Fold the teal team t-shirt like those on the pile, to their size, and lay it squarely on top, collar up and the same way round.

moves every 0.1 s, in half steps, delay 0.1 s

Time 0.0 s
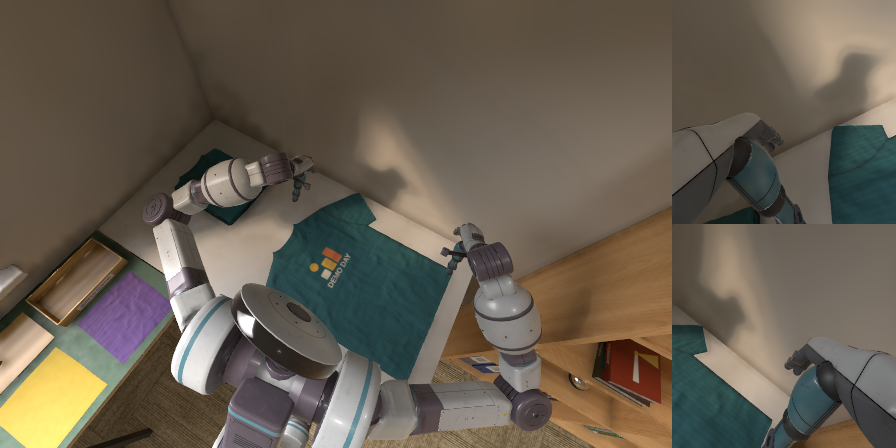C564 R609725342500600501539499592119t521486652i530630654m506630655e642739236 L481742415500600500462500408119t522514652i530370654m506370654e367736377

hold
B499499499
B497495496
B493489492
B489482488
B485477484
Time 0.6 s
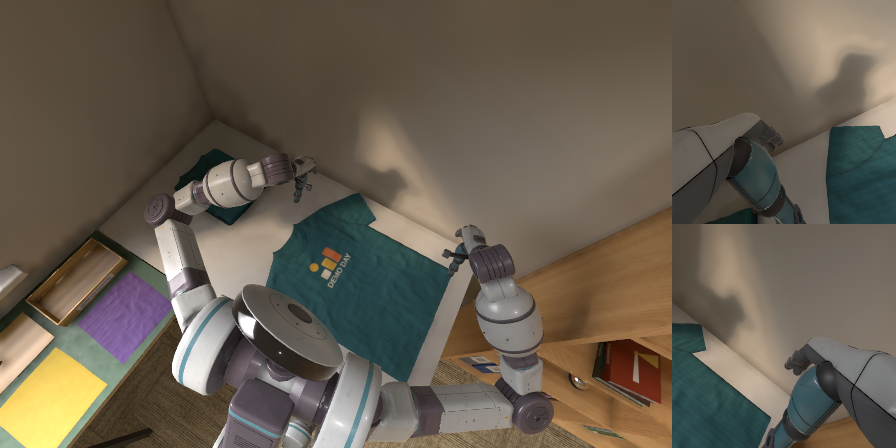C564 R612725338501600500540499592119t521486652i530630654m506630655e645739229 L485743413500600500460500408119t522514652i530370654m506370654e372736375

B482473480
B479469477
B477466475
B475463474
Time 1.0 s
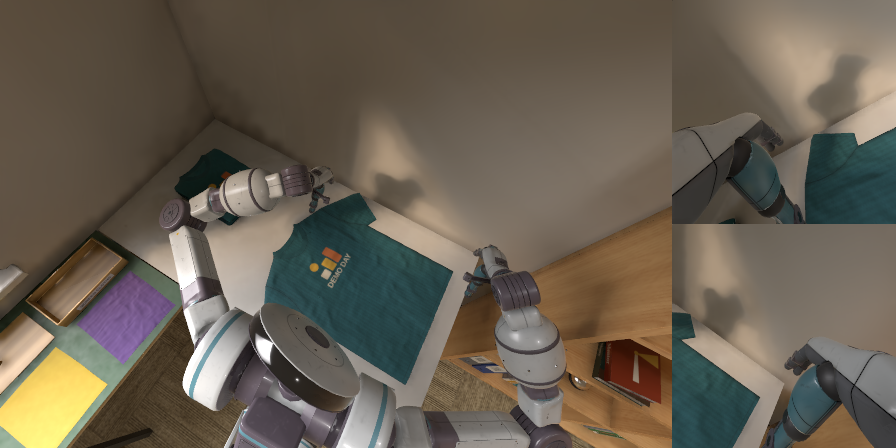C564 R626725318500600501545499589119t521486652i530630654m506630655e652739206 L503743400500600500455500411119t522514652i530370654m506370654e389736368

B474462472
B473461472
B474462472
B475463473
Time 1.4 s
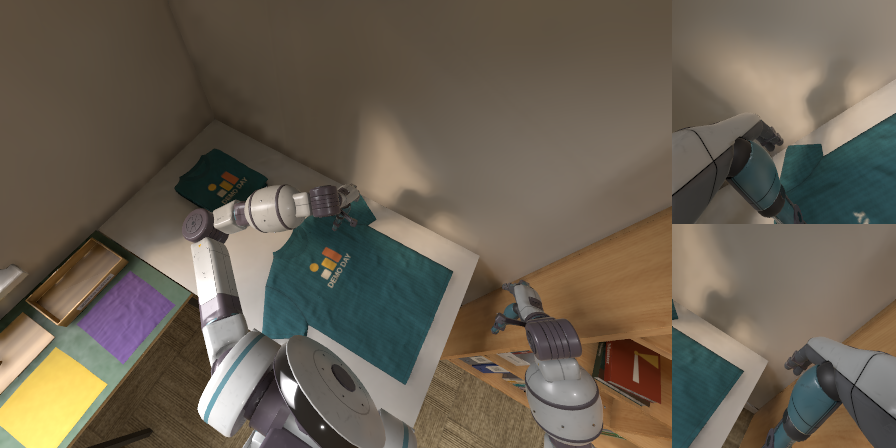C564 R642725289500600501552499586119t521486652i530630654m506630655e660739175 L526743381499600500448500414119t522514652i530370654m506370654e410736358

B477465474
B478468476
B481472479
B484476483
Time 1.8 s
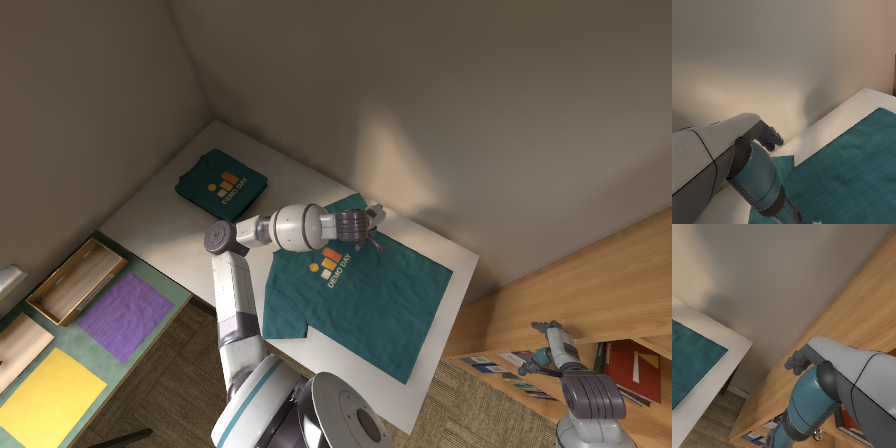C564 R654725265500600501557499582119t521486652i530630654m506630655e663739154 L544742364499600500443500418119t522514652i530370654m506370654e424736350

B488481486
B491487490
B495493494
hold
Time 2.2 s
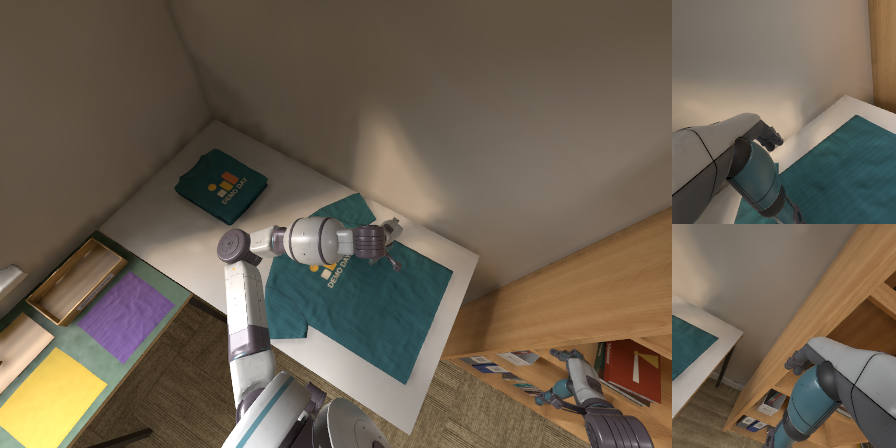C564 R660725249500600501561499580119t521486652i530630654m506630655e665739138 L555742352499600500440500420119t522514652i530370654m506370654e435736344

hold
hold
hold
hold
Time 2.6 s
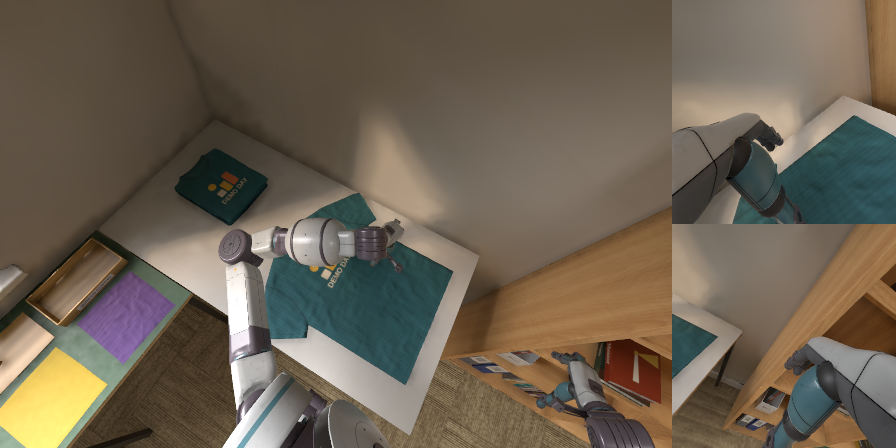C564 R660725249500600501561499579119t521486652i530630654m506630655e665739137 L555743352500600500439500420119t522514652i530370654m506370654e435736343

hold
R500492500e500490496 L500492500e506506498
R498480500e498474494 L500480500e514508497
R498464500e496458492 L500464500e518502495
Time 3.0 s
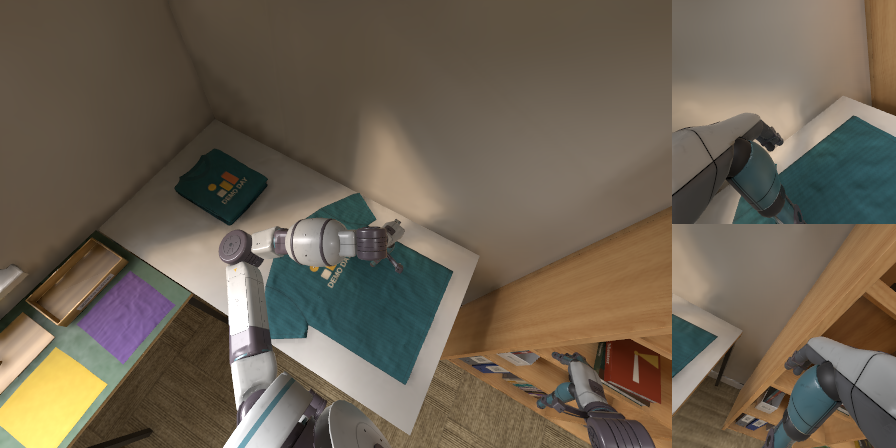C564 R660725248500600501561499579119t521486652i530630654m506630655e665738137 L555742352500600500439500420119t522514652i530370654m506370654e436737343

R498454498e496448492 L498454498e518488493
R500444498e496442494 L498444500502500500500e518478495
R500440500e498444500 L500440500e520474495
R500442500502500500500e498448500 L502442500e520472495
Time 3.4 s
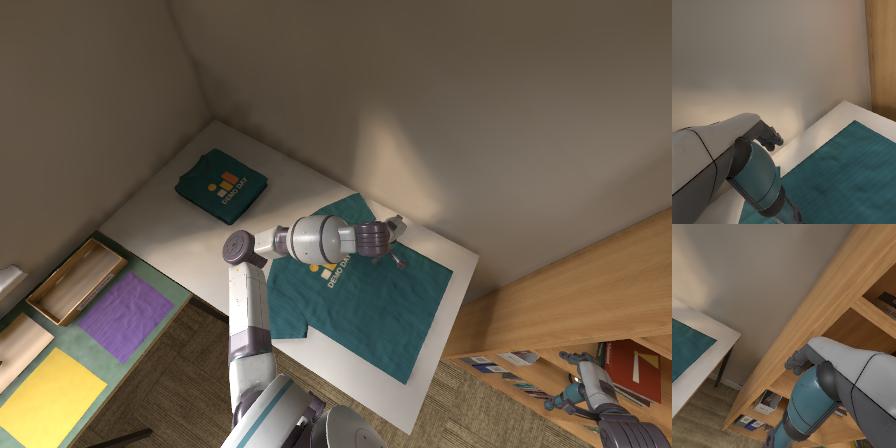C564 R660714248501600501561499579119t521486652i530630654m506630655e665725136 L555731352500600500439500421119t522514652i530370654m506370654e440734342

R500446502e498448500 L502446500500500500500e516470495
R500452500e498450498 L500452500e512470495
R500456500e498454498 L500458500e508470494
R500458500e496456496 L500460500e508470494
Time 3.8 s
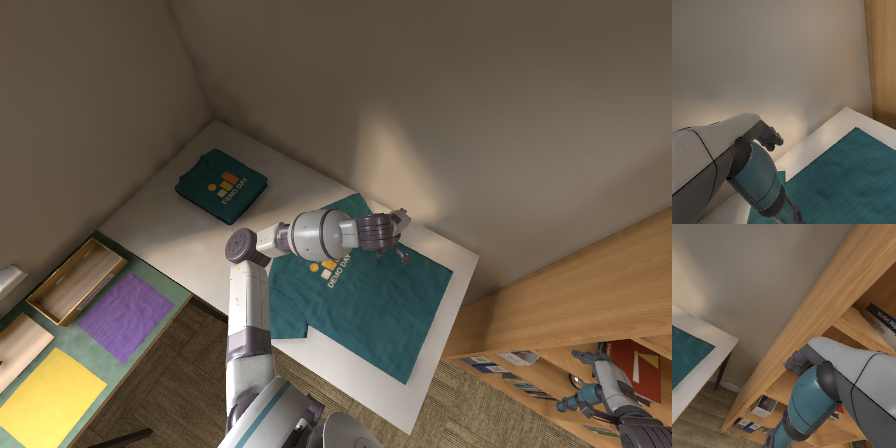C564 R660703248500600501561499579119t521486652i530630654m506630655e664716136 L555721352500600500439500421119t522514652i530370654m506370654e443728341

R500456500e496454498 L500456500e510468494
R500456500e496452498 L500454500e510470494
R500458500e496454498 L500456500e510470494
R502460500e496454496 L500460500e508472492
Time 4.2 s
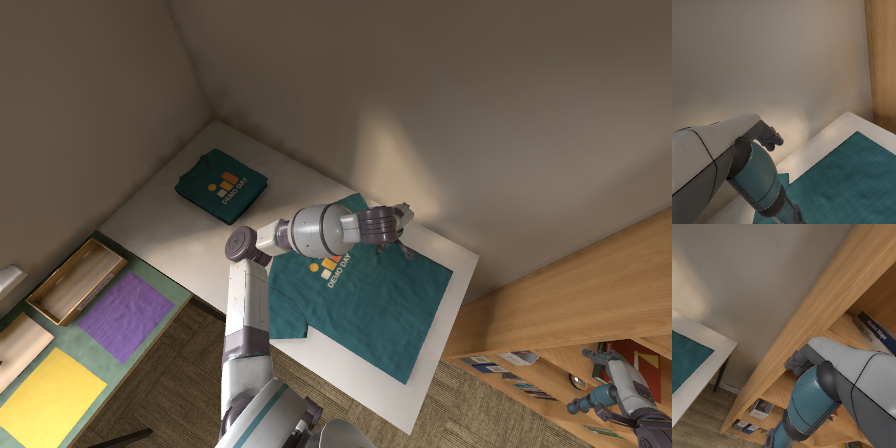C564 R660694248500600501561499579119t521486652i530630654m506630655e664706135 L555712352500600501439500421119t522514652i530370654m506370654e445721339

R502462500e496454494 L500464500e508474490
R500470500e494456490 L500470500e507478488
R500484502498500500500e494468490 L500484500e509492488
R500498502 L500498500e508506492
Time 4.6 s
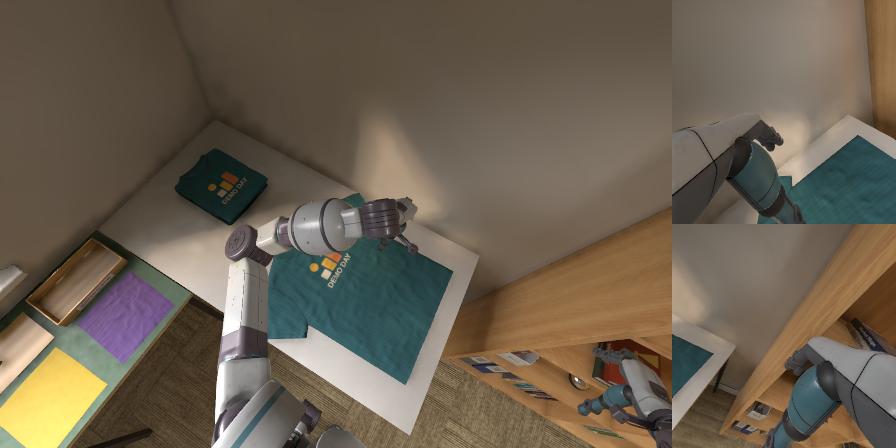C564 R660687248500600501561499579119t521486652i530630654m506630655e663698134 L555705352500600501439500421119t522514652i530370654m506370654e446717337

L502506502
L502502502
L502496500500500500500
hold
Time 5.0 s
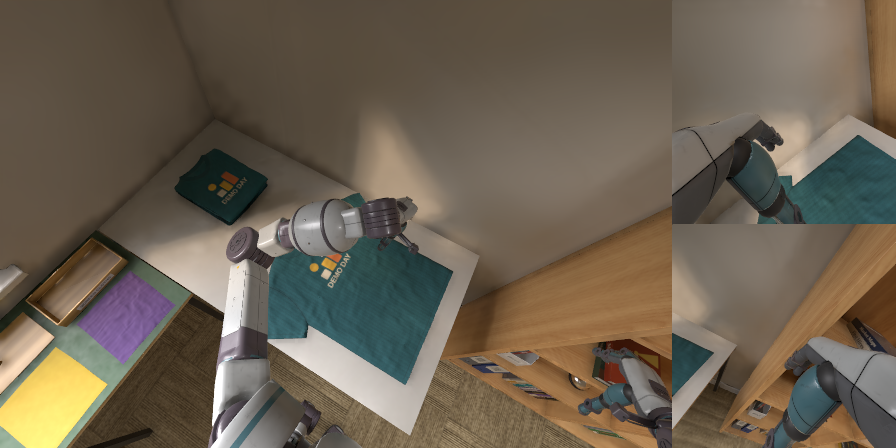C564 R660688248500600500561500579119t521486652i530630654m506630655e663698134 L555705352500600500439500421119t522514652i530370654m506370654e447719337

Rt500501500i500499500m500499500 Lt500499500i500501500m500501500
R496504500 L508506500500504500500e494490502
R490512502500498500500 L520516501500510500500e488480503
R480520505500496500500t500502501i500499501m500497500 L534530500500518500500t500498501i500502501m500503500e494490502
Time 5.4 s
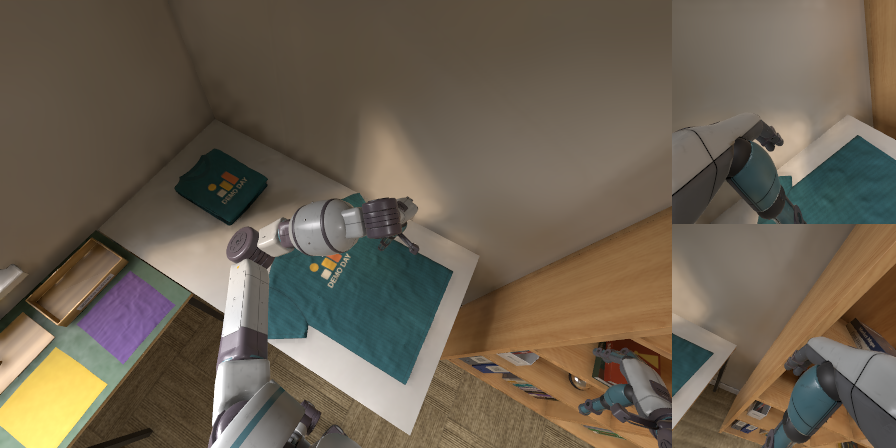C564 R660688248500600500561499579119t521487652i530628654m506630654e663698134 L556706351500600500439500421119t522513652i530372654m506370654e447718337

R472526505500496500500t500504501i500496501m500499500 L546540496500524500500t500496501i500504501m500501500e508508498
R466532506500494500500m500496500 L558552495498530500500m500504500
R464536506500494500500t500503501m500499500 L564556497500534498500t500494501i500503501m500501500
R460540508500494500500t500503500i500497500m500496500 L568562497500536498500t499498500i500500499
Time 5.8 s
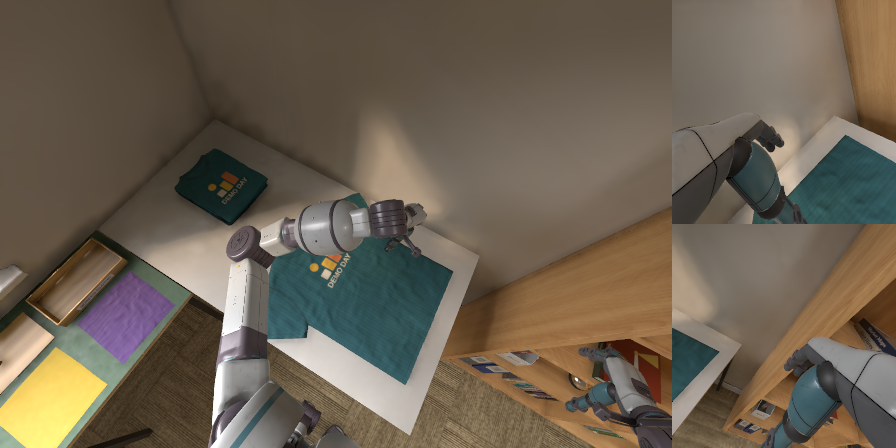C564 R655693249501600500558499581115t522491653i530625655m506628654e662699133 L565713351499600500427499432115t522509653i530376655m506372654e448719337

R460540506500494502500t500504501i500498500m500499500 L568562497500536498500t499497500i500503500m500503500
R458538508500492502500t500500499i500500499 L570560495500536498500t500498500m500505500
R460538506500492502500t500501500i500498500m500497500 L568560495500536498500t500497500i500504500m500505500
R460540506500492500500t500504500i500495500m500495500 L570560495500536498500t500496500i500504500m500505500
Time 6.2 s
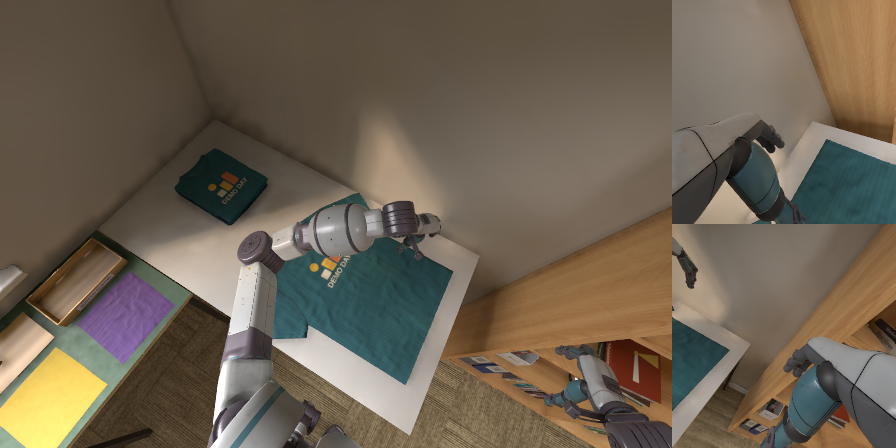C564 R646702251500600500554500584110t522494653i530623654m506625654e662703132 L580727350499600500411499455107t521505653i530378655m506377654e457726335

R460538506500494500500t500505500i500494500m500495500 L568562497500536498500t500498500i500501500m500501500
R460538508502494500500t500505500i500495500m500495500 L568562497500536498500t500490501i500505501m500504500
R460538508502494502500t500504500i500496500m500495500 L568560497500536498500t500498500i500501500m500502500
R460540508500492502500t500504500i500496500m500495500 L570560497500536500500t500496500i500503500m500505500
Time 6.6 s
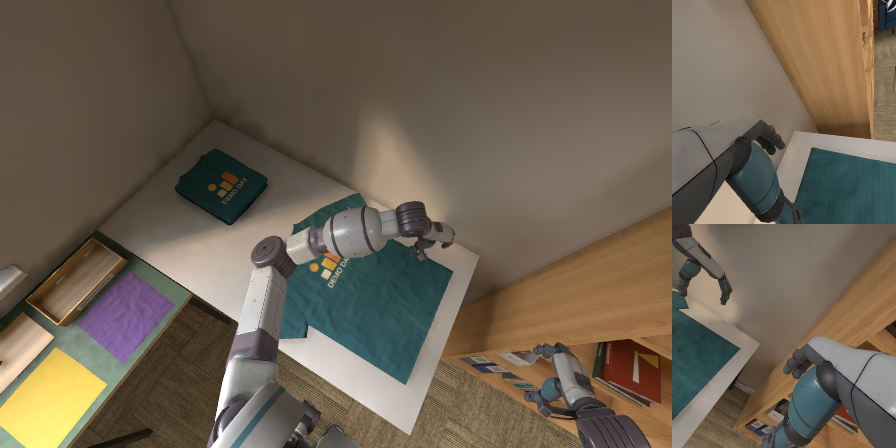C564 R638710252501600501550499587098t522499653i530616654m506619654e661706132 L594740350499600500402499479097t521499654i530383655m506381654e467731333

R460540508500492500500t500504500i500496500m500495500 L570560495500536500500t500498499i500501499m500505500
R462540508500494500500t500504500i500496500m500495500 L570560495500536498500i500503499m500505500
R460540506500494502500t500504500i500496500m500495500 L568560495500536498500t500496500i500503500m500505500
R460538506500494502500t500504500i500496500m500495500 L566560497500534498500t500496500i500505500m500505500
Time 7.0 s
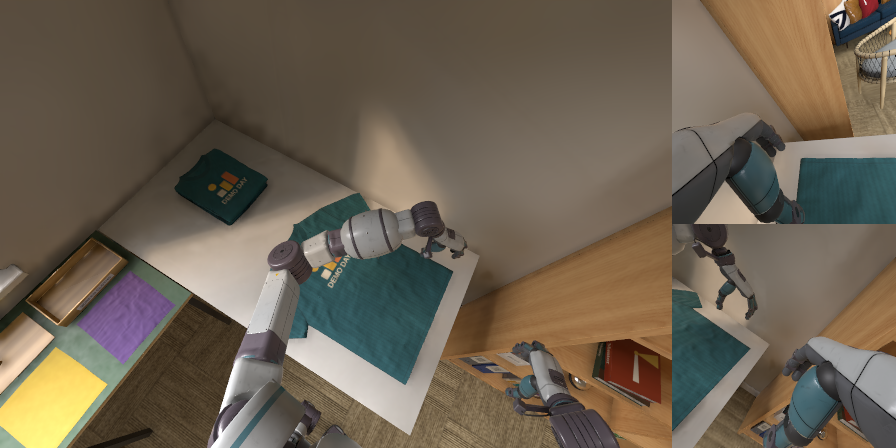C564 R630718254500600500546500589088t522504653i530611654m506613654e661710134 L608752349499600499400499505089t522495653i530386654m506386654e480734330

R458538506500492500500t500504500i500496500m500495500 L568560497500534498500t500496500i500506500m500505500
R460538508500492500500t500504500i500496500m500495500 L568562495502536498500t500496500m500505500
R460538508500494500500t500504500i500496500m500495500 L570560495502536500500t500496500i500505500m500505500
R464536506500494500500t500504500i500496500m500496500 L566556497502534500500t500496500i500505500m500505500
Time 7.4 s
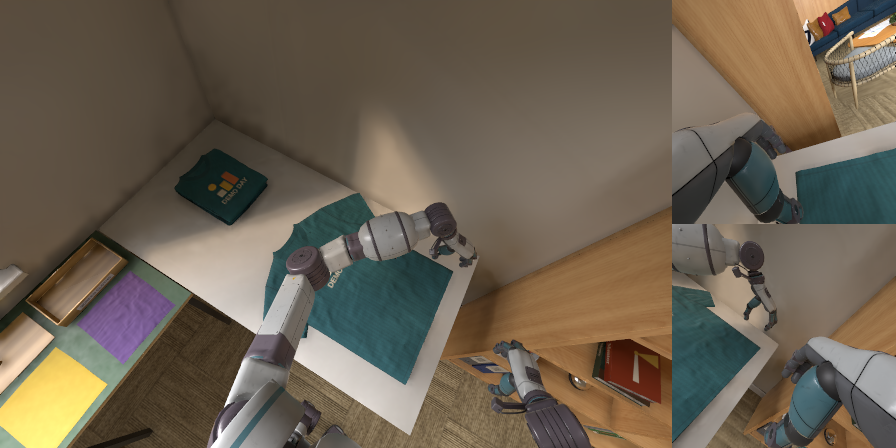C564 R621726256500600500541500591078t522508653i530606654m506607654e660714137 L622764348500600499404500529079t522491653i530392654m506392654e496735326

R466534506500494502500t500504500i500497500m500496500 L560550497500530500500t500494500i500505500m500502500
R472528505t499500500i500499500m500499500 L546542496500524498500t500501500i500501500
R478520503500496500500t500506500i500495500m500498500 L534530498502518498500t500499500i500502500m500502500
R488510501t499500500i500499500m500499500 L518516501t500494500i500505500m500503500
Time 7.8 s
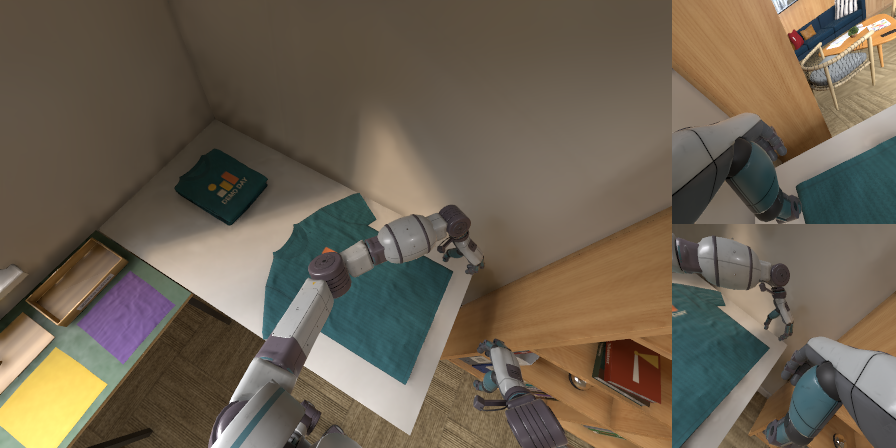C564 R615732257500600500539500592071t522511653i530603654m506603654e659717138 L632773347499600499411500546071t522487653i530396654m506395654e509733322

L506504500502504500500t500499500i500501500m500501500
Rt500500499 Lm500501500
Rt500501500 L500500500500500500500t500502500i500498500
R500500500
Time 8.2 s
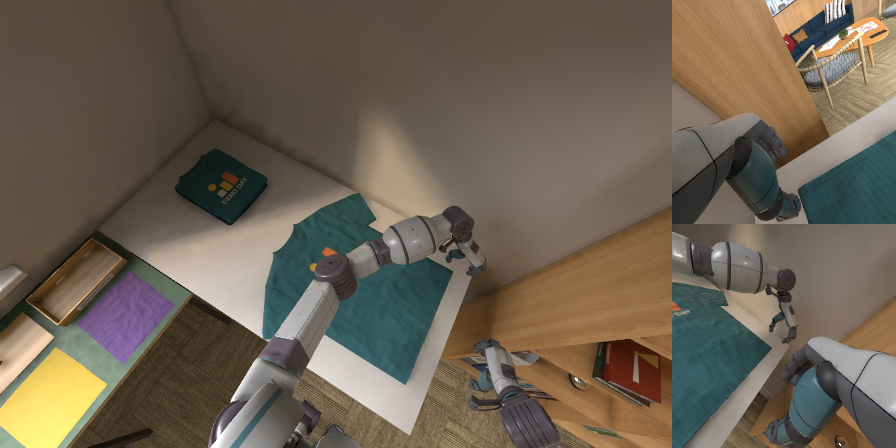C564 R614733257500600500538500593069t521513653i530602654m506602654e659718139 L634775347500600500414500550068t521486653i530398654m506397654e512732321

hold
hold
R500500502
hold
L500500502
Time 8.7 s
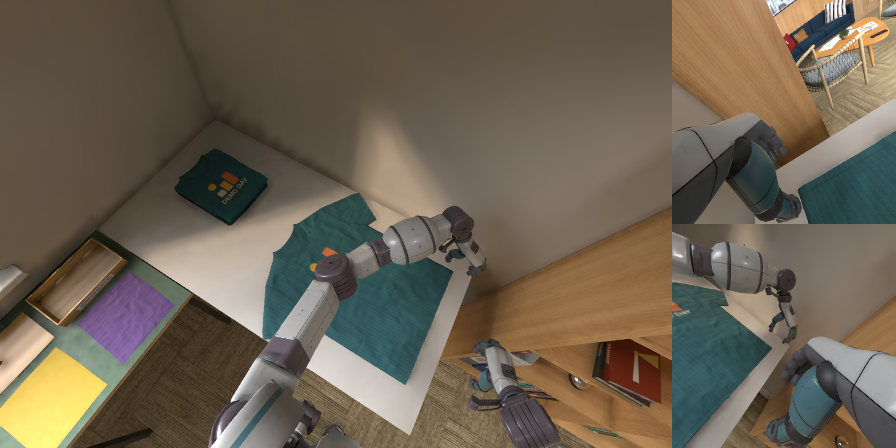C564 R614733257500600500538500593068t521514653i530602654m506602654e659718139 L634775347500600500414500550068t521486653i530398654m506398654e512733321

hold
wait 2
R498500500
R496502500500500502500
R492504502500500504500
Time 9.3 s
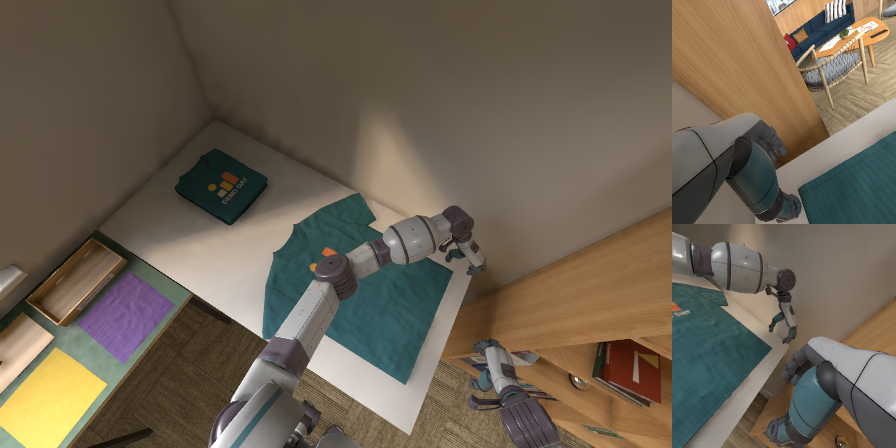C564 R614733257500600500538500593068t521514653i530602654m506602654e659719139 L634775348500600500414500550068t521486653i530398654m506398654e512732321

R488506501500498508500
R482508501499496512500e500496494
R476510501499496516500e500494490
R470510503499496520500e500496492
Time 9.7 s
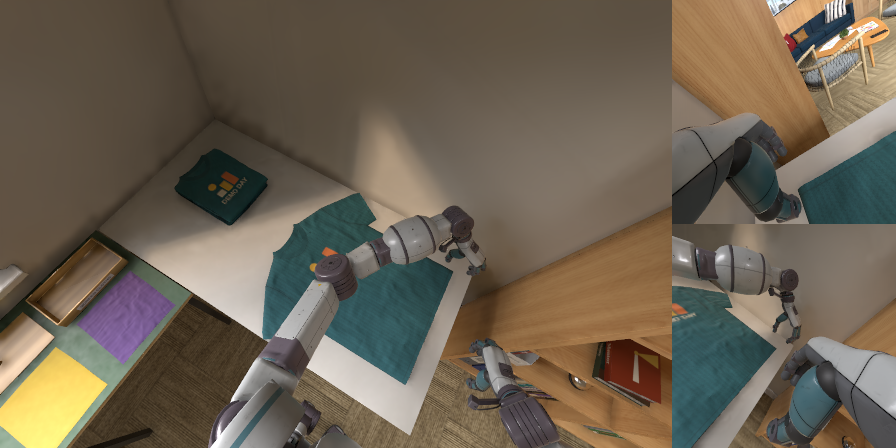C564 R611734257495600499536502593068t521514653i530602654m506602654e659719139 L634776348500600500414500550068t521486653i530398654m506398654e512732321

R462512502499496524500e498500492
R458514502499496528500e498500490
R452512502498496532500e498500490
R448508502498498536500e499500488
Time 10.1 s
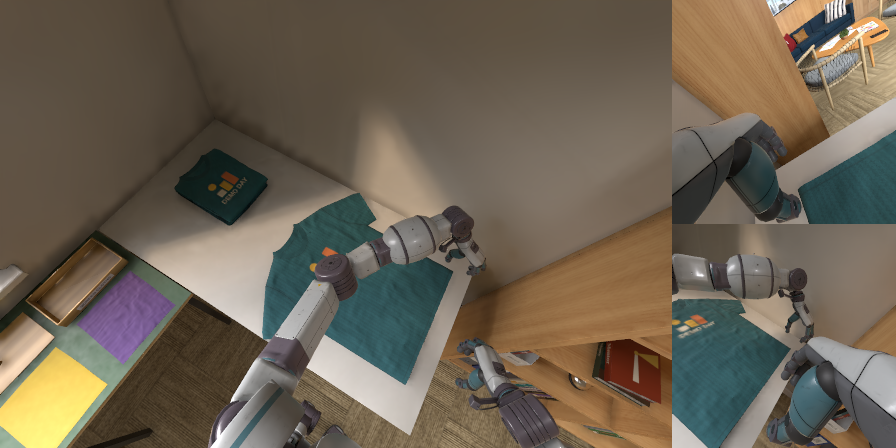C564 R603736258480598498533508594068t521514653i530602654m506602654e659718138 L634775348500600500414500550068t521486653i530398654m506398654e512732321

R444504499498498542500e497496488 L500498500
R442500499496500546500e499498486
R440494501496502550500e499500484
R440486503495504554500e497500486
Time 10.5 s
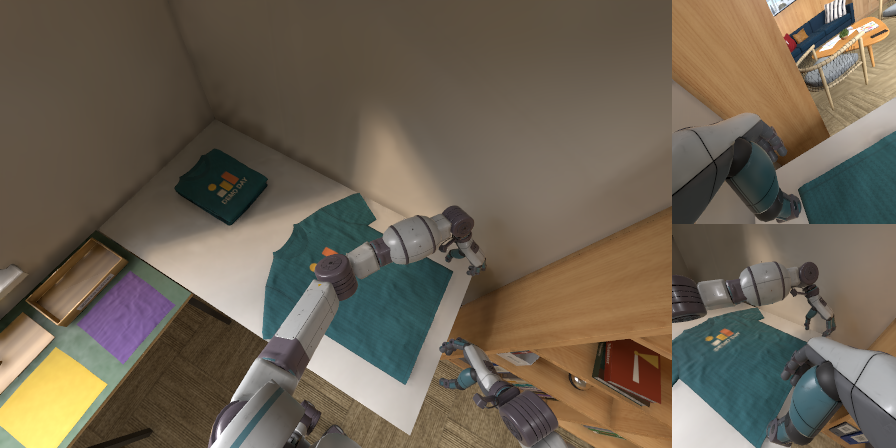C564 R589737258451587495527520594068t521514653i530602654m506602654e659718135 L634775347500600500414500550068t521486653i530398654m506398654e512733321

R442480505495506558500e497498484
R448472508493510560500e497500484
R453464510491514564500e497500482
R463456516491518568500e495498482
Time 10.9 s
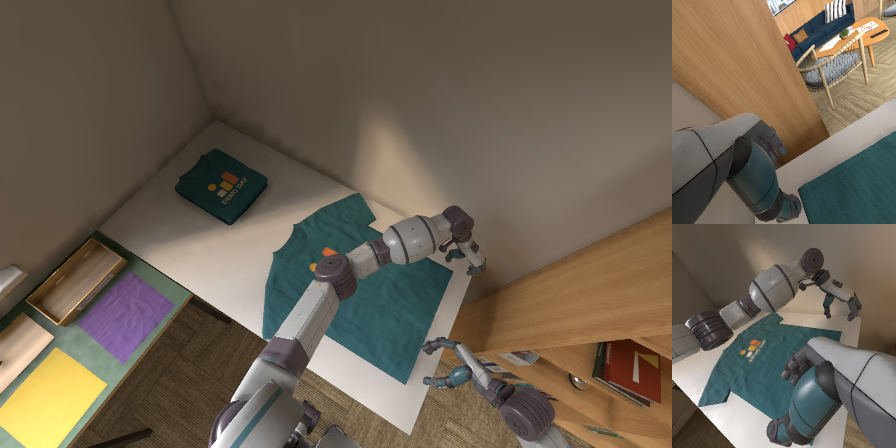C564 R578732259424565495521531592068t521514653i530602654m506602654e658718134 L634776348500600500413500550068t521486653i530398654m506398654e512733321

R475450523489522570500e495500482
R491444530487524571500e497498480
R506446534484528573500e497496480
R524446543482532575500e497496480
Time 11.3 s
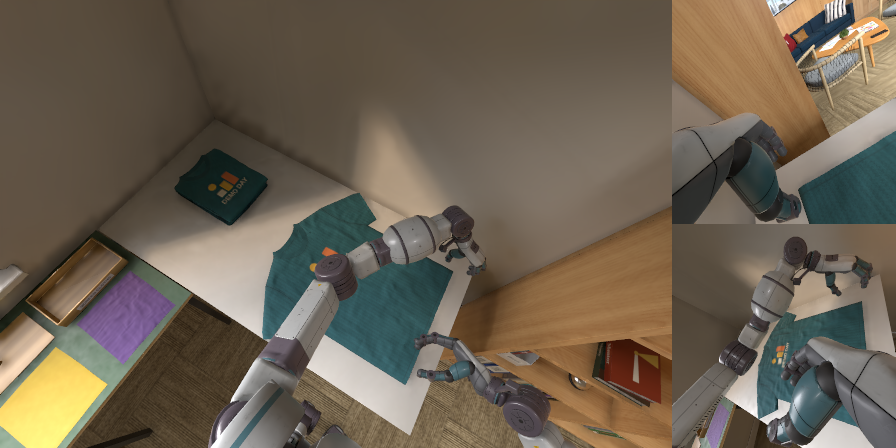C564 R571719264402518505514549586068t521514653i530602654m506602654e657718130 L634775348500600500414500550068t521486653i530398654m506398654e512732321

R542450548480536577500e495498482
R558454553476540577500e495500482
R569464555474542579500e495502486
R579470558472542579500e496502490
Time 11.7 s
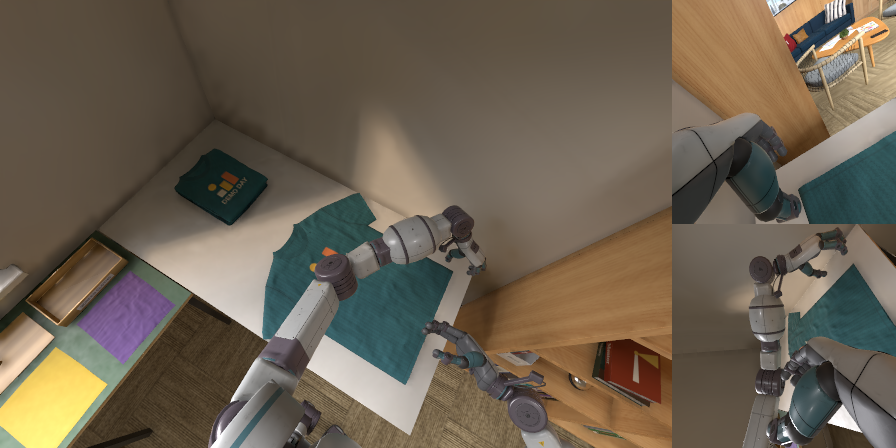C564 R579708273407475527505564577068t521514653i530602654m506602654e657717127 L634775348500600500414500550068t521486653i530398654m506398654e512732321

R585480556470540581500e496504494
R588490554468538583500e498508498
R586502550466538584500e498510504
R580516546464536584500
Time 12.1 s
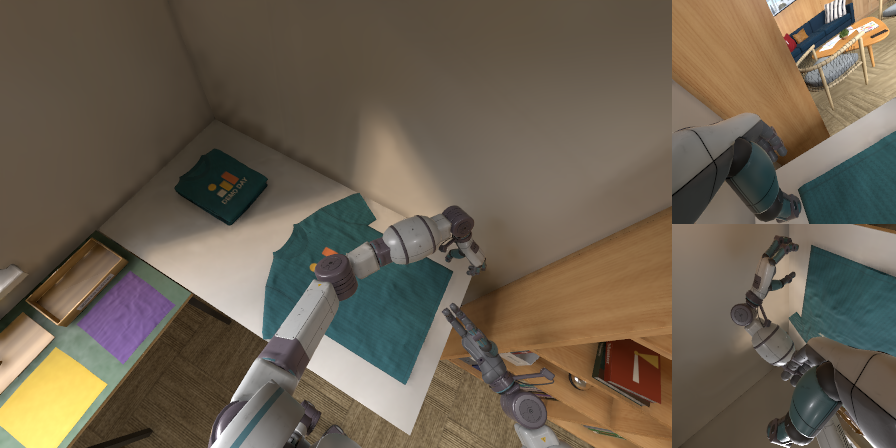C564 R599702287449438560481576562068t521514653i530602654m506602654e656719127 L634775348500600500414500550068t521486653i530398654m506398654e512733321

R570528539462532584500
R560542535460530586500
R551556528458530584500e499514516
R541570520456528582500e497518516
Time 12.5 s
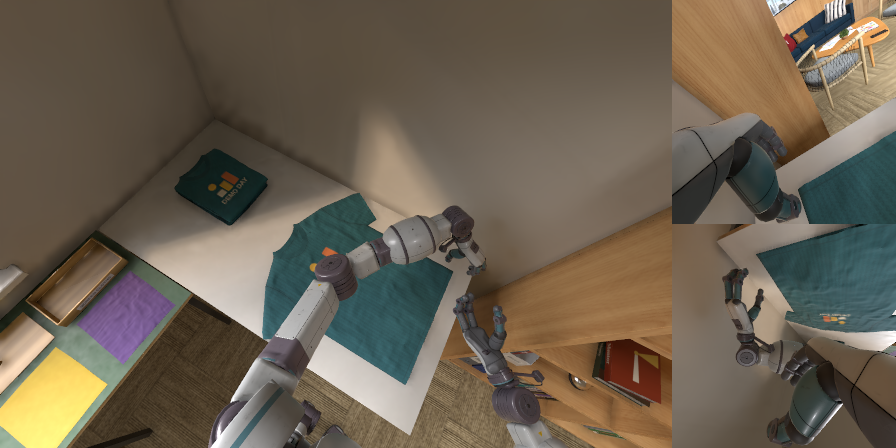C564 R614707295495440580453572551068t521514653i530602654m506602654e656721128 L634775348500600500414500550068t521486653i530398654m506398654e512732321

R527584511456526580500e499514516
R514592503454524578500e501510518
R502596494452524574500e501510518
R489598485451522570500e499510516
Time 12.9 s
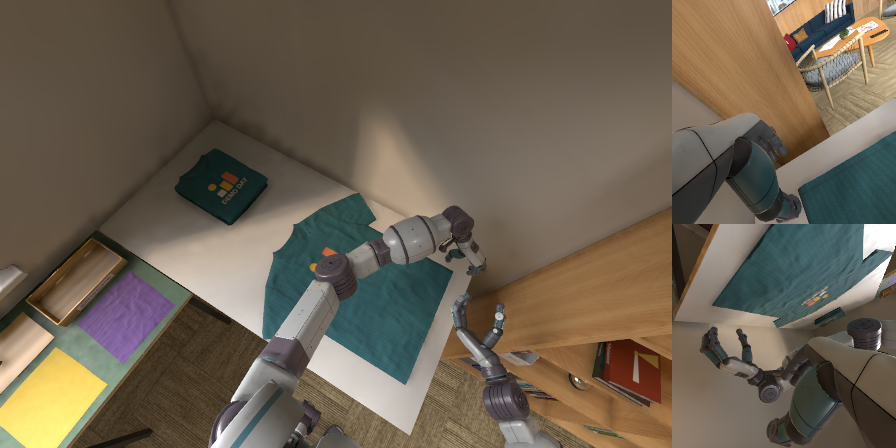C564 R622727298539481590424548543068t521514653i530602654m506602654e656725132 L634775348500600500414500550068t521486653i530398654m506398654e512733321

R477598477451520566500e499510516
R465596468451518564500
R456592460449518560500
R448580455449516554500
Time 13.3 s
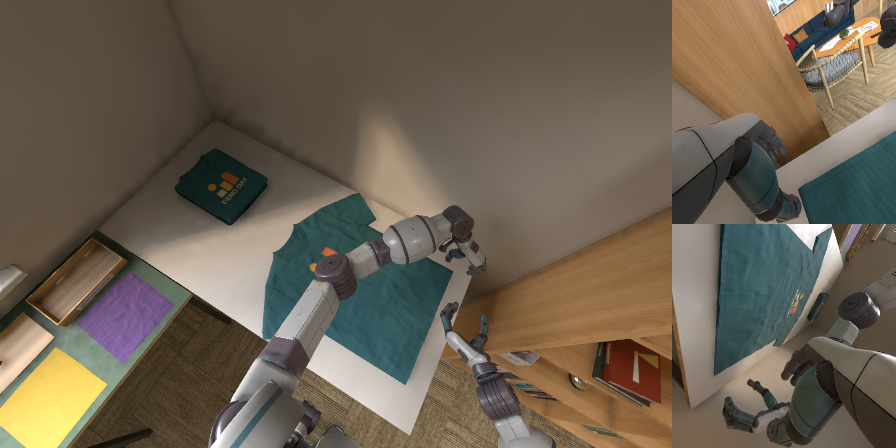C564 R618749293548532582413524542068t521514653i530602654m506602654e655727135 L634776347500600500414500550068t521486653i530398654m506398654e512732321

R442572449452514550500e497512516
R439564445452512548500e497514514
R439556441452510544500e497512514
R441544441454510538500
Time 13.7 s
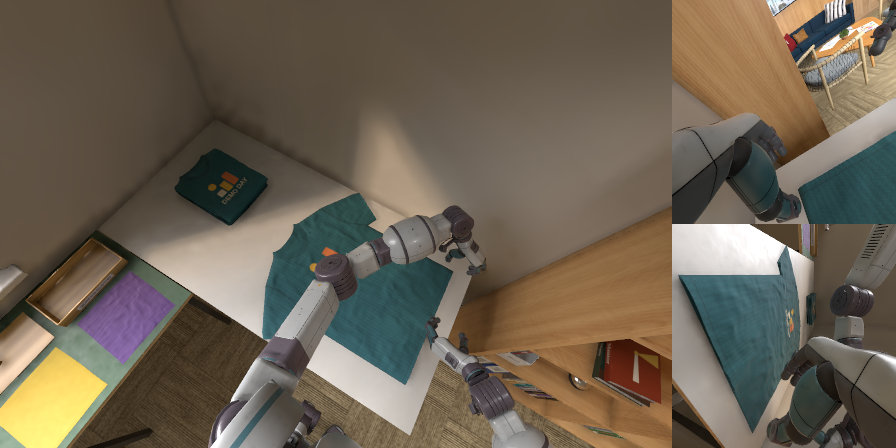C564 R607764283539567563411510545068t521514653i530602654m506602654e655729137 L634775348500600500414500550068t521486653i530398654m506398654e512732321

R441536441456508534500
R443528441459506530500
R447520443463504528500
R452514448465504524500
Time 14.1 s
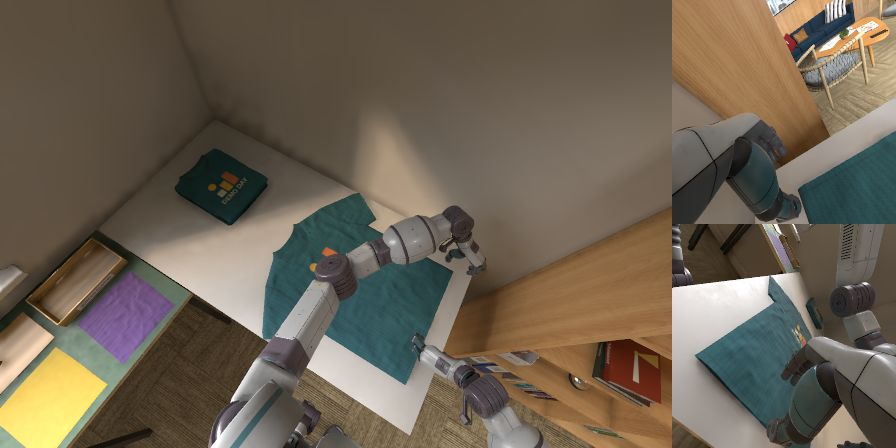C564 R594773269523590537412502548068t521514653i530602654m506602654e655730139 L634775348500600500414500550068t521486653i530398654m506398654e512732321

R456510452467502520500
R462506456471502519500
R468502460475502515500
R474500467479500513500
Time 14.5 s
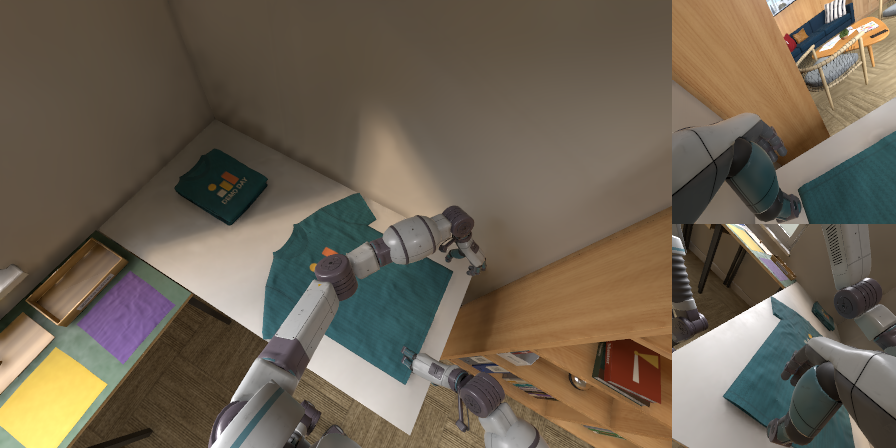C564 R583776257507599513414500550068t521514653i530602654m506602654e655731141 L634775348500600500414500550068t521486653i530398654m506398654e512732321

R477500473483500511500e496510506
R483500479486500507500
R489500485490500506500
R494498492
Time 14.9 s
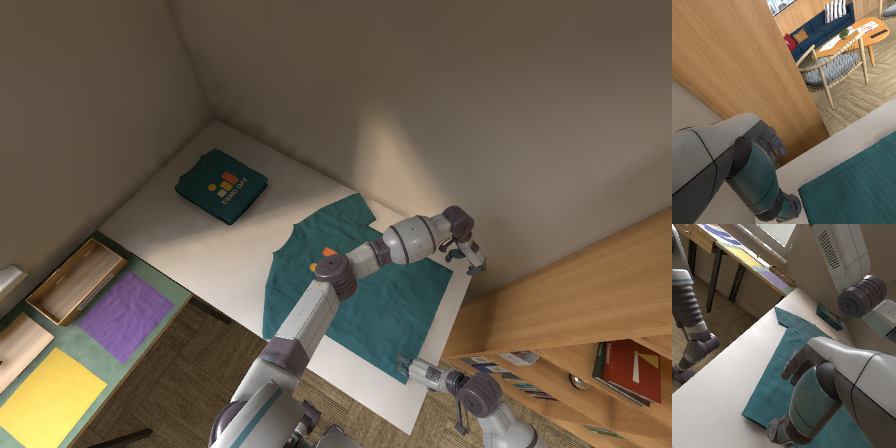C564 R579776252501600503414500550068t521514653i530602654m506602654e654732141 L634775347500600500414500550068t521486653i530398654m506398654e512733321

R498500496498500502500
hold
hold
R500500502
hold
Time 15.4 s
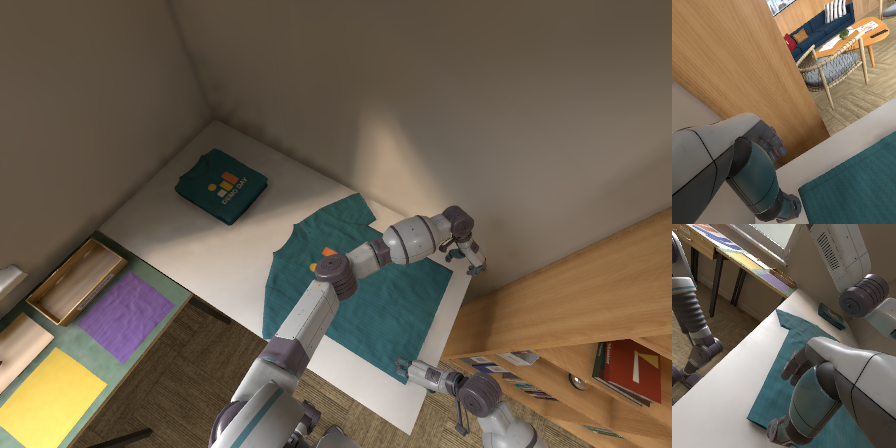C564 R578776250500600500414500550068t521514653i530602654m506602654e654732141 L634775348500600500414500550068t521486653i530398654m506398654e512732321

R500504500 L500504500i500501500
R500512498 L500512500
R498522498t500501500i500499500 L500522500t500499500m500501500
R498530498t500505500i500496500m500498500 L498530500e496506498
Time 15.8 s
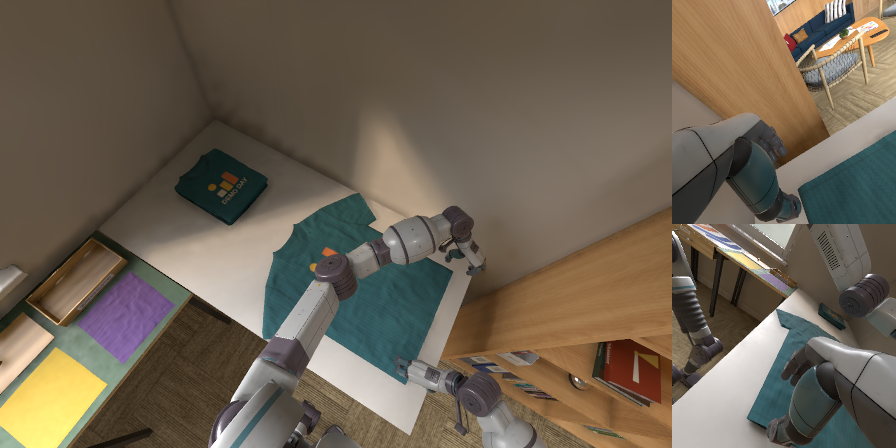C564 R578777250500600500414500550068t521514653i530602654m506602654e654733141 L634776348500600500414500550068t521486653i530398654m506398654e512733321

R498536498t500501500i500499500m499500500 L498536502t500498500i500501500
R498542498t500504500i500497500m500498500 L498542502t500495500i500503500m500501500
R498548498t500500499i501500500 L498546500t500499500i500501500
R498548498t500500499 L498548500t500496500i500503500m500502500
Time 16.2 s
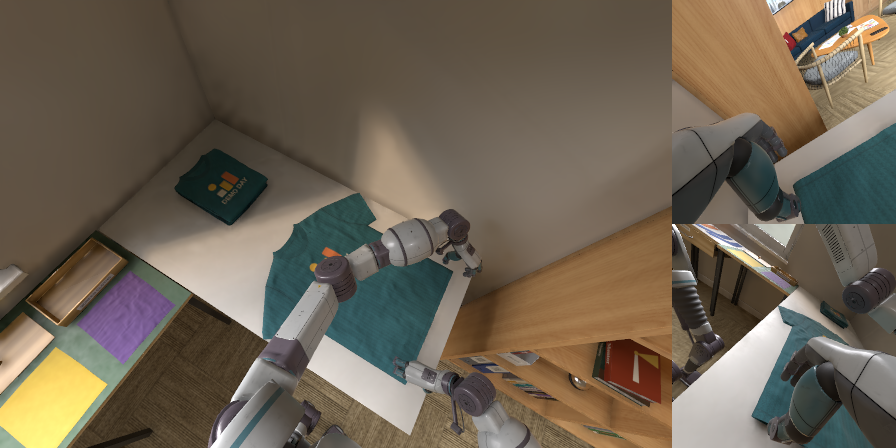C564 R578784250500600500414500550064t521516653i529600654m506601655e653735140 L634783348500600500414500550065t522484653i529399654m506399654e512735319

R498546498t500501500i500499500 L498548502t500501500i500501500
R500546500t500500501i499500500m500499500 L500548500
R502544500 L500544500t500501500
R500542500 L500542500
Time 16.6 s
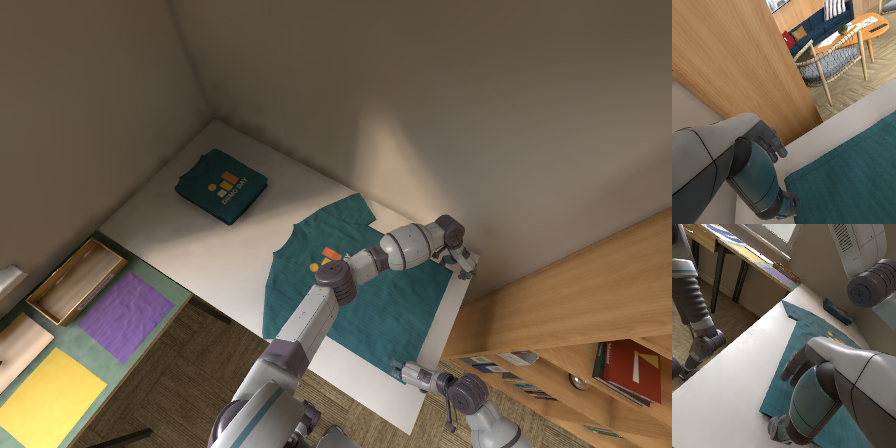C564 R578794250500600500414500550062t521517653i530599654m506600655e650739139 L634794348500600500414500550062t522483653i529401654m506400655e513739317

R500536500 L500536500
R498528500i501500500 L500526500
R498516500 L500514500
L500506500
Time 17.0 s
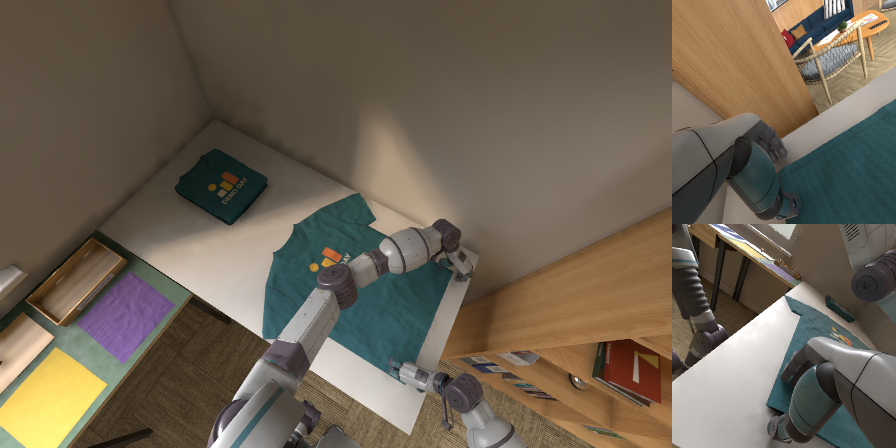C564 R577801250500600500414500550062t521517654i530599654m506599654e649741138 L634801348500600500414500550062t522483653i529401654m506400655e514741315

Rt500500499 L500502500
hold
hold
R500504498i500501500
R500506498 L500502500
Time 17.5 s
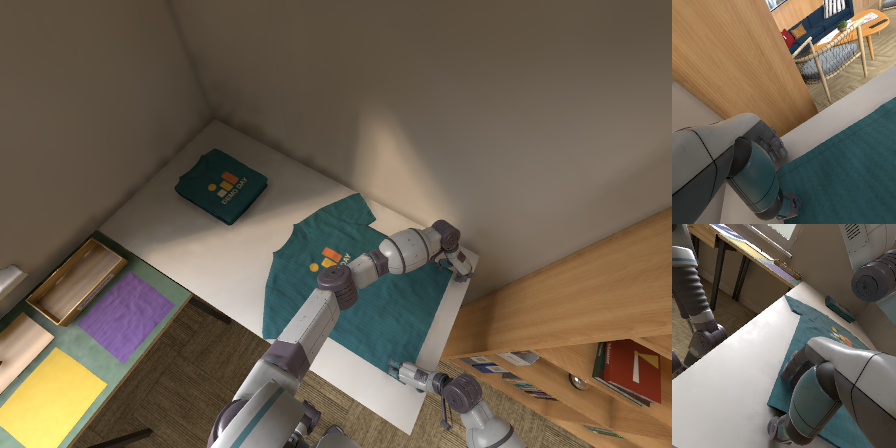C564 R577801250499600500414499550062t521517653i530599654m506599654e649741138 L634801348500600500414500550062t522483653i529401654m506400655e514741315

R500508500 L500504500
hold
Rt500500501m499501501
Ri500501501 L500502502
Rm499502501
hold
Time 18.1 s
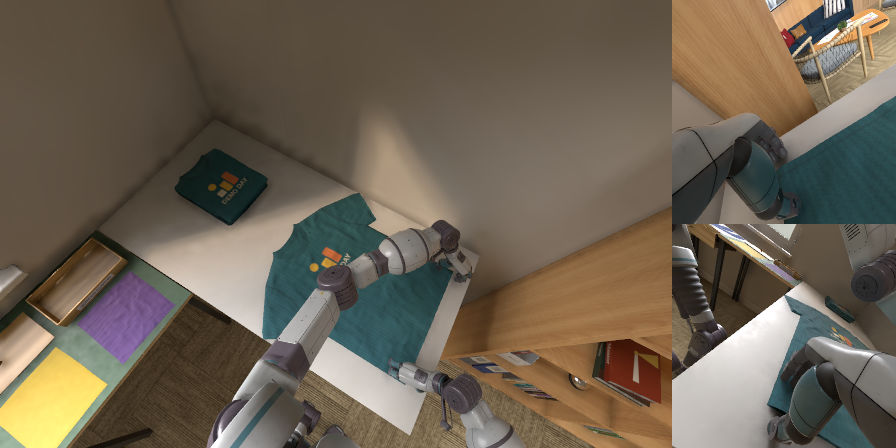C564 R577801250500600501414499550062t521517653i530599655m506599654e649741138 L634802348500600500414500550062t522483653i529401654m506400655e514741315

Ri500502500 L502502500
R502510500
Rm500502501
L502504500
Lt499500500
Rt500500499m500502500
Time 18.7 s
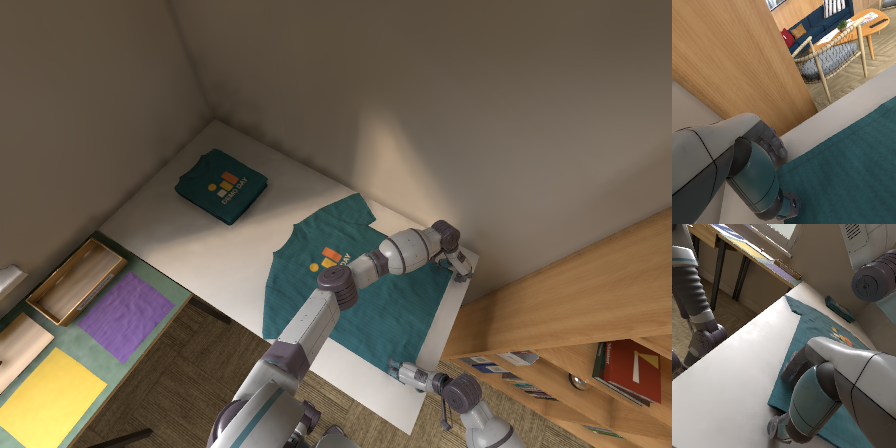C564 R577801250500600501414499550062t522517654i529599655m505599655e649741138 L634802348500600500414500550063t522484653i529401654m506400655e514741315

hold
Ri501501500
Rm501502501
L500504502
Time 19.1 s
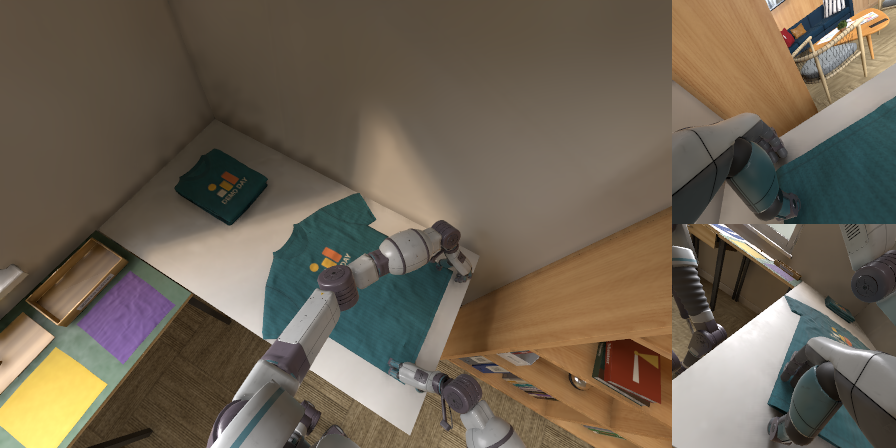C564 R577801250499600501414499550063t522516653i530599655m506600654e649741138 L634802348499600500414500550063t521484653i529401654m506400655e514741315

Rt499501500 L500506502t500499500
L500508502
R500508498t499501501
L500510502
Rm499501501
R502508500
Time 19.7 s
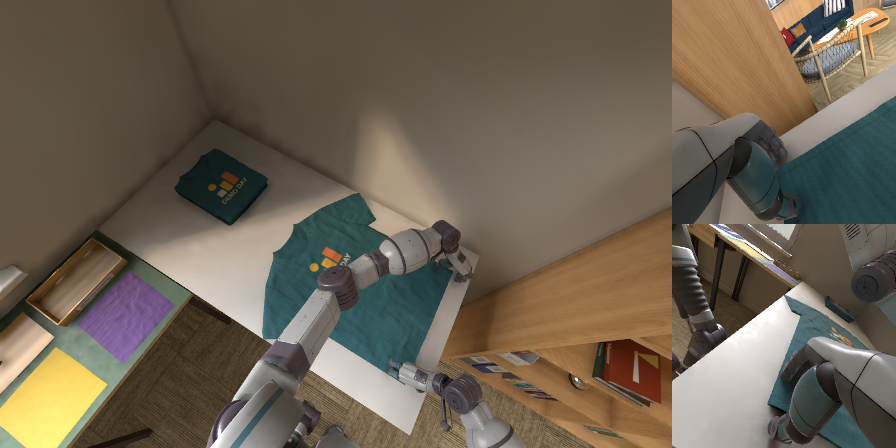C564 R577801250500600501414499550062t521517654i530600655m506600655e649741138 L634802348499600500413499550062t521483653i529401654m506400654e515741315

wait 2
Ri500499500m500499500 Lt500499500
Rt501504500i500497500m500498500 Lt500495500i500503500m500502500
Rt501508499i500494499m500497499 Lt500491500i500506500m500503500
Rt501512498i500492499m500496499 Lt501488499i500508499m500504499
Rt501516498i500491499m500494499 L502510500t501485498i500509499m500505499
Rt501514498i500492499m500494499 Lt501487498i500507499m500505499
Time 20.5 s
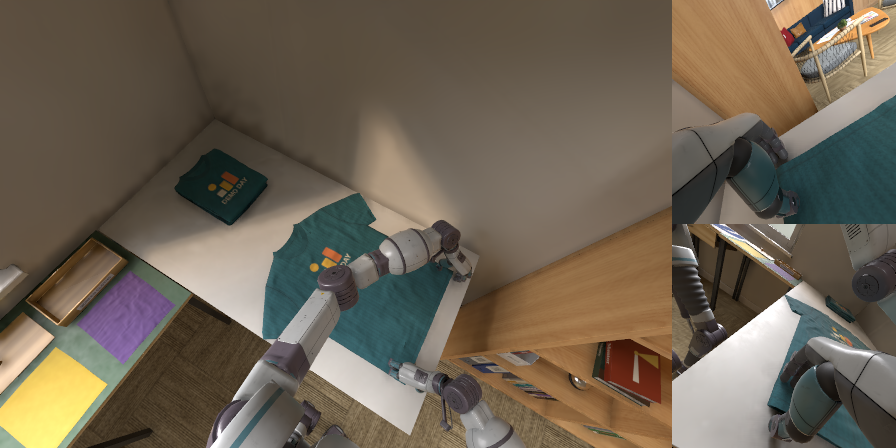C564 R577801250500600500414500550051t522524653i530594654m506597654e649741138 L634802348499600500413499550051t522477653i529408654m506404654e515741315

Rt500506500i500494500m500495500 Lt500493499i500503500
Rt500497501i500499501 Lt500500501i500500501m500502501
Ri500500501m500499501 Lt499503501m500502501
Lt499502501
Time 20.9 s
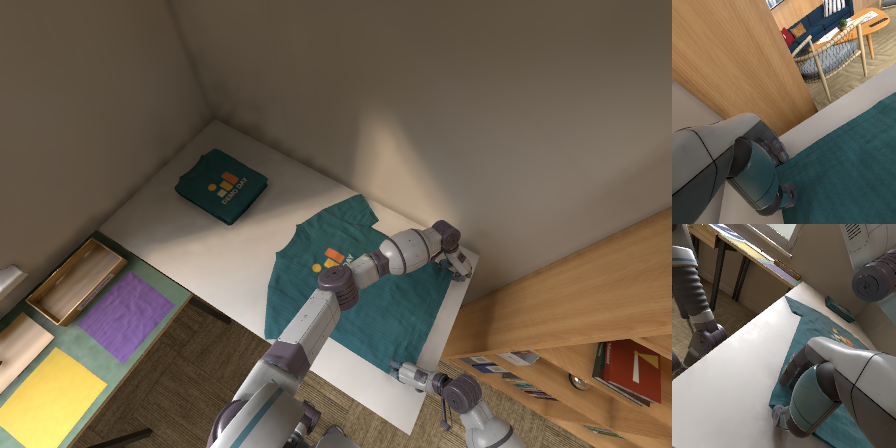C564 R577801250499600501414499550037t522532652i530589654m506591653e649741138 L634802348499600500413499550039t522470652i529412654m506408654e515741314

Rt499495501i500501501m500500501 Lm500502500
Ri500500501m500498501 Lt500500501i500501500m500502500
Rt499495501
Rt500499500i500498500 Lt500497500i500503500m500503500
Rt500502500 Lt500494499i500505499m500504499
Rt500507499i500495499m500498499
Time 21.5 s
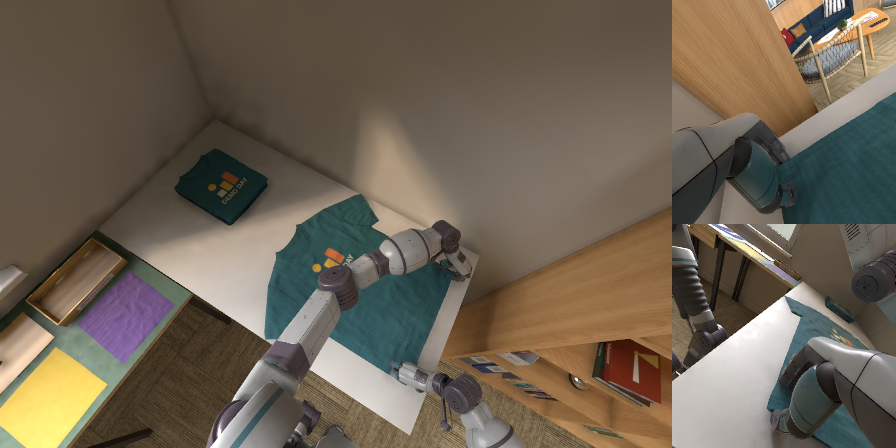C564 R577801250499600501414499550041t521528653i530589655m506590654e649741138 L634802348499600500413499550037t522469653i529413654m506411654e515741314

Rt501511498i500493498m500497499 Lt500497500i500502500
Rt501515497i500490498m500496499 Lt500495499i500502500m500502500
Rt501513497i500492498m500496499
Rt501514496i500490498m500495499 Lt500491498i500505499m500503500
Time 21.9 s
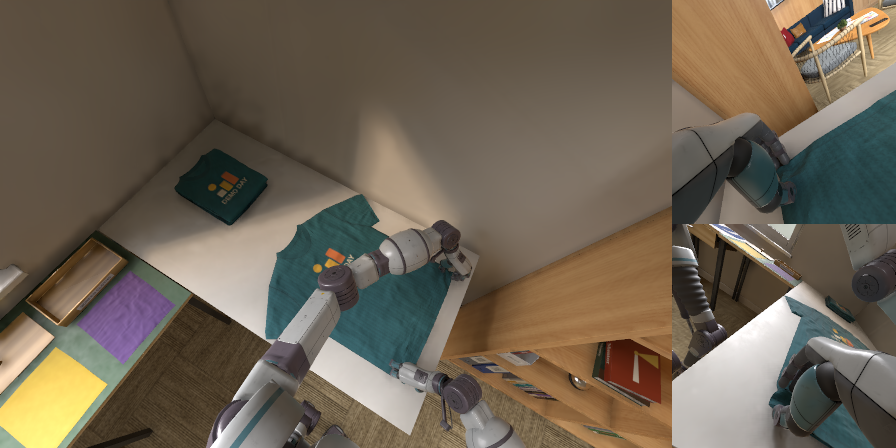C564 R577801250499600501414499550028t522537651i530583653m506587653e649741138 L634802348499600500413499550031t522466652i529417654m506414653e515741315

Rt501509498m500495500 Lt500491498i500506498m500504499
Rt501508498i500493499m500496500 Lt501486497i500510498m500505499
Rm500497500 Lm500505499
Rt500504500i500496500m500497500 Lt501488497i500508498m500505499
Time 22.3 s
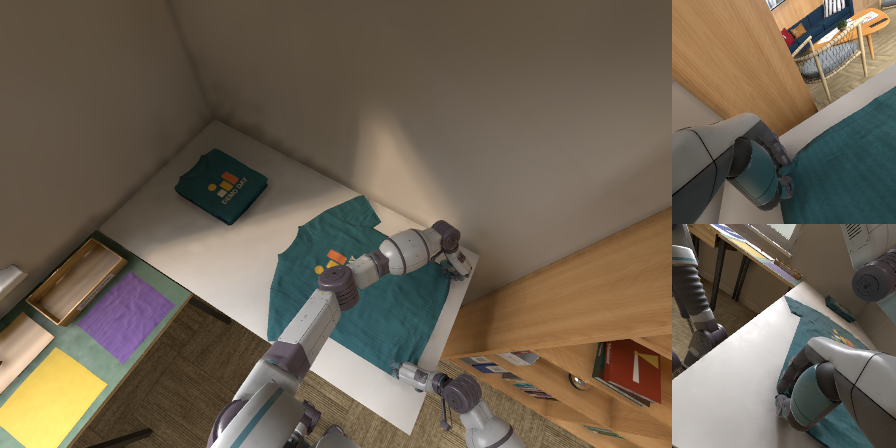C564 R577802250499600501414499550005t523551648i530573651m506580652e649742138 L634802348500600500414500550012t523455650i529425652m506420653e515741314

Rt499501500 Li500506499m500505499
Rt500503500i500496500m500497501 Lt500493498i500506499m500504500
Rt500503500m500497501 Lt500495499i500505499
Rt500505499i500496499m500497500 Lt500492498i500507498m500503500
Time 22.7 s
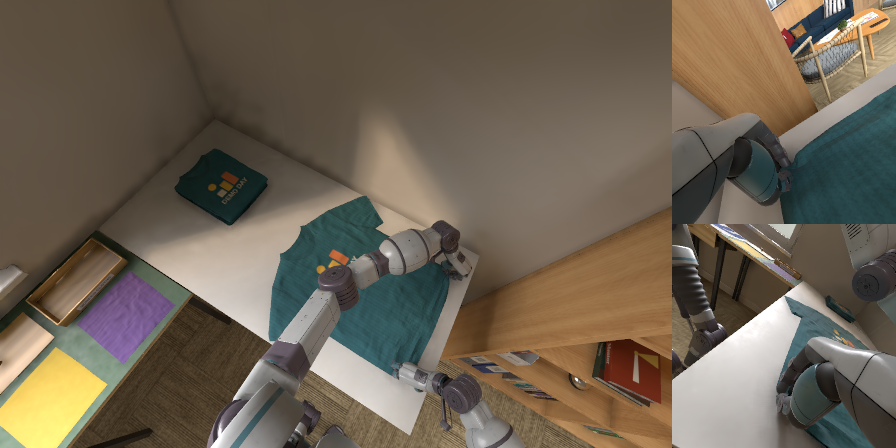C564 R577802250500600500414499550002t523552649i530570652m506577652e649742138 L634803348500600500413500550003t523450649i529429652m506425652e515741314

Ri500495499m500497500 Lt500493498
Rt500506499i500494499m500497500 Lt500491497i500508498m500504499
hold
Rt501511496i500491497m500496499 Lt501488496i500510497m500503500
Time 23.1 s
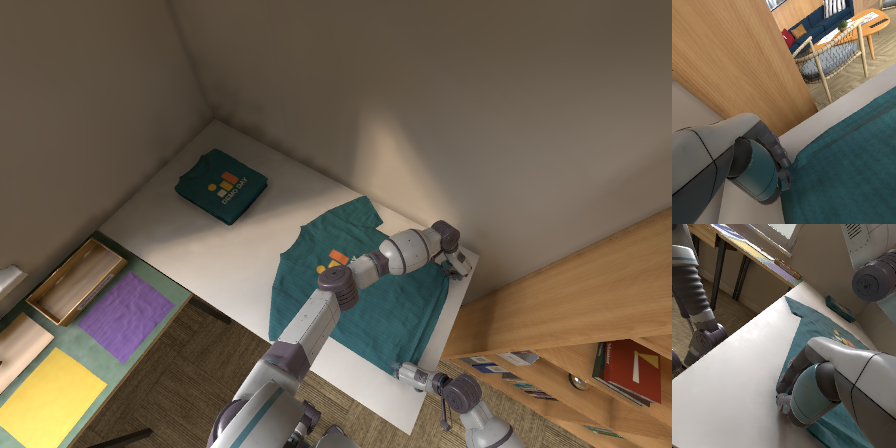C564 R577802250500600500414499550000t522553650i530569653m506574652e649742138 L634802348500600500413500550001t523449649i529429653m506428652e515741314

Rm500495499 Lt501486495i500511496m500503499
Rt502511496i499491497m500495499 Li500512496
Rt502511496 Lt501485495m500503499
Rt502513495i499490496m500496499 Li500513496
Ri500490496m500495499
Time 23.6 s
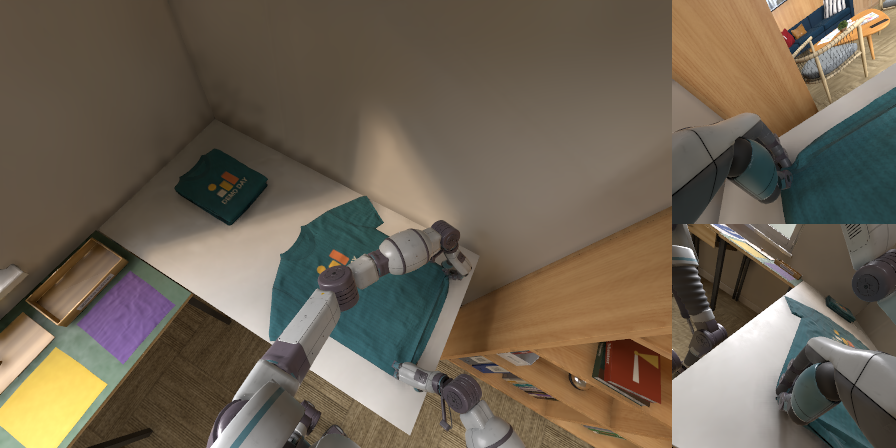C564 R577802250500600500414499550000t521555649i530567653m506570652e649742138 L634802348500600500413500550000t523449650i530429654m506432651e515741314

Rt503514495i500489496 Lt501484494i499514495m500503500
hold
Li499515495
Rt503515494i499488495m501495498 Lt501483493m500503499
hold
Lt501482493i500515494
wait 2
R502492500 L500494500i499516494
R502476500 L500480500
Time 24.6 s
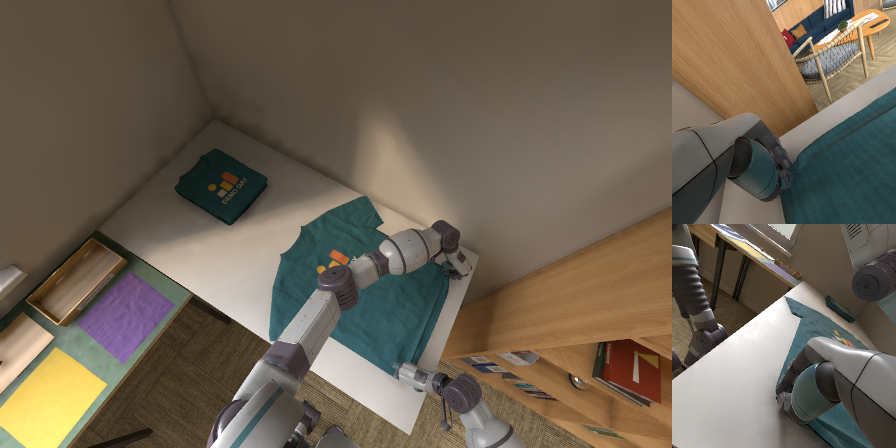C564 R577801250500600500414499550000t521555650i530567653m506570653e649741138 L634802348500600500413500550000t523449651i530429654m506434651e515741315

R504454500 L502456498m500502499e489484516
R504440500m500495498 L502436496t502482493
R506428498 L502422496
R508420498 L504420494m500502500
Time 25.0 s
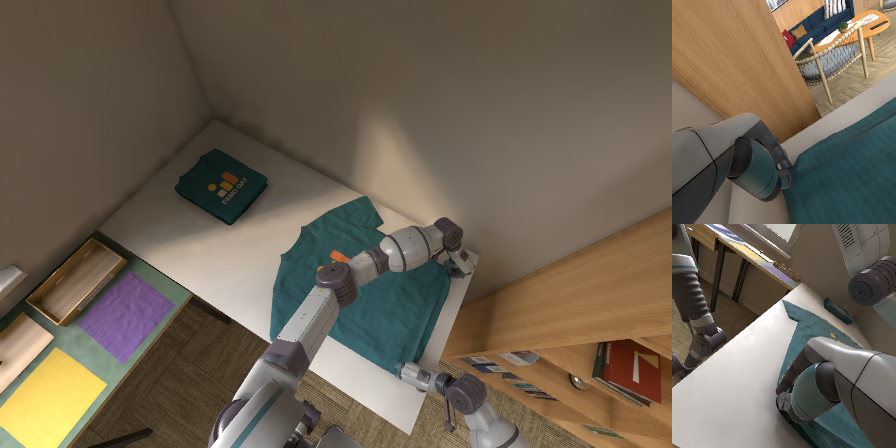C564 R578794250500600500414500550000t521555650i530567653m506570653e651739138 L634794348500600500413500550000t522449651i529429654m506434651e513739317

R508418496e520462505 L508416496t502481493
R510416496 L508416494
R510418494 L508416494i500517493m500502499
R510418494 L510416492t502481492i500518493
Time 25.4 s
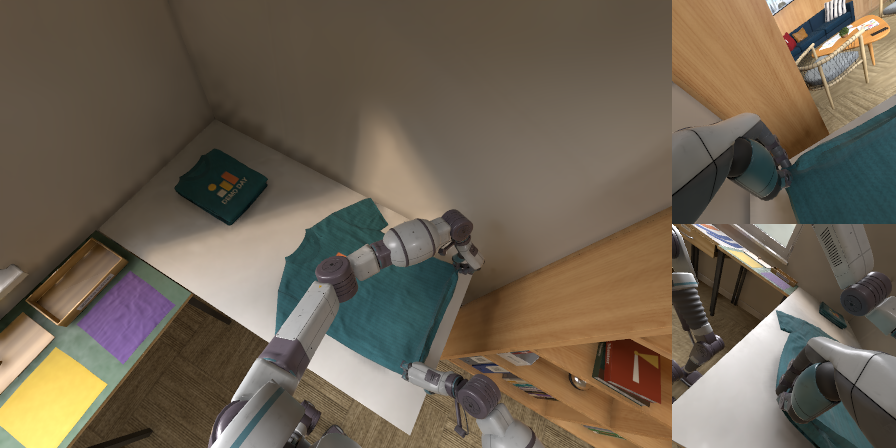C564 R580775249500600500414500550000t521555650i530567653m506570653e655730139 L636776346500600500413500550000t522448651i529428654m506435652e513732321

R512418495 L512416493m500503499e511460513
R514418495 L512416491e511458513
R514418493 L512416493e514456511
R514416493 L514416491
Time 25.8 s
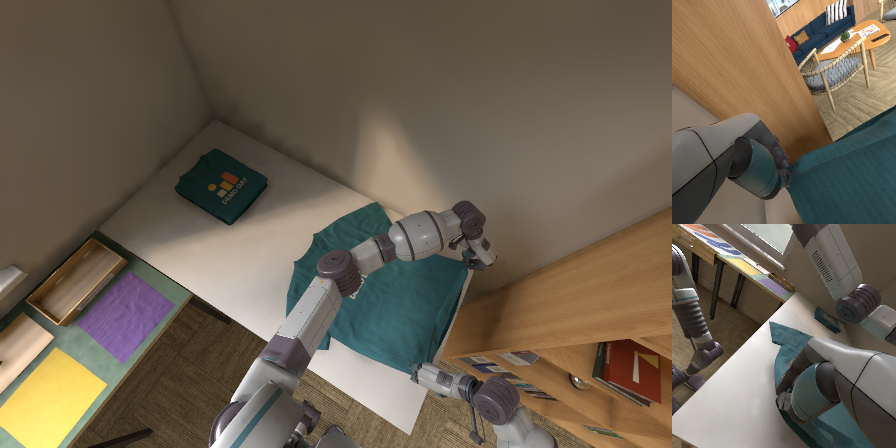C564 R582759248500600501413500550000t521555650i530567653m506570653e658723140 L638759345500600500413500550000t522448651i528428654m506436651e515724323

R516416493m500495498 L516416491i501519493
R518418493 L517416489
R518418491 L519416489
R518418491e512460505 L521418489t502481492
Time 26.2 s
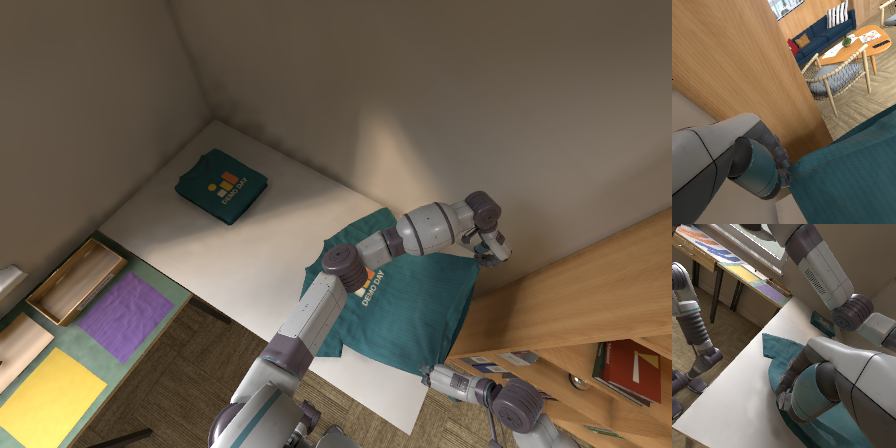C564 R586742246500600501414500550000t521555650i530567653m506569653e660716140 L641742343500600500413500550000t523448651i531429655m506437651e520715324

R520416491 L521418489
R523418489 L521416489
R523416489 L523416487
R523418487 L525416487e528438493
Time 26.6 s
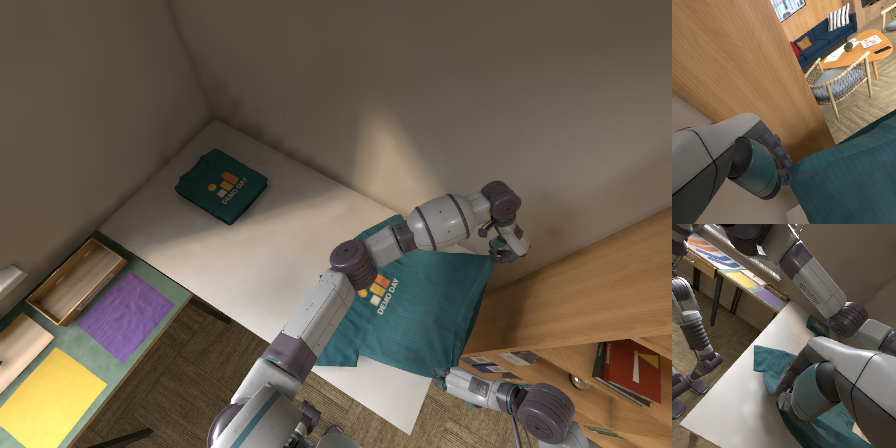C564 R590725244500600500414500550000t521555650i530567653m506569653e662709140 L645725341500600500413500550000t522447651i531429655m506437651e526705323

R523418487 L525418485
R523418487 L525418485
R523422487 L525424485
R523430487e506468504 L523432487
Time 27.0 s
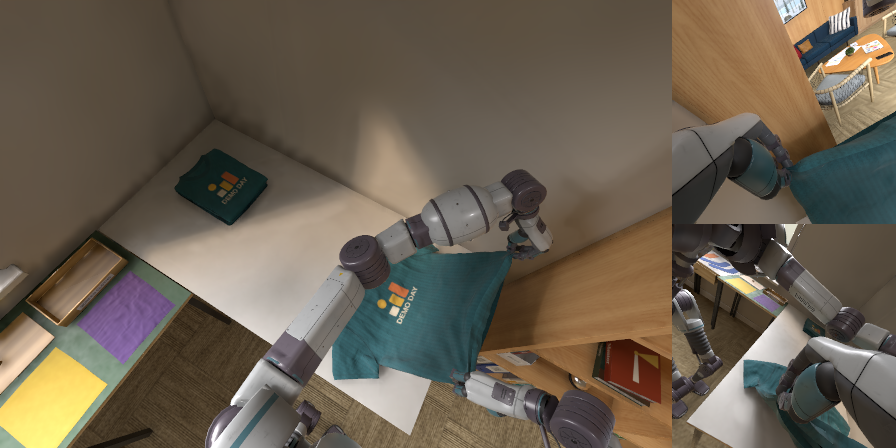C564 R594708241500600501414499550000t521555650i530567653m506569653e663702141 L650708338500600500413500550000t522447651i531429655m506437651e533693320

R519446489e504472502 L518448491
R512462493 L514462493
R506480496 L508480496
L502492500
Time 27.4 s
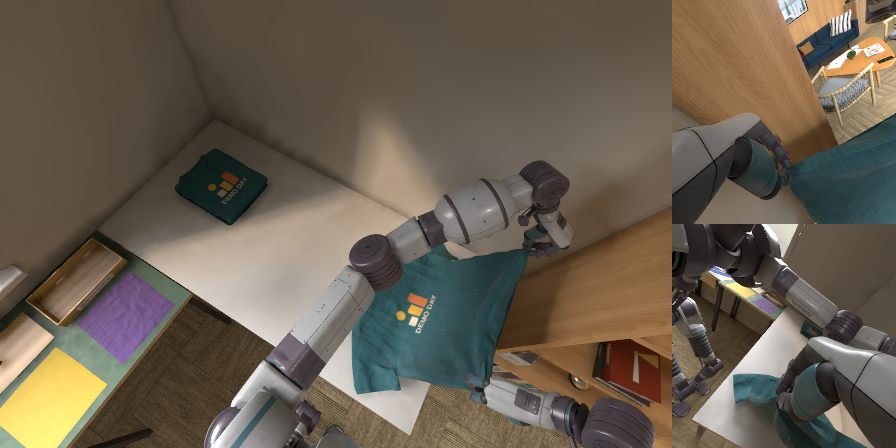C564 R597698239500600501414499550000t521555650i530567653m506569653e664699141 L654699336500600500414500550000t522447651i531429655m506437651e537687318

hold
R500500502
hold
hold
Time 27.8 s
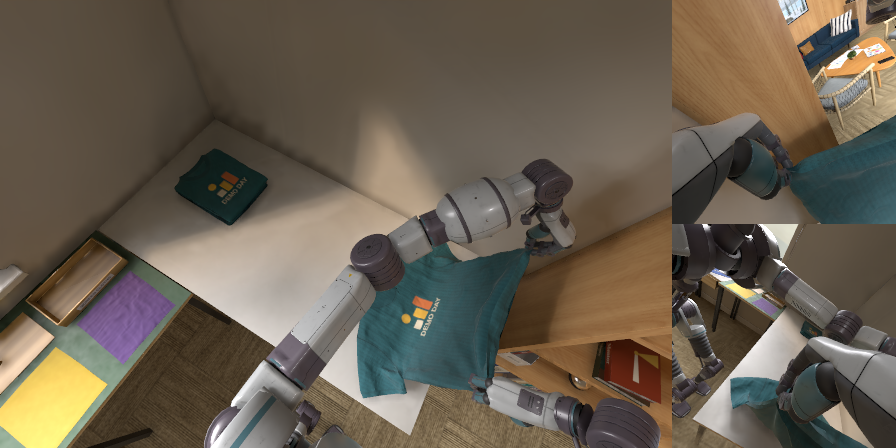C564 R598698239500600500414500550000t521555650i530567653m506569653e664698142 L654698336500600500413500550000t522447651i531429655m506437651e537686317

hold
L498498498
hold
hold
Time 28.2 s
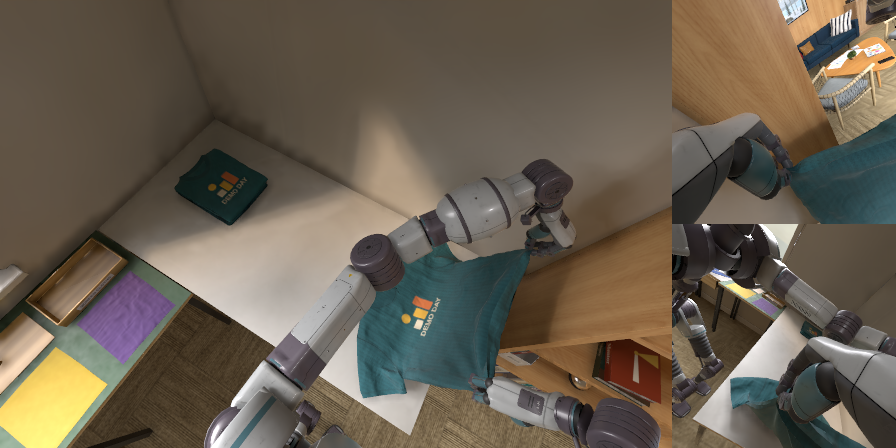C564 R598697239500600500414500550000t521555650i530567653m506569653e664698142 L654698336500600500413500550000t522447651i531429655m506437651e537686318

hold
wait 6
R500498500 L500498500
R500488500 L500488500498500498500
R502474500502500504500 L500472500498500496500
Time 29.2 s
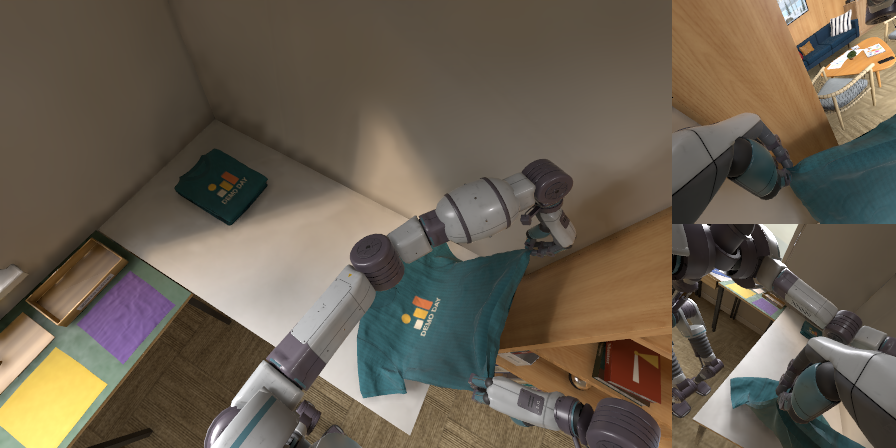C564 R598697239500600500414500550000t521555650i530567653m506569653e664698142 L654697336500600499413501550000t522447651i531429655m506437651e537686318

R502454500504500506500 L498454502496500494500
R502442498506500508500 L498440500494500492500
R502430498506500510500 L496430500494500490500
R502424498505500512500e504480510 L496424500495500488500
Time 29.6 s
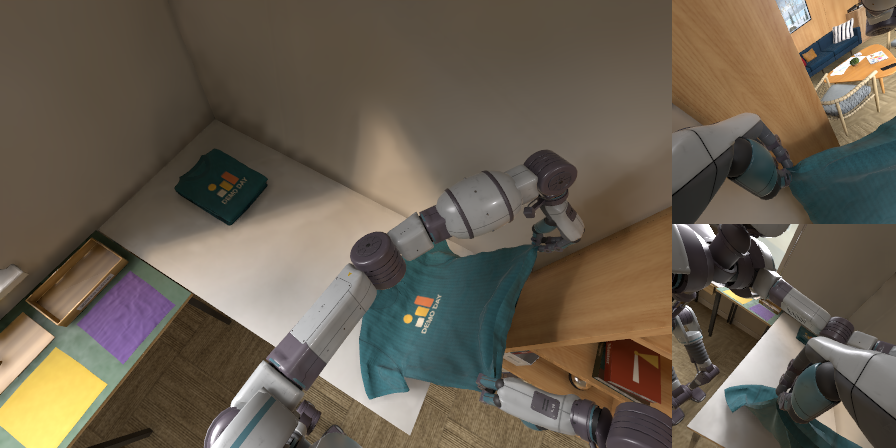C564 R598686239494600504414493550000t521555650i530567653m506569653e665696144 L654686336506600496414507550000t522447651i531429655m506437651e537681318

R502420500507500512500 L496420502493500488500
R502420500507500512500 L498420502493500488500
R504422500505500512500 L498420502493500488500
R504422500505500512500 L498422500495500488500e496458500
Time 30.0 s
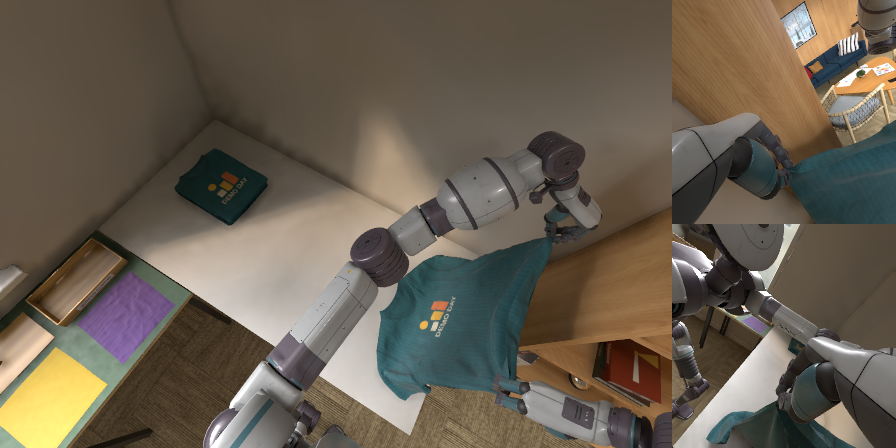C564 R598670239486599508415484549000t521555650i530567653m506569653e665692147 L653670336514599491415517549000t522447651i531429655m506437651e537675317

R502428500506500510500 L498428500494500490500
R502436500506500510500 L498434500494500490500
R500450500506500508500 L498448500494500492500
R502464500504500506500i500487495e502490504 L500462502496500494500
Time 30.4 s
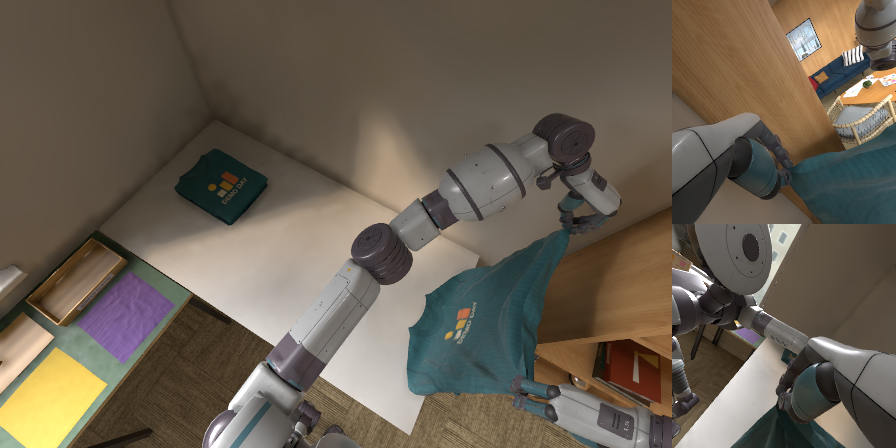C564 R598658239480597512416476549000t521556650i530567653m506569653e666690151 L653658335521597488416524549000t522447651i531429655m506437651e536668317

R502480500 L500480502
hold
Rt503515494m501495498
L500500500
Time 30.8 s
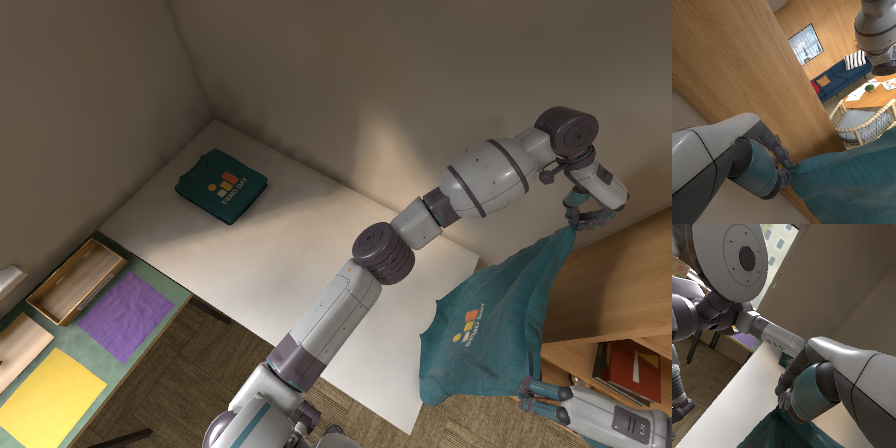C564 R598654239478597513416474548000t521556650i531567653m506567652e666688152 L653654336522597487417526549000t522447651i531429655m506437651e537666316

hold
Rt501491504i499502502m499504503
Rt501495504i499499502m499500503
Rt501496503i499498501
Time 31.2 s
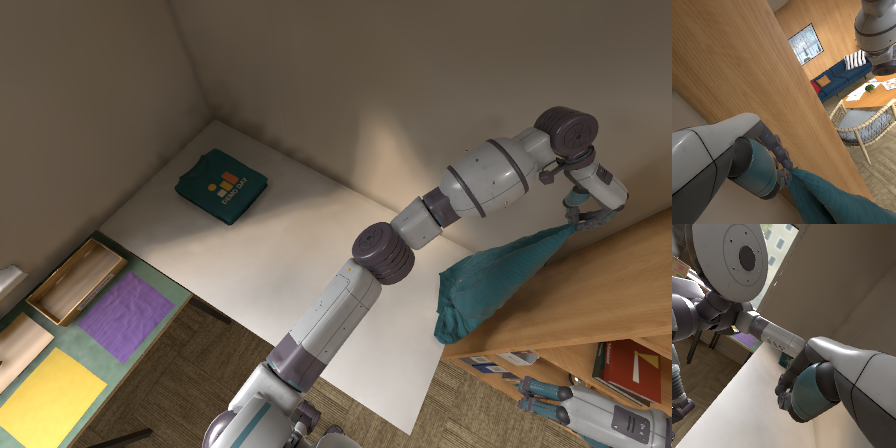C564 R598654239478597513416474548000t520553651i530568654m506568653e666688152 L653654336522597487417526549000t522447651i531429655m506437651e537666316

Ri500496500m500496501
Rt501509497i500491497m500497498
Rt502515495i499489496m501495498
Rt502513496i499491496m500497498 B500503500
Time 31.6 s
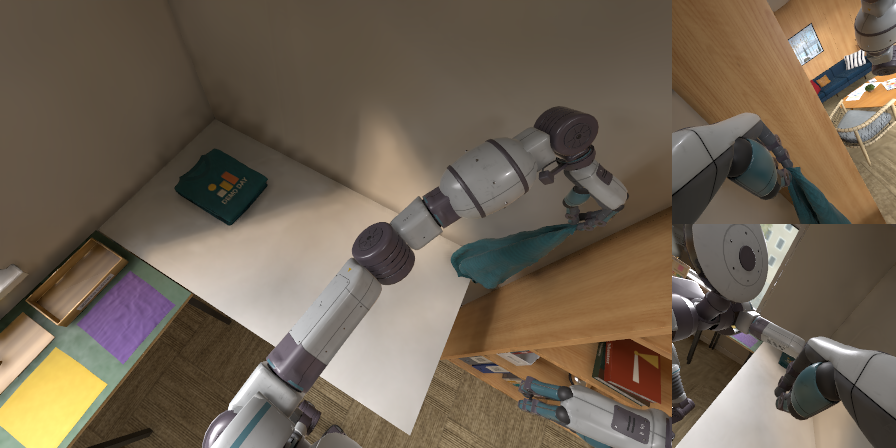C564 R598654239478597513416474548000t521552653i530565655m506564653e666688152 L653654336522597487417526549000t522447651i531429655m506437651e537666316

Rt502510497i499493497 B500500500
Rt501502499i500498499m500501500
Rt501500499
L504500496
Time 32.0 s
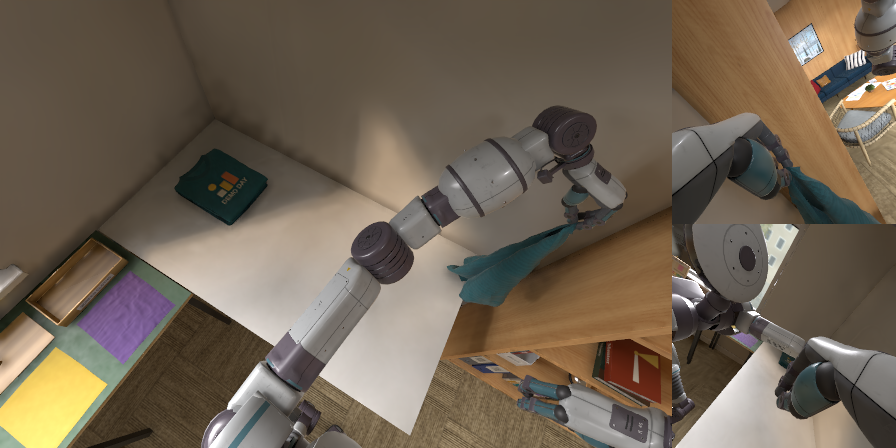C564 R598654240478597513416475548000t520552653i530566655m506564654e666688152 L653654336522597487416526548000t522447651i531429655m506437651e536666316

Rt501502499i500497499
hold
hold
hold
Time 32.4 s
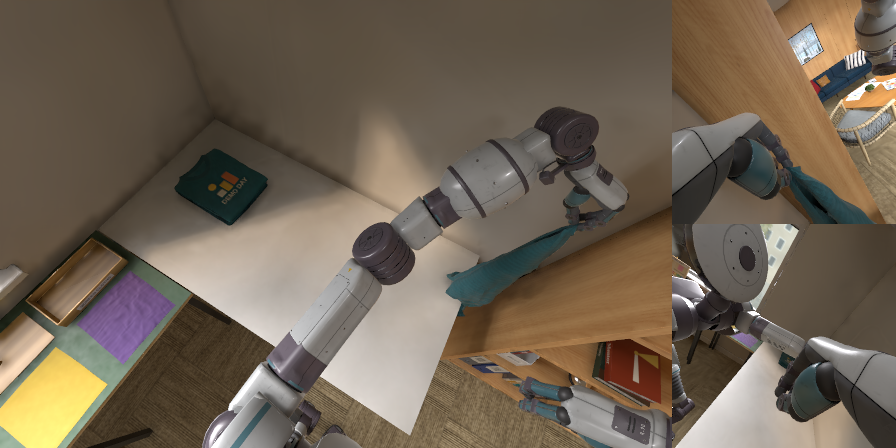C564 R598654239478597513416474548000t520551652i530565655m506565654e666688152 L653654336522597487417526549000t522447651i531429655m506437651e537666316

hold
hold
hold
hold
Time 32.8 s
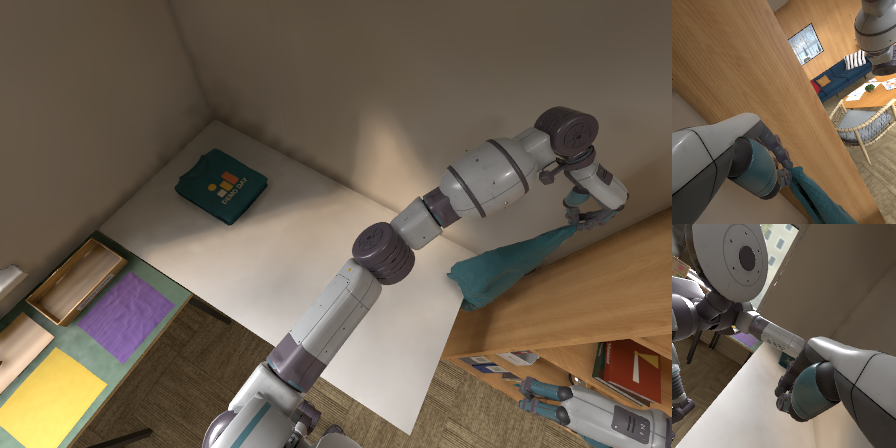C564 R598654239478597513416474548000t520551652i530565655m506565654e666688152 L653654336522597487417526549000t522447651i531429655m506437651e537666316

hold
hold
hold
hold
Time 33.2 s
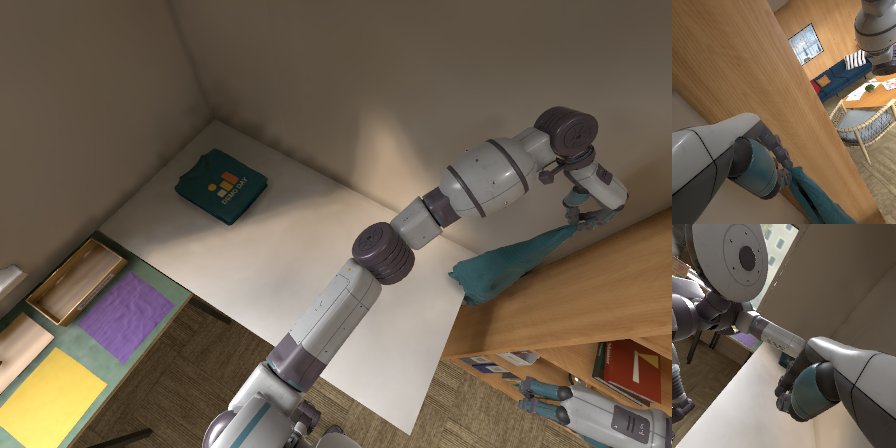C564 R598654239478597513416474548000t520551652i530565655m506565654e666688152 L653654336522597487417526549000t522447651i531429655m506437651e537666316

hold
Ri500498499
hold
hold
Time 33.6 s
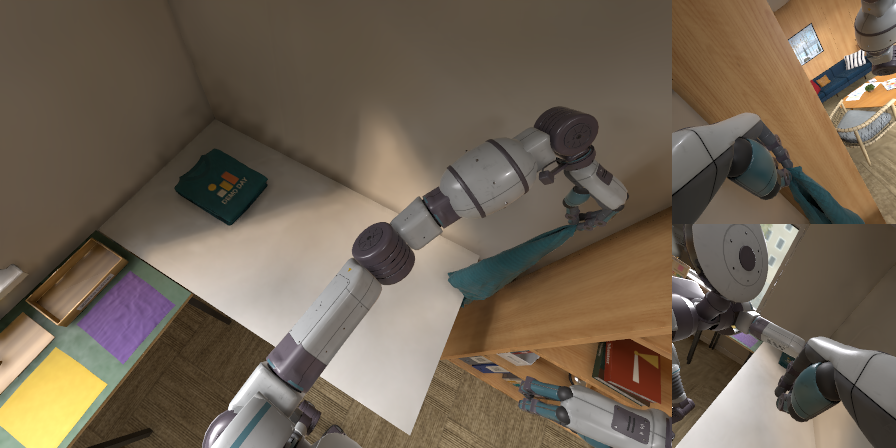C564 R598654239478597513416474548000t520551652i530565655m506565654e666688152 L653654336522597487417526549000t522447651i531429655m506437651e537666316

hold
hold
hold
hold
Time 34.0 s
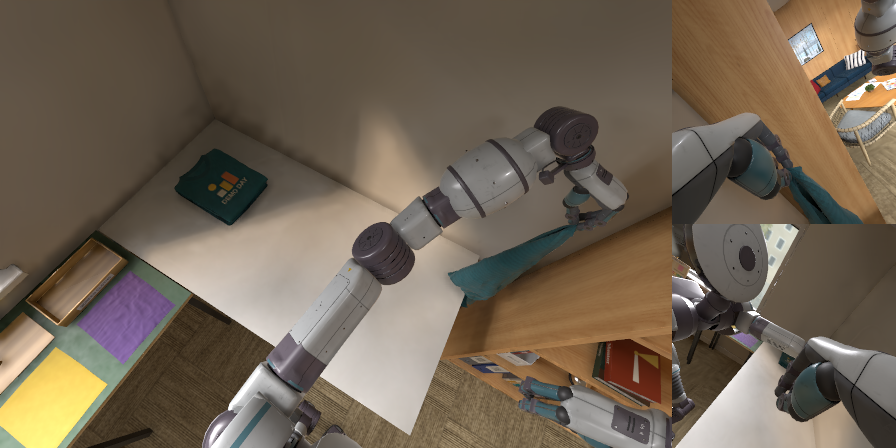C564 R598654239478597513416474548000t520552652i530566655m506565654e666688152 L653654336522597487417526549000t522447651i531429655m506437651e537666316

L488496505
L473490511
L455482520
L441478523
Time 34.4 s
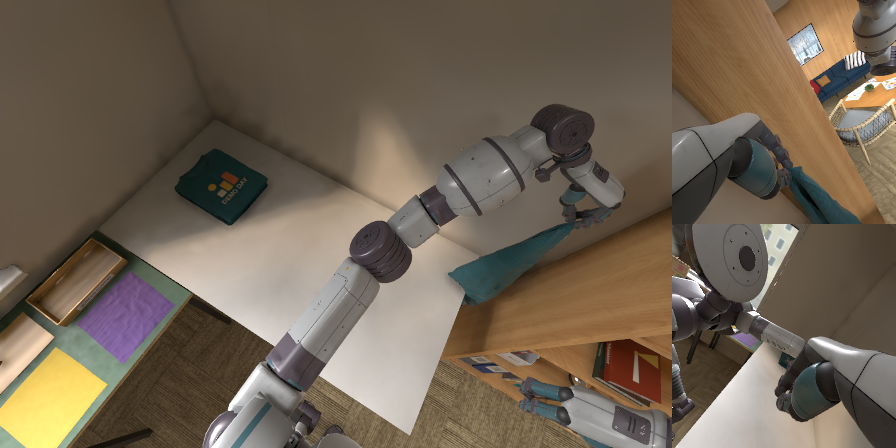C564 R598654239478597513416474548000t520552652i530566655m506565654e666688152 L649653337522597487416526549000t522447651i531429655m506437651e534667319

L429474529
L424474530
L420476530
L420480530
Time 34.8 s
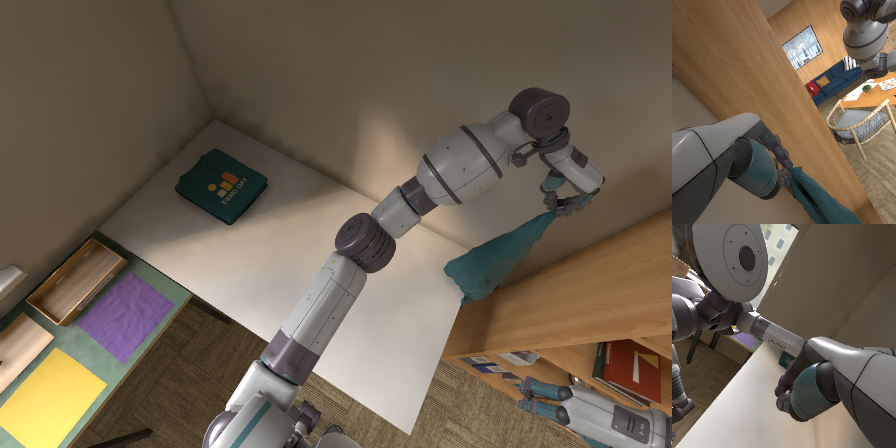C564 R598654239478597513416474548000t520552652i530566655m506565654e666688152 L634648343523597487417526548000t522447651i531429655m506437651e524669325

L420486532e444510531
L420490532e442508531
L418496530
L419498528
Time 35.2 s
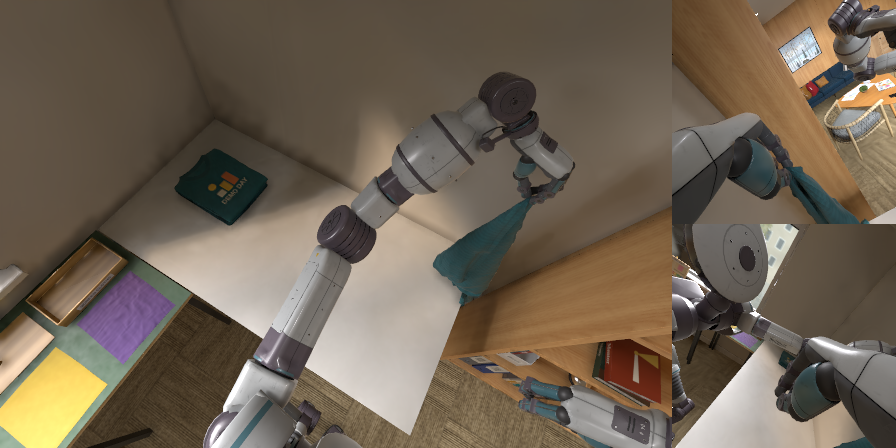C564 R598654239478597513416474548000t520552652i530566655m506565654e666688152 L618646350523597487417526548000t522447651i531429655m506437651e513672332

L419500528
L418500530
L419500528
L419500526
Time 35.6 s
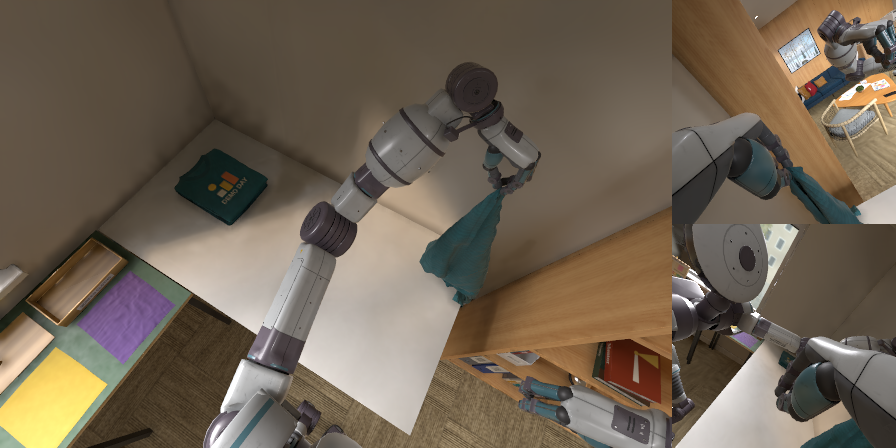C564 R598654239478597513416474548000t520552652i530566655m506565654e666688152 L604646355523597487417526549000t522447651i531429655m506437651e504676336

L417498524
L417498524
L415498524e441510515
L415500524e439506515
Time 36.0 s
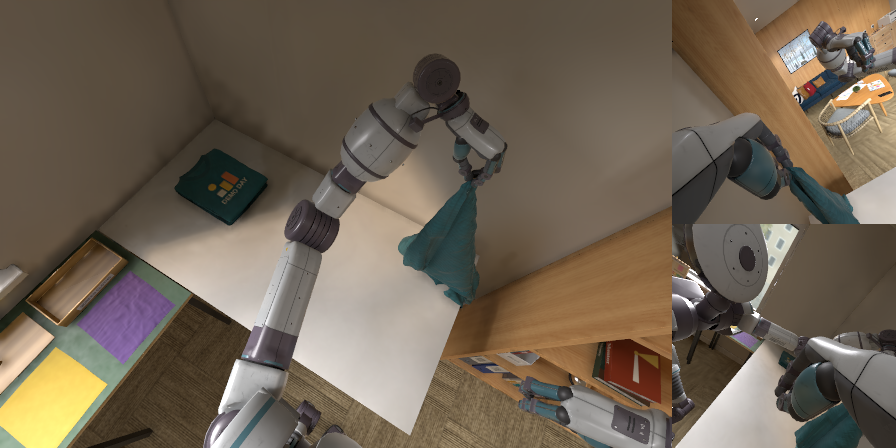C564 R598654239478597513416474548000t520552652i530566655m506565654e666688152 L585646360523597487417526549000t522447651i531429655m506437651e490681340

Rt500502499 L415498524e433504513
L417500522e425498512
L421498520e430498509
L429500519e442502505
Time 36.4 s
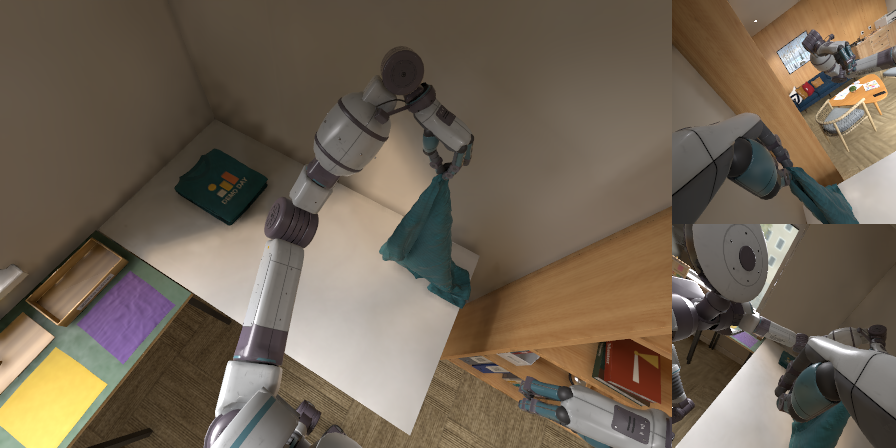C564 R598654239478597513416474548000t520551652i530566655m506565654e666688152 L570646364523597487417526549000t522447651i531429655m506437651e480681342

L443498513e460500504
L461500510e464496502
L480500505e478496501
Le488496499
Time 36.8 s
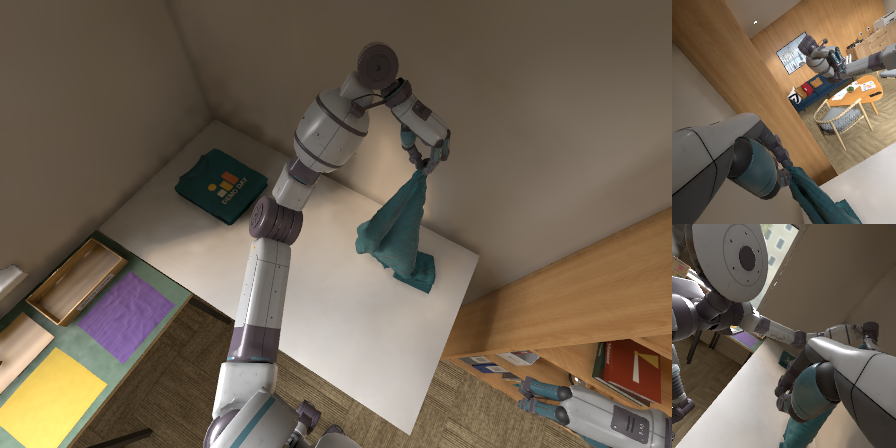C564 R598654239478597513416474548000t520551652i530566655m506565654e666688152 L559646367523597487417526549000t522447651i531429655m506437651e469681343

hold
hold
hold
hold
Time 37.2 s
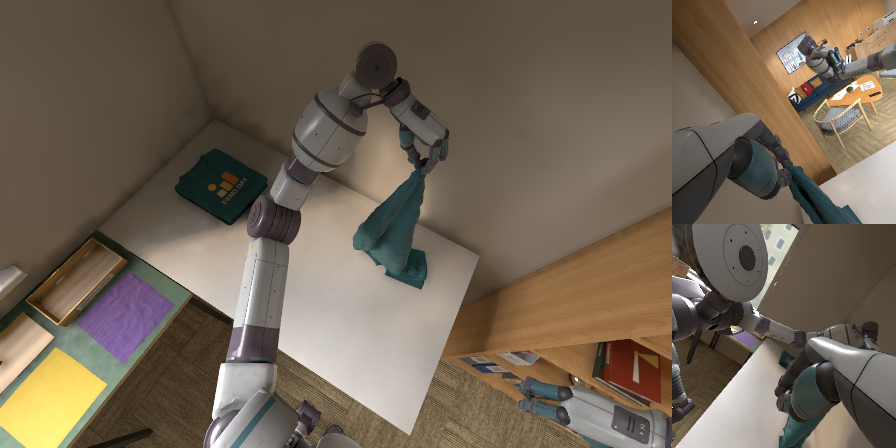C564 R598654239478597513416474548000t520551652i530566655m506565654e666688152 L559646367522597487417526549000t522447651i531429655m506437651e468681343

hold
hold
hold
Rt501502500
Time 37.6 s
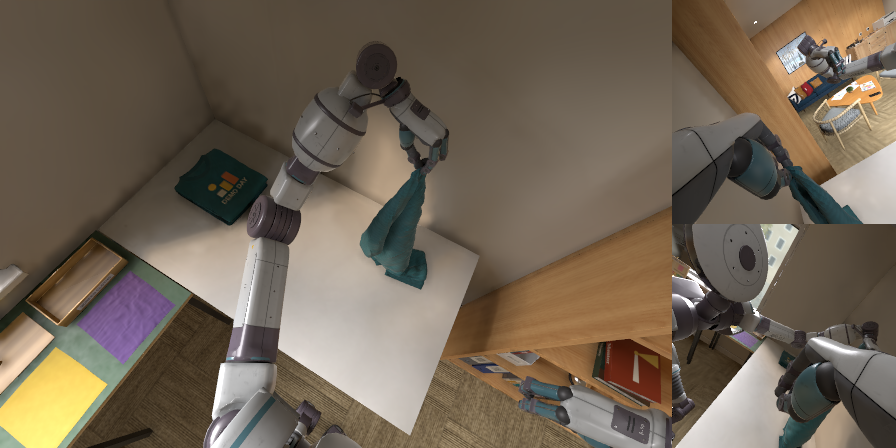C564 R598654239478597513416474548000t520551652i530566655m506565654e666688152 L559646367522597487417526549000t522447651i531429655m506437651e468681343

hold
hold
hold
hold
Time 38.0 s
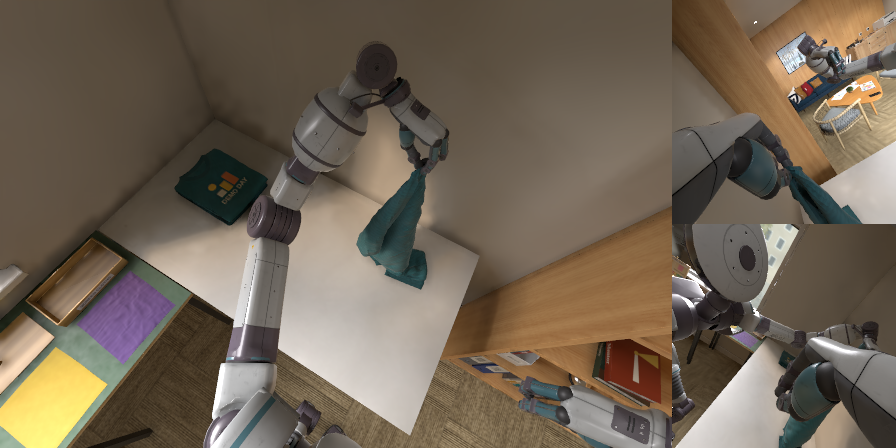C564 R598654239478597513416474548000t520551653i530566655m506565654e666688152 L559646367522597487417526549000t522447651i531429655m506437651e468681343

hold
hold
hold
hold
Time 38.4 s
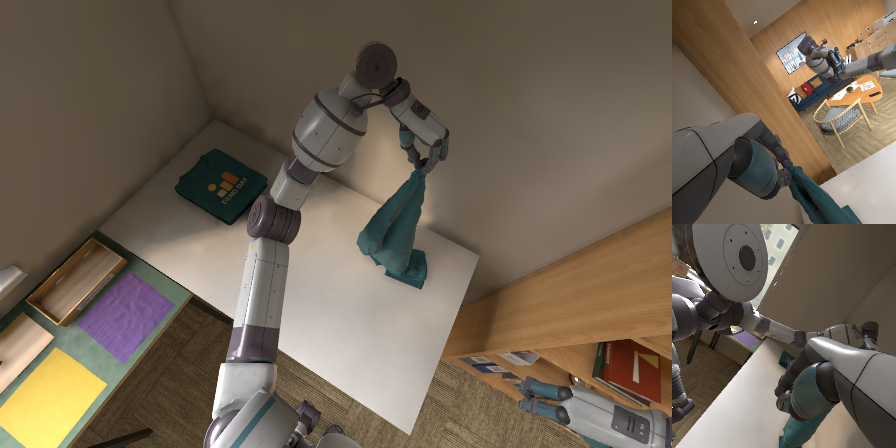C564 R598654239478597513416474548000t520551653i530566655m506565654e666688152 L559646367522597487417526549000t522447651i531429655m506437651e468681343

hold
hold
hold
hold
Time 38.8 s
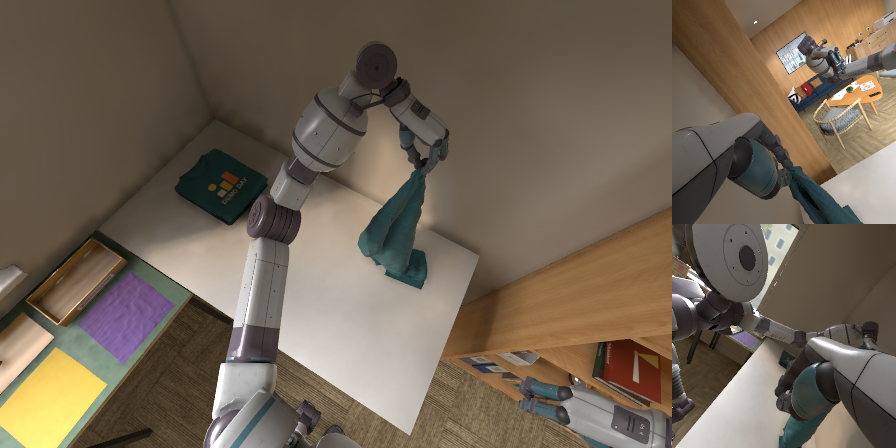C564 R598654239478597513416474548000t520551653i530566655m506565654e666688152 L559646367522597487417526549000t522447651i531429655m506437651e468681343

hold
hold
hold
hold
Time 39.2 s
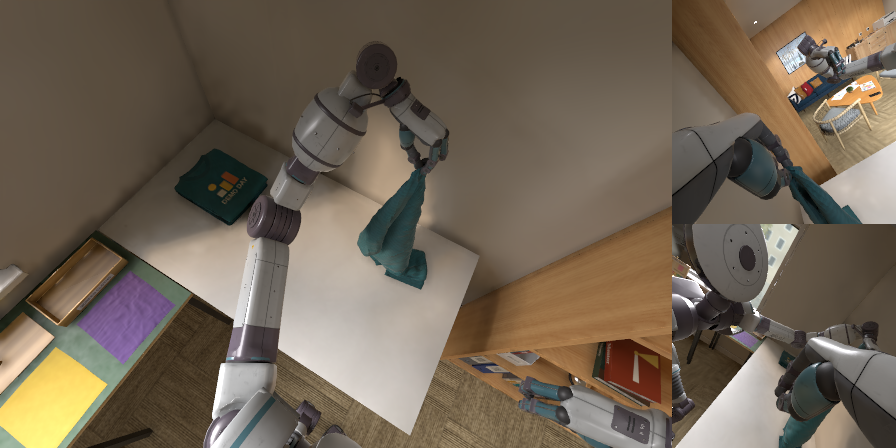C564 R598654239478597513416474548000t520551653i530566655m506565654e666688152 L559646367522597487417526549000t522447651i531429655m506437651e468681343

hold
hold
hold
hold
hold
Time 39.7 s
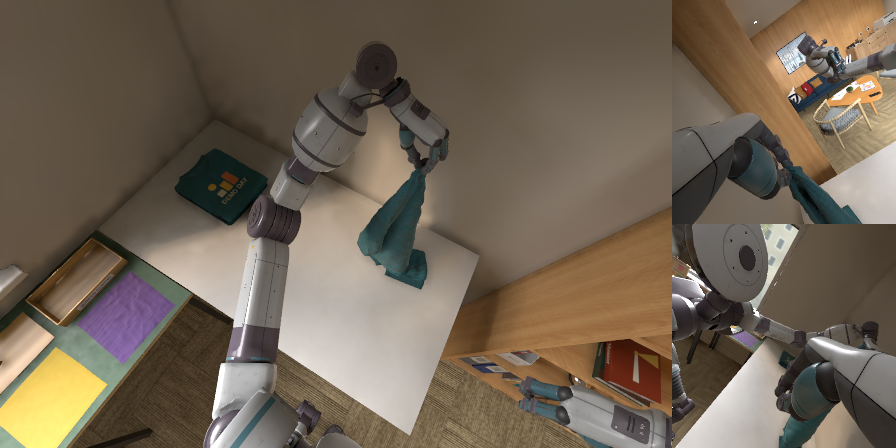C564 R598654239478597513416474548000t520551653i530566655m506565654e666688152 L559646367522597487417526549000t522447651i531429655m506437651e468681343

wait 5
R502512508500504500500
R503526518502508500500t501499500i500501500m500501501
R505544530502514502500t500493500i500506500m500506501
R504556538504520502500t500495500i500504500m500503500
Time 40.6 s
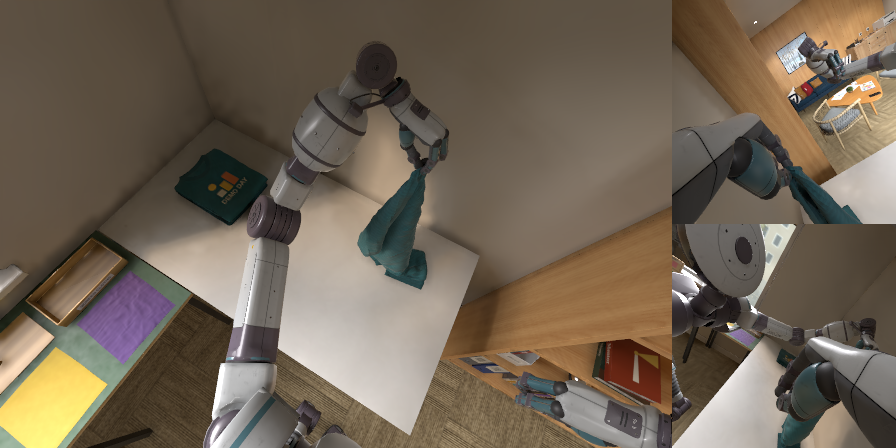C564 R599659243478596515419474552000t520550653i530567655m506566654e666690150 L559646367522597487417526549000t522447651i531429655m506437651e468681343

R506568546504524502500t500493500i500506500m500506500
R508574550506526502500t501497500i500502500m500502500
R507578554506526502500t501495500i500505500m500506500e494524464
R507580554506526502500t501497500i500502500m500503500
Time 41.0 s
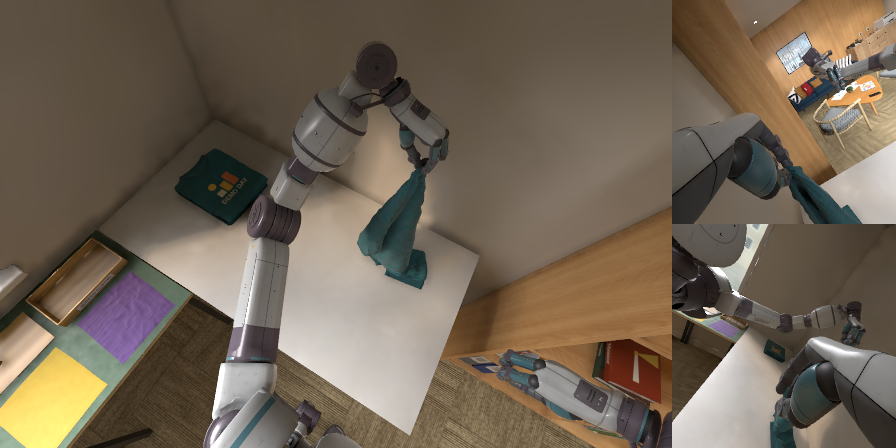C564 R600673253479596520430471565008t521544653i530572654m506571654e665696144 L559646367522597487417526549000t522447651i531429655m506437651e468681343

R507578554506526502500t500495501i499505500m500506500
R507578554506528502500t500498500i499502500m500503500
R507578554506528502500t500495500i500505500m500505500
R505580554506528502500t500498500i500502500m500501500
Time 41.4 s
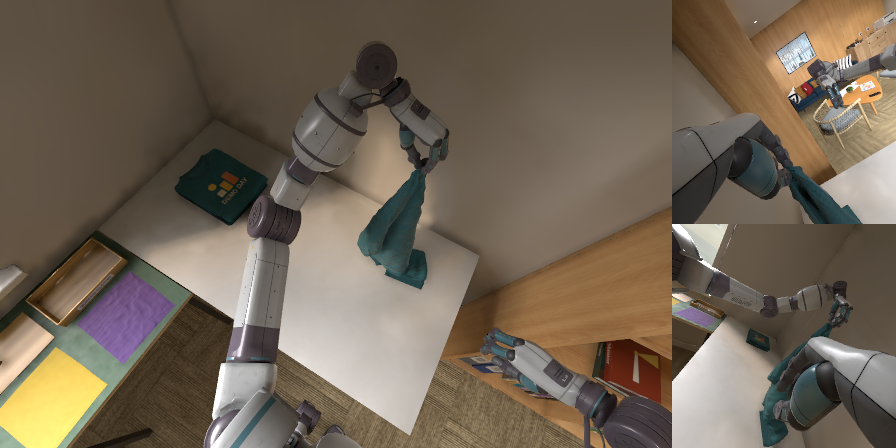C564 R602687263482595526441468575016t521540653i529576654m506576654e664699141 L559646367522597487417526549000t522447651i531429655m506437651e468681343

R505580554506526502500t500495500i500504500m500504500e494522490
R505580554506526502500t500498500i500502500m500502500
R507578556506528502500t500495500i500505500m500506500
R505580556506528502500t500498500i500502500m500502500
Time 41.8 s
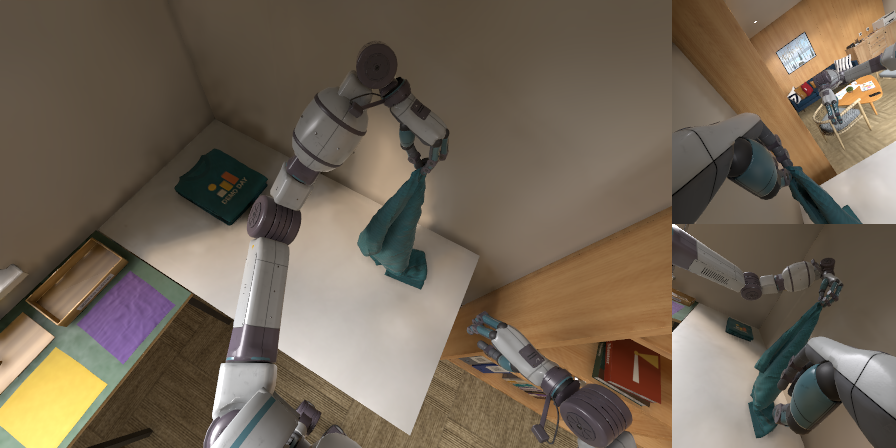C564 R603705276485594532459465584025t521536653i530580654m506581654e662706140 L559646367522597487417526549000t522447651i531429655m506437651e468681343

R505578554506528500500t500495500i500505500m500505500
R505578554506526500500t501498500i500502500m500502500
R505578554506528502500t501495500i500505500m500505500
R505578556506528502500t500498500i500502500m500501500
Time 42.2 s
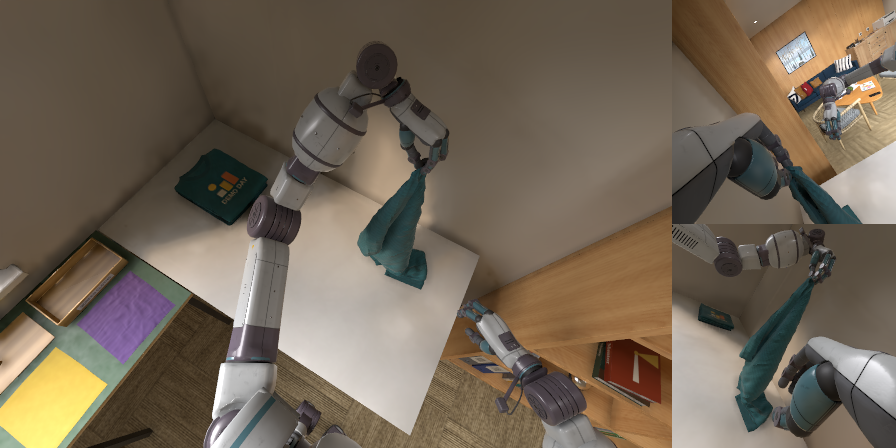C564 R605720287490592537475461589033t521532653i530585654m506585654e661715144 L559646367522597487417526549000t522447651i531429655m506437651e468681343

R506574552506526500500t500495500i500504500m500504500
R506564546506522500500t500498500i500502500m500502500
R504550536504518500500t500495500i500505500m500505500
R503538526504514500500t500493500i500507500m500507500
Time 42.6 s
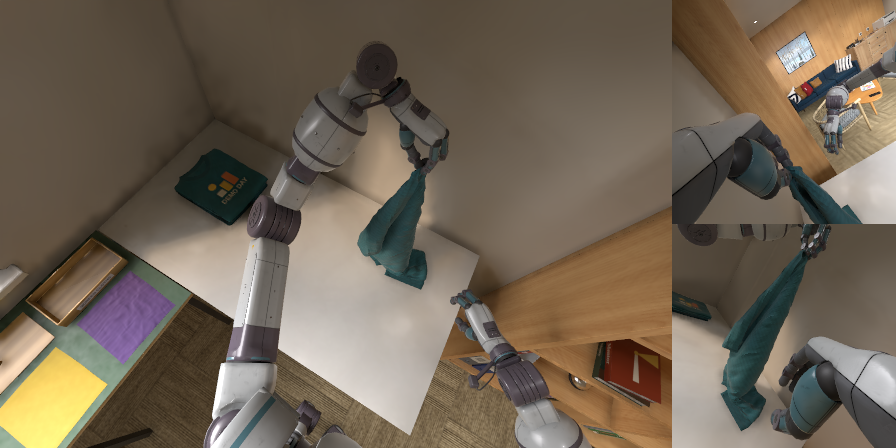C564 R606733296495591541490459590040t521528653i530589655m506589654e658726150 L559646367522597487417526549000t522447651i531429655m506437651e468681343

R499520514t500490500i500510500m500510500
R500508506t500489500i500511500m500511500
Rt500491500m500508500
R500500500
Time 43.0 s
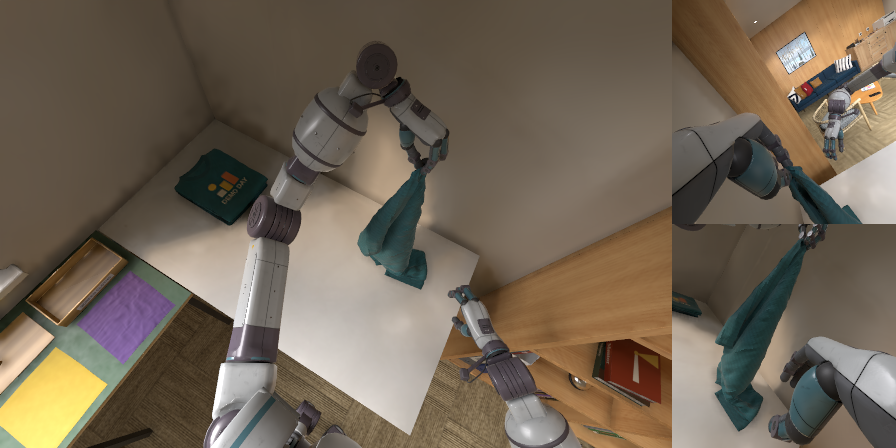C564 R607736299496590542492457590064t521516653i530601655m506601654e657729151 L559646367522597487417526549000t522447651i531429655m506437651e468681343

hold
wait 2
R500500498
hold
hold
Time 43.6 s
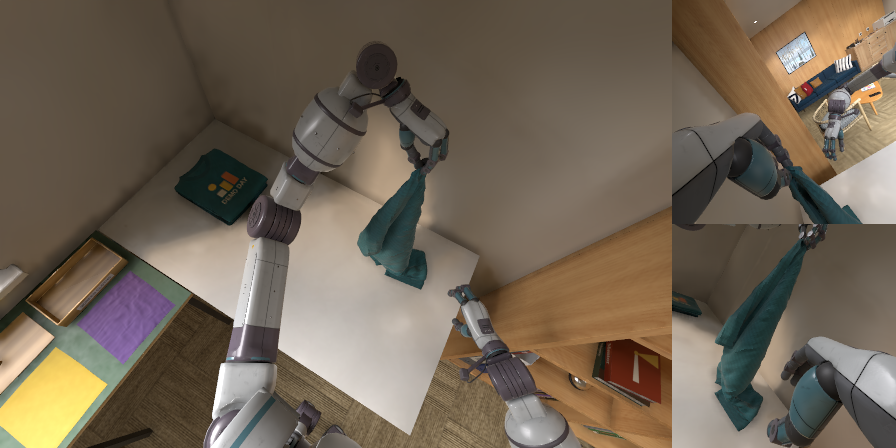C564 R607736298496590542492457590068t521514653i530602655m506602654e657729151 L559646367522597487417526549000t522447651i531429655m506437651e468681343

hold
R486502501500496496500t500499500i500501500m500501500
R468504504502494492500e499504516
R446506507507488486500t500498500i500502500m500502500
R429508511509484482500t500499500i500501500m500501500
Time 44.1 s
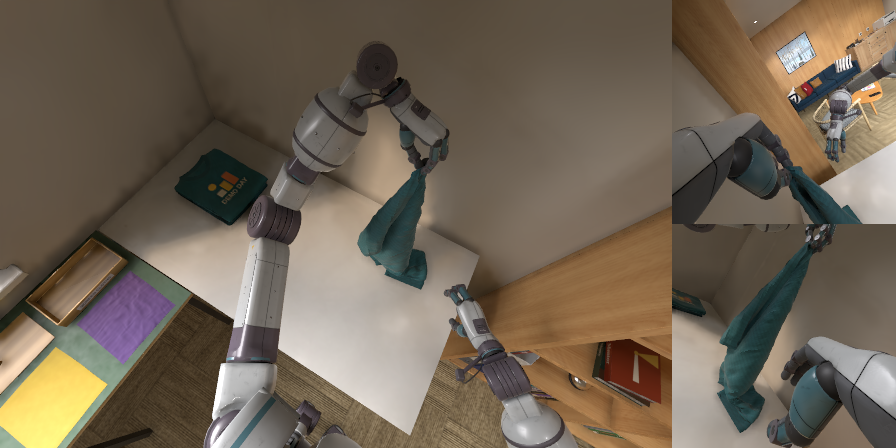C564 R603737299498590543488457589069t521513653i530602655m506603654e657729152 L559646367522597487417526549000t522447651i531429655m506437651e468681343

R417512512509482478500t500497500i500503500m500503500
R411512516509480474500t500499500i500501500m500501500
R411514518511480475500t500496500i500504500m500504500
R413514520511478475500t500499500i500501500m500501500
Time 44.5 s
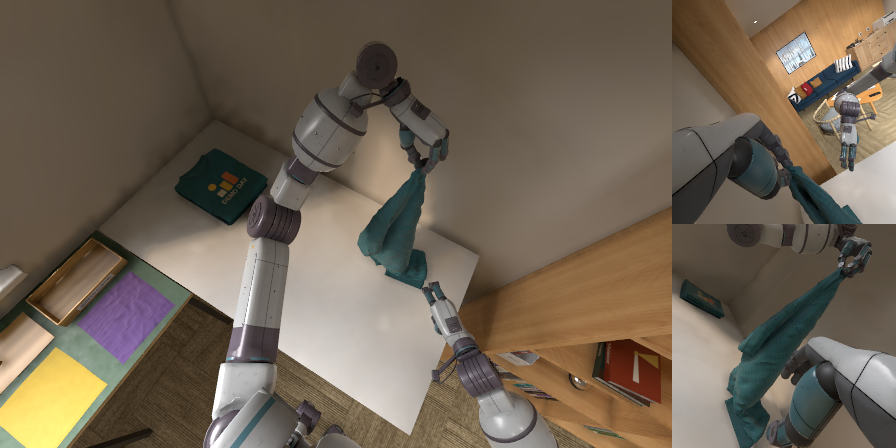C564 R584739303508586550467454583074t521511653i530605655m506605654e653737164 L559646367522597487417526549000t522447651i531429655m506437651e468680343

R417516520511478475500t500496500i500504500m500504500e485522559
R419514520511478475500t500499500i500501500m500501500
R423516522511478475500t500496500i500504500m500504500
R423518524509480476500t500499500i500501500m500501500
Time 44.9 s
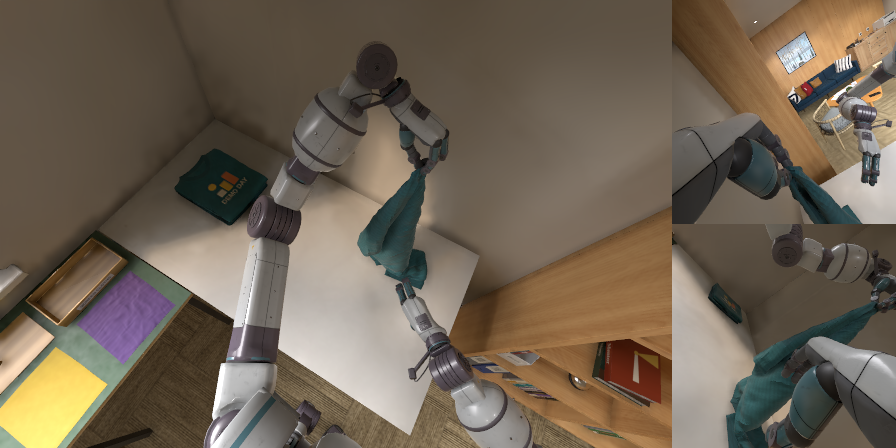C564 R570741306514581557450456574079t521508653i530608655m506608654e651740173 L559646367522597487417526549000t522447651i531429655m506437651e468681343

R427518527507482474500t500496500i500504500m500504500
R429518529505484470500t500499500i500501500m500501500
R430518531504486468500t500496500i500504500m500504500e476498587
R430520533502486468500t500499500i500501500m500501500
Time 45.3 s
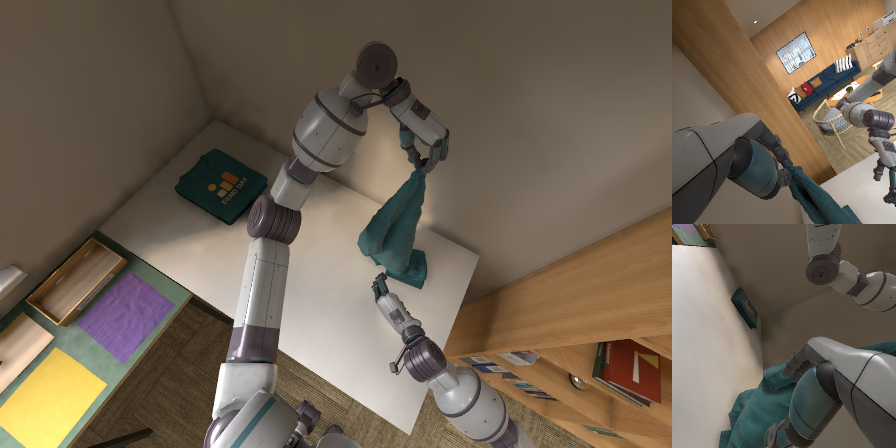C564 R554746313523574564432466565085t521505653i530611655m506611654e645744192 L559646367522597487417526549000t522447651i531429655m506437651e468681343

R434518535502486468500t500496500i500504500m500504500
R438520537502488468500t500499500i500501500m500501500
R442522537502488468500t500496500i500504500m500504500
R444522537501488470500t501499500i500501500m500501500
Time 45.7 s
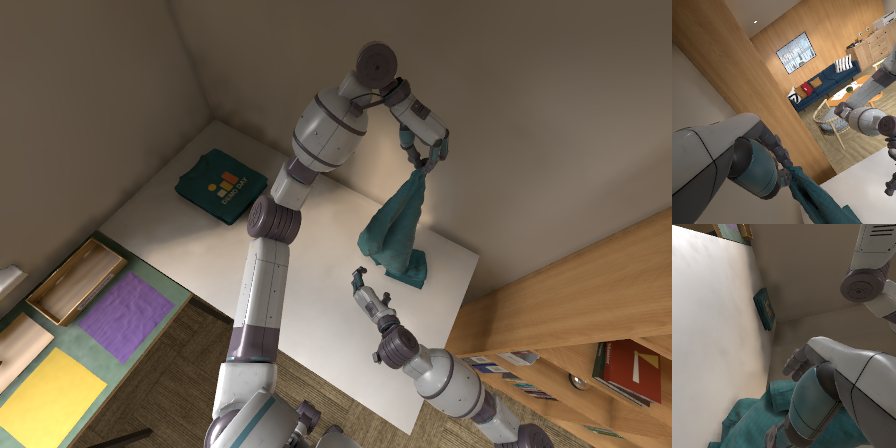C564 R542749321534566567420482558091t521503653i530614655m506614654e638742210 L559646367522597487417526549000t522447651i531429655m506437651e468681343

R450520538501488472500t501496500i500503500m500504500
R456520534501488474500t500499500i500501500m500501500e471478565
R467516528501490478500t500497500i500503500m500503500e478478549
R477510519501494486500e482484535
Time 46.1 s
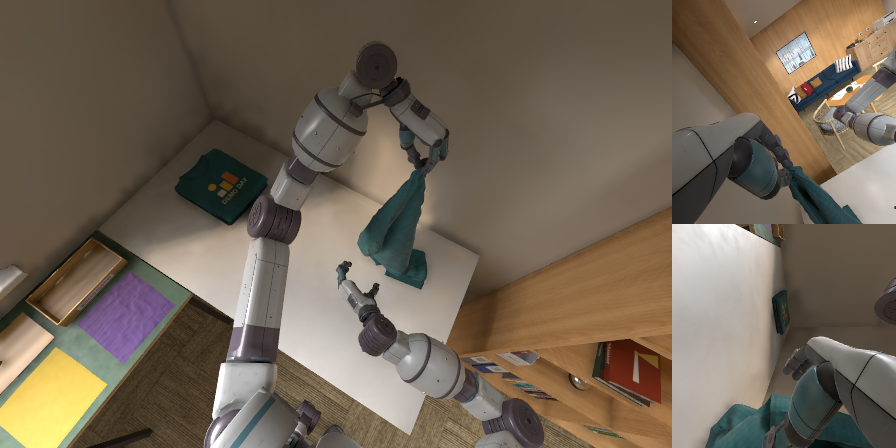C564 R533753328540559570414497551096t521500653i530616655m506617654e632739223 L559646367522597487417526549000t522447651i531429655m506437651e468681343

R490506510500498494500
R496504502500498498500
hold
hold
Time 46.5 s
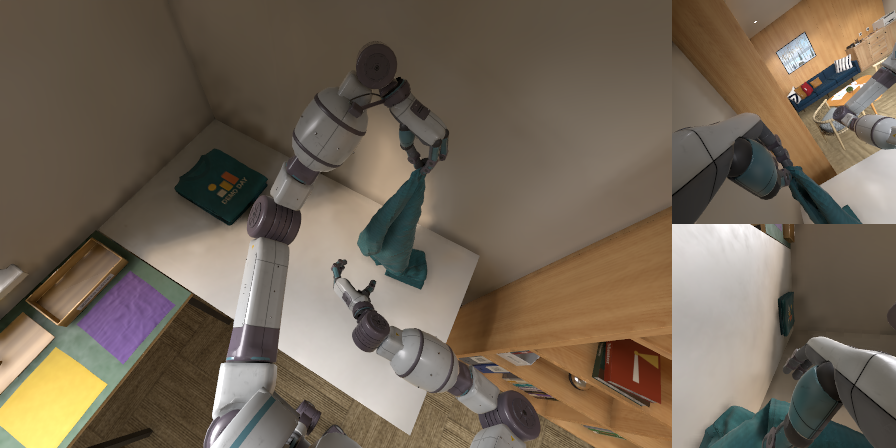C564 R532754330541557571413500550099t521498653i530618655m505618654e630738225 L559646367522597487417526549000t522447651i531429655m506437651e468681343

hold
hold
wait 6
R500504508504500498500
R501508516508500494500
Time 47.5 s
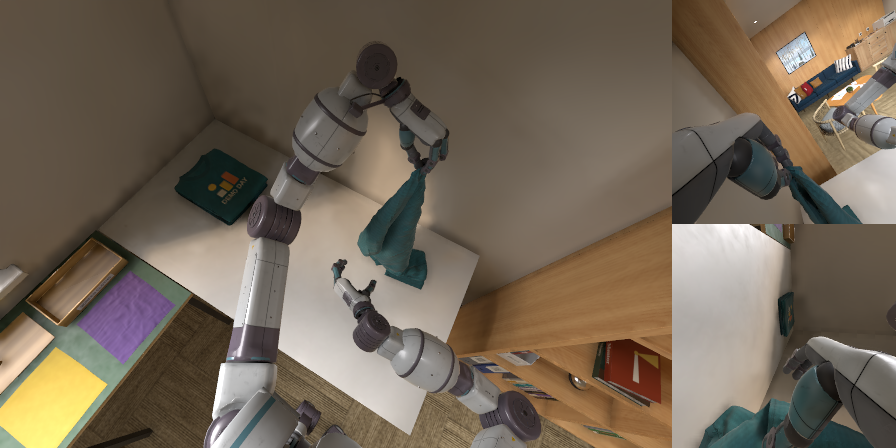C564 R532754330541557571413500550099t521498653i530618655m505618654e630738225 L559646367522597487417526549000t522447651i531429655m506437651e468681343

R503514528514498491500
R504518536519496489500
R508522542523496487500
R512520545525496487500
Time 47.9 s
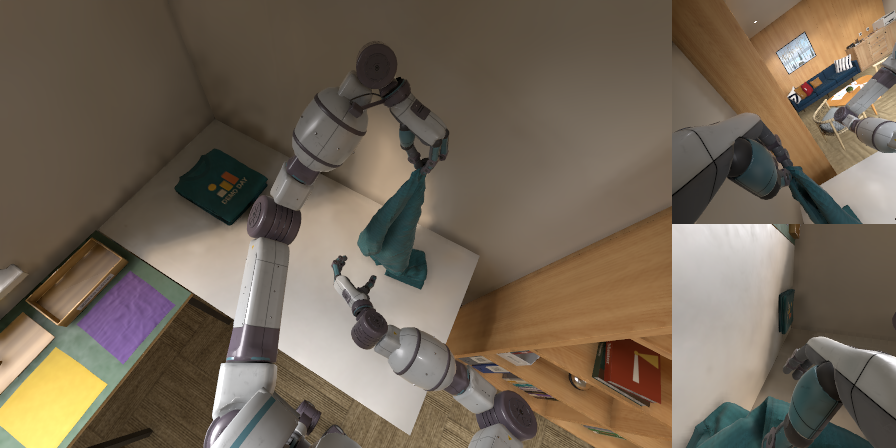C564 R533756335543549576413500549099t521498653i530618655m505618654e629741224 L559646367522597487417526549000t522447651i531429655m506437651e468681343

R516516547520496491500
R518514547512498495500
R522510549506498496500e500492508
R522508549e501486512
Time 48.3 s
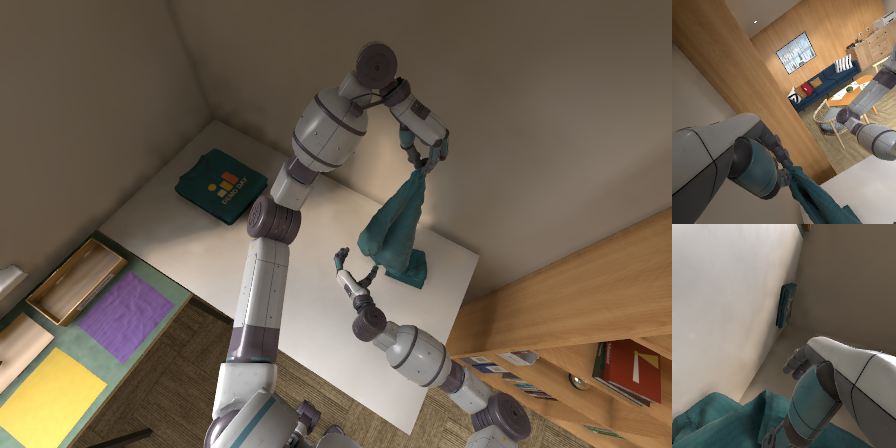C564 R536759346545535582412500548099t521498653i530618655m505618654e627744224 L559646367522597487417526549000t522447651i531429655m506437651e468681343

R524506545e501484512
R522506539e500488510
R519502531e502490508
R513500521e500492506
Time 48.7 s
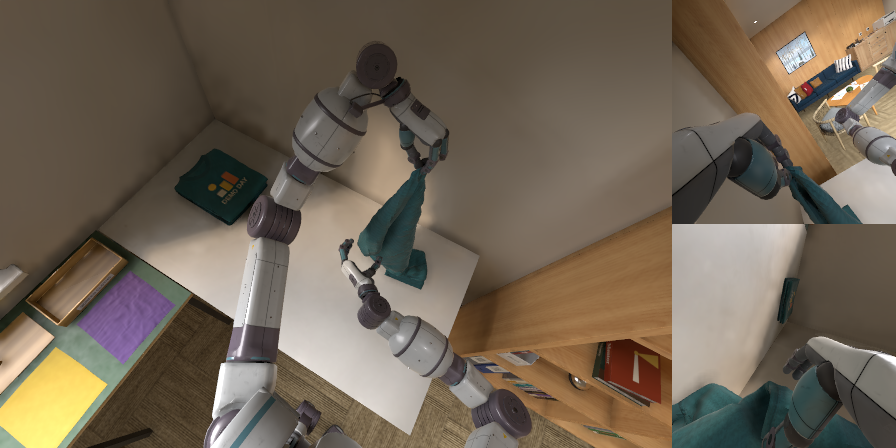C564 R541760355544534583412500547099t521498653i530618655m505618654e627742226 L559646367522597487417526549000t522447651i531429655m506437651e468681343

R508500510e500496502
R504498504e500498500
hold
hold
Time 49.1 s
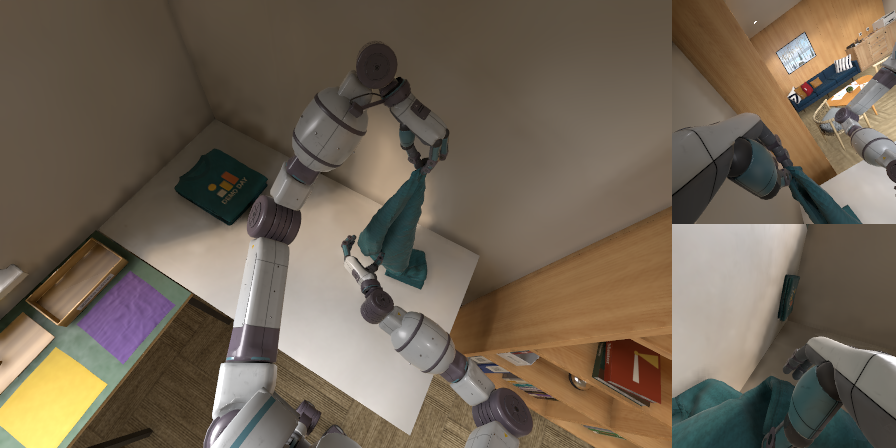C564 R542760357544534583412500547099t521498653i530618655m505618654e627741226 L559646367522597487417526549000t522447651i531429655m506437651e468681343

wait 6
Rt500502500i500499500m500498500
R500500502t500504500i500496500m500495500
R502500502t500505500m500495500
R502500502t500505500i500496500m500495500
R502500502t500505500i500496500m500496500
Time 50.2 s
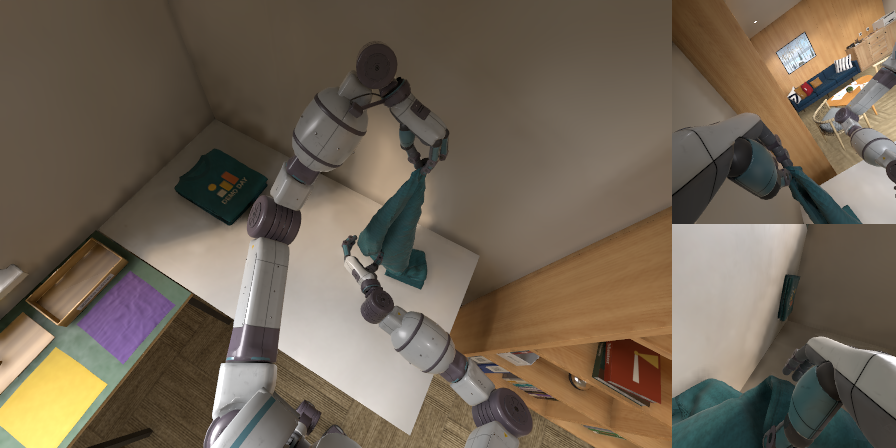C564 R543760357544534583412500547090t522503653i530614655m506613654e627741226 L559646367522597487417526549000t522447651i531429655m506437651e468681343

Ri500496500
R500500502t500505500
Rt500502500i500499500m500499500
Rt500503500i500497500m500496500
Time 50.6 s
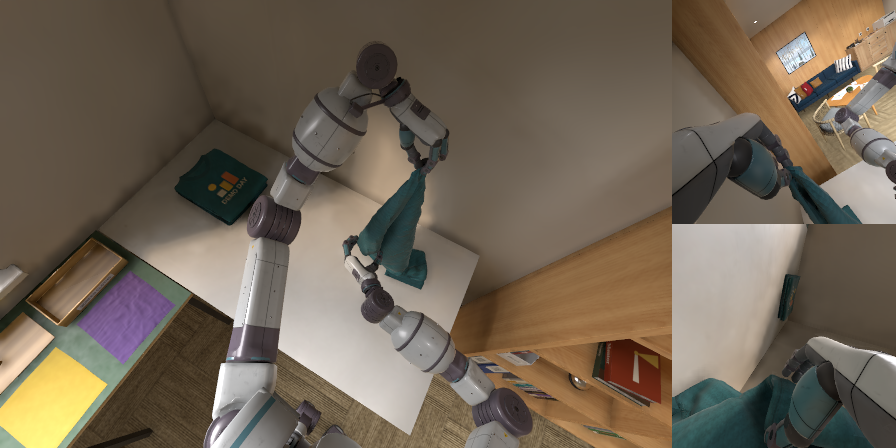C564 R543760357544534583412500547082t522508653i530610655m506610654e627741226 L559646367522597487417526549000t522447651i531429655m506437651e468681343

R502500502t500504500i500498500m500498500
Rt500510500i500494500m500497500
Rt499500500i500498500
Rt499500500
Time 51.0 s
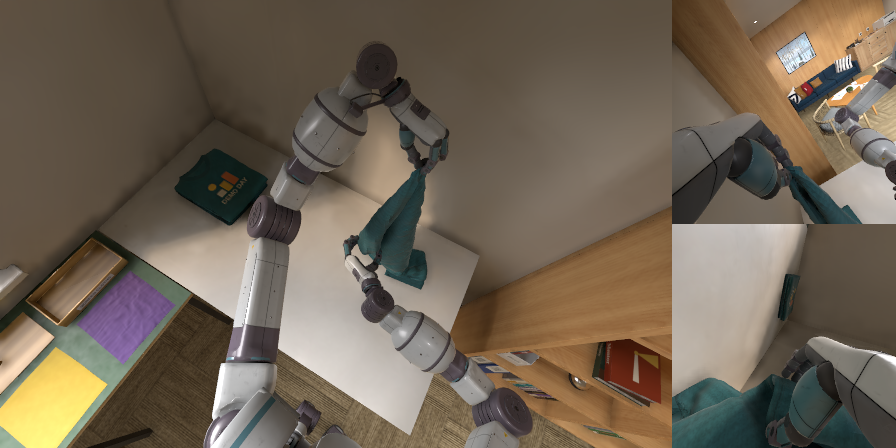C564 R543760358544534583412500547073t522514653i530606655m506608654e627741226 L559646367522597487417526549000t522447651i531429655m506437651e468681343

Rt500499500i499500500
Ri500498500m500498500
R502500502t500503500i500495500m500495500
hold
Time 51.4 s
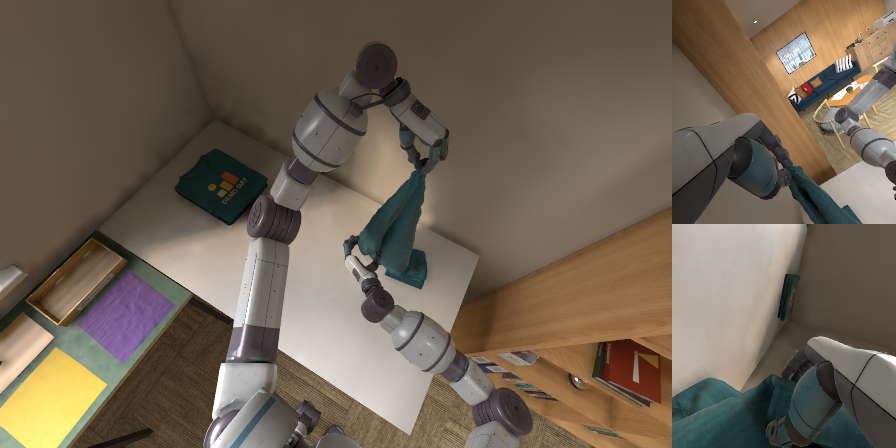C564 R543760358544534583412500547071t521513653i530604655m506605654e627741226 L559646367522597487417526549000t522447651i531429655m506437651e468681343

Rt500503500i500499500m500499500
Rt501509500i500496500m500498500
Rt501513499i500493499m500497499
Rt501514499i500492500m500496500
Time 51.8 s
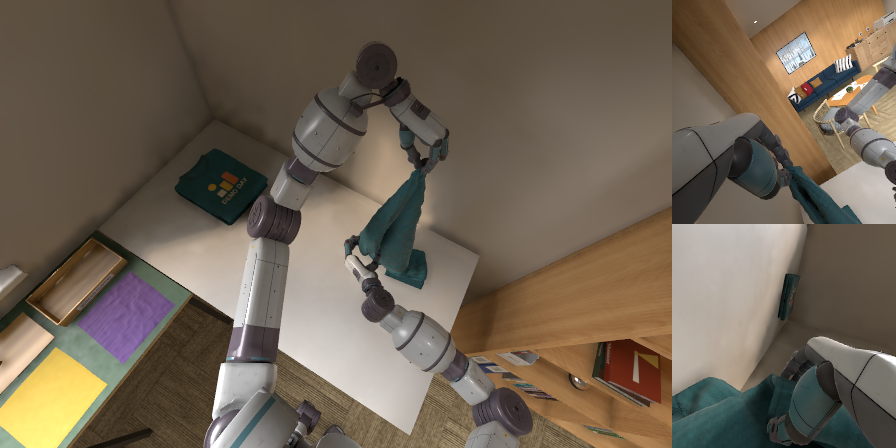C564 R543760358544534583412500547063t522518653i530601655m506602654e627741226 L559646367522597487417526549000t522447651i531429655m506437651e468681343

Rt500513498i500491499m500494499
R502500502t500508499m500494500
Rt500503500m500495500
Rt500499501m500496501
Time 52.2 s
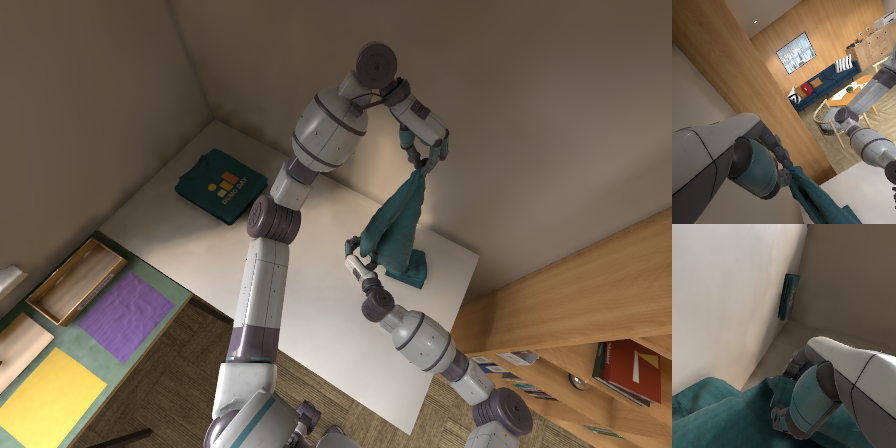C564 R543760358544534583412500547040t522533652i530590654m506595654e627741226 L559646367522597487417526549000t522447651i531429655m506437651e468681343

Rt499498501i500500501
Rt499497501
R502500502t499496501i500501501
Rt500493501i500502500
Rt500493500m500501500
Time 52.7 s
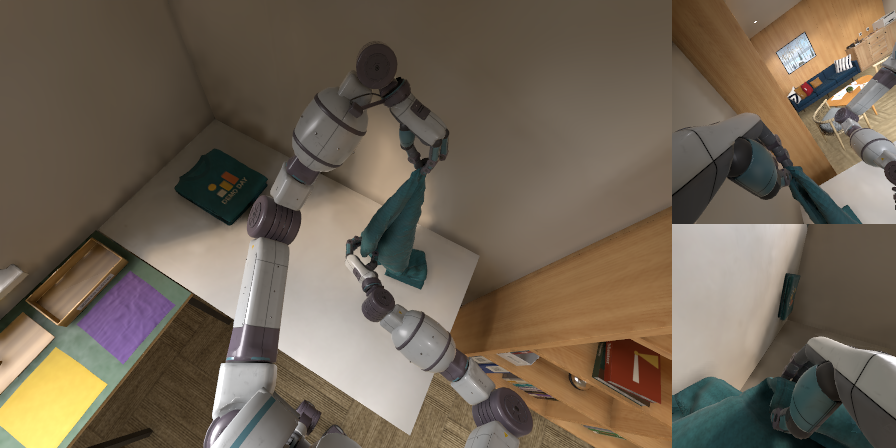C564 R544760358544534583412500547043t521529653i530591655m506593654e627741226 L559646367522597487417526549000t522447651i531429655m506437651e468681343

Rt500495500
Ri500501500
Rt500501500
Rt500506500i500497500m500498500
R502500502t501511498i500494499m500496499
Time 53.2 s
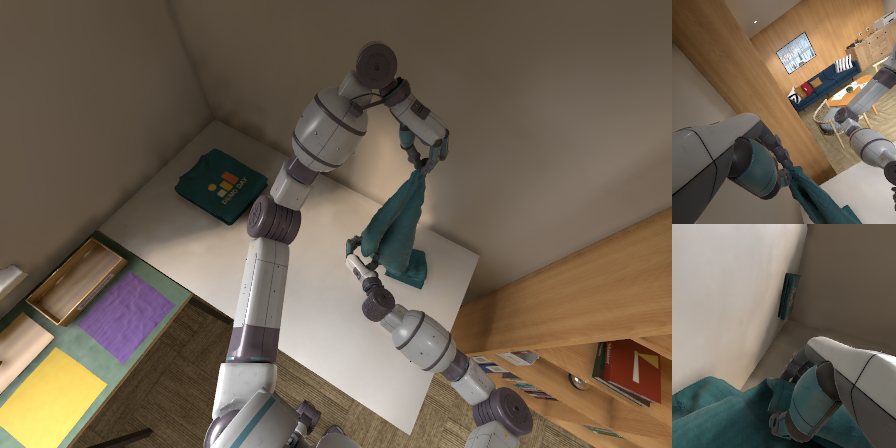C564 R544760359544534583412500547049t521523653i530593654m506593654e627741226 L559646367522597487417526549000t522447651i531429655m506437651e468681343

Rt501515498i500491499m500495499
Rt502520495i500487497m500493498
Rt501515497i500490498m500494499
Rt501513497i500490498m500493499
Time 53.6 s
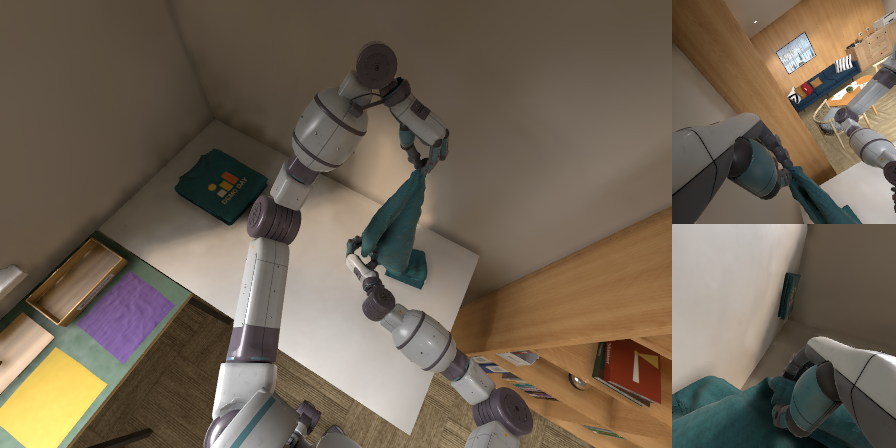C564 R544760359544534583412500547022t523542650i530581653m506587653e627741226 L559646367522597487417526549000t522447651i531429655m506437651e468681343

R502500502t500506499m500495500
Rt500507498i500494499m500494499
R502500502t500503500i500496500m500495500
Rt499500501i500499501m500497500
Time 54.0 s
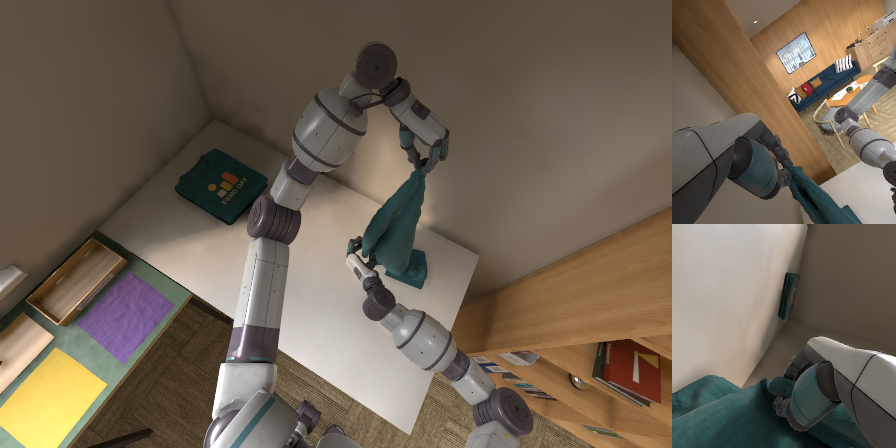C564 R544760359544534583412500547006t523551648i530574651m506580652e627740226 L559646367522597487417526549000t522447651i531429655m506437651e468681343

Rt500501501i500498501m500498501
R502500500t500501500m500498500
R502500502t500505499i500495499m500496500
hold
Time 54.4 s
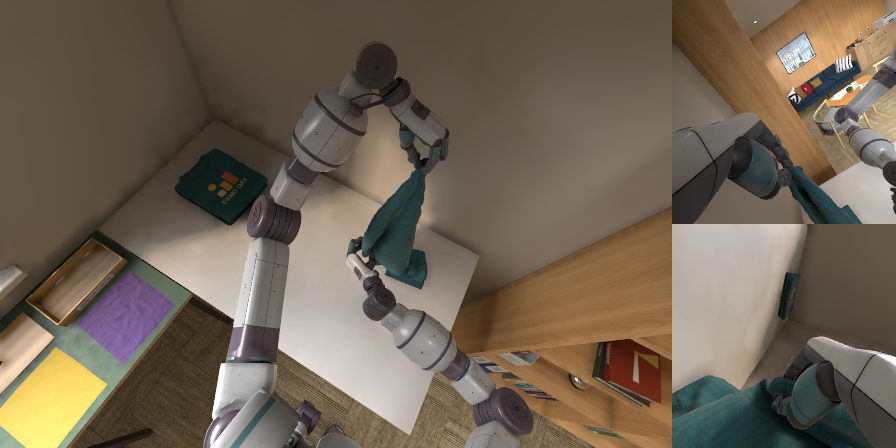C564 R544760359544534583412500547004t523550649i530573653m506577653e627740226 L559646367522597487417526549000t522447651i531429655m506437651e468681343

Rt500503500i500496499
R502500500t500505499i500495499m500498500
Rt500508498i500493498m500497499
R502500502t501511496i500490497m500495499
Rt501514495i499488496m500494498
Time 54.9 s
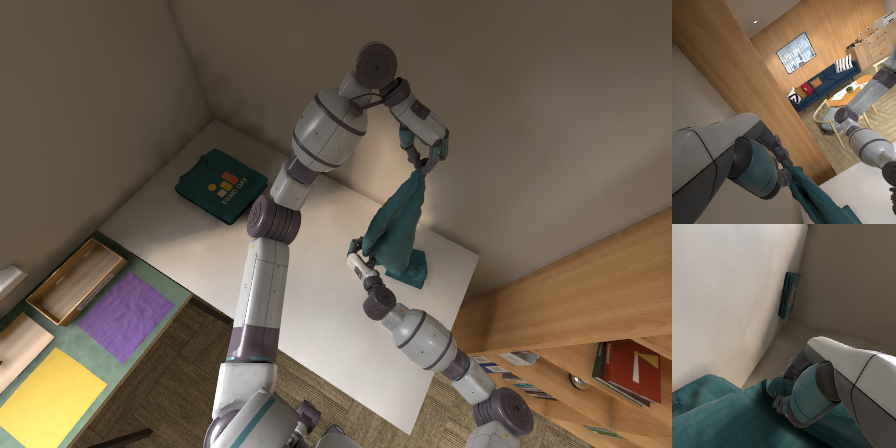C564 R545760360544534583412500547002t523551650i530572653m506574653e628740226 L559646367522597487417526549000t522447651i531429655m506437651e468681343

R502500502t501515494
Ri499487495
Rt501516494m501495498
R502500500i500486495
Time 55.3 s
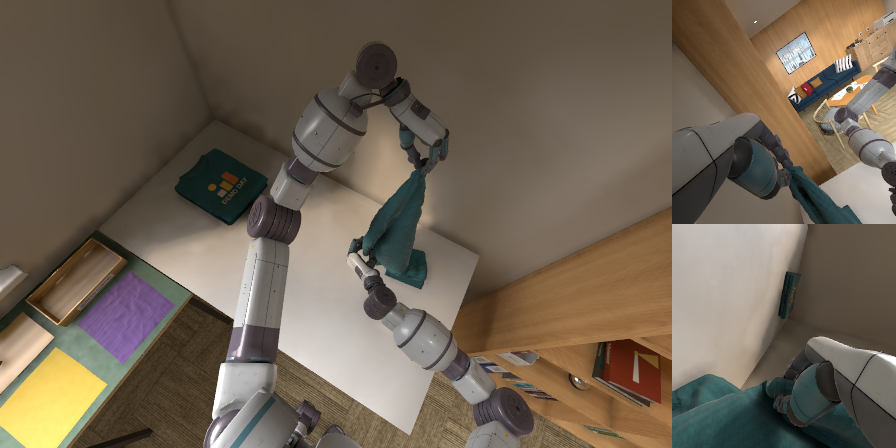C564 R545760360544534583412500547000t523551650i529572653m506572653e628740226 L559646367522597487417526549000t522447651i531429655m506437651e468681343

hold
hold
Rt501517493m500494498
hold
Ri500485495
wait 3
R499494488498500502500m500494498 L506498498
R499490472496500504500 L512498499
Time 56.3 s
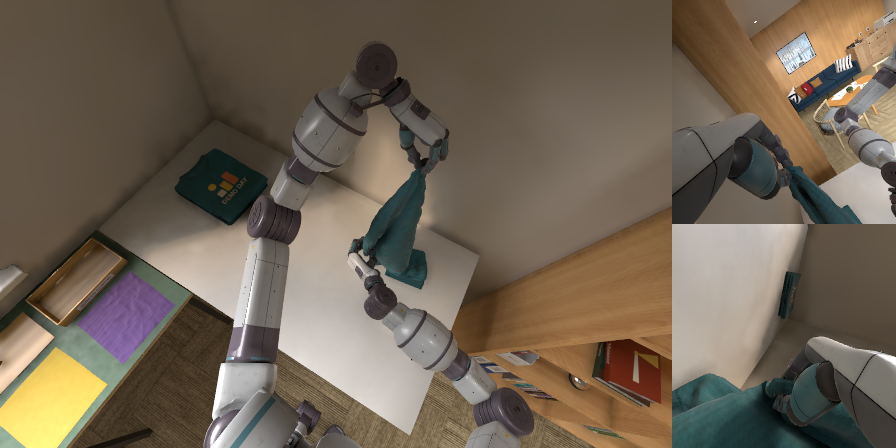C564 R545760360544534583412500547000t523551651i530572654m506571653e628740226 L559646367522597487417526549000t522447651i531429655m506437651e468681343

R500482454494500508500t501518493e527482483 L520496497
R501478442490498510500i500485494e533476478 L524496495
R501470430487498511500e537470474 L530494493
R500464424485498513500 L532494494
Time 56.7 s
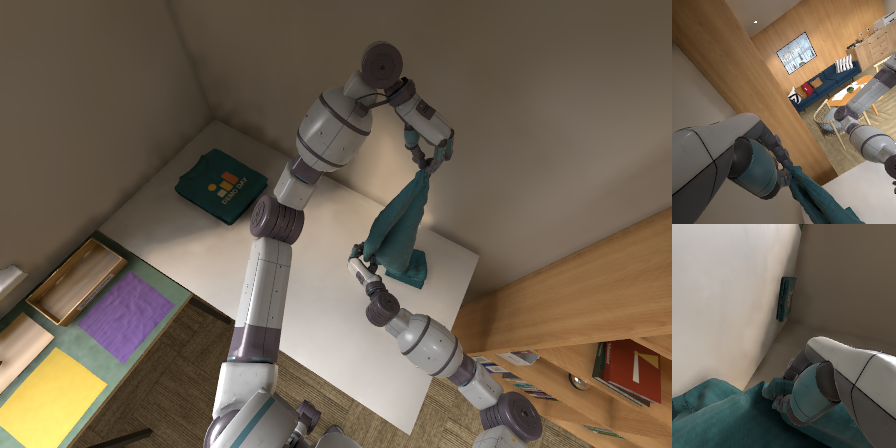C564 R545757350541541581411498546000t523551651i530571654m506570653e634736222 L563645367522597486417526549000t522447651i531429655m506437651e472679343

R500462422485498513500 L534496494
R502460424485498513500 L534496494
R502458426485498513500 L534494494
R504454426485498513500 L534494494
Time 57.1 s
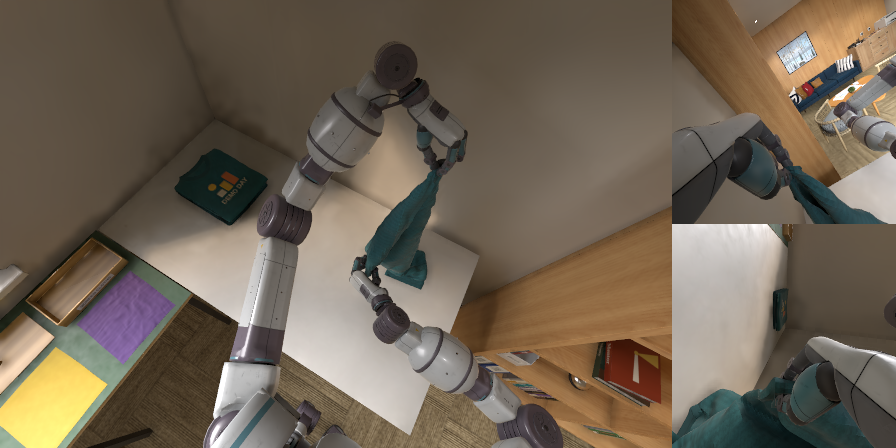C564 R545750334536552577411494545000t523551651i531571654m506570653e642730215 L570644365522597486417526549000t522447651i531429655m506437651e477678342

R503450428485498513500e537452472 L534494494
R505448430485496513500 L534496494
R505446432485496513500 L534494494
R507444434483498513500 L534496494
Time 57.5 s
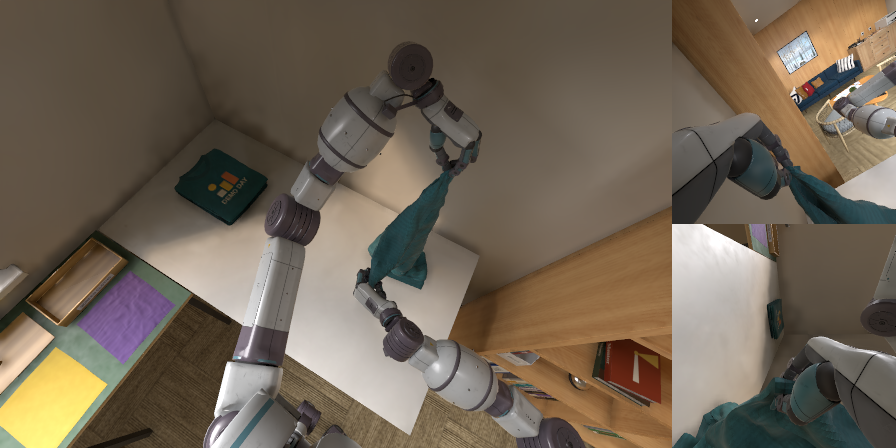C564 R545741320529562573411490544000t523551651i531571654m506570653e649721209 L577643364522597487417526549000t522447651i531429655m506437651e483676341

R509440436483498513500 L534494494
R509438438485498513500 L532494496
R511436440485498513500 L534494494
R511436440485498513500 L534494494
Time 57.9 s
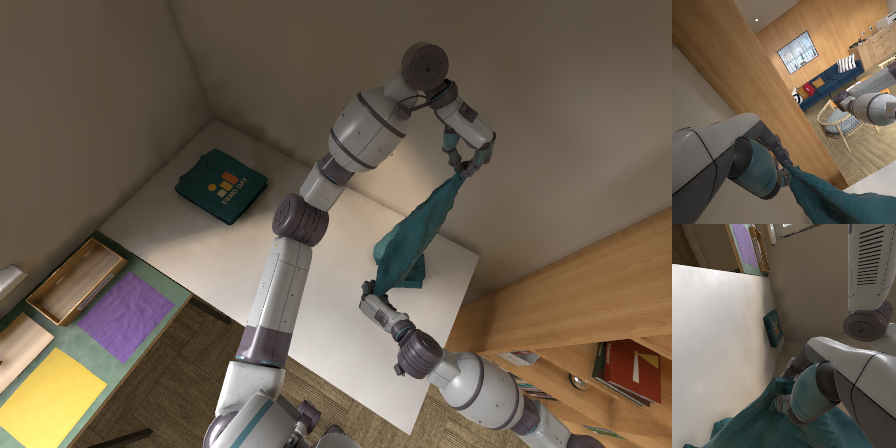C564 R546731308523570567411487544000t523551651i531571654m506570653e653713204 L583643363522597486417526549000t522447651i531429655m506437651e487674340

R513434443485498513500e528436461 L534494494
R513434445485498513500e528436459 L532496496
R513432447485498513500 L532496496
R513432447485496513500 L534494494
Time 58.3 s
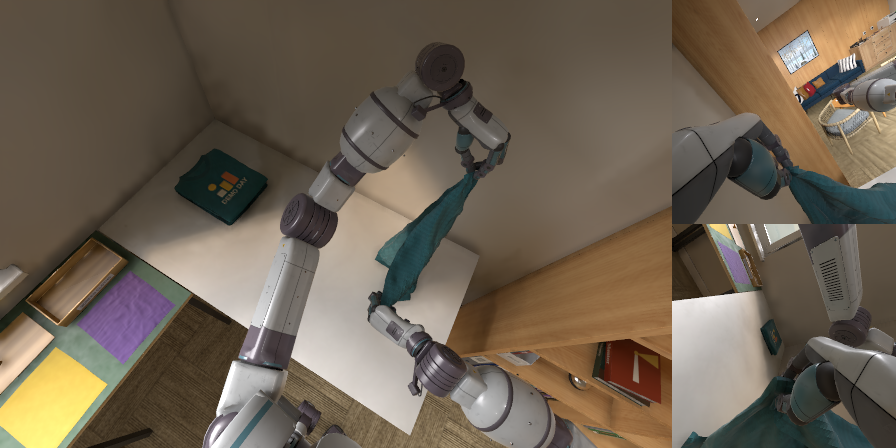C564 R548717294514579560412483544000t523551651i531571654m506570653e660699194 L591642362522597486417526549000t522447651i531429655m506437651e493671339

R514428451485496513500 L534492494
R516428453485498513500 L532494494
R516426455485498513500 L532496494e516482493
R518426457485498513500 L532496496e518484491
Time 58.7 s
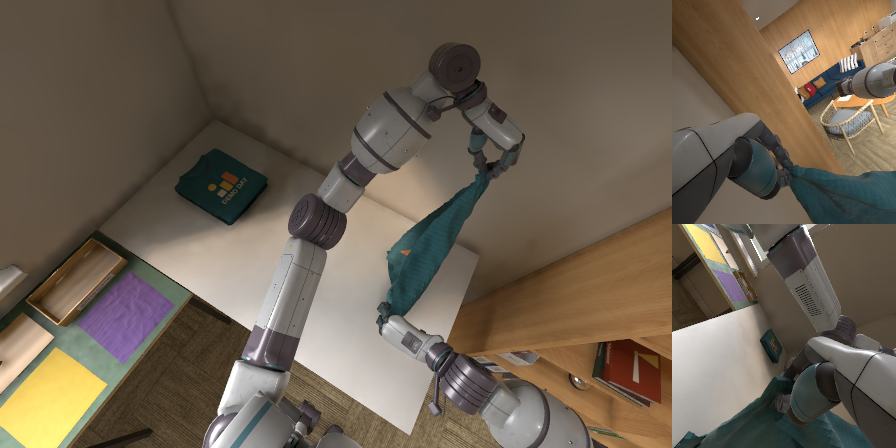C564 R550703284506585552413479544000t523551651i531571654m506570653e663689185 L598641361522597486417526549000t522447651i531429655m506437651e498668337

R520422459485496513500 L532494496
R522422463485498513500 L532496494
R524422467485498513500 L532494494
R523422469485498513500e503466472 L532496496
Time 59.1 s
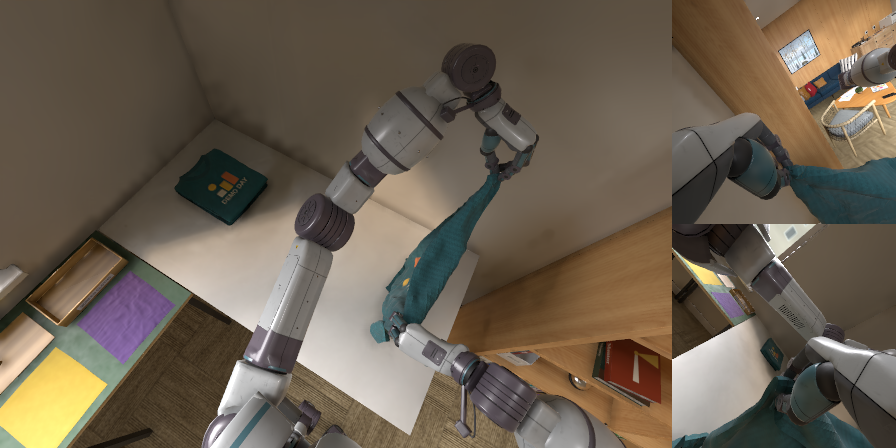C564 R554688275497590544414476544000t523551651i531571654m506570653e665682178 L604640360522597486417526549000t522447651i531429655m506437651e503665335

R525420471487498513500 L532496496
R527420473487498513500 L532496496
R525426475487498511500 L530494493
R523434481488498509500 L526496495
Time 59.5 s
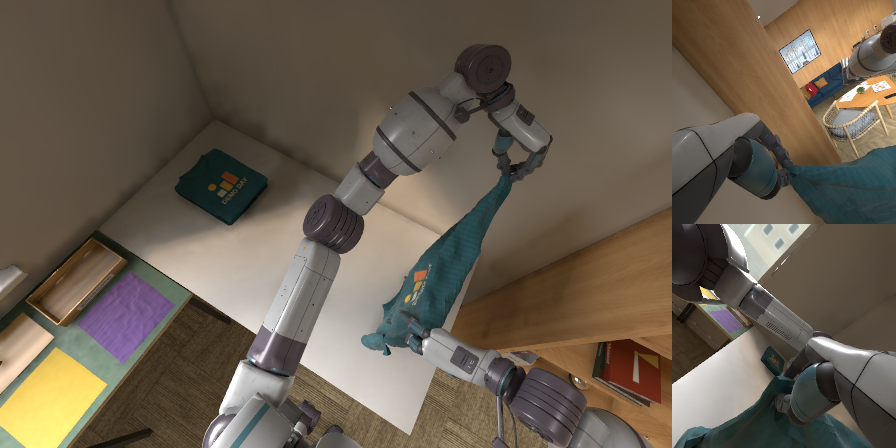C564 R558673269488593536415472545000t523551651i531571654m506570653e665677173 L611639359522597486417526549000t522447651i531429655m506437651e509662332

R519448487492498508500 L520498497
R512462491494498506500e498486498 L514498499
R506480494e500492496 L506498500
R502492498498500502500e500494496
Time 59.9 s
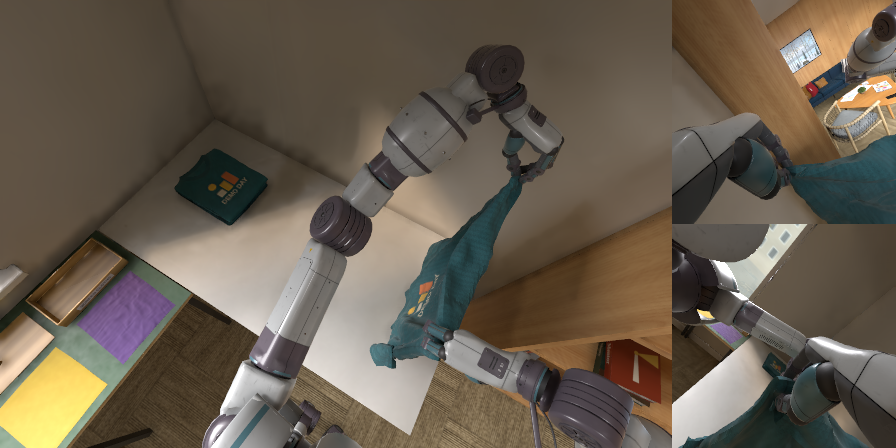C564 R562663266483594530416470546000t523551651i531571654m506570653e665675173 L614639358522597486417526549000t522447651i531429655m506437651e512660330

hold
L500500500
hold
hold
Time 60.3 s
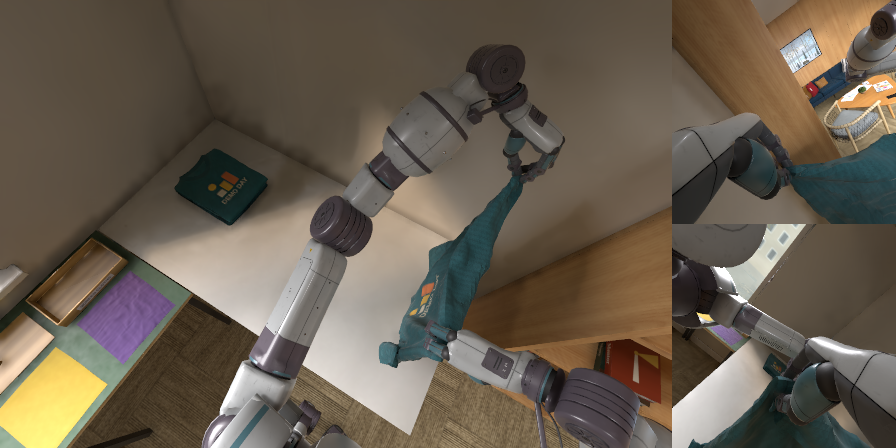C564 R562663266483594530416470546000t523551651i531571654m506570653e665675172 L614638358522597487417526549000t522447651i531429655m506437651e511660330

hold
hold
hold
hold
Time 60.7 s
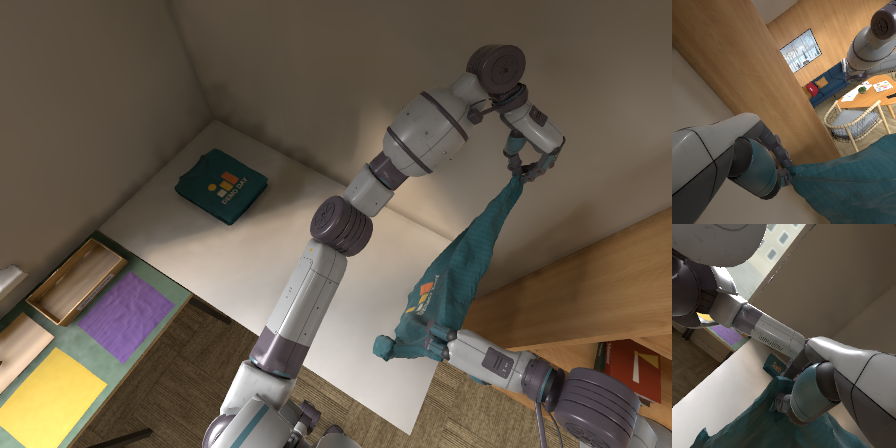C564 R562663266483594530416470546000t523551651i531571654m506570653e665675172 L615638358522597487417526549000t522447651i531429655m506437651e511660330

hold
hold
hold
hold
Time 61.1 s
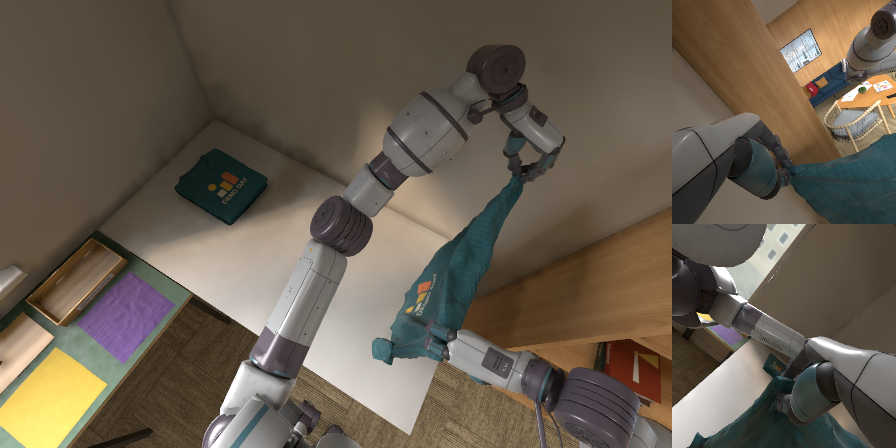C564 R562663266483594530416470546000t523551651i531571654m506570653e665675172 L615638358522597487417526549000t522447651i531429655m506437651e511660330

R490500504 L488500507
R477500511 L473500517
R461500518 L455500530
R451500524 L440500539
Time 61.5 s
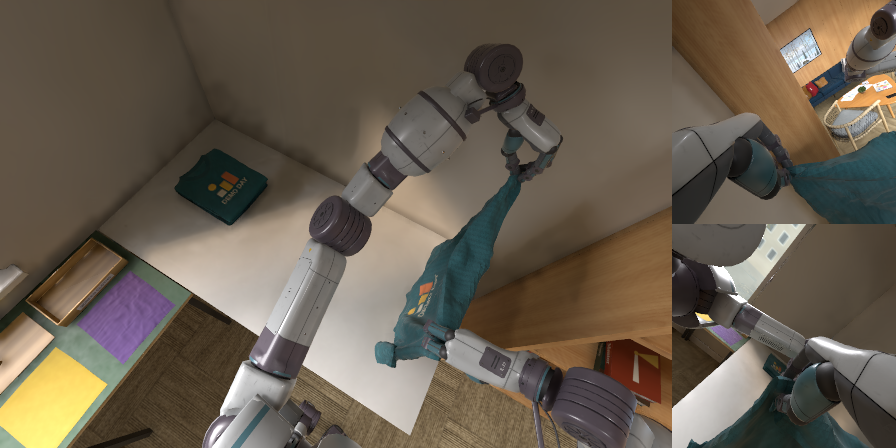C564 R559663267483594530416470546000t523551651i531571654m506570653e665674177 L611638360522597487417526549000t522447651i531429655m506437651e509661332

R443500527 L430502545
R441500527e485472557 L428502547e453500516
R441500527 L430504545
R445502525 L432504543
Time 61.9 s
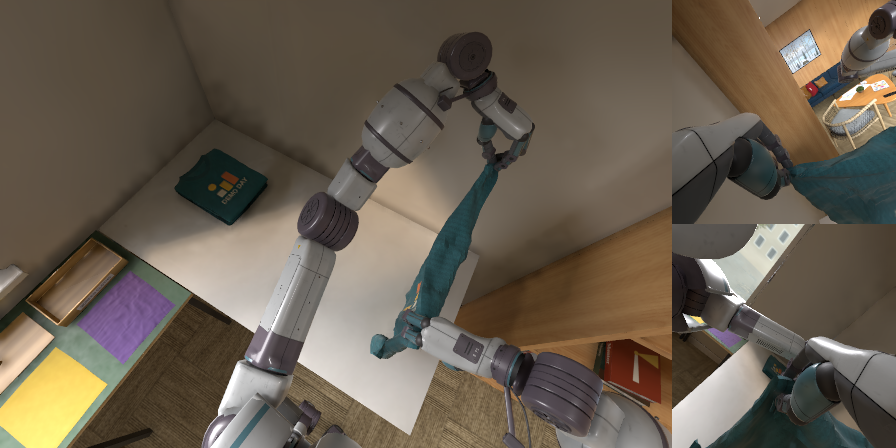C564 R549663272483594529416470546000t523551651i531571654m506570653e663670186 L600639368523597487417526549000t522447651i531429655m506437651e502662335

R449504526500500500500 L436506539
R453502526 L442506537
R455506524496500498500e482478549 L446510533502500502500
R455512522494500498500e478476549 L446516531
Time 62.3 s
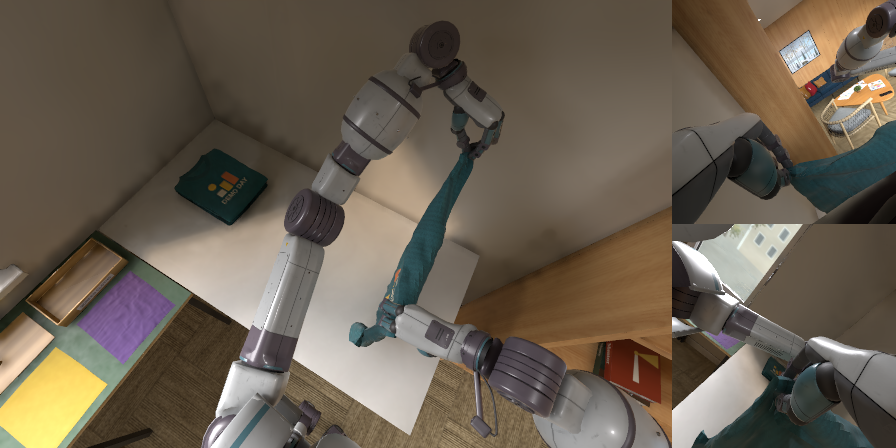C564 R538664278483594529416471546000t523551651i531571654m506570653e658665199 L585640377523596487417526548000t522447651i531429655m506437651e493663338

R455518522494500498500e478482549 L446520531502500502500
R455520524496500498500e476486549 L446524531500500502500
R457530524494500498500e478490545 L448534532500500504500
R459534524494500498500 L451538530
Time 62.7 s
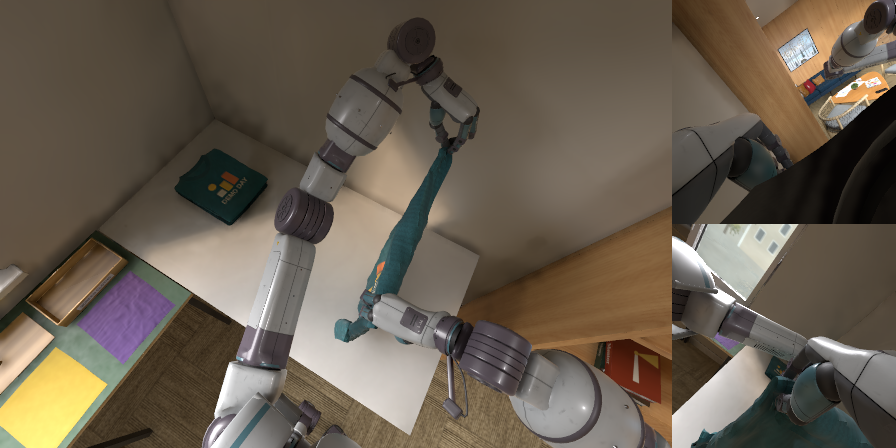C564 R529668282485596525416475547000t523551651i531571654m506570653e653661210 L574645383521597487416525549000t522447651i531429655m506437651e486666340

R461540522494500498500 L453546530502500502500
R459546522494500498500 L453552528502500502500
R459550522496500498500 L453556528e453534510
R461558520494500498500 L453560528500500502500
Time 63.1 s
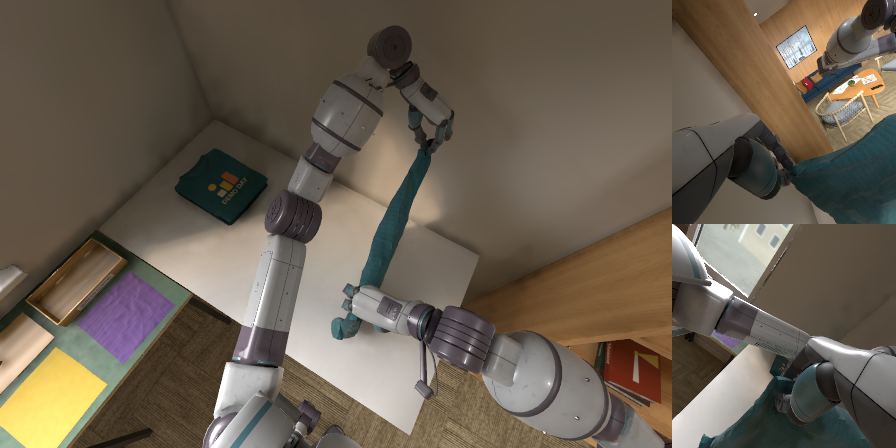C564 R521676287487597520415478549000t523551651i531571654m506570653e648662219 L565654389520597489416523549000t522447651i531429655m506437651e478673342

R463562520494500498500 L455568528502500502500
R465566520494498498500e478518539 L459572526502500502500
R467570520496500498500 L461578524
R467574518494500498500 L461580524500500502500
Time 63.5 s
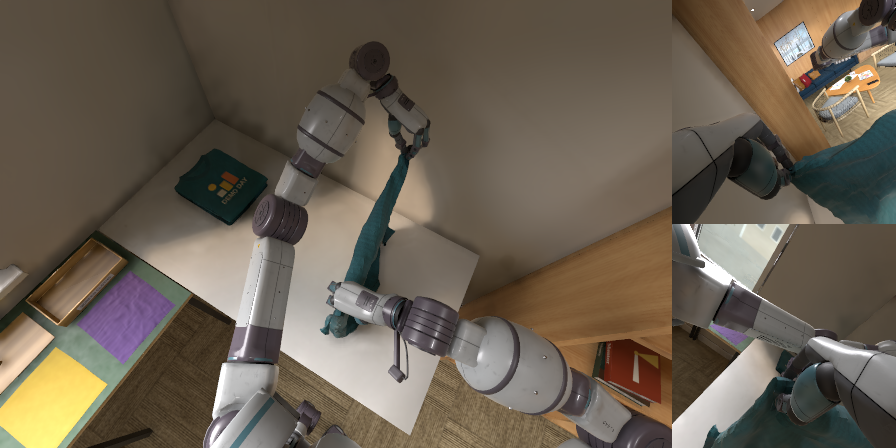C564 R514687290488598516415482549000t523551651i531571654m506570653e645665225 L557666394519598490416522549000t522447651i531429655m506437651e472680343

R467580518494500498500 L463584520
R469584519494500498500e476536537 L463590520502500502500
R473588519494500498500e480538531 L467596520502500504500
R475592517494500498500e481540529 L467598518
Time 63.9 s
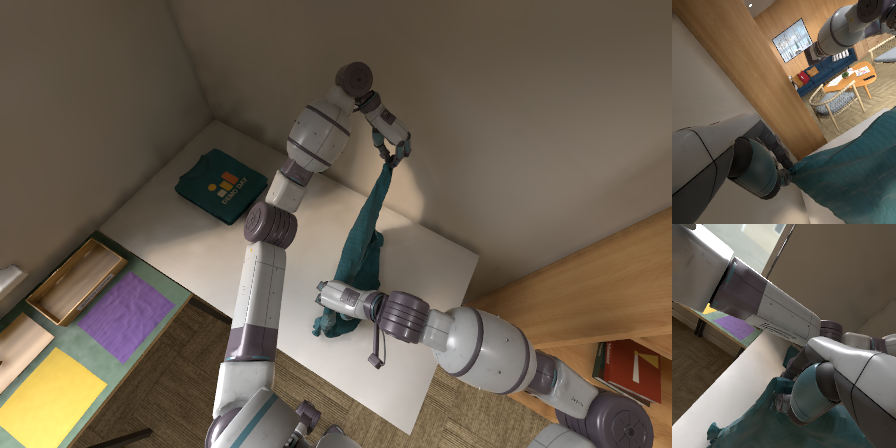C564 R507705295490599511414486550000t523551651i531571654m506570653e639673235 L548686399518598490415520549000t522447651i531429655m506437651e462693343

R475596515494500498500e477548531 L471602515
R477598515496500498500e479552527 L473606515500500502500
R479592515496500498500e481550523 L477600513
R485586511496500498500e481546519 L482592509502500502500
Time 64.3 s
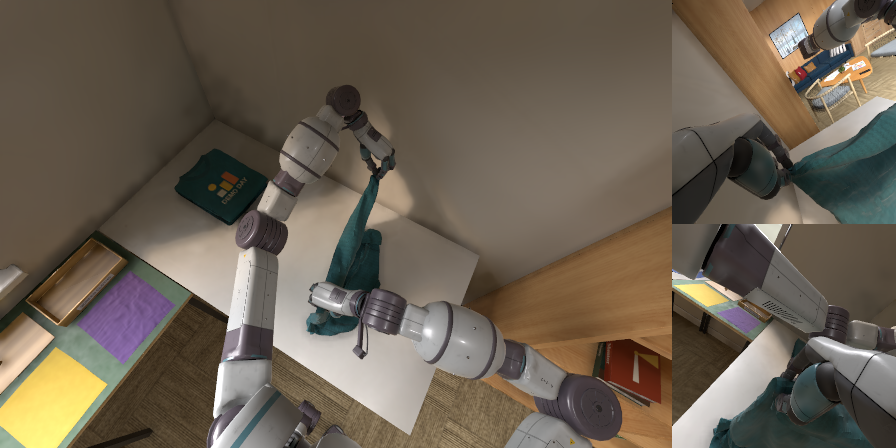C564 R502725298492599507414489550000t523551651i531571654m506570653e635683240 L542706402516598491415519549000t522447651i531429655m506437651e455704341

R490568508e485538513 L486574505
R492550506498500500500e492526508 L492554504
R496526502e498514502 L496528502
hold
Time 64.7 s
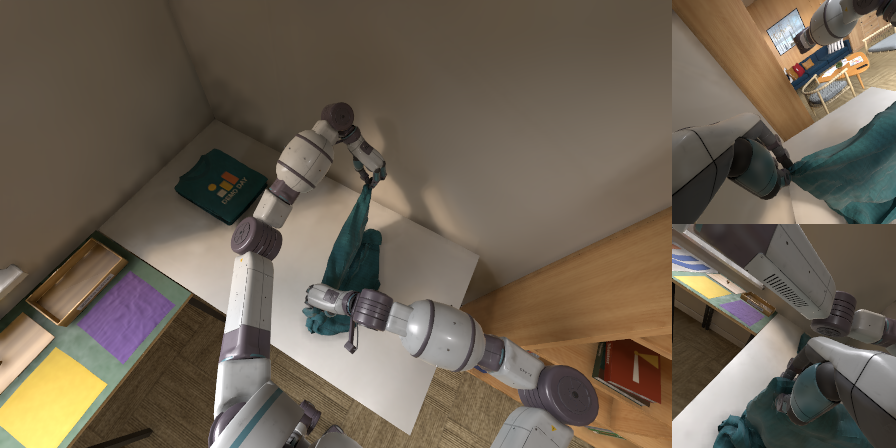C564 R500738300492600505414491550000t523551651i531571654m506570653e633689242 L540720403515598491415518549000t522447651i531429655m506437651e452709340

hold
hold
hold
hold
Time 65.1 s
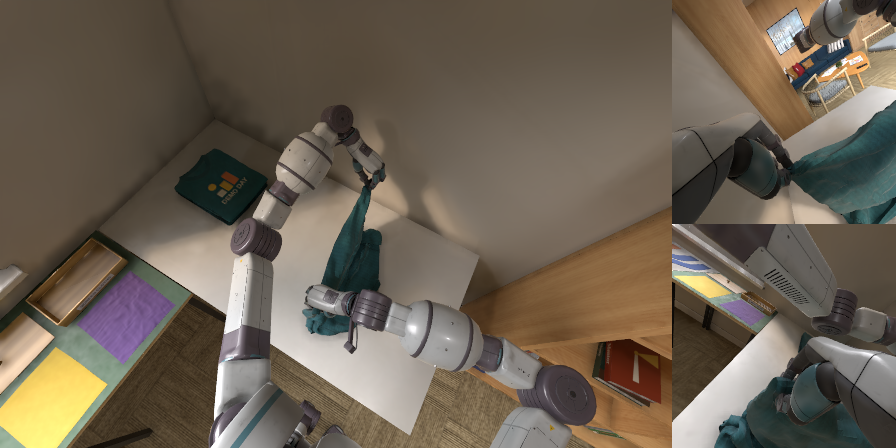C564 R500738299492600505414491550000t523551651i531571654m506570653e633689242 L540721403515598491415518549000t522447651i531429655m506437651e452709340

hold
L500500500
hold
R500500500
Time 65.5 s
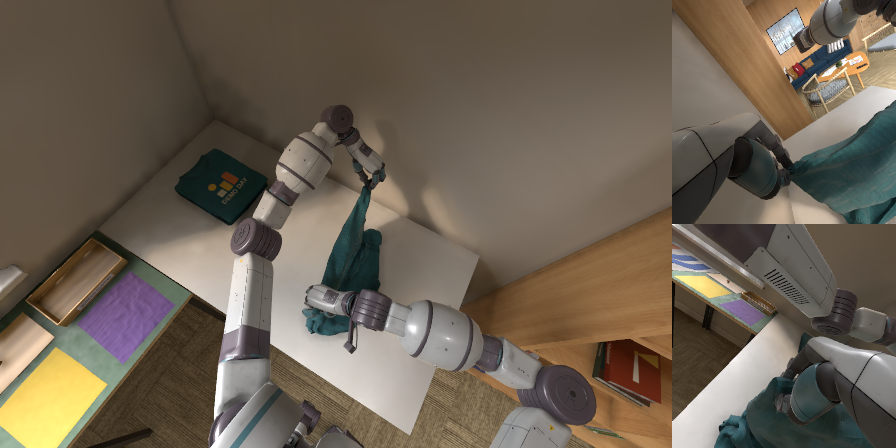C564 R500738299492600505414491550000t523551651i531571654m506570653e633689242 L540721403515598491415518549000t522447651i531429655m506437651e452709340

B500501500
B500504500
B499509500
B498515500
B497521500
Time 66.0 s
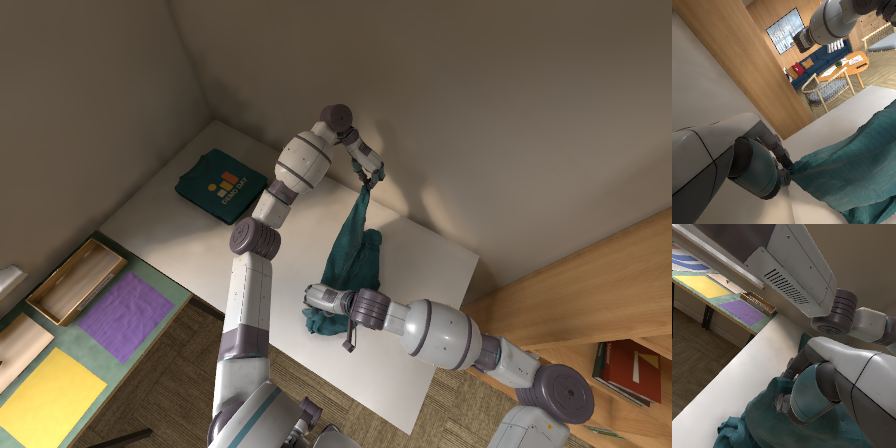C564 R498738301492600505414491550000t523551651i531571654m506570653e630689244 L538721404515598491415517549000t522447651i531429655m506437651e449709342

B497525500
B496530500
B496533500
B495536500
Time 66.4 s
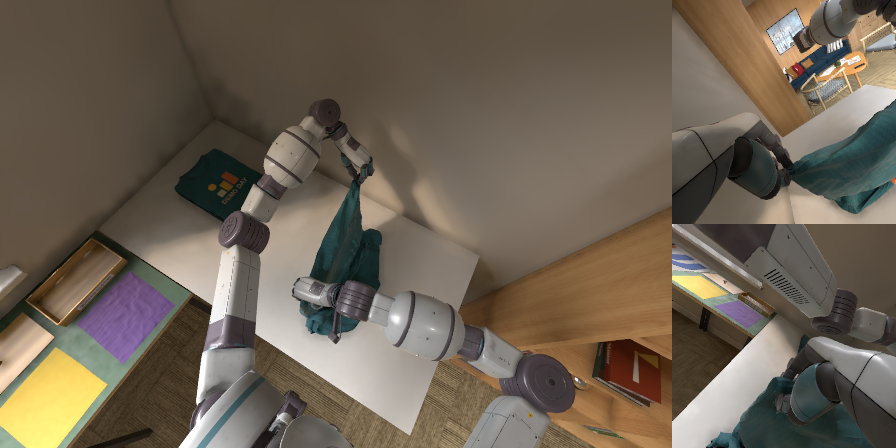C564 R489738306492600505414491550000t523551651i531571654m506570653e623689248 L529721410515598491415517549000t522447651i531429655m506437651e442709346

B495538501
B495539501
B495540500
B495539500
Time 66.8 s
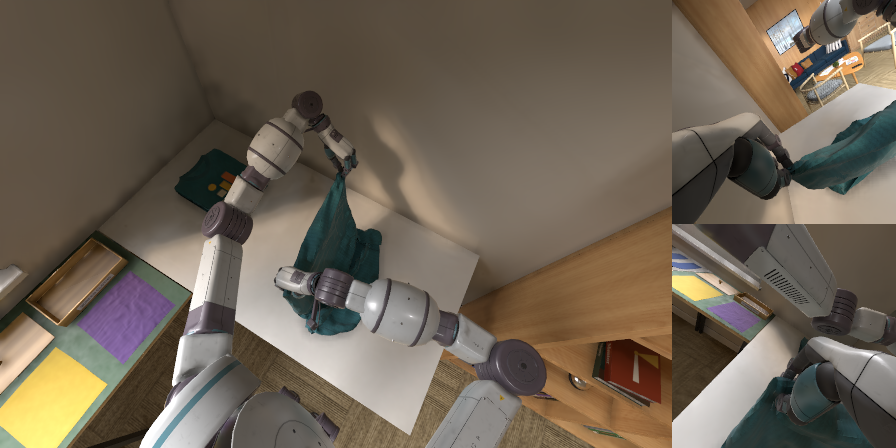C564 R474738315492600505414491550000t523551651i531571654m506570653e607689257 L513721418515598491415518549000t522447651i531429655m506437651e425709355

B496538500
B496535500
B496533500
B496529500
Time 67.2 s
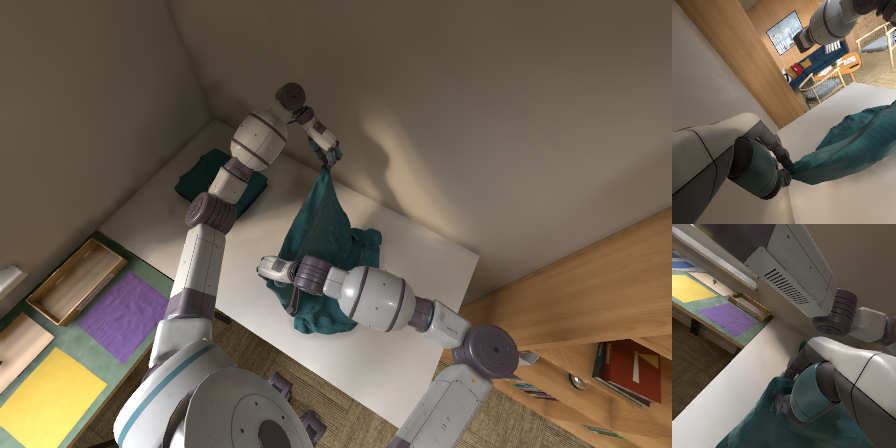C564 R461738322492600505414491550000t523551651i531571654m506570653e594689265 L500721426515598491415518549000t522447651i531429655m506437651e413709363

B497525500
B498519500
B498514500
B499508500
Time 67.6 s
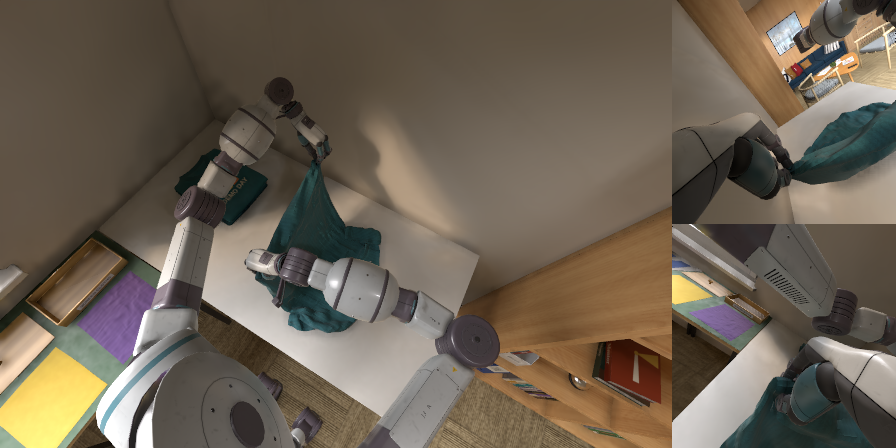C564 R454738326492600505414491550000t523551651i531571654m506570653e588689269 L493721430516598491415518549000t522447651i531429655m506437651e407709366

hold
hold
hold
hold
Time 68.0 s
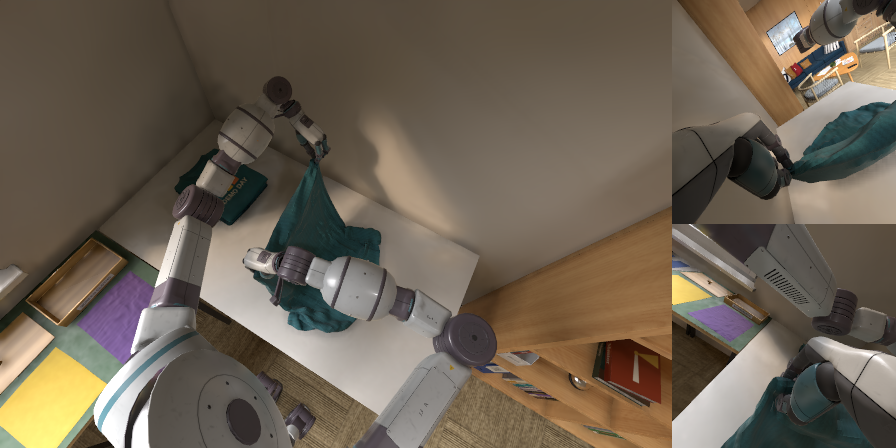C564 R453738327492600505414491550000t523551651i531571654m506570653e586689270 L492721431515598491415518549000t522447651i531429655m506437651e405709367

hold
hold
hold
hold
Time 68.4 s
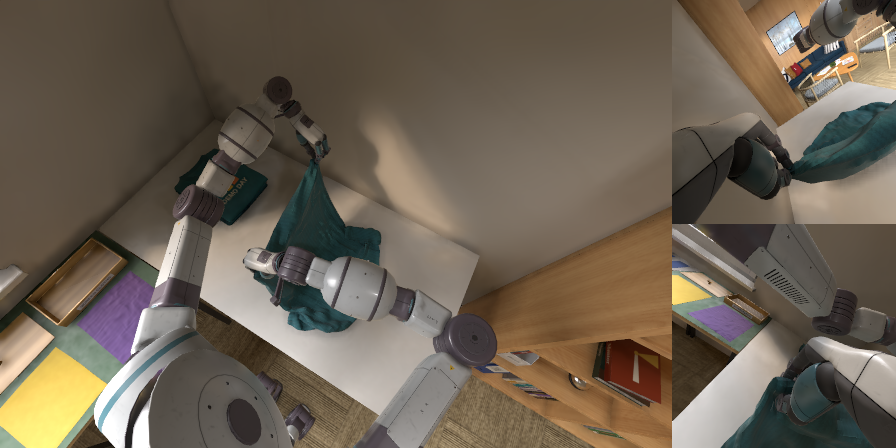C564 R453738327492600505414491550000t523551651i531571654m506570653e586689270 L492721431515598491415518549000t522447651i531429655m506437651e405709367

hold
hold
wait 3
R492508504 L492510504
R484516507 L482520507502498498500
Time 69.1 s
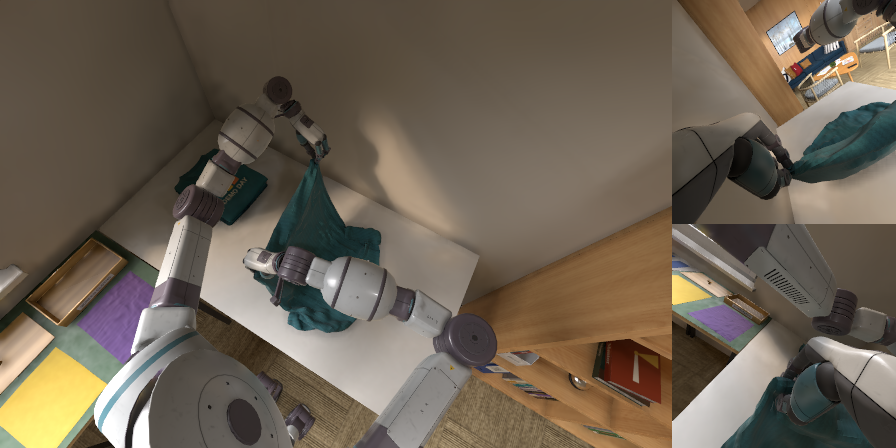C564 R453738327492600505414491550000t523551651i531571654m506570653e586689270 L492721431515598491415518549000t522447651i531429655m506437651e405709367

R471528511498500498500 L467536512502494498500
R463536514498500496500 L459546516502492496500
R455546518498500496500 L453558520504492496500
R453550520 L451564520504494494500
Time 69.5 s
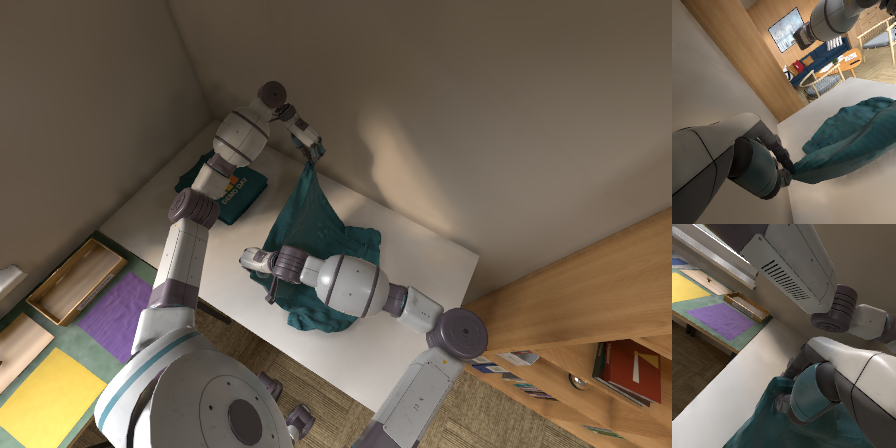C564 R448743329493600504414492550000t523551651i531571654m506570653e581691274 L487727433517598493413518547000t522447651i531429655m506437651e399713366

R453550520498500498500e454522536 L449568520504492494500
R455552520498500496500 L451568518504492494500
R455552520 L451568518504492496500
R455554518500500496500 L453568518504492496500e457524480
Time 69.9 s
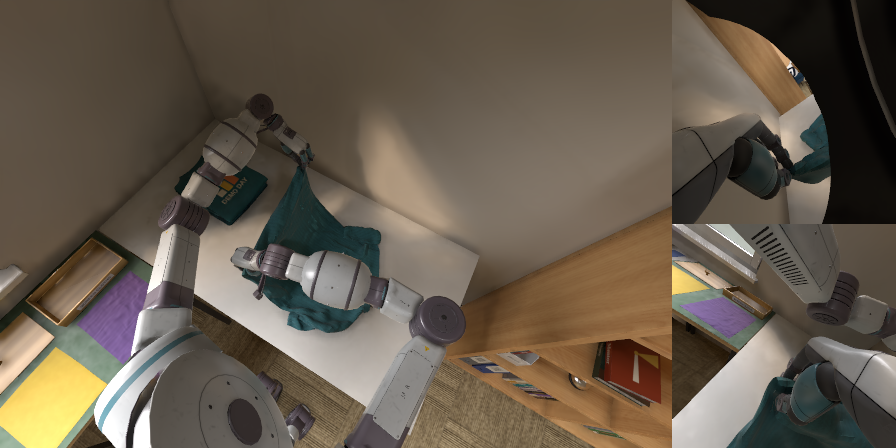C564 R439753333496600502414495550000t523551651i531571654m506570653e572696281 L477740437521598497412520543000t522447651i531429655m506437651e390719362

R457554516 L455572518504492496500e459522480
R457554518498500496500 L457572516504492496500
R457556518e451566516 L457572516504492496500
R457554518498500496500e448598506 L459572516506492494500
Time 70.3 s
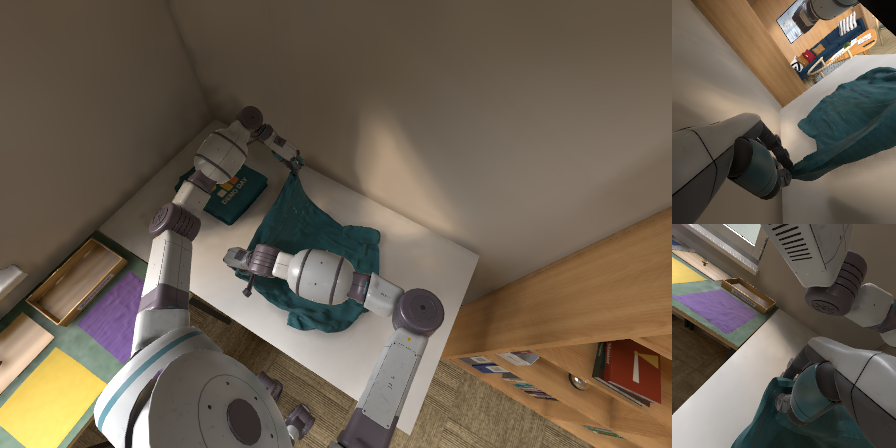C564 R429766337499600501414498550000t523551651i531571654m506570653e560705288 L467756441524597501410521538000t522447651i531429655m506437651e381726357

R457558514498500496500e444618497 L459574514504490494500
R457554514498500494500e436604497 L461574514504490494500
R457558512496500490500e432586501 L461574512502490494500
R457558514495500488500e428574501 L461574510504490494500
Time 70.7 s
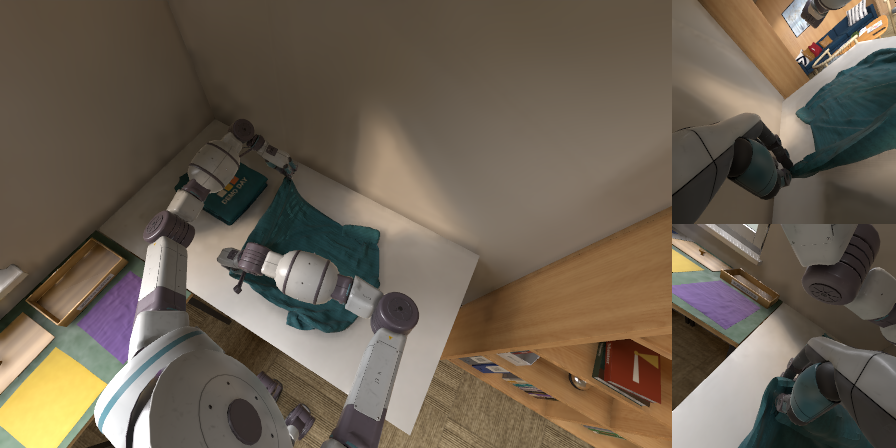C564 R421777340502600498414503550000t523551651i531571654m506570653e547726288 L460771444527596506409524533000t522447651i531429655m506437651e376731353

R459560512495500488500e428568499 L462578508502490494500
R459558510494500490500t501519492e428568495 L464576508502490494500
R462554508496500490500e436548497 L470572505502490496500
R468550506496500492500e446528501 L474566505502490496500
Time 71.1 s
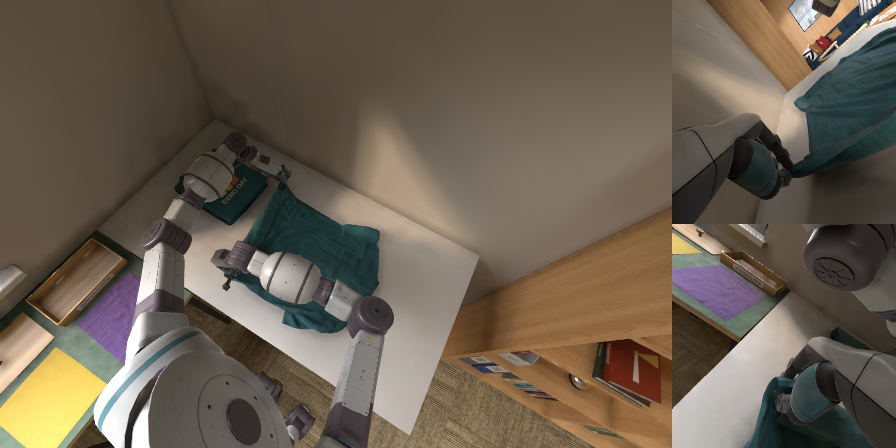C564 R414788342509599494414511550000t523551651i531571654m506570653e536737288 L453784446531595509408527527000t521447651i531429655m506437651e373736350

R476538505498500492500e458516502 L480550503502492496500
R482530501498500494500e466522496 L484540501502496498500
R490514502e480518497 L492520502502498500500
R496504500e494508498
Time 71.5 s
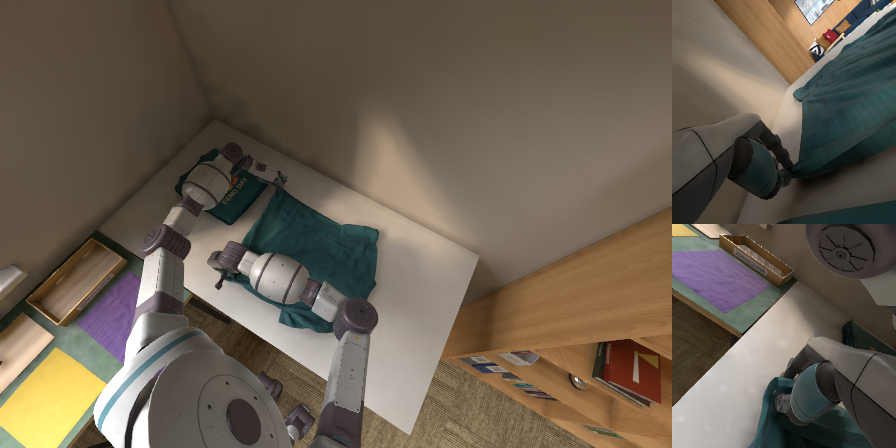C564 R409797343515599491415517550000t523551651i531571654m506570653e526743287 L448796447532594512407529523000t521447651i531429655m506437651e372740347

hold
hold
L500502498
hold
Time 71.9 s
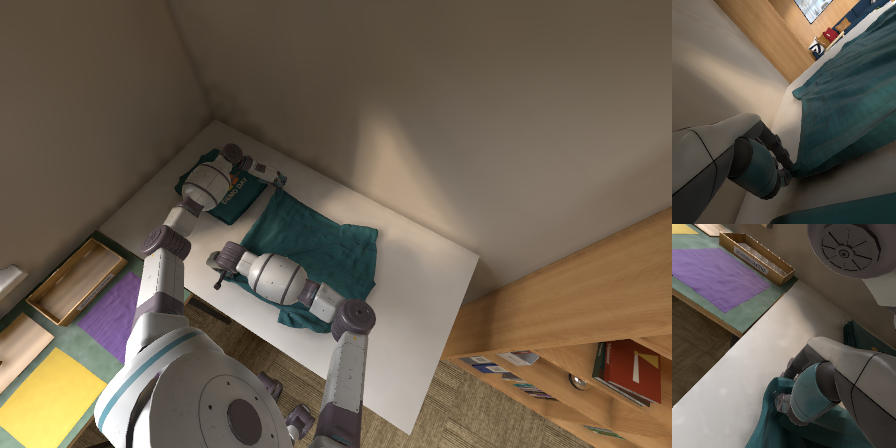C564 R409797343515599492415517550000t523551651i531571654m506570653e526743287 L448796447532594512407529523000t521447651i531429655m506437651e372740347

L500500500
hold
Rt500513495i499490496m500499498 L500500500t502487495i498513495m500497501
Rt499491501i499508500m500513501 Lt501508501i498497499m500487502
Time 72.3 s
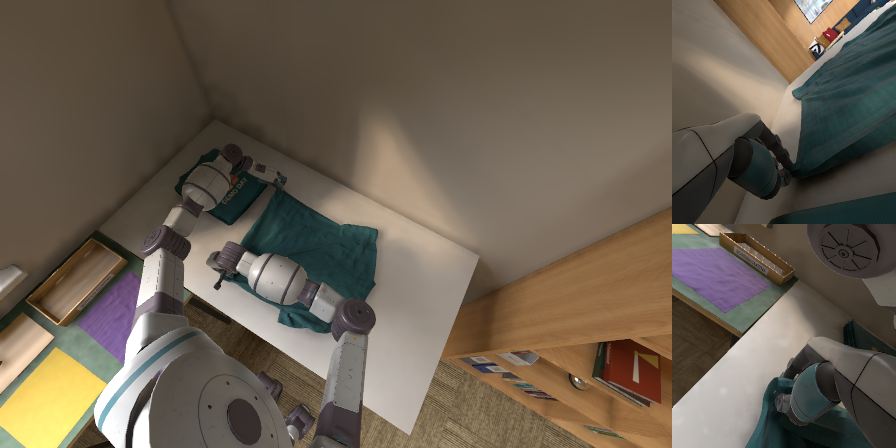C564 R409797343515599492415517550000t523551651i531571654m506570653e526743287 L448796447532594512407529523000t521447651i531429655m506437651e371740347

Rt498469502i499524501m500522501 Lt500526503i499480500m500472504
Rt499467503i499530501m500527501 Lt501530503i499482500m500470503
Rt499469501 Lt500529501i500479500m500479501
Rt500485500i500512500m500512500 Lt500515500i500489500
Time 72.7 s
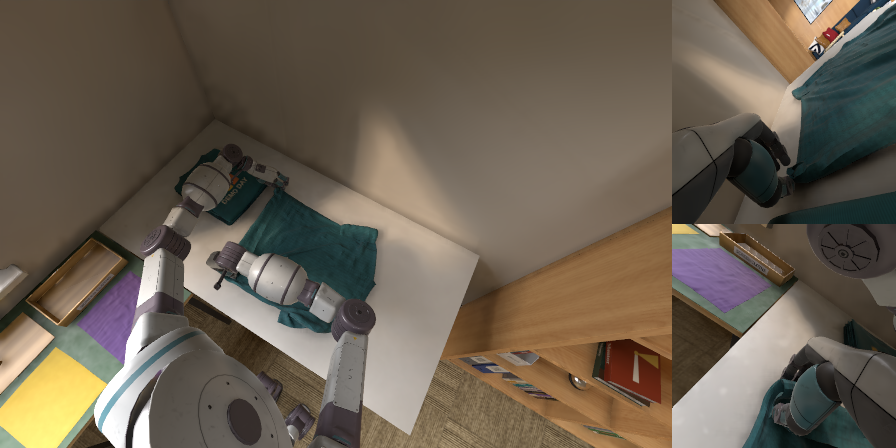C564 R409797343515599492415517550051t522524654i530596655m506594654e526743287 L448796447532594512407529523039t522470654i530413655m506409655e371740347

Ri500504500
Ri500501500 Lt500501500
hold
hold
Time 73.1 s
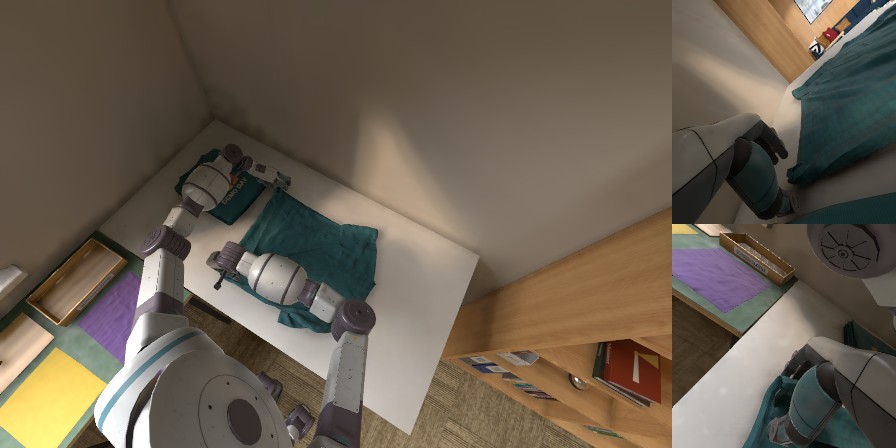C564 R409797343515599492415517550068t521513653i530602655m506602654e526743287 L448796447532594512407529523056t522480653i530404655m506404654e371740347

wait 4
R496492502 L498490502t500501500i500499500m500499500
R492476506 L494476504t499500500i500499500m500499500
R488458507 L490458508t500502500i500498500m500498500
R486444507 L486446507t500501500i499500500m499500500
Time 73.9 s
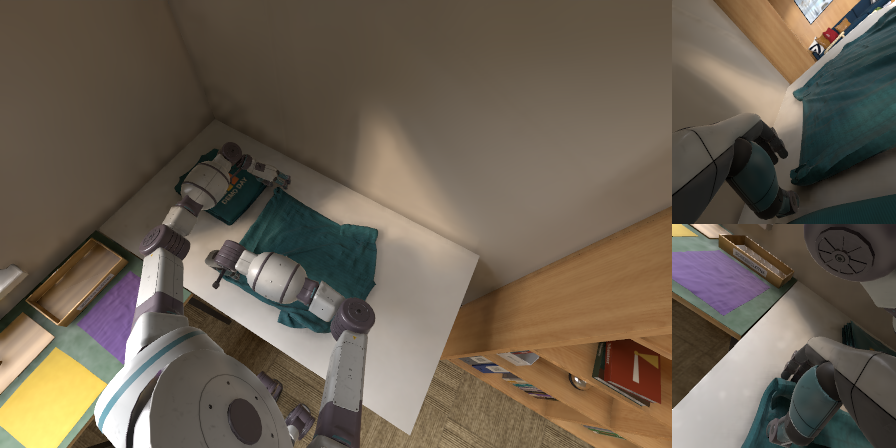C564 R407793344515599492415517550068t521513653i530602655m506602654e525741289 L447792447532594512407529523057t521480653i530403655m506403654e370739347

R488436505 L486434507500498500500t500503500i500497500m500497500
R494430506502502502500 L490430506498496500500t500501500i501500500m501500500
R504432502504506506500t500499500i500501500m500501500e518476507 L492430500498492500500t500503500i500497500m500497500e468470498
R516434499505508512500t500501500i501500500e538476502 L496430492496486502500t501500500i500501500m500501500e456468492
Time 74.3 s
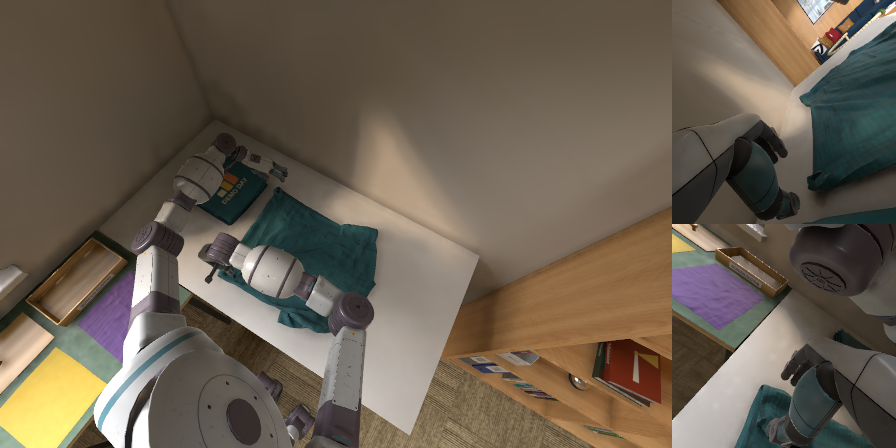C564 R406781345514599492415516551068t521513653i530602655m506602654e523737291 L445780448532594512407529521060t521482653i530402655m506402654e367735348

R530436495507510514500t500499500i500502500m500502500e560470499 L495432484496482504500t500503500i500496500m500497500e447468485
R542438492509512514500i500501500m500501500e576454500 L495436478496482504500t501500500i500499500m501500500e445470483
R555442489509512514500t500498500i500502500m500502500e586456492 L491436474496482504500t500503500i500496500m500496500e439464479
R565444485507510514500t500499500i500500499m500501500e593464480 L490440467494482502500t500501500i500501500m499500500e437460477
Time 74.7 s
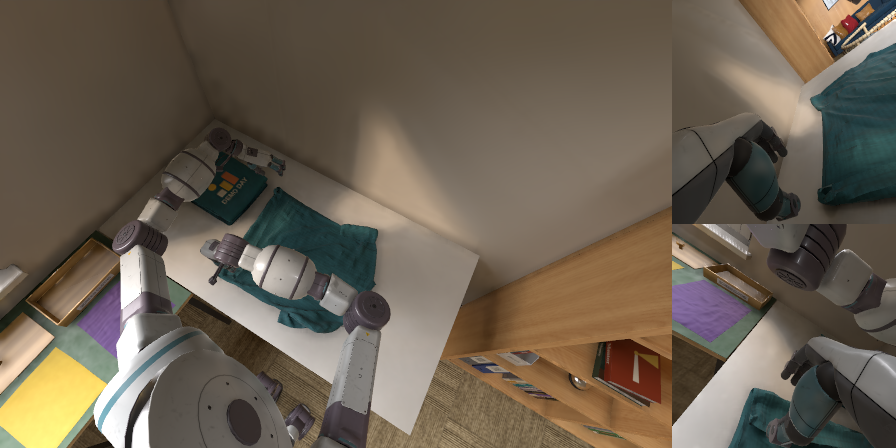C564 R413766344503600499419503558071t521513653i530604655m506604654e539728291 L444766445527595513404526507064t522484653i530399655m506400654e354727344

R571450481505510514500t500498500i500501500m500502500e594472470 L488444463494484502500t500504500i500497500m499496500
R575456482505510512500i500501500e598454471 L488452463496486502500t500501500i500501500m499500500
R567468483506508510500e585454472 L490460467498488502500t500503500i500496500m500497500
R557478487504506506500e565472473 L491474474498490502500t500503500m500497500
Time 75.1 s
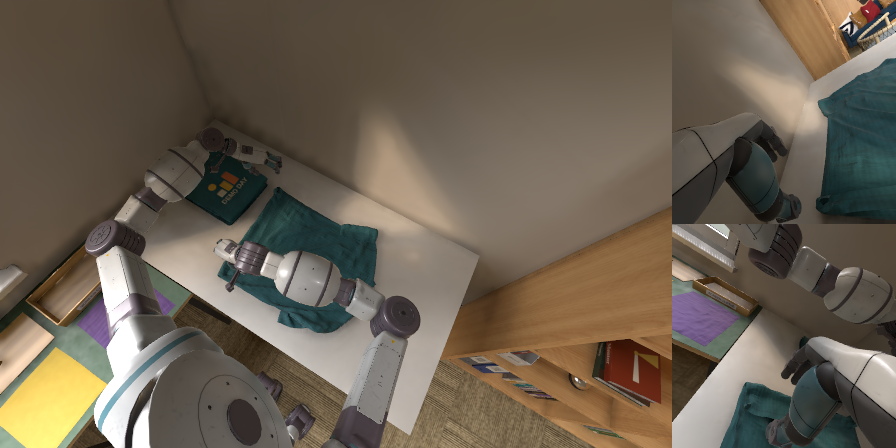C564 R427757341494600504423493563074t521511653i530605655m506605654e558720285 L441755437523596514403524496068t521486653i530398655m505398654e343718340

R534488492e537492480 L495484484498494500500
R516496497500502502500e514500491
Li500499500
L498502502
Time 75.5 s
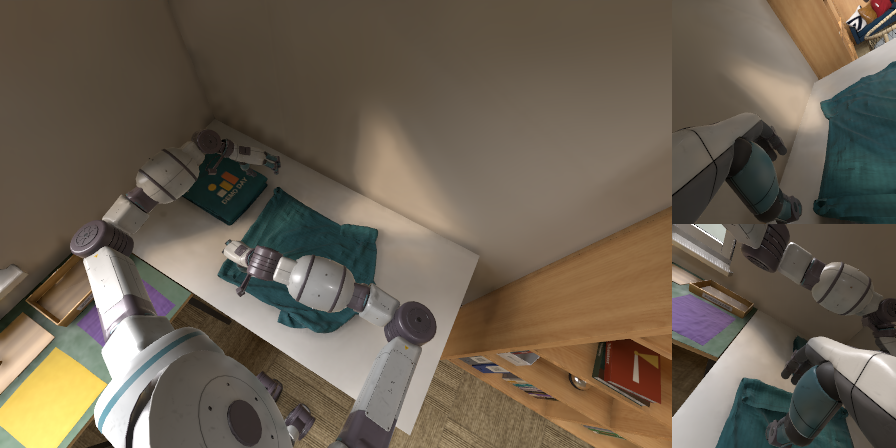C564 R431756339492600505424490565074t521511653i530605655m506605654e563720282 L440754435523596513403524493074t521489653i530395655m505395654e340715338

hold
hold
hold
hold
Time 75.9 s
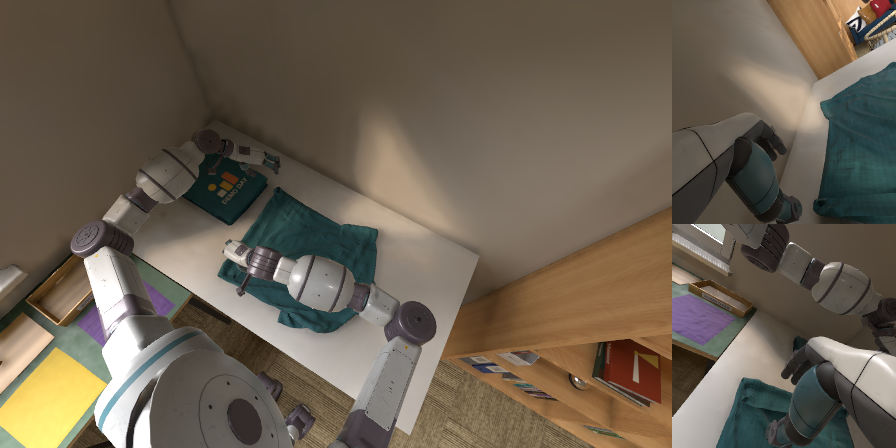C564 R431756339492600505424491565074t521511653i530605655m506605654e563720282 L440753435523596513403524493074t521489653i530395655m505395654e340715338

L500500500
hold
L500500498
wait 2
R518500499500504500500t500499500i500502500m500501500 L499500488498496502500t500501500i500499500m501499500
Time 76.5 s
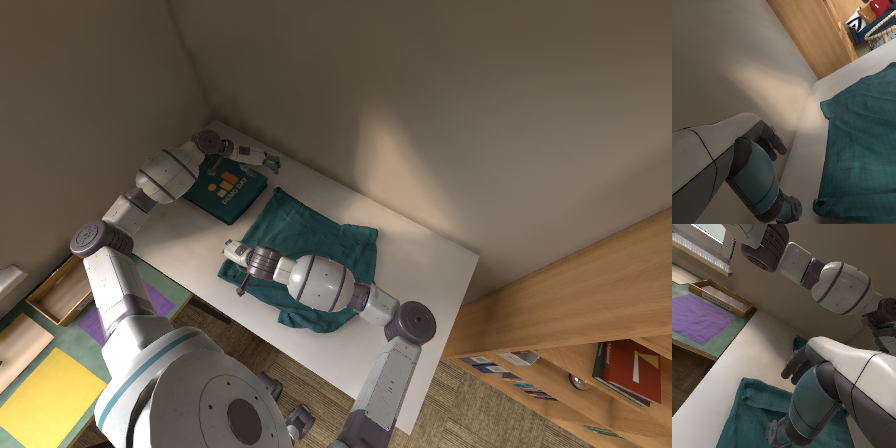C564 R431756339492600505424491565074t521511653i530605655m506605654e563720282 L440753435523596513403524493074t521489653i530395655m505395654e339715338

R538500500498512500500t500498500 L493500474498492502500t500502500m501498500
R564500497498520498500t500497500i500503500m500503500 L488500457496488502500t500503500i500497500m500497500
R576502494498526498500t500498500i500501500m500502500 L485502445496484502500t500502500i500499500m500499500
R584506496498528498500t500496500i500504500m500504500 L483506439496482504500t500504500i500496500m500496500
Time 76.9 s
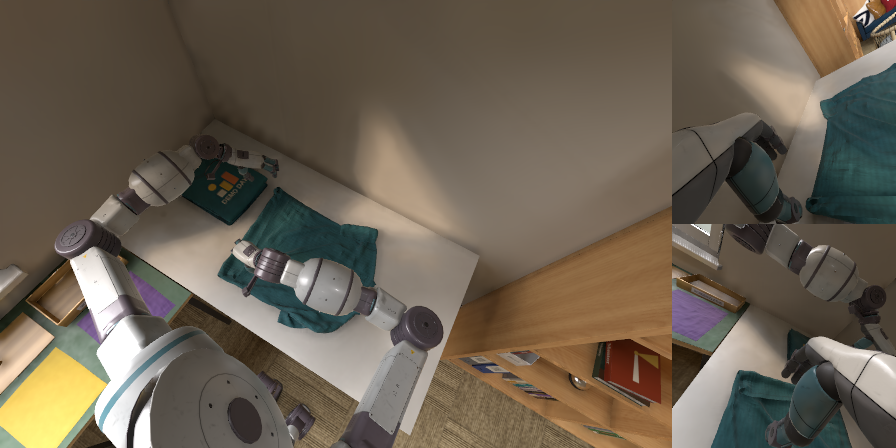C564 R442756339493600505433492573078t521509653i530607655m505608654e570721276 L438754428520597513404522485078t521491653i530393655m506393654e331705333

R584508496498530500500 L485508439496482504500
R588510496498530498500t500497500m500503500e552504450 L487512439494482504500i500497500e479326483
R594514494498534498500t500496500i500503500m500504500e553502446 L485514435492480504500t500504500i500496500m500496500
R598518495496536498500 L481518433492478504500i500497500m500497500
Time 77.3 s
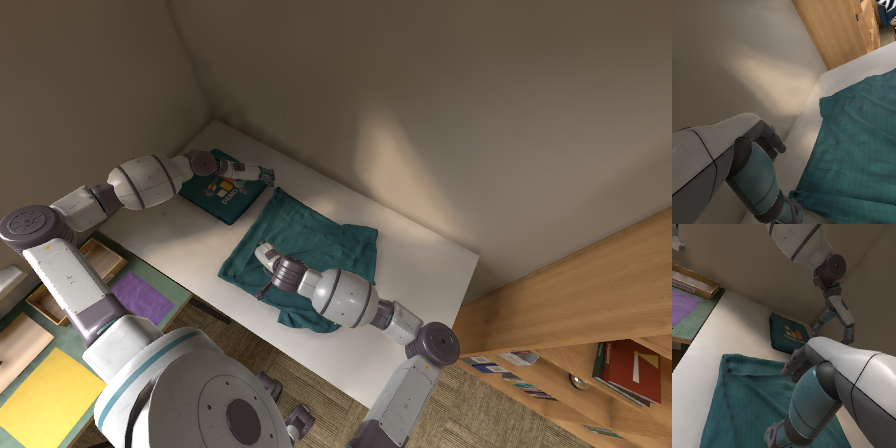C564 R460758338495600505450493586085t521505653i530611655m505611654e581722266 L435756415516598512406519471085t521495653i530389655m506389654e325672329

R596520493496536498500t500495500i500505500m500505500 L479522433494478504500t500505500i500495500m500495500
R592524492496536498500t500498500i500502500m500502500 L481526433494478504500t500502500i500498500m500498500
R590524494498536498500t500495500i500505500m500505500 L483528437492478506500t500505500i500495500m500495500
R590528494498536498500t500497500i500502500m500502500e532510449 L485530437492478506500t500503500i500498500m500498500
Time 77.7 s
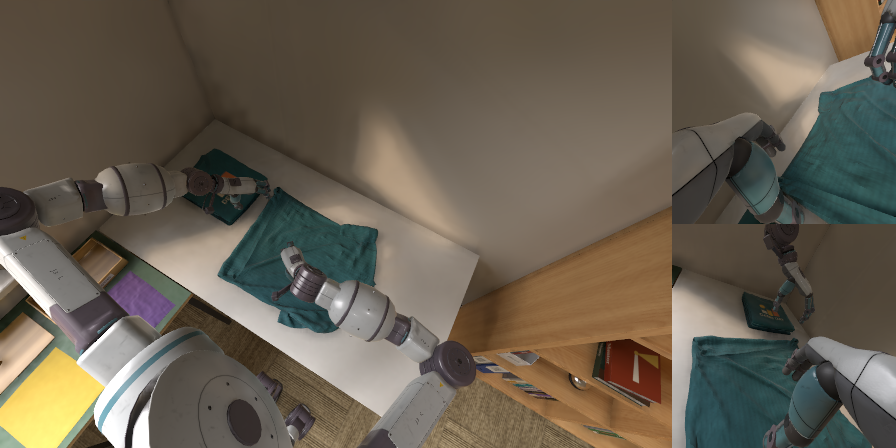C564 R477762337496600504470495595093t521502653i530615655m505615654e588725256 L431760403512599510411515457093t521498653i530385655m506385654e327654326

R588530492496536496500t500494500i500505500m500505500 L487532439494478506500t500506500i500495500m500495500
R585532490496536496500t500498500i500502500m500502500 L487534441494478506500t500502500i500498500m500498500
R581532490498536498500t500495500i500505500m500505500 L487536443494478506500t500505500i500495500m500495500
R580536492498536498500t500498500i500503500m500503500 L487540445492478506500t500502500i500498500m500497500e592434534
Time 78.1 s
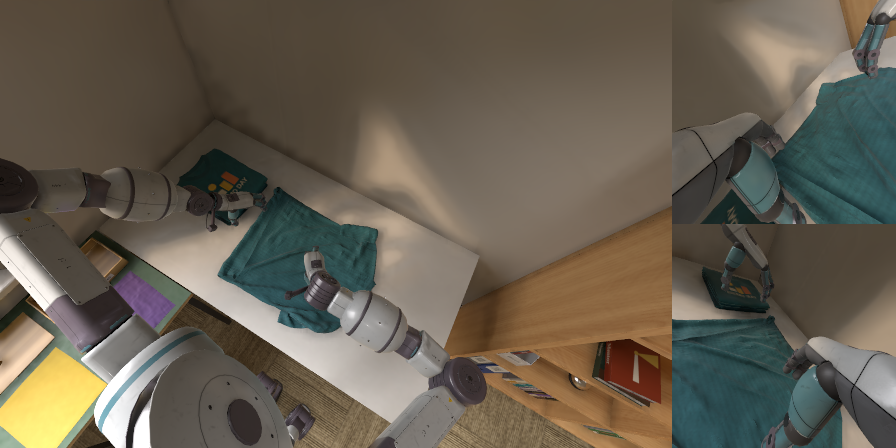C564 R495768335498600503495497600102t521496653i530619655m505619654e594728246 L428767391507599507418510443103t521504653i530381655m506381654e341631329

R578538492496536498500t500495500i500506500m500506500 L487542445494478506500t500505500i500495500m500494500e588454536
R575540490496536498500t500498500i500502500m501503500 L486542447494478506500t500502500i500498500m500497500e582468536
R573540487496536498500t500495499i500504499m501505500 L486544447494478506500t500505499i500495499m500495500e580480538
R573542487498536496500t500498500i500502500m500503500 L488544449494478506500t500502500i500498500m500497500e572494537
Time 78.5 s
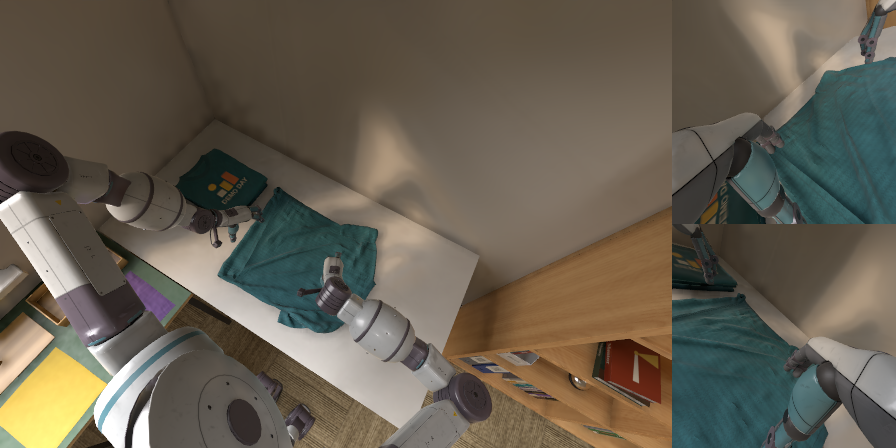C564 R512776332499600501524500597113t521491653i530624655m506625654e598733234 L425776379502600503429504429113t521509653i530376655m506375655e362620338

R571542487498536496500t500495499i500505499m500505500 L488544449494478506500t500505499i500495499m500495500e566504539
R569550485498532498500m500504500 L488550449494480504500m500496500e550520540
R571558483498526498500 L488562447496484502500
R559570485498518498500e508520454 L488570455498490502500
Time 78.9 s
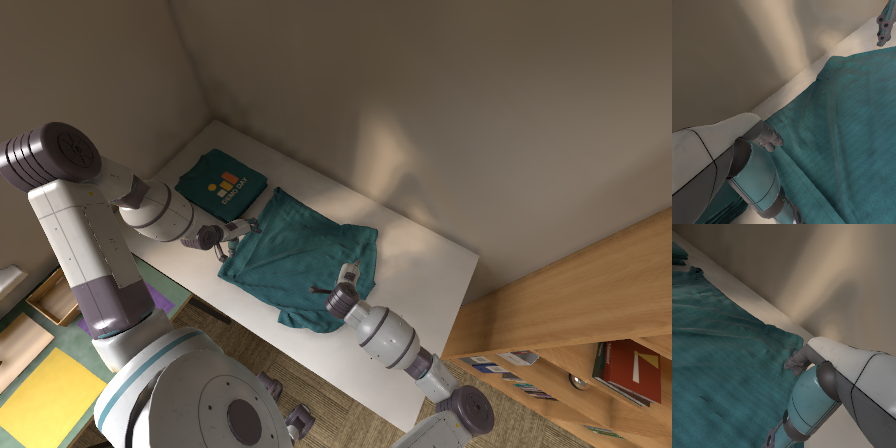C564 R527786329500600500545500589119t521487652i530628654m506630654e599737226 L423786368500600500440500420119t521513652i530371654m506370655e372624346

R539572490500512498500e502522466 L493568472500494500500
R516564495e495522480 L497558488500496500500
R504554498500502500500e493522488 L498544496
R500534500e494514494 L500526498
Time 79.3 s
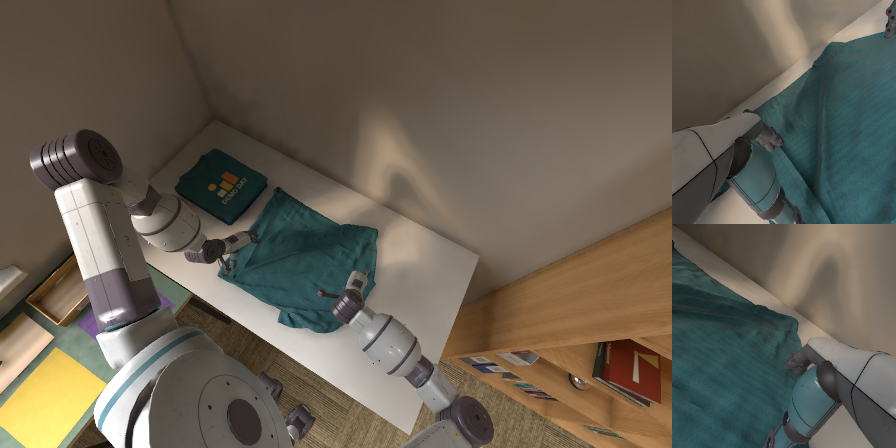C564 R532799328500600499550500587119t521487652i530628654m506630654e599741221 L421798365500600499443499418119t521513652i530371654m506370655e372636352

L500512500
R500504498 L500502500
hold
hold
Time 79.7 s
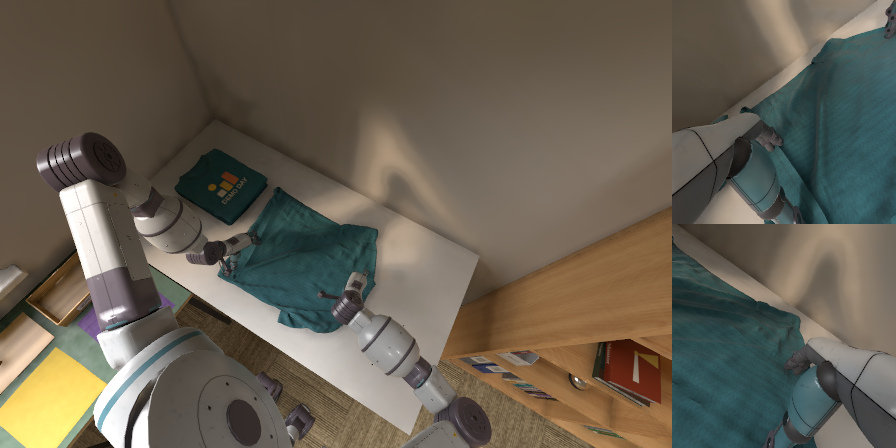C564 R532801328501600500550500587119t521487652i530628654m506631654e598742220 L421800364500600499443499418119t521513652i530371654m506370655e372638353

hold
hold
Rm499500501 L502500502
hold
Rm499499501
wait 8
Rm500499500
hold
hold
R504504496 L498502502
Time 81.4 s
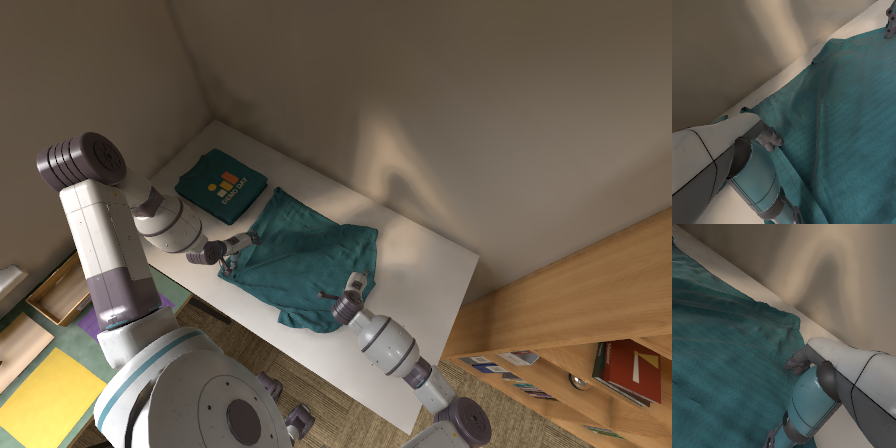C564 R532801328501600500550499587119t521487652i530628654m506630654e598742220 L422800365500600499443499418119t521513652i530371654m506370655e372638353

R510504494
R516504491m499499500 L494504504
R521504487 L492502506
R525504483 L490502506
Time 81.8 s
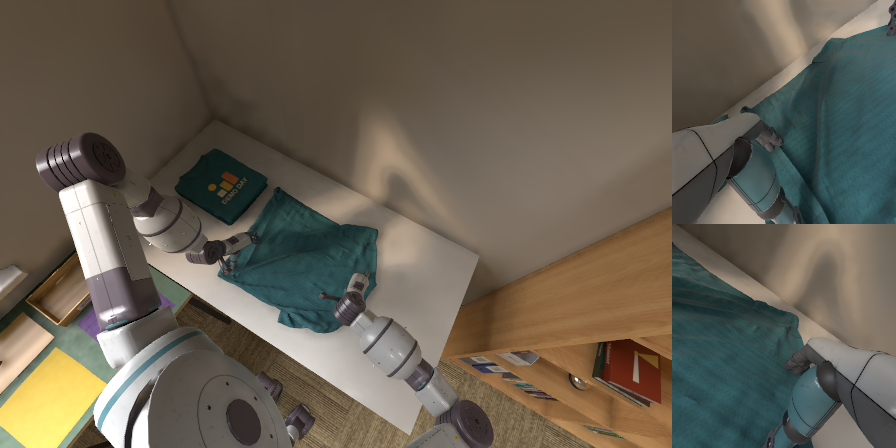C564 R535801327501600500549499587119t521487652i530628654m506630654e600741217 L420800365500600499443499418119t521513652i530371654m506370655e371638353

R529504483 L490500506
R529504483 L488502505
R529504483498502502500e515486475 L488502507
R531504483m499499501 L490502508
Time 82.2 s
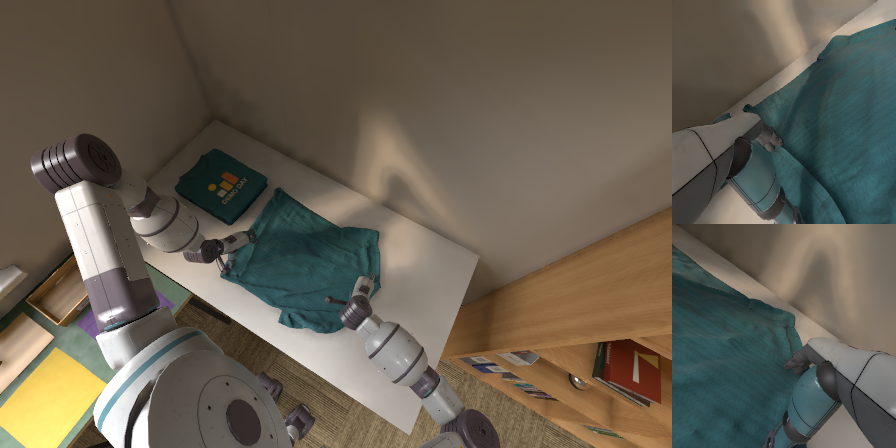C564 R540801323501600501550499587119t521486652i530628654m506631654e602740212 L418800366500600499443499418119t521513652i530371654m506370655e369638352

R531504483 L490500510
R529504481 L490500508
R529504481 L488500507
R529504481m499498501 L488500507
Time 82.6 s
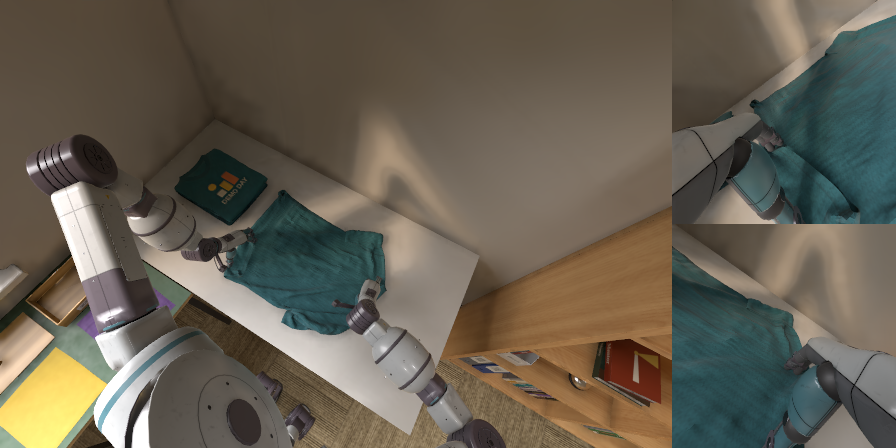C564 R545801321501600501550499587119t521486652i530628654m506631654e604738207 L416800368500600500442499418119t521513652i530371654m506370655e368638351

R531504483 L488500507
R529504483e511484475 L488500507
R531504481e513482475 L488500507
R531504481e511484475 L488500507
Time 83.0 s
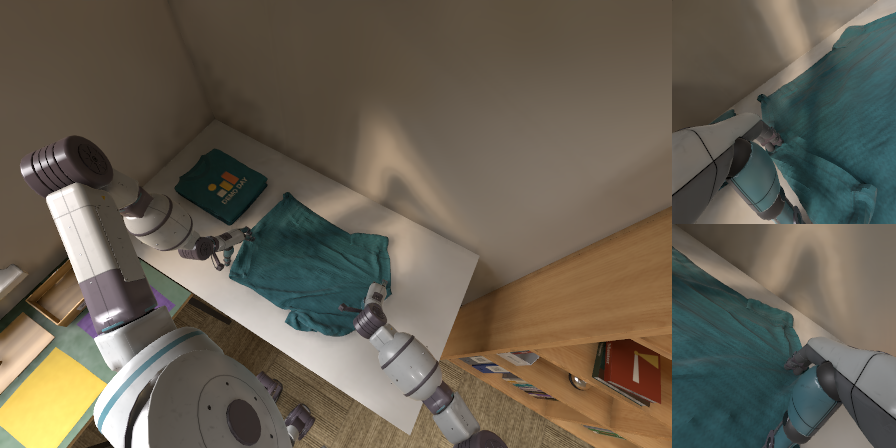C564 R551801317501600501550499587119t521486652i530628654m506630655e607735200 L413800369500600499443499418119t521513652i530371654m506370655e365638350

R531506481e509488472 L488502507
R529504483m499498500e509486472 L488500509
R529504483 L488500509
R527504483 L490500508
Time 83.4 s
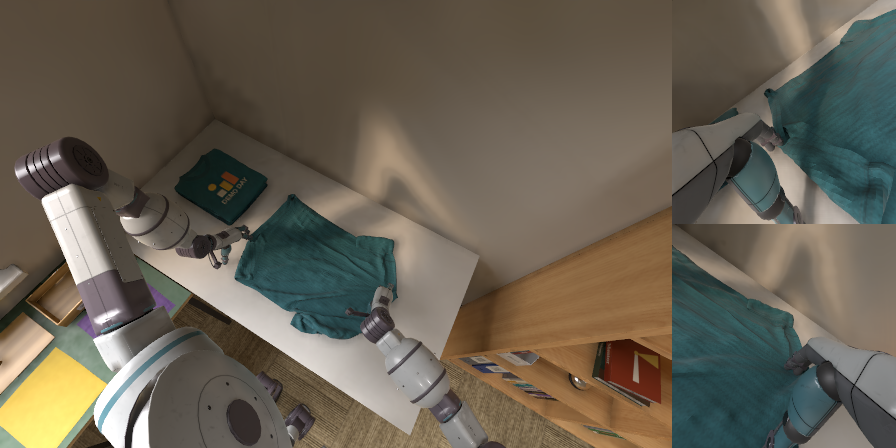C564 R557801314501600501550499587119t521486652i530628654m506629655e609732195 L411800371500600500443499418119t521513652i530371654m506370655e363638349

R525504485 L490500506
R519504487 L492500506
R514504491m499500500 L494500504
hold
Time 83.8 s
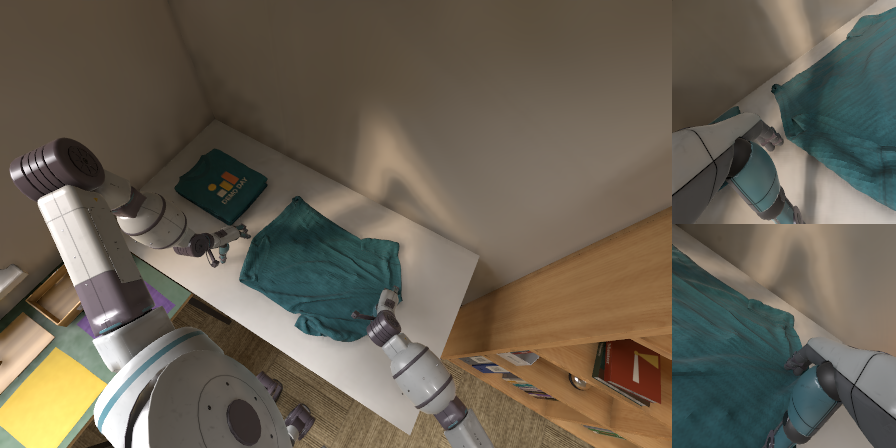C564 R561801311501600501550499587119t521486652i530628654m506629654e610731191 L409800372500600499443499418119t521513652i530371654m506370655e362638348

hold
hold
hold
Rm499500501
hold
hold
hold
Rm499501500
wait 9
Rm500501500
hold
hold
Rm500500501
Rm500499500
hold
hold
hold
hold
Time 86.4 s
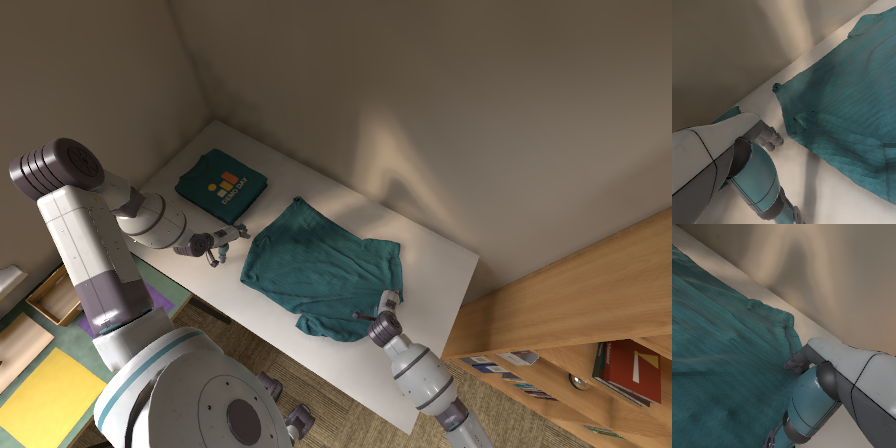C564 R562801311501600501550499587119t521487652i530628654m506630654e610731191 L409800372500600499443499418119t521513652i530371654m506370655e362638348

hold
hold
hold
hold
Rm500500501
hold
hold
hold
hold
hold
hold
hold
hold
hold
Rm499500500
hold
hold
hold
hold
Rm500499500
hold
hold
hold
R500504498
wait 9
Rm499499501
hold
hold
R500490498t500501501i499500500m500497501 L500484502t501499501i500501501m500502500
R500472498t500505501i500498500m500497500 L500466502t500495502
R500448500i500497501m500495500e512472505 L502444500i499504501m500505500
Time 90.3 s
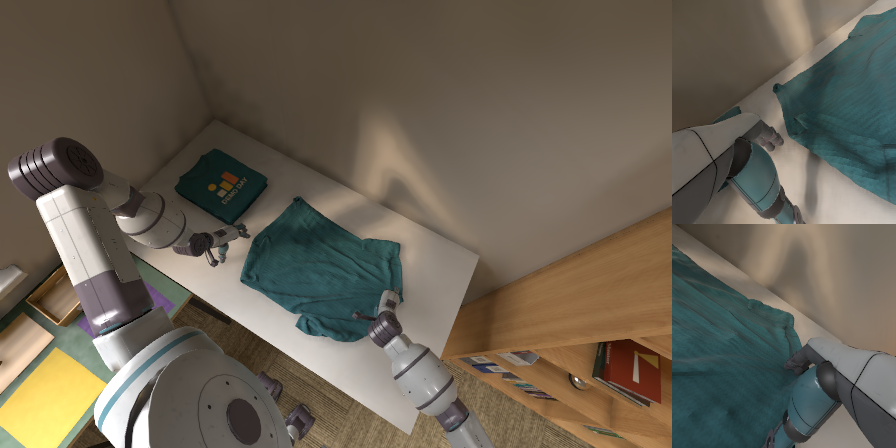C564 R561799311500600500550500587119t521487652i530627654m506628655e610730190 L409797373500600500443499418119t521513652i530372654m506371655e362634346

R502432500t500506501i500496500m500495499e514464505 L502434498t500496501i499504501m500501500
R506420500500496500500t500505501i500495500e516458499 L506428502500502500500t500490502i499510502m500504500
R514418495500490500500t500505501i500495500m500495500e517454487 L514430507500504500500t500498500i500503500m500502500
R529418489500488500500t500508500i500494499m500493500e520446469 L529434511500504500500t500495500i500504500m500506500
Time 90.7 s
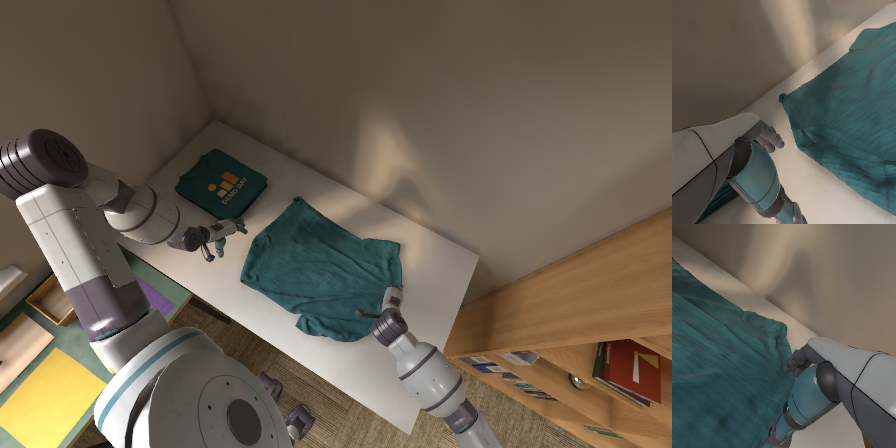C564 R563784311500600500547500588108t521494653i530621655m506623654e613722190 L410784373500600500442500419106t521503654i529380656m506375655e364621340

R545420484500488500500t500508500i500495500m500490500 L543438518500504500500t500496499i500504499m500508500
R557430479498488502500i500493500m500489500 L555448523500504500500t500492499i500509499m500510500
R557444477498490502500t500503498i500494500m500489500 L555460523500504500500t500490500i500510500m500511500
R551456480500492500500t500505499i500492500m500495500 L549474520500504500500t500490500i500510500m500511500
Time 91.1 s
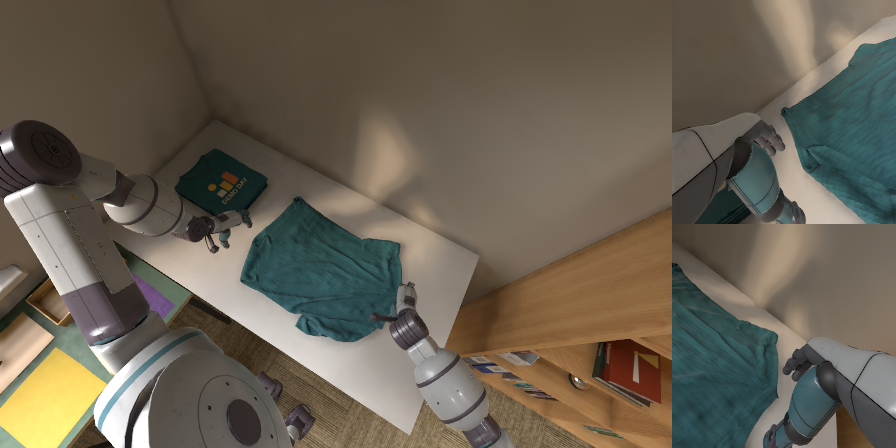C564 R573770306500600500540500592089t521502653i530613655m506611654e616711180 L420773377500600500439500420090t521497653i529388655m506385655e372612337

R539468486500494500500t500504500i500495500m500495500 L537484516t500490500i500505500m500511500
R522482493t500505500i500495500 L522492509t500497500i500504500m500505500
Ri500499500m500499500 Lt500497500i501504500m500505500
Rt501510500i500494500m500497500 Li500502500m500501500
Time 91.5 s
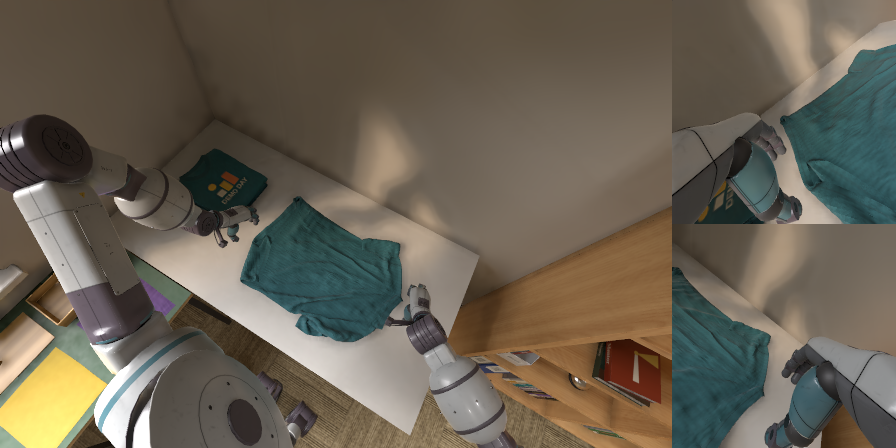C564 R578765305500600500538500593079t521507653i530607655m506606654e616708175 L425770379500600500439500421075t522489653i529394655m506395655e376610337

Rt500502500i500498500m500499500 Lt500492500i500505500m500503500
Rt500504500i500497500m500498500 Lt500501500i500501500m500501500
Rt500498500i500501500m500501500 Lt500501500
Lt500502500i501500500m500501500 B499500500
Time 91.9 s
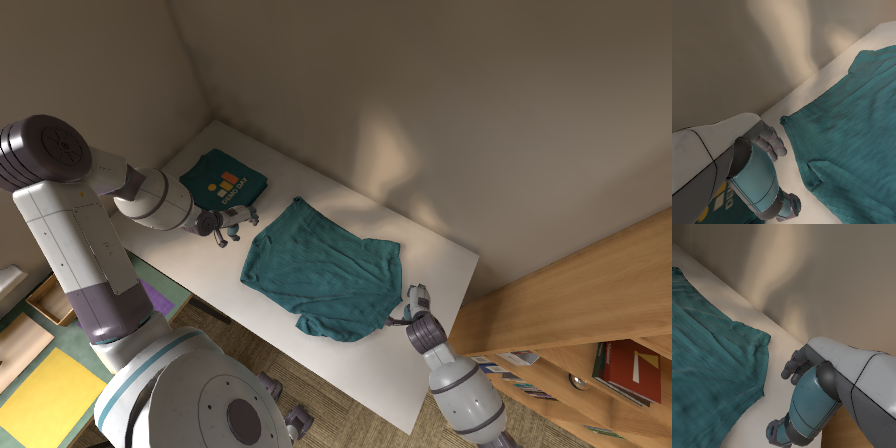C564 R578765305500600500538500593072t521512653i530604655m506605654e616708175 L425771379500600500439500421068t521486654i530398655m506397655e376610337

Rt500498500 B493504504
B480510509
Li499500500 B466517516
B454523521
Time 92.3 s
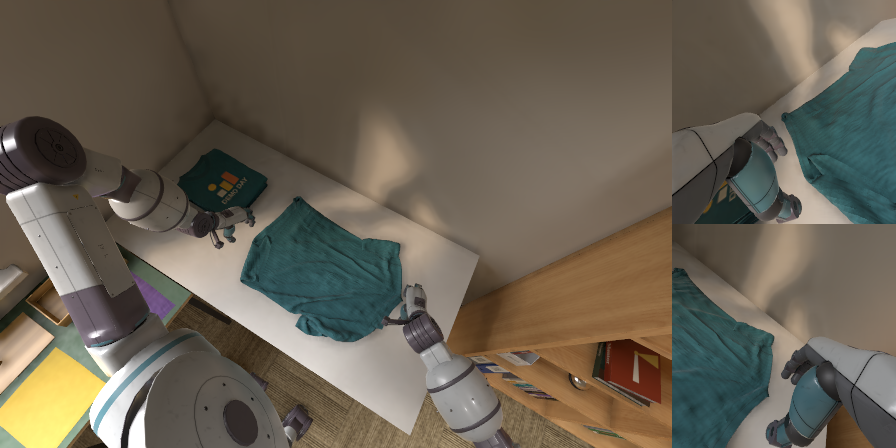C564 R570766305499600499536501593074t521511653i530605655m506606654e610708175 L416771376499600500440499420069t521487654i530397655m506398655e367610333

B446527525
B444528526
B447526525
L504500502 B455522521
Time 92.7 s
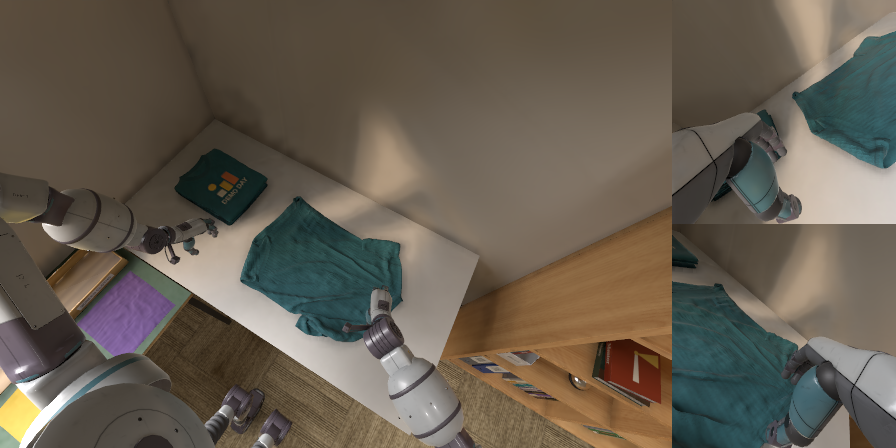C564 R539765301501600500529500596074t521511653i530605655m506606654e590708176 L380770361500600500446500416069t521487654i529397655m506398655e336610316

B467516516
B482509509
hold
hold
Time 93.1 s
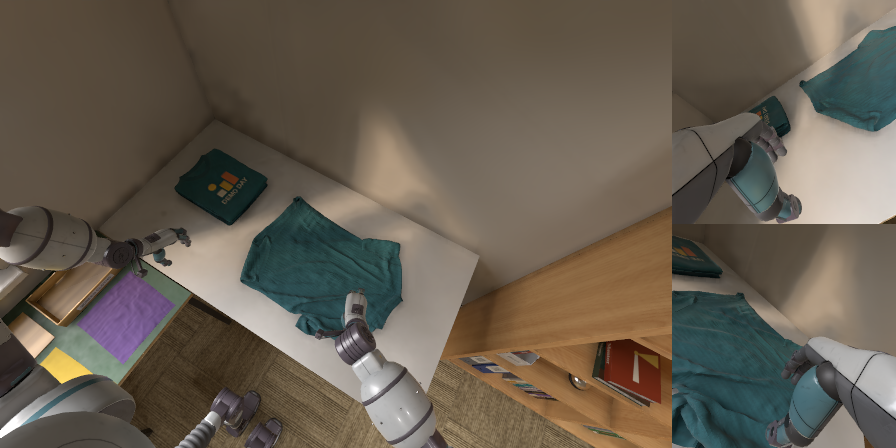C564 R526764299501600500526500597074t521511653i530605655m506606654e582708176 L365770354501600500449501414069t521487654i529397655m506398655e322610307

hold
hold
hold
hold
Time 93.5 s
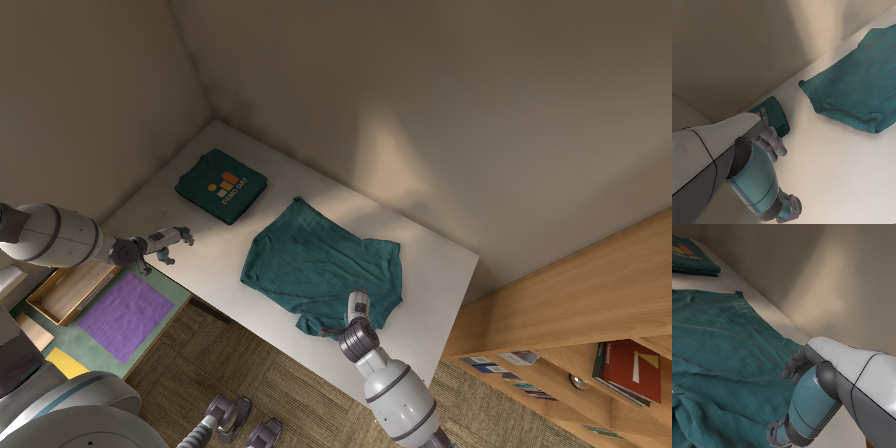C564 R528765300500600500526500597074t521511653i530605655m506606654e582708176 L367771355500600500449500414069t521487654i529397655m506398655e324610308

hold
hold
hold
hold
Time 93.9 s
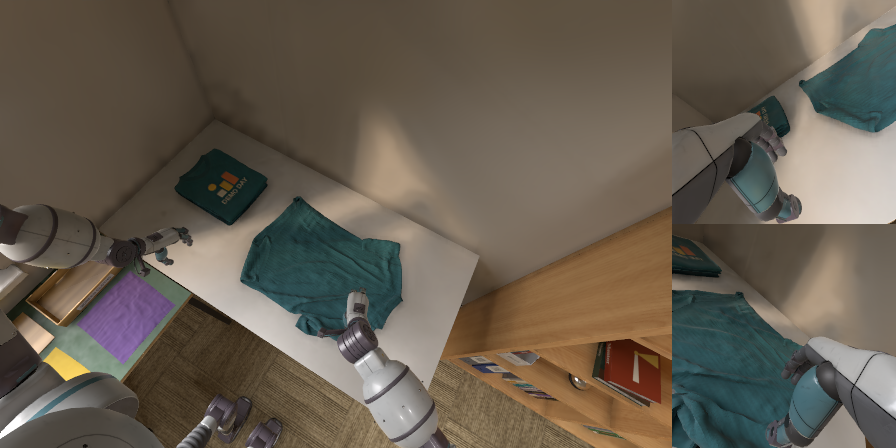C564 R528765300500600500526500597074t521511653i530605655m506606654e582708176 L367771355500600500449500414069t521487654i529397655m506398655e323610308

hold
hold
hold
L500502498498502498500
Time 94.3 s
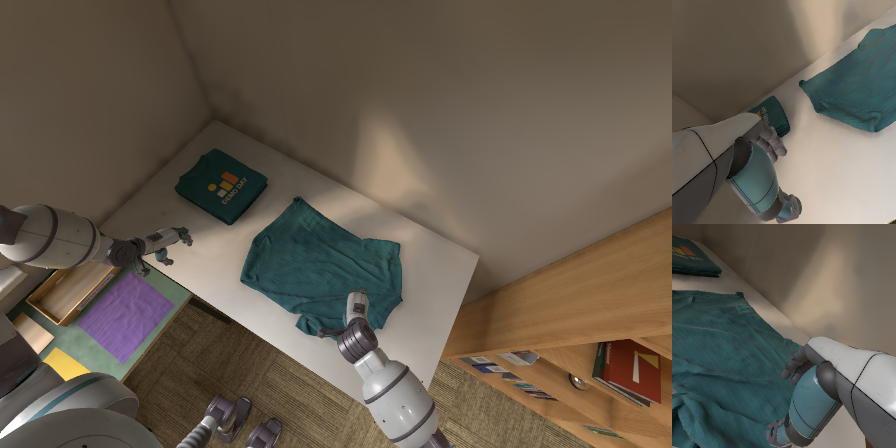C564 R528765300500600500526500597074t521511653i530605655m506606654e582708176 L367771355500600500449500414069t521487654i529397655m506398655e323610308

L500502496
L500500494496504496500
L502500492496506496500
L502502490496506494500
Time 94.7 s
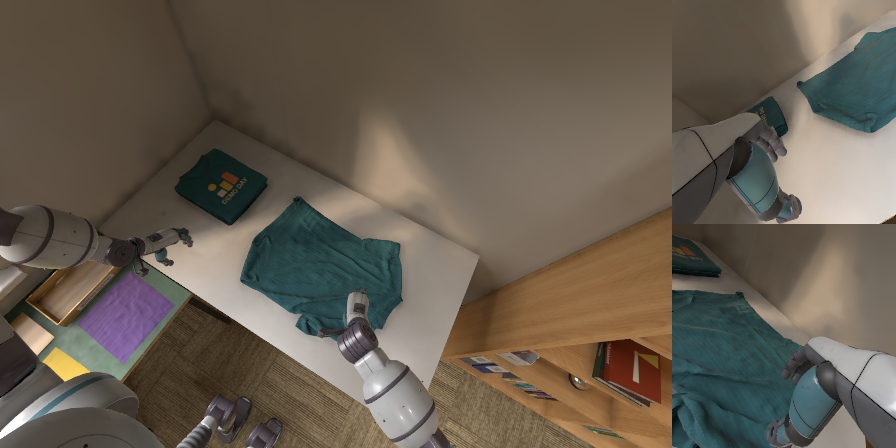C564 R528765300500600500526500597074t521511653i530605655m506606654e582708176 L367771354502600498447499415069t521487654i529397655m506398655e320611307

L502504490496506494500
L505504488494508494500e439530477
L507504486494510494500e433534475
L507506484492512492500e431540475
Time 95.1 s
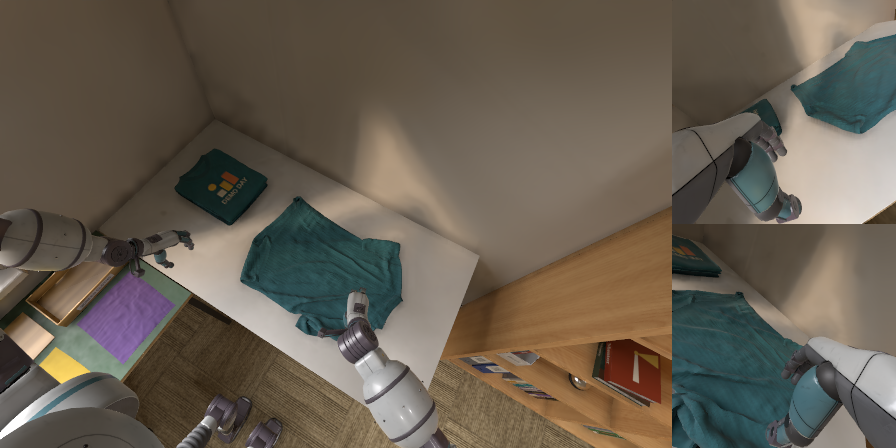C564 R528765300500600500526500597074t521511653i530605655m506606654e582708176 L368771351506600494442499419069t521487654i529397655m506398655e307617302

L509508484492512490500e435544475
L513510483494514490500e433552475
L517510481494516492500e431558473
L519510481494516492500
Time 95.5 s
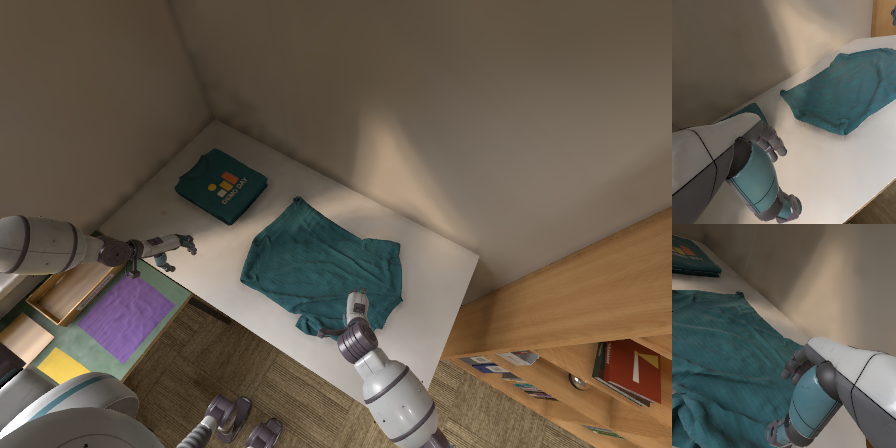C564 R528765300500600500526500597074t521511653i530605655m506606654e582708176 L371773347511599489434499425069t521487654i529397655m506398655e294627297

L523514481494518492500
L527514481496520492500
L531514481496522492500
L533516480496522492500e443596479
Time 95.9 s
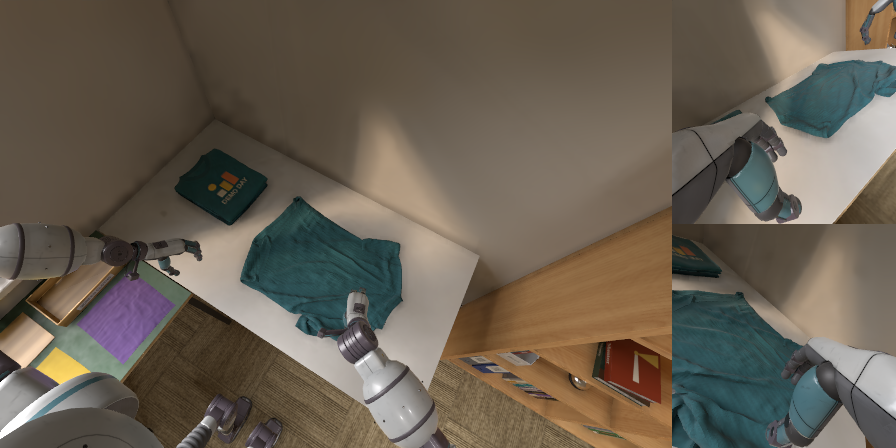C564 R528765300500600500526500597074t521511653i530605655m506606654e582708176 L376776343515598484424501435069t521487654i529397655m506398655e283641293

L537518482496524492500
L541518482498526494500e460604490
L545518484500526494500e472602497
L549516486502526496500e478602499
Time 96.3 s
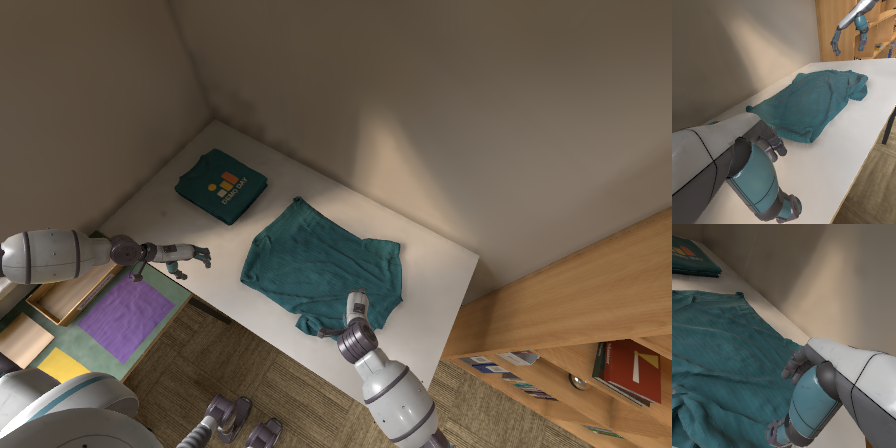C564 R528765300500600500526500597074t521511653i530605655m506606654e582708176 L384780339516597480414504449069t521487654i529397655m506398655e274662291

L551516490502526496500e488604505
L553516490504528498500e496602510
L556514493504528498500
L558510495506526498500
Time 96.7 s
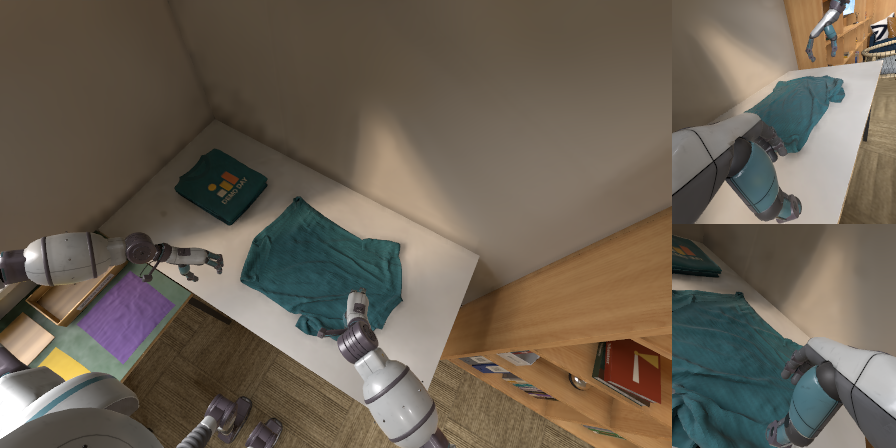C564 R528765300500600500526500597074t521511653i530605655m506606654e582708176 L395783337514597480406507467069t521487654i529397655m506398655e273683293

L558510497508526500500
L560508499508526500500e527588525
L562504501508526500500e533582530
L560500505510524502500e537570532
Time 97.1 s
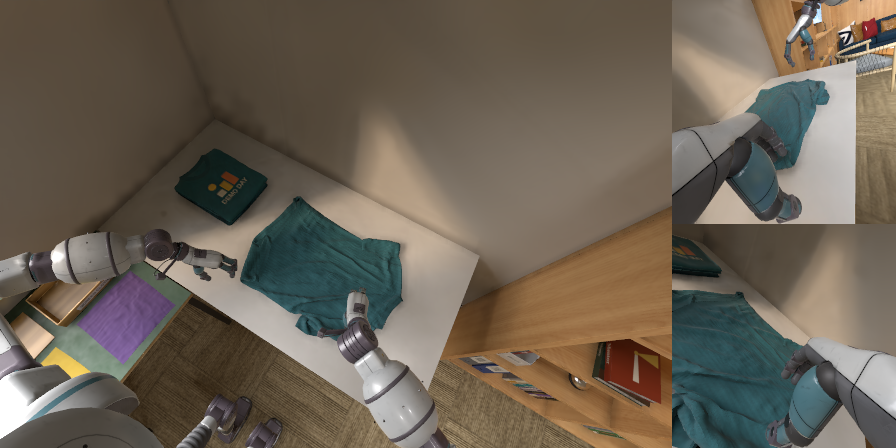C564 R528765300500600500526500597074t521511653i530605655m506606654e582708176 L405784337511598482402508482069t521487654i529397655m506398655e277697296

L558502505510522504500
L558496505512520503500
L554496505510520502500
L552494506510518502500
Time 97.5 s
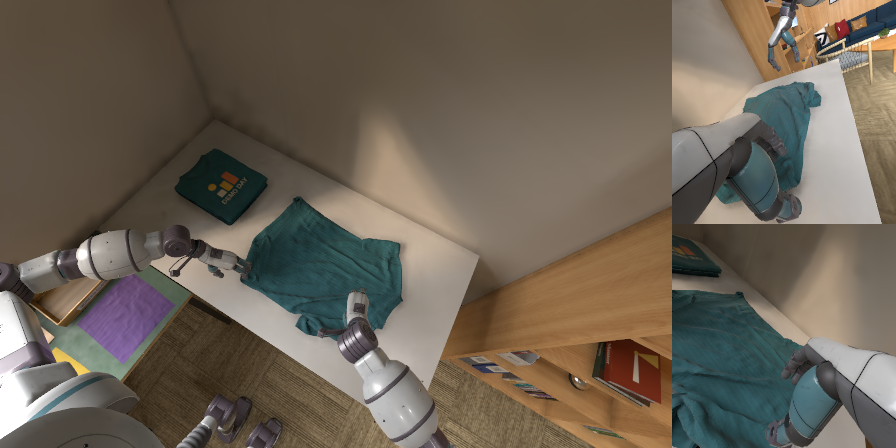C564 R528765300500600500526500597074t521511653i530605655m506606654e582708176 L418784338506599489400506500069t521487654i529397655m506398655e287714304

L548492506510516504500
L544492506510514504500
L540490506510512504500
L536492506508512502500
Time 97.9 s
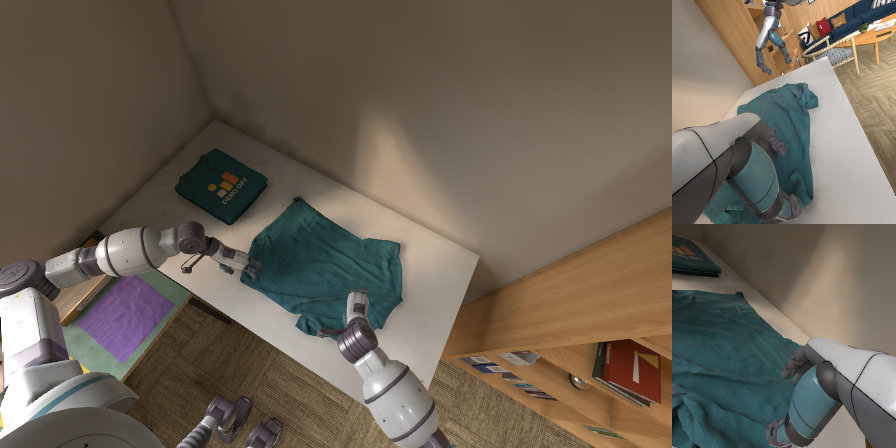C564 R528765300500600500526500597074t521511653i530605655m506606654e582708176 L426783340502600494401503510069t521487654i529397655m506398655e293721308

L530490505508510502500
L524492505506508502500
L520494503506506502500
L514496503
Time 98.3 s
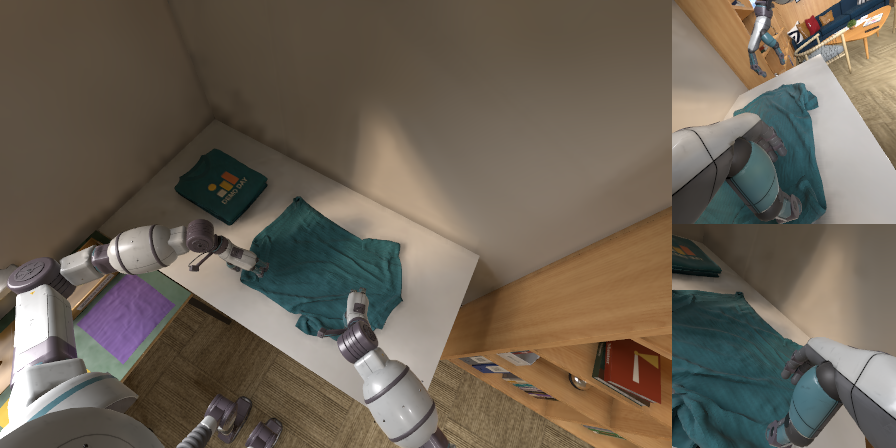C564 R528765300500600500526500597074t521511653i530605655m506606654e582708176 L432781341500600499401500517069t521487654i529397655m506398655e301726312

L508498500502502500500
L504498500
hold
hold
hold
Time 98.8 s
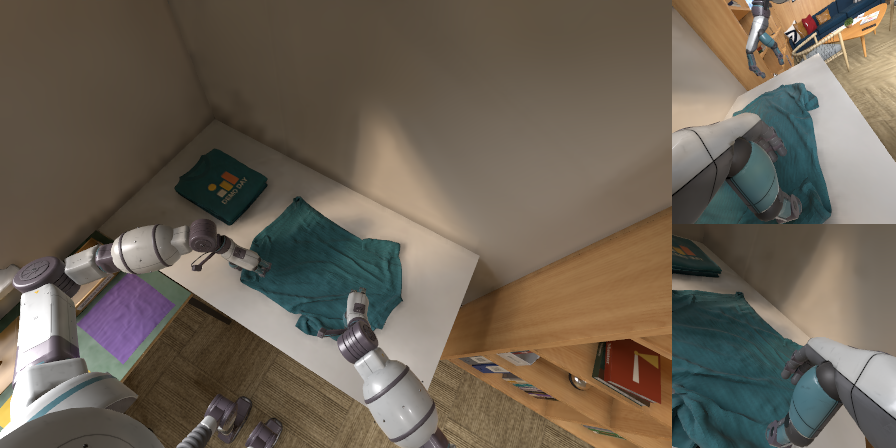C564 R528765300500600500526500597074t521511653i530605655m506606654e582708176 L433781341500600500402500518069t521487654i529397655m506398655e302726313

R496506492t500501500m500499500
R491512482t500502500i500498500m500498500 L500502500500502500500t500496500i500503500m500502500
R485522469500502500500t500503500m500499500 Lt500499500i500501500
R482528463t500507500i500496500m500498500 L500504500500504500500t500498500m500501500
R482534459500502500500t500502500i500498500m500497500 L500508500t500493499i500505499m500503499
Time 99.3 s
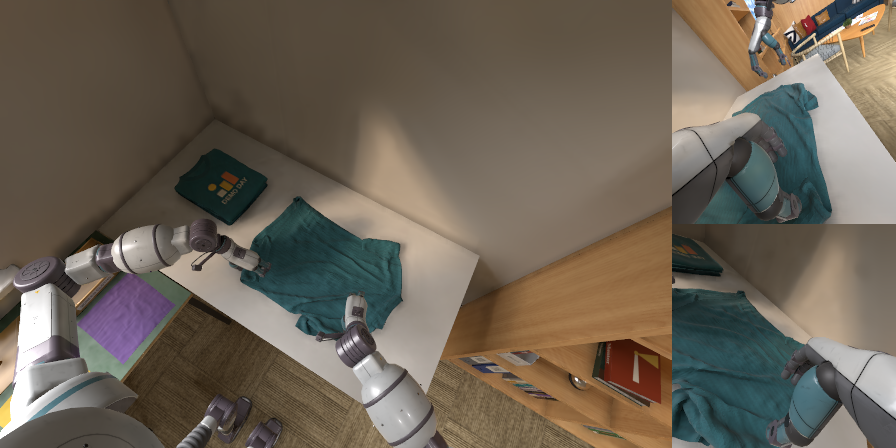C564 R526768296500600500527500596071t522513653i530603655m506604654e582709172 L433781341500600500402500519066t522485654i529399655m506399655e302727313

R480538457500502500500t500504500i500497500m500498500 L500512500500504500500t500498500i500503500m500503500e502498502
R482542461500504500500t499500500i500499500 L500514500500504500500t500498500m500502500
R482544465t500502500i500496500m500497500 L500516502500504500500t500494500i500504500m500504500
R485548469t500502500i500498500m500498500 L500520500500504500500t500498500i501502500m500502500
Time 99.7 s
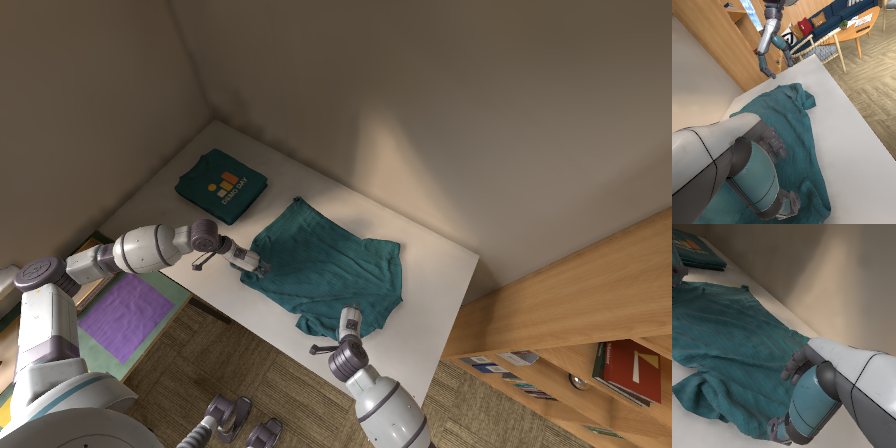C564 R522776288500600500529500596065t521516653i530601655m506602654e581713167 L433783341500600500402500522060t522482653i529402655m506402654e303727313

R489546473500502500500t501508500i500495500m500497500e497512484 L502522500500504500500t500497500i500503500
R491548480t500502500i500498500m500498500e496512490 L500524500500504500500t500501500m500501500
R493548486500502500500t500502500i500497500m500495500 L500526500500504502500t500498500i500502500
R496550492500502502500t500502500i500497500m500498500 L500530500500504502500t500494499i500504499m500502499
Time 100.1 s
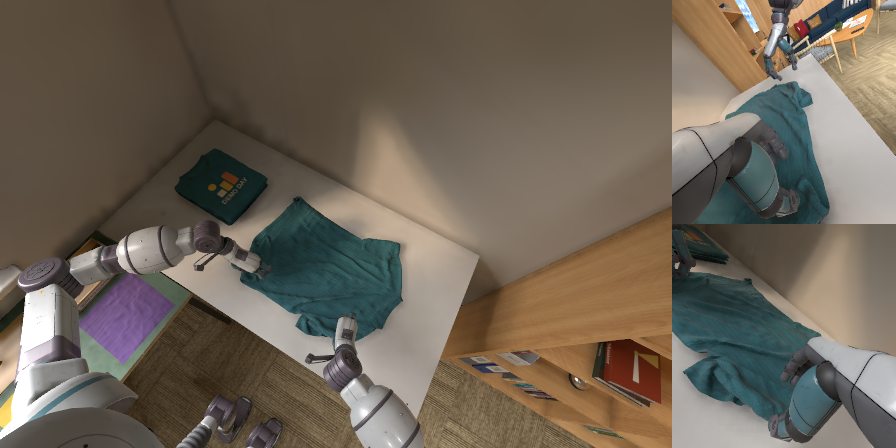C564 R520785283500600500530500595057t522521653i530597655m506599654e580716165 L433788341500600500403500524054t522479653i529405655m506404654e304729313

R498550496t499500500i500499500 L502534500t499500500i500501500m499500500
R500548498500502500500i500499500m500499500 L500540500t500501500i500499500m500501500
R500544498t500499500i500501500 L500542500
R500536498 L498540500
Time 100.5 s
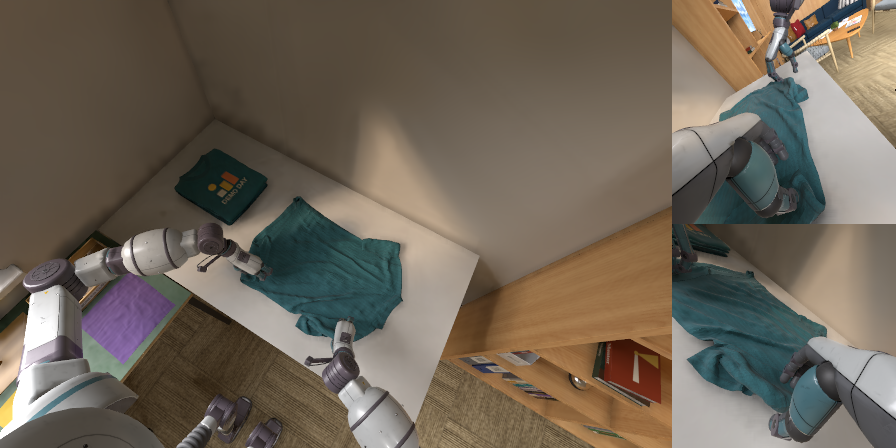C564 R520795282500600500531500595055t521521653i530595655m506597654e579720165 L433795341499600500403499526051t521477653i530406654m506405654e305732312

R498526500 L500530500t500501500
L500516500
hold
hold
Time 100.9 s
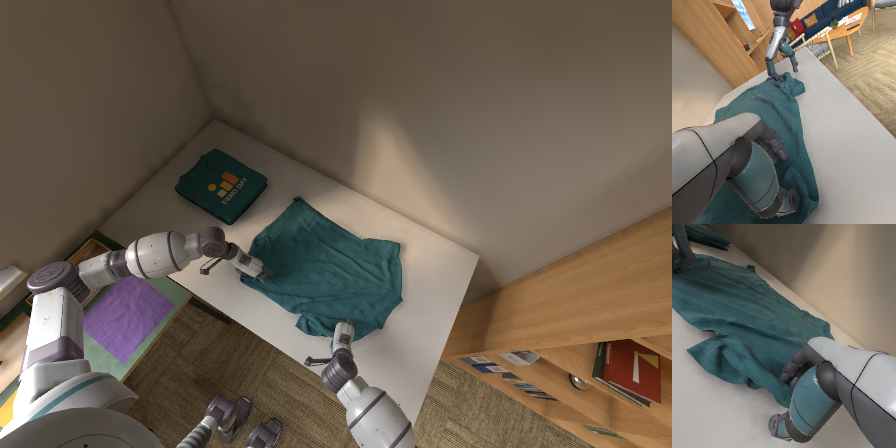C564 R519800282500600500531500595055t521521653i530596655m506596654e578722165 L433800341499600500403500526052t521478653i530406654m506406654e305734311

R500500500
hold
R500502500i500499500
R500504500t500504500i500497500m500498500 L500502500t500496500i500502500m500501500
Rt500501500i500498500m500499500 Lt500499500i500501500
Rt500504500i500496500m500496500 L500502500t500496500i500504500m500504500
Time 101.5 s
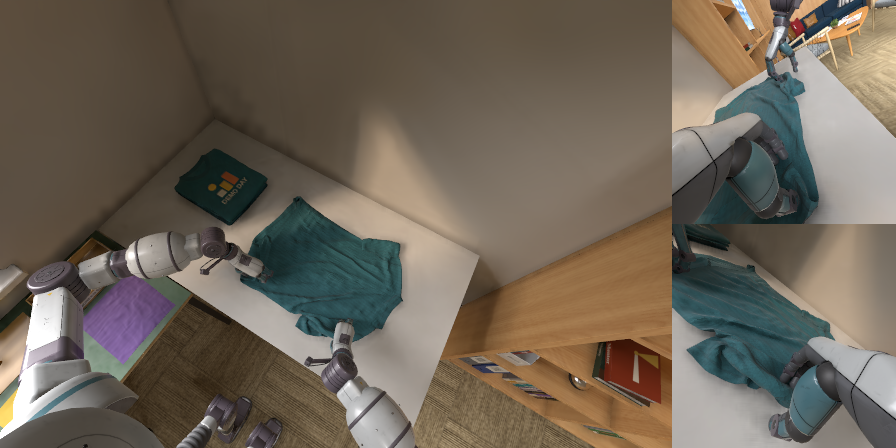C564 R519800282500600500531500595052t522522653i530594655m506595654e578722165 L433800341499600500403499526051t522477653i530406654m506406654e305734311

Rt500507499i500495499 Lt500493499i500504500m500502500
Rt500501500i500499500m500499500 Lt500499500i500501500m500500501
Rt500501500i500499500m500499500 Lm500499500
Rm500499500 Lt500494499i500505499m500503499
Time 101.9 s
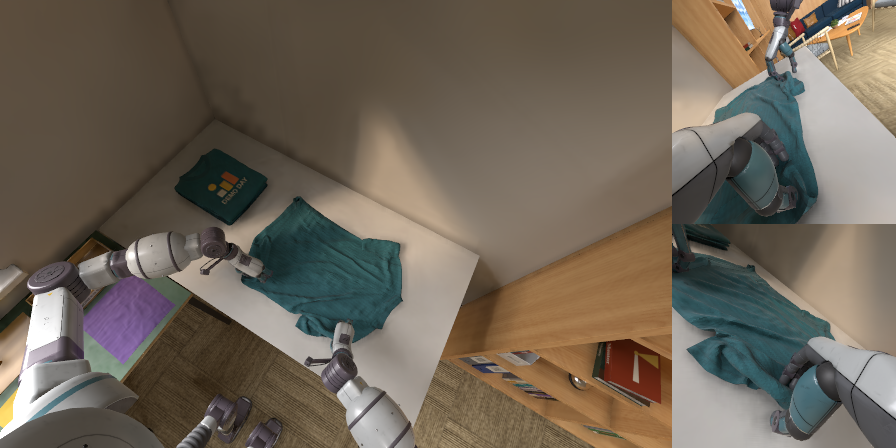C564 R519800282500600500531500595046t522526653i529591654m506592654e578722165 L433801341499600500403499526045t521474653i530409654m506408655e305734311

Rt500502500i500498500m500496500 Lt500500501i500501500m500502500
Rt500503500i500498500m500499500 Lt500501500i500499500m500501500
Rt500501500i500499500m500499500 Lt500495499i500502500m500502500
Rt500502500i500499500m500499500 Lt501488498i500507499m500504499
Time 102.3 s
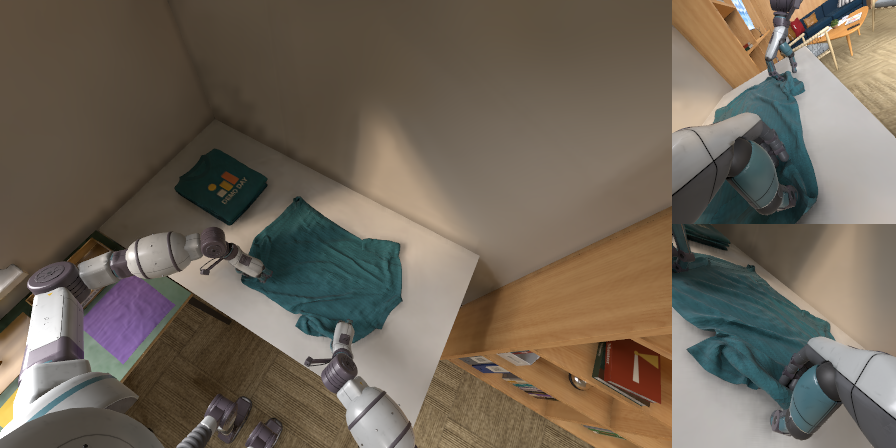C564 R519800282500600500531500595042t522527653i529589654m506590654e578722165 L433801341499600500403500526043t521473653i530410654m506410654e305734311

Rt500507499i500495499m500497499 Lt501481496i500512498m500506499
Rt500502500i500497500m500497500 Lt500503501i500498501m500500501
Rt500503500m500499500 Lt499508502i500498501m500501501
Rt500508498i500495499m500497499 Lt500502501i500500501m500501500
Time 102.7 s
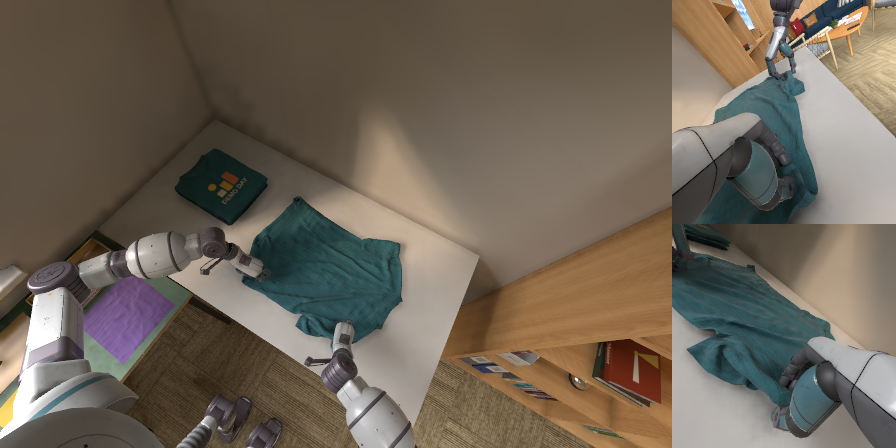C564 R519800282500600500531500595036t522531653i529586654m506588654e578722165 L433801341499600500403500526032t522466652i530414654m506413654e305734311

Rt500501500i500499500m500498500 Lt501489498i500508499m500504499
Rm500499500 Lt501484496i500510497m500505498
Rt500503500i500498500m500499500 Lt500489497i500507498m500504499
Rt501511498i500493499m500497499 Lt500498500i500502500m500502500
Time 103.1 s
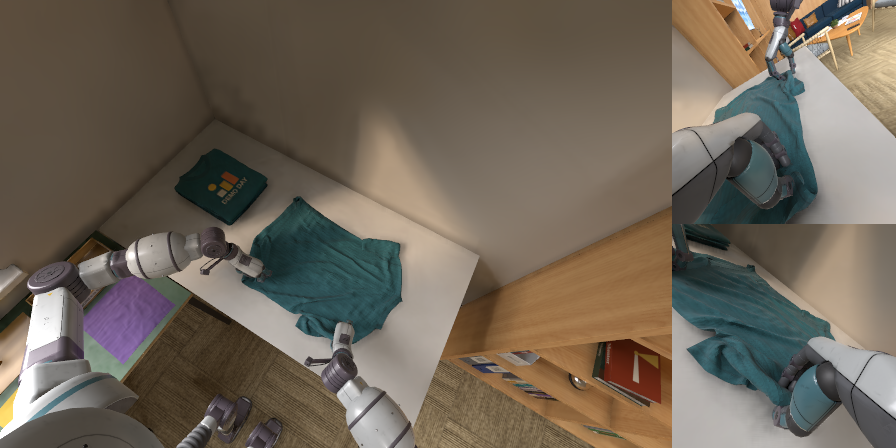C564 R519800282500600500531500595031t522533653i529584654m506586654e578722165 L433801341499600500403500526012t522454650i530424652m506418653e305734311

Ri500492498m500496499 Lt499505502i500497502m500500501
Rt499495501i500502501m500499501 Lt499507503
Rt499496501i500502501m500501501
Rt499499501i500500501m500500501 Lm500501500
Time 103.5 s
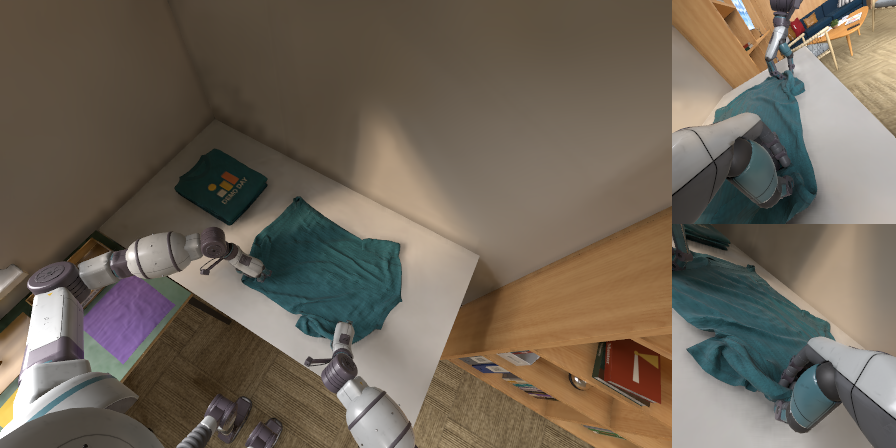C564 R519800282500600500531500595025t522537652i529581654m506584654e578722165 L433801341499600500403500526019t521459652i530421654m506418654e305734311

Rt500505499i500496499 Lt500502500
Rm500498499 Lt500503500i500499500
Rt501508498i500495499m500496499 Lt500503501i500500501m500502501
Ri500495499 Lt500500501i500499500m500499500
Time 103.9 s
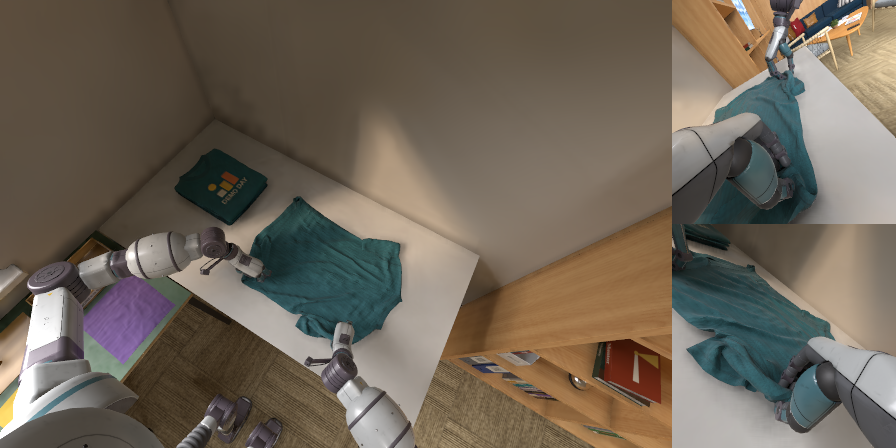C564 R519800282500600500531500595017t522542651i529577653m506582654e578722165 L433801341499600500403500526022t521462652i530421654m506419654e305734311

Rt501507498i500495499 Lt501495500i500502500m499500500
Rt500504500m500498500 Lt501490498i500506498m500502499
Rt500506499i500496499m500497500 Lt501487496i500508498m500504499
Rt500505499i500496499m500497499 Lt501489497i500507498m500504499
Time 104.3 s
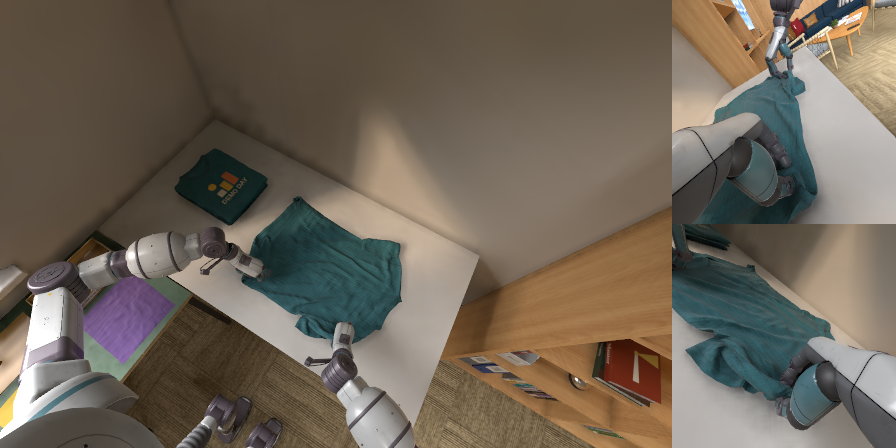C564 R519800282500600500531500595006t523549650i529573652m506579653e578722165 L433801341499600500403499526010t522454651i529426653m506421654e305734311

Rt501511497i500492498m500495499 Lt501487496i500508498m500505499
Rt501509497 Lt501490497i500507498m500504499
Rt501513495i500490497m500495499 Lt501487495i500510497m500505498
Rt501514495i500488496m500495499 Lt501487495i500511497m500505499
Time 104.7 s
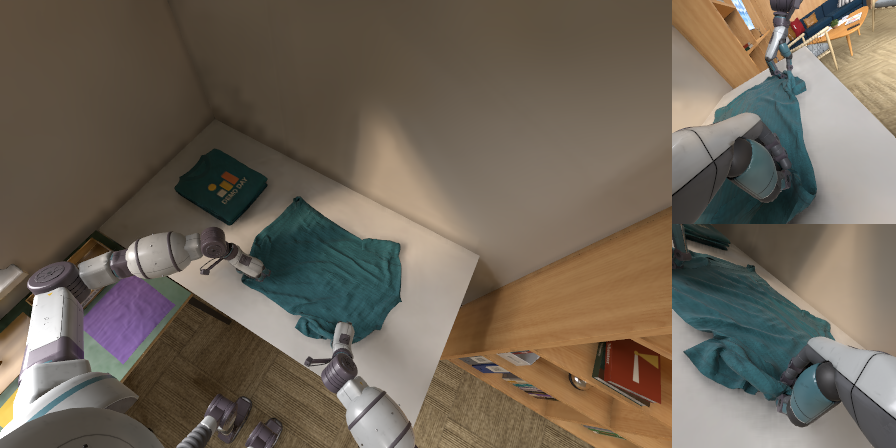C564 R519800282500600500531500595002t523551650i529572653m506575653e578722165 L433801341499600500403500526000t523448650i530428653m506426652e305734311

Ri500487496 Lt501486494i500512496
Rt501515494m500496499 Lm500503500
Rt501516494i500486496m500495499 Lt502485494i499513495m500503499
Ri499486495m500495498
Rt501517493
Rt501518493i499485494m500495498 Li499514495
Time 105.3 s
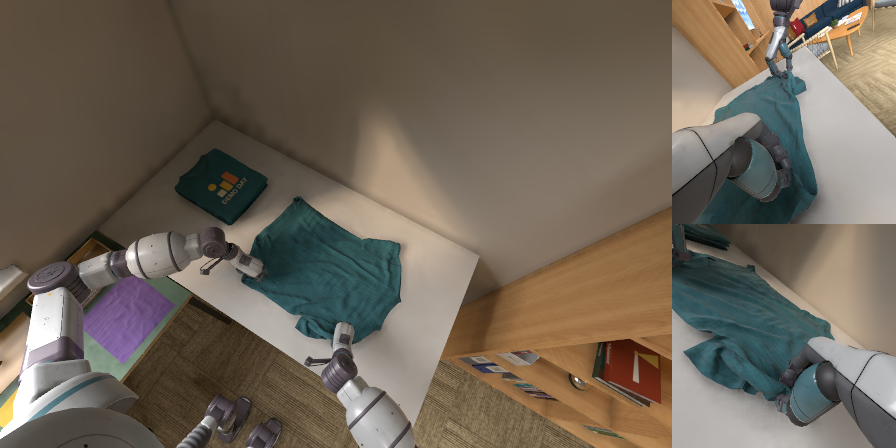C564 R519800282500600500531500595000t523551651i529572654m506571653e578722165 L433801341499600500403500526000t521446650i529428654m506430652e305734311

hold
hold
Lm500502500
hold
hold
Lt503485494i500515495m500502499
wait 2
Lt503484494m501503499
Li500515494
R500492500 L498492500
R500484500e504486502 L496480500t503483494
R500474500 L492464502
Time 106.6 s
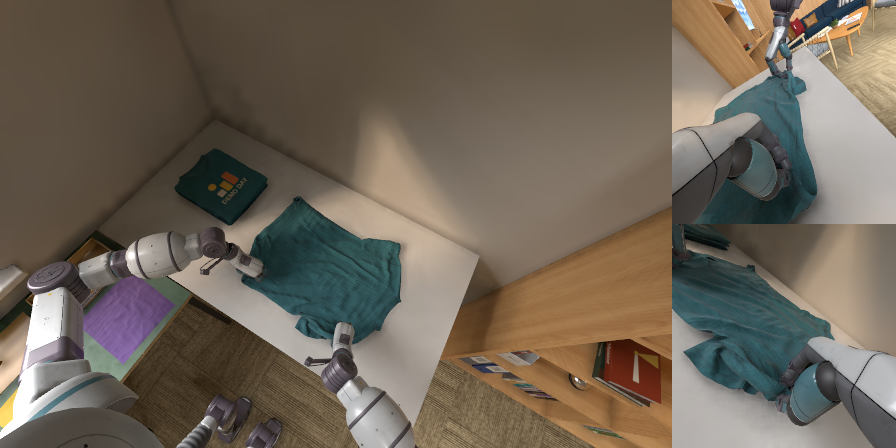C564 R519800282500600500531500595000t523551651i529572654m506571653e578722165 L433800341499600500403499526000t521446650i530429654m506430652e305734311

R500466500 L488456503i499516494
R500462500 L482452503m500504499
R500460502 L478450503t503483493i499517494
R502462500500498500500 L474454505500498500500m500505498
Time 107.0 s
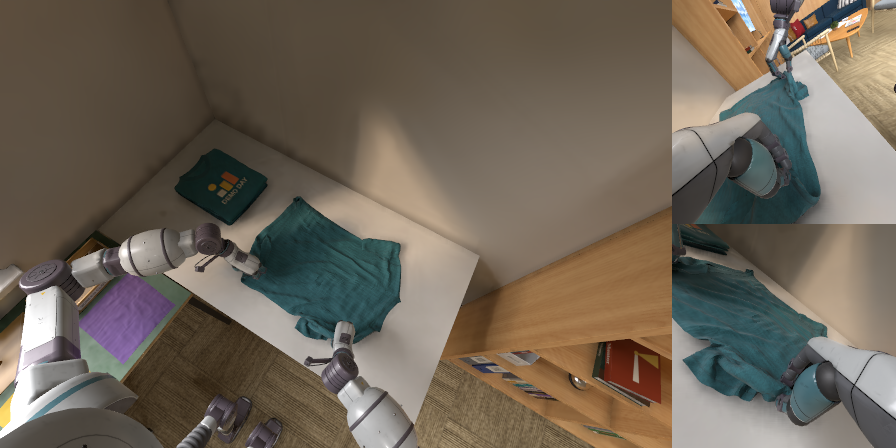C564 R519793282500600500531500595000t523551651i529572654m506571653e579718164 L430791342500600500403500526000t521445651i529428655m506430653e301728311

R502464500 L470458507500494500500i500518493
R502464500500498500500 L466464508500490500500m500505498
R500466500500496500500 L460464508500490500500
R502468500 L455466510500490500500
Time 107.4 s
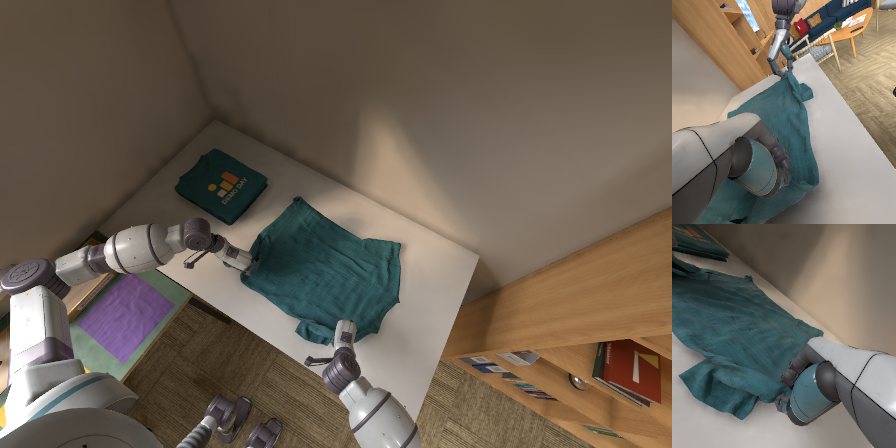C564 R520786282500600500530500595000t523551651i529572654m506571653e580716164 L425784343500600500402499522000t521445651i530428655m506431653e297723310

R502470500 L451468512500490500500t503482492
R504472500498498500500e506482500 L447474512498490500500
R504474500498496500500e506480498 L443476513500492500500
R504478500500496500500e504482496 L443480513500492500500
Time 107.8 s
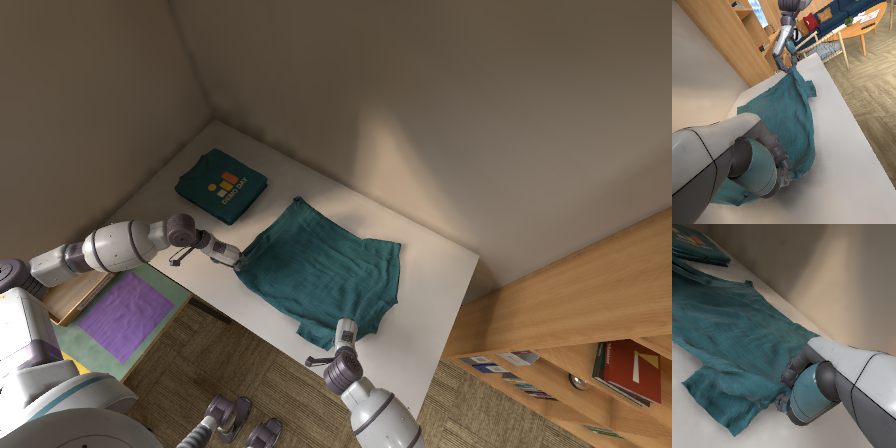C564 R520779282500600500528500596000t523551651i529572654m506571653e581711163 L414776345500600500401500514000t521445651i530428655m506431653e286710305

R502482500 L445484513500492500500
R502488500 L455490512498494500500
R504490500 L467492510500496500500
L482498505
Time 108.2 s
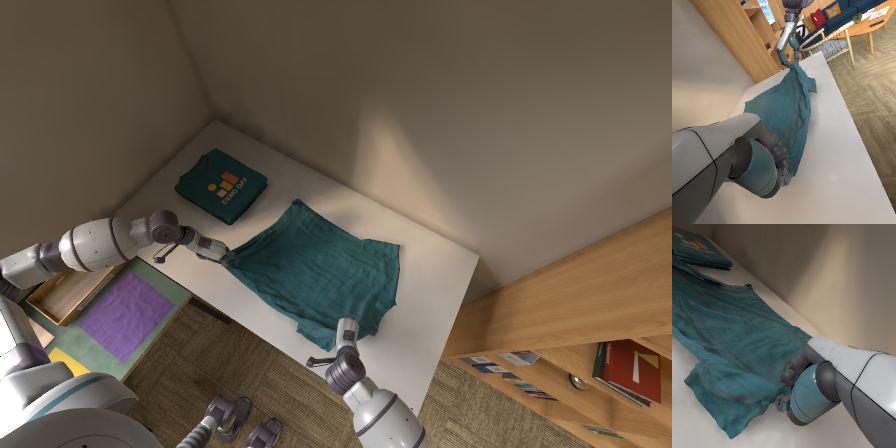C564 R521776282500600500527500596000t523551651i529572654m506571653e581710162 L404773348500600500400500510000t521445651i530428655m506431653e281701301

R502498500500498500500
hold
hold
hold
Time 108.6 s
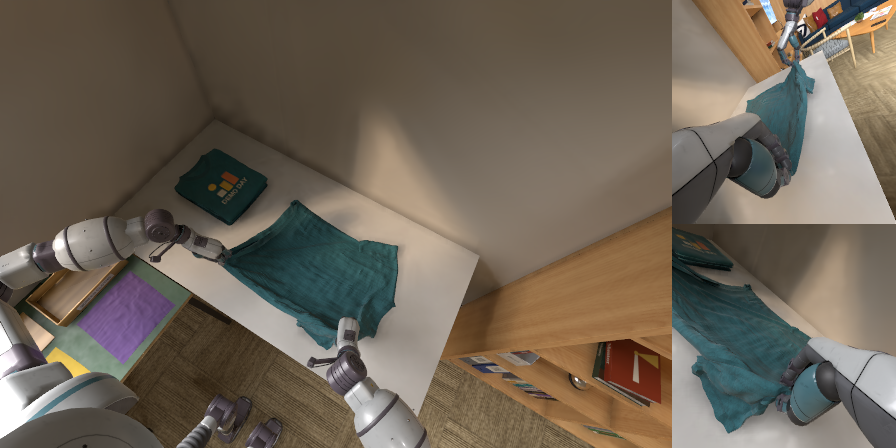C564 R521776282500600500526500597000t523551651i529572654m506571653e581709162 L402773348500600500400500509000t521445651i530428655m506431653e280700300

hold
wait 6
R502502500498502502500 L504500506498498502500
R504504500496504502500 L505502514496496502500
R510508502494504504500 L511506523494496504500
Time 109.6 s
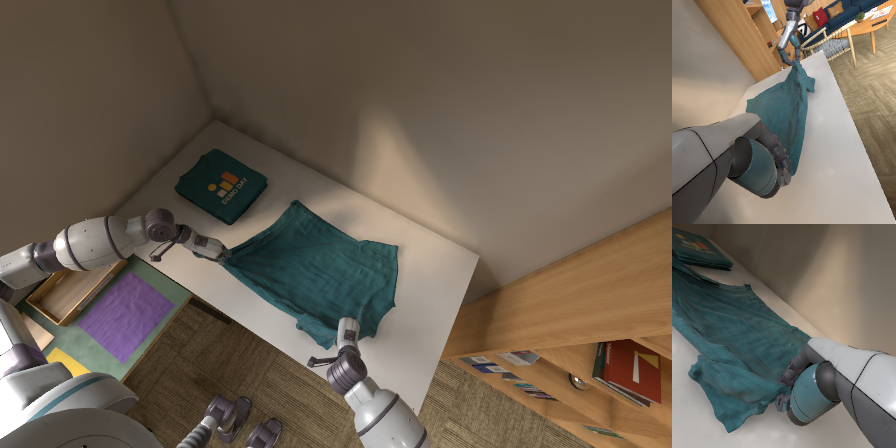C564 R521776282499600499527501596000t523551651i529572654m506571653e581710163 L403773349499600499400499508000t521445651i530428655m506431653e281702301

R512510503494504504500 L513510529494496506500
R516512503492506504500 L516514535492494506500e531536525
R516514505490508506500 L518514537492492506500
R518516507490508506500 L518514537492492506500
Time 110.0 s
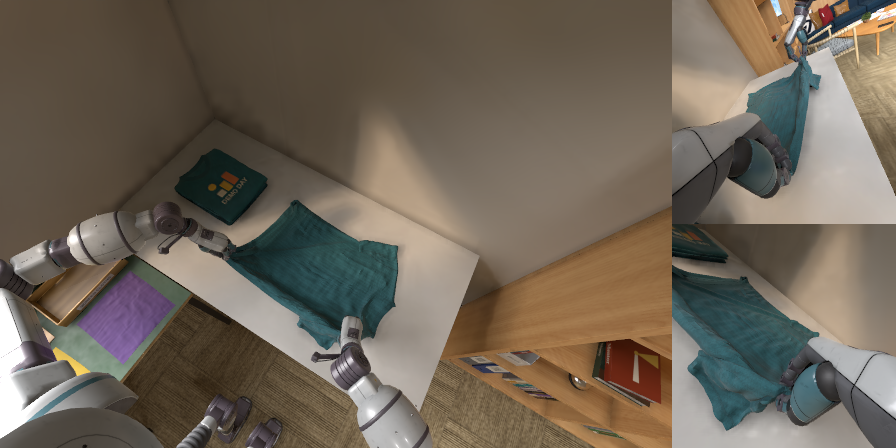C564 R524778282497600494530507595000t523551651i529572654m506571653e581710163 L405775355496600494400497505000t521445651i530428655m506431653e285707304

R518518507490506506500 L518516537492492508500
R518520509490506504500 L516518537492492508500
R517520513488506503500 L518520535490494508500
R519520515488508505500 L518522533490494508500
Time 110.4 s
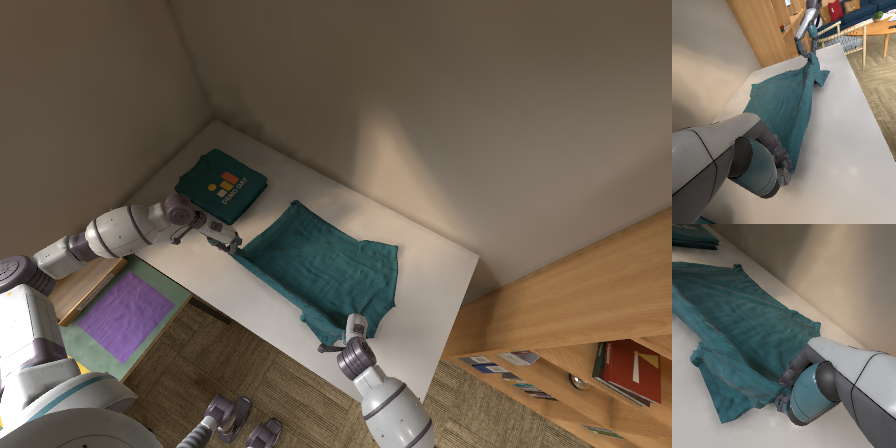C564 R527782284493599487534515593000t523551651i529572654m506571653e581710166 L409779362492599487400492500000t521445651i530428655m506431653e293715310

R521520517488508505500 L518526533490494508500
R521522519488506505500 L518528533492494510500
R519522521488506505500 L519528531492494510500
R519522521488506505500 L519528529492494508500
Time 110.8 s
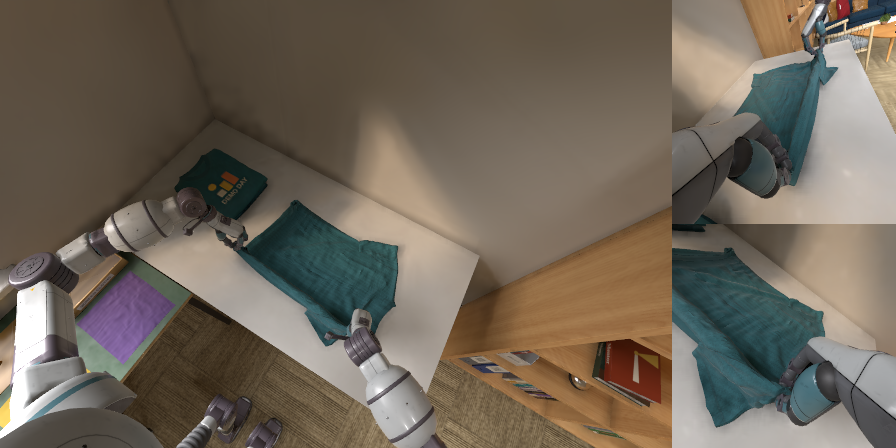C564 R531787287487597478538526589000t523551651i529572654m506571653e581713173 L413784369487597478401486496000t521445651i530428655m506431653e305724316

R517524521490506504500 L515530527492494508500
R515526519490504504500e498504532 L513532525492496508500
R511526519492502504500 L513534523494498506500
R511524517494500504500 L513534521494498504500
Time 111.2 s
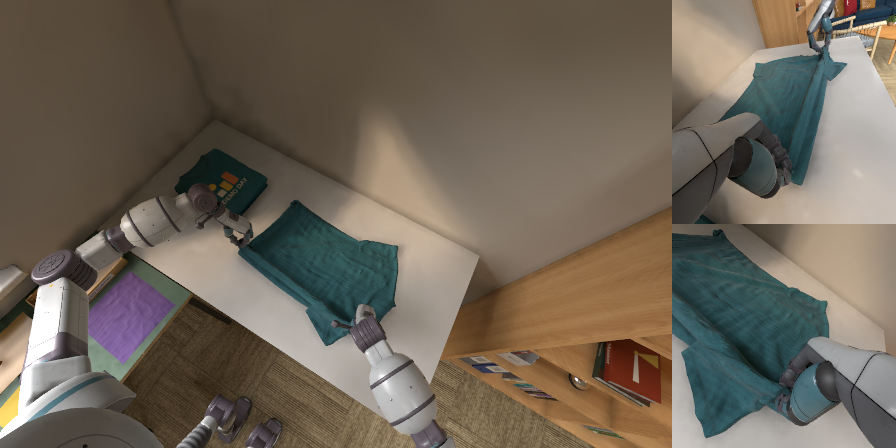C564 R534791291483594471540533586000t523551651i529572654m506571653e580714180 L415791373483594472402481494000t521445651i530428655m506431653e313729320

R509524514494500504500t502519493 L511530519494500504500
R506520510 L507524512496500504500
R504514508496500502500 L504518508
Ri500484494m501495498 L500508504500500502500
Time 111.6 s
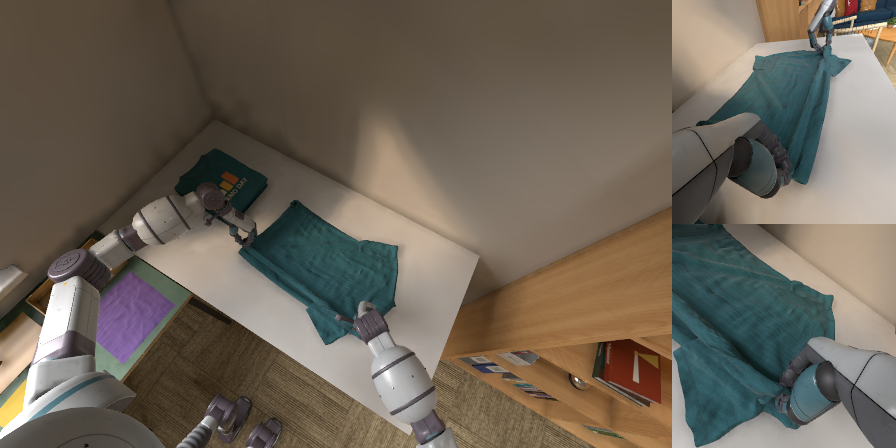C564 R535795293481593468539537585000t523551651i529572654m506571653e580716182 L417796376481593468402479495000t521445651i530428655m506431653e318732321

R502502502 L500502502
R500500500
Rt501519492
hold
hold
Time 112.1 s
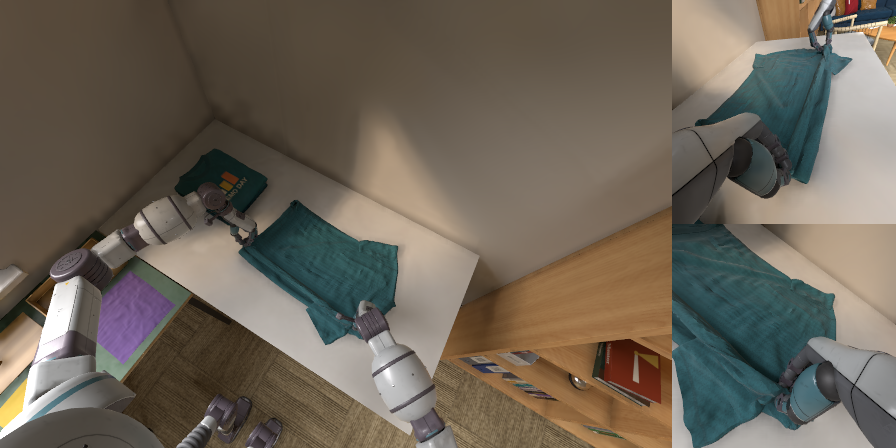C564 R535796294481593468539537584000t523551651i530572654m506571653e580716183 L417796376481593468403478495000t521445651i530428655m506431653e319732322

R496500494502500498500 L496500496
R495500488506500496500 L494500490502500498500
R491500480510500494500 L491498484504500496500
R489500473512500493500 L487496479506500496500
R485500469514500491500 L483496477506500496500e465482486
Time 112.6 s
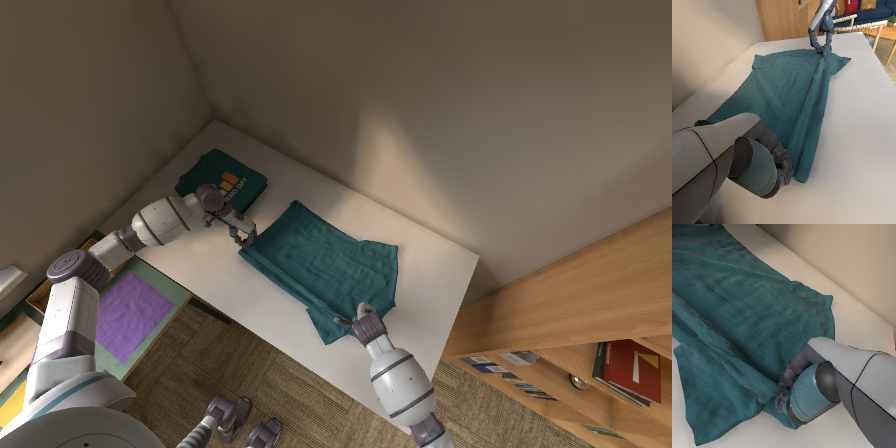C564 R534796291484595472540532586000t523551651i530572654m506571653e580716178 L416796374482594470402480495000t521445651i530428655m506431653e315731319

R482500467514500491500 L483498475506500496500
R482500465516500491500 L483498475506500496500
R482500465516500491500 L483498473506500496500
R486502467514500493500 L483496475506500496500
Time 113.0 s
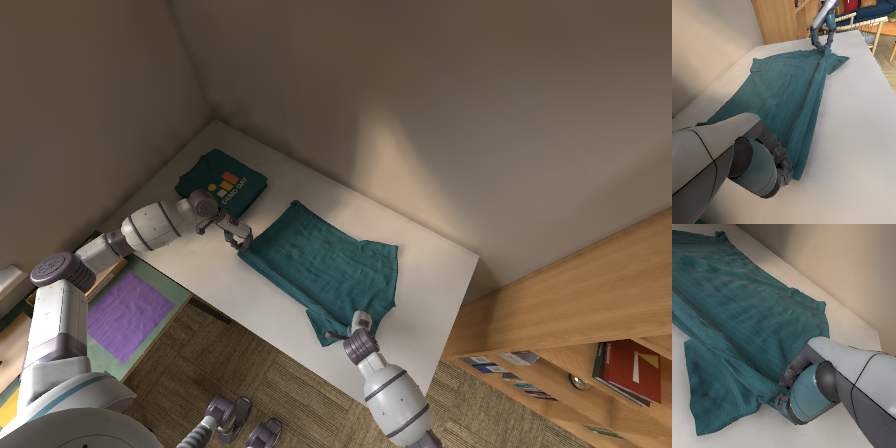C564 R531796286489598481541522588000t523551651i530572654m506571653e580716172 L413796370484595474402482494000t521445651i530428655m506431653e309729317

R485502471512500493500 L487496477504500496500
R489502477510500494500 L491496484
R491500484508500496500 L493500488502500498500
R496500492504500498500
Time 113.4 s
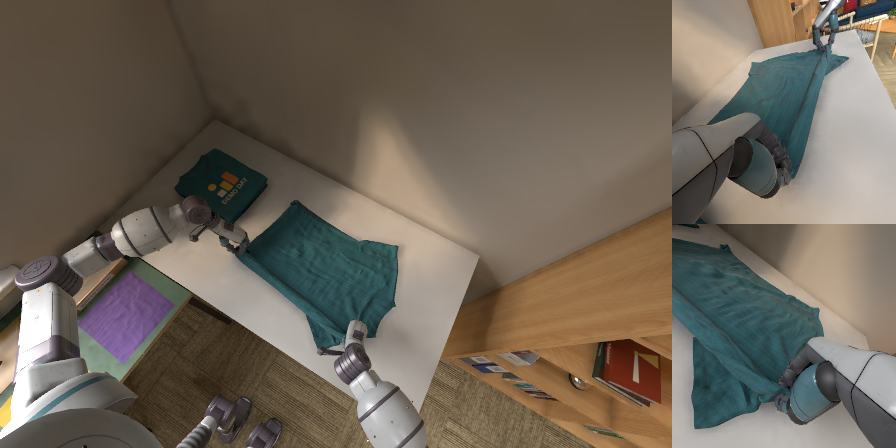C564 R528796280495599490542511590000t523551651i530572654m506571653e579717164 L411795365486596477401484493000t521445651i530428655m506431653e303726314

hold
hold
hold
Ri499484494
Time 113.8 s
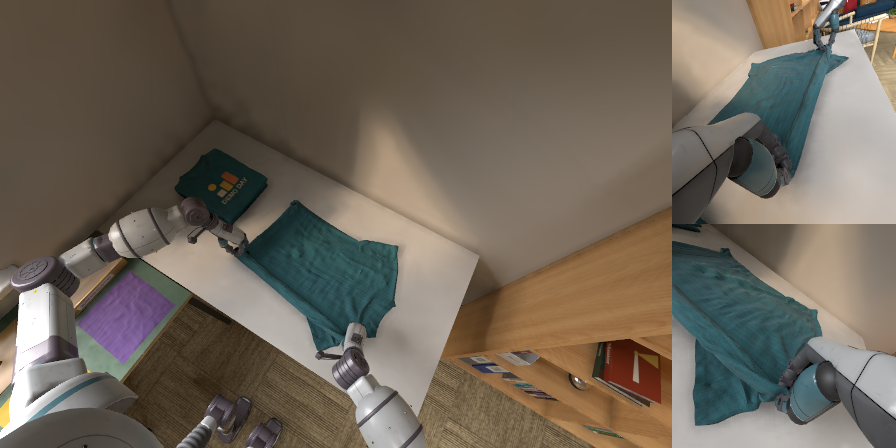C564 R528796280496600492542509590000t523551651i530572654m506571653e579717163 L410795365487597478401485493000t521445651i530428655m506431653e302725313

Rt500508496i499492497m500501500
Rt499489501i499508500m499512501
Rt498475502i499518501m499519502 L498500500
Rt498472502i500521501m499519501
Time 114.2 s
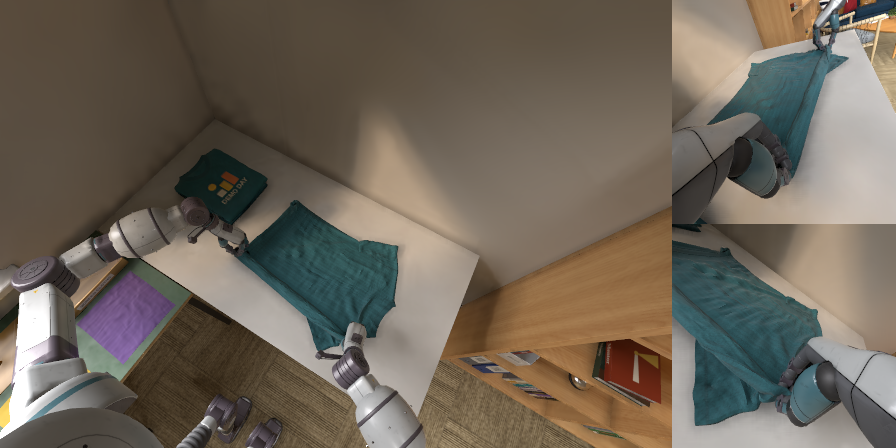C564 R528796280495600492542509590008t523547651i530574654m506577653e579717163 L410795365487597478401485493000t521445651i530428655m506431653e302725313

Rt499480501m500511500
Rt500492500i500505500m500504500
Rt500499500
hold
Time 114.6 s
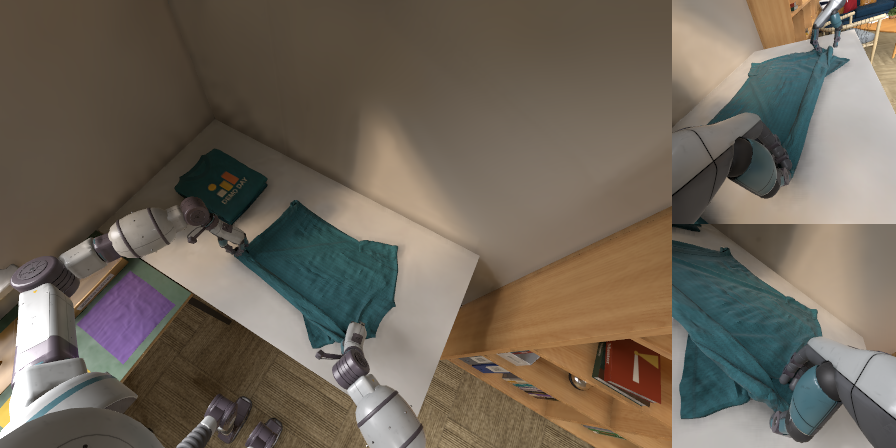C564 R528796280496600492542509590047t521524653i530592655m506592655e579717163 L410795365487597478401485493000t521445651i530428655m506431653e301725313

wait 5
R500498500t500499500m500501500
R500488500e504488502
R500474500i500501500
R500458500t500498500i500502500m500501500
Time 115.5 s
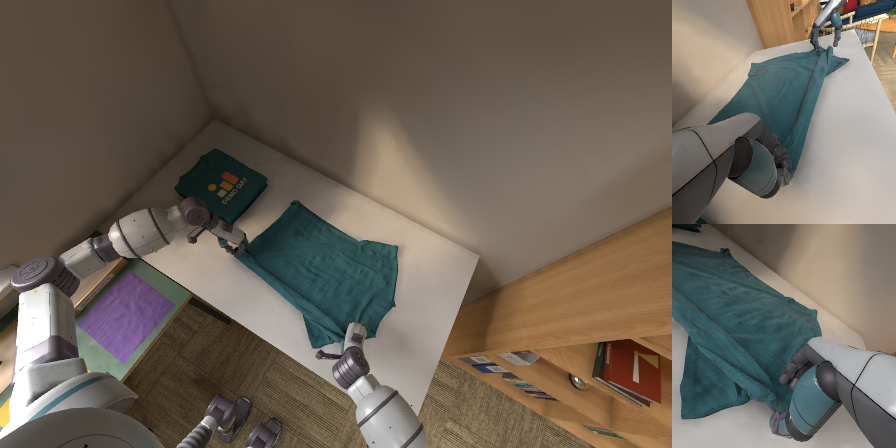C564 R528794280496600492542509590048t521524653i530592655m505593655e580715163 L410795365487597478401485493000t521445651i530428655m506431653e301725313

R498448500500498500500
R496444500502492498500t500498500i500502500m500502500
R492444498504482498500
R476448497506474498500t500498500i500501500m500502500
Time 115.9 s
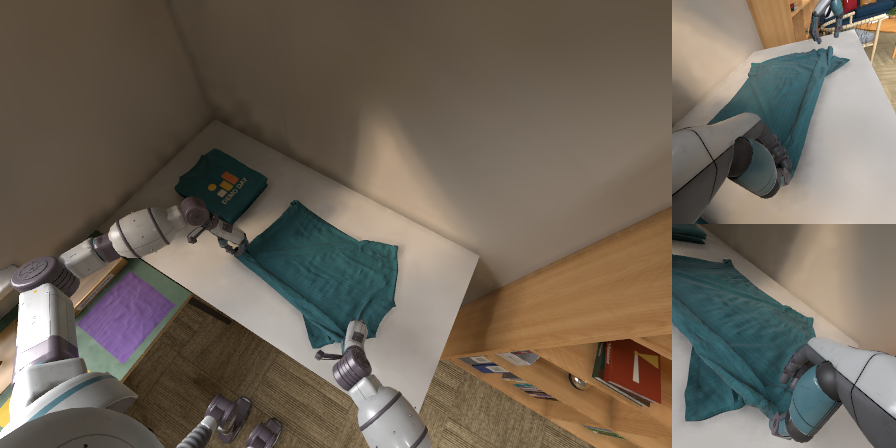C564 R527784279497600493539508592052t521522653i530594655m505594655e581712162 L410795365487597478401485493000t521445651i530428655m506431653e301725313

R462452494508468498500i500501500
R448462494508468498500i500501500
R446470493506472498500e502490502
R452480496504478498500e504492508
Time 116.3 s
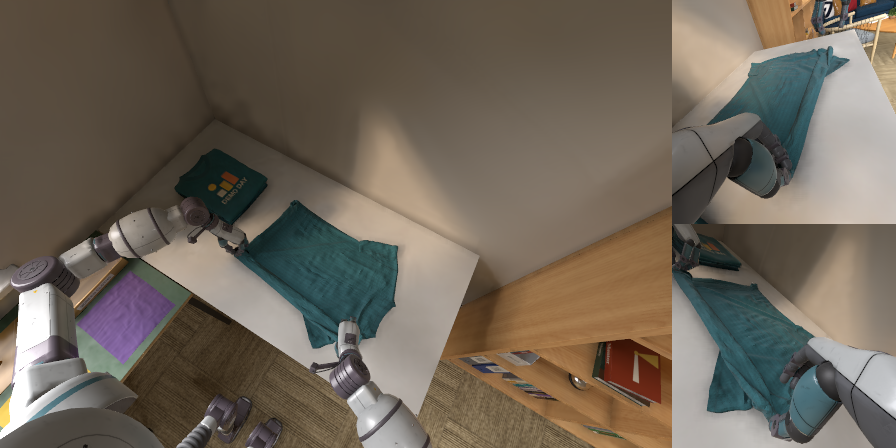C564 R518775278500600498517502599055t521520653i530595655m505596655e581708159 L410795365487597478401485493000t521445651i530428655m506431653e301725313

R464486496504484500500
R480496497502490500500
hold
R498500500
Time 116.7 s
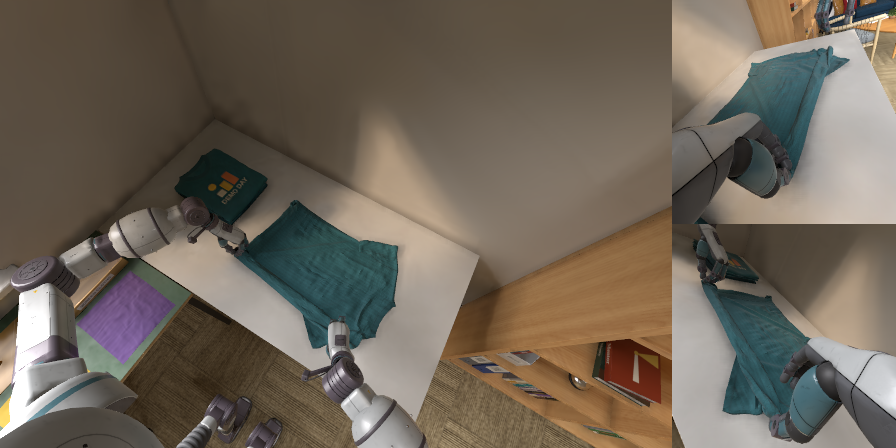C564 R513773278501600500509500600055t521520653i530595655m505596655e581707160 L410795365487597478401485493000t521445651i530428655m506431653e301725313

hold
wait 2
R490506500500504500500
R478514499502510500500t500501500i500499500m500499500
R464526498502516500500
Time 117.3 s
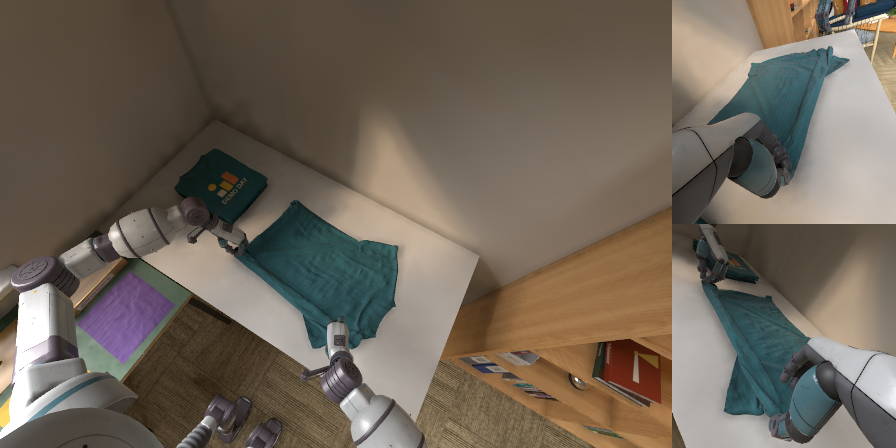C564 R511774278500600501512499599055t521520653i530595655m505595655e581709162 L410795365487597478401485493000t521445651i530428655m506431653e301725313

R458534500502520498500t500502500i500498500m500498500
R454540500504524498500t501504500i500497500
R454544500506526498500t500501500i500498500m500498500
R458550498504526498500t500502500i500498500e480566547
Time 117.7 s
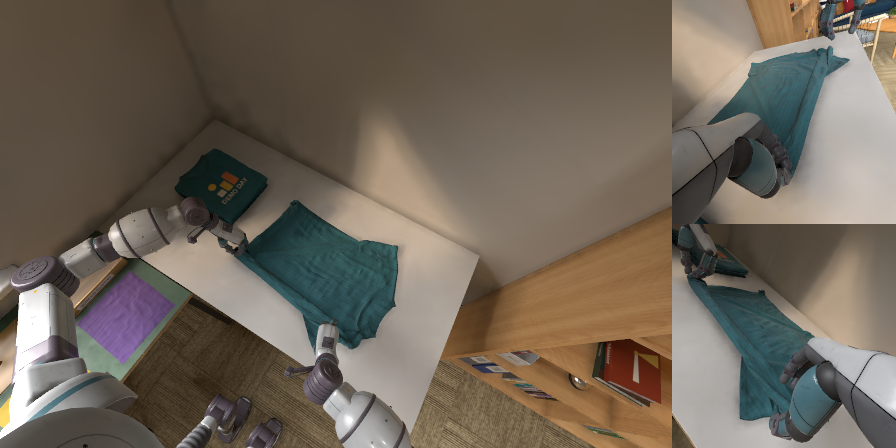C564 R503782278501600503528497596049t521523653i530593655m505593655e579721170 L410795365487597478401485493000t521445651i530428655m506431653e301725313

R466554498504526496500m500498500e476564545
R478556499504524496500t500503500i500497500e476560533
R486556499504522498500t500501500i501500500e477554521
R494554500502514498500i500501500e482540509
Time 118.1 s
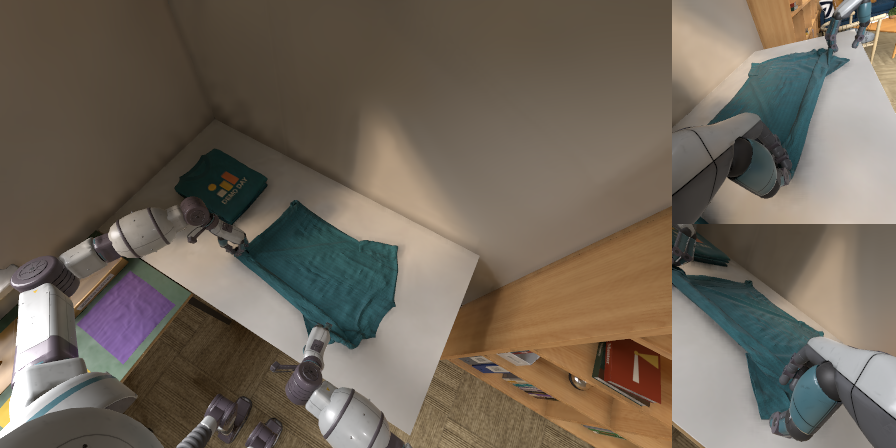C564 R498791278503600505542494591046t521525653i530591655m505592655e575730176 L410795365487597478401485493000t521445651i530428655m506431653e301725313

R498548500i500501500e488526499
R500542500e492516496
R500532498
R500516500
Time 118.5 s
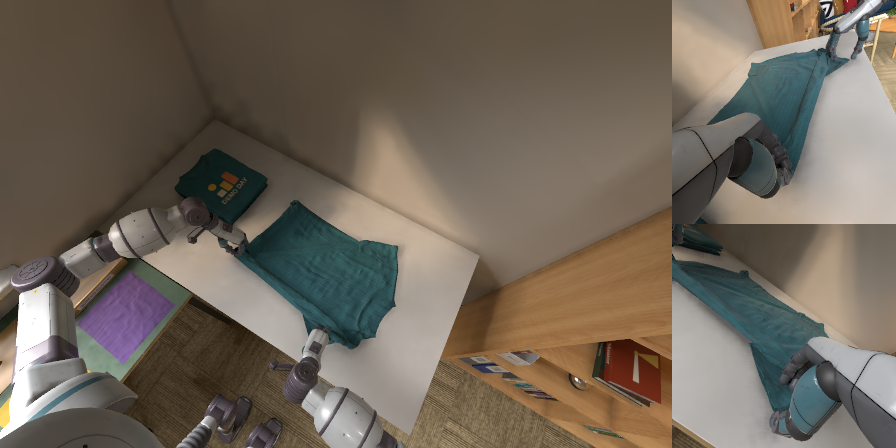C564 R497800278504600506546493589047t521524653i530592655m506592655e572736177 L410795365487597478401485493000t521445651i530428655m506431653e301725313

R502512500500500500500
hold
Rt501499501
Rt501499501
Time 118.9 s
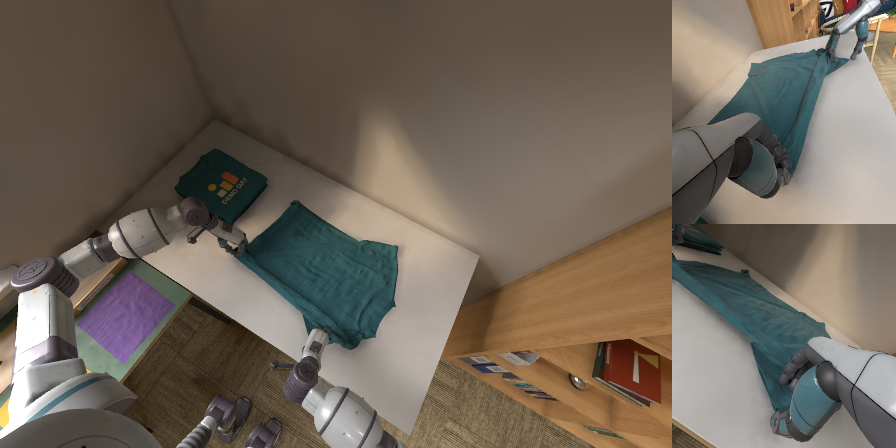C564 R497801278503600505546494589047t521525653i530592655m506592655e572736177 L410795365487597478401485493000t521445651i530428655m506431653e301725313

Ri500499500
Rt501504500i500496500m500498500
Rt501509499i500493499m500496499
Rt502517497i500489498m500494499
Rt502520496i500488497m500493498
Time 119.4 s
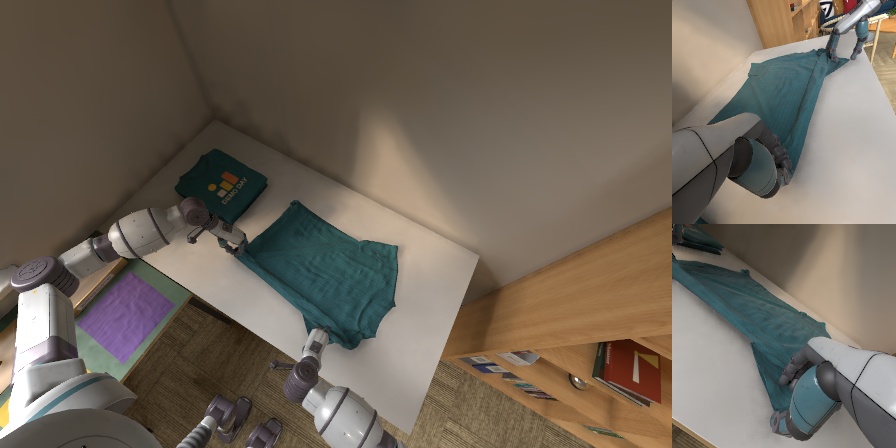C564 R497801278503600505546494589043t521525653i530588655m506590654e572736177 L410795365487597478401485493000t521445651i530428655m506431653e301725313

Rt502516497i500492498
Rt501509498i500495499m500495499
Rt500502500
Rt499497502i500500501m500498501
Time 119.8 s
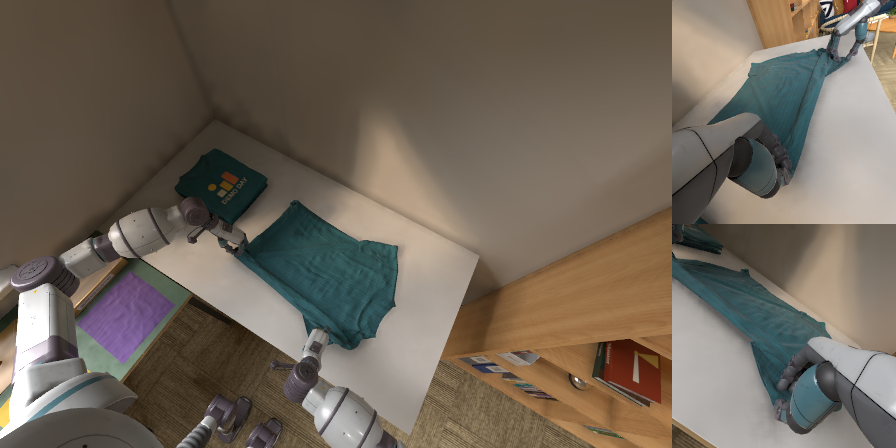C564 R498802278503600506546494589015t523544650i530577652m506582652e572737176 L410795365487597478401485493000t521445651i530428655m506431653e301725313

Rt499495502i500502501
Rt499494502
Rt499493502i500502501
Rt499491503i500503502m500501501
R500506498i500505502m500502501
Rt499496502i500502501m500500501
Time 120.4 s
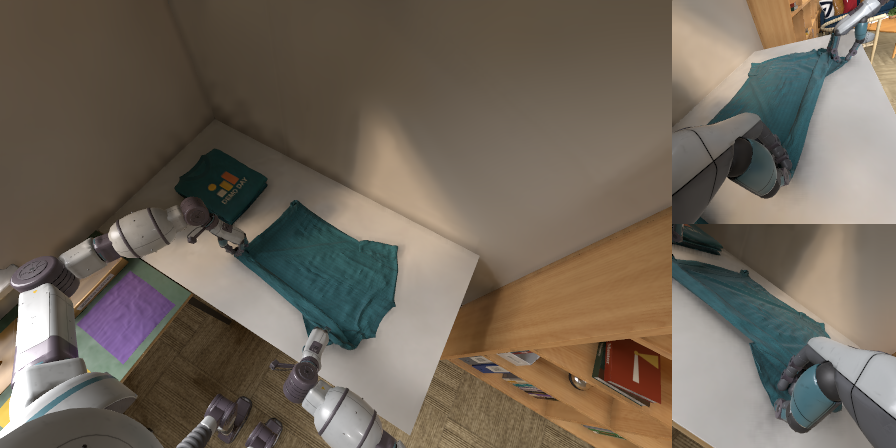C564 R498801278503600506546493589017t523543651i530579654m506581654e572737176 L410795365487597478401485493000t521445651i530428655m506431653e301725313

Rt500502500i500497499m500497500
Rt500506499i500493498m500496499
Rt501512497i500489497m500494498
Rt501514496i500490497m501494498
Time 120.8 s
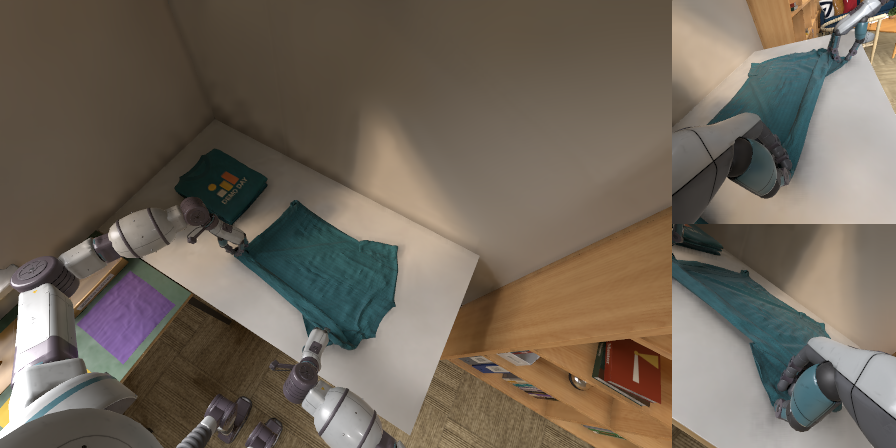C564 R497801278503600506546493589012t522545651i530576653m506579654e572737176 L410795365487597478401485493000t521445651i530428655m506431653e301725313

Rt501515495i500491497m501494498
Ri500493498m500495499
Rt501511496i500492498
Rt501511496i499491498m500497500
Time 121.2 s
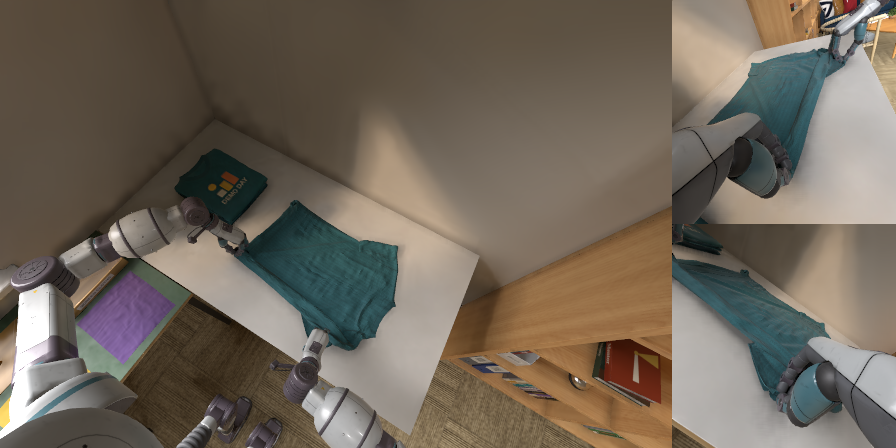C564 R498802278504600506546493589000t523553649i530571652m506572651e572737176 L410795365487597478401485493000t521445651i530428655m506431653e301725313

Rt501512496i499490497m500497500
Ri499489497m500497500
Rt502514495i500489496m500497499
Ri500488496m500497499
Rt502515494m500497499
hold
Rm500497499
Ri500488495
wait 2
Ri499488496
hold
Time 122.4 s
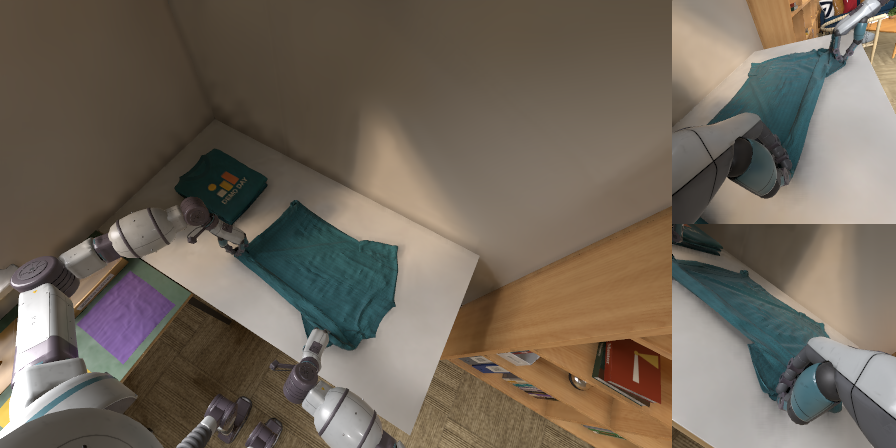C564 R498801278504600507546492589000t522555650i530569653m506568652e572737176 L410795365487597478401485493000t521445651i530428655m506431653e301725313

hold
R500496498t503515494m501497499 L500498500
R502486498496500502500 L498498498
R506468500494500504500 L496496494
R510454504492500504500i499488495m500496499 L496496492
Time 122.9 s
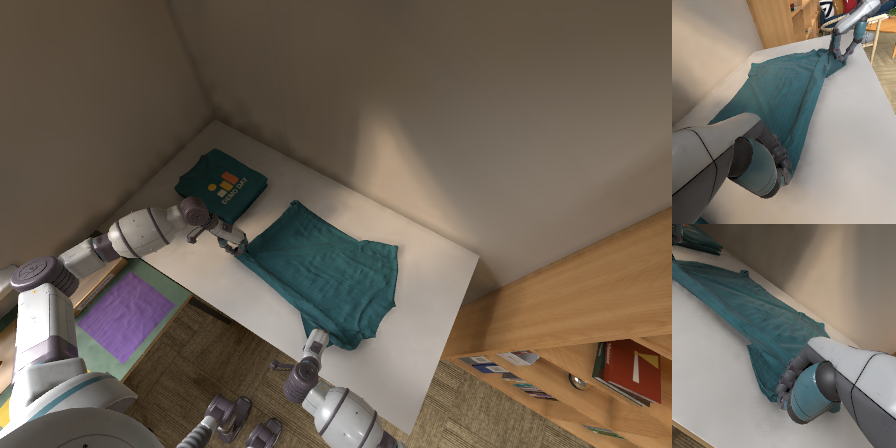C564 R498799278502600505546495589000t522555650i530568653m506568652e573735176 L410795364487597478401485493000t521445651i530428655m506431653e301725313

R512446507492500504500e515466513 L496494492
R512442509492500506500e517462515 L494494492
R514440511492500506500t503515494e515462515 L494492492
R515442513492500506500e513464515 L494492492
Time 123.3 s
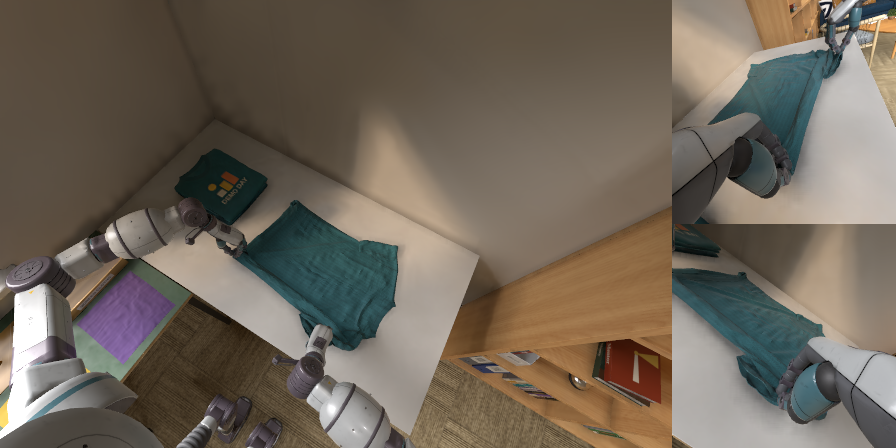C564 R500789279499600500546500589000t521555650i529568653m506568652e575730178 L409794363487597478401485493000t521445651i530428655m506431653e300724312

R517444513490500504500 L496492494
R519446515490500504500 L496494494
R519442517492500504500 L498492496
R523440519494500504500 L498490498
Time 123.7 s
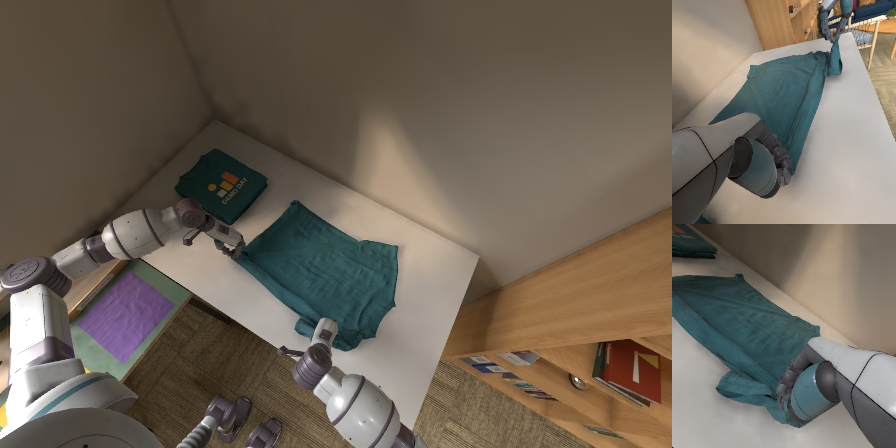C564 R504776282496600493546508589000t521555650i529568653m506568652e578722182 L408792361487597478401485493000t521445651i530428655m506431653e298722311

R525438523494500506500 L498490498
R527440527492500506500e511460519 L498490496
R527446529492500504500 L498490496
R529454531494500504500 L498492498
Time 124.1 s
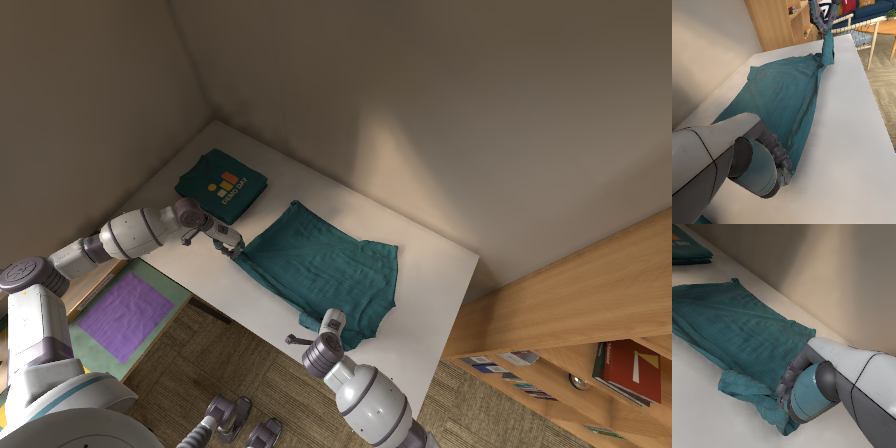C564 R508765286493599489545513588000t521555650i529568653m506568652e579717184 L408790361487597478401485493000t521445651i530428655m506431653e297722311

R528468533494500504500 L498494500
R530482535494500504500
R530496539494500504500 L502500502
R530506541494500504500 L504502506
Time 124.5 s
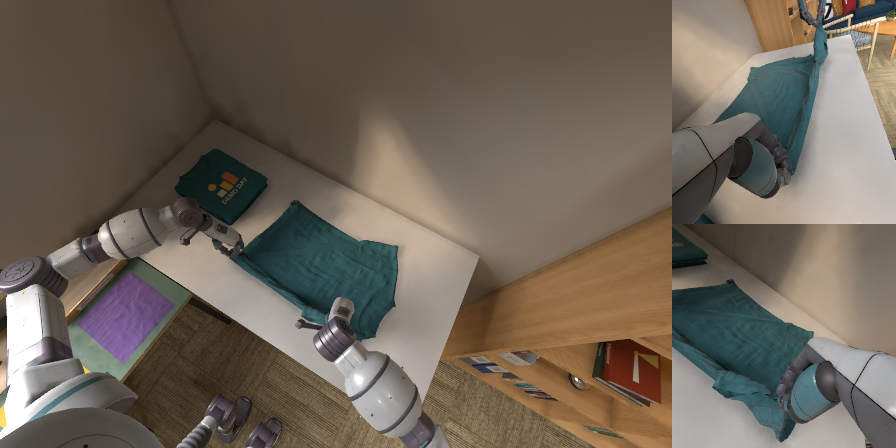C564 R514759292491598484545518588000t521555650i529568653m506568652e580713188 L407789361487597478401485493000t521445651i530428655m506431653e297721311

R530514545494500502500e497498526 L506504510
R532518548494500502500 L507506512
R532522548496500502500 L507510514
R528526543496500504500 L509510514
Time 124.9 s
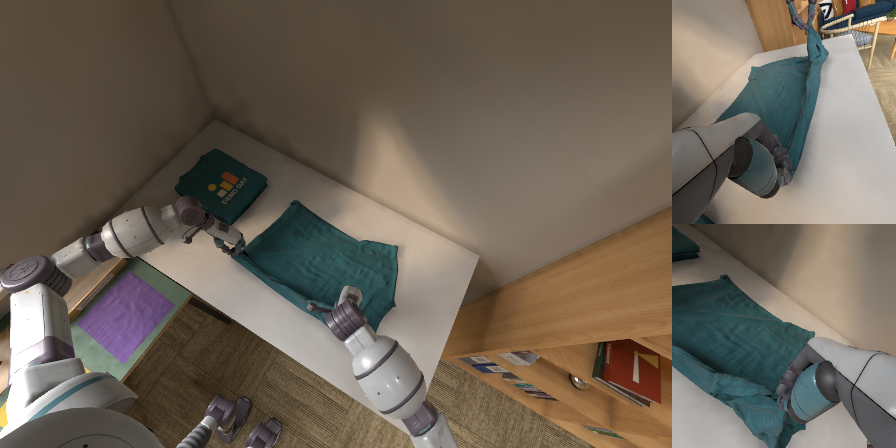C564 R521763303488597479544524586000t521555650i529568653m506568652e579713194 L409790363487597478401485493000t521445651i530428655m506431653e299723312

R522526535 L507508512
R517522527498500502500 L506506508
R507514514500500500500m500495498 L502504504
hold
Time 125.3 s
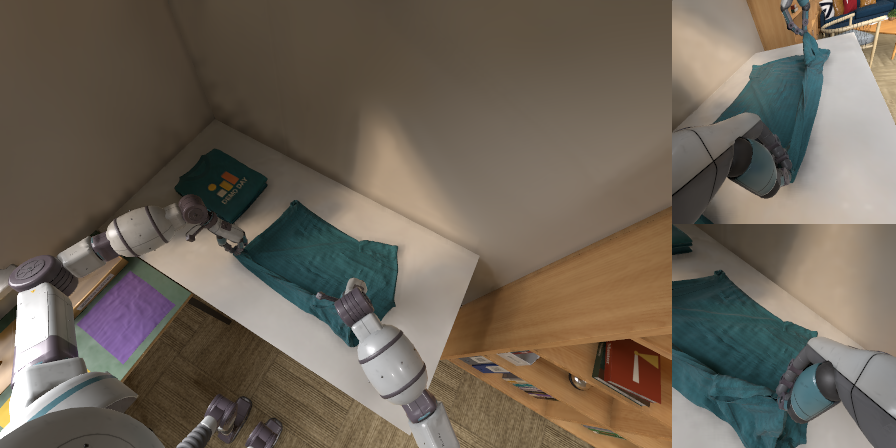C564 R524767308487596477544526586000t521555650i529568653m506568652e578715197 L410792365487597478401485493000t521445651i530428655m506431653e301724313

hold
hold
hold
hold
hold
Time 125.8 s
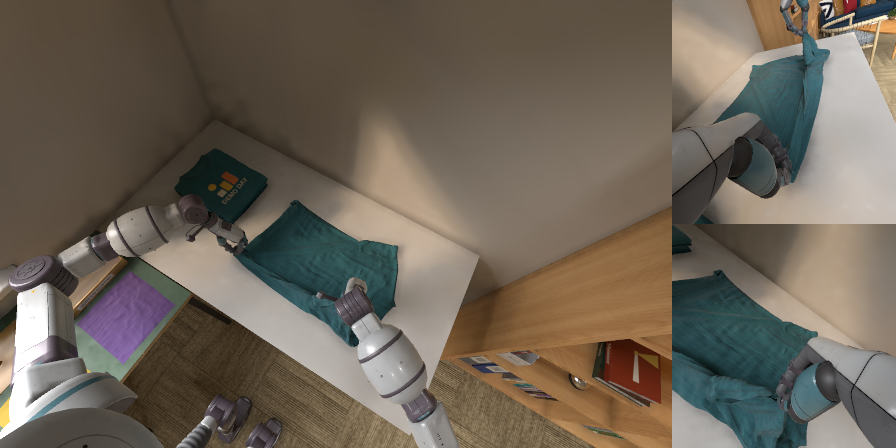C564 R524767308487597478544526586000t521555650i529568653m506568652e578715197 L410791365487597478401485493000t521445651i530428655m506431653e301724313

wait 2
R502502508
R503508516498500502500 L502500502
R503514526496500502500 L502502504
R504520532496500502500 L504504506
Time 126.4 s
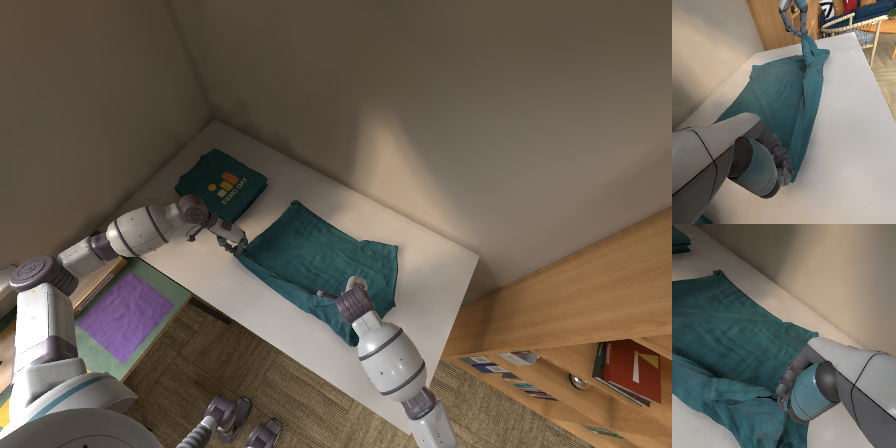C564 R525768311486596476544527586000t521555650i529568653m506568652e577716200 L410791365487597478401485493000t521445651i530428655m506431653e301725313

R504524538496500502500e488506535 L504504506
R506528540494500504500e488506537 L504504506
R506530540494500504500 L502506506
R506534536494500504500 L502508506
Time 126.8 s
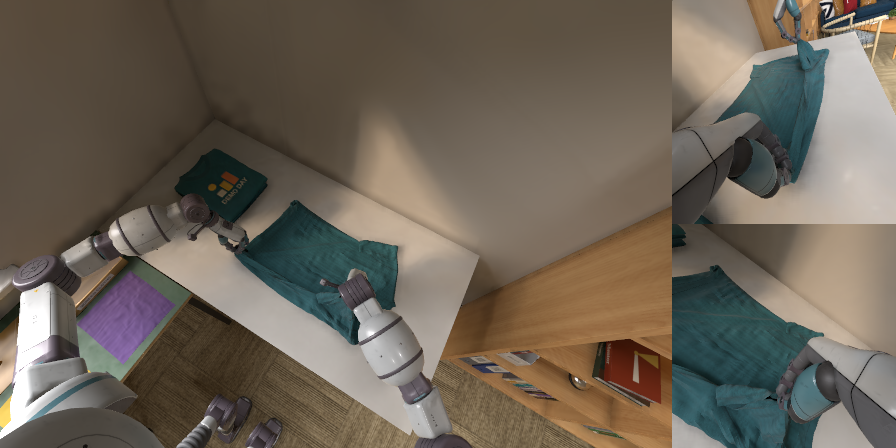C564 R525773318484595473543531585000t521555650i529568653m506568652e575717205 L411792366487597478401485493000t521445651i530428655m506431653e302725314

R504534532496500502500 L504506506498500500500
R505536530496500502500 L504506506496500502500
R505540528496500504500 L504508506494500504500
R507540526496500504500 L504510506494500504500
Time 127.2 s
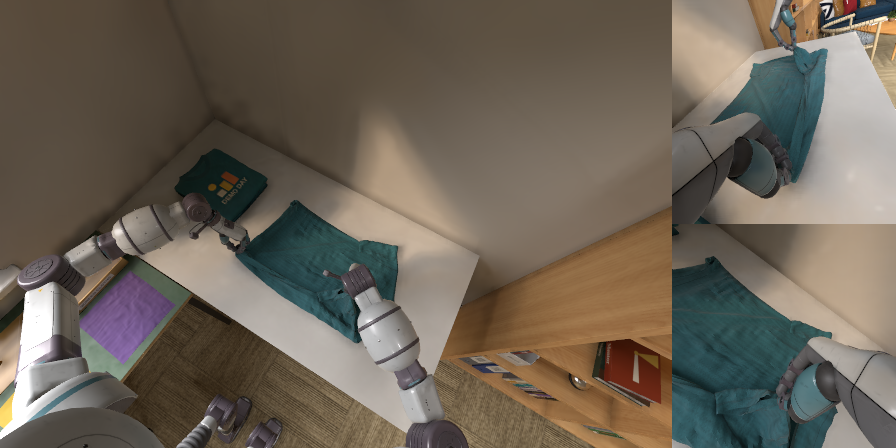C564 R527781325482593469542536583000t521555650i529568653m506568652e571721213 L411794368486596476402484494000t521445651i530428655m506431653e305727315

R505542524496500504500 L506510506492500506500
R505542522496500502500 L504510508492500506500
R505542518496500502500e487510521 L504510508494500506500
R505540514496500502500 L504510506494500504500
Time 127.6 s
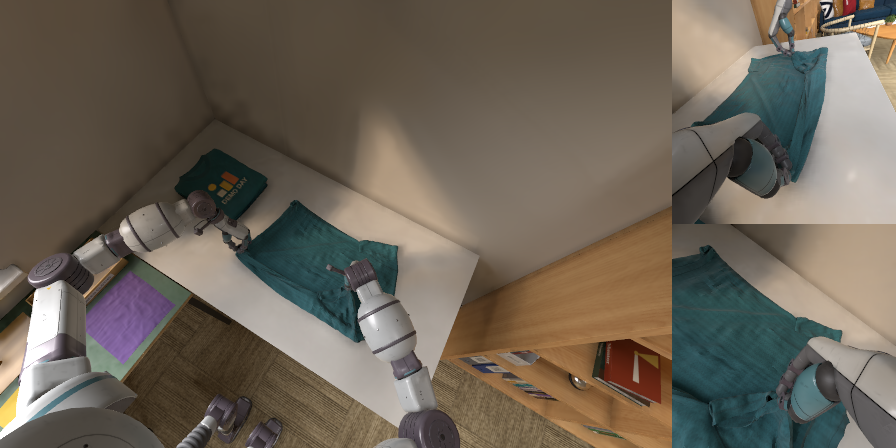C564 R528789329480592465541540582000t521555650i529568653m506568652e568724218 L412796369482594470402480495000t521445651i530428655m506431653e309729317

R504532510 L502508504
R500526506498500502500 L502506504496500502500
hold
R500504502
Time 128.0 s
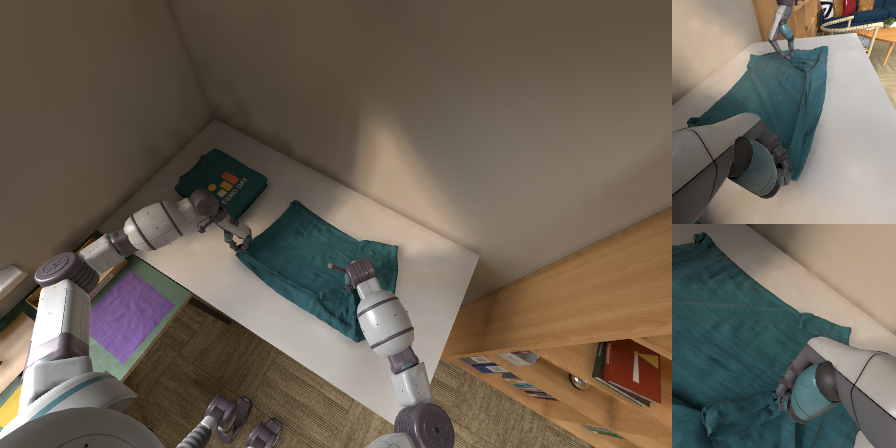C564 R528794330479591463541542581000t521555650i529568653m506568652e567726220 L413797369481593468402479495000t521445651i530428655m506431653e311730318

hold
hold
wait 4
R498502496 L500502498
R496504490 L498504498
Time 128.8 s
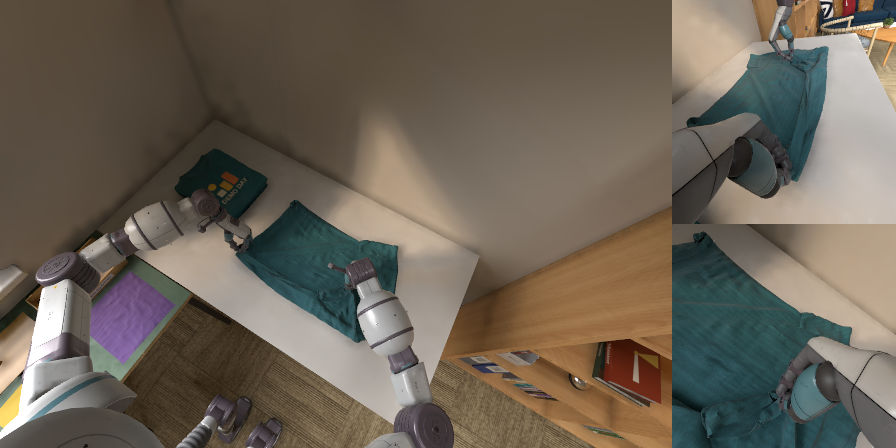C564 R528795331479591464541542581000t521555650i529568653m506568652e567726220 L413797369481593468402479495000t521445651i530428655m506431653e312731318

R497508488 L498504496
R497508488
R497508488 L498502496
R497506488i500488496
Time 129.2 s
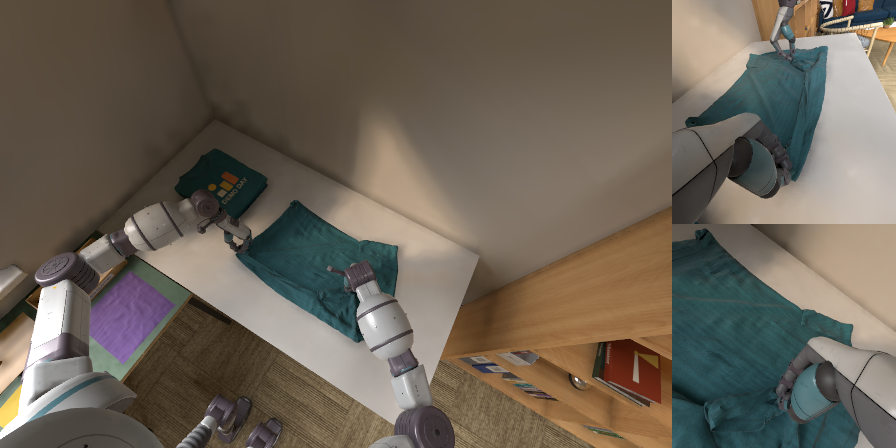C564 R527796328479591464541542581000t521555650i529568653m506568652e567727218 L412798369481593468402479495000t521445651i530428655m506431653e311731318

Rt502505498i500496498m501502500 Lt502493497i500510496m500498500
R498502498t501487502i500509501m500512502 Lt501512501i500495499m500488501
Rt500475503i500519501m500514501 Lt500525502i500485500m500482502
Rt500474503m500515501 L500502500t500528503i500482501
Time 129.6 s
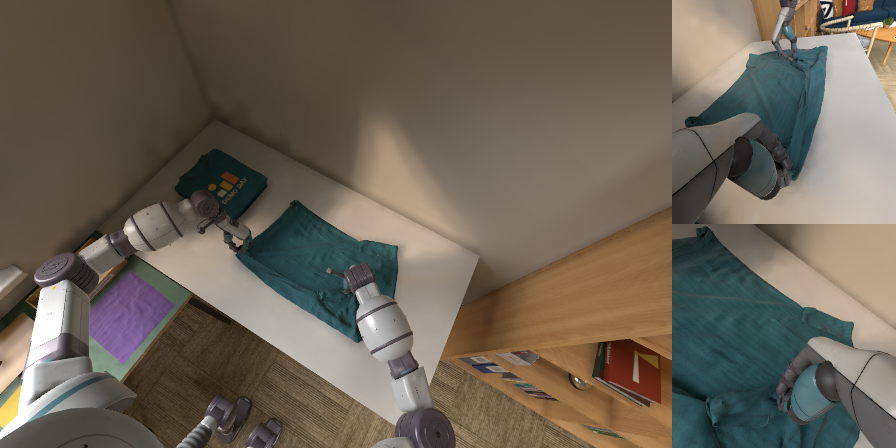C564 R527797327479591464541542581010t522546651i529575654m506577654e567727217 L412798369481593468402479495011t522454652i530425654m506422654e311731317

Ri500513501m500511501 Lt500519502i500486501m500490501
Lt500507500i500495500m500496500
Lt500501500
hold
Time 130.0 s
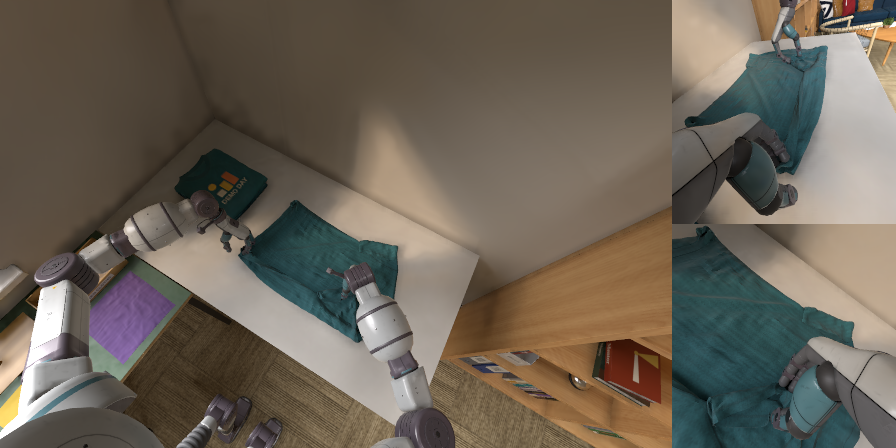C564 R527797327479591464541542581038t521529653i529588654m506587655e567727217 L412798368481593468402479495040t522472653i530412655m506412654e311731317

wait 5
R500498500t500499500i500501500m500501500 L500498500t500501500i500499500m500499500
R502488506 L502488504
R505474512t500498500m500502500 L506474510i500498500m500498500
R509458518t500497500i500502500m500503500 L509458516t500503500i500497500m500497500e509484514
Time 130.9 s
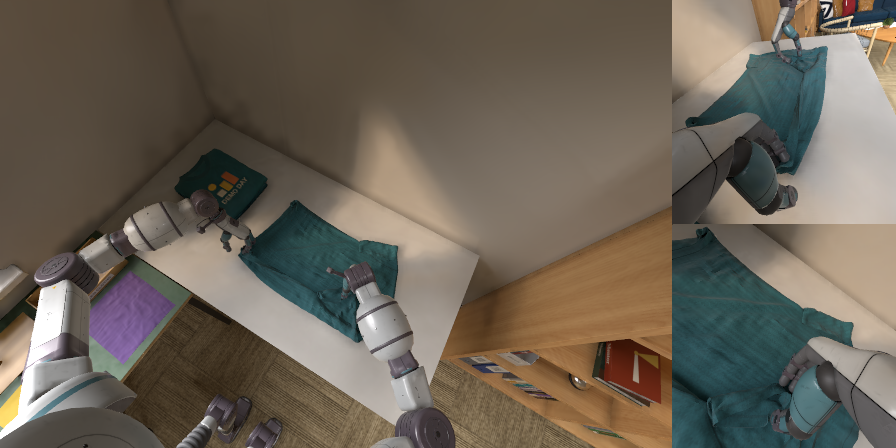C564 R527794328479591464541542581041t521528653i529589655m506589655e567726218 L412796369481593468402479495042t521473653i530411654m506411654e311730318

R513450521t500498500m500502500 L513450523500498500500t500501500i500499500m500499500
R517446521506500496500t500497500i500503500m500503500e508470508 L519446527506492498500t500503500i500498500m500498500
R521450519512500493500m500501500 L523450529512484495500
R527452513519500489500t500497500i500502500m500502500 L529450529518478493500t500503500i500498500m500498500
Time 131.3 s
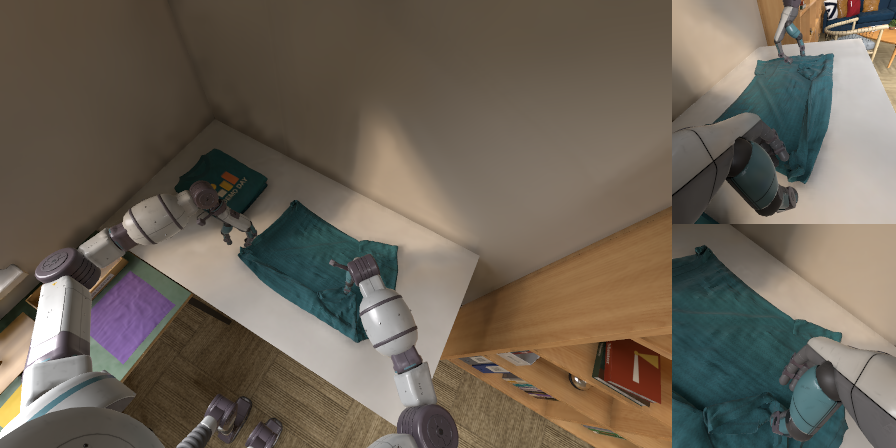C564 R531784333481593467542538583047t521525653i529592655m506592655e569721219 L416786375484594470403480489047t521475653i530409655m506409654e312727320

R532454508521498489500 L535452530520476493500t500501500
R540458504523498487500i500502500m500502500 L543454528520476493500t500502500i500498500m500498500
R546460502523498487500 L547458528520476491500t500501500
R552464498523498489500t501498501 L555462529522476491500t500502500i500498500m500498500
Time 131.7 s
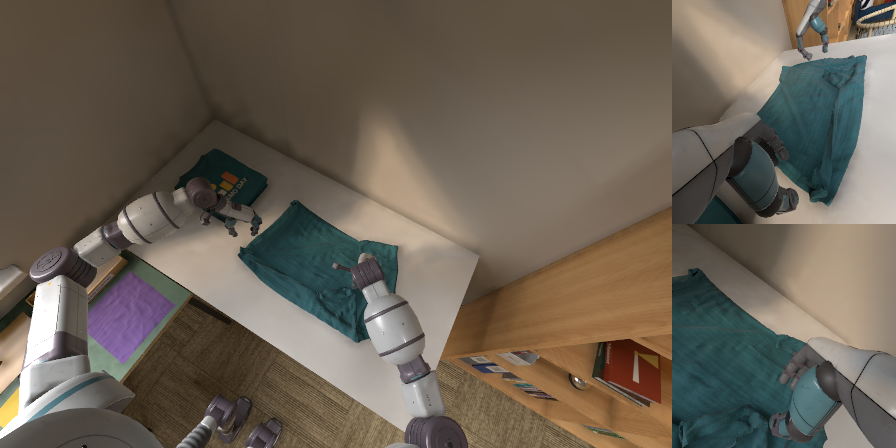C564 R538776334490598481543521588050t521523653i530594655m506594655e572718212 L425776381493598482405488471050t521477653i530407655m506407654e312725321

R558466495521498489500i500501500m500501500 L561464527522476491500
R565472487521498489500t500498500i500501500m500501500e523484441 L569468527522474491500t500502500
R569478483523498487500e521486437 L573474527522476491500i500499500m500499500
R569484481521498489500i500501500m500501500e519490433 L573482525520478493500m500499500
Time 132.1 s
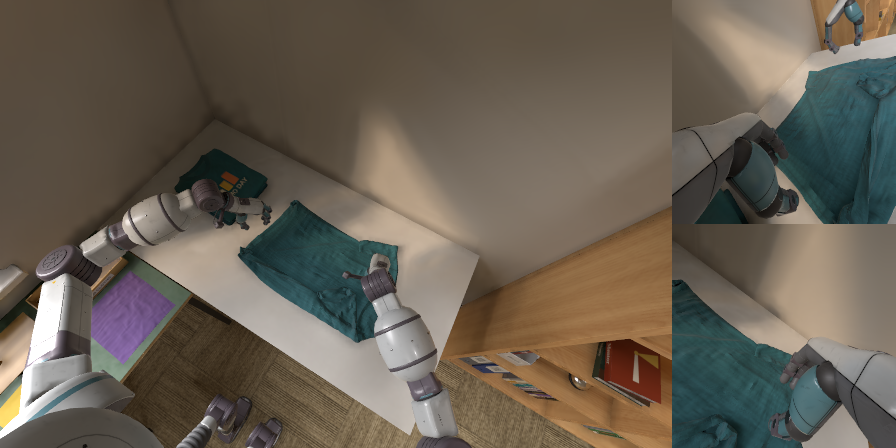C564 R551770333498600496543504590054t521521653i530595655m506595655e577716201 L438770387501600496411499454053t521479653i530405655m506405654e316727323

R565490481518500491500t500499500i500501500m500501500e515494439 L569488523518480495500t500501500i500499500m500499500
R553494484514500493500 L557496519514484495500m500499500
R539498488510500494500 L543500514510488496500
R520500493506500496500 L524500509506492498500
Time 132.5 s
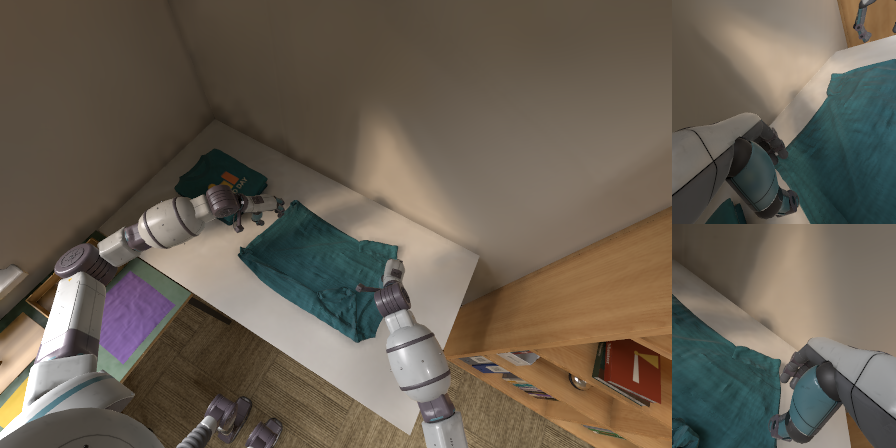C564 R563768330504600506543493590055t521520653i530596655m506596655e579715191 L450768392504600506417506444055t521480653i530405655m506404655e324730325

L508500502504498498500
L500500500
R500500500
hold
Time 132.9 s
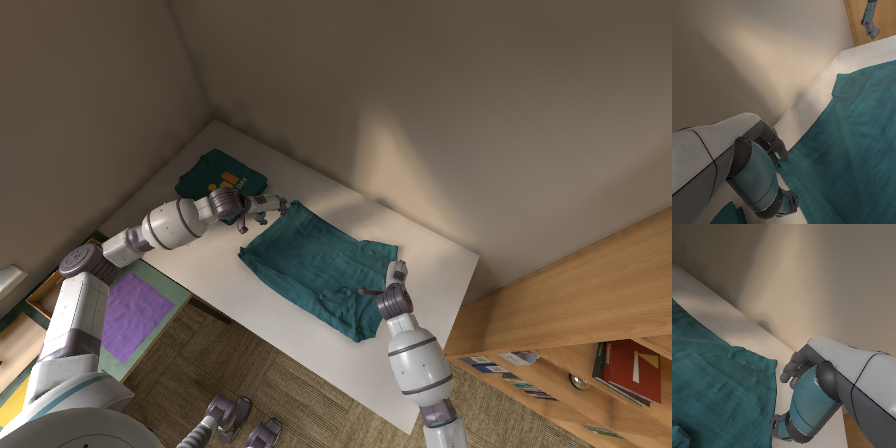C564 R563768330505600508543491590055t521520653i530596655m506596655e579715190 L451768392505600508418508443055t521480653i530405655m506404655e325731325

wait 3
R500500500
hold
hold
B504500500
B516502500
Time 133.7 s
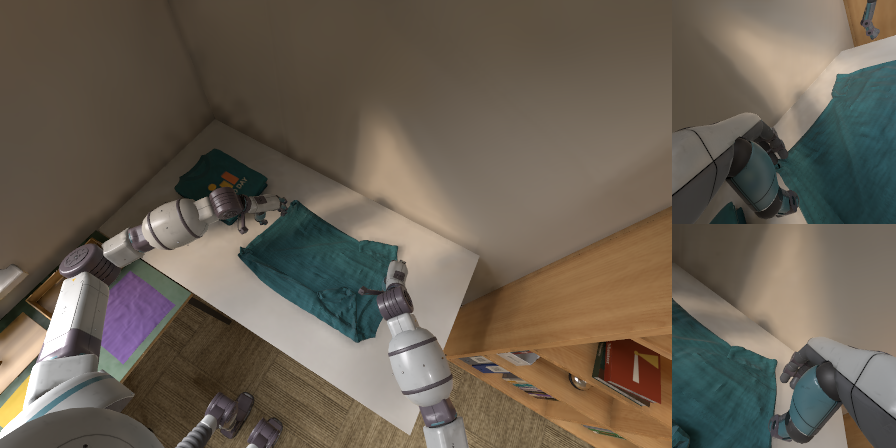C564 R564768330504600508543491590055t521520653i530596655m506596655e579715190 L451768392505600508418508443055t521480653i530405655m506404655e325731325

B532504501
B547505501
B555506501
B557506501
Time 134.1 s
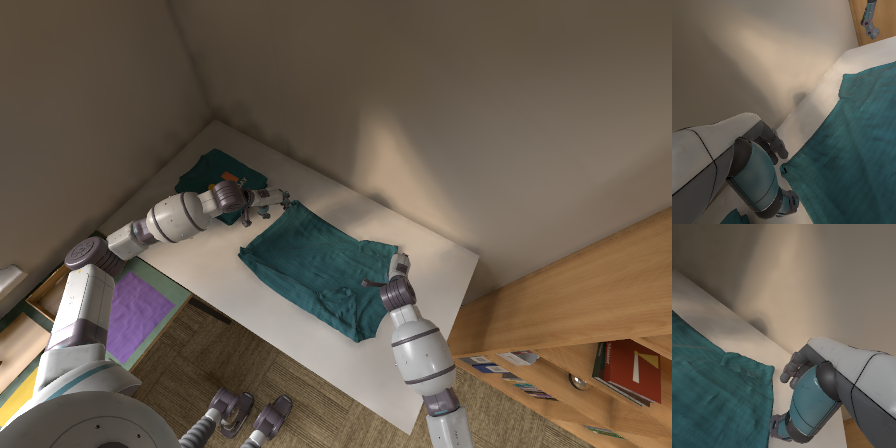C564 R567767339505600508542490590055t521520653i530596655m506596655e584715199 L455767401505600508418509443055t521480653i530405655m506404655e329731335

B552506501
B541504501
B524502500
hold
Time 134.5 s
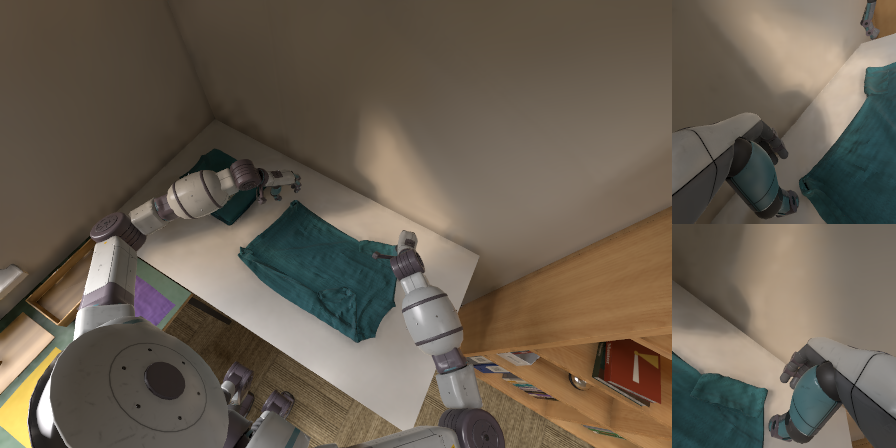C564 R577769362504600507542492590055t521520653i530596655m506596655e593715221 L464769423504600507418508443055t521480653i530405655m506404655e338731356

hold
hold
hold
hold
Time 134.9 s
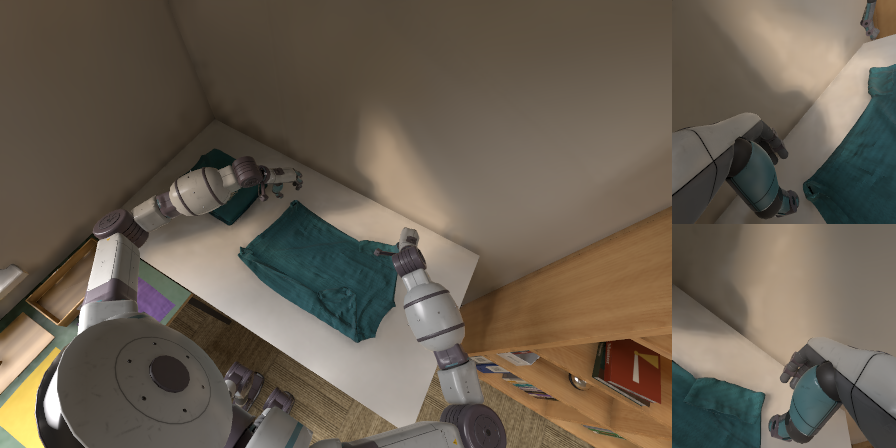C564 R577768361504600508542491590055t521520653i530596655m506596655e593715221 L464768423505600508418508443055t521480653i530405655m506404655e338731356

hold
hold
hold
hold
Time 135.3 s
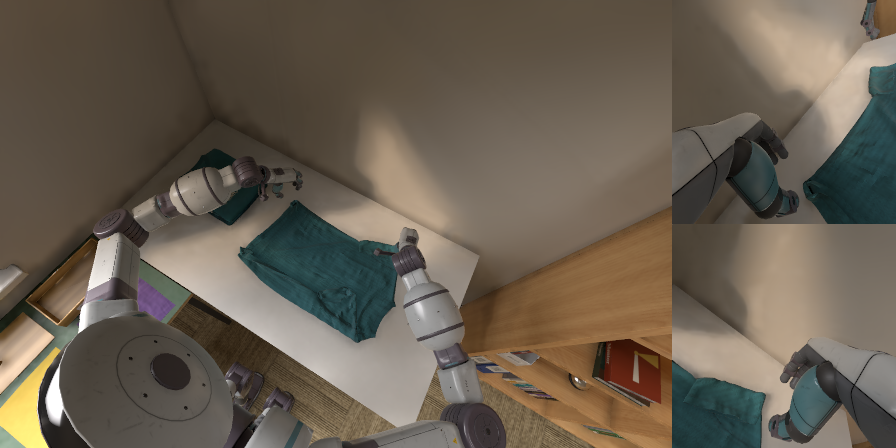C564 R577768361504600508542491590055t521520653i530596655m506596655e593715221 L464768423504600507418508443055t521480653i530405655m506404655e338731356

hold
R500502504 L502502502500506500500
R500504506500498500500t500501500 L504502504500512500500
R498506508500496500500 L504504506498518502500
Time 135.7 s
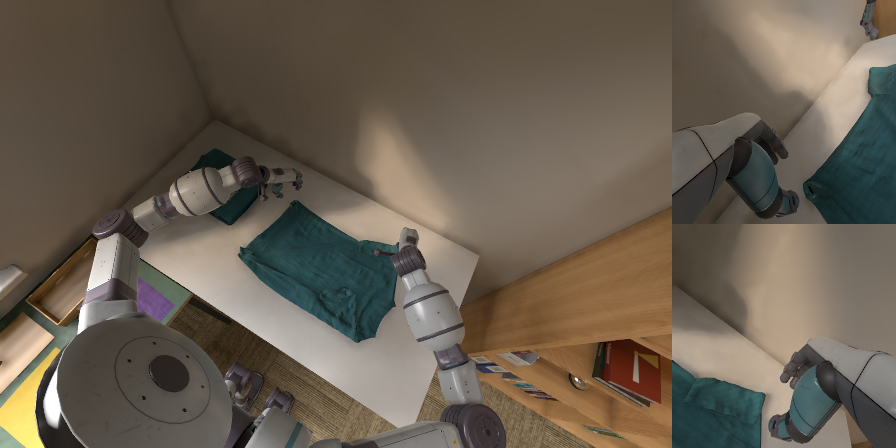C564 R577768361504600508542491590055t521520653i530596655m506596655e593715221 L464768423505600508417508445055t521480653i530405655m506404655e338731356

R498508508500494500500m500499500 L506508506498524502500m500501500
R498514510500494500500t500501500i500499500 L508512508498530502500
R498518510500494500500t500502500i500498500m500498500 L508518508498534502500t500499500
R496522510498494502500t500503500 L508520508498536504500i500501500
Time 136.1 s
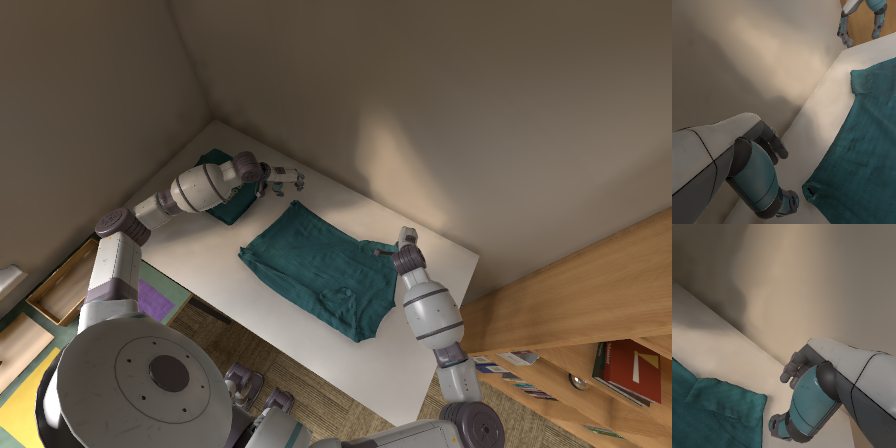C564 R577770363504600508539491592054t521521653i530595655m506595655e592716223 L466770425505600506408506461055t521480653i530405655m506405655e342731358

R498522510500494502500t500501500 L506524508498534504500i499500500
R498526510500494500500t500502500i500498500m500498500 L506526508498534502500i500501500m500501500
R498530508500494500500t500501500 L506532506498534502500
R498532508500494500500t500503500i500498500 L504532506500536504500i500501500
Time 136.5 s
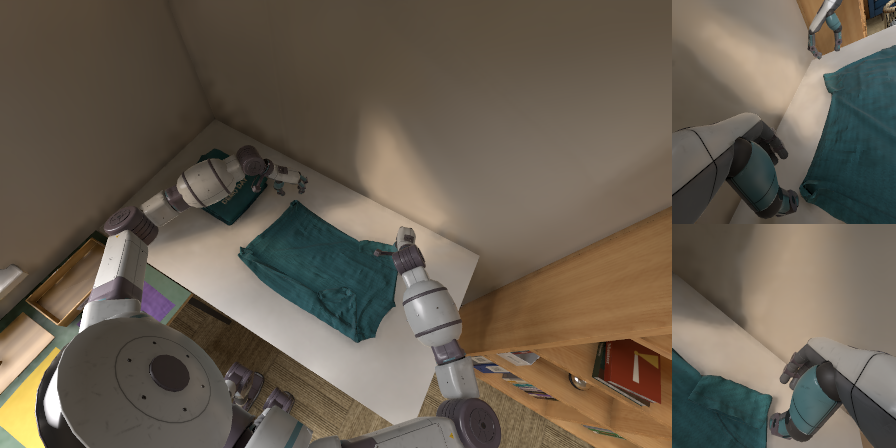C564 R576775365503600507535492593050t521523653i530593655m506593655e592718224 L467775426504600503401504484054t521479653i530405655m506405655e348732359

R500534506500494500500t500501500 L506534504500536504500t500499500i500501500m500501500
R498536504500494502500 L504536504498534504500t501496500i500502500
R500538504500494502500t500501500i500499500m500499500e496510504 L504538502498534504500t500499500i500501500
R500538504500494500500e498506504 L502540504498534504500t500499500
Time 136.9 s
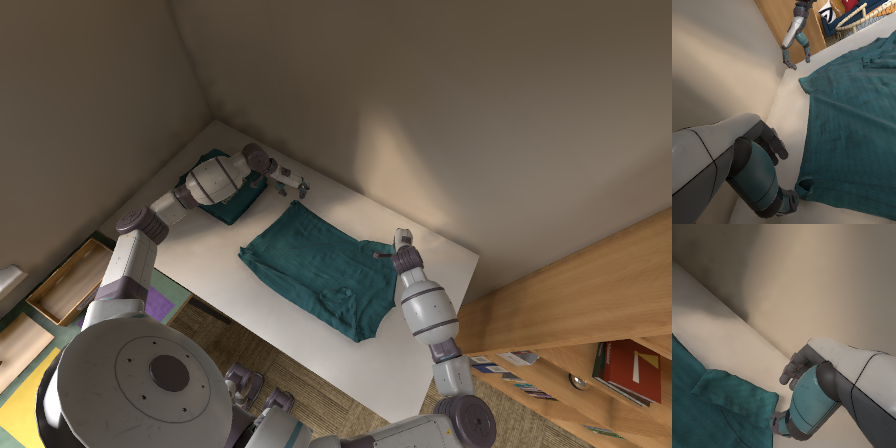C564 R576782366502600507531493595047t522524653i529592655m506592655e591721225 L467782427502600502400502509050t521477653i530407655m506406654e356734361

R498540504500494500500m500499500 L504540502498534502500
R500542502500494500500 L502542502498530502500
R500542500 L500542502500524504500
R500544498500498500500 L500546500e524504503
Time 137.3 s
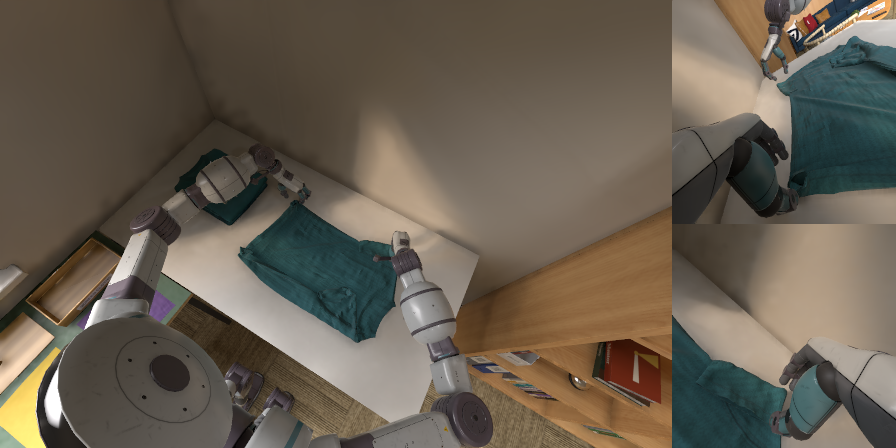C564 R575789367502600507527493596046t522525653i529591655m506591655e590722226 L468789427501600500404501529050t521477653i530407655m506406654e363736362

R500546498 L500546500500504502500
R500538500 L500540500
R498530500 L500530500
R500514500 L500516500
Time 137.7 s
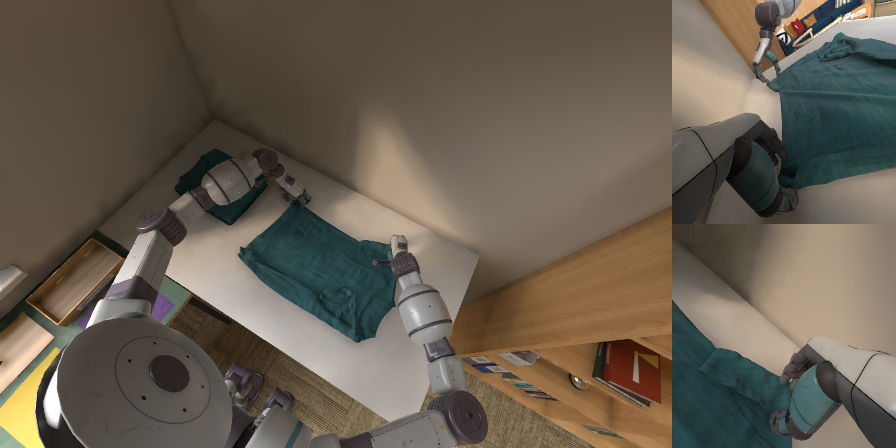C564 R575798367502600506526493596046t522525653i529591655m506591655e588726226 L468798427500600500406500535050t521477653i530407655m506406654e366738362

R500504500
hold
hold
hold
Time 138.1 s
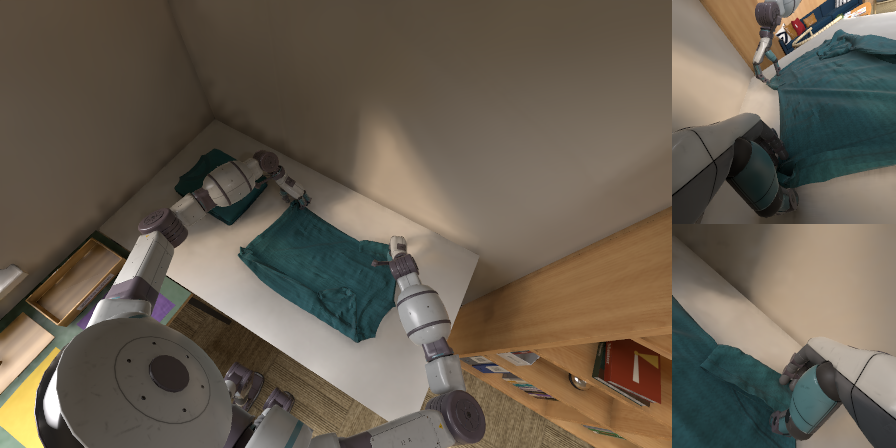C564 R575800367502600507526493596045t521525653i529591655m506591655e588727226 L468800427500600500406500534050t521477653i530407655m506406654e367738362

R500504500
R500508500t500502500i500498500m500498500 Lt500498500i500502500m500502500
Rt500503500 Li500501500m500501500
Rt500508499i500495499m500497499 Lt500493499i500504499m500502499
Rt501513498i500492499m500496499 Lt500499500i500501500m500501500
Rt501514497i500491498m500495498 Lt500495499i500503500m500502500
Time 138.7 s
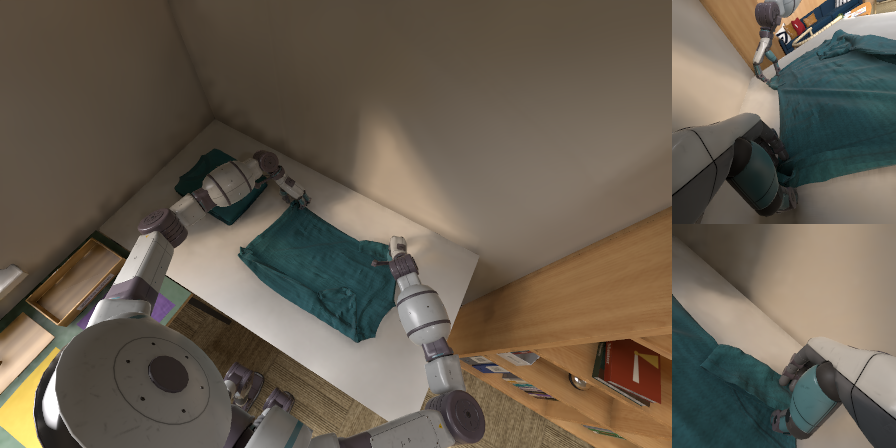C564 R575800367502600506526493596035t521531653i529586654m506588654e588727227 L468800427500600500406500534043t521473653i530410654m506408654e367738362

Rt501511498i500493499m500495499 Lt500501501i500500501m500500501
Lt500501500i500499500
Rt500500501i500499501 Lt500495499i500504499m500502499
Rt500497501i500501501m500499501 Lt501487498i500508499m500505499
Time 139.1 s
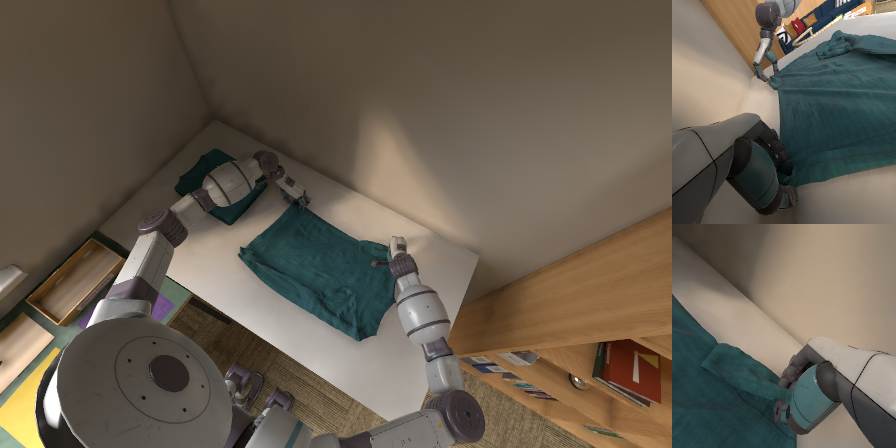C564 R575800367502600507526493596020t522541651i529580653m506583653e588727226 L468800427500600500406500534043t521472653i530410654m506409655e367738362

Lt501481496i500512498m500507498
Rt499497501m500499501 Lt501483496i500511498m500507499
Ri501500500m500498500 Lt501485496i500511498m500507499
Rt500499501 Lt501493499i500506499
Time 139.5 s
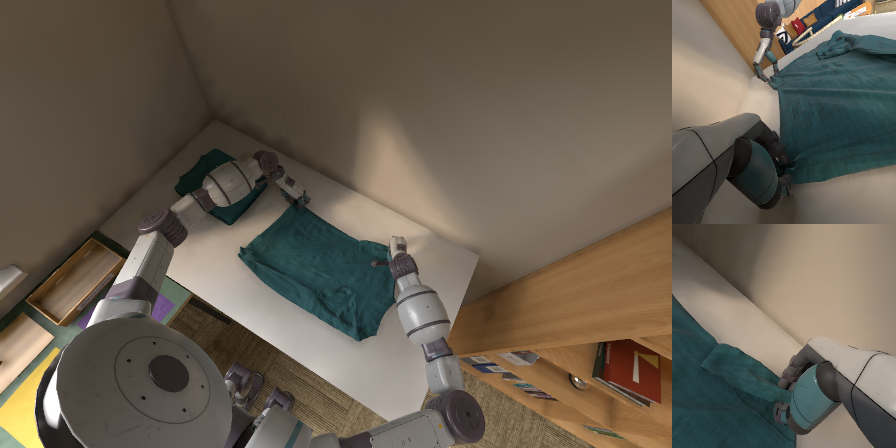C564 R575800367502600507526493596022t522539652i530580654m506582654e588727226 L468800427500600500406500534012t523452649i530424652m506417653e367738362

Rt500503500i500497500m500497500 Lt500496500i500504500m500504500
Rt501508498i500494499m500496499 Lt500500501m500503500
Rt501515496i499490498m500494499 Lt500499500i500502500m500503500
Rt501514496i500490497m500494498 Lt500500501m500503500
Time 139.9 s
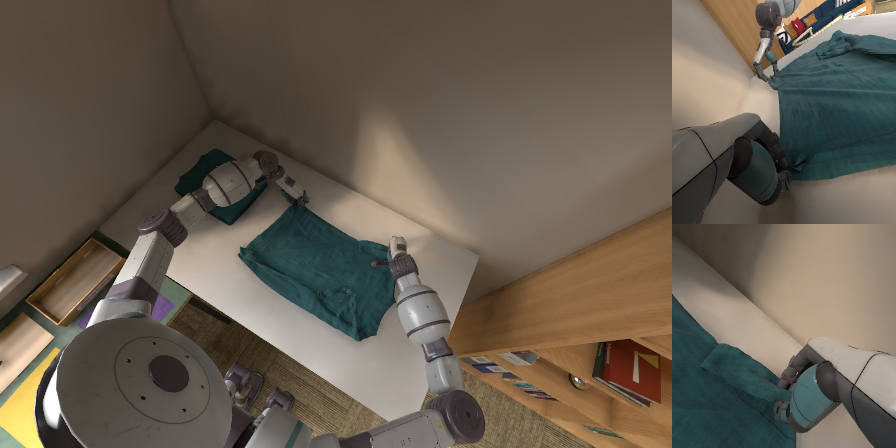C564 R575800367502600507526493596011t523545651i530575653m506578653e588727226 L468800427500600500406500534006t523450649i530427652m506422653e367738362

Rt501514496i500490497m500494499 Lt500499500i500502500m500503500
hold
Rt501513495i500490497m500496499 Lt501492497i500507498m500504499
Rm500496499 Lt501492498
Rt502514495i499489497m500495499 Lt501488496i499509497m500505499
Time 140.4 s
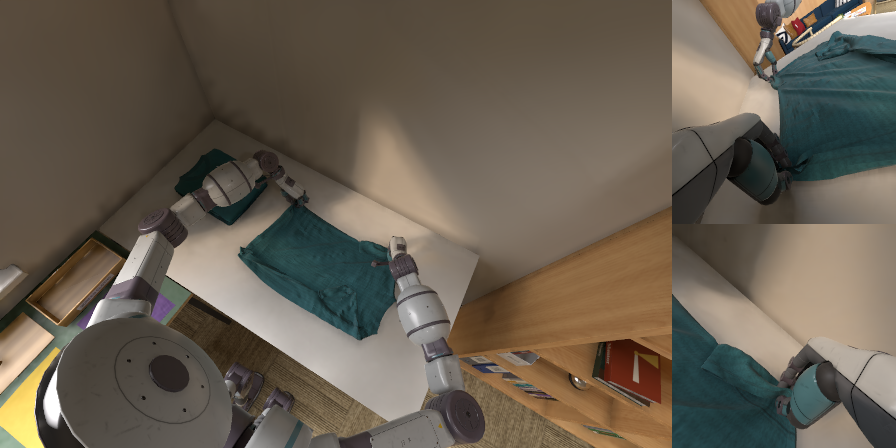C564 R575801367502600507526493596003t522549650i530573653m506573652e588727226 L468800427500600500406500534004t523450650i530428653m506424653e367738362

Rt502514495i499488496 Lt501487496i499510497m500505499
Rt502515495m500495499 Lt501486495i499511497
Rt502516494i500487495m501495498 Li500512496m501504499
Lt502485494i500513495m501505498
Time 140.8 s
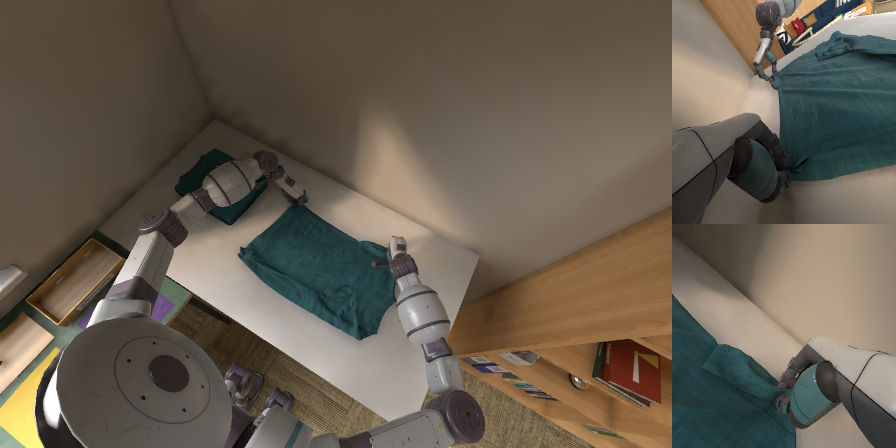C564 R575800367502600507526493596001t522550651i530572653m506571653e588727226 L468800427500600500406500534000t523448650i530428653m506429652e367738362

Rt502517494
Lt502484494i500513495
Lm500504499
Ri499486495m500495498 Li499514495
hold
Lm500505498
Lt501483494i500515495
Rt502517493m500495498
hold
Lt502482493i499516494m500505498
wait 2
Lm501505498
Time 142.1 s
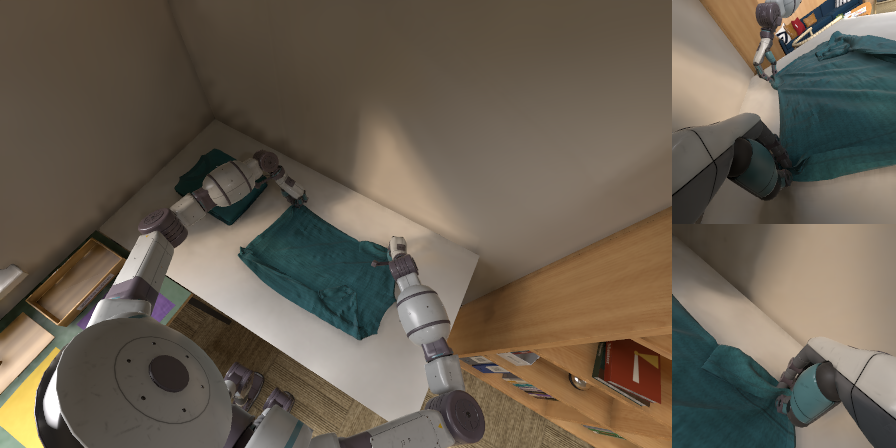C564 R575800367502600507526493596001t522550651i530572653m506570652e588727226 L468800427500600500406500534000t523448651i530428654m506431653e367738362

R502498500 L500498502
R500490502 L496492504
R500478502 L492482508m500505498
R496464504 L488472509
R496452504e508476502 L483464511
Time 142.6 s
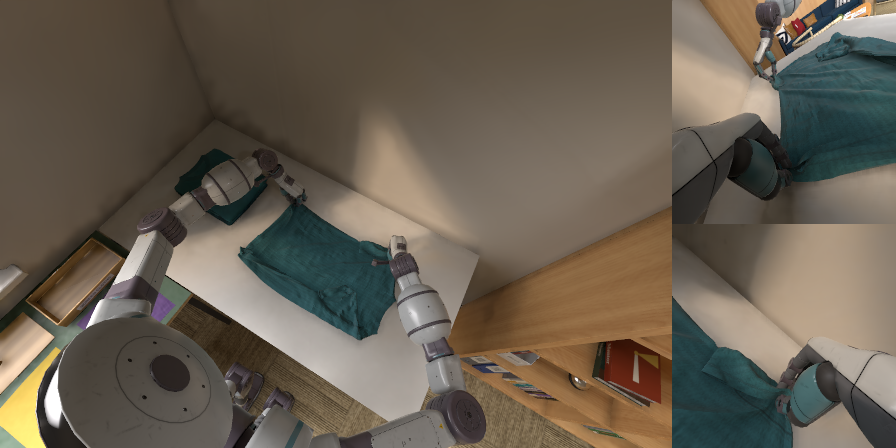C564 R575798367502600507526493596001t522550651i530572653m506570652e588727226 L467798428500600500406500534000t523448651i530428654m506431653e366738362

R494446504 L479460511
R494446502500502500500 L475460511500504500500
R490448500502506498500 L474462509500510500500
R488448495504510496500 L472462507500514500500
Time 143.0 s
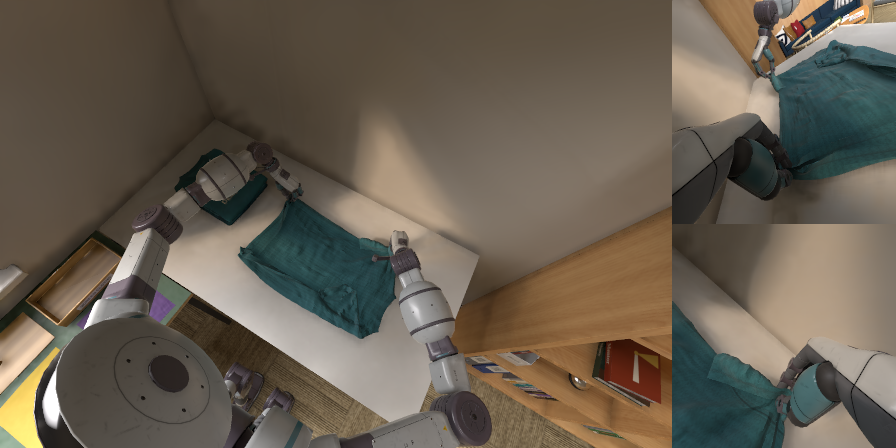C564 R574786367503600507528492596001t522550651i530572653m506570652e590722226 L462789430500600500407500537000t523448651i530428654m506431653e363734363

R484450489504510496500 L470464505500514500500
R483452483504510496500 L468466502500514500500
R481454483504510496500e509486486 L468470500498514500500
R483464485504508498500 L472476499498512502500
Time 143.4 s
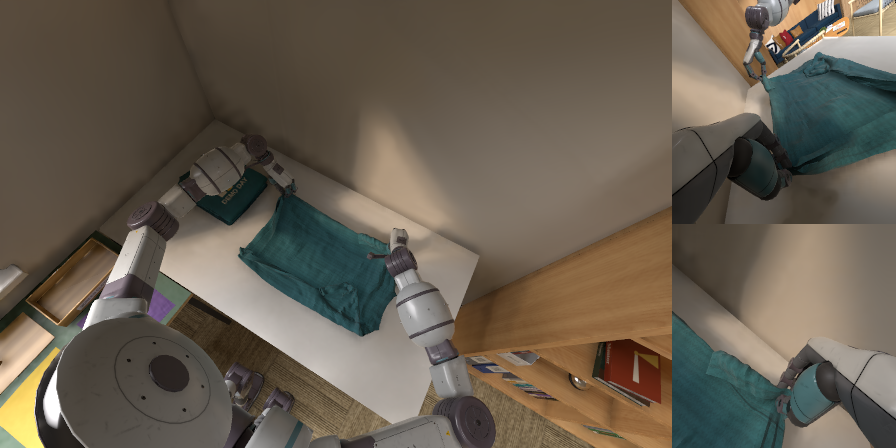C564 R571777365506599510534488593001t522550651i530572653m506570652e591721224 L456783431501600501411500545000t523448651i530428654m506431653e361731364

R487474487502506498500i499485495 L478484499500508502500i499517494
R492482492 L488488499500506500500e492486504
hold
R500498500500500500500t502518493m500495498 Lt502481492m500505498
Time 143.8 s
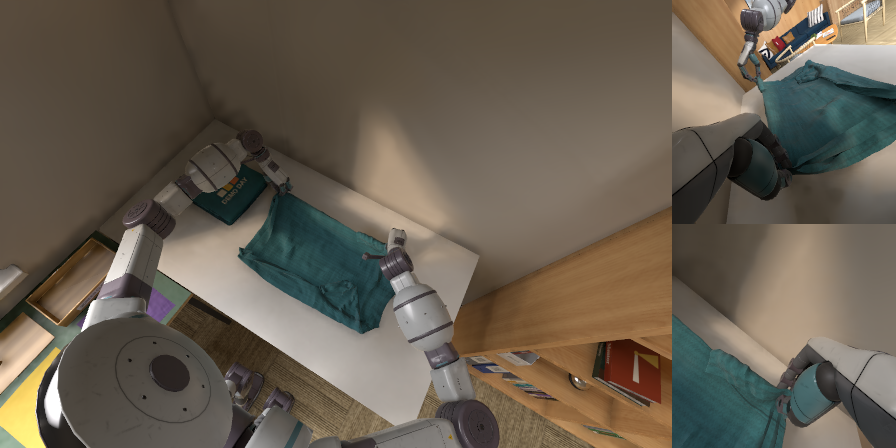C564 R568772363507599512537486592001t522550651i529572654m506570652e592719222 L452780431501600500414501550000t523448651i530428654m506431653e359728365

hold
hold
hold
Lm501505498
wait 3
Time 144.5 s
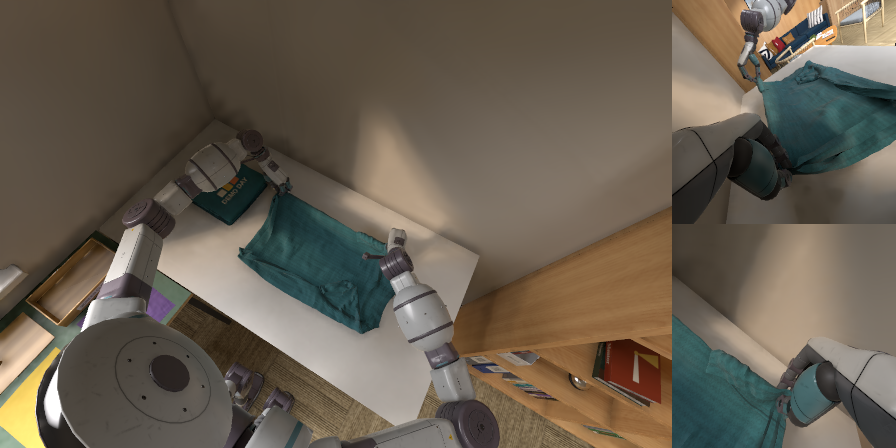C564 R568772363507599512537487592000t521550651i529572654m506569652e592719222 L453780431501600500414501550000t523448651i530428654m506432653e359728365

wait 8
R498502492502500500500 L494500496500504500500
R497506486504502498500 L490500490500506500500
R495510476506502496500 L485500483498510498500
R493512472508502496500 L481502479498514496500
R492516464510504494500 L475506475498518494500
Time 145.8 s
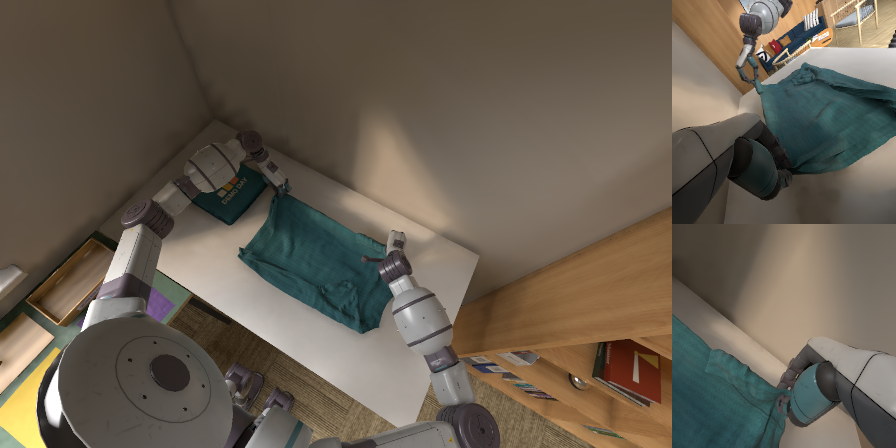C564 R568773360509599515538483591000t521550651i529572654m506569652e592720218 L451780428501600499416502555000t523448651i530428654m506432653e357729364

R492520462512504495500 L475508473498520494500
R490522461512504495500 L477508473496520494500
R490522463512504495500 L477508473496520496500
R488522463512504495500e498510462 L477510473496520496500
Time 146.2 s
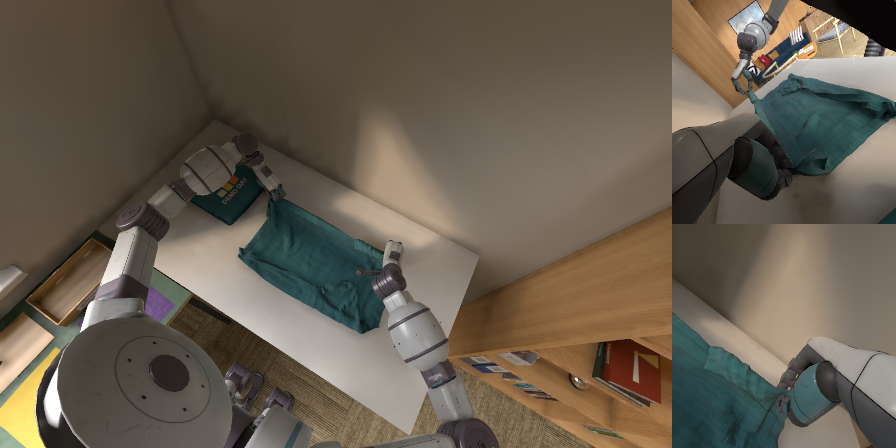C564 R566777354512597521539475589000t521550651i529572654m506570652e592723211 L447781424506600498423506564000t523448651i530428655m506432653e354730363

R488524463510504494500i500485494 L479512475496518494500
R486524465510502494500 L479514475496518494500
R484526465512502495500 L481518475498520494500
R488526465512502493500 L481522477498520494500
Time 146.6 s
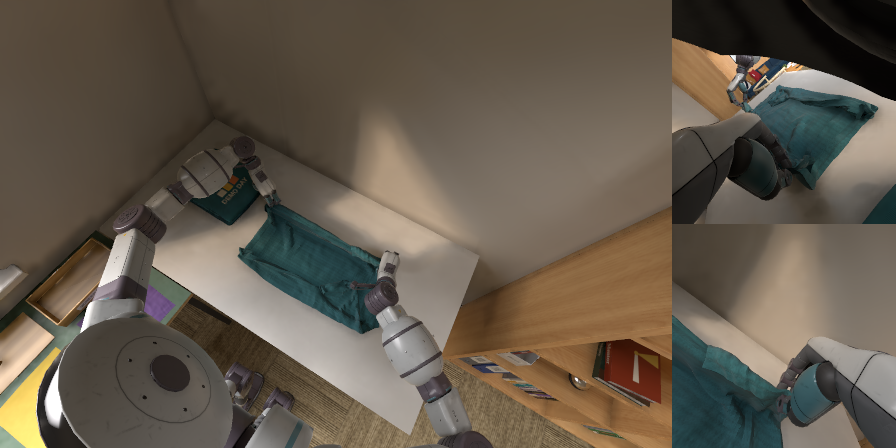C564 R564781347517594529540467585000t522550651i530572654m506570652e591726203 L443783418509599495433510573000t523448651i530428655m506432653e351732361

R486528467512504495500 L483524477498520492500
R487528469512504495500 L483526477498518492500
R485530469512502495500 L483528477498518494500
R487530471510502492500 L485528479498518494500e494504496
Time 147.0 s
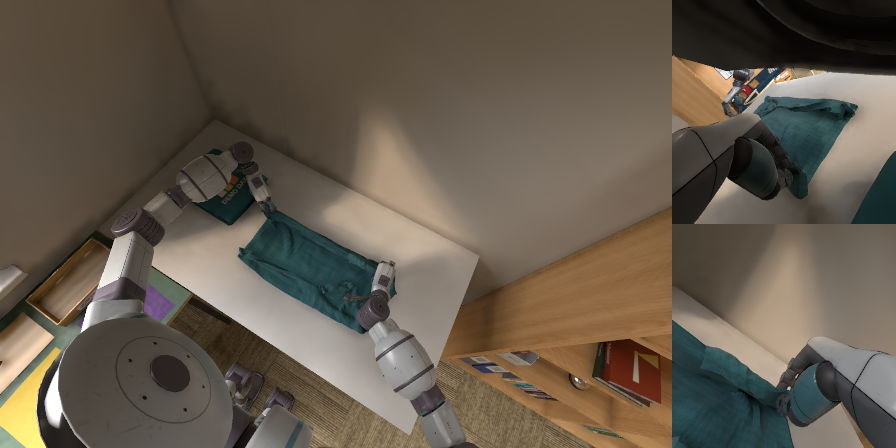C564 R561787340521590538541457581000t522550651i530572654m506570652e588731194 L439788412515599492445515582000t523448651i530428655m506432653e348735358

R487534471508500494500 L485528479498516496500
R489532477508500494500e491514482 L487528481500514496500
R489530479508500494500e491512484 L487526483500514496500
R491524486506500496500 L491522488500510498500
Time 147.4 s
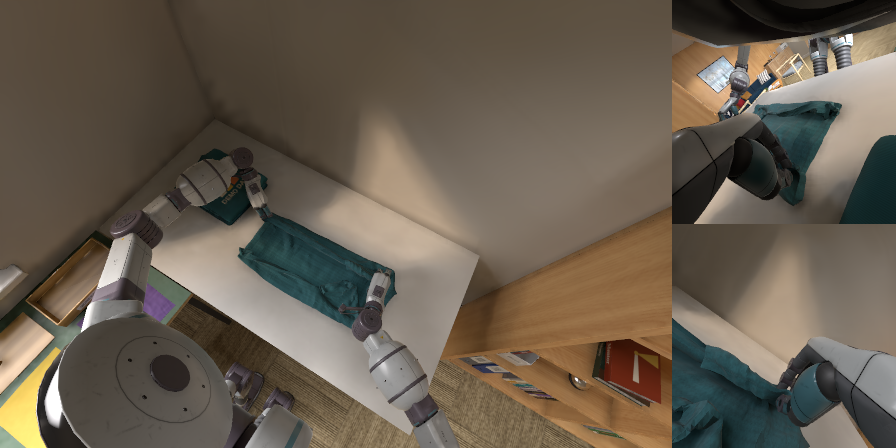C564 R558793335525587543539450577000t522550651i530572654m506570652e586734190 L437794408518598490455517588000t523448651i530428655m506432653e347736357

R495520488504500498500 L492516492500508500500
R498510494 L496510496500504500500
R500504498
hold
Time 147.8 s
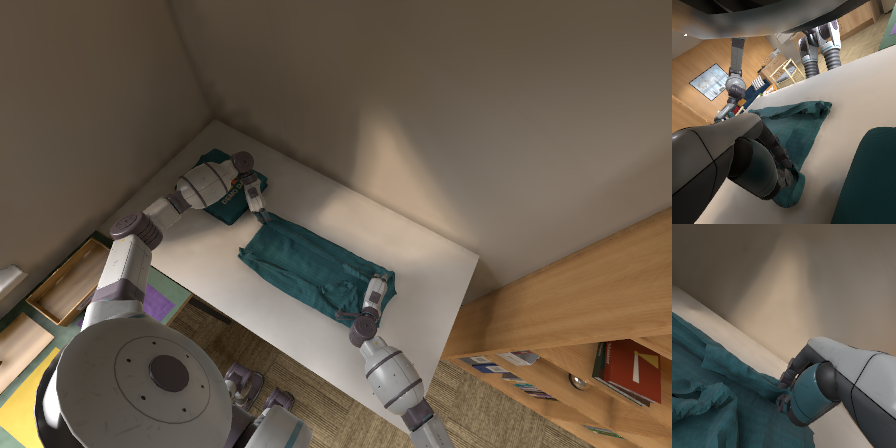C564 R557796333526585546538447576000t522550651i530572654m506570652e585736189 L435796407518598489460517590000t523448651i530428655m506432653e347737357

hold
hold
R498502494502500498500 L500502502
R495504486504500498500 L500504502
R493506480504500498500 L498506500
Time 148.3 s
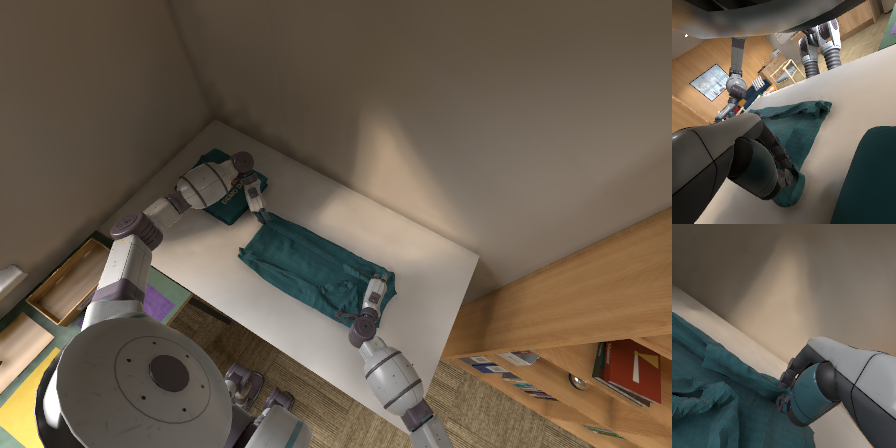C564 R556796332527584547538446575000t522550651i530572654m506570652e585736188 L436797407518598489460517590000t523448651i530428655m506432653e347737357

R493504480504500496500 L498506500
R493504482504500496500
R493506484 L500506502
R496504490502500498500t502512496i499489496m500497499 Lt500488495i500513495m500502499
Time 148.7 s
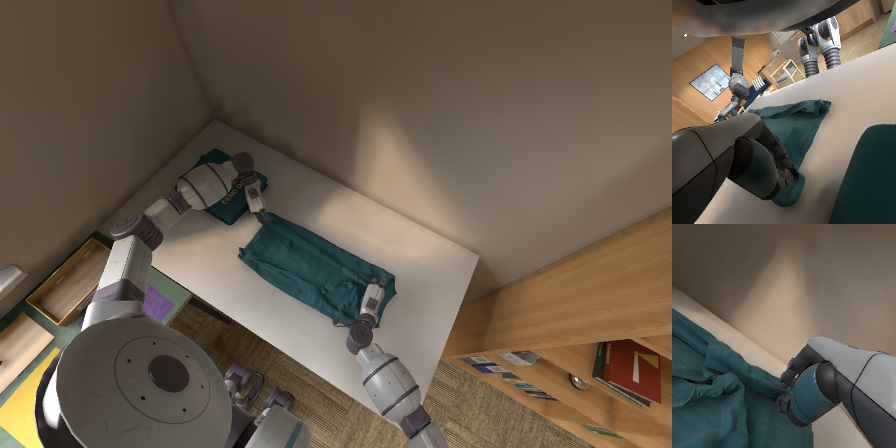C564 R555797329528582549536443574000t522550651i530572654m506570652e584737184 L435798407518598489460517590000t523448651i530428655m506432653e347737357

Rt501500500i500497499m500501501 Lt499501499i500504498m500497500
Rt500492503i500502501m500504502 Lt498509502i500498500m500494502
Rt500491503i500503501m500505502 Lt498511502m500494501
Rt499492502 Lt499511502i500498500m500495501
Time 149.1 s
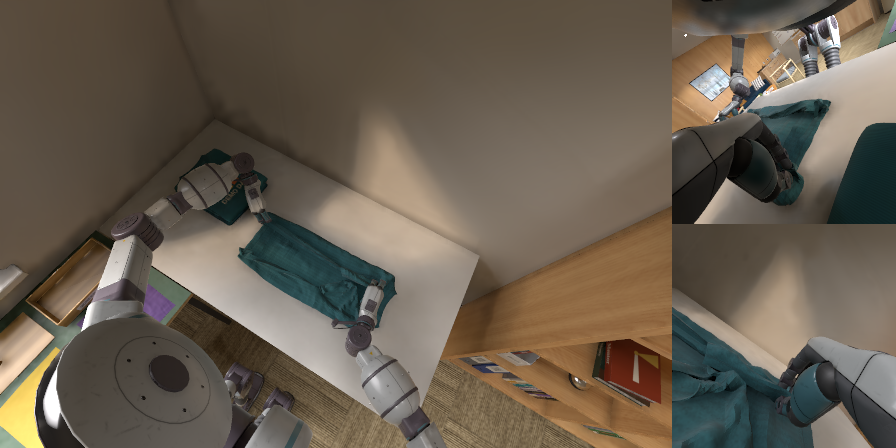C564 R555797328529582550536443573008t522544653i530573655m506573654e584737184 L435798407518598489460517590008t521455652i530426655m506427654e348738357

Rt500496500m500502500 Lt500505501i500498500
R500498500t500496500i500504500m500504500 L500498500t500505500i500495500m500496500
Rt500501500i500500499m500500499 Lt500501500i500496500m500499500
R500496500t500498500i500503500m500503500 L500498500t500504500i500496500m500496500
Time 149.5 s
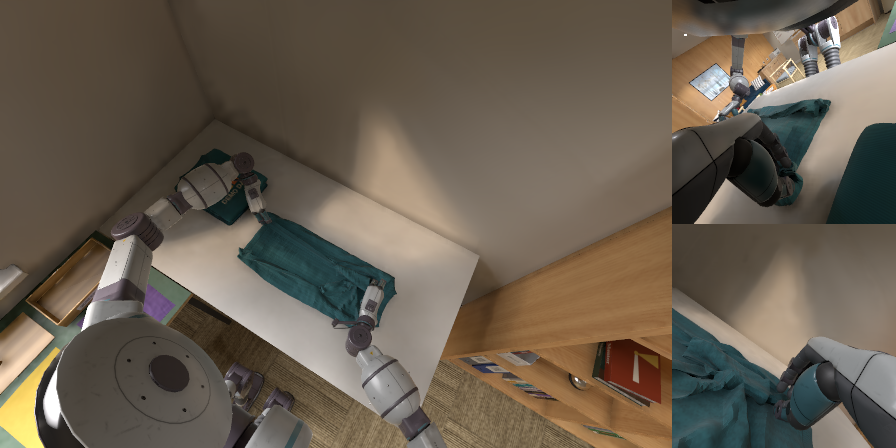C564 R555797328529582550536443574017t521539654i530576655m506577654e584737184 L435798407518598489459517590019t521461653i530422655m506423654e348737357

R500496500t500499500i500501500m500501500 L500498500t500501500i500499500m500498500
R500494500t500495499i500505500m500505500 Lt500505500i500497500m500495500
R500494500t500493500i500507500m500507500 L500496500t500507500i500494500m500493500
R500494500t500491500i500509500m500509500 Lt500508500i500493500m500493500
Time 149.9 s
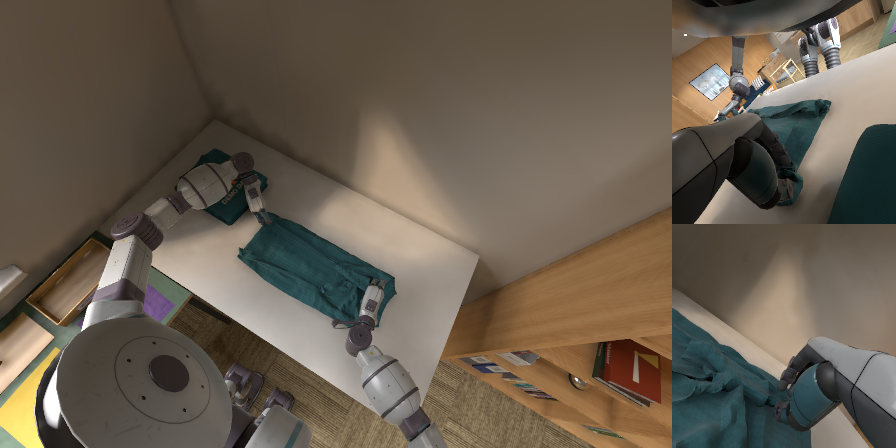C564 R555796328529582550536443574024t521536653i530580654m506580654e584736184 L435797407518598489459517590027t521466653i530418655m506418654e347737357

R500496500
R500496500 L500498500
R500494500
R500494500 L500496500
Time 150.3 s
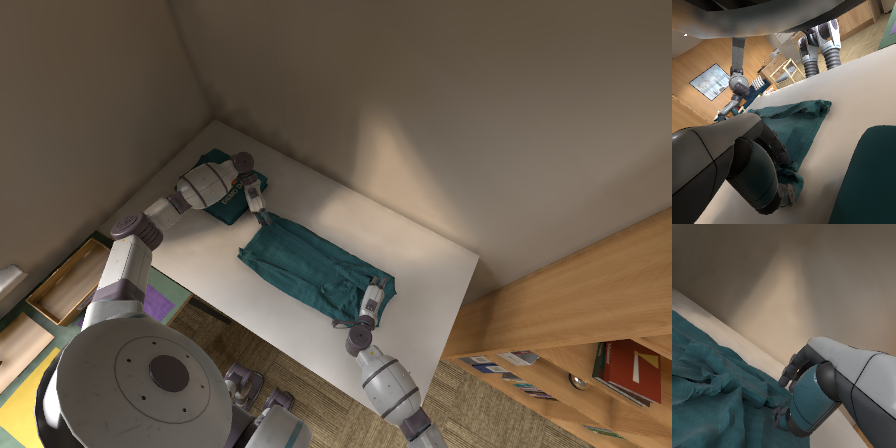C564 R555795328529582550536443574037t521530653i530587655m506587654e584736184 L435797407518598489459517590037t521471653i530413655m506414654e347737357

R500494498t500499500 L500496498t501501500i500499500m500498500
R496488492t500498500i500501500m500501500 L498486496
R493478482t500499500e508480490 L496474494t500502500i500499500
R485464471t500497500i500503500m500503500 L494458492t500503500i500497500m500497500
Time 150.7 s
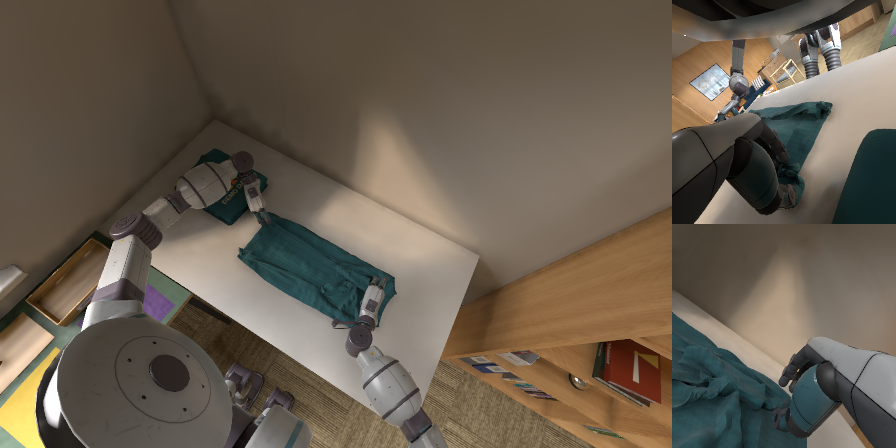C564 R554793326529582550536443574039t521528653i530587655m506588654e585734183 L435794406518598489459517590039t521471653i530412655m506412654e346736357

R480454467t500499500i500501500m500501500 L494450490t500502500i500498500m500499500
R478450467496496502500t500495500i500504500m500504500 L494448492500494500500t500504500i500496500m500496500
R477452473492492504500t501499500i500501500m500501500 L496452496500488502500t500502500i500499500m500499500
R475452481488486503500t501496500i500504500m500504500 L498456500500482504500t500504500i500497500m500497500
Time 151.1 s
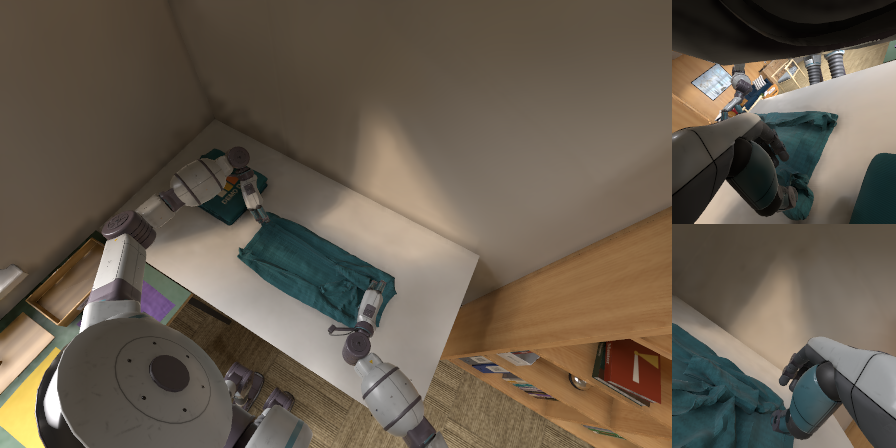C564 R550783320527583548535445576045t521525653i530591655m505591654e587728178 L434784405518598491456516588046t521475653i530409655m506409654e341733356

R467454486486482503500t500499500i500501500m500501500 L500460500500478504500t500501500i500499500m500499500
R462454492486480505500t500496500i500503500m500503500 L500464504500474504500t500503500i500497500m500497500
R454456494484478505500t500499500i500501500m500501500 L500466502500474504500t500501500i500499500m500499500e470480495
R446456499484478505500t500497500i500503500m500503500 L500468504500474504500t500503500i500497500m500497500
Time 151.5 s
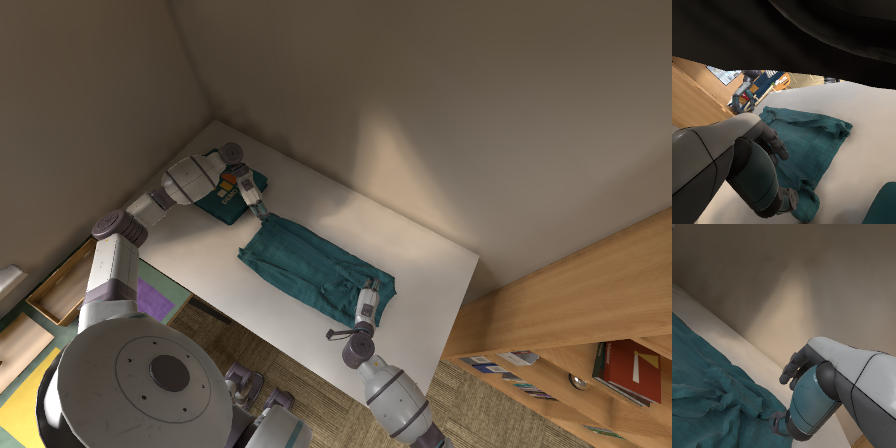C564 R542774317519588543526454585050t521523653i530593655m505593655e589720177 L434777405516599493441515580050t521477653i530407655m506407654e336730355

R440458505484480505500t500499500i500501500m500501500e515480531 L500468508500474504500t500502500i500499500m500499500
R433462511484480505500t500497500i500503500m500503500 L502472510500476502500t500503500i500497500m500497500
R429462515484480505500t500499500i500501500m500501500 L503472512500476502500t500501500i500499500m500499500
R423466518484480505500t500497500i500503500m500502500 L505478512500474504500t500502500i500498500m500498500
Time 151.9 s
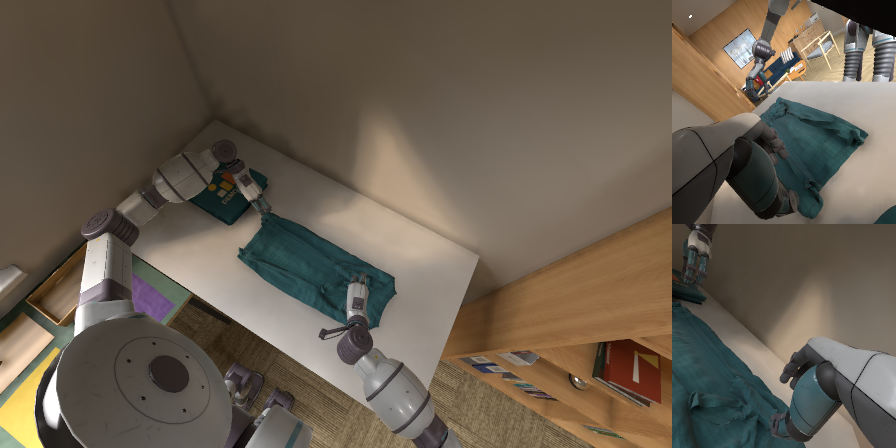C564 R528767319511593534514464592054t521521653i530595655m505596655e592718185 L434771407514599496428513568055t521480653i530404655m506404654e332727354

R417468522484480505500t500499500i500501500 L505480516500474504500
R411472528484478505500t500497500i500502500m500502500e503516600 L505482518500474504500t501503500i500498500m500498500
R406474534484478505500t500499500e499514614 L507484522500474504500t501501500
R408478536486480505500t500498500i500502500m500502500e492516616 L509490522502476504500t500502500i500498500m500498500
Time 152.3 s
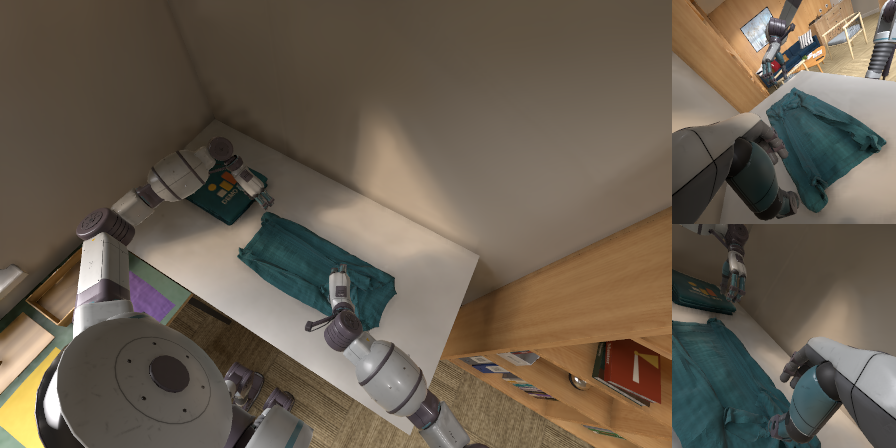C564 R510761323503597525501475597058t521519653i530597655m505597655e592722204 L435767410510599498416510554059t521481653i530403655m506403654e330725354

R414482534488484503500i500501500e487516609 L509492524502480502500t500501500
R431490527490488504500t500498500i500502500 L507498518500484502500t500502500i500498500
R449492522492490502500 L505496514500488500500m500499500
R473498511i500501500 L504500506
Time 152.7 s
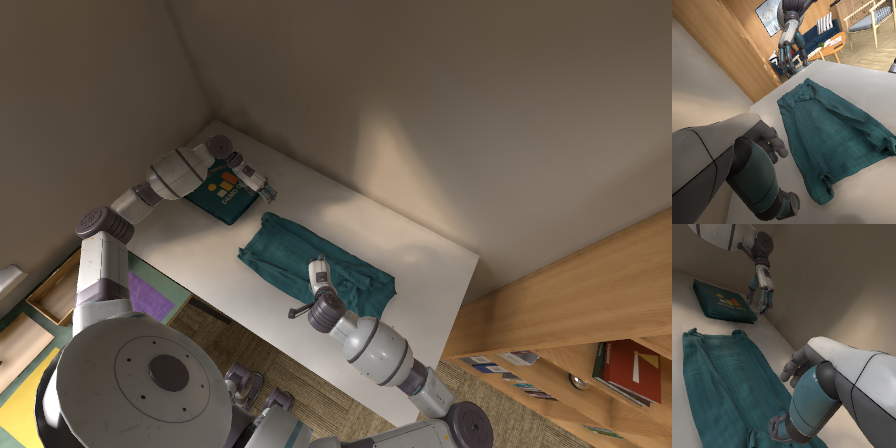C564 R496759329499598517492483598061t521517653i530599655m505599655e589724223 L437766415509600499410508543062t521483653i530401655m506401654e330724354

L502498502502498500500
hold
hold
R500500500
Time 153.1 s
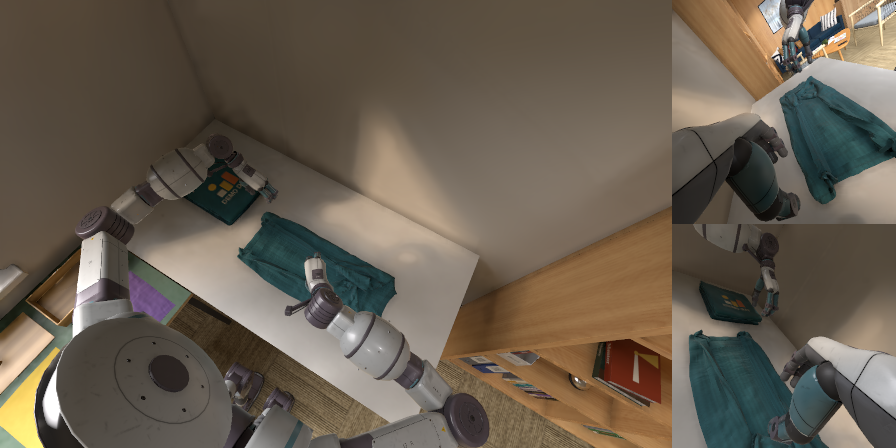C564 R494758329499599517492483598061t521517653i530599655m505599655e589725225 L437766415509600500410508542062t521483653i530401655m506401654e330724354

hold
hold
R498500502 L498502500
hold
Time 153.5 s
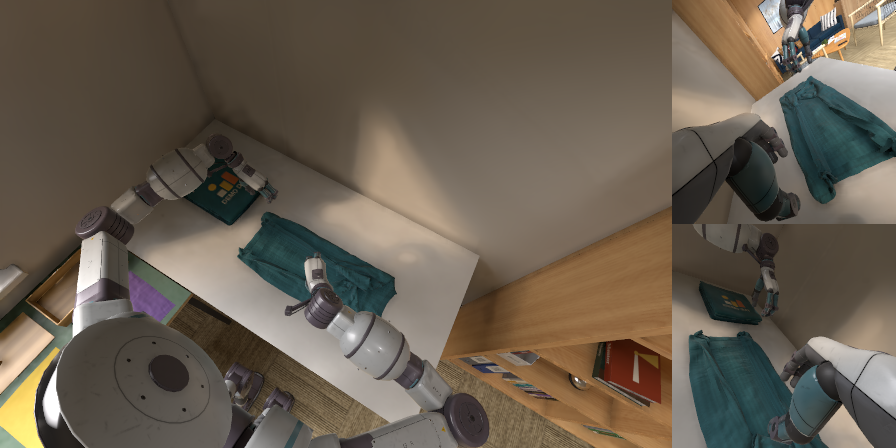C564 R494758330499599517492483598061t521517653i530599655m505599655e589725225 L437766415509600500410508543062t521483653i530401655m506401654e330724354

hold
hold
R497502514 L496502492500496500500
R492506532498502502500t500501500i500499500 L493506482500490500500t500499500
R486510551496504502500 L485512471498484502500i500501500m500501500
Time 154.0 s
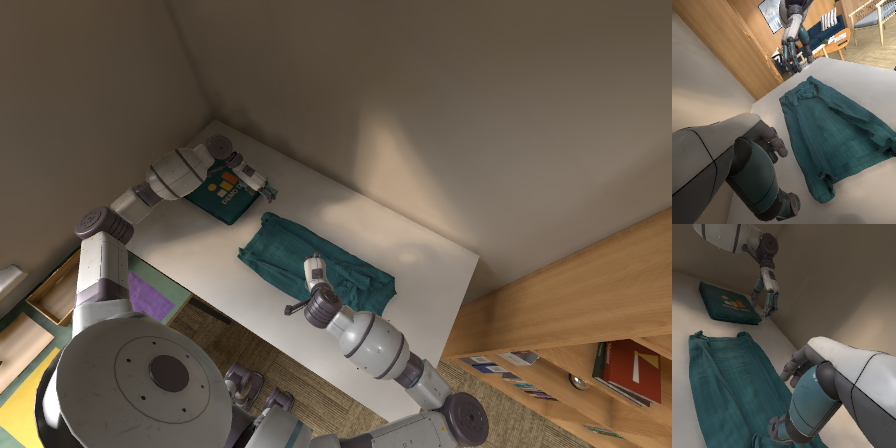C564 R494759330499599517492483598062t521517653i530599655m505599655e589725226 L437766414509600500410508542062t521483653i530401655m506401654e329724354

R481514567494506500500m500499500 L480516465498480502500
R476518581494506498500i500499500e468514589 L476518457498476502500t500497500i500502500
R474520589494506500500t500501500i500499500e464512592 L474520451500472502500t500499500m500501500
R476520593494506500500t501504500i500498500m500499500e460512590 L474520449500470502500t500498500e432464461
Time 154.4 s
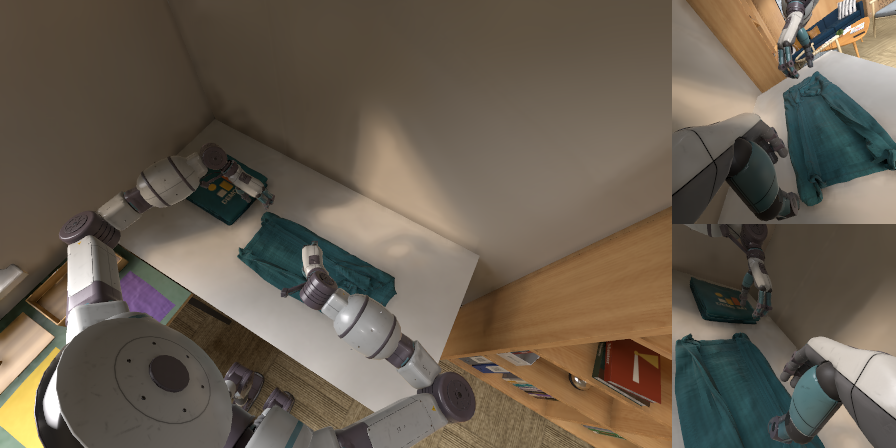C564 R490762345499599513496487599060t521518653i530598655m505598655e582729245 L432770406506600500404506527060t521482653i530402655m506402654e316721346

R476520593494508500500t500501500e456512586 L475518447498470502500t500494500i500504500m500502500e436460461
R476518593496508500500t500503500i500498500m500498500 L474518449498472502500t500500501i500501500m500500501e442458463
R476520593496506500500t500501500 L474520449498472502500t500497500i500503500m500502500e446456463
R476522593494506498500 L474522449498472502500t500502500i499500500
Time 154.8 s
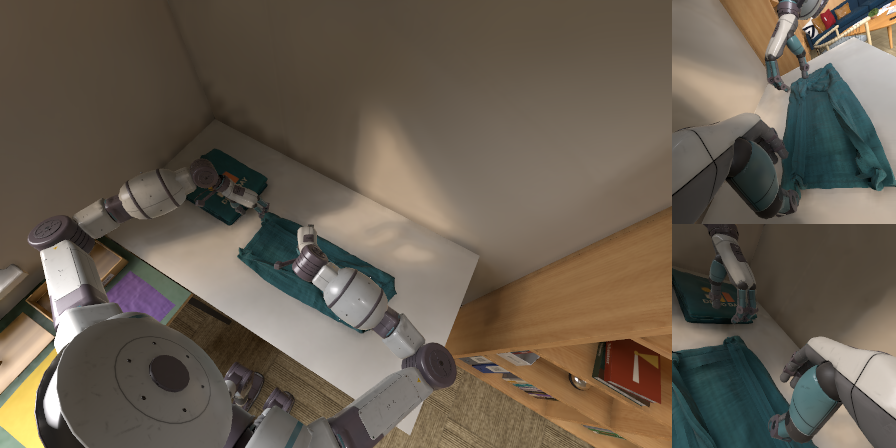C564 R486765361499600508500492600057t521520653i530596655m505597655e575730258 L428773397504600501400504509054t522478653i530405655m506403654e307715341

R476520593494506498500i500499500 L476518449498472502500t500500499i500501500
R474520593496508500500 L476520449498472502500t500501500m500501500
R476518591496508500500t500501500i500499500m500499500e445500567 L474520449498472502500t500499500m500501500
R478516585496506500500e447494564 L476518453498474502500
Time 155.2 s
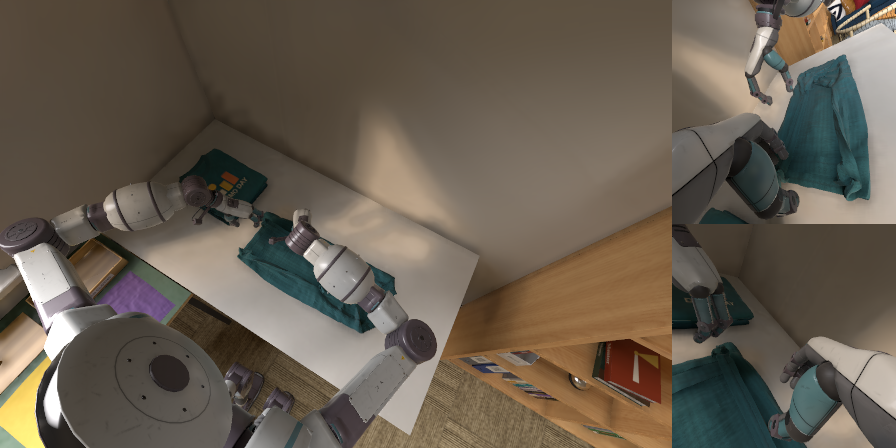C564 R481770380500600503504497600055t521521653i530595655m505596655e564732273 L423777387502600501401502489054t521479653i530405655m506404654e298706334

R480516577498504500500e451494554 L480516457500476502500m500501500
R485514561498504500500 L486512467500482502500
R490510544 L489510475500488500500
R497504524 L495504488498494500500
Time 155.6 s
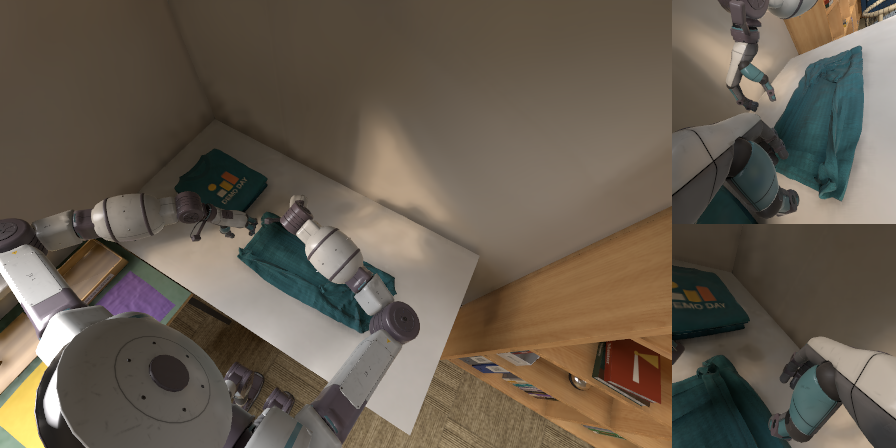C564 R476773396500600499508501600053t521521653i530595655m505595655e552730286 L418781378500600500404500471053t522478653i530405655m506405654e292697329

R500502508502502500500
hold
L500500500
hold
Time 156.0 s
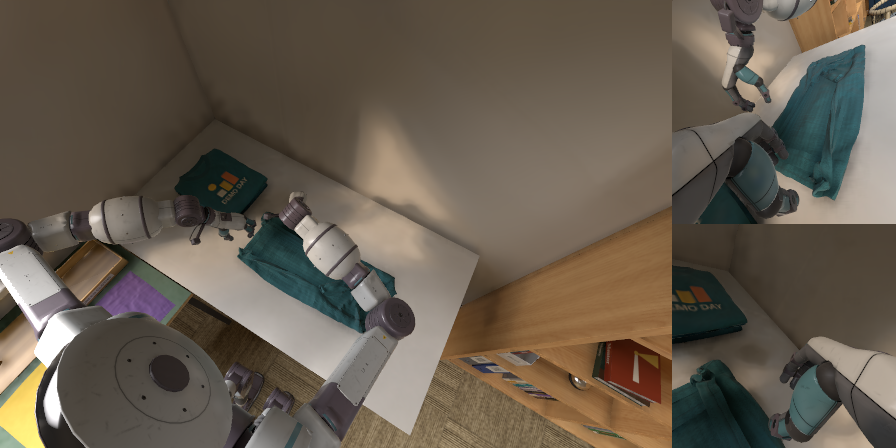C564 R476773398500600500509500600053t521521653i530595655m505595655e552731287 L418781377500600500405500470053t522478653i530405655m506405654e291697328

hold
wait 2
R502500498
hold
hold
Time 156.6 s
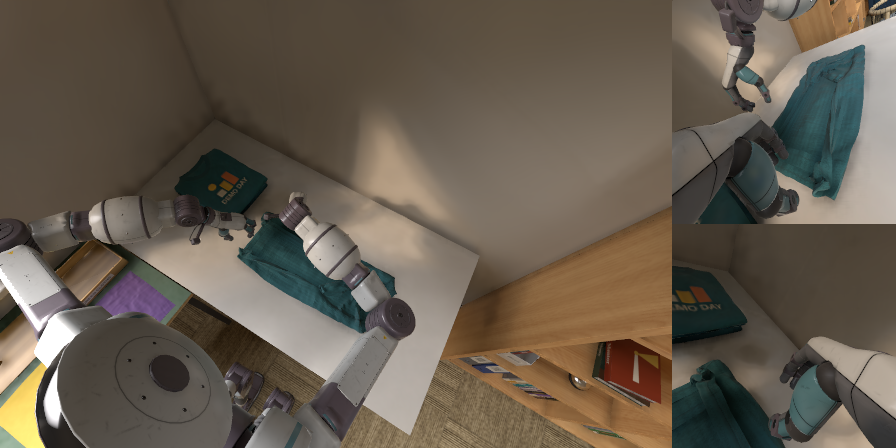C564 R476774398500600500509500600053t521521653i530595655m505595655e552731287 L418781377500600500405500470053t522478653i530405655m506405654e291697328

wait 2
R502500498 L504500498 B500500501
R506500496 L506500498 B501501502
R512500493500502500500 L510500496 B501501504
R516500491 L514500497502502500500 B502501506
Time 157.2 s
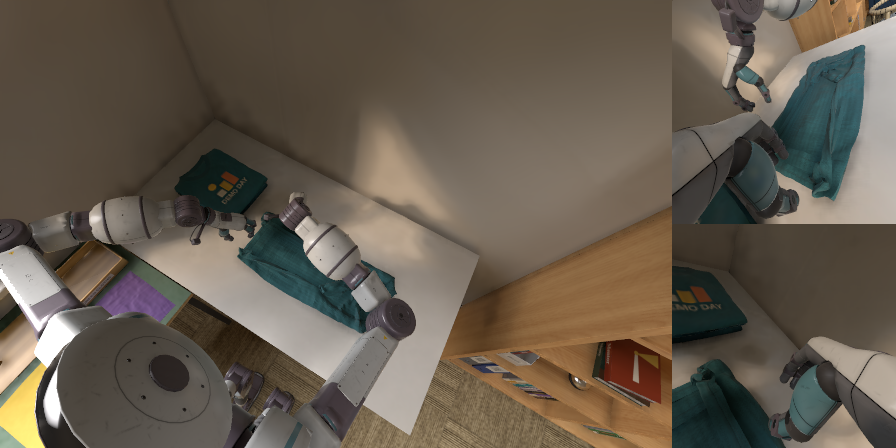C564 R476773398500600500509500600053t521521653i530595655m505595655e552731287 L418781377500600500405500469053t522478653i530405655m506405654e291698329

R521500489498504500500 L520500493500504500500 B503502508
R527500485500504500500 L524500491500504500500 B503502510
R531502483500506500500 L526500493500504500500 B504503512
R535502480e527496477 L528500491500506500500 B504503514
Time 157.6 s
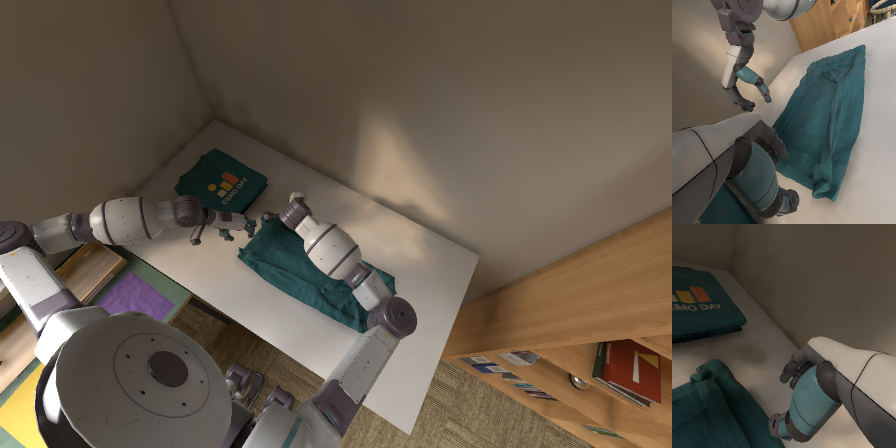C564 R476773398500600500509500600053t521521653i530595655m505595655e554732288 L418781377500600500405500469053t522478653i530405655m506405654e290702328

R537498478500506498500 L535498490500506500500 B505503515
R543500476500506498500 L539502488500506500500 B505503516
R545502472498508500500 L543500486500508500500 B506504517
R551502470498508500500 L543500486500508500500 B506505519
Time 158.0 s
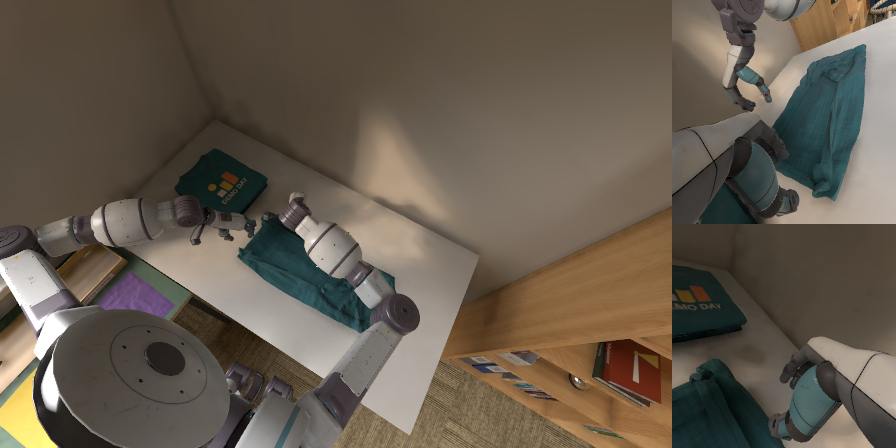C564 R476773398500600500509500600053t521521653i530595655m505595655e557731291 L418781377500600500405500469053t522478653i530405655m506405654e289709328

R552502468500508500500e538496462 L547500484500508500500 B506505521
R556500467500508500500 L549502484500508500500 B507505522
R558498465500508500500 L551500482500510500500 B507505522
R560500463498510500500 L555500483500510500500 B508505523
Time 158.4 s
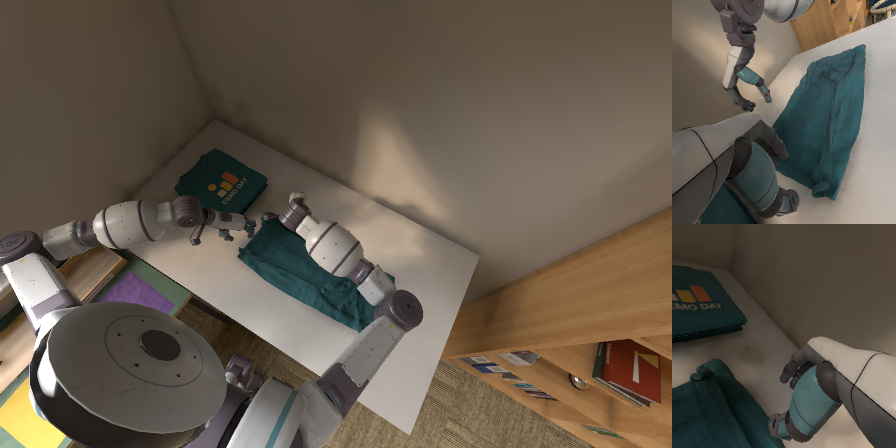C564 R476773398500600500509500600053t521521653i530595655m505595655e560731294 L418781377500600500405500469053t522478653i530405655m506405654e288718328

R564500463498510500500 L557500483500510500500 B508505524
R564500461500510500500e544492450 L557500483500510500500 B508506525
R566502459500510500500e547490448 L557500481500510500500 B508506526
R566500459500510500500e547490448 L559498479500510500500 B508506526
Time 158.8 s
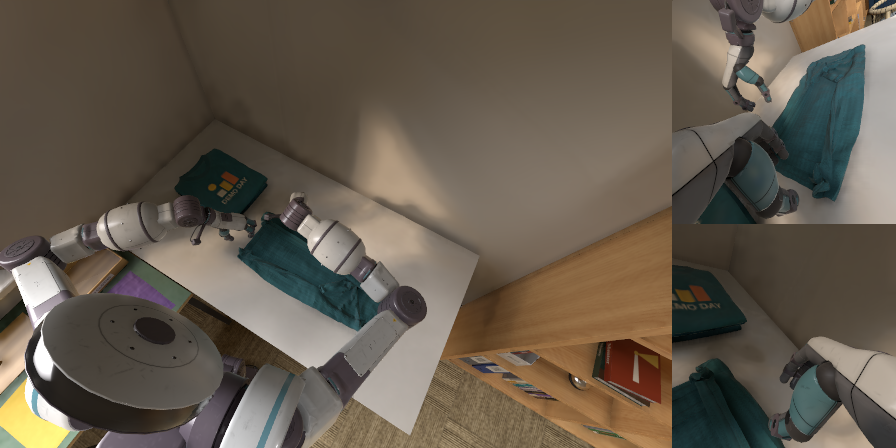C564 R477774398500600500509500600053t521521653i530595655m505595655e563730297 L418781377500600500405500470053t522478653i530405655m506405654e288726328

R566500459498510500500 L559500479500510500500 B508506527
R568500459498510500500 L561500481500510500500e543532532 B508506526
R568500459498510500500 L561500481500510500500 B509506527
R568500459500512500500 L561500481500510500500 B509506526
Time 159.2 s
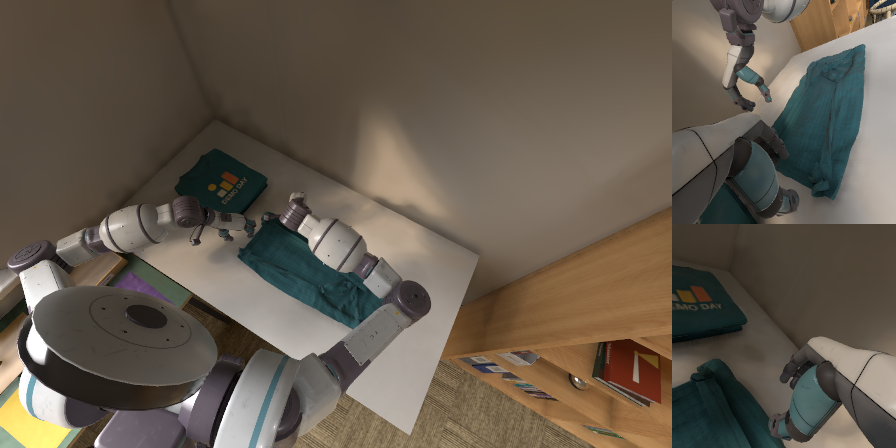C564 R476773398500600500509500600053t521521653i530595655m505595655e566729300 L418781377500600500405500469053t522478653i530405655m506405654e288733328

R566500459500512500500 L559500481500510500500 B509506526
R566500461498510500500e545484444 L559500481500510500500 B508506526
R564500461498510500500e543480446 L557500479500510500500 B508506525
R562500461500510500500e543480446 L557500481500510500500 B507506525
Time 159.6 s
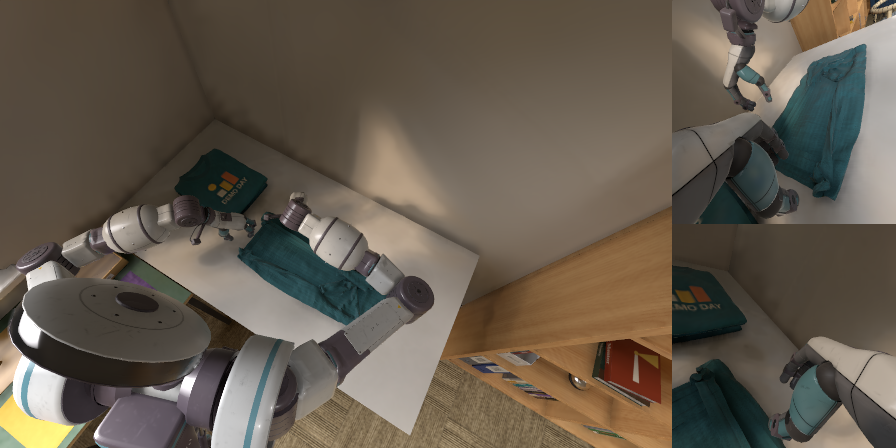C564 R476774398500600500509500600053t521521653i530595655m505595655e568726304 L418781377500600500405500469053t522478653i530405655m506405654e288740328

R560500463500510500500 L553500482500510500500 B508506524
R558500465498508500500 L553502482500510500500 B507505523
R558498469498508500500 L549498484500510500500 B507505522
R554502467500508500500 L549500486500508500500 B507504521
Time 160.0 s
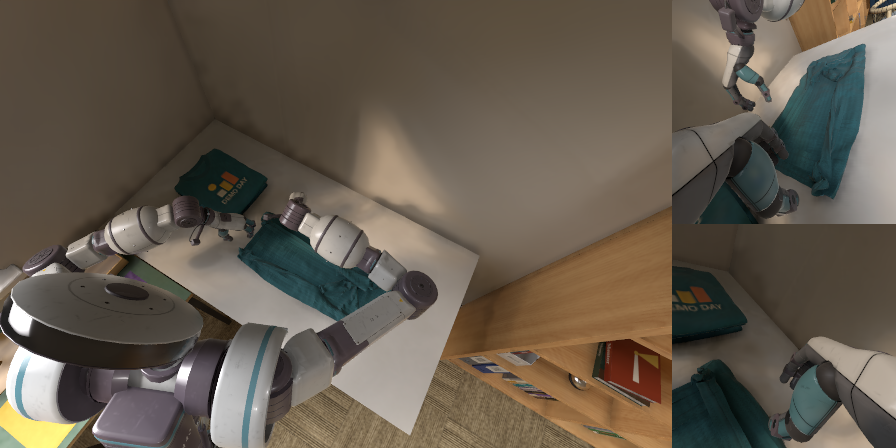C564 R476773398500600500509500600053t521521653i530595655m505595655e570723306 L417781377500600500405500469053t522478653i530405655m506405654e289745329

R552500468500508500500 L545498486500508498500 B507504520
R547500472500508500500 L541500486500506500500 B506504518
R543502476498506500500e526478463 L539500488500506500500 B505504517
R537500476500506498500 L535500488500506500500 B505504515
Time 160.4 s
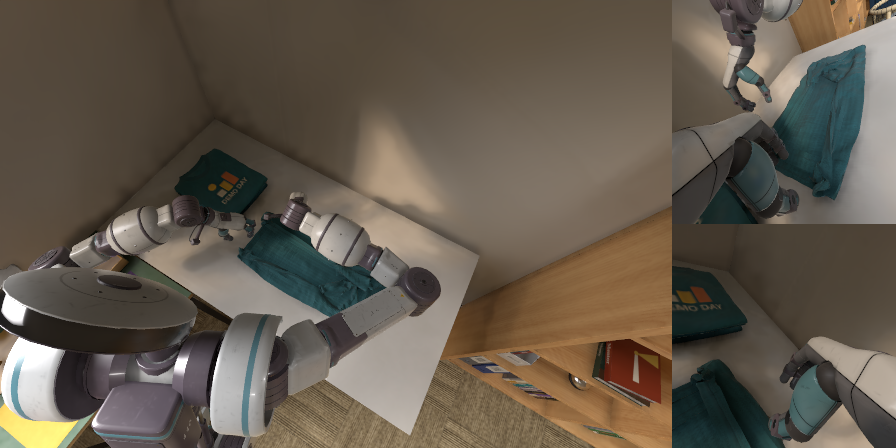C564 R476774398499600500509500600053t521521653i530595655m505595655e571720308 L417781377500600500405500469053t522478653i530405655m506405654e289748329

R535498480500506500500 L531500489500506500500 B504503514
R531500481 L526502491500506500500 B504503512
R527500485500504500500 L524500493 B503502510
R523500485 L520498495500504500500 B503502509
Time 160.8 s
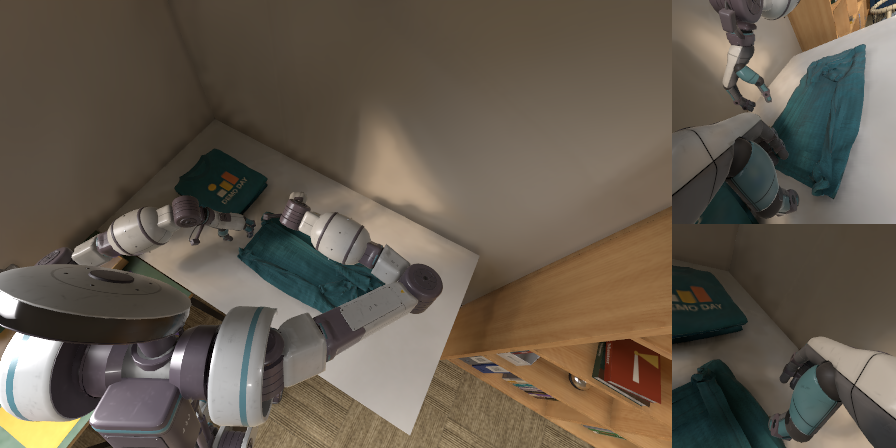C564 R475773398500600500508500600053t521521653i530595655m505595655e572717309 L417781377500600500405500469053t522478653i530405655m506405654e289750329

R519502489 L516498495 B502502507
R514500493498502500500 L512500497 B502501505
R508500496 L506500496 B501501503
L504500498
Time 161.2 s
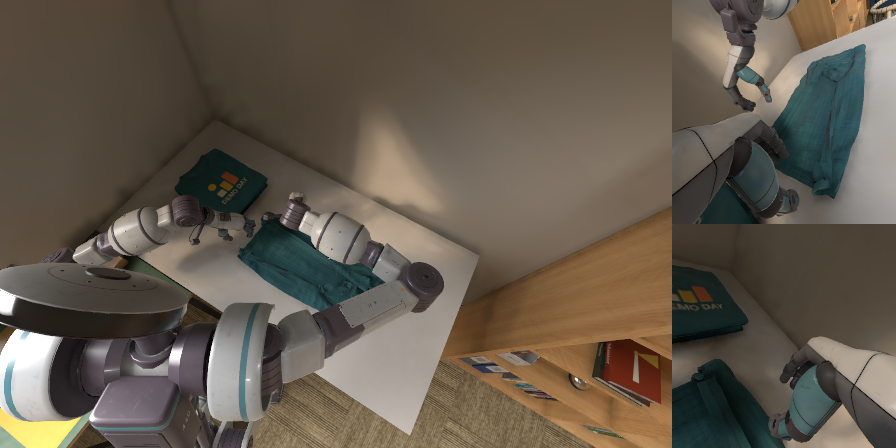C564 R476773398500600500509500600053t521521653i530595655m505595655e572716309 L417781377500600500405500469053t522478653i530405655m506405654e290751329

hold
R500500498
hold
R500500500
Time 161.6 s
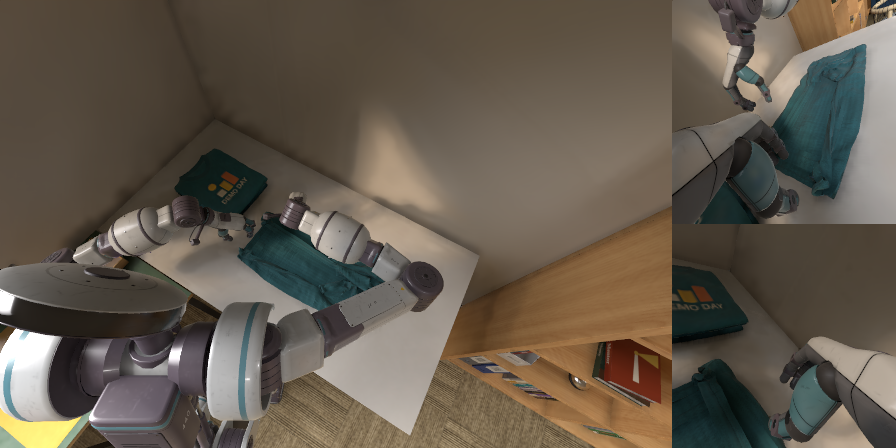C564 R475773398500600499509501600053t521521653i530595655m505595655e571716309 L417781377500600500405500469053t522478653i530405655m506405654e289751329

hold
hold
hold
R488502505500502500500 L500500494500496500500
R473504513500504500500 L501500486500492500500
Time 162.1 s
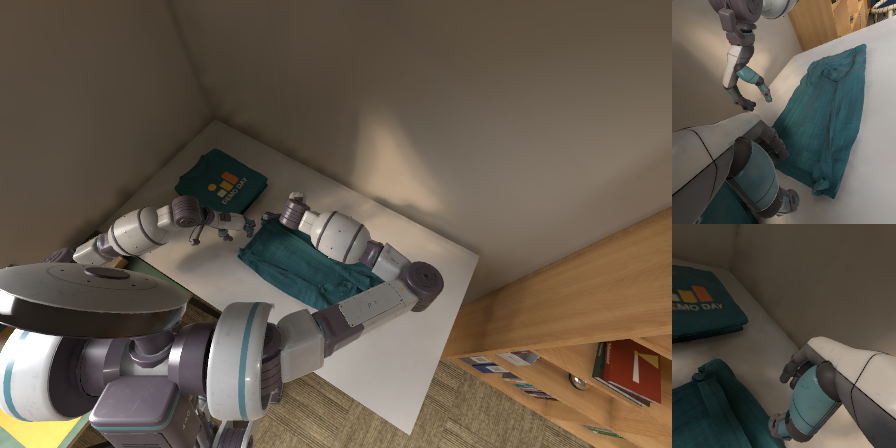C564 R475773398500600499509501600053t521521653i530595655m505595655e571716309 L417781377500600500405500469053t522478653i530405655m506405654e289751329

R455510520500506500500 L499502478500488500500
R443514523500508500500 L499506474500484500500
R437520527500510500500 L502508468500480500500
R435524527502512498500e441542563 L504510466500478500500
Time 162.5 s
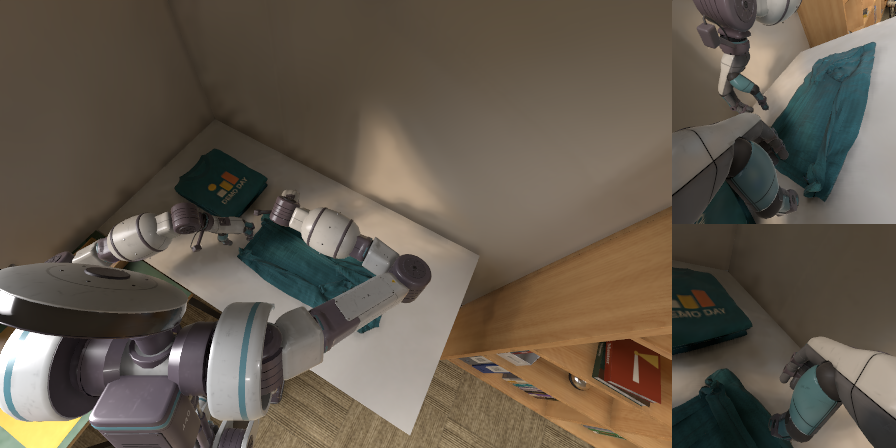C564 R464776403499600499514501599053t521521653i530595655m505595655e563724320 L417782371500600500409500458053t522478653i530405655m506405654e289754325

R437530527502512498500e439540559 L506514466500478500500
R439532525502512500500e441540551 L506516466500478500500
R447536523500512500500 L508520468500478500500
R451538520500512500500 L509520472500478500500
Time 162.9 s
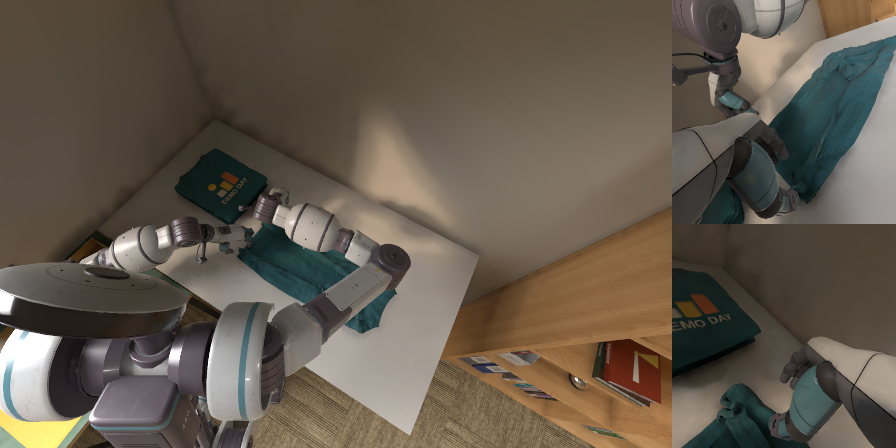C564 R454782408500600500522500598053t521521653i530595655m505595655e554730329 L418784365500600500416500446053t522478653i530405655m506405654e289758321

R459538516500510500500 L509524474500476500500
R467536514502510498500 L509526478502476500500
R477530511502508498500 L509524484502480500500
R484524505502506500500 L507520488500486500500
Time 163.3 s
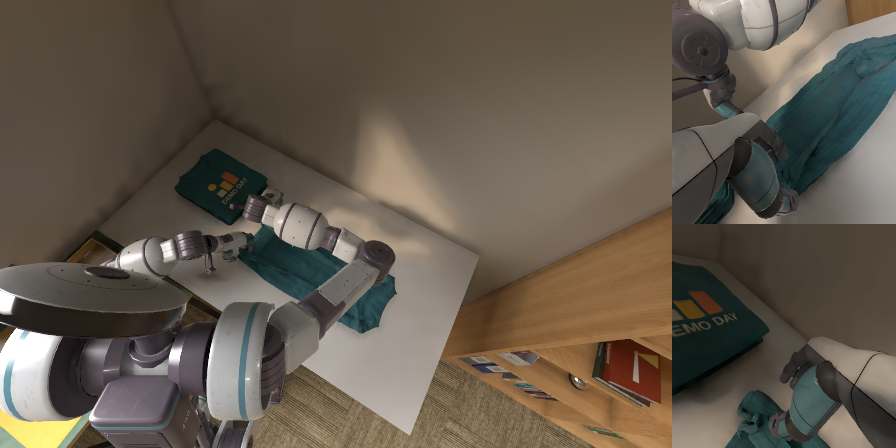C564 R446789411500600500529500596053t521521653i530595655m505595655e544737335 L420790361500600500426500433053t522478653i530405655m506405654e292765316

R492516502 L504512494
R498506500500502500500
R500500502
hold
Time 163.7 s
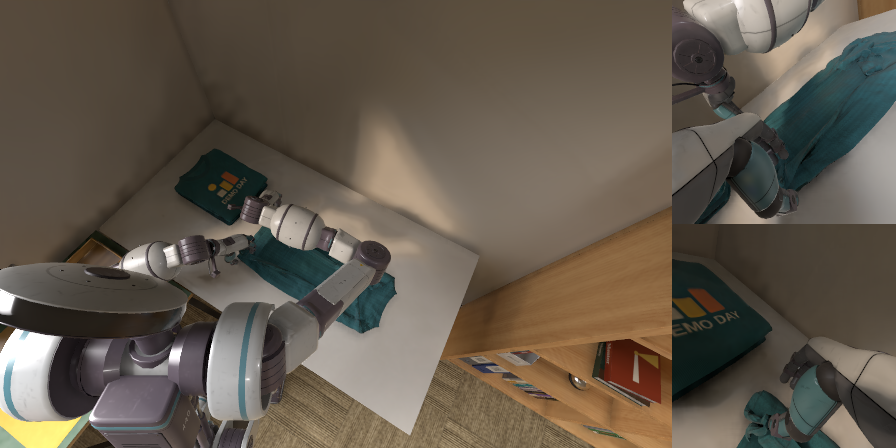C564 R444792411500600500531500595053t521521653i530595655m505595655e541740336 L421792360500600500429500430053t522478653i530405655m506405654e294768314

hold
hold
Le498494506
Le489478520
Le480462533
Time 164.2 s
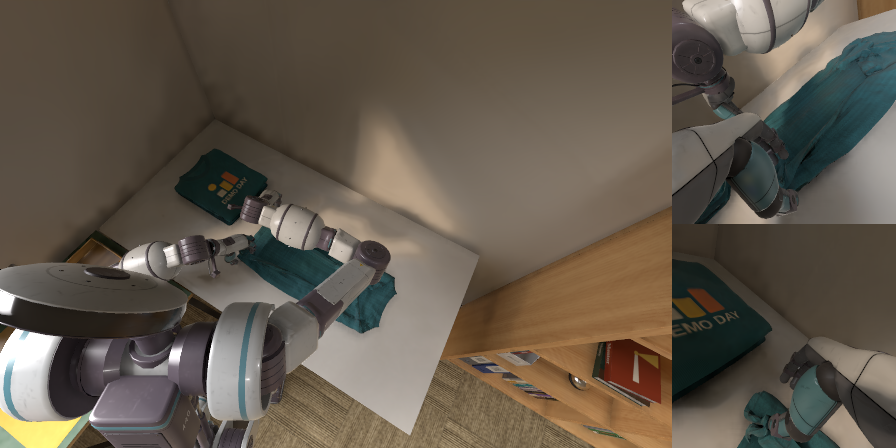C564 R444792412500600500531500595053t521521653i530595655m505595655e541740336 L421792360500600500429500430053t522478653i530405655m506405654e294767314

Re502492502 Le478452539
Le478450541
Le482448541
Le484450539
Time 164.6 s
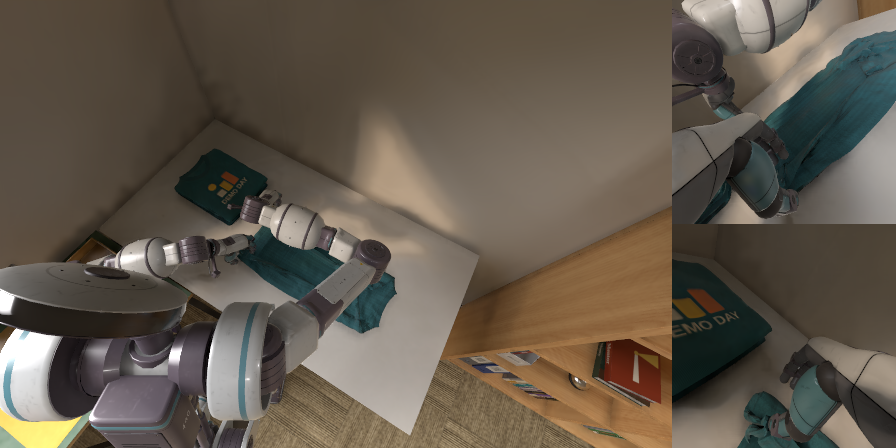C564 R444792412500600500531500595053t521521653i530595655m505595655e541739336 L421792360500600500429500430053t522478653i530405655m506405654e289756323

R500498500 Le486448539
Le488448537
Le490448538
L500500500e492450536
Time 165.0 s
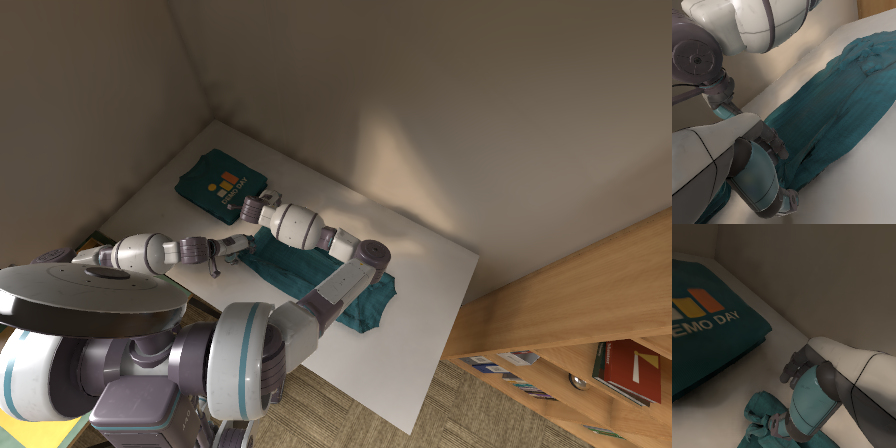C564 R444791412500600500531500595053t521521653i530595655m505595655e541739337 L421791360500600500429500430053t522478653i530405655m506405654e287749329

Le495466524
hold
hold
hold
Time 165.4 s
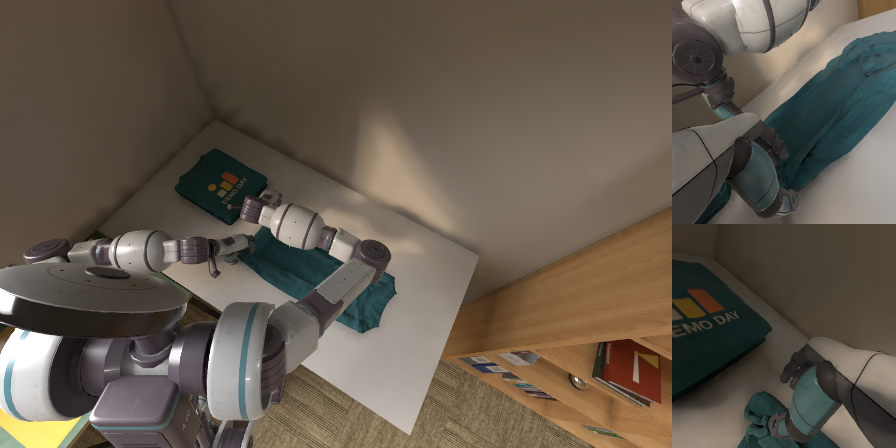C564 R444792411500600500531500595053t521521653i530595655m505595655e541739337 L421792360500600500429500430053t522478653i530405655m506405654e286742334

hold
R500504500i500499500m500499500 L500504500i500501500m500501500
R500510500t500501500 L500508498500498500500t500499500
R500516502t500503500i500497500 L498516498t500497500i500503500
R500520502t500501500i500498500m500499500 L498520498500496500500t500499500i500502500m500501500
R500524502t500502500i500498500 L498524500t500498500i500502500
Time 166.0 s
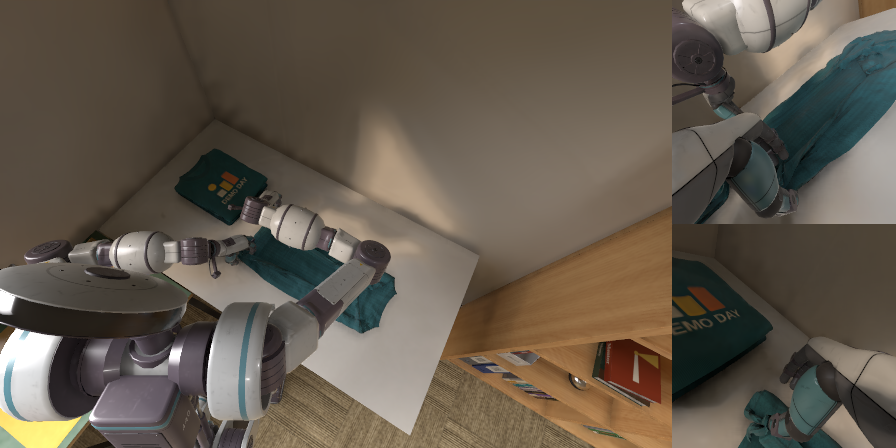C564 R444793412500600500531500595051t521522653i530594655m505594655e541740336 L421793359500600500430500429051t522478653i530406655m506406654e286743333

R500526502t500505499i500497499m500497499 L500524498500496500500t500495500i500503500m500502500
R498524504t500501500i500499500m500499500 L498524500500496500500t500499500i500501500m499500500
R498522502m500499500 L498522500500496500500m500501500
R498518502 L498518500i500499500
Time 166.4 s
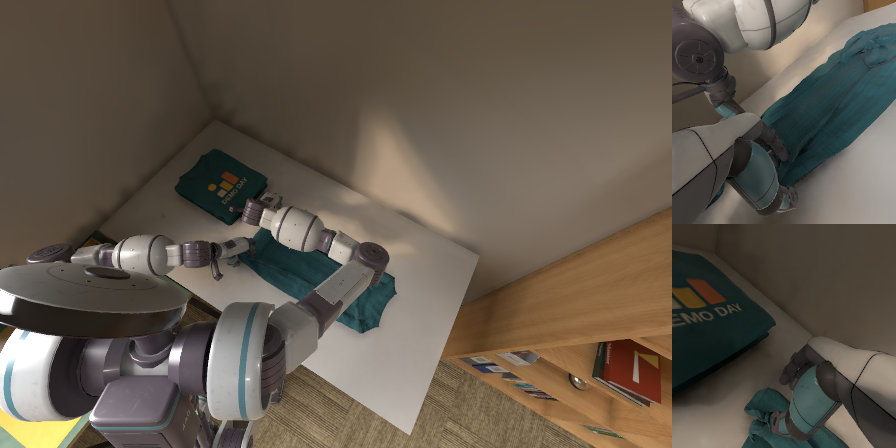C564 R444798412500600500531500595046t521525653i530591654m505592654e540743335 L420798359500600500432500427045t522474653i530409655m505407654e286746330

R500516500 L500512498500498500500
hold
L500504502
Rt502498501
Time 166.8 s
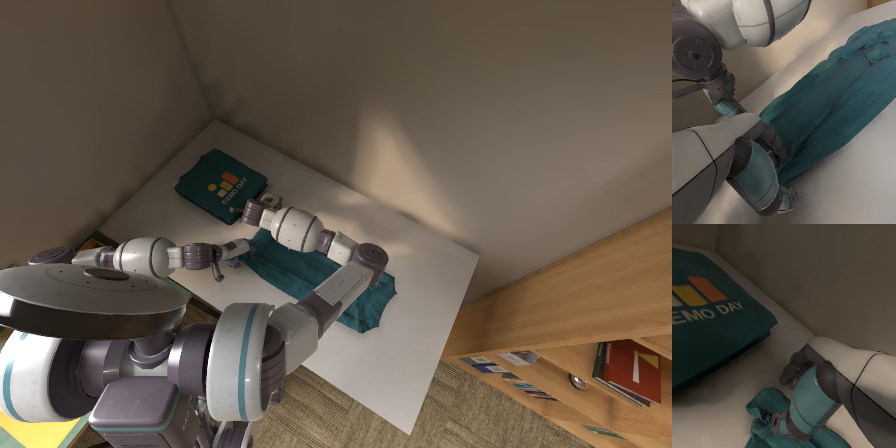C564 R444799412500600499531501595046t520525653i530591655m505592654e539743335 L420800359500600500433500426047t522475653i530409655m506408654e286747330

Li500499500
L500502500
Rt502499500 Lt500499500i500501500
R500512500t502503500i500497500m500499500 Lt500496500i500504500m500501500
R500510500t501501500i500498500 Lt500499500i500502500
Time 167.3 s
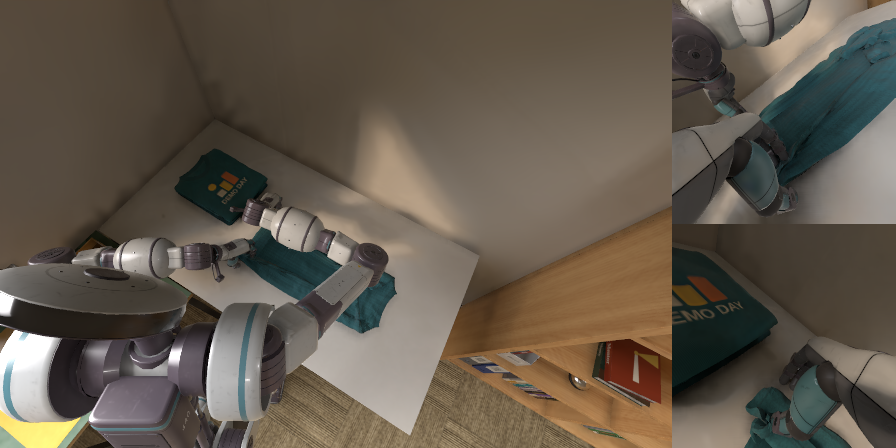C564 R444799412500600499531501595046t520525653i530591655m505592654e539743335 L420800359500600500433500426046t522475653i530409655m506408654e286747329

Rt501503500i500497500m500496500 Lt500497500i500503500m500504500
Rt502506499i500496499m500498499 Lt500495499i500504499m500502500
Rt501500500i500499500m500499500 Lt500499500i500502500m500501500
Rt502500500i500499500
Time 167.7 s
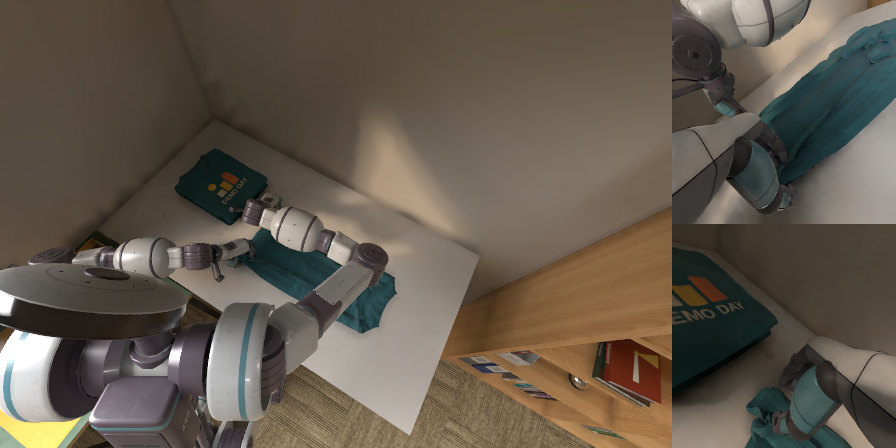C564 R444799412500600499531501595041t520527653i530587654m506589654e539743335 L420800359500600500433500426039t522471653i530412654m506411654e286747329

Rt502506500i500496500m500498500 Lt500496500i500504500m500502500
Rt501500500i500500501m500499500 Lt500501500i500501500m500501500
R502510500t501501500i500499500 Lt500498500i500502500
Rt502507499i500497499m500498500 Lm500501500
Rt501500501i500499500m500499501 Lt500501500m500499500
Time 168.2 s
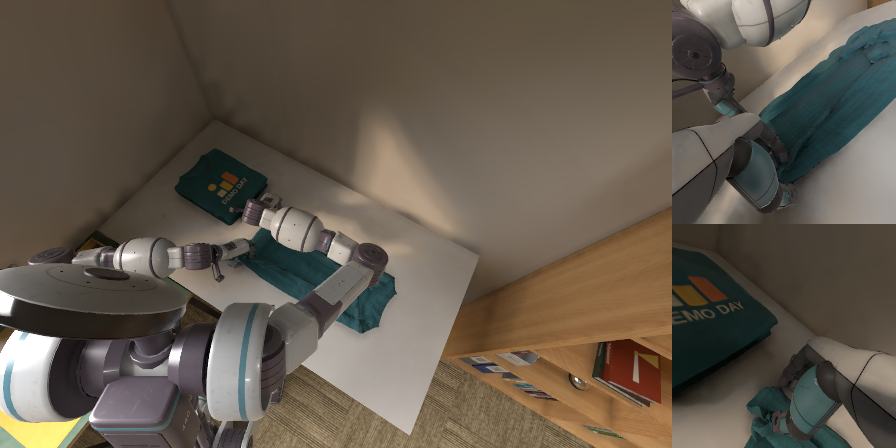C564 R444799412500600499531501595040t520527652i530586655m506588654e539743335 L420800359500600500433500426037t522470653i530414655m506412654e286747329

Rt501499501m500497500 Lt500497499i500503499m500501500
Rt502505500i500497500m500499500 Lt499500500i500501500
Rt501501501i500501500m500499500 Lm500499500
Rt501501500i500498500 Lt500497500i500503500m500501500
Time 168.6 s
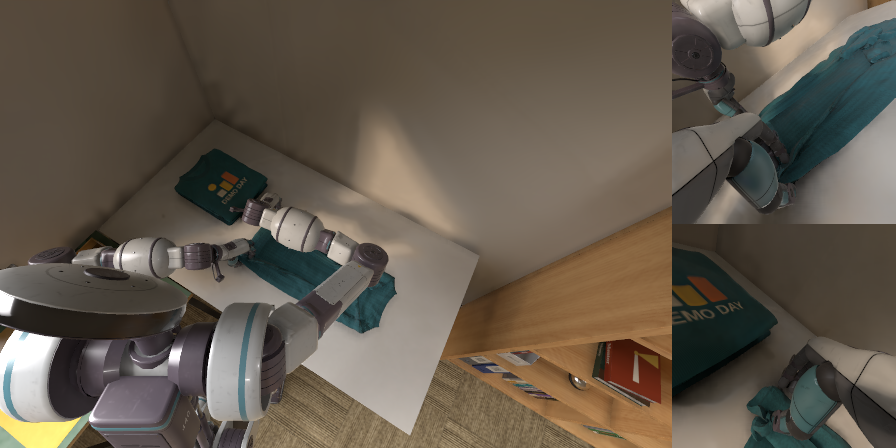C564 R444799412500600499531501595036t520528653i530583655m506586654e539743335 L420800359500600500433500426035t521469653i530415654m506413654e286747329

Rt502506499i500496499m500497499 Lt500500501i500501500
Rt501502500i500499500m500499500 Lt500498500i500502500m500504500
Rt501501500 Lt500501500i499500500m500500501
Rt501506500i500498500m500499500 Lt500495499i500504499m500501500
Rt502513498i500492498m500496499 Lt500499500i500501500
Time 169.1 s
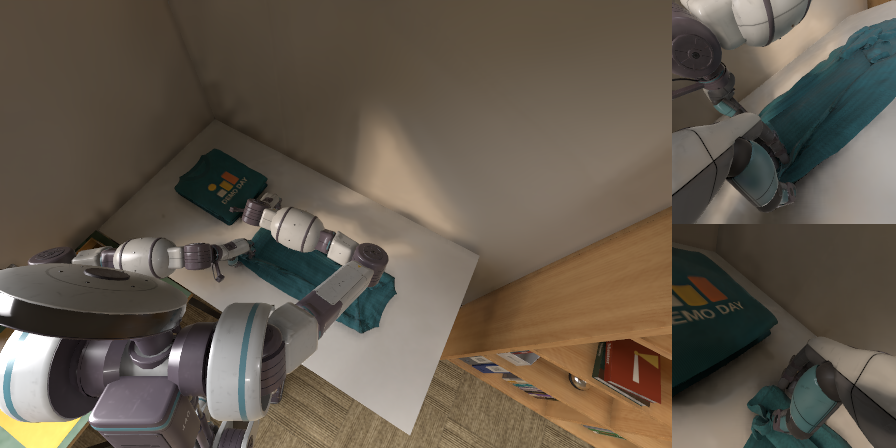C564 R444799412500600499531501595035t520528653i530582654m506585654e539743335 L420800359500600500433500426033t521468653i530416655m506414654e286747329

Rt502517496i500490497m500495498
Rt501501500i500501500m500500501 Lt500498500i500502500m500501500
Rt501500500i500502501m500500501 Lt501493499i500505499m500503500
Rt501501501i500501501m500500501 Lt501490498i500507499m500504500
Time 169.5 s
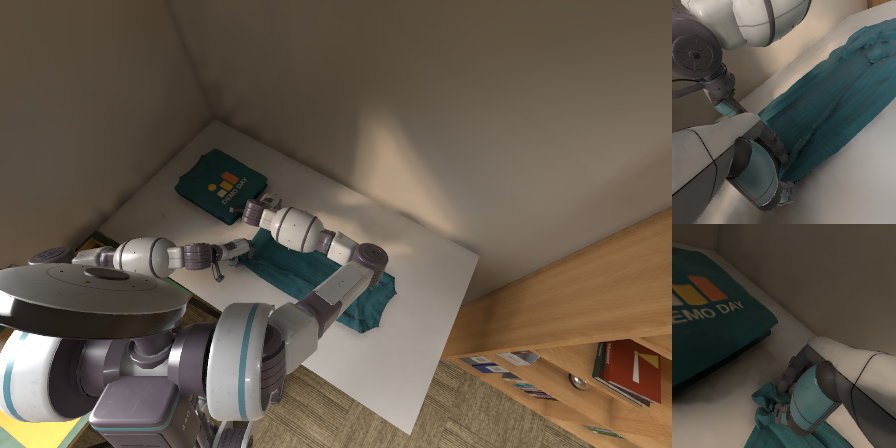C564 R444799412500600499531501595023t521537651i530578653m506582654e539743335 L420800359500600500433500426027t522464653i530418654m506415654e286747329

Rt501508499i500494499m500497499 Lt501487497i500510498m500505499
Rt502513497i500491497m500495498 Lt501487496i500510497m500506498
Rt502515496i500490497m500494498 Lt501490497i500508498m500505499
Rt502514496i500492498m500494499 Lt501491497i500506498m500505499
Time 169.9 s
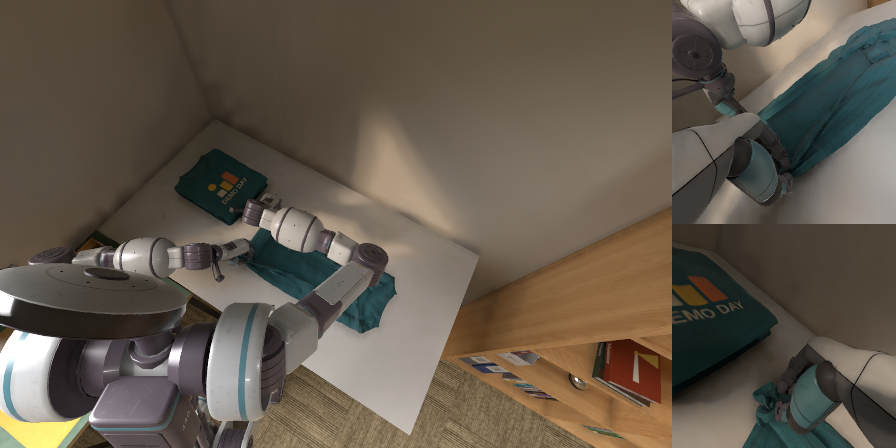C564 R444800412500600500531500595008t522546650i530569651m506578653e539743335 L420801359500600500433500426005t523450649i530429652m506422653e286747329

Rt502512497i500493499m501495499 Lt500493498i500505499
Rt501509498 Lm500504499
Rt501511497i500492498m500496499 Lt501490497i499508498m500505499
hold
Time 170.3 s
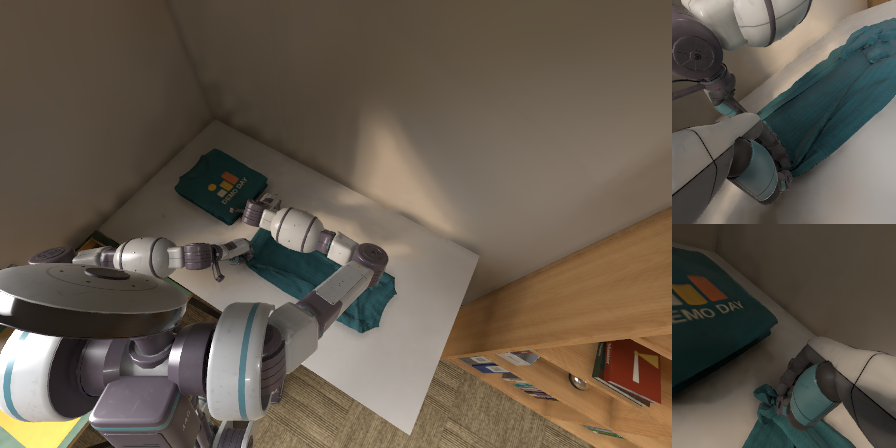C564 R444800412500600500531500595001t522549650i530568652m506573652e539743335 L420800359500600500433500426002t523449649i530429652m506425652e287747329

Rt501512496i499490497m500496500 Lt501488496i500511497m500505499
Rm500497500 Lt501487495i500512496m500505499
Rt502514495i499488495m500496499 Lt501486495
Rt502515495i500488495m500496499 Lt501485495i499513496m500505499
Rt502516494i500487495
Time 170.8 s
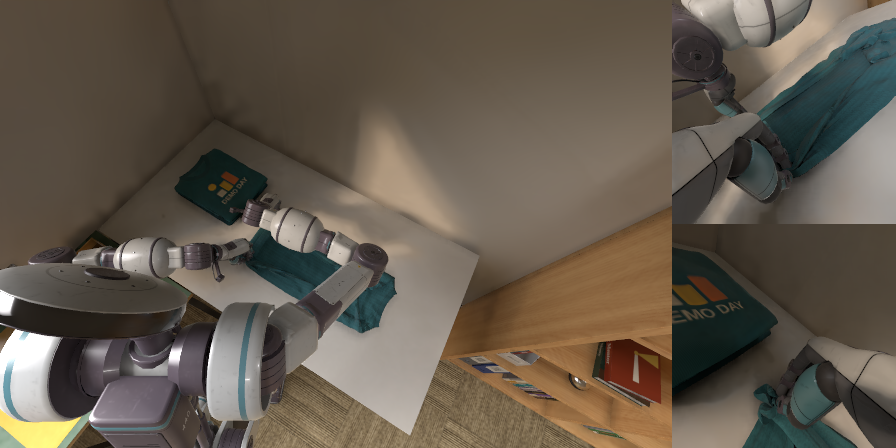C564 R444800412500600500531500595000t522550650i530568653m506568652e539743335 L420800359500600500433500426000t523449650i529429654m506428653e287747329

Rm500497499 Lt501484494i500514495
Rt502516494i499486495m500497499 Lt501483493i500515494m501505498
Lm501505498
Rt503516494
Rt503517494i499485494m501496499
hold
Ri500485494
Rt504517494i500484494
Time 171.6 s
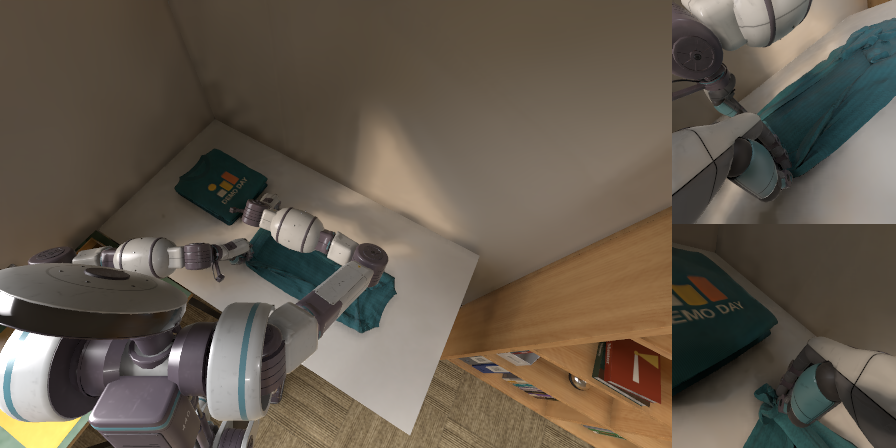C564 R444800412500600500531500595000t521551650i529567654m506567652e539743335 L420800359500600500433500426000t523448651i530430654m506430652e287747329

hold
Rt503518493m500496498
Ri500484493m500495498
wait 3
R502500502i499484493e502492504 L502494504
R502490506 L502484508
R503478512 L503472514e503482518
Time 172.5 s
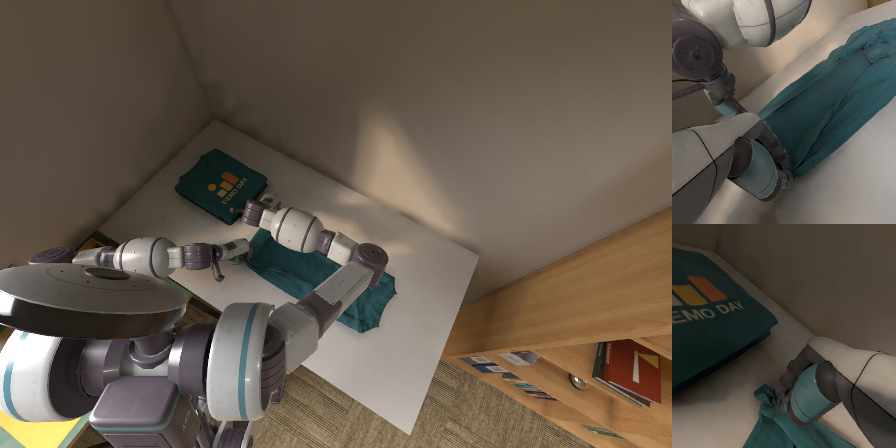C564 R444799413500600500531500595000t521552651i530567654m506566652e540742336 L420800359500600500433500426000t523448651i530430654m506430652e287747330

R503468514 L505466518m500504499e505480524
R505460520 L507458522e509478526
R505458522 L507458524e511480527
R507456528 L509456530t501483493e511478527
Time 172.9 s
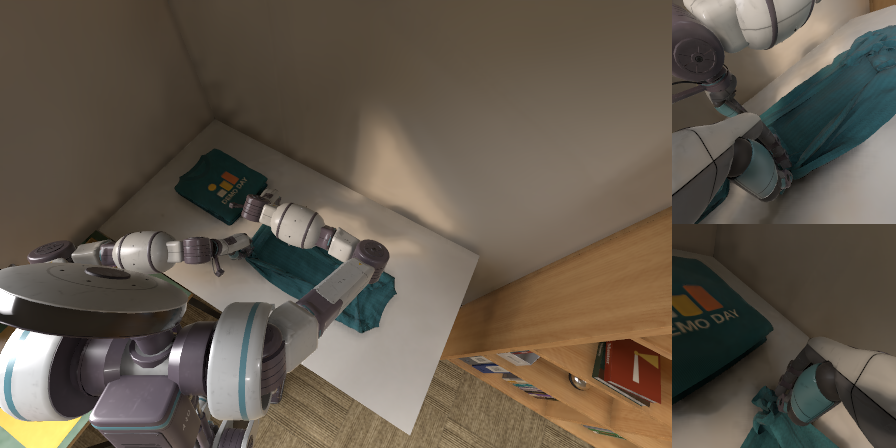C564 R445793416500600500531500595000t521552650i530566654m506566652e540739338 L421793363500600500433500426000t523448650i530430654m506432652e288742335

R507458530 L508460532e511478527
R508460534 L510460537
R508464536 L508464536i499516494
R508466536 L508466536
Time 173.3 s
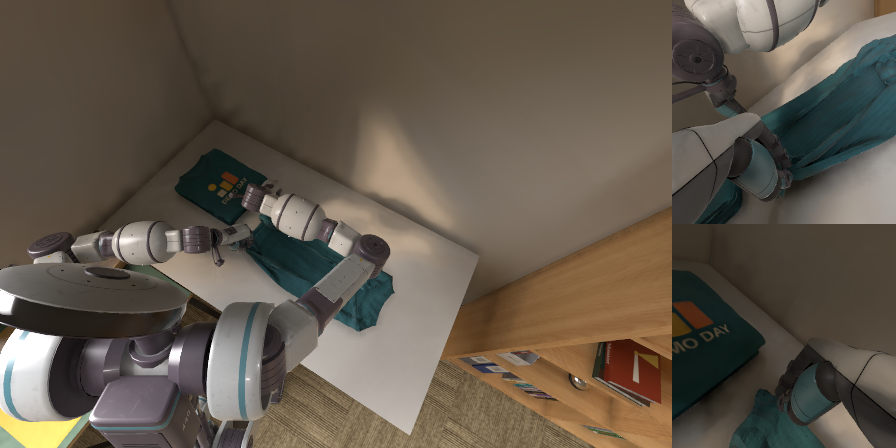C564 R446784422500600500531500595000t521552650i530566654m506566652e539735341 L423784370500600500433500426000t523448650i530430654m506432652e290738340

R508472534 L506470534m500503499
R507478528 L507478526t502482493
R505484522 L505484520
R503490512
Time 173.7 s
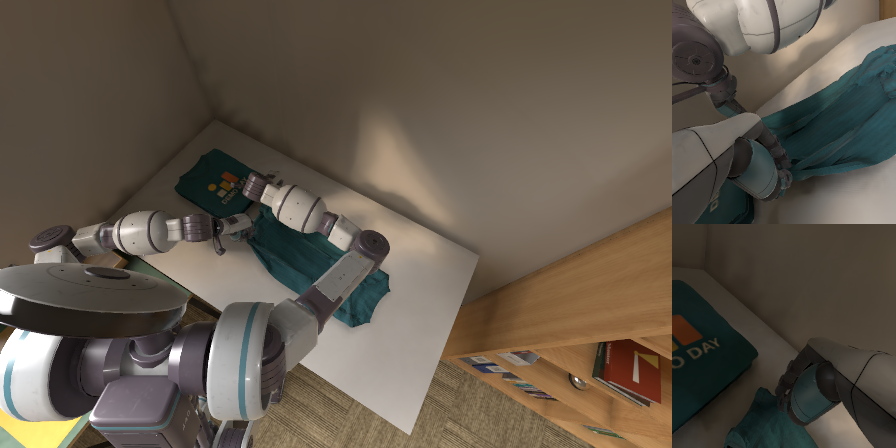C564 R448779429500600500531500595000t521552650i530566654m506566652e538733343 L424779376500600499433500426000t522448651i529430654m506433652e292736344

L500496504
R500500500 L500500500502500500500m500503499
Li500517494
hold
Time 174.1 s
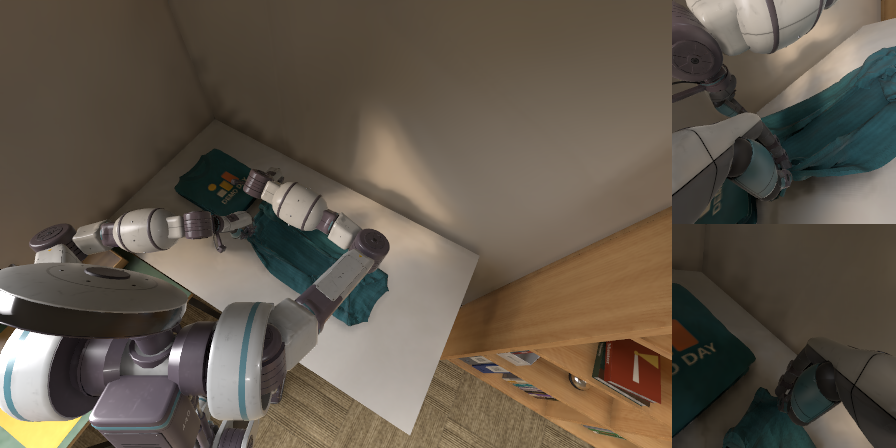C564 R448778430500600500531500595000t521552650i530566654m506566652e538733343 L425778377500600500433500426000t522448651i529430654m506433652e292735344

Lt502481493
Lm501504498
Li500517493
Lt502480492
hold
Li499518493
hold
R502496506 L502496506
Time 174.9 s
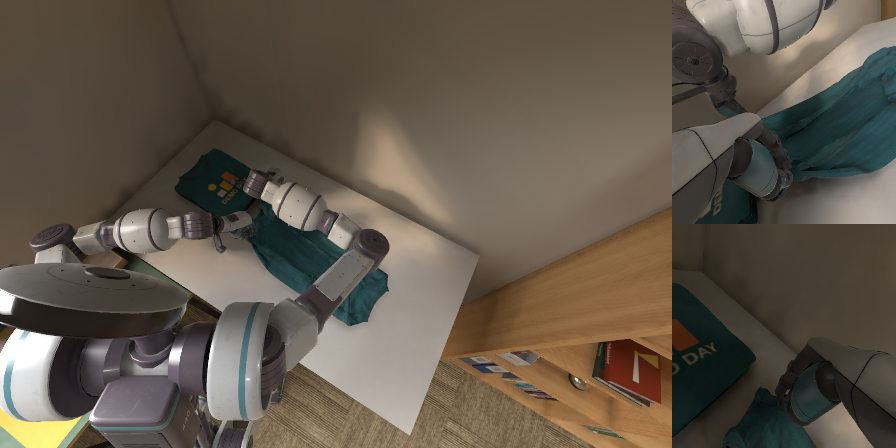C564 R448778430500600500531500595000t521552650i530566654m506566652e538733343 L425778377500600500433500426000t523448652i530430655m507433652e292735344

R503490514e500488506 L503490514
R505482528e497482512 L505482526
R506476538 L506476536
R506470546 L504472546
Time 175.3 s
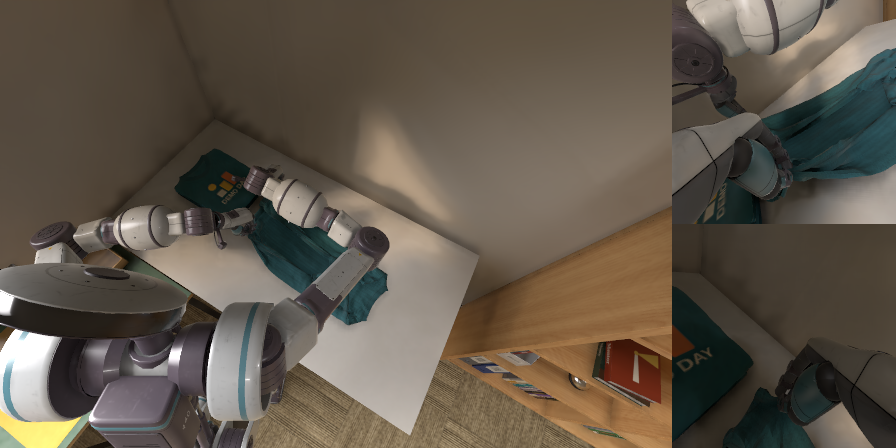C564 R449776433500600500531500595000t521552650i530566654m506566652e538731344 L425776380500600500433500426000t523448652i530430655m507434652e293734345

R504466550 L504466550e509472524
R498464550 L500464552e507468522
R496464550 L498466550
R494464550 L494466550
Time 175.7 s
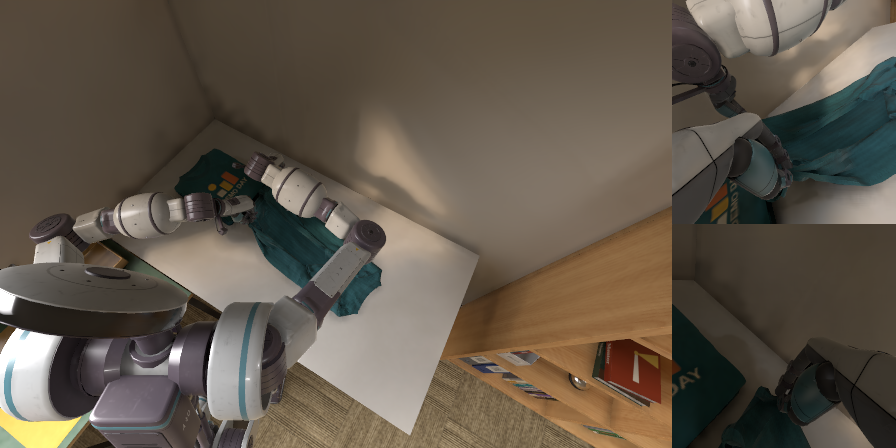C564 R449769443500600499531500595000t521552650i530566654m506566652e535728349 L426769390500600500433500426000t523448652i530430655m507434652e295729350

R490466548502498500500 L492466546
R488468547 L486466547500502500500
R484466547502496500500e473476529 L482466547
R478466549500494500500 L476466549500504500500
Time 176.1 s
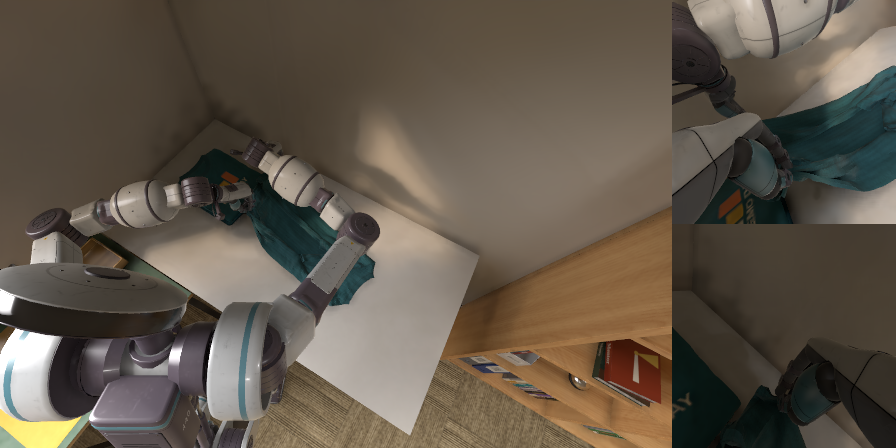C564 R447762453500600500530500595000t521552650i530566654m506566652e529724354 L424762400500600500432500427000t523448652i530430655m507434652e295725352

R472466549500494500500 L472466549
R466468544500494500500 L468468547500504500500
R464470542502494500500 L464470544500504500500e480470497
R460474538 L460474538
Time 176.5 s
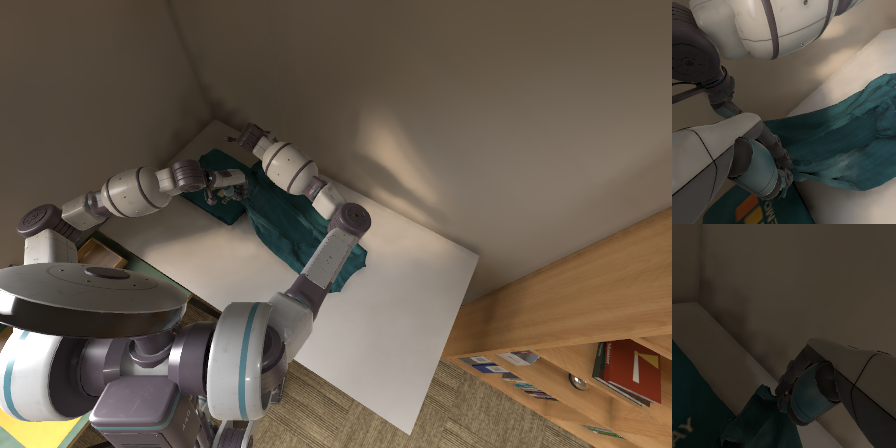C564 R441755463500600499526501597000t521552650i530566654m506566652e520719362 L417755411500600500430500429000t523448652i530430655m507434652e292718352

R458478536502496500500 L456478536502502498500
R454480532502496500500 L454484532500502498500
R452484532502496500500e453482526 L450486532500502500500
R449488528500496500500 L453486528
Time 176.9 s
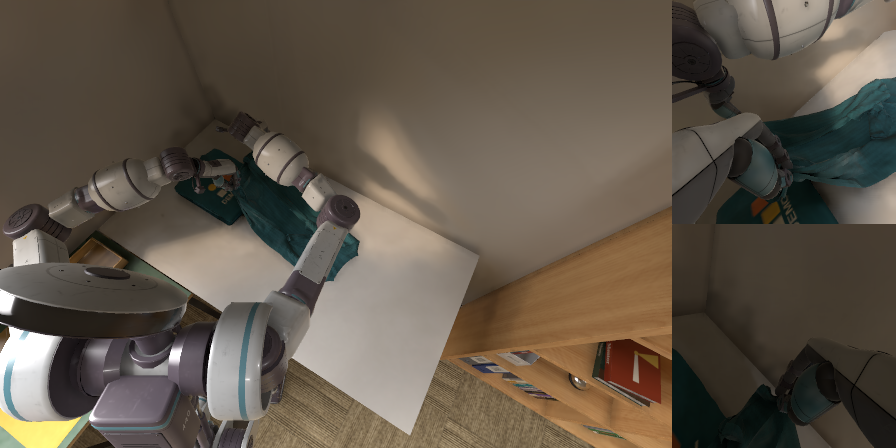C564 R431751470500600500523500597000t521552650i530566654m506566652e510716367 L408751417500600500429500430000t523448652i530430655m507434652e287715350

R453490526 L453490526500502500500
R461494520502498500500 L459494522
R469496515502498500500 L469496517
R482496509 L482496509
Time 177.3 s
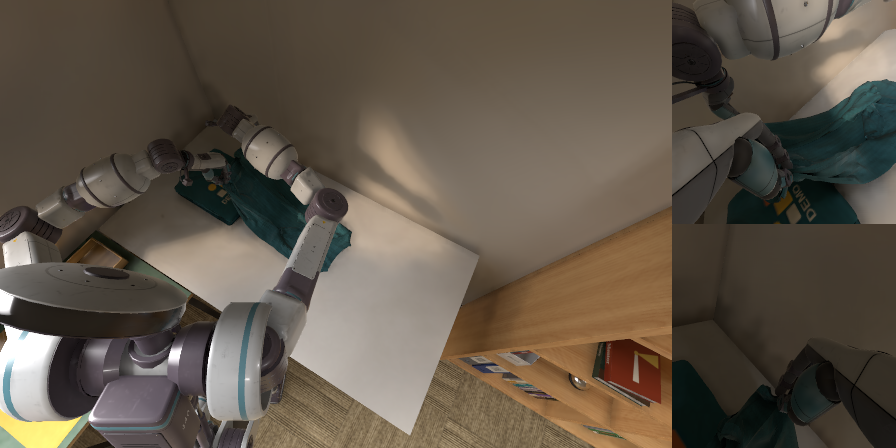C564 R423750474500600500521500598000t521552650i530566654m506566652e502714371 L400750422501600500428500431000t523448652i530430655m507434652e283713347

hold
hold
hold
hold
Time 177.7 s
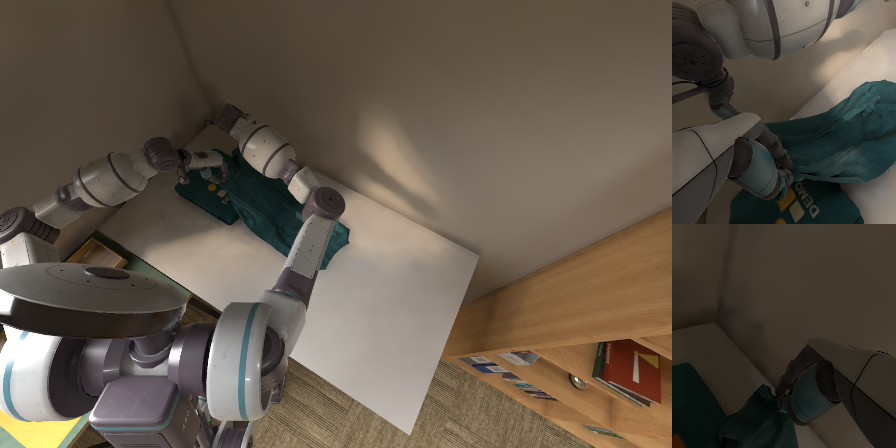C564 R422750475500600500521500598000t521552650i530566654m506566652e501714371 L399749422500600500428500431000t523448652i530430655m507434652e283713346

hold
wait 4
R490502498 L490502498
R480504497500498500500 L480504497
R464508496 L466508496500502500500
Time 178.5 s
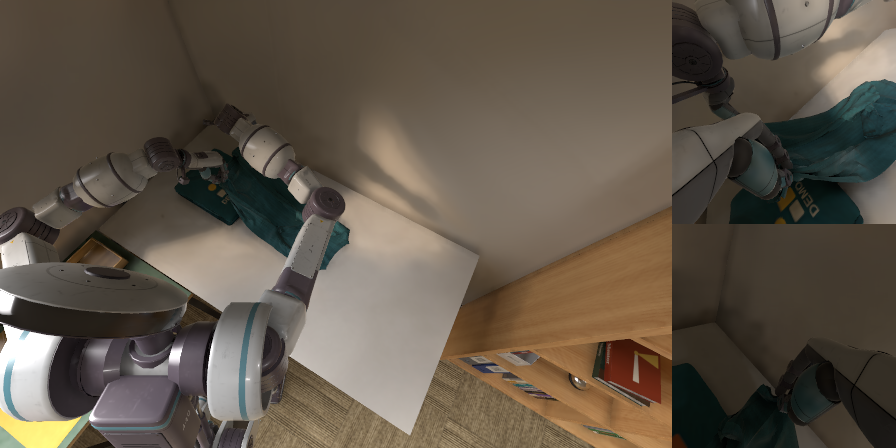C564 R421750475500600500521500598000t521552650i530566654m506566652e500715371 L397750422500600500428500431000t523448652i530430655m507434652e281713345

R456508496 L456510496e471492475
R448514496500498500500e465500510 L446514495
R446516497500496500500 L444516497
R446520499 L446520499500502500500
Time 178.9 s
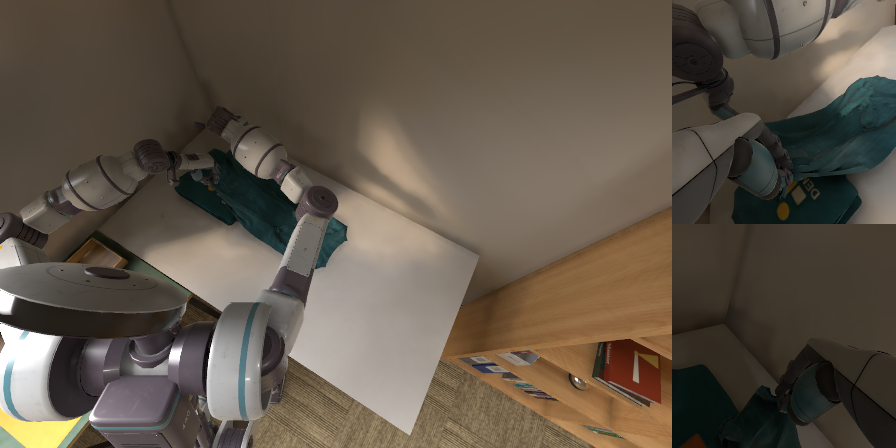C564 R412752474500600500520500598000t521552650i530566654m506566652e495715373 L389752421500600500427500431000t523448652i530430655m507434652e277712341

R448522502 L448522504
R450526506500498500500 L450524508
R452526508500496500500 L451528510
R453530510 L453532510498502500500
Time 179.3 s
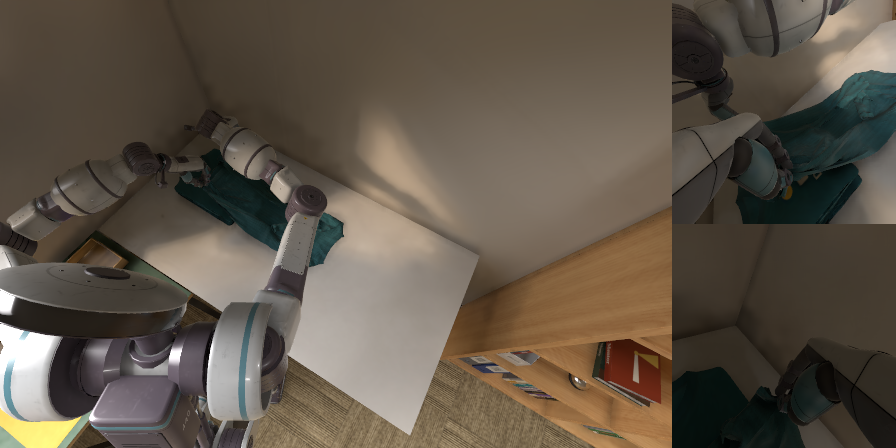C564 R401757475500600500517500598000t521552650i530566654m506566652e484717374 L377757422500600500427500432000t523448652i530430655m507434652e270713333

R453534510502496500500e456504506 L453534512
R455538512 L453538512500502500500
R457540512502496500500 L457538512
R459542512 L459540514
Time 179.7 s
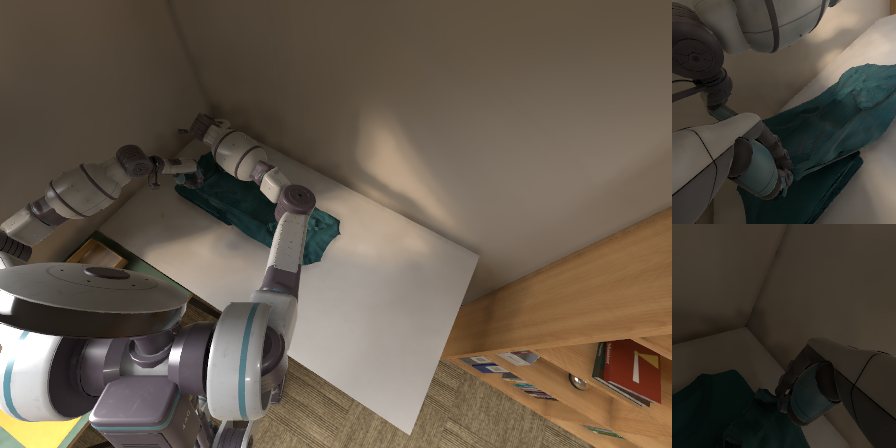C564 R392765477500600500515500599000t521552650i530566654m506566652e475718375 L368765425500600500426500433000t523448652i530430655m507434652e267714329

R463542514 L463542514e493504488
R465542514 L465544514
R469544515 L467544514
R471542513 L471544513
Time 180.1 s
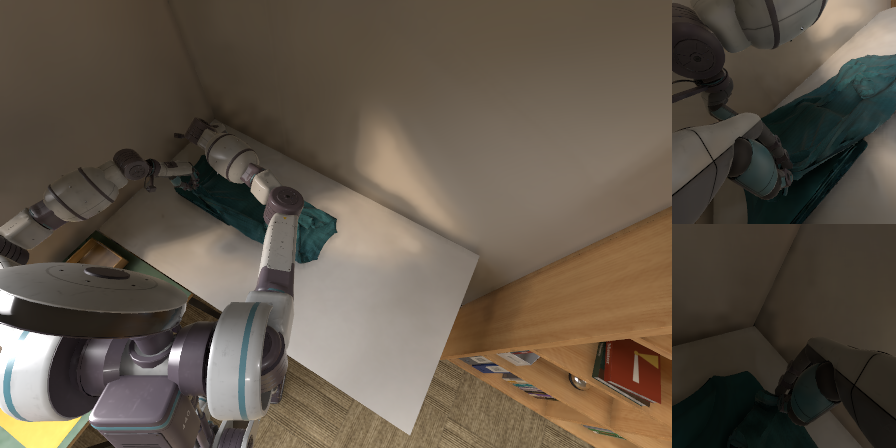C564 R385773480500600500515500599000t521552650i530566654m506566652e466721374 L361773428500600500426500433000t523448652i530430655m507434652e266716326

R475540513 L475540513
R482532509 L481532511
R488524505 L490524508
R496512504 L494514504
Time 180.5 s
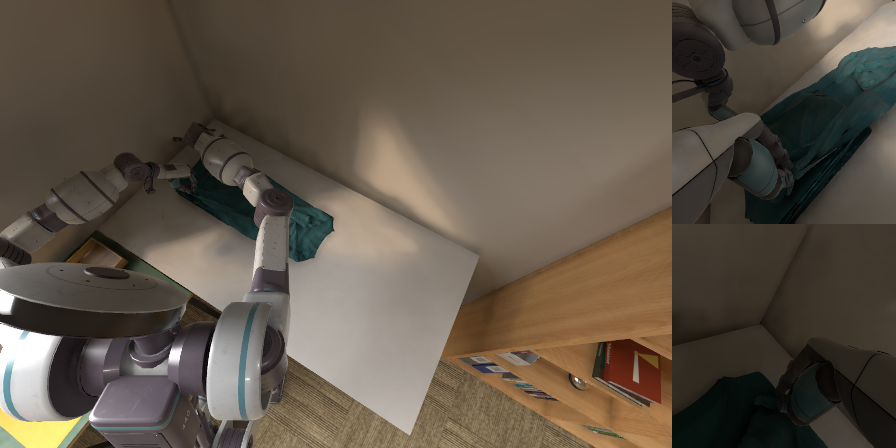C564 R381780482500600500515500599000t521552650i530566654m506566652e460722374 L357780430501600500426500433000t523448652i530430655m507434652e266718326

hold
hold
hold
hold
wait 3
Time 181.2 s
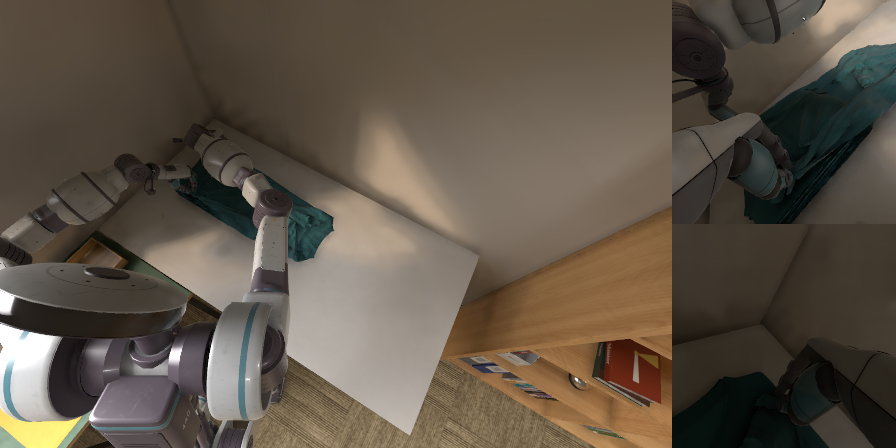C564 R381781482500600500515500599000t521552650i530566654m506566652e459723373 L357781430500600500426500433000t523448652i530430655m507434652e266718325

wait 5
R494500504 L496500502
R488502505 L492502506
R482504507e476484503 L485504511
R480508509e474478505 L481506513
R479508513e466476506 L477508513
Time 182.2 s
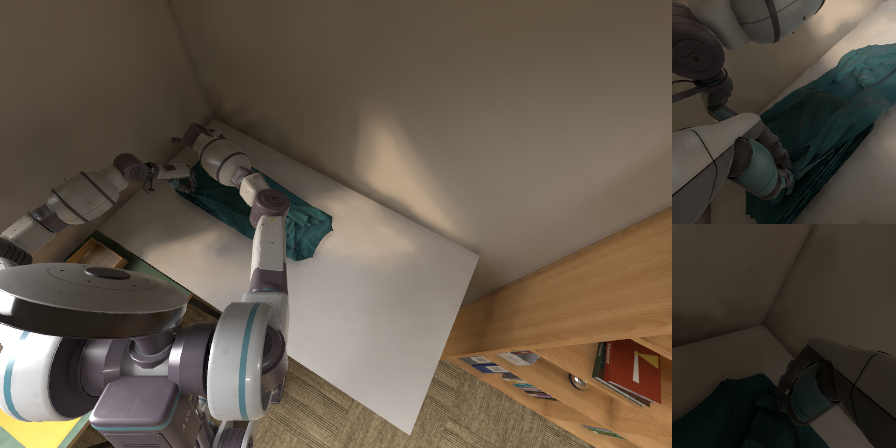C564 R378781483500600500515500599000t521552650i530566654m506566652e454720374 L355781431500600500426500433000t523448652i530430655m507434652e267718325

R477512513e462484500 L477514511
R481512515e464484500 L478514509
R485516511e468488498 L480516507
R491518512e472490499 L482518505
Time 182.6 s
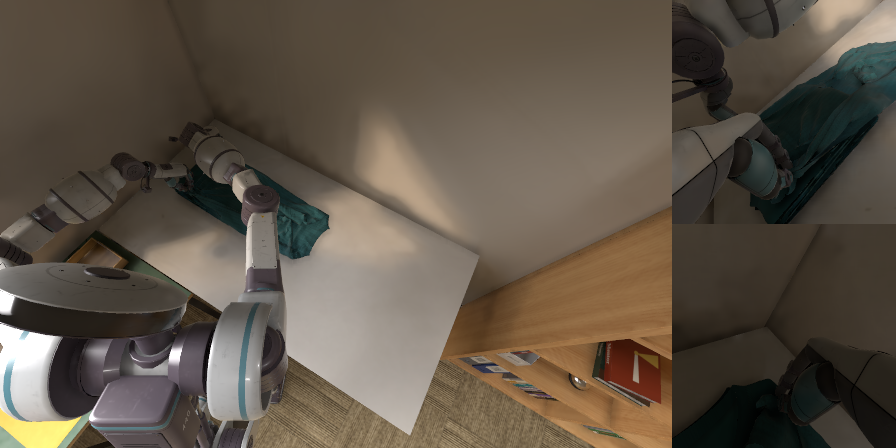C564 R374784486500600500514500599000t521552650i530566654m506566652e447717374 L351784433500600500426500433000t523448652i530430655m507434652e266719325

R494516510e476492499 L486518501
R498516508 L488518499
R500512506 L492514498
R498508504
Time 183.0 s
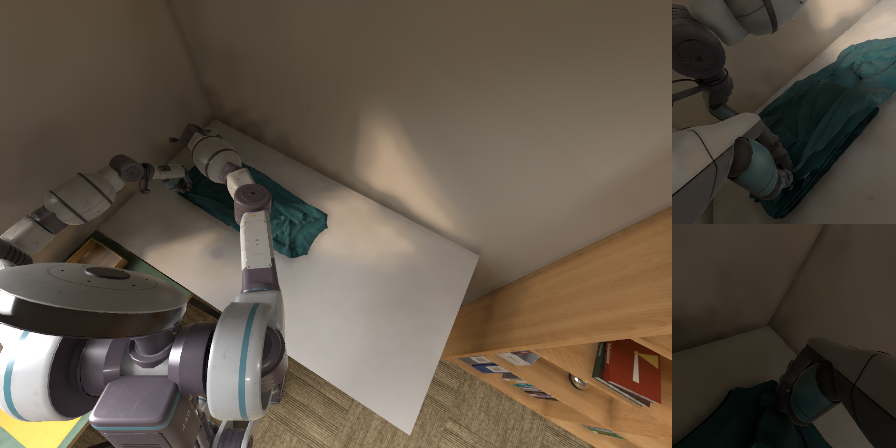C564 R373787488500600500515500599000t521552650i530566654m506566652e443716373 L348787434500600500426500433000t523448652i530430655m507434652e266720324

hold
L498500502
hold
hold
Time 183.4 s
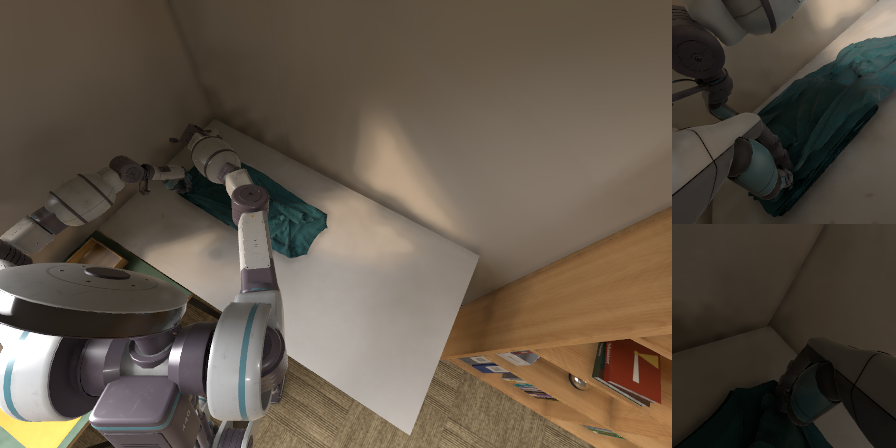C564 R373788488500600500515500599000t520552650i530566654m506566652e442716373 L348788434500600500426500433000t523448652i530430655m507434652e266720324

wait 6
R500502500t503515494i499486494m500497499 L500502500t501482492i499516493m500502499
Rt502503499i499498498m500505501 L500504500t500496497i499505497m499494501
R500504500t501485502i500514500m500514501 Lt499515501i499489500m499485502
R500504500t501476503i500522501m500516501 L500504500t498524502i499484500m500482502
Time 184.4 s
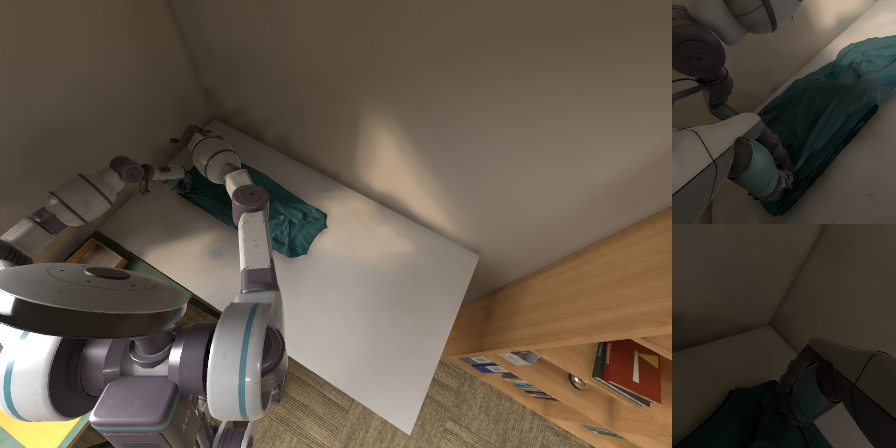C564 R373788488500600500515500599000t520552650i530567654m506568653e442716373 L348788434500600500426500433000t523448651i530430654m506431652e266720324

Rt501474503i500521501m500515501 Lt499526503i500480501m500484502
R500500500t500493502i500501501m500500501 Lt499504501i500498500m500501501
R500492502t500499501i500496500m500499501 L498492498t500498500i500502500m500502500
R502482502t500499500i500499500m500502500 L498482498t500498500i500501500m500499500
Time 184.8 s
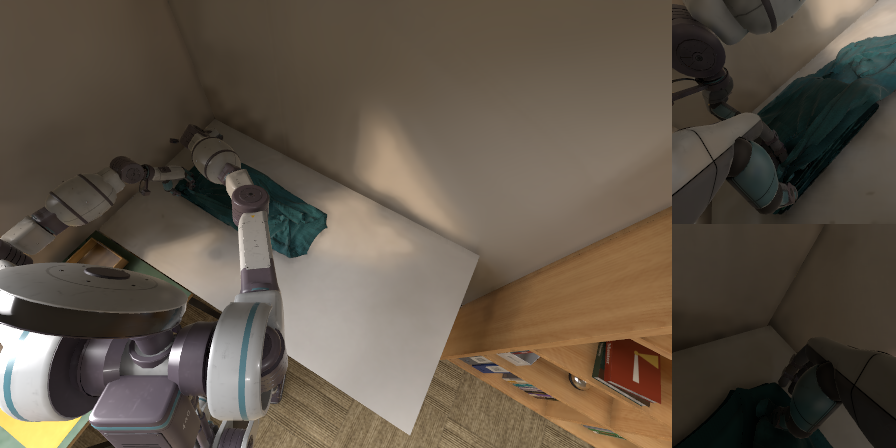C564 R373788488500600500515500599029t521532654i530582655m506580654e442716373 L348788433500600500426500433028t521467653i530418654m506419655e266720324

R502468502t500492500i500507500m500508500 L498468498t500506500i500494500m500492500
R502460502t500501500i500501500m500501500 L498460496t500501500i500499500m500498500e492478500
R502454498t500501500i500501500m500501500e520470511 L500454494t500503500i500498500m500498500
R508452496t500501500i500501500m500501500e531464516 L502452494i500499500
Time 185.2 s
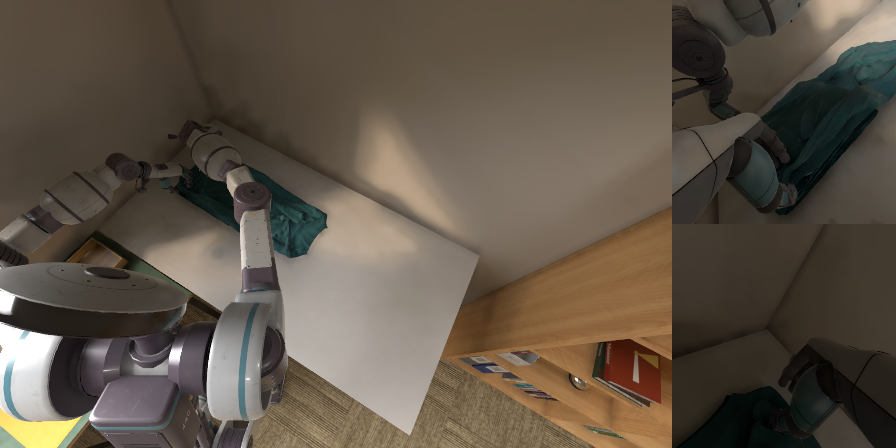C564 R373781489500600501515499599034t521530654i530585655m506584654e445713375 L347781433500600500426500433034t521469653i530415655m506414654e264716323

R514454491t500495500i500506500m500507500e541468516 L506454494t500506500i500494500m500495500
R519462487t500493500i500507500m500508500 L508460494t500507500i500493500m500493500
R517468489 L510468496
R514478491 L508480496m500497500
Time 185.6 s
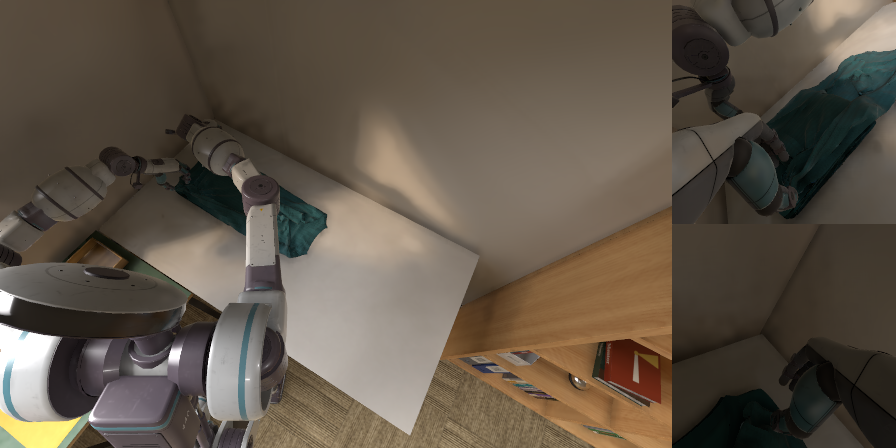C564 R376772486500600501515499599047t521524654i530591655m506592654e454708377 L349772432500600500426500433048t521476653i530408655m506408655e263713323

L504490498
R500496498
hold
hold
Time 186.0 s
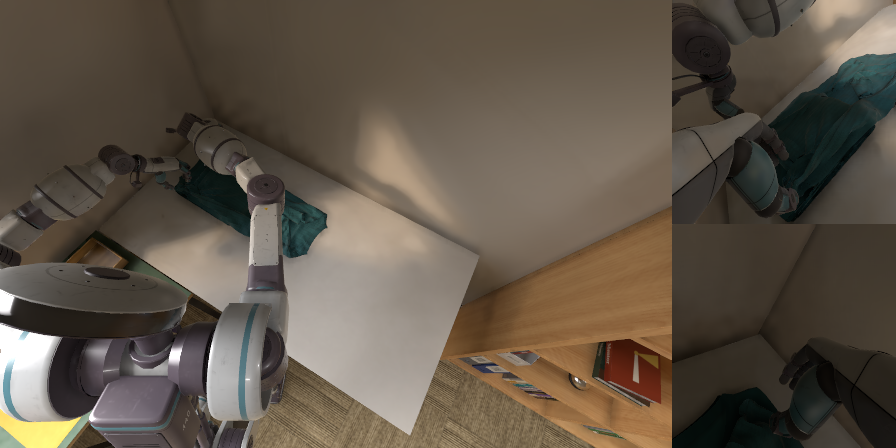C564 R377771486500600501515499599049t521523654i530592655m506593654e456708377 L349771431500600500426500433049t521477653i530407655m506407655e263713323

hold
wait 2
L500498500
hold
hold
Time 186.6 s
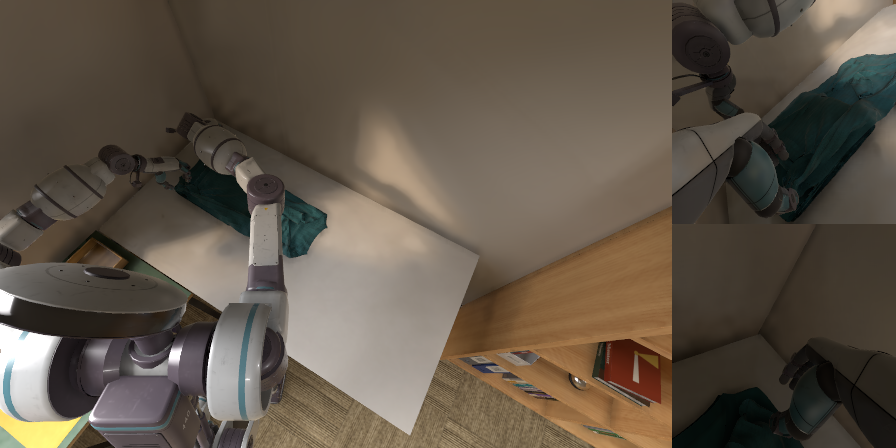C564 R377771486500600500515500599049t521523654i530592655m506593654e455708377 L349771431500600500426500433049t521477653i530407655m506407655e263713323

hold
R510496494500494500500 L510496494500506500500
R523492487500486500500 L521492489500514500500
R541486478500480500500 L533486482500520500500
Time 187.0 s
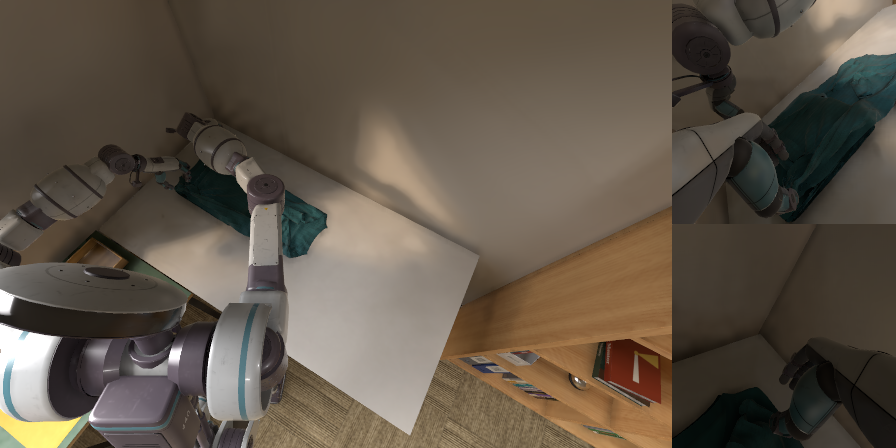C564 R378771485500600501512499599049t521523654i530592655m506593654e460708378 L350770431501600500424500435049t521477653i530407655m506407655e264713324

R551484472498474500500m500499500 L543482476500526502500i500501500
R560482467498468500500e612496497 L551480470500530502500
R566482463498464502500t500501500e619496492 L558480467500534500500t500499500m500501500
R568482461498462502500e619498486 L560484465500536500500
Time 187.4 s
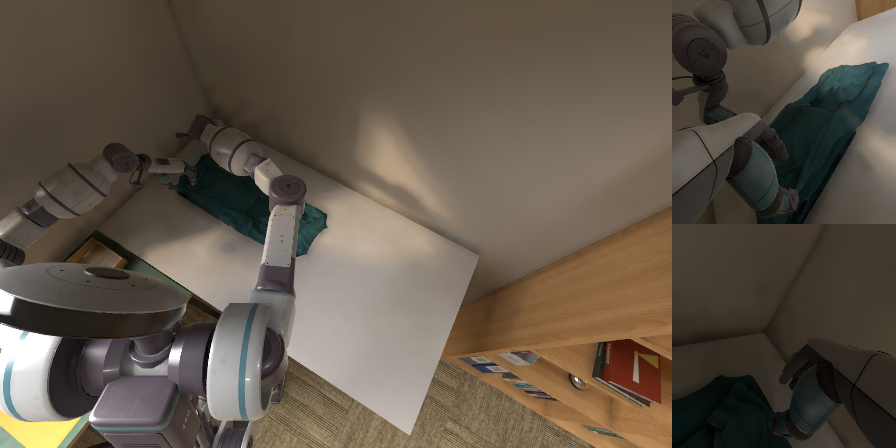C564 R387768480501600501496499600049t521523654i530592655m506592654e475708377 L358767426500600500415500448049t521477653i530408655m506407655e265714326

R570484461498462502500e609498481 L562484465500536500500
R568492459498462500500 L564494463498536500500
R570496461498464502500 L562496463498534500500
R568500461498464502500 L564500461498536500500e529508531
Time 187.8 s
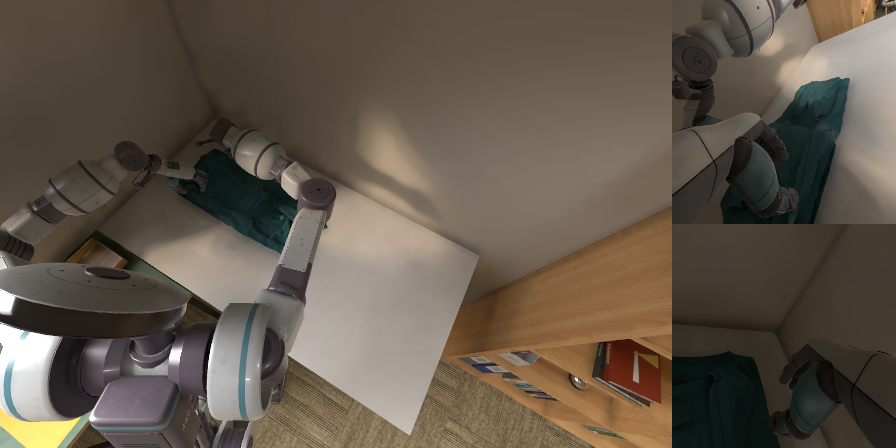C564 R402764471501600501467499595047t521524654i530592655m506592654e502708372 L372764418500600501404500473048t521476653i530408655m506408655e271715333

R570500461498462502500 L566500461498536500500e530506533
R568498461498462500500 L570498461498538500500e536508538
R570500461498462500500 L568500461500536500500e538514538
R568500461498464502500 L568500461500536500500e540512538
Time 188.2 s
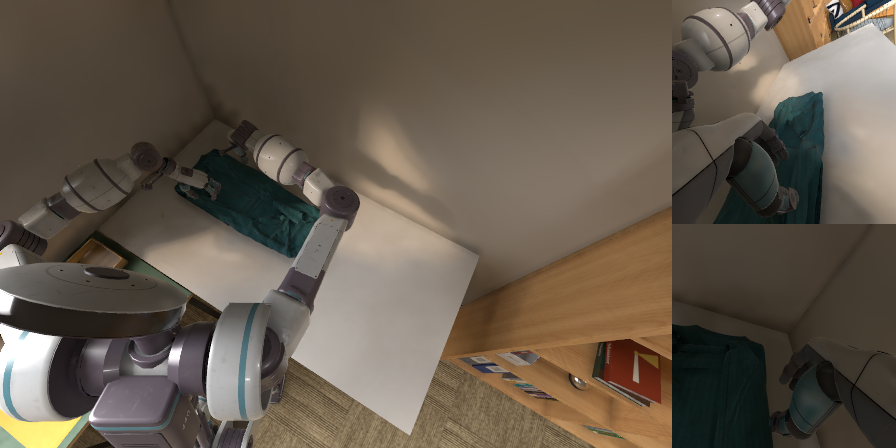C564 R414765464500600501447499585047t521524654i530592655m506592654e515708367 L383764411500600500400500495048t521476653i530408655m506408655e276717338

R570500461498464502500 L568502461498536500500
R570498461498462502500 L570500461498536500500
R570502461498462500500 L570500459498536500500
R570502459498464500500 L568500461500538500500
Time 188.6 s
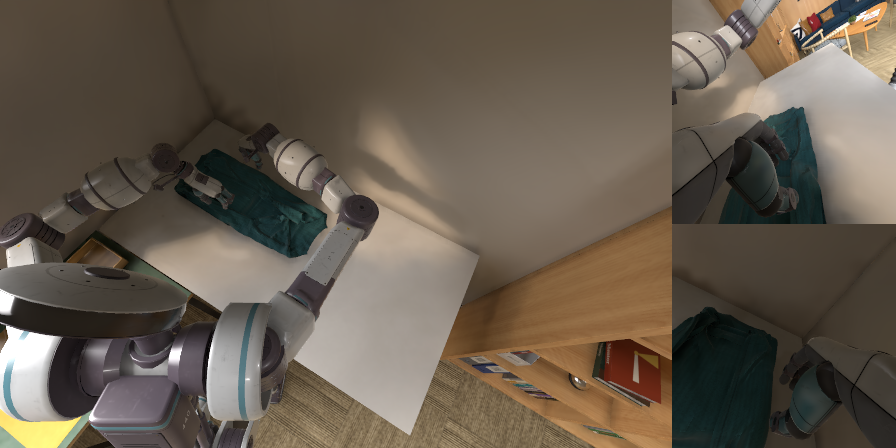C564 R429764455500600501425499566047t521524654i530592655m506592654e532709358 L399765402500600500403500524048t521476653i530408655m506408655e287720347

R572502459498464500500e550498464 L566502461500538500500e554506541
R576506460498466500500 L566506461500536500500
R576508458498466500500 L568508461498536500500
R576512456496466500500 L568512463498536500500
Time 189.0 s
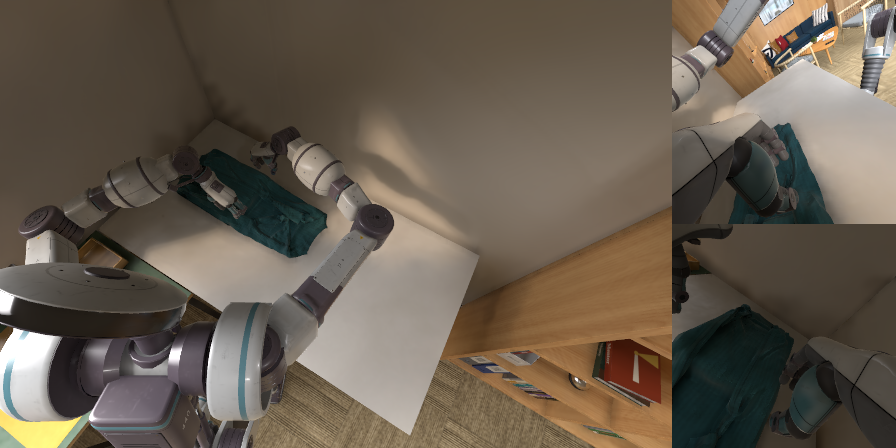C564 R444765447500600501412500547047t521524654i530592655m506592654e542710350 L412765394500600501412500548048t521476653i530408655m506408655e298722355

R576514458498466500500 L566514463500536500500
R576518458498468500500 L564516463500536500500e566510535
R576520458498468500500e536504466 L564518463500536500500e568508533
R576520458498466500500e532502467 L564518465500536500500e573508531
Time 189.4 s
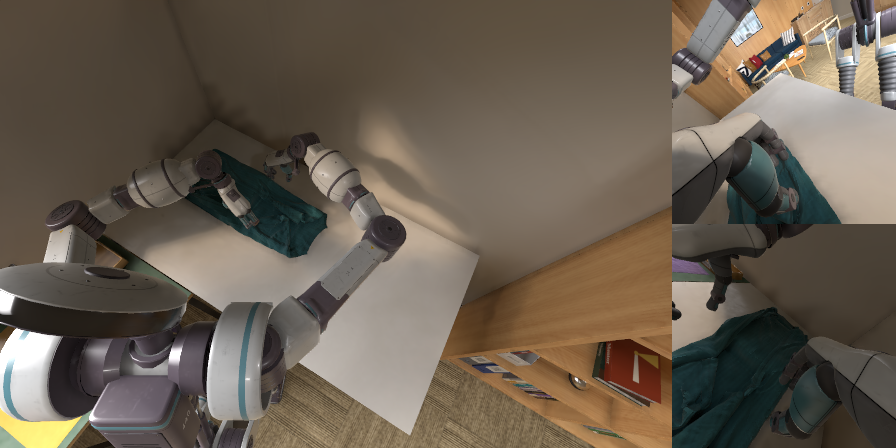C564 R459768438500600501403500525047t521524654i530592655m506592654e550712342 L425768387500600500427500569048t521476653i530408655m506408655e312725362

R572520459498466500500e525502471 L562520463500538500500
R568524461498468500500e521506475 L560522465500538500500
R566526463498468500500e519506477 L558524465500536500500
R564528465498468500500e515506481 L558528467500536500500
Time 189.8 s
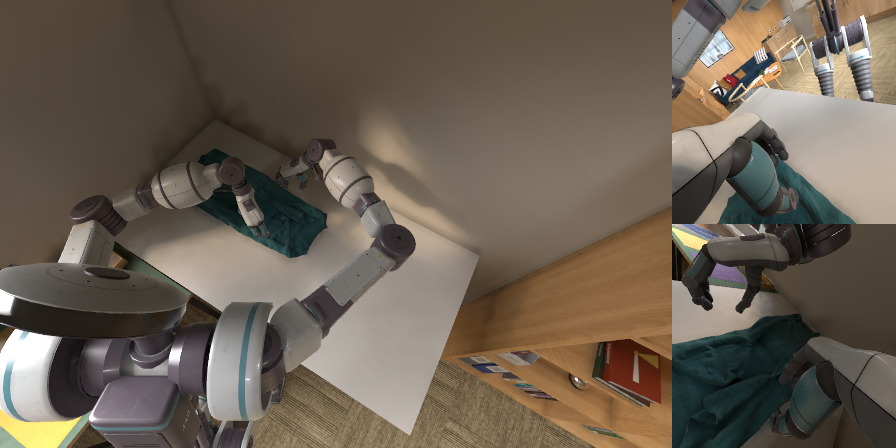C564 R473772430500600501400500503047t521524654i530592655m506592654e555713336 L438772380500600500448500585048t521476653i530408655m506408655e326727367

R562528467498470500500e513506483 L556530467500536500500
R560534467498470500500e511506484 L556534467500536500500
R558538467498468498500 L554536469500536502500
R558540469498468498500 L554538469500536500500
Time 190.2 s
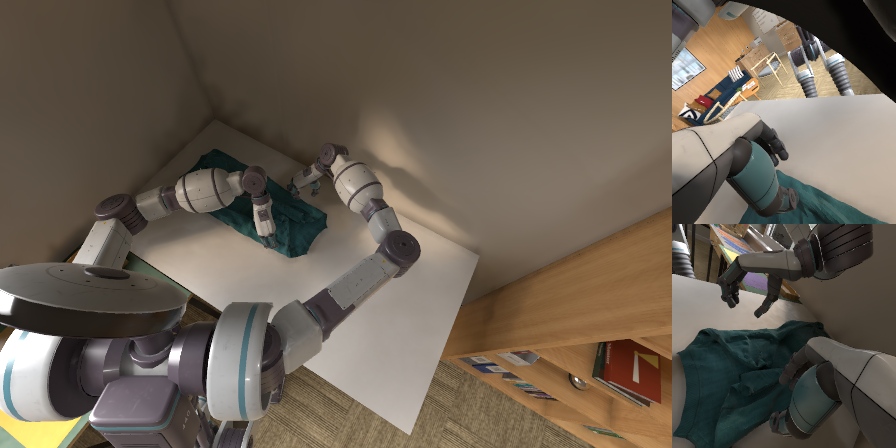C564 R485779423499600501402499481047t521524654i530592655m506592654e558714333 L449779373500600500471500596048t521476653i530408655m506408655e342729370

R556542469498470498500 L551540470500536500500
R549544470498472500500 L545542472500534500500
R541538476500476500500 L541536476502530500500
R531530481500480500500 L531530481502524500500
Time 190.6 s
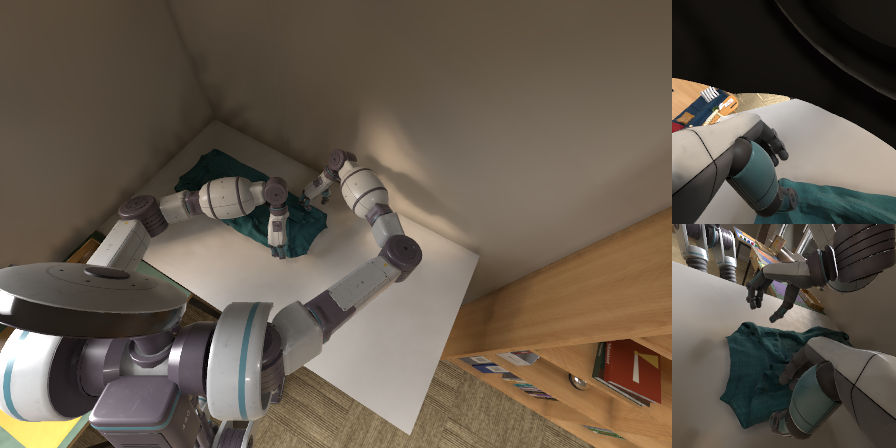C564 R495787417499600500408499461047t521524654i530592655m506592654e559717330 L459787367500600499495501600048t521476653i530408655m506408655e357733370

R523522487500486498500 L523522487502518500500
R510512492498492498500 L510512492
L504504496500502500500
L500500500
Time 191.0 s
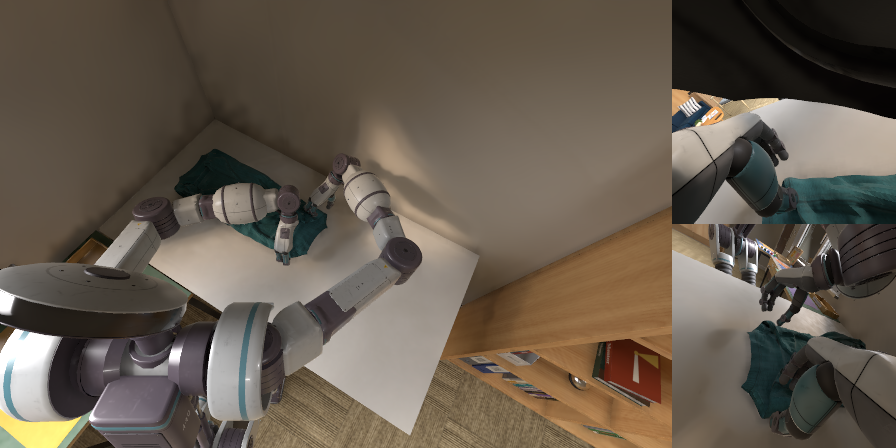C564 R500791415500600500411500454047t521524654i530592655m506592654e559717330 L463791365500600500506500600048t521476653i530408655m506408655e362733370

hold
hold
R502504500502500502500 L500504500500500498500
R502510500504500504500 L500510502
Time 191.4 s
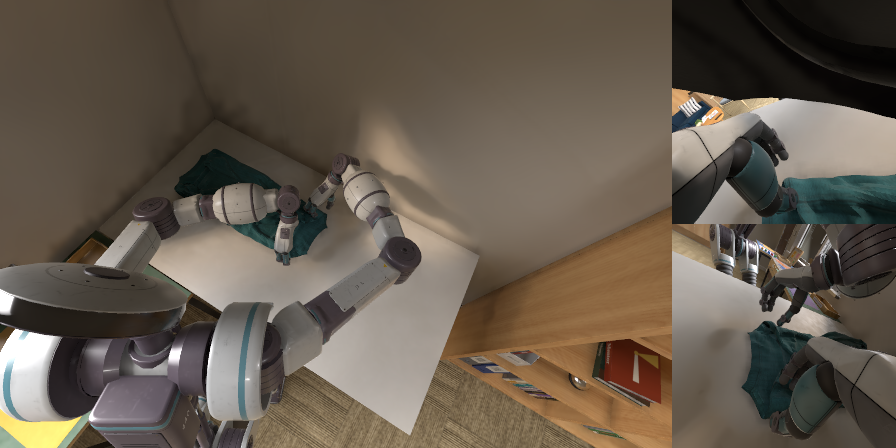C564 R499791415500600500412500453047t521524654i530592655m506592654e559717330 L463791365500600500505500600048t521476653i530408655m506408655e362734369

R502516500504500506500 L498516502500500496500
R500522500504498508500e502504494 L500520502502500494500e488506497
R500526500506498510500 L498526502502500492500e484508497
R500526502508498510500t500499500 L498528504502500492500
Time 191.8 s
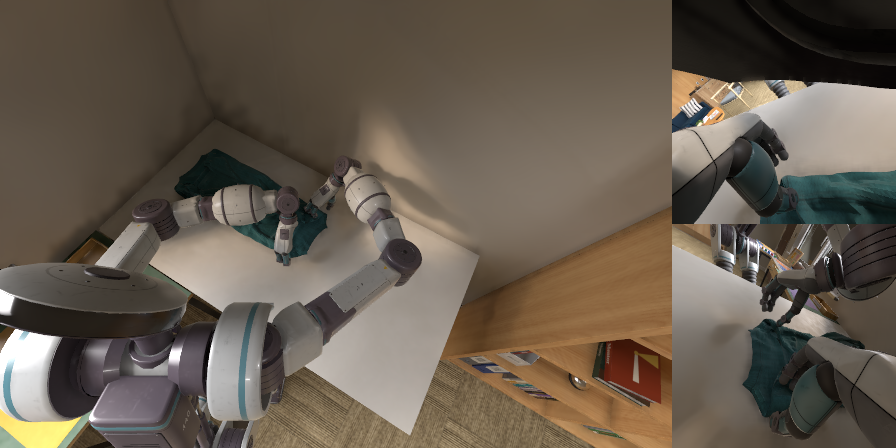C564 R499794415495600502412497453047t521524654i530592655m506592654e559719329 L463794365503600501505499600048t521476653i530408655m506408655e360735369

R502526502508500510500 L498528504500500492500
R500524500506500510500 L500524502502500492500
R500520498504500508500 L500518502502500494500
R500514500504498504500 L498514500500500496500
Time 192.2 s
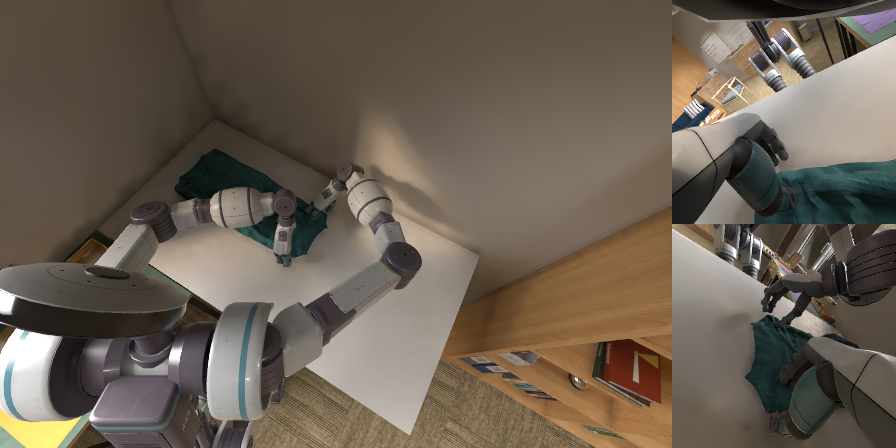C564 R499799415488599507413493452048t521524654i530592655m506592654e559722326 L463799366509600502505497600048t521476653i530408655m506408655e357738367

Lt500501500
R500506500
hold
Rt499499499 L502502502
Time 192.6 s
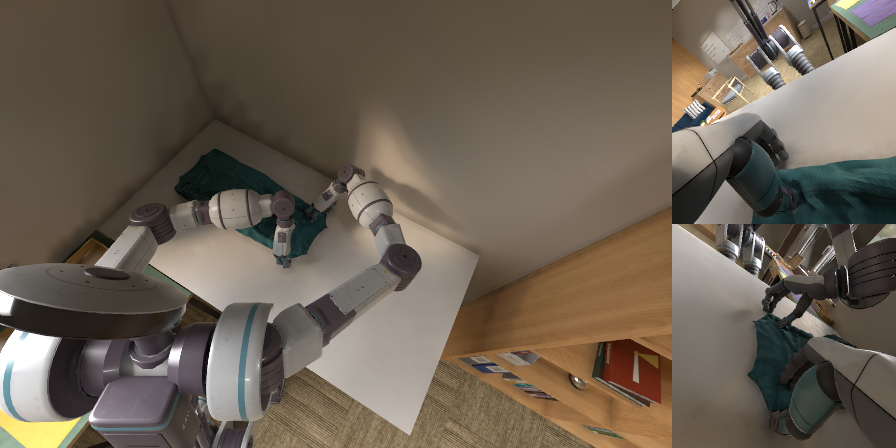C564 R499800415487599508413493451048t522524654i530592655m506592654e560722326 L463801366510599502505498600048t521477653i530408655m506408655e357739367

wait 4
Lt501499500
Rt499500501i500500499
hold
Rt498500501
hold
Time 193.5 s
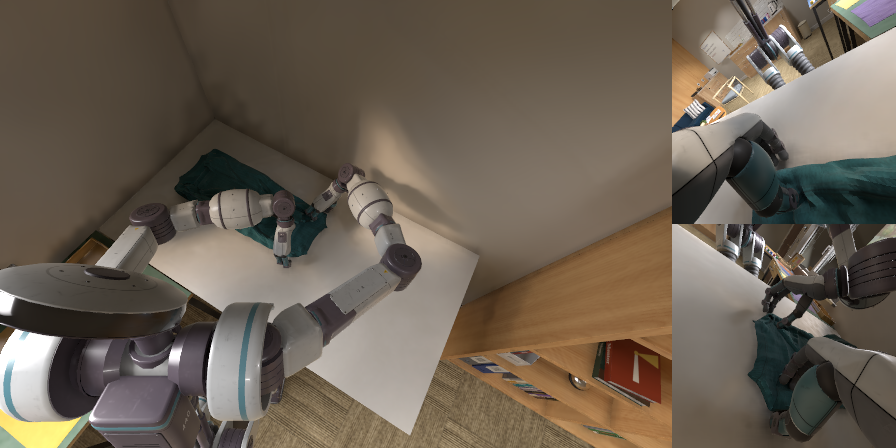C564 R499800415487599508413493451048t521524653i530592655m506592654e560722326 L463801366510599502505498600048t522476653i530408655m506408655e357739367

Rt498499500
Ri500500501
hold
hold
hold
Lt500499500
hold
Lt499500500
Ri500500499
Rt499498500
hold
hold
Ri500500501
hold
hold
hold
hold
hold
Lt501500500
Ri500500499
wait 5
Lt499500500
hold
Rt500498500
Rt500501500i500499501m500498500 Lt500499500
Rt500502500i500500501m500499500 Lt500496500i500502500m500501500
Rt500507500i500497500m500498500 Lt500498500
Rt501512498i500494499m500497499 Lt500496500i500502500m500502500
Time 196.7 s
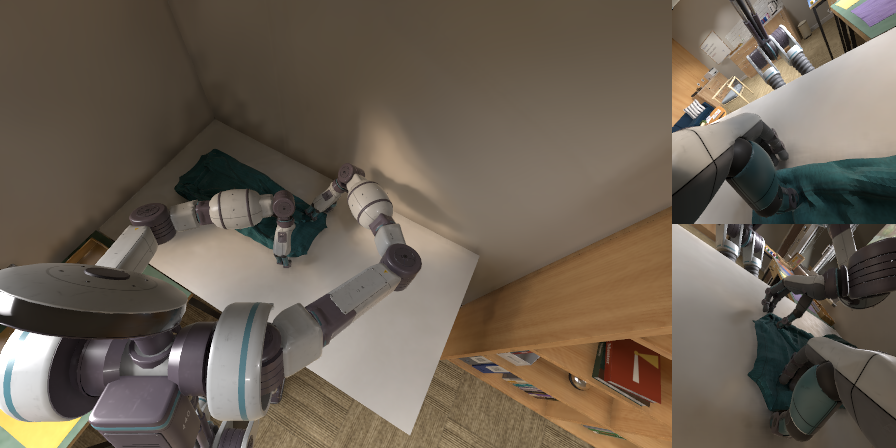C564 R499800415487599508413493451047t521524653i530592655m506591654e560722326 L463801366510599502505498600046t521475653i530409655m506408655e357739367

Rt501513498i500493499m500496499 Lt500500499i500501500m500501500
Rt501512498i500493499m500495499 Lt500499500
Rt500503500i500497500 Lt500495499i500503499m500502499
Rt500501500i500498500 Lt500499500i500502500m500502500
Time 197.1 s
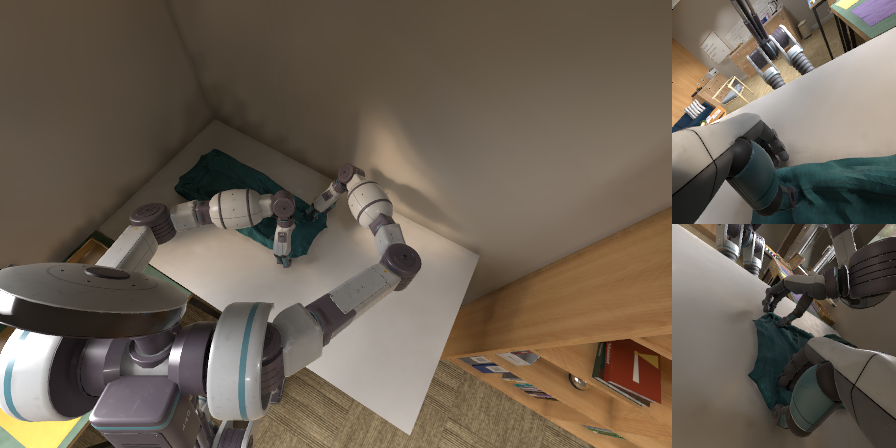C564 R499801415487599508413493451027t522538651i530585654m506586653e559722326 L463801366510599502505498600044t521474653i530410655m506410654e357739367

Ri500498500m500498501 Li500501500m500501500
Rt500499501 Lt501494499i500504500m500502500
Rt500498501i500499500 Lt500499500i500501500
Rt500497501 Lt500498500i500502500m500501500
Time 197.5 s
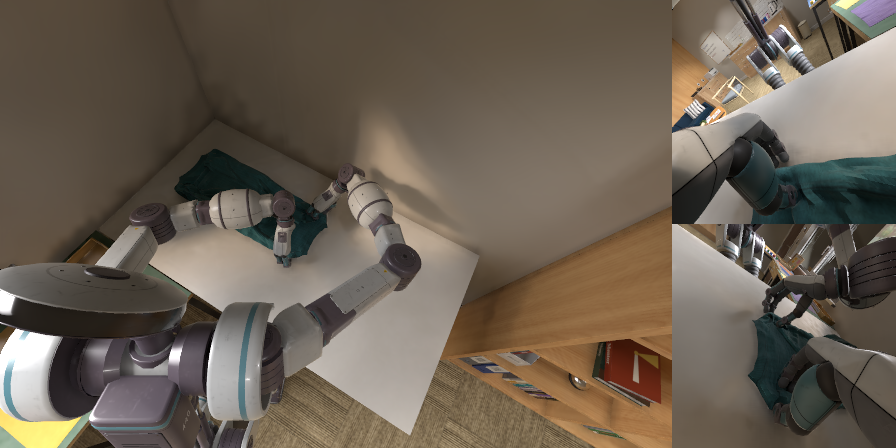C564 R499800415487599508413492451026t522537652i530584654m506584654e559722326 L463801366510599502505498600037t522470653i530414654m506412654e357739367

Rm500499500 Lt500503501i500499501
Lt500499500i500502500m500503500
Rt500497501 Lt500497500m500501500
Rt500496501i500500501m500501500 Lt500500501i500501500m500500501
Ri500501501 Lt500501500m500499500
Rt500498500i500500501m500499500 Lt500495499i500504499m500502499
Rt500500501i500499500m500499500 Lt500497500i500502500m500503500
Rt500504500i500496499m500498500 Lt500498500m500501500
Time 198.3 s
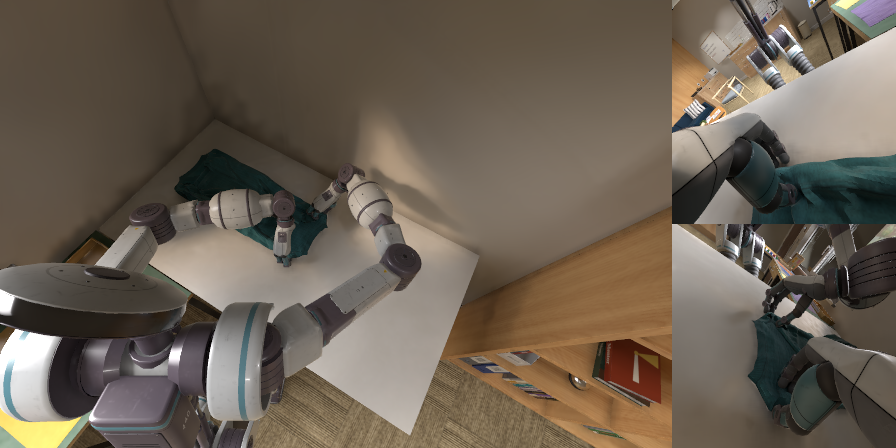C564 R499800415487599508413493451029t522535653i530584655m506584654e559722326 L463801366510599502505498600033t522468653i530417654m506414654e357739367

Rt500507499i500495498m500498499 Lt500492498i500505499m500502499
R500504500t501510498i500493498m500496499 Lt501483496i500511497m500505498
R500504500500500502500t501509498i500494499m500496499 Lt502479494i500514496m500507498
Rt501510497i500493499m500496499 Lt502482495i500511497m500507499
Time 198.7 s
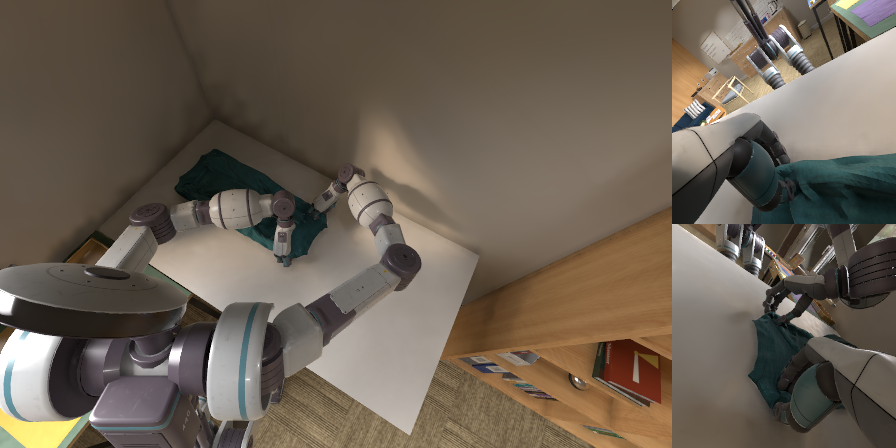C564 R499801415487599508413493451017t522542652i530579653m506581653e559722326 L463801366510599502505498600016t522458651i530424653m506418653e357739367

Rt501511496i500492498m500495499 Lt501488496i500508498m500506499
Rt501509497i500492498 Lt501491497i500507498m500505499
Rt500505499i500495499 Lt501490497i500508498
Rt500497502i500500501m500500501 Lt501489497i500509498m500504500
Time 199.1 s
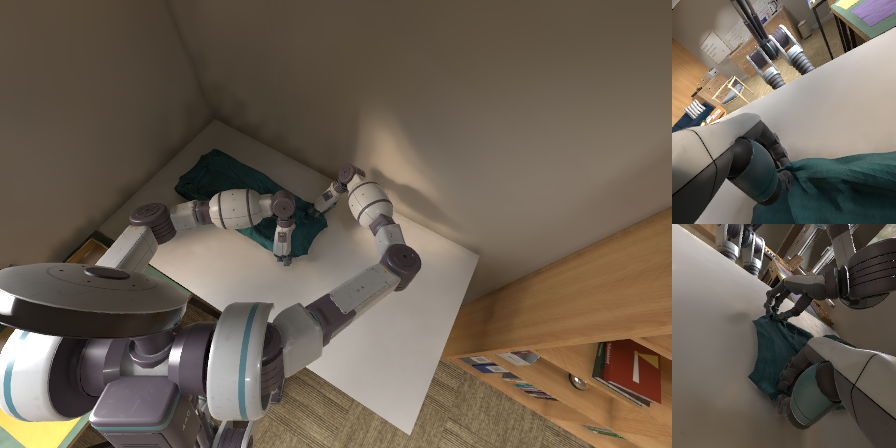C564 R499801415486599508413492451003t522551649i530573653m506575652e559722326 L463801366510599502505498600003t523450649i530429652m506425652e357739367

Rt500498501i500499500m500500501 Lt501488496i500510497
Rt500501500i500497499m500498500 Lt501487496i499511497m500505499
Rt500505499i500495499m500497500 Lt501486495i499512496m500506498
Rt500502500i500497500m500498500
Rt500502500 Lt501484494i500513495
Rt501505499i499495499m500498500 Lm501505499
Rt501508498i499493498m500497499 Li500514495
Rt501511496i500492497m500495498
Rt502514495i500489496m500495498 Lm500505498
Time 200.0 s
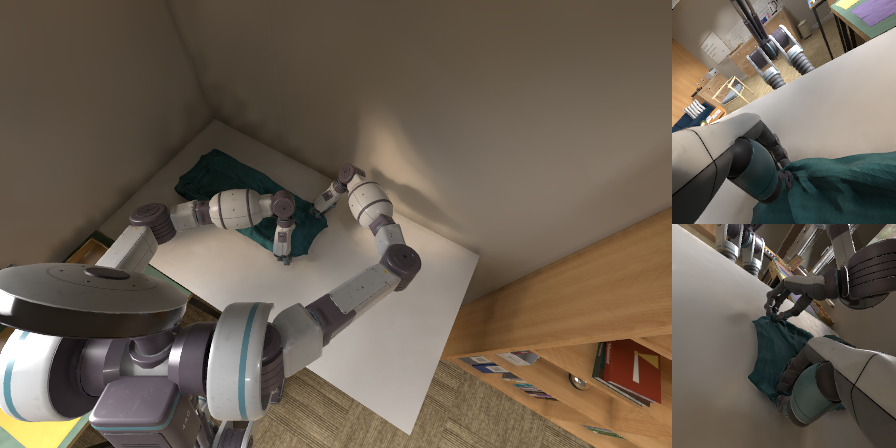C564 R499800415486599508413492451000t522551651i530572653m506571653e559722326 L463801366510599502505498600001t523450651i530429653m506428653e357739367

Rt502516494i500488495m500495498 Lt501483494m500506498
Rt502517493i499487495m500495498 Li500514495
Ri499486495
Rt502517493 Lt501482493i499515494
Li499516494m500506497
Rm500496499
hold
Ri500485495
R500498502t502518493 L500498502
R498490502500502500500 L498490502500498500500
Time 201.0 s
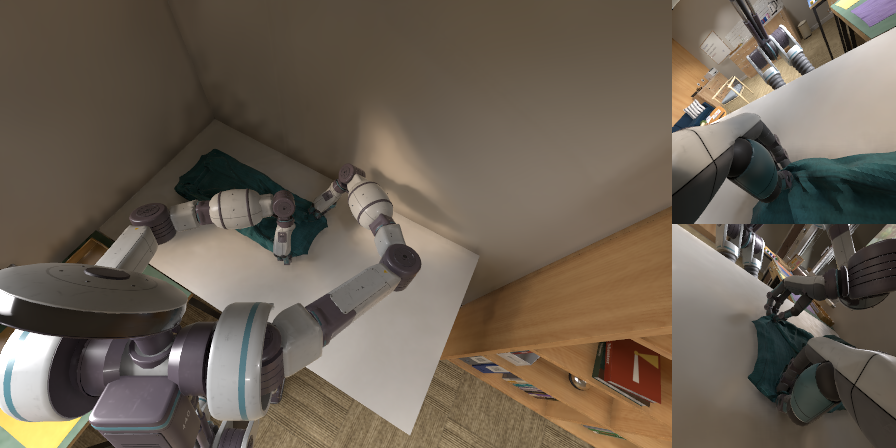C564 R499800415486599508413492451000t522551651i529572654m506568652e559722326 L463801366510599502505498600001t523450651i530429654m506429653e357739367

R494480502500504500500m500496498 L496478504
R492468504500506500500t501514495i500487495m500497499 L494466506500496500500
R488458505498506500500t501508498i500491497m500499500 L490456508500492500500
R484450507498508500500t500505499i500493498m500500501 L488450509498490500500
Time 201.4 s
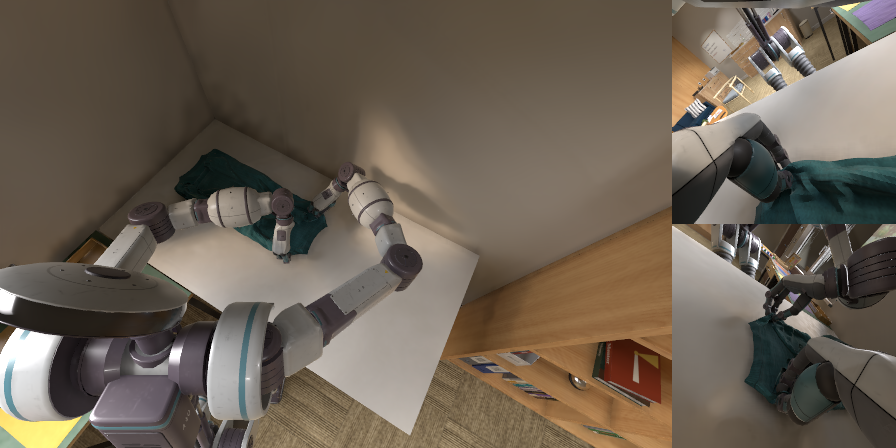C564 R498797416486599508412492453000t522552651i530571654m506568652e560721326 L462797367510599502504497600001t523450651i530429654m506429653e356737368

R480446509498510500500e508476502 L483448511498488500500e476476509
R477444511498514500500t500506498 L481446513498486500500e472474509
R475446513498514500500i500492498m501498499 L479446513498484502500e470476509
R473448513498514500500 L479450513498484502500e472482505
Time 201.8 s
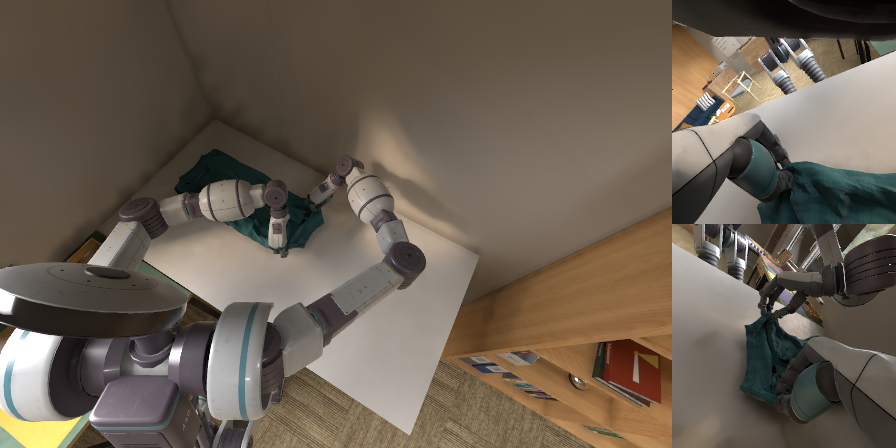C564 R494785418488599508408491461000t522551652i530571654m506569654e562716326 L459785369510600502494498600001t523450651i530429654m506429653e349732370

R473448515496514500500 L475452515498484502500t501481493e468480504
R471446519496516500500t501507498m500498499 L473452517498482502500
R467452518498514500500 L471454517496482502500
R467454518498514500500 L471458517496482502500m500507498
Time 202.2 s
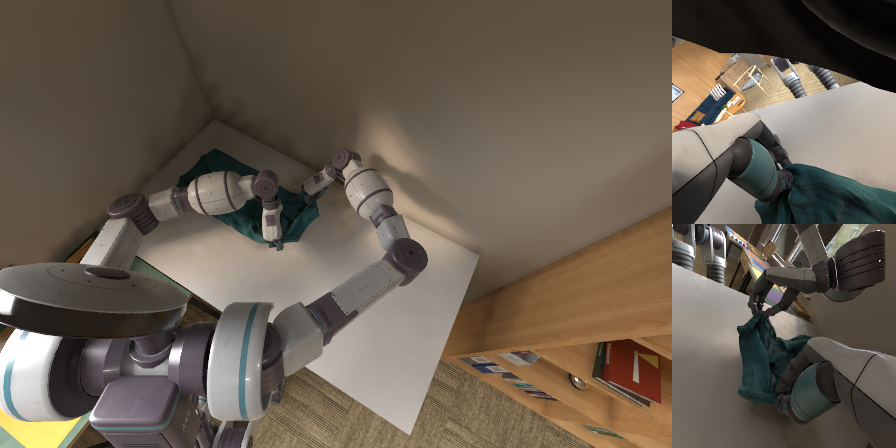C564 R488775421489599506405491471000t522550652i530570655m506569654e561713328 L454775372508600502482499598001t523450651i530429654m506429653e342728370

R467454520498516500500 L471460517498482502500
R465458520496520500500 L471462519498478504500
R463460520496524500500 L469462519498474504500t501480492i499517494m501507497
R463462520498526500500 L467466520498472504500
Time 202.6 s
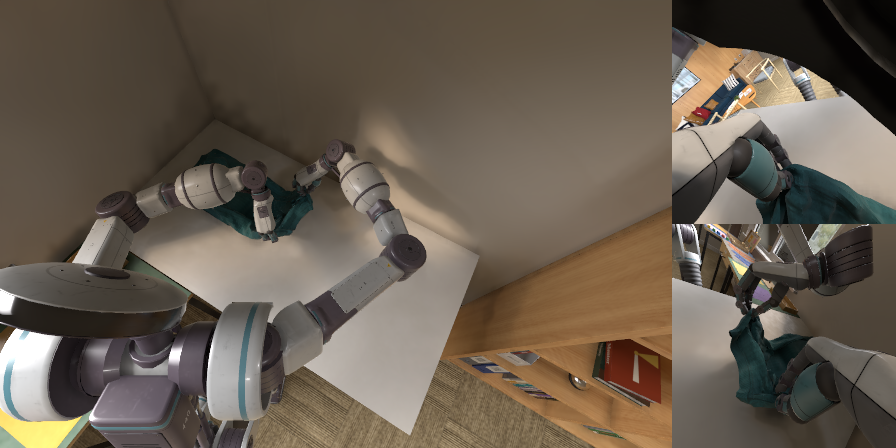C564 R481766425490599505402491483000t522550652i530571655m506569653e560711331 L448767376506600501468501595001t523450651i530429654m505429654e335725370

R461462522498526500500e495480512 L465466520498472502500e452478496
R459464524498526500500t501509497i499492497 L463468522498472504500
R457464526498524498500t501508497 L461468524498472504500t502479492m500507497
R455468526496524498500t501510497i499491497m500497499 L461470524498472504500i501517493
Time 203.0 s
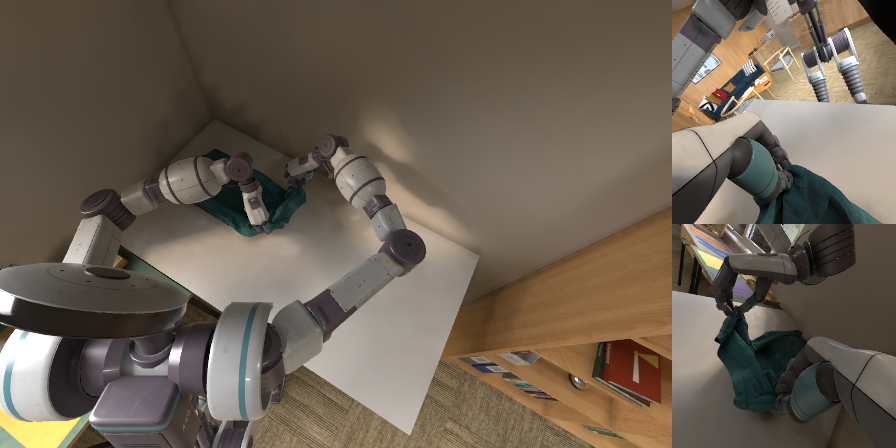C564 R474758429492600505400492501000t522550652i530571655m506569653e558708334 L440760380503600501450500587001t522451652i529430654m506429654e325721369

R455470526498524500500t501508497i500493497m500498499 L461472524498472502500
R457472526498524500500 L463476522498474502500
R461478520498520500500t501510497i500491497m500498499 L467482520498478502500
R469482519498516500500t501508498i499492498 L473484517500482502500
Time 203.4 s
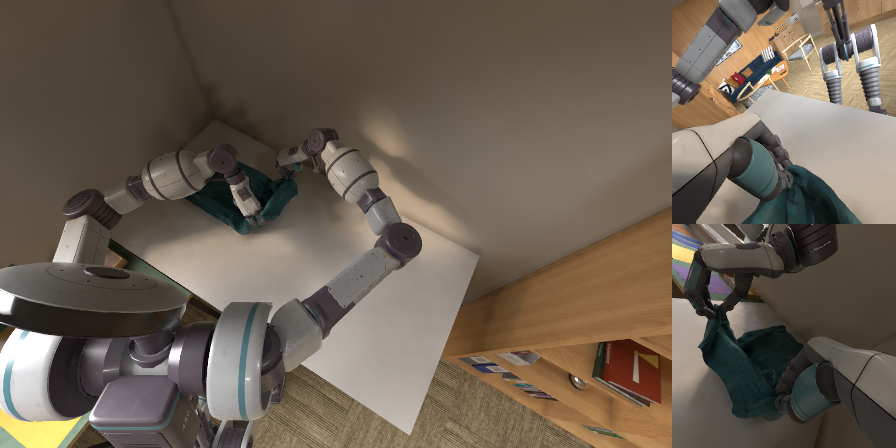C564 R465752434493600504402493518000t522551652i530571654m506568653e555706339 L433755385501600500435501576001t523451652i531430655m506429654e317719366

R479490511500512500500 L481490511500488502500
R490494506 L490496506
hold
Rt501509497
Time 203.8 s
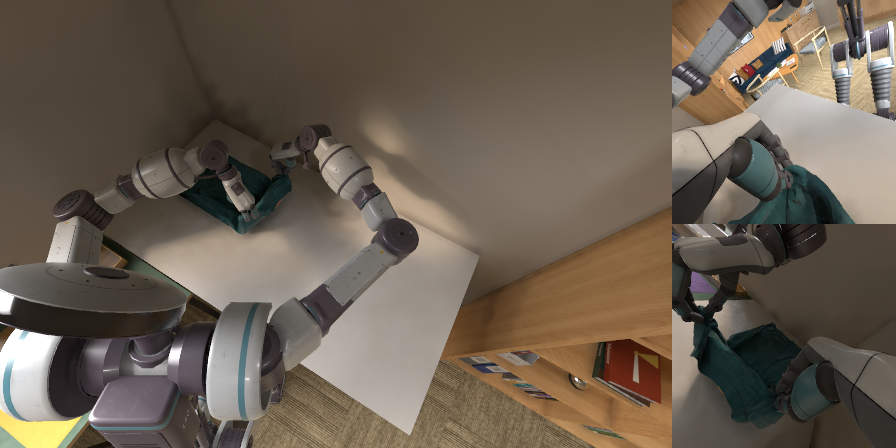C564 R461750436494600504403493525000t521550652i529571655m506568653e554705340 L429753387500600500430500571001t523451652i531430655m506429654e314718365

hold
Ri500491497
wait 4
R496498504498504498500 L498498502498494500500
R490496508498510496500 L492496506498490498500
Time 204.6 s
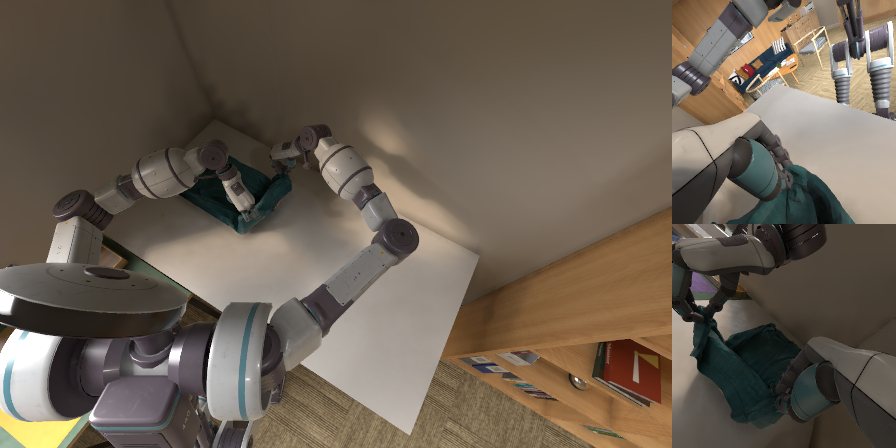C564 R461750436494600504403493525000t521550652i530570655m506568653e554705340 L429753387500600500430500571001t523451652i531430655m506429654e314718365

R481492511498516494500e493480512 L484492509496484498500
R477490511498522492500 L479490511496480496500
R473486515498526492500 L475490513494474496500
R471488515496528492500 L473492515494472496500e455498478
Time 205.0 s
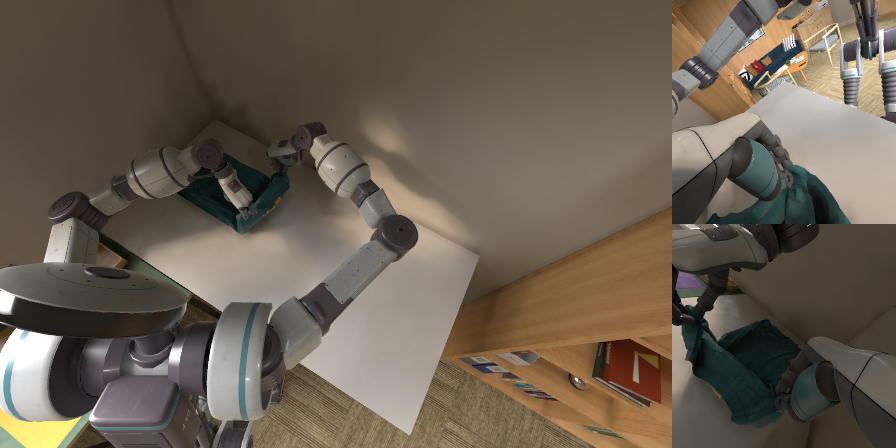C564 R458749439498600502407498536000t521550652i530570655m506568653e552701343 L426752388502600498422503562001t522451652i531430655m506429654e308719362

R469488517496528492500 L471490517494472496500
R467488518498530490500 L473490517494472494500
R467490518498530490500 L473490515494472494500
R469490519498530490500t502511496i500490496m500497499 L471492517494470494500
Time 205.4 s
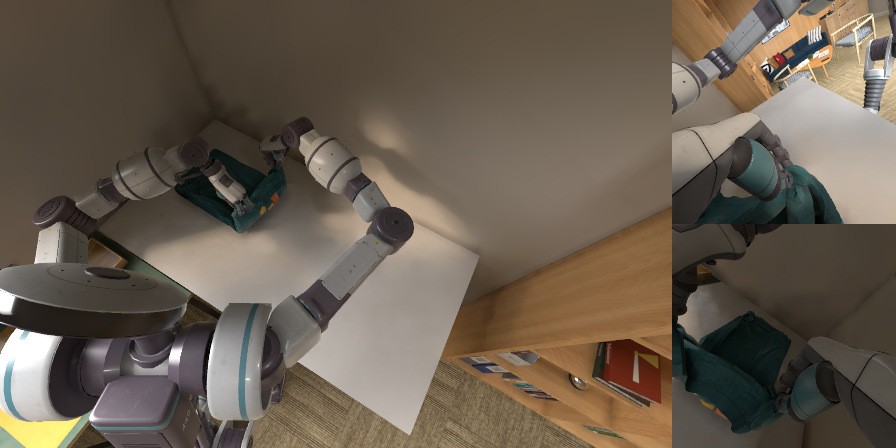C564 R452746442505600500416504555000t521550652i530570655m506568653e548698348 L421750392506600494411508545001t522451652i531430655m506429654e299718357

R467494518496528490500t501510497i500491497e469476531 L469494517494472496500
R467492520496528490500 L469496517494472496500m501508497
R465494520496530490500t502513496i499489496m500496499 L471496517496472494500
R467496520498530490500t502512496i499490496 L469498517494470494500
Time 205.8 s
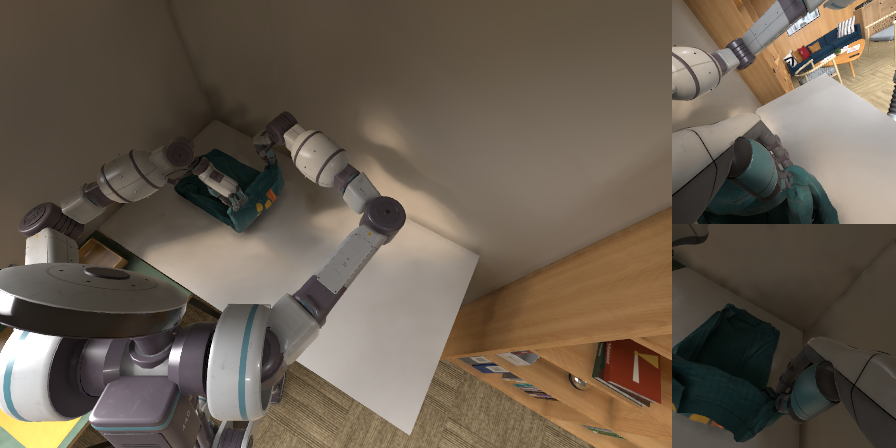C564 R445745446511599495430511570000t521550652i530570655m506568654e540694355 L415748395511599492404512526001t522451652i531430654m506429654e291719351

R467498518498530490500t502513495i499489496 L469498517494470496500e459494470
R465498518500528490500t502516494i499487495m501495498 L469498517494472496500
R465498520502528490500t502518493i499485495 L471498517492472498500
R467502520504528490500t503521492i499484494m501494497 L469500519490470498500
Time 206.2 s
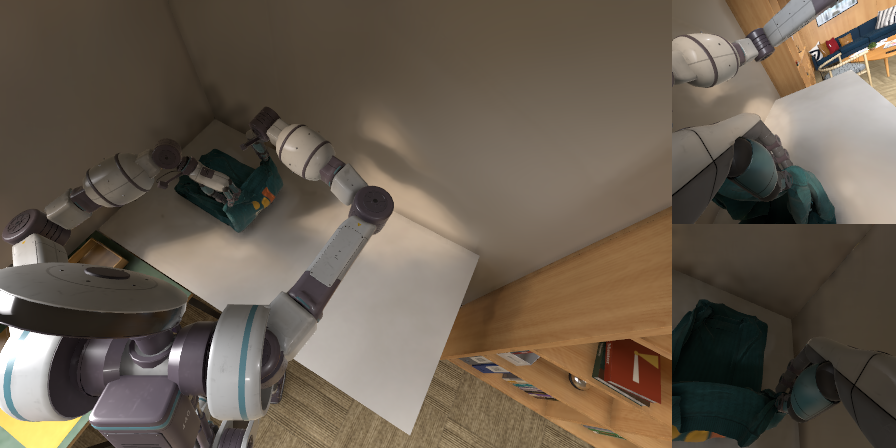C564 R439745450516598491446516583000t521551652i530570655m506567654e532691361 L410748398516598491401516506000t522451652i531430654m506429654e284718346

R465500520504528490500t502518493i499485494m500495497e453484530 L469500521490470498500
R463500520504528490500t502516494i499487495m500496498e449484530 L467502518492470500500
R463498520504530490500t502519493i500485494m500495498e449484528 L467502518492470500500
R465502520504530490500t503521492i500484494e445490527 L465500518492470500500
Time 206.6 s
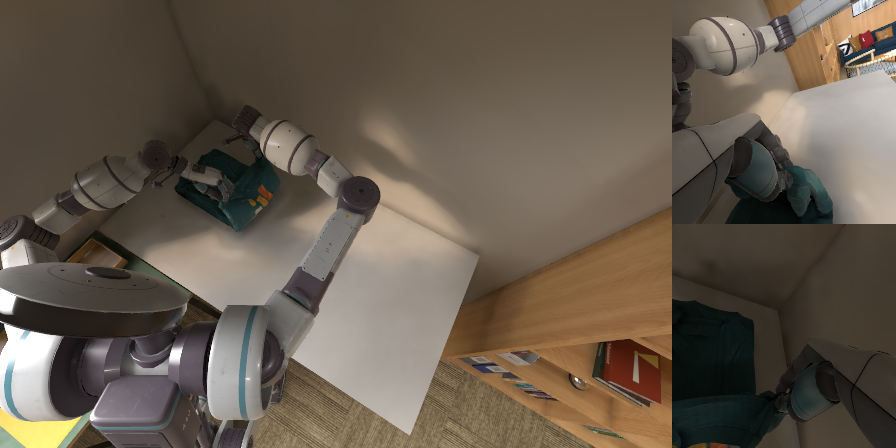C564 R432745454520597490465517592000t521551652i529570655m506566654e521689367 L403748402518597488403516484000t522451652i531430654m506429654e278717340

R465504520504528490500t503519493i500485495e439492529 L467502518490470498500
R463502522504528490500t502516494i499487495m500496498e437490527 L467500518490470498500
R461502522504528492500t502519493i499485494m500495497 L465504518492470498500
R461504520504528490500t502518494i499486495m500495498 L465504518492470500500
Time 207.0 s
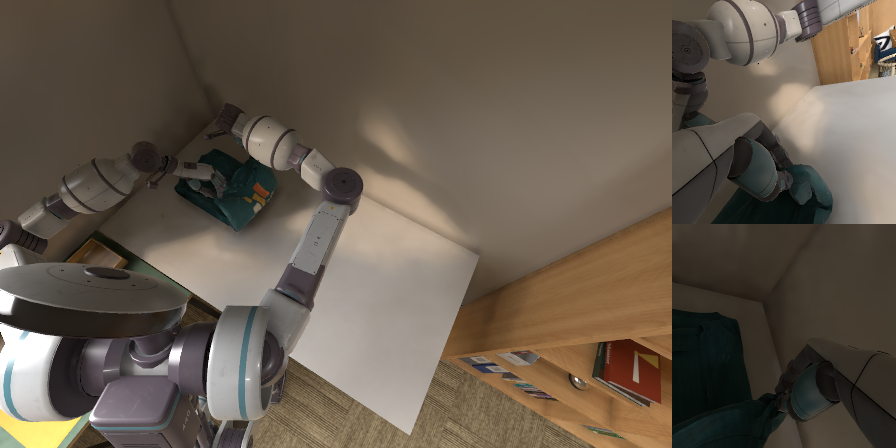C564 R425745458523596488486516598000t522551653i531569655m506566654e509687373 L397749406522596485409516463000t521451652i531430654m506429654e273715335

R463506520504526490500t502515494i499488495m501496498 L467504518492474500500
R467504518504524492500t502517494i498487495 L473502517492476500500
R475504515502518494500t502515494 L477504515494480500500
R484504509502514496500t501513496i499489496 L484502509496486500500
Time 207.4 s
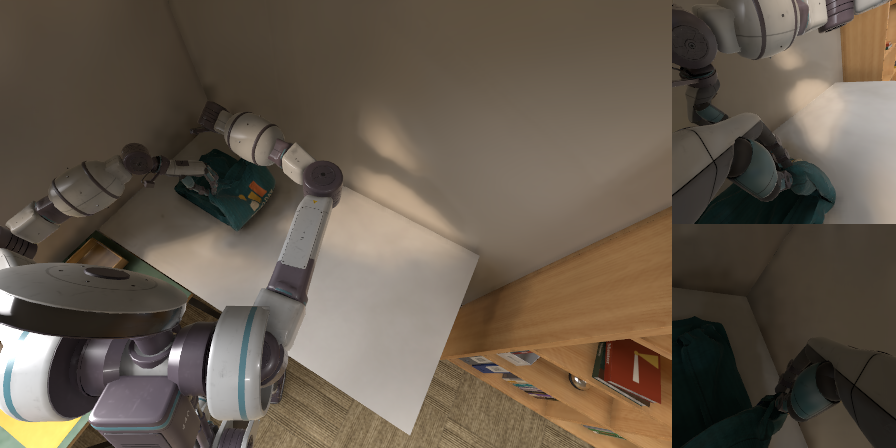C564 R419746461526596485503514599000t522551653i530570655m506566654e499687376 L391749409525595484416514448000t521451652i531430654m506429654e270714332

R492502506t501510497i500490497m500497499
R498500502502502498500
L500500500502498500500
Rt501511496
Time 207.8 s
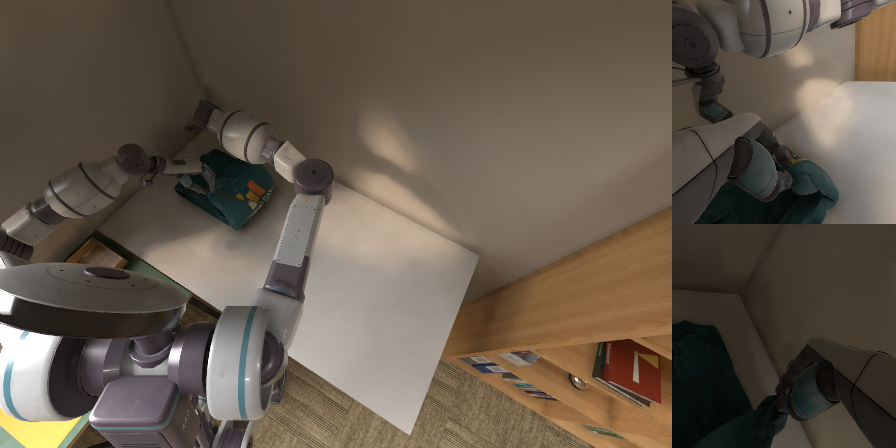C564 R417746463527595485509513599000t521550653i530570655m506566654e494687377 L389749410526595484419513442000t521451652i531430654m506429654e269714331

L498500500500500500500
hold
hold
hold
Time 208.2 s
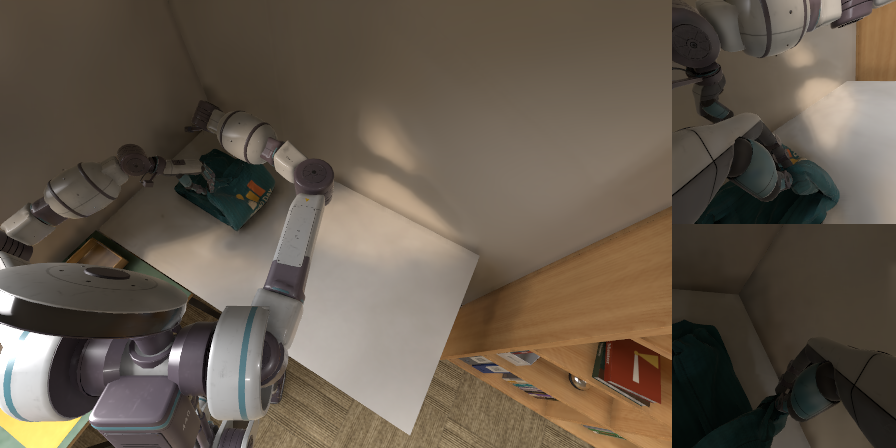C564 R417746463527595485509513599000t521550653i530570655m506566654e494687377 L389749410527595485420513442000t521451652i531430654m506429654e268714330

hold
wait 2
R492504504 L494502504500498500500
R484506509500502502500 L488504507500496500500
R473510515 L477508513498494502500e492490494
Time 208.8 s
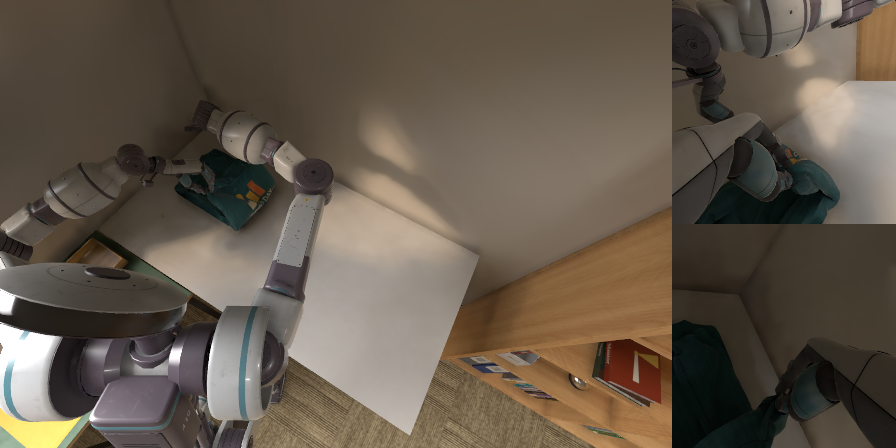C564 R416747463527595485509513599000t521550653i530570655m506566654e493687377 L388750411527595485420513441000t521451652i531430654m506429654e268714330

R467514518502502502500 L469510517498492504500
R461518520504502502500e460506506 L463514522500490504500
R459520524504502504500e458508506 L463516522500490504500
R457518526504502504500e454508506 L463518522500490504500
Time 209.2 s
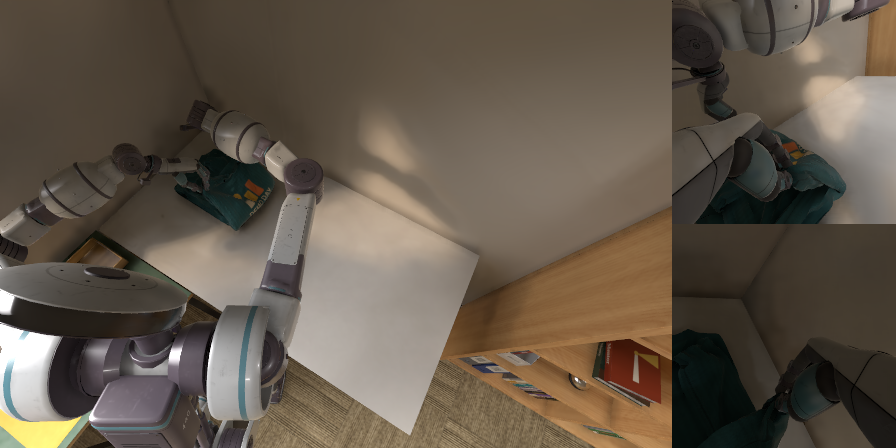C564 R409750467525596485510512599000t521550653i530570655m506566654e486689379 L382752414525596485423511437000t521451652i531430654m506429654e267712329

R457522524504502504500 L461518522498488504500
R459524524506504504500t501514495i499488495m500496498 L461520522498488504500
R459524524t501513496i499489496m500497498 L463520522500488504500
R459526522504502504500t501511496i499490496 L463522520500490504500
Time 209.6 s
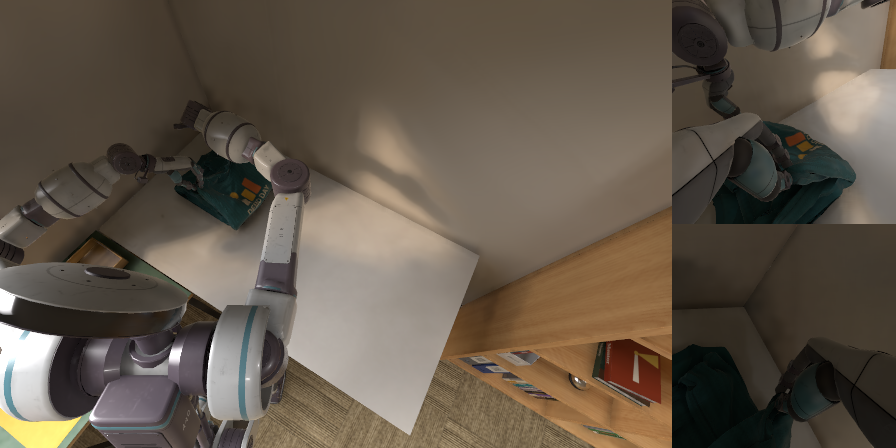C564 R399755473521597487512510599000t521550653i530570655m506566654e474692380 L374756419524596486429508430000t521451652i531430654m506429654e265712326

R459526522504502504500m500497499 L463522520500490504500
R461526522506502506500t501513496i500489496 L465524520500490504500
R461526522506502506500t501511497i500490497 L467524520500492506500
R465530522506502508500t502514495i500488496m500496498 L465526520500494506500
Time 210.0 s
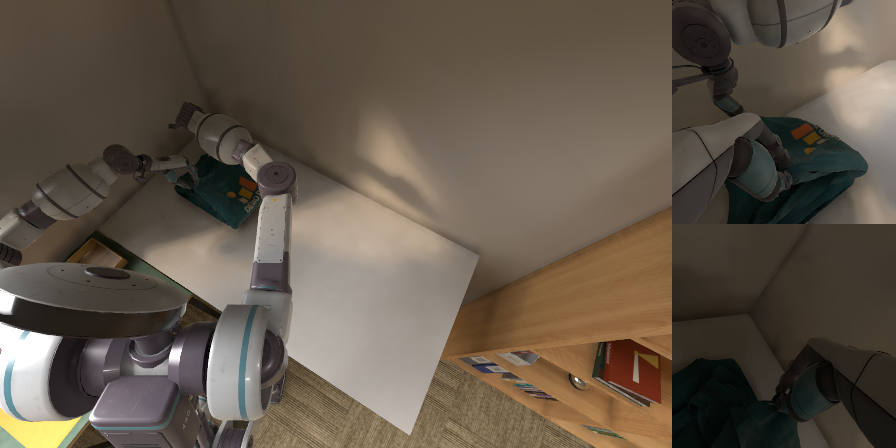C564 R392759477518598489513509599000t521550653i530570655m506566654e466695380 L367761423522597487433506426000t521451652i531430654m506429654e264713325

R463532520506500508500t502516494i499486495e464514496 L465526518502494504500e496496496
R465532520508500508500t502519493i499485494m501494497 L465530518502494504500
R465530520508502508500t502517494i499486495m501495498 L467528518502494504500
R469532519506502508500t502519493i499485494 L471528517502494504500
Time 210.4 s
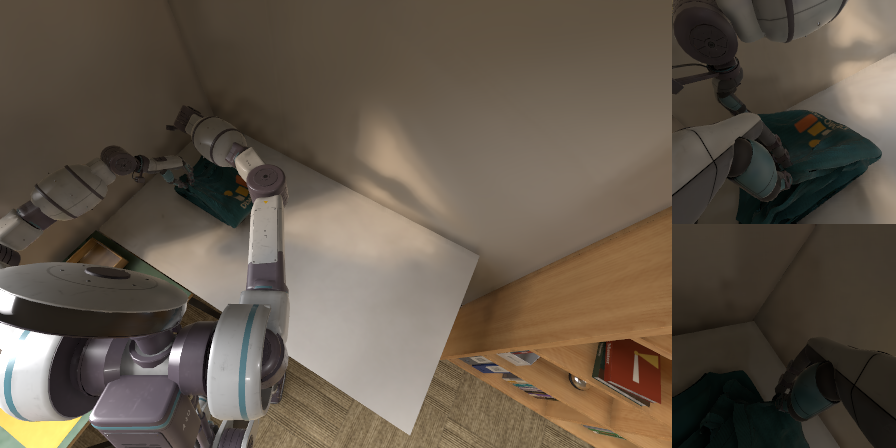C564 R384767482512599493514506599000t522551653i531569655m506566654e456699379 L359767427520597489436504423000t521451652i531430654m506429654e263713324

R471530517506500506500t502518494i498486495 L473526515
R477524513506500506500t501515495i498488496m500496498 L477522511500496502500
R484516509t501511496i499490496m500497498 L486516507500496502500
R494508506t501512496 L492510504
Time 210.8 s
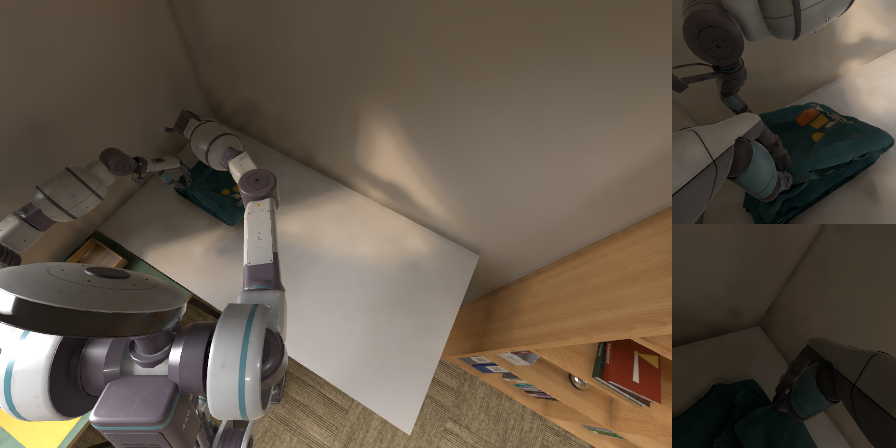C564 R379771485508600495514504599000t521551653i530570656m506566654e452702378 L355771430519598489438503422000t521451652i531430654m506429655e263714323

hold
hold
hold
hold
hold
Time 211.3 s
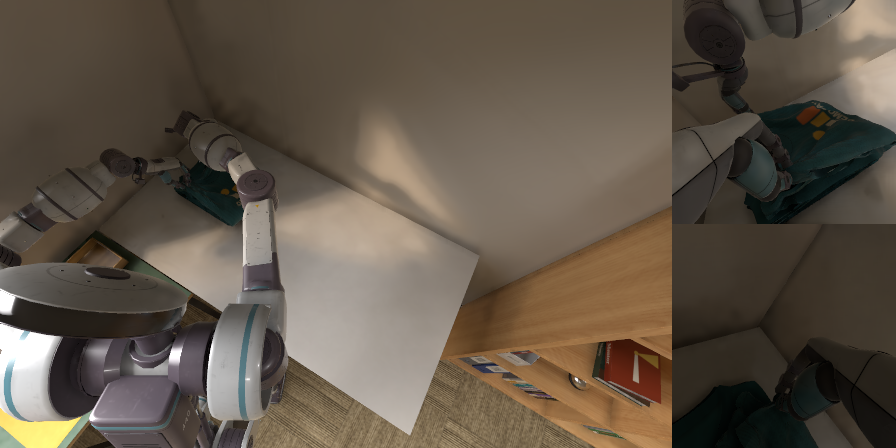C564 R379772485508600496514503599000t521551653i531570655m506566654e450703378 L354772430518598490439503421000t521451652i531430654m506429655e263714323

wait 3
R494502504502500502500 L496500504500502502500
R490502508504498504500 L490500506
R483502511504496506500 L484502509502504502500
R481502513506496506500 L480504509504504504500
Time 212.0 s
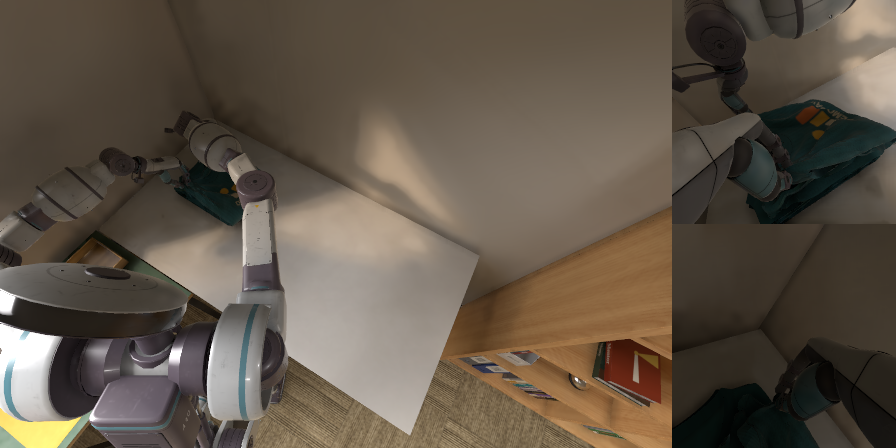C564 R377772487506600498513502599000t521551653i531570655m506566654e450703377 L353772431517598490437503422000t521451652i531430654m506429655e263714323

R477504515508494508500 L475504511504506504500
R479506517510494510500 L473504513504506504500
R481506517510492510500 L473506513506508506500
R481508515510492510500 L477508511506508506500
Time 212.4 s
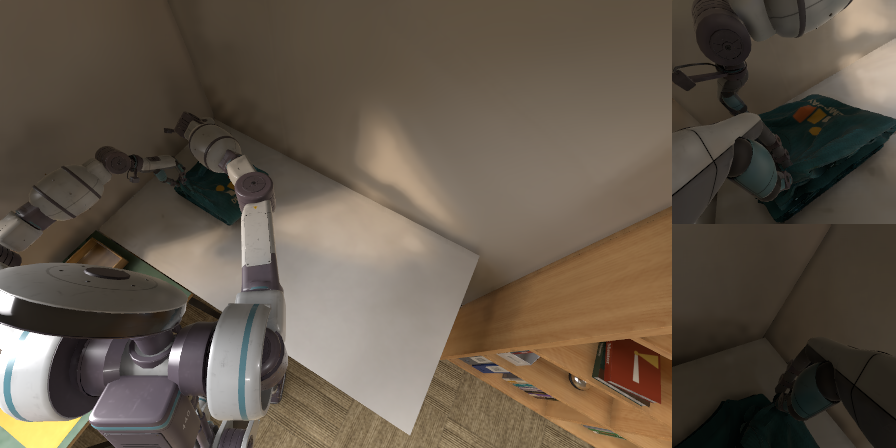C564 R372773490500600503509497600000t521551653i531570655m506566654e448705377 L347773433513599492434503425000t521451652i531430654m506429655e263714323

R483510515512494509500 L478510509506510508500
R483514513512494507500m500496499 L480510509506510508500
R485514511512494507500 L484510507506510508500
R490512510512496507500 L486510505506510506500
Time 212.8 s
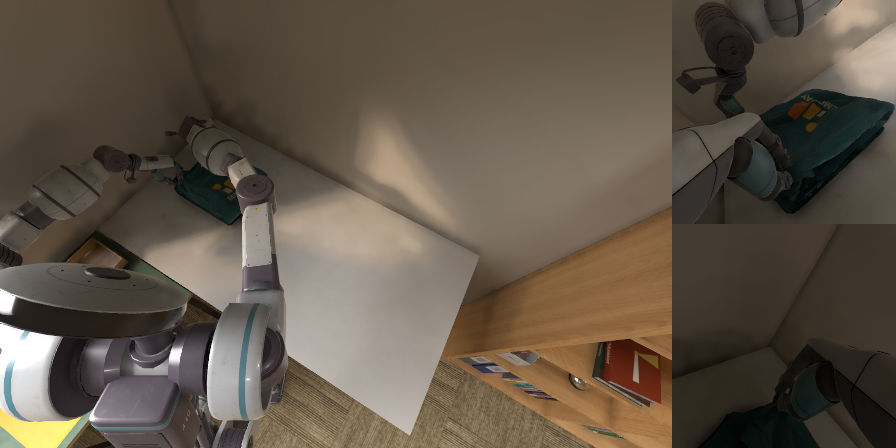C564 R369776493494599510504490599000t521551653i531570655m506566654e449708376 L343775435508600495429502430000t521451652i531430654m506429655e264714323

R494510508510496504500 L490510504504508506500
R494508506506496504500e504502500 L492508504504506504500
R496504504504498502500
hold
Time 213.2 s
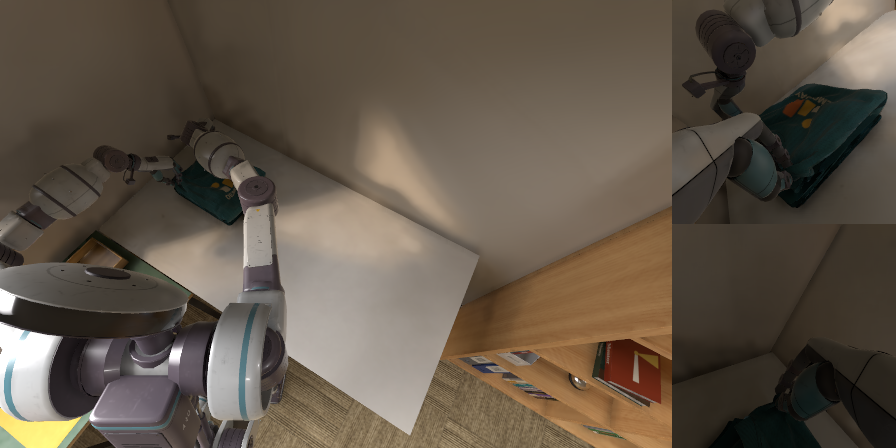C564 R368777495492599515502485599000t521551653i531570655m505566654e450709376 L341777436505600498426502433000t521451652i531430654m506429655e264715323

hold
hold
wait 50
R500504500 L500504500
R500510500502500502500 L498506500500502502500
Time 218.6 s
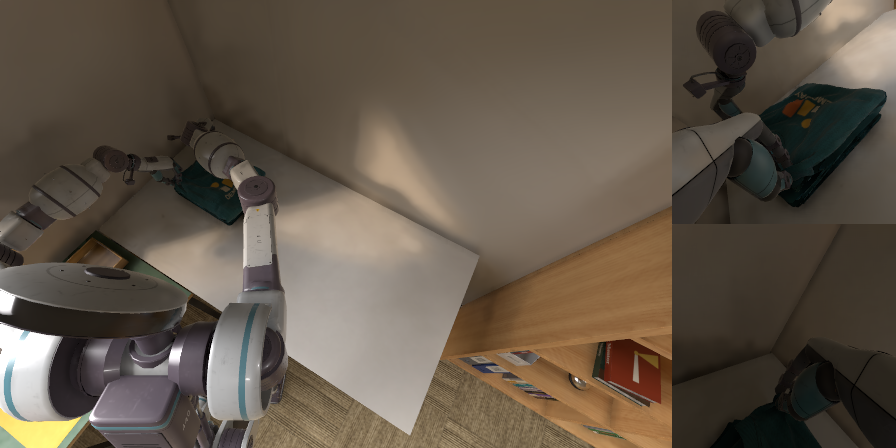C564 R367777495492598515503485599000t521551653i531570655m505566654e450709376 L341777436505600498426502433000t521451652i531430654m506429655e264715323

R498516500 L496512502502502504500e500494502
R498520500504498502500 L496514502502504504500
R496522500504498502500 L496516502502504504500
R496524500506498502500 L496516500502504504500
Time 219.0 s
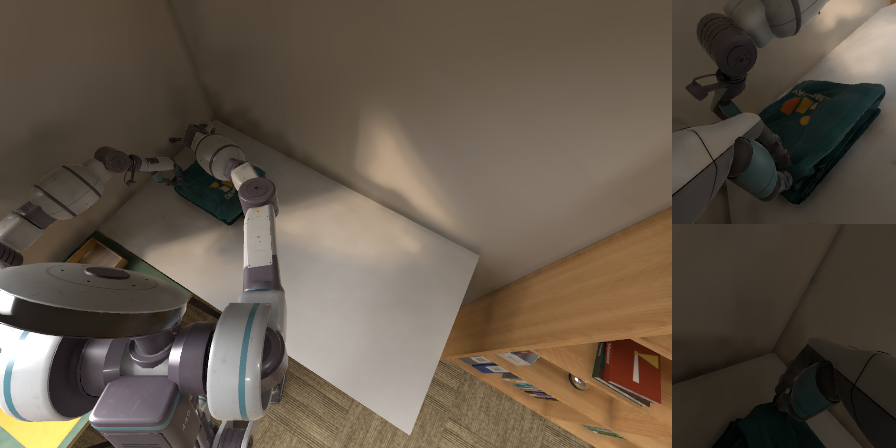C564 R367780495490598517502483599000t521551653i531570655m505566654e450711376 L341779436503600499424501435000t521451652i531430654m506429655e264714324

R496516502 L498512502502502504500
R498512500 L498508500
R498506500502500502500 L500506500502500502500
R498504500
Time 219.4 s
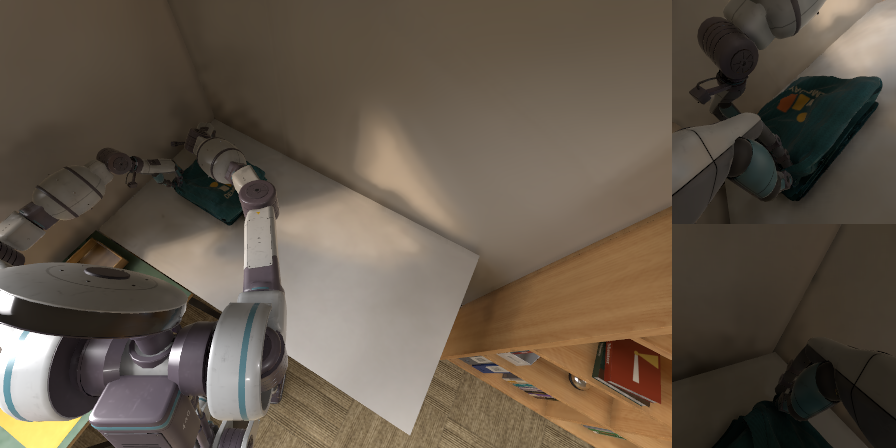C564 R367783495489598519502481598000t521551653i531570655m505566654e450713375 L340781436500600499423500436000t521451652i531430654m506429655e264715324

hold
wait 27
L498500500
R500500502t501506498i499494498m500501499 L496498498t503485494i498511495m500504497
R500498502t500492500i499506499m500511500 L494498496t501503499i498497499m500494499
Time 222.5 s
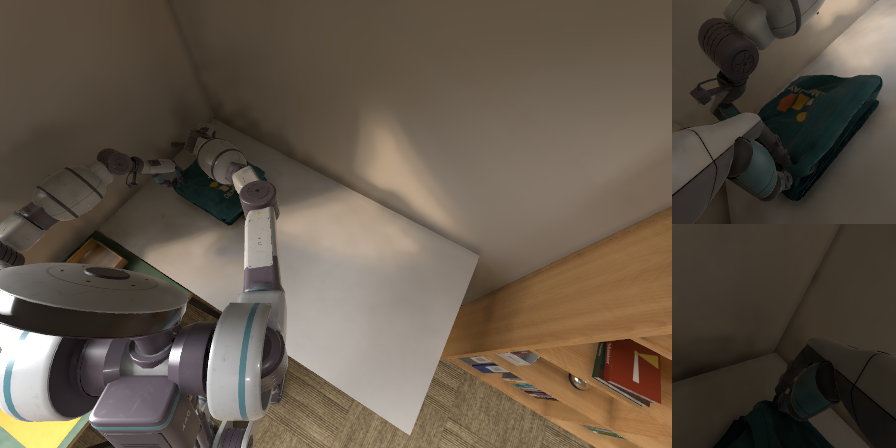C564 R366784495489597520502480598000t521551653i531570655m505566654e450714375 L340782436500600500423500436000t521451652i531430654m506429655e264715324

R500498502t500481500i499515500m500515500 L496498496t501517501i499485500m500487500
R500498502t500478501i500516500m501513500 L496498496t501521502i500483501m500485501
R502498504t500483500i500513500m500513500 L496498498t500519502i500485501m500488501
Rt500493500 Lt500509501i500494500m500495500
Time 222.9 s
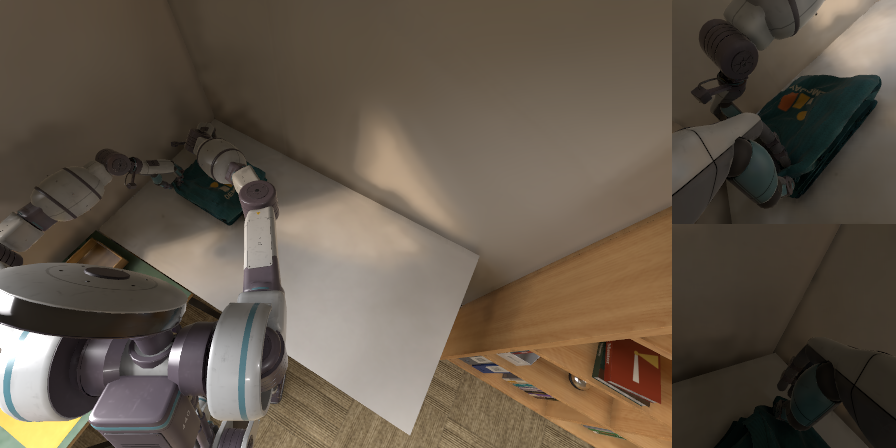C564 R366783495489597520502480598028t521533654i530584655m506580654e450714375 L339781435500600500423500436030t522466653i530416654m506416655e263715323

Rt500503500i500497500m500500501 L498498500t500499500i500501500m500502500
R500492500t500502500i500499500m500500501 L498490498t500501500i500499500m500499500
R500482500t500499500i500501500m500501500 L498480496t500500499i500499500m500499500
R500466500t500494500i500506500m500507500 L496468494t500505500i500495500m500495500
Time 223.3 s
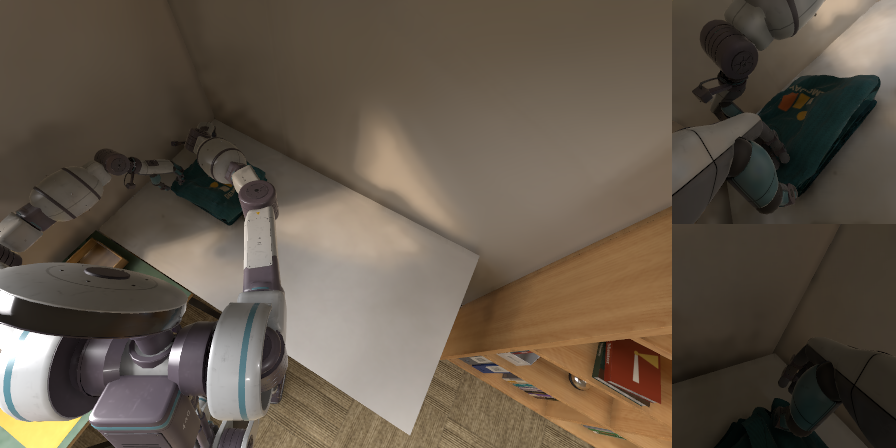C564 R366782496489597520502480598032t521532653i530584655m506584655e450713375 L338780435500600500423500436036t522470653i530413655m506414655e263714322

R500458498t500499500i500501500m500501500 L496460492t500501500i500499500m500499500
R504450498t500498500i500502500m500502500e520470511 L496454490t500504500i500497500m500496500
R508448494 L497452488t500502500m500498500
R514450493t500495500i500505500m500505500 L495454486t500505500i500495500m500495500
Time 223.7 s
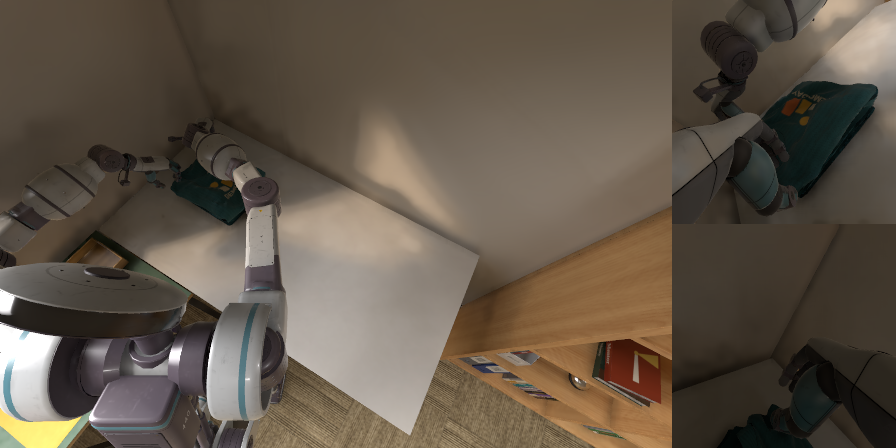C564 R367775495488597520502480598039t521528653i530588655m506587655e453710377 L338773434500600500423500436042t521473653i530411654m506411655e261712321

R518458491t500499500i500501500m500501500 L495460486t500501500i500499500m500499500
R518466491t500497500i500503500m500503500 L499470488t500504500i500496500m500496500
R514478493t500495500i500505500m500505500 L496482492t500504500i500497500m500497500
R506488496t500494500m500506500 L498492496
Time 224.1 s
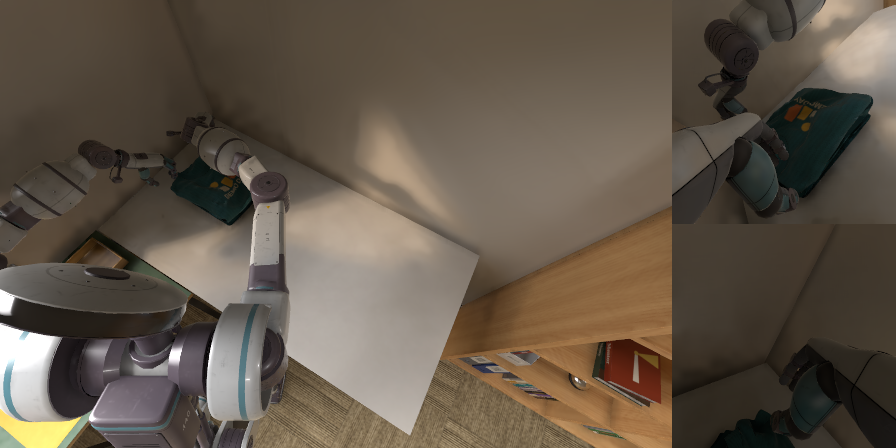C564 R370765493488597520502480598045t521526653i530591655m506591655e461705378 L337764431500600500423500436050t521477653i530407655m506406655e259708319

R502496498
Li500499500
hold
hold
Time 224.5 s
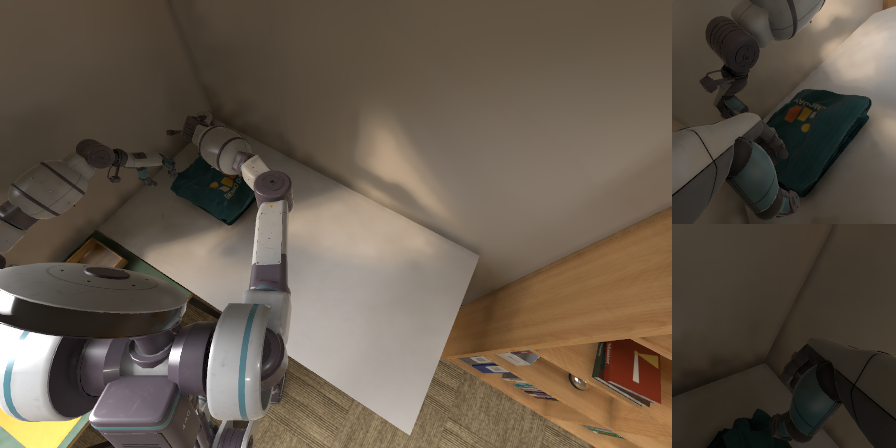C564 R371764493489597520502480598055t521520653i530596655m506596655e462705378 L337764431500600500423500436056t521480653i530404655m506404655e259708318

R512494495498502498500t501499500i500501500m500501500 L498498496500498500500t500501500i500499500m500499500
R527488487496504498500m500500499 L494496490500494500500m500498500
R545480480494506498500t500498500i500502500m500502500e550480504 L491494484500490500500t500502500i500498500
R559474473492508498500t500499500i500501500m500501500e562474503 L489492479500488500500e483482475
R570468467490508496500t500497500i500503500m500503500 L485490473500484500500t500503500i500497500m500497500
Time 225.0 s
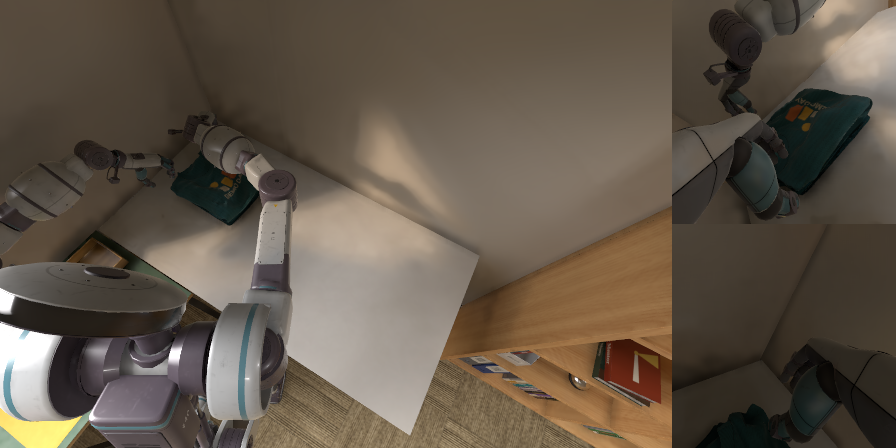C564 R375763491490598518504482598057t521519653i530597655m506597654e467703379 L336763429500600500426500433058t521481653i530403654m506403655e258707316

R578468464488510495500t500499500i500501500m500501500 L481488473500482500500t500501500i500499500m500499500
R580468462486510493500t500496500i500504500m500504500 L483490471500482500500t500504500i500497500m500496499
R580466462486512493500t500499500i500501500m500501500e568470495 L483490471500482500500t500501500i500499500m500499499
R580466462486512495500t500495500i500504500m500504500e568466493 L481490471500482500500t500504500i500496500m500496500
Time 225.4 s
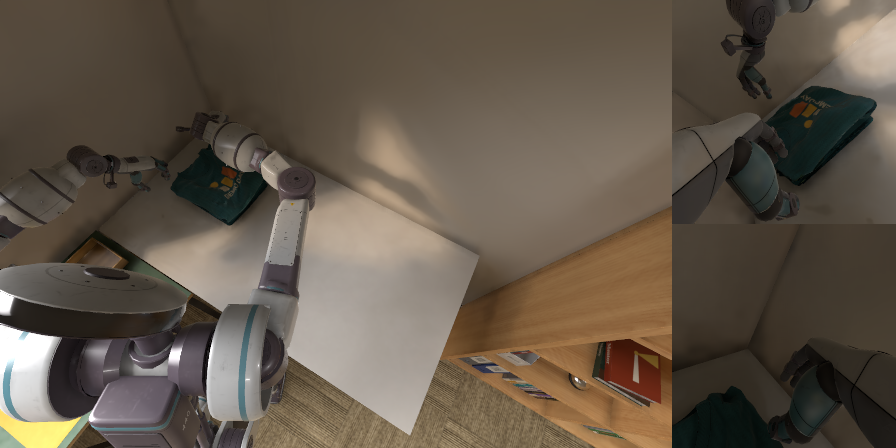C564 R392755482495599511511489599063t521517653i530600655m506600655e486697378 L332761423500600500435500424064t521484653i530400654m506400654e253703308

R580466462486512495500t500499500i500501500m500501500 L481490471500482500500t501501500i500499500m500499500
R576466466488510495500t500495500i500504500m500504500 L483490475500484500500t501504500i500496500m500496500
R566472467488508495500t500499500i500501500m500501500 L487492477500486500500t500501500i500499500m500499500
R553480475490506496500t500496500i500503500m500503500 L489494481498488500500t500504500i500496500m500497500
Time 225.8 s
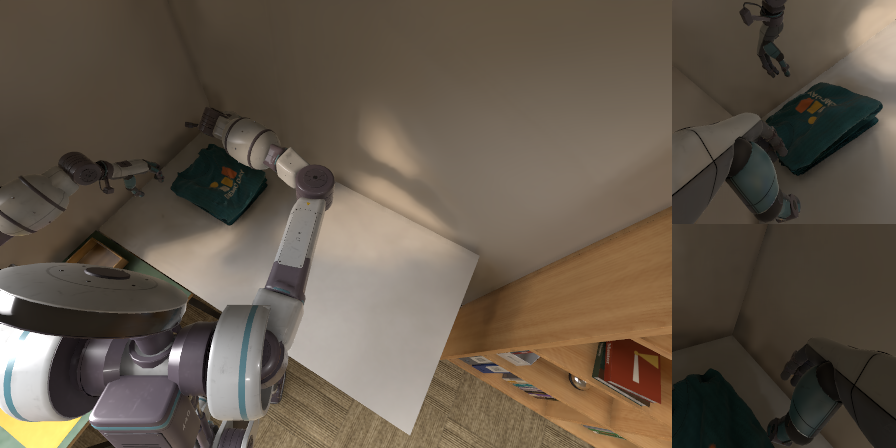C564 R406749475498600505517495598067t521514653i530602655m506602654e496693377 L329759418500600501444500417068t521486653i530398655m506398654e250701303

R537484484492506496500i500502500m500502500 L493496488498490500500i500498500
R518492491 L494498494
hold
hold
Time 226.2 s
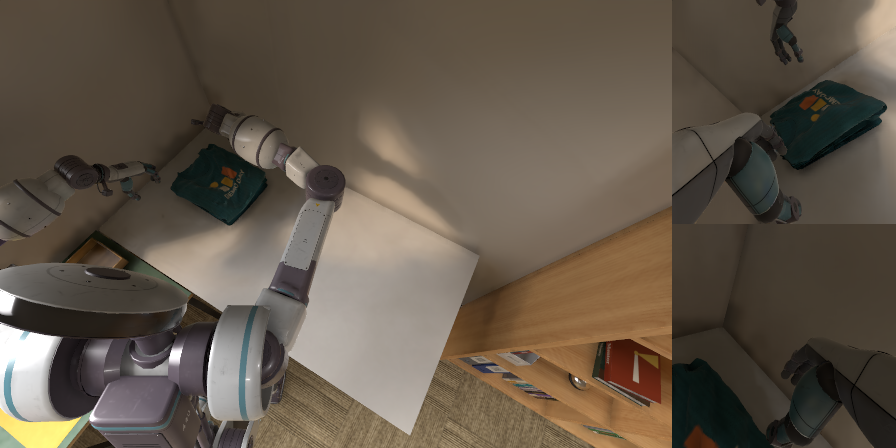C564 R415746471500600501521499598074t521511653i530605655m505605654e502691375 L327758415500600500450500413074t521489653i530395655m506395654e249700299

R500500500
hold
R506500494t500499500i500501500m500501500
R515502485500498500500e522494493
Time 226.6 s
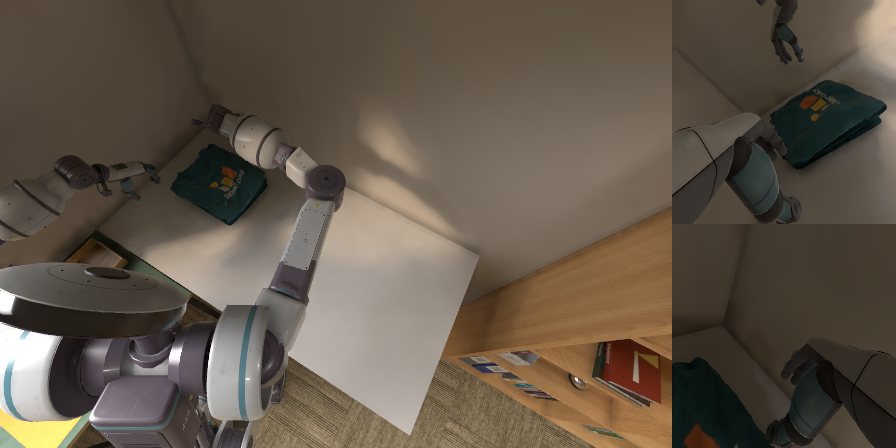C564 R415746471500600500521500598074t521511653i530605655m505605654e502691375 L327758415500600500450500413074t521489653i530395655m506395654e249700300

R529506471500496500500t500498500i500503500m500503500e543496486
R542508458500494500500e563500477
R553512444498492500500t500497500i500504500m500504500e576506470
R559510437498490500500e584506464
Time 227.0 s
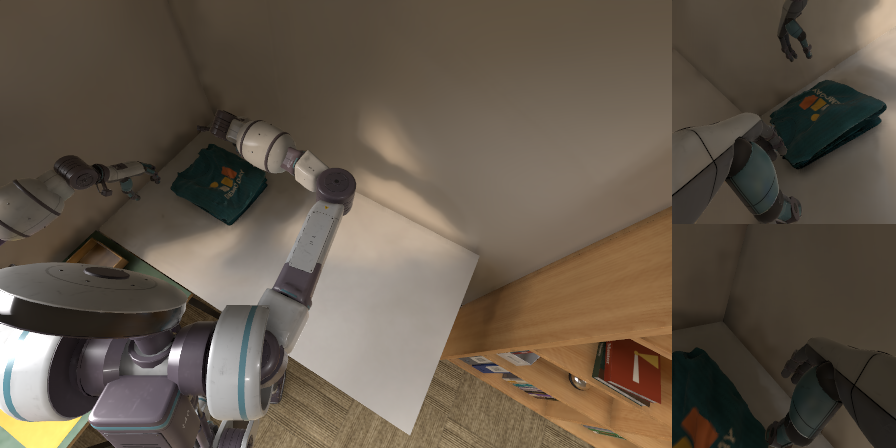C564 R422747463500600501517499598079t521509653i530608655m505608654e514691371 L327758415500600500450500414074t521489653i530395655m506395654e249699300

R563510433498490500500t500496500i500503500m500503500e590504456
R565514431498490500500m500502500e586506454
R563510433498492502500t500496500i500503500m500503500e584502450
R563510433498492500500i500503500m500503500e581502448
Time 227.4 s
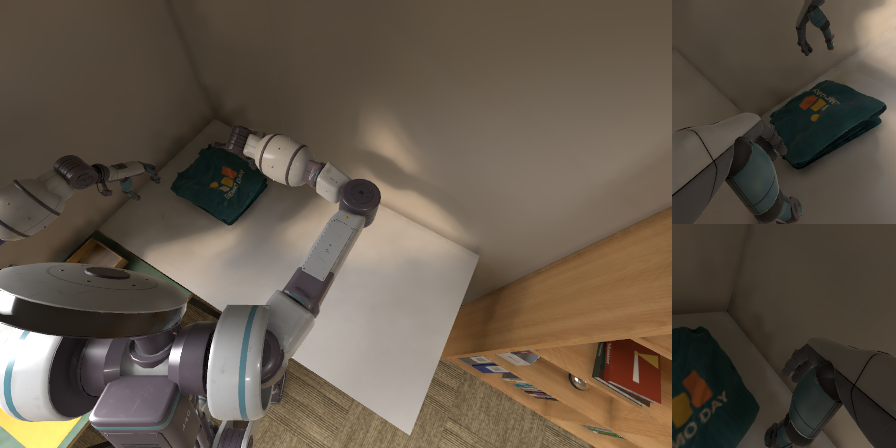C564 R435750449500600501511499599086t521505653i530611655m505611654e531692362 L327758415500600500450500414074t521490653i530395655m506395654e249699299

R563512431498490500500t500496500i500504500m500503500e581500444
R563512431498490500500m500503500
R563512435498492500500t500496500i500503500m500504500
R557508441498492500500
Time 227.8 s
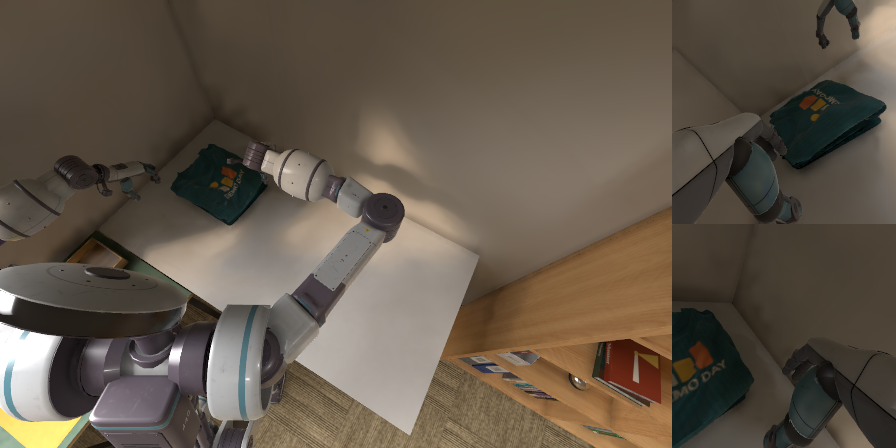C564 R447752436500600501505499600094t521501653i530615655m505615654e546692350 L327758415500600500450500414074t521490653i530395655m506395654e249700300

R546508450498492500500t500497500i500503500m500503500
R536508464
R523504477498498500500
hold
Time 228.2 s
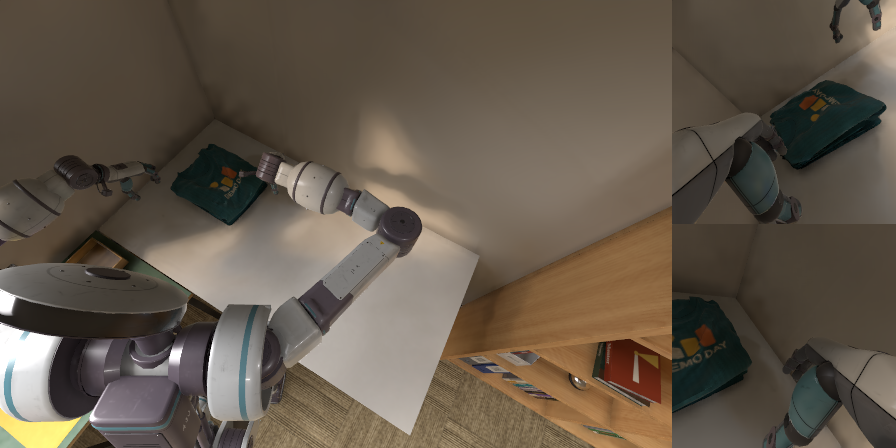C564 R455753427500600500501500600099t521498653i530618655m505618654e555693342 L327758415500600500450500414074t521490653i530395655m506395654e249700300

R502500498
hold
hold
R502498496500498500500t501499500i499501500m501501500 L504494496t500501500i500499500m500499500
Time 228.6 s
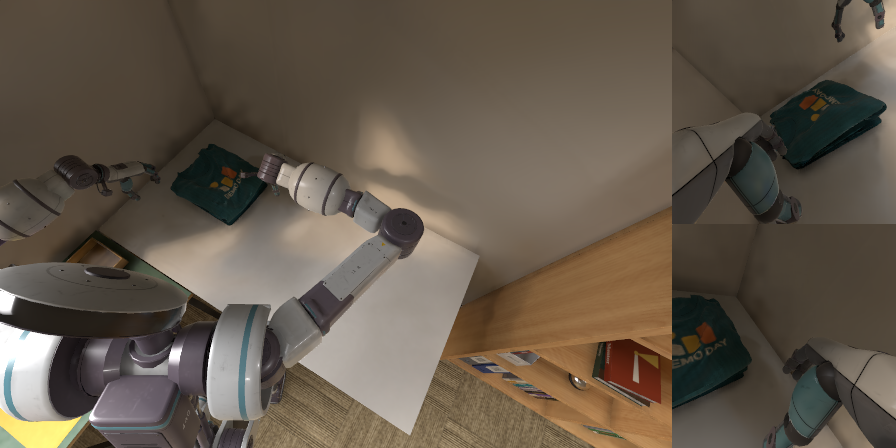C564 R455753427500600500501500600100t521498653i530618655m505618654e555693341 L327758415500600500450500414074t521490653i530395655m506395654e249700300

R504494492t501498500i499503500m501503500 L508488492500502500500
R509488486500498500500 L513478487t500504500i500495500m500495500
R509486482500496500500t500498500e515486485 L517474483500504500500t500501500i500499500m500499500
R511484479t500497500i500502500m500503500 L519468479500504500500t500504500i500496500m500496500
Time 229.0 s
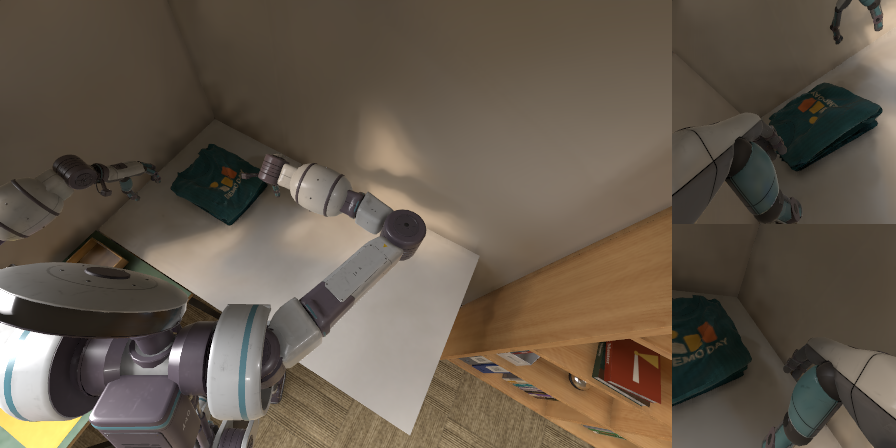C564 R457752425500600500499500600104t522496653i529621655m506620654e556693340 L329755413500600500449500414079t521491653i530392655m506392654e249699299

R513482479500496500500 L521466475500506500500t500501500i500499500m500499500
R513482477500496500500t500496500i500504500m500504500 L523464475t500505500i500495500m500496500
R513482477500494500500t500498500i500502500m500502500 L523462475500504500500t500501500i500499500m500499500
R513482477t500496499i500504499m500504500 L523462477500504500500t500504500i500496500m500496500
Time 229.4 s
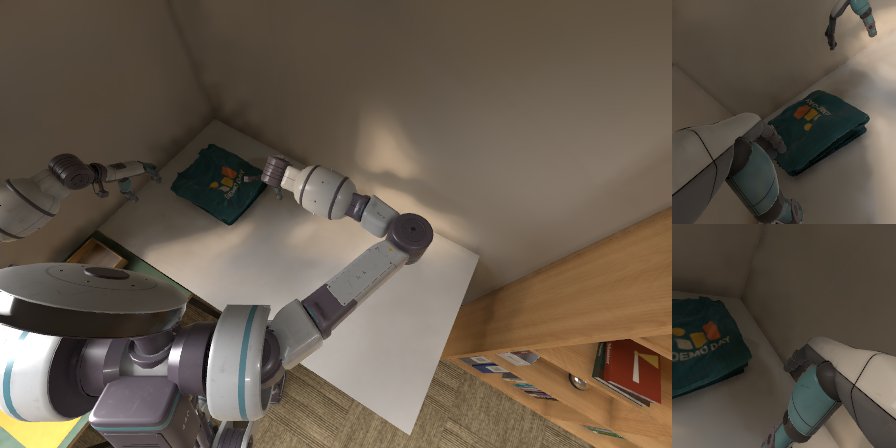C564 R459748420500600501496499600113t521491653i530625655m506624655e561690335 L334747408500600500446500416086t521495653i530389655m506389654e248697298

R513482477498496502500t500498500i500502500 L523464477500506500500t500501500i500499500m500499500
R511484479498496502500t500496499i500504499m500505500 L521468479t500504500i500496500m500496500
R511486482500496500500t500499500i500501500m500501500 L519470481498504498500t500501500i500499500m500499500
R507488486500496500500t500498499i500502499m500503500 L515476485t500504500i500496500m500496500
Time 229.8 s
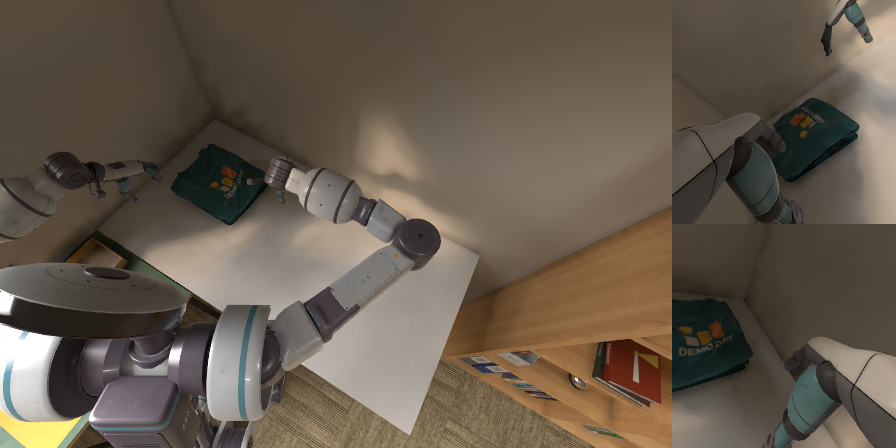C564 R462745416500600500493500600119t521488652i530628654m506628655e564689331 L338740403500600500443500418091t521498653i530386655m506386654e248695297

R506490490 L511482488500502500500t500507500i500494500m500493500
L506492494500502500500t500510500i500491500m500490500
R502498498 Lt500511499i499491500m500489500
Rt500499500 Lt500510499i500490499m500490500
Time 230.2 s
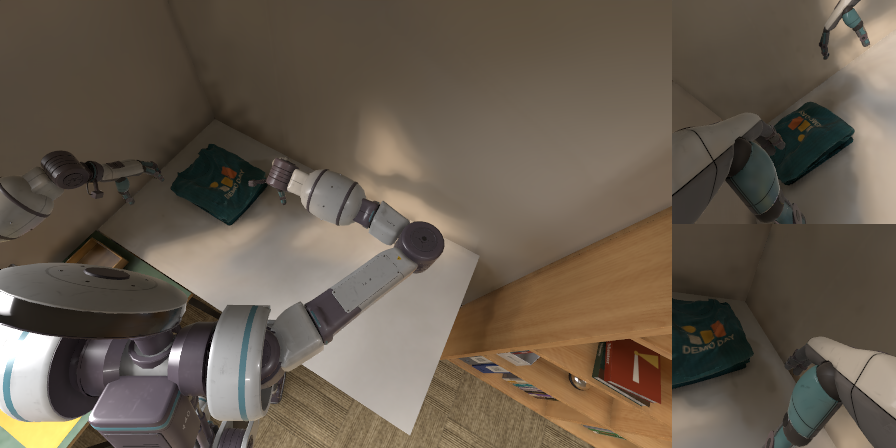C564 R463743414500600500492500600119t521487652i530629653m506630655e565688329 L340738402500600500442500418111t521507653i530377655m506377654e248695297

Lm500493500
hold
hold
hold
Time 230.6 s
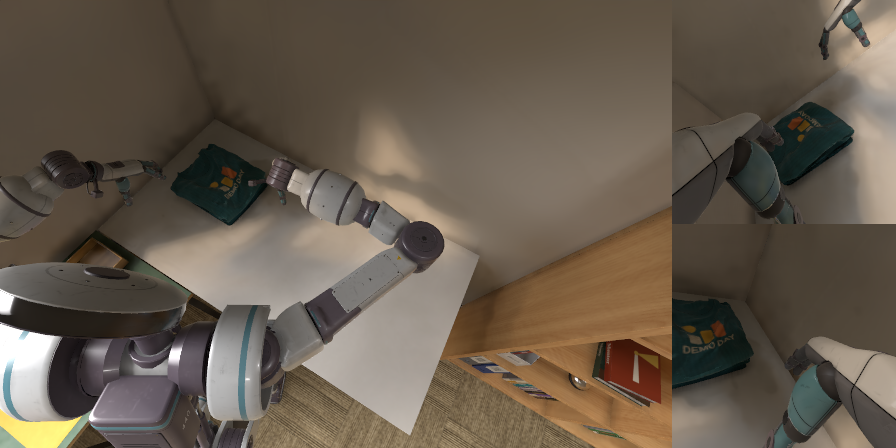C564 R463743414500600500492500600119t521486652i530629653m506630655e565688329 L340738402500600500442500418119t521514652i530370653m506370654e248695298

hold
hold
hold
hold
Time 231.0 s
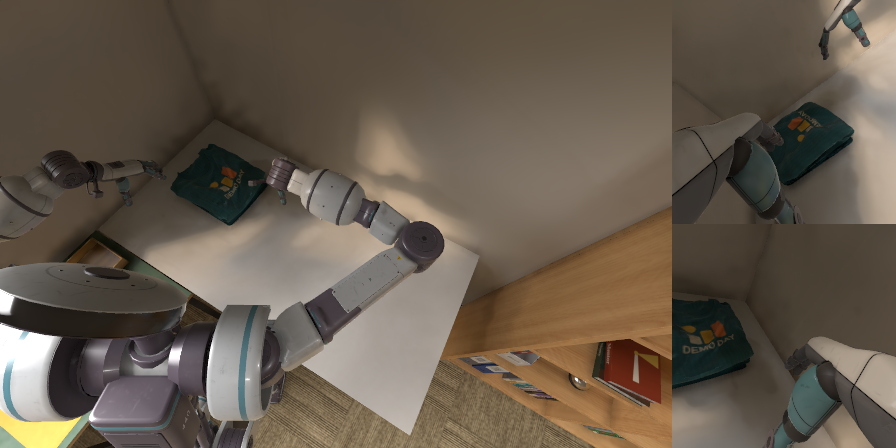C564 R463743414500600500492500600119t521486652i530629653m506630655e565688329 L340738402500600500442500418119t521514652i530370653m506370654e248695298

hold
hold
hold
hold
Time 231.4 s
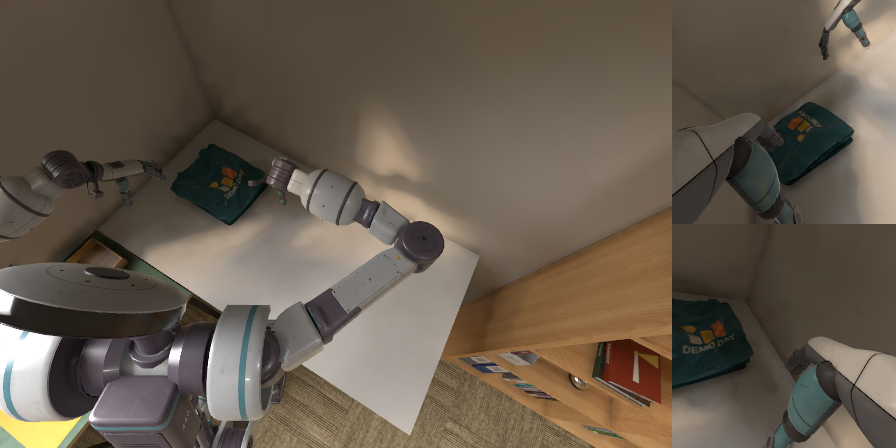C564 R463743414500600500492500600119t521486652i530629653m506630655e565688329 L340738402500600500442500418119t521514652i530370653m506370654e248695298

done
